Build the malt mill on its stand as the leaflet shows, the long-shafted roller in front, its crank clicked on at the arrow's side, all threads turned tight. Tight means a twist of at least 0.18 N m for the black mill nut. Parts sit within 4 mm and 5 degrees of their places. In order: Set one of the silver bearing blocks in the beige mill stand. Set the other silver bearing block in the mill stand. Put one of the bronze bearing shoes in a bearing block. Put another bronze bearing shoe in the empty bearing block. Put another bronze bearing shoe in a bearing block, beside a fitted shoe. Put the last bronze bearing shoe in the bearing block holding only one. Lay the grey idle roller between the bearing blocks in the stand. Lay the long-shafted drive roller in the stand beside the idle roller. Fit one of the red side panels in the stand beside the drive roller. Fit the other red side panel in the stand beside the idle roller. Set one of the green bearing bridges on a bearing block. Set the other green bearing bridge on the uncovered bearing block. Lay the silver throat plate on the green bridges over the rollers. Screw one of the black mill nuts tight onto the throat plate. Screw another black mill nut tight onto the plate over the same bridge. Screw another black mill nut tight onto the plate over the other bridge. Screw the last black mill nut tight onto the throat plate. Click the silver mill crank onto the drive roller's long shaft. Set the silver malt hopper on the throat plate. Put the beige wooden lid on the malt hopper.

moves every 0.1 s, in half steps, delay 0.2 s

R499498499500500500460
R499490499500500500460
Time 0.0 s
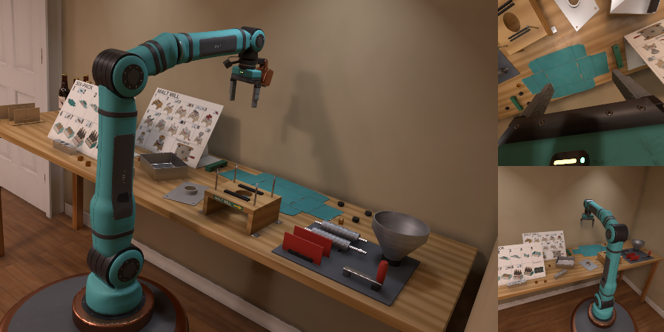C519 R507578654500600500430500572110

R497478497500500500460
R498452490500500500465
R498424482
R498402459500498500500
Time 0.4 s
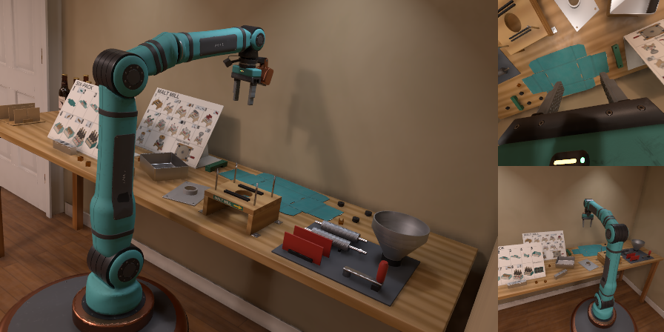C519 R507576654500600500430500572058

R498390434500494500500
R496396401500492500500
R495414377500492500500
R494438360500492500500
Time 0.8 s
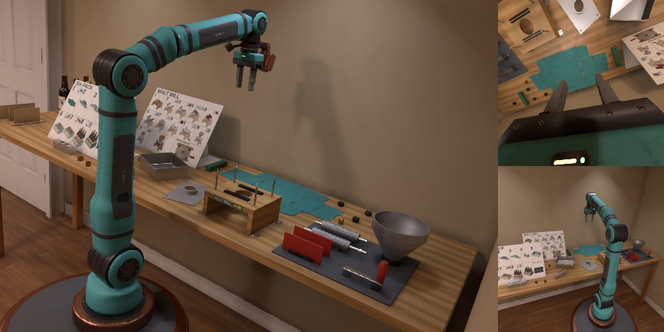C519 R507561647500600500429500570052

R495460350500490500500
R495476346500488500500
R495488343499488499500
R495494342499490498500
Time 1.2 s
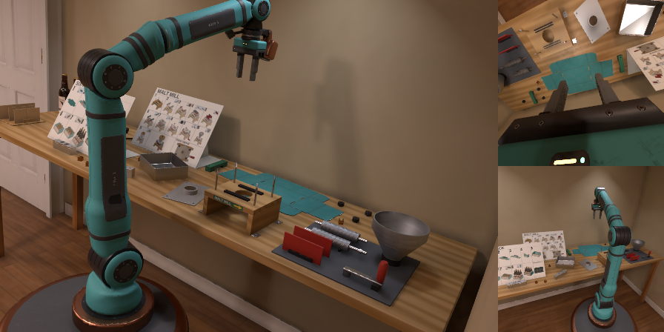C519 R507551625500600501425499567052

R495498342497490500500
R496500340497490500500
R496500342497488500500
R495500350499490498500
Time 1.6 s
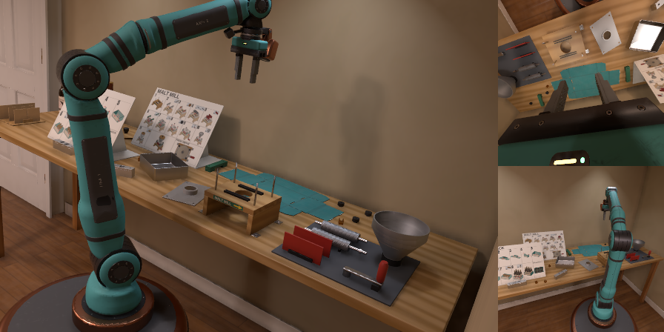C519 R506550599500600501421499562052

R494500362499490498500
R496500389
R497500419497494500500
R498500451
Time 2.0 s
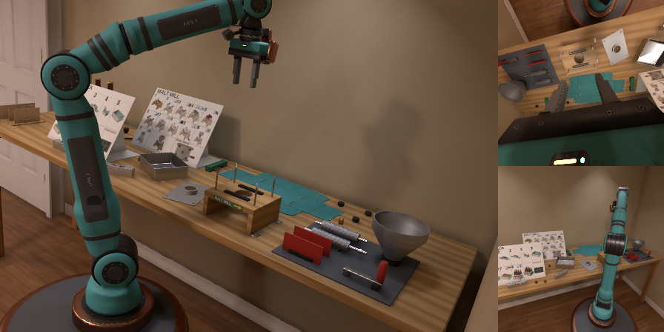C519 R505550575500600501418500557052

hold
hold
R499500496
hold
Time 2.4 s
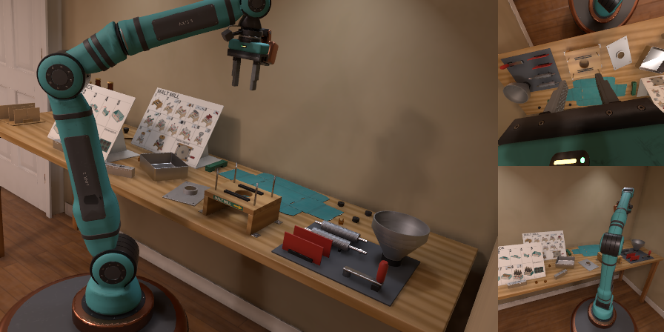C519 R505550567500600500417500555052

hold
hold
hold
R496498498
R496496498
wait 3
E500497
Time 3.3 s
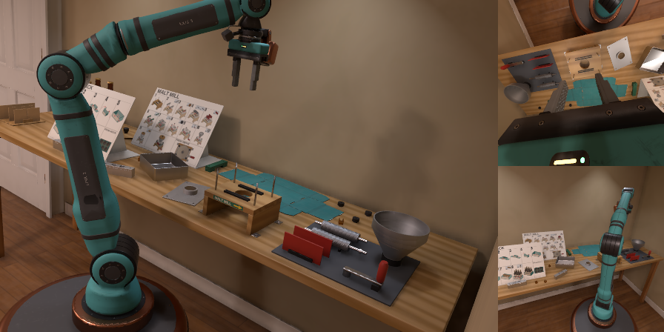C519 R505550567500600500417500555052

E503479
E507450
E510421
E512407
E511416
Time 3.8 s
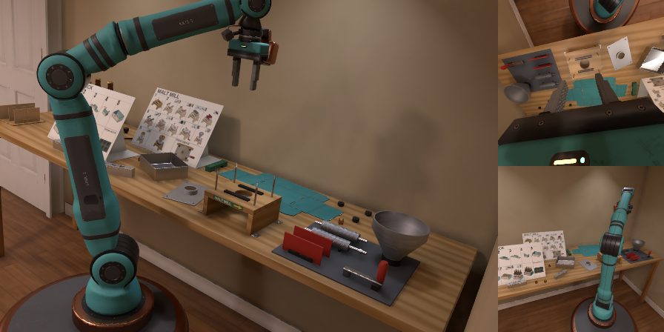C519 R505550567500600500417500555052

E507443
hold
hold
hold
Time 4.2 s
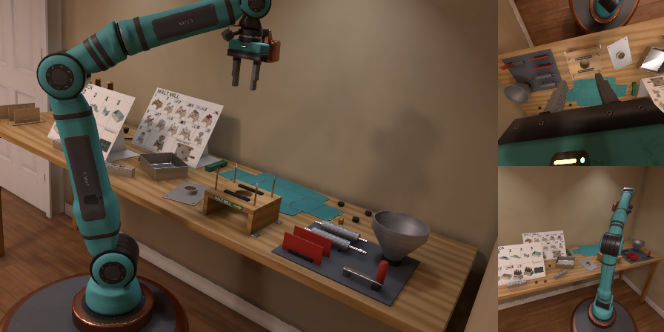C519 R505550567500600500417500555052

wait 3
E502500
E518500
E547500
E582500
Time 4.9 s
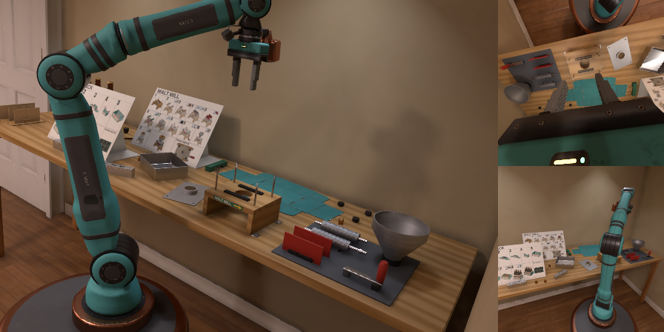C519 R505550567500600500417500555052

E612500
E630500
E633500
E619500
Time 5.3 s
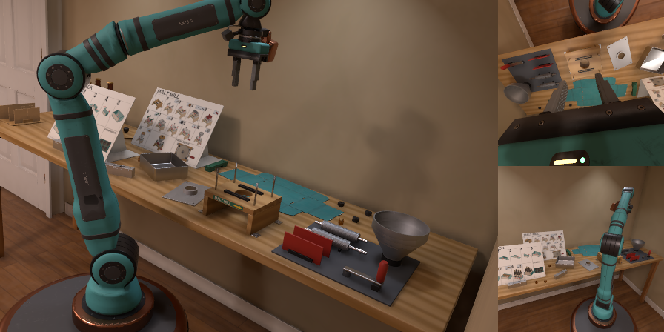C519 R505550567500600500417500555052

E590500
E554500
hold
hold
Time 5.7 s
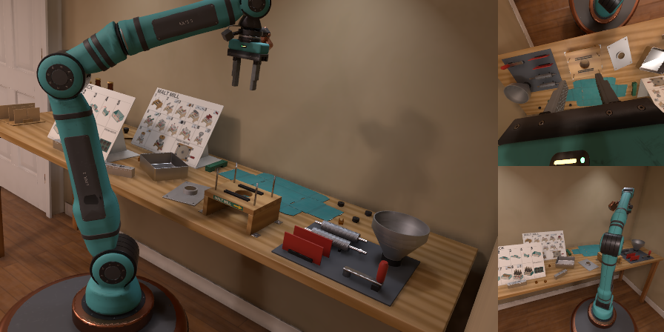C519 R505550567500600500417500555052

hold
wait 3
E496503
E478515
E447535
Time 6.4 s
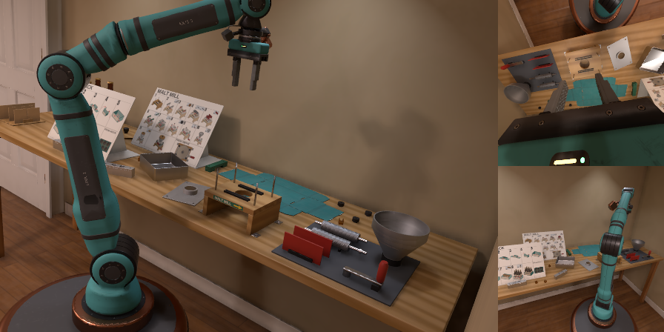C519 R505550567500600500417500555052

E412558
E383577
E367588
E368587
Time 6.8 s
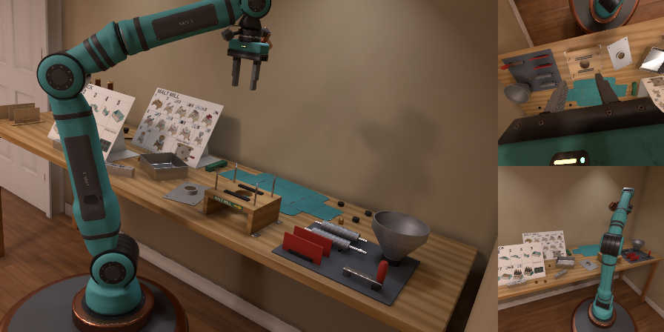C519 R505550567500600500417500555052

E385576
E417555
hold
hold
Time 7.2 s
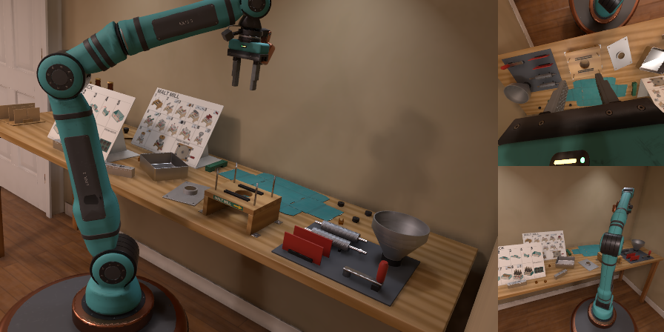C519 R505550567500600500417500555052

hold
hold
hold
hold
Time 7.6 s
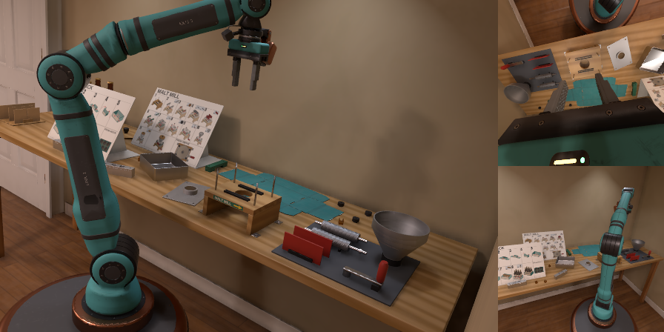C519 R505550567500600500417500555052

hold
R488506503500502500500
R477516513500506500500
R454534528500512500500
R432550546500520500500
R410570564500526500500
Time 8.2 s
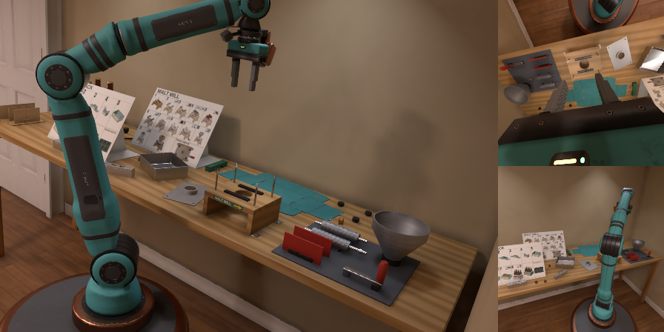C519 R504551568500600500417500556052

R397582575502530499500
R391586579503532500500
R394584576503532500500
R399580571501530501500
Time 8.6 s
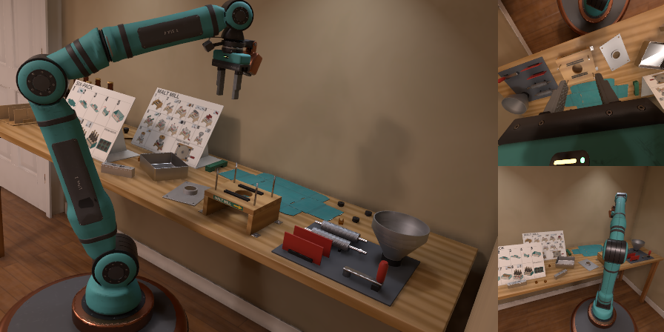C519 R492561577500600499425501567052

R403576569503530500500
R407574566502528501500
R411572565503528500500
R412572565502526501500
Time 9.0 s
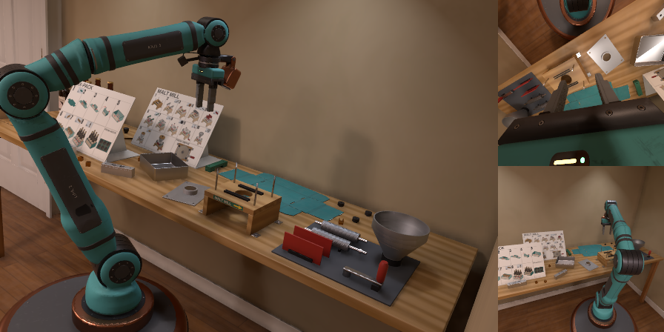C519 R475575589500600499438501579052

R414570565502526501500
R414570565502526501500
R414570564502526501500
R413570565502526501500
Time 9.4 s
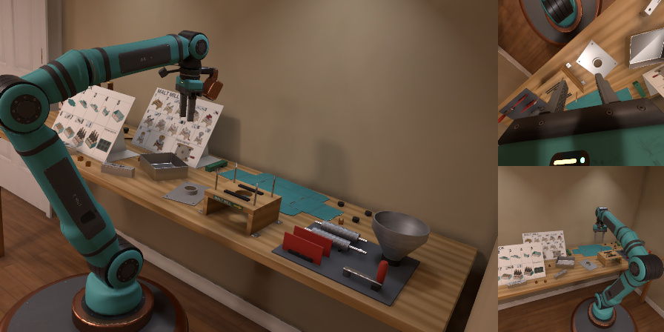C519 R460587600501600499451501587052

R411572567502526501500
R410572569502528501500
R405576571501528503500
R401578575501530503500
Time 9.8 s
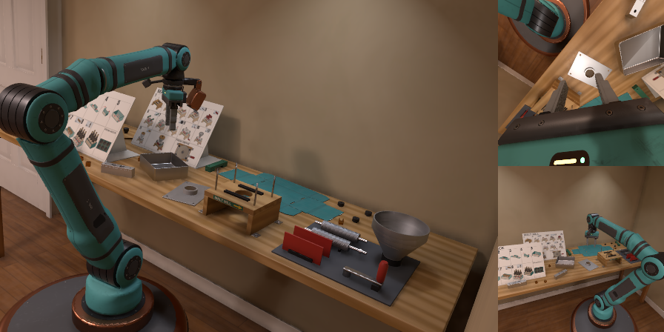C519 R446599610501600499465501594052

R394586578501532502500
R389590584501534502500
R385594588502534502500
R382594588502534502500
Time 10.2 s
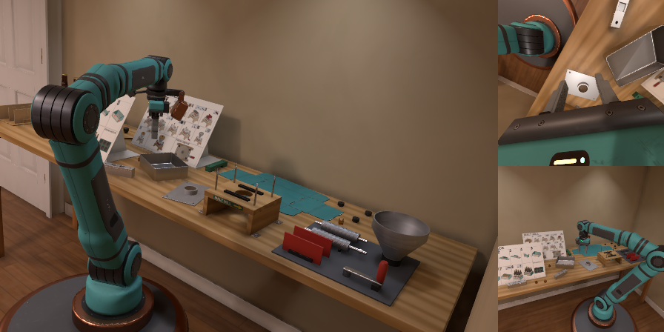C519 R431612622501600499481501598052

R381596587502534502500
R382596587502534502500
R392594578502532502500
R407590569500528502500
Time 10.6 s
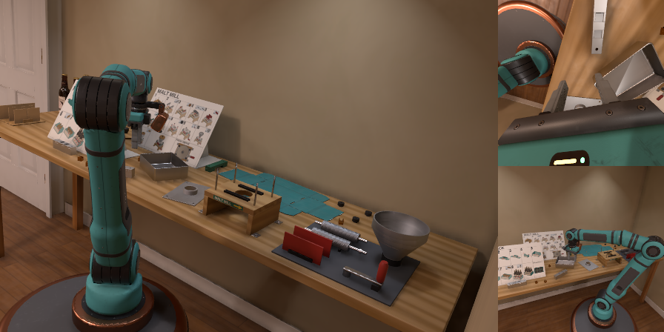C519 R412628636501600500500500600052

R432576549500520502500
R458560530500512502500
R480536513502506502500
hold
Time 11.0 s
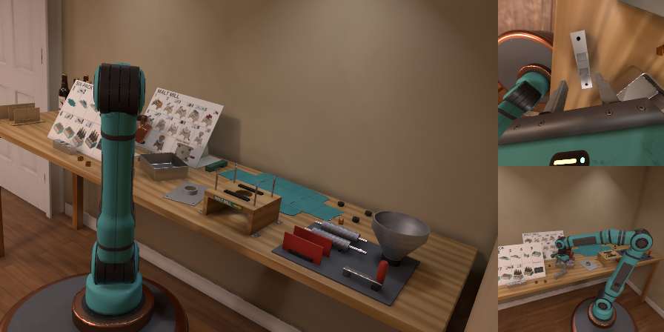C519 R396643648500600500516500599052

hold
hold
hold
hold
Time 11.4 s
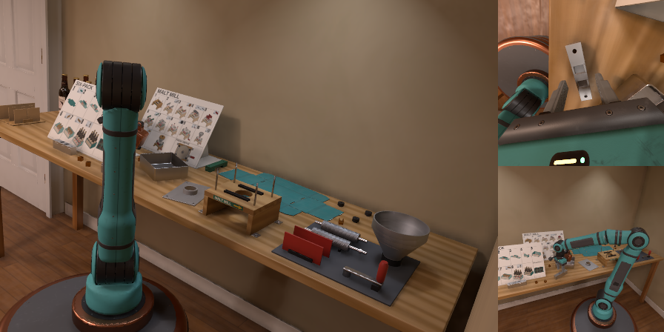C519 R394647650500600500519500598052

R500508498
R500518498
R500534498
R500546498500502500500
R500546498
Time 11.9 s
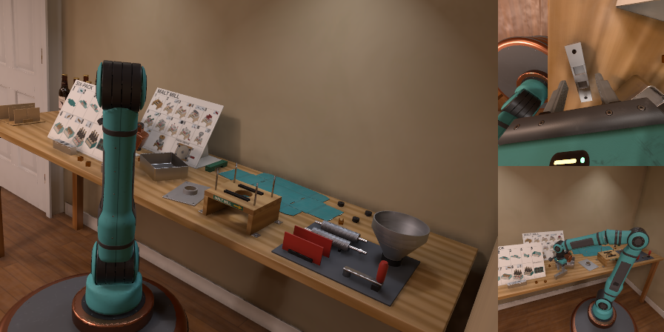C519 R394649650500600500519500598052

R500536498
R499520496
hold
hold
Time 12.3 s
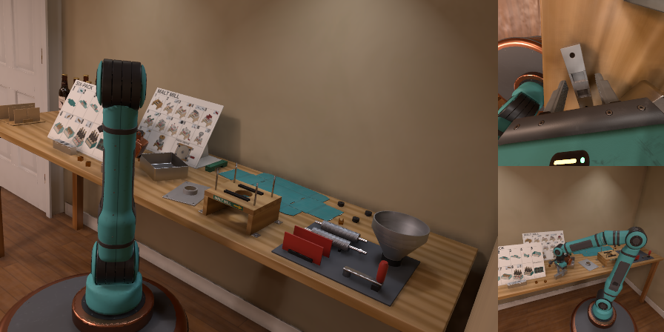C519 R394657650500600500520500598052

hold
R500498498500500498460
R500498500500500498460
R500498500500500500460
R500498498500500500490
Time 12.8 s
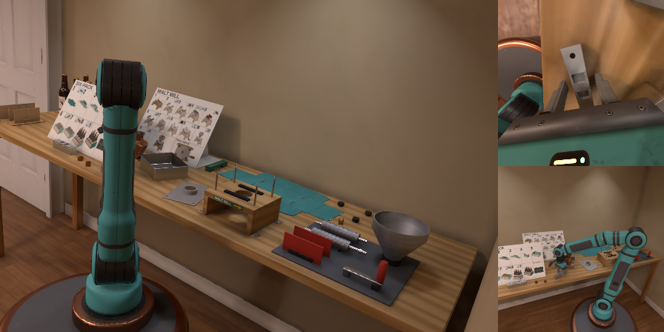C519 R394657650500600500520500598042

R500498498500500500490
R500498498500500500490
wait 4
R500484498
R502466498
R509434494500496500500
R523406485500492500500
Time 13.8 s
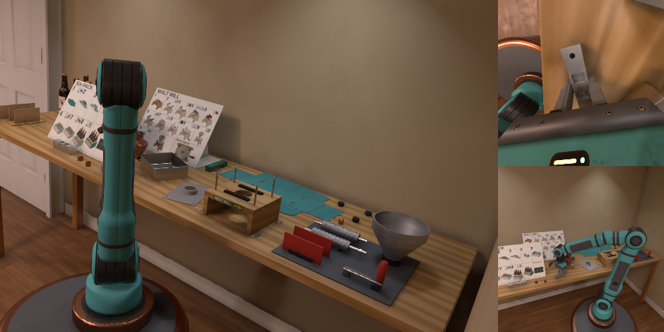C519 R394657650500600500520500598028

R555386469500482500500
R585384454500474500500
R612396441500466500500
R629414432500460500500
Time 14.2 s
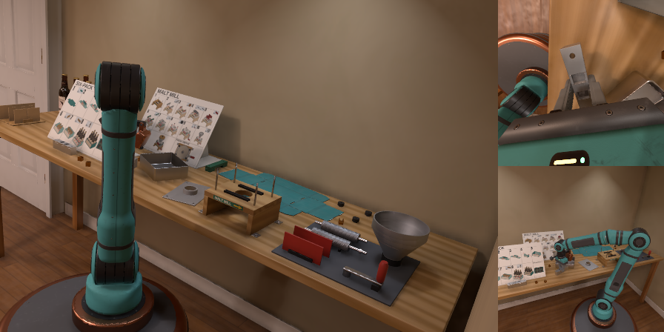C519 R397645648500600500516500599028

R635432428500458498500
R635444429502458498500
R630454431500460498500
R624458433500460498500
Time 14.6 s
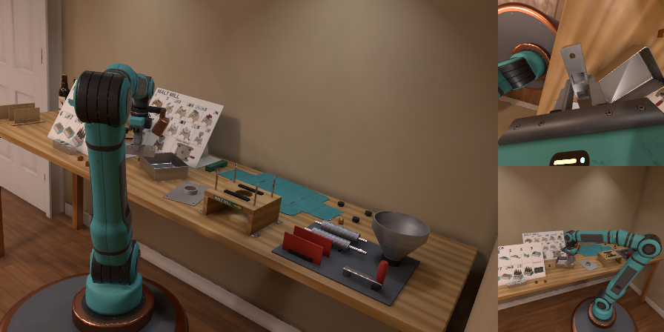C519 R417629638499600500495500600028

R620462437500462498500
R617464438501464496500
R615464440499464496500
R614464440499464497500
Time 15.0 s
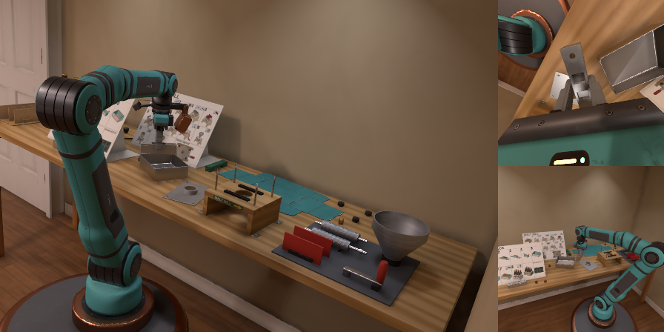C519 R438622627499600500472499596028

R616464441499464497500
R615464441499464497500
R618464440499464497500
R617462439499464497500
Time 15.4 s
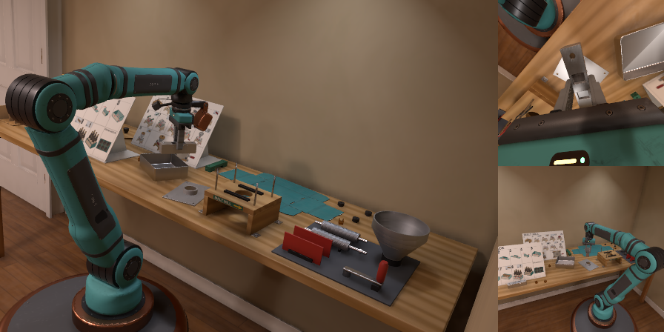C519 R457617617499600501453499588028

R623464438498462499500
R629468434498460499500
R630480434498460499500
R621498438499462499500
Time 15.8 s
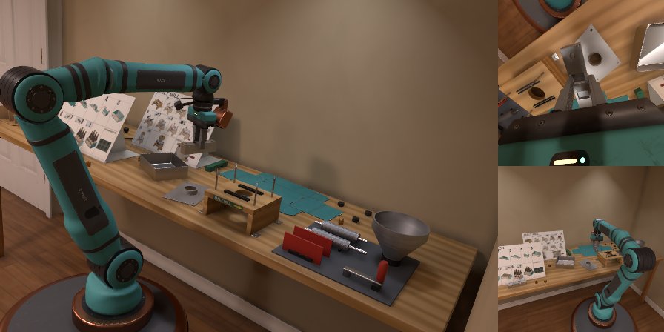C519 R476611608500600501436499577028

R597516449499470499500
R562528465499480498500
R534530481
hold
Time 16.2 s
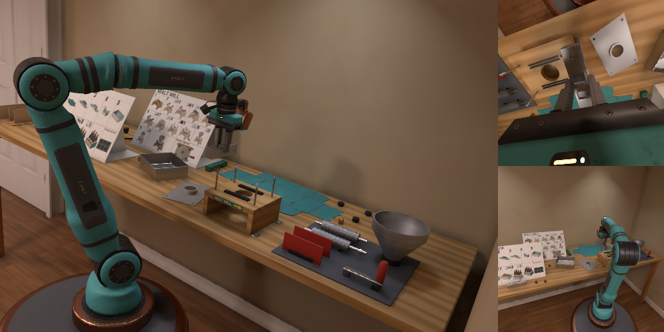C519 R496610598499600501421499562028

hold
hold
R499498498
hold
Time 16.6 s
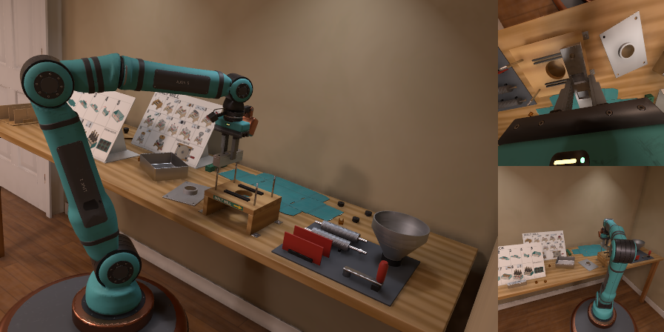C519 R500614596500600500419500558028

hold
R499498498
R498500501501500502500
R500502500501500504500
R500506500499500506500
R500508500497500507500
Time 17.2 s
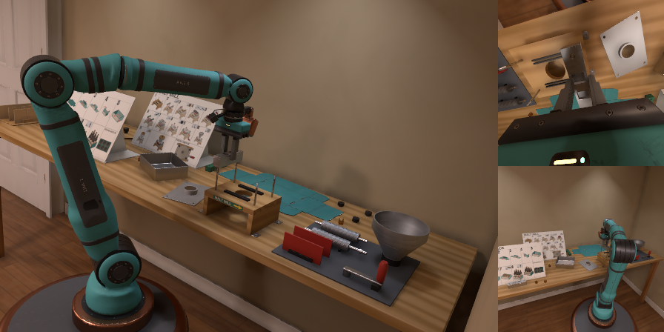C519 R500614596499600500419499558028

R500510500499500508500
R499510498
R500510497499500506500
R500510497
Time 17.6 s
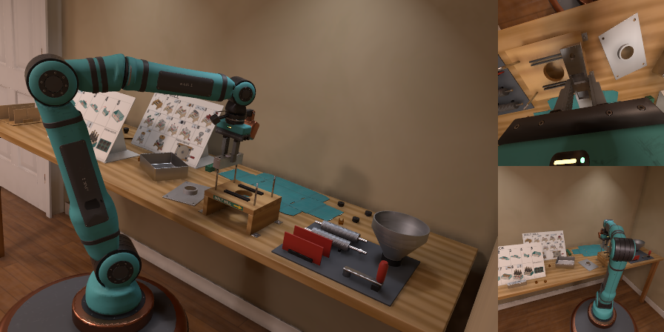C519 R500616596495600499419496558028

R502510499
R500510500
R500512500
R500514500
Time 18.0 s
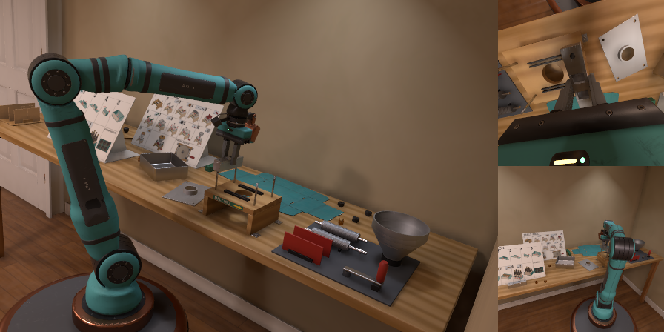C519 R500619596493600499419495558028

R500514500
R500510500
hold
hold
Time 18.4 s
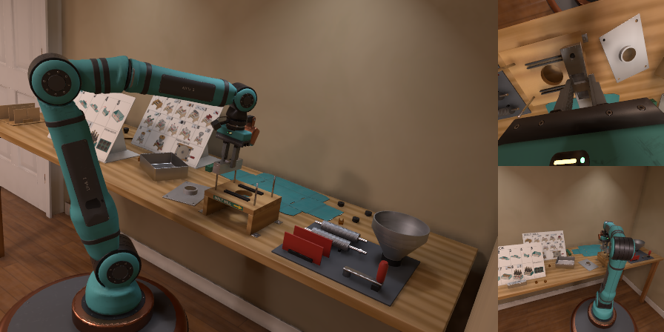C519 R500621596493600499419495558028

hold
R500506500501500494500
R500516500501502492500
R497528500503502490500
R497534500503500490500
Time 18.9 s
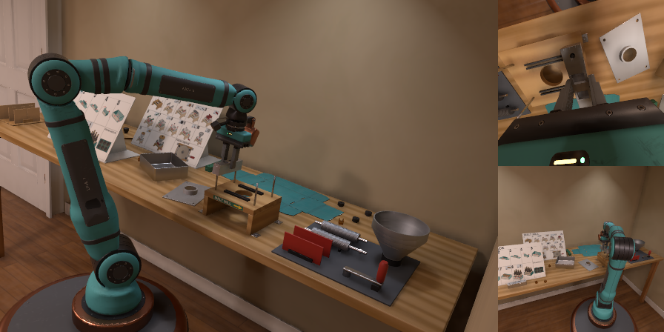C519 R500622596494600499419495558028

R497540500501500492500
R497540500
R497538500
R499534498
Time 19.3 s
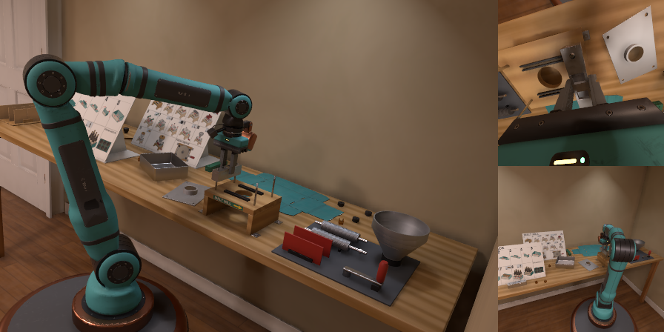C519 R500627596499600500419499558028

R499526498
R499518498
hold
hold
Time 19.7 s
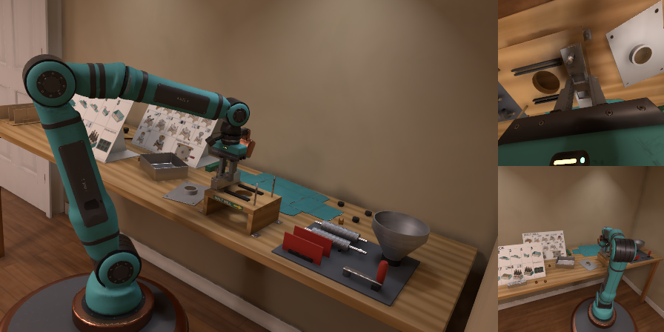C519 R500634596500600500419500558028

hold
R499500498502500499512
hold
hold
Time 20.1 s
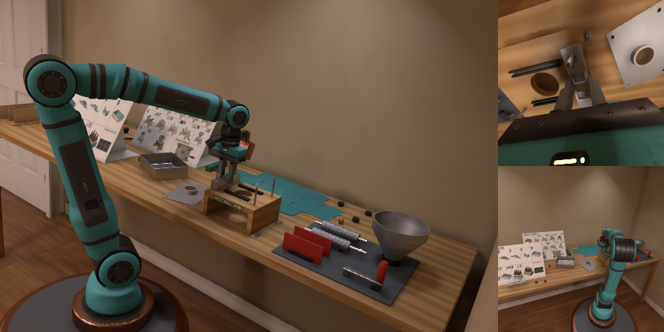C519 R500635596500600500419500559028

hold
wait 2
R497484500
R496468501
R490444503500502500500
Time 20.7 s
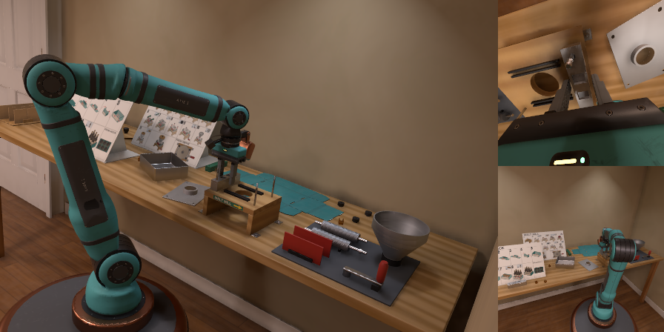C519 R500635596501600501419500559040

R475430510500506500500
R444432528500514500500
R414448549500520500512
R391472561500526500500
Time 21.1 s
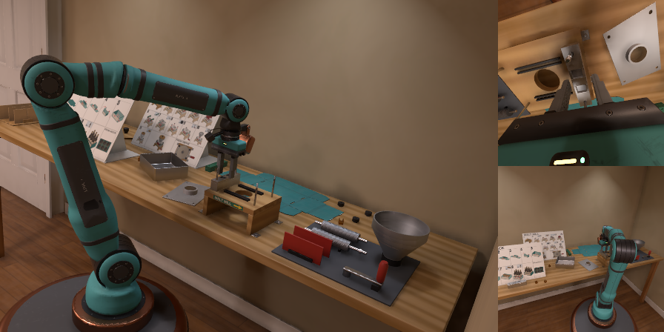C519 R499628597500600501420500559040

R381494566500530500500
R378506568501530501500
R379512567501530501500
R380514568501530501500
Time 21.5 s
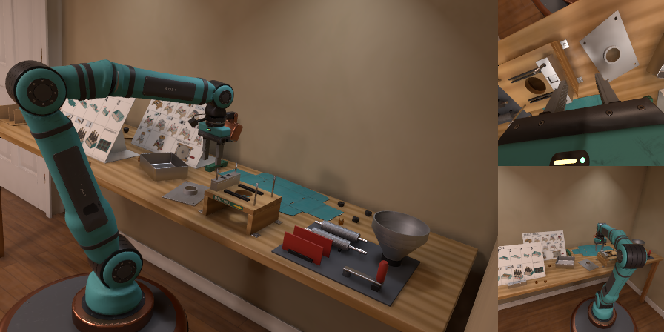C519 R483622606501600500428501569052

R380514568502530501500
R382516567500530503500
R382514567500528503500
R381514567501528503500
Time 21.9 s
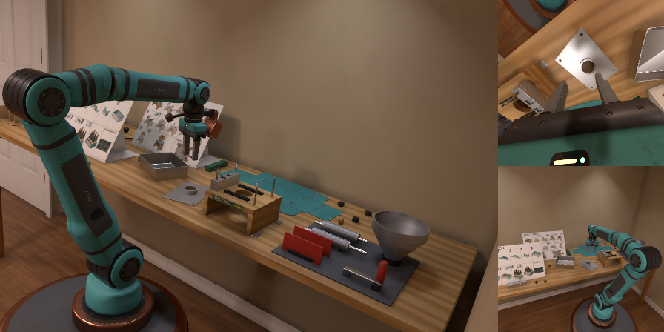C519 R464624617502600500441501581052

R379514567502530501500
R377516569502530501500
R374516573502532501500
R367516576501532503500
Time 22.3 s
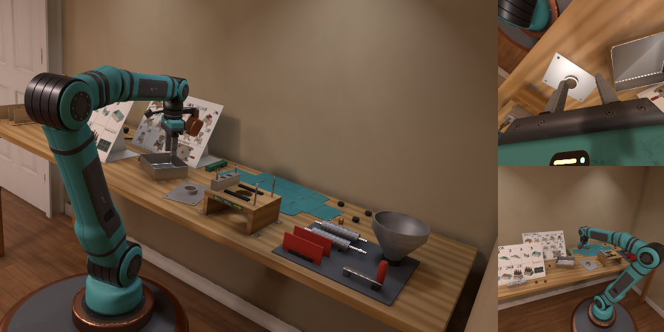C519 R445627628501600499455501589052

R360518582501534503500
R355518583501536503500
R352520586501536502500
R351520584501536502500
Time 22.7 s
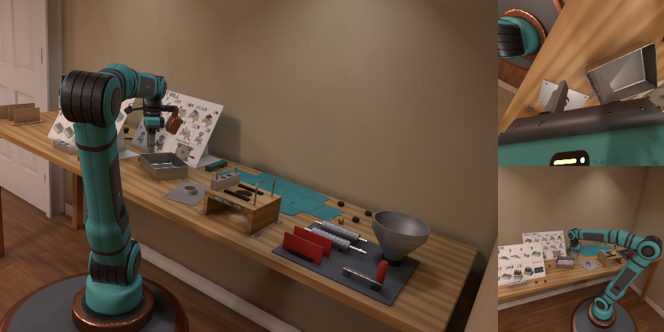C519 R424629640502600500472501596052

R350518584502536502500
R350520583502538502500
R351518584502538502500
R352520584500536502500
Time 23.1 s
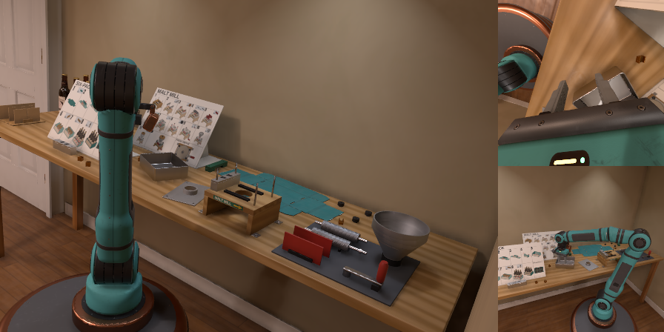C519 R400632654501600500492500600052

R350518584500536502500
R350520584500536502500
R352518584501536504500
R353518582501536504500
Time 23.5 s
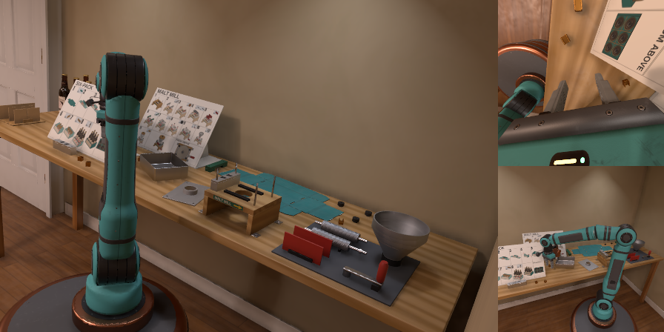C519 R376635668501600500513500599052

R353518582500536502500
R353520583501538502500
R353522583501536502500
R365526577501534502500
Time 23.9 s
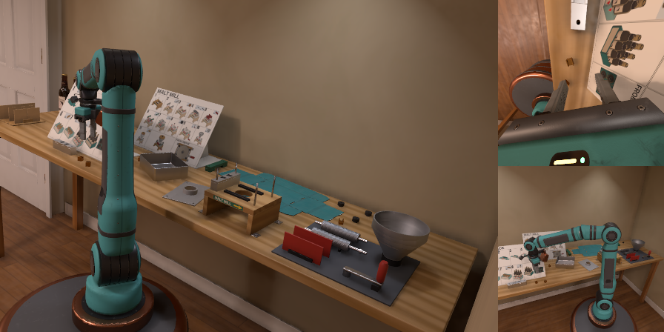C519 R352638682501600500533500594052

R381530567501530502500
R415534548501522502500
R447534532
R475524513501506502500
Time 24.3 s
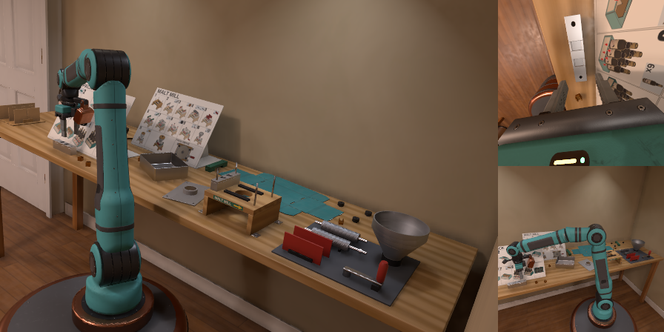C519 R329642695501600499551500586052

R491512504
R497504499
hold
hold
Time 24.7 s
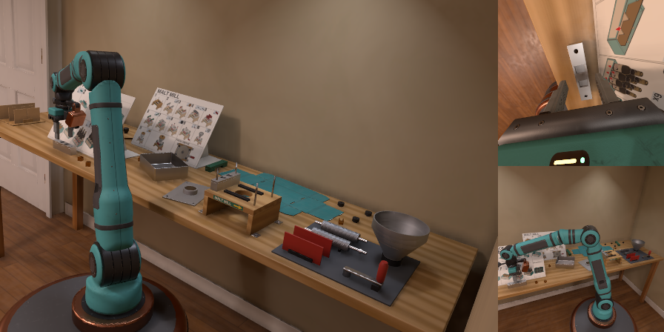C519 R323647699500600500556500583052

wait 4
R501496497
hold
hold
R503506498
R503518498
R503536498500502500500
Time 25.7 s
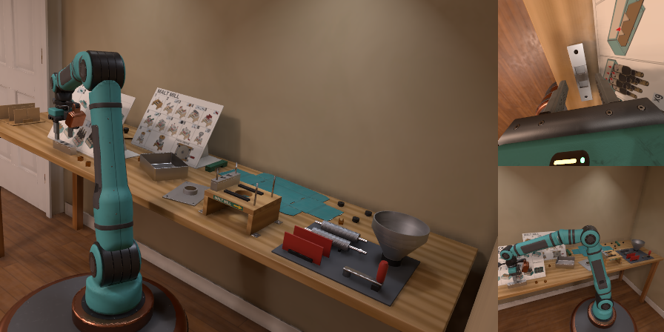C519 R323647699500600500556500583052

R502546496500504500500
R502546496
R502536496
R502520496502502499500
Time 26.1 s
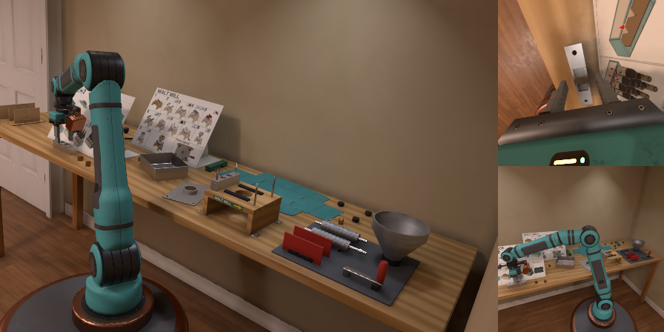C519 R323652699500600500557500582052

hold
hold
hold
R500498497500500500460
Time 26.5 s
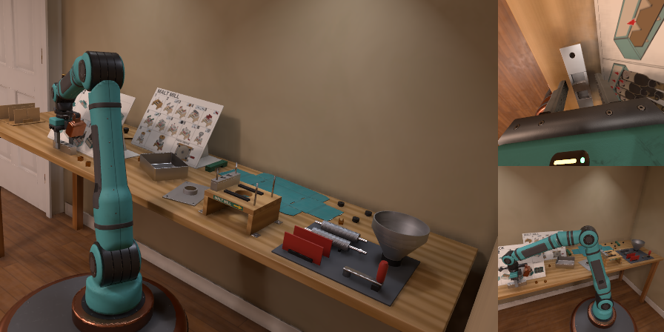C519 R323657699500600500558500582052

R500498497500500500460
R500498497500500500460
R500496497500500500469
hold
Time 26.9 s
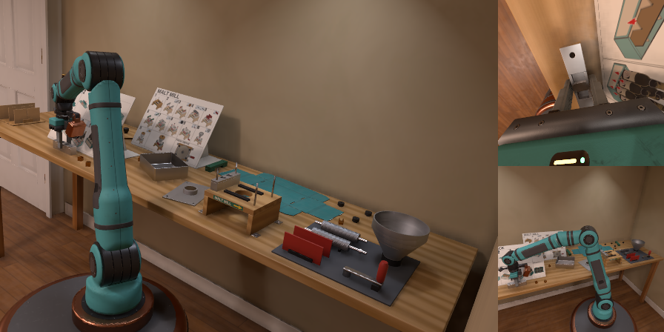C519 R323657698500600500558500581028

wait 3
R499482498
R502466496
R520444486500496500500
R544428471501490502500
R580424451501482502500
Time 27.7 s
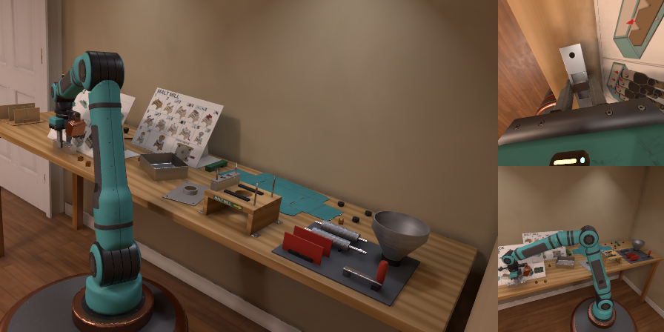C519 R323657698500600500558500581028

R609428433500476500500
R629436419500472500500
R637440414499470498500
R641442412502470499500
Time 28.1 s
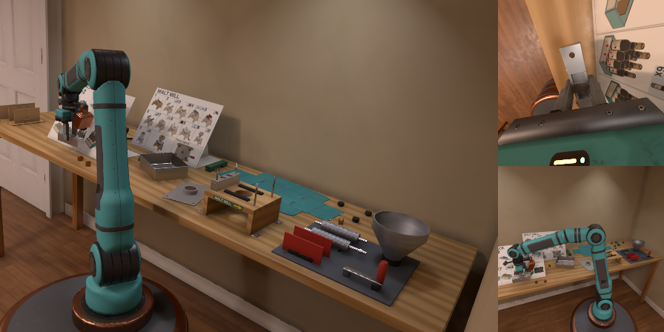C519 R334645692499600500551500586028

R642442412501470497500
R643442412499470498500
R642442412499470498500
R644442412499470498500
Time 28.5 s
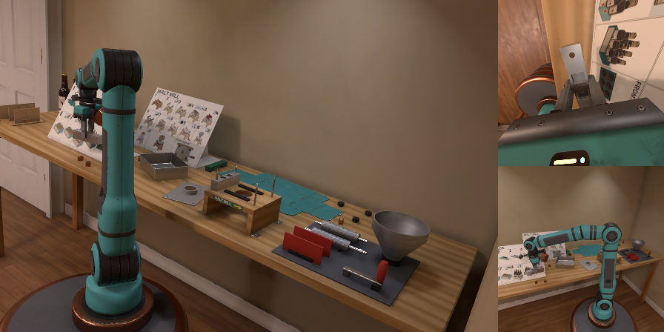C519 R357636678499600501536500593028

R643442411499468498500
R643442410500468498500
R644446409500468498500
R645448411500470498500
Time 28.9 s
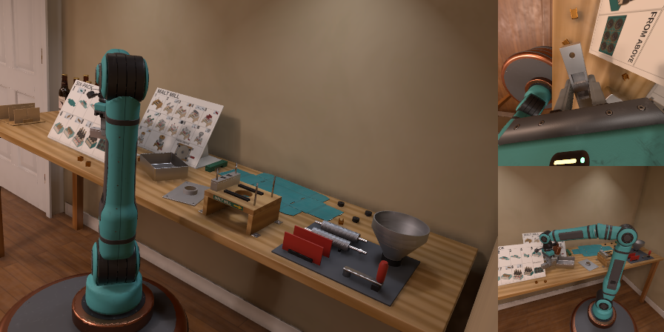C519 R380627664500600500519500598028

R646452410500470498500
R646456410500470498500
R645460411500468498500
R641464413500470498500
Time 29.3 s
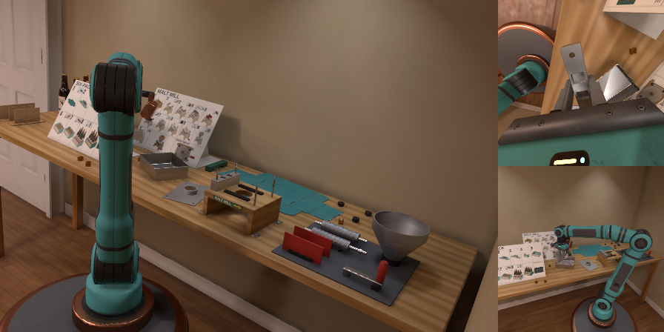C519 R404619650499600500501500600028

R637468417500470498500
R629474422500472498500
R622478425500474498500
R617482429500476498500
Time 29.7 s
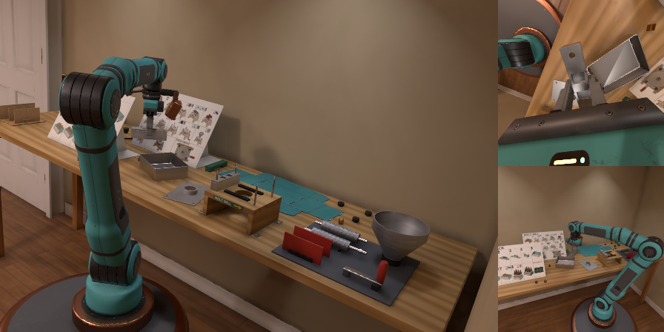C519 R428613636499600500483499599028

R615484430499476498500
R613486433499476498500
R612488433499476497500
R612490432499476497500
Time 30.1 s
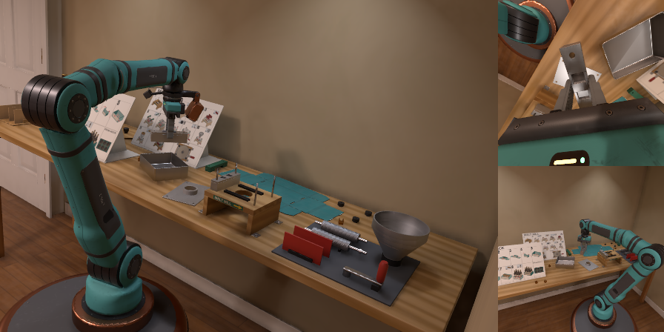C519 R447610624499600501469499595028

R612492431499476497500
R613494432499476497500
R616496432499476497500
R619498429499474497500
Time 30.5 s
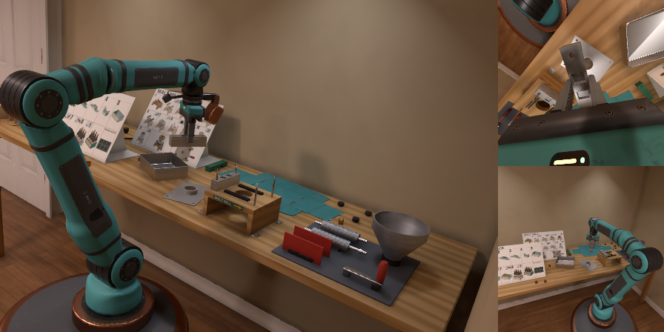C519 R466609613499600501456499590028

R623498426499474497500
R629498422498472499500
R636496418498472499500
R646498414498470499500
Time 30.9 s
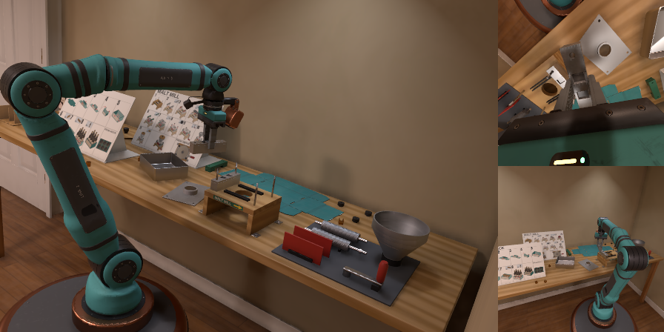C519 R484609601499600501444499583028

R650498410498468499500
R653500408498468499500
R643504412499470499500
R627512421499474499500
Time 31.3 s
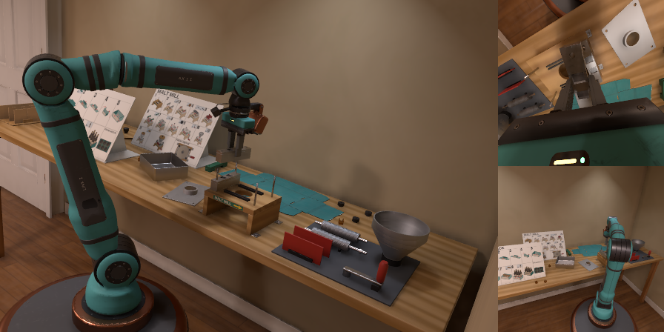C519 R507609588499600501431499572028

R593522440499480498500
R561526461499486498500
R531522481
hold
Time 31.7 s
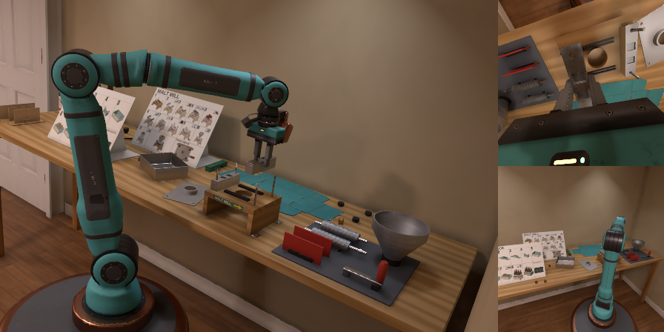C519 R528611575499600501420499561028

R503502498
hold
hold
hold
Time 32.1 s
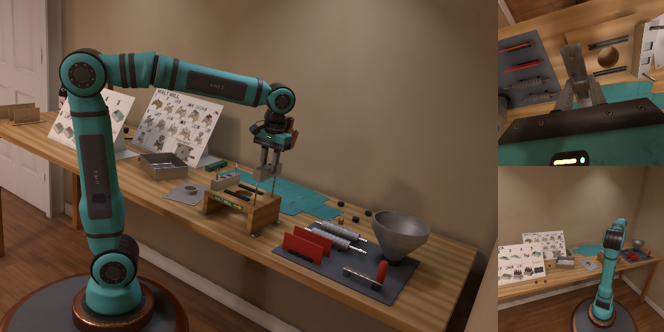C519 R532614573500600501418500558028

hold
hold
R497496502
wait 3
R497500500499500498500
R497502500498500497500
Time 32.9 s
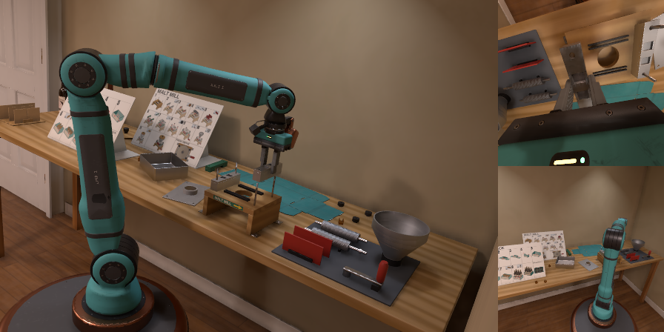C519 R532614573500600500419500558028

R496504501495500496500
R496506501493500497500
R497508500492500499500
R497508500492500499500
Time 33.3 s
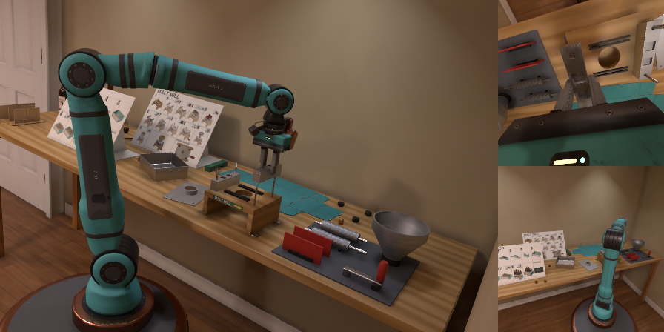C519 R532615573501600499418502558028

R498510501
R498510501494500499500
R498510501
R497510502
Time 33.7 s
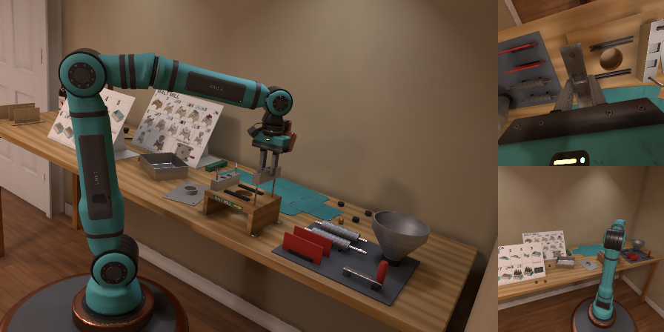C519 R532617573502600495418505558028

R497510502
R496512501
R496514501503498500500
R496514501
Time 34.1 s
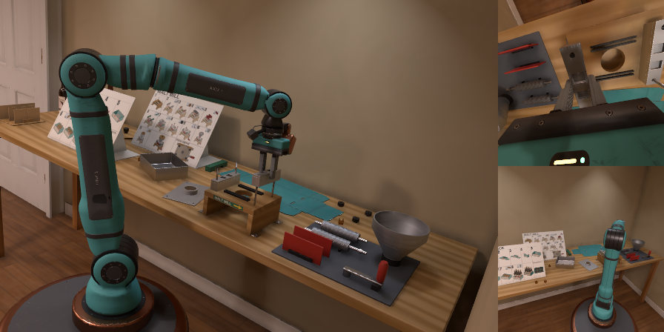C519 R532619574502600493419506558028

R497510502
hold
hold
hold
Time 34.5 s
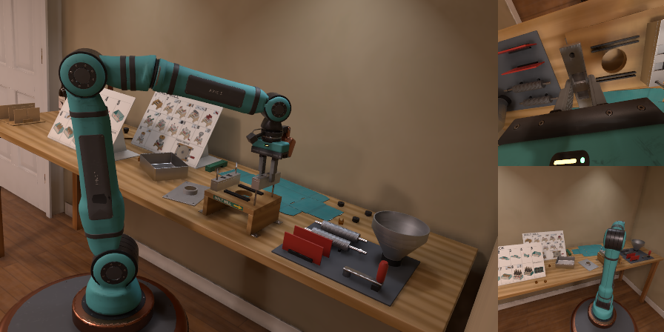C519 R532622573502600494419506558028

R496506501504500502500
R496516501507498503500
R497528500510498503500
R496534498510498503500
R496538498508500501500
R496542498506500501500
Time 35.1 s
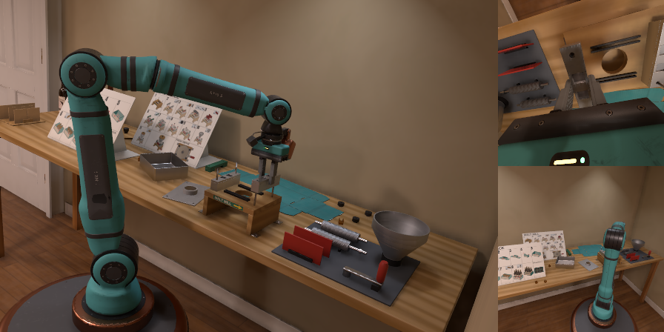C519 R532624573502600497418503558028

R497538500
R497534500
R497526500
R497518500
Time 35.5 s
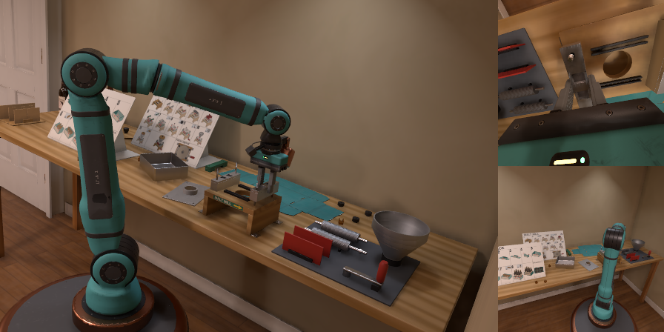C519 R532631573501600500418500558028

hold
hold
hold
R497500500502500499512
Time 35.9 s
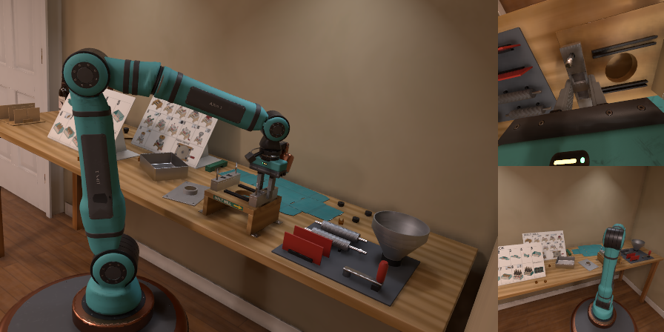C519 R532635573501600500418500558028

hold
hold
hold
hold
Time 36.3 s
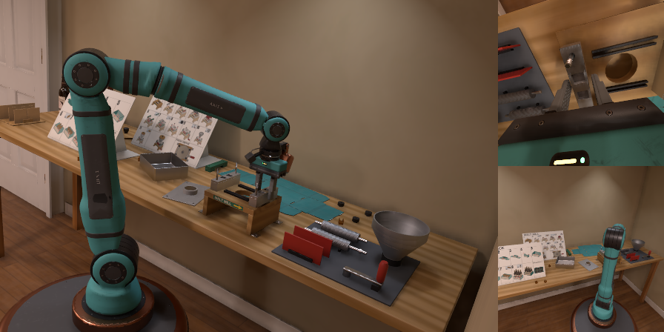C519 R532636573501600501418500558040

hold
R500484500
R500466500
R501430502
R507402503500504500500
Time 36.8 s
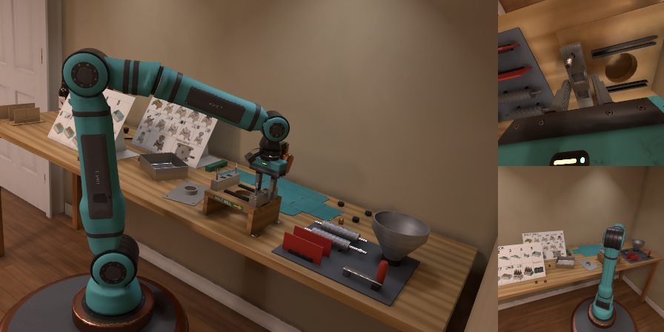C519 R532635573501600501418500558040

R525384507500512500500
R549388514500522500497
R585422524498536501500
R614462532500550503500
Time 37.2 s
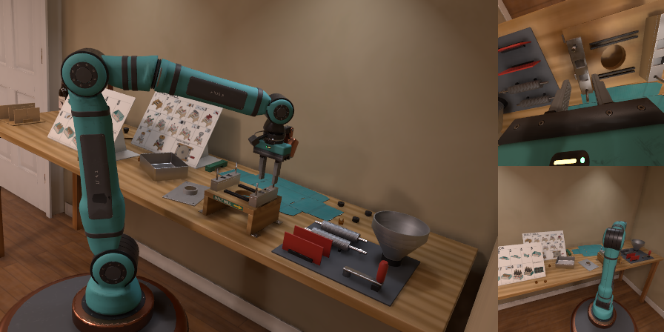C519 R534620574501600501421500561038

R638510539500560503500
R646542543500564500500
R648562544500564500500
R647570544501564498500
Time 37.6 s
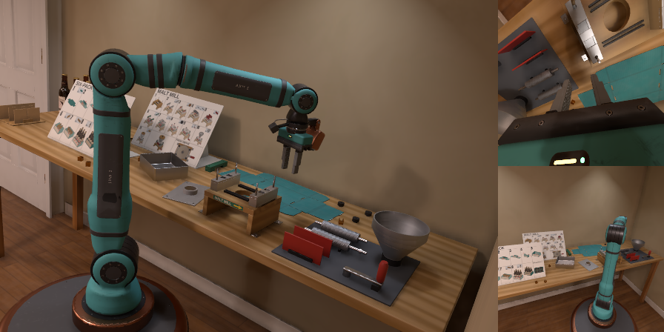C519 R553614579500600501440499580037

R645574543500564500500
R645576544500564500500
R642580543498562499500
R634586541500560498500
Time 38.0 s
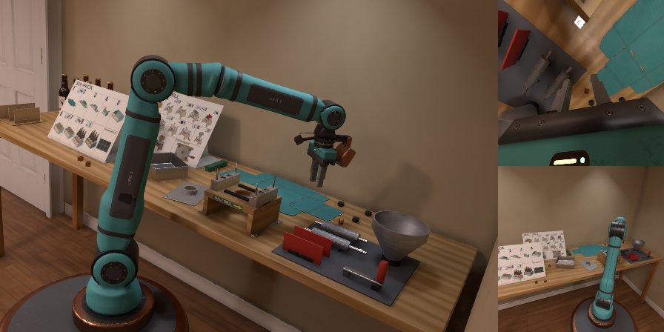C519 R578625586499600500473499596037

R614590534500550498500
R589588527500540498500
R556574517500524498500
R529554510500514498500
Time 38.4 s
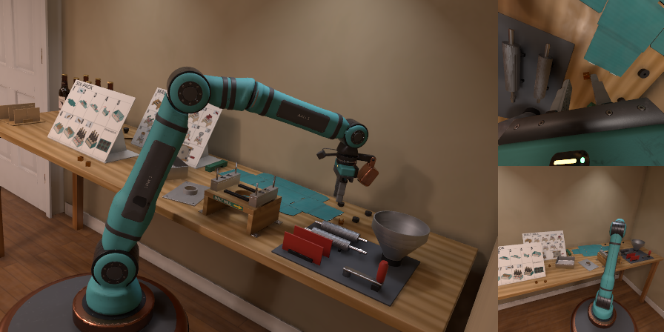C519 R599640593499600500505500600037

R510530503
hold
hold
R498500500
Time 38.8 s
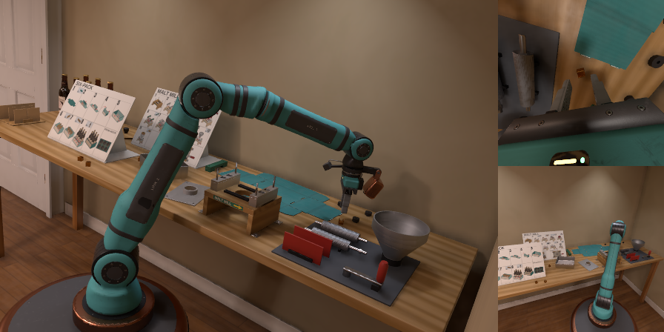C519 R605649594500600500514500599037

hold
hold
R498506500
R498516500500498500500
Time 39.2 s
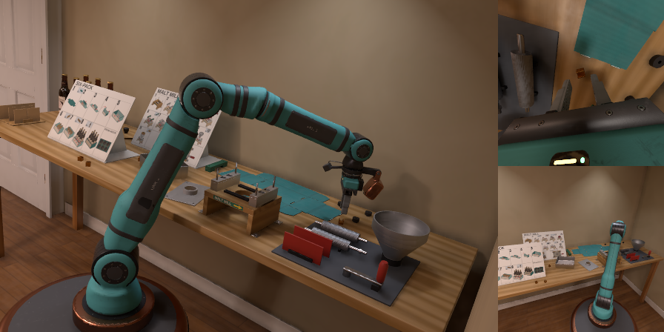C519 R605649594500600500514500599037

R498534500
R498546500500496500500
R498546500
R496538499
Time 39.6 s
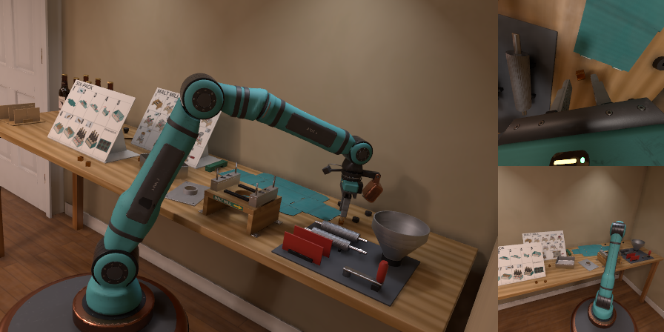C519 R605653594500600500513500599037

hold
hold
R498500500
R498498500500500500463
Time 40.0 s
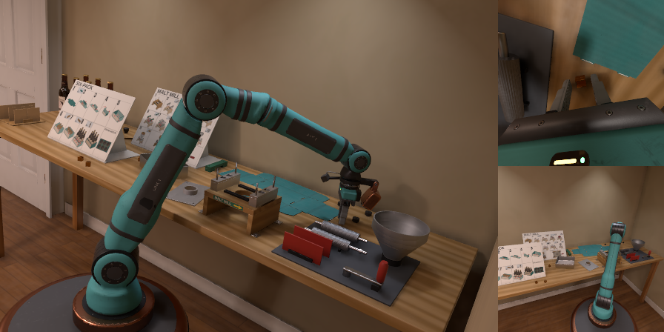C519 R605659594500600500512500599037

hold
hold
hold
hold
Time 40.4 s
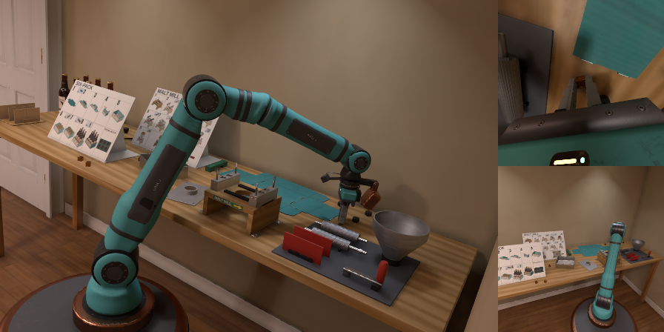C519 R605660594500600500512500599017

hold
R498486500
R496474500500498498500
R486462498500494498500
R469456494500488500500
R446444486500478500500
R424432481500468500500
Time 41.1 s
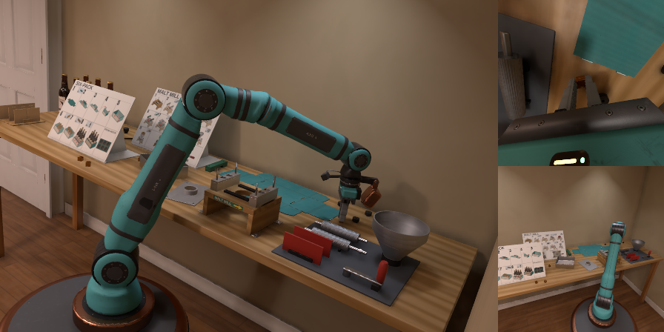C519 R605657594500600500511500599017

R400416474500458500500
R386406471500452500500
R377402470500448500500
R375398469500446500500
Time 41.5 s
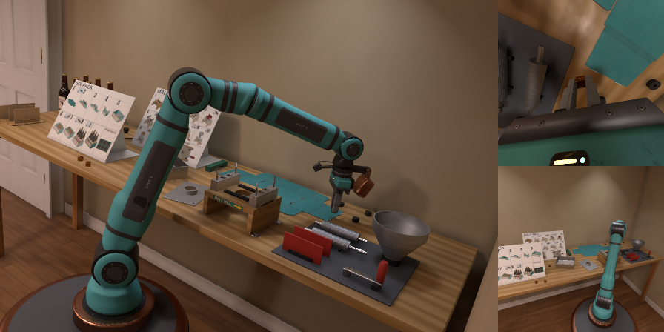C519 R594647592500600500495500600017

R374398469500446502500
R372398468499446502500
R373398468499446502500
R371400469500446500500
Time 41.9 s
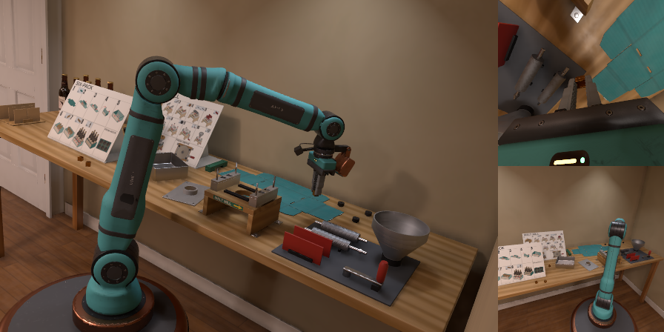C519 R574631586501600500465500594017

R371412469500446500500
R374434469500446500500
R389474473499452502500
R407516477499460501500
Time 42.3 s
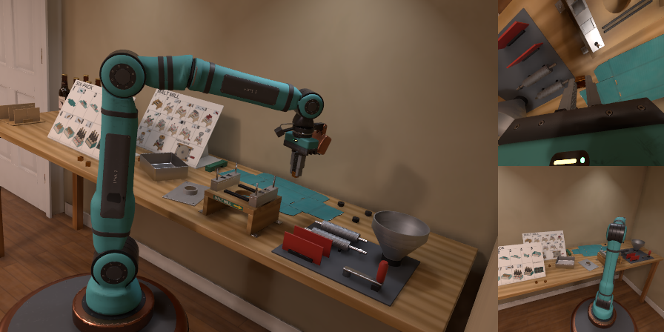C519 R553615581501600500438500579017

R435558484499472501500
R457582489500482500500
R478578494
R489560498
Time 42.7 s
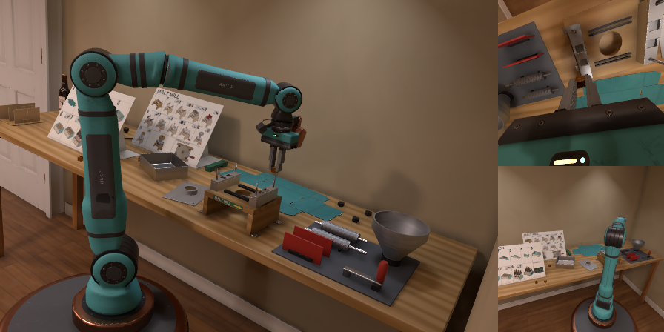C519 R537615577500600500421500561017

R496532498
R497514500500500500500
hold
hold
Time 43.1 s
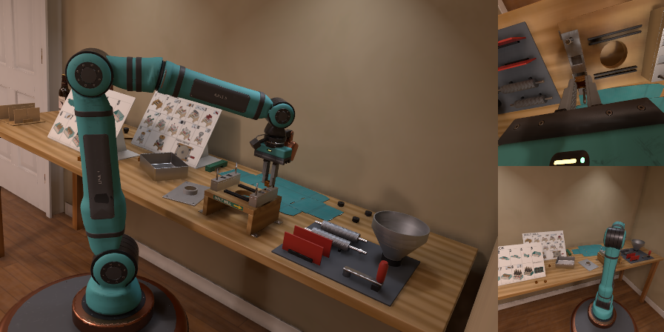C519 R535626577500600500419500558017

hold
R498502501511500502500
R499506506520500503500
R499510506525500504500
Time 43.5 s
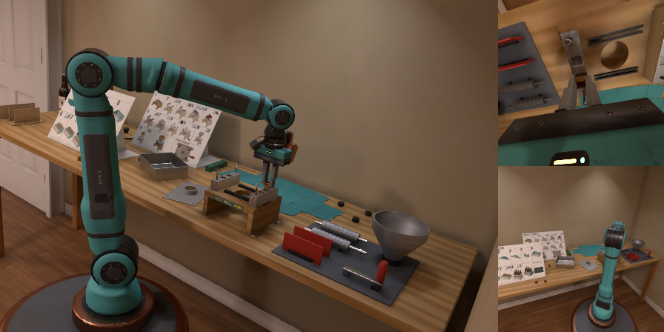C519 R535627577500600500419500558017

R498510504522502504500
hold
R497504500
R498502497
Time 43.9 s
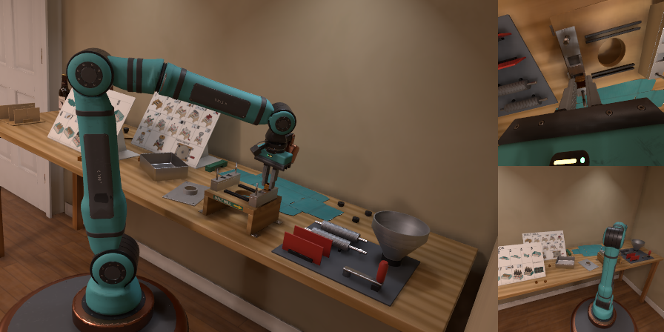C519 R535629578498599513419491558017

R499502491
R499502488
R501502487497500500500
R500502490492498499500
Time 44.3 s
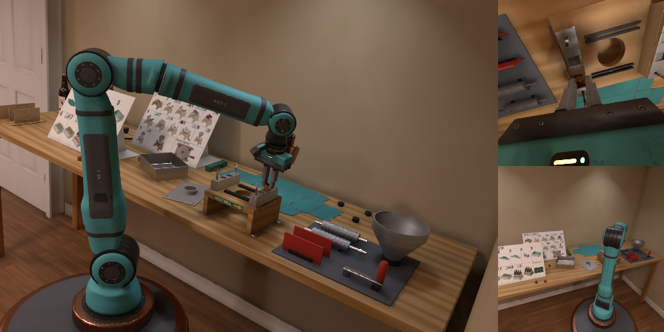C519 R535629577498599514419490558017

R500502493486498498500
R498502497483498497500
R497504500480500497500
R497506502483500497500
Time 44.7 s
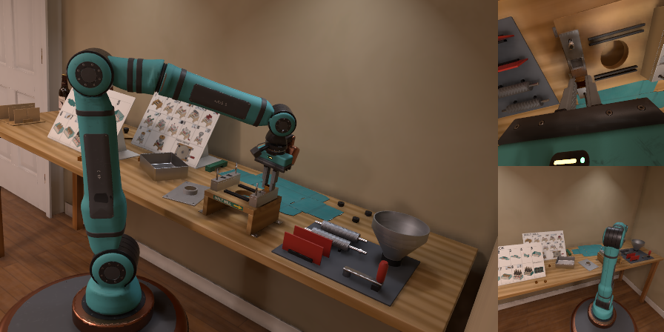C519 R535629576498600510419493558017

R496504505486500498500
hold
hold
R498498501
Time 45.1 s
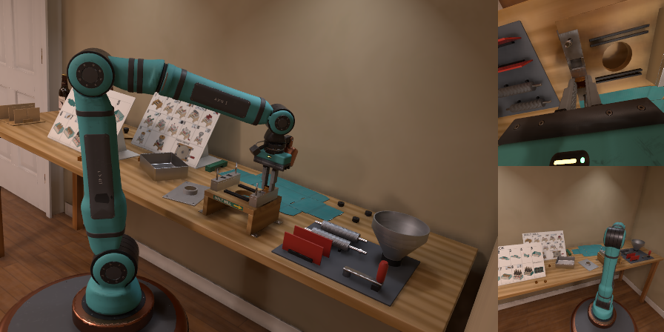C519 R535630576500600501418499558017

hold
hold
R497498500500500500510
hold
hold
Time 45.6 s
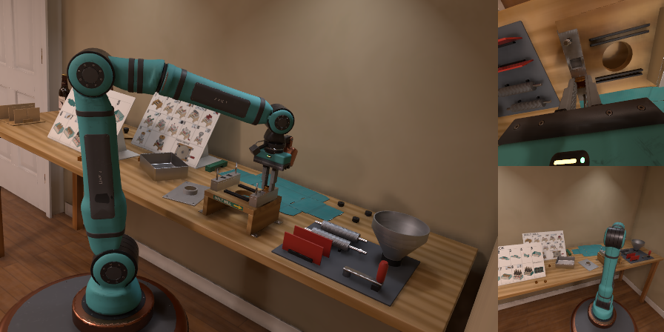C519 R535630576500600500419500558017

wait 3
R497484500
R496468501
R486444505500502500500
R472430513500504500500
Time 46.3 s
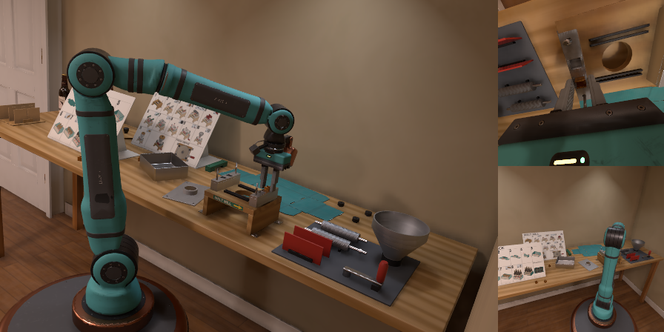C519 R535630577500600500419500558027

R436436531500508500500
R401454547500512500511
R370480564500516500500
R355498571500518500500
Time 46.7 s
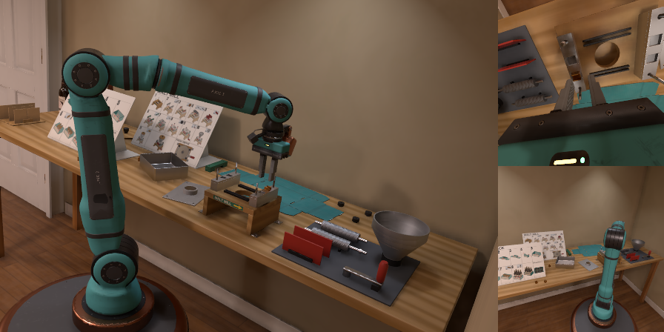C519 R531621579500600500420500560027

R349512573500520500500
R347518573501520502500
R352520572503520500500
R356518569503520500500
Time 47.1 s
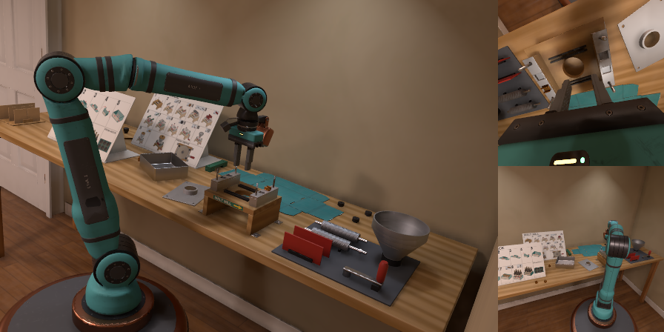C519 R509619590500600499426501567038

R363518567501518501500
R369516564501516501500
R376518561501516501500
R380516558502516501500
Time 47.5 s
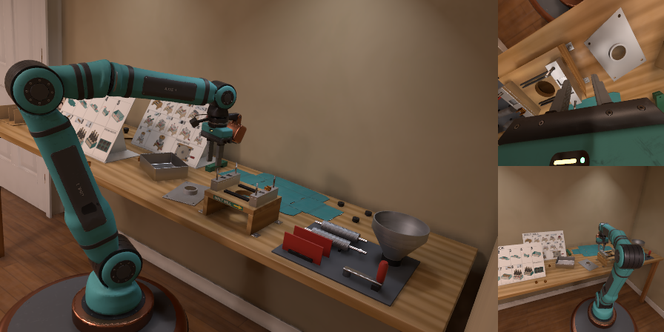C519 R485622601501600499434501575038

R382516556502516501500
R386514556502514501500
R387516556502514501500
R386516557502514501500
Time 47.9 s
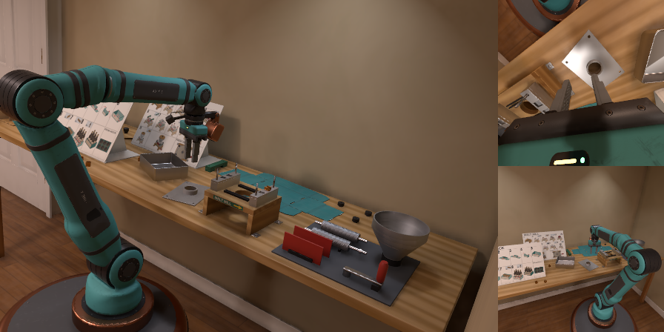C519 R465625611501600499441501580038

R387514556503516502500
R386514557502516504500
R384516558501516503500
R381516560501516503500
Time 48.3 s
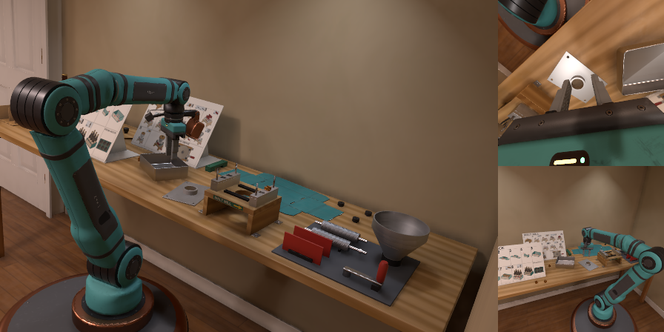C519 R447627620501600499447501585038

R375518563502516501500
R368518566502516501500
R361518569501518503500
R353520572501518503500
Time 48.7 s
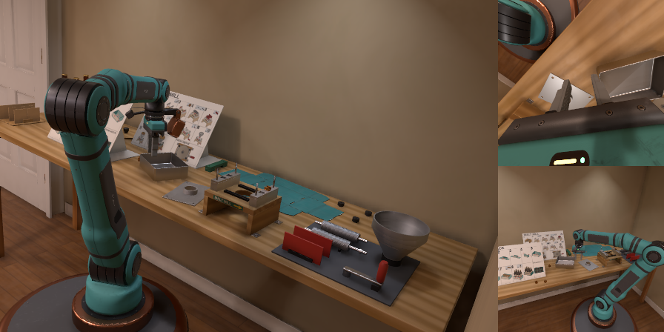C519 R428630630501600500455501589038

R349520575501520503500
R345522577501520503500
R344522578501520503500
R345528576499520502500
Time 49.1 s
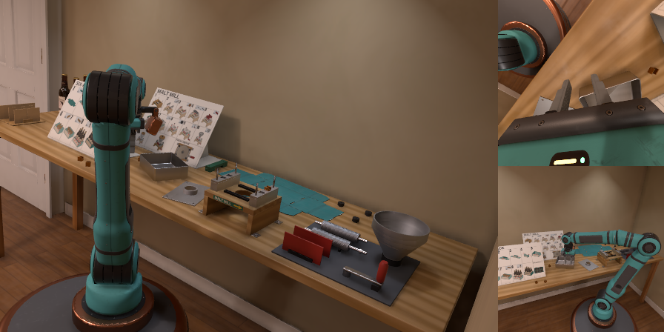C519 R405633641501600500465500594038

R347534574499520502500
R361546567499518502500
R380558558501516502500
R415560542
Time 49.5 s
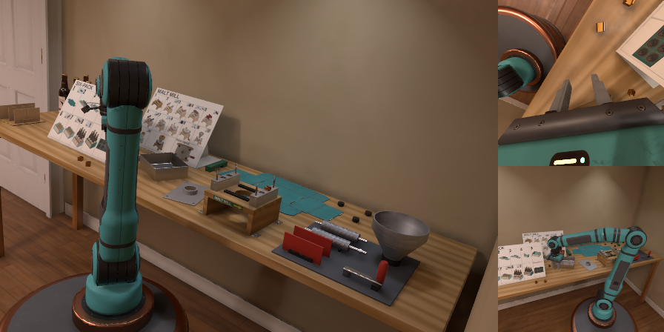C519 R380637654501600500476500597038

R448552524502506502500
R476536510
hold
hold
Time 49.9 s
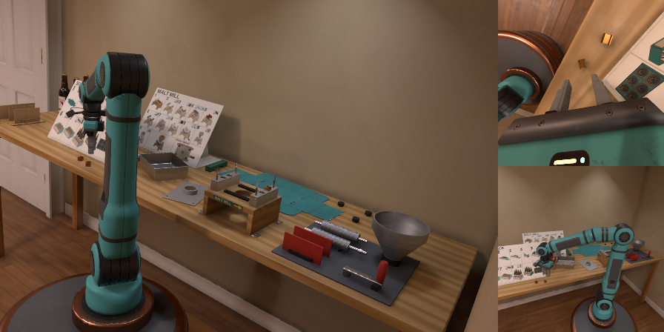C519 R364647662501600500482500598038

hold
R500498500
hold
hold
hold
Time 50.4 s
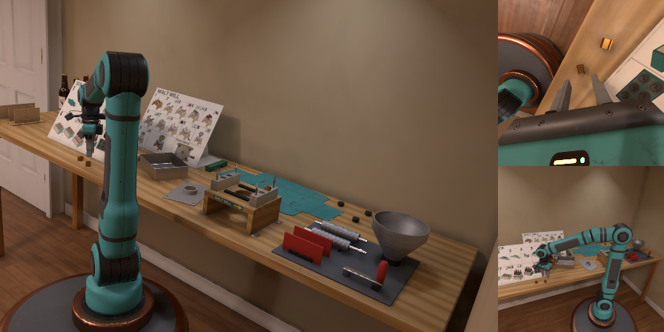C519 R363649662500600500483500599038

R501498496
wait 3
R496506497500502500500
R492516497
R489534496
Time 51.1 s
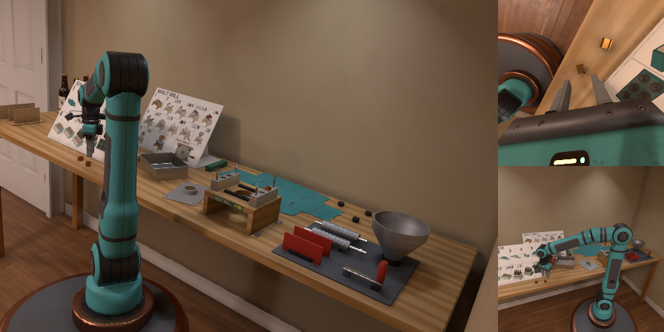C519 R363649662500600500483500599038

R488546496
R490546496
R494538497
R498522498
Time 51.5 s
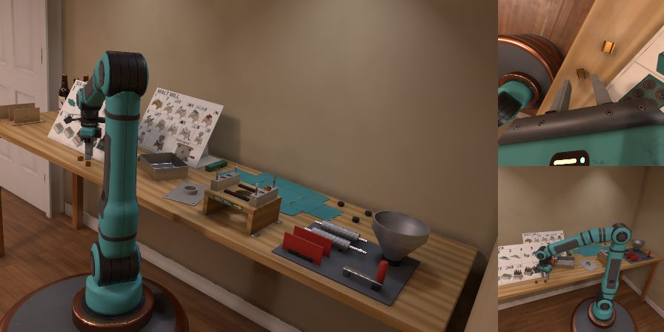C519 R362654662500600500484500599038

hold
hold
hold
R500498498500500500462
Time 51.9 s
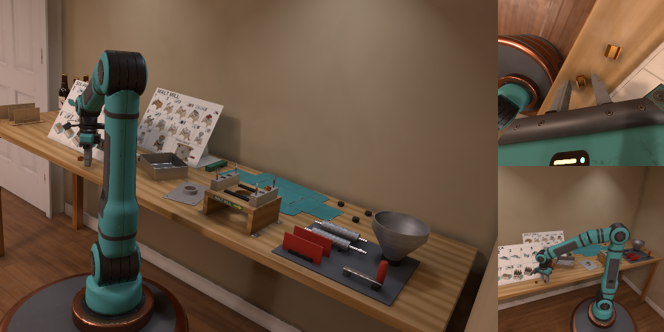C519 R361659662500600500484500599038

hold
hold
hold
hold
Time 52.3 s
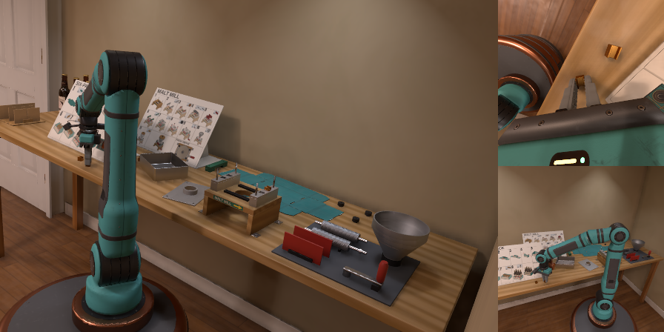C519 R361659662500600500484500599015

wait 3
R500486498
R503474496
R516468488500504500500
R538468478500506500500
R571468463500512500500
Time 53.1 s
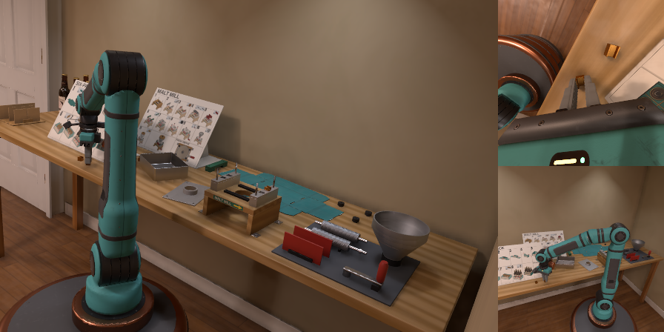C519 R361657662500600500484500599015

R601464446500516500500
R626460434500522498500
R639456427500524498500
R646456423500524498500
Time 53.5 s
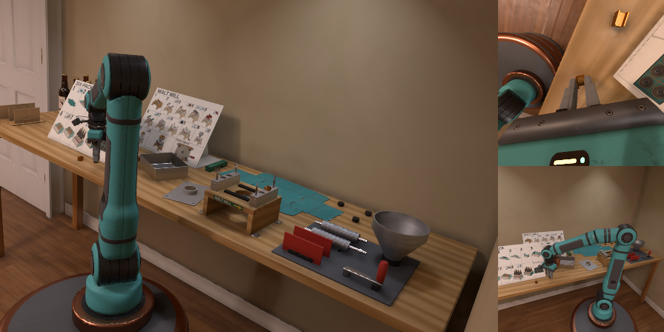C519 R373652656499600500491500600015

R649456422500524498500
R650456421500524498500
R650456420500524498500
R644456423500524498500
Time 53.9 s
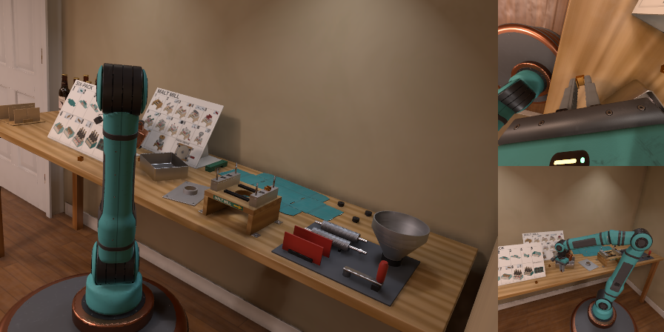C519 R394646646499600500503500600015

R638458428500524498500
R630462432499522496500
R623464435499520496500
R618466438499518496500
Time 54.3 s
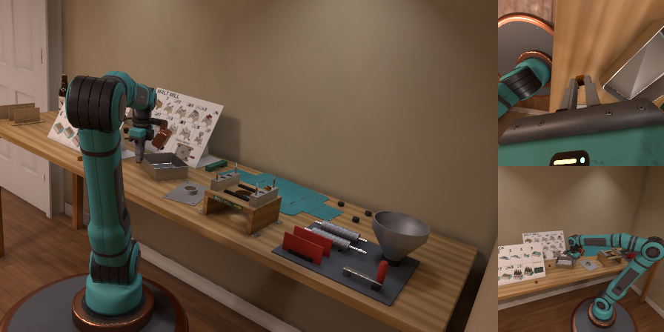C519 R421638632498600500518500598015

R614466441500518498500
R609466443500518498500
R609468444499518498500
R609468445499518496500
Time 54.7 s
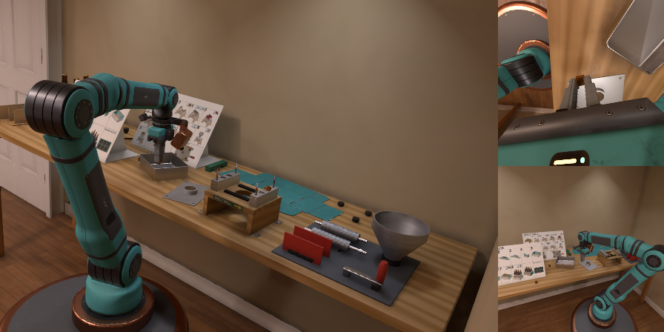C519 R440633622499600501529500596015

R608468446499518496500
R610468445497518497500
R611468443497518499500
R613468443497518499500
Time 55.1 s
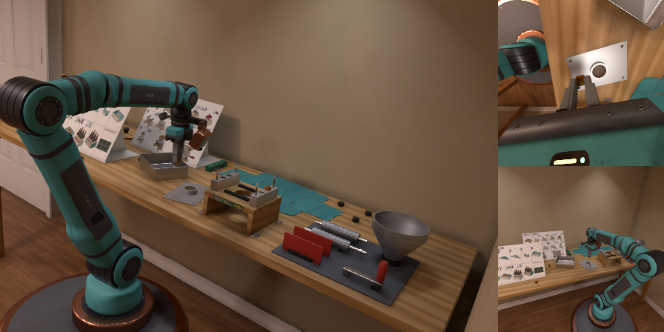C519 R457628613499600501538499592015

R618468441499520498500
R624472439498520496500
R625482436499520498500
R621498438499520498500
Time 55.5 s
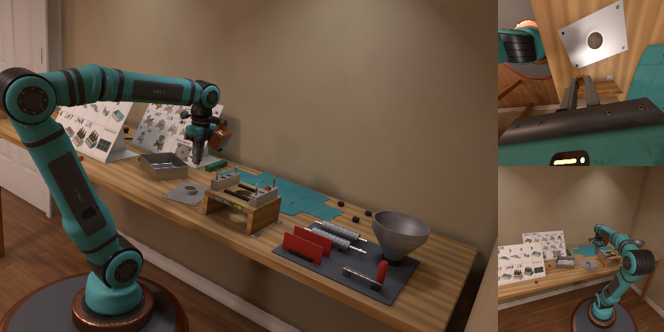C519 R476623604499600501548500588015

R602516448497516499500
R570528464
R537530480498506497500
R515520490499502498500
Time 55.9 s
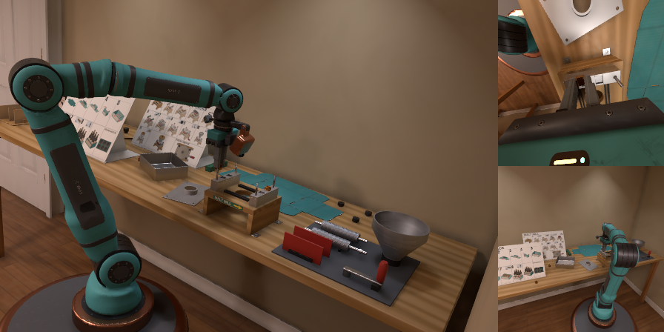C519 R493622595499600501556500583015

hold
R502502499
hold
hold
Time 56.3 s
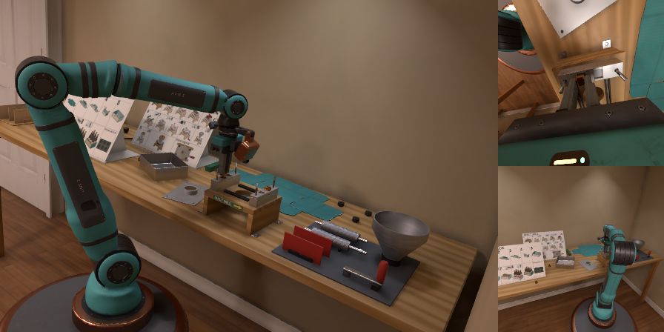C519 R498627593500600500558500581015

R500502497488500497500
R501506494477500492500
R503510493473500493500
R501510494478502494500
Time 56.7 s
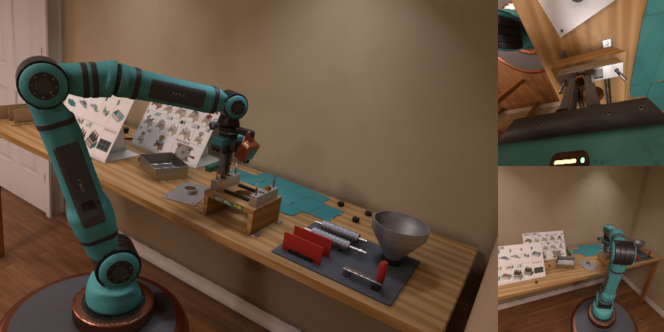C519 R498627593500600499558501581015

R499506496486502498500
R497504500
R497504502
R496504505
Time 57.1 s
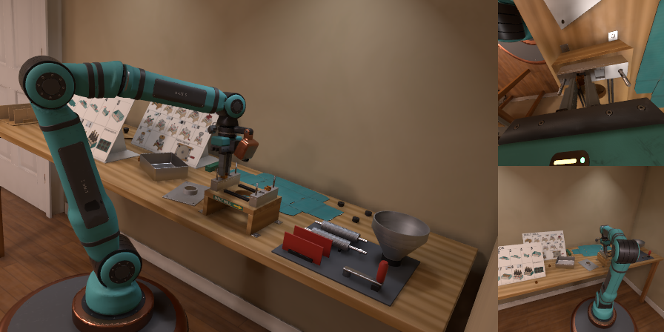C519 R498628592504599485559510580015

R497504510503500500500
R496504511
R497504510508498501500
R498502507514498502500
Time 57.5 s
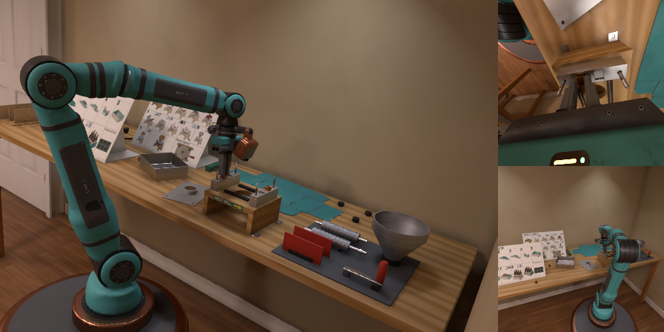C519 R498628593504599484559511580015

R500502503520498503500
R500504500521500502500
R500506497518500502500
R501508494514500502500
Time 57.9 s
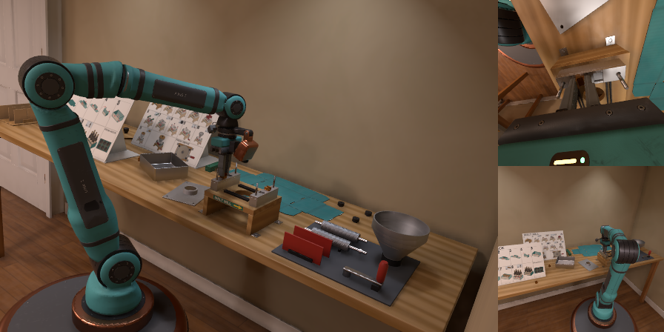C519 R498629593502600491558506581015

hold
hold
hold
hold
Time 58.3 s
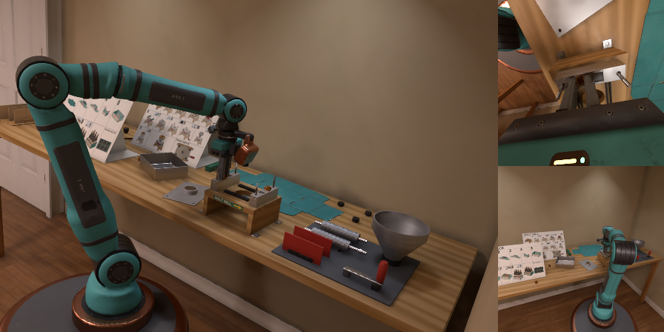C519 R498630593501600499558500581015

R499500498500500500510
hold
R499500498
hold
hold
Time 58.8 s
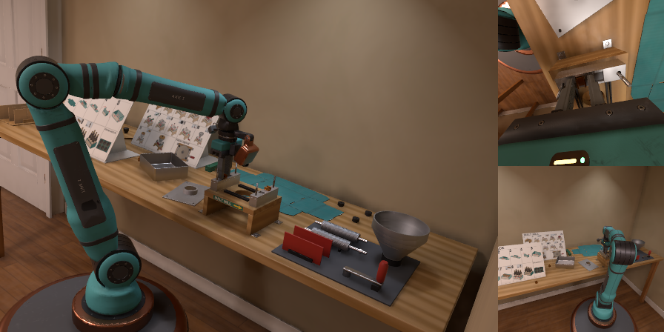C519 R498630593501600499558500581025

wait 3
R497498500
hold
hold
R499484498
R497470500
R485452506
R467448516500498500500
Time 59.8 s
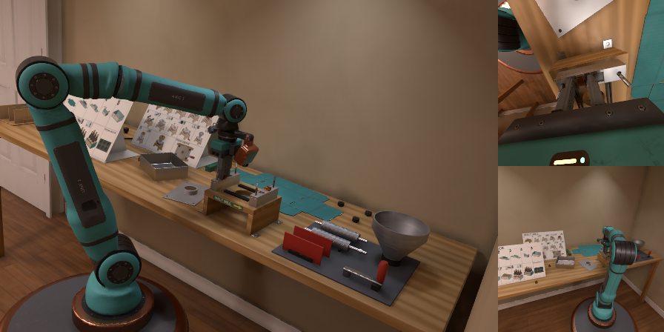C519 R498630593501600499558500581025

R431460535500496500500
R401482551500492500513
R382500561500492500500
R377510565502492499500
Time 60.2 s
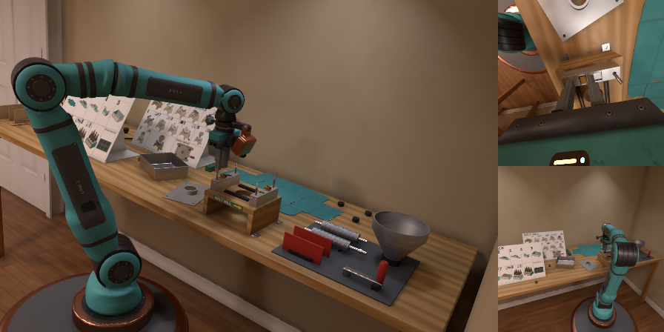C519 R493623595501600499558500582025

R379512564503492501500
R381514563501492502500
R383514563502492503500
R385514562502492503500
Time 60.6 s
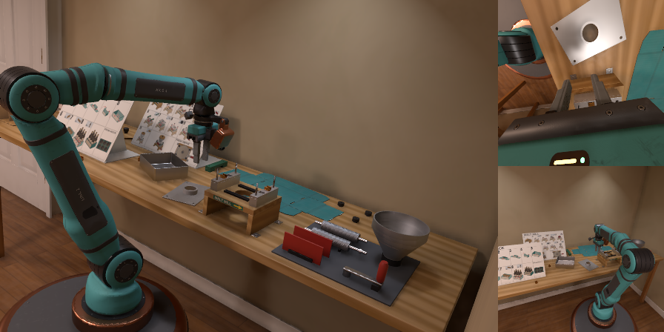C519 R474623606502600498554500584038

R388514561502492503500
R387514560
R387514560501494502500
R386514562501492502500
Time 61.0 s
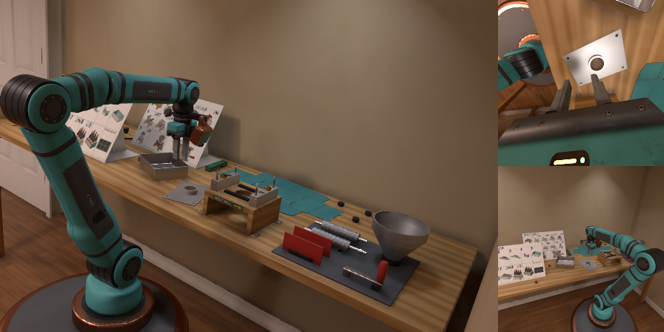C519 R456626616502600499550500587038

R385514564501492502500
R380514568502492504500
R373516569502492504500
R367516573502492504500
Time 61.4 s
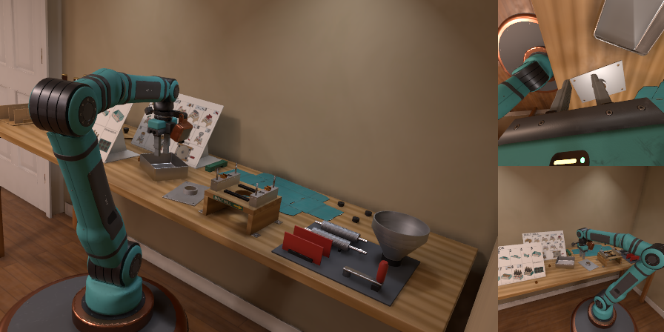C519 R437628626502600499546500589038

R359518577502490504500
R352518580501490502500
R347520583501490502500
R344520583501490502500
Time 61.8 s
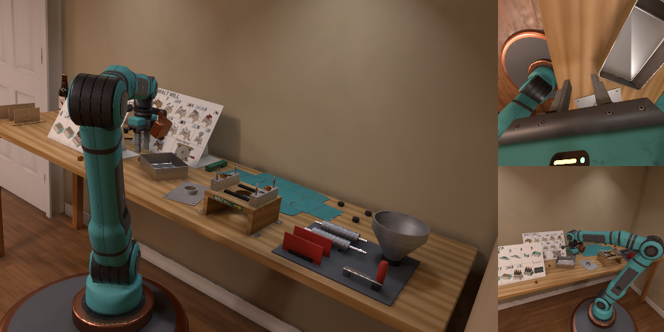C519 R416631638502600499542500591038

R342520583502490504500
R343520585502490504500
R342520584501490504500
R343526583499490503500
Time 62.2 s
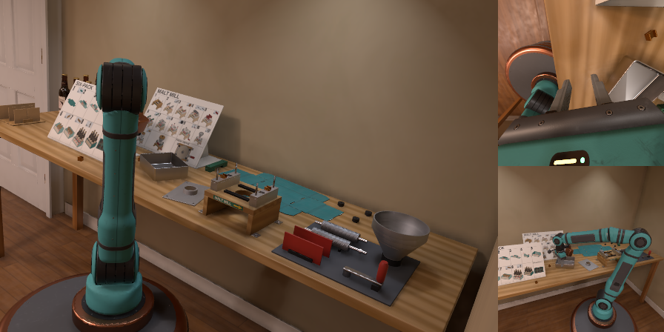C519 R392634651502600500537500593038

R347532582501490502500
R359544577501490502500
R377556566501492504500
R410558547501494504500
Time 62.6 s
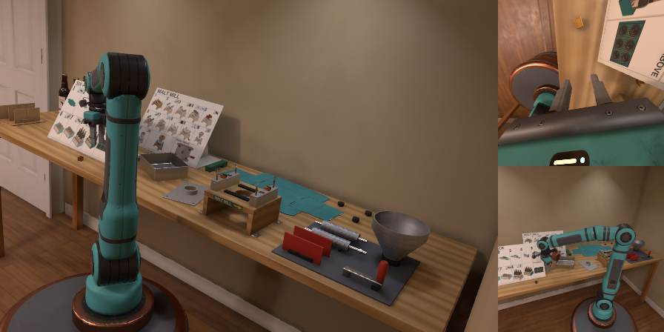C519 R366638665501600499532500595038

R446554529
R474536512
hold
hold
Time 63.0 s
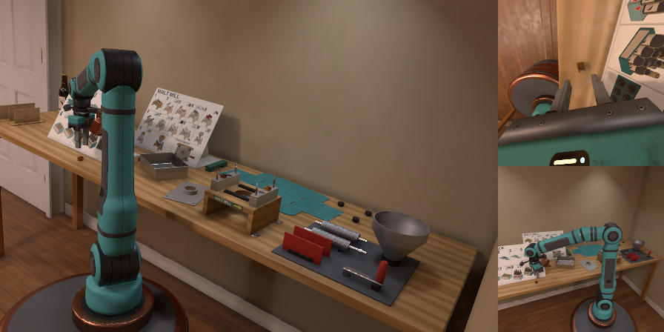C519 R350647674501600500528500596038

hold
hold
hold
hold
R501498498
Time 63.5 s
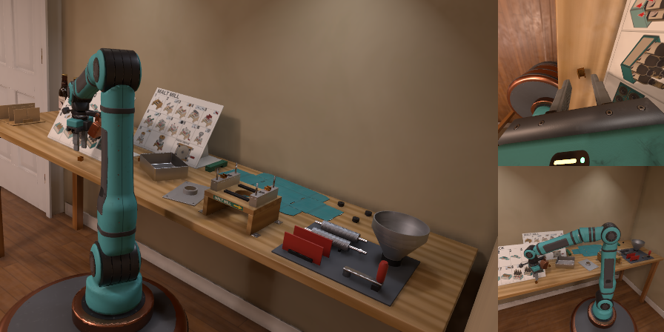C519 R349649675500600500528500596038

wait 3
R499506498
R499518498
R499536498
R501548498
R501546498
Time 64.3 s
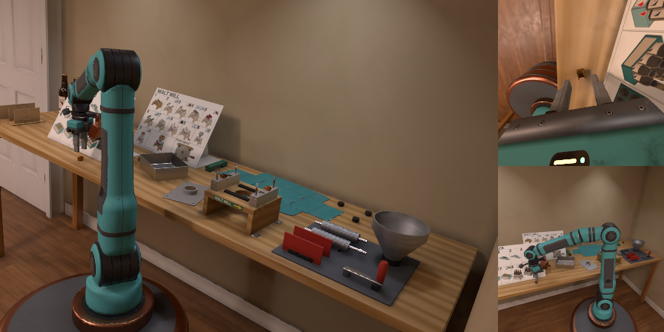C519 R349651675500600500528500596038

R499536498
R499520498
R499510498
hold
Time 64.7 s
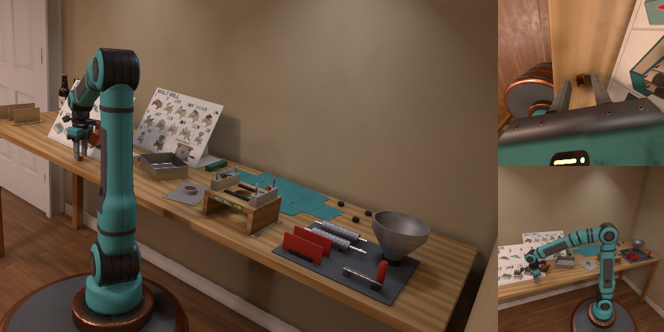C519 R349659675500600500528500596038

hold
R499498498500500500462
hold
hold
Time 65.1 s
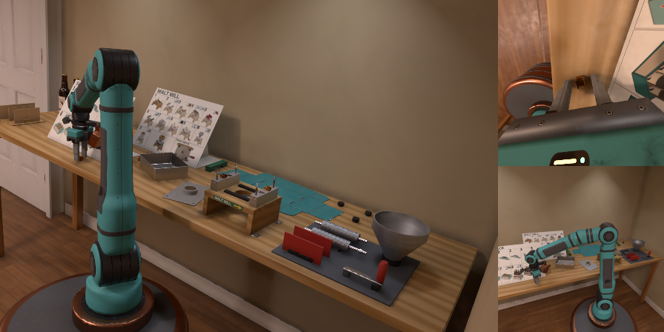C519 R349660675500600500528500596037

hold
R501496498
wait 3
R499486498
R503474495
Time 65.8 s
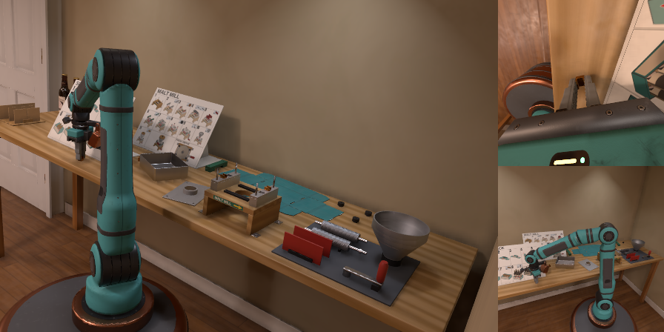C519 R349660675500600500528500596015

R518468489
R539470478500502500500
R576470461500504500500
R607466444500506500500
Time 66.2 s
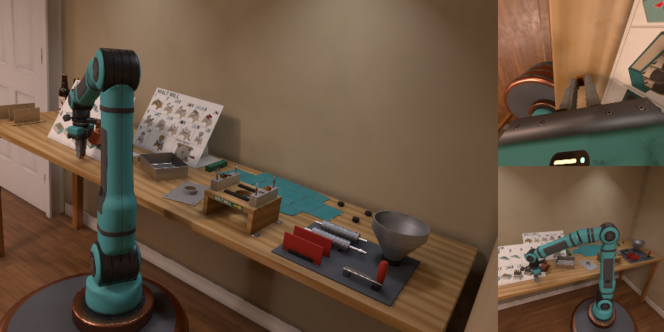C519 R350656674500600500528500596015

R632462431501508498500
R645460426501510497500
R650460424499510498500
R653458423499510498500
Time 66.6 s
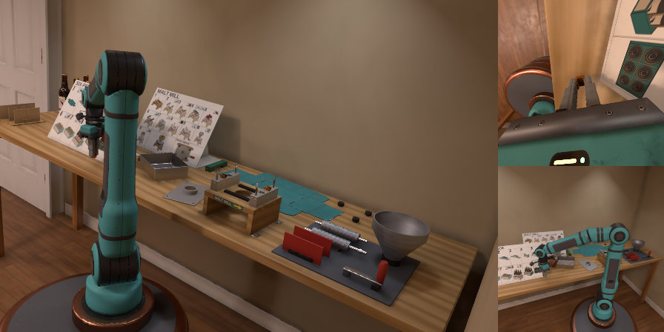C519 R367651666499600500531500595015

R655458422499510498500
R654458422499510498500
R654458421499510498500
R654458421501510497500
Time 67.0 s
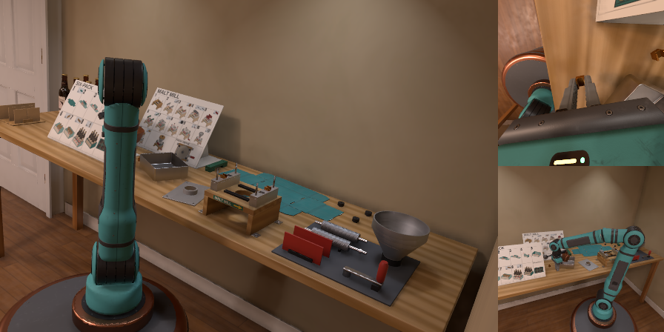C519 R393645654499600500537500593015

R650460422501510497500
R646462425501510497500
R640464430499510498500
R634464433498508496500
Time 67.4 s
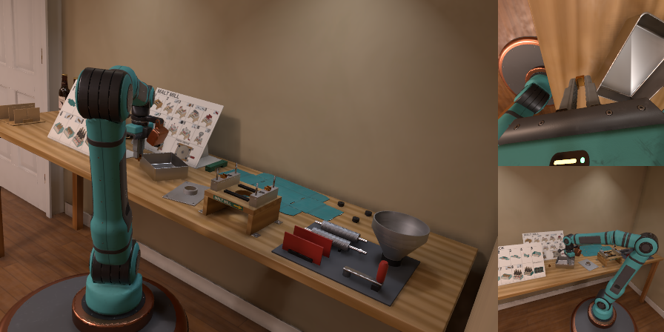C519 R418638641499600501542500591015

R630466434498508496500
R627466436498508496500
R625466438498508496500
R626466438499508498500
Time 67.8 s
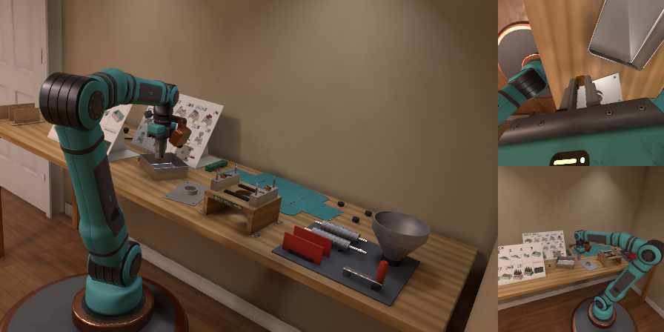C519 R440633630499600501546500589015

R626466438499508498500
R625466437499508498500
R624466438498508497500
R626468438498508497500
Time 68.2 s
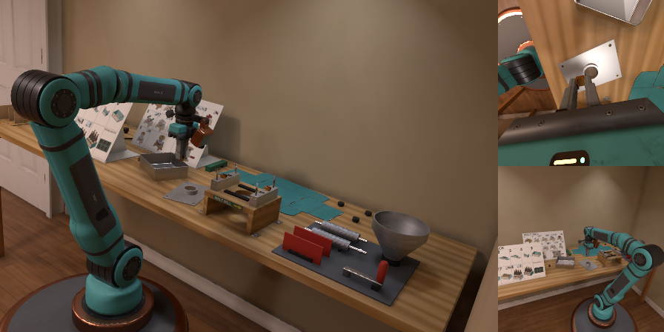C519 R460627620499600501550500586015

R630470436498508497500
R633474434499508498500
R632486435499508498500
R628504436499508498500
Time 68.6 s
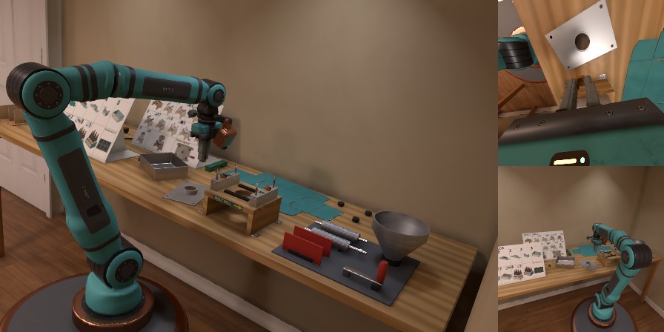C519 R481622610499600501554500584015

R603520448
R568532465499504498500
R535528483
R513518494499502498500
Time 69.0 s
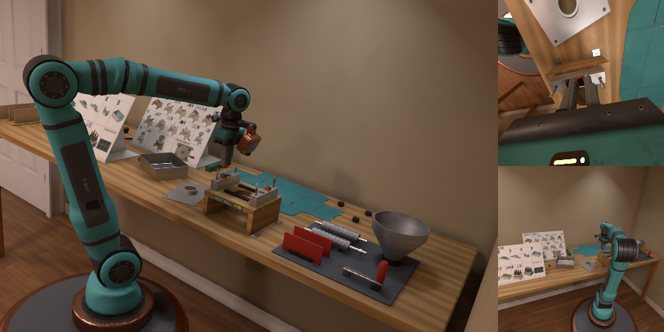C519 R500623601499600501557500582015

hold
hold
hold
R499498498
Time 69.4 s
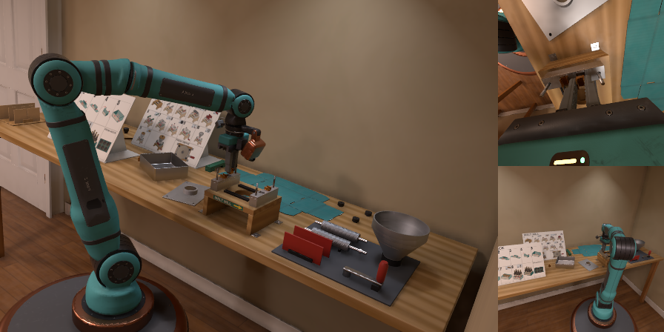C519 R503627599500600500558500581015

hold
R499498498500500497500
R503504500501500487500
R504510502502500476500
R504512502503498473500
R502510499503498476500
hold
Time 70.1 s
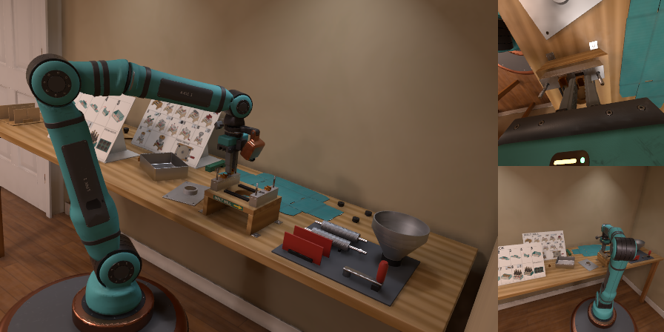C519 R503628600505600501558497581015

R499502498
R494502499500500497500
R492502499
R488502496
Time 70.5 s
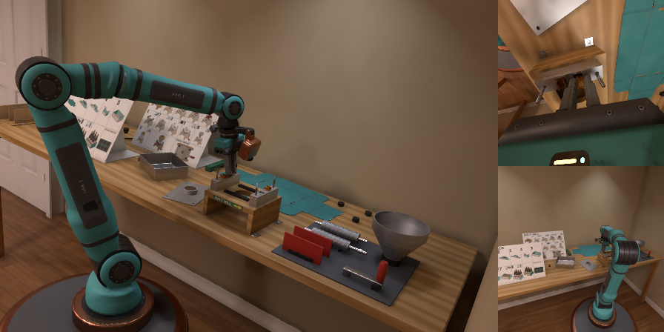C519 R504629600515599502557490582015

R486502497499500506500
R489502498498500508500
R492502499498502514500
R497504500498502518500
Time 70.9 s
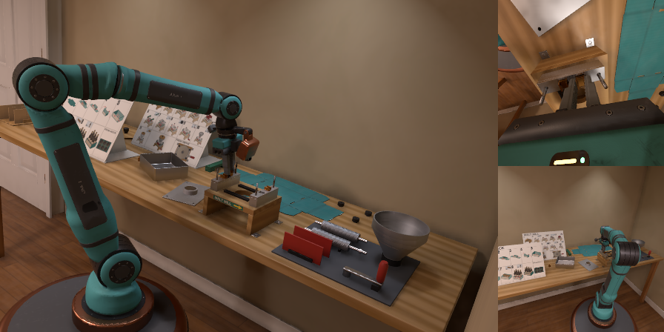C519 R502629599516599502557489582015

R500506500497502520500
R503506500497500517500
R504504499497500512500
hold
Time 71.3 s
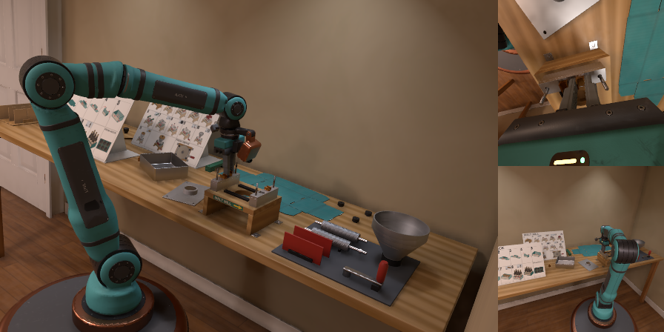C519 R502630599507600500558496581015

R502500499500500503500
hold
hold
R499498498
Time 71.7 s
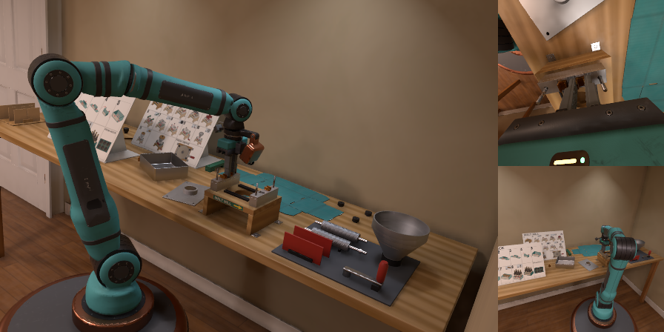C519 R503630600502600499558500581015

R499498498500500500510
hold
hold
hold
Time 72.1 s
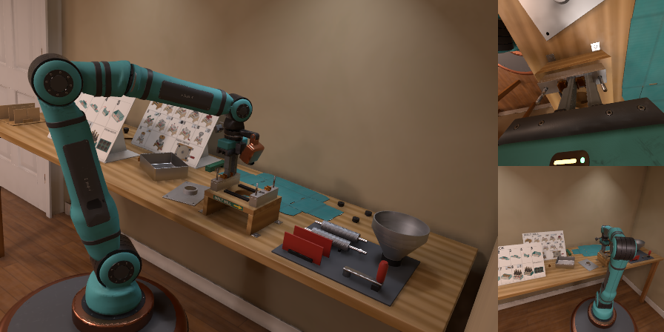C519 R503630600501600499558500581025

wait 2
R499484498
R497468500
R490452507500494500500
R478448518501486502500
R457460540503472500500
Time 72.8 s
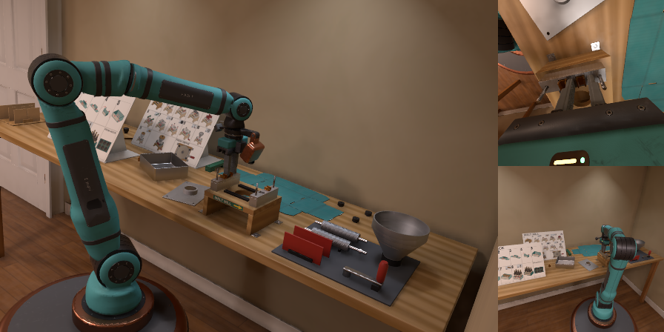C519 R503630599501600499558500581025

R435482561504456499513
R409502585506440499500
R391514601507428501500
R380520612507420501500
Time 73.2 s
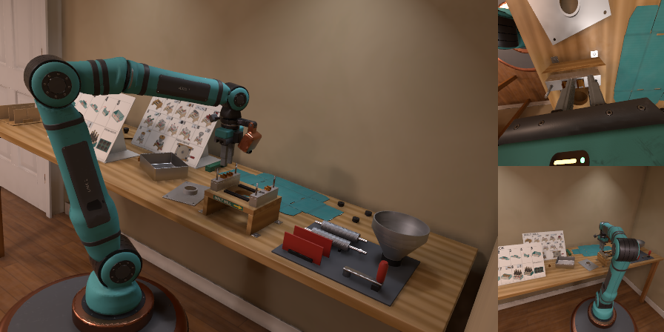C519 R497622605501600500547499588033

R376522615508418500500
R377522614510418498500
R377522614510418497500
R376524615510418497500
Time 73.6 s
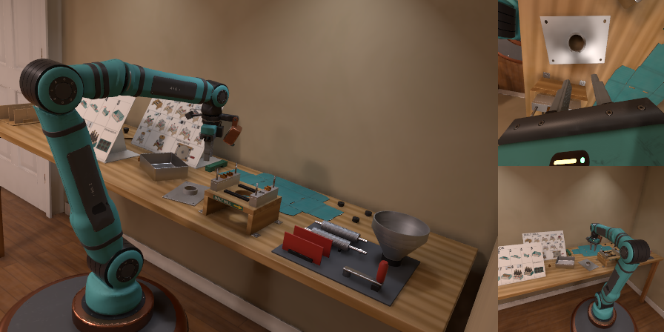C519 R479625622501600503506496600038

R372524618509416495500
R370524620510416495500
R370524620509414495500
R370524619510414494500
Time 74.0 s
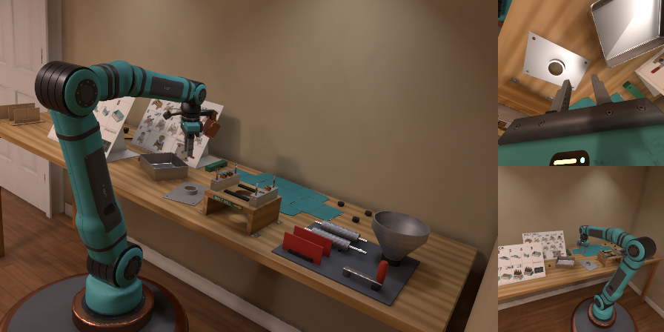C519 R459629641501600508460493592038

R370524620510414493500
R371524620511416491500
R371524620511416491500
R374530619510418489500
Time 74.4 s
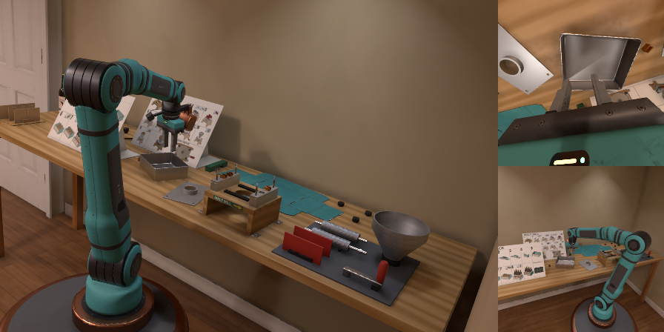C519 R439633661500599513422492562038

R379536617510420489500
R394546603510432491500
R415556586507444493500
R443556562506464495500
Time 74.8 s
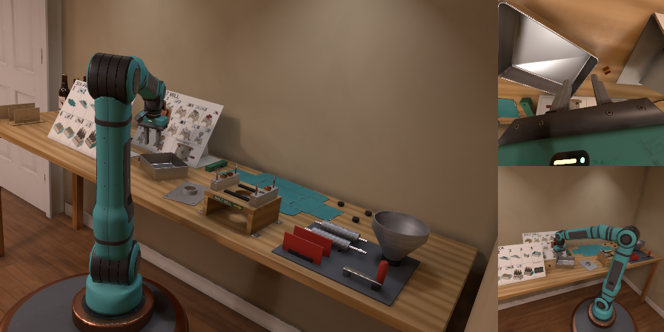C519 R418638681500598518402497519038

R467550539504478498500
R485534517
hold
hold
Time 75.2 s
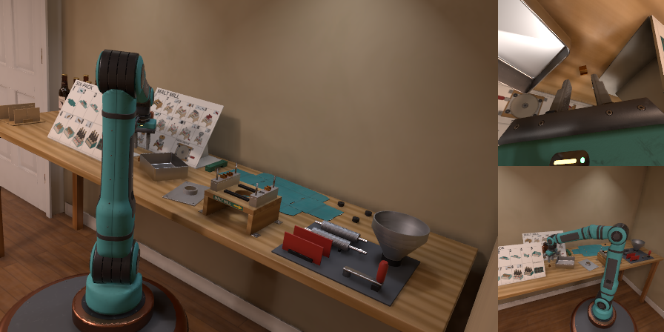C519 R407647693499598520400500494038

hold
R500506500
R500518502500502500500
R500534506
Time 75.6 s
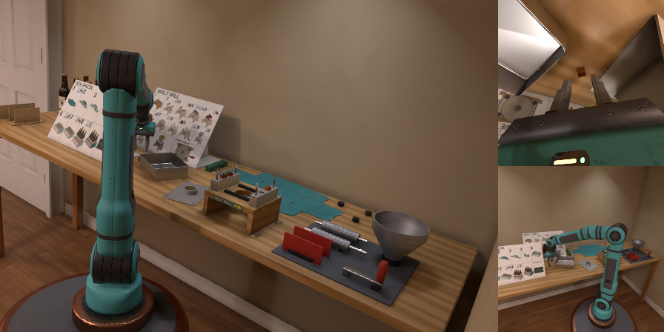C519 R406649694498598521400500492038

R498546506500504500500
R498546506
R498538504
hold
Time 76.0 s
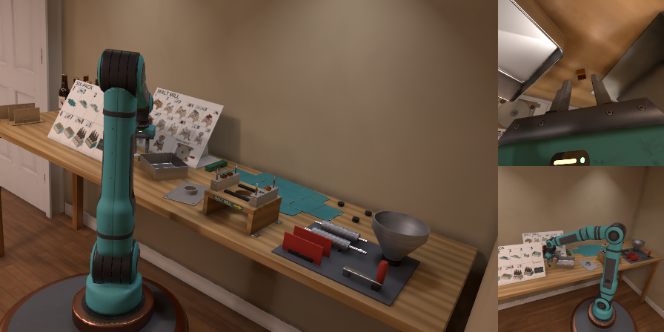C519 R406654695499598521400500493038

R500508500
hold
hold
R500498498500500500462
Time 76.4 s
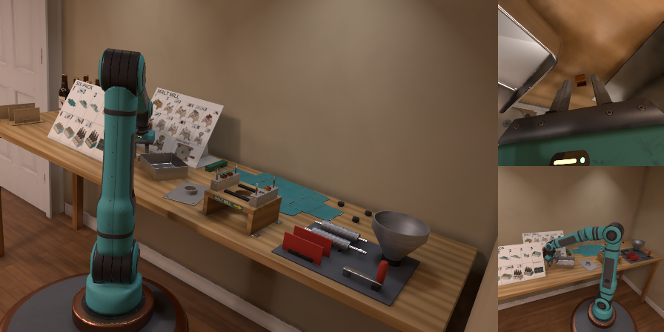C519 R406659696499598521400500494038

hold
hold
hold
hold
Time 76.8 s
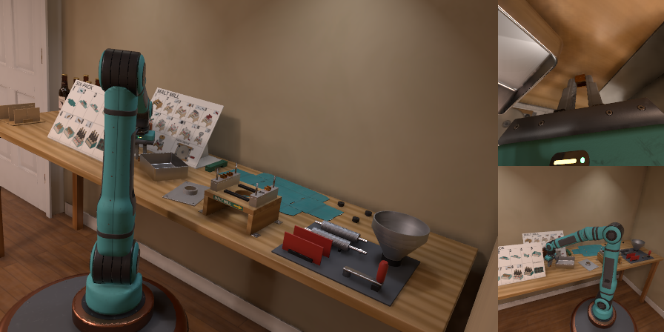C519 R406659696499598521400500494019

hold
R500482496
R500464494
R507432482500502500500
R518406469500504500500
R541386444500506500500
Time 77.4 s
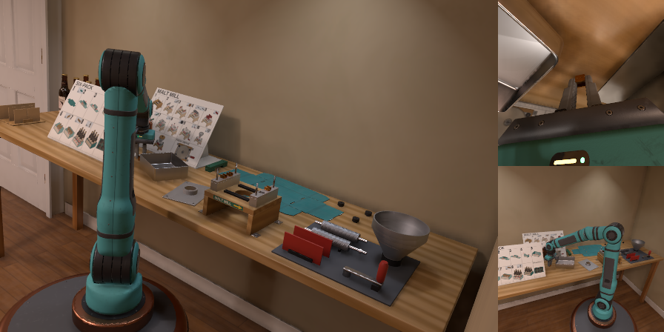C519 R406657695499598521400500494017

R564380425500510500500
R582378411500512500500
R591382405498514500500
R595386401498514498500
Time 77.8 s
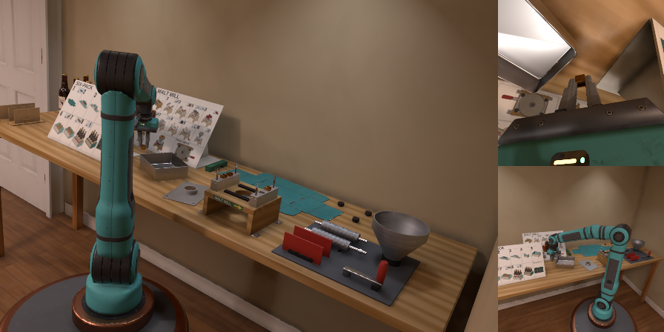C519 R411641688499598521400500497017

R597390399498516498500
R597390399498516498500
R597390401498516498500
R599390400498516498500
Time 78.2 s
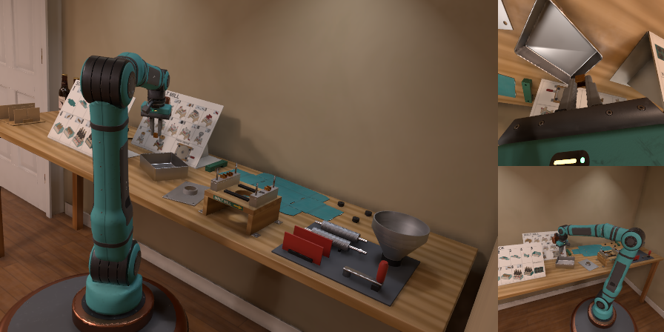C519 R424625675500598520400499504017

R599390400500516498500
R601394397500516498500
R600396397500516498500
R602400396498516498500
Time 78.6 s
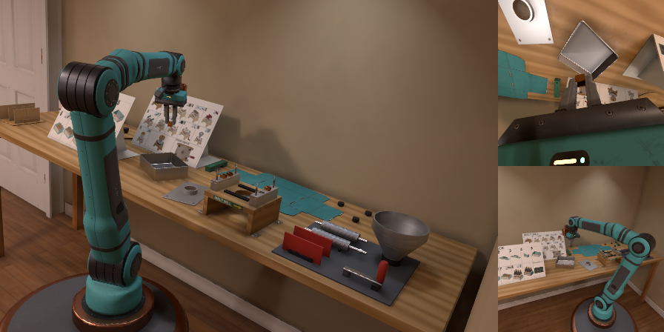C519 R443604657502598520401500514017

R604402395498516498500
R604408394498516498500
R604414393498516499500
R603420395499518498500
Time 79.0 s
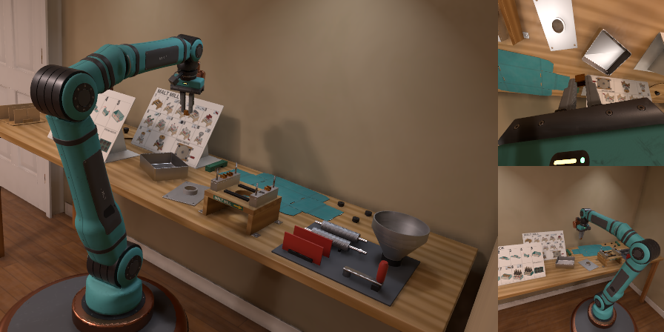C519 R459588640504598520403499523017

R604424396499518498500
R602430397499516498500
R603434398497516499500
R603438398497516499500
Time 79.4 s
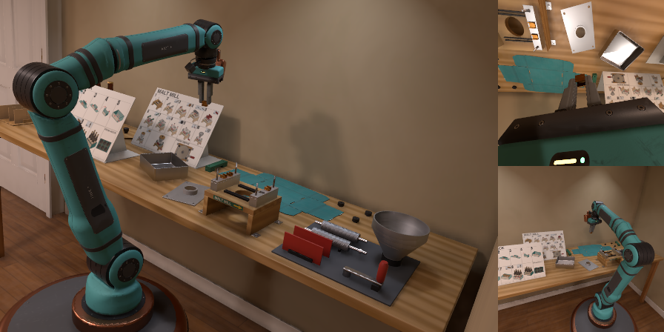C519 R474576625506598519405499531017

R606442397497516499500
R607446393497516499500
R612452387499518498500
R616462384499518498500
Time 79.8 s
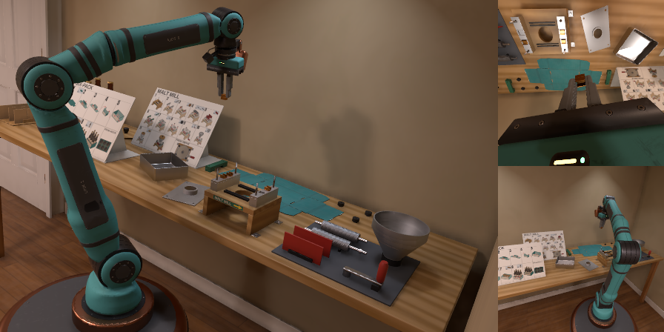C519 R493564606508598519409499540017

R621482379499520498500
R619508380499520498500
R612548389499518498500
R595588405499514498500
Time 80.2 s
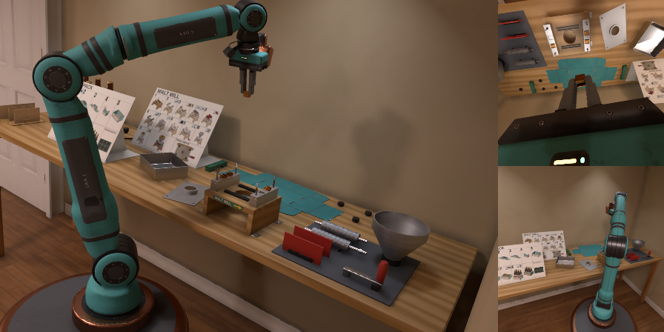C519 R511557588510598518413499549017

R565628432499510498500
R542654458
R517668479
R506674491
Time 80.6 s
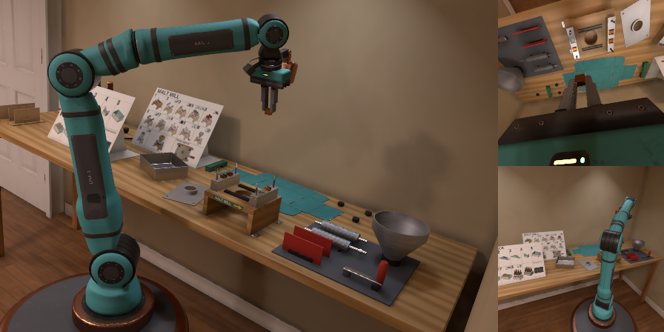C519 R528568572512598518418499557017

R500676497
R500672500
R499660498
R499640498
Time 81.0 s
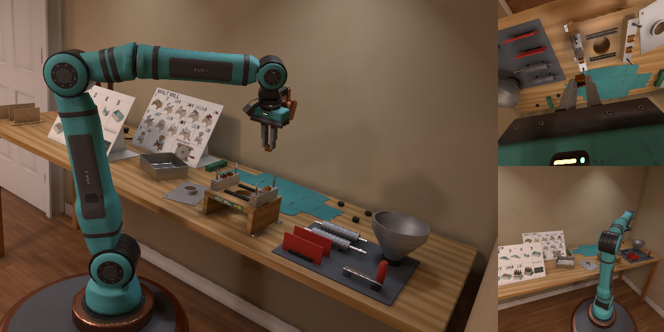C519 R530593569512598517418500558017

R496604498
R497570500
R497536500
hold
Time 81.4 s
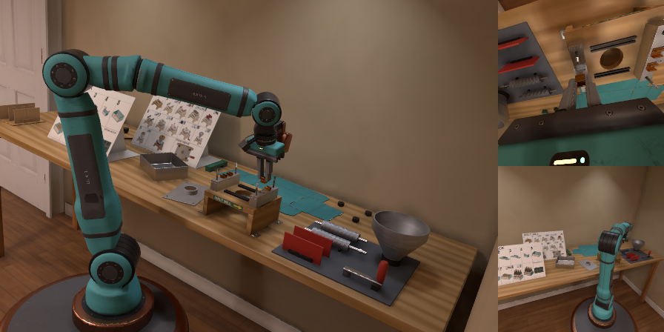C519 R530621569512598517418500558017

hold
hold
hold
hold
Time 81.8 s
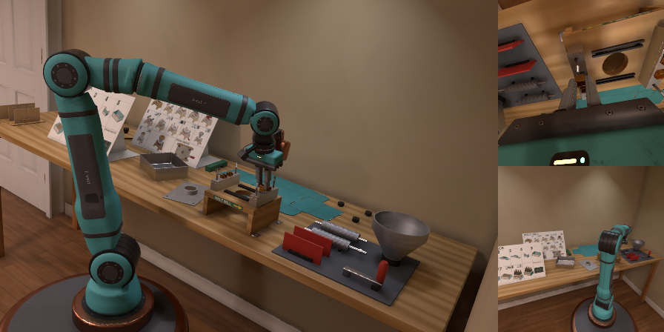C519 R530626569512598517418500558017

hold
hold
R497498500
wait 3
R496502501500500510500
R493506500501500519500
R493510500499500523500
R494510499498500521500
hold
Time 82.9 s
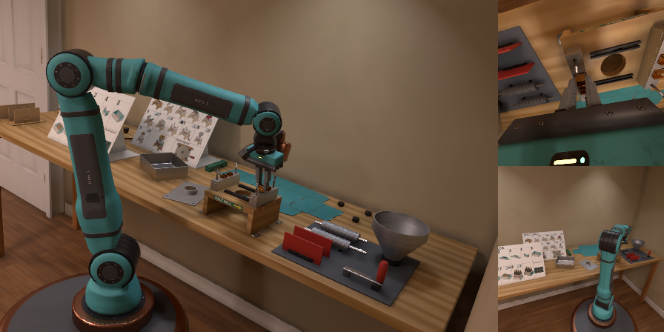C519 R530626570508598517418497558017

R497502500
R501502502
R506502501
R508502501
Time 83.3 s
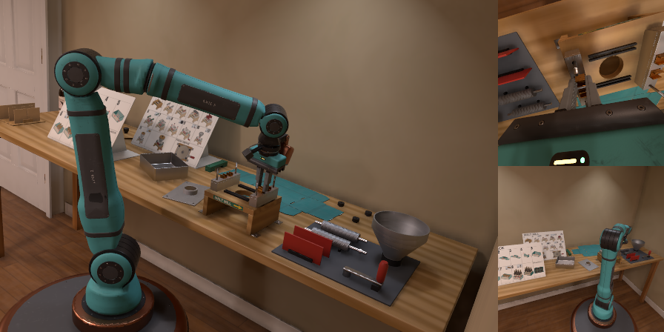C519 R529628569499599516419490558017

R510500500500500497500
R508500501503500493500
R503500500503500488500
R500502500503500480500
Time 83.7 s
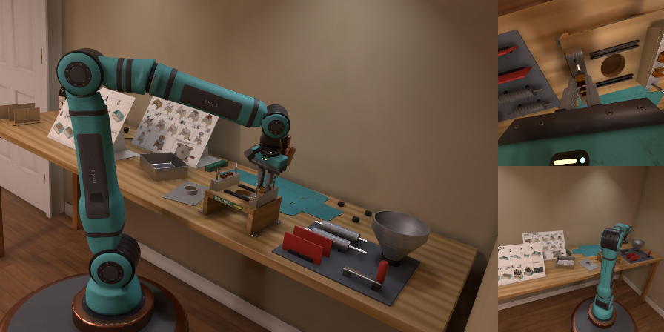C519 R531628570499599516419490558017

R496504498504500478500
R494506499503500480500
R493506497502500486500
hold
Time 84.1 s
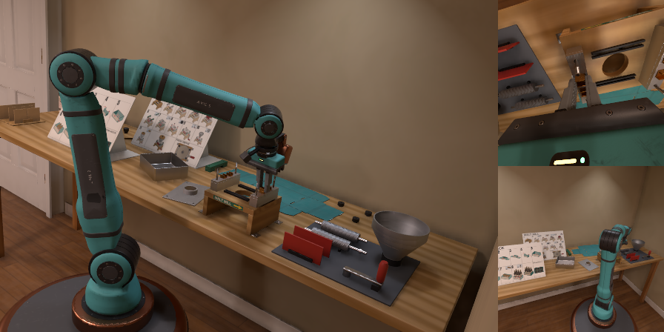C519 R531629570509598518418497558017

hold
hold
hold
R497498500500500500510
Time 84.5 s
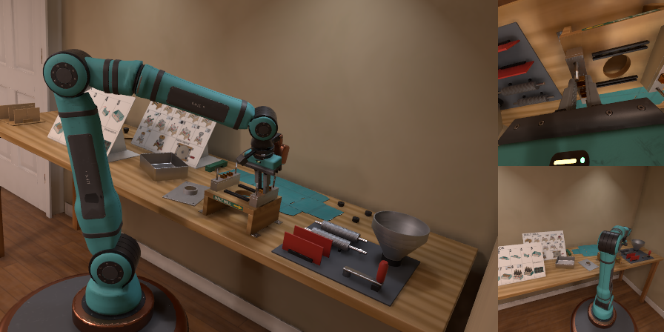C519 R530630570513597519418500558017

hold
hold
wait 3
R499484498
R500468500
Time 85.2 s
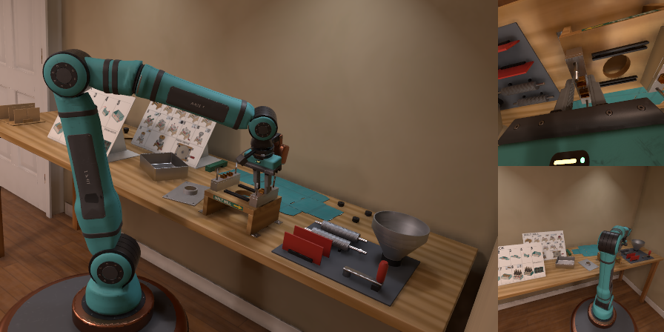C519 R530630570513597519418500558027

R507450500499494498500
R519442499495486496500
R546452500488466494500
R574470499482448491527
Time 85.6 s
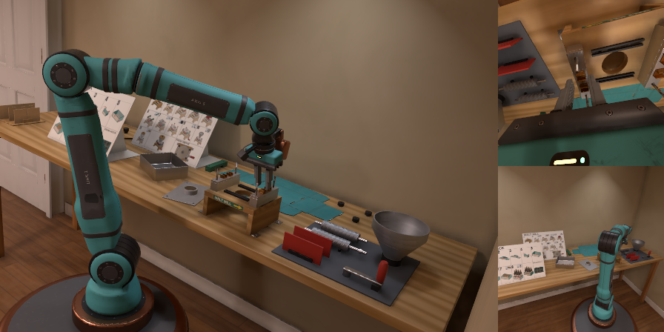C519 R531624570513597519417501556027

R599488499475430489500
R615496497471418487500
R623498497470410488500
R625498497469408491500
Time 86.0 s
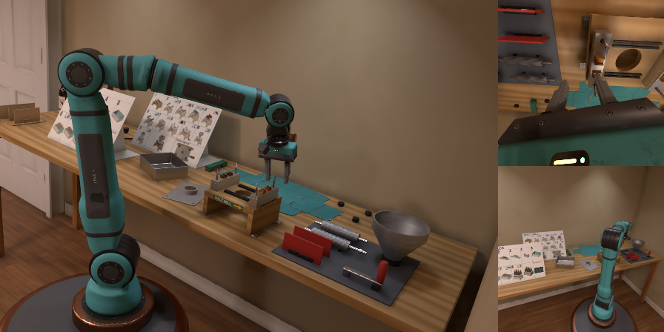C519 R543620570514598512405510529054

R626500498467408493500
R626502500466408494500
R628510500466408498500
R628524497468410500500
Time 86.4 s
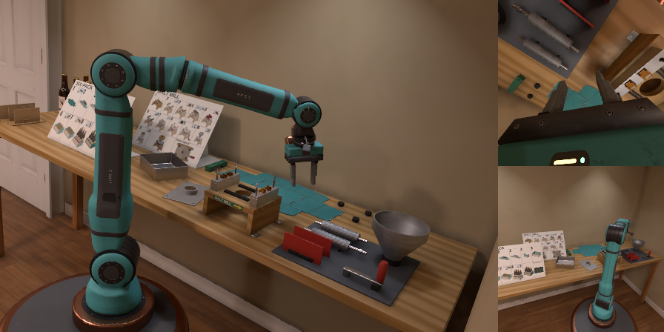C519 R564620569515599502404515475054

R621556491470420503500
R608588487474432502500
R584610486482452503500
R560616485489470500500
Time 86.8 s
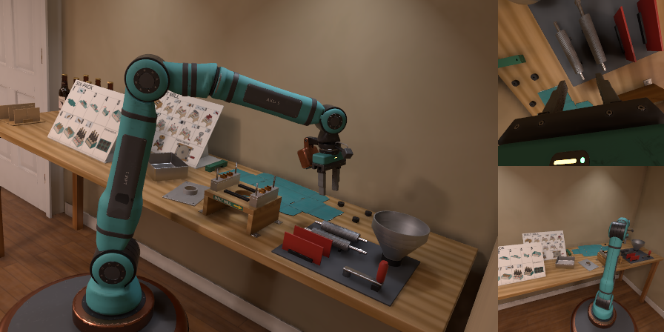C519 R585626569516598492428506430054

R534596488494486499500
R516568491
R506534495
R500514497
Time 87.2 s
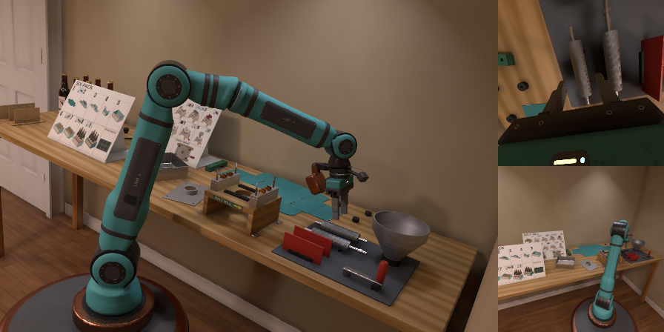C519 R595644566517598488442500419054

R499502498500500500500
hold
hold
R497506500
R499516498
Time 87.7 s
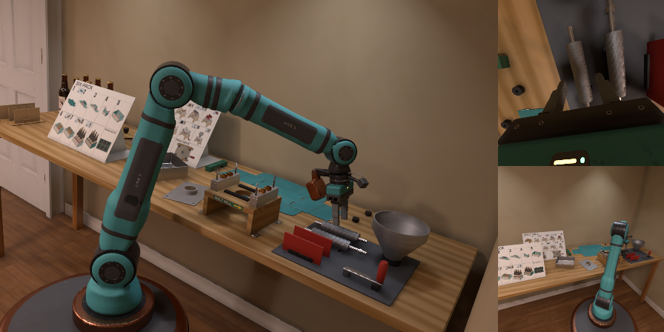C519 R596647566517598488442500418054

R502534496
R507544495
R507544495
R505536497
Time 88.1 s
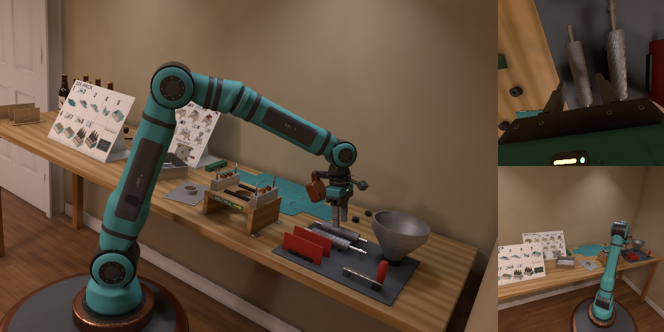C519 R596650566517598488442500418054

R500520497
hold
hold
hold
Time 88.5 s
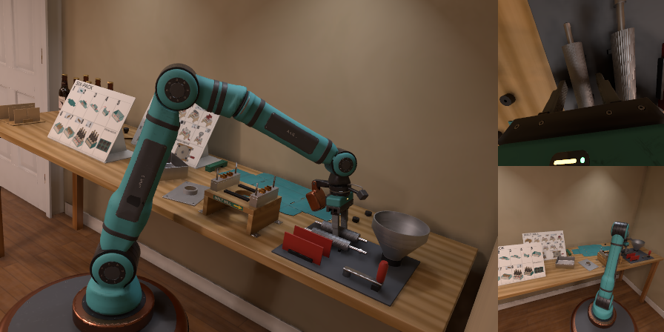C519 R598657565517598488442500418054

R498496501500500500460
R498498501500500500460
R498498501500500500460
R497498500500500500490
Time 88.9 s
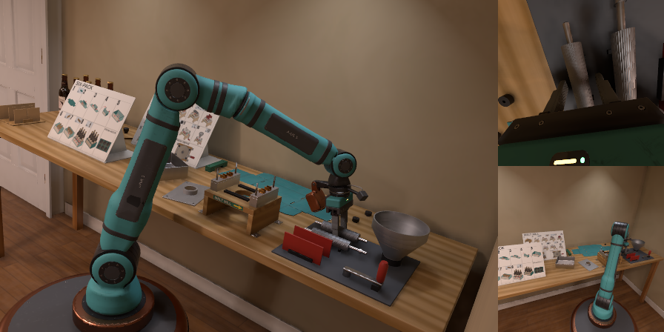C519 R597657565517598488442500418042

R497498500500500500490
R497498500500500500490
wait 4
R497486500
R497470500
R494442502
R487412506
R479378512
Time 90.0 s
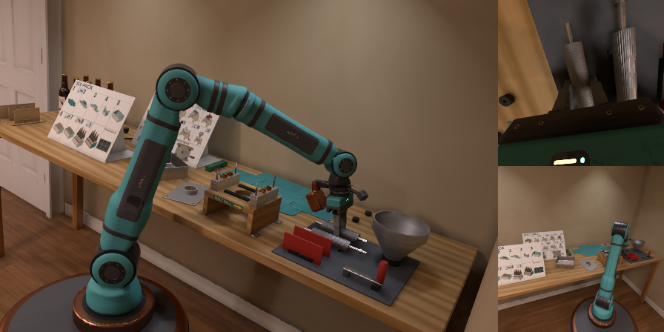C519 R598656565516598488442500418031

R468358518
R450350523
R426358528
R401376533
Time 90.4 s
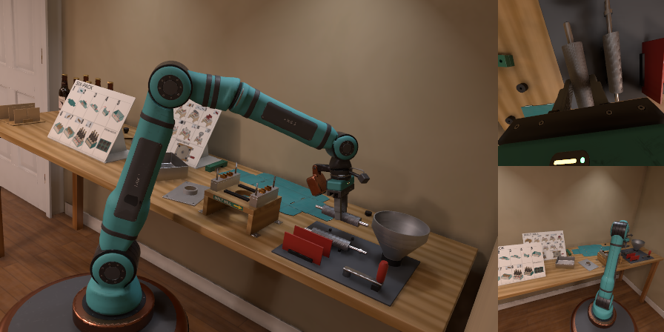C519 R595640566516598488442500418031

R379394537
R363418538
R353436538
R347454540
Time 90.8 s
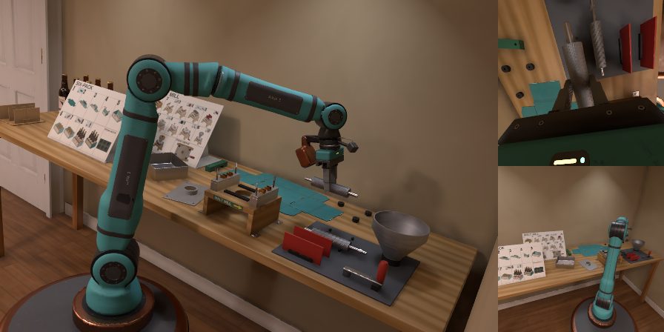C519 R581620572517598488442500418031

R342466541
R340478540
R340490540
R341506539
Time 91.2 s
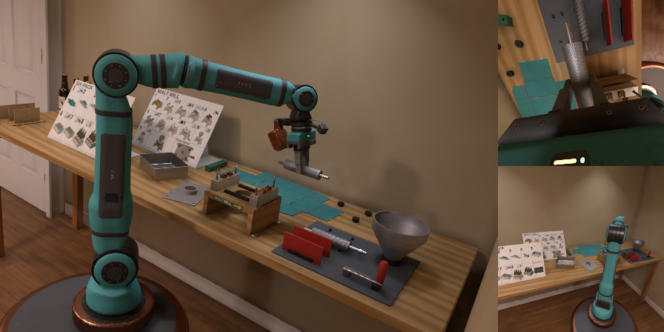C519 R557612578517598488442500418031

R347524537
R372548530
R401564524
R442564515
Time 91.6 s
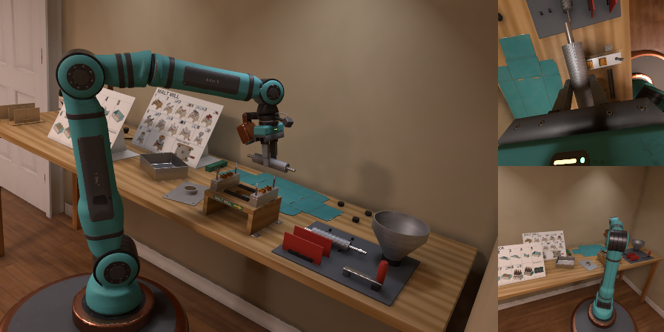C519 R532612585517598488442500419031

R469550508
R487528502
hold
hold
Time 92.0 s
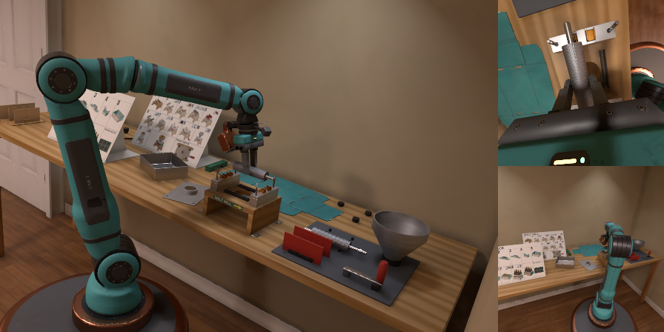C519 R519623588517598488442500418031

hold
R499496498
R499500498499500498500
R499502498
R497504500
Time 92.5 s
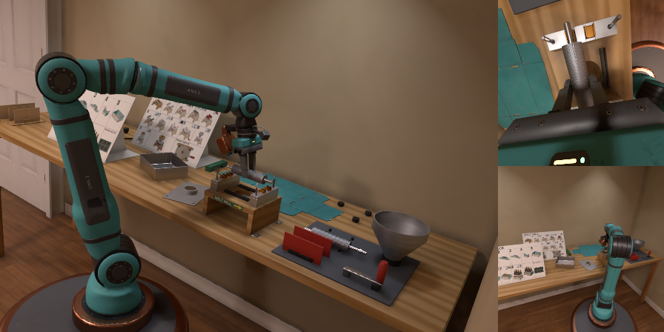C519 R519625588517598488442500418031

R497506500
R498510501
R498512501
R498512501
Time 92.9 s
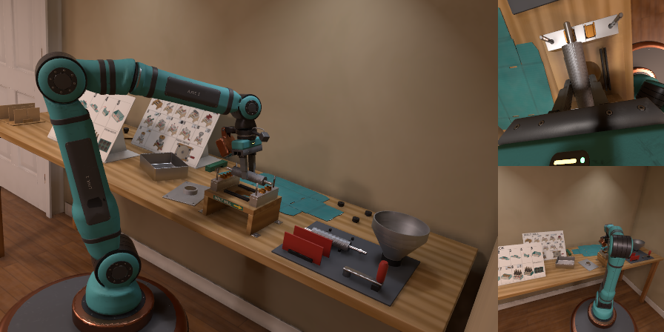C519 R519627588517598488442500418031

R497510500
R497506500
R499502498
hold
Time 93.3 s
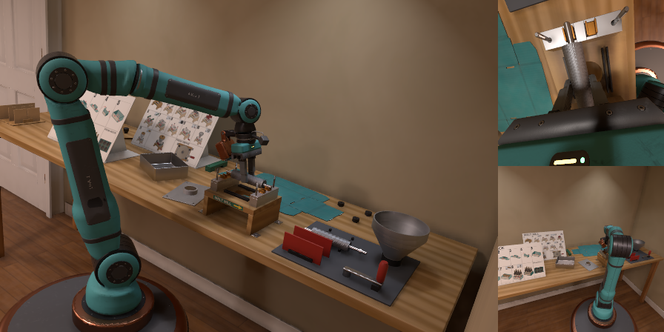C519 R519630588517598488442500418031

hold
hold
hold
R499500498499500498510
hold
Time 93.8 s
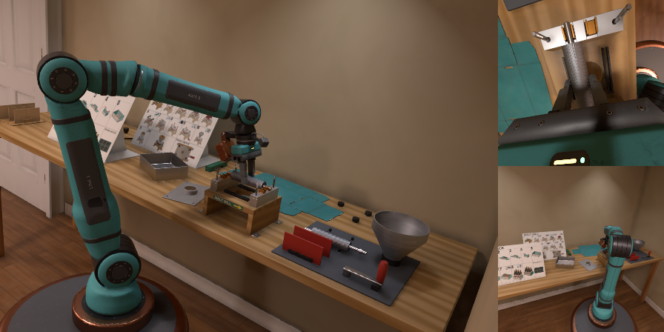C519 R519631588517598488442500418031

hold
hold
R497498500
hold
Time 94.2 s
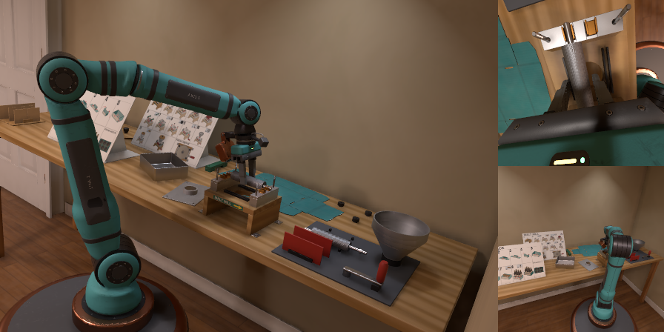C519 R519631588517598487442500418041

hold
R496486501
R494470502
R494448502
R499432498
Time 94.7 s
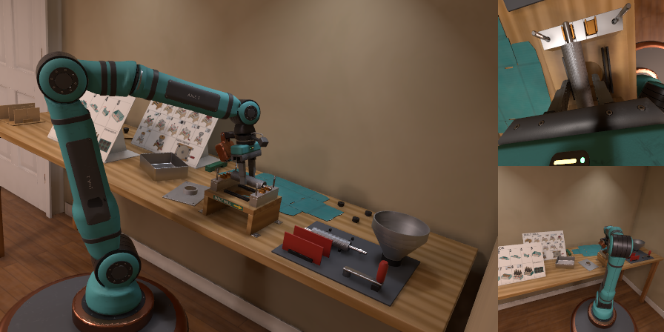C519 R519631588517598487442500418041

R524428485
R556434468500500500512
R592446447
R619458433
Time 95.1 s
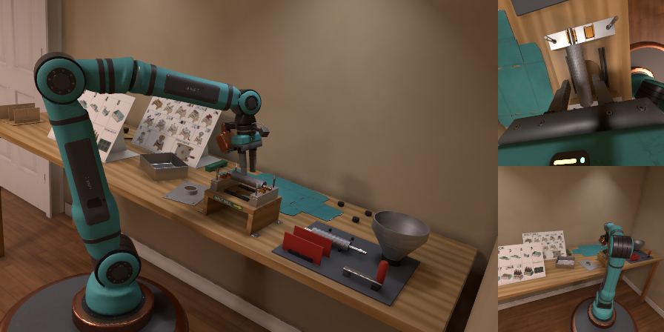C519 R519621588518598487442500418041

R635474421
R643490418
R642512417500500500500
R639532419
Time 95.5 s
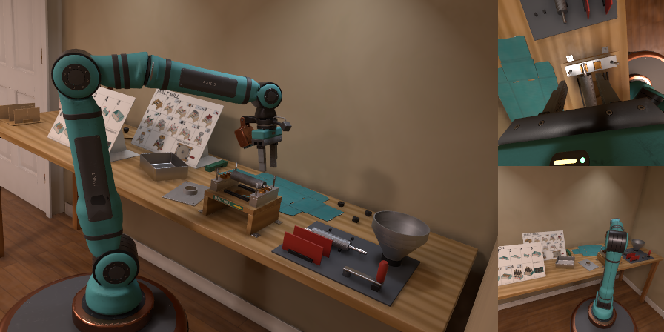C519 R536614579517598488442500418053

R634556423
R626576426
R618592431
R609604435
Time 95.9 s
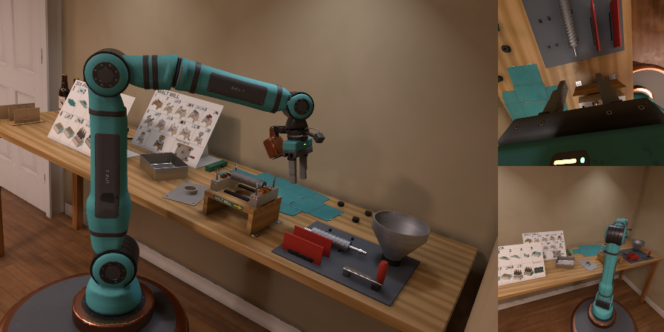C519 R559618565516598488442500418053

R592606447
R572602456
R546582472
R526558484
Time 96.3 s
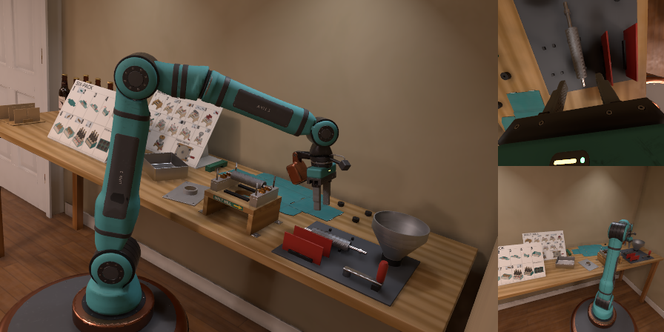C519 R578634555516598488442500418053

R511532492
hold
hold
hold
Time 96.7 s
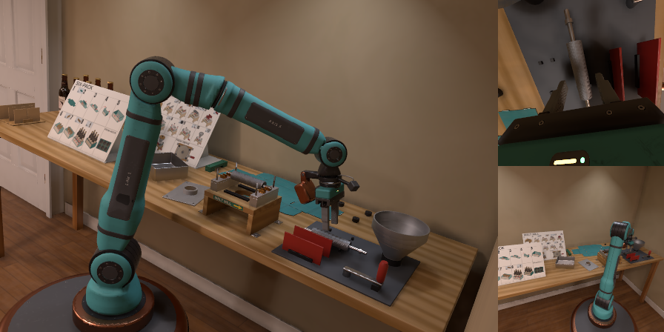C519 R585646551517598488442500418053

hold
R499506498
R500516497
R503534498
R507546495
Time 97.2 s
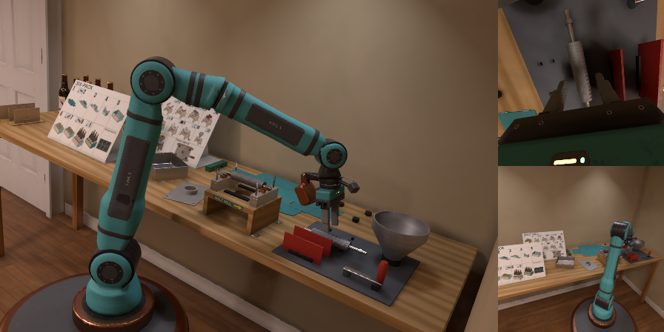C519 R585646551517598488442500418053

R507544495
R504534495
R500518497
hold
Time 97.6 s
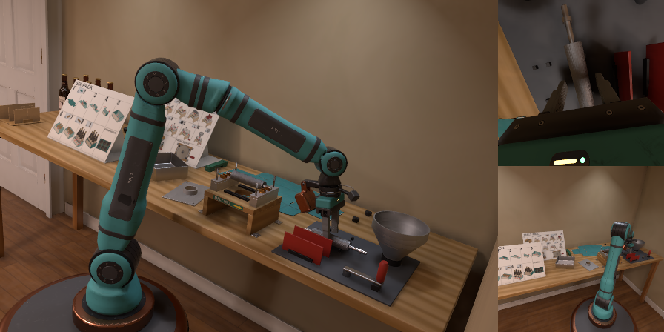C519 R586653550517598488442500418053

hold
hold
R498498501500500500460
R498498501500500500460
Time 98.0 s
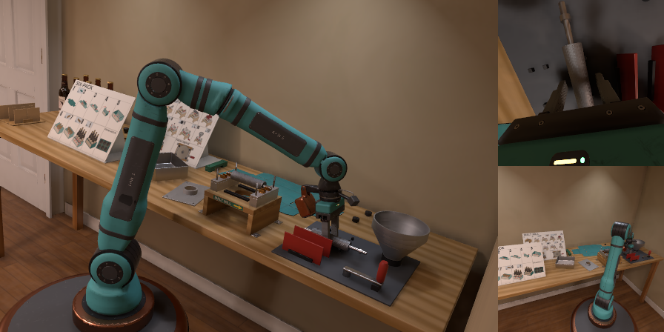C519 R587656550517598488442500418053

R498498501500500500460
R497498500500500500490
R497498500500500500490
R497498500500500500490
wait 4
R497484500
R496468501
R491434504
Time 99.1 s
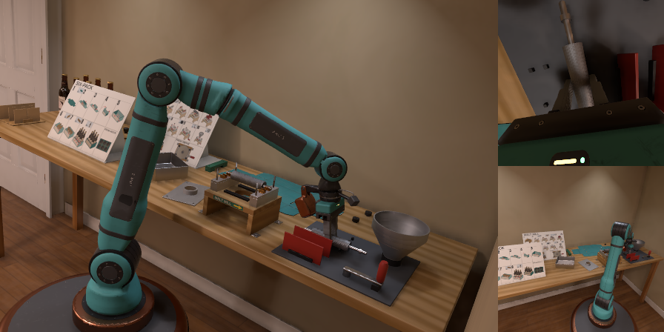C519 R587656550517598488442500418031

R483402510500500497500
R461370521505500494500
R439358528512500489500
R415362539518500484500
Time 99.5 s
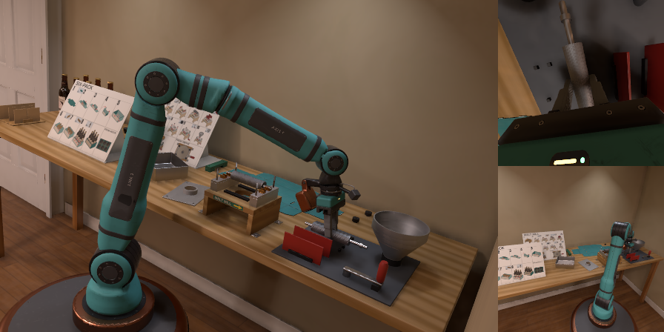C519 R586649550516598488442500418031

R396374544523500481500
R384388551528500478500
R373400553533500477500
R364418557536500475500
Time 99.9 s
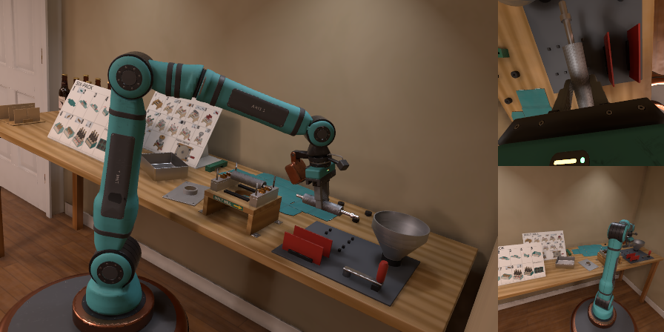C519 R576630555522597495442509419031

R356436560538500473500
R351462564539500472500
R349484563541500471500
R350506562539500472500
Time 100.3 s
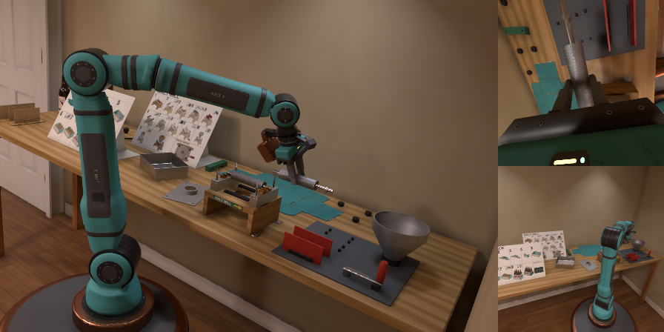C519 R553614565536592515445534423031

R355524559538500473500
R371538550534500476500
R394546541528500480500
R428544526520500486500
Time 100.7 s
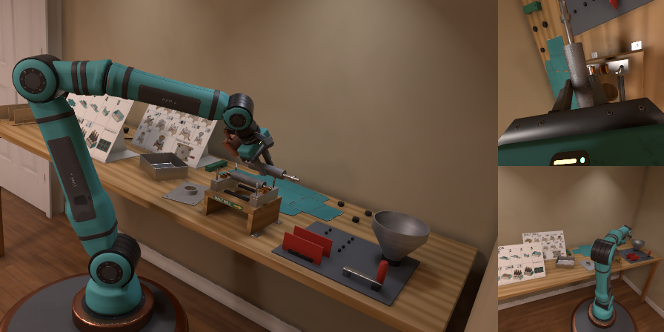C519 R529614576550580534453558433031

R457538516511500492500
R481524504
R493510500
hold
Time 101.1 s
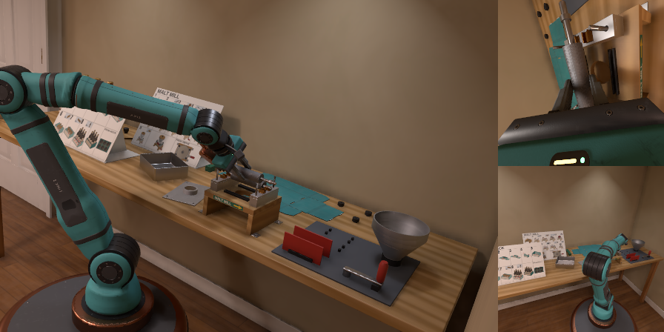C519 R515622581557570543459570441031

hold
R499494498
hold
R499496498502500499500
R499498498
R498502497
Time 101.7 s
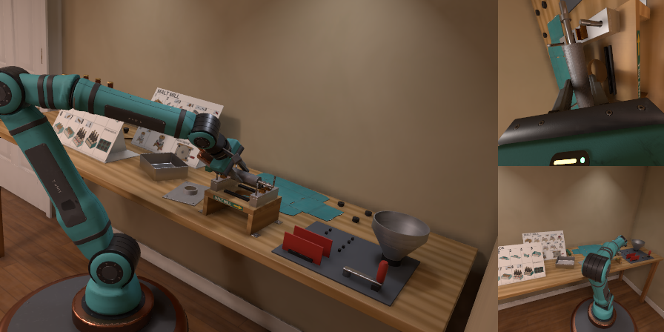C519 R514624582557570544459570442031

R498506497
R499510498
R500512497
R500512497
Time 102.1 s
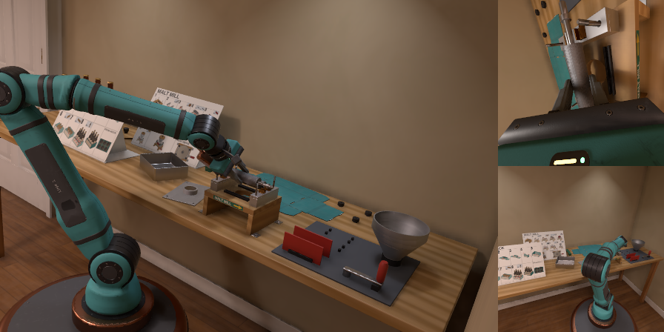C519 R514625582557569544459570442031

R499512498
R499512498
R499510498
R499506498
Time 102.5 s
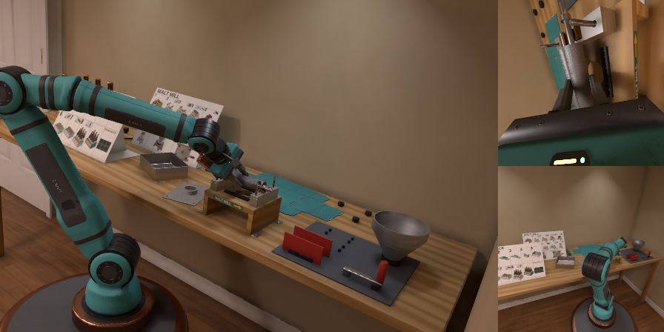C519 R514627582557569544459571442031

hold
hold
hold
R499498498502500499510
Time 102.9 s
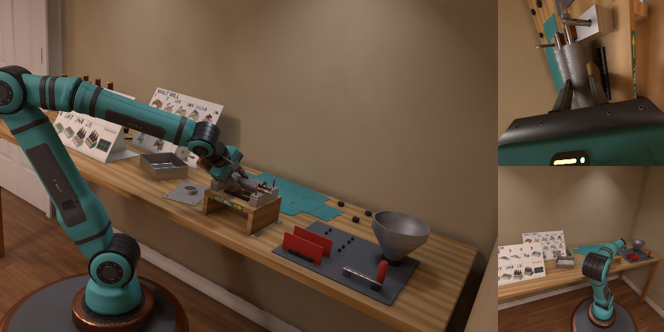C519 R514630582557569544459570442031

R499498498502500499506
hold
hold
hold
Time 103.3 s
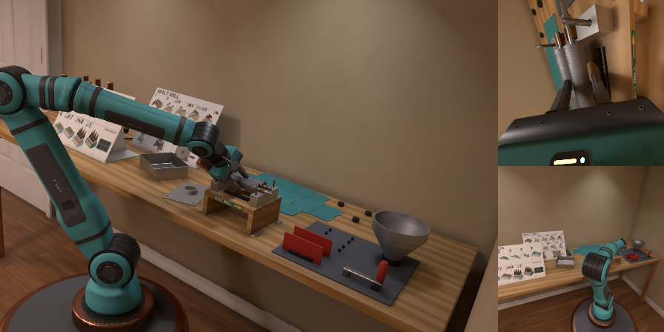C519 R514629582557569544459571443037

hold
hold
hold
R502502499
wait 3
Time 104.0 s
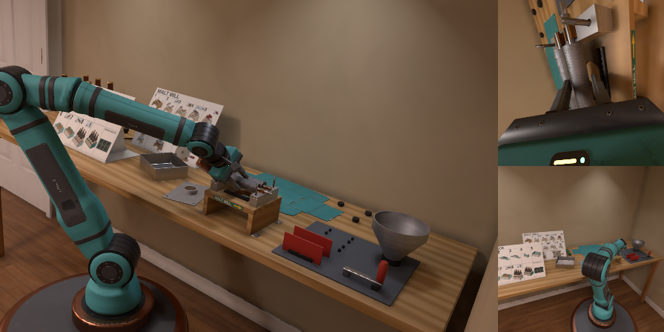C519 R514630582557569544459571443037

hold
R494492492
R486482488
R476468480
R471454476
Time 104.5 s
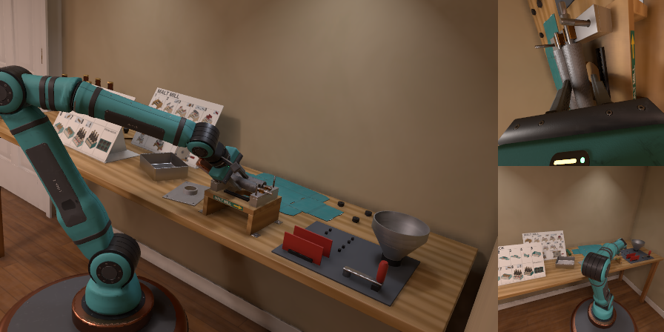C519 R514630582557569544459571443037

R476434480
R485416486
R495404493
R499402496
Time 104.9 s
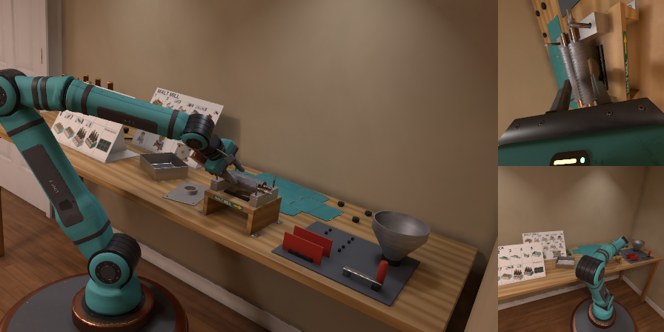C519 R510623578557569545459571443037

R500418497
R500440500
R500466500
hold
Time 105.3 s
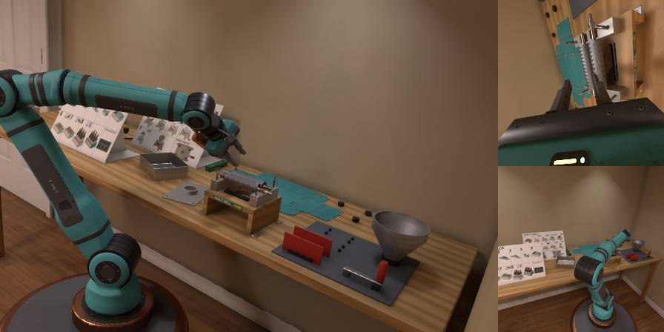C519 R509607578557569544459571443037

hold
hold
hold
B500497500
B502488500
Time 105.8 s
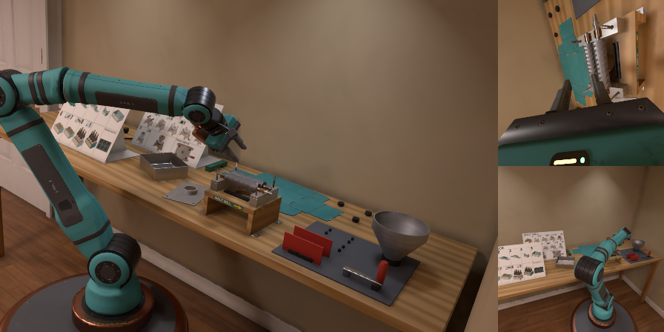C519 R509604578557569544459571443037

B504475500
B506462500
B507451500
B508442500
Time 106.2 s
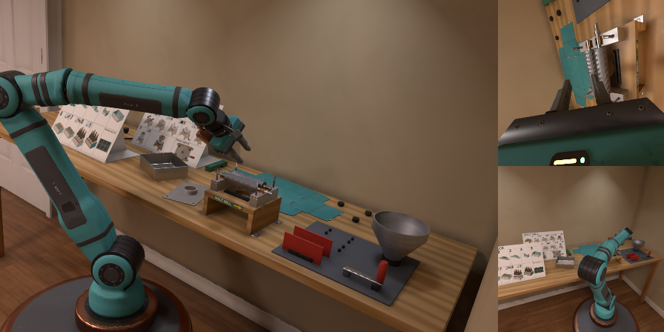C519 R514604574557569544459571443037

B508437499
B509435499
B509436500
B508440500
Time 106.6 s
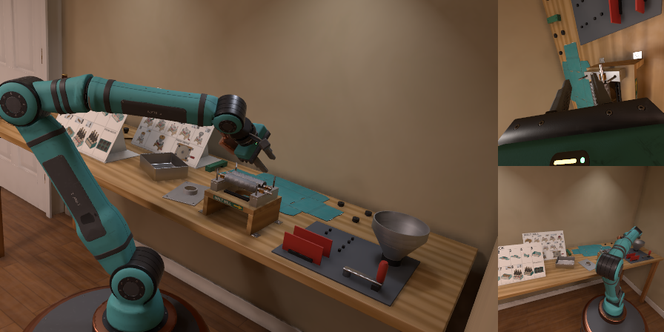C519 R534604558557569544459571443037

B507447500
B506456499
B505468500
B503481500
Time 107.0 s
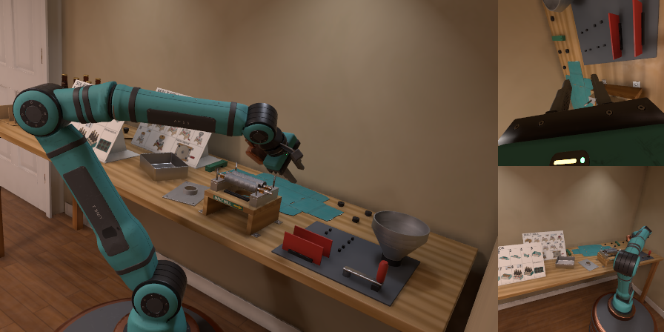C519 R553604543557569544459571443037

hold
hold
hold
hold
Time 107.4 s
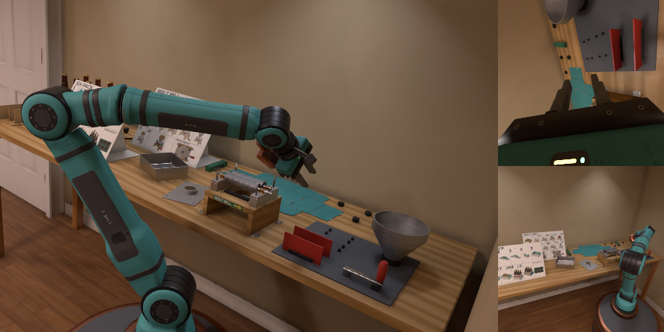C519 R559604539557569544459571443037

hold
R501504494496500505490
R503510490489498513500
R506524481477496524500
R507536473467494536500
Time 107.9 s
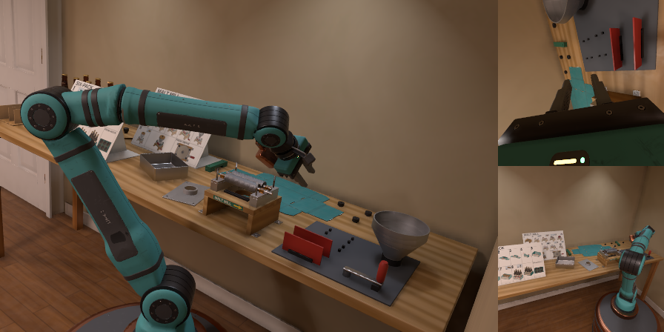C519 R559604539557569544459571442034

R510548463456494552500
R510554456447492560500
R510554453446492562500
R507550455451492558500
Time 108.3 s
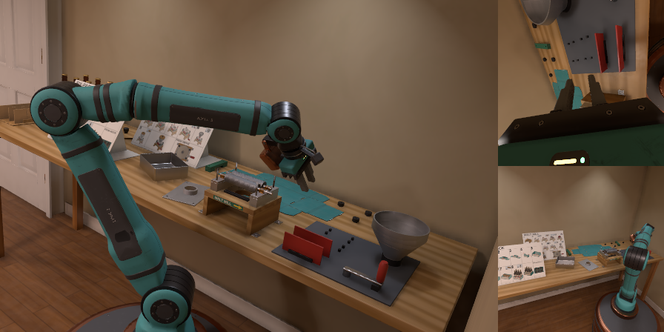C519 R559609536543584533450553431027

R504554465463494547500
R503564473471494536500
R500584483482496523500
R499596488489498515500
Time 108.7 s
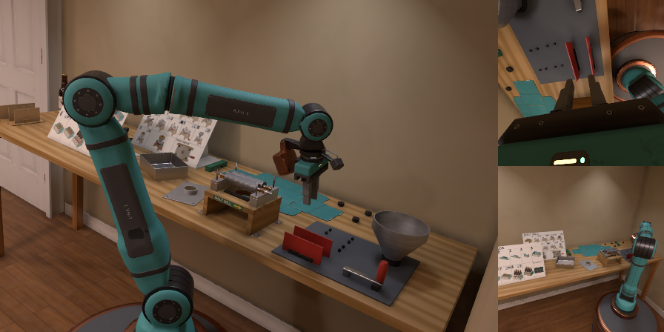C519 R561618529511599509442514420027

R498586494
R498564497
R499534498
R499514498
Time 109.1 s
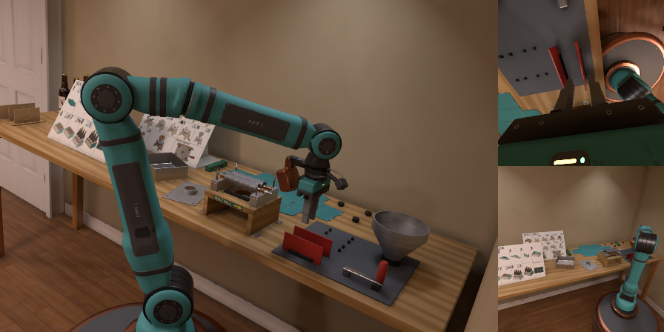C519 R561633527500600500443500418027

hold
hold
hold
hold
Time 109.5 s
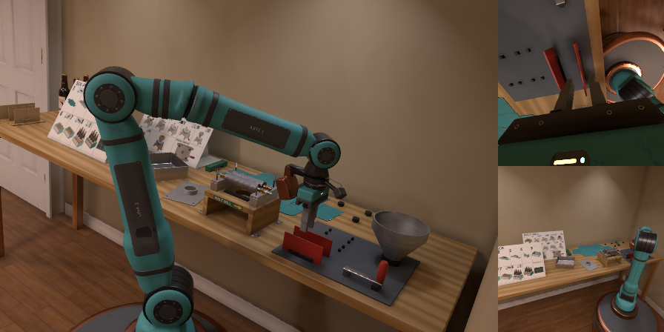C519 R561637526500600500443500418027

hold
R497498500
R496496501
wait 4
R499508498
R499518498
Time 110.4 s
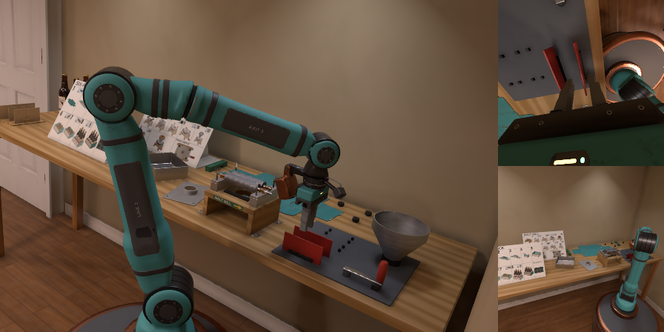C519 R561637527500600500443500418027

R499536498
R499548498
R499546498
R497538500500502500500
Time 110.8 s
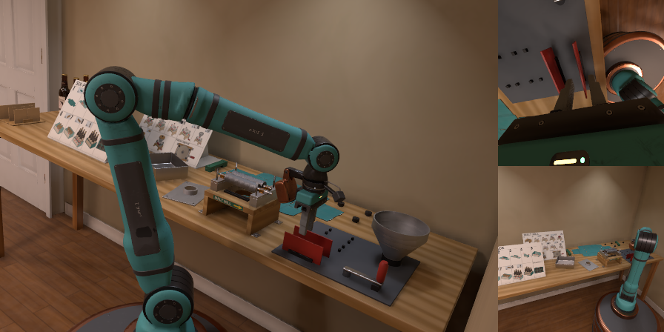C519 R561641527500600500443500418027

hold
R497508500
hold
R499500498
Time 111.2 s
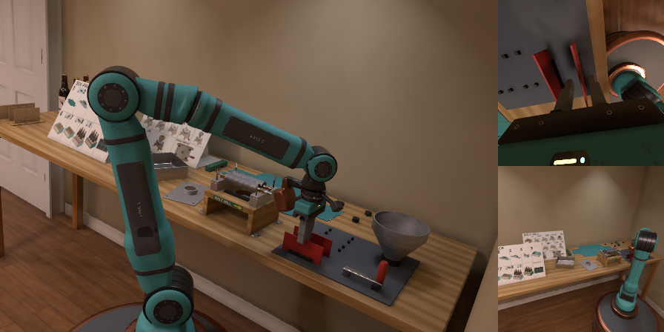C519 R561647527500600500442500418027

R499498498500500500472
hold
R499498498
hold
hold
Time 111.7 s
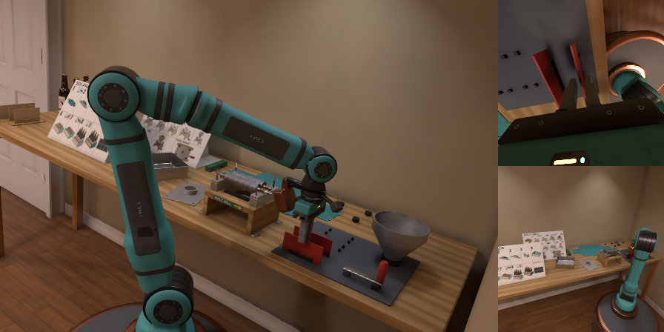C519 R561647527500600500442500419004

hold
R499486498
R497470500
R492438506
R482412516
R464388533
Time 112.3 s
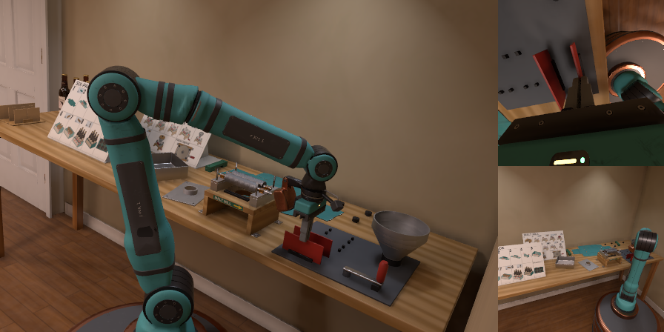C519 R561646527500600500442500419003

R447376550
R434370562
R428370568
R423374572
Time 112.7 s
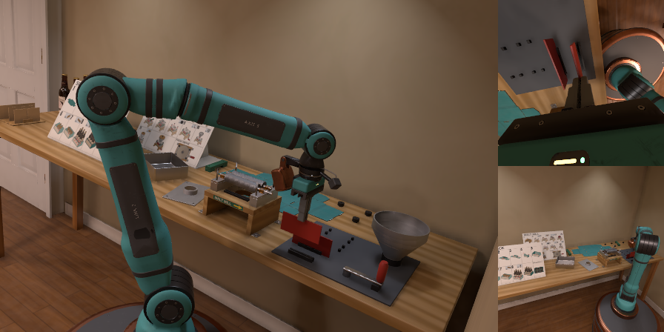C519 R558632530500600500442500419003

R421378576
R415384580
R411394586
R408412588
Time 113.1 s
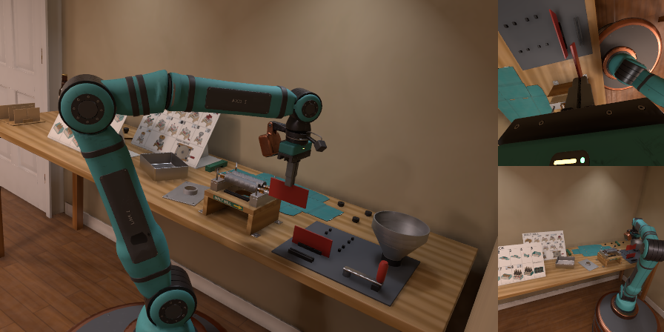C519 R545609543500600499442500419003

R408430588
R408454588
R408480588
R413514584
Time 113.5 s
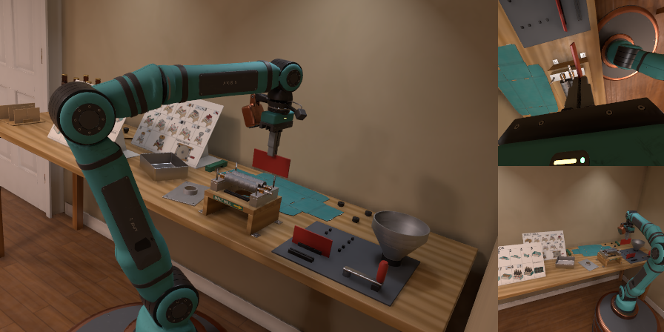C519 R530593557500600499442500419003

R423558575
R440594560
R457614540
R475610523
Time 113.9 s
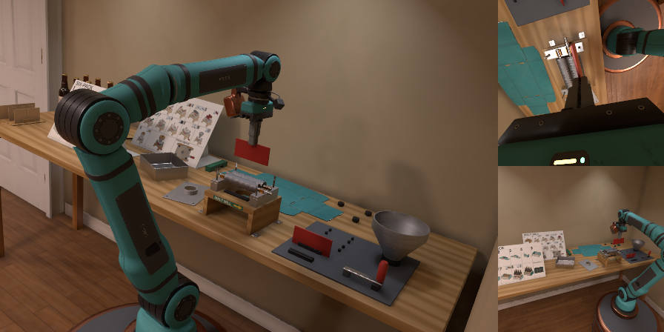C519 R516593571500600499442500419003

R487586509
R495556503
R498528501
hold
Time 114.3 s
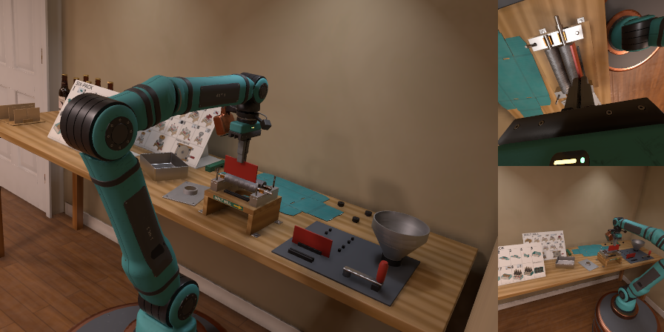C519 R511611576500600500442500419003

hold
hold
R500502500
R500504500
R500510500
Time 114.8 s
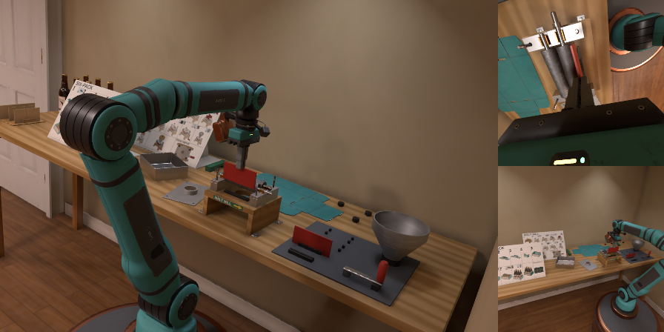C519 R510615576500600500442500419003

R500514500
R500520500
R500526500
R500528500
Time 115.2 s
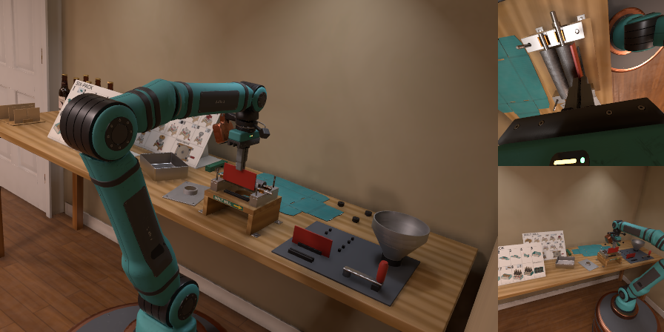C519 R511616576500600500442500419003

R500530500
R500526500
R498522501
R498514501
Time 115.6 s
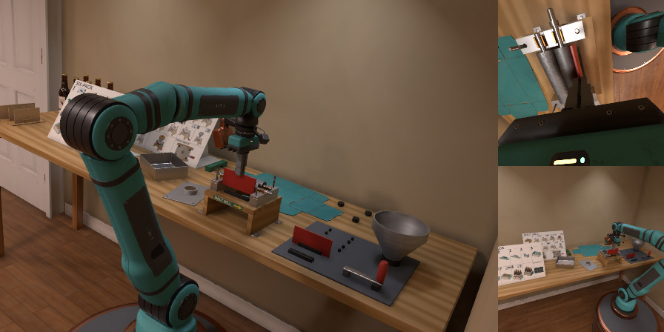C519 R511621576500600500442500419003

R498510501
R499504498
R497502495
R495502493
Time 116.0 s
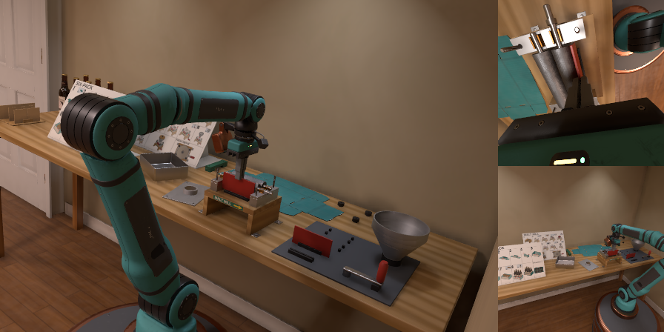C519 R511624577500600500442500419003

R495502493
R495502493
R497500495
R498502497
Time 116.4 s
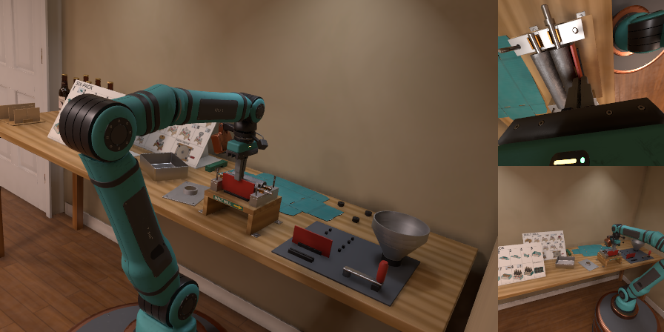C519 R510625576500600500442500419003

R499504498
R500506500
R501506502
hold
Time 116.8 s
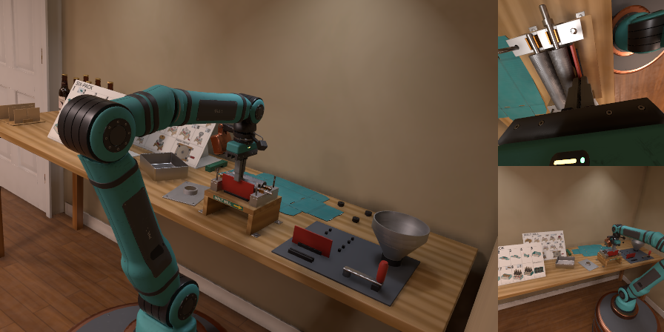C519 R510625576500600501442500419003

hold
hold
hold
R498496497500500500510
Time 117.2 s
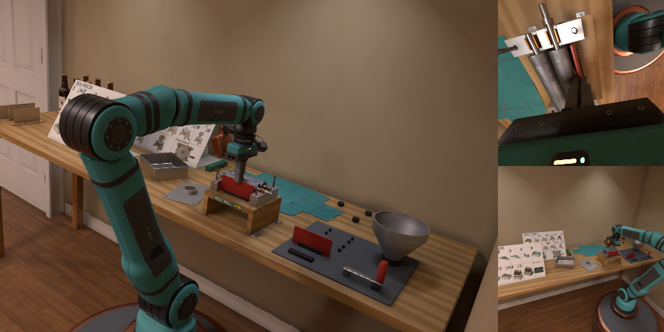C519 R510626576500600500442500419003

R497494495
R498494497
hold
hold
hold
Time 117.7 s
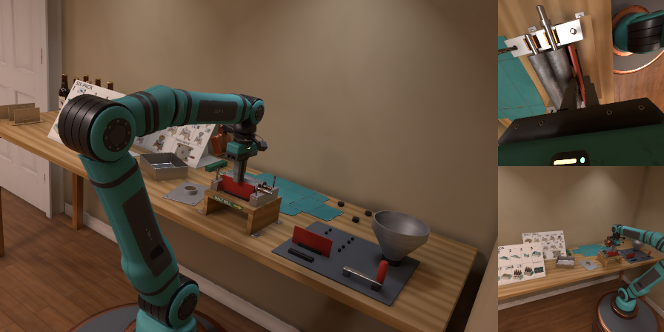C519 R510626575500600500442500419013

hold
hold
hold
R497486500
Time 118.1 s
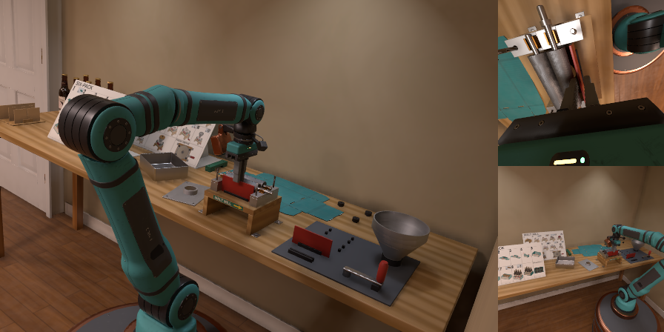C519 R510626576500600500442500419013

R499470498
R508448494
R520434486
R550436470
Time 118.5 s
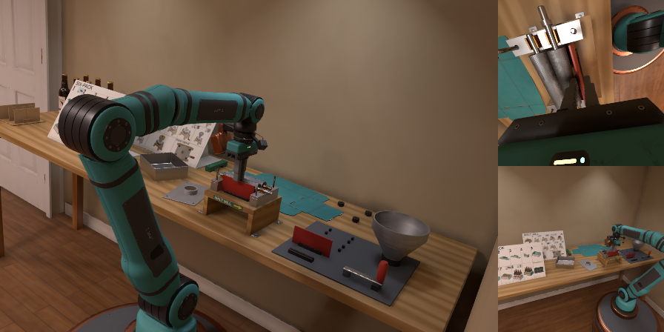C519 R510624576500600500442500419013

R577452450500500500515
R601476435
R612494430
R617508427
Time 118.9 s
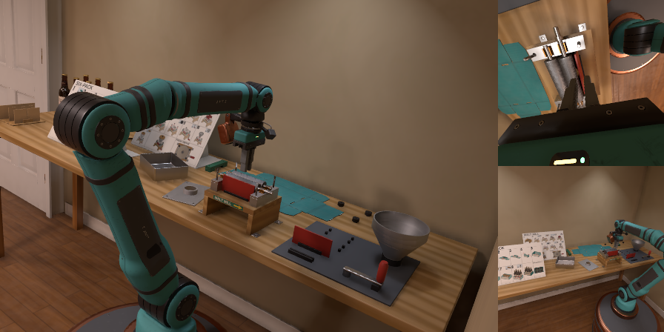C519 R517614572499600501442500418016

R624514422
R629520418
R633526415
R633538415
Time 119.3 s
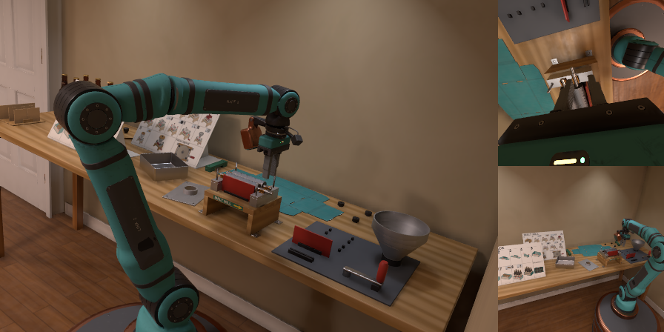C519 R535614560499600501442500418028

R630556417
R614574426
R589588442
R557588459498500497500
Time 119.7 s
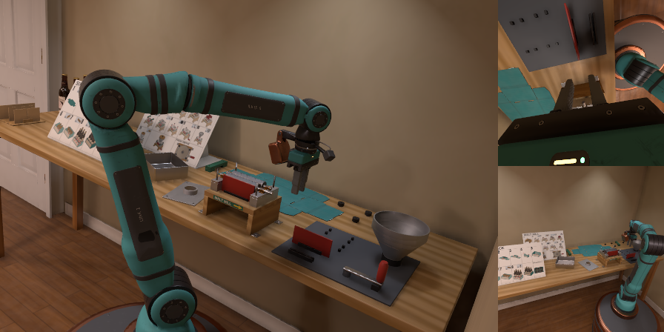C519 R557620547499600501442500418028

R530572476
R512548489
R503524498
R500510500
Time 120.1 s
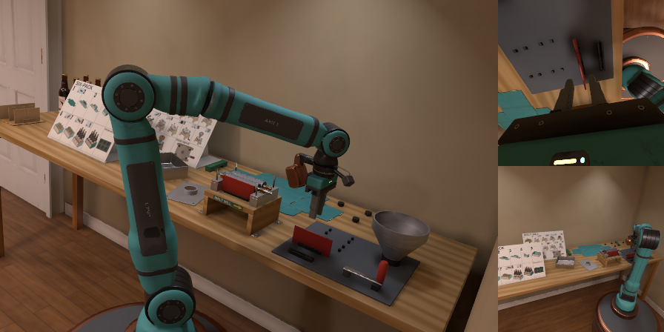C519 R569634539499600501442500419028

hold
hold
hold
hold
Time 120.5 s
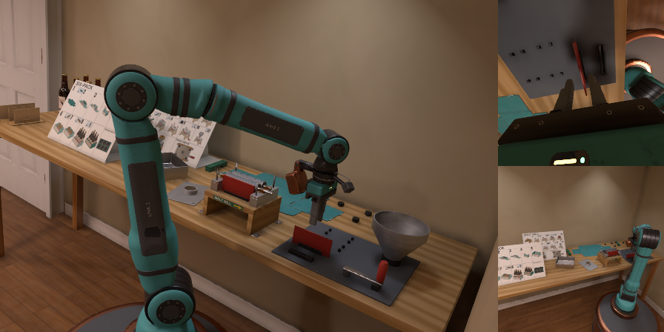C519 R570637539500600500442500419028

R499508498
R499518498
R499536498
R497546500
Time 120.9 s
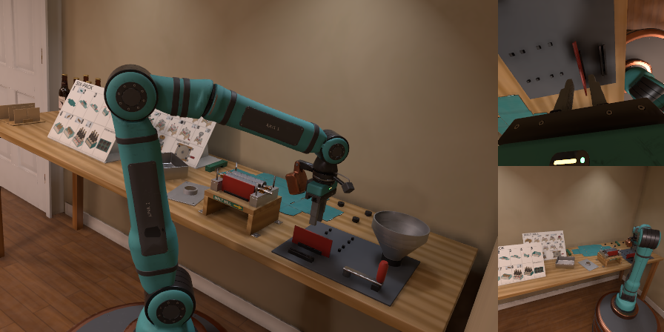C519 R570637539500600500442500419028

R497546500
R497538500
hold
hold
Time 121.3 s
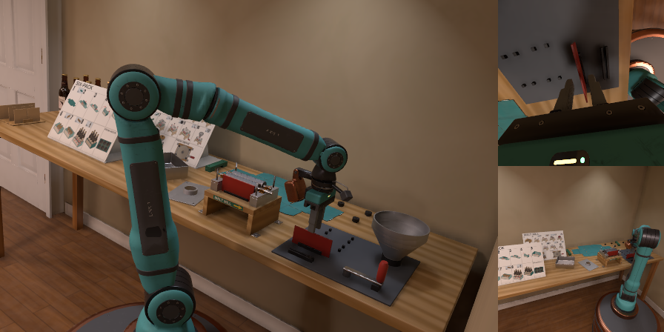C519 R570644539500600500442500419028

hold
R499500498500500500472
hold
hold
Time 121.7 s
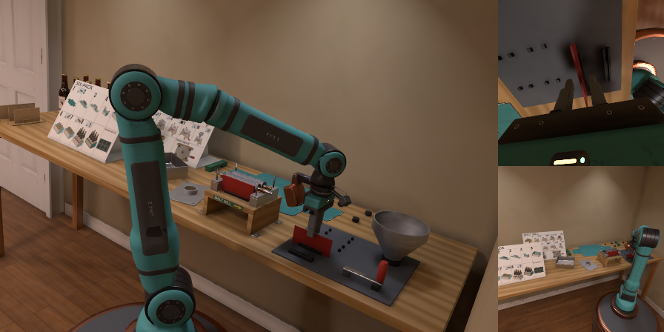C519 R570647539500600500442500419028

hold
hold
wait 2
R498486501
R498468501
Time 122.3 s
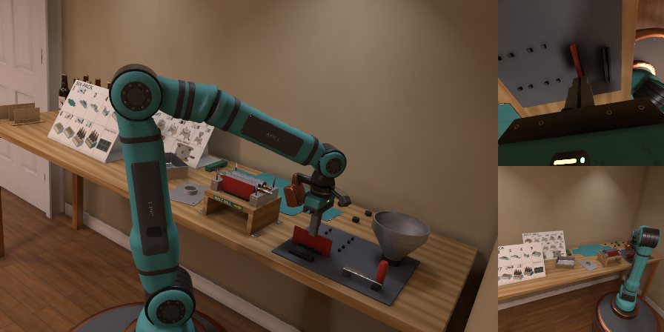C519 R570647539500600500442500419003

R495436503
R490406507
R480378520
R467364536
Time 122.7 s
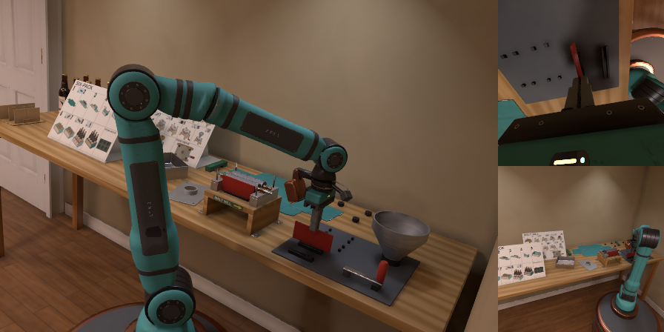C519 R570641539500600500442500419003

R449362553
R437368570
R425382581
R416394592
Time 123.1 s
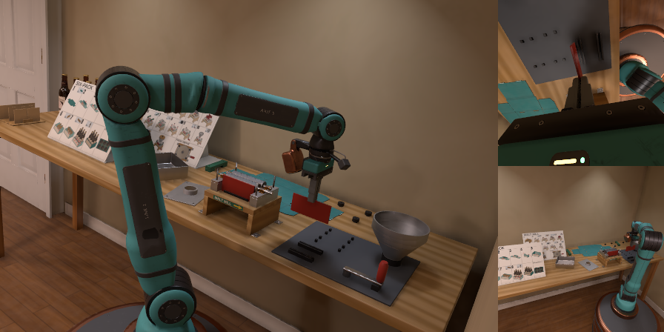C519 R564620545500600500442500419003

R407412601
R401430610
R398458612
R395482614
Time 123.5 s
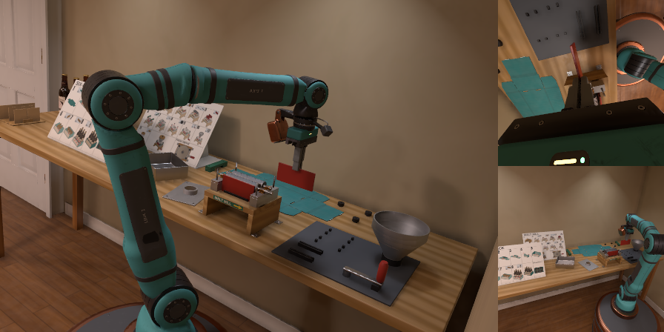C519 R551603561501600499442500419003

R395512614
R398536612
R410560598
R428574578
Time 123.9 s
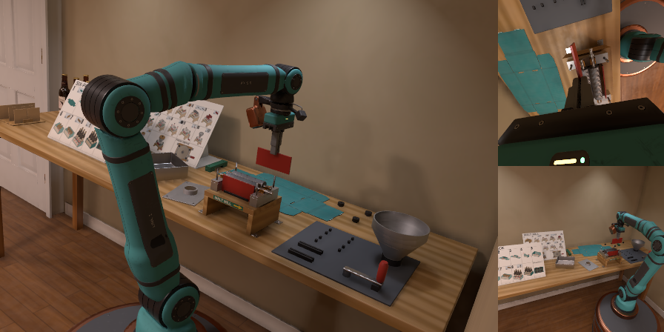C519 R534600579501600499442500419003

R453572551
R473558527
R488536511
hold
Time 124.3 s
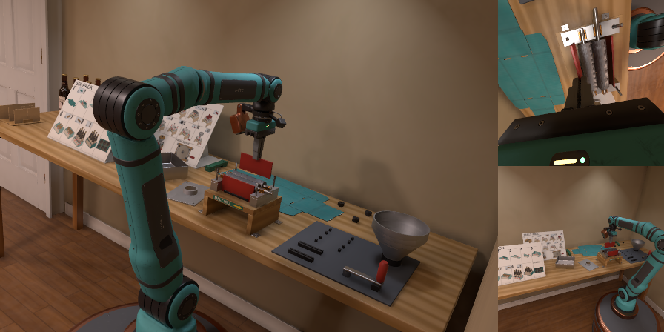C519 R523612592500600499442500419003

hold
hold
hold
R499500498
R500504497
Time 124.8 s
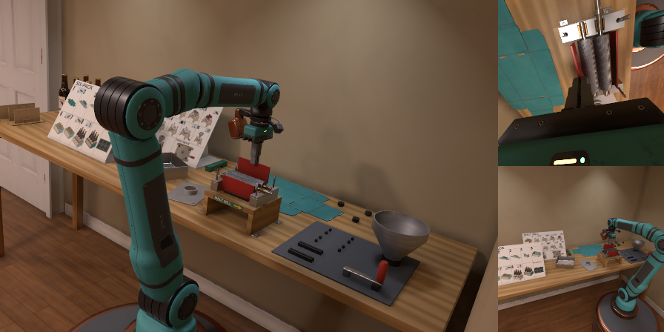C519 R522615593500600500442500419003

R500510497500498500500
R499516498
R499520498
R498524497
R498526497
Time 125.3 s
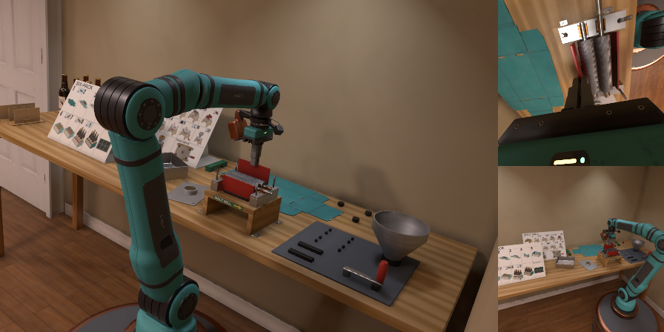C519 R522617593500600500443500418003

R498528497
R498526497
R499520498
R499514498
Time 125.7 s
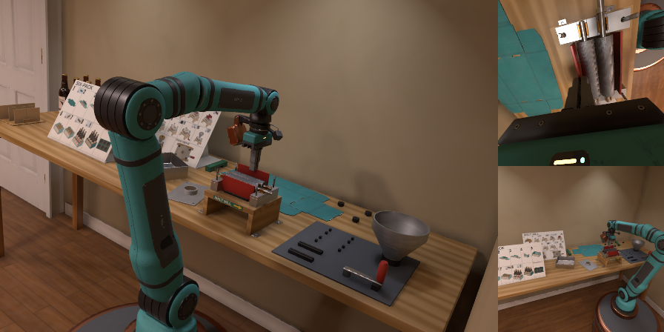C519 R522621592500600500443500418003

R499510498
R500506500
R501502502
R502502503
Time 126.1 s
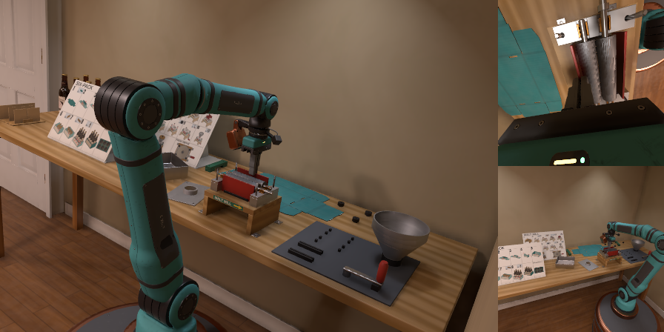C519 R522625592500600500443500418003

R503502505
R503502505
hold
R500504503
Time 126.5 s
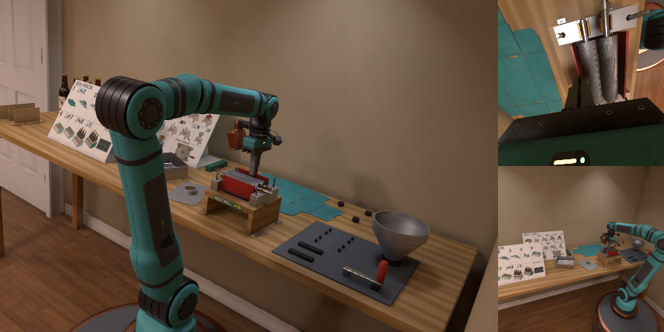C519 R522625593500600500443499418003

R498504501
R497506500
R498504497
R498502497
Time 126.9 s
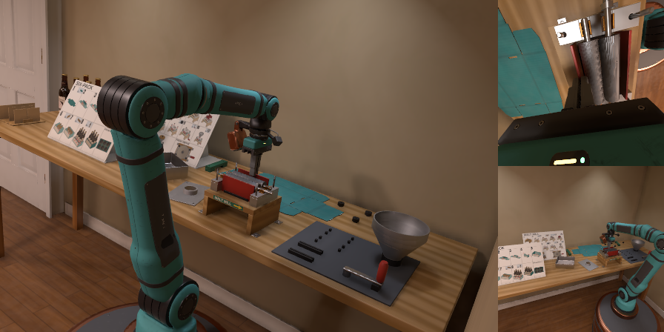C519 R523626593500600499442499418003

hold
hold
R500496500500500500510
hold
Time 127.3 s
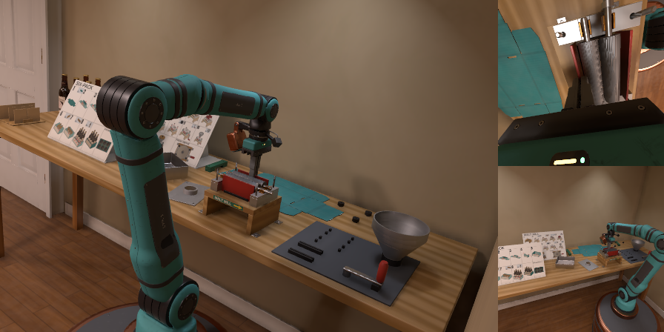C519 R523626593500600500443500418003

R500496500
hold
hold
hold
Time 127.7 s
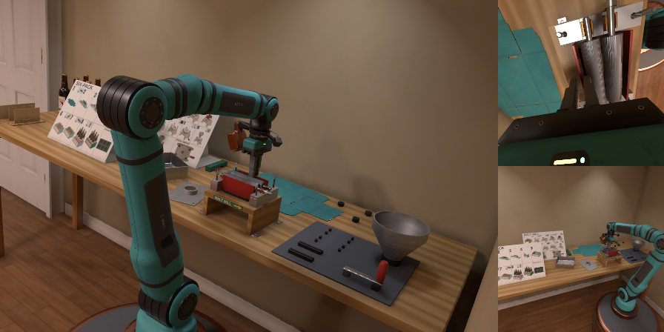C519 R523626593500600500442500418013

hold
hold
R499486498
R499470498
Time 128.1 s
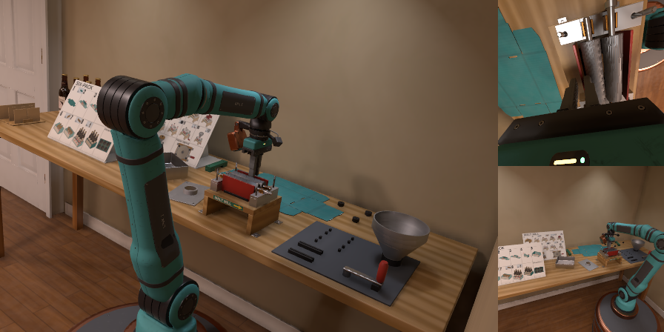C519 R523626593500600500442500418013

R506446498502504499500
R520430498502510499500
R550432499504524495500
R583448499505540494539
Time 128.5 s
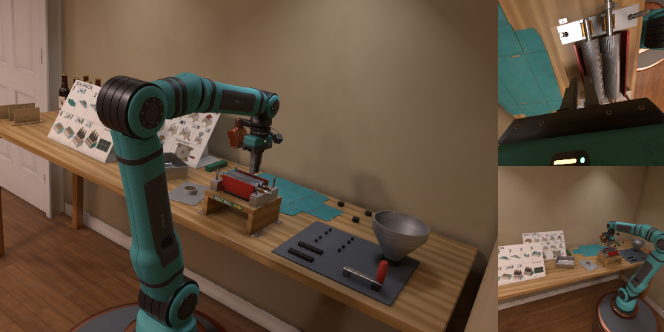C519 R523622593500600500442500418013

R618474499508556491500
R645492497512568489500
R658506497515574490500
R666514495517576491500
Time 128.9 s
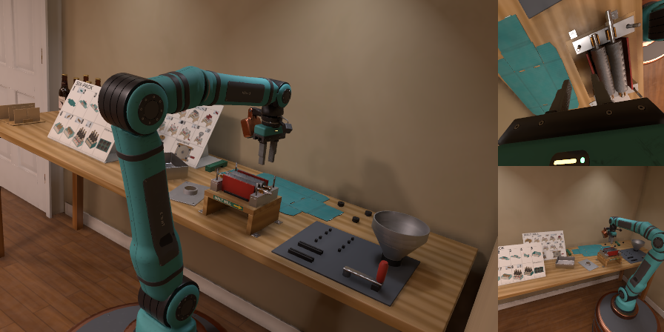C519 R535613593503600503428504431049

R667516496520576491500
R668516496520578492500
R667516494522578493500
R667514494522578493500
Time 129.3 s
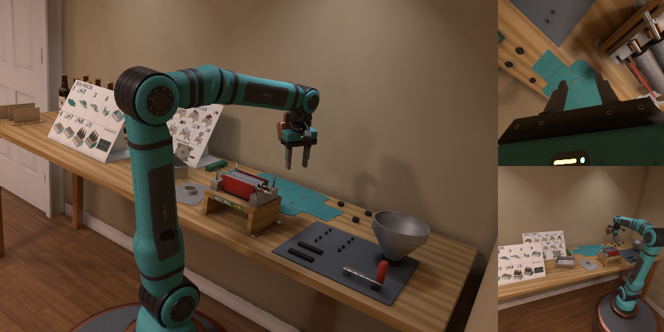C519 R561615593509599509406512468052

R667516495525576494500
R668518498526576496500
R665524501526574497500
R663532503526570498500
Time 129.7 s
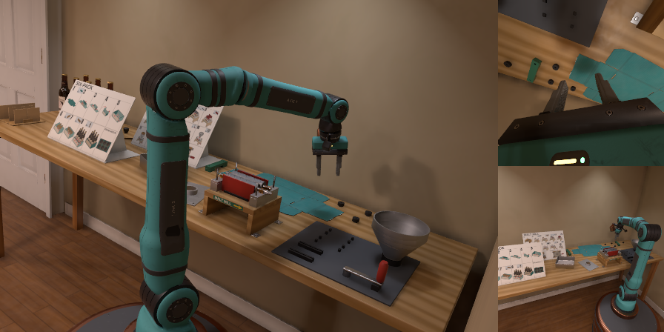C519 R589617593517597515402516513052

R660542507527566499500
R656554508527562500500
R645572514524554501500
R631588521521546502500
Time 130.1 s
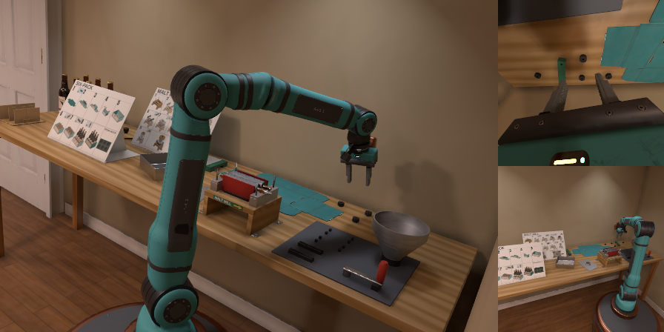C519 R616622593525595521415511552052

R605598525516534500500
R581594526510522499500
R551576521507512498500
R528554516
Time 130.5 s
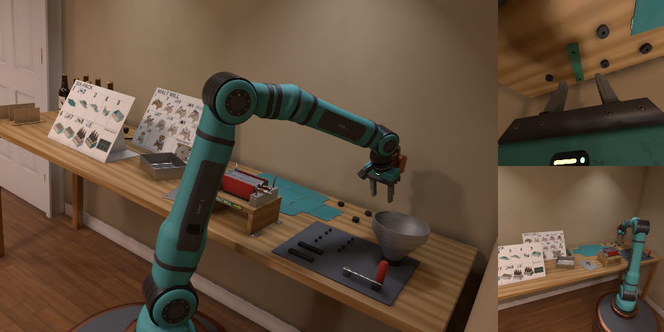C519 R639636596530592525433501575052

R511530509501502498500
hold
hold
R499498502
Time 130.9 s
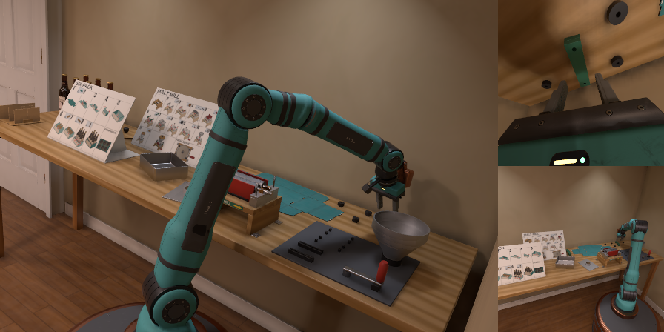C519 R646646599531591526437500578052

hold
hold
hold
hold
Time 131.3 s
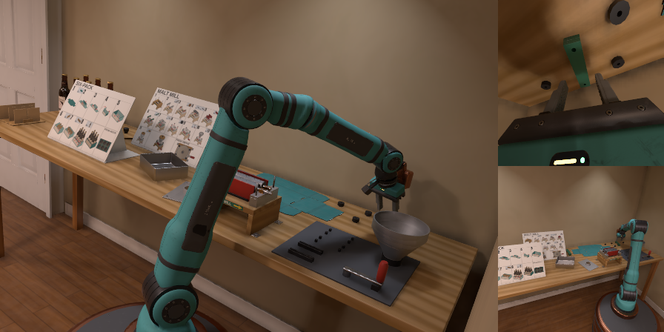C519 R646647599532591525437500578052

R496496502
hold
hold
hold
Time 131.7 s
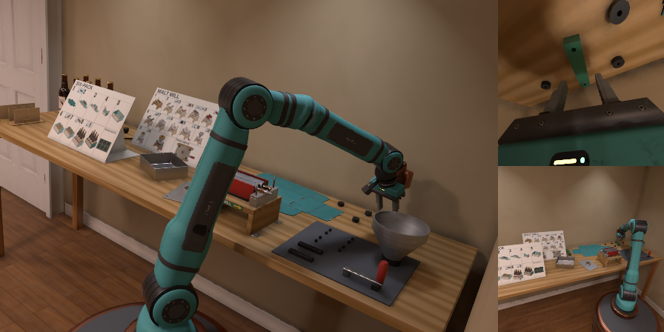C519 R646647599532591525437500578052

hold
R502504501
R505514504
R511532509
R513542513
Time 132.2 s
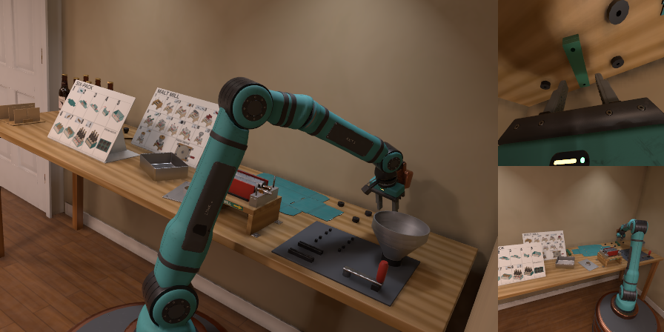C519 R646648599532591525437500578052

R513542513
R510532510
R505518507
hold
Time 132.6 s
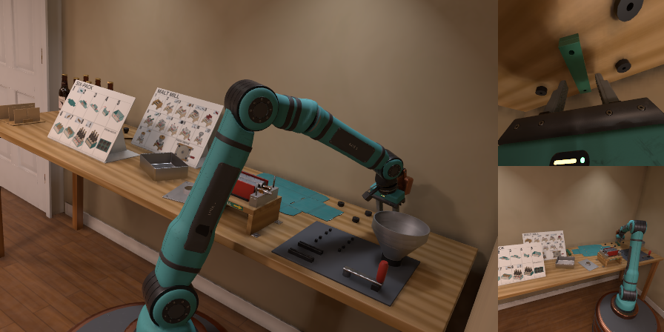C519 R648654601532591525437500578052

hold
hold
R497498500500498500460
R497498500500498500460
R498498499500500500460
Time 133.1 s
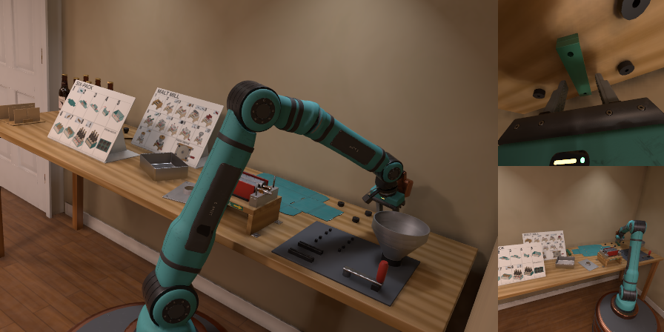C519 R649656602532591525437500578052

R498496499500500500469
hold
hold
R497496500
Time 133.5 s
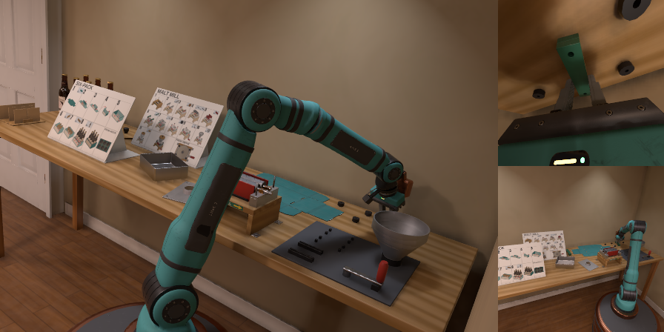C519 R649656602531591526437500578027

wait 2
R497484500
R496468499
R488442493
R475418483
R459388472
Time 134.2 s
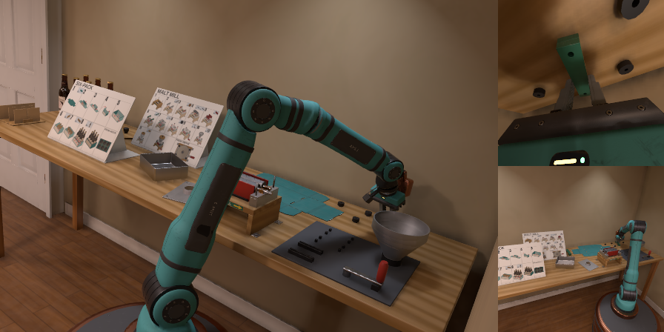C519 R649655602531591526437500578027

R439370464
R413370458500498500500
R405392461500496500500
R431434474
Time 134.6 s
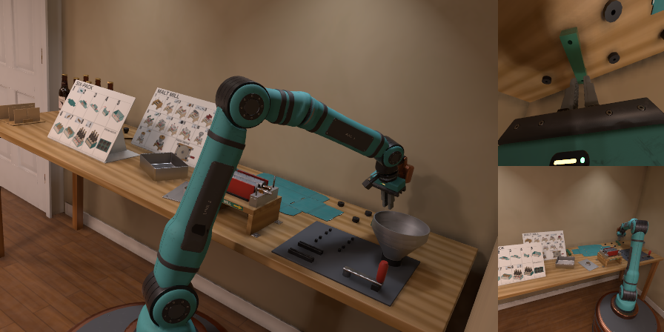C519 R644639598532591526437500578001

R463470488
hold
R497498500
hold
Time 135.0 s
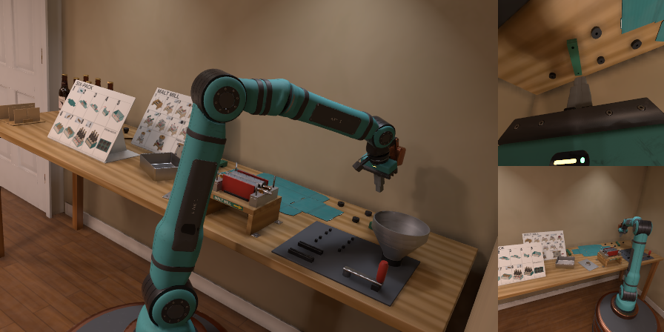C519 R632626593531591526436500576000

R498498499500500500540
R506504500500504500540
R517516501500508500540
R533542507500512500500
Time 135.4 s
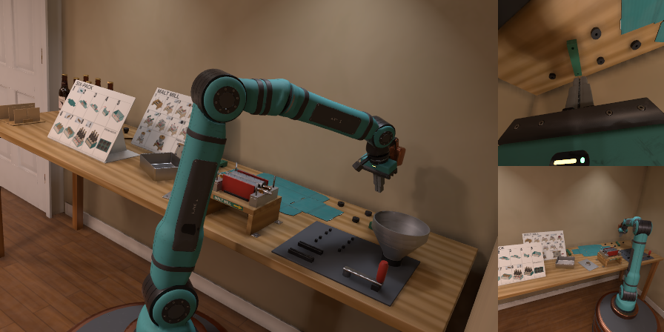C519 R632626593531591526436500576012

R545566514499514502500
R548588520499512502500
R544592521500510500500
R532578518
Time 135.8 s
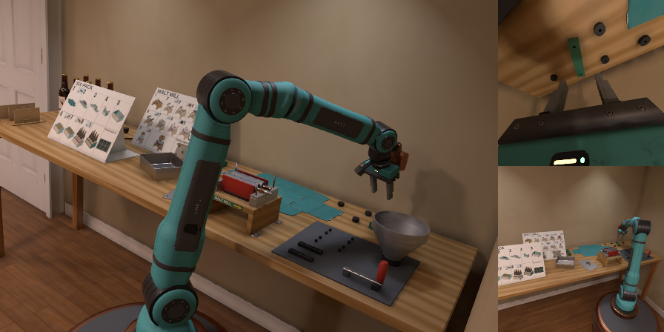C519 R636632594532592524440500580052

R518554513
R507528507
hold
hold
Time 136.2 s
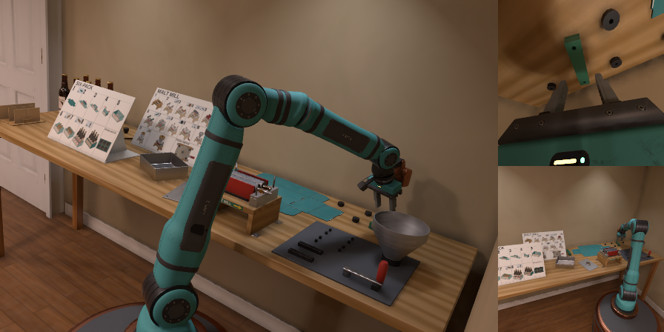C519 R643646597533592523443499582052

hold
R499498502
R501504503
R505514506
R512530508
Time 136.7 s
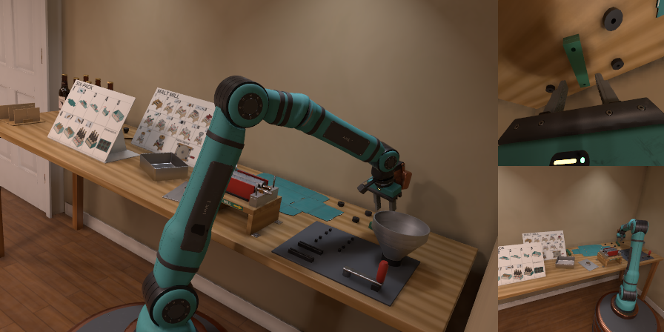C519 R643647597533592523443500582052

R515542510
R515542510
R510532510
R504518505
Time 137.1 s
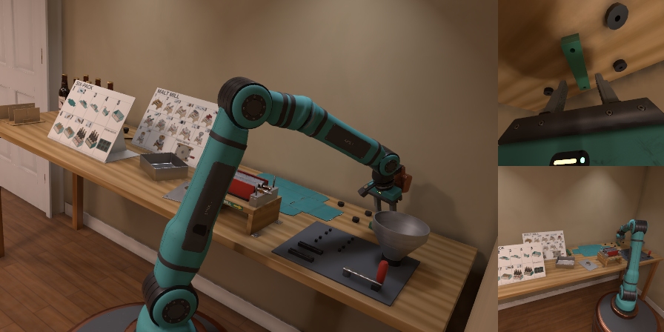C519 R645652599533592523443500582052

R501506503
hold
hold
R497498501500500500460
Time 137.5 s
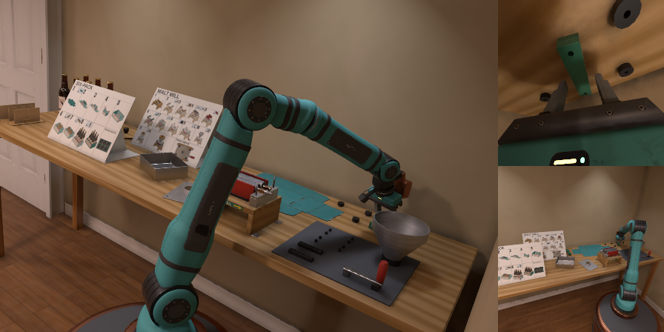C519 R647656600533592523443500582052

R498496499500500500460
R498496499500500500460
R498496499500500500473
hold
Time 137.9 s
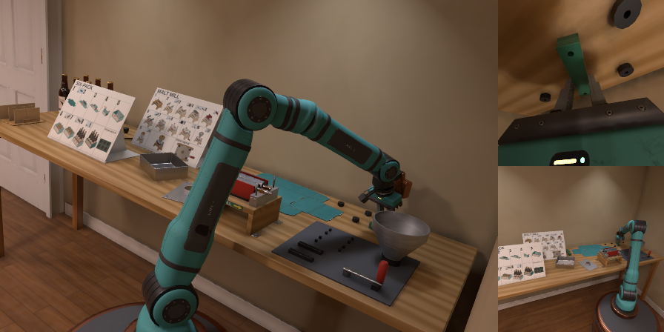C519 R647656600533592523443499582027

R497496501
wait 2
R497484501
R496468499
R487442494
R476420486
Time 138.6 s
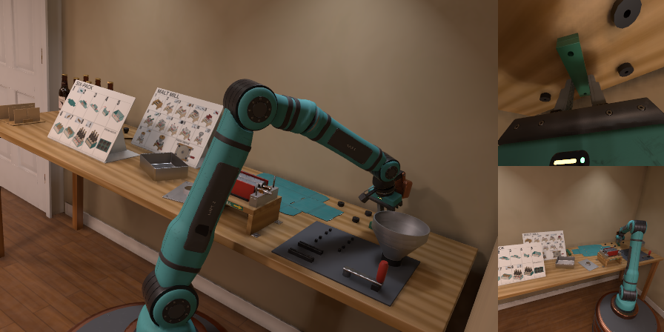C519 R647656600533592523443499582027

R459392474
R441374466500498500500
R414368463500496500500
R391378461500492500500
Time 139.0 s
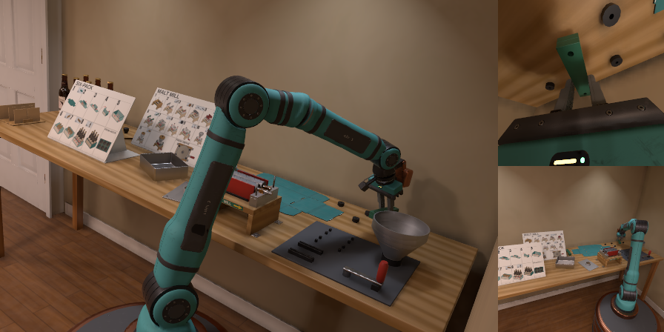C519 R644645598533592523443499582027

R370398463500490500500
R355416462500488500500
R343434466499486502500
R336446468499486502500
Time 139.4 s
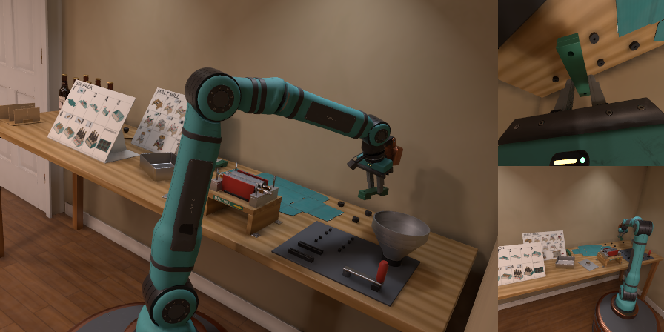C519 R625624591532592525440500580027

R333458469499484502500
R331466469500484500500
R329472471500484500500
R329476471500484500500
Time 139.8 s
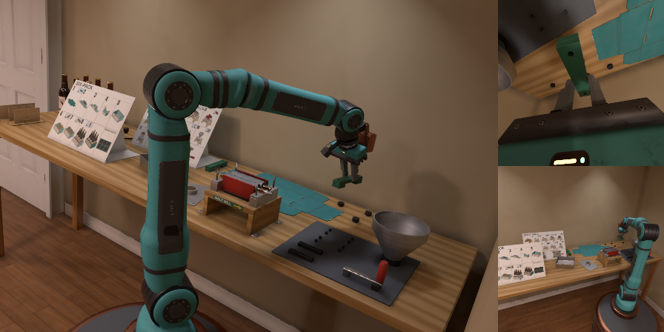C519 R599615586530592527434500575027

R328480472500482500500
R329482471501482501500
R329482472501482501500
R331484472501484501500
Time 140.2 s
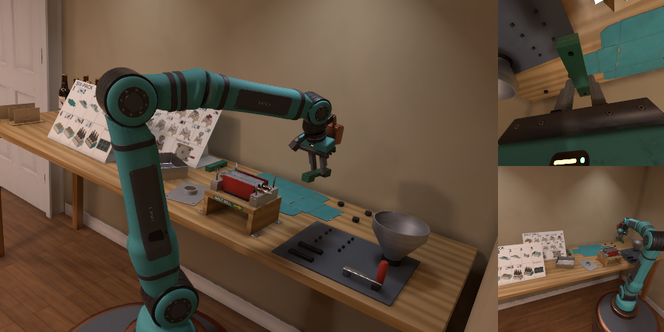C519 R571611581528591529427501568027

R343492474500484500500
R362502477500486500500
R400514482501490502500
R437520490501494502500
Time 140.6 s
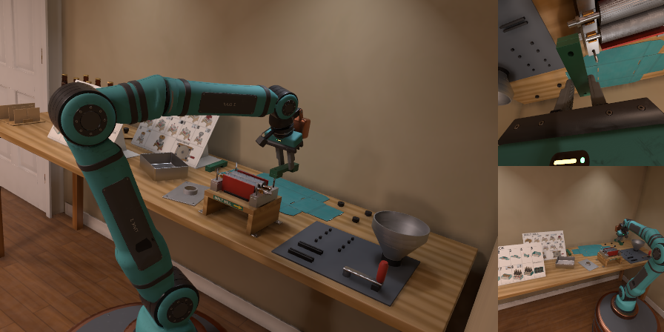C519 R544609577525591532421501561027

R469518495
hold
hold
hold
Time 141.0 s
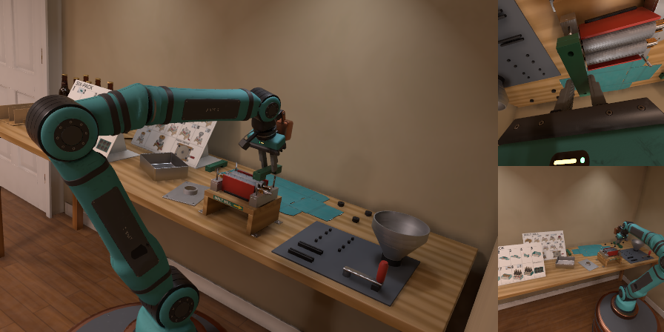C519 R534612575524591533419500558027

hold
hold
R502498499
R503500498
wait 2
R500498500
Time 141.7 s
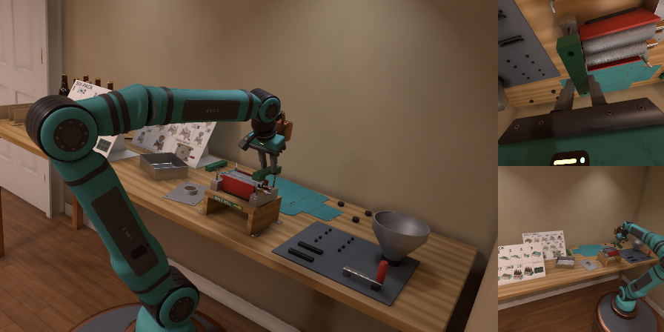C519 R534613575524591533419500558027

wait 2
R498500501
R500502503497498500500
R500506503494498499500
R500508503492500499500
R500510500492500499500
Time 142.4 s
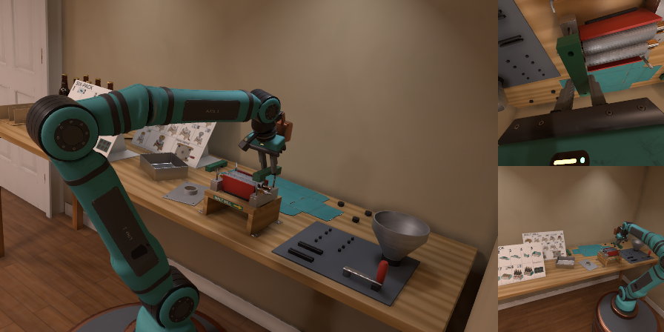C519 R534613575524591533419500558027

R498512501492500499500
R500512500
R498512501494500499500
R498512501
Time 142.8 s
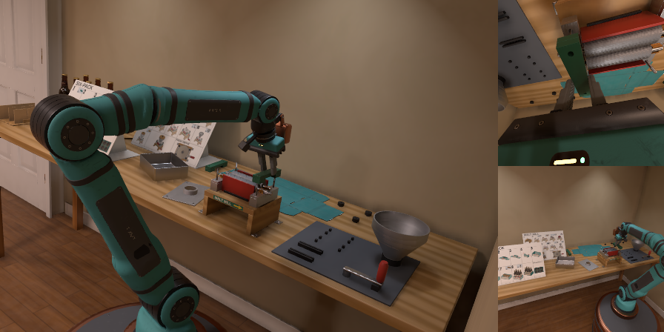C519 R534615575524593528418504558027

R498512501
R498512501
R498514501
R498516501501500502500
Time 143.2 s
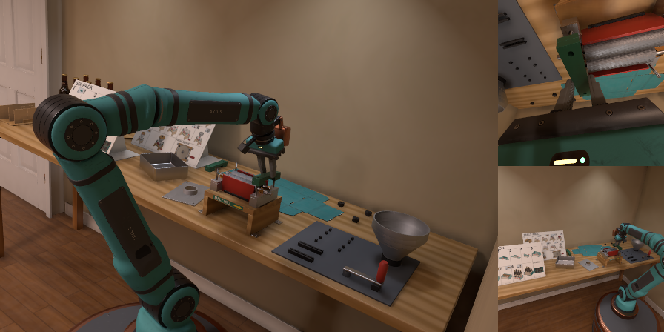C519 R534618576525593526418506558027

R498516501
R500516500506500501500
R499518498508498501500
R500518497511498502500
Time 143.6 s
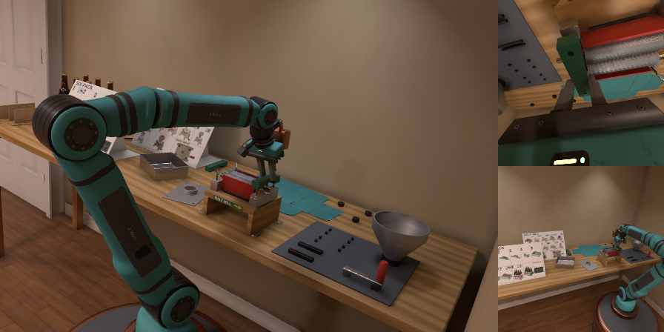C519 R534620575525593526419505558027

R499518496510500503500
R500516497507500503500
R499512498
hold
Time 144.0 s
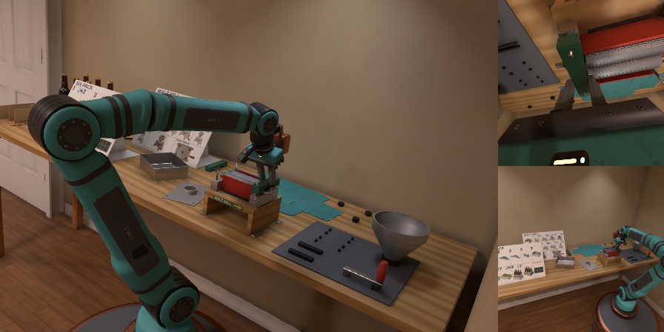C519 R534623575523592532418501558027

hold
hold
hold
R500500500502500499510
hold
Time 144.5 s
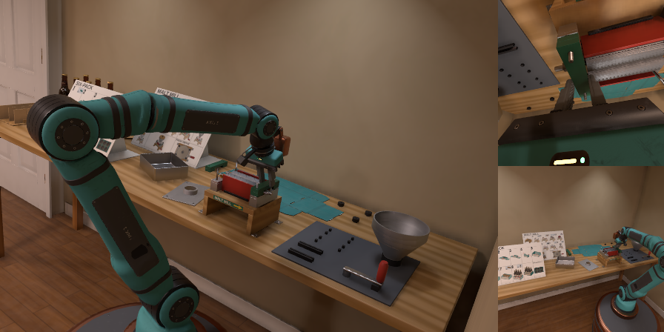C519 R534625575523592533418500558027

hold
hold
hold
hold
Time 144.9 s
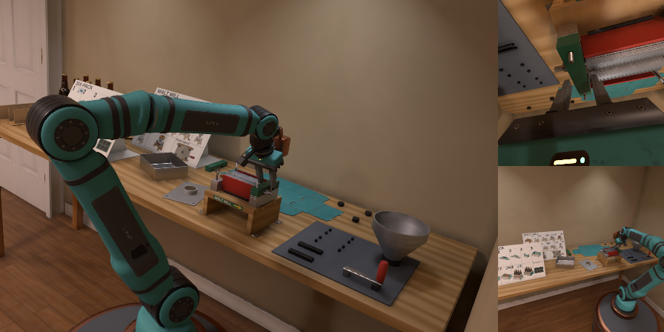C519 R534625575523591533418500558037

R500486500
R498472501
R495452511
R488442525
R476446556503500498500
R464460584505498497507
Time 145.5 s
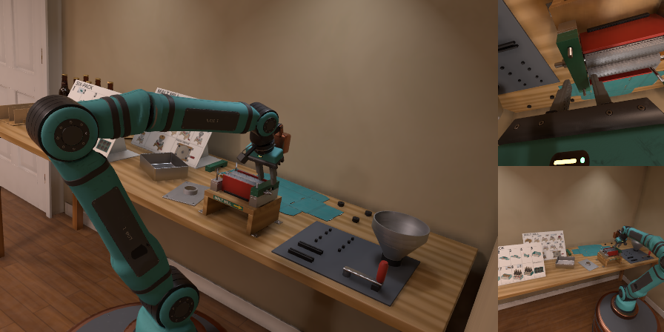C519 R533622575524591533418500558037

R453476607508498497500
R448488620508498497500
R444494629509498496500
R439500640509498496500
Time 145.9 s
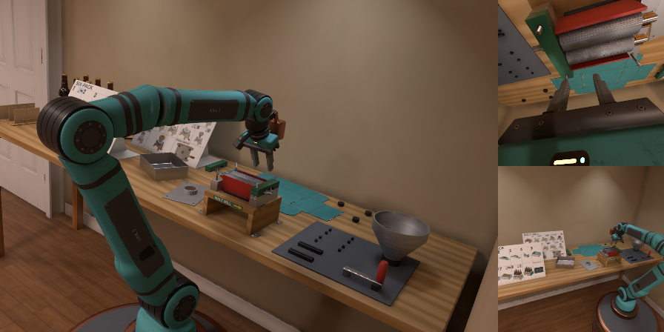C519 R529614587525590535418500557044

R435506648509498496500
R432512652511498495500
R432520654511496495500
R432526651511496495500
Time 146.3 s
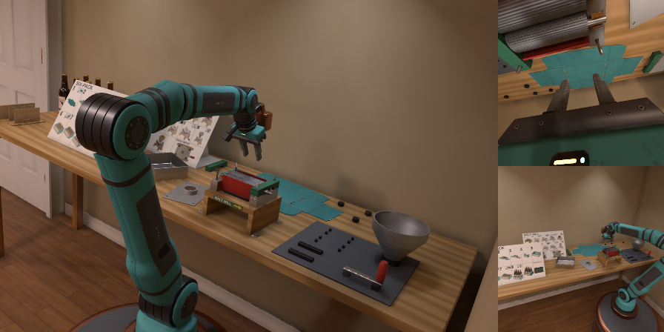C519 R519614609527588539418500557044

R432532651511496495500
R432538650510498493500
R432544647508498494500
R434552645509498496500
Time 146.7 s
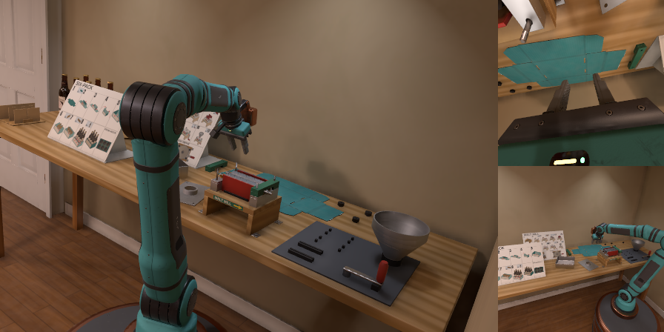C519 R509618634529585544417500556044

R437556643509498496500
R438562642509498496500
R439568639508498494500
R442572637508498494500
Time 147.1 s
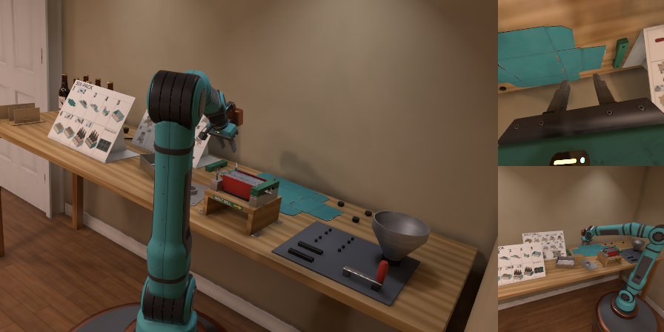C519 R498626658532582548417500555044

R446576629508498495500
R457572617509498496500
R470566596508498497500
R484550567
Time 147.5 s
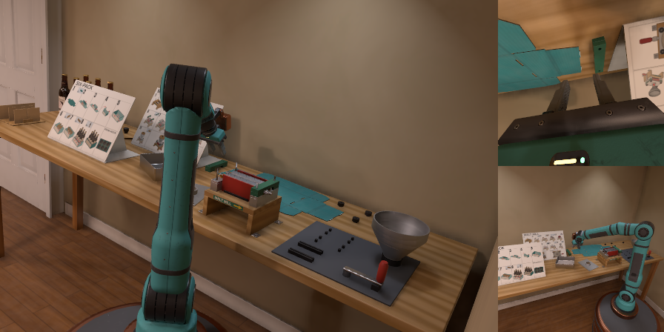C519 R488637681534579551416501555044

R496534541
R500518519
hold
hold
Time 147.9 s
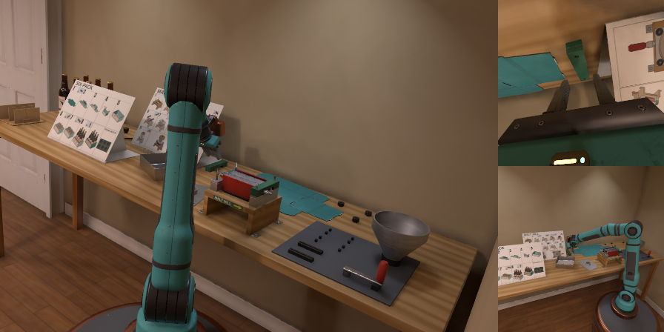C519 R485647695535577554416500554044

hold
hold
hold
R500496496
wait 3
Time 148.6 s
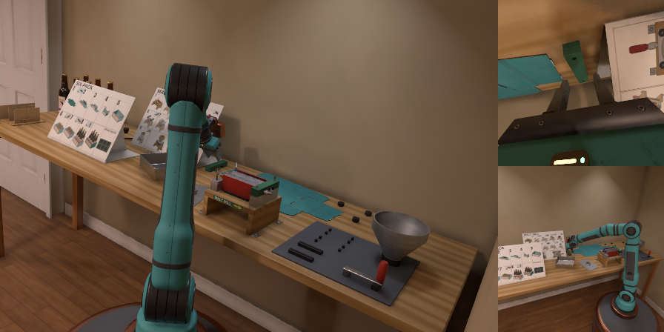C519 R485648696535577554416500554044

R504504502
R507512507
R515526516
R520534523
R520534523
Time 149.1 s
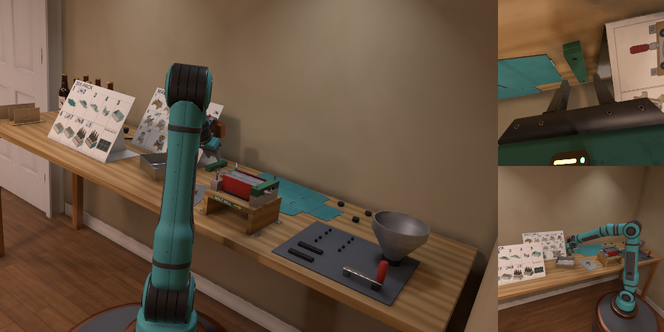C519 R485649696534577554416500554044

R515526519
hold
hold
hold
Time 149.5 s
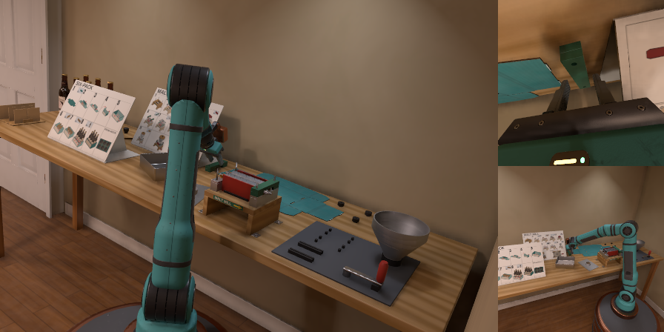C519 R488655700534577554416500554044

hold
R499498498500500500460
R499498498500500500460
R501498497500500500464
hold
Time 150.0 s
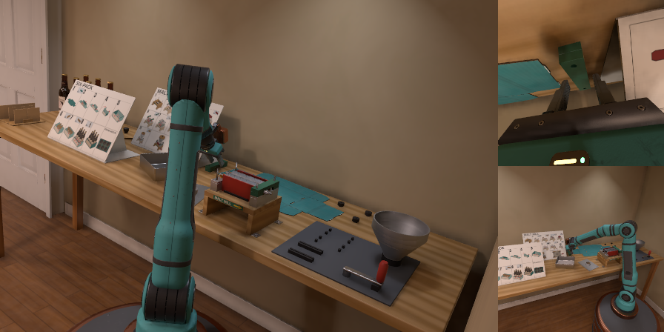C519 R488656701535577554416500554036

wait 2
R499484498
R498470497
R490452485
R481436467
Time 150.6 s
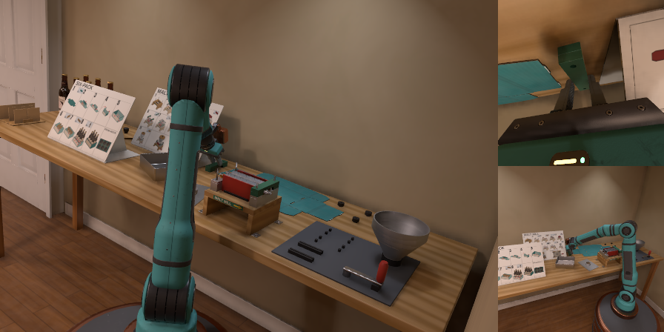C519 R488656701535577554416500554027

R468412442502500499500
R460392419
R463384393
R473388372
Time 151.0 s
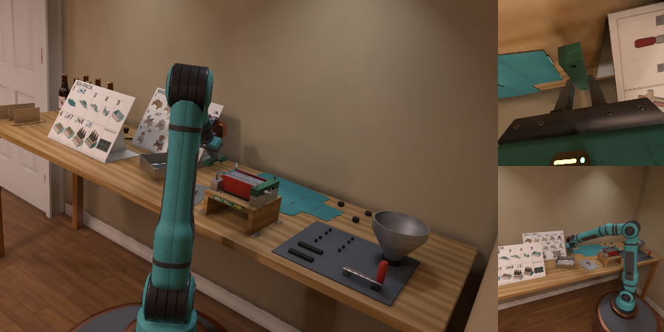C519 R486647697535577554416500554027

R491402356
R505416345500502500500
R520430338
R528440332498504501500
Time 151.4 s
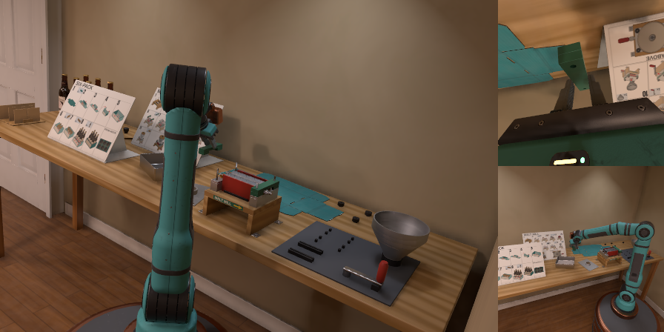C519 R481629678535576555416500554027

R536448331
R542454330
R546460331500504500500
R549464331
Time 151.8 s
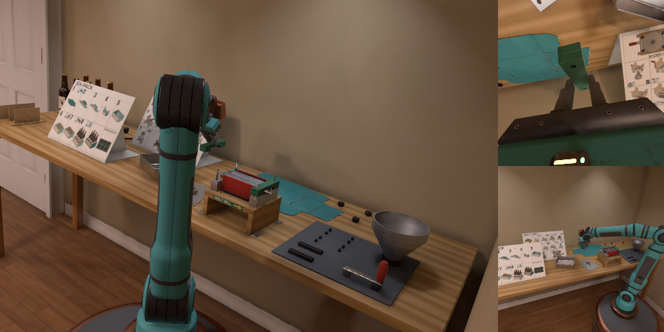C519 R485618651535577554416500555027

R550466330499504498500
R550468334
R546476343499504498500
R541488361
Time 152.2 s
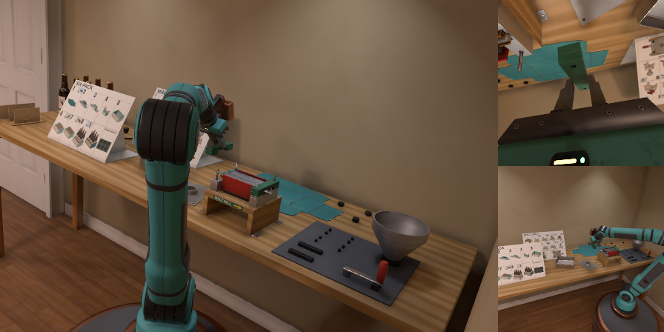C519 R493612624536576554417499556027

R528504396
R518516434
R510518469
hold
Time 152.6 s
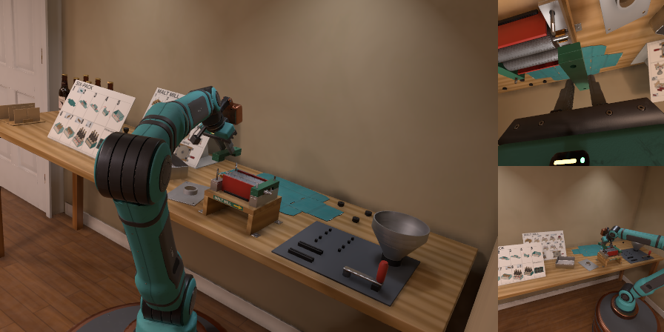C519 R499610600537576553418500557027

hold
hold
hold
hold
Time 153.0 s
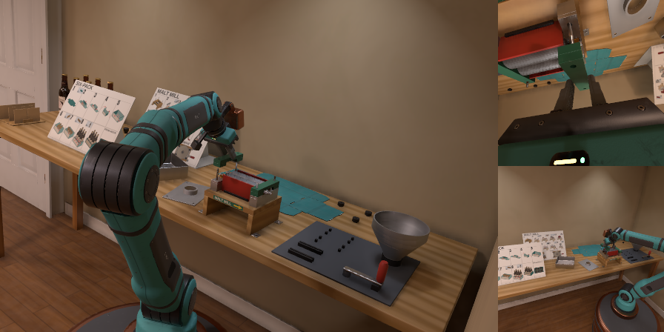C519 R501612596537577552418500558027

hold
R498498504
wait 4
R498500501500500503500
R497502502499502506500
R498506501500502507500
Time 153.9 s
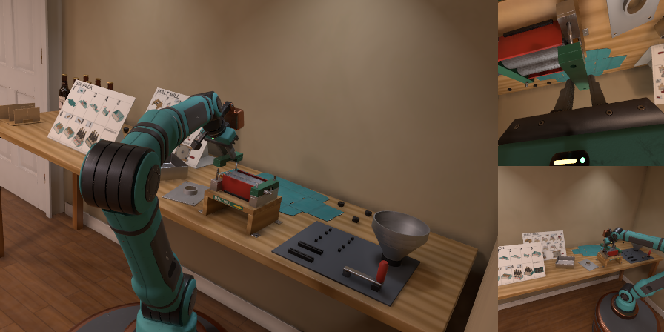C519 R501612596537577553418500558027

R498508501500500507500
R500510500499500508500
R500512500
R501512502497500507500
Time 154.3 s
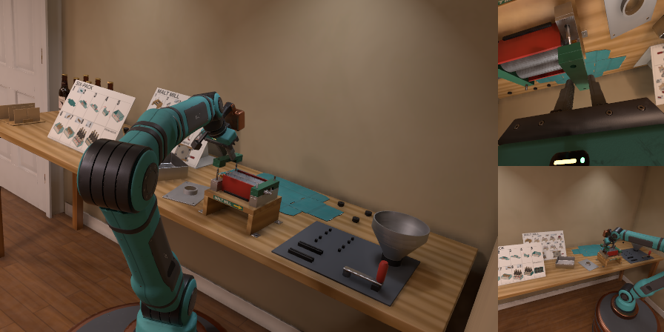C519 R501613597535578552419497558027

R501512502
R501512502
R503514500
R502514499
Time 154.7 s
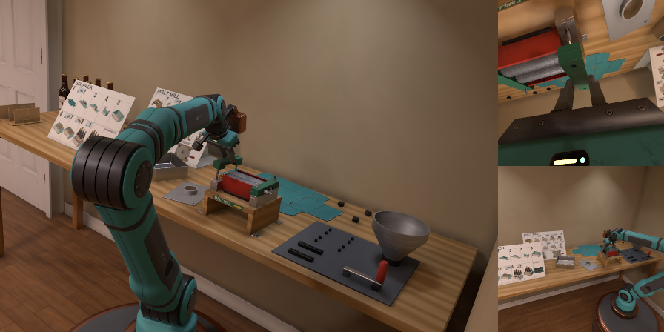C519 R501615597532580551419495558027

R500514500
R498516501
R498516501
R498516501502500496500
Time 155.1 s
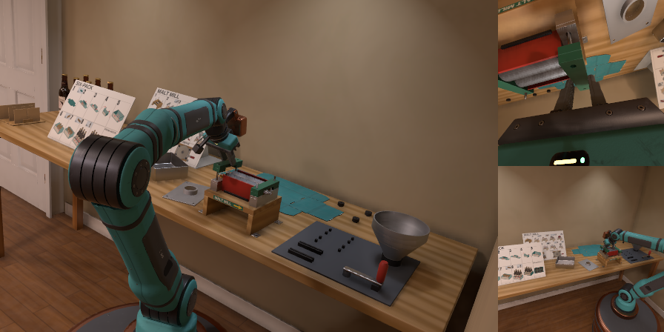C519 R501618597531580551419495558027

R497516500501500492500
R496518501502500489500
R494518499500500490500
R496514501503500493500
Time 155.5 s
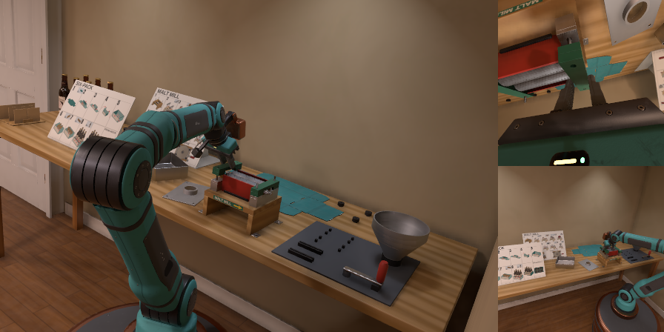C519 R501621597533579552419496558027

R497510500502500496500
hold
R498502501
R498500501
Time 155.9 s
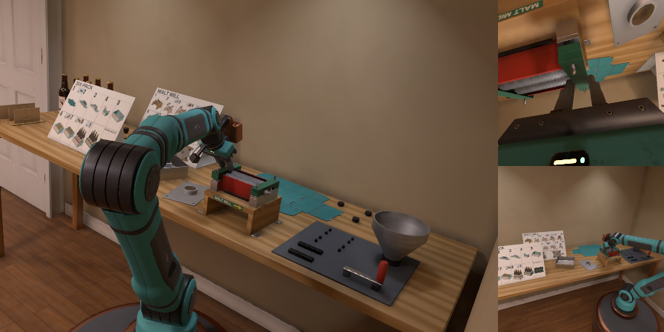C519 R500623597537577552419499558027

hold
hold
R500500500500500500510
hold
hold
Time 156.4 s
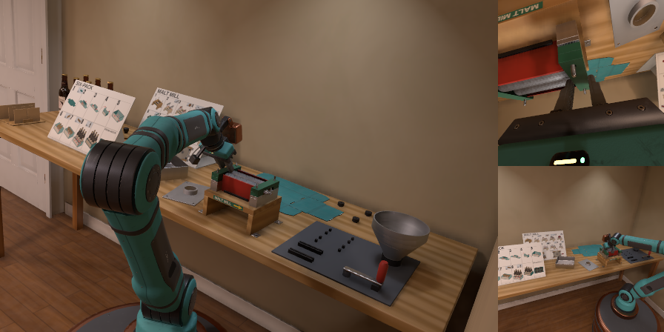C519 R500624597537577552419499558027

R498498501
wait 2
R498486501
R498470501
R492446506498502504500
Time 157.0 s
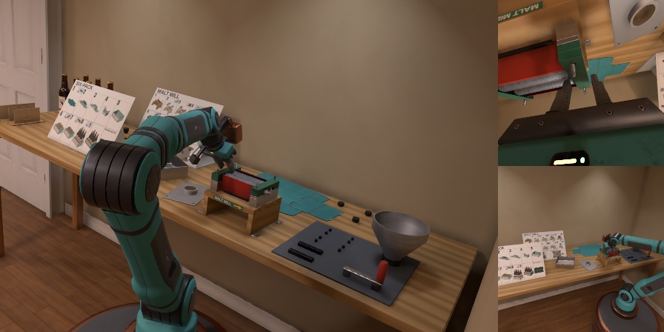C519 R500624597537577552419499558037

R483432514494506509500
R462444532486514522500
R439470552476524535539
R413504574465534547500
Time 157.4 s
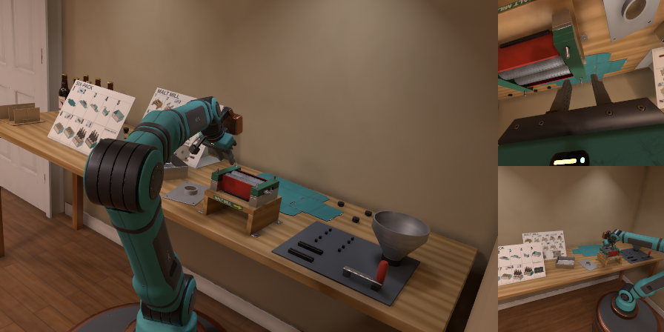C519 R499615598535579551420498560037

R395530589456542554500
R387550593454546553500
R390564586453546549500
R409592570460540540500
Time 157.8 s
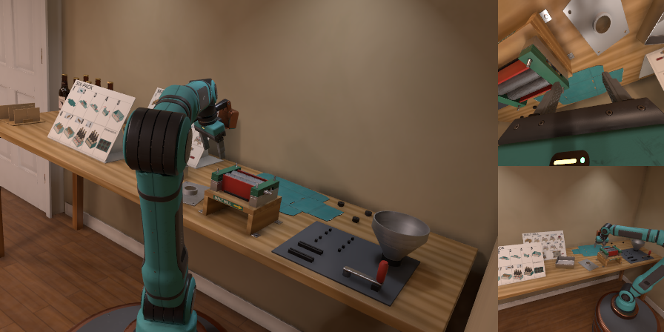C519 R485616609521593529434492575076

R429620553467532530500
R454636533477520519500
R472632519487512511500
R486604506
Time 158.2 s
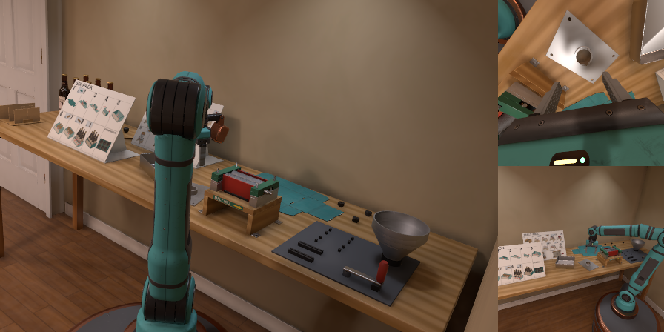C519 R471631621504600504453498588076

R493572501
R498538499
hold
hold
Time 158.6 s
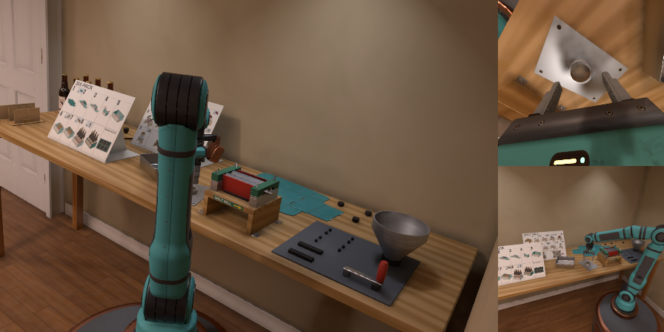C519 R468648623500600500457500590076

hold
R499498497
hold
hold
hold
R500496496
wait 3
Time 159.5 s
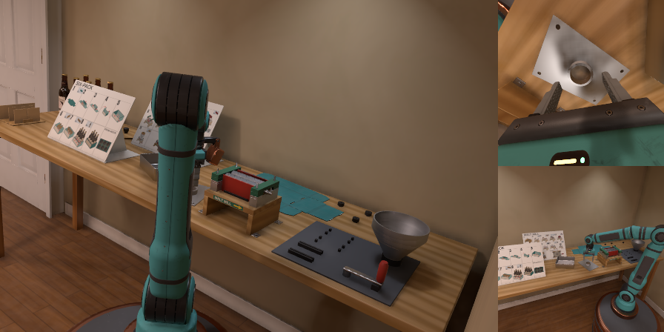C519 R468650623500600500457500590076

R499508497
R499518497
R499536497
R501546498
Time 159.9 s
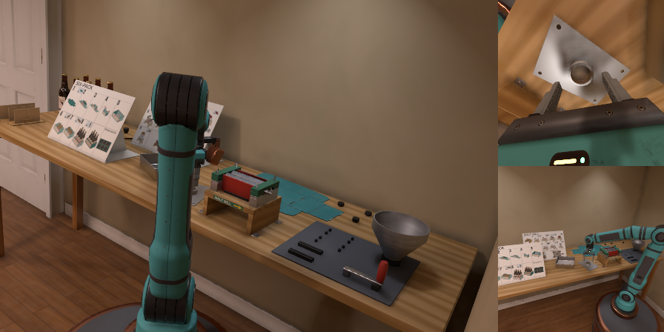C519 R468650622500600500457500590076

R501546498499500502500
R501536498
R499520497
hold
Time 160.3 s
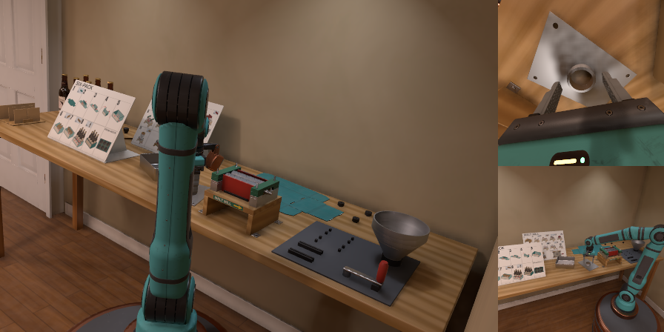C519 R469657622500600500457500590076

hold
hold
R499498497500500500460
R499498497500500500460
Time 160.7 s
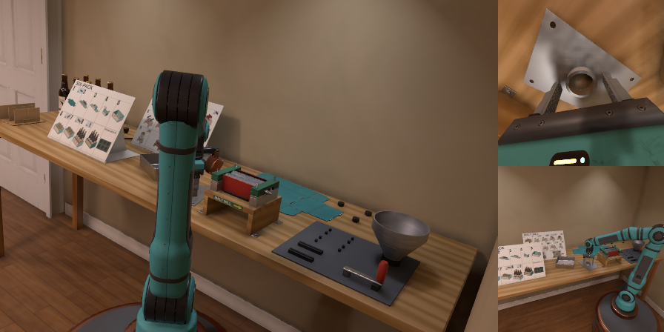C519 R468659622499600500457500590076

R499498497500500500460
R501498498501500498490
R501498498501500498490
R501498498501500498490
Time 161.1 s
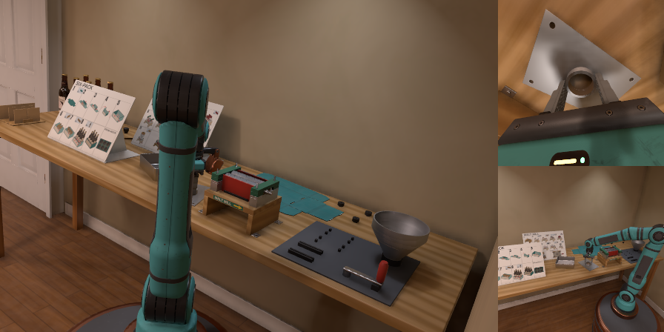C519 R468659622500600500457500590052

hold
hold
hold
R498498499500500500500
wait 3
R501484498
R501464498
R501424498
R499390497
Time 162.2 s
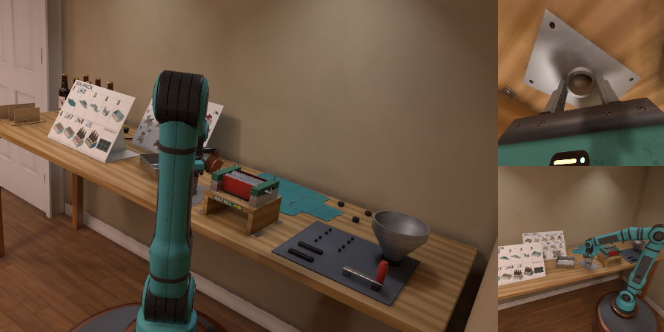C519 R468659622500600500457500590052

R499354497
R502334496500498500500
R511324490500492500500
R524328478500482500500
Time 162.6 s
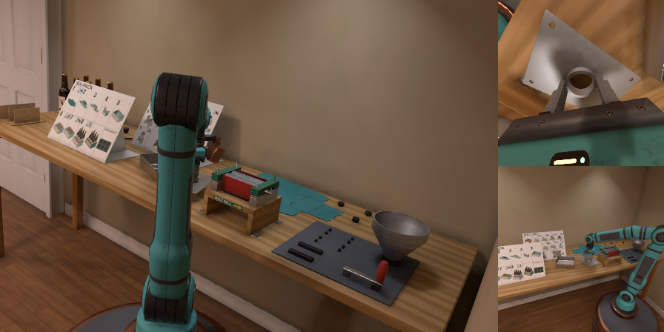C519 R469644622500600500457500590052

R546350461500464500500
R568380444500448500500
R592424424500428500500
R610464411500416500500
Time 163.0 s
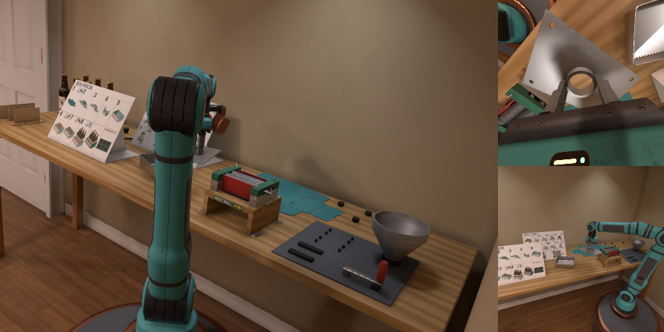C519 R472617620500600500449500586052

R620492403501408498500
R621506402500406497500
R619512401501406497500
R618514405499408498500
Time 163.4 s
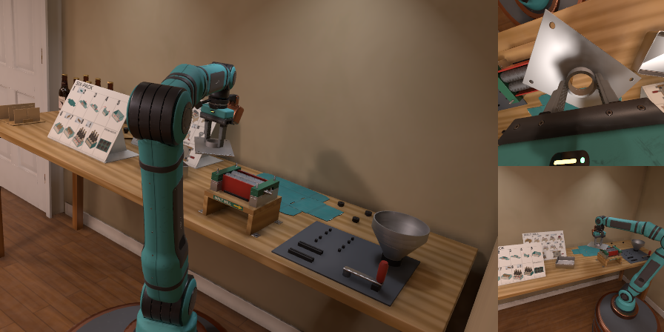C519 R488608607499600500417499555052

R606520413499418498500
R590524426500432498500
R563530448498452498500
R539532467498470498500
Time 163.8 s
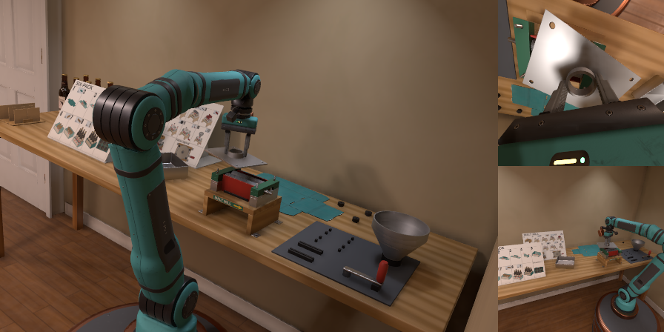C519 R508610591499600501400499506052

R518524484
R507514493
R500504498500498500500
hold
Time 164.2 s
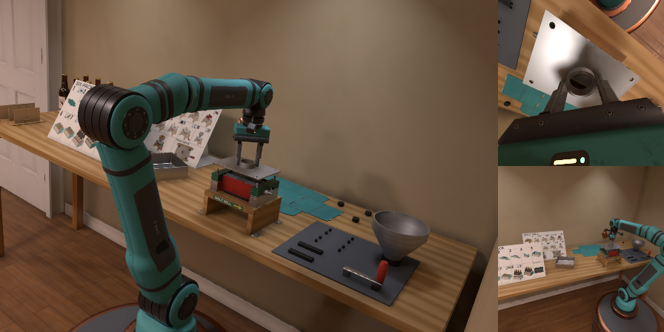C519 R516615584500600500401500484052

hold
hold
hold
R498500500502498500500
R498502500
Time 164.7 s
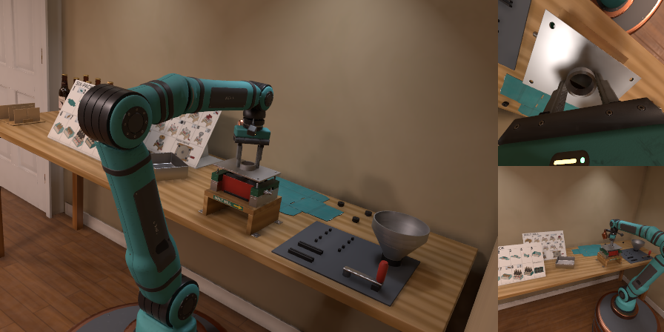C519 R516616584500600500401500484052

R498506500
R500508500
R500510498
R498510498
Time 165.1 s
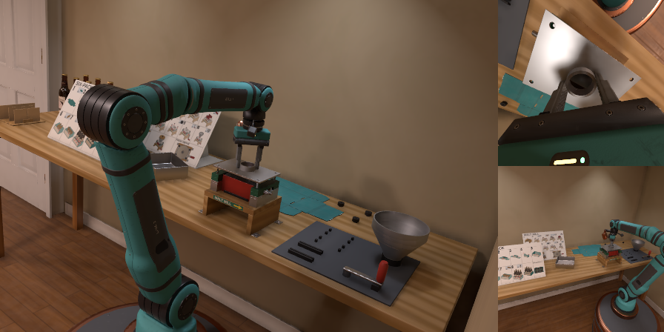C519 R516617585500600500402500483052

R498512498
R498512500
R498514500
R498512500
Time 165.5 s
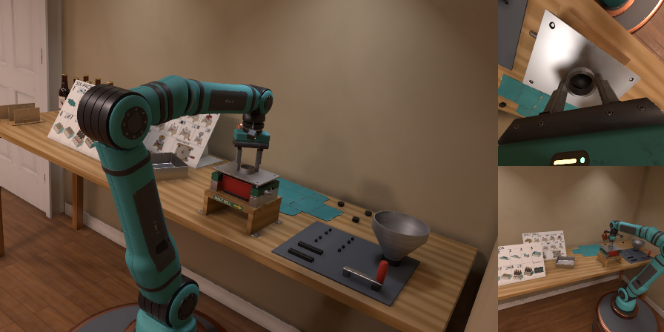C519 R516619584500600500402500483052

R498512498
hold
hold
hold
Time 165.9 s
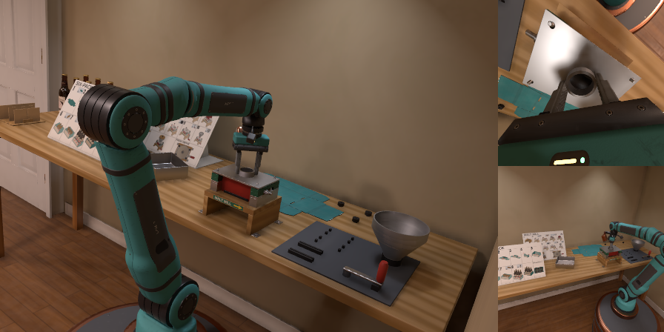C519 R516622585500600500402500483052

hold
hold
R500500500500500500516
hold
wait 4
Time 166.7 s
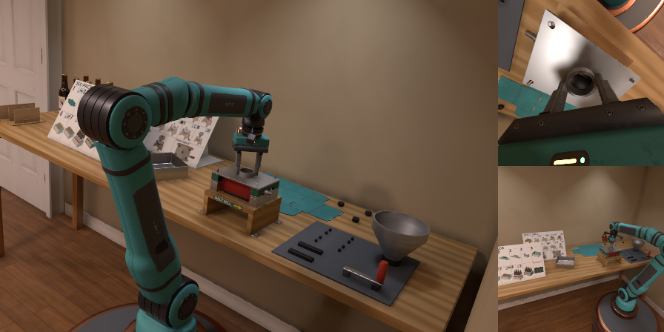C519 R516622585500600500402500483055

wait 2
R498484498
R500468498
R510448500500498500500
R530438505500494498500
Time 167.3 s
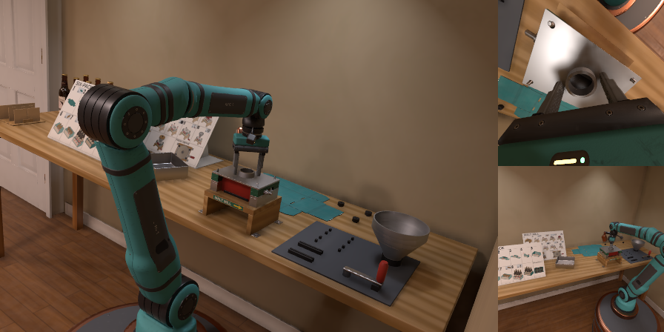C519 R516622585500600500402500483068

R569446510500484500500
R608462518500476500480
R642484524500470500500
R662498526498466500500
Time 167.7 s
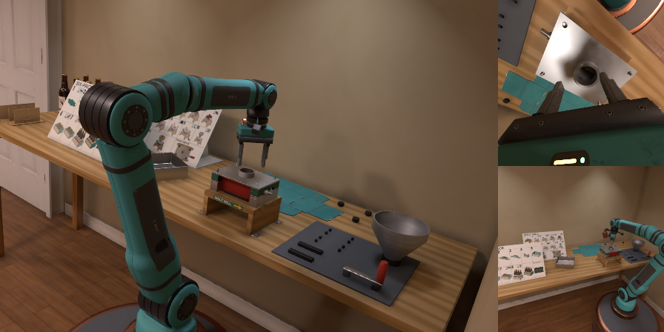C519 R521613585500600501402500479068

R670512525499464498500
R674522525499462497500
R671532525501462498500
R668542524501464498500
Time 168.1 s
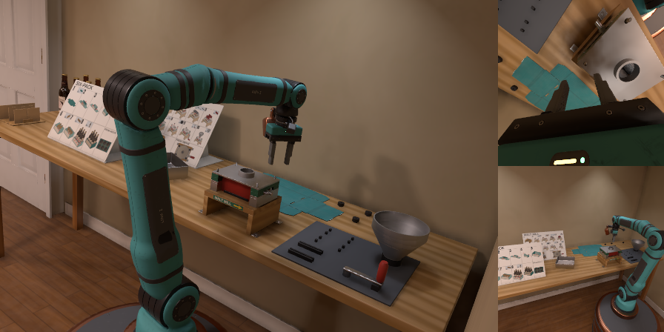C519 R545612590499600500408499462048

R665552524501464498500
R661562524499466497500
R658572523498466499500
R655582525498466499500
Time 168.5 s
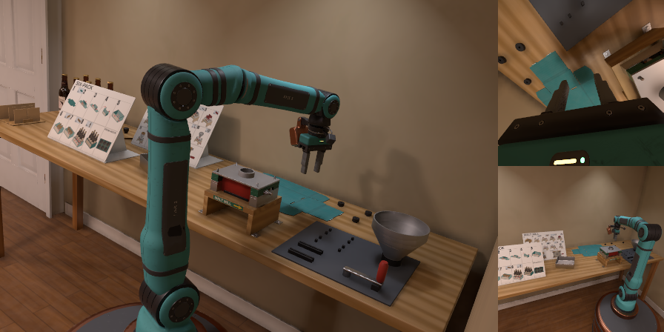C519 R573618594499600501417500444048

R648590525498466499500
R642596523500468497500
R626596519500472497500
R605592516501478499500
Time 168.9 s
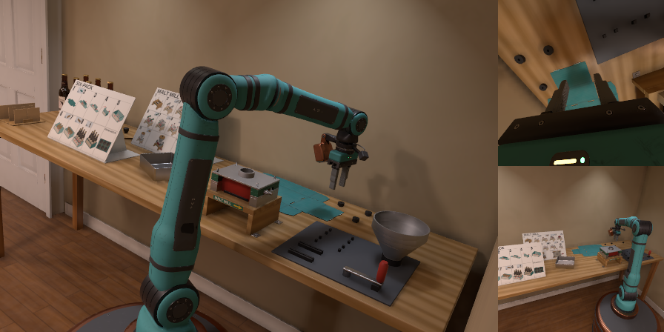C519 R599631598499600500430499429048

R571576511502484499500
R542558508
R518532504
hold
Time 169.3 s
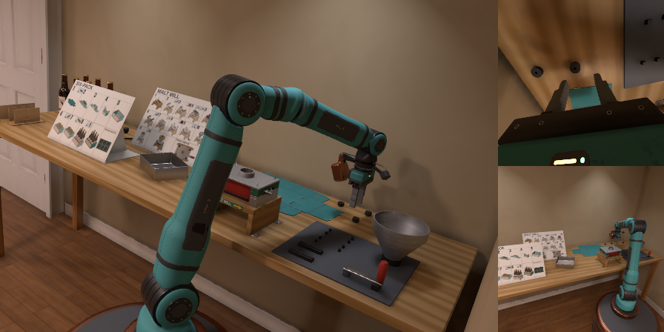C519 R618646601499600500440499420048

hold
hold
hold
R497498500
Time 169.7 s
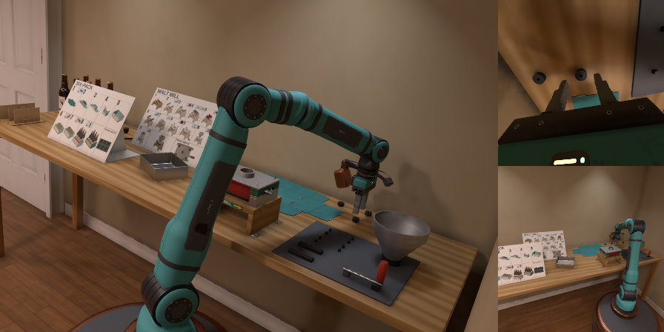C519 R621651601500600500442500419048

hold
R496498501
hold
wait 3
R497506500
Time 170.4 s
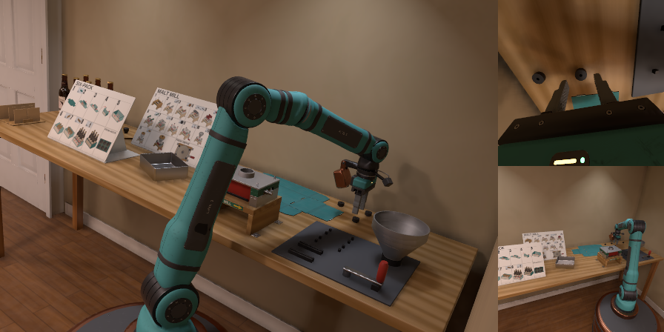C519 R620651601500600500442500419048

R497518500
R497534500
R497546500
R497544500
R498536501
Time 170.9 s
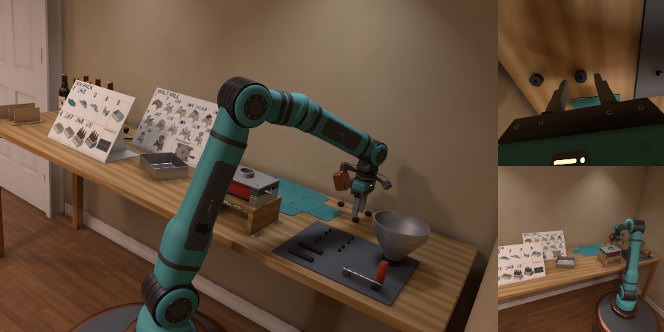C519 R620654601500600500442500419048

R497520500
hold
hold
hold
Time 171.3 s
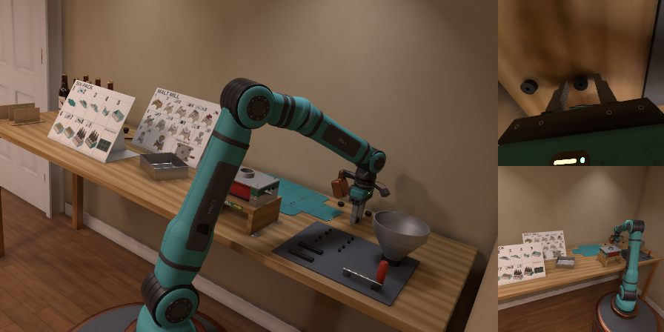C519 R620661601500600500442500419048

R498498501500500500460
R498498501500500500460
R498498501499500498460
hold
hold
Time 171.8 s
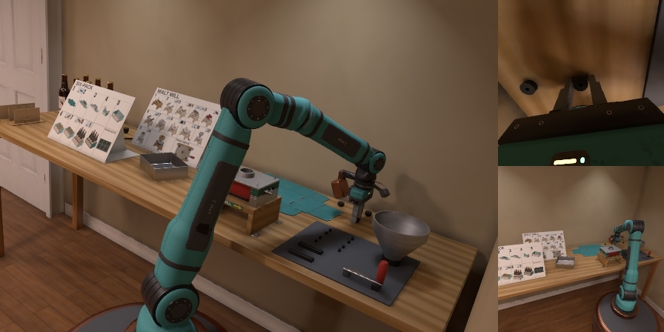C519 R620661601500600500442500419024

hold
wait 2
R499486498
R496474498500498500500
R482462496500494500500
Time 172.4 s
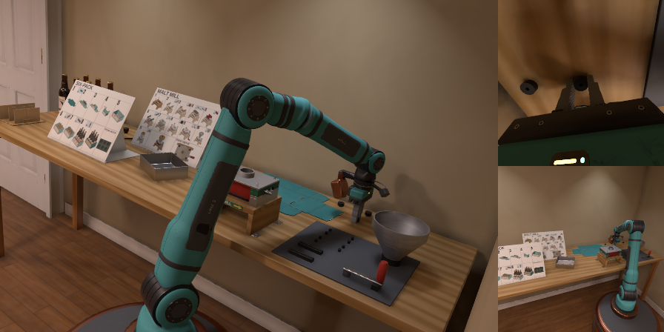C519 R620661602500600500442500419024

R463458492500490500500
R432448487500482500500
R406438479500474500500
R383424473500468500500
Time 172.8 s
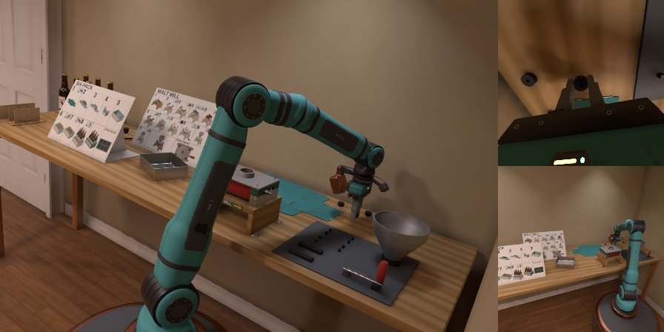C519 R617656601500600500445500417024

R366416470500464500500
R360414470501462502500
R358412468501460502500
R356412468499460503500
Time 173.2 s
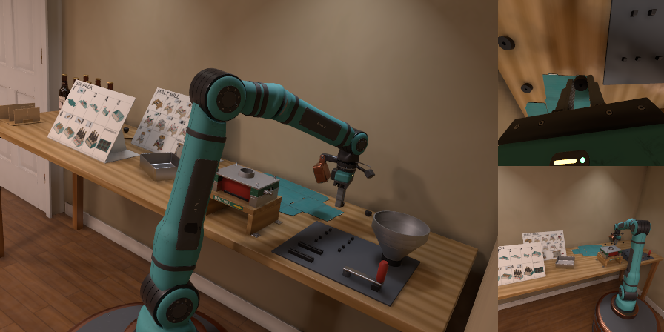C519 R598644597501600500461500408024

R357412467498460501500
R357412468498462501500
R357414468500460500500
R356418469500460502500
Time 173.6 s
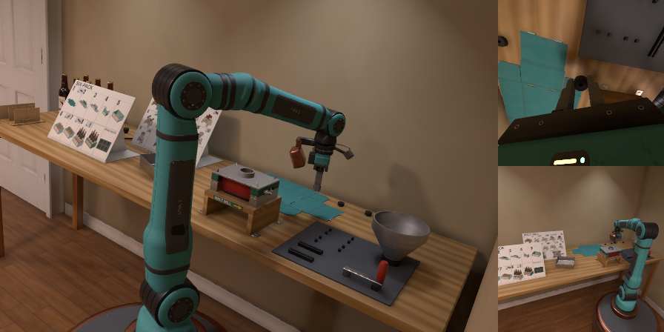C519 R578631592501600500480500402024

R358428467500460502500
R373450470500466502500
R393476475500470502500
R427502482500480502500
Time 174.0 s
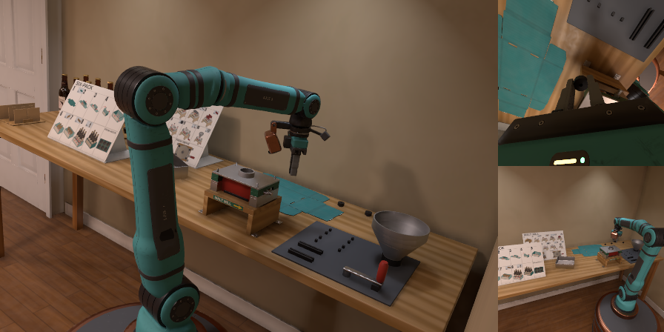C519 R552617586501600500505500400024

R457518491500488502500
R481520495
R492512499500498500500
hold
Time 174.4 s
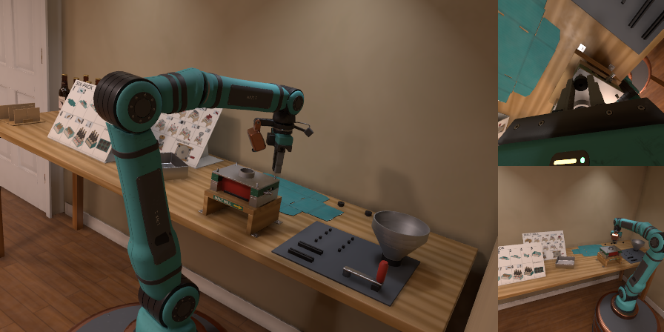C519 R540617584500600500516500401024

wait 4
R500498498
hold
hold
hold
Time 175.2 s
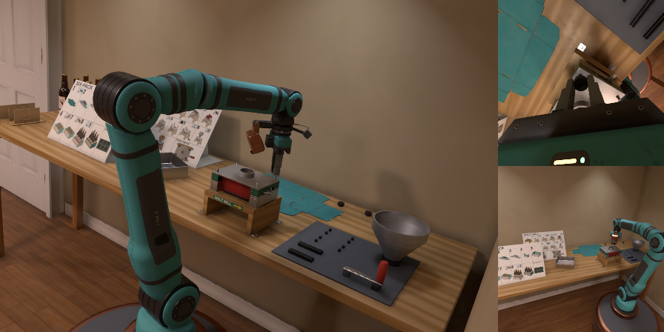C519 R540618584500600500517500401024

R500498498
R500500498
R500504498
R498506498
R498510500
R498512500
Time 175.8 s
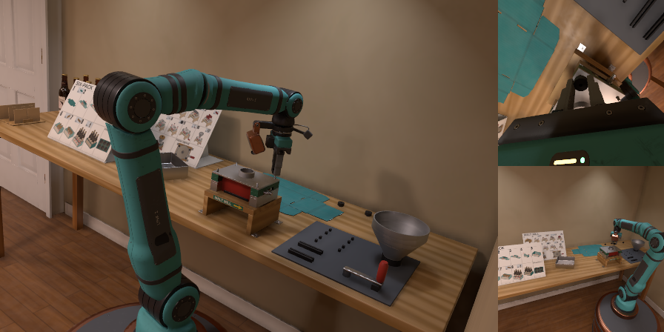C519 R540618584500600500517500401024

R498514500
R498514498
hold
hold
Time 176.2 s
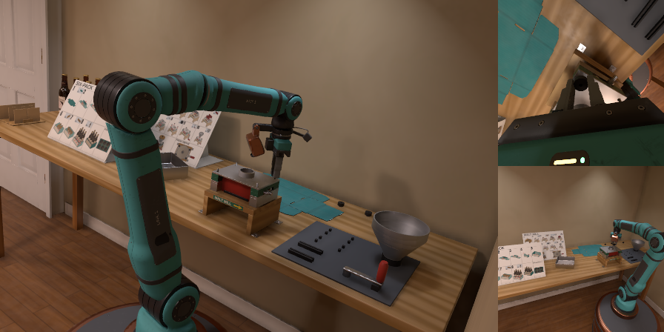C519 R540621584500600500517500401024

R500500498
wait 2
R500500498500544500500
R500500498500590500500
R500500498500626500500
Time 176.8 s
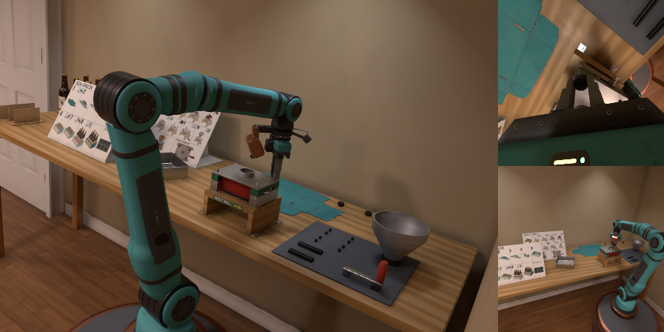C519 R540622584500600500516500401023

R500500498500638500500
R502500498500640500500
R501500497500642500500
R501500497500642500500
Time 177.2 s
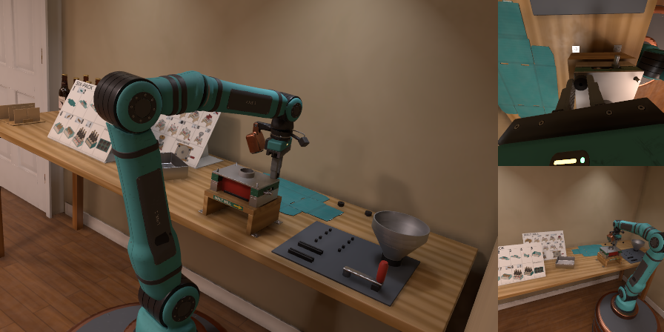C519 R540622584500600500460500408023

R500500497500642500500
R500500496500642500500
R501500496500642500500
R501500496500642500500
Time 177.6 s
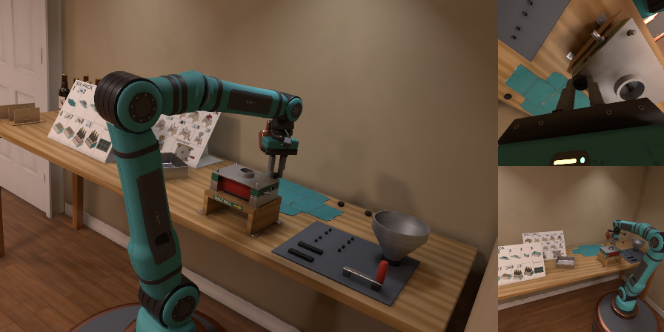C519 R540622584500600500403500474023

R500500496500642500500
R499498496500642498500
R500498496499642498500
R499498496500642500500
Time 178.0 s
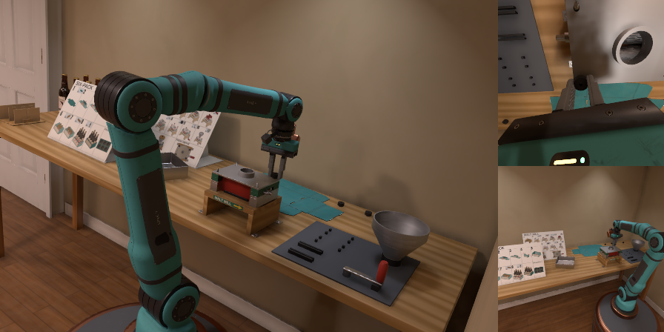C519 R540622584500600500414500552023

R498498496500642500500
R498498496500642500500
R497498495498642499500
R499498496498642500500
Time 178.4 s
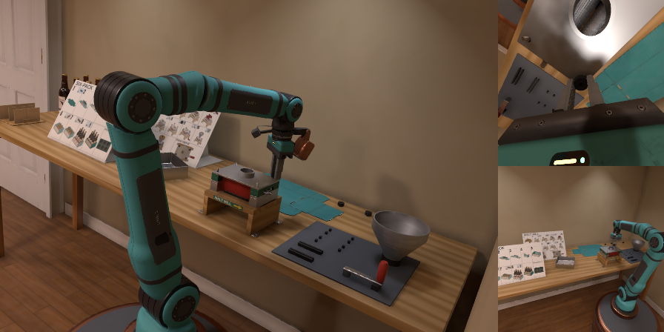C519 R540622584500600501478499597023

R498498496500642500500
R497498497500642500500
R496498497500642500500
R497498497500642503500
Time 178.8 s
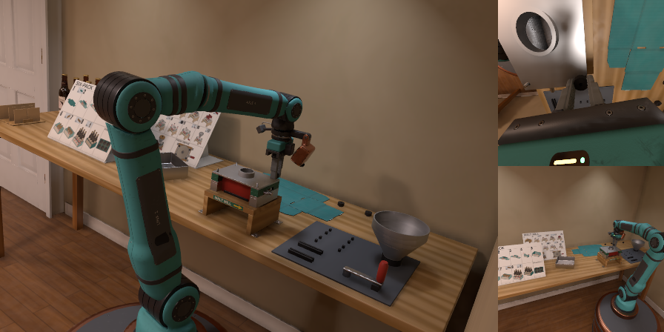C519 R540622584501600500555499583023

R497498497500640503500
R498498499500640500500
R498498499500634500500
R498498498500596500500
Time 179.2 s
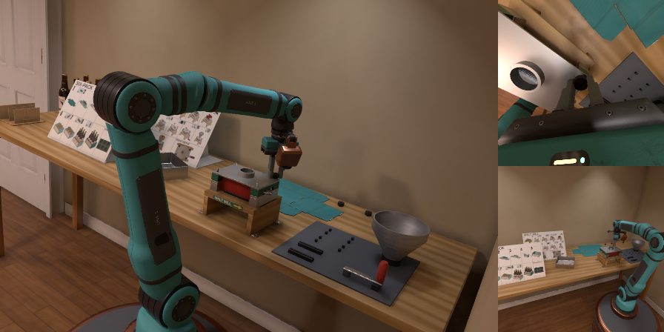C519 R540622583501600500598499518023

hold
R499498498501518502500
hold
hold
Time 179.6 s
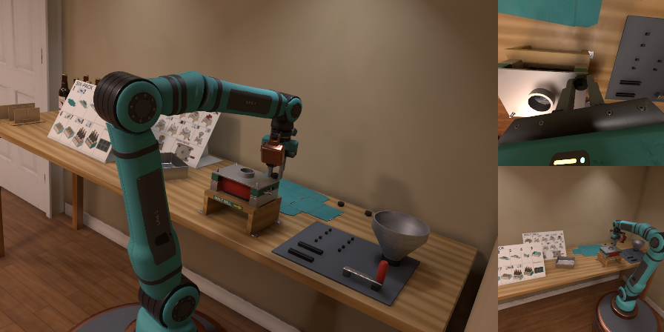C519 R540622583501600500595499467023

hold
R499500498500500500513
R500502500500492500500
R498502501500454500500
R498500501501410502500
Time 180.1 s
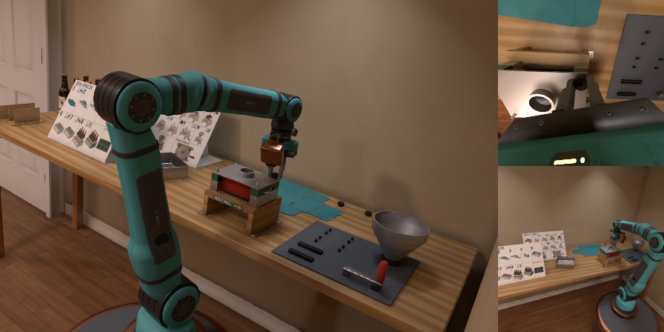C519 R540622583500600500594500466026

R498498499501376502500
R498498498500360500500
R498498498500356500500
R499498498500354500500
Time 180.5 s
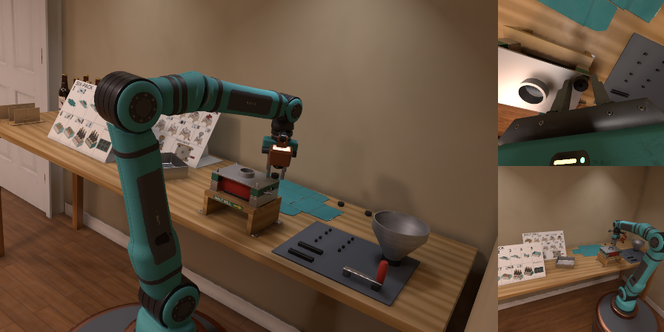C519 R540622584500600500600500505036

R499498497500356500500
R498498499500356500500
R499498498502356499500
R499498498502354499500
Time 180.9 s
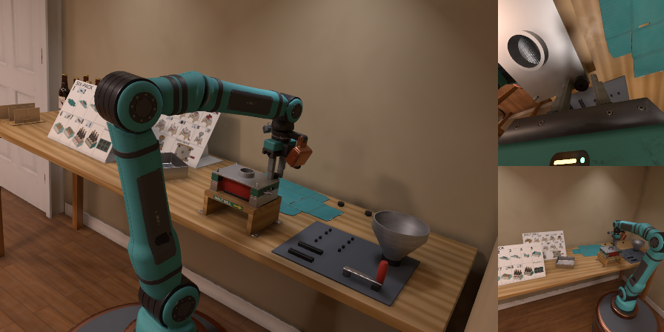C519 R540622583500600499564501577036

R499498498502354499500
R498498498500356500500
R498498500500356500500
R498498499500356500500
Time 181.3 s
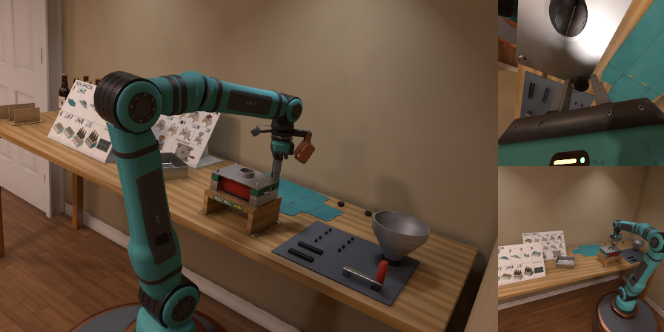C519 R540622583500600500487500599036

R498498499500354500500
R499498499500354500500
R499498498500354500500
R499498498500356500500
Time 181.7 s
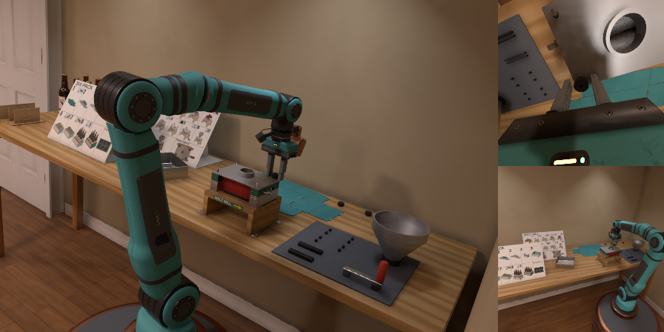C519 R540622584500600500418500557036

R500498498500356500500
R500498498500356502500
R498498500500356502500
R498498499500356500500
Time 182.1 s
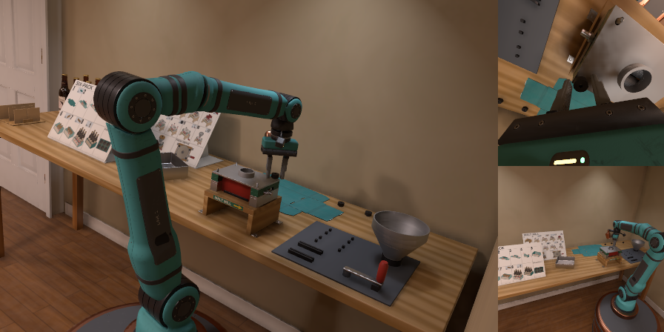C519 R540622583501600500402501478036

R498498499500354500500
R499498499500354500500
R499498498500354500500
R499498498500364500500
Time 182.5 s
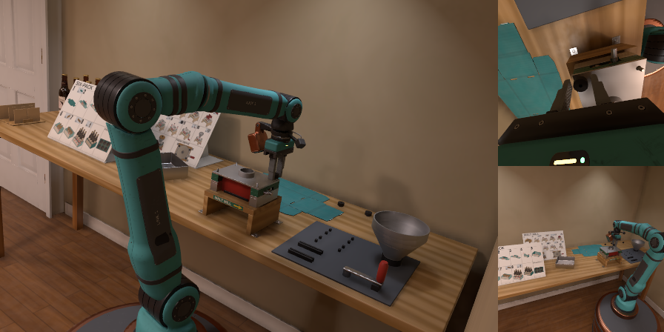C519 R540622583500600500450500413036

R498498498500402500500
R498498500500446500500
hold
hold
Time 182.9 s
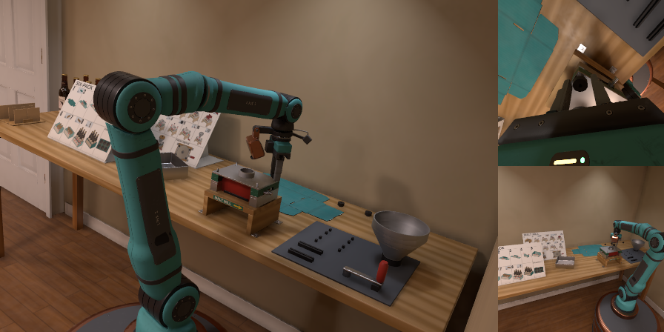C519 R540622583500600500524500403036

hold
hold
R499498497500500500464
hold
hold
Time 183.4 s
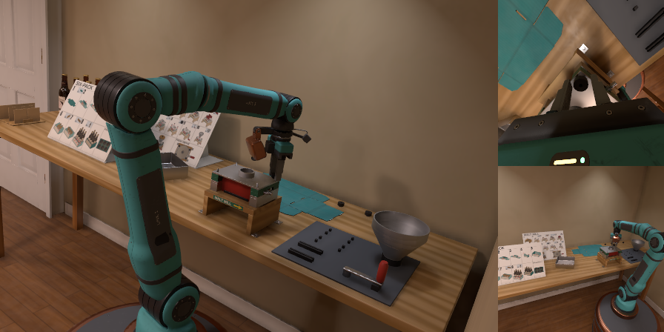C519 R540622584500600500532500405036

hold
R499498497500526500500
R499498497500570500500
R499498497500610500500
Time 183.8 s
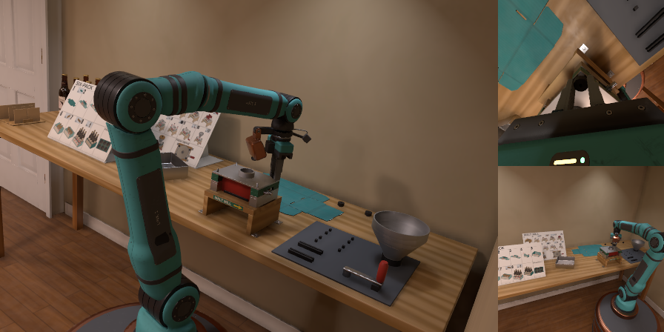C519 R540622584500600500533500405023

R498498498500634500500
R500498498500644500500
R500498498500646500500
R499498496500646500500
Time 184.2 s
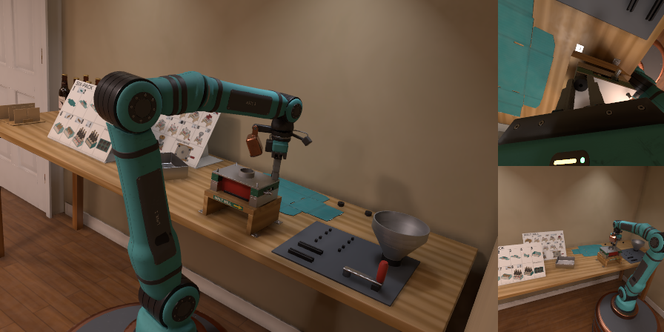C519 R540622584500600500484500401023

R498498497500646500500
R499498496500646500500
R499498497500646500500
R499498497500646500500
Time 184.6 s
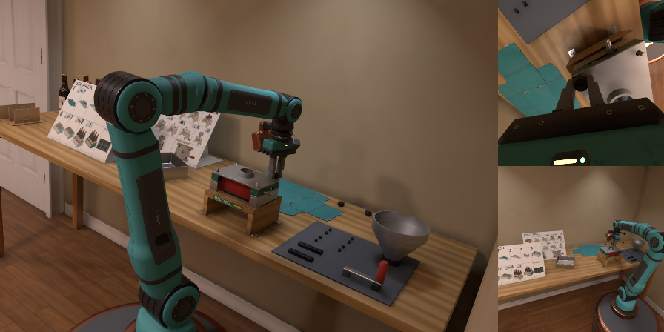C519 R540622584500600500417500445023

R499498496500648500500
R498498496500648500500
R499498496500648500500
R498498496500646500500
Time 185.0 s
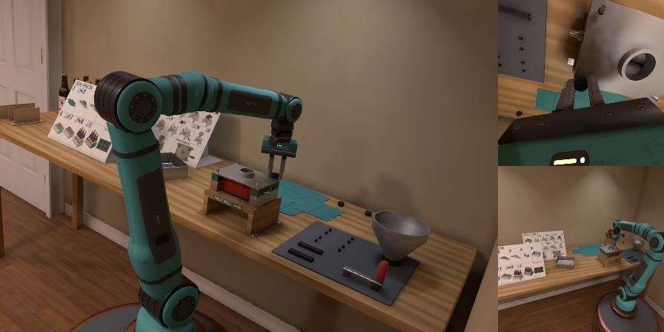C519 R540622584500600500403500524023

R498498497500646500500
R497498497500646500500
R497498496500646500500
R499498498500646500500
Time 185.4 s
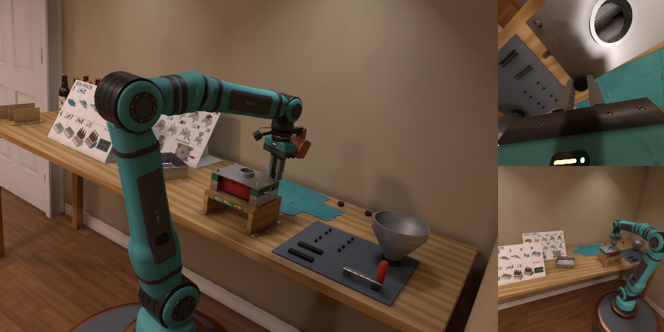C519 R540622584500600500452500588023

R498498498500646500500
R498498498500648500500
R497498497502648499500
R498498497502646499500
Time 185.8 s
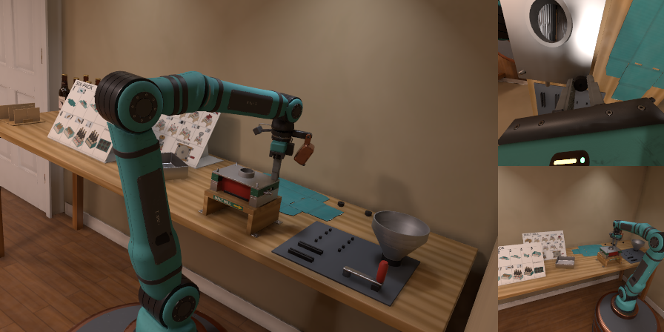C519 R540622584500600500532501595023

R499498499499646499500
R498498499498646499500
R499498497498646499500
R498498498500620500500
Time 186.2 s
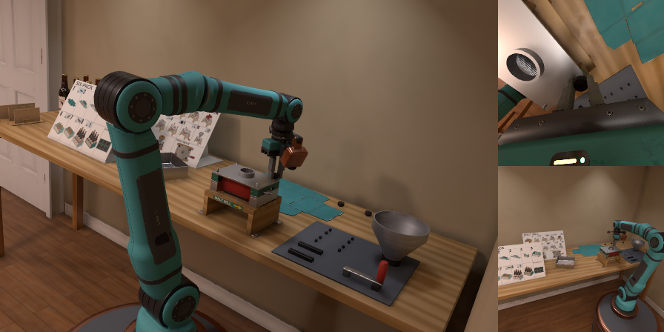C519 R540622584500600500592500539023

R498498498500576500500
hold
hold
hold
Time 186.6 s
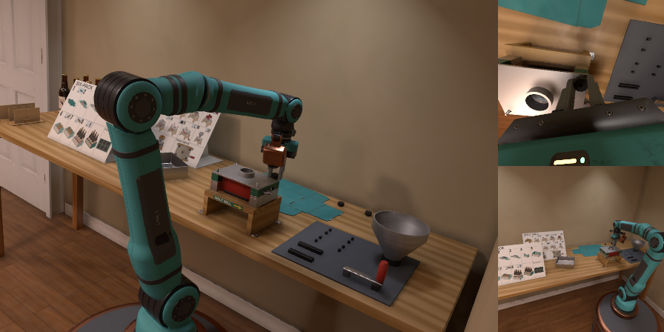C519 R540622584500600500595500470023

hold
R499496498500500500513
hold
hold
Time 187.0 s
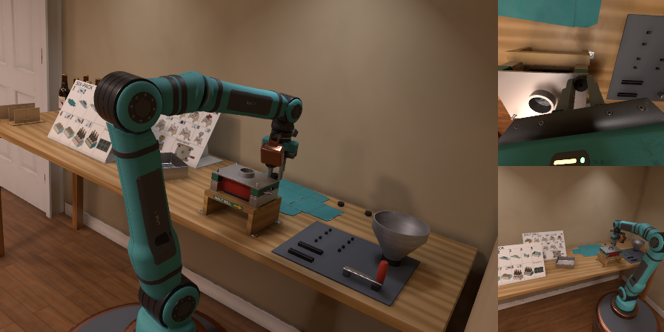C519 R540622584500600500594500466023

hold
R497500499500492500500
R497498499500454500500
R497498499500410500500
R499498498500376500500
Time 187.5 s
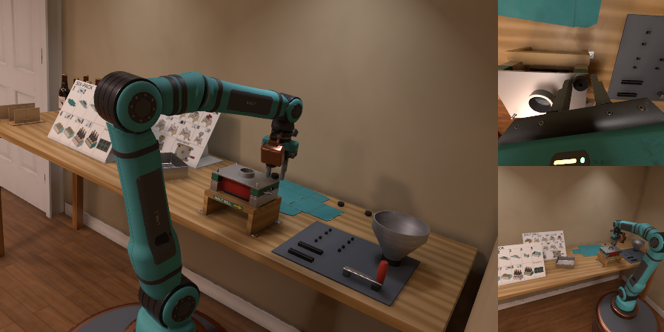C519 R540622584500600500594500467036

R500498498500360500500
R500498498500356498500
R498498500500354498500
R498498499501356498500
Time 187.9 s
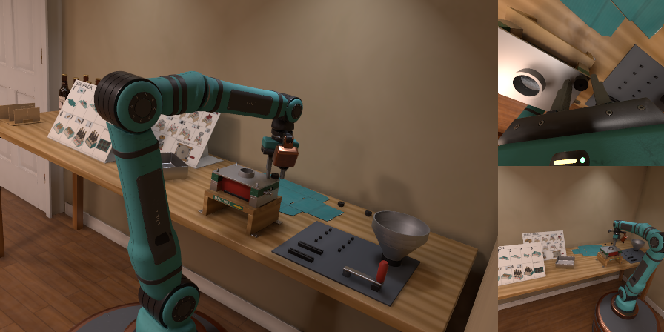C519 R540622583499600500597501525036

R498498499500356500500
R499498498500356500500
R499498498500354500500
R498498499500354500500
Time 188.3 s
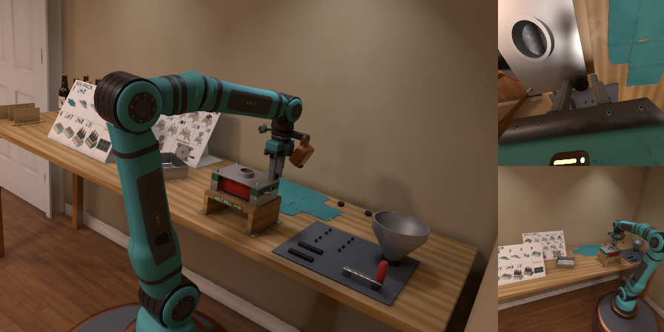C519 R540622584500600500547500588036

R498498498500354500500
R498498498500356500500
R499498497500356500500
R498498499502356501500
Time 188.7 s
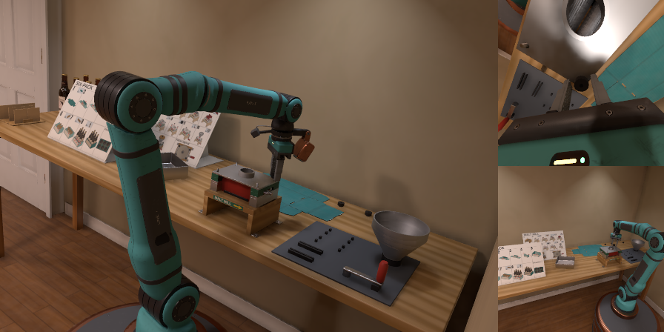C519 R540622584500600500467500594036

R499498499501356501500
R500498500501356502500
R499498498500354500500
R500498498500354500500
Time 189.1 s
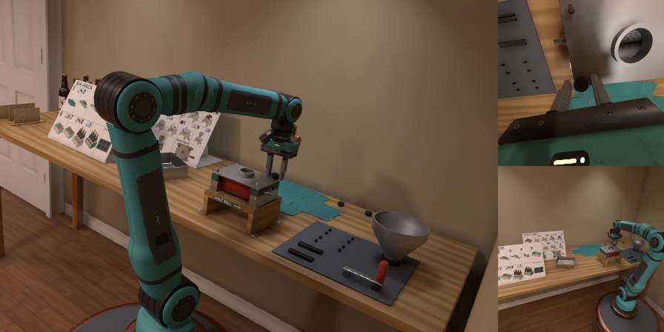C519 R540622583500600500408500539036

R498498498500354500500
R498498500500356500500
R498498499500356500500
R498498499500356500500
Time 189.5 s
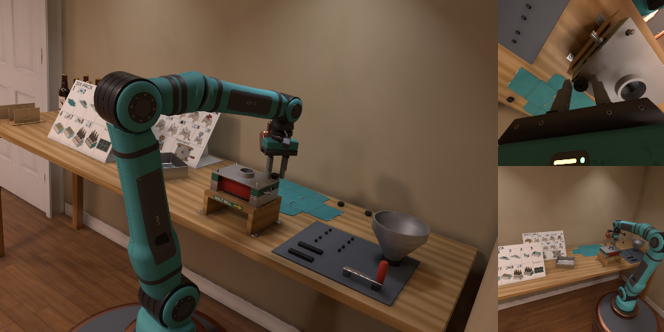C519 R540622583500600500409500459036

R499498499500356500500
R499498498500354500500
R499498498500362500500
R500498498500400500500
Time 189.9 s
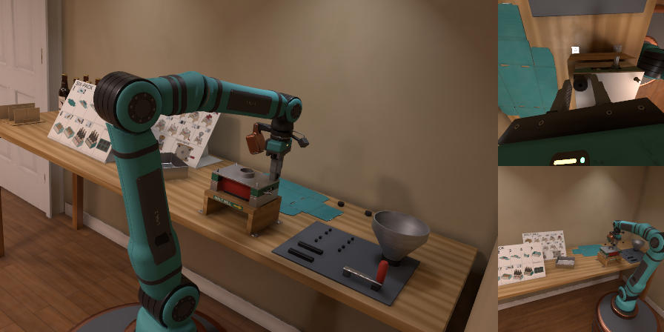C519 R540622583500600500469500405036

hold
R498498500
hold
hold
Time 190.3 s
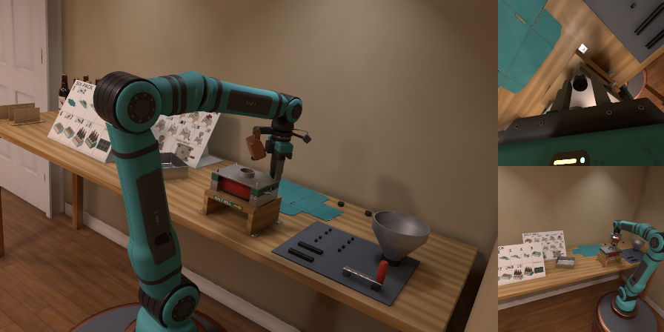C519 R540622583500600500531500405036

hold
R498498499500500500464
hold
hold
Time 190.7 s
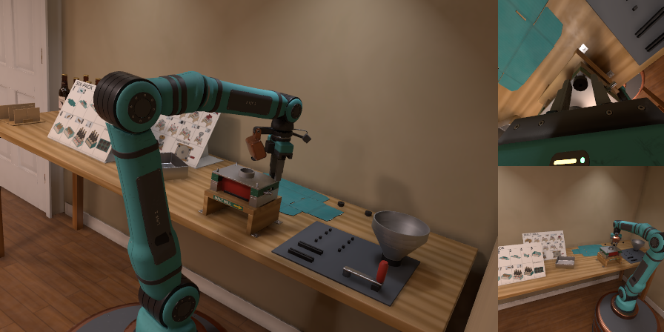C519 R540622583500600500532500405036

hold
R499498497500524500500
R499498497500568500500
R499498497500610500500
R500498498500634500500
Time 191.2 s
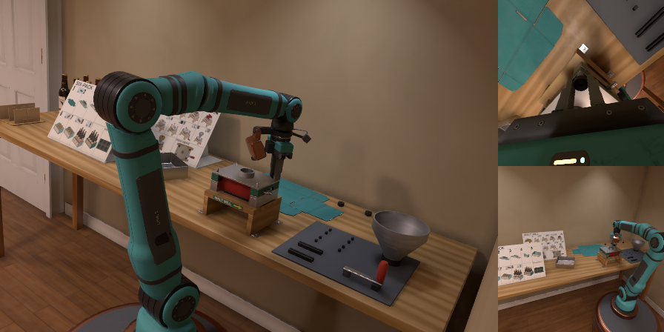C519 R540622584500600500530500405024

R500498498500644500500
R500498498500646500500
R499498496500646500500
R500498496500646500500
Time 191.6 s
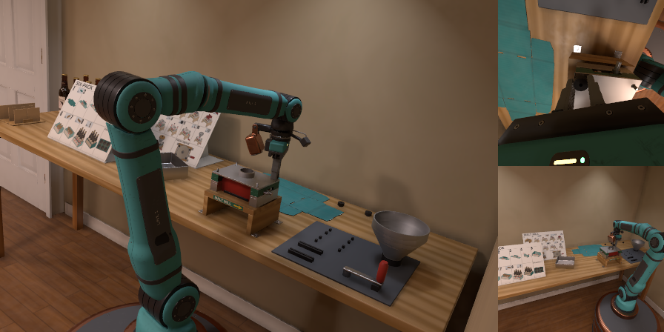C519 R540622584500600500464500407024

R499498496500646500500
R499498497500646500500
R500498496500646500500
R499498496500646500500
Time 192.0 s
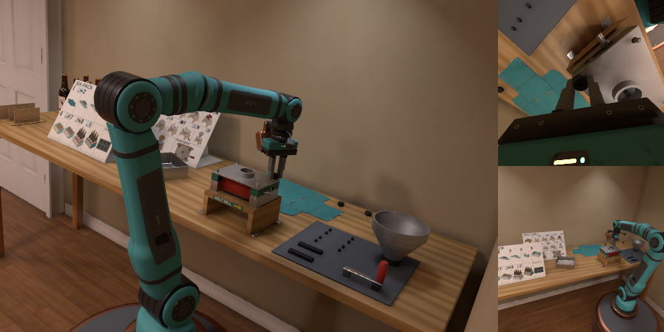C519 R540622584500600500407500463024

R498498496500646500500
R499498496500646500500
R498498496500646500500
R498498497500646500500
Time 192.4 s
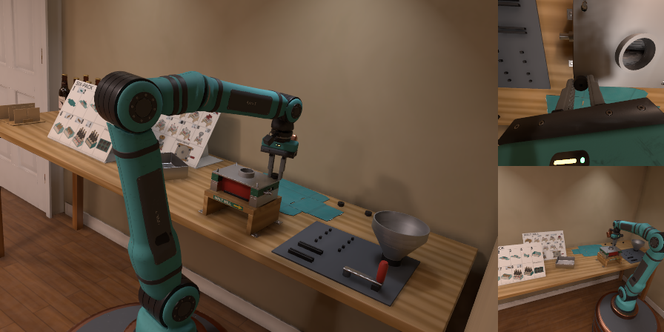C519 R540622584500600500410500544024

R498498496500646500500
R497498496500646500500
R497498497500646500500
R498498498500646500500
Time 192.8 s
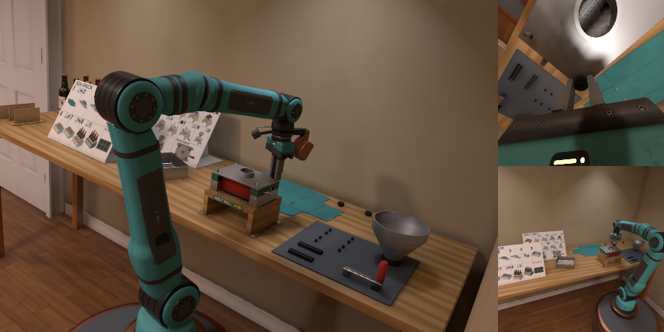C519 R540622584500600500471500596024

R498498498500646500500
R497498497500646500500
R496498498500646500500
R497498497500646500500
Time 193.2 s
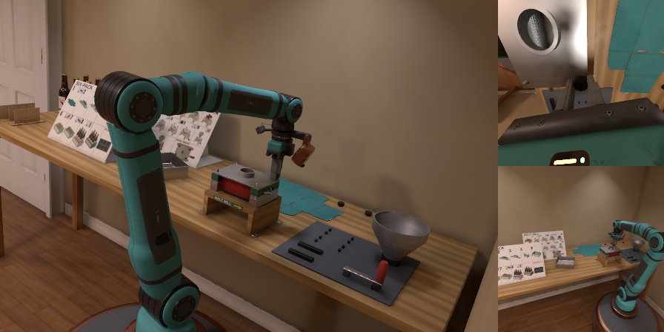C519 R540622584500600500551500586024

R498498499500646500500
R498498499500646500500
R498498498500620500500
R498498498500576500500
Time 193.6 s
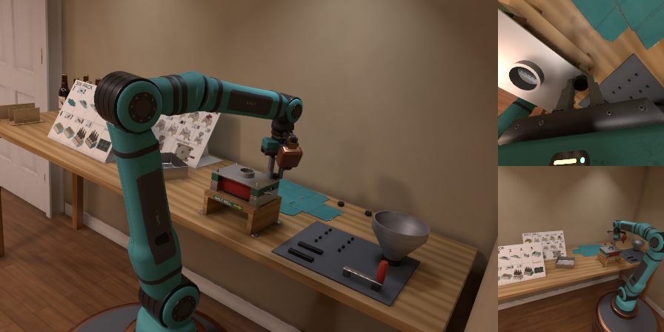C519 R540622584500600500598500519024

hold
hold
hold
hold
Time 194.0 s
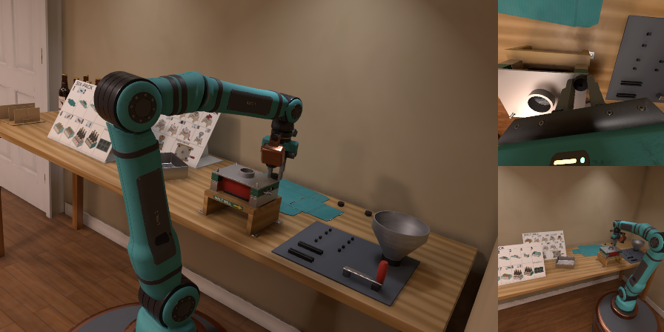C519 R540622584500600500594500467024

R499498498500500500512
hold
hold
hold
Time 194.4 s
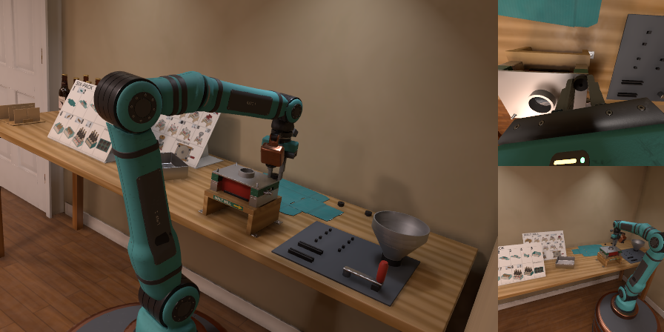C519 R540622584500600500594500466034

R497498499500492500500
R497498499500454500500
R497498499500410500500
R499498498500376500500
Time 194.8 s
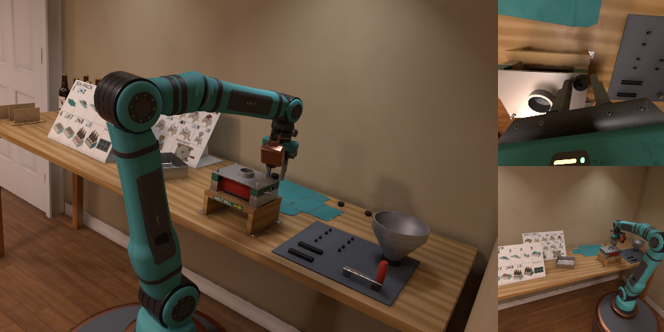C519 R540622583500600500595500468036

R500498500500360500500
R500498500500356498500
R498498500500356498500
R498498499501356498500
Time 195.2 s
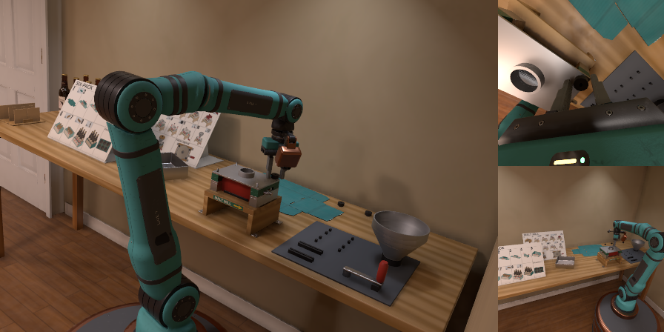C519 R540622583499600500594501535036

R497498498500356500500
R499498498500354500500
R499498498500354500500
R499498498500354500500
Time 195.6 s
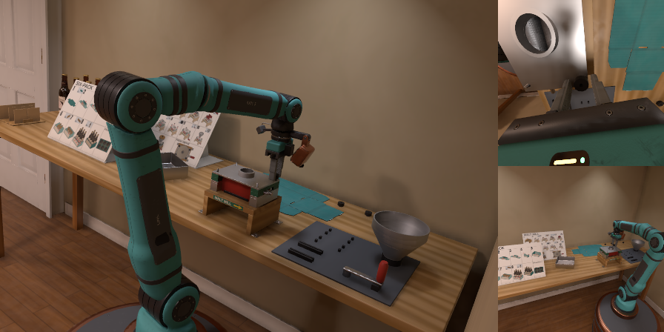C519 R540622584500600500538500592036

R498498498500356500500
R498498498500356500500
R499498497502356501500
R498498499502356501500
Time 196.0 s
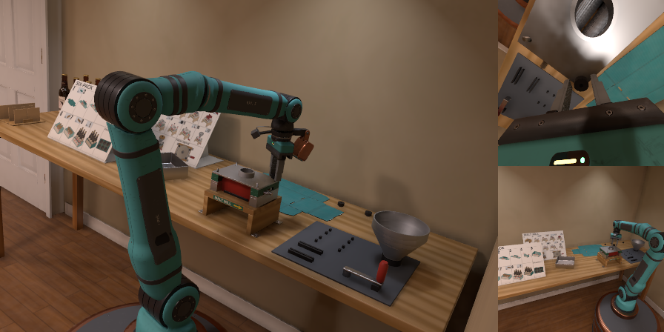C519 R540622584500600499457501590036

R499498499500356500500
R499498498500354500500
R499498498500354500500
R500498498500354500500
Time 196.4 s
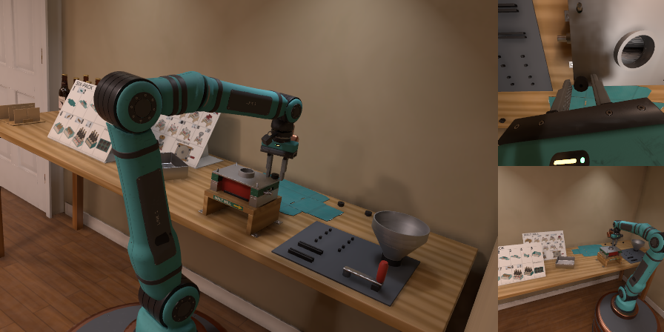C519 R540622584500600500405500530036

R498498500500356500500
R498498500500356500500
R498498499500356500500
R500498497500354500500
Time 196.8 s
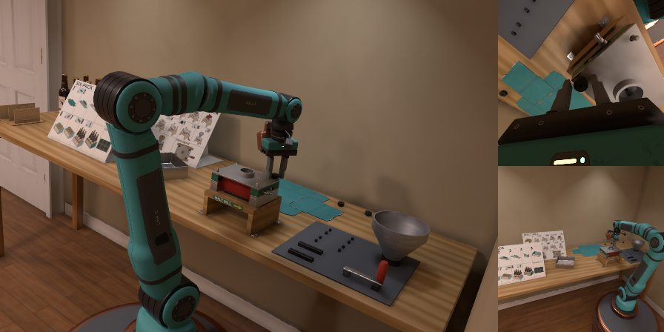C519 R540622584500600500414500450036

R499498499500354500500
R499498498498356501500
R500498500498364501500
R500498500500402500500
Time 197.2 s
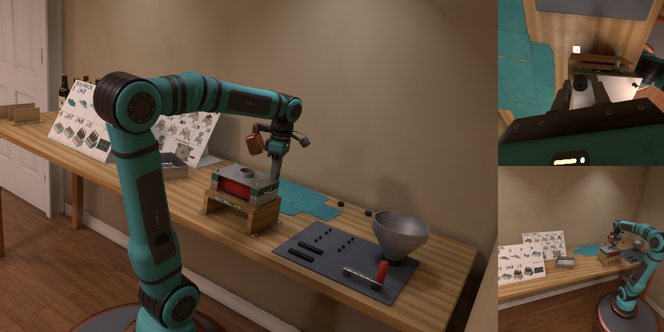C519 R540622583500600500469500405036

R498498500500446500500
R499498498500480500500
hold
hold
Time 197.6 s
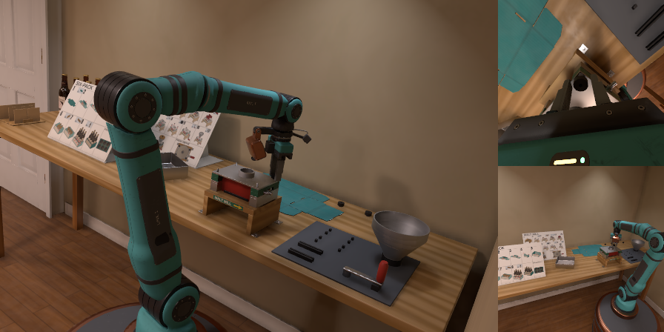C519 R540622584500600500531500405036

R498498499
R498498499500500500464
hold
hold
hold
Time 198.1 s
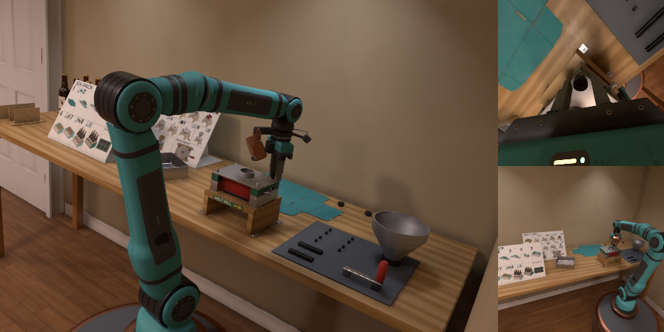C519 R540622584500600500532500405026

R499498497500526500500
R499498497500570500500
R499498497500610500500
R498498498500634500500
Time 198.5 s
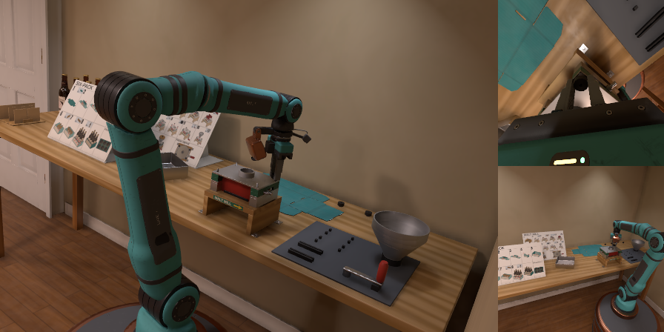C519 R540622584500600500530500405024

R498498498500642500500
R500498498500646500500
R499498496500646500500
R498498497500646500500
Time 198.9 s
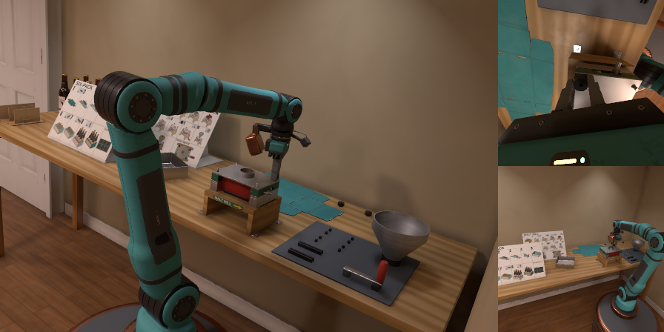C519 R540622584500600500464500407024

R499498496500646500500
R499498497500646500500
R499496497500646500500
R499496496500646500500
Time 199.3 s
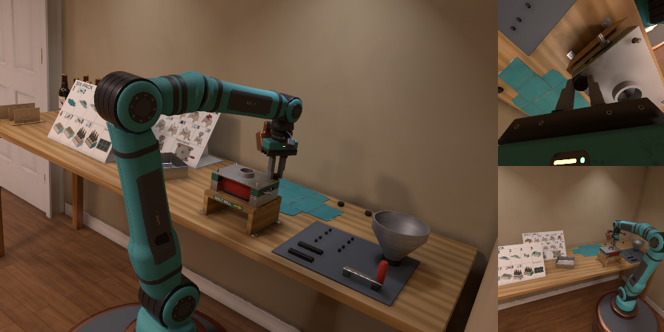C519 R540622584500600500407500463024

R498496496500646500500
R499496496500646500500
R498496496500646500500
R498496497500646500500
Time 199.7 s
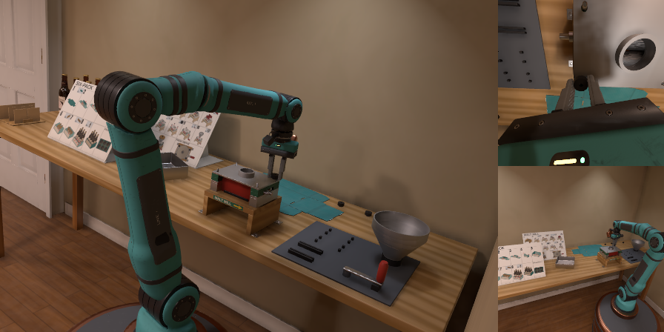C519 R540623584500600500410500544024

R498496496500648500500
R497496496500648500500
R499496498500646500500
R498496498500646500500
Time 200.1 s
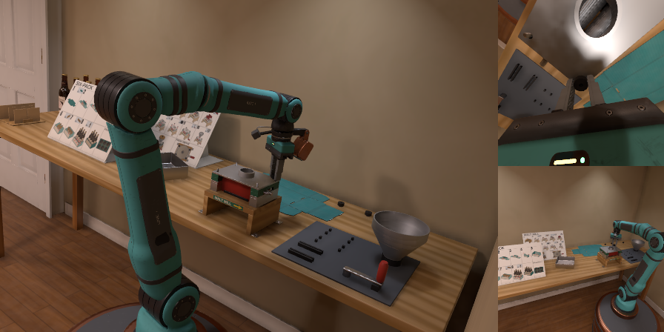C519 R540623584500600500471500596024

R498496498500646500500
R497496497500646500500
R498496497500646500500
R497496497500644500500
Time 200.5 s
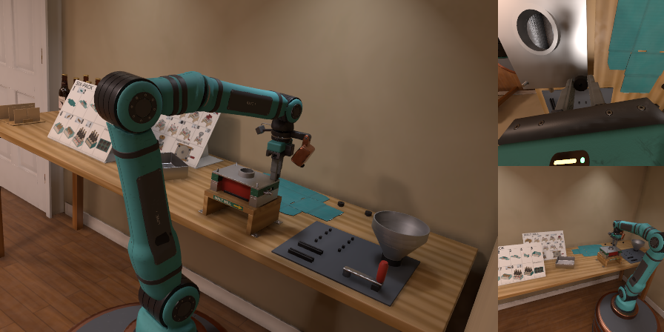C519 R540623584500600500552500585024

R498496499500644500500
R499496497500644500500
R498496498500620500500
R498496498500578500500
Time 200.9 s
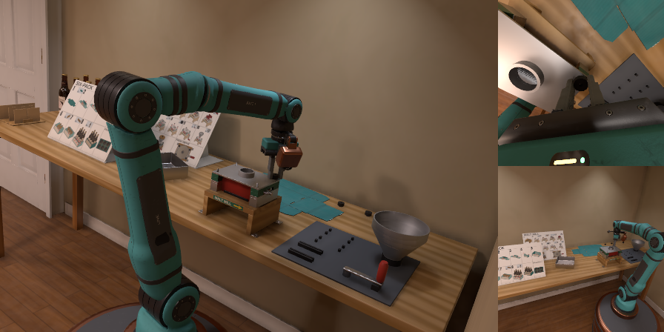C519 R540623584500600500598500520024

hold
hold
hold
hold
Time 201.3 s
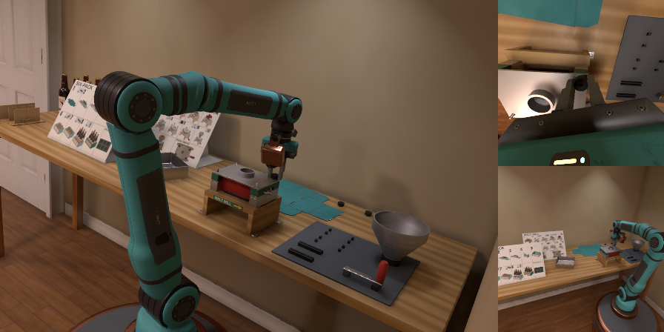C519 R540623584500600500594500467024

R499496498500500500511
hold
hold
hold
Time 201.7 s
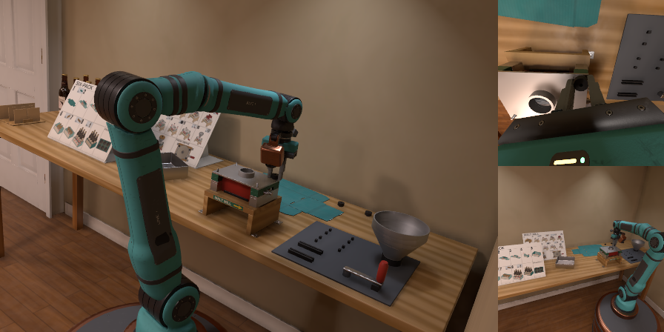C519 R540623584500600500594500466034

R497498499500492500500
R497498499500456500500
R497498499500414500500
R499498498500382500500
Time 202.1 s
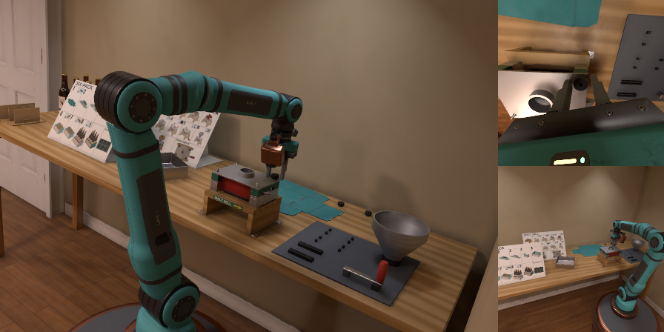C519 R540622584500600500595500468035

R500498498500368500500
R500498498500364500500
R498498500500364500500
R498498499500364500500
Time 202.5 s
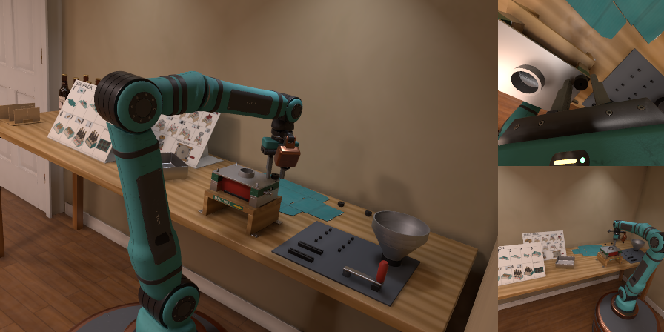C519 R540622583500600500595500531035

R498498499500364500500
R499498499501364499500
R499498498502362499500
R497498499502362499500
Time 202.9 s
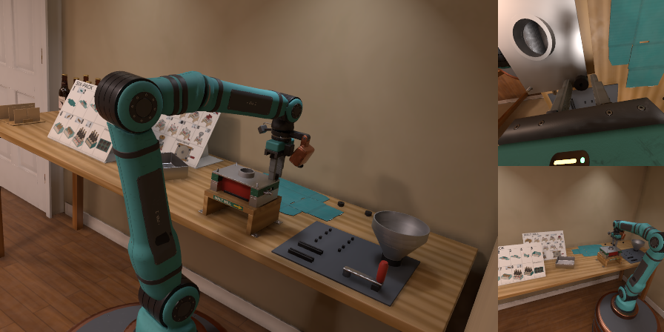C519 R540622584500600499546501589035

R498498498500364500500
R498498498500364500500
R498498498500364500500
R499498497500364500500
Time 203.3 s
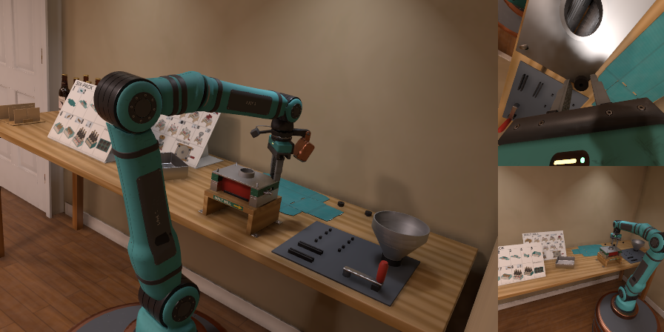C519 R540622584500600500470500595035

R498498499500364500500
R499498499500362500500
R500498500500362500500
R499498498500362500500
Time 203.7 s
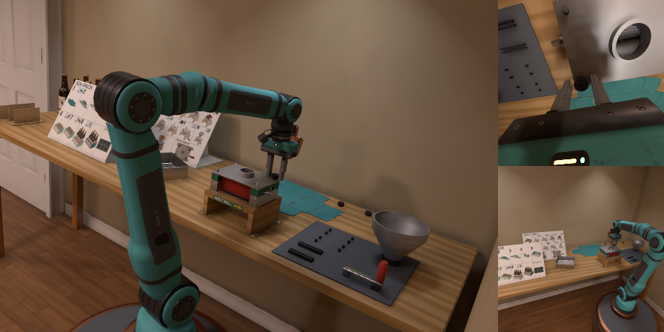C519 R540622583500600500411500546035

R500498498500364502500
R498498498500364502500
R498498500500364500500
R498498499500364500500
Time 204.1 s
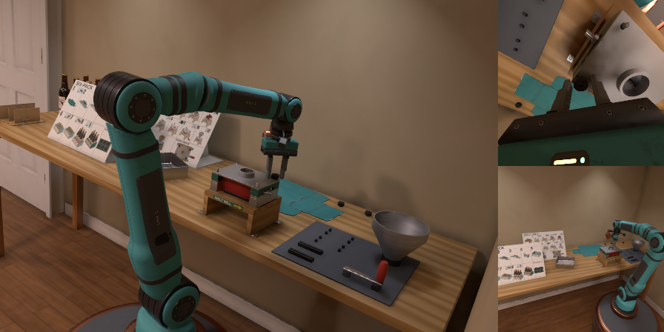C519 R540622583500600500402500479035

R498498499500370500500
R499498499500406500500
hold
R499498498500482500500
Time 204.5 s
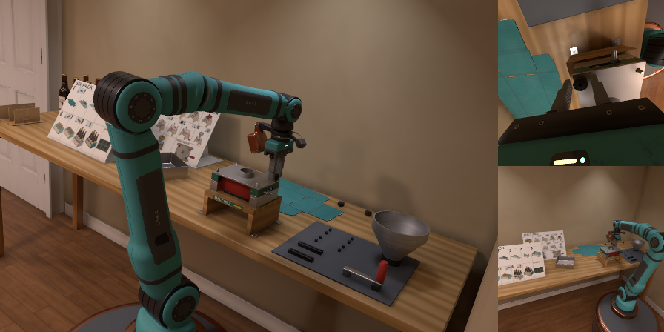C519 R540622583500600500452500412035

hold
hold
hold
R499498498500500500464
hold
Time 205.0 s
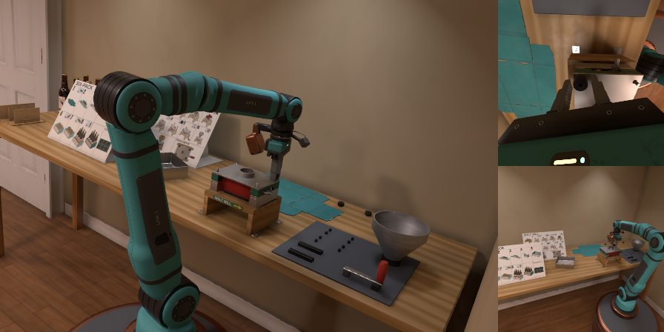C519 R540622583500600500465500406035

hold
hold
R497498499500526500500
R497498499500570500500
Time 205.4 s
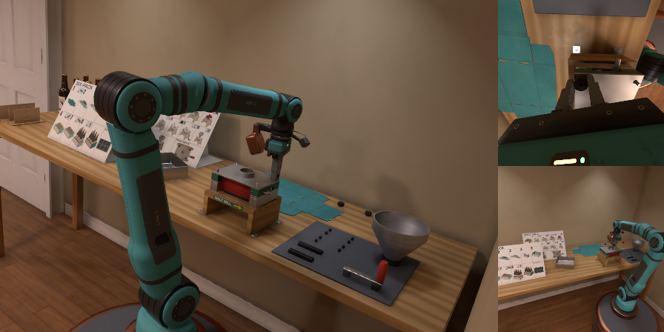C519 R540622584500600500465500406024

R497498499500610500500
R498498496500634500500
R498498497500642500500
R498498499500646500500
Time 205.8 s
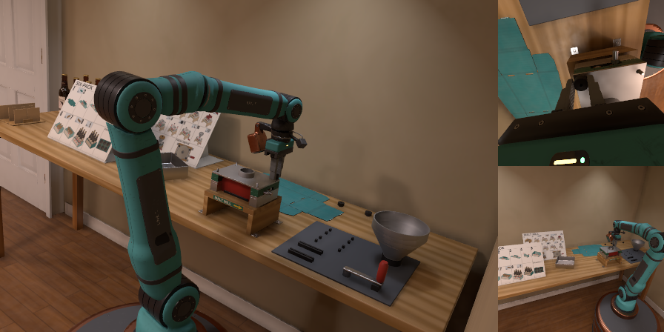C519 R540622584500600500439500421024

R499498497500646500500
R499498497500646500500
R498498498500646500500
R498498498500646500500
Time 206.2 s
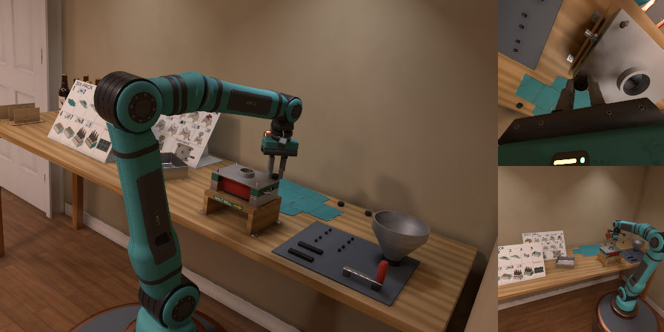C519 R540622584500600500400500491024

R499498498500644500500
R499498498500644500500
R499498499500644500500
R500498497500646500500
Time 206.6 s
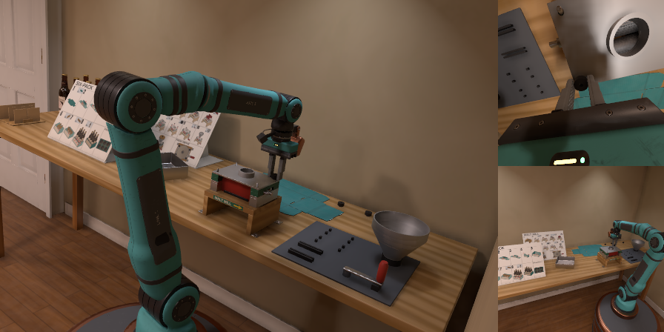C519 R540622584500600500426500568024

R499498497500646500500
R498498498500646500500
R498498498500646500500
R500498498500646500500
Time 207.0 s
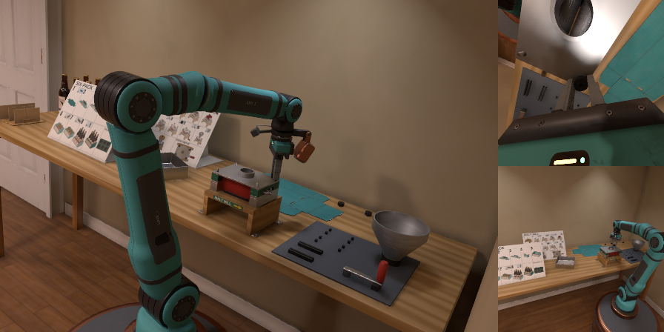C519 R540622584500600500500500600024

R498498496500646500500
R498498497500646500500
R500498497500620500500
R499498497500576500500
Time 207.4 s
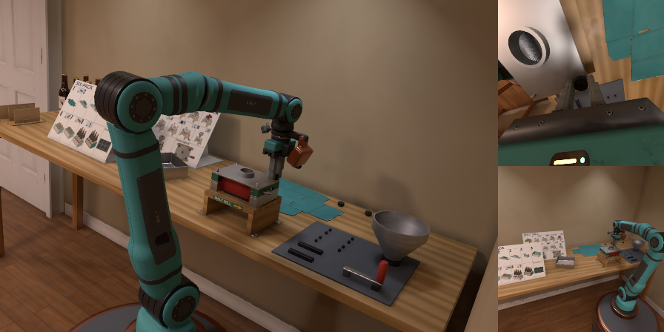C519 R540622584500600500574500567024

R499498497500536500500
hold
hold
hold
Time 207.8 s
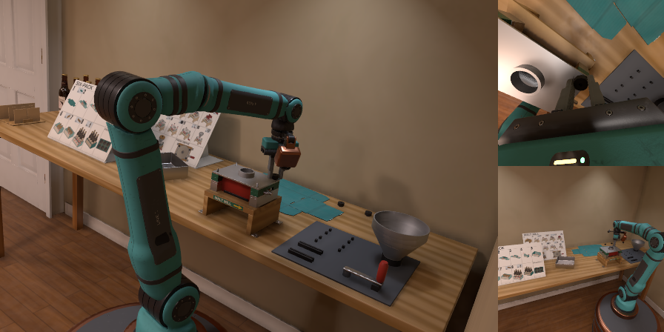C519 R540622584500600500598500522025

R498498498500532500500
R498498498500556500500
R498498498500554500500
R498498498500532500500
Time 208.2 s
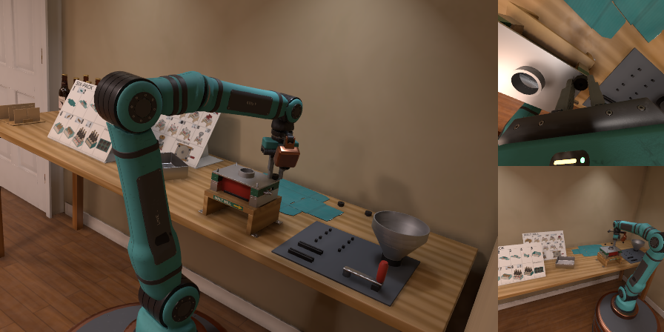C519 R540622584500600500598500517025

R498498500500512500500
hold
hold
hold
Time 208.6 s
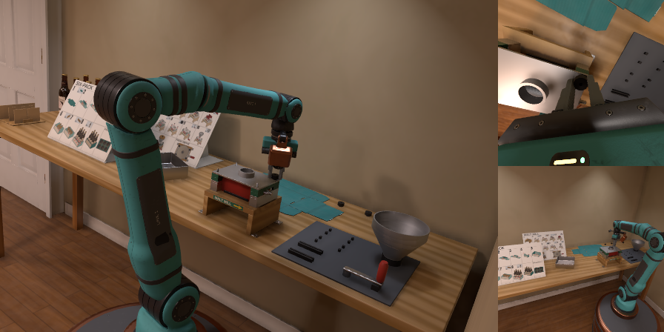C519 R540622583500600500600500494024

R498498500500530500500
R498498500500554500500
R498498498500552500500
R500498498500532500500
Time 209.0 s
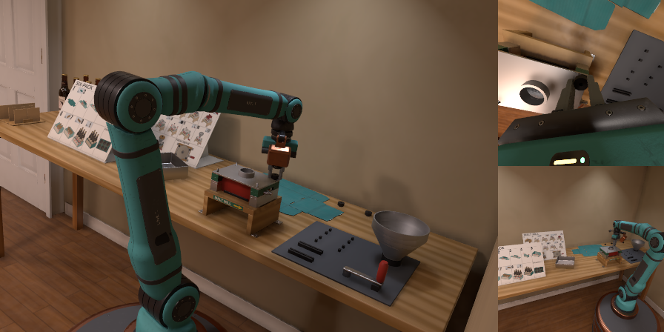C519 R540622584500600500599500486023

hold
hold
hold
hold
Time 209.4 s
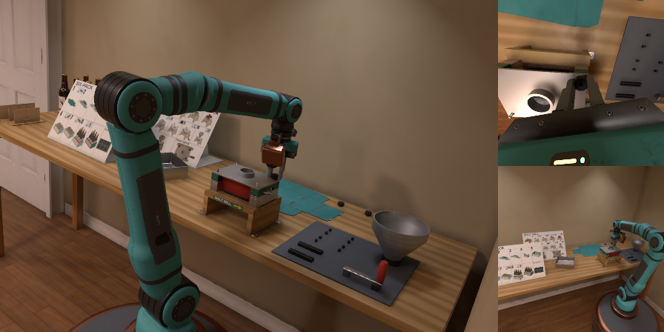C519 R540622584500600500595500469023

R499498498500504500512
hold
hold
hold
R497498499
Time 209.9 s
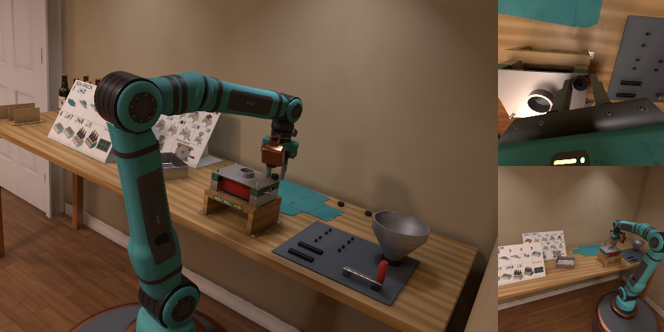C519 R540622584500600500595500468035

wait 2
R499484498
R499470498500498500500
R505446502500496500500
R514434510500490500500
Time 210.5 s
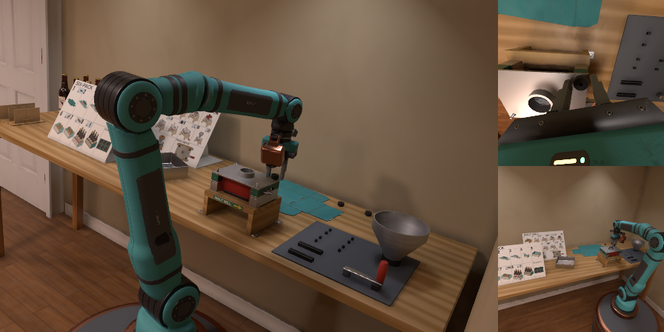C519 R540622584500600500595500467035

R538442525500476500500
R562462543500462500513
R591494563500446500500
R609518576500434500500
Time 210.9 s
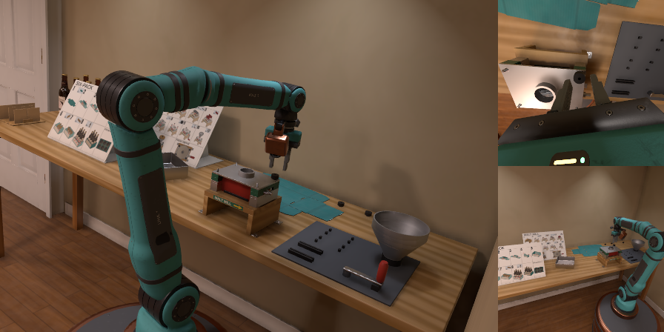C519 R542613585500600500596500473035

R623534584500426500500
R628542585502422500500
R629544587502422498500
R628544588502422498500
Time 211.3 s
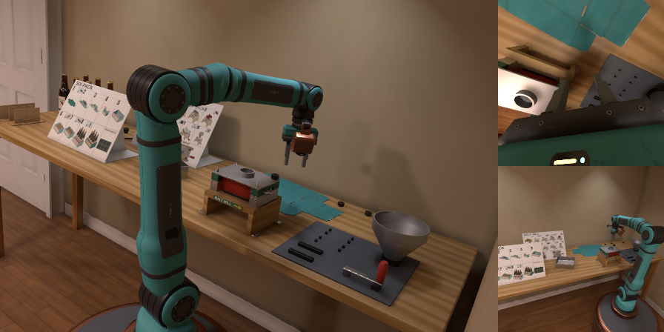C519 R559614597499600499600501507048

R628544589501422498500
R630546588501422498500
R628550587501422498500
R624558585501424498500
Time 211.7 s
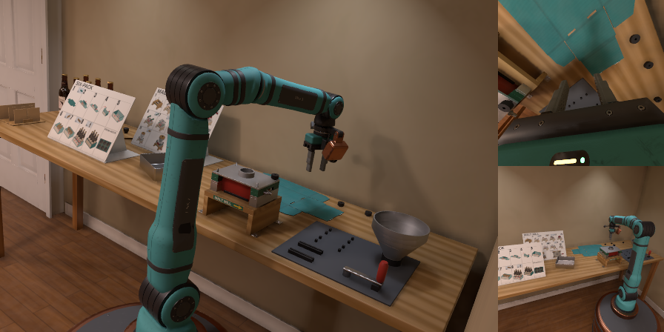C519 R580621611499600500587501549048

R617570580501428499500
R606584572502436499500
R582594557502450499500
R558596541502464499500
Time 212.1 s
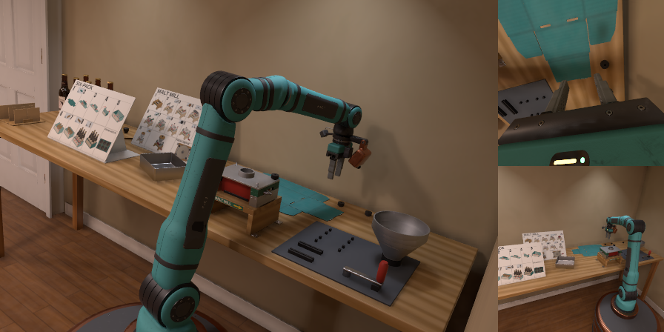C519 R601631625499600499558501582048

R533578522
R515556511501490497500
R503532503
hold
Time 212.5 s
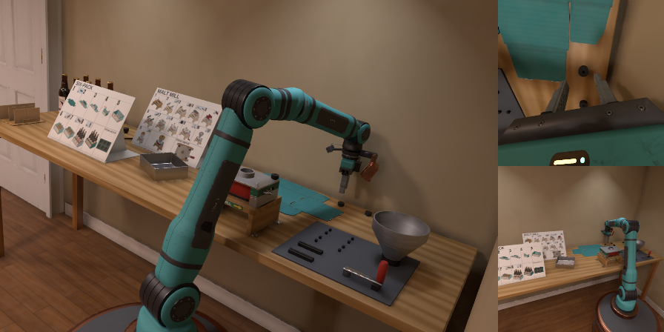C519 R613646634499600500536501593048

hold
hold
hold
R499506498
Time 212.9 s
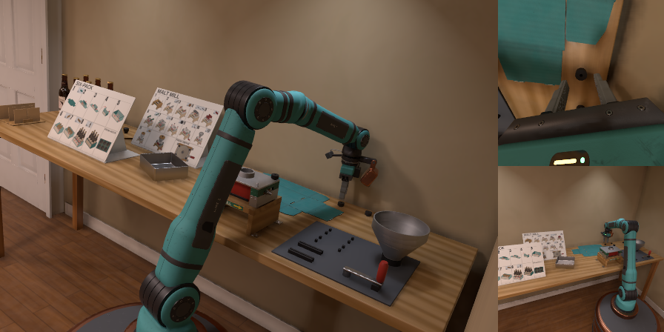C519 R613651634500600500535500594048

R499516498
R499534498
R500546500
R499546498
R499538498
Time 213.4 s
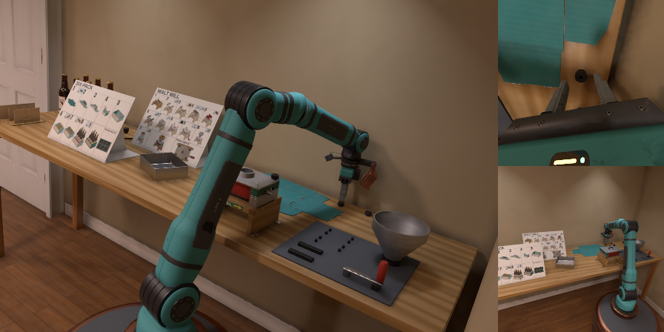C519 R614654634500600500535500594048

R497520499
hold
hold
hold
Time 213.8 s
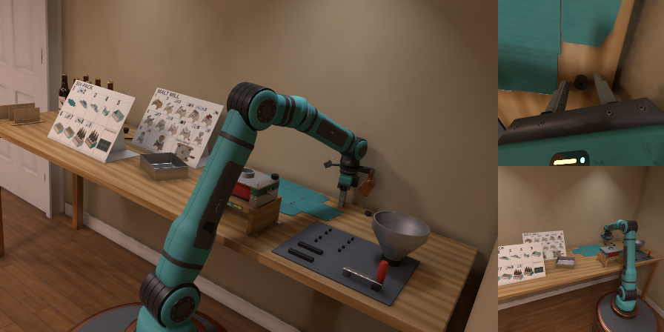C519 R614660634500600500535500594048

R499498498500500500460
R499498498500500500460
R499498498500500500466
hold
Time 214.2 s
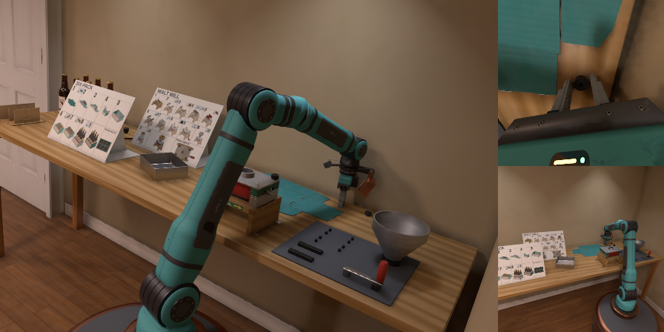C519 R614661634500600500535500594024

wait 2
R498484501
R497468499500498500500
R488444492500488500500
R476426481500474500500
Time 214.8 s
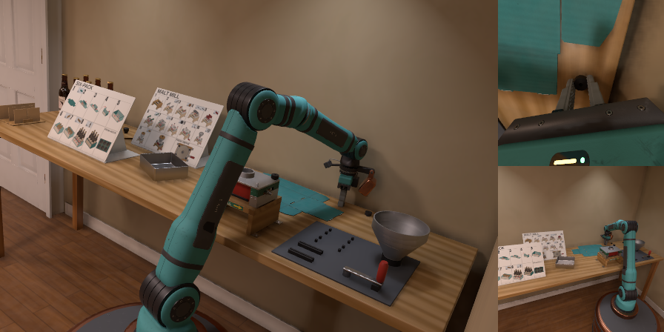C519 R614660634500600500535500594023

R456420465500450500500
R439420450500430500500
R424424440500414500500
R420424435500408500500
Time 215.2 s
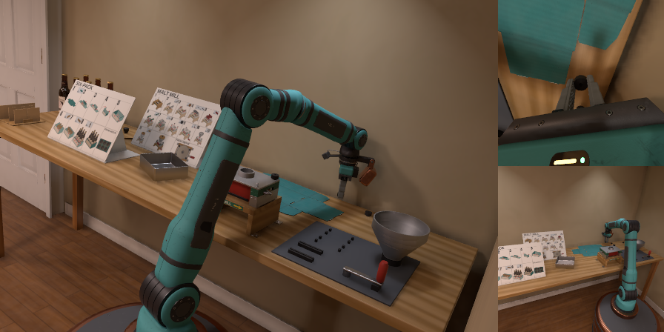C519 R609649631500600500518500598023

R416424433500404502500
R417424434500404502500
R417426435499402502500
R418428433500402500500
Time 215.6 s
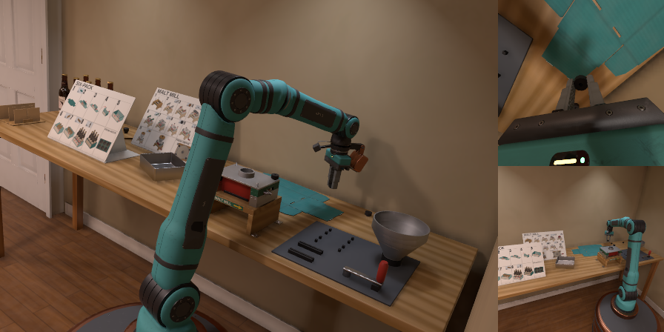C519 R596637620500600500466500594023

R417432432500402500500
R416436432500404500500
R416442433500404500500
R417448433498404501500
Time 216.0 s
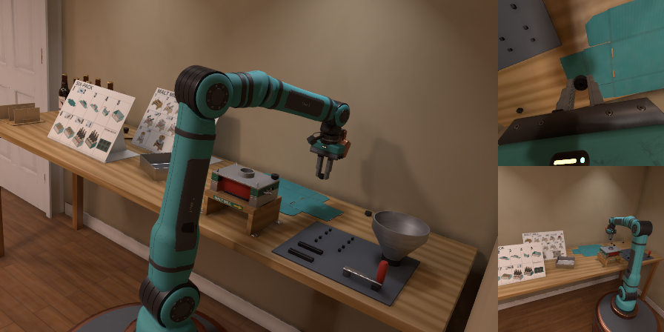C519 R583625609500600500421500561023

R417456434499402503500
R417462432499402503500
R417468433500402502500
R418474433500404500500
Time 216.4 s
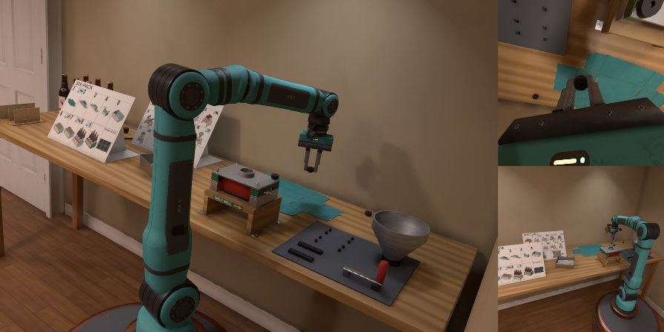C519 R569617598500600500401500510023

R417478433500404500500
R416484433500404500500
R417490434499402502500
R418494434499402502500
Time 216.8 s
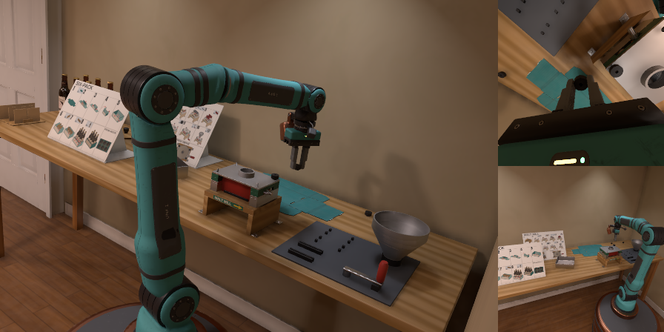C519 R556613587500600500410500456023

R418498433499402502500
R418498432500402500500
R416498432500404500500
R418500435500406500500
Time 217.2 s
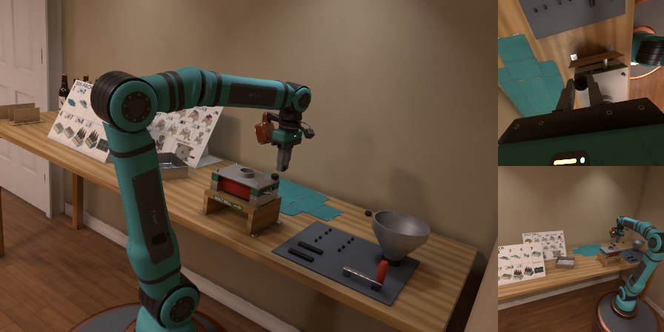C519 R542612577500600500447500415023

R425508440500414500500
R438516448500426500500
R455524464500446502500
R472526477498466502500
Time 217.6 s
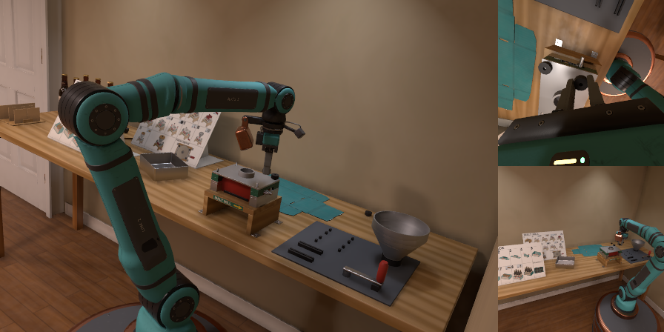C519 R529613566500600500497500400023

R487520489
hold
hold
R500500500
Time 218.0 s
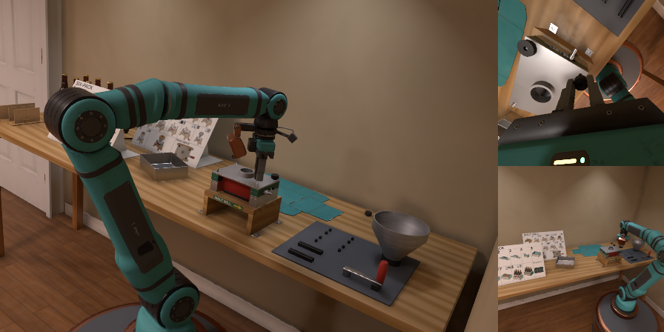C519 R525617562500600500517500401023

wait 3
R500500500
R500502502
R500506502
R498508500
R498510500
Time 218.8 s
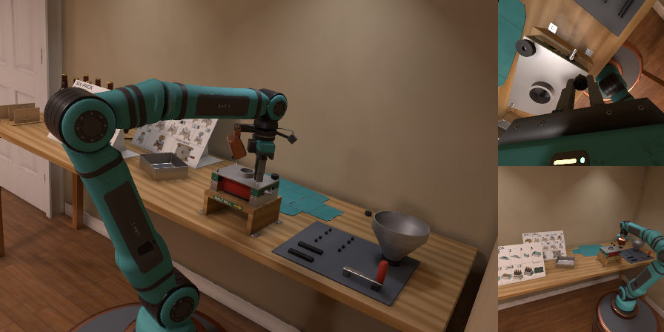C519 R525618562499600500517500401023

R498512500
R500514500
R500514498
R500510498
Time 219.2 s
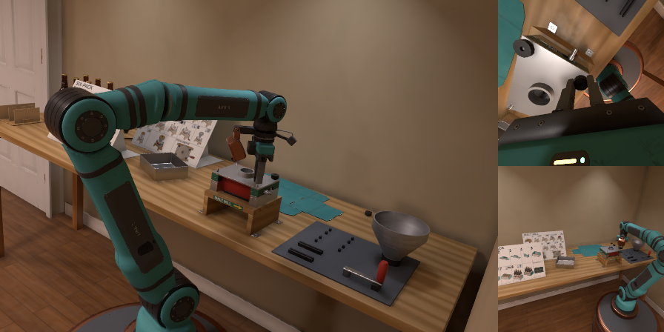C519 R525619563500600500517500401023

hold
hold
R500500500500544500500
R500500500500590500500
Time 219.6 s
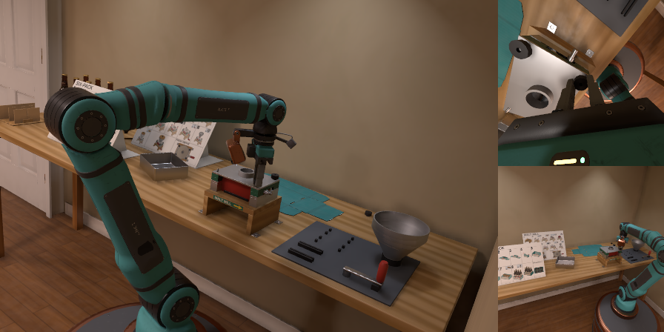C519 R525621562499600500517500401023

R500500500500628500500
R500500500500638500500
R500500500500642498500
R500500500499642498500
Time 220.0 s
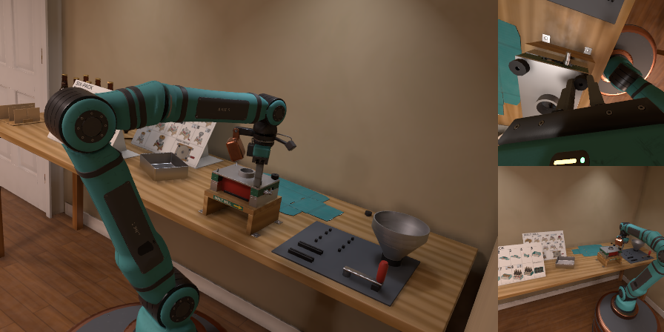C519 R525621563499600500478500402023

R500500500499642498500
R500500500500642500500
R500500500500642500500
R501500498498642499500
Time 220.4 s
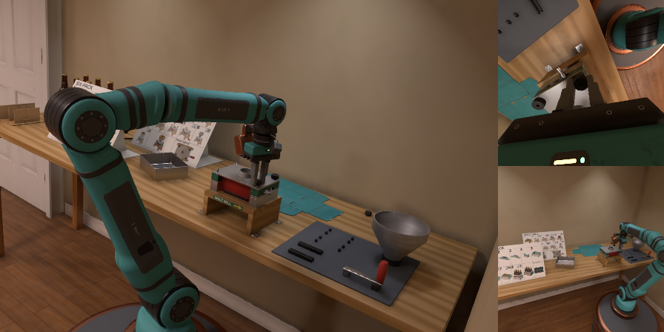C519 R525621563500600500414500448023

R500500498498642500500
R500500498498642500500
R499500498500642500500
R499500498499642498500
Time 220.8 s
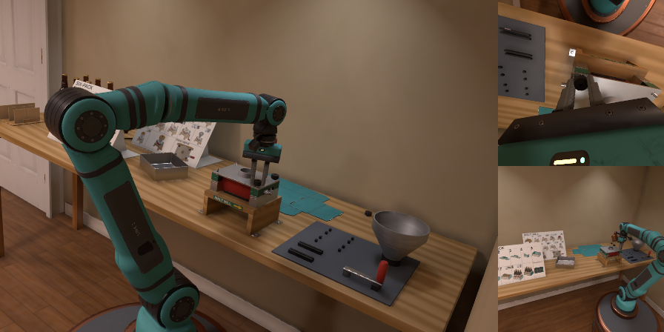C519 R525621563499600500404499527023

R500500497499644498500
R500500497497644500500
R499500497498642499500
R499500498498642499500
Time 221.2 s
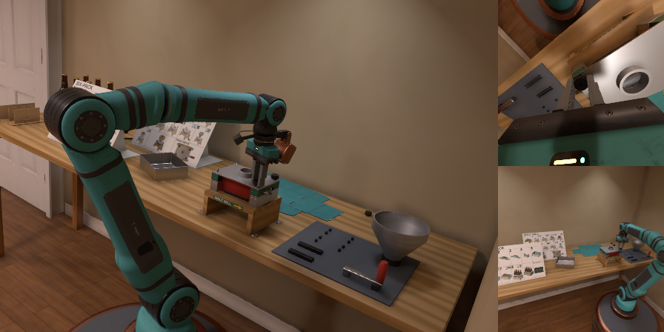C519 R525622563500600500453500588023

R500500498498642500500
R500500498498642500500
R499500498498642501500
R499500498498642501500
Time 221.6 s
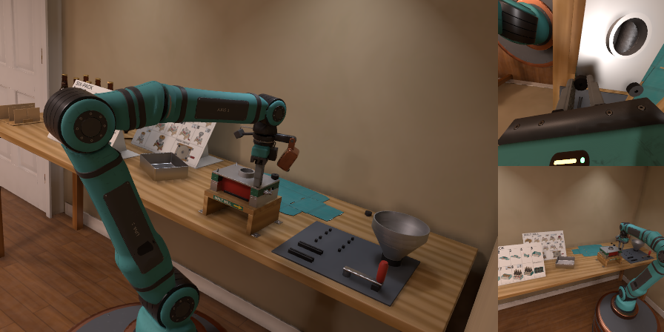C519 R525622562500600500532500595023

R499500499499642501500
R498500499499642502500
R498500499499642502500
R498500500500636500500
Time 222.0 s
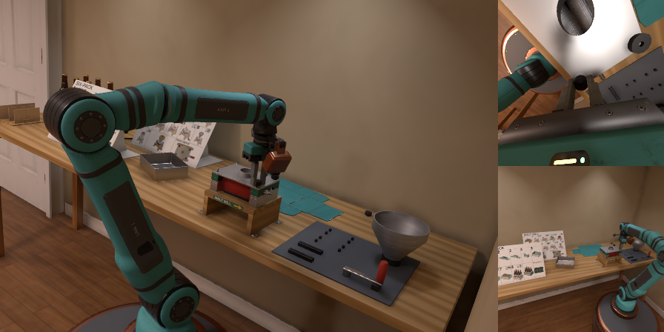C519 R525622562500600500591500542023

R498500498500598500500
R500498498500554500500
hold
hold
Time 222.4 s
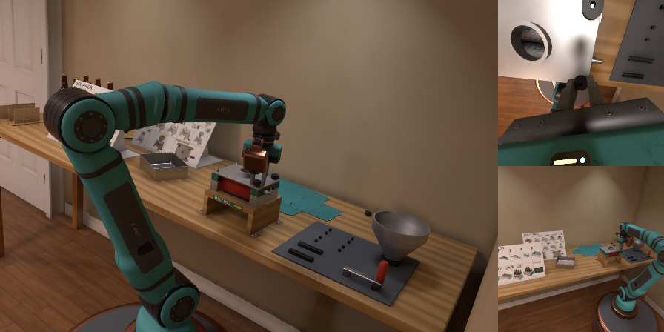C519 R525622562500600500595500468023

hold
hold
R499502498500500500513
R499504498500492500500
R499504498500454500500
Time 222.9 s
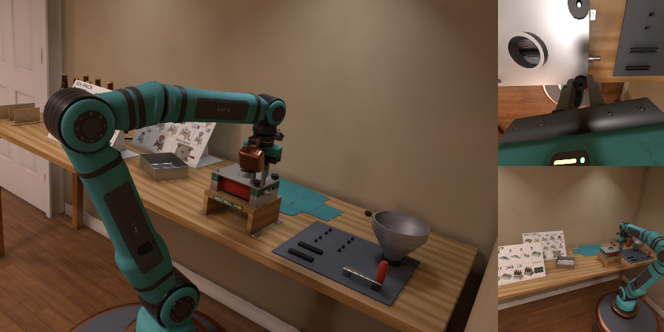C519 R525622562500600500592500460023

R500502500500410500500
R500500500500376500500
R500498500500360500500
R500498500500356500500
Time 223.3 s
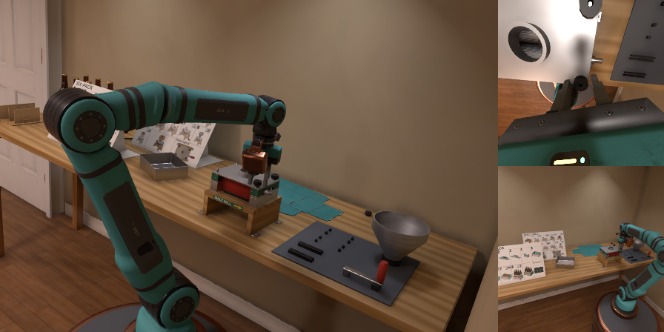C519 R525622562500600500598500480036

R500498500500354500500
R500498500501354498500
R498498499501356498500
R499498499501356499500
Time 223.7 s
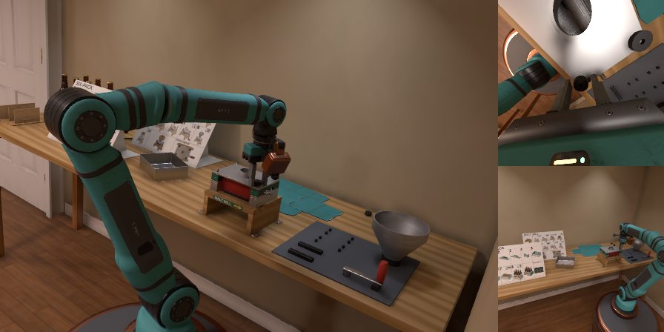C519 R525622562500600500582500557036

R499500498500356500500
R499500498500354500500
R500500498500354500500
R500498498500356500500
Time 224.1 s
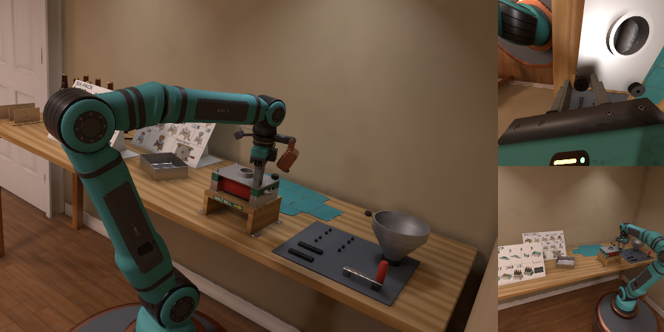C519 R525622562500600500514500599036

R500498500500356500500
R500498500500356500500
R500498500500354500500
R499498498500354500500
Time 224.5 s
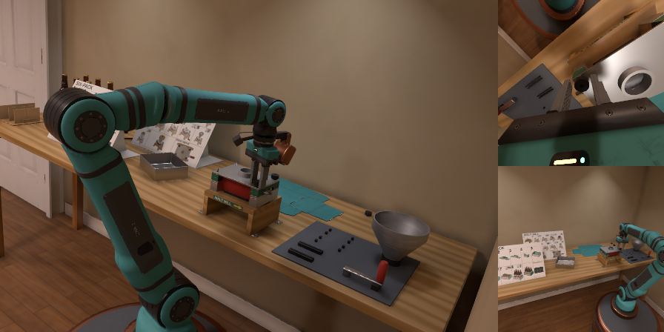C519 R525622562500600500437500577036

R499498498500356500500
R499498498500356500500
R500498500500356500500
R500498500500354502500
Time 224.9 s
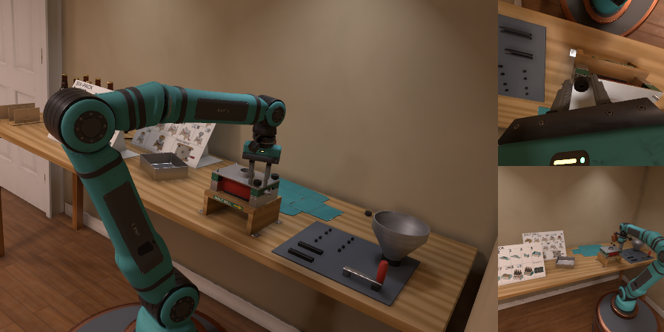C519 R525622562500600500400500505036

R498500499499354502500
R498500499500356500500
R499500499500356500500
R500498500500356500500
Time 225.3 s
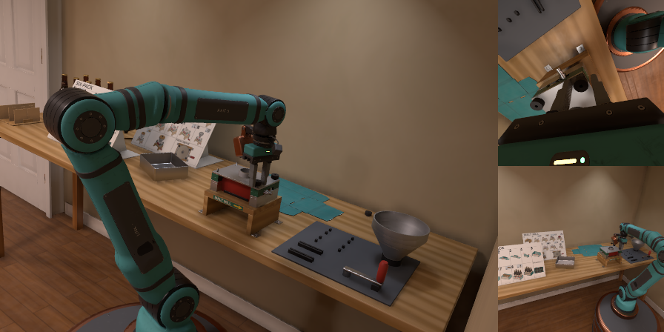C519 R525622562500600500429500430036

R500498500500362500500
R500498500500400500500
hold
hold
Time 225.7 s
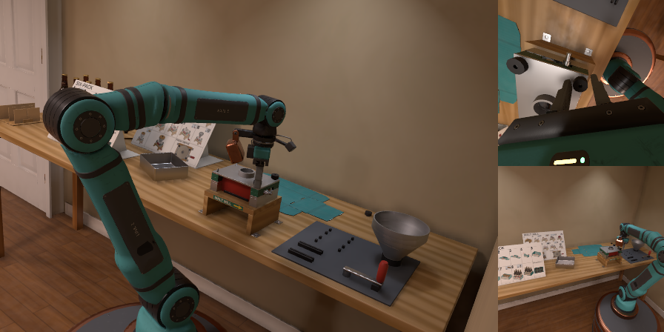C519 R525622562500600500493500400036

hold
hold
hold
R500498500500500500464
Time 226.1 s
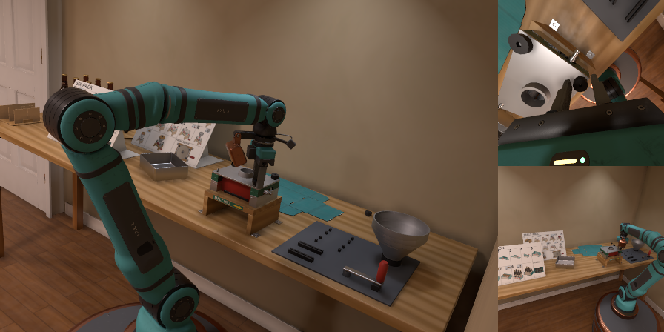C519 R525622562500600500526500403036

hold
hold
hold
R499498498500524500500
R499498498500568500500
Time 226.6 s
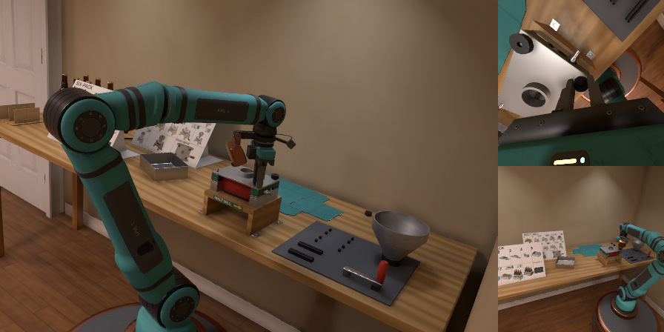C519 R525622563500600500526500403024

R499498498500610500500
R500498498500636500500
R500498498500644500500
R500498498500646500500
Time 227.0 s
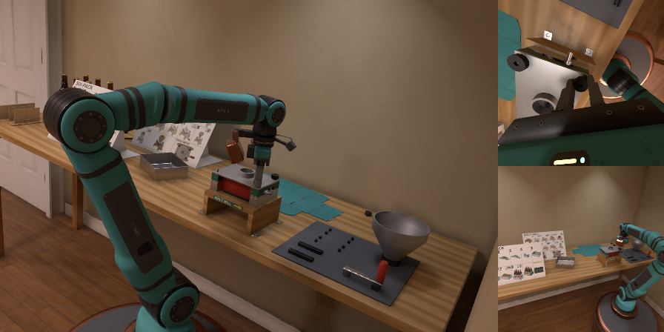C519 R525622563500600500488500401024

R499498498500646500500
R500498497500646500500
R500498497500644500500
R499498497500644500500
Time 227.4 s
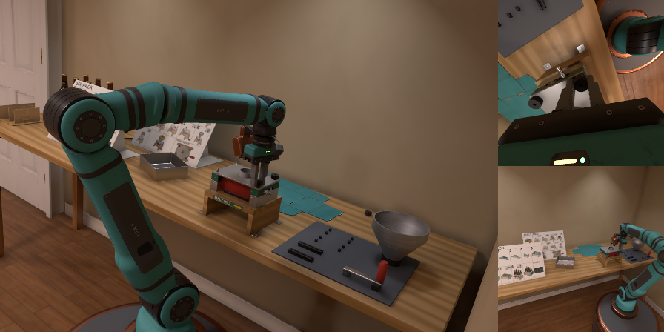C519 R525622562500600500418500442024

R501498498500644500500
R500498498500646500500
R500498498500646500500
R499498498502646499500
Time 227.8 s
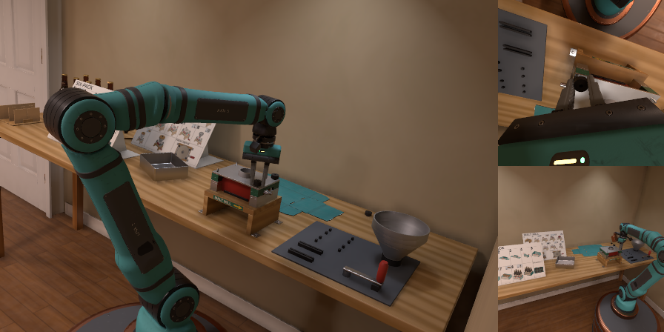C519 R525622562500600500402500521024

R501498497502646499500
R500498497500646500500
R501498498500644500500
R501498498500644500500
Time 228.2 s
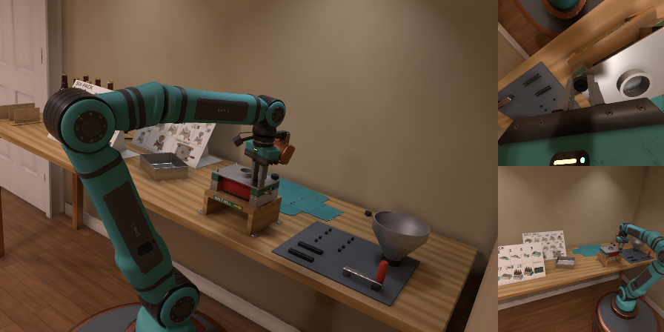C519 R525622562500600500441500581024

R500498498500644500500
R500498498500646500500
R502498498500646500500
R501498497500646500500
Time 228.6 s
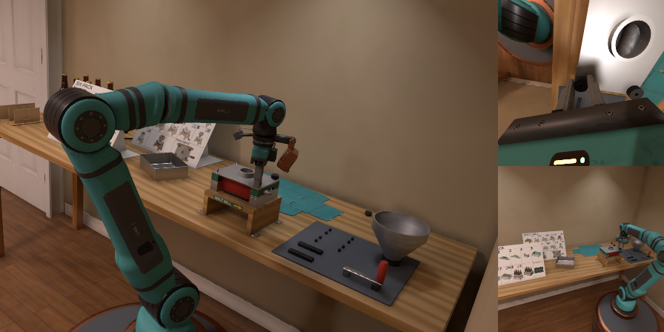C519 R525622563500600500529500596024

R500498497500644500500
R500498497500644500500
R499498497500644500500
R501498496500646500500
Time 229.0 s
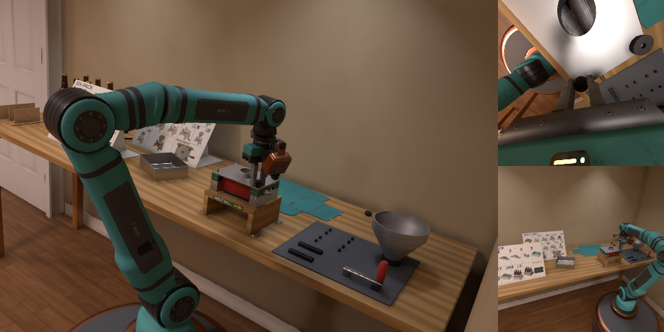C519 R525623563500600500590500543024

R501498496500620500500
R500498496500576500500
hold
hold
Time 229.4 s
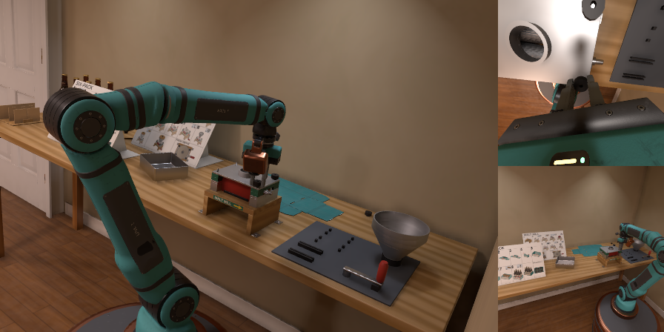C519 R525623563500600501597500474024

hold
hold
R501498497498500501512
hold
hold
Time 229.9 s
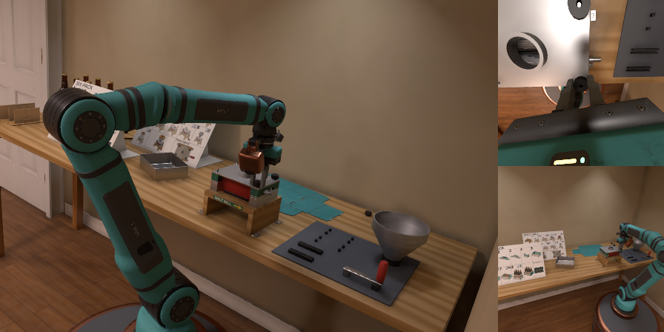C519 R525623563500600501592500460024

R499498498500500500500
R497498499500492500500
R497498499500454500500
R500498500500410500500
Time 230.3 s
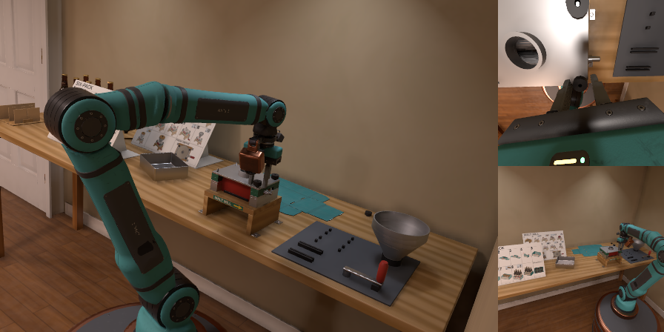C519 R525622562500600500592500460036

R500498500500374500500
R500498500500360500500
R498498500500356500500
R498498500500356500500
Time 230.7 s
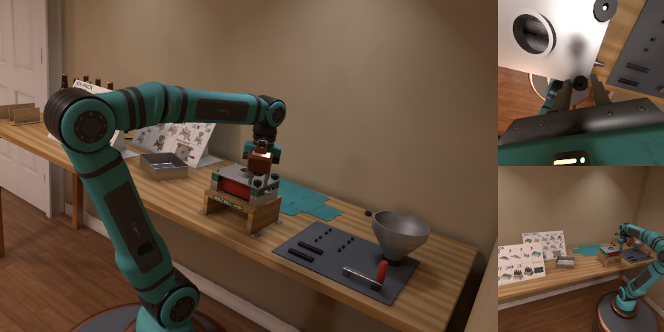C519 R525622562500600500600500498036

R498500499500356500500
R501500498500354500500
R501500499501354499500
R499498498502354499500
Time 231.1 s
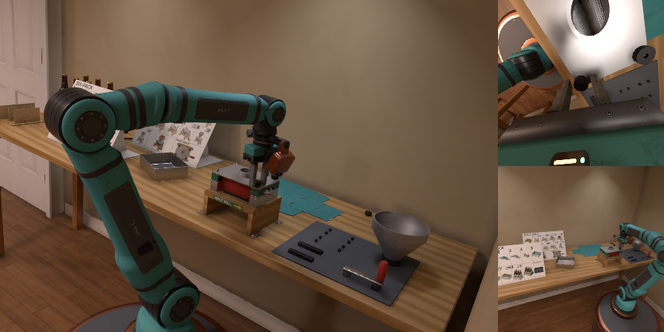C519 R525622562500600500569500572036

R497498499502356499500
R498498498500356500500
R500498500500356500500
R500498500500356500500
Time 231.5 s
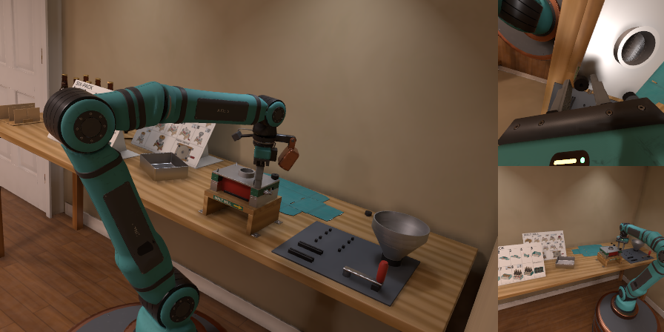C519 R525622562500600500493500600036

R500498500500356500500
R498498499500354500500
R499498498500354500500
R499498498500354500500
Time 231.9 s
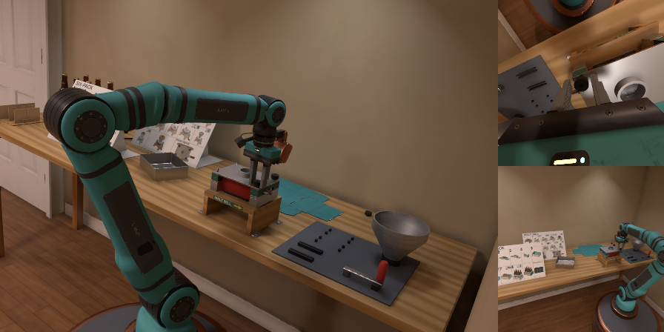C519 R525622562500600500429500570036

R500500500500356500500
R500500500500356500500
R500500500500356500500
R501498498500356500500
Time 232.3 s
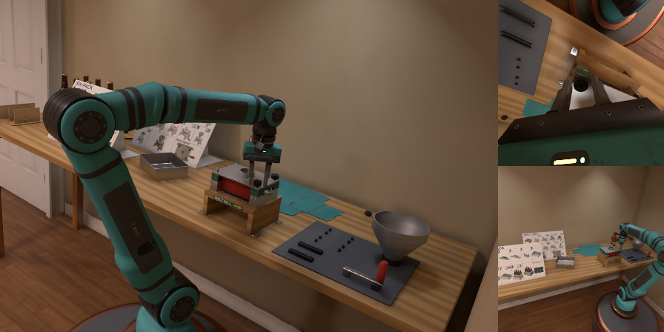C519 R525622562500600500401500484036

R499498497500354500500
R499498499499354501500
R500498500498354501500
R500498500500364500500
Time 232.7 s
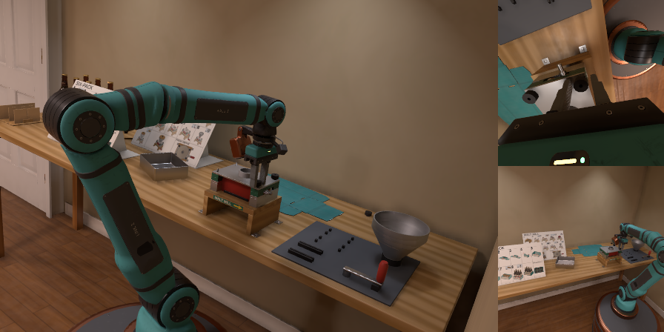C519 R525622562500600500444501417036

R500498500500402500500
R498498500500446500500
hold
R500500500
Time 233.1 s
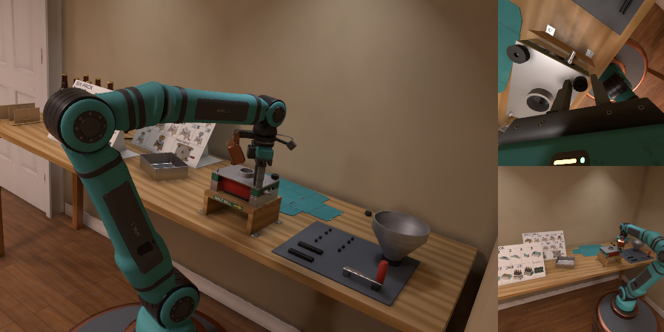C519 R525622562500600500518500402036

hold
hold
R501498498500500500464
hold
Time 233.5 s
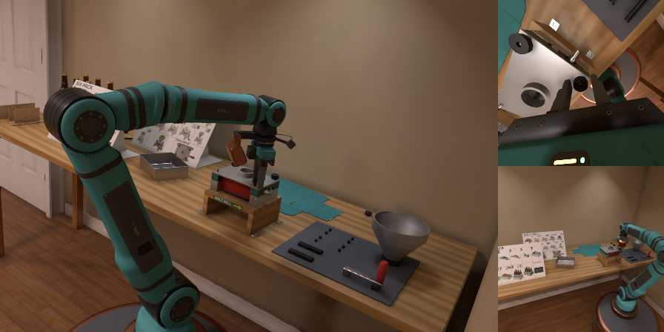C519 R525622562500600500526500404036

R499498498
hold
R499498498500526500500
R499498498500570500500
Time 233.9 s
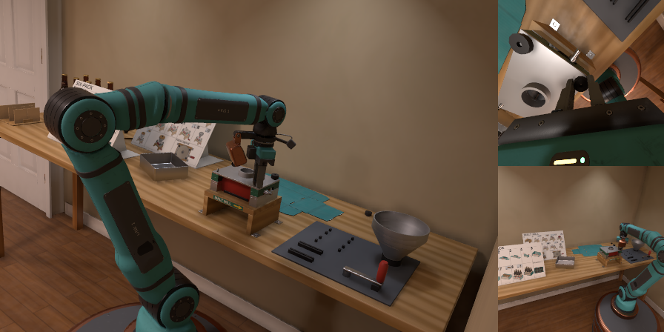C519 R525622563500600500526500404024

R499498498500610500500
R498498498500634500500
R500498498500644500500
R500498498500646500500
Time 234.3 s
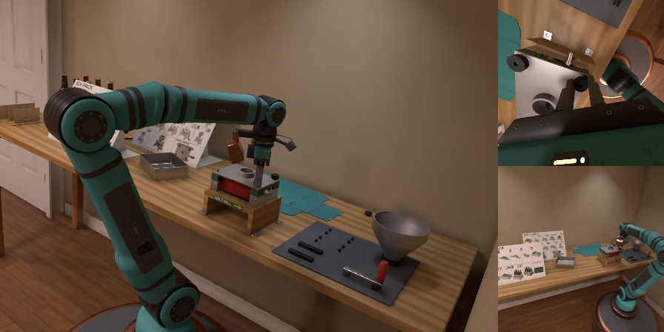C519 R525622563500600500488500401024

R499498498500646500500
R499498498500646500500
R500498497500644500500
R499498497500646500500
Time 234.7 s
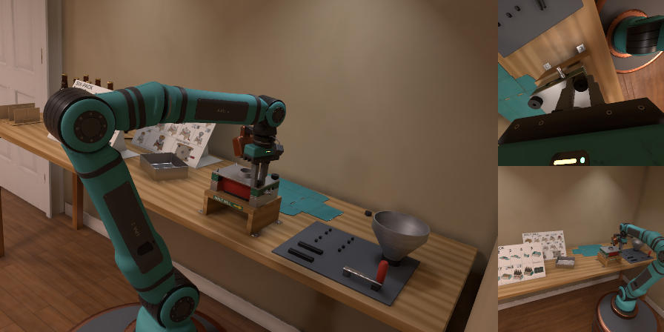C519 R525622562500600500418500442024

R501498498500644500500
R500498498500646500500
R500498498500644500500
R499498498500646500500
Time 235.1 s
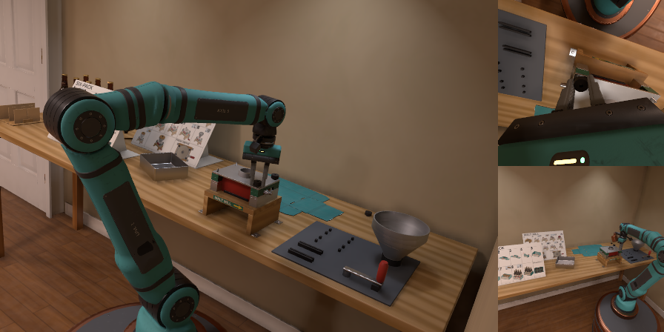C519 R525623562500600500402500521024

R501498497500644500500
R500498497500646500500
R501498498500644500500
R501498498500646500500
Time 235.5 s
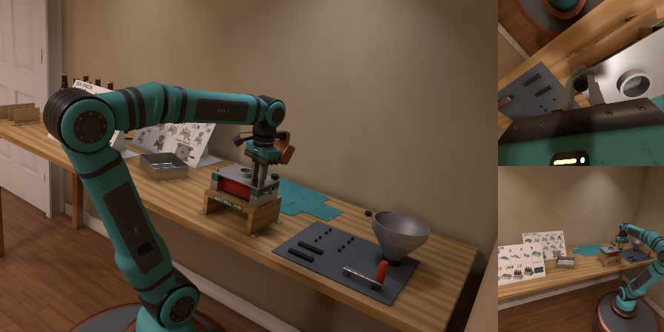C519 R525623562500600500449500586024

R500498498500644500500
R500496498500646500500
R502496498500646500500
R501496497500646500500
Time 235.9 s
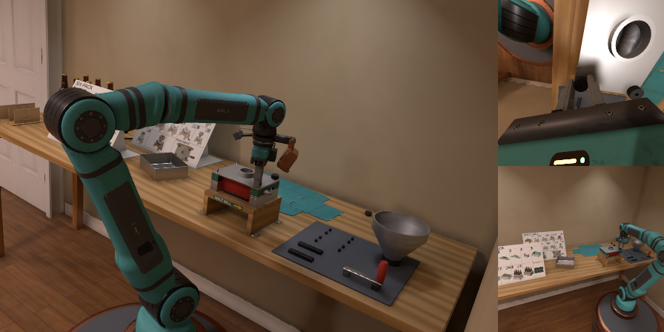C519 R525623563500600500529500596024

R500496497500644500500
R500496497500644500500
R500496496500644500500
R501496496500646500500
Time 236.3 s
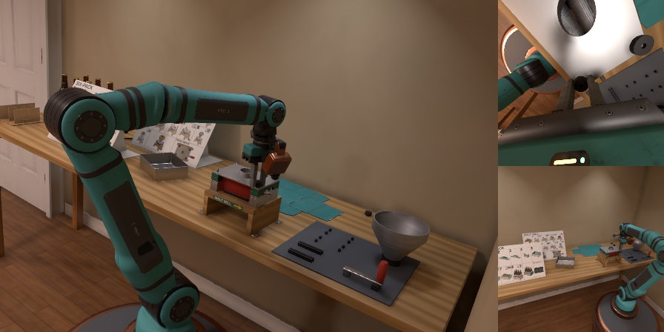C519 R525623563500600500590500543024

R501496496500620500500
R500496496500576500500
hold
hold
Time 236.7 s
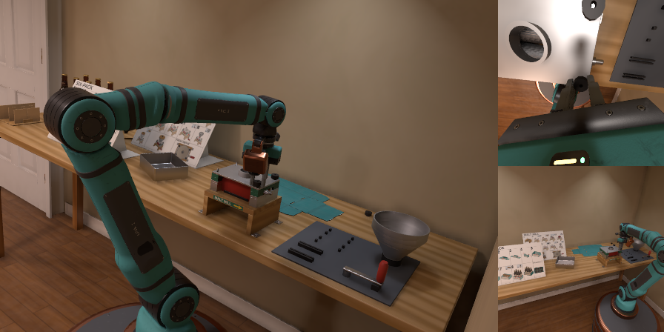C519 R525623563500600500595500468024

R500496496500502500500
hold
R500496496500500500512
hold
hold
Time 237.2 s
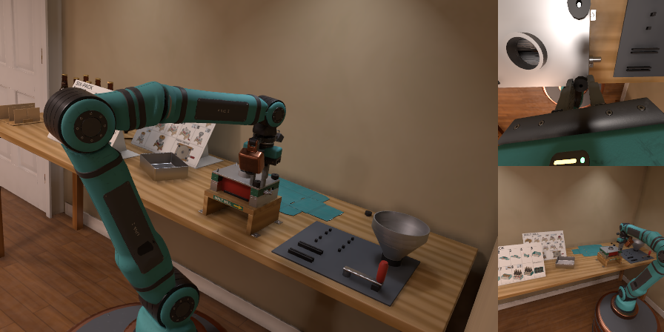C519 R525623563500600500592500460024

hold
R498500501500492500500
R498500501500454500500
R500498500500410500500
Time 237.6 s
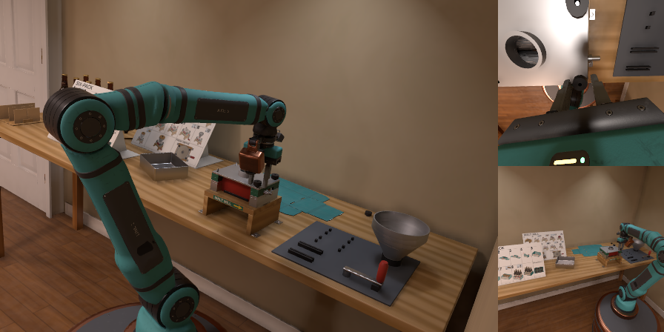C519 R525622562500600500592500460036

R500498500500374500500
R500498500500360500500
R498500500500356500500
R498498500500356498500
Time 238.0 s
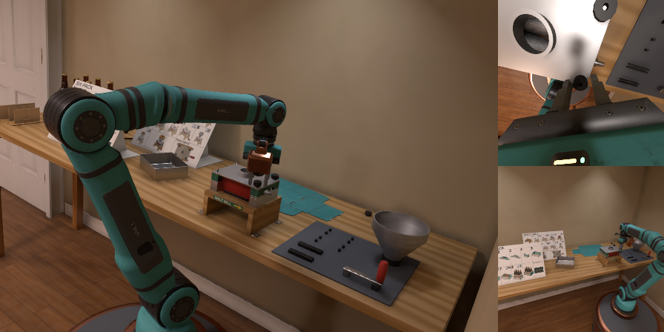C519 R525622562500600500600500498036

R498498499501356498500
R500498500501356498500
R501498499500354500500
R499500498500354500500
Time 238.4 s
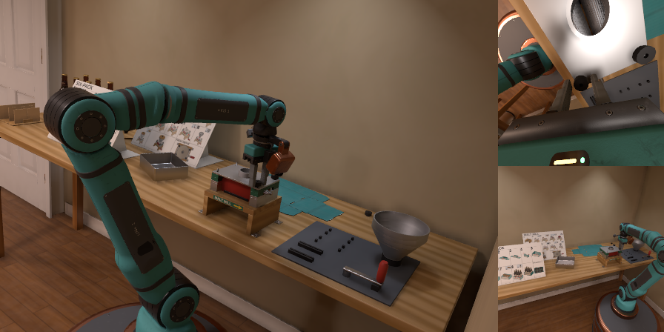C519 R525622562500600500569500572036

R499498498500354500500
R498500498500356500500
R500498500500356500500
R500498500500356500500
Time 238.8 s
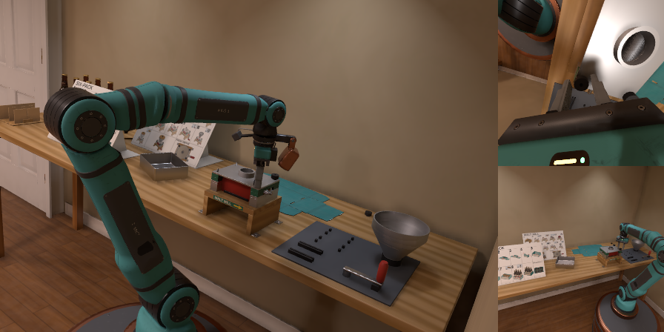C519 R525622562500600500493500600036

R500498500500354500500
R498498499500354500500
R499500498500356500500
R499498498500356500500
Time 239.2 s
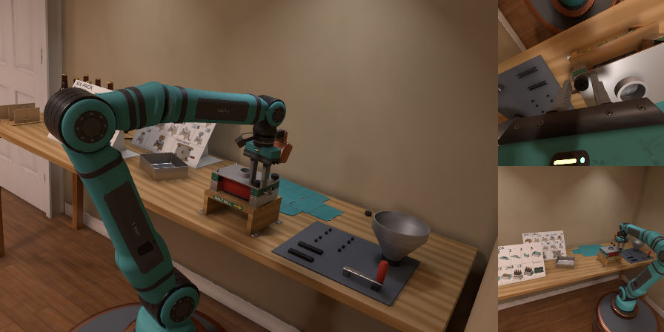C519 R525622562500600500422500562036

R499498498501356502500
R500498500500354502500
R500500500500354500500
R500500500500356500500
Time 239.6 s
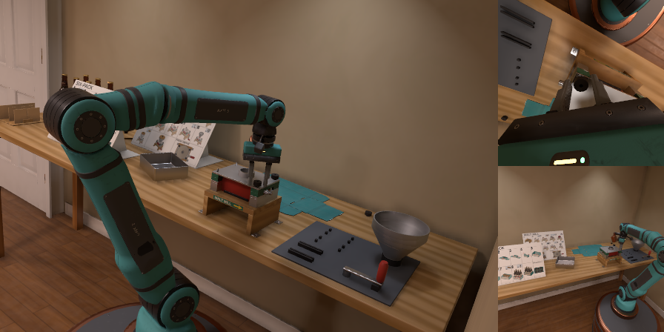C519 R525622562500600500401500485036

R500498500500356500500
R499498499500356500500
R500498500500354500500
R499498498500362500500
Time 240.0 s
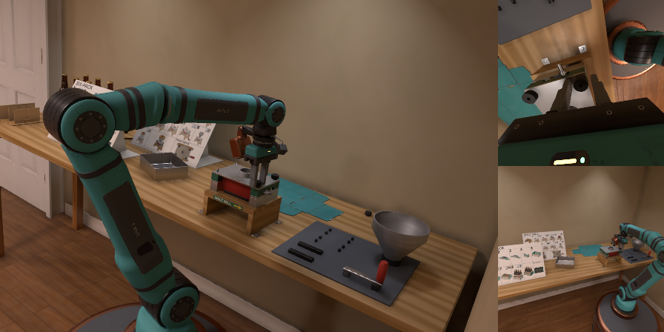C519 R525622562500600500444500417036

R500498500500400500500
hold
hold
hold
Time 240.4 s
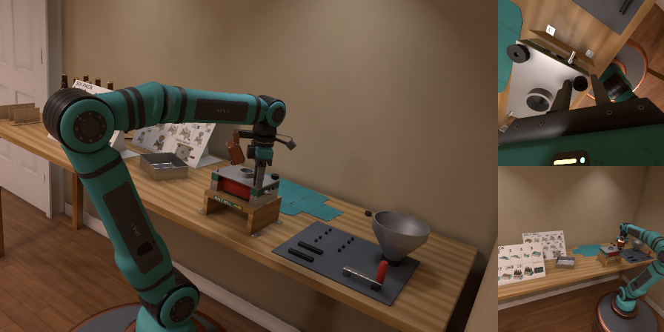C519 R525622562500600500518500402036

hold
hold
R499500498500500500464
hold
hold
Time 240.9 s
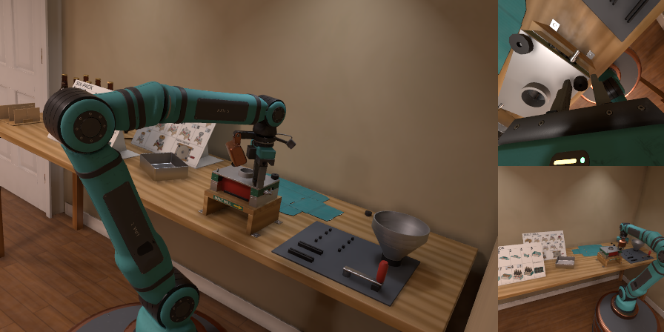C519 R525622562500600500526500403036

hold
R499498498500524500500
R499498498500568500500
R499498498500610500500
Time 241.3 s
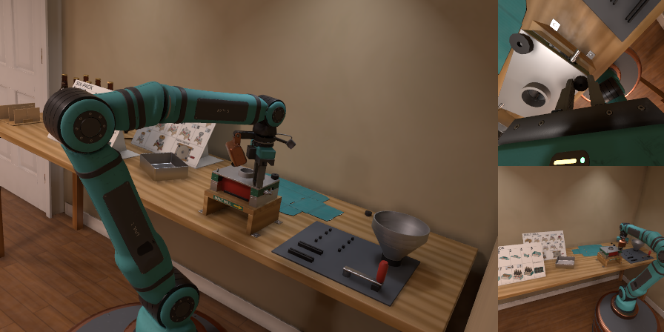C519 R525622563500600501526501403025

R500498498500636500500
R500498498500644500500
R500498498500646500500
R499498498500646500500
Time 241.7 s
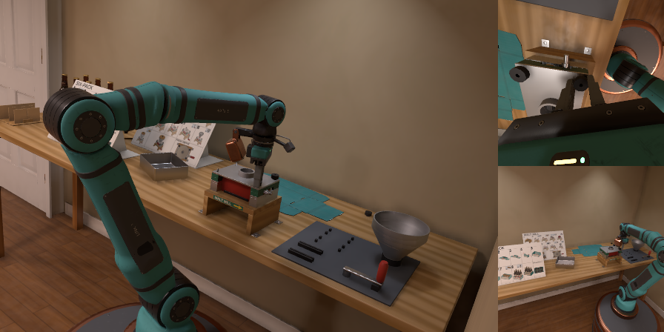C519 R525622562500600500468500405025

R500498497501646502500
R500498497502646501500
R499498497500646500500
R501498498500644500500
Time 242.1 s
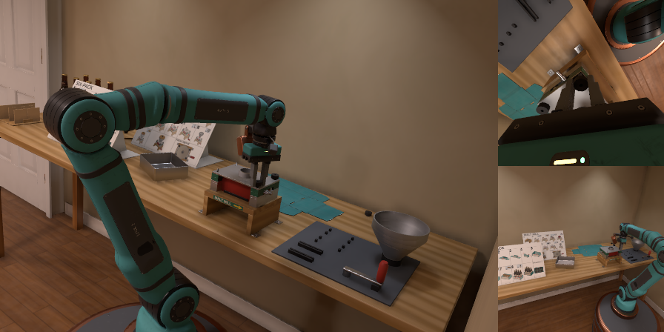C519 R525622562500600500413500451025

R500498498500644500500
R500498498500644500500
R499498498500646500500
R501498497500646500500
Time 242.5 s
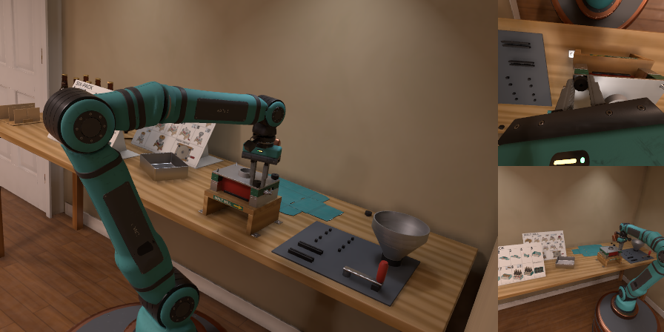C519 R525622562500600500409500540025

R500498497500646500500
R501498498500644500500
R501498498502644501500
R500498498502644500500
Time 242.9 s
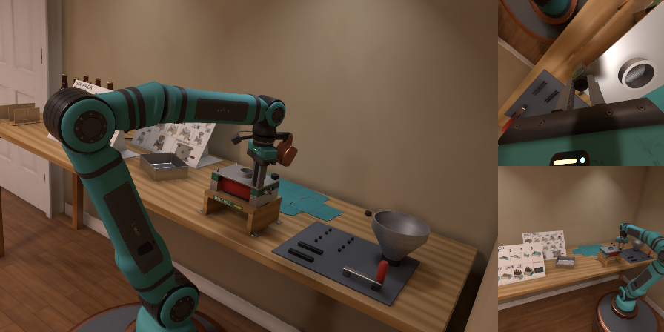C519 R525622562500600500468500595025

R500498498500646500500
R502498498500646500500
R501498497500646500500
R500498497500646500500
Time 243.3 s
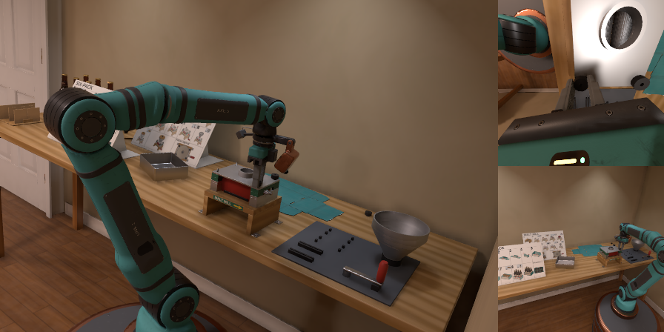C519 R525622563500600500548500588025

R500498497500644500500
R499498497500644500500
R501498496500644500500
R501498496500620500500
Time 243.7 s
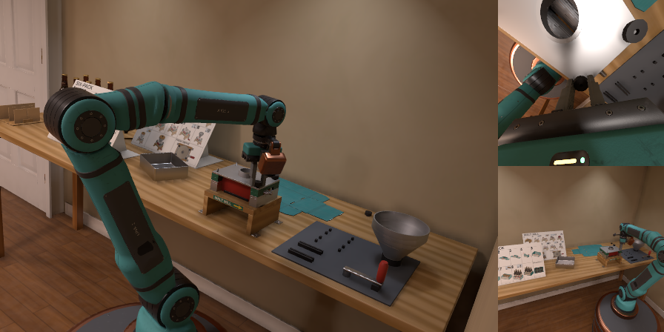C519 R525623563500600500597500523025

R500498496500576500500
R499498498500536500500
hold
hold
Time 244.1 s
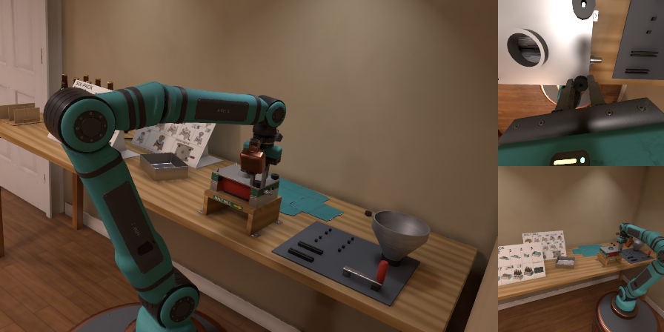C519 R525623563500600500593500462025

hold
R501498497500498500511
hold
hold
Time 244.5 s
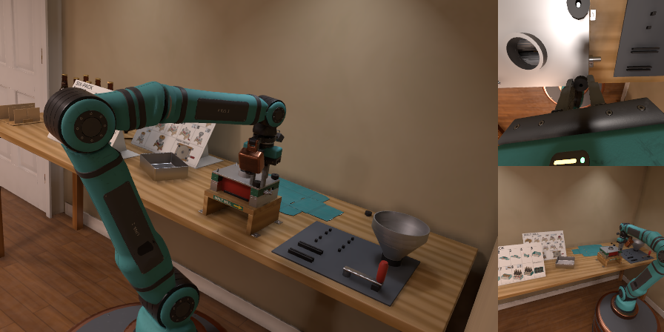C519 R525623563500600500591500459025

R499498498
R497498499500492500500
R497498499500458500500
R500498500500416500500
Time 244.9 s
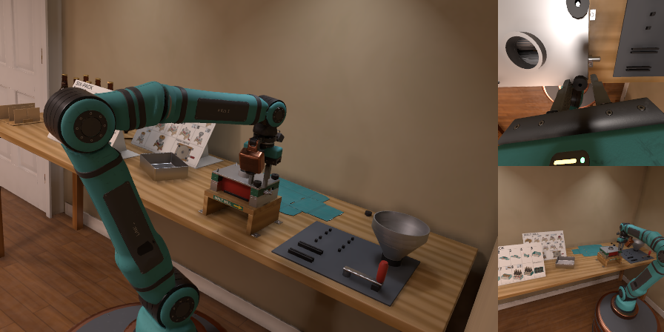C519 R525622562500600500592500460036

R500498500499384498500
R500498500500370498500
R498498500500366500500
R498500498500366500500
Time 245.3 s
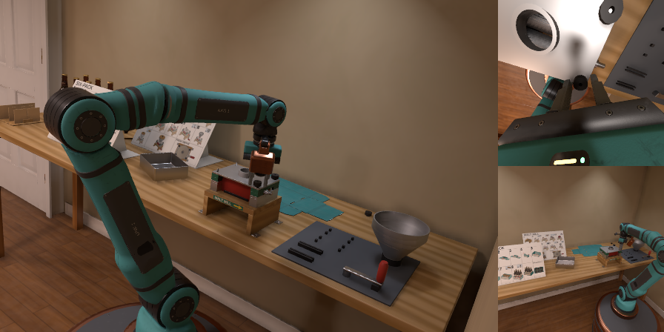C519 R525622562500600500600500505036

R501500498500366500500
R501500498500366500500
R500498500500364500500
R500498500500364500500
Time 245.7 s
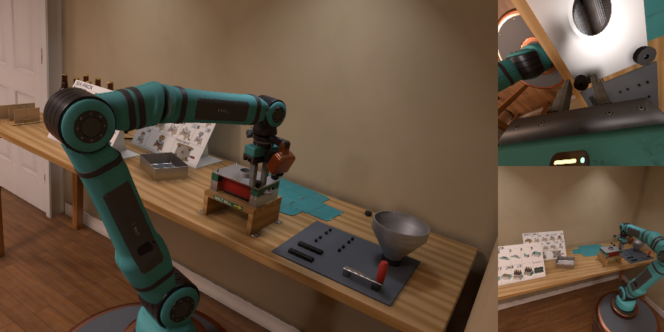C519 R525622562500600500568500573036

R497498499502364499500
R498498499502366499500
R498498498502366500500
R500498500500366500500
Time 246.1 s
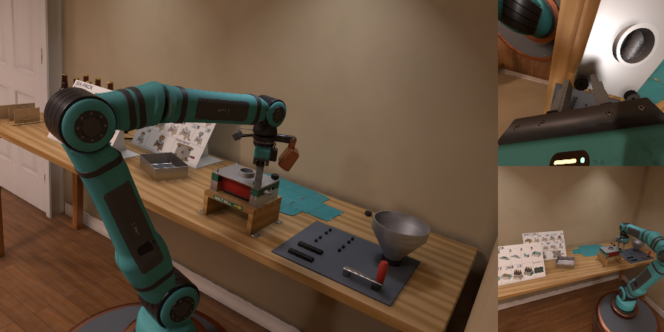C519 R525622562500600500498500600036

R500498500500366500500
R500498500500364500500
R500500500500364500500
R499500498500364500500
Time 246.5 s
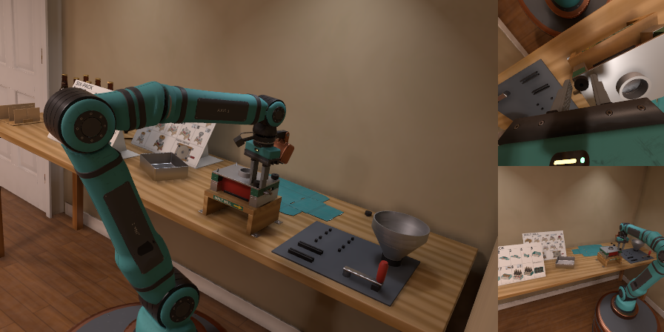C519 R525622562500600500429500570036

R499500498500366500500
R499498498500366500500
R500498500500366500500
R500498500500366500500
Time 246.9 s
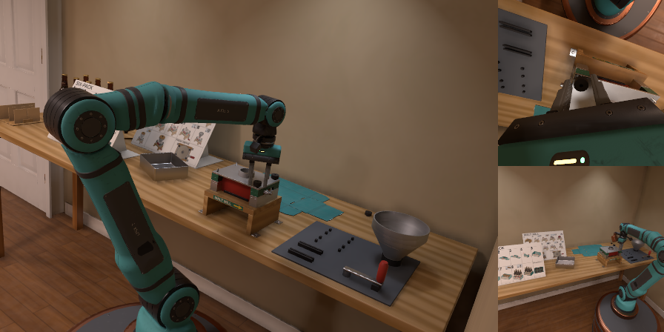C519 R525622562500600500400500500036

R500498500500366500500
R500498500500372500500
R498498499500408500500
R499498498500448500500
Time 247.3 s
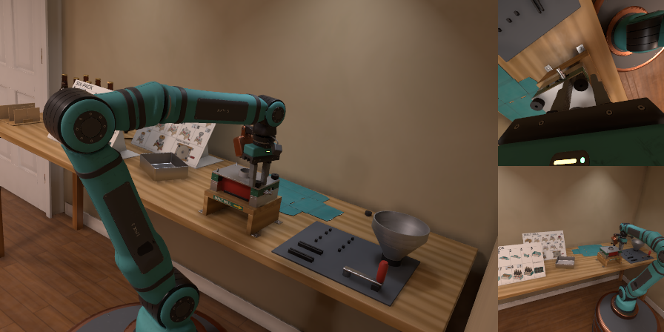C519 R525622562501600500428500431036

hold
hold
hold
hold
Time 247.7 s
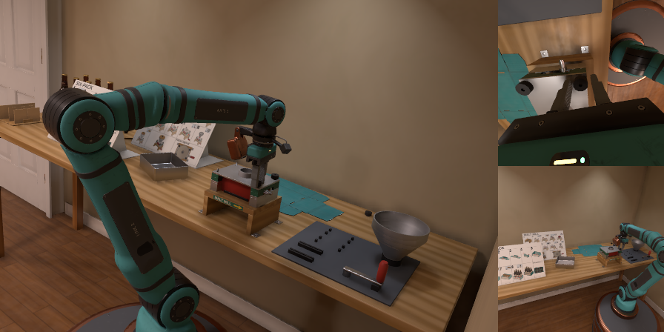C519 R525622562500600500453501412036

R500500500500502500464
hold
hold
hold
R499500498500524500500
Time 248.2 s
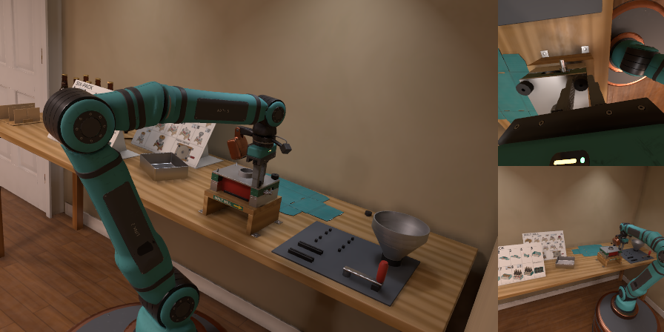C519 R525622562501600500453501412025

R499500498500568500500
R499500498500608500500
R499500498501632502500
R499500499501640501500
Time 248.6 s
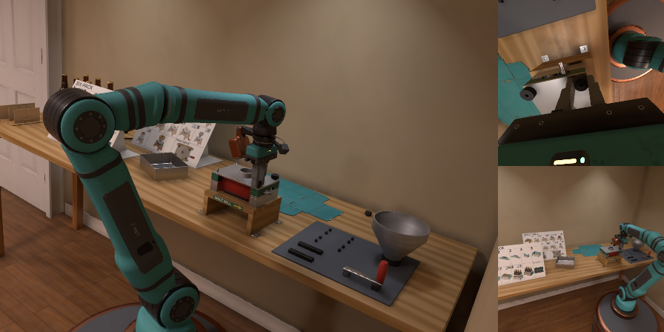C519 R525622562501600500436501423025

R498498499502642501500
R501498498500644500500
R500498498500644500500
R500498498500644500500
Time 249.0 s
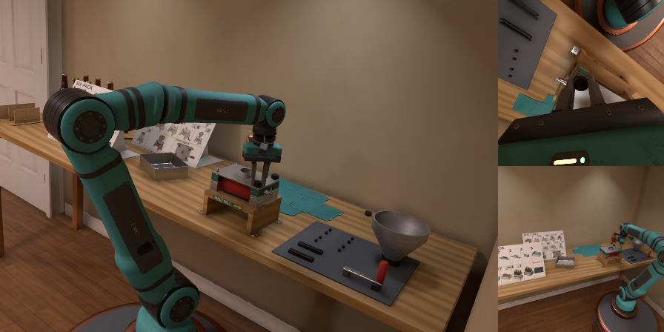C519 R525622562500600500400500492025

R500498498500642500500
R499498498500642500500
R502498499501642502500
R501498499501644501500
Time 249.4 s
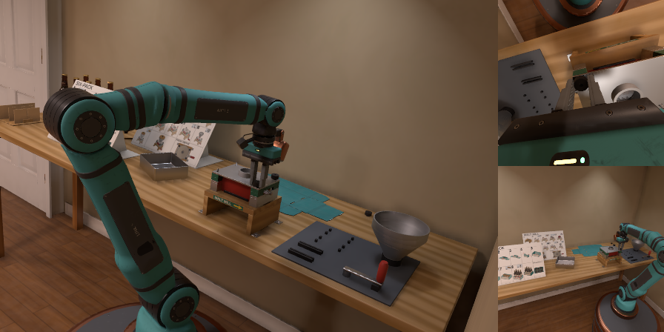C519 R525622562500600500426500567025

R501498498500644500500
R501498498500644500500
R502498498500642500500
R502498498500642500500
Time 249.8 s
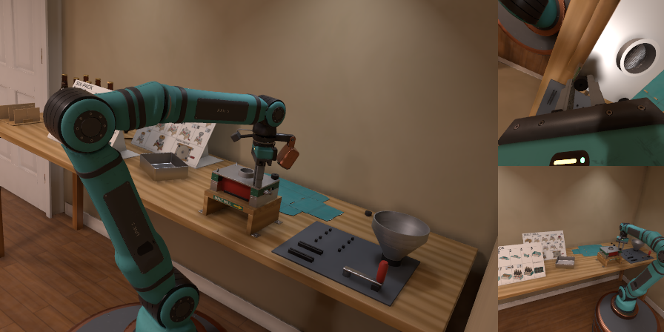C519 R525622563500600500499500600025

R501498498500642500500
R501498497500644500500
R500498497500644500500
R501498496500620500500
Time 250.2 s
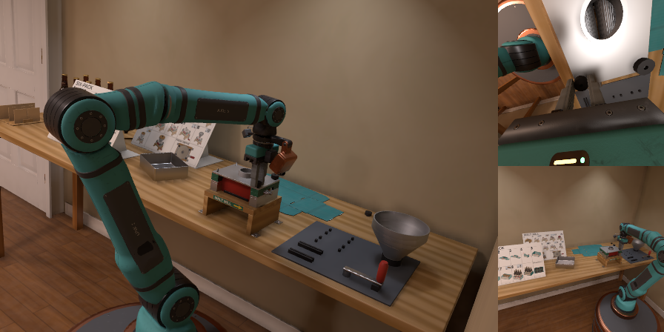C519 R525622563500600500572500570025

R500498496500576500500
hold
R500498500
hold
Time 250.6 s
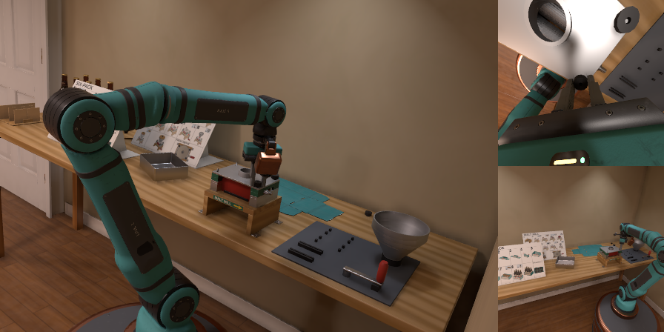C519 R525622562500600500599500516024

hold
R500498500500530500500
R500498500500554500500
R500498500500554500500
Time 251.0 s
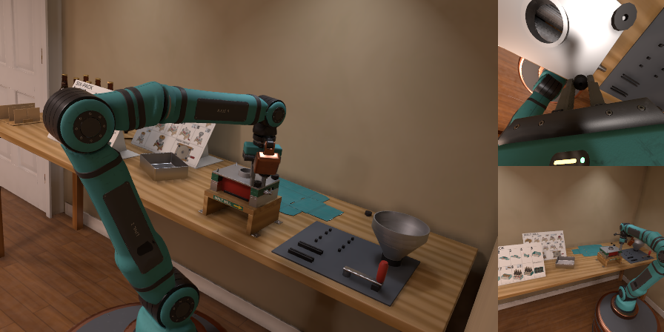C519 R525622562500600500599500513024

hold
hold
hold
hold
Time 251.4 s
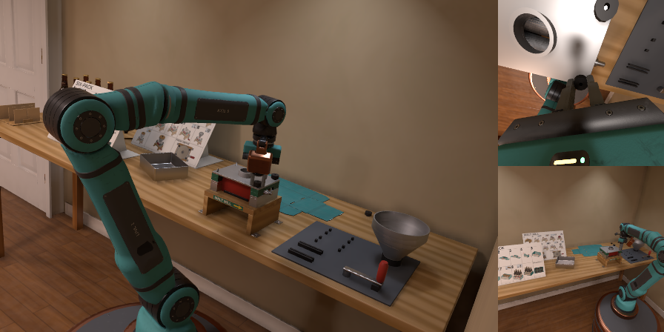C519 R525622562500600500599500488023

R500498500500532500500
R500498500500556500500
R500498500500554500500
R500498500500534500500
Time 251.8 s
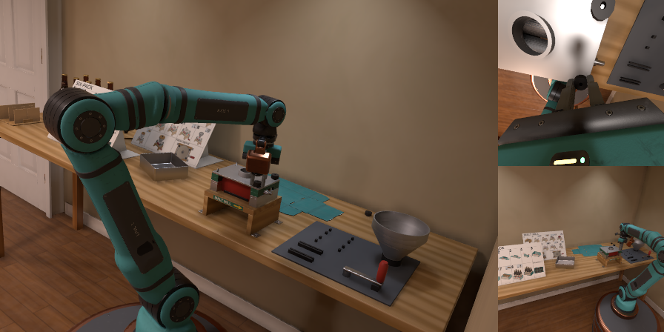C519 R525622562500600500598500481023

hold
hold
hold
hold
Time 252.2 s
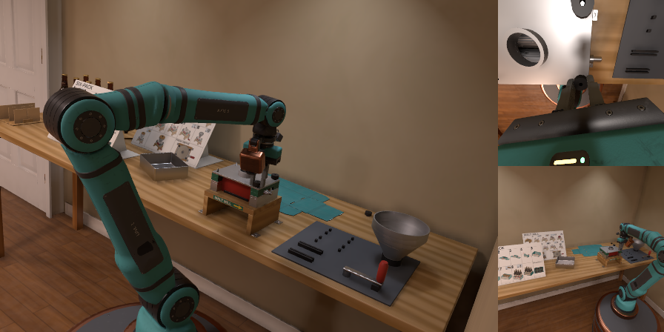C519 R525622562500600500593500464023

R502498499500504500512
hold
hold
hold
hold
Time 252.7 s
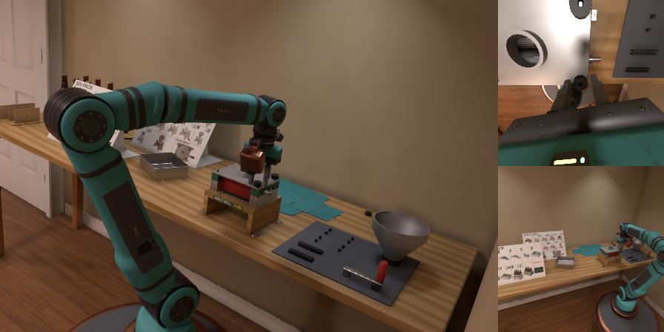C519 R525622562500600500593500462035

hold
R497486499
R500470500
R508452503500496500500
R522444511500490500500
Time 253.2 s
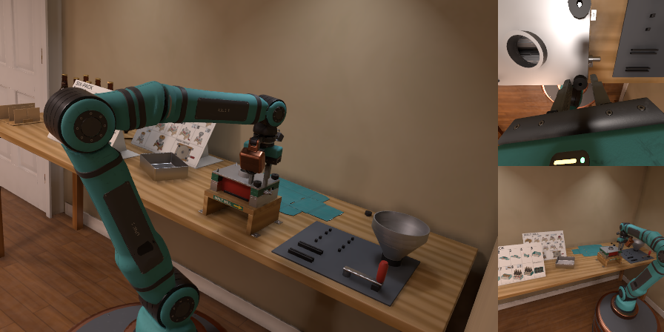C519 R525621562500600500592500462035

R552450526500478500500
R583464543500466500513
R614478557500454500500
R635490566500446500500
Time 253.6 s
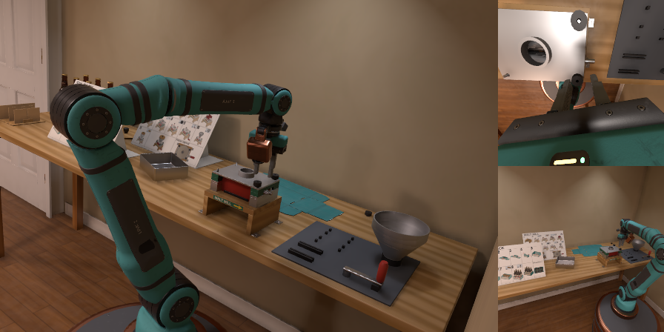C519 R530613565500600500595500469037

R644498572500440498500
R648504574500438498500
R646512574500438498500
R648518573500438498500
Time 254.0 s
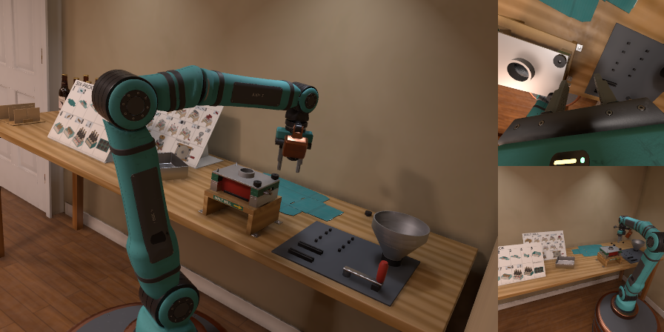C519 R551611576499600500600501499048

R646526573500440498500
R644534572502440498500
R643542572503440499500
R640548570501442498500
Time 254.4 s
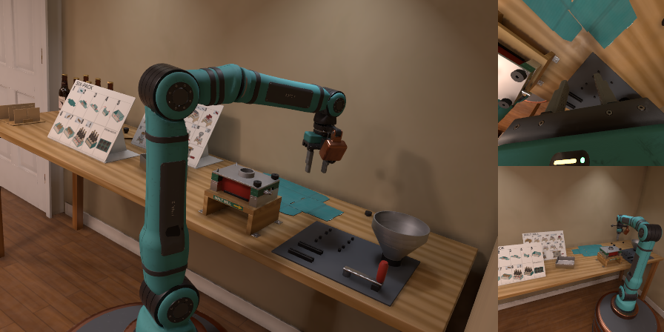C519 R576615588500600499594501534048

R639556571501442498500
R635562570501444498500
R633570569501444498500
R629574566501446498500
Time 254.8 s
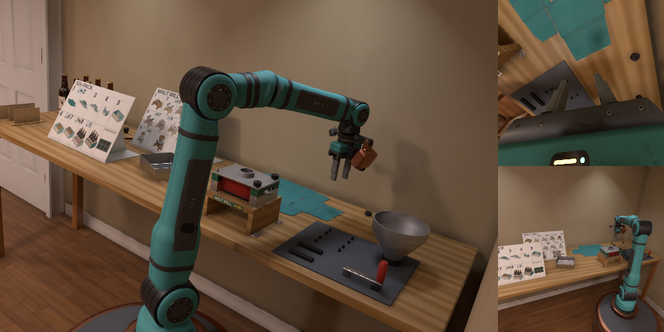C519 R599623600499600500578501563048

R626578564501446499500
R622580563502448499500
R607580555500454497500
R587574544501464497500
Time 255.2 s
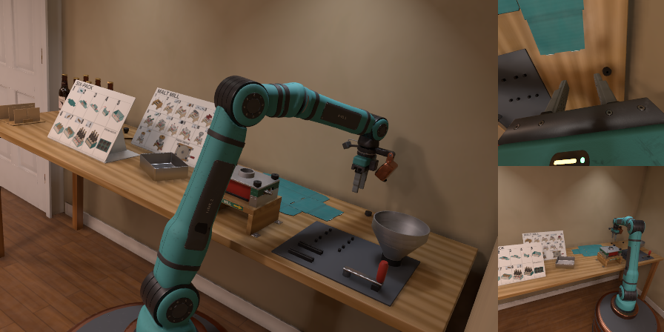C519 R621636611499600500554500584048

R557560529501476497500
R531546517502486499500
R512526508
hold
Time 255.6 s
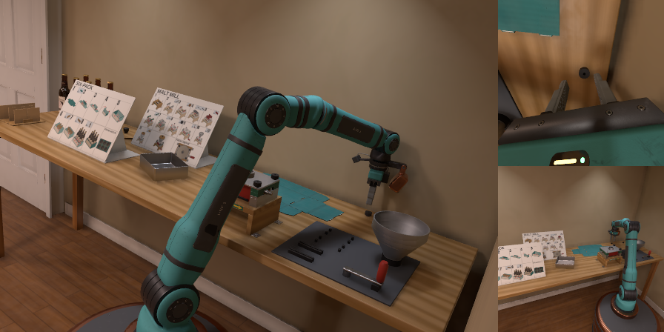C519 R635648618500600500536500593048

R498500501499500498500
R498498501
hold
hold
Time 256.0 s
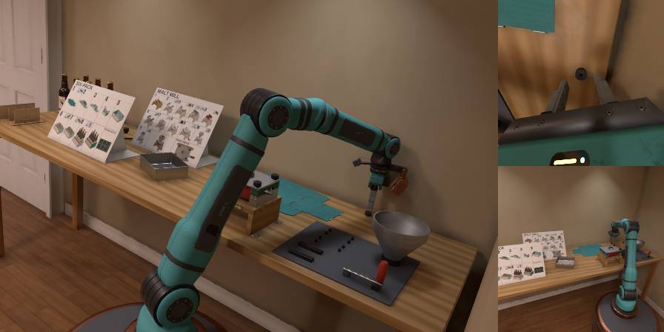C519 R636651618500600500535500594048

hold
hold
R498496501
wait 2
R497504499
R497516499
R497534499
R498546501
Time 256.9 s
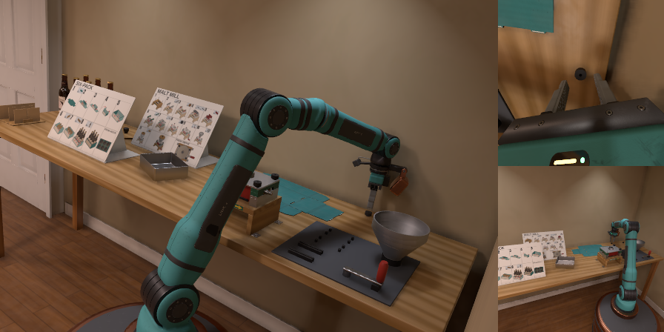C519 R636651619500600500535500594048

R498546501
R498536501
R497520499
hold
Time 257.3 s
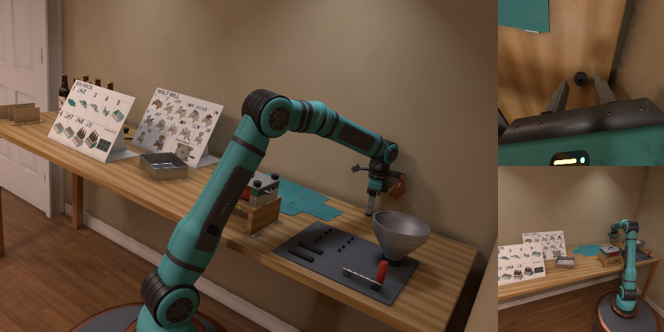C519 R636658619500600500535500594048

hold
hold
R498498501500500500460
R498498501500500500460
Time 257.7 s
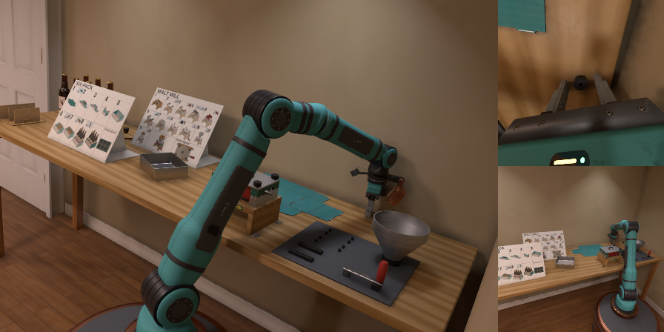C519 R636660619500600500535500594048

R498498501500500500460
R497496499500500500475
hold
hold
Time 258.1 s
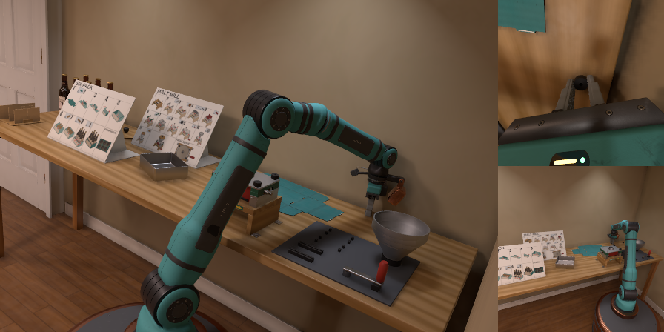C519 R636660619500600500535500594024

hold
R498498501
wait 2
R498482501
R496464500500498500500
R486438497500490500500
R469418492500478500500
R439416483500456500500
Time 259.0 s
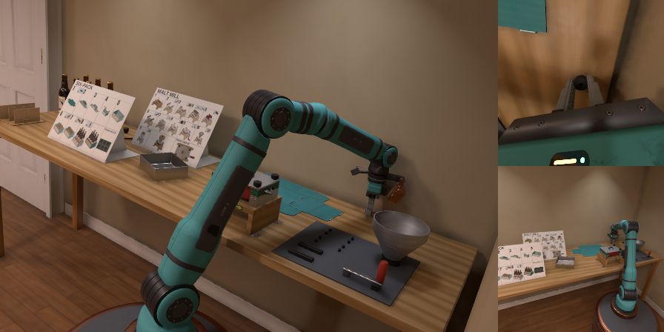C519 R636659619500600500535500594024

R409424477500434500500
R386442471500416500500
R376454470500408500500
R371462469500404500500
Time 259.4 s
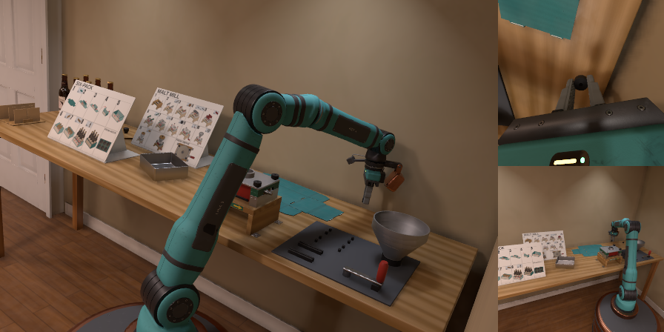C519 R629646617500600500514500599024

R371466467500404500500
R370466466500402500500
R370466468500402500500
R372466469499402502500
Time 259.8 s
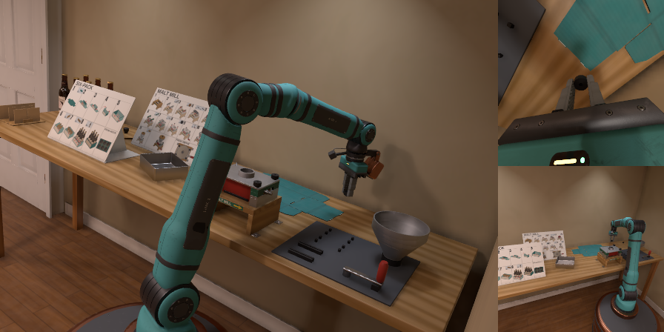C519 R608640612501600500462500592024

R374466468500404503500
R378466472500404503500
R381466474501404502500
R383466479500402500500
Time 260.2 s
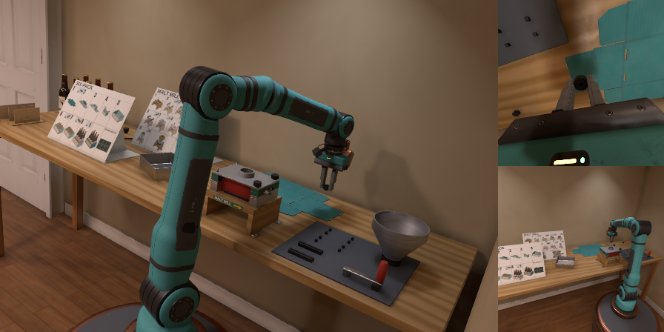C519 R587634606501600500418501558024

R388466482500402500500
R391466487500402500500
R395466490500404502500
R400466494500404502500
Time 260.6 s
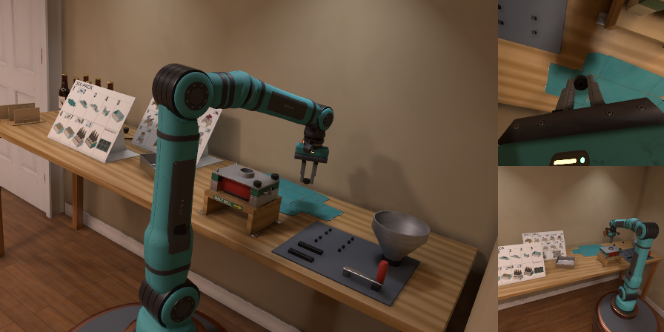C519 R568629603501600500400501506024

R402466496500404502500
R404466498499402502500
R408464502500402500500
R411466506500402500500
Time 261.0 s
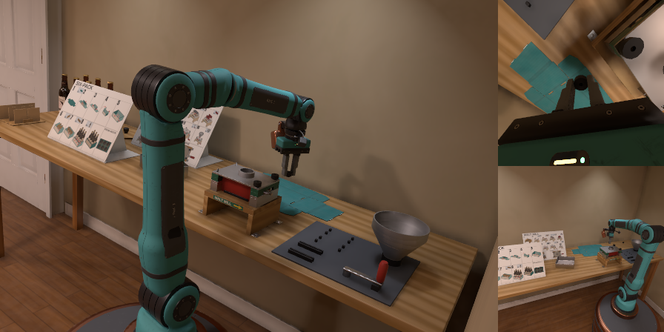C519 R551624601501600500412501452024

R415466509500404500500
R417466510498404501500
R419466511499404503500
R419466512499402503500
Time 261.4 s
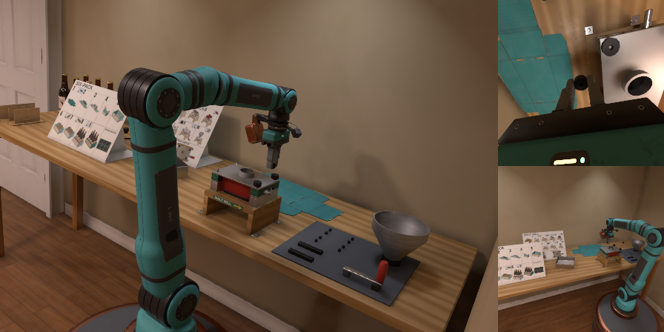C519 R536619602501600500451501413024

R418466511500402502500
R419470511500404500500
R419480512500406500500
R427498510500414500500
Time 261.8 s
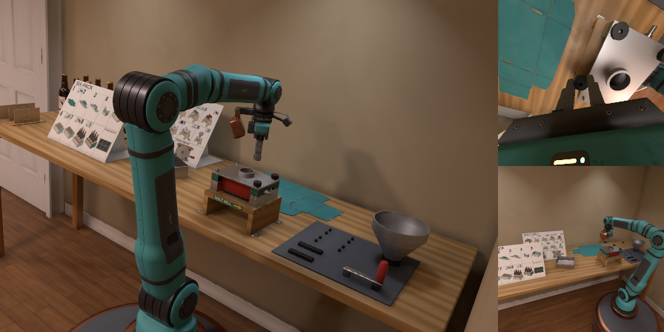C519 R523613604500600500505500400024

R438516509499426502500
R457532506499448502500
R475536503501470503500
R488526499502486501500
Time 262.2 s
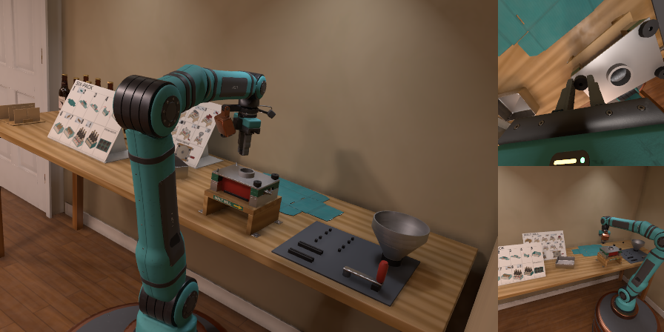C519 R511612606501600500553500415024

hold
hold
R498498499
hold
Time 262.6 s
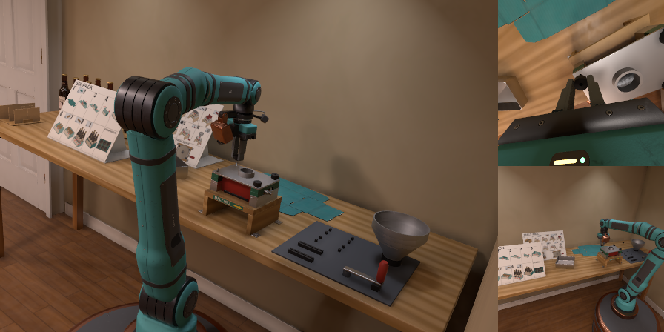C519 R508617607500600500564500423024

hold
R498500499
R498502499
R498506499
R498508499
R498510499
R498510499
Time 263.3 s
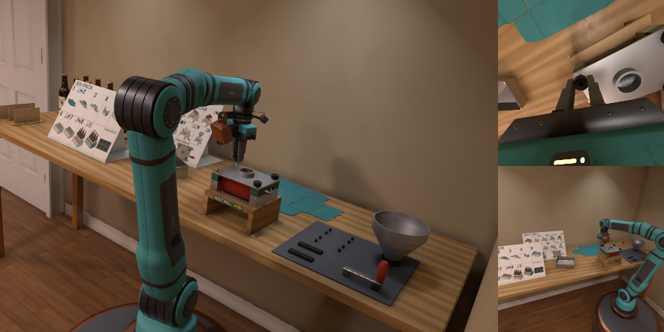C519 R508618607500600500564500423024

R498512499
R498514499
R498512499
hold
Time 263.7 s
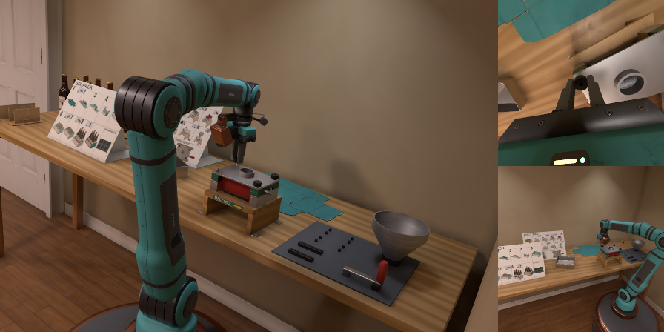C519 R508620607500600500564500423024

R498500499
hold
hold
R498500499500544500500
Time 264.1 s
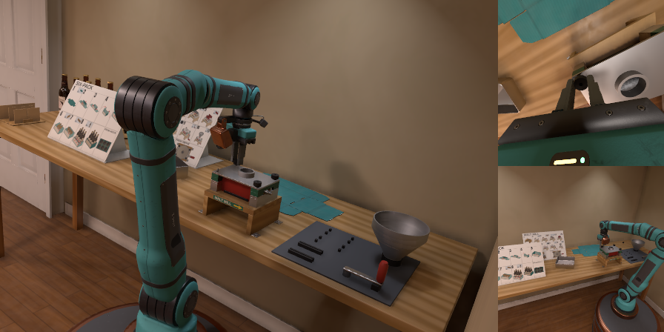C519 R508621607500600500564500423023

R498500499500590500500
R498500499500628500500
R498500499500642500500
R498500499500644500500
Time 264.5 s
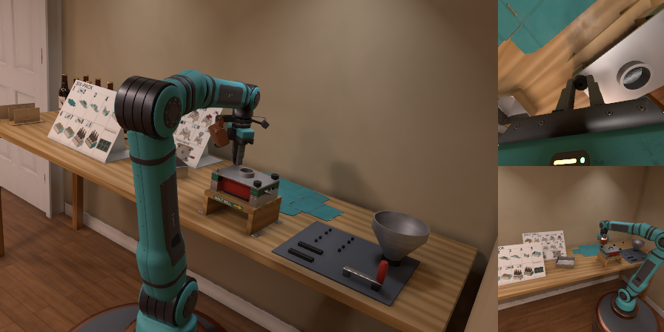C519 R508621607500600500540500408023

R498500500500644500500
R498500500500644500500
R499500498500646500500
R499500498500646500500
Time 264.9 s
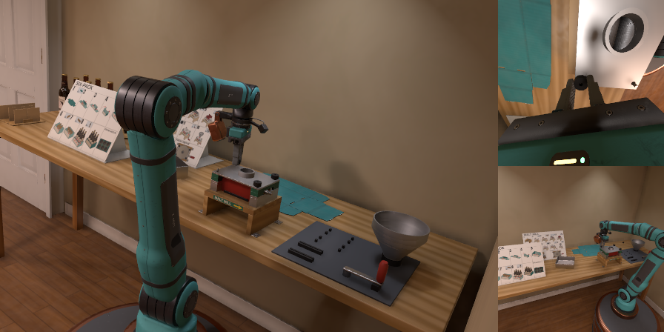C519 R508621607500600500461500408023

R499500498500646500500
R498500499500646500500
R498500499500646500500
R498500500500644500500
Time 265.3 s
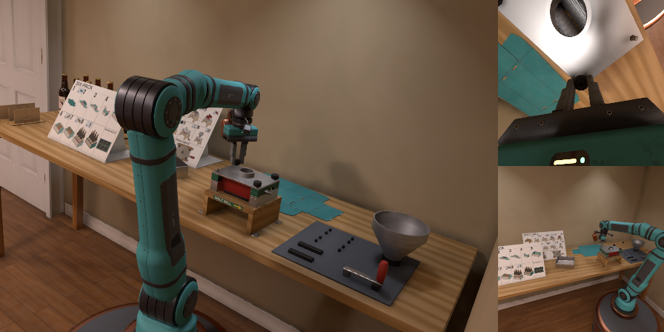C519 R508621607500600500406500466023

R498498500500644500500
R498498498500644500500
R499498498500646500500
R499498498500646500500
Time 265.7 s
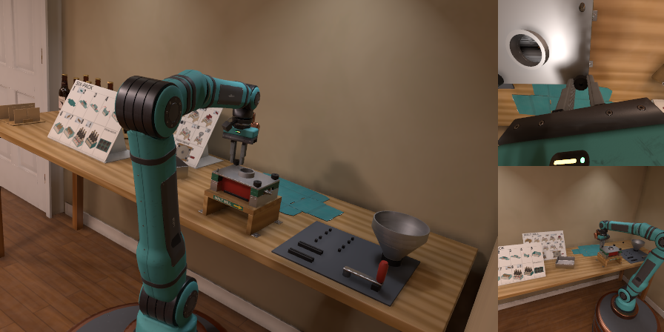C519 R508621607500600500411500546023

R499498499500646500500
R498498499500644500500
R498498499500644500500
R498498500500642500500
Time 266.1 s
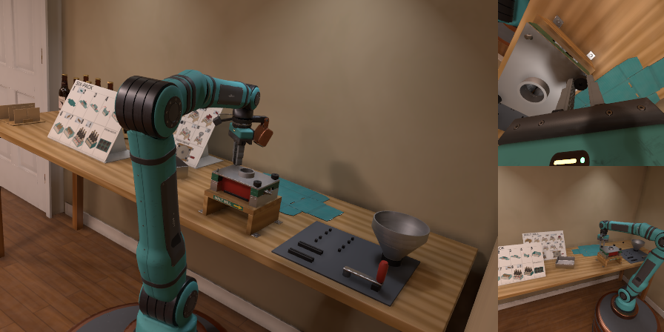C519 R508621607500600500474500597023

R498498498500644500500
R498498499500644500500
R499498498500644500500
R499498498500644500500
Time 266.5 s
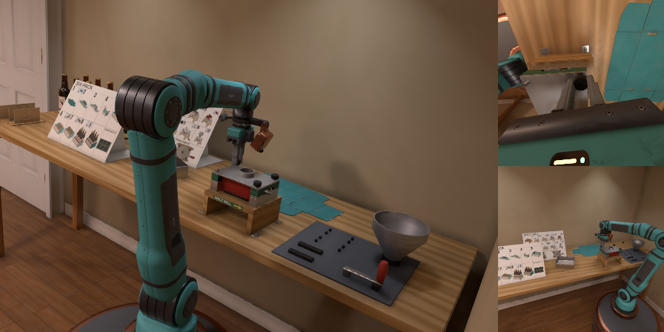C519 R508621607500600500553500585023

R498498499500636500500
R498498499500598500500
hold
hold
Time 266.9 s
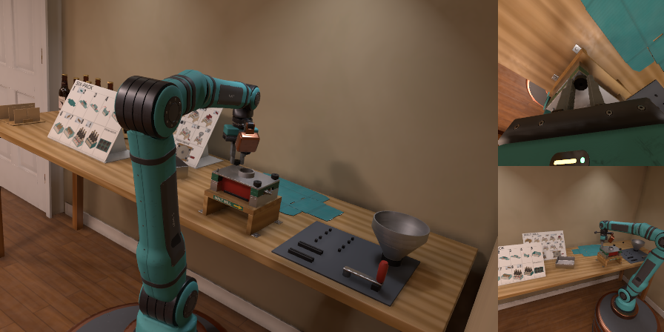C519 R508621607500600500598500521023

hold
hold
hold
R498502500500502500513
R498504498500494500500
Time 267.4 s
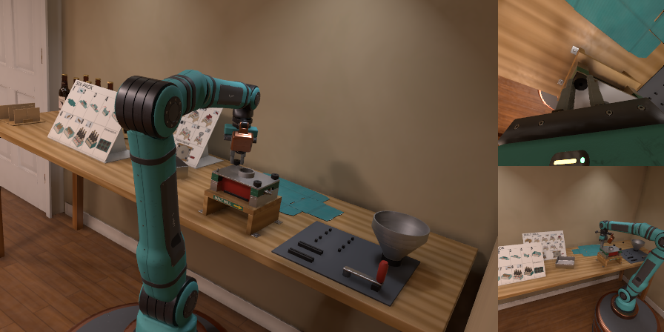C519 R508621607500600500600500507023

R498504498500456500500
R500502498500410500500
R500498498500376500500
R498498499500360500500
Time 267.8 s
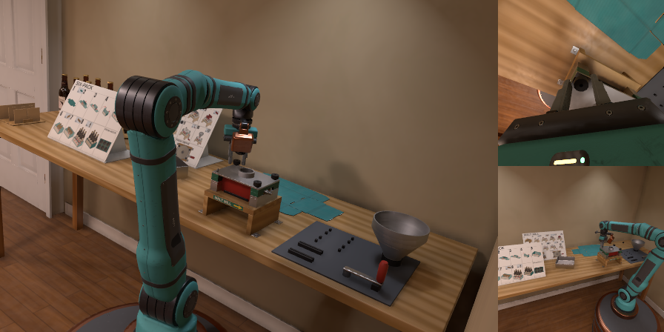C519 R508622607500600500599500512036

R498498499500356500500
R498498499501354498500
R499498498502354499500
R499498498502356499500
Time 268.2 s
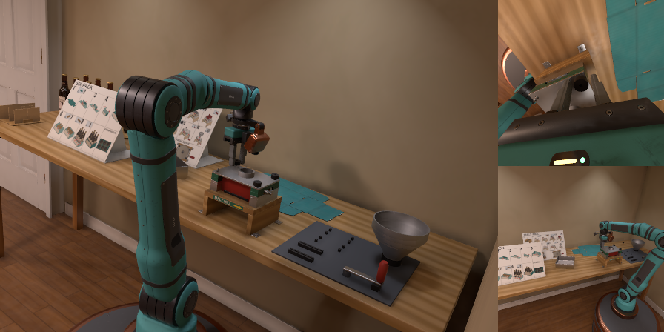C519 R508622607500600499565501576036

R499498498500356500500
R500498498500356500500
R498498498500354500500
R499498497500354500500
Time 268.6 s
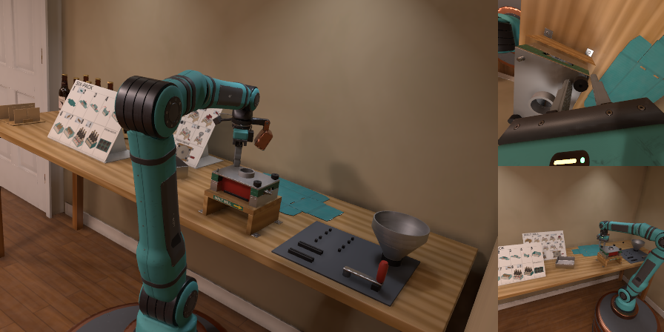C519 R508622607500600500488500599036

R499498497500356500500
R499498499500356500500
R499498498500356500500
R499498498500354500500
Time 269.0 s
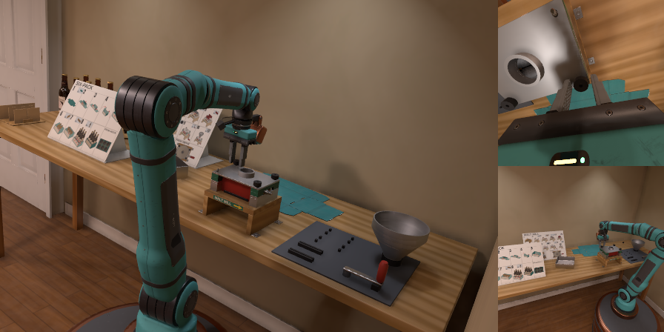C519 R508622607500600500418500558036

R500498498500354500500
R500498498500356500500
R498498500500356502500
R498498499499356502500
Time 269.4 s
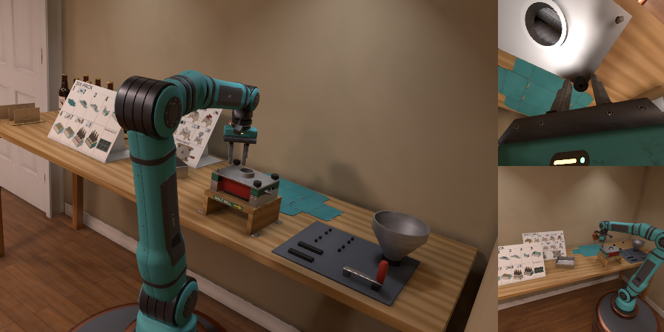C519 R508622607501600500402501479036

R498498499500354500500
R499498499500354500500
R499498498500356500500
R499498498500356500500
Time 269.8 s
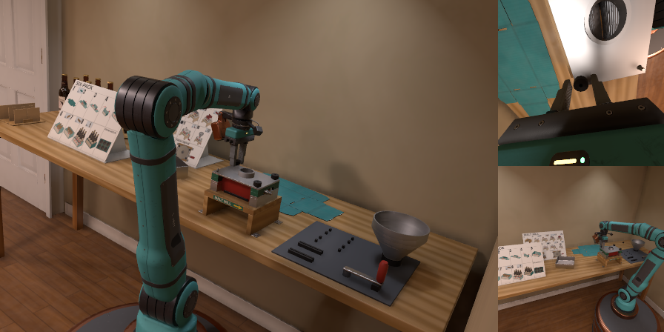C519 R508622607500600500449500414036

R500498498500356500500
R498498498500362500500
R498498499500400500500
hold
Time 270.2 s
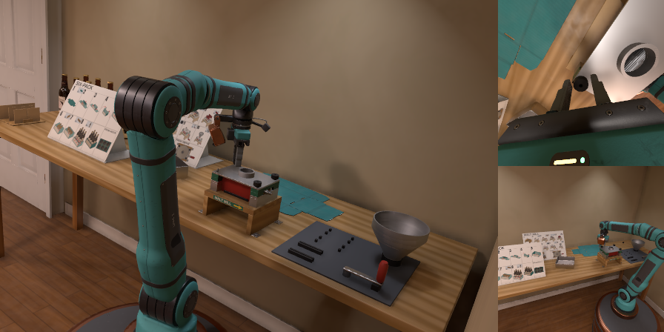C519 R508622607500600500519500402036

hold
hold
hold
hold
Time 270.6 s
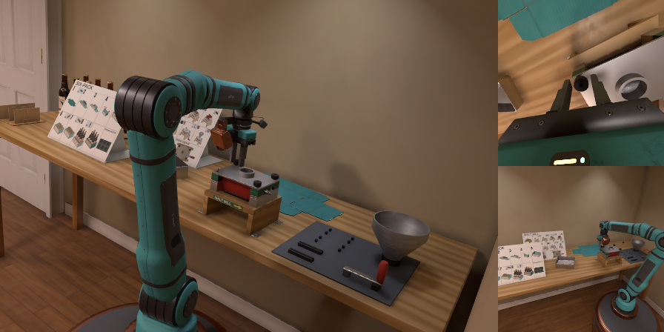C519 R508622607500600500567500426036

hold
R500498497
R500500497
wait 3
R500498497500500500464
hold
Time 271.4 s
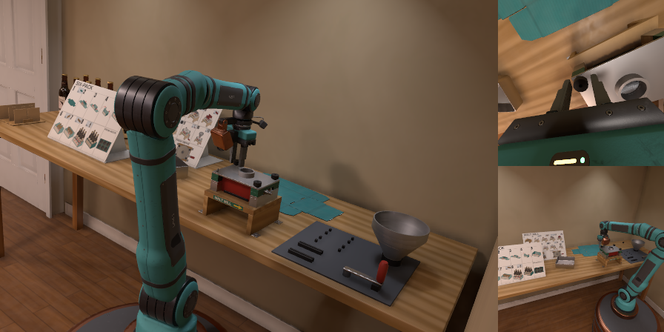C519 R508622607500600500567500426036

hold
hold
R500498497499506499500
R500498497500546500500
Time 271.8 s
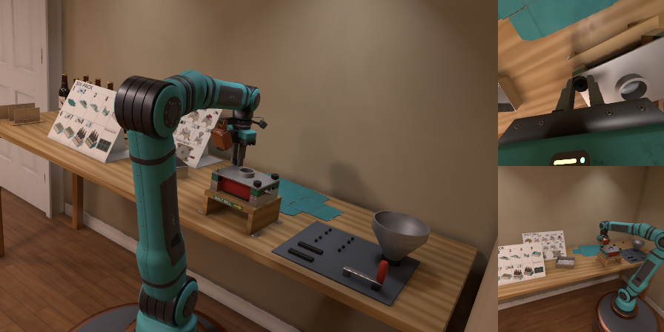C519 R508622607500600500567500426023

R500498497500590500500
R500498497500626500500
R499498497500640500500
R499498497500644500500
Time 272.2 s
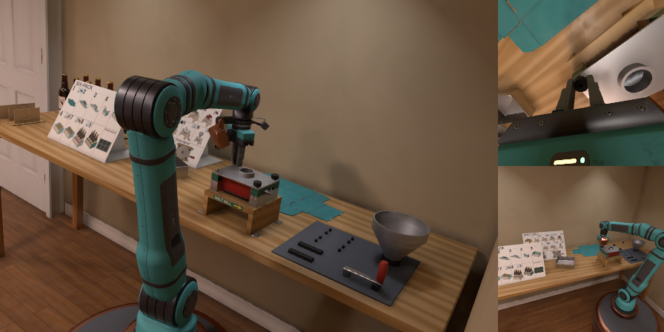C519 R508622607500600500543500410023

R500498498500646500500
R500498498500646500500
R499498498500646500500
R501498497500646500500
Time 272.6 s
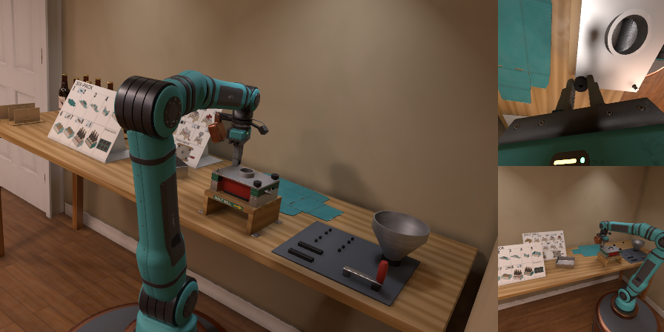C519 R508623607500600500464500407023

R500498497500646500500
R500498497500646500500
R499498497500646500500
R499498498500644500500
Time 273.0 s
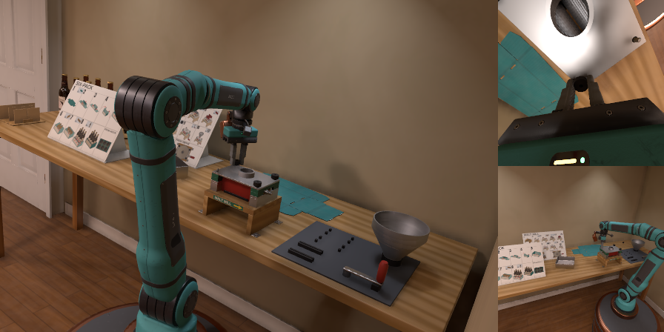C519 R508623607500600500407500464023

R500496496500644500500
R499496496500644500500
R499496496500646500500
R501496497500646500500
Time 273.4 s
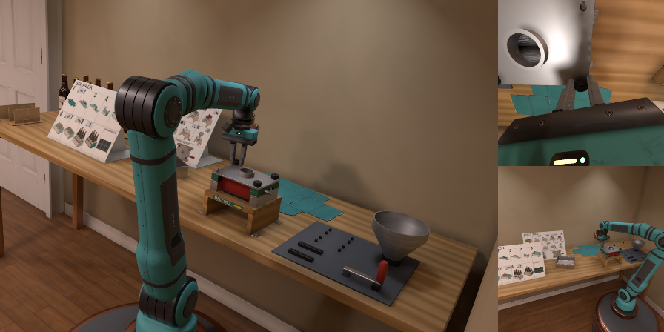C519 R508623607500600500410500545023

R500496497500646500500
R499496497500644500500
R499496497500644500500
R498496498500644500500
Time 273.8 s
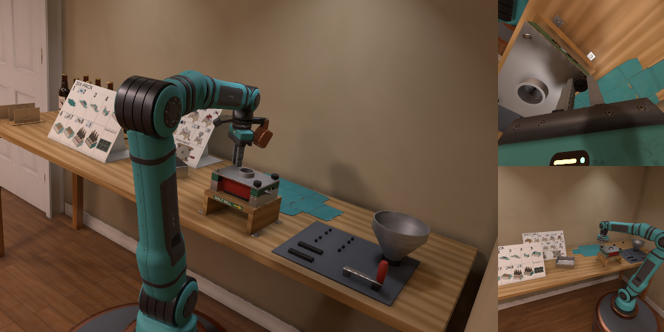C519 R508623607500600500473500596023

R500496498500646500500
R500496498500646500500
R499496498500646500500
R500496497500644500500
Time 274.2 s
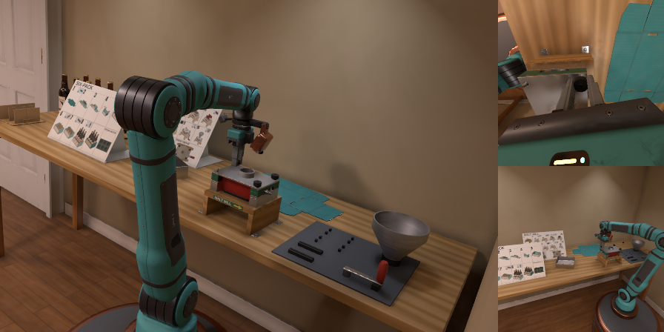C519 R508623607500600500552500585023

R500496497500636500500
R499496497500598500500
R499496497500554500500
hold
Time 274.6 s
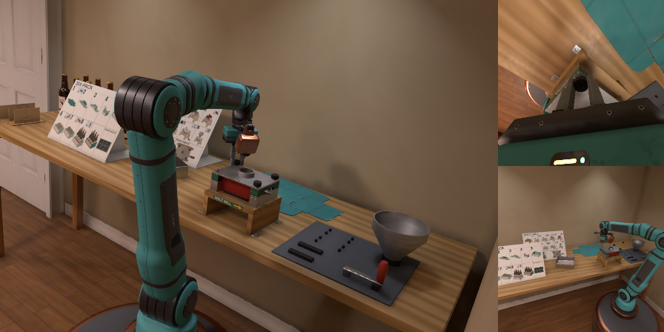C519 R508623607500600500598500521023

R500496498500506500500
hold
hold
hold
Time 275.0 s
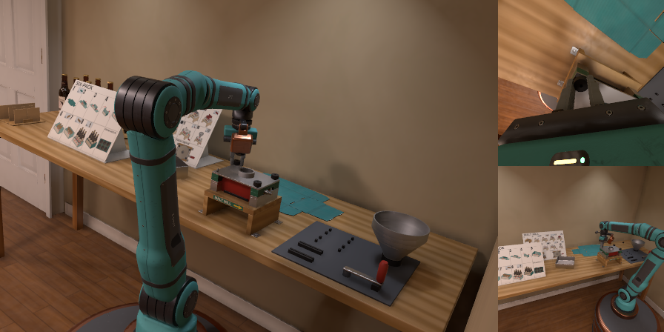C519 R508623607500600500600500507023

R500496498500500500513
hold
hold
R498498498
R498498498500474500500
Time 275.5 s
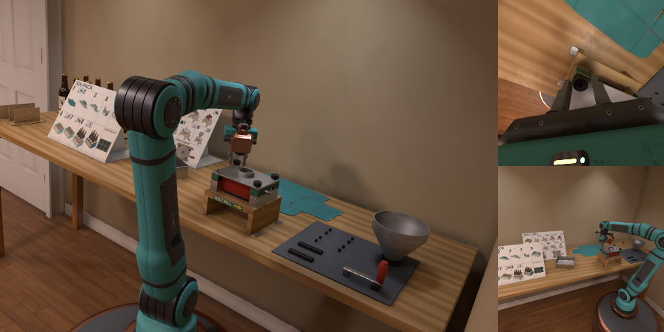C519 R508622607500600500600500506036

R498498498500430500500
R498498498500390500500
R498498498500366500500
R498498499500358500500
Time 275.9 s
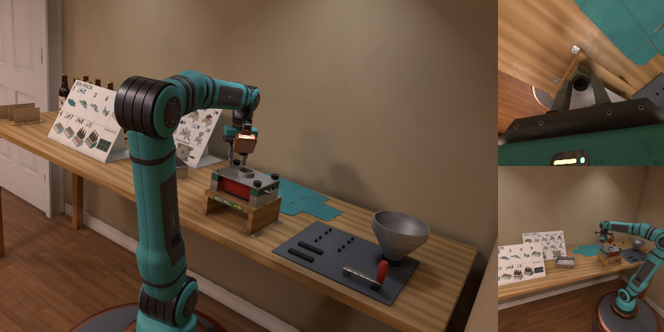C519 R508622606500600500596500527036

R498498499500356500500
R499498499500356500500
R499498498500356500500
R499498498502354499500
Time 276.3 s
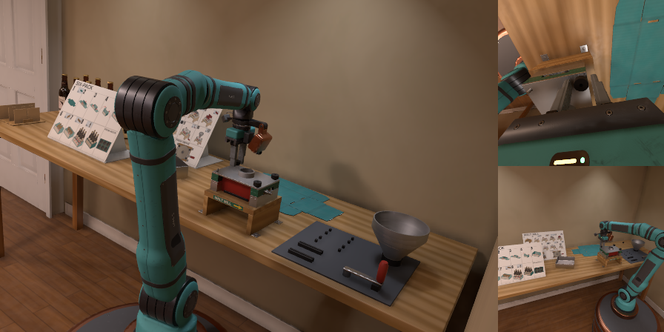C519 R508622606500600500548500588036

R500498498502354500500
R500498498502354500500
R499498498500356500500
R498498499500356500500
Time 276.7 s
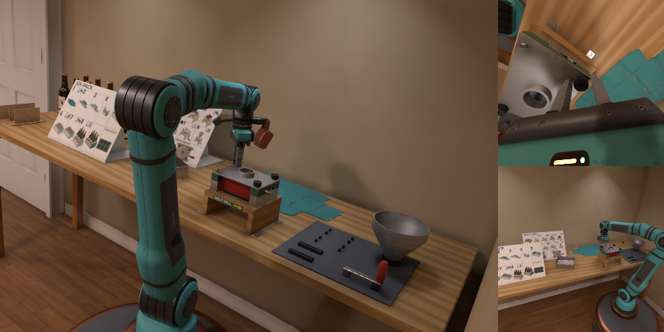C519 R508622606500600500467500594036

R498498499500356500500
R499498498502356499500
R499498498502354499500
R499498498500354500500
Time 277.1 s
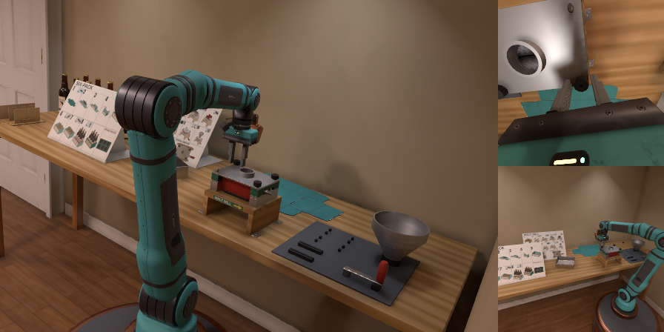C519 R508622606500600500408500540036

R500498498500354500500
R500498498500356500500
R499498497500356500500
R498498499500356500500
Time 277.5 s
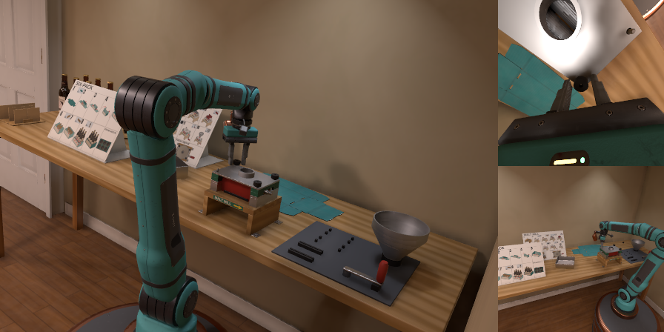C519 R508622606500600500405500469036

R499498499500356500500
R499498498500356500500
R499498498500354500500
R500498498498354500500
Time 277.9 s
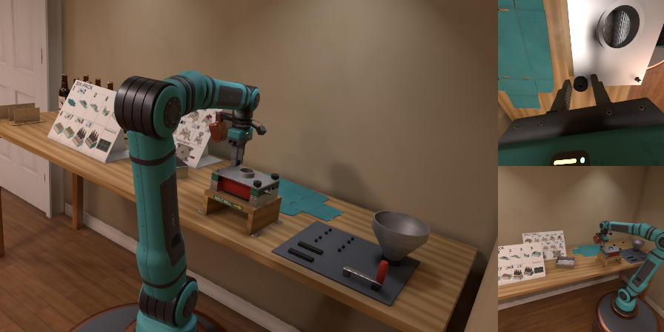C519 R508622606500600500468500405036

R500498500498354500500
R498498500498380500500
R498498499500424500500
hold
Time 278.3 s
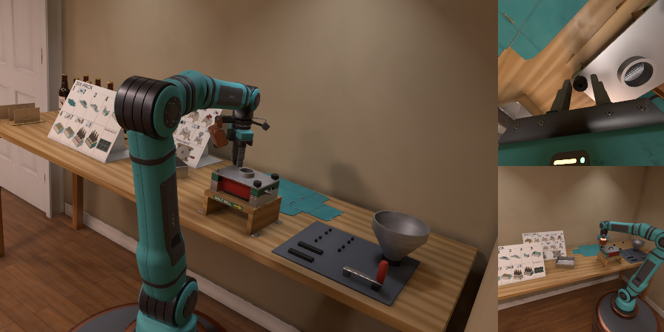C519 R508622606500600500548500413036

hold
hold
hold
R499498499500500500464
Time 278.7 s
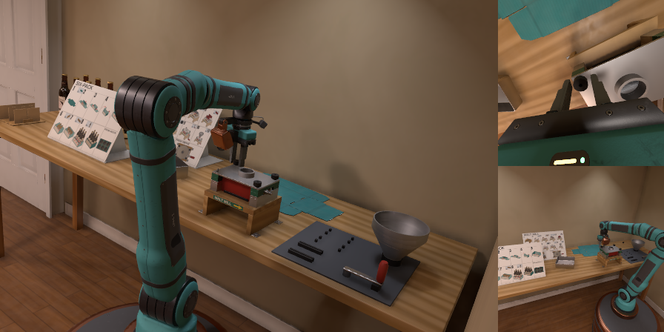C519 R508622606500600500567500426036

hold
hold
hold
R500498497500508500500
R500498497500546500500
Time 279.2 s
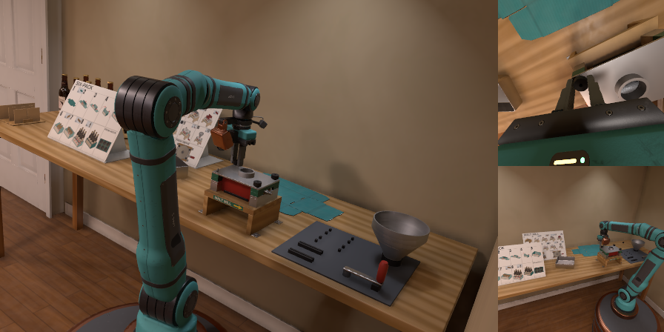C519 R508622607500600500568500426024

R500498497500590500500
R500498497500626500500
R499498497500640500500
R499498497500646500500
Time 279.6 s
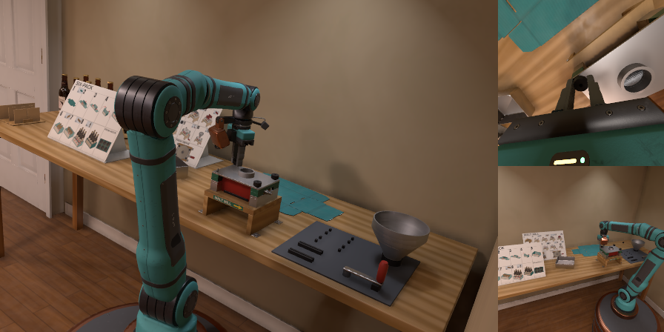C519 R508622607500600500551500414024

R500498498500646500500
R500498498500646500500
R499498498500646500500
R501498497500646500500
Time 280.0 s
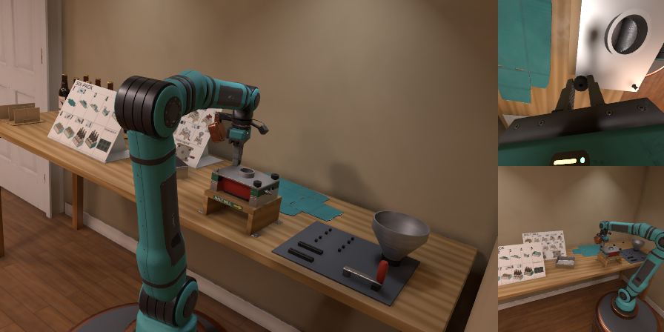C519 R508622607500600500464500407024

R500498497500646500500
R500498497500646500500
R499498497500646500500
R499498496500646500500
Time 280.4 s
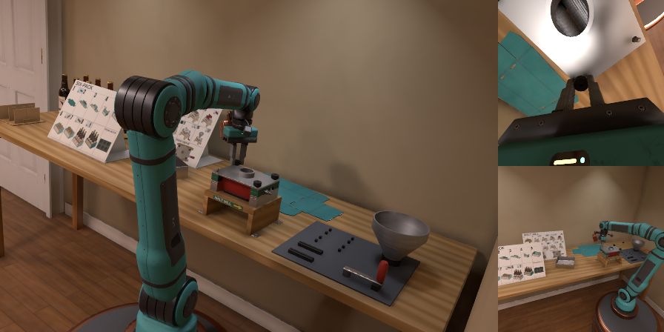C519 R508622607500600500407500464024

R500498496500644500500
R499498496500644500500
R499498496500644500500
R500498496500646500500
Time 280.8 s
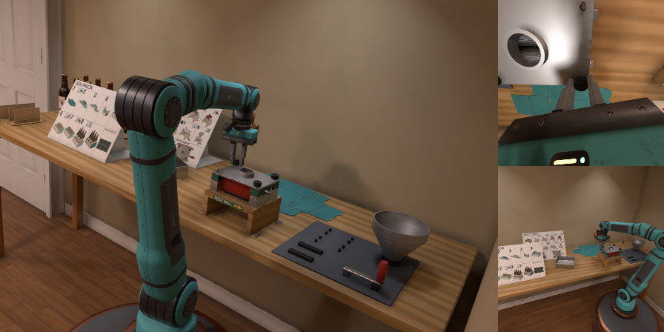C519 R508622607500600500411500545024

R500498497500646500500
R499498497500646500500
R499498497500644500500
R498498498500644500500
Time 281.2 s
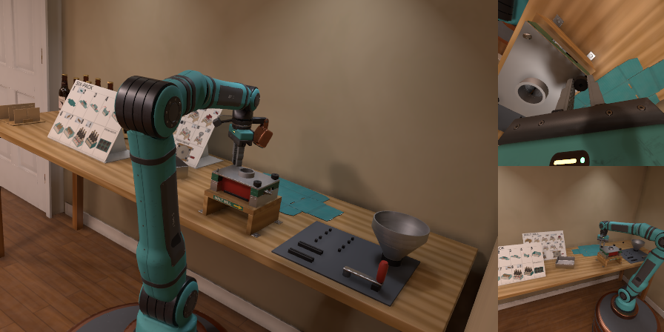C519 R508622607500600500473500596024

R500498498500644500500
R500498498500646500500
R499498498500646500500
R499498498500646500500
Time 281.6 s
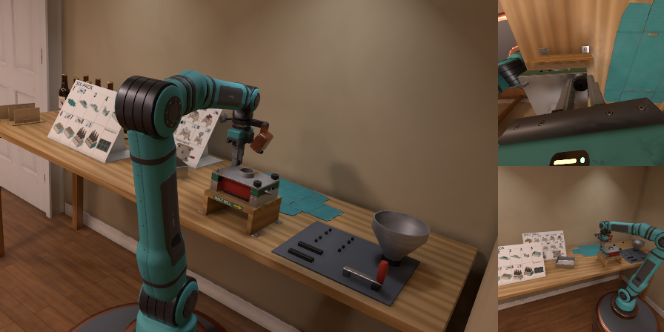C519 R508623607500600500552500585024

R500498497500638500500
R499498497500598500500
R499498498500554500500
hold
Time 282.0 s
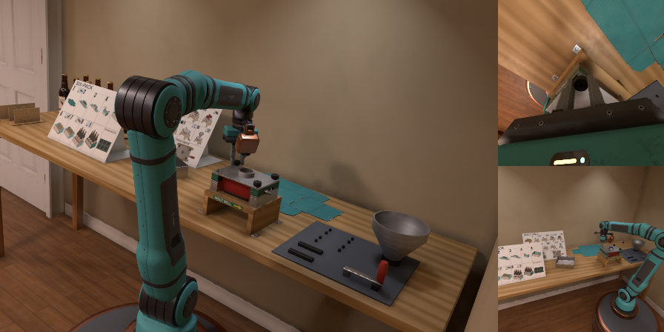C519 R508623607500600500598500521024

hold
hold
hold
R500498498500500498512
hold
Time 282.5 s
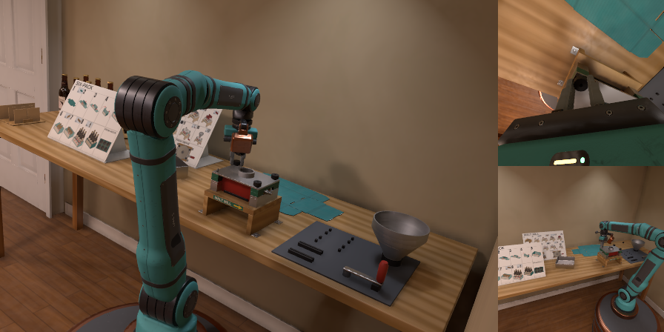C519 R508623607500600500600500506024

hold
R498498498500500500500
R498498498500476500500
R498498498500432500500
R498498498500390500500
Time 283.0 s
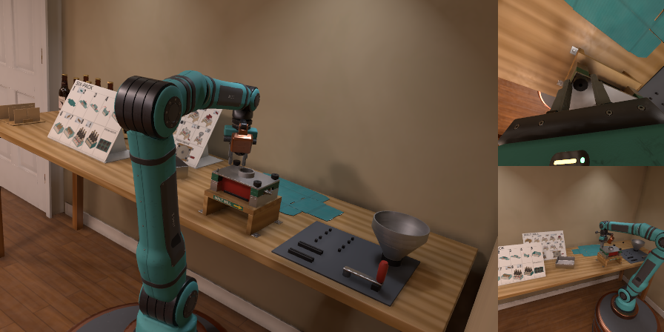C519 R508623606500600500600500506036

R498498498500366500500
R498498499500358500500
R500498500500354500500
R500498500500354500500
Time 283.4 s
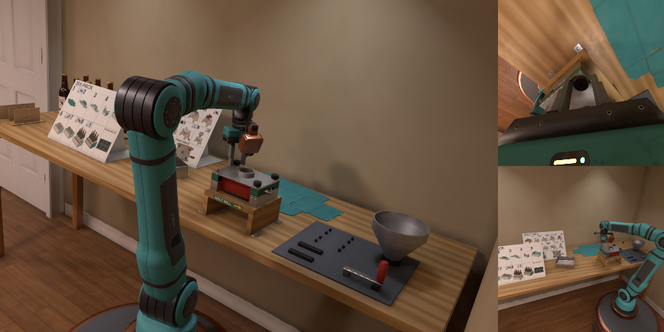C519 R508623606500600500585500553036

R499498498500354500500
R499498498500356500500
R500498498500356500500
R500498498502356500500
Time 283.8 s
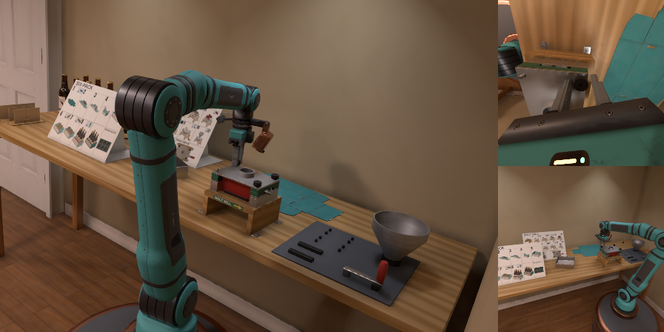C519 R508623607500600500518500598036

R499498498502354500500
R499498497502354501500
R498498499500354500500
R499498498500356500500
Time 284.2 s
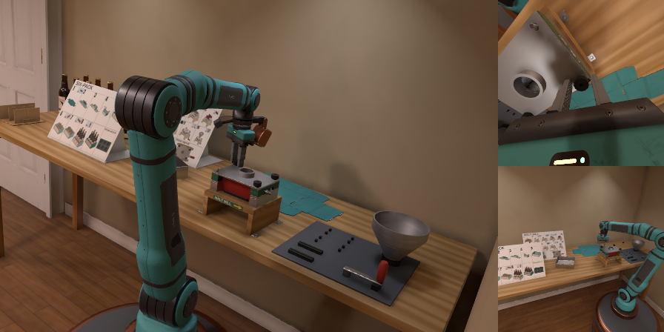C519 R508623606500600500440500580036

R499498498500356500500
R499498498500356500500
R500498498500356500500
R498498498500356500500
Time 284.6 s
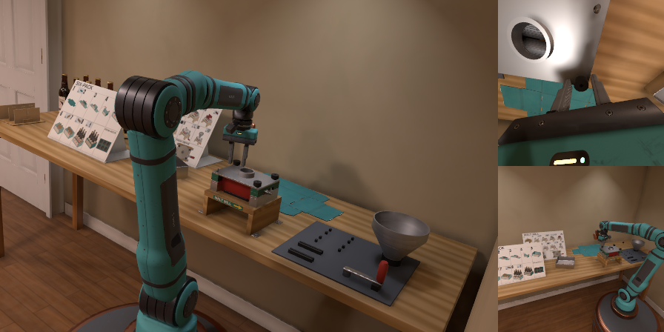C519 R508623606500600500400500510036

R498498499500354500500
R498498499500354500500
R499498499500354500500
R499498498500356500500
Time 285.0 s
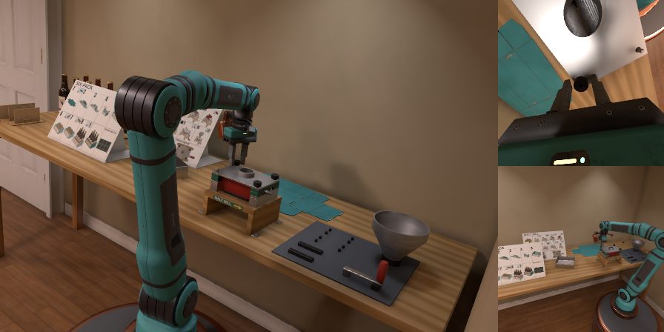C519 R508622606500600500425500433036

R499498498500356500500
R500498498500356500500
R500498498500356500500
R498498500498380500500
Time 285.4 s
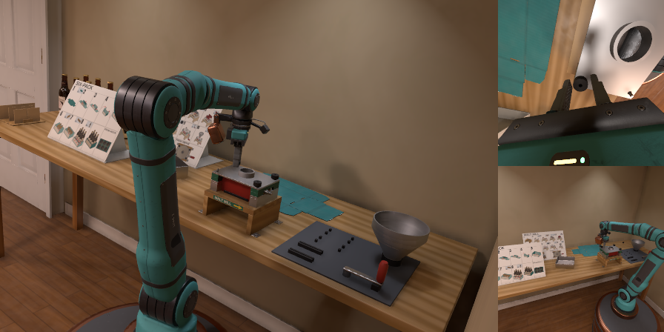C519 R508622606500600500499500400036

R498498499498424499500
hold
R498498499500490500500
hold
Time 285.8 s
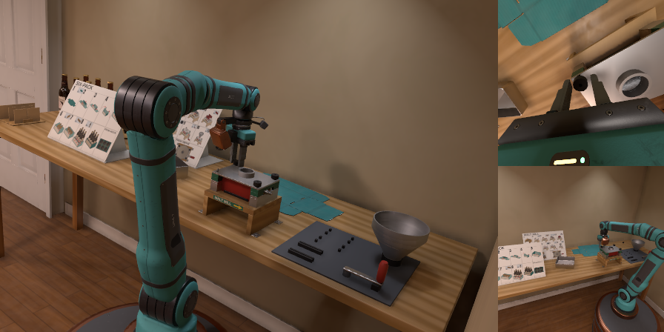C519 R508622606500600500564500423036

hold
R500498497500500500464
hold
hold
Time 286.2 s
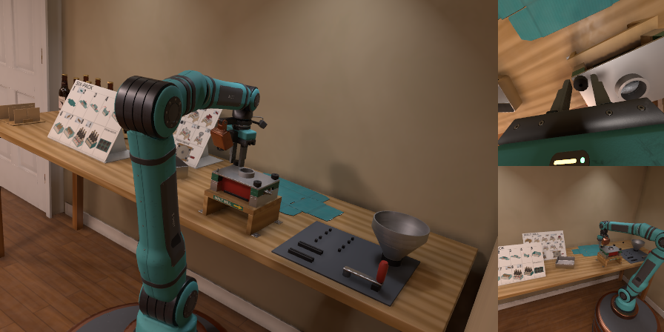C519 R508622606500600500567500426035

hold
R500498497500508500500
R500498497500546500500
R500498497500590500500
R500498497500626500500
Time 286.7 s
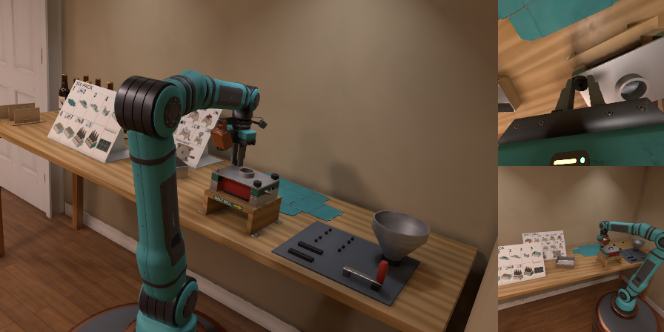C519 R508622607500600500567500426024

R499498497500640500500
R501498498500646500500
R500498498500646500500
R500498498500646500500
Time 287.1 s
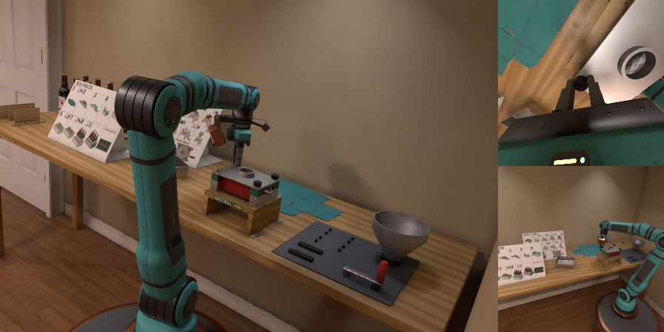C519 R508622607500600500515500401024

R499498498500646500500
R501498497500646500500
R500498497500646500500
R500498497500646500500
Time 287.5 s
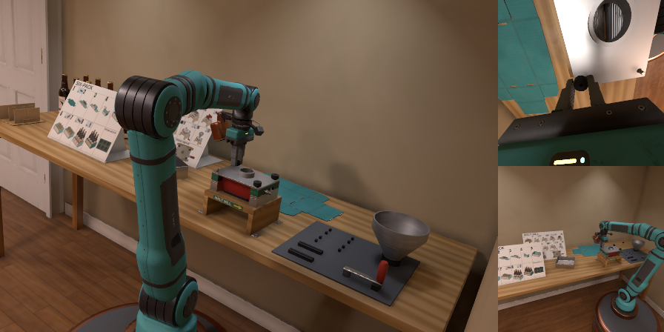C519 R508623607500600500437500422024

R500498496500646500500
R499496496500646500500
R500496496500646500500
R499496496500646500500
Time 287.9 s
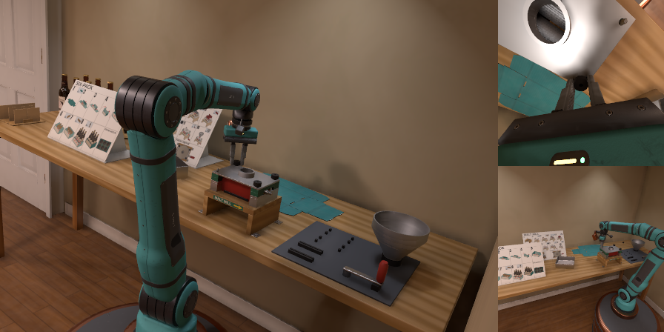C519 R508623607500600500400500494024

R499496496500646500500
R500496496500646500500
R499496496500646500500
R499496497500646500500
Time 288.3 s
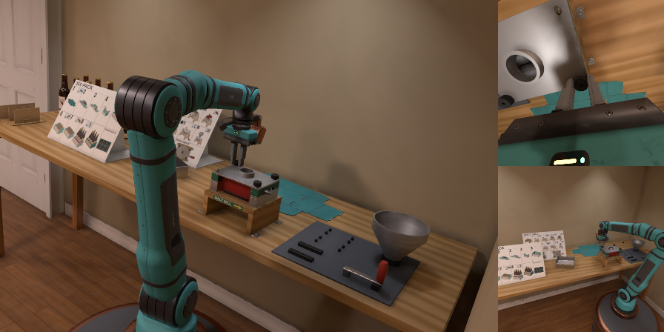C519 R508623607500600500428500570024

R499496497500646500500
R498496498500646500500
R498496498500646500500
R500496498500646500500
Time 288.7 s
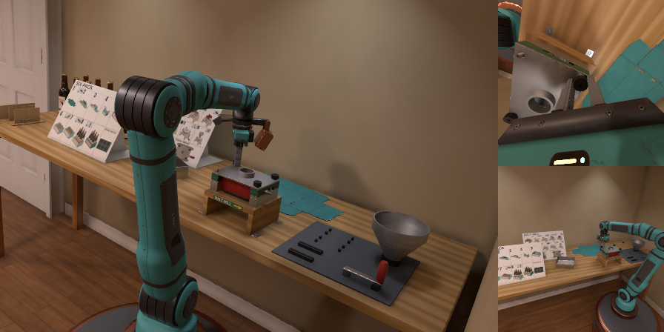C519 R508623607500600500503500600024

R499496498500646500500
R499496498500644500500
R500496497500636500500
R499496497500598500500
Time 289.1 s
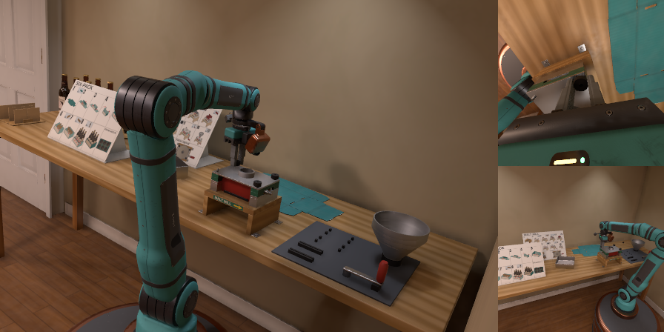C519 R508623607500600500576500565024

R499496497500556500500
hold
hold
hold
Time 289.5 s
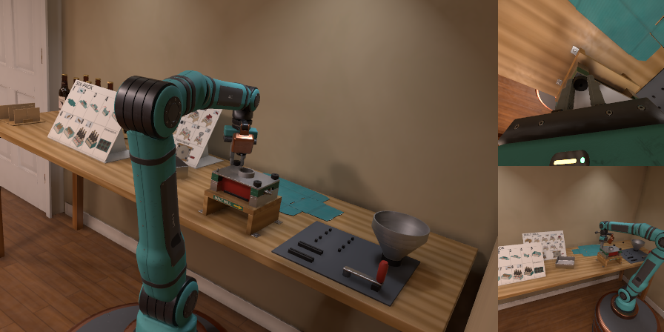C519 R508623607500600500600500509024

hold
R500496498500500500511
hold
hold
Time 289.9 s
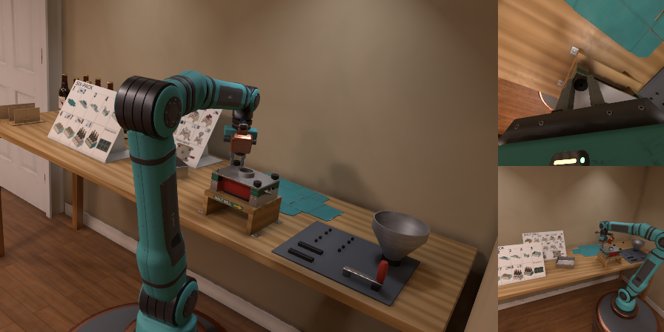C519 R508623607500600500600500506024

hold
R498498498500474500500
R498498498500430500500
R498498498500388500500
R498498500500366500500
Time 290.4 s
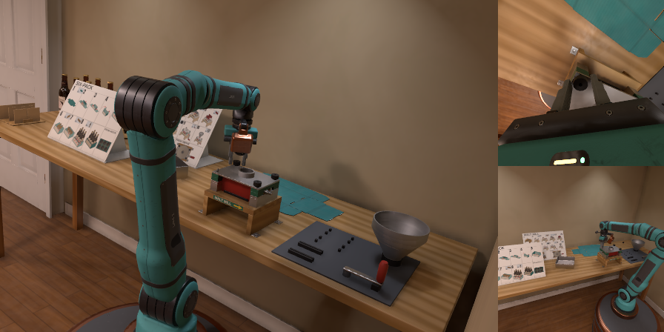C519 R508622606500600500600500508035

R498498499500358500500
R498498499500356500500
R499498499500354500500
R499498498502354499500
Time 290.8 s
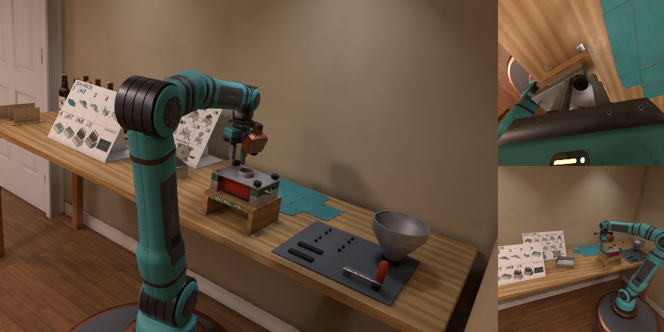C519 R508622606500600500572500569035

R499498498502354499500
R500498498502354500500
R500498498500354500500
R499498498500354500500
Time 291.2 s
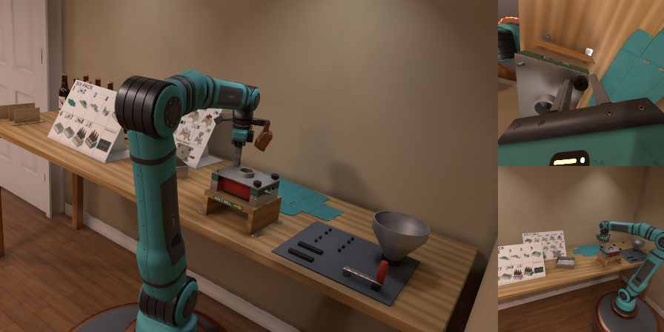C519 R508622607500600500497500600035

R499498497500356500500
R498498499500356500500
R499498498500354500500
R499498498500354500500
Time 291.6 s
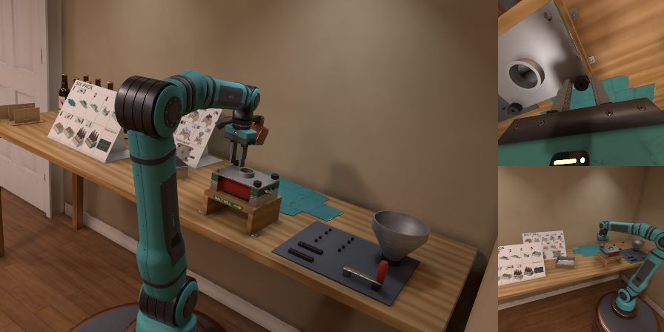C519 R508622606500600500424500565035

R499498498500354500500
R500498498500356500500
R500498500500354500500
R498498499500354500500
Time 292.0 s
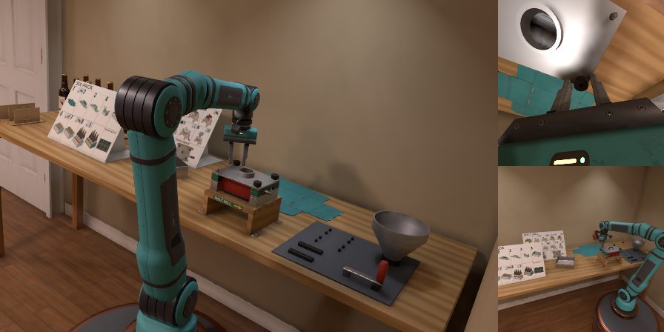C519 R508622606500600500401500488035

R498498499500354500500
R499498499500356500500
R499498498498380501500
R499498498498424501500
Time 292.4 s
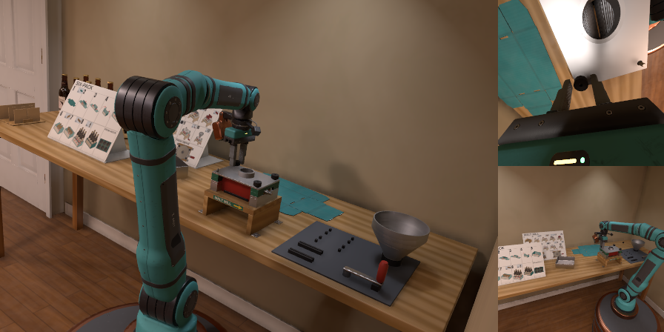C519 R508622606501600500442500418035

hold
R500498498500490500500
hold
hold
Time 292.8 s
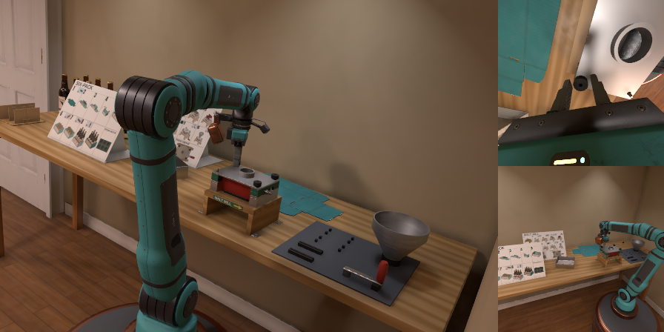C519 R508622606500600500492500400035

R498498498500500500464
hold
hold
hold
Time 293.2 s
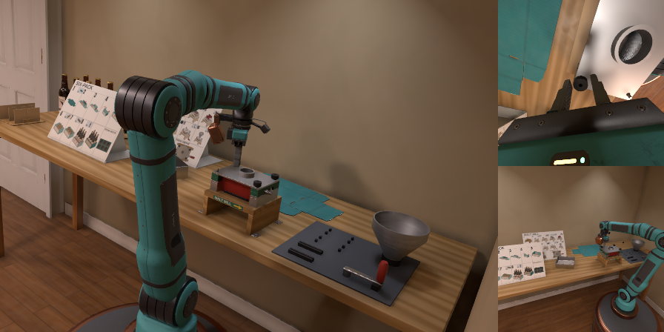C519 R508622606500600500493500400034

R498498498500508500500
R498498498500546500500
R498498498500588500500
R500498498500622500500
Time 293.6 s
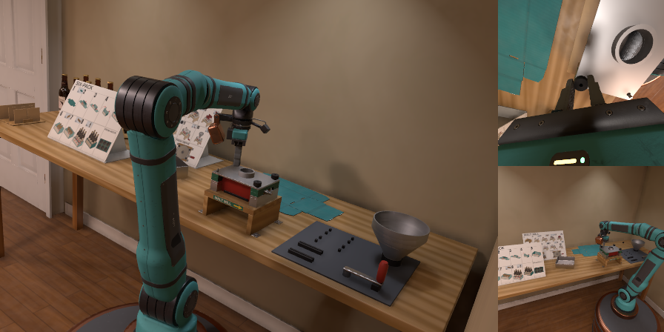C519 R508622607500600500492500400025

R499498498500636500500
R499498498500640500500
R499498498500640500500
R500498497500642500500
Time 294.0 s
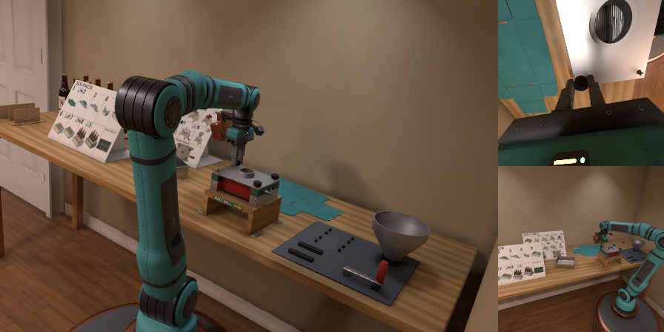C519 R508622607500600500439500421025

R499498497500642500500
R499498497500642500500
R498498498500640500500
R500498498500640500500
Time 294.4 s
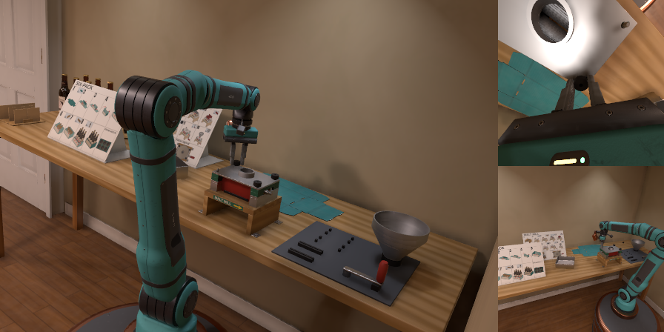C519 R508622607500600500401500489025

R499498498500640500500
R499498498500642500500
R500498497500642500500
R500498497500642500500
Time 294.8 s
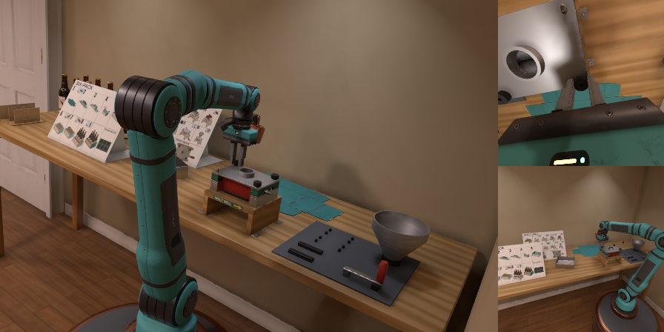C519 R508622607500600500423500564025

R499498497500642500500
R501498498500642500500
R500498498500640500500
R500498498500640500500
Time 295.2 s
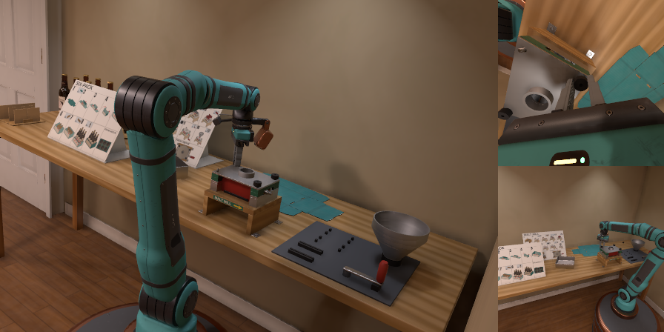C519 R508622607500600500494500600025

R501498497500634500500
R501498497500598500500
hold
hold
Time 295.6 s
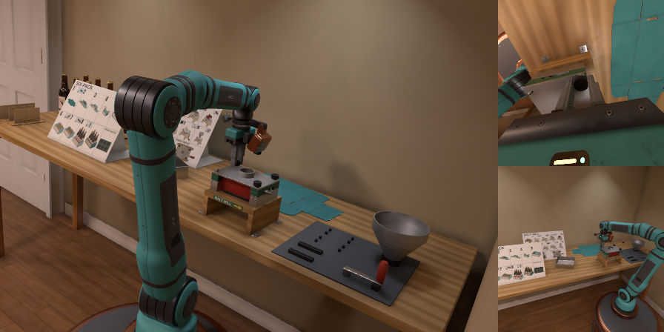C519 R508622607500600500567500575025

R498498499500506500500
hold
hold
hold
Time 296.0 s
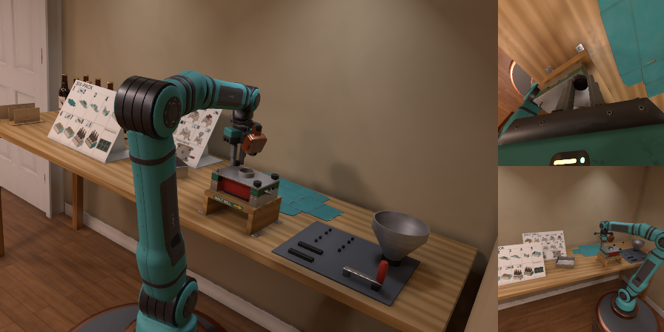C519 R508622606500600500582500557024

R498498499500530500500
R498498499500554500500
R498498499500552500500
R499498497500532500500
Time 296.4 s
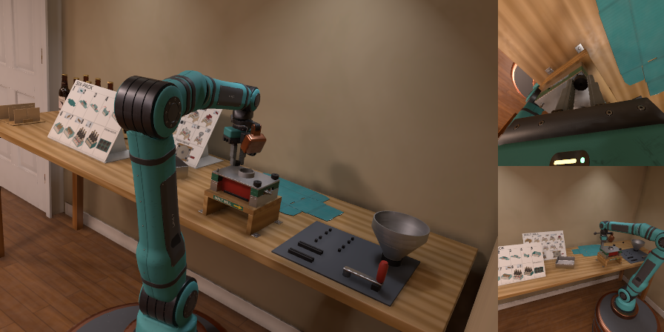C519 R508622606500600500586500551024

hold
hold
hold
hold
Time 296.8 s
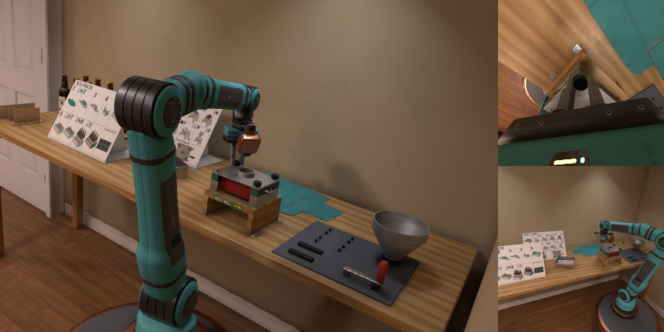C519 R508622606500600500594500534023

R499498497500530500500
R499498497500554500500
R499498497500554500500
hold
R498498498500516500500
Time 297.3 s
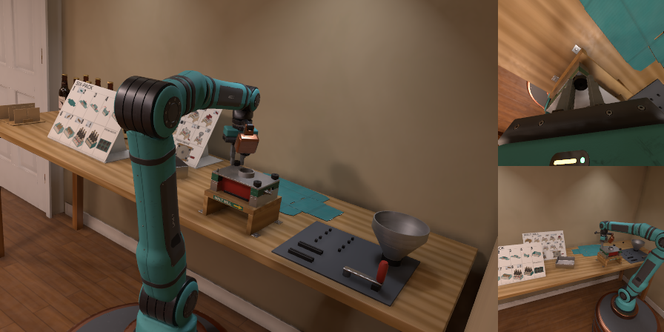C519 R508622606500600500597500523023

hold
hold
hold
R500498498500504500512
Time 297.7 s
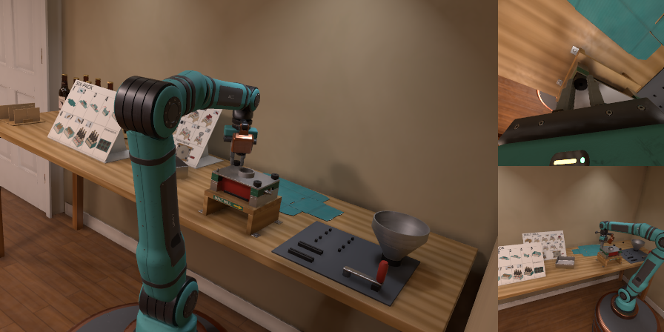C519 R508622606500600500600500510023

hold
R500498500500502500500
R498498500
hold
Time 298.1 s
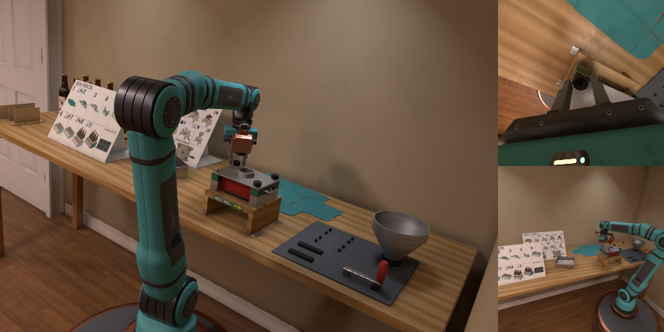C519 R508622606500600500600500508035

hold
hold
R500484498
R500466498
R508442497500494500500
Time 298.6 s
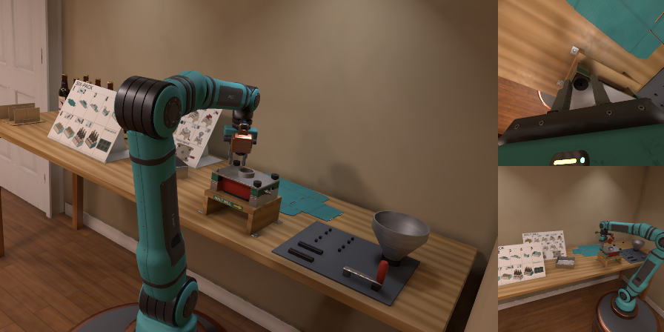C519 R508622606500600500600500508035

R522430496500486500500
R553440492500466500500
R586462487500448500513
R618492484500428500500
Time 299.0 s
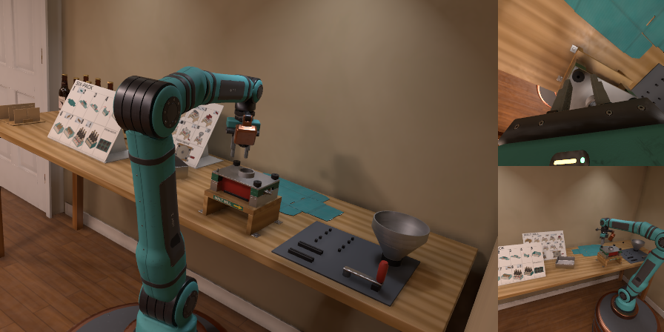C519 R510614606500600500599500512035

R639516480500416498500
R652528479501406498500
R656534477499404497500
R658536477499402497500
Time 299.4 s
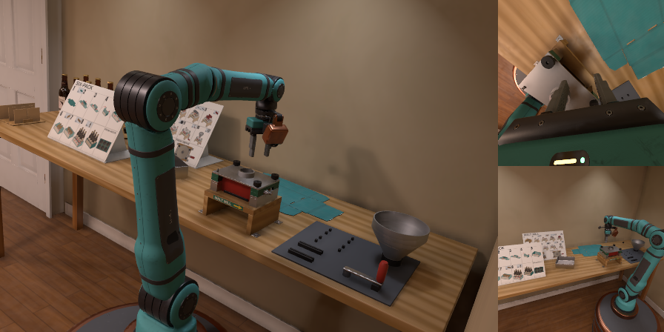C519 R529612604499600501586500550048

R660536475500402497500
R660536476500402497500
R660536477501402497500
R661538478499402498500
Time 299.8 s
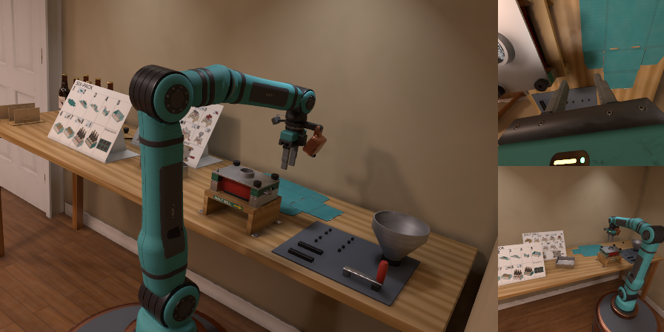C519 R555618601499600500547500589048

R660538478499402498500
R660538476500402498500
R658536477500402498500
R659536477500402498500
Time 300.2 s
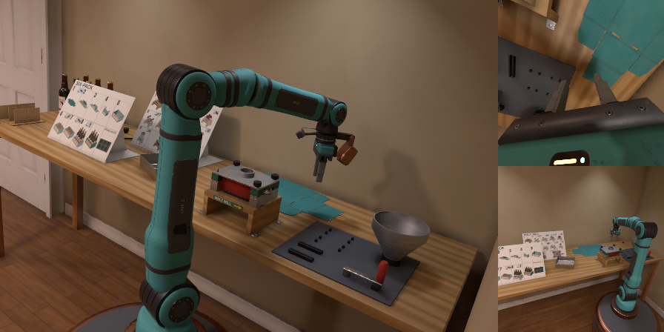C519 R581624597499600500492500600048

R659536478501402498500
R659538478501402498500
R658536479501404498500
R657536479501404498500
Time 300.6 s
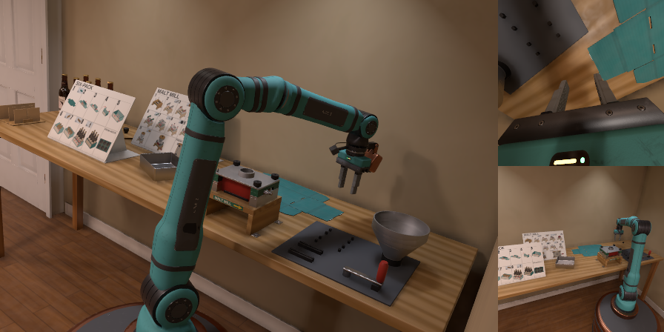C519 R607631594499600500441500580048

R657536478500402497500
R657536479501402497500
R657536480499402498500
R653534481499404498500
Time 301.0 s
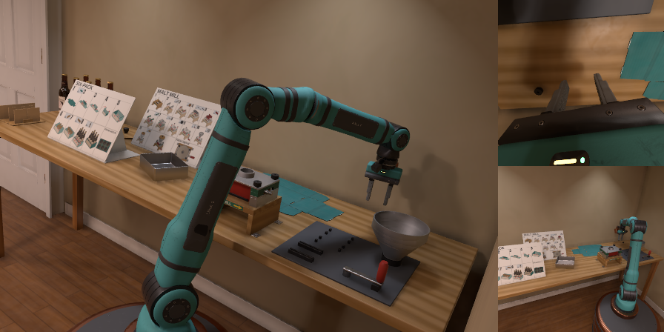C519 R634637590500600500407499537048

R647534479500408498500
R626536482500420498500
R602540484500436500500
R568540490500456500500
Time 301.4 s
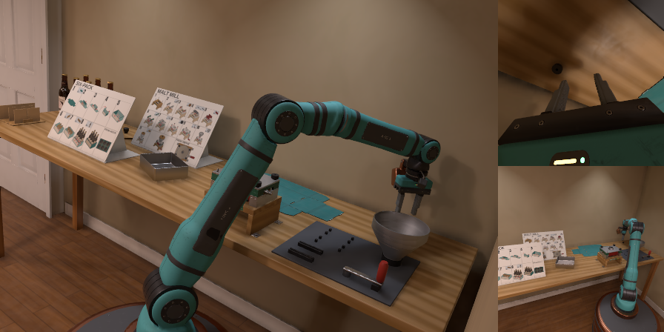C519 R659643587500600500401500484048

R540534494500474500500
R516522498
hold
R500500500499498497500
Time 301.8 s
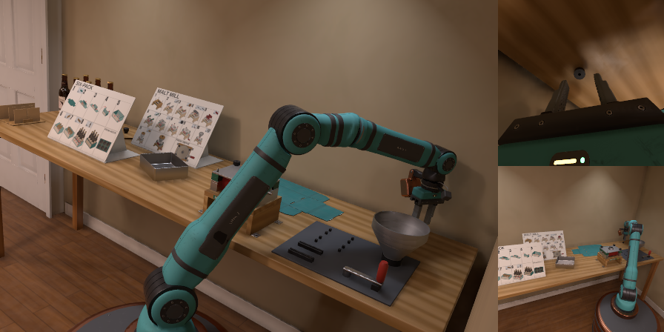C519 R671650585499600500409499460048

hold
hold
hold
R497498501
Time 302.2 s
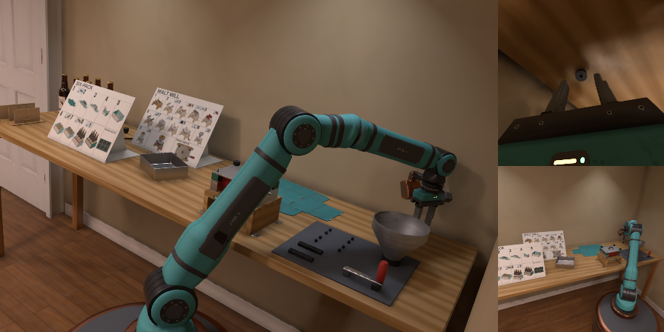C519 R672651585500600500409500458048

hold
R497498503
R497496503
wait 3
R498506499
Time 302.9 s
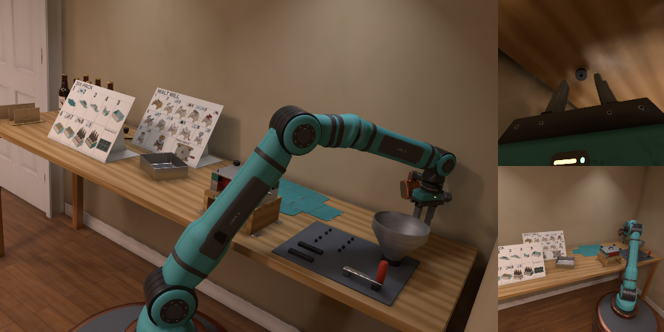C519 R671651586500600500409500458048

R498516499
R497534501
R497546501
R496546500
R497536501
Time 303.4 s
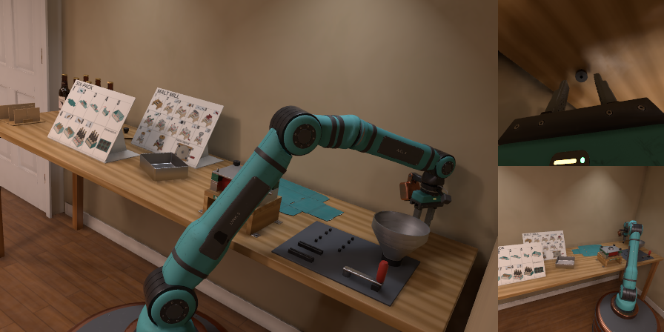C519 R672653586500600500409500458048

hold
hold
R498500499
R498498499500500500460
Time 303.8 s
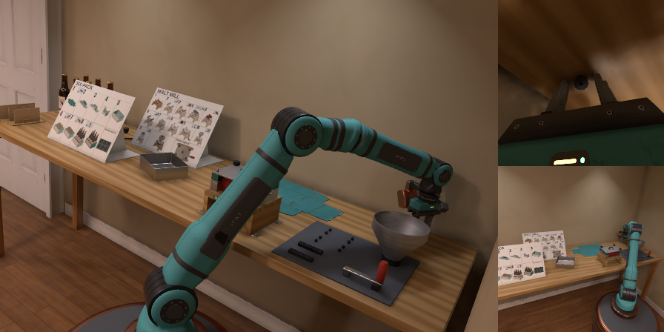C519 R671660586500600500409500458048

R498498499500500500460
R498496499500500500460
R497496501500500500475
hold
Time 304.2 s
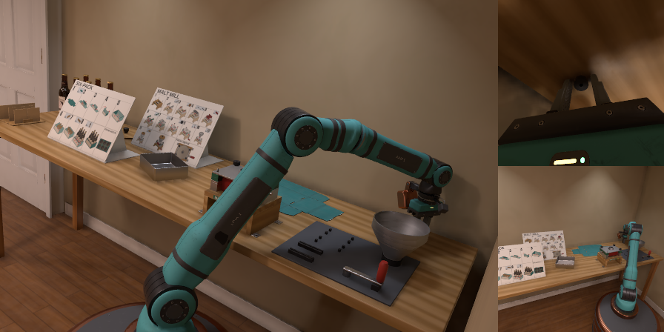C519 R671661586500600500409500458025

hold
R498486499
R494472499
R478462499500494500500
R456458500500488500500
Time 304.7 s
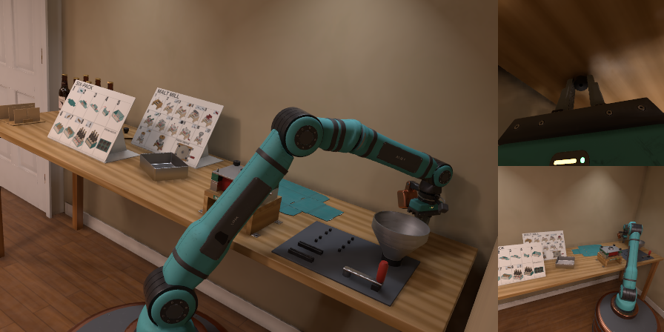C519 R671660586500600500409500458024

R423450499500478500500
R391440500500470500500
R365428499500462500500
R349422499500456500500
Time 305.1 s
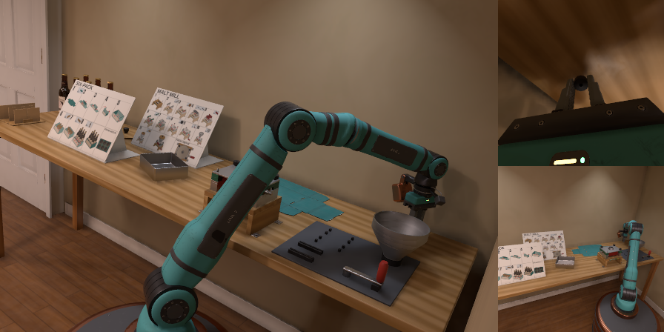C519 R664653586500600500413500451024

R343420501500454500500
R342420500502454501500
R340420500500454503500
R339420500500454503500
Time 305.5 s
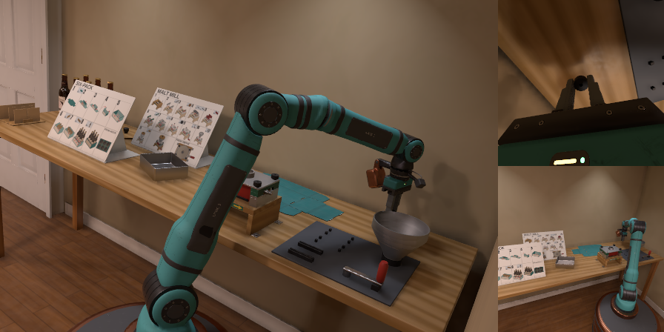C519 R640641586501600500427501432024

R337424499498452501500
R334428500500452500500
R332432500500452500500
R331438501501452502500
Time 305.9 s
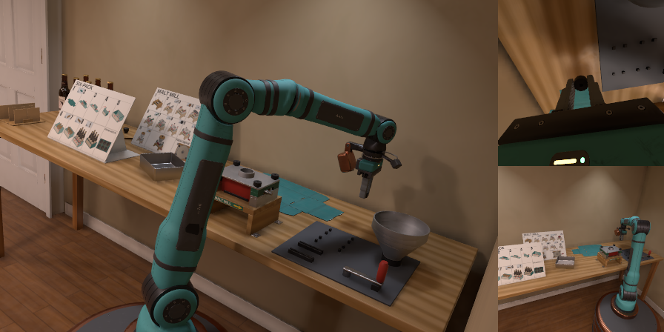C519 R614629586501600500448500415024

R329442499501450502500
R330448498501450502500
R328454499501450502500
R325458500500450500500
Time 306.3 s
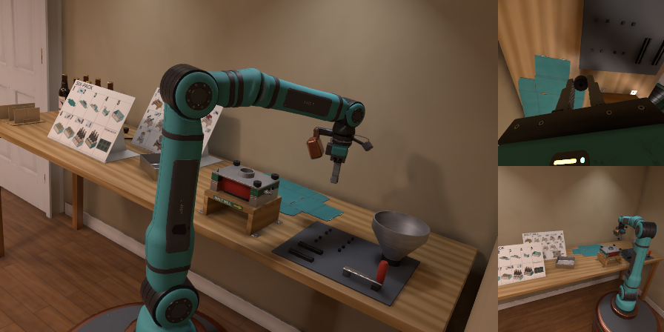C519 R586619586501600500474501404024

R324464500498448502500
R323470500500448502500
R324476499500448502500
R324480499500448502500
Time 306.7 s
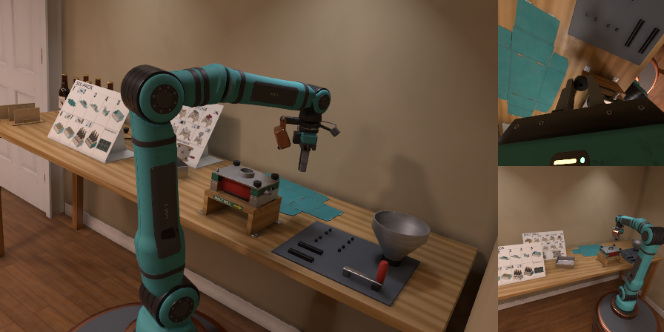C519 R558612586501600500502500400024

R323484498500448502500
R324488499500448502500
R330494498501450502500
R336500499501452503500
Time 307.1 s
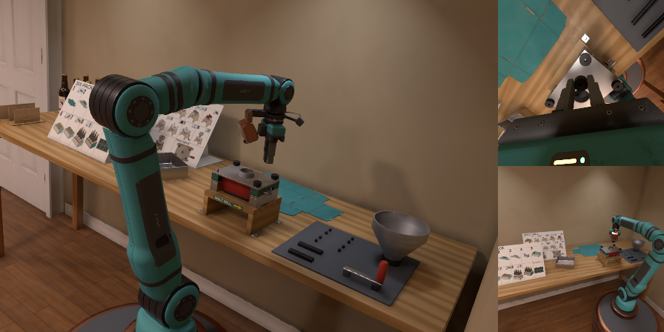C519 R529610586501600500531499405024

R351514498501458503500
R368530499501462503500
R404540499501472503500
R440544502500482503500
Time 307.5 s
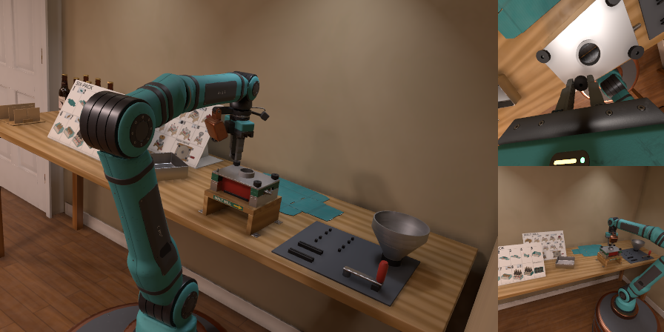C519 R503611585501600500555499417024

R470532500
R487518503
hold
hold
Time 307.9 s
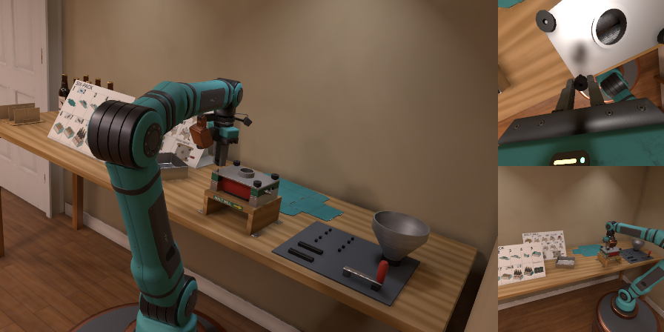C519 R493617585500600500564500423024

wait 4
R501500498
hold
hold
R498498499
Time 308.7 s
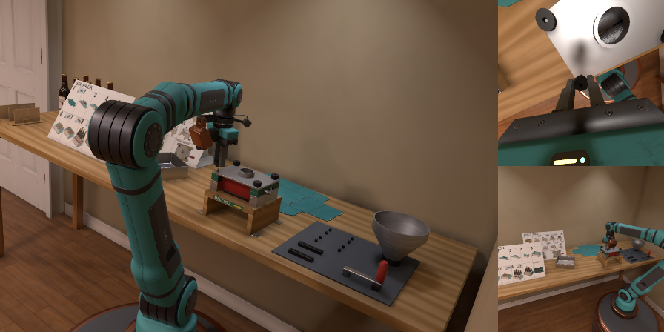C519 R493618585500600500564500423024

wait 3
R498500499
R498504499
R498508499
R497510500
R497512500
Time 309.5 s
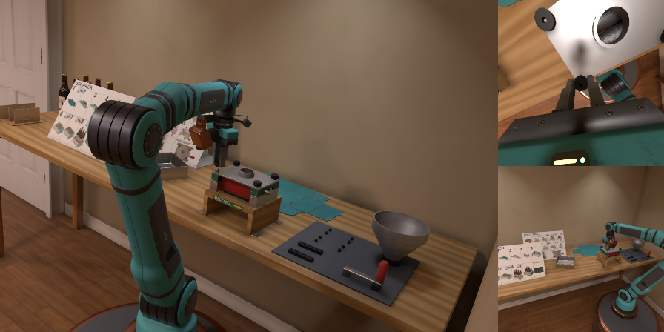C519 R493618585500600500564500423024

R498514499
R500514500
R498512499
hold
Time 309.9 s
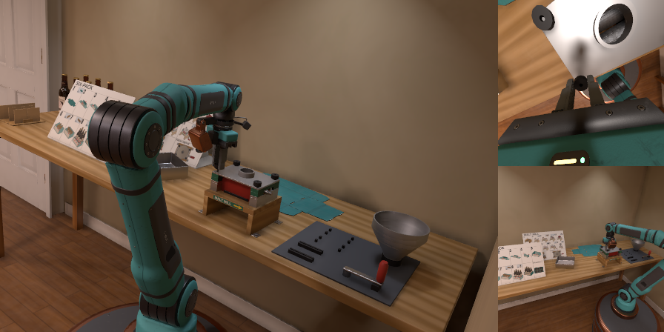C519 R493620585500600500564500423024

R498500499
R498500499
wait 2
R498500499500544500500
R498500499500590500500
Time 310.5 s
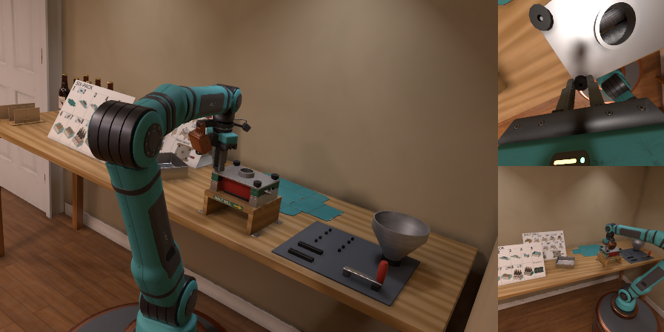C519 R493621585500600500564500423023

R498500499500626500500
R498500499500638500500
R498500499500640500500
R498500498500640500500
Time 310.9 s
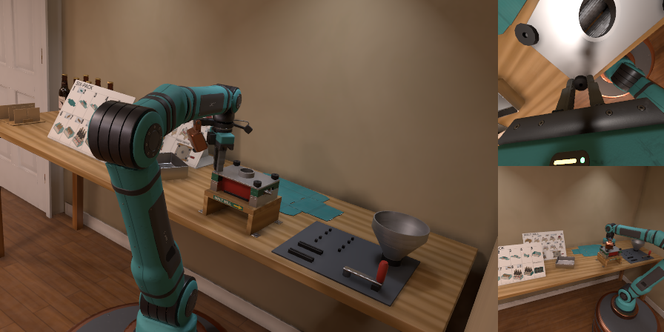C519 R493621585500600500530500405023

R498500498500640500500
R499500498500642500500
R499500498501642502500
R499500498501642502500
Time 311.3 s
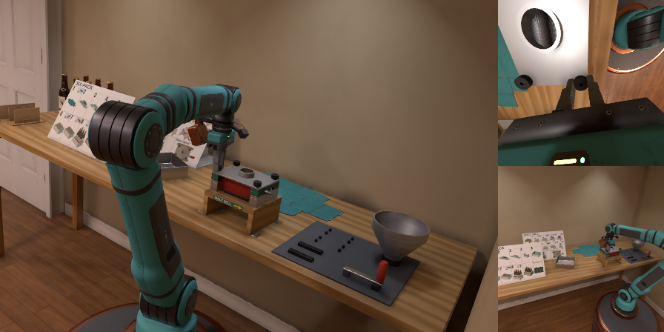C519 R493621585500600500452501412023

R498500499500642500500
R498500499500642500500
R499500498500642500500
R498500498500640500500
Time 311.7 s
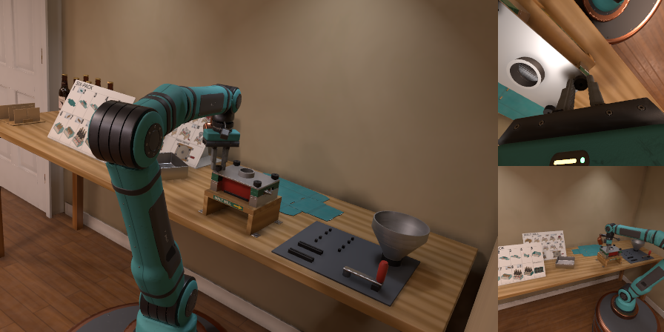C519 R493622585500600500403500474023

R498500498500640500500
R499500498500642500500
R499500498500642500500
R499500499500642500500
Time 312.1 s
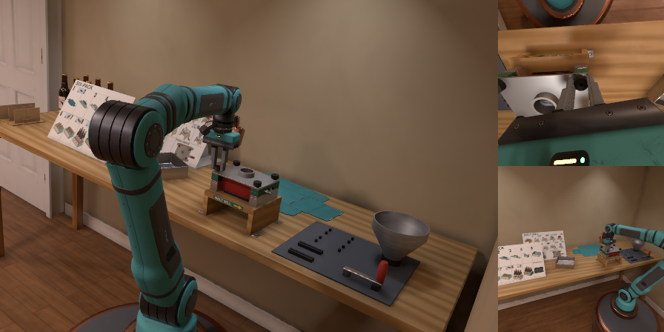C519 R493622585500600500414500552023

R498498499500642500500
R498498499500642500500
R498498500500642500500
R498498498500640500500
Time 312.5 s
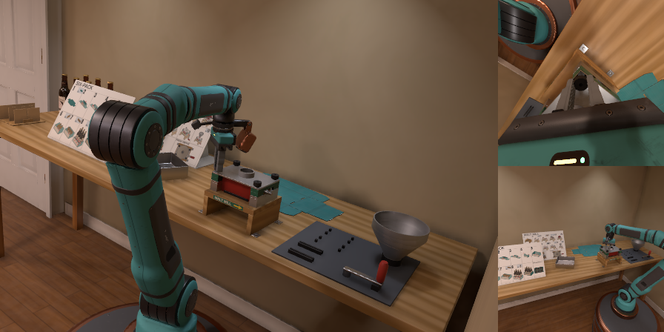C519 R493622585500600500479500598023

R498498498500640500500
R499498498500640500500
R499498498500642500500
R499498499500634500500
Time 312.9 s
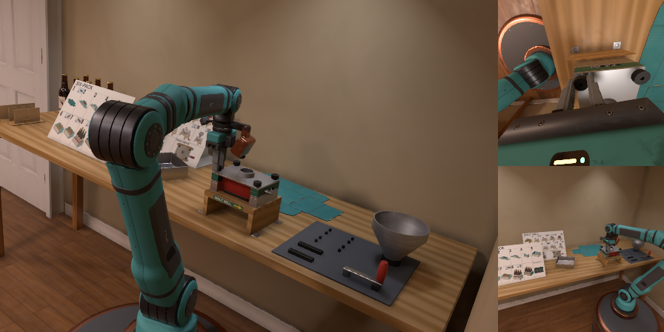C519 R493622585500600500556500583023

R498498499500598500500
hold
hold
hold
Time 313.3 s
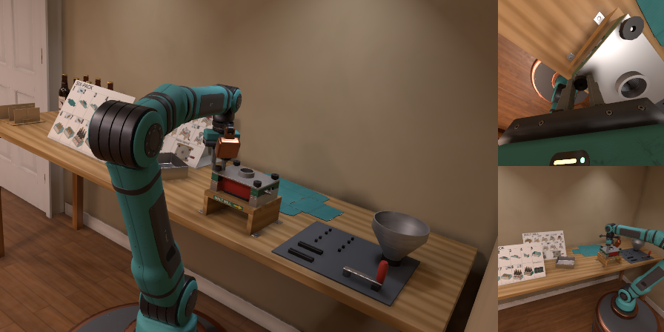C519 R493622585500600500597500523023

hold
hold
R498502498500500500513
R498504498500494500500
R500504498500454500500
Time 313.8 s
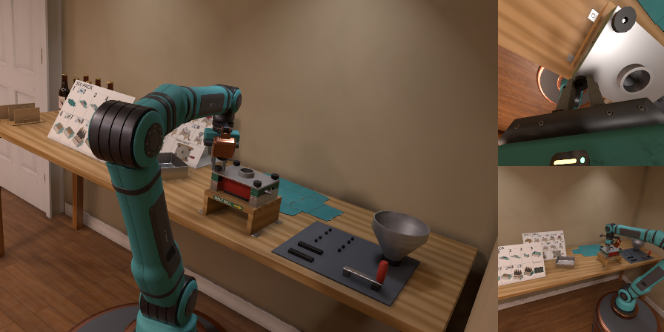C519 R493622585500600500599500515023

R500502500500410500500
R500500500500374500500
R498498499500360500500
R498498499500356500500
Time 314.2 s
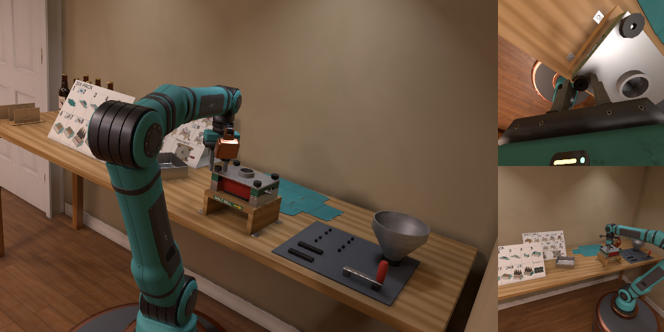C519 R493622585500600500596500527036

R499498499501356499500
R500498500502356499500
R500498500500356500500
R500498500500354500500
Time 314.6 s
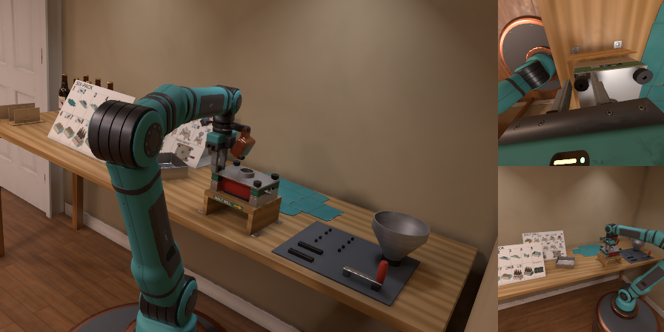C519 R493622585500600500540500592036

R498500500500354500500
R498500500500354500500
R498500499500356500500
R498498499500356500500
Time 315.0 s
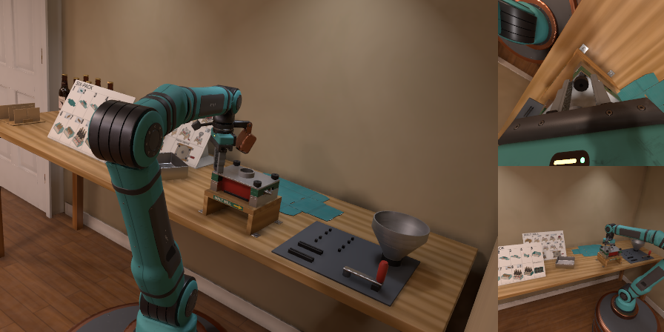C519 R493622585500600500459500591036

R499498499500356500500
R499498498500356500500
R499498498500356500500
R500498500500354500500
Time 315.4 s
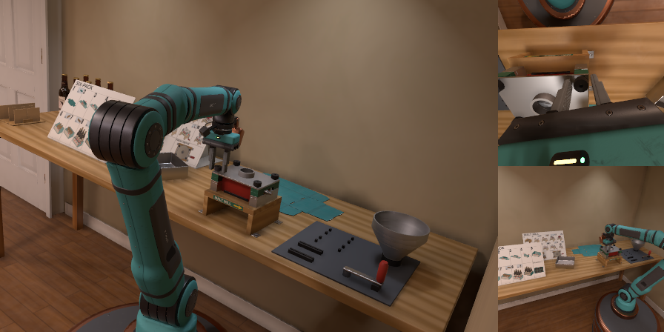C519 R493622585500600500405500532036

R500498500500354500500
R500498500500354500500
R498500499499356502500
R498500499499356502500
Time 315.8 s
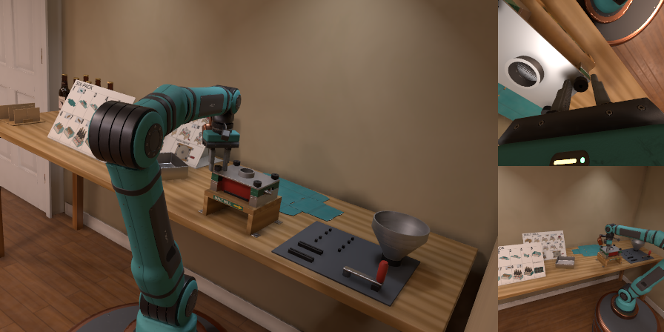C519 R493622585501600500412501452036

R500500500498356501500
R500498500500356500500
R500498500500356500500
R498498500500354500500
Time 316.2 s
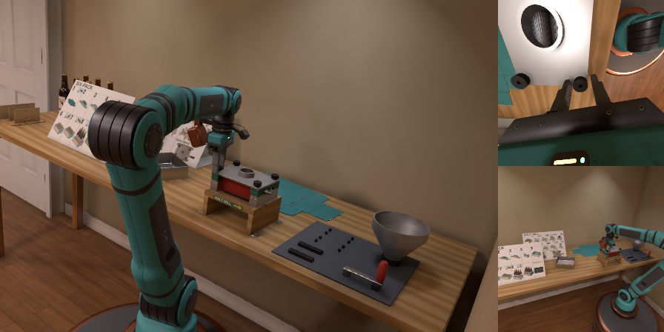C519 R493622585500600500466500406036

R498498500500362500500
R498498499500400500500
hold
hold
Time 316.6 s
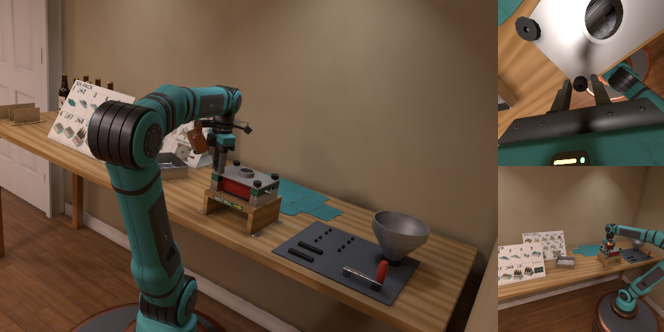C519 R493622585500600500555500417036

hold
hold
hold
R500500500500500500464
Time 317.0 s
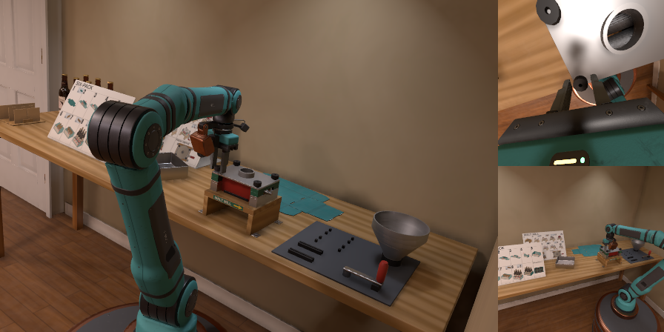C519 R493622585500600500573500432036

hold
hold
hold
R499500499500524500500
R499500499500568500500
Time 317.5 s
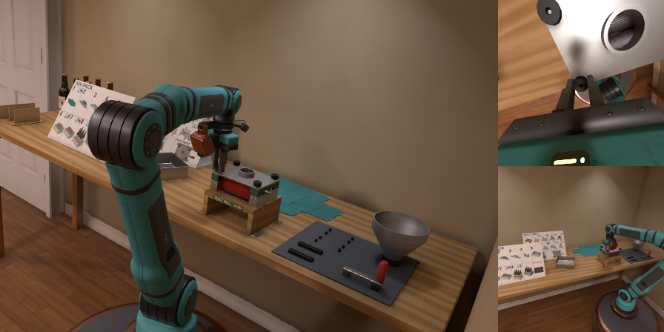C519 R493622585500600500573500432023

R499498499500610500500
R500498497500634500500
R499498497500644500500
R501498498500646500500
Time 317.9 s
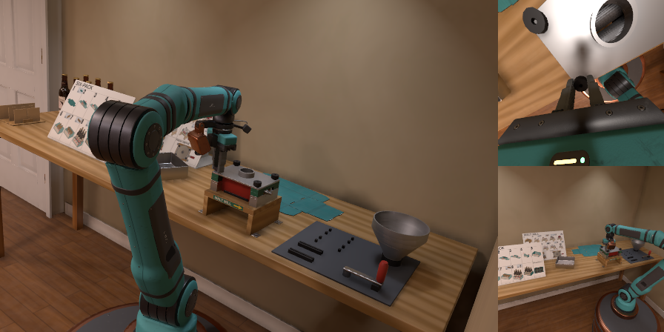C519 R493622585500600500550500414023

R500498498500646500500
R500498498500644500500
R499498498500644500500
R499498498500646500500
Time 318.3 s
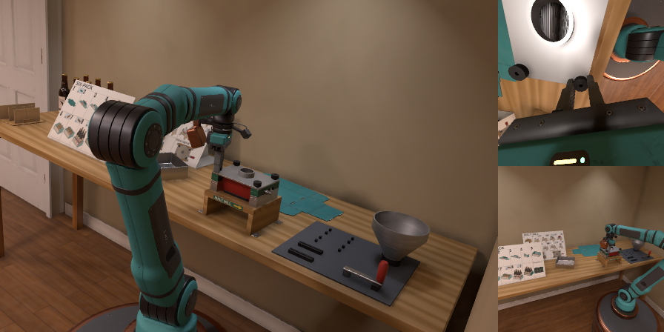C519 R493622585500600500471500404023

R500498497500646500500
R500498497500646500500
R499498497500646500500
R499498498500646500500
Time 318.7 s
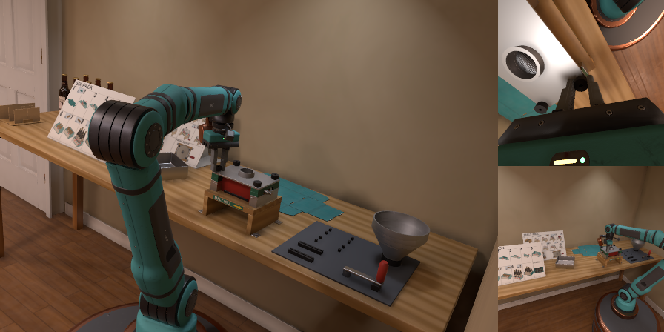C519 R493622585500600500410500457023

R500498498500646500500
R500498498500646500500
R499498498500646500500
R499498498500644500500
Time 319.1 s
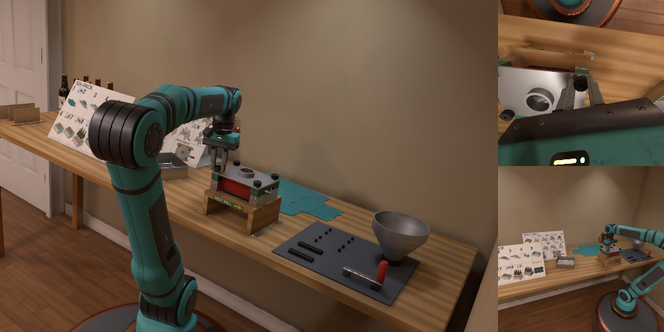C519 R493622585500600500404500527023

R500498497500644500500
R499498497500644500500
R499498497500646500500
R498498498500646500500
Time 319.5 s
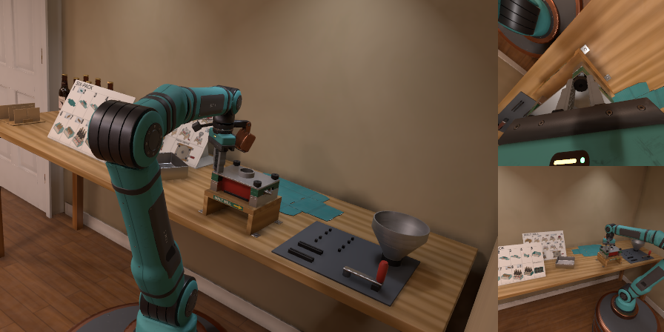C519 R493622585500600500465500594023

R498498498500646500500
R499498498500644500500
R499498498500644500500
R499498498500644500500
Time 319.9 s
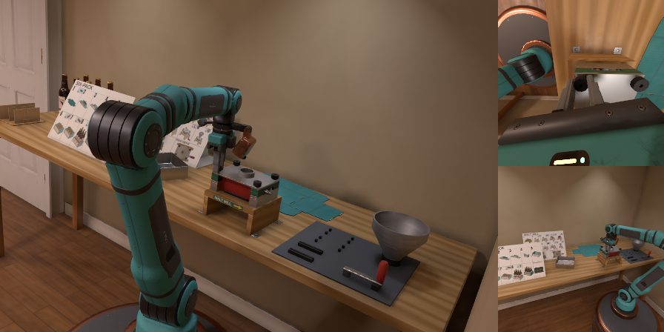C519 R493623585500600500545500589023

R498498499500620500500
R499498497500576500500
hold
hold
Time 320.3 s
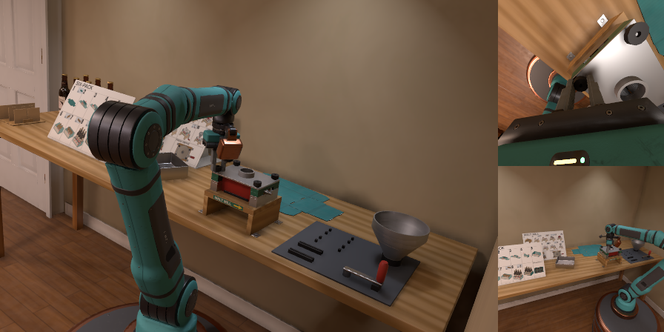C519 R493623585500600501596500529023

hold
hold
R498498498498500500513
hold
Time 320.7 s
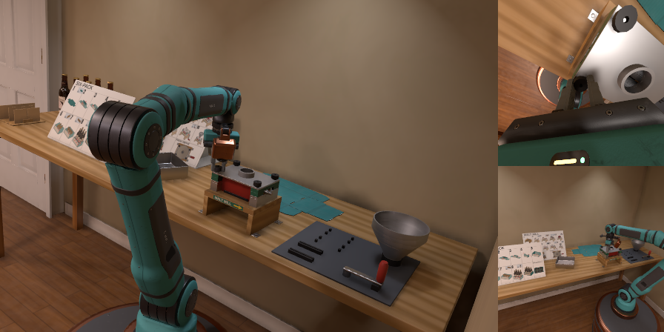C519 R493623585500600501599500514023

hold
R500498500
R500498500500492500500
R500498500500454500500
R498498500500410500500
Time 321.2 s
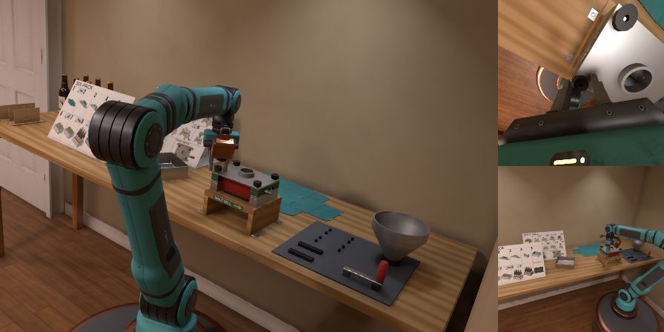C519 R493622585500600500599500514036

R498498500500374500500
R498498499500360500500
R498500499500356500500
R500500500500356500500
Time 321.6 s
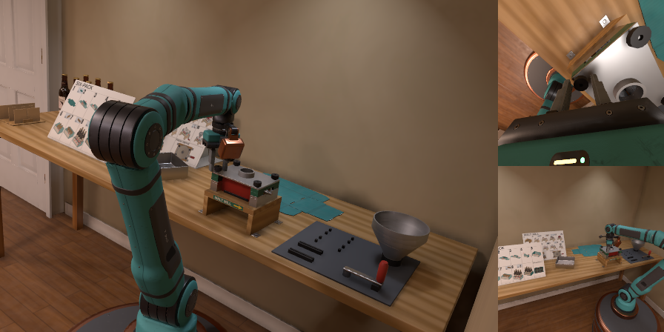C519 R493622585500600500586500551036

R500500500500356500500
R500498500500354500500
R498498498500354500500
R498498498500354500500
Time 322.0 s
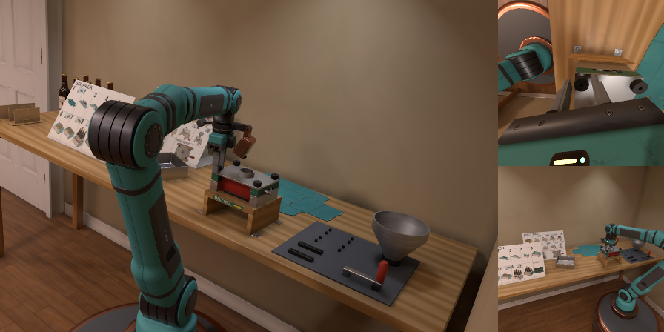C519 R493622585500600500521500598036

R498498500500356500500
R500498500500356500500
R500498500500356500500
R500498500500356500500
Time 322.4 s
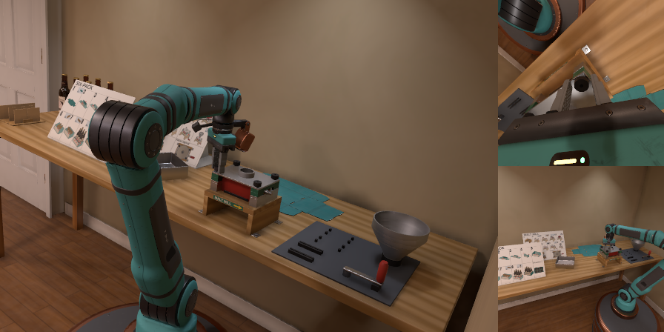C519 R493622585500600500441500581036

R499500498500354500500
R499500498500354500500
R498500498500354500500
R498498500500356500500
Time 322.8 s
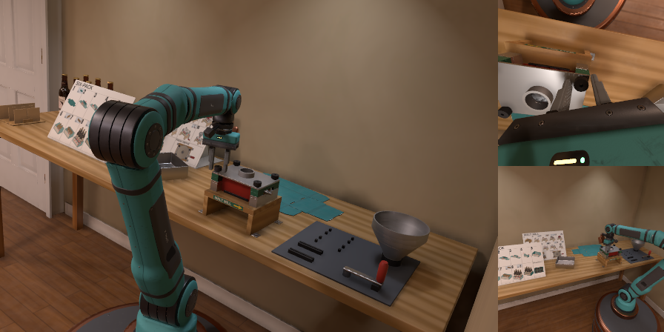C519 R493622585501600500401501512036

R500498500499356502500
R500498500499356502500
R500498500499356502500
R500498500500356500500
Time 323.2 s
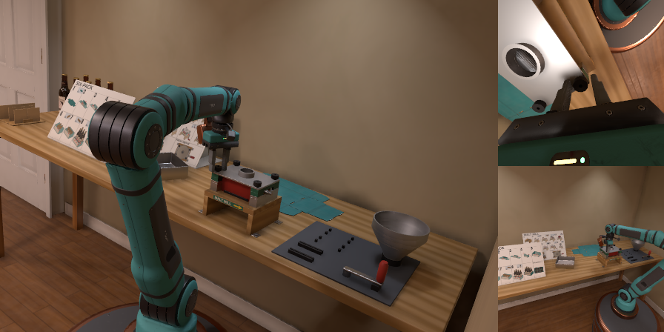C519 R493622585501600500424501435036

R500498500500354500500
R498498500500354500500
R498500500500354500500
R498500500500364500500
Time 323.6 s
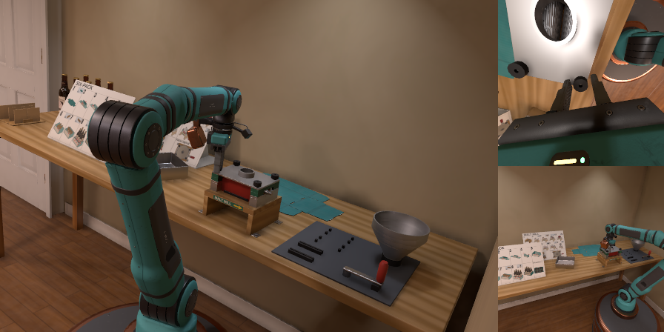C519 R493622585500600500497500400036

R498500499500402500500
R498498499500446500500
hold
hold
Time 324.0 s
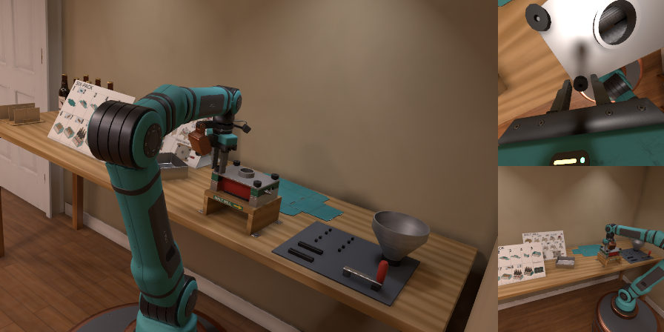C519 R493622585500600500567500426036

hold
hold
R500498500499500499464
hold
hold
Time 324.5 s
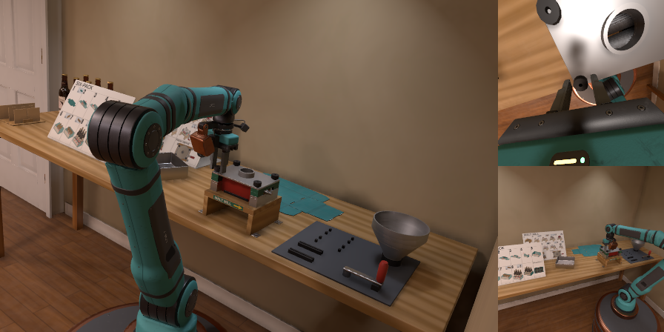C519 R493622585500600500573500432036

hold
R499500499500526500500
R499500499500570500500
R499500499500610500500
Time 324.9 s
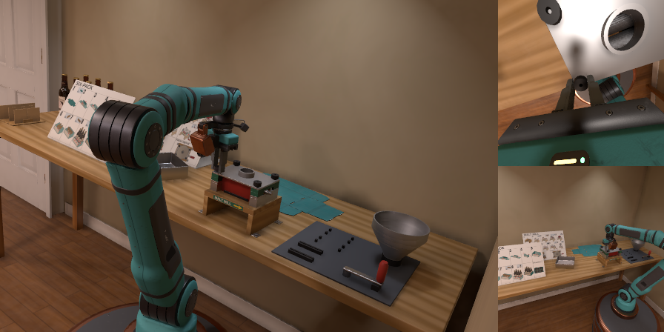C519 R493622585500600500573500432024

R500500497500634500500
R501500498500642500500
R501500498500644500500
R500500498500644500500
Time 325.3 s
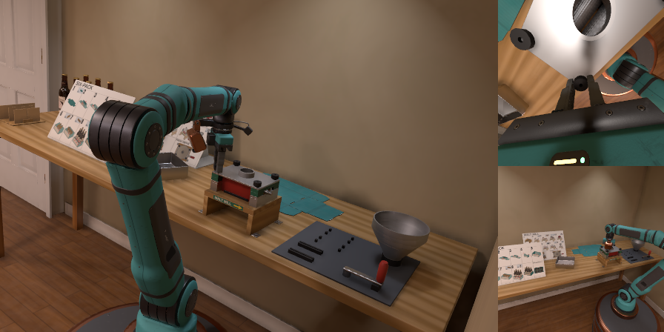C519 R493622585500600500522500402024

R500500498500644500500
R499498498500646500500
R501498497500646500500
R500498497500646500500
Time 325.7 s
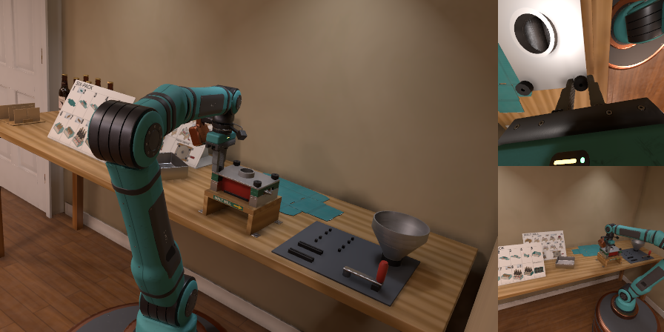C519 R493622585500600500452500412024

R500498497500644500500
R499498497500644500500
R499498498500644500500
R500498496500646500500
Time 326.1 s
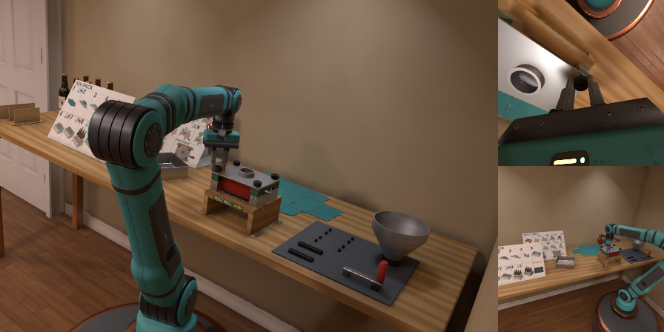C519 R493622586500600500401500486024

R499498496500646500500
R499498496500646500500
R498498497500644500500
R499498496500644500500
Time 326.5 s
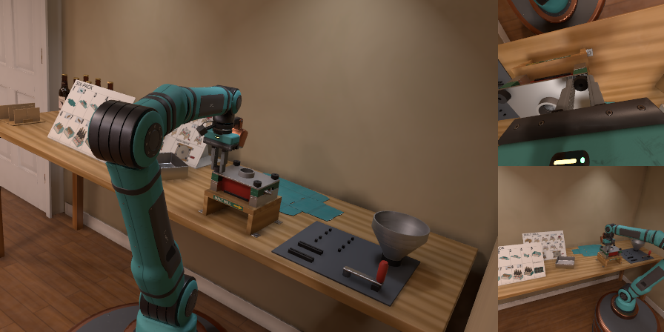C519 R493622586500600500423500564024

R499498497500644500500
R499498497500646500500
R498498498500646500500
R498498498500646500500
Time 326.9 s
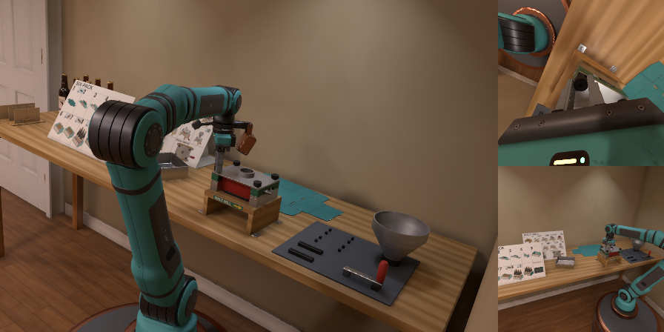C519 R493622585500600500484500599024

R498498499500644500500
R499498498500644500500
R499498498500644500500
R498498499500620500500
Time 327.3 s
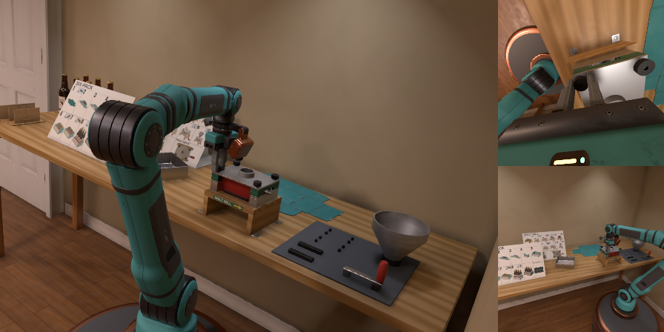C519 R493622585500600500570500571024

R498498499500576500500
R499498497500536500500
hold
hold
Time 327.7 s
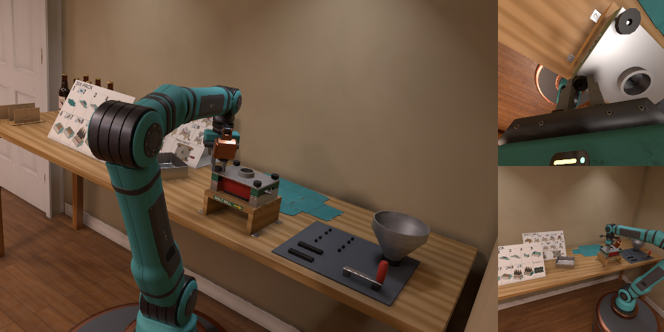C519 R493623585500600500599500517024

hold
R498498498500498498512
hold
hold
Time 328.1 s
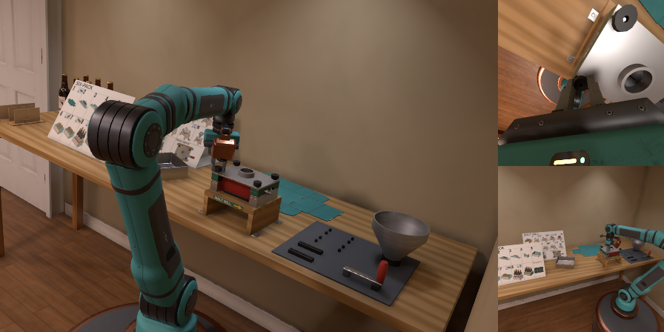C519 R493623585499600500599500514024

R500498500500500500500
R500498500500492500500
R500498500500454500500
R498498500500410500500
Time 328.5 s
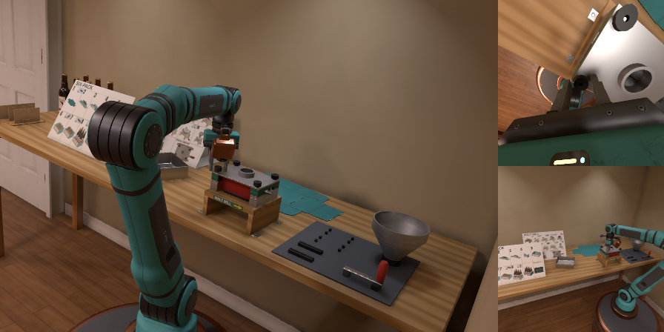C519 R493622585500600500599500515036

R498498500500376500500
R498500499500360500500
R500500500500356500500
R500500500500356500500
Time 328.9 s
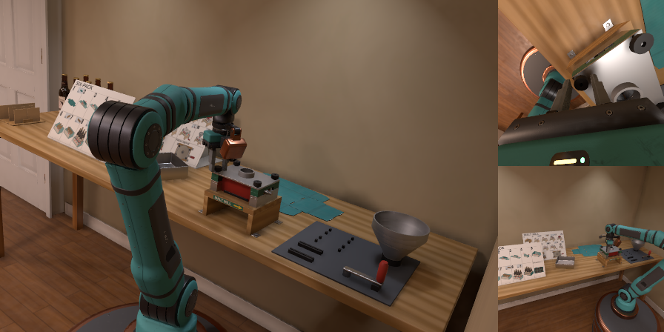C519 R493622585500600500580500560036

R500498500499356498500
R499498498499354498500
R498498498500354500500
R498498500500354500500
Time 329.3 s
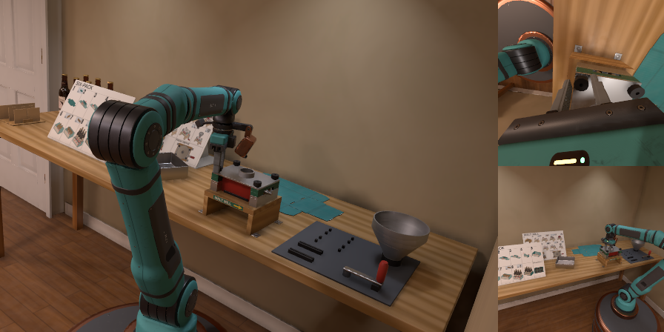C519 R493622585500600500511500599036

R498498500502356500500
R500498500502356501500
R500498500500356500500
R500500500500356500500
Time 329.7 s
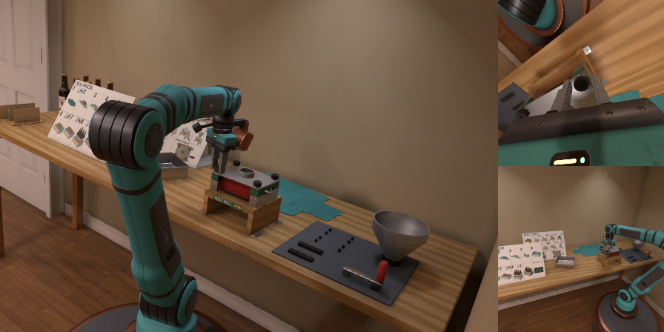C519 R493622585500600500433500575036

R500500500500354500500
R499500498500354500500
R498498498500354500500
R498498500500356500500
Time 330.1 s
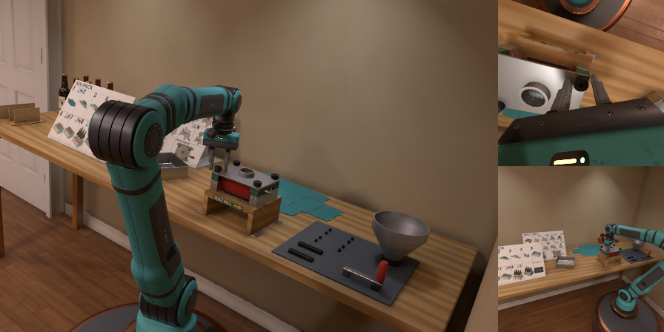C519 R493622585500600500400500501036

R498498499500356500500
R500498500500356500500
R500498500500356500500
R500498500500356500500
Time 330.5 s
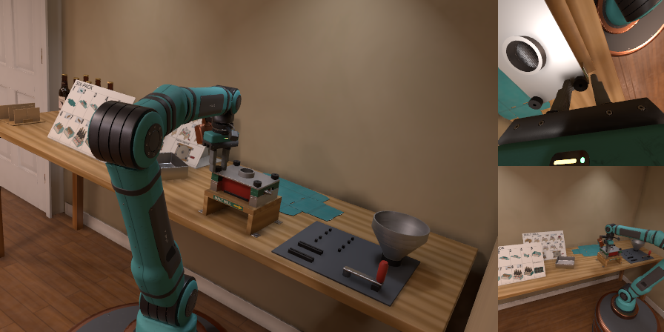C519 R493622585500600500431500427036

R499498498498354501500
R498500499498354500500
R498500500498354500500
R500500500500364500500
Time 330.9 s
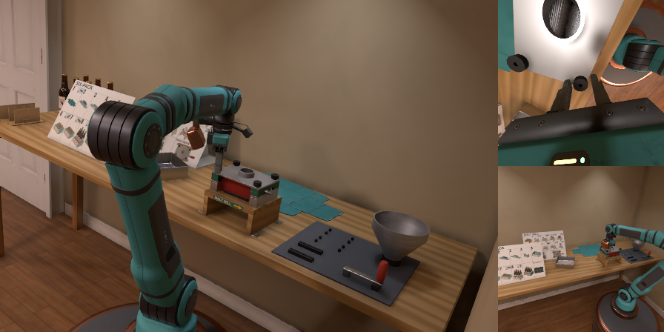C519 R493622585500600500507500400036

R500498500500402500500
R500498500500446500500
hold
hold
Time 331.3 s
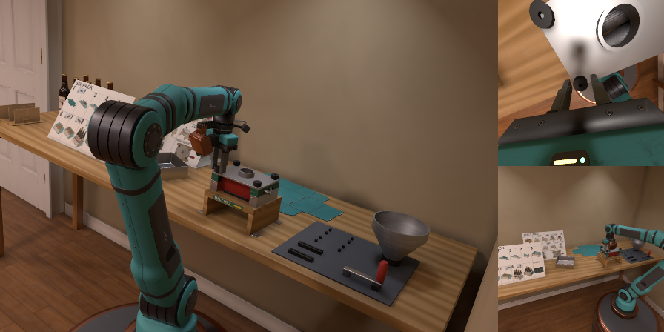C519 R493622585500600500570500429036

hold
hold
R499498499500500500464
hold
hold
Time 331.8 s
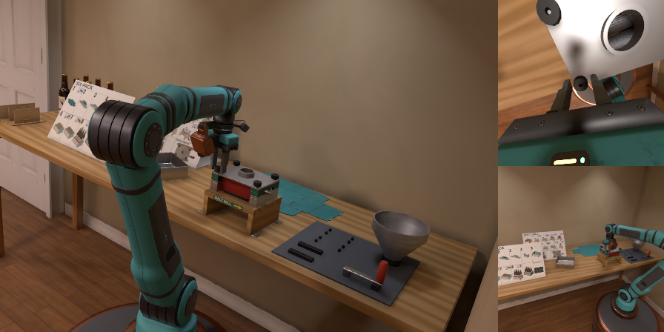C519 R493622585500600500573500432035

hold
R499498499500526500500
R499498499500570500500
R499498499500610500500
R500498497500634500500
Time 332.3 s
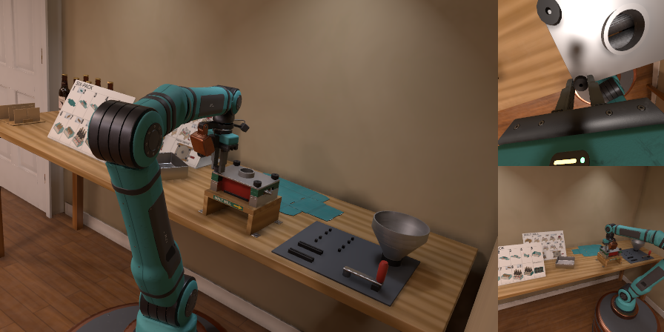C519 R493622585500600500572500430024

R499498497500642500500
R499498497500644500500
R500498498500644500500
R500498498500644500500
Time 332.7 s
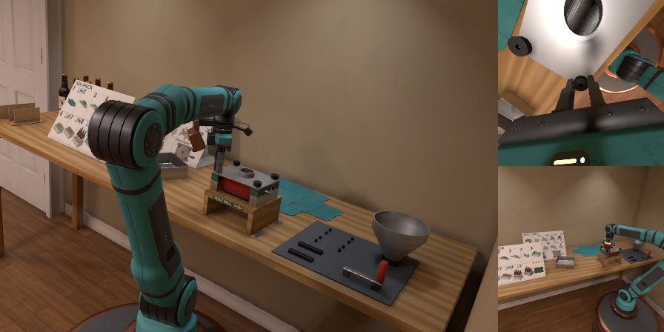C519 R493622585500600500512500401024

R499498498500646500500
R499498498500646500500
R500498497500646500500
R500498497500644500500
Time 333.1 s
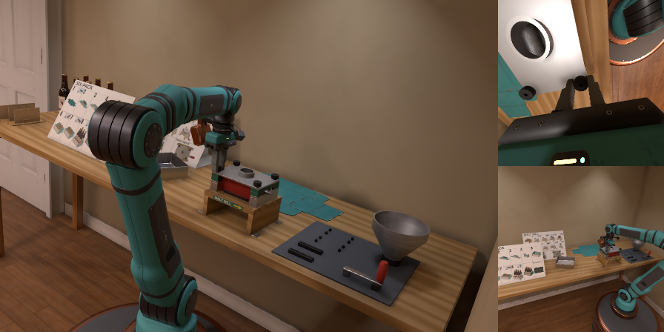C519 R493622585500600500435500424024

R499498497500644500500
R499498498500644500500
R500498498500646500500
R500498498500646500500
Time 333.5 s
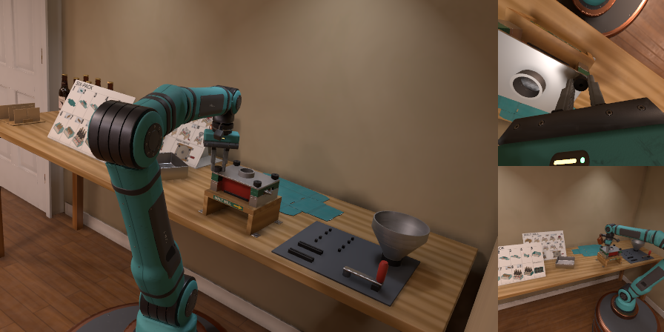C519 R493622585500600500400500496024

R499498498500646500500
R499498498500644500500
R500498497500644500500
R499498497500644500500
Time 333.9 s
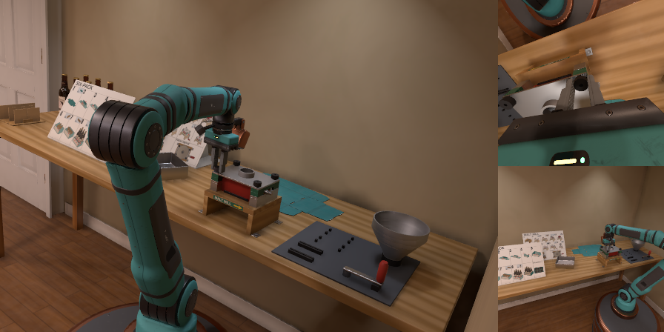C519 R493623585500600500430500572024

R499498497500646500500
R498498498500646500500
R498498498502646500500
R499498498502644499500
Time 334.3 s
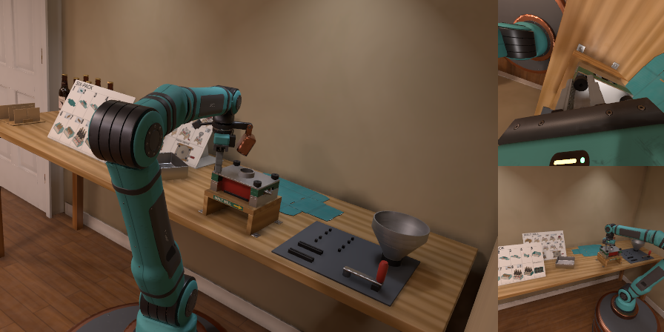C519 R493623585500600500505500600024

R499498498502644499500
R499498498500644500500
R500496497500620500500
R499496497500576500500
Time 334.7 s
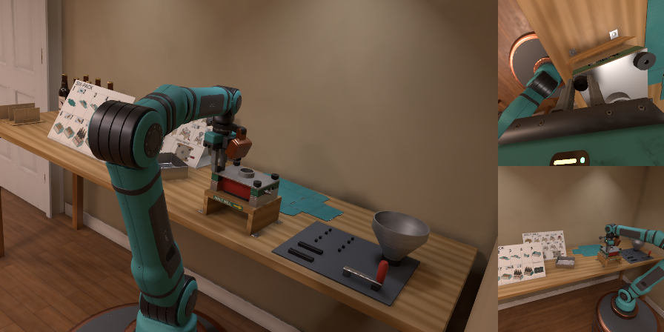C519 R493623585500600500577500564024

R499496497500536500500
hold
hold
hold
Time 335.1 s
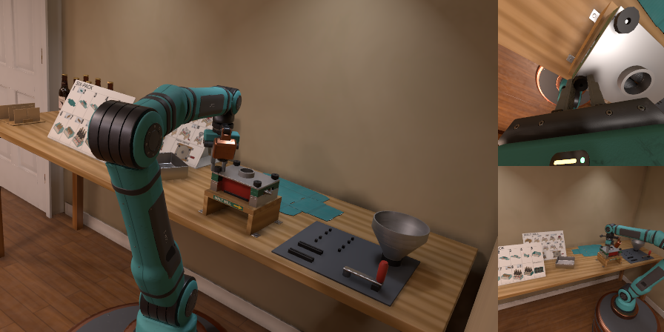C519 R493623585500600500599500516024

R498496498500498500512
hold
hold
R500500500
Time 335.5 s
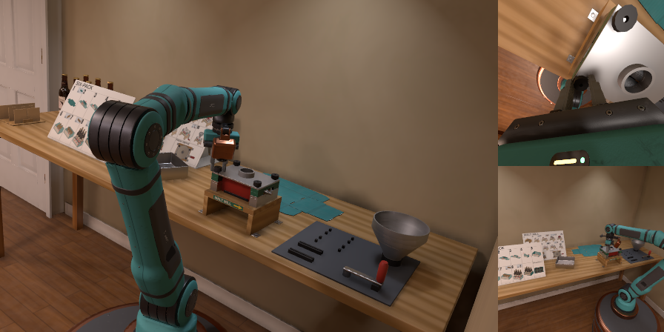C519 R493622585500600500599500514037

R500500500500494500500
R500500500500458500500
R498498500500416500500
R498498500500382500500
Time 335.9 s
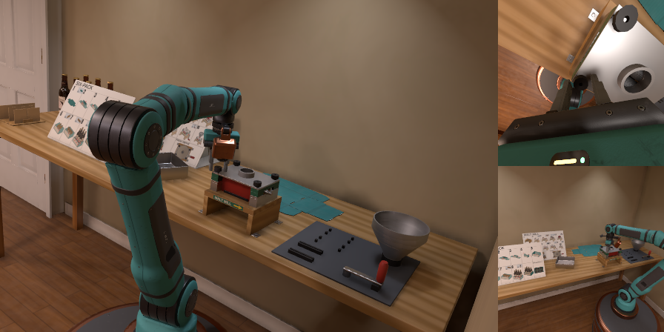C519 R493622585500600500599500515036

R498498499500368500500
R500500500500364500500
R500500500500364500500
R500498500502364499500
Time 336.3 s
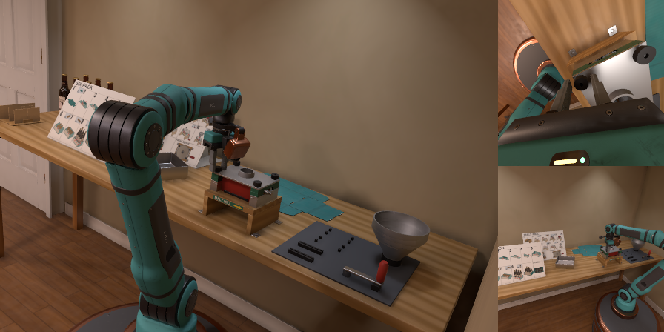C519 R493622585500600500569500572036

R499498498502364499500
R498498499502364499500
R498498498500364500500
R498498500500364500500
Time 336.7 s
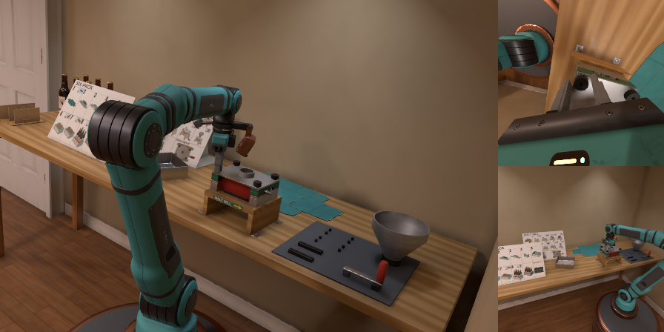C519 R493622585500600500499500600036

R500498500500364500500
R500500500500364500500
R500500500500364500500
R499500498500366500500
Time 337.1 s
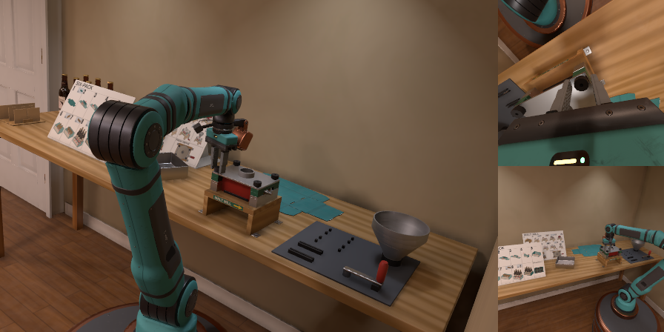C519 R493622585500600500429500570036

R499498498500366500500
R499498498500364500500
R500498500500364500500
R498498500500364500500
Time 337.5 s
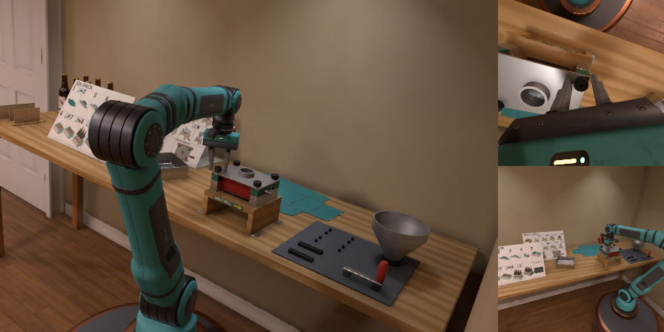C519 R493622585500600500400500501036

R498498499500364500500
R498498499500364500500
R500498500500364500500
R500500500500364500500
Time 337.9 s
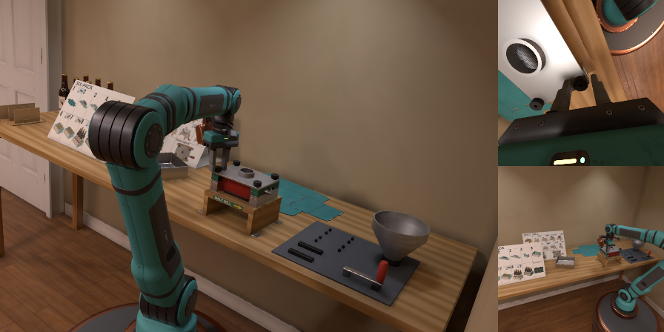C519 R493622585501600500428500430036

R500500500500372500500
R500500500500408500500
R498498500498450500500
hold
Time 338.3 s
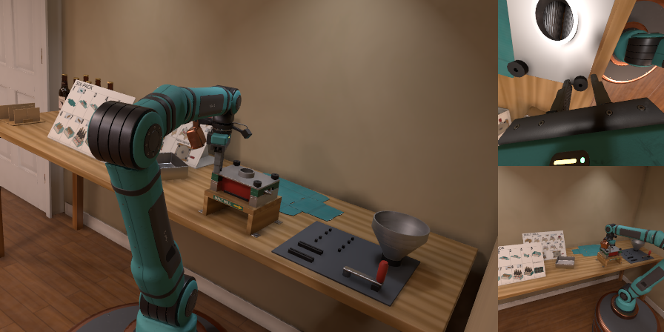C519 R493622585500600501496501400036

hold
hold
R500498498500500500500
hold
hold
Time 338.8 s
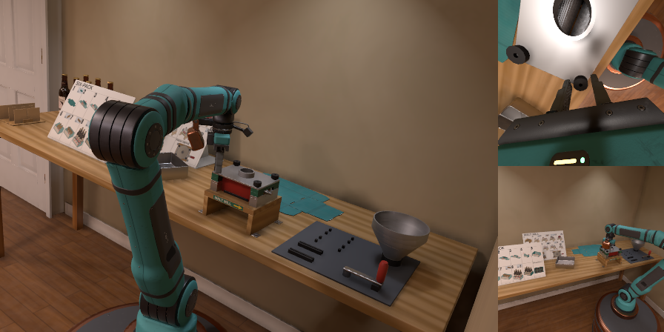C519 R493622585500600500510500400036

hold
R498500500500500500464
hold
hold
hold
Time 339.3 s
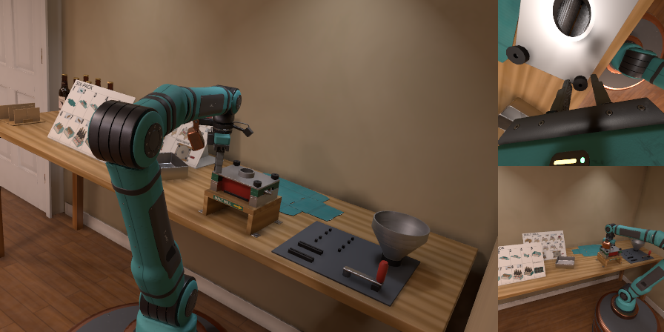C519 R493622585500600500510500400028

R498500498500524500500
R498500498500568500500
R498500498500610500500
R498500498500634500500
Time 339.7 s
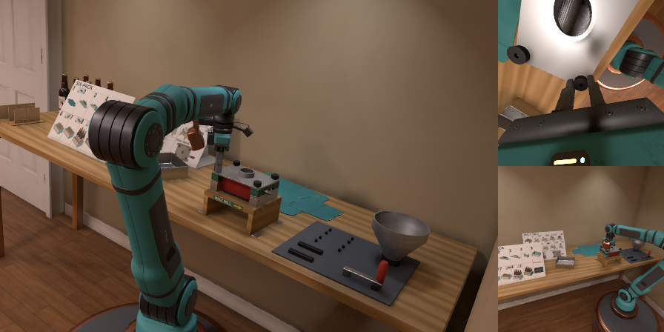C519 R493622585500600500510500400024

R500500498500642500500
R499498498500646500500
R499498498500646500500
R499498499500646500500
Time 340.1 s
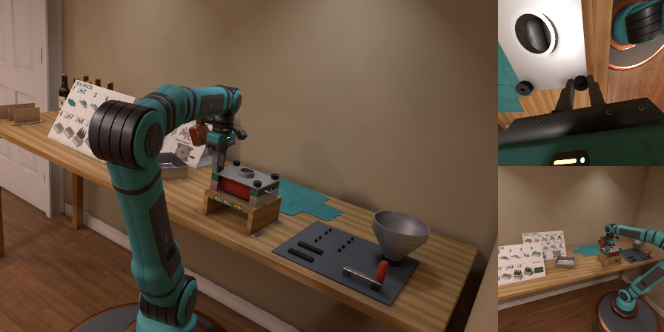C519 R493622585500600500444500417024

R499498497500644500500
R499498497500644500500
R498498498500644500500
R500498498500644500500
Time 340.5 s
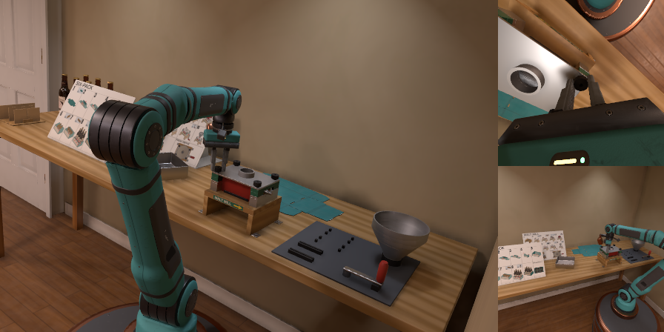C519 R493622585500600500401500485024

R499498498500644500500
R499498498500644500500
R499498498500644500500
R500498497500646500500
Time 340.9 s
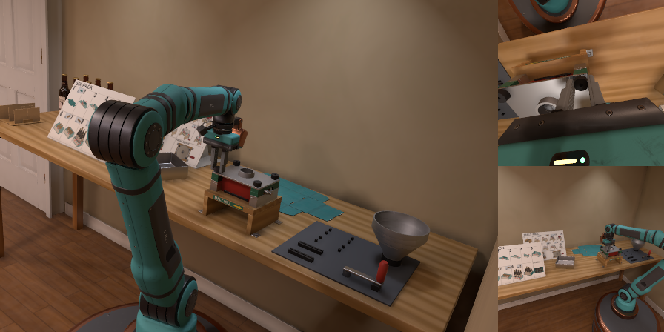C519 R493622585500600500422500562024

R499498497500646500500
R499498498500644500500
R500498498500644500500
R500498498500644500500
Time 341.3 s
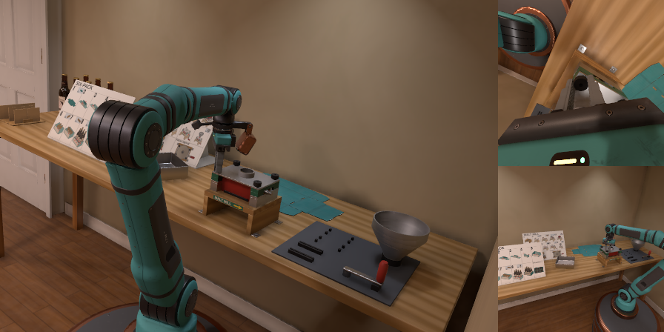C519 R493622585500600500493500600024

R499498498500620500500
R499498498500576500500
hold
hold
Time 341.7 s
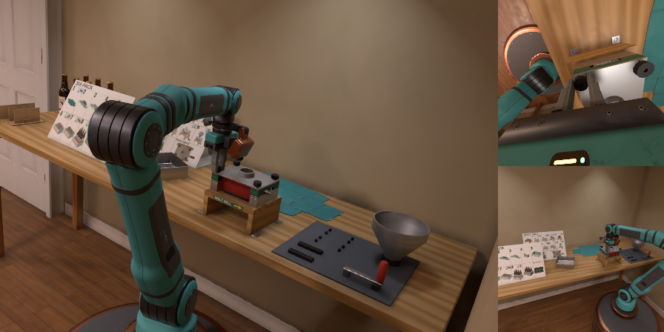C519 R493622585500600500566500575024

hold
hold
R498498499500532500500
R500498497500556500500
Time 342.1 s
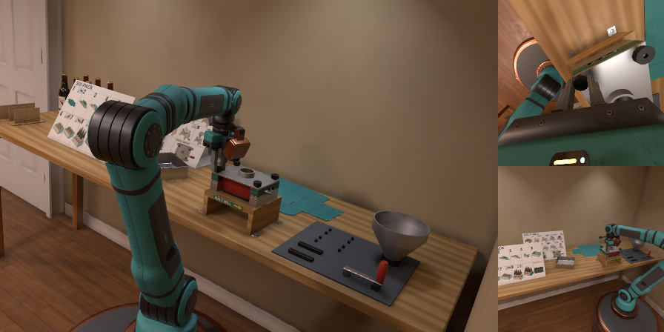C519 R493622585500600500576500564025

R500498497500556500500
hold
R498498499
hold
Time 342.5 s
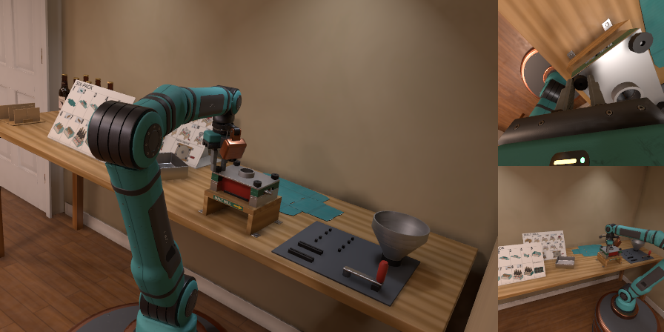C519 R493622585500600501589500546025

hold
hold
R498498499500500500511
hold
hold
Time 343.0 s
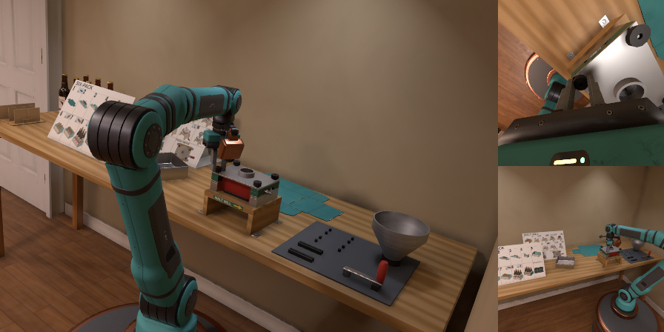C519 R493622585500600500591500541024

hold
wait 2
R500484500
R501470498
R510452492497498497500
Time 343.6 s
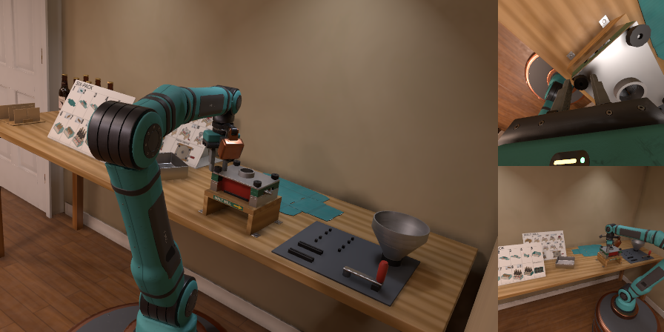C519 R493622585500600500591500541035

R525444478496494494500
R557452453490488489500
R587468428484482482511
R615484407478476476500
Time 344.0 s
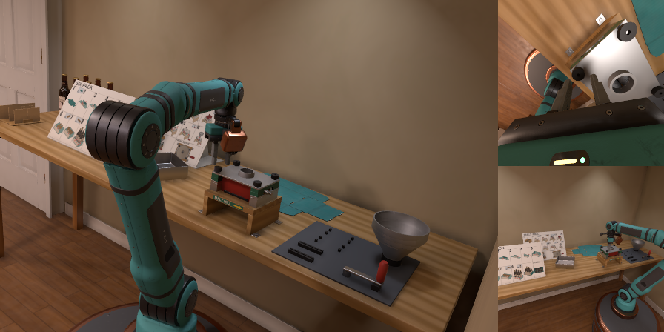C519 R495615583502600499590499543035

R631490393475474474500
R639494386472472472500
R642496384470472472500
R643500385470472472500
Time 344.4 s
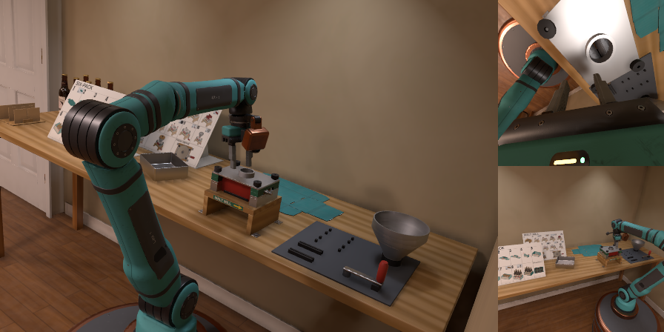C519 R514612569514598489583494555046

R643504385469472474500
R643512384469474474500
R642522385469476477500
R638534389470480479500
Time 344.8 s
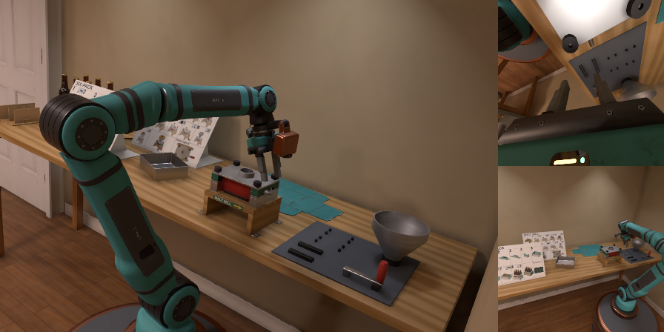C519 R537612550530593478572493569046

R635548392474482481500
R629564399477484483500
R620582404481488487500
R610602414485492491500
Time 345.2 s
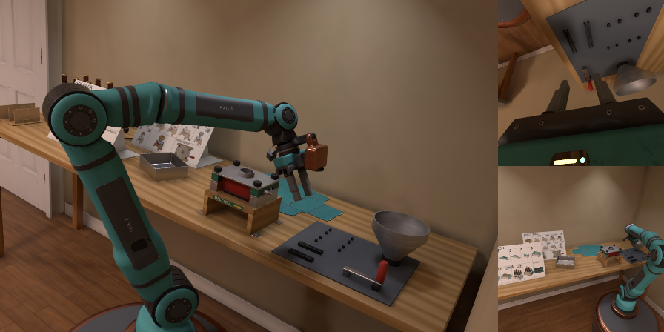C519 R560618532543585469563497577046

R600616423491494495500
R586620435
R572612443
R552588459
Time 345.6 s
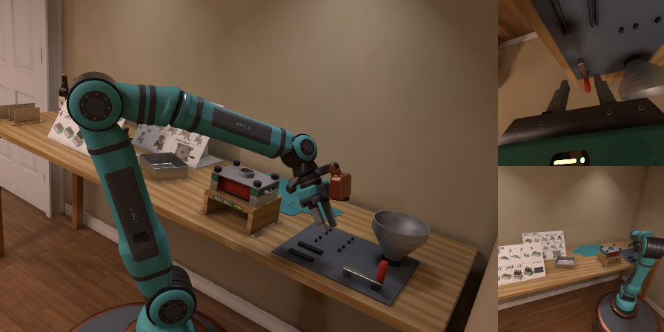C519 R578635518547581465560500580046

R535560470
R518532484
hold
hold
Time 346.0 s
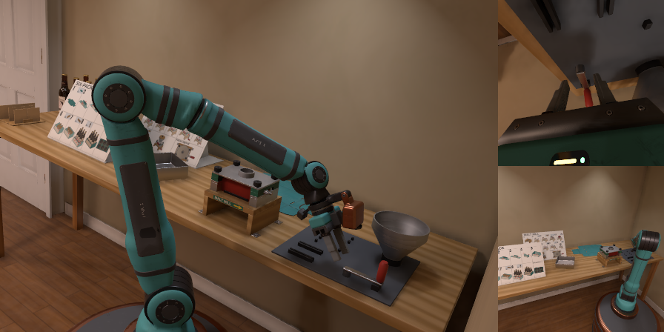C519 R587649512548580465559500581046

hold
hold
R502508496
R508516491
R518530487
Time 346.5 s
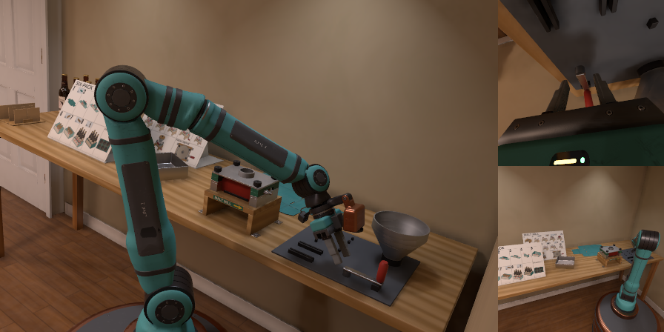C519 R587650511548580464559500581046

R524538482
R523536481
R518530484
R510516490
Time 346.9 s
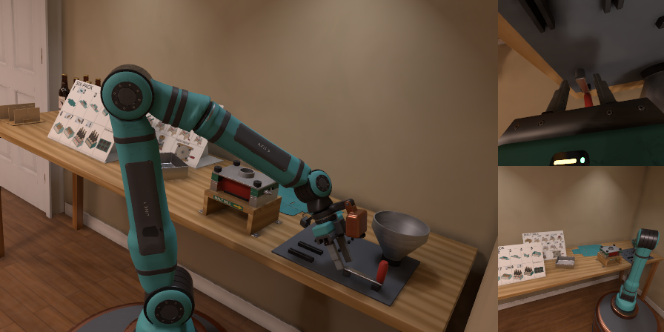C519 R590654510548580464559500581046

hold
hold
hold
R500498500502500499460
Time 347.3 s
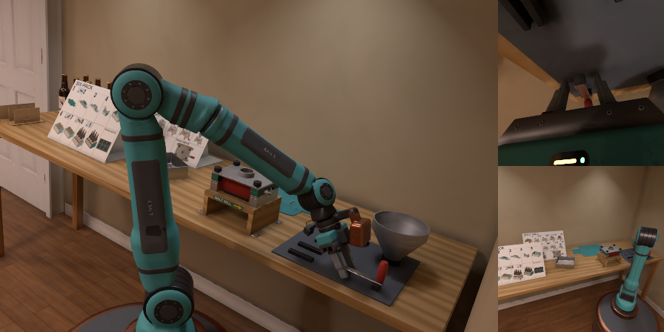C519 R592658508548580464559500581046

R499498498500500500460
R499498498500500500460
R497498500500500500479
hold
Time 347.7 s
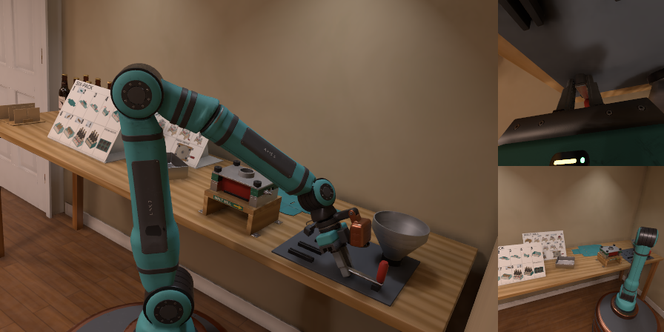C519 R593658507548580465559500581021

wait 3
R500484500
R497468502
R488446507
R474432519500500500500
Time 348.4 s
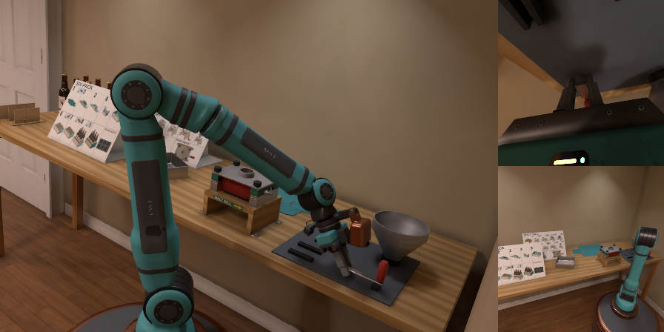C519 R593658508548580465559500581021

R459422535508500511500
R447420549519500526500
R446432558533500545500
R450448564545500561500
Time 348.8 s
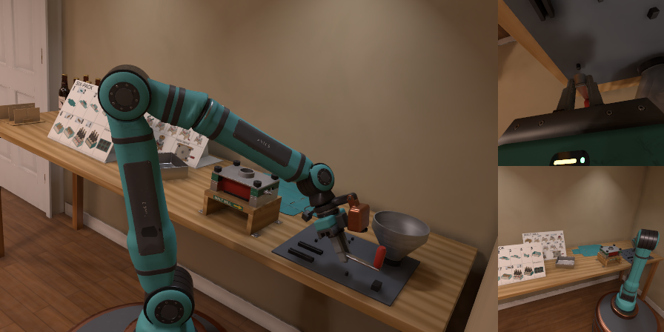C519 R589649510547581465559500581021

R460464564554498572500
R468472564557498577500
R470476560558498579500
R471476559558498579500
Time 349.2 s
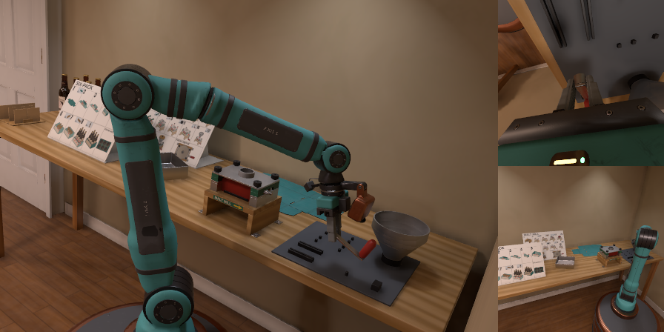C519 R580639521515598488559501580021

R468474558558498579500
R461472563556498578500
R442470576555500576500
R419470590553500570500
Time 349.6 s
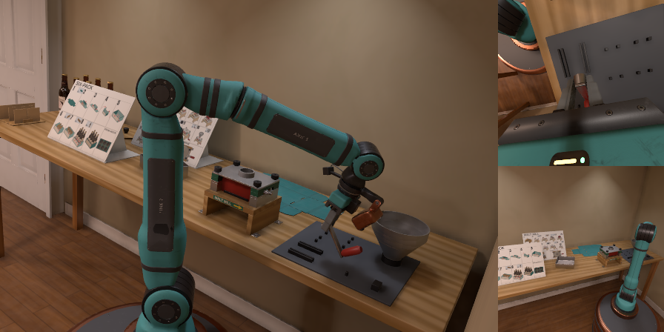C519 R576636530476596516558501581021

R393472601543500557500
R375478604532500541500
R373486598517500524500
R382492586
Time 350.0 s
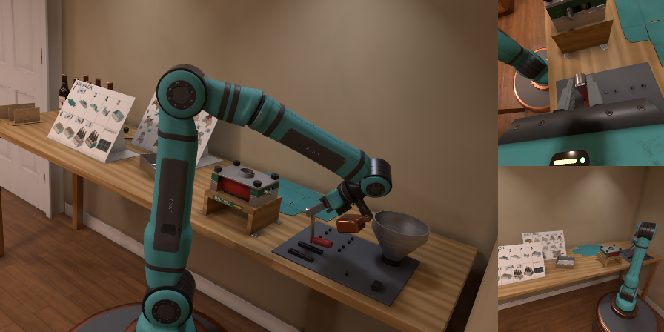C519 R562632546440568543558500582021

R410498564
R437500542
R465498523
hold
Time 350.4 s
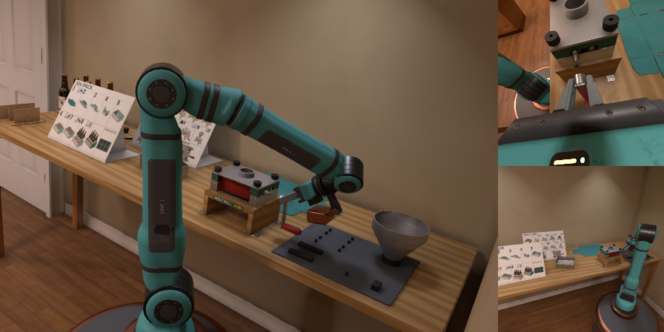C519 R545630559435561546558500582021

hold
R497498500501500502500
hold
hold
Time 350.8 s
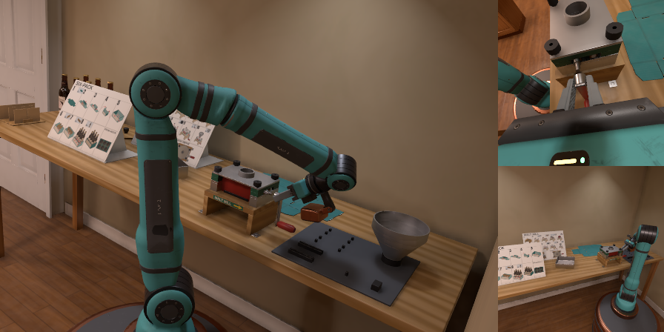C519 R542630561435561546558500581021

R494496502493500490500
R488494504486500480500
R485490506483500473500
R485490506482500474500
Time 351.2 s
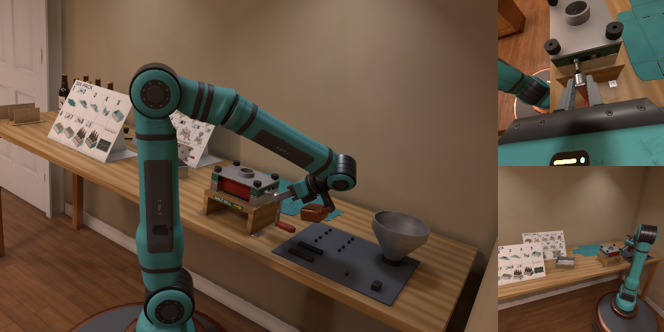C519 R541631562436562545558500582021

R486492508486500480500
R487496506492500489500
R491498504
R494500502
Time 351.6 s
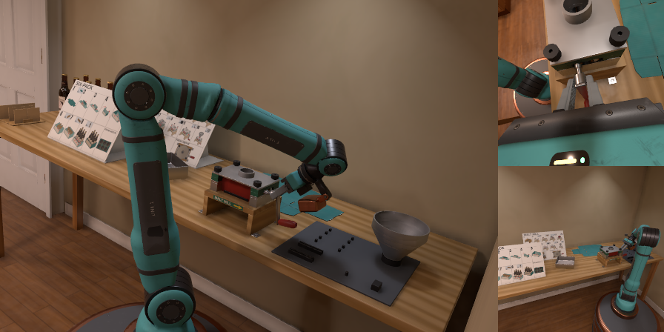C519 R539629563445574539558500582021

R494502502
R494504502
R494506502
R494508502502500503500
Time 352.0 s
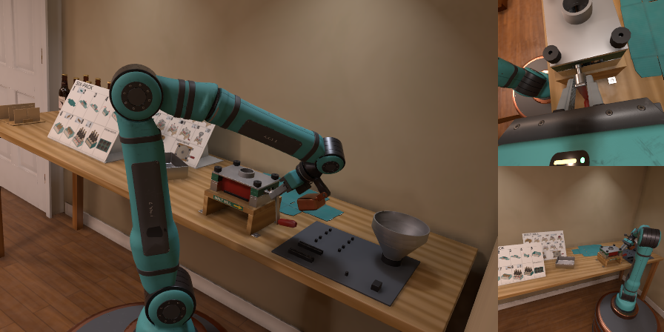C519 R539630563446575538558500582021

R496506501506500508500
R497504500510500515500
R496504501513500518500
R496502501514500520500
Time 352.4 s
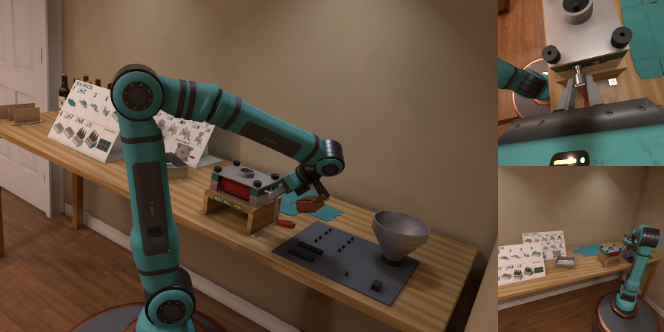C519 R538631563444573540558500582021

R494500502513500518500
R494498502510500515500
hold
hold
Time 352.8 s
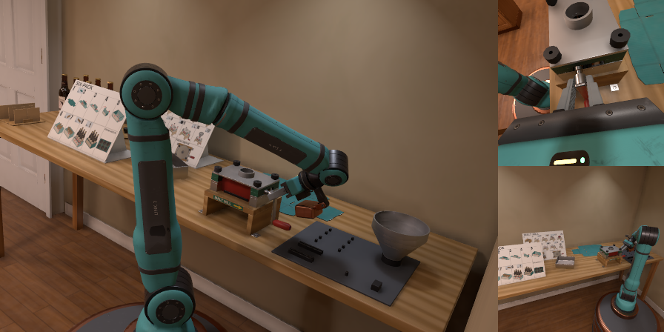C519 R538631564437563545558500582021

hold
R494498502
R489498505
R486498508
R484498509
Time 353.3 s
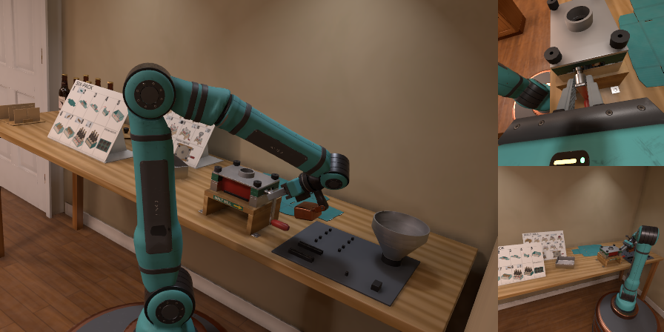C519 R537631564435560546558500582021

R484498509
R484498509
R484498509
hold
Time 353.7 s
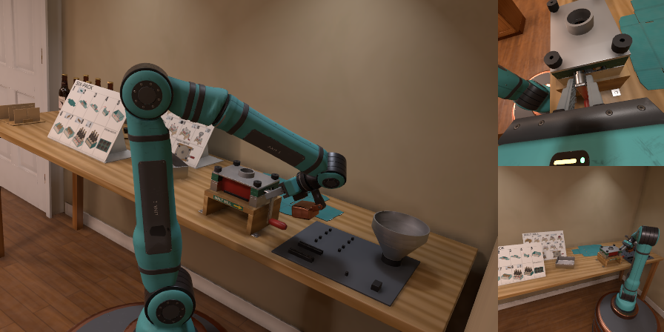C519 R535631565435560546558500581021

hold
R492500503
R499500498
R502500496
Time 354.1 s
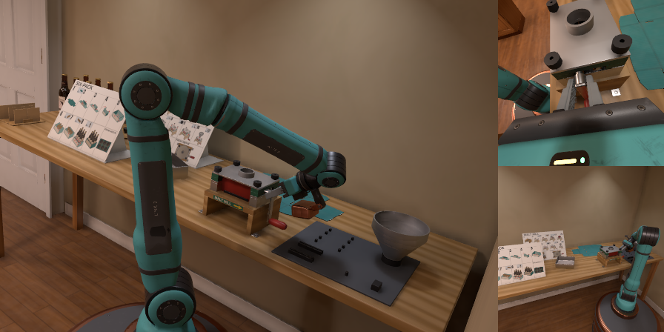C519 R535631565436561546558500581021

R504498495
R505498494
R507498493
hold
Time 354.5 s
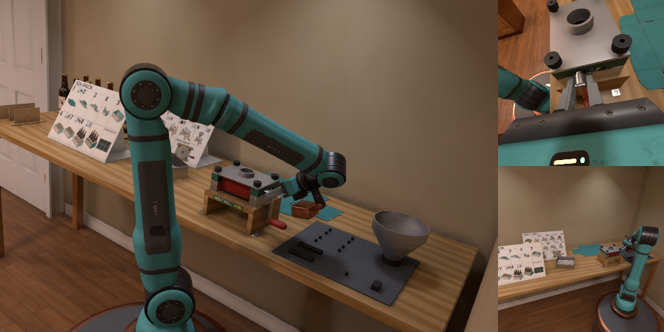C519 R535631565435561546558500581021

hold
hold
R497498500
R494498502
hold
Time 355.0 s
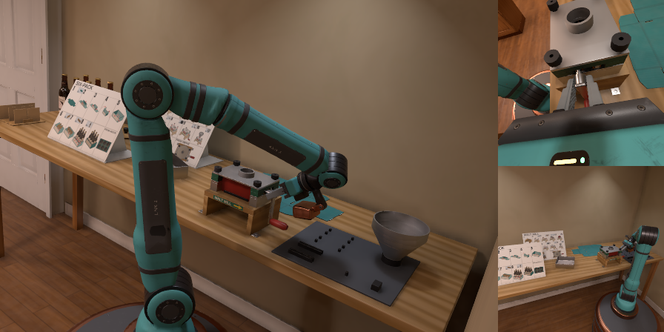C519 R536631565435561546558500582021

hold
hold
R496500501501500502512
hold
hold
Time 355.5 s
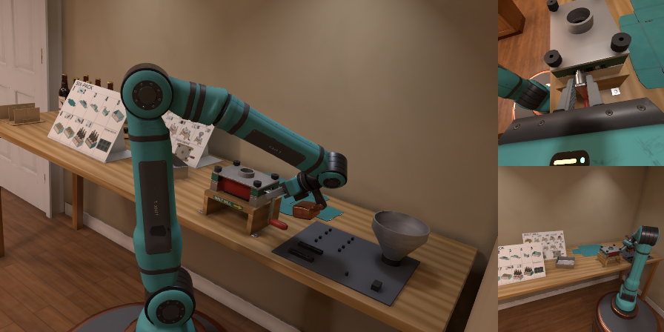C519 R536631565435561546558500582021

R497498500
hold
hold
R507490493
R518480484
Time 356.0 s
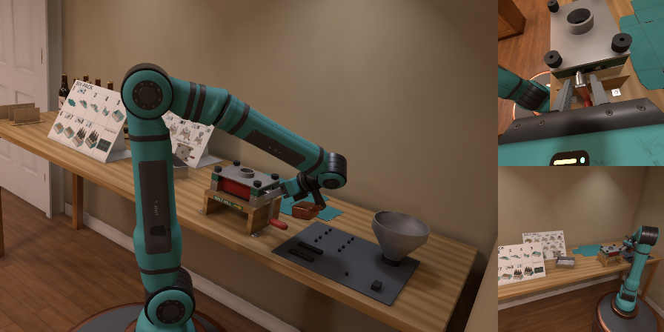C519 R536631565435560546558500582033

R541462471499500498500
R562448456498500497500
R590442441491502491500
R614446429484504484497
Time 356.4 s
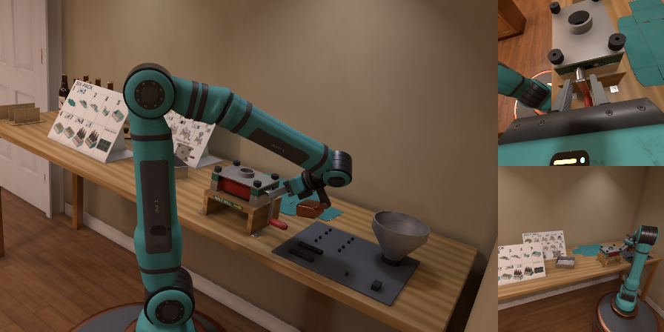C519 R540627562435560546558500581033

R633458422475504476500
R643472418469506468500
R651486418464508462500
R653494417459510456500
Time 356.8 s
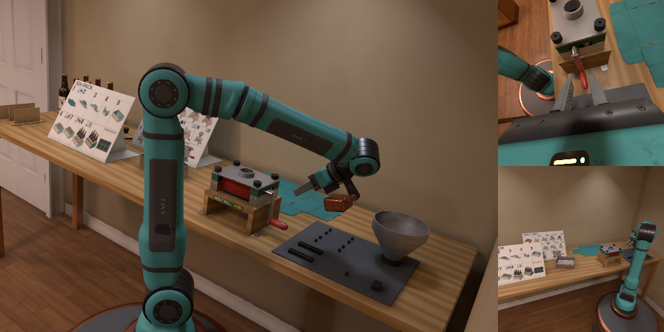C519 R559619551442570542560502580030

R657500419458512452500
R660504418456512451500
R659506419458514449500
R654508424458512449500
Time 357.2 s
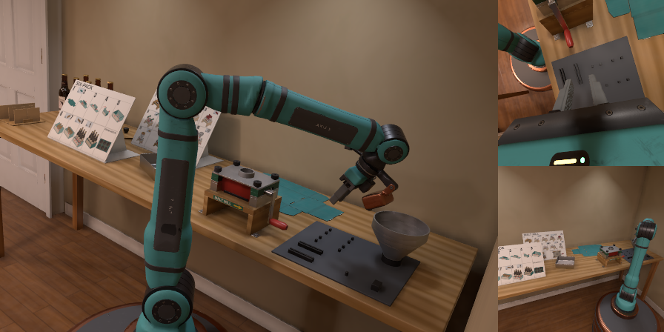C519 R584618538463589527565504576030

R635512434465512453500
R611518446470510460500
R578524462480506472500
R546526478487504482500
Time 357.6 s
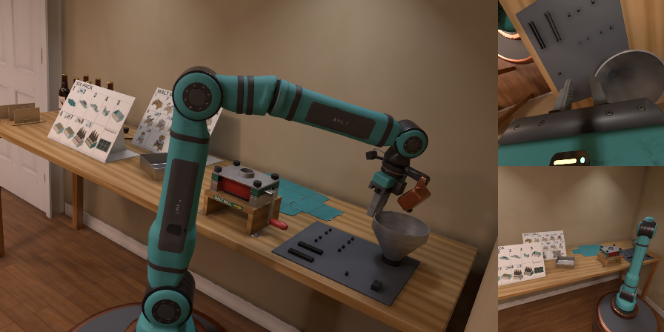C519 R609620525489599508571502570030

R521520490
hold
hold
hold
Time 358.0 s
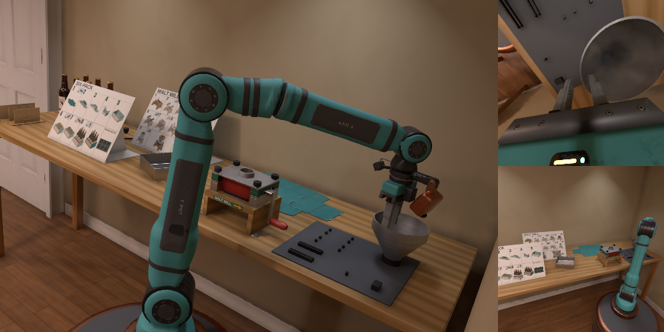C519 R617624521499600501573500568030

hold
hold
hold
R496496502
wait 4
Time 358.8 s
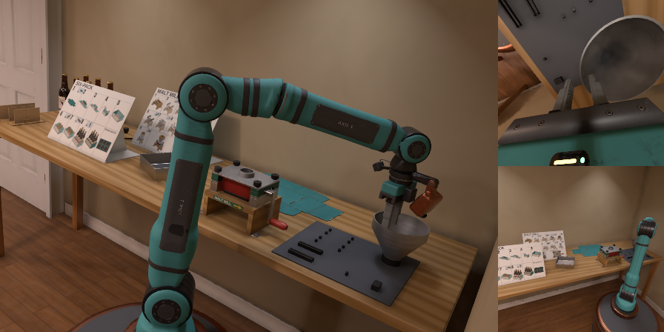C519 R617625521500600500573500568030

R497506500
R497516500
R499534499
R499546499
R497546500
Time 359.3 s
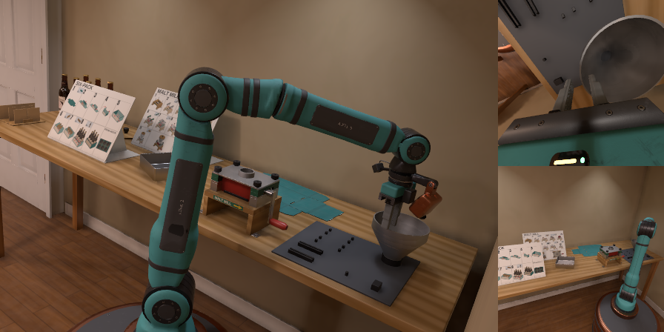C519 R617626521500600500573500568030

R499536501
hold
R497508500
hold
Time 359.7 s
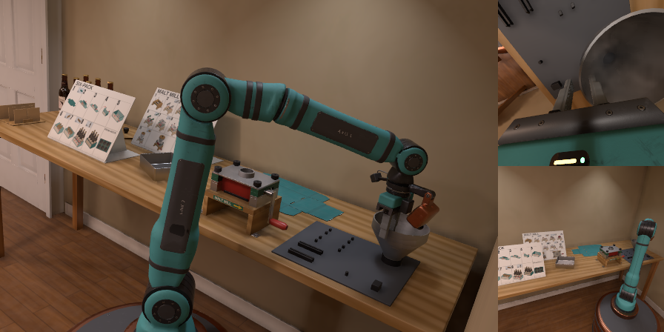C519 R617634521500600500573500568030

hold
R497496500499500499470
hold
hold
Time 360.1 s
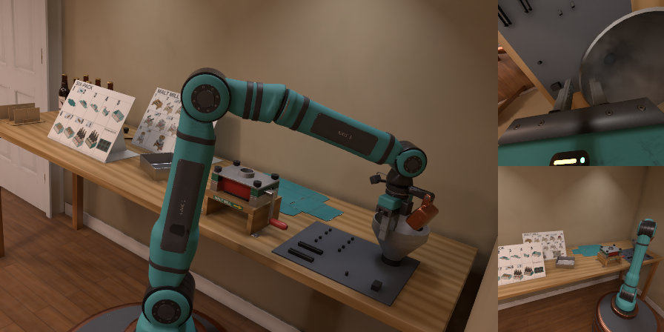C519 R617634521500600500573500568030

hold
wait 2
R499484499
R497466500
R487438505501496499500
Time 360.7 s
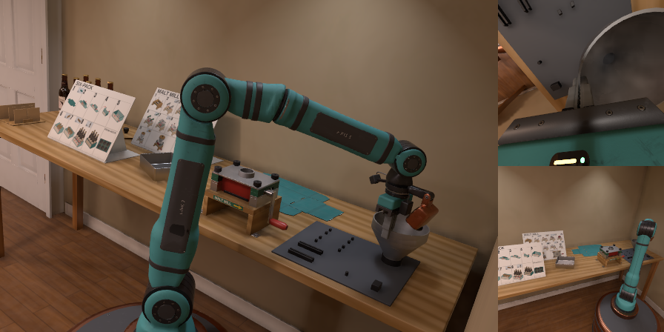C519 R617634521500600500573500568002

R472414512501490499500
R440398529501476499500
R413392544500464500500
R391392554501456499500
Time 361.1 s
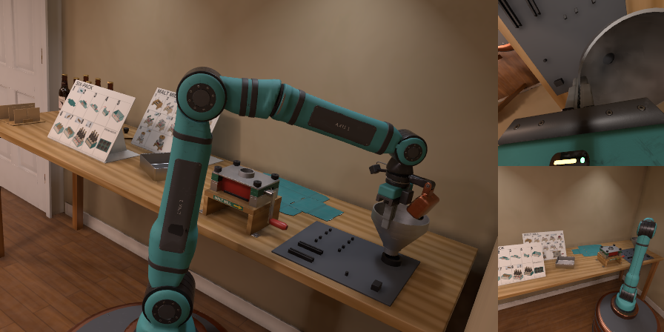C519 R615625522500600500571500571002

R379394559502452499500
R372400563502450499500
R367406567502448499500
R362414568503446501500
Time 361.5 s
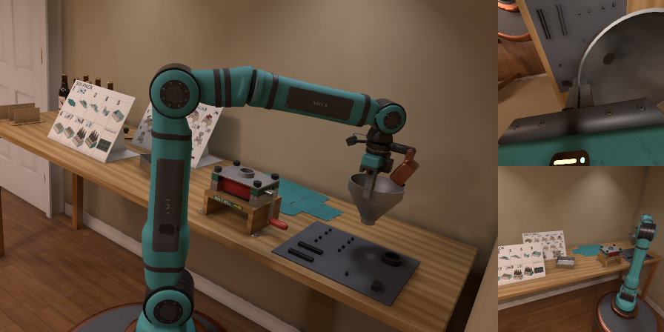C519 R598607531501600500551500586002

R360422570503444501500
R356434571503442501500
R352444573502440499500
R349456574502438500500
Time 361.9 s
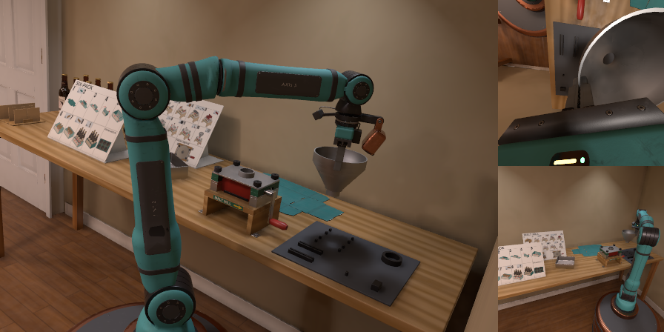C519 R575594542500600500522500598002

R346464575502438500500
R348478575502440500500
R353490572502442502500
R367504564502446502500
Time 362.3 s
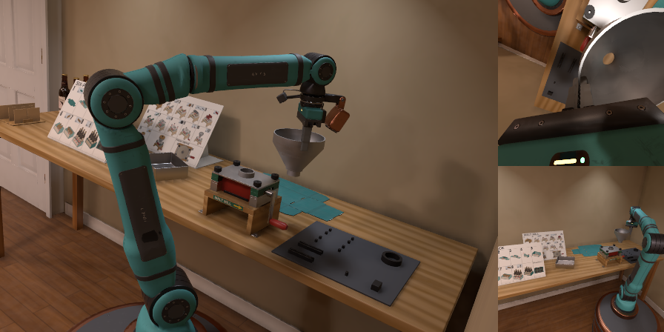C519 R551587555501600499487501599002

R386516555501454502500
R419524539502466501500
R449528524504480502500
R476522513
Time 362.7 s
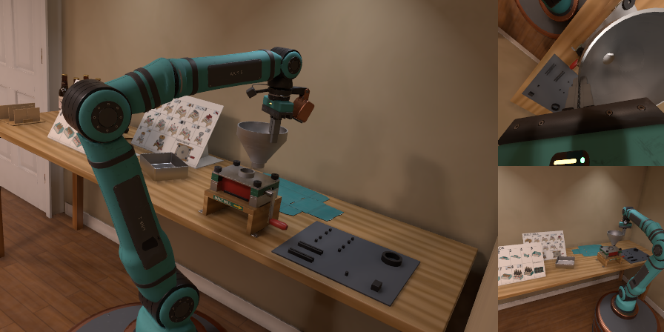C519 R530588565501600499458501591002

hold
hold
hold
R498498499
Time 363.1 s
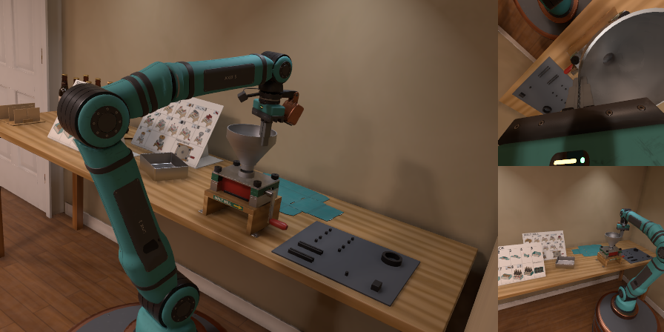C519 R525591567501600500453500588002

hold
hold
hold
R499498497
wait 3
R498494504496500498500
R495490509489500494500
R492488514482500491500
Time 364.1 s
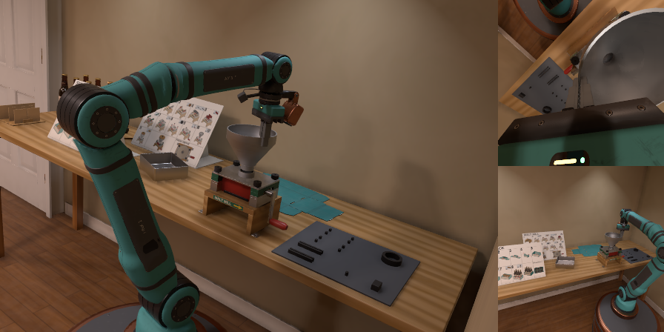C519 R525592567500600500453500588002

R492486516479500489500
R492492514481500492500
R493498512487500495500
R493506510
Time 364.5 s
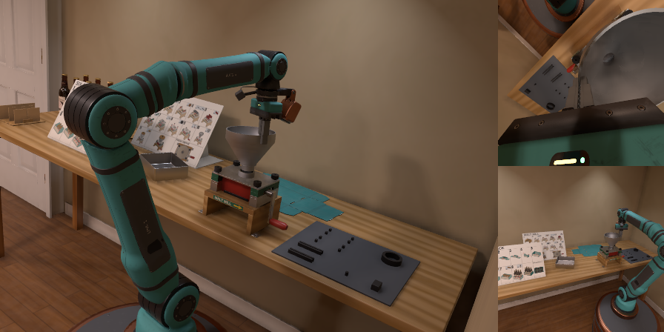C519 R525590569505600491453510588002

R493508510500500500500
R495510504505500503500
R499512497512500504500
R503514490512500507500
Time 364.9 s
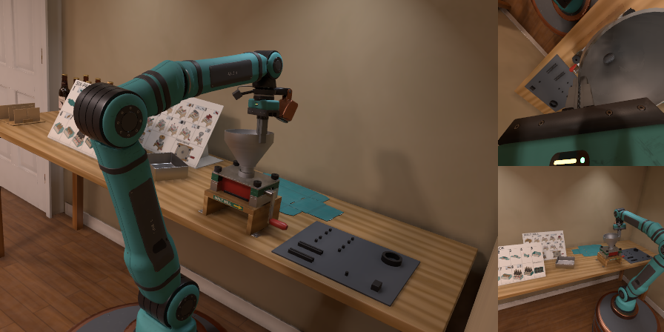C519 R524591571507599485453516587002

R504516488517500507500
R507518488514500508500
R507518488514500508500
R507520488514500508500
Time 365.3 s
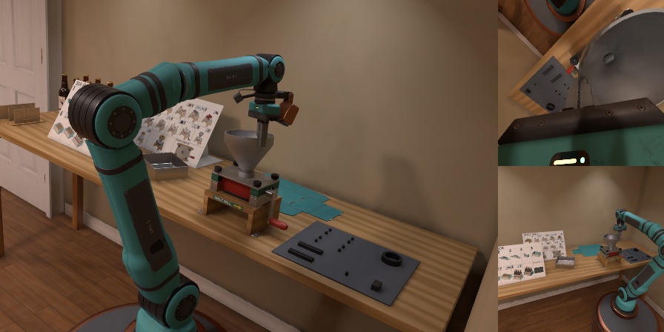C519 R524593570504600491453510588002

R504516488512500507500
R502510492
hold
R499500497
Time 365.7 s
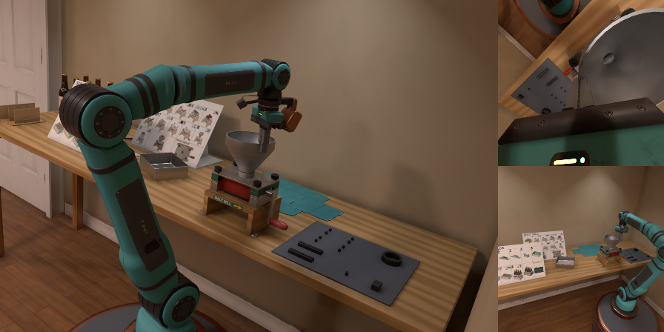C519 R525597568500600499453501588002

hold
hold
R498500499500500500521
hold
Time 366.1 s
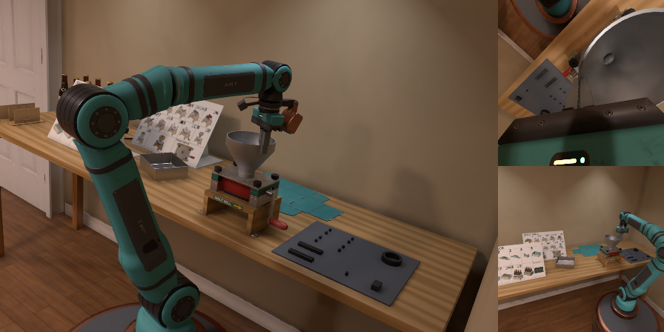C519 R526598568499600500453499588002

hold
hold
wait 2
R501490498
R501476498
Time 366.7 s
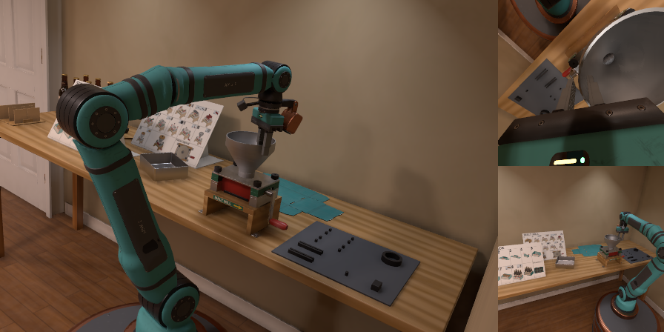C519 R525598568499600500453499588023

R500454500
R498434499
R498420499
R498416499
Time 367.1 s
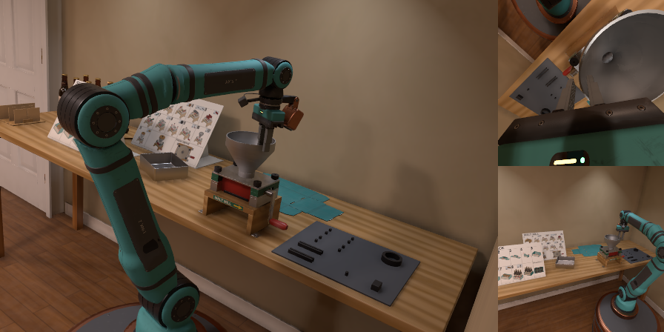C519 R526594568499600500453499588023

R498430499
R498450499
R499474497
hold
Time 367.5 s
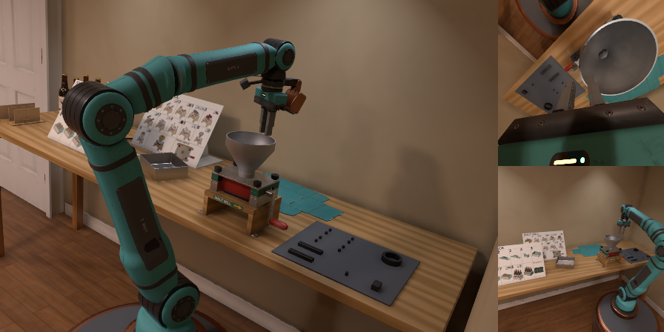C519 R526581568500600500453499588023

hold
R498498499
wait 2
B500502500
B498508500
B496517500
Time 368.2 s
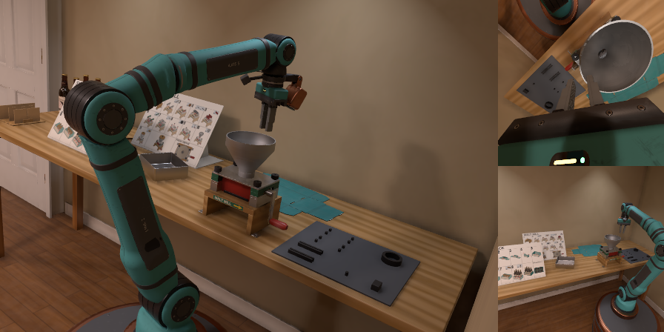C519 R525579568499600500453499588023

B494526500
B493535500
R497498501 B491543500
B490550500
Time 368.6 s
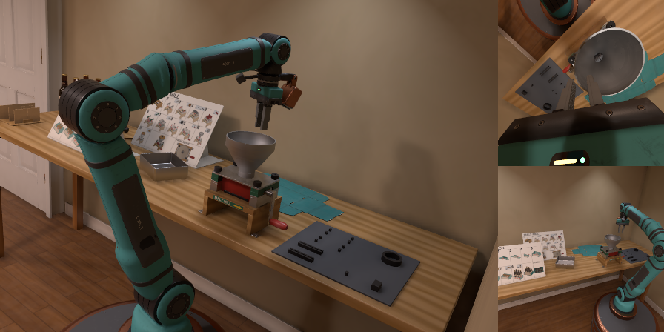C519 R520579571499600500453499588023

B488556500
B487561500
B486565500
B486568500
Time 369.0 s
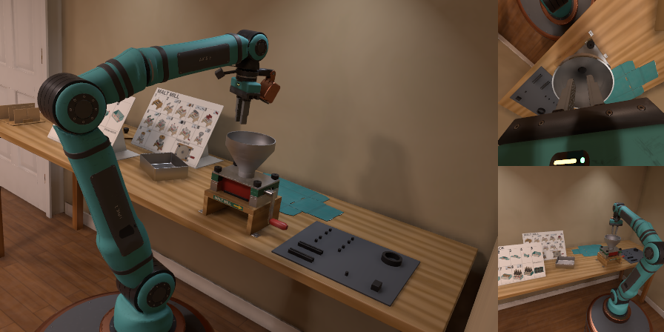C519 R504579582499600500453499588023

B485571500
B485572500
B485571500
B486569500
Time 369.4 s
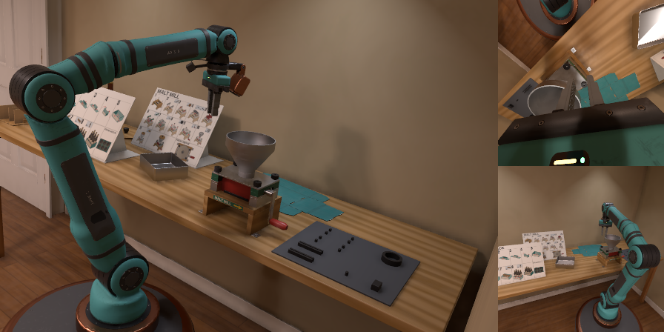C519 R480579598499600500453499588023

B486567499
B487563499
B487558500
B489551500
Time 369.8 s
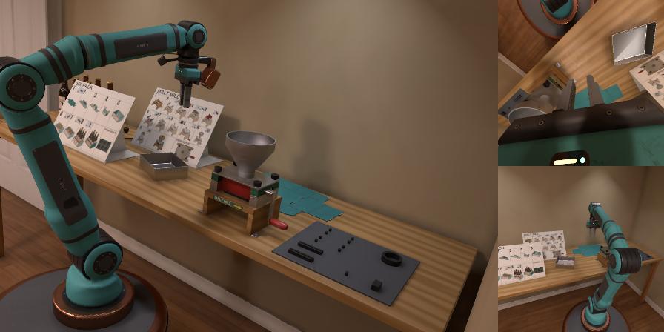C519 R455579615499600500453499588023

B491544500
B493537500
B494529500
B495520500
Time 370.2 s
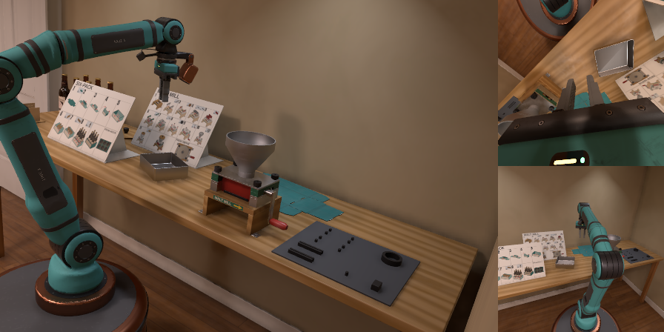C519 R436579628500600500453500588023

B497511500
hold
hold
hold
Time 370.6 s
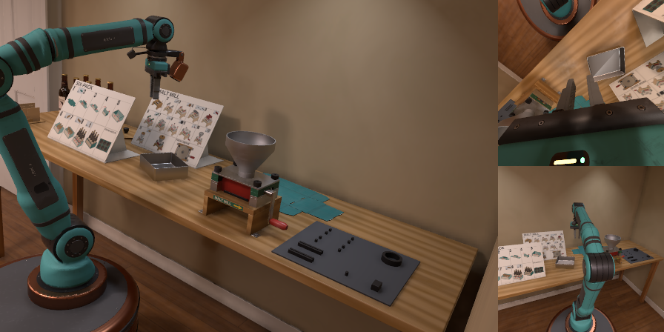C519 R428579633500600500453500588023

hold
hold
R493500512500500500527
R487502529
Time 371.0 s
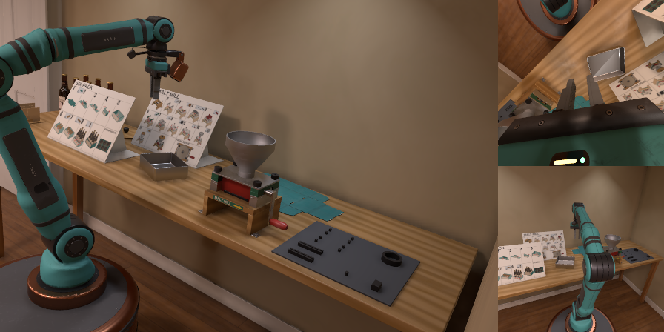C519 R428579633499600500453499588023

R473506563500498500500
R462510593500496500500
R447512624500494500500
R440514645500494500500
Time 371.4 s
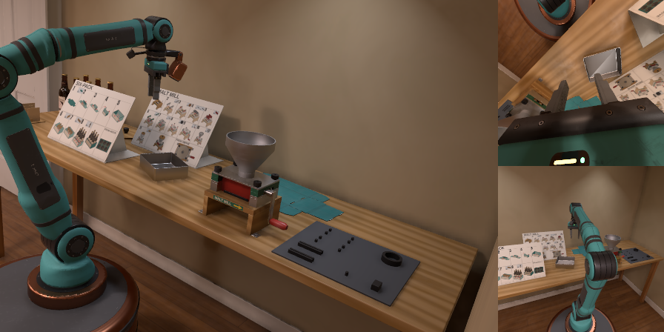C519 R426580639500600500453500588050

R434516656502494501500
R432518661502494501500
R430518661502494501500
R431516661502494501500
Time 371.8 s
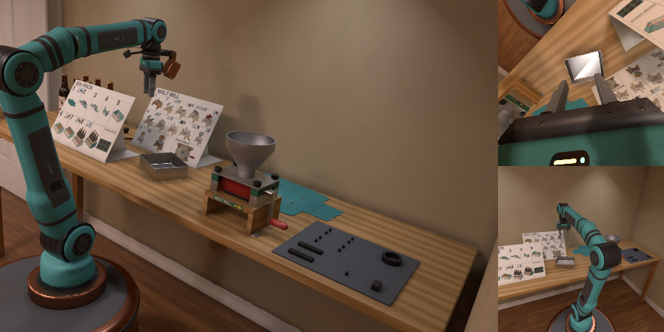C519 R417582662500600499450501586050

R431516661502494501500
R432516660502494501500
R432518661502494501500
R433518661502494501500
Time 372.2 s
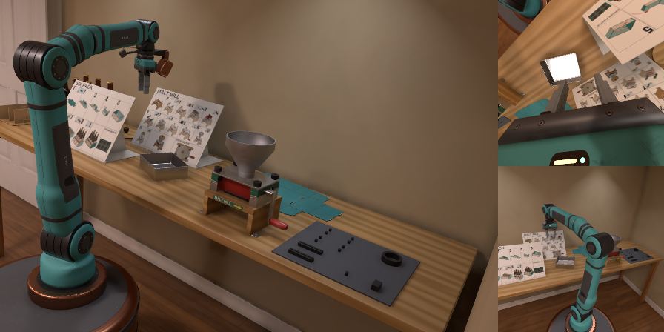C519 R406585689500600499447501585050

R433518662502494501500
R431516661502494501500
R433516660502494501500
R434518659502494501500
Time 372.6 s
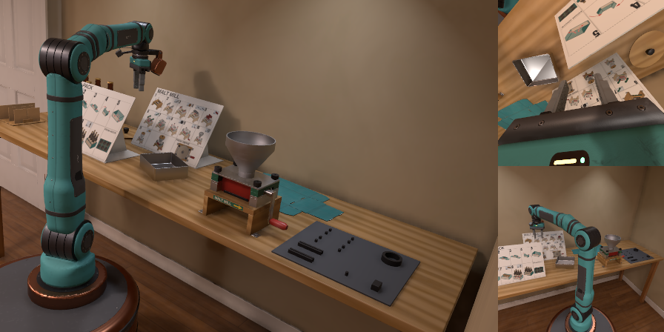C519 R395588716500600499444501583050

R434522659502494501500
R434526657502494501500
R436534656502494501500
R438544651502494501500
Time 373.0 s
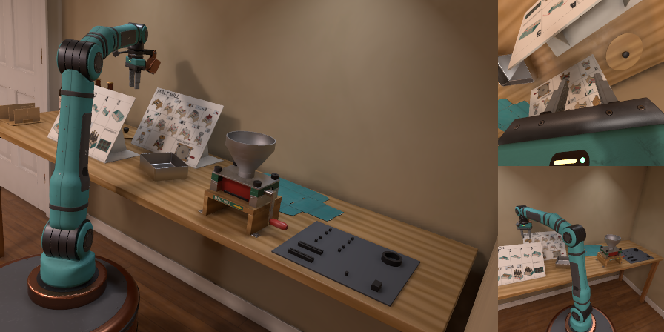C519 R384592742500600499441501580050

R439560647
R444578638502496501500
R449600620502496501500
R459622600500496500500
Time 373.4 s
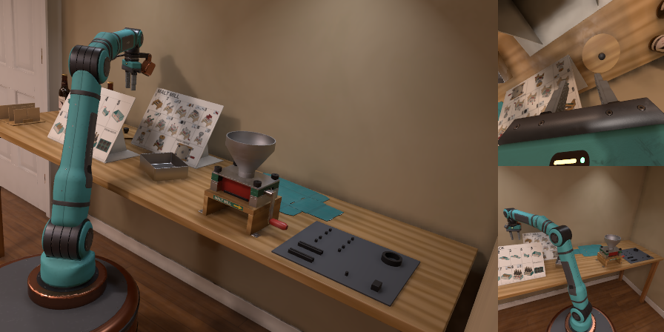C519 R374600768500600500438500579050

R471642569
R483656540
R492652516
R497636503
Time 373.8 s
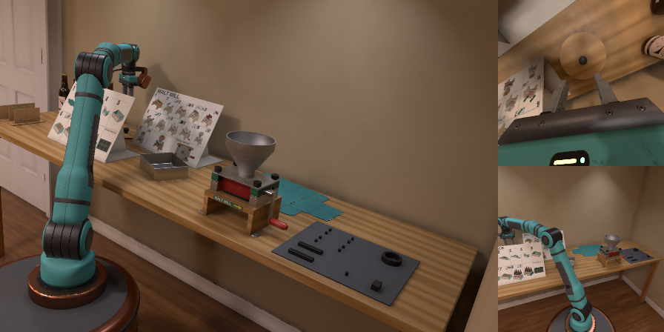C519 R367621784500600499437501577050

R500606497
R500574497
R501538496
R500514497
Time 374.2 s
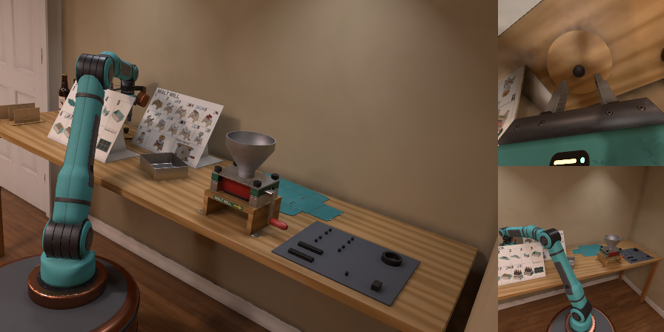C519 R367643785500600499437501577050

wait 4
R503494497
hold
hold
hold
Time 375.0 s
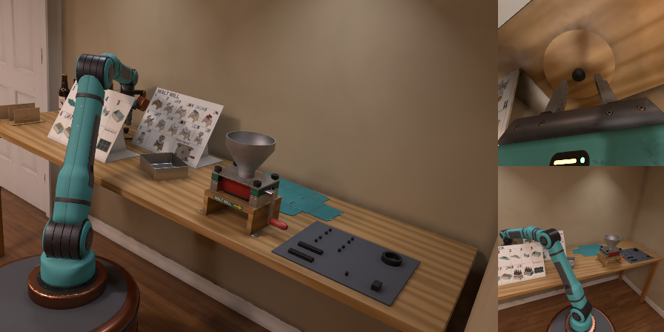C519 R367647785500600499437501577050

hold
R501506496
R499516494
R501534493
R501546493
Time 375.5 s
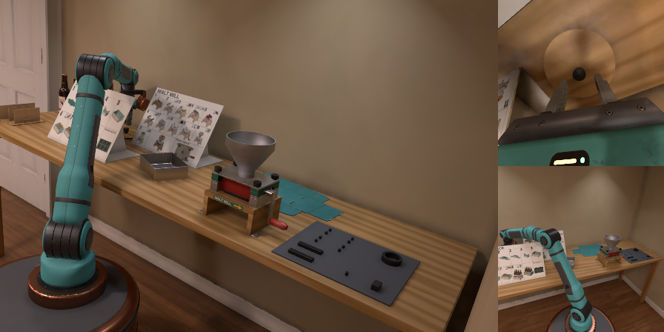C519 R367647785500600499437500577050

R502546494
R501536496
R501520496
hold
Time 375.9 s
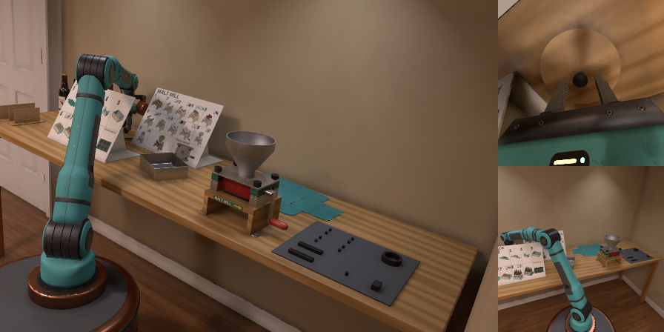C519 R367653785500600499437500577050

hold
hold
R500496497502500501460
R500496497502500501460
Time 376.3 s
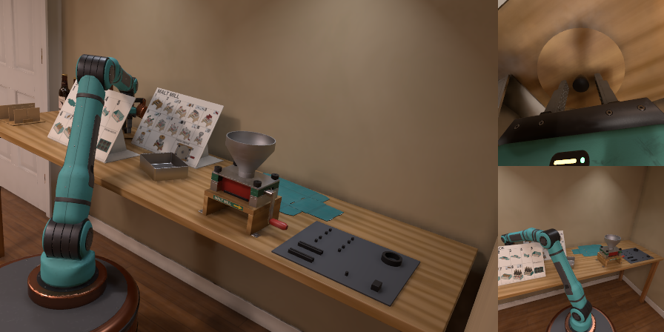C519 R367656784500600499437500577050

R500496497501500498463
hold
hold
hold
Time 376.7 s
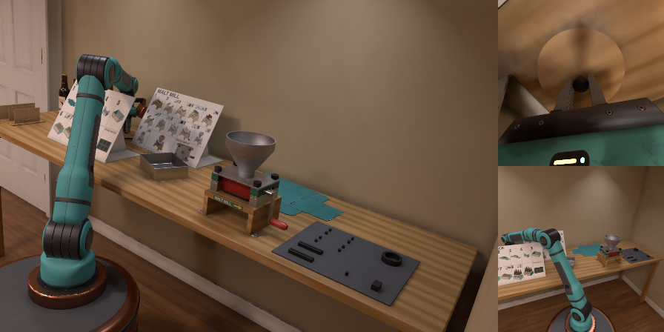C519 R367656784500600500437500577027

R500484497
R500466497
R500430497
R500398497
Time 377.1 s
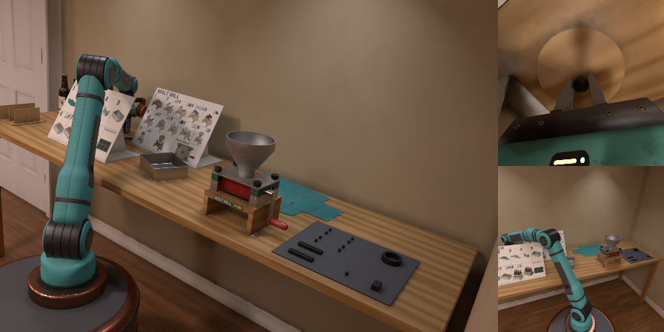C519 R367656784501600500437500577027

R501364498
R500344497
R501332496
R504330493
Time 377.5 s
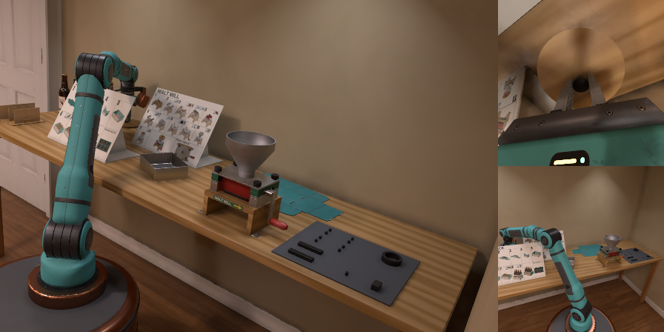C519 R367639784501600500437500577027

R515332479499498502500
R529340459
R549356431500496500500
R564376410
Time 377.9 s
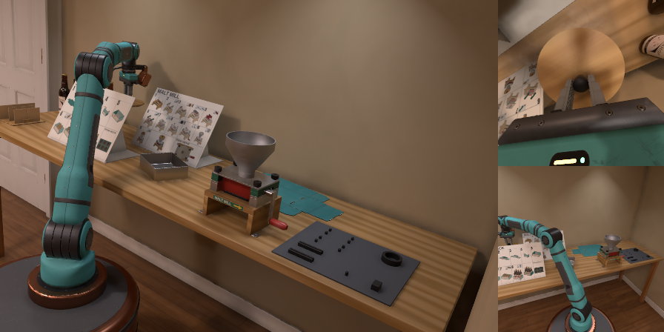C519 R368615784501600500436500577027

R578400391500496500500
R587420379500496500500
R594440372500496500500
R597454367500496500500
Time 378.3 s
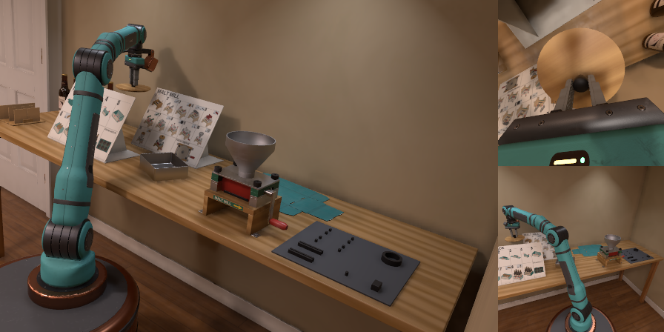C519 R379592769500600500435500576027

R599468363500494500500
R600476364
R600482362499494499500
R600486361
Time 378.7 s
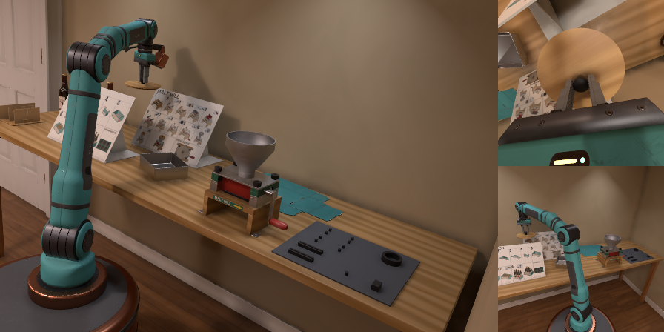C519 R395585747499600500433499574027

R601486362500494497500
R601488361
R600486363501494499500
R600488363500494500500
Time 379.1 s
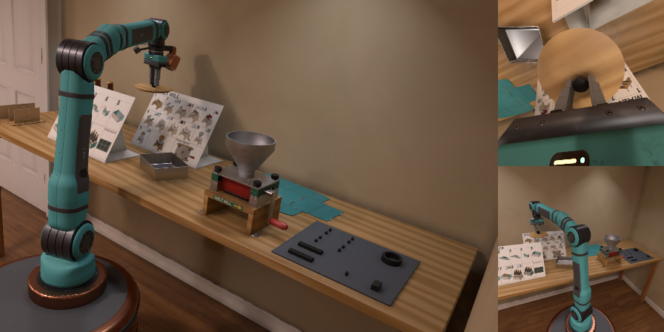C519 R412583725500600500431500572027

R602488362
R602488362499496499500
R602486361499496499500
R601486363499494499500
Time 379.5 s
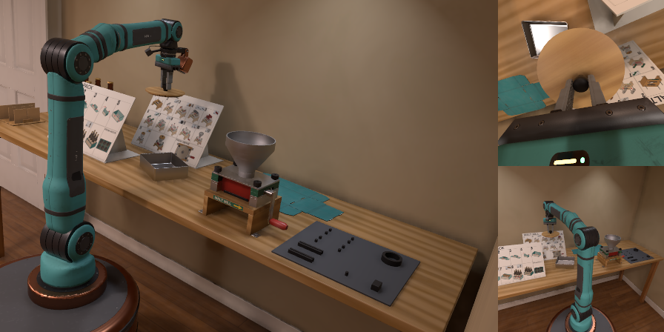C519 R428582702499600501428499570027

R600488362499494499500
R602488363499494499500
R602488362
R603488363499496499500
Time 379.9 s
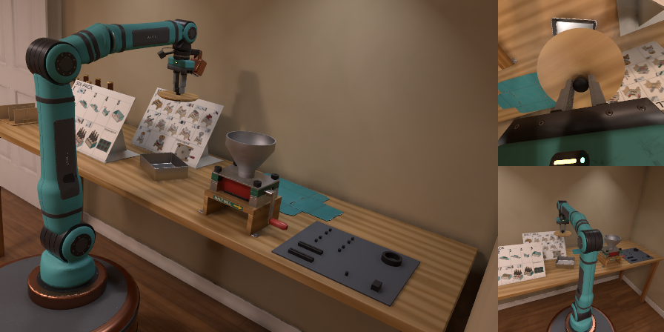C519 R445580680499600501426499568027

R602488362499494499500
R603488363
R603486362499494498500
R603486362
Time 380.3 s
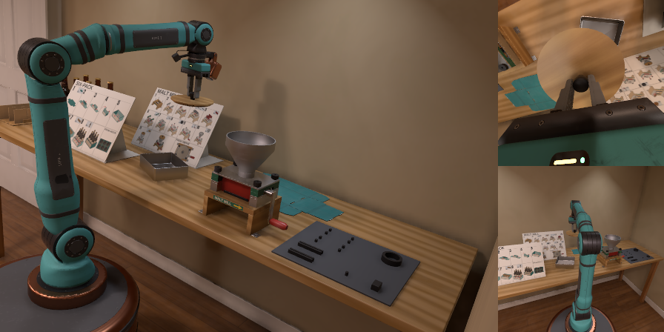C519 R462579658499600501424499565027

R602486361499494498500
R602488363
R601488362497494497500
R603490363
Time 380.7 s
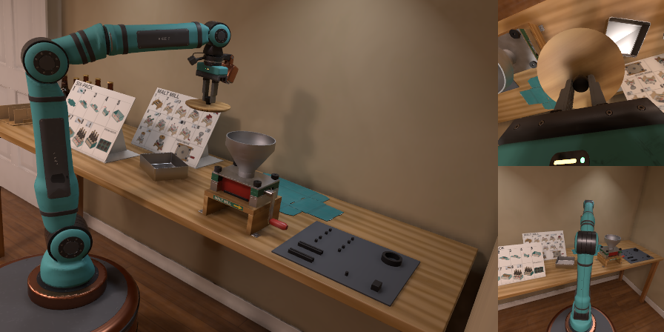C519 R478577635499600501423499563027

R602488362499494498500
R603490363
R603494362499494498500
R601504365
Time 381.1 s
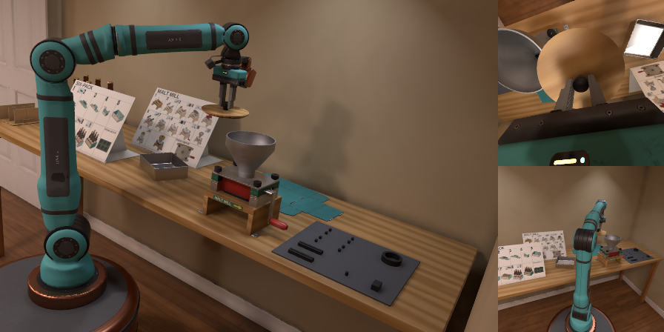C519 R495575613500600501421499561027

R592520376497496500500
R577534396497496500500
R554542428
R529540459
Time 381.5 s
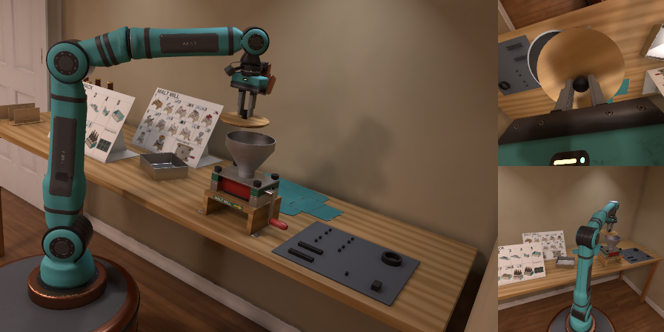C519 R511577592500600501419499559027

R513526483
R504512495
hold
hold
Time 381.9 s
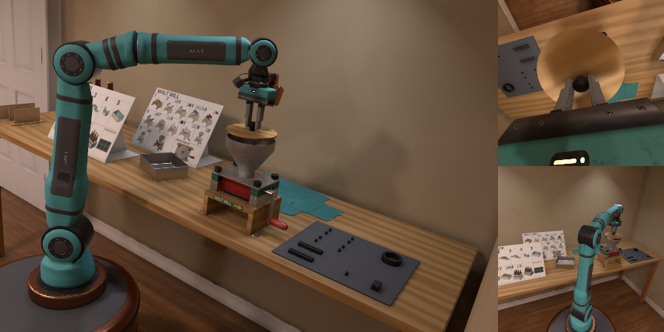C519 R516583585500600500419500558027

hold
hold
hold
R494498502
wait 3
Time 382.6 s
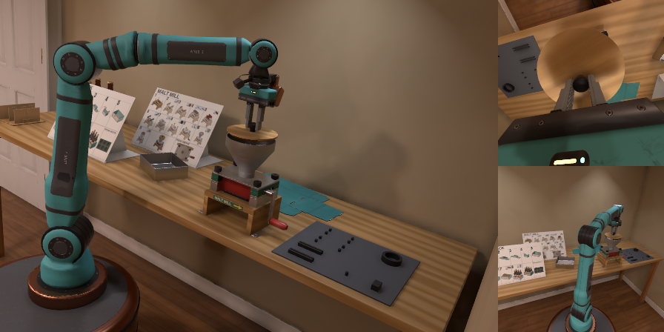C519 R517584585500600500419500558027

hold
R497500502
R498504504498500501500
R498508504
R500512503
R498512501
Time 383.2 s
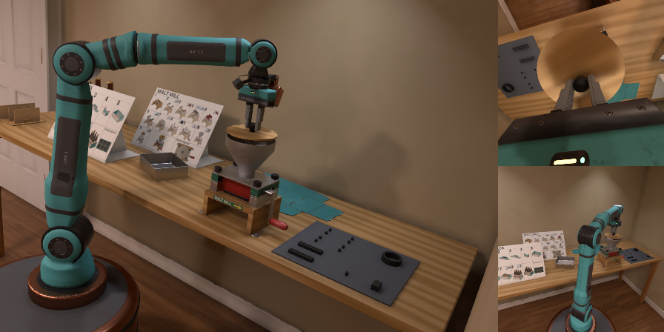C519 R516584585500600500419500558027

R497512500
R497510500
R497508500
hold
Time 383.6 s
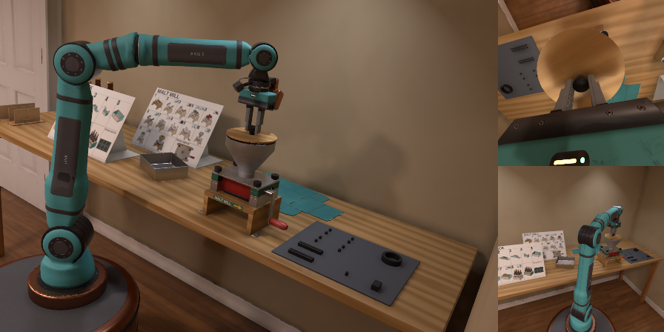C519 R517586585499600499419500558027

hold
hold
R497498500498500501512
hold
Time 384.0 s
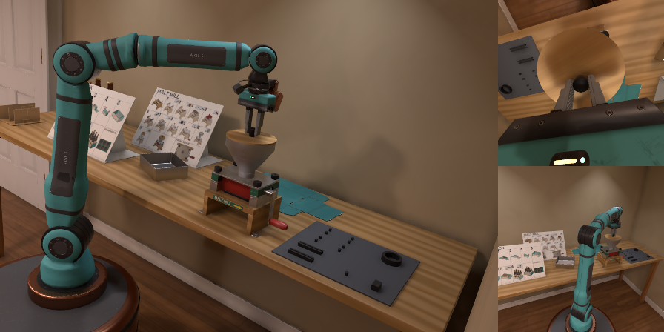C519 R517588585500600500419500558027

hold
R496498501
hold
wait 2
R497482500
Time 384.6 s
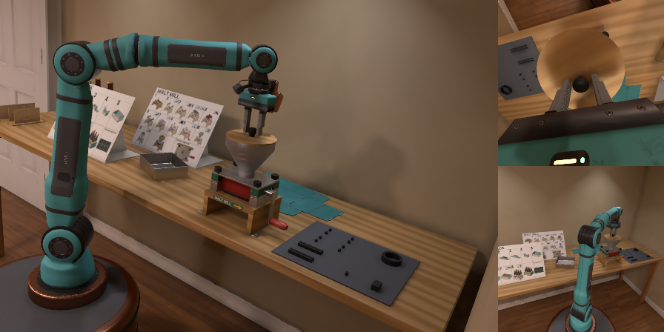C519 R517588585499600499419500558039

R497466500
R493440493
R484424482
R462420451502500499500
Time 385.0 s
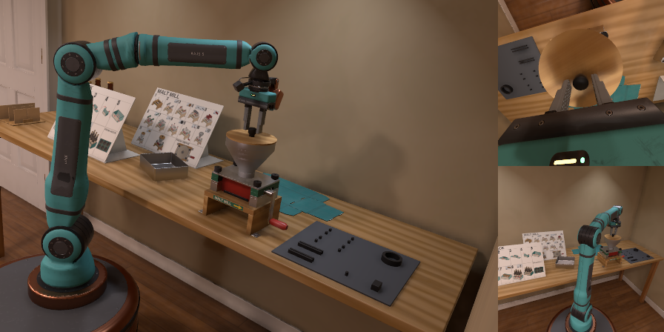C519 R517585585499600499419500558039

R438426416502500499531
R417436387
R405442374
R407450377
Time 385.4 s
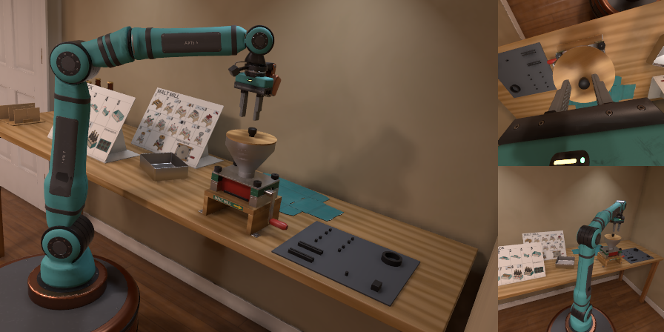C519 R511573576500600500419500558051

R414456387500500500500
R435468412
R453478438
R474488467
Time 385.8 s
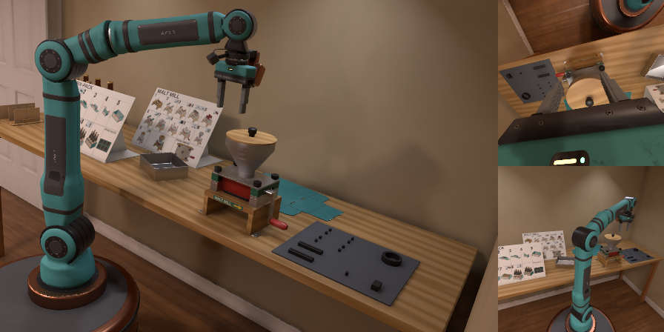C519 R496565557500600501419500558070

hold
hold
hold
hold
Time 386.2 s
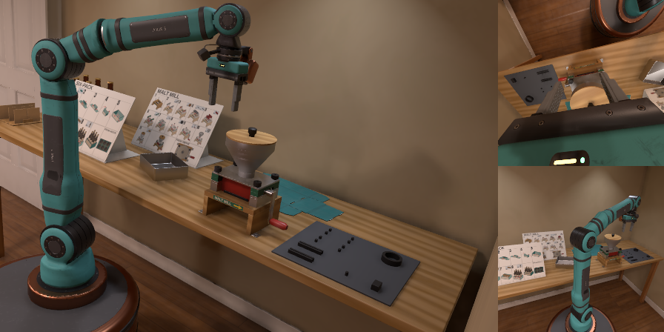C519 R492563551500600500419500558070

hold
hold
hold
hold
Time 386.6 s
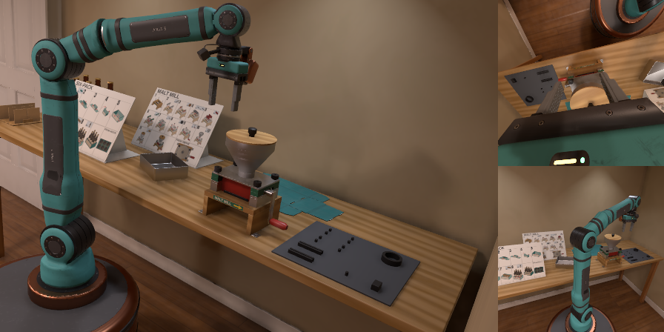C519 R492563551500600500419500558070

hold
hold
hold
hold
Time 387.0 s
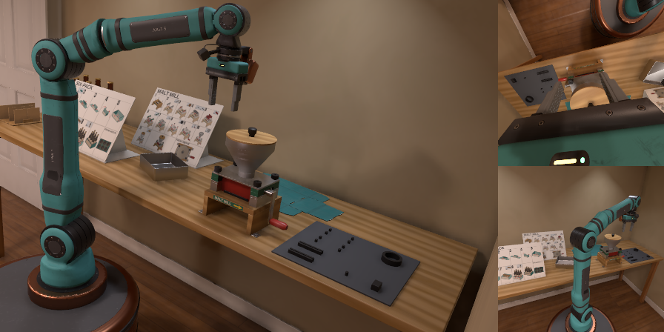C519 R492563551500600500419500558070

done
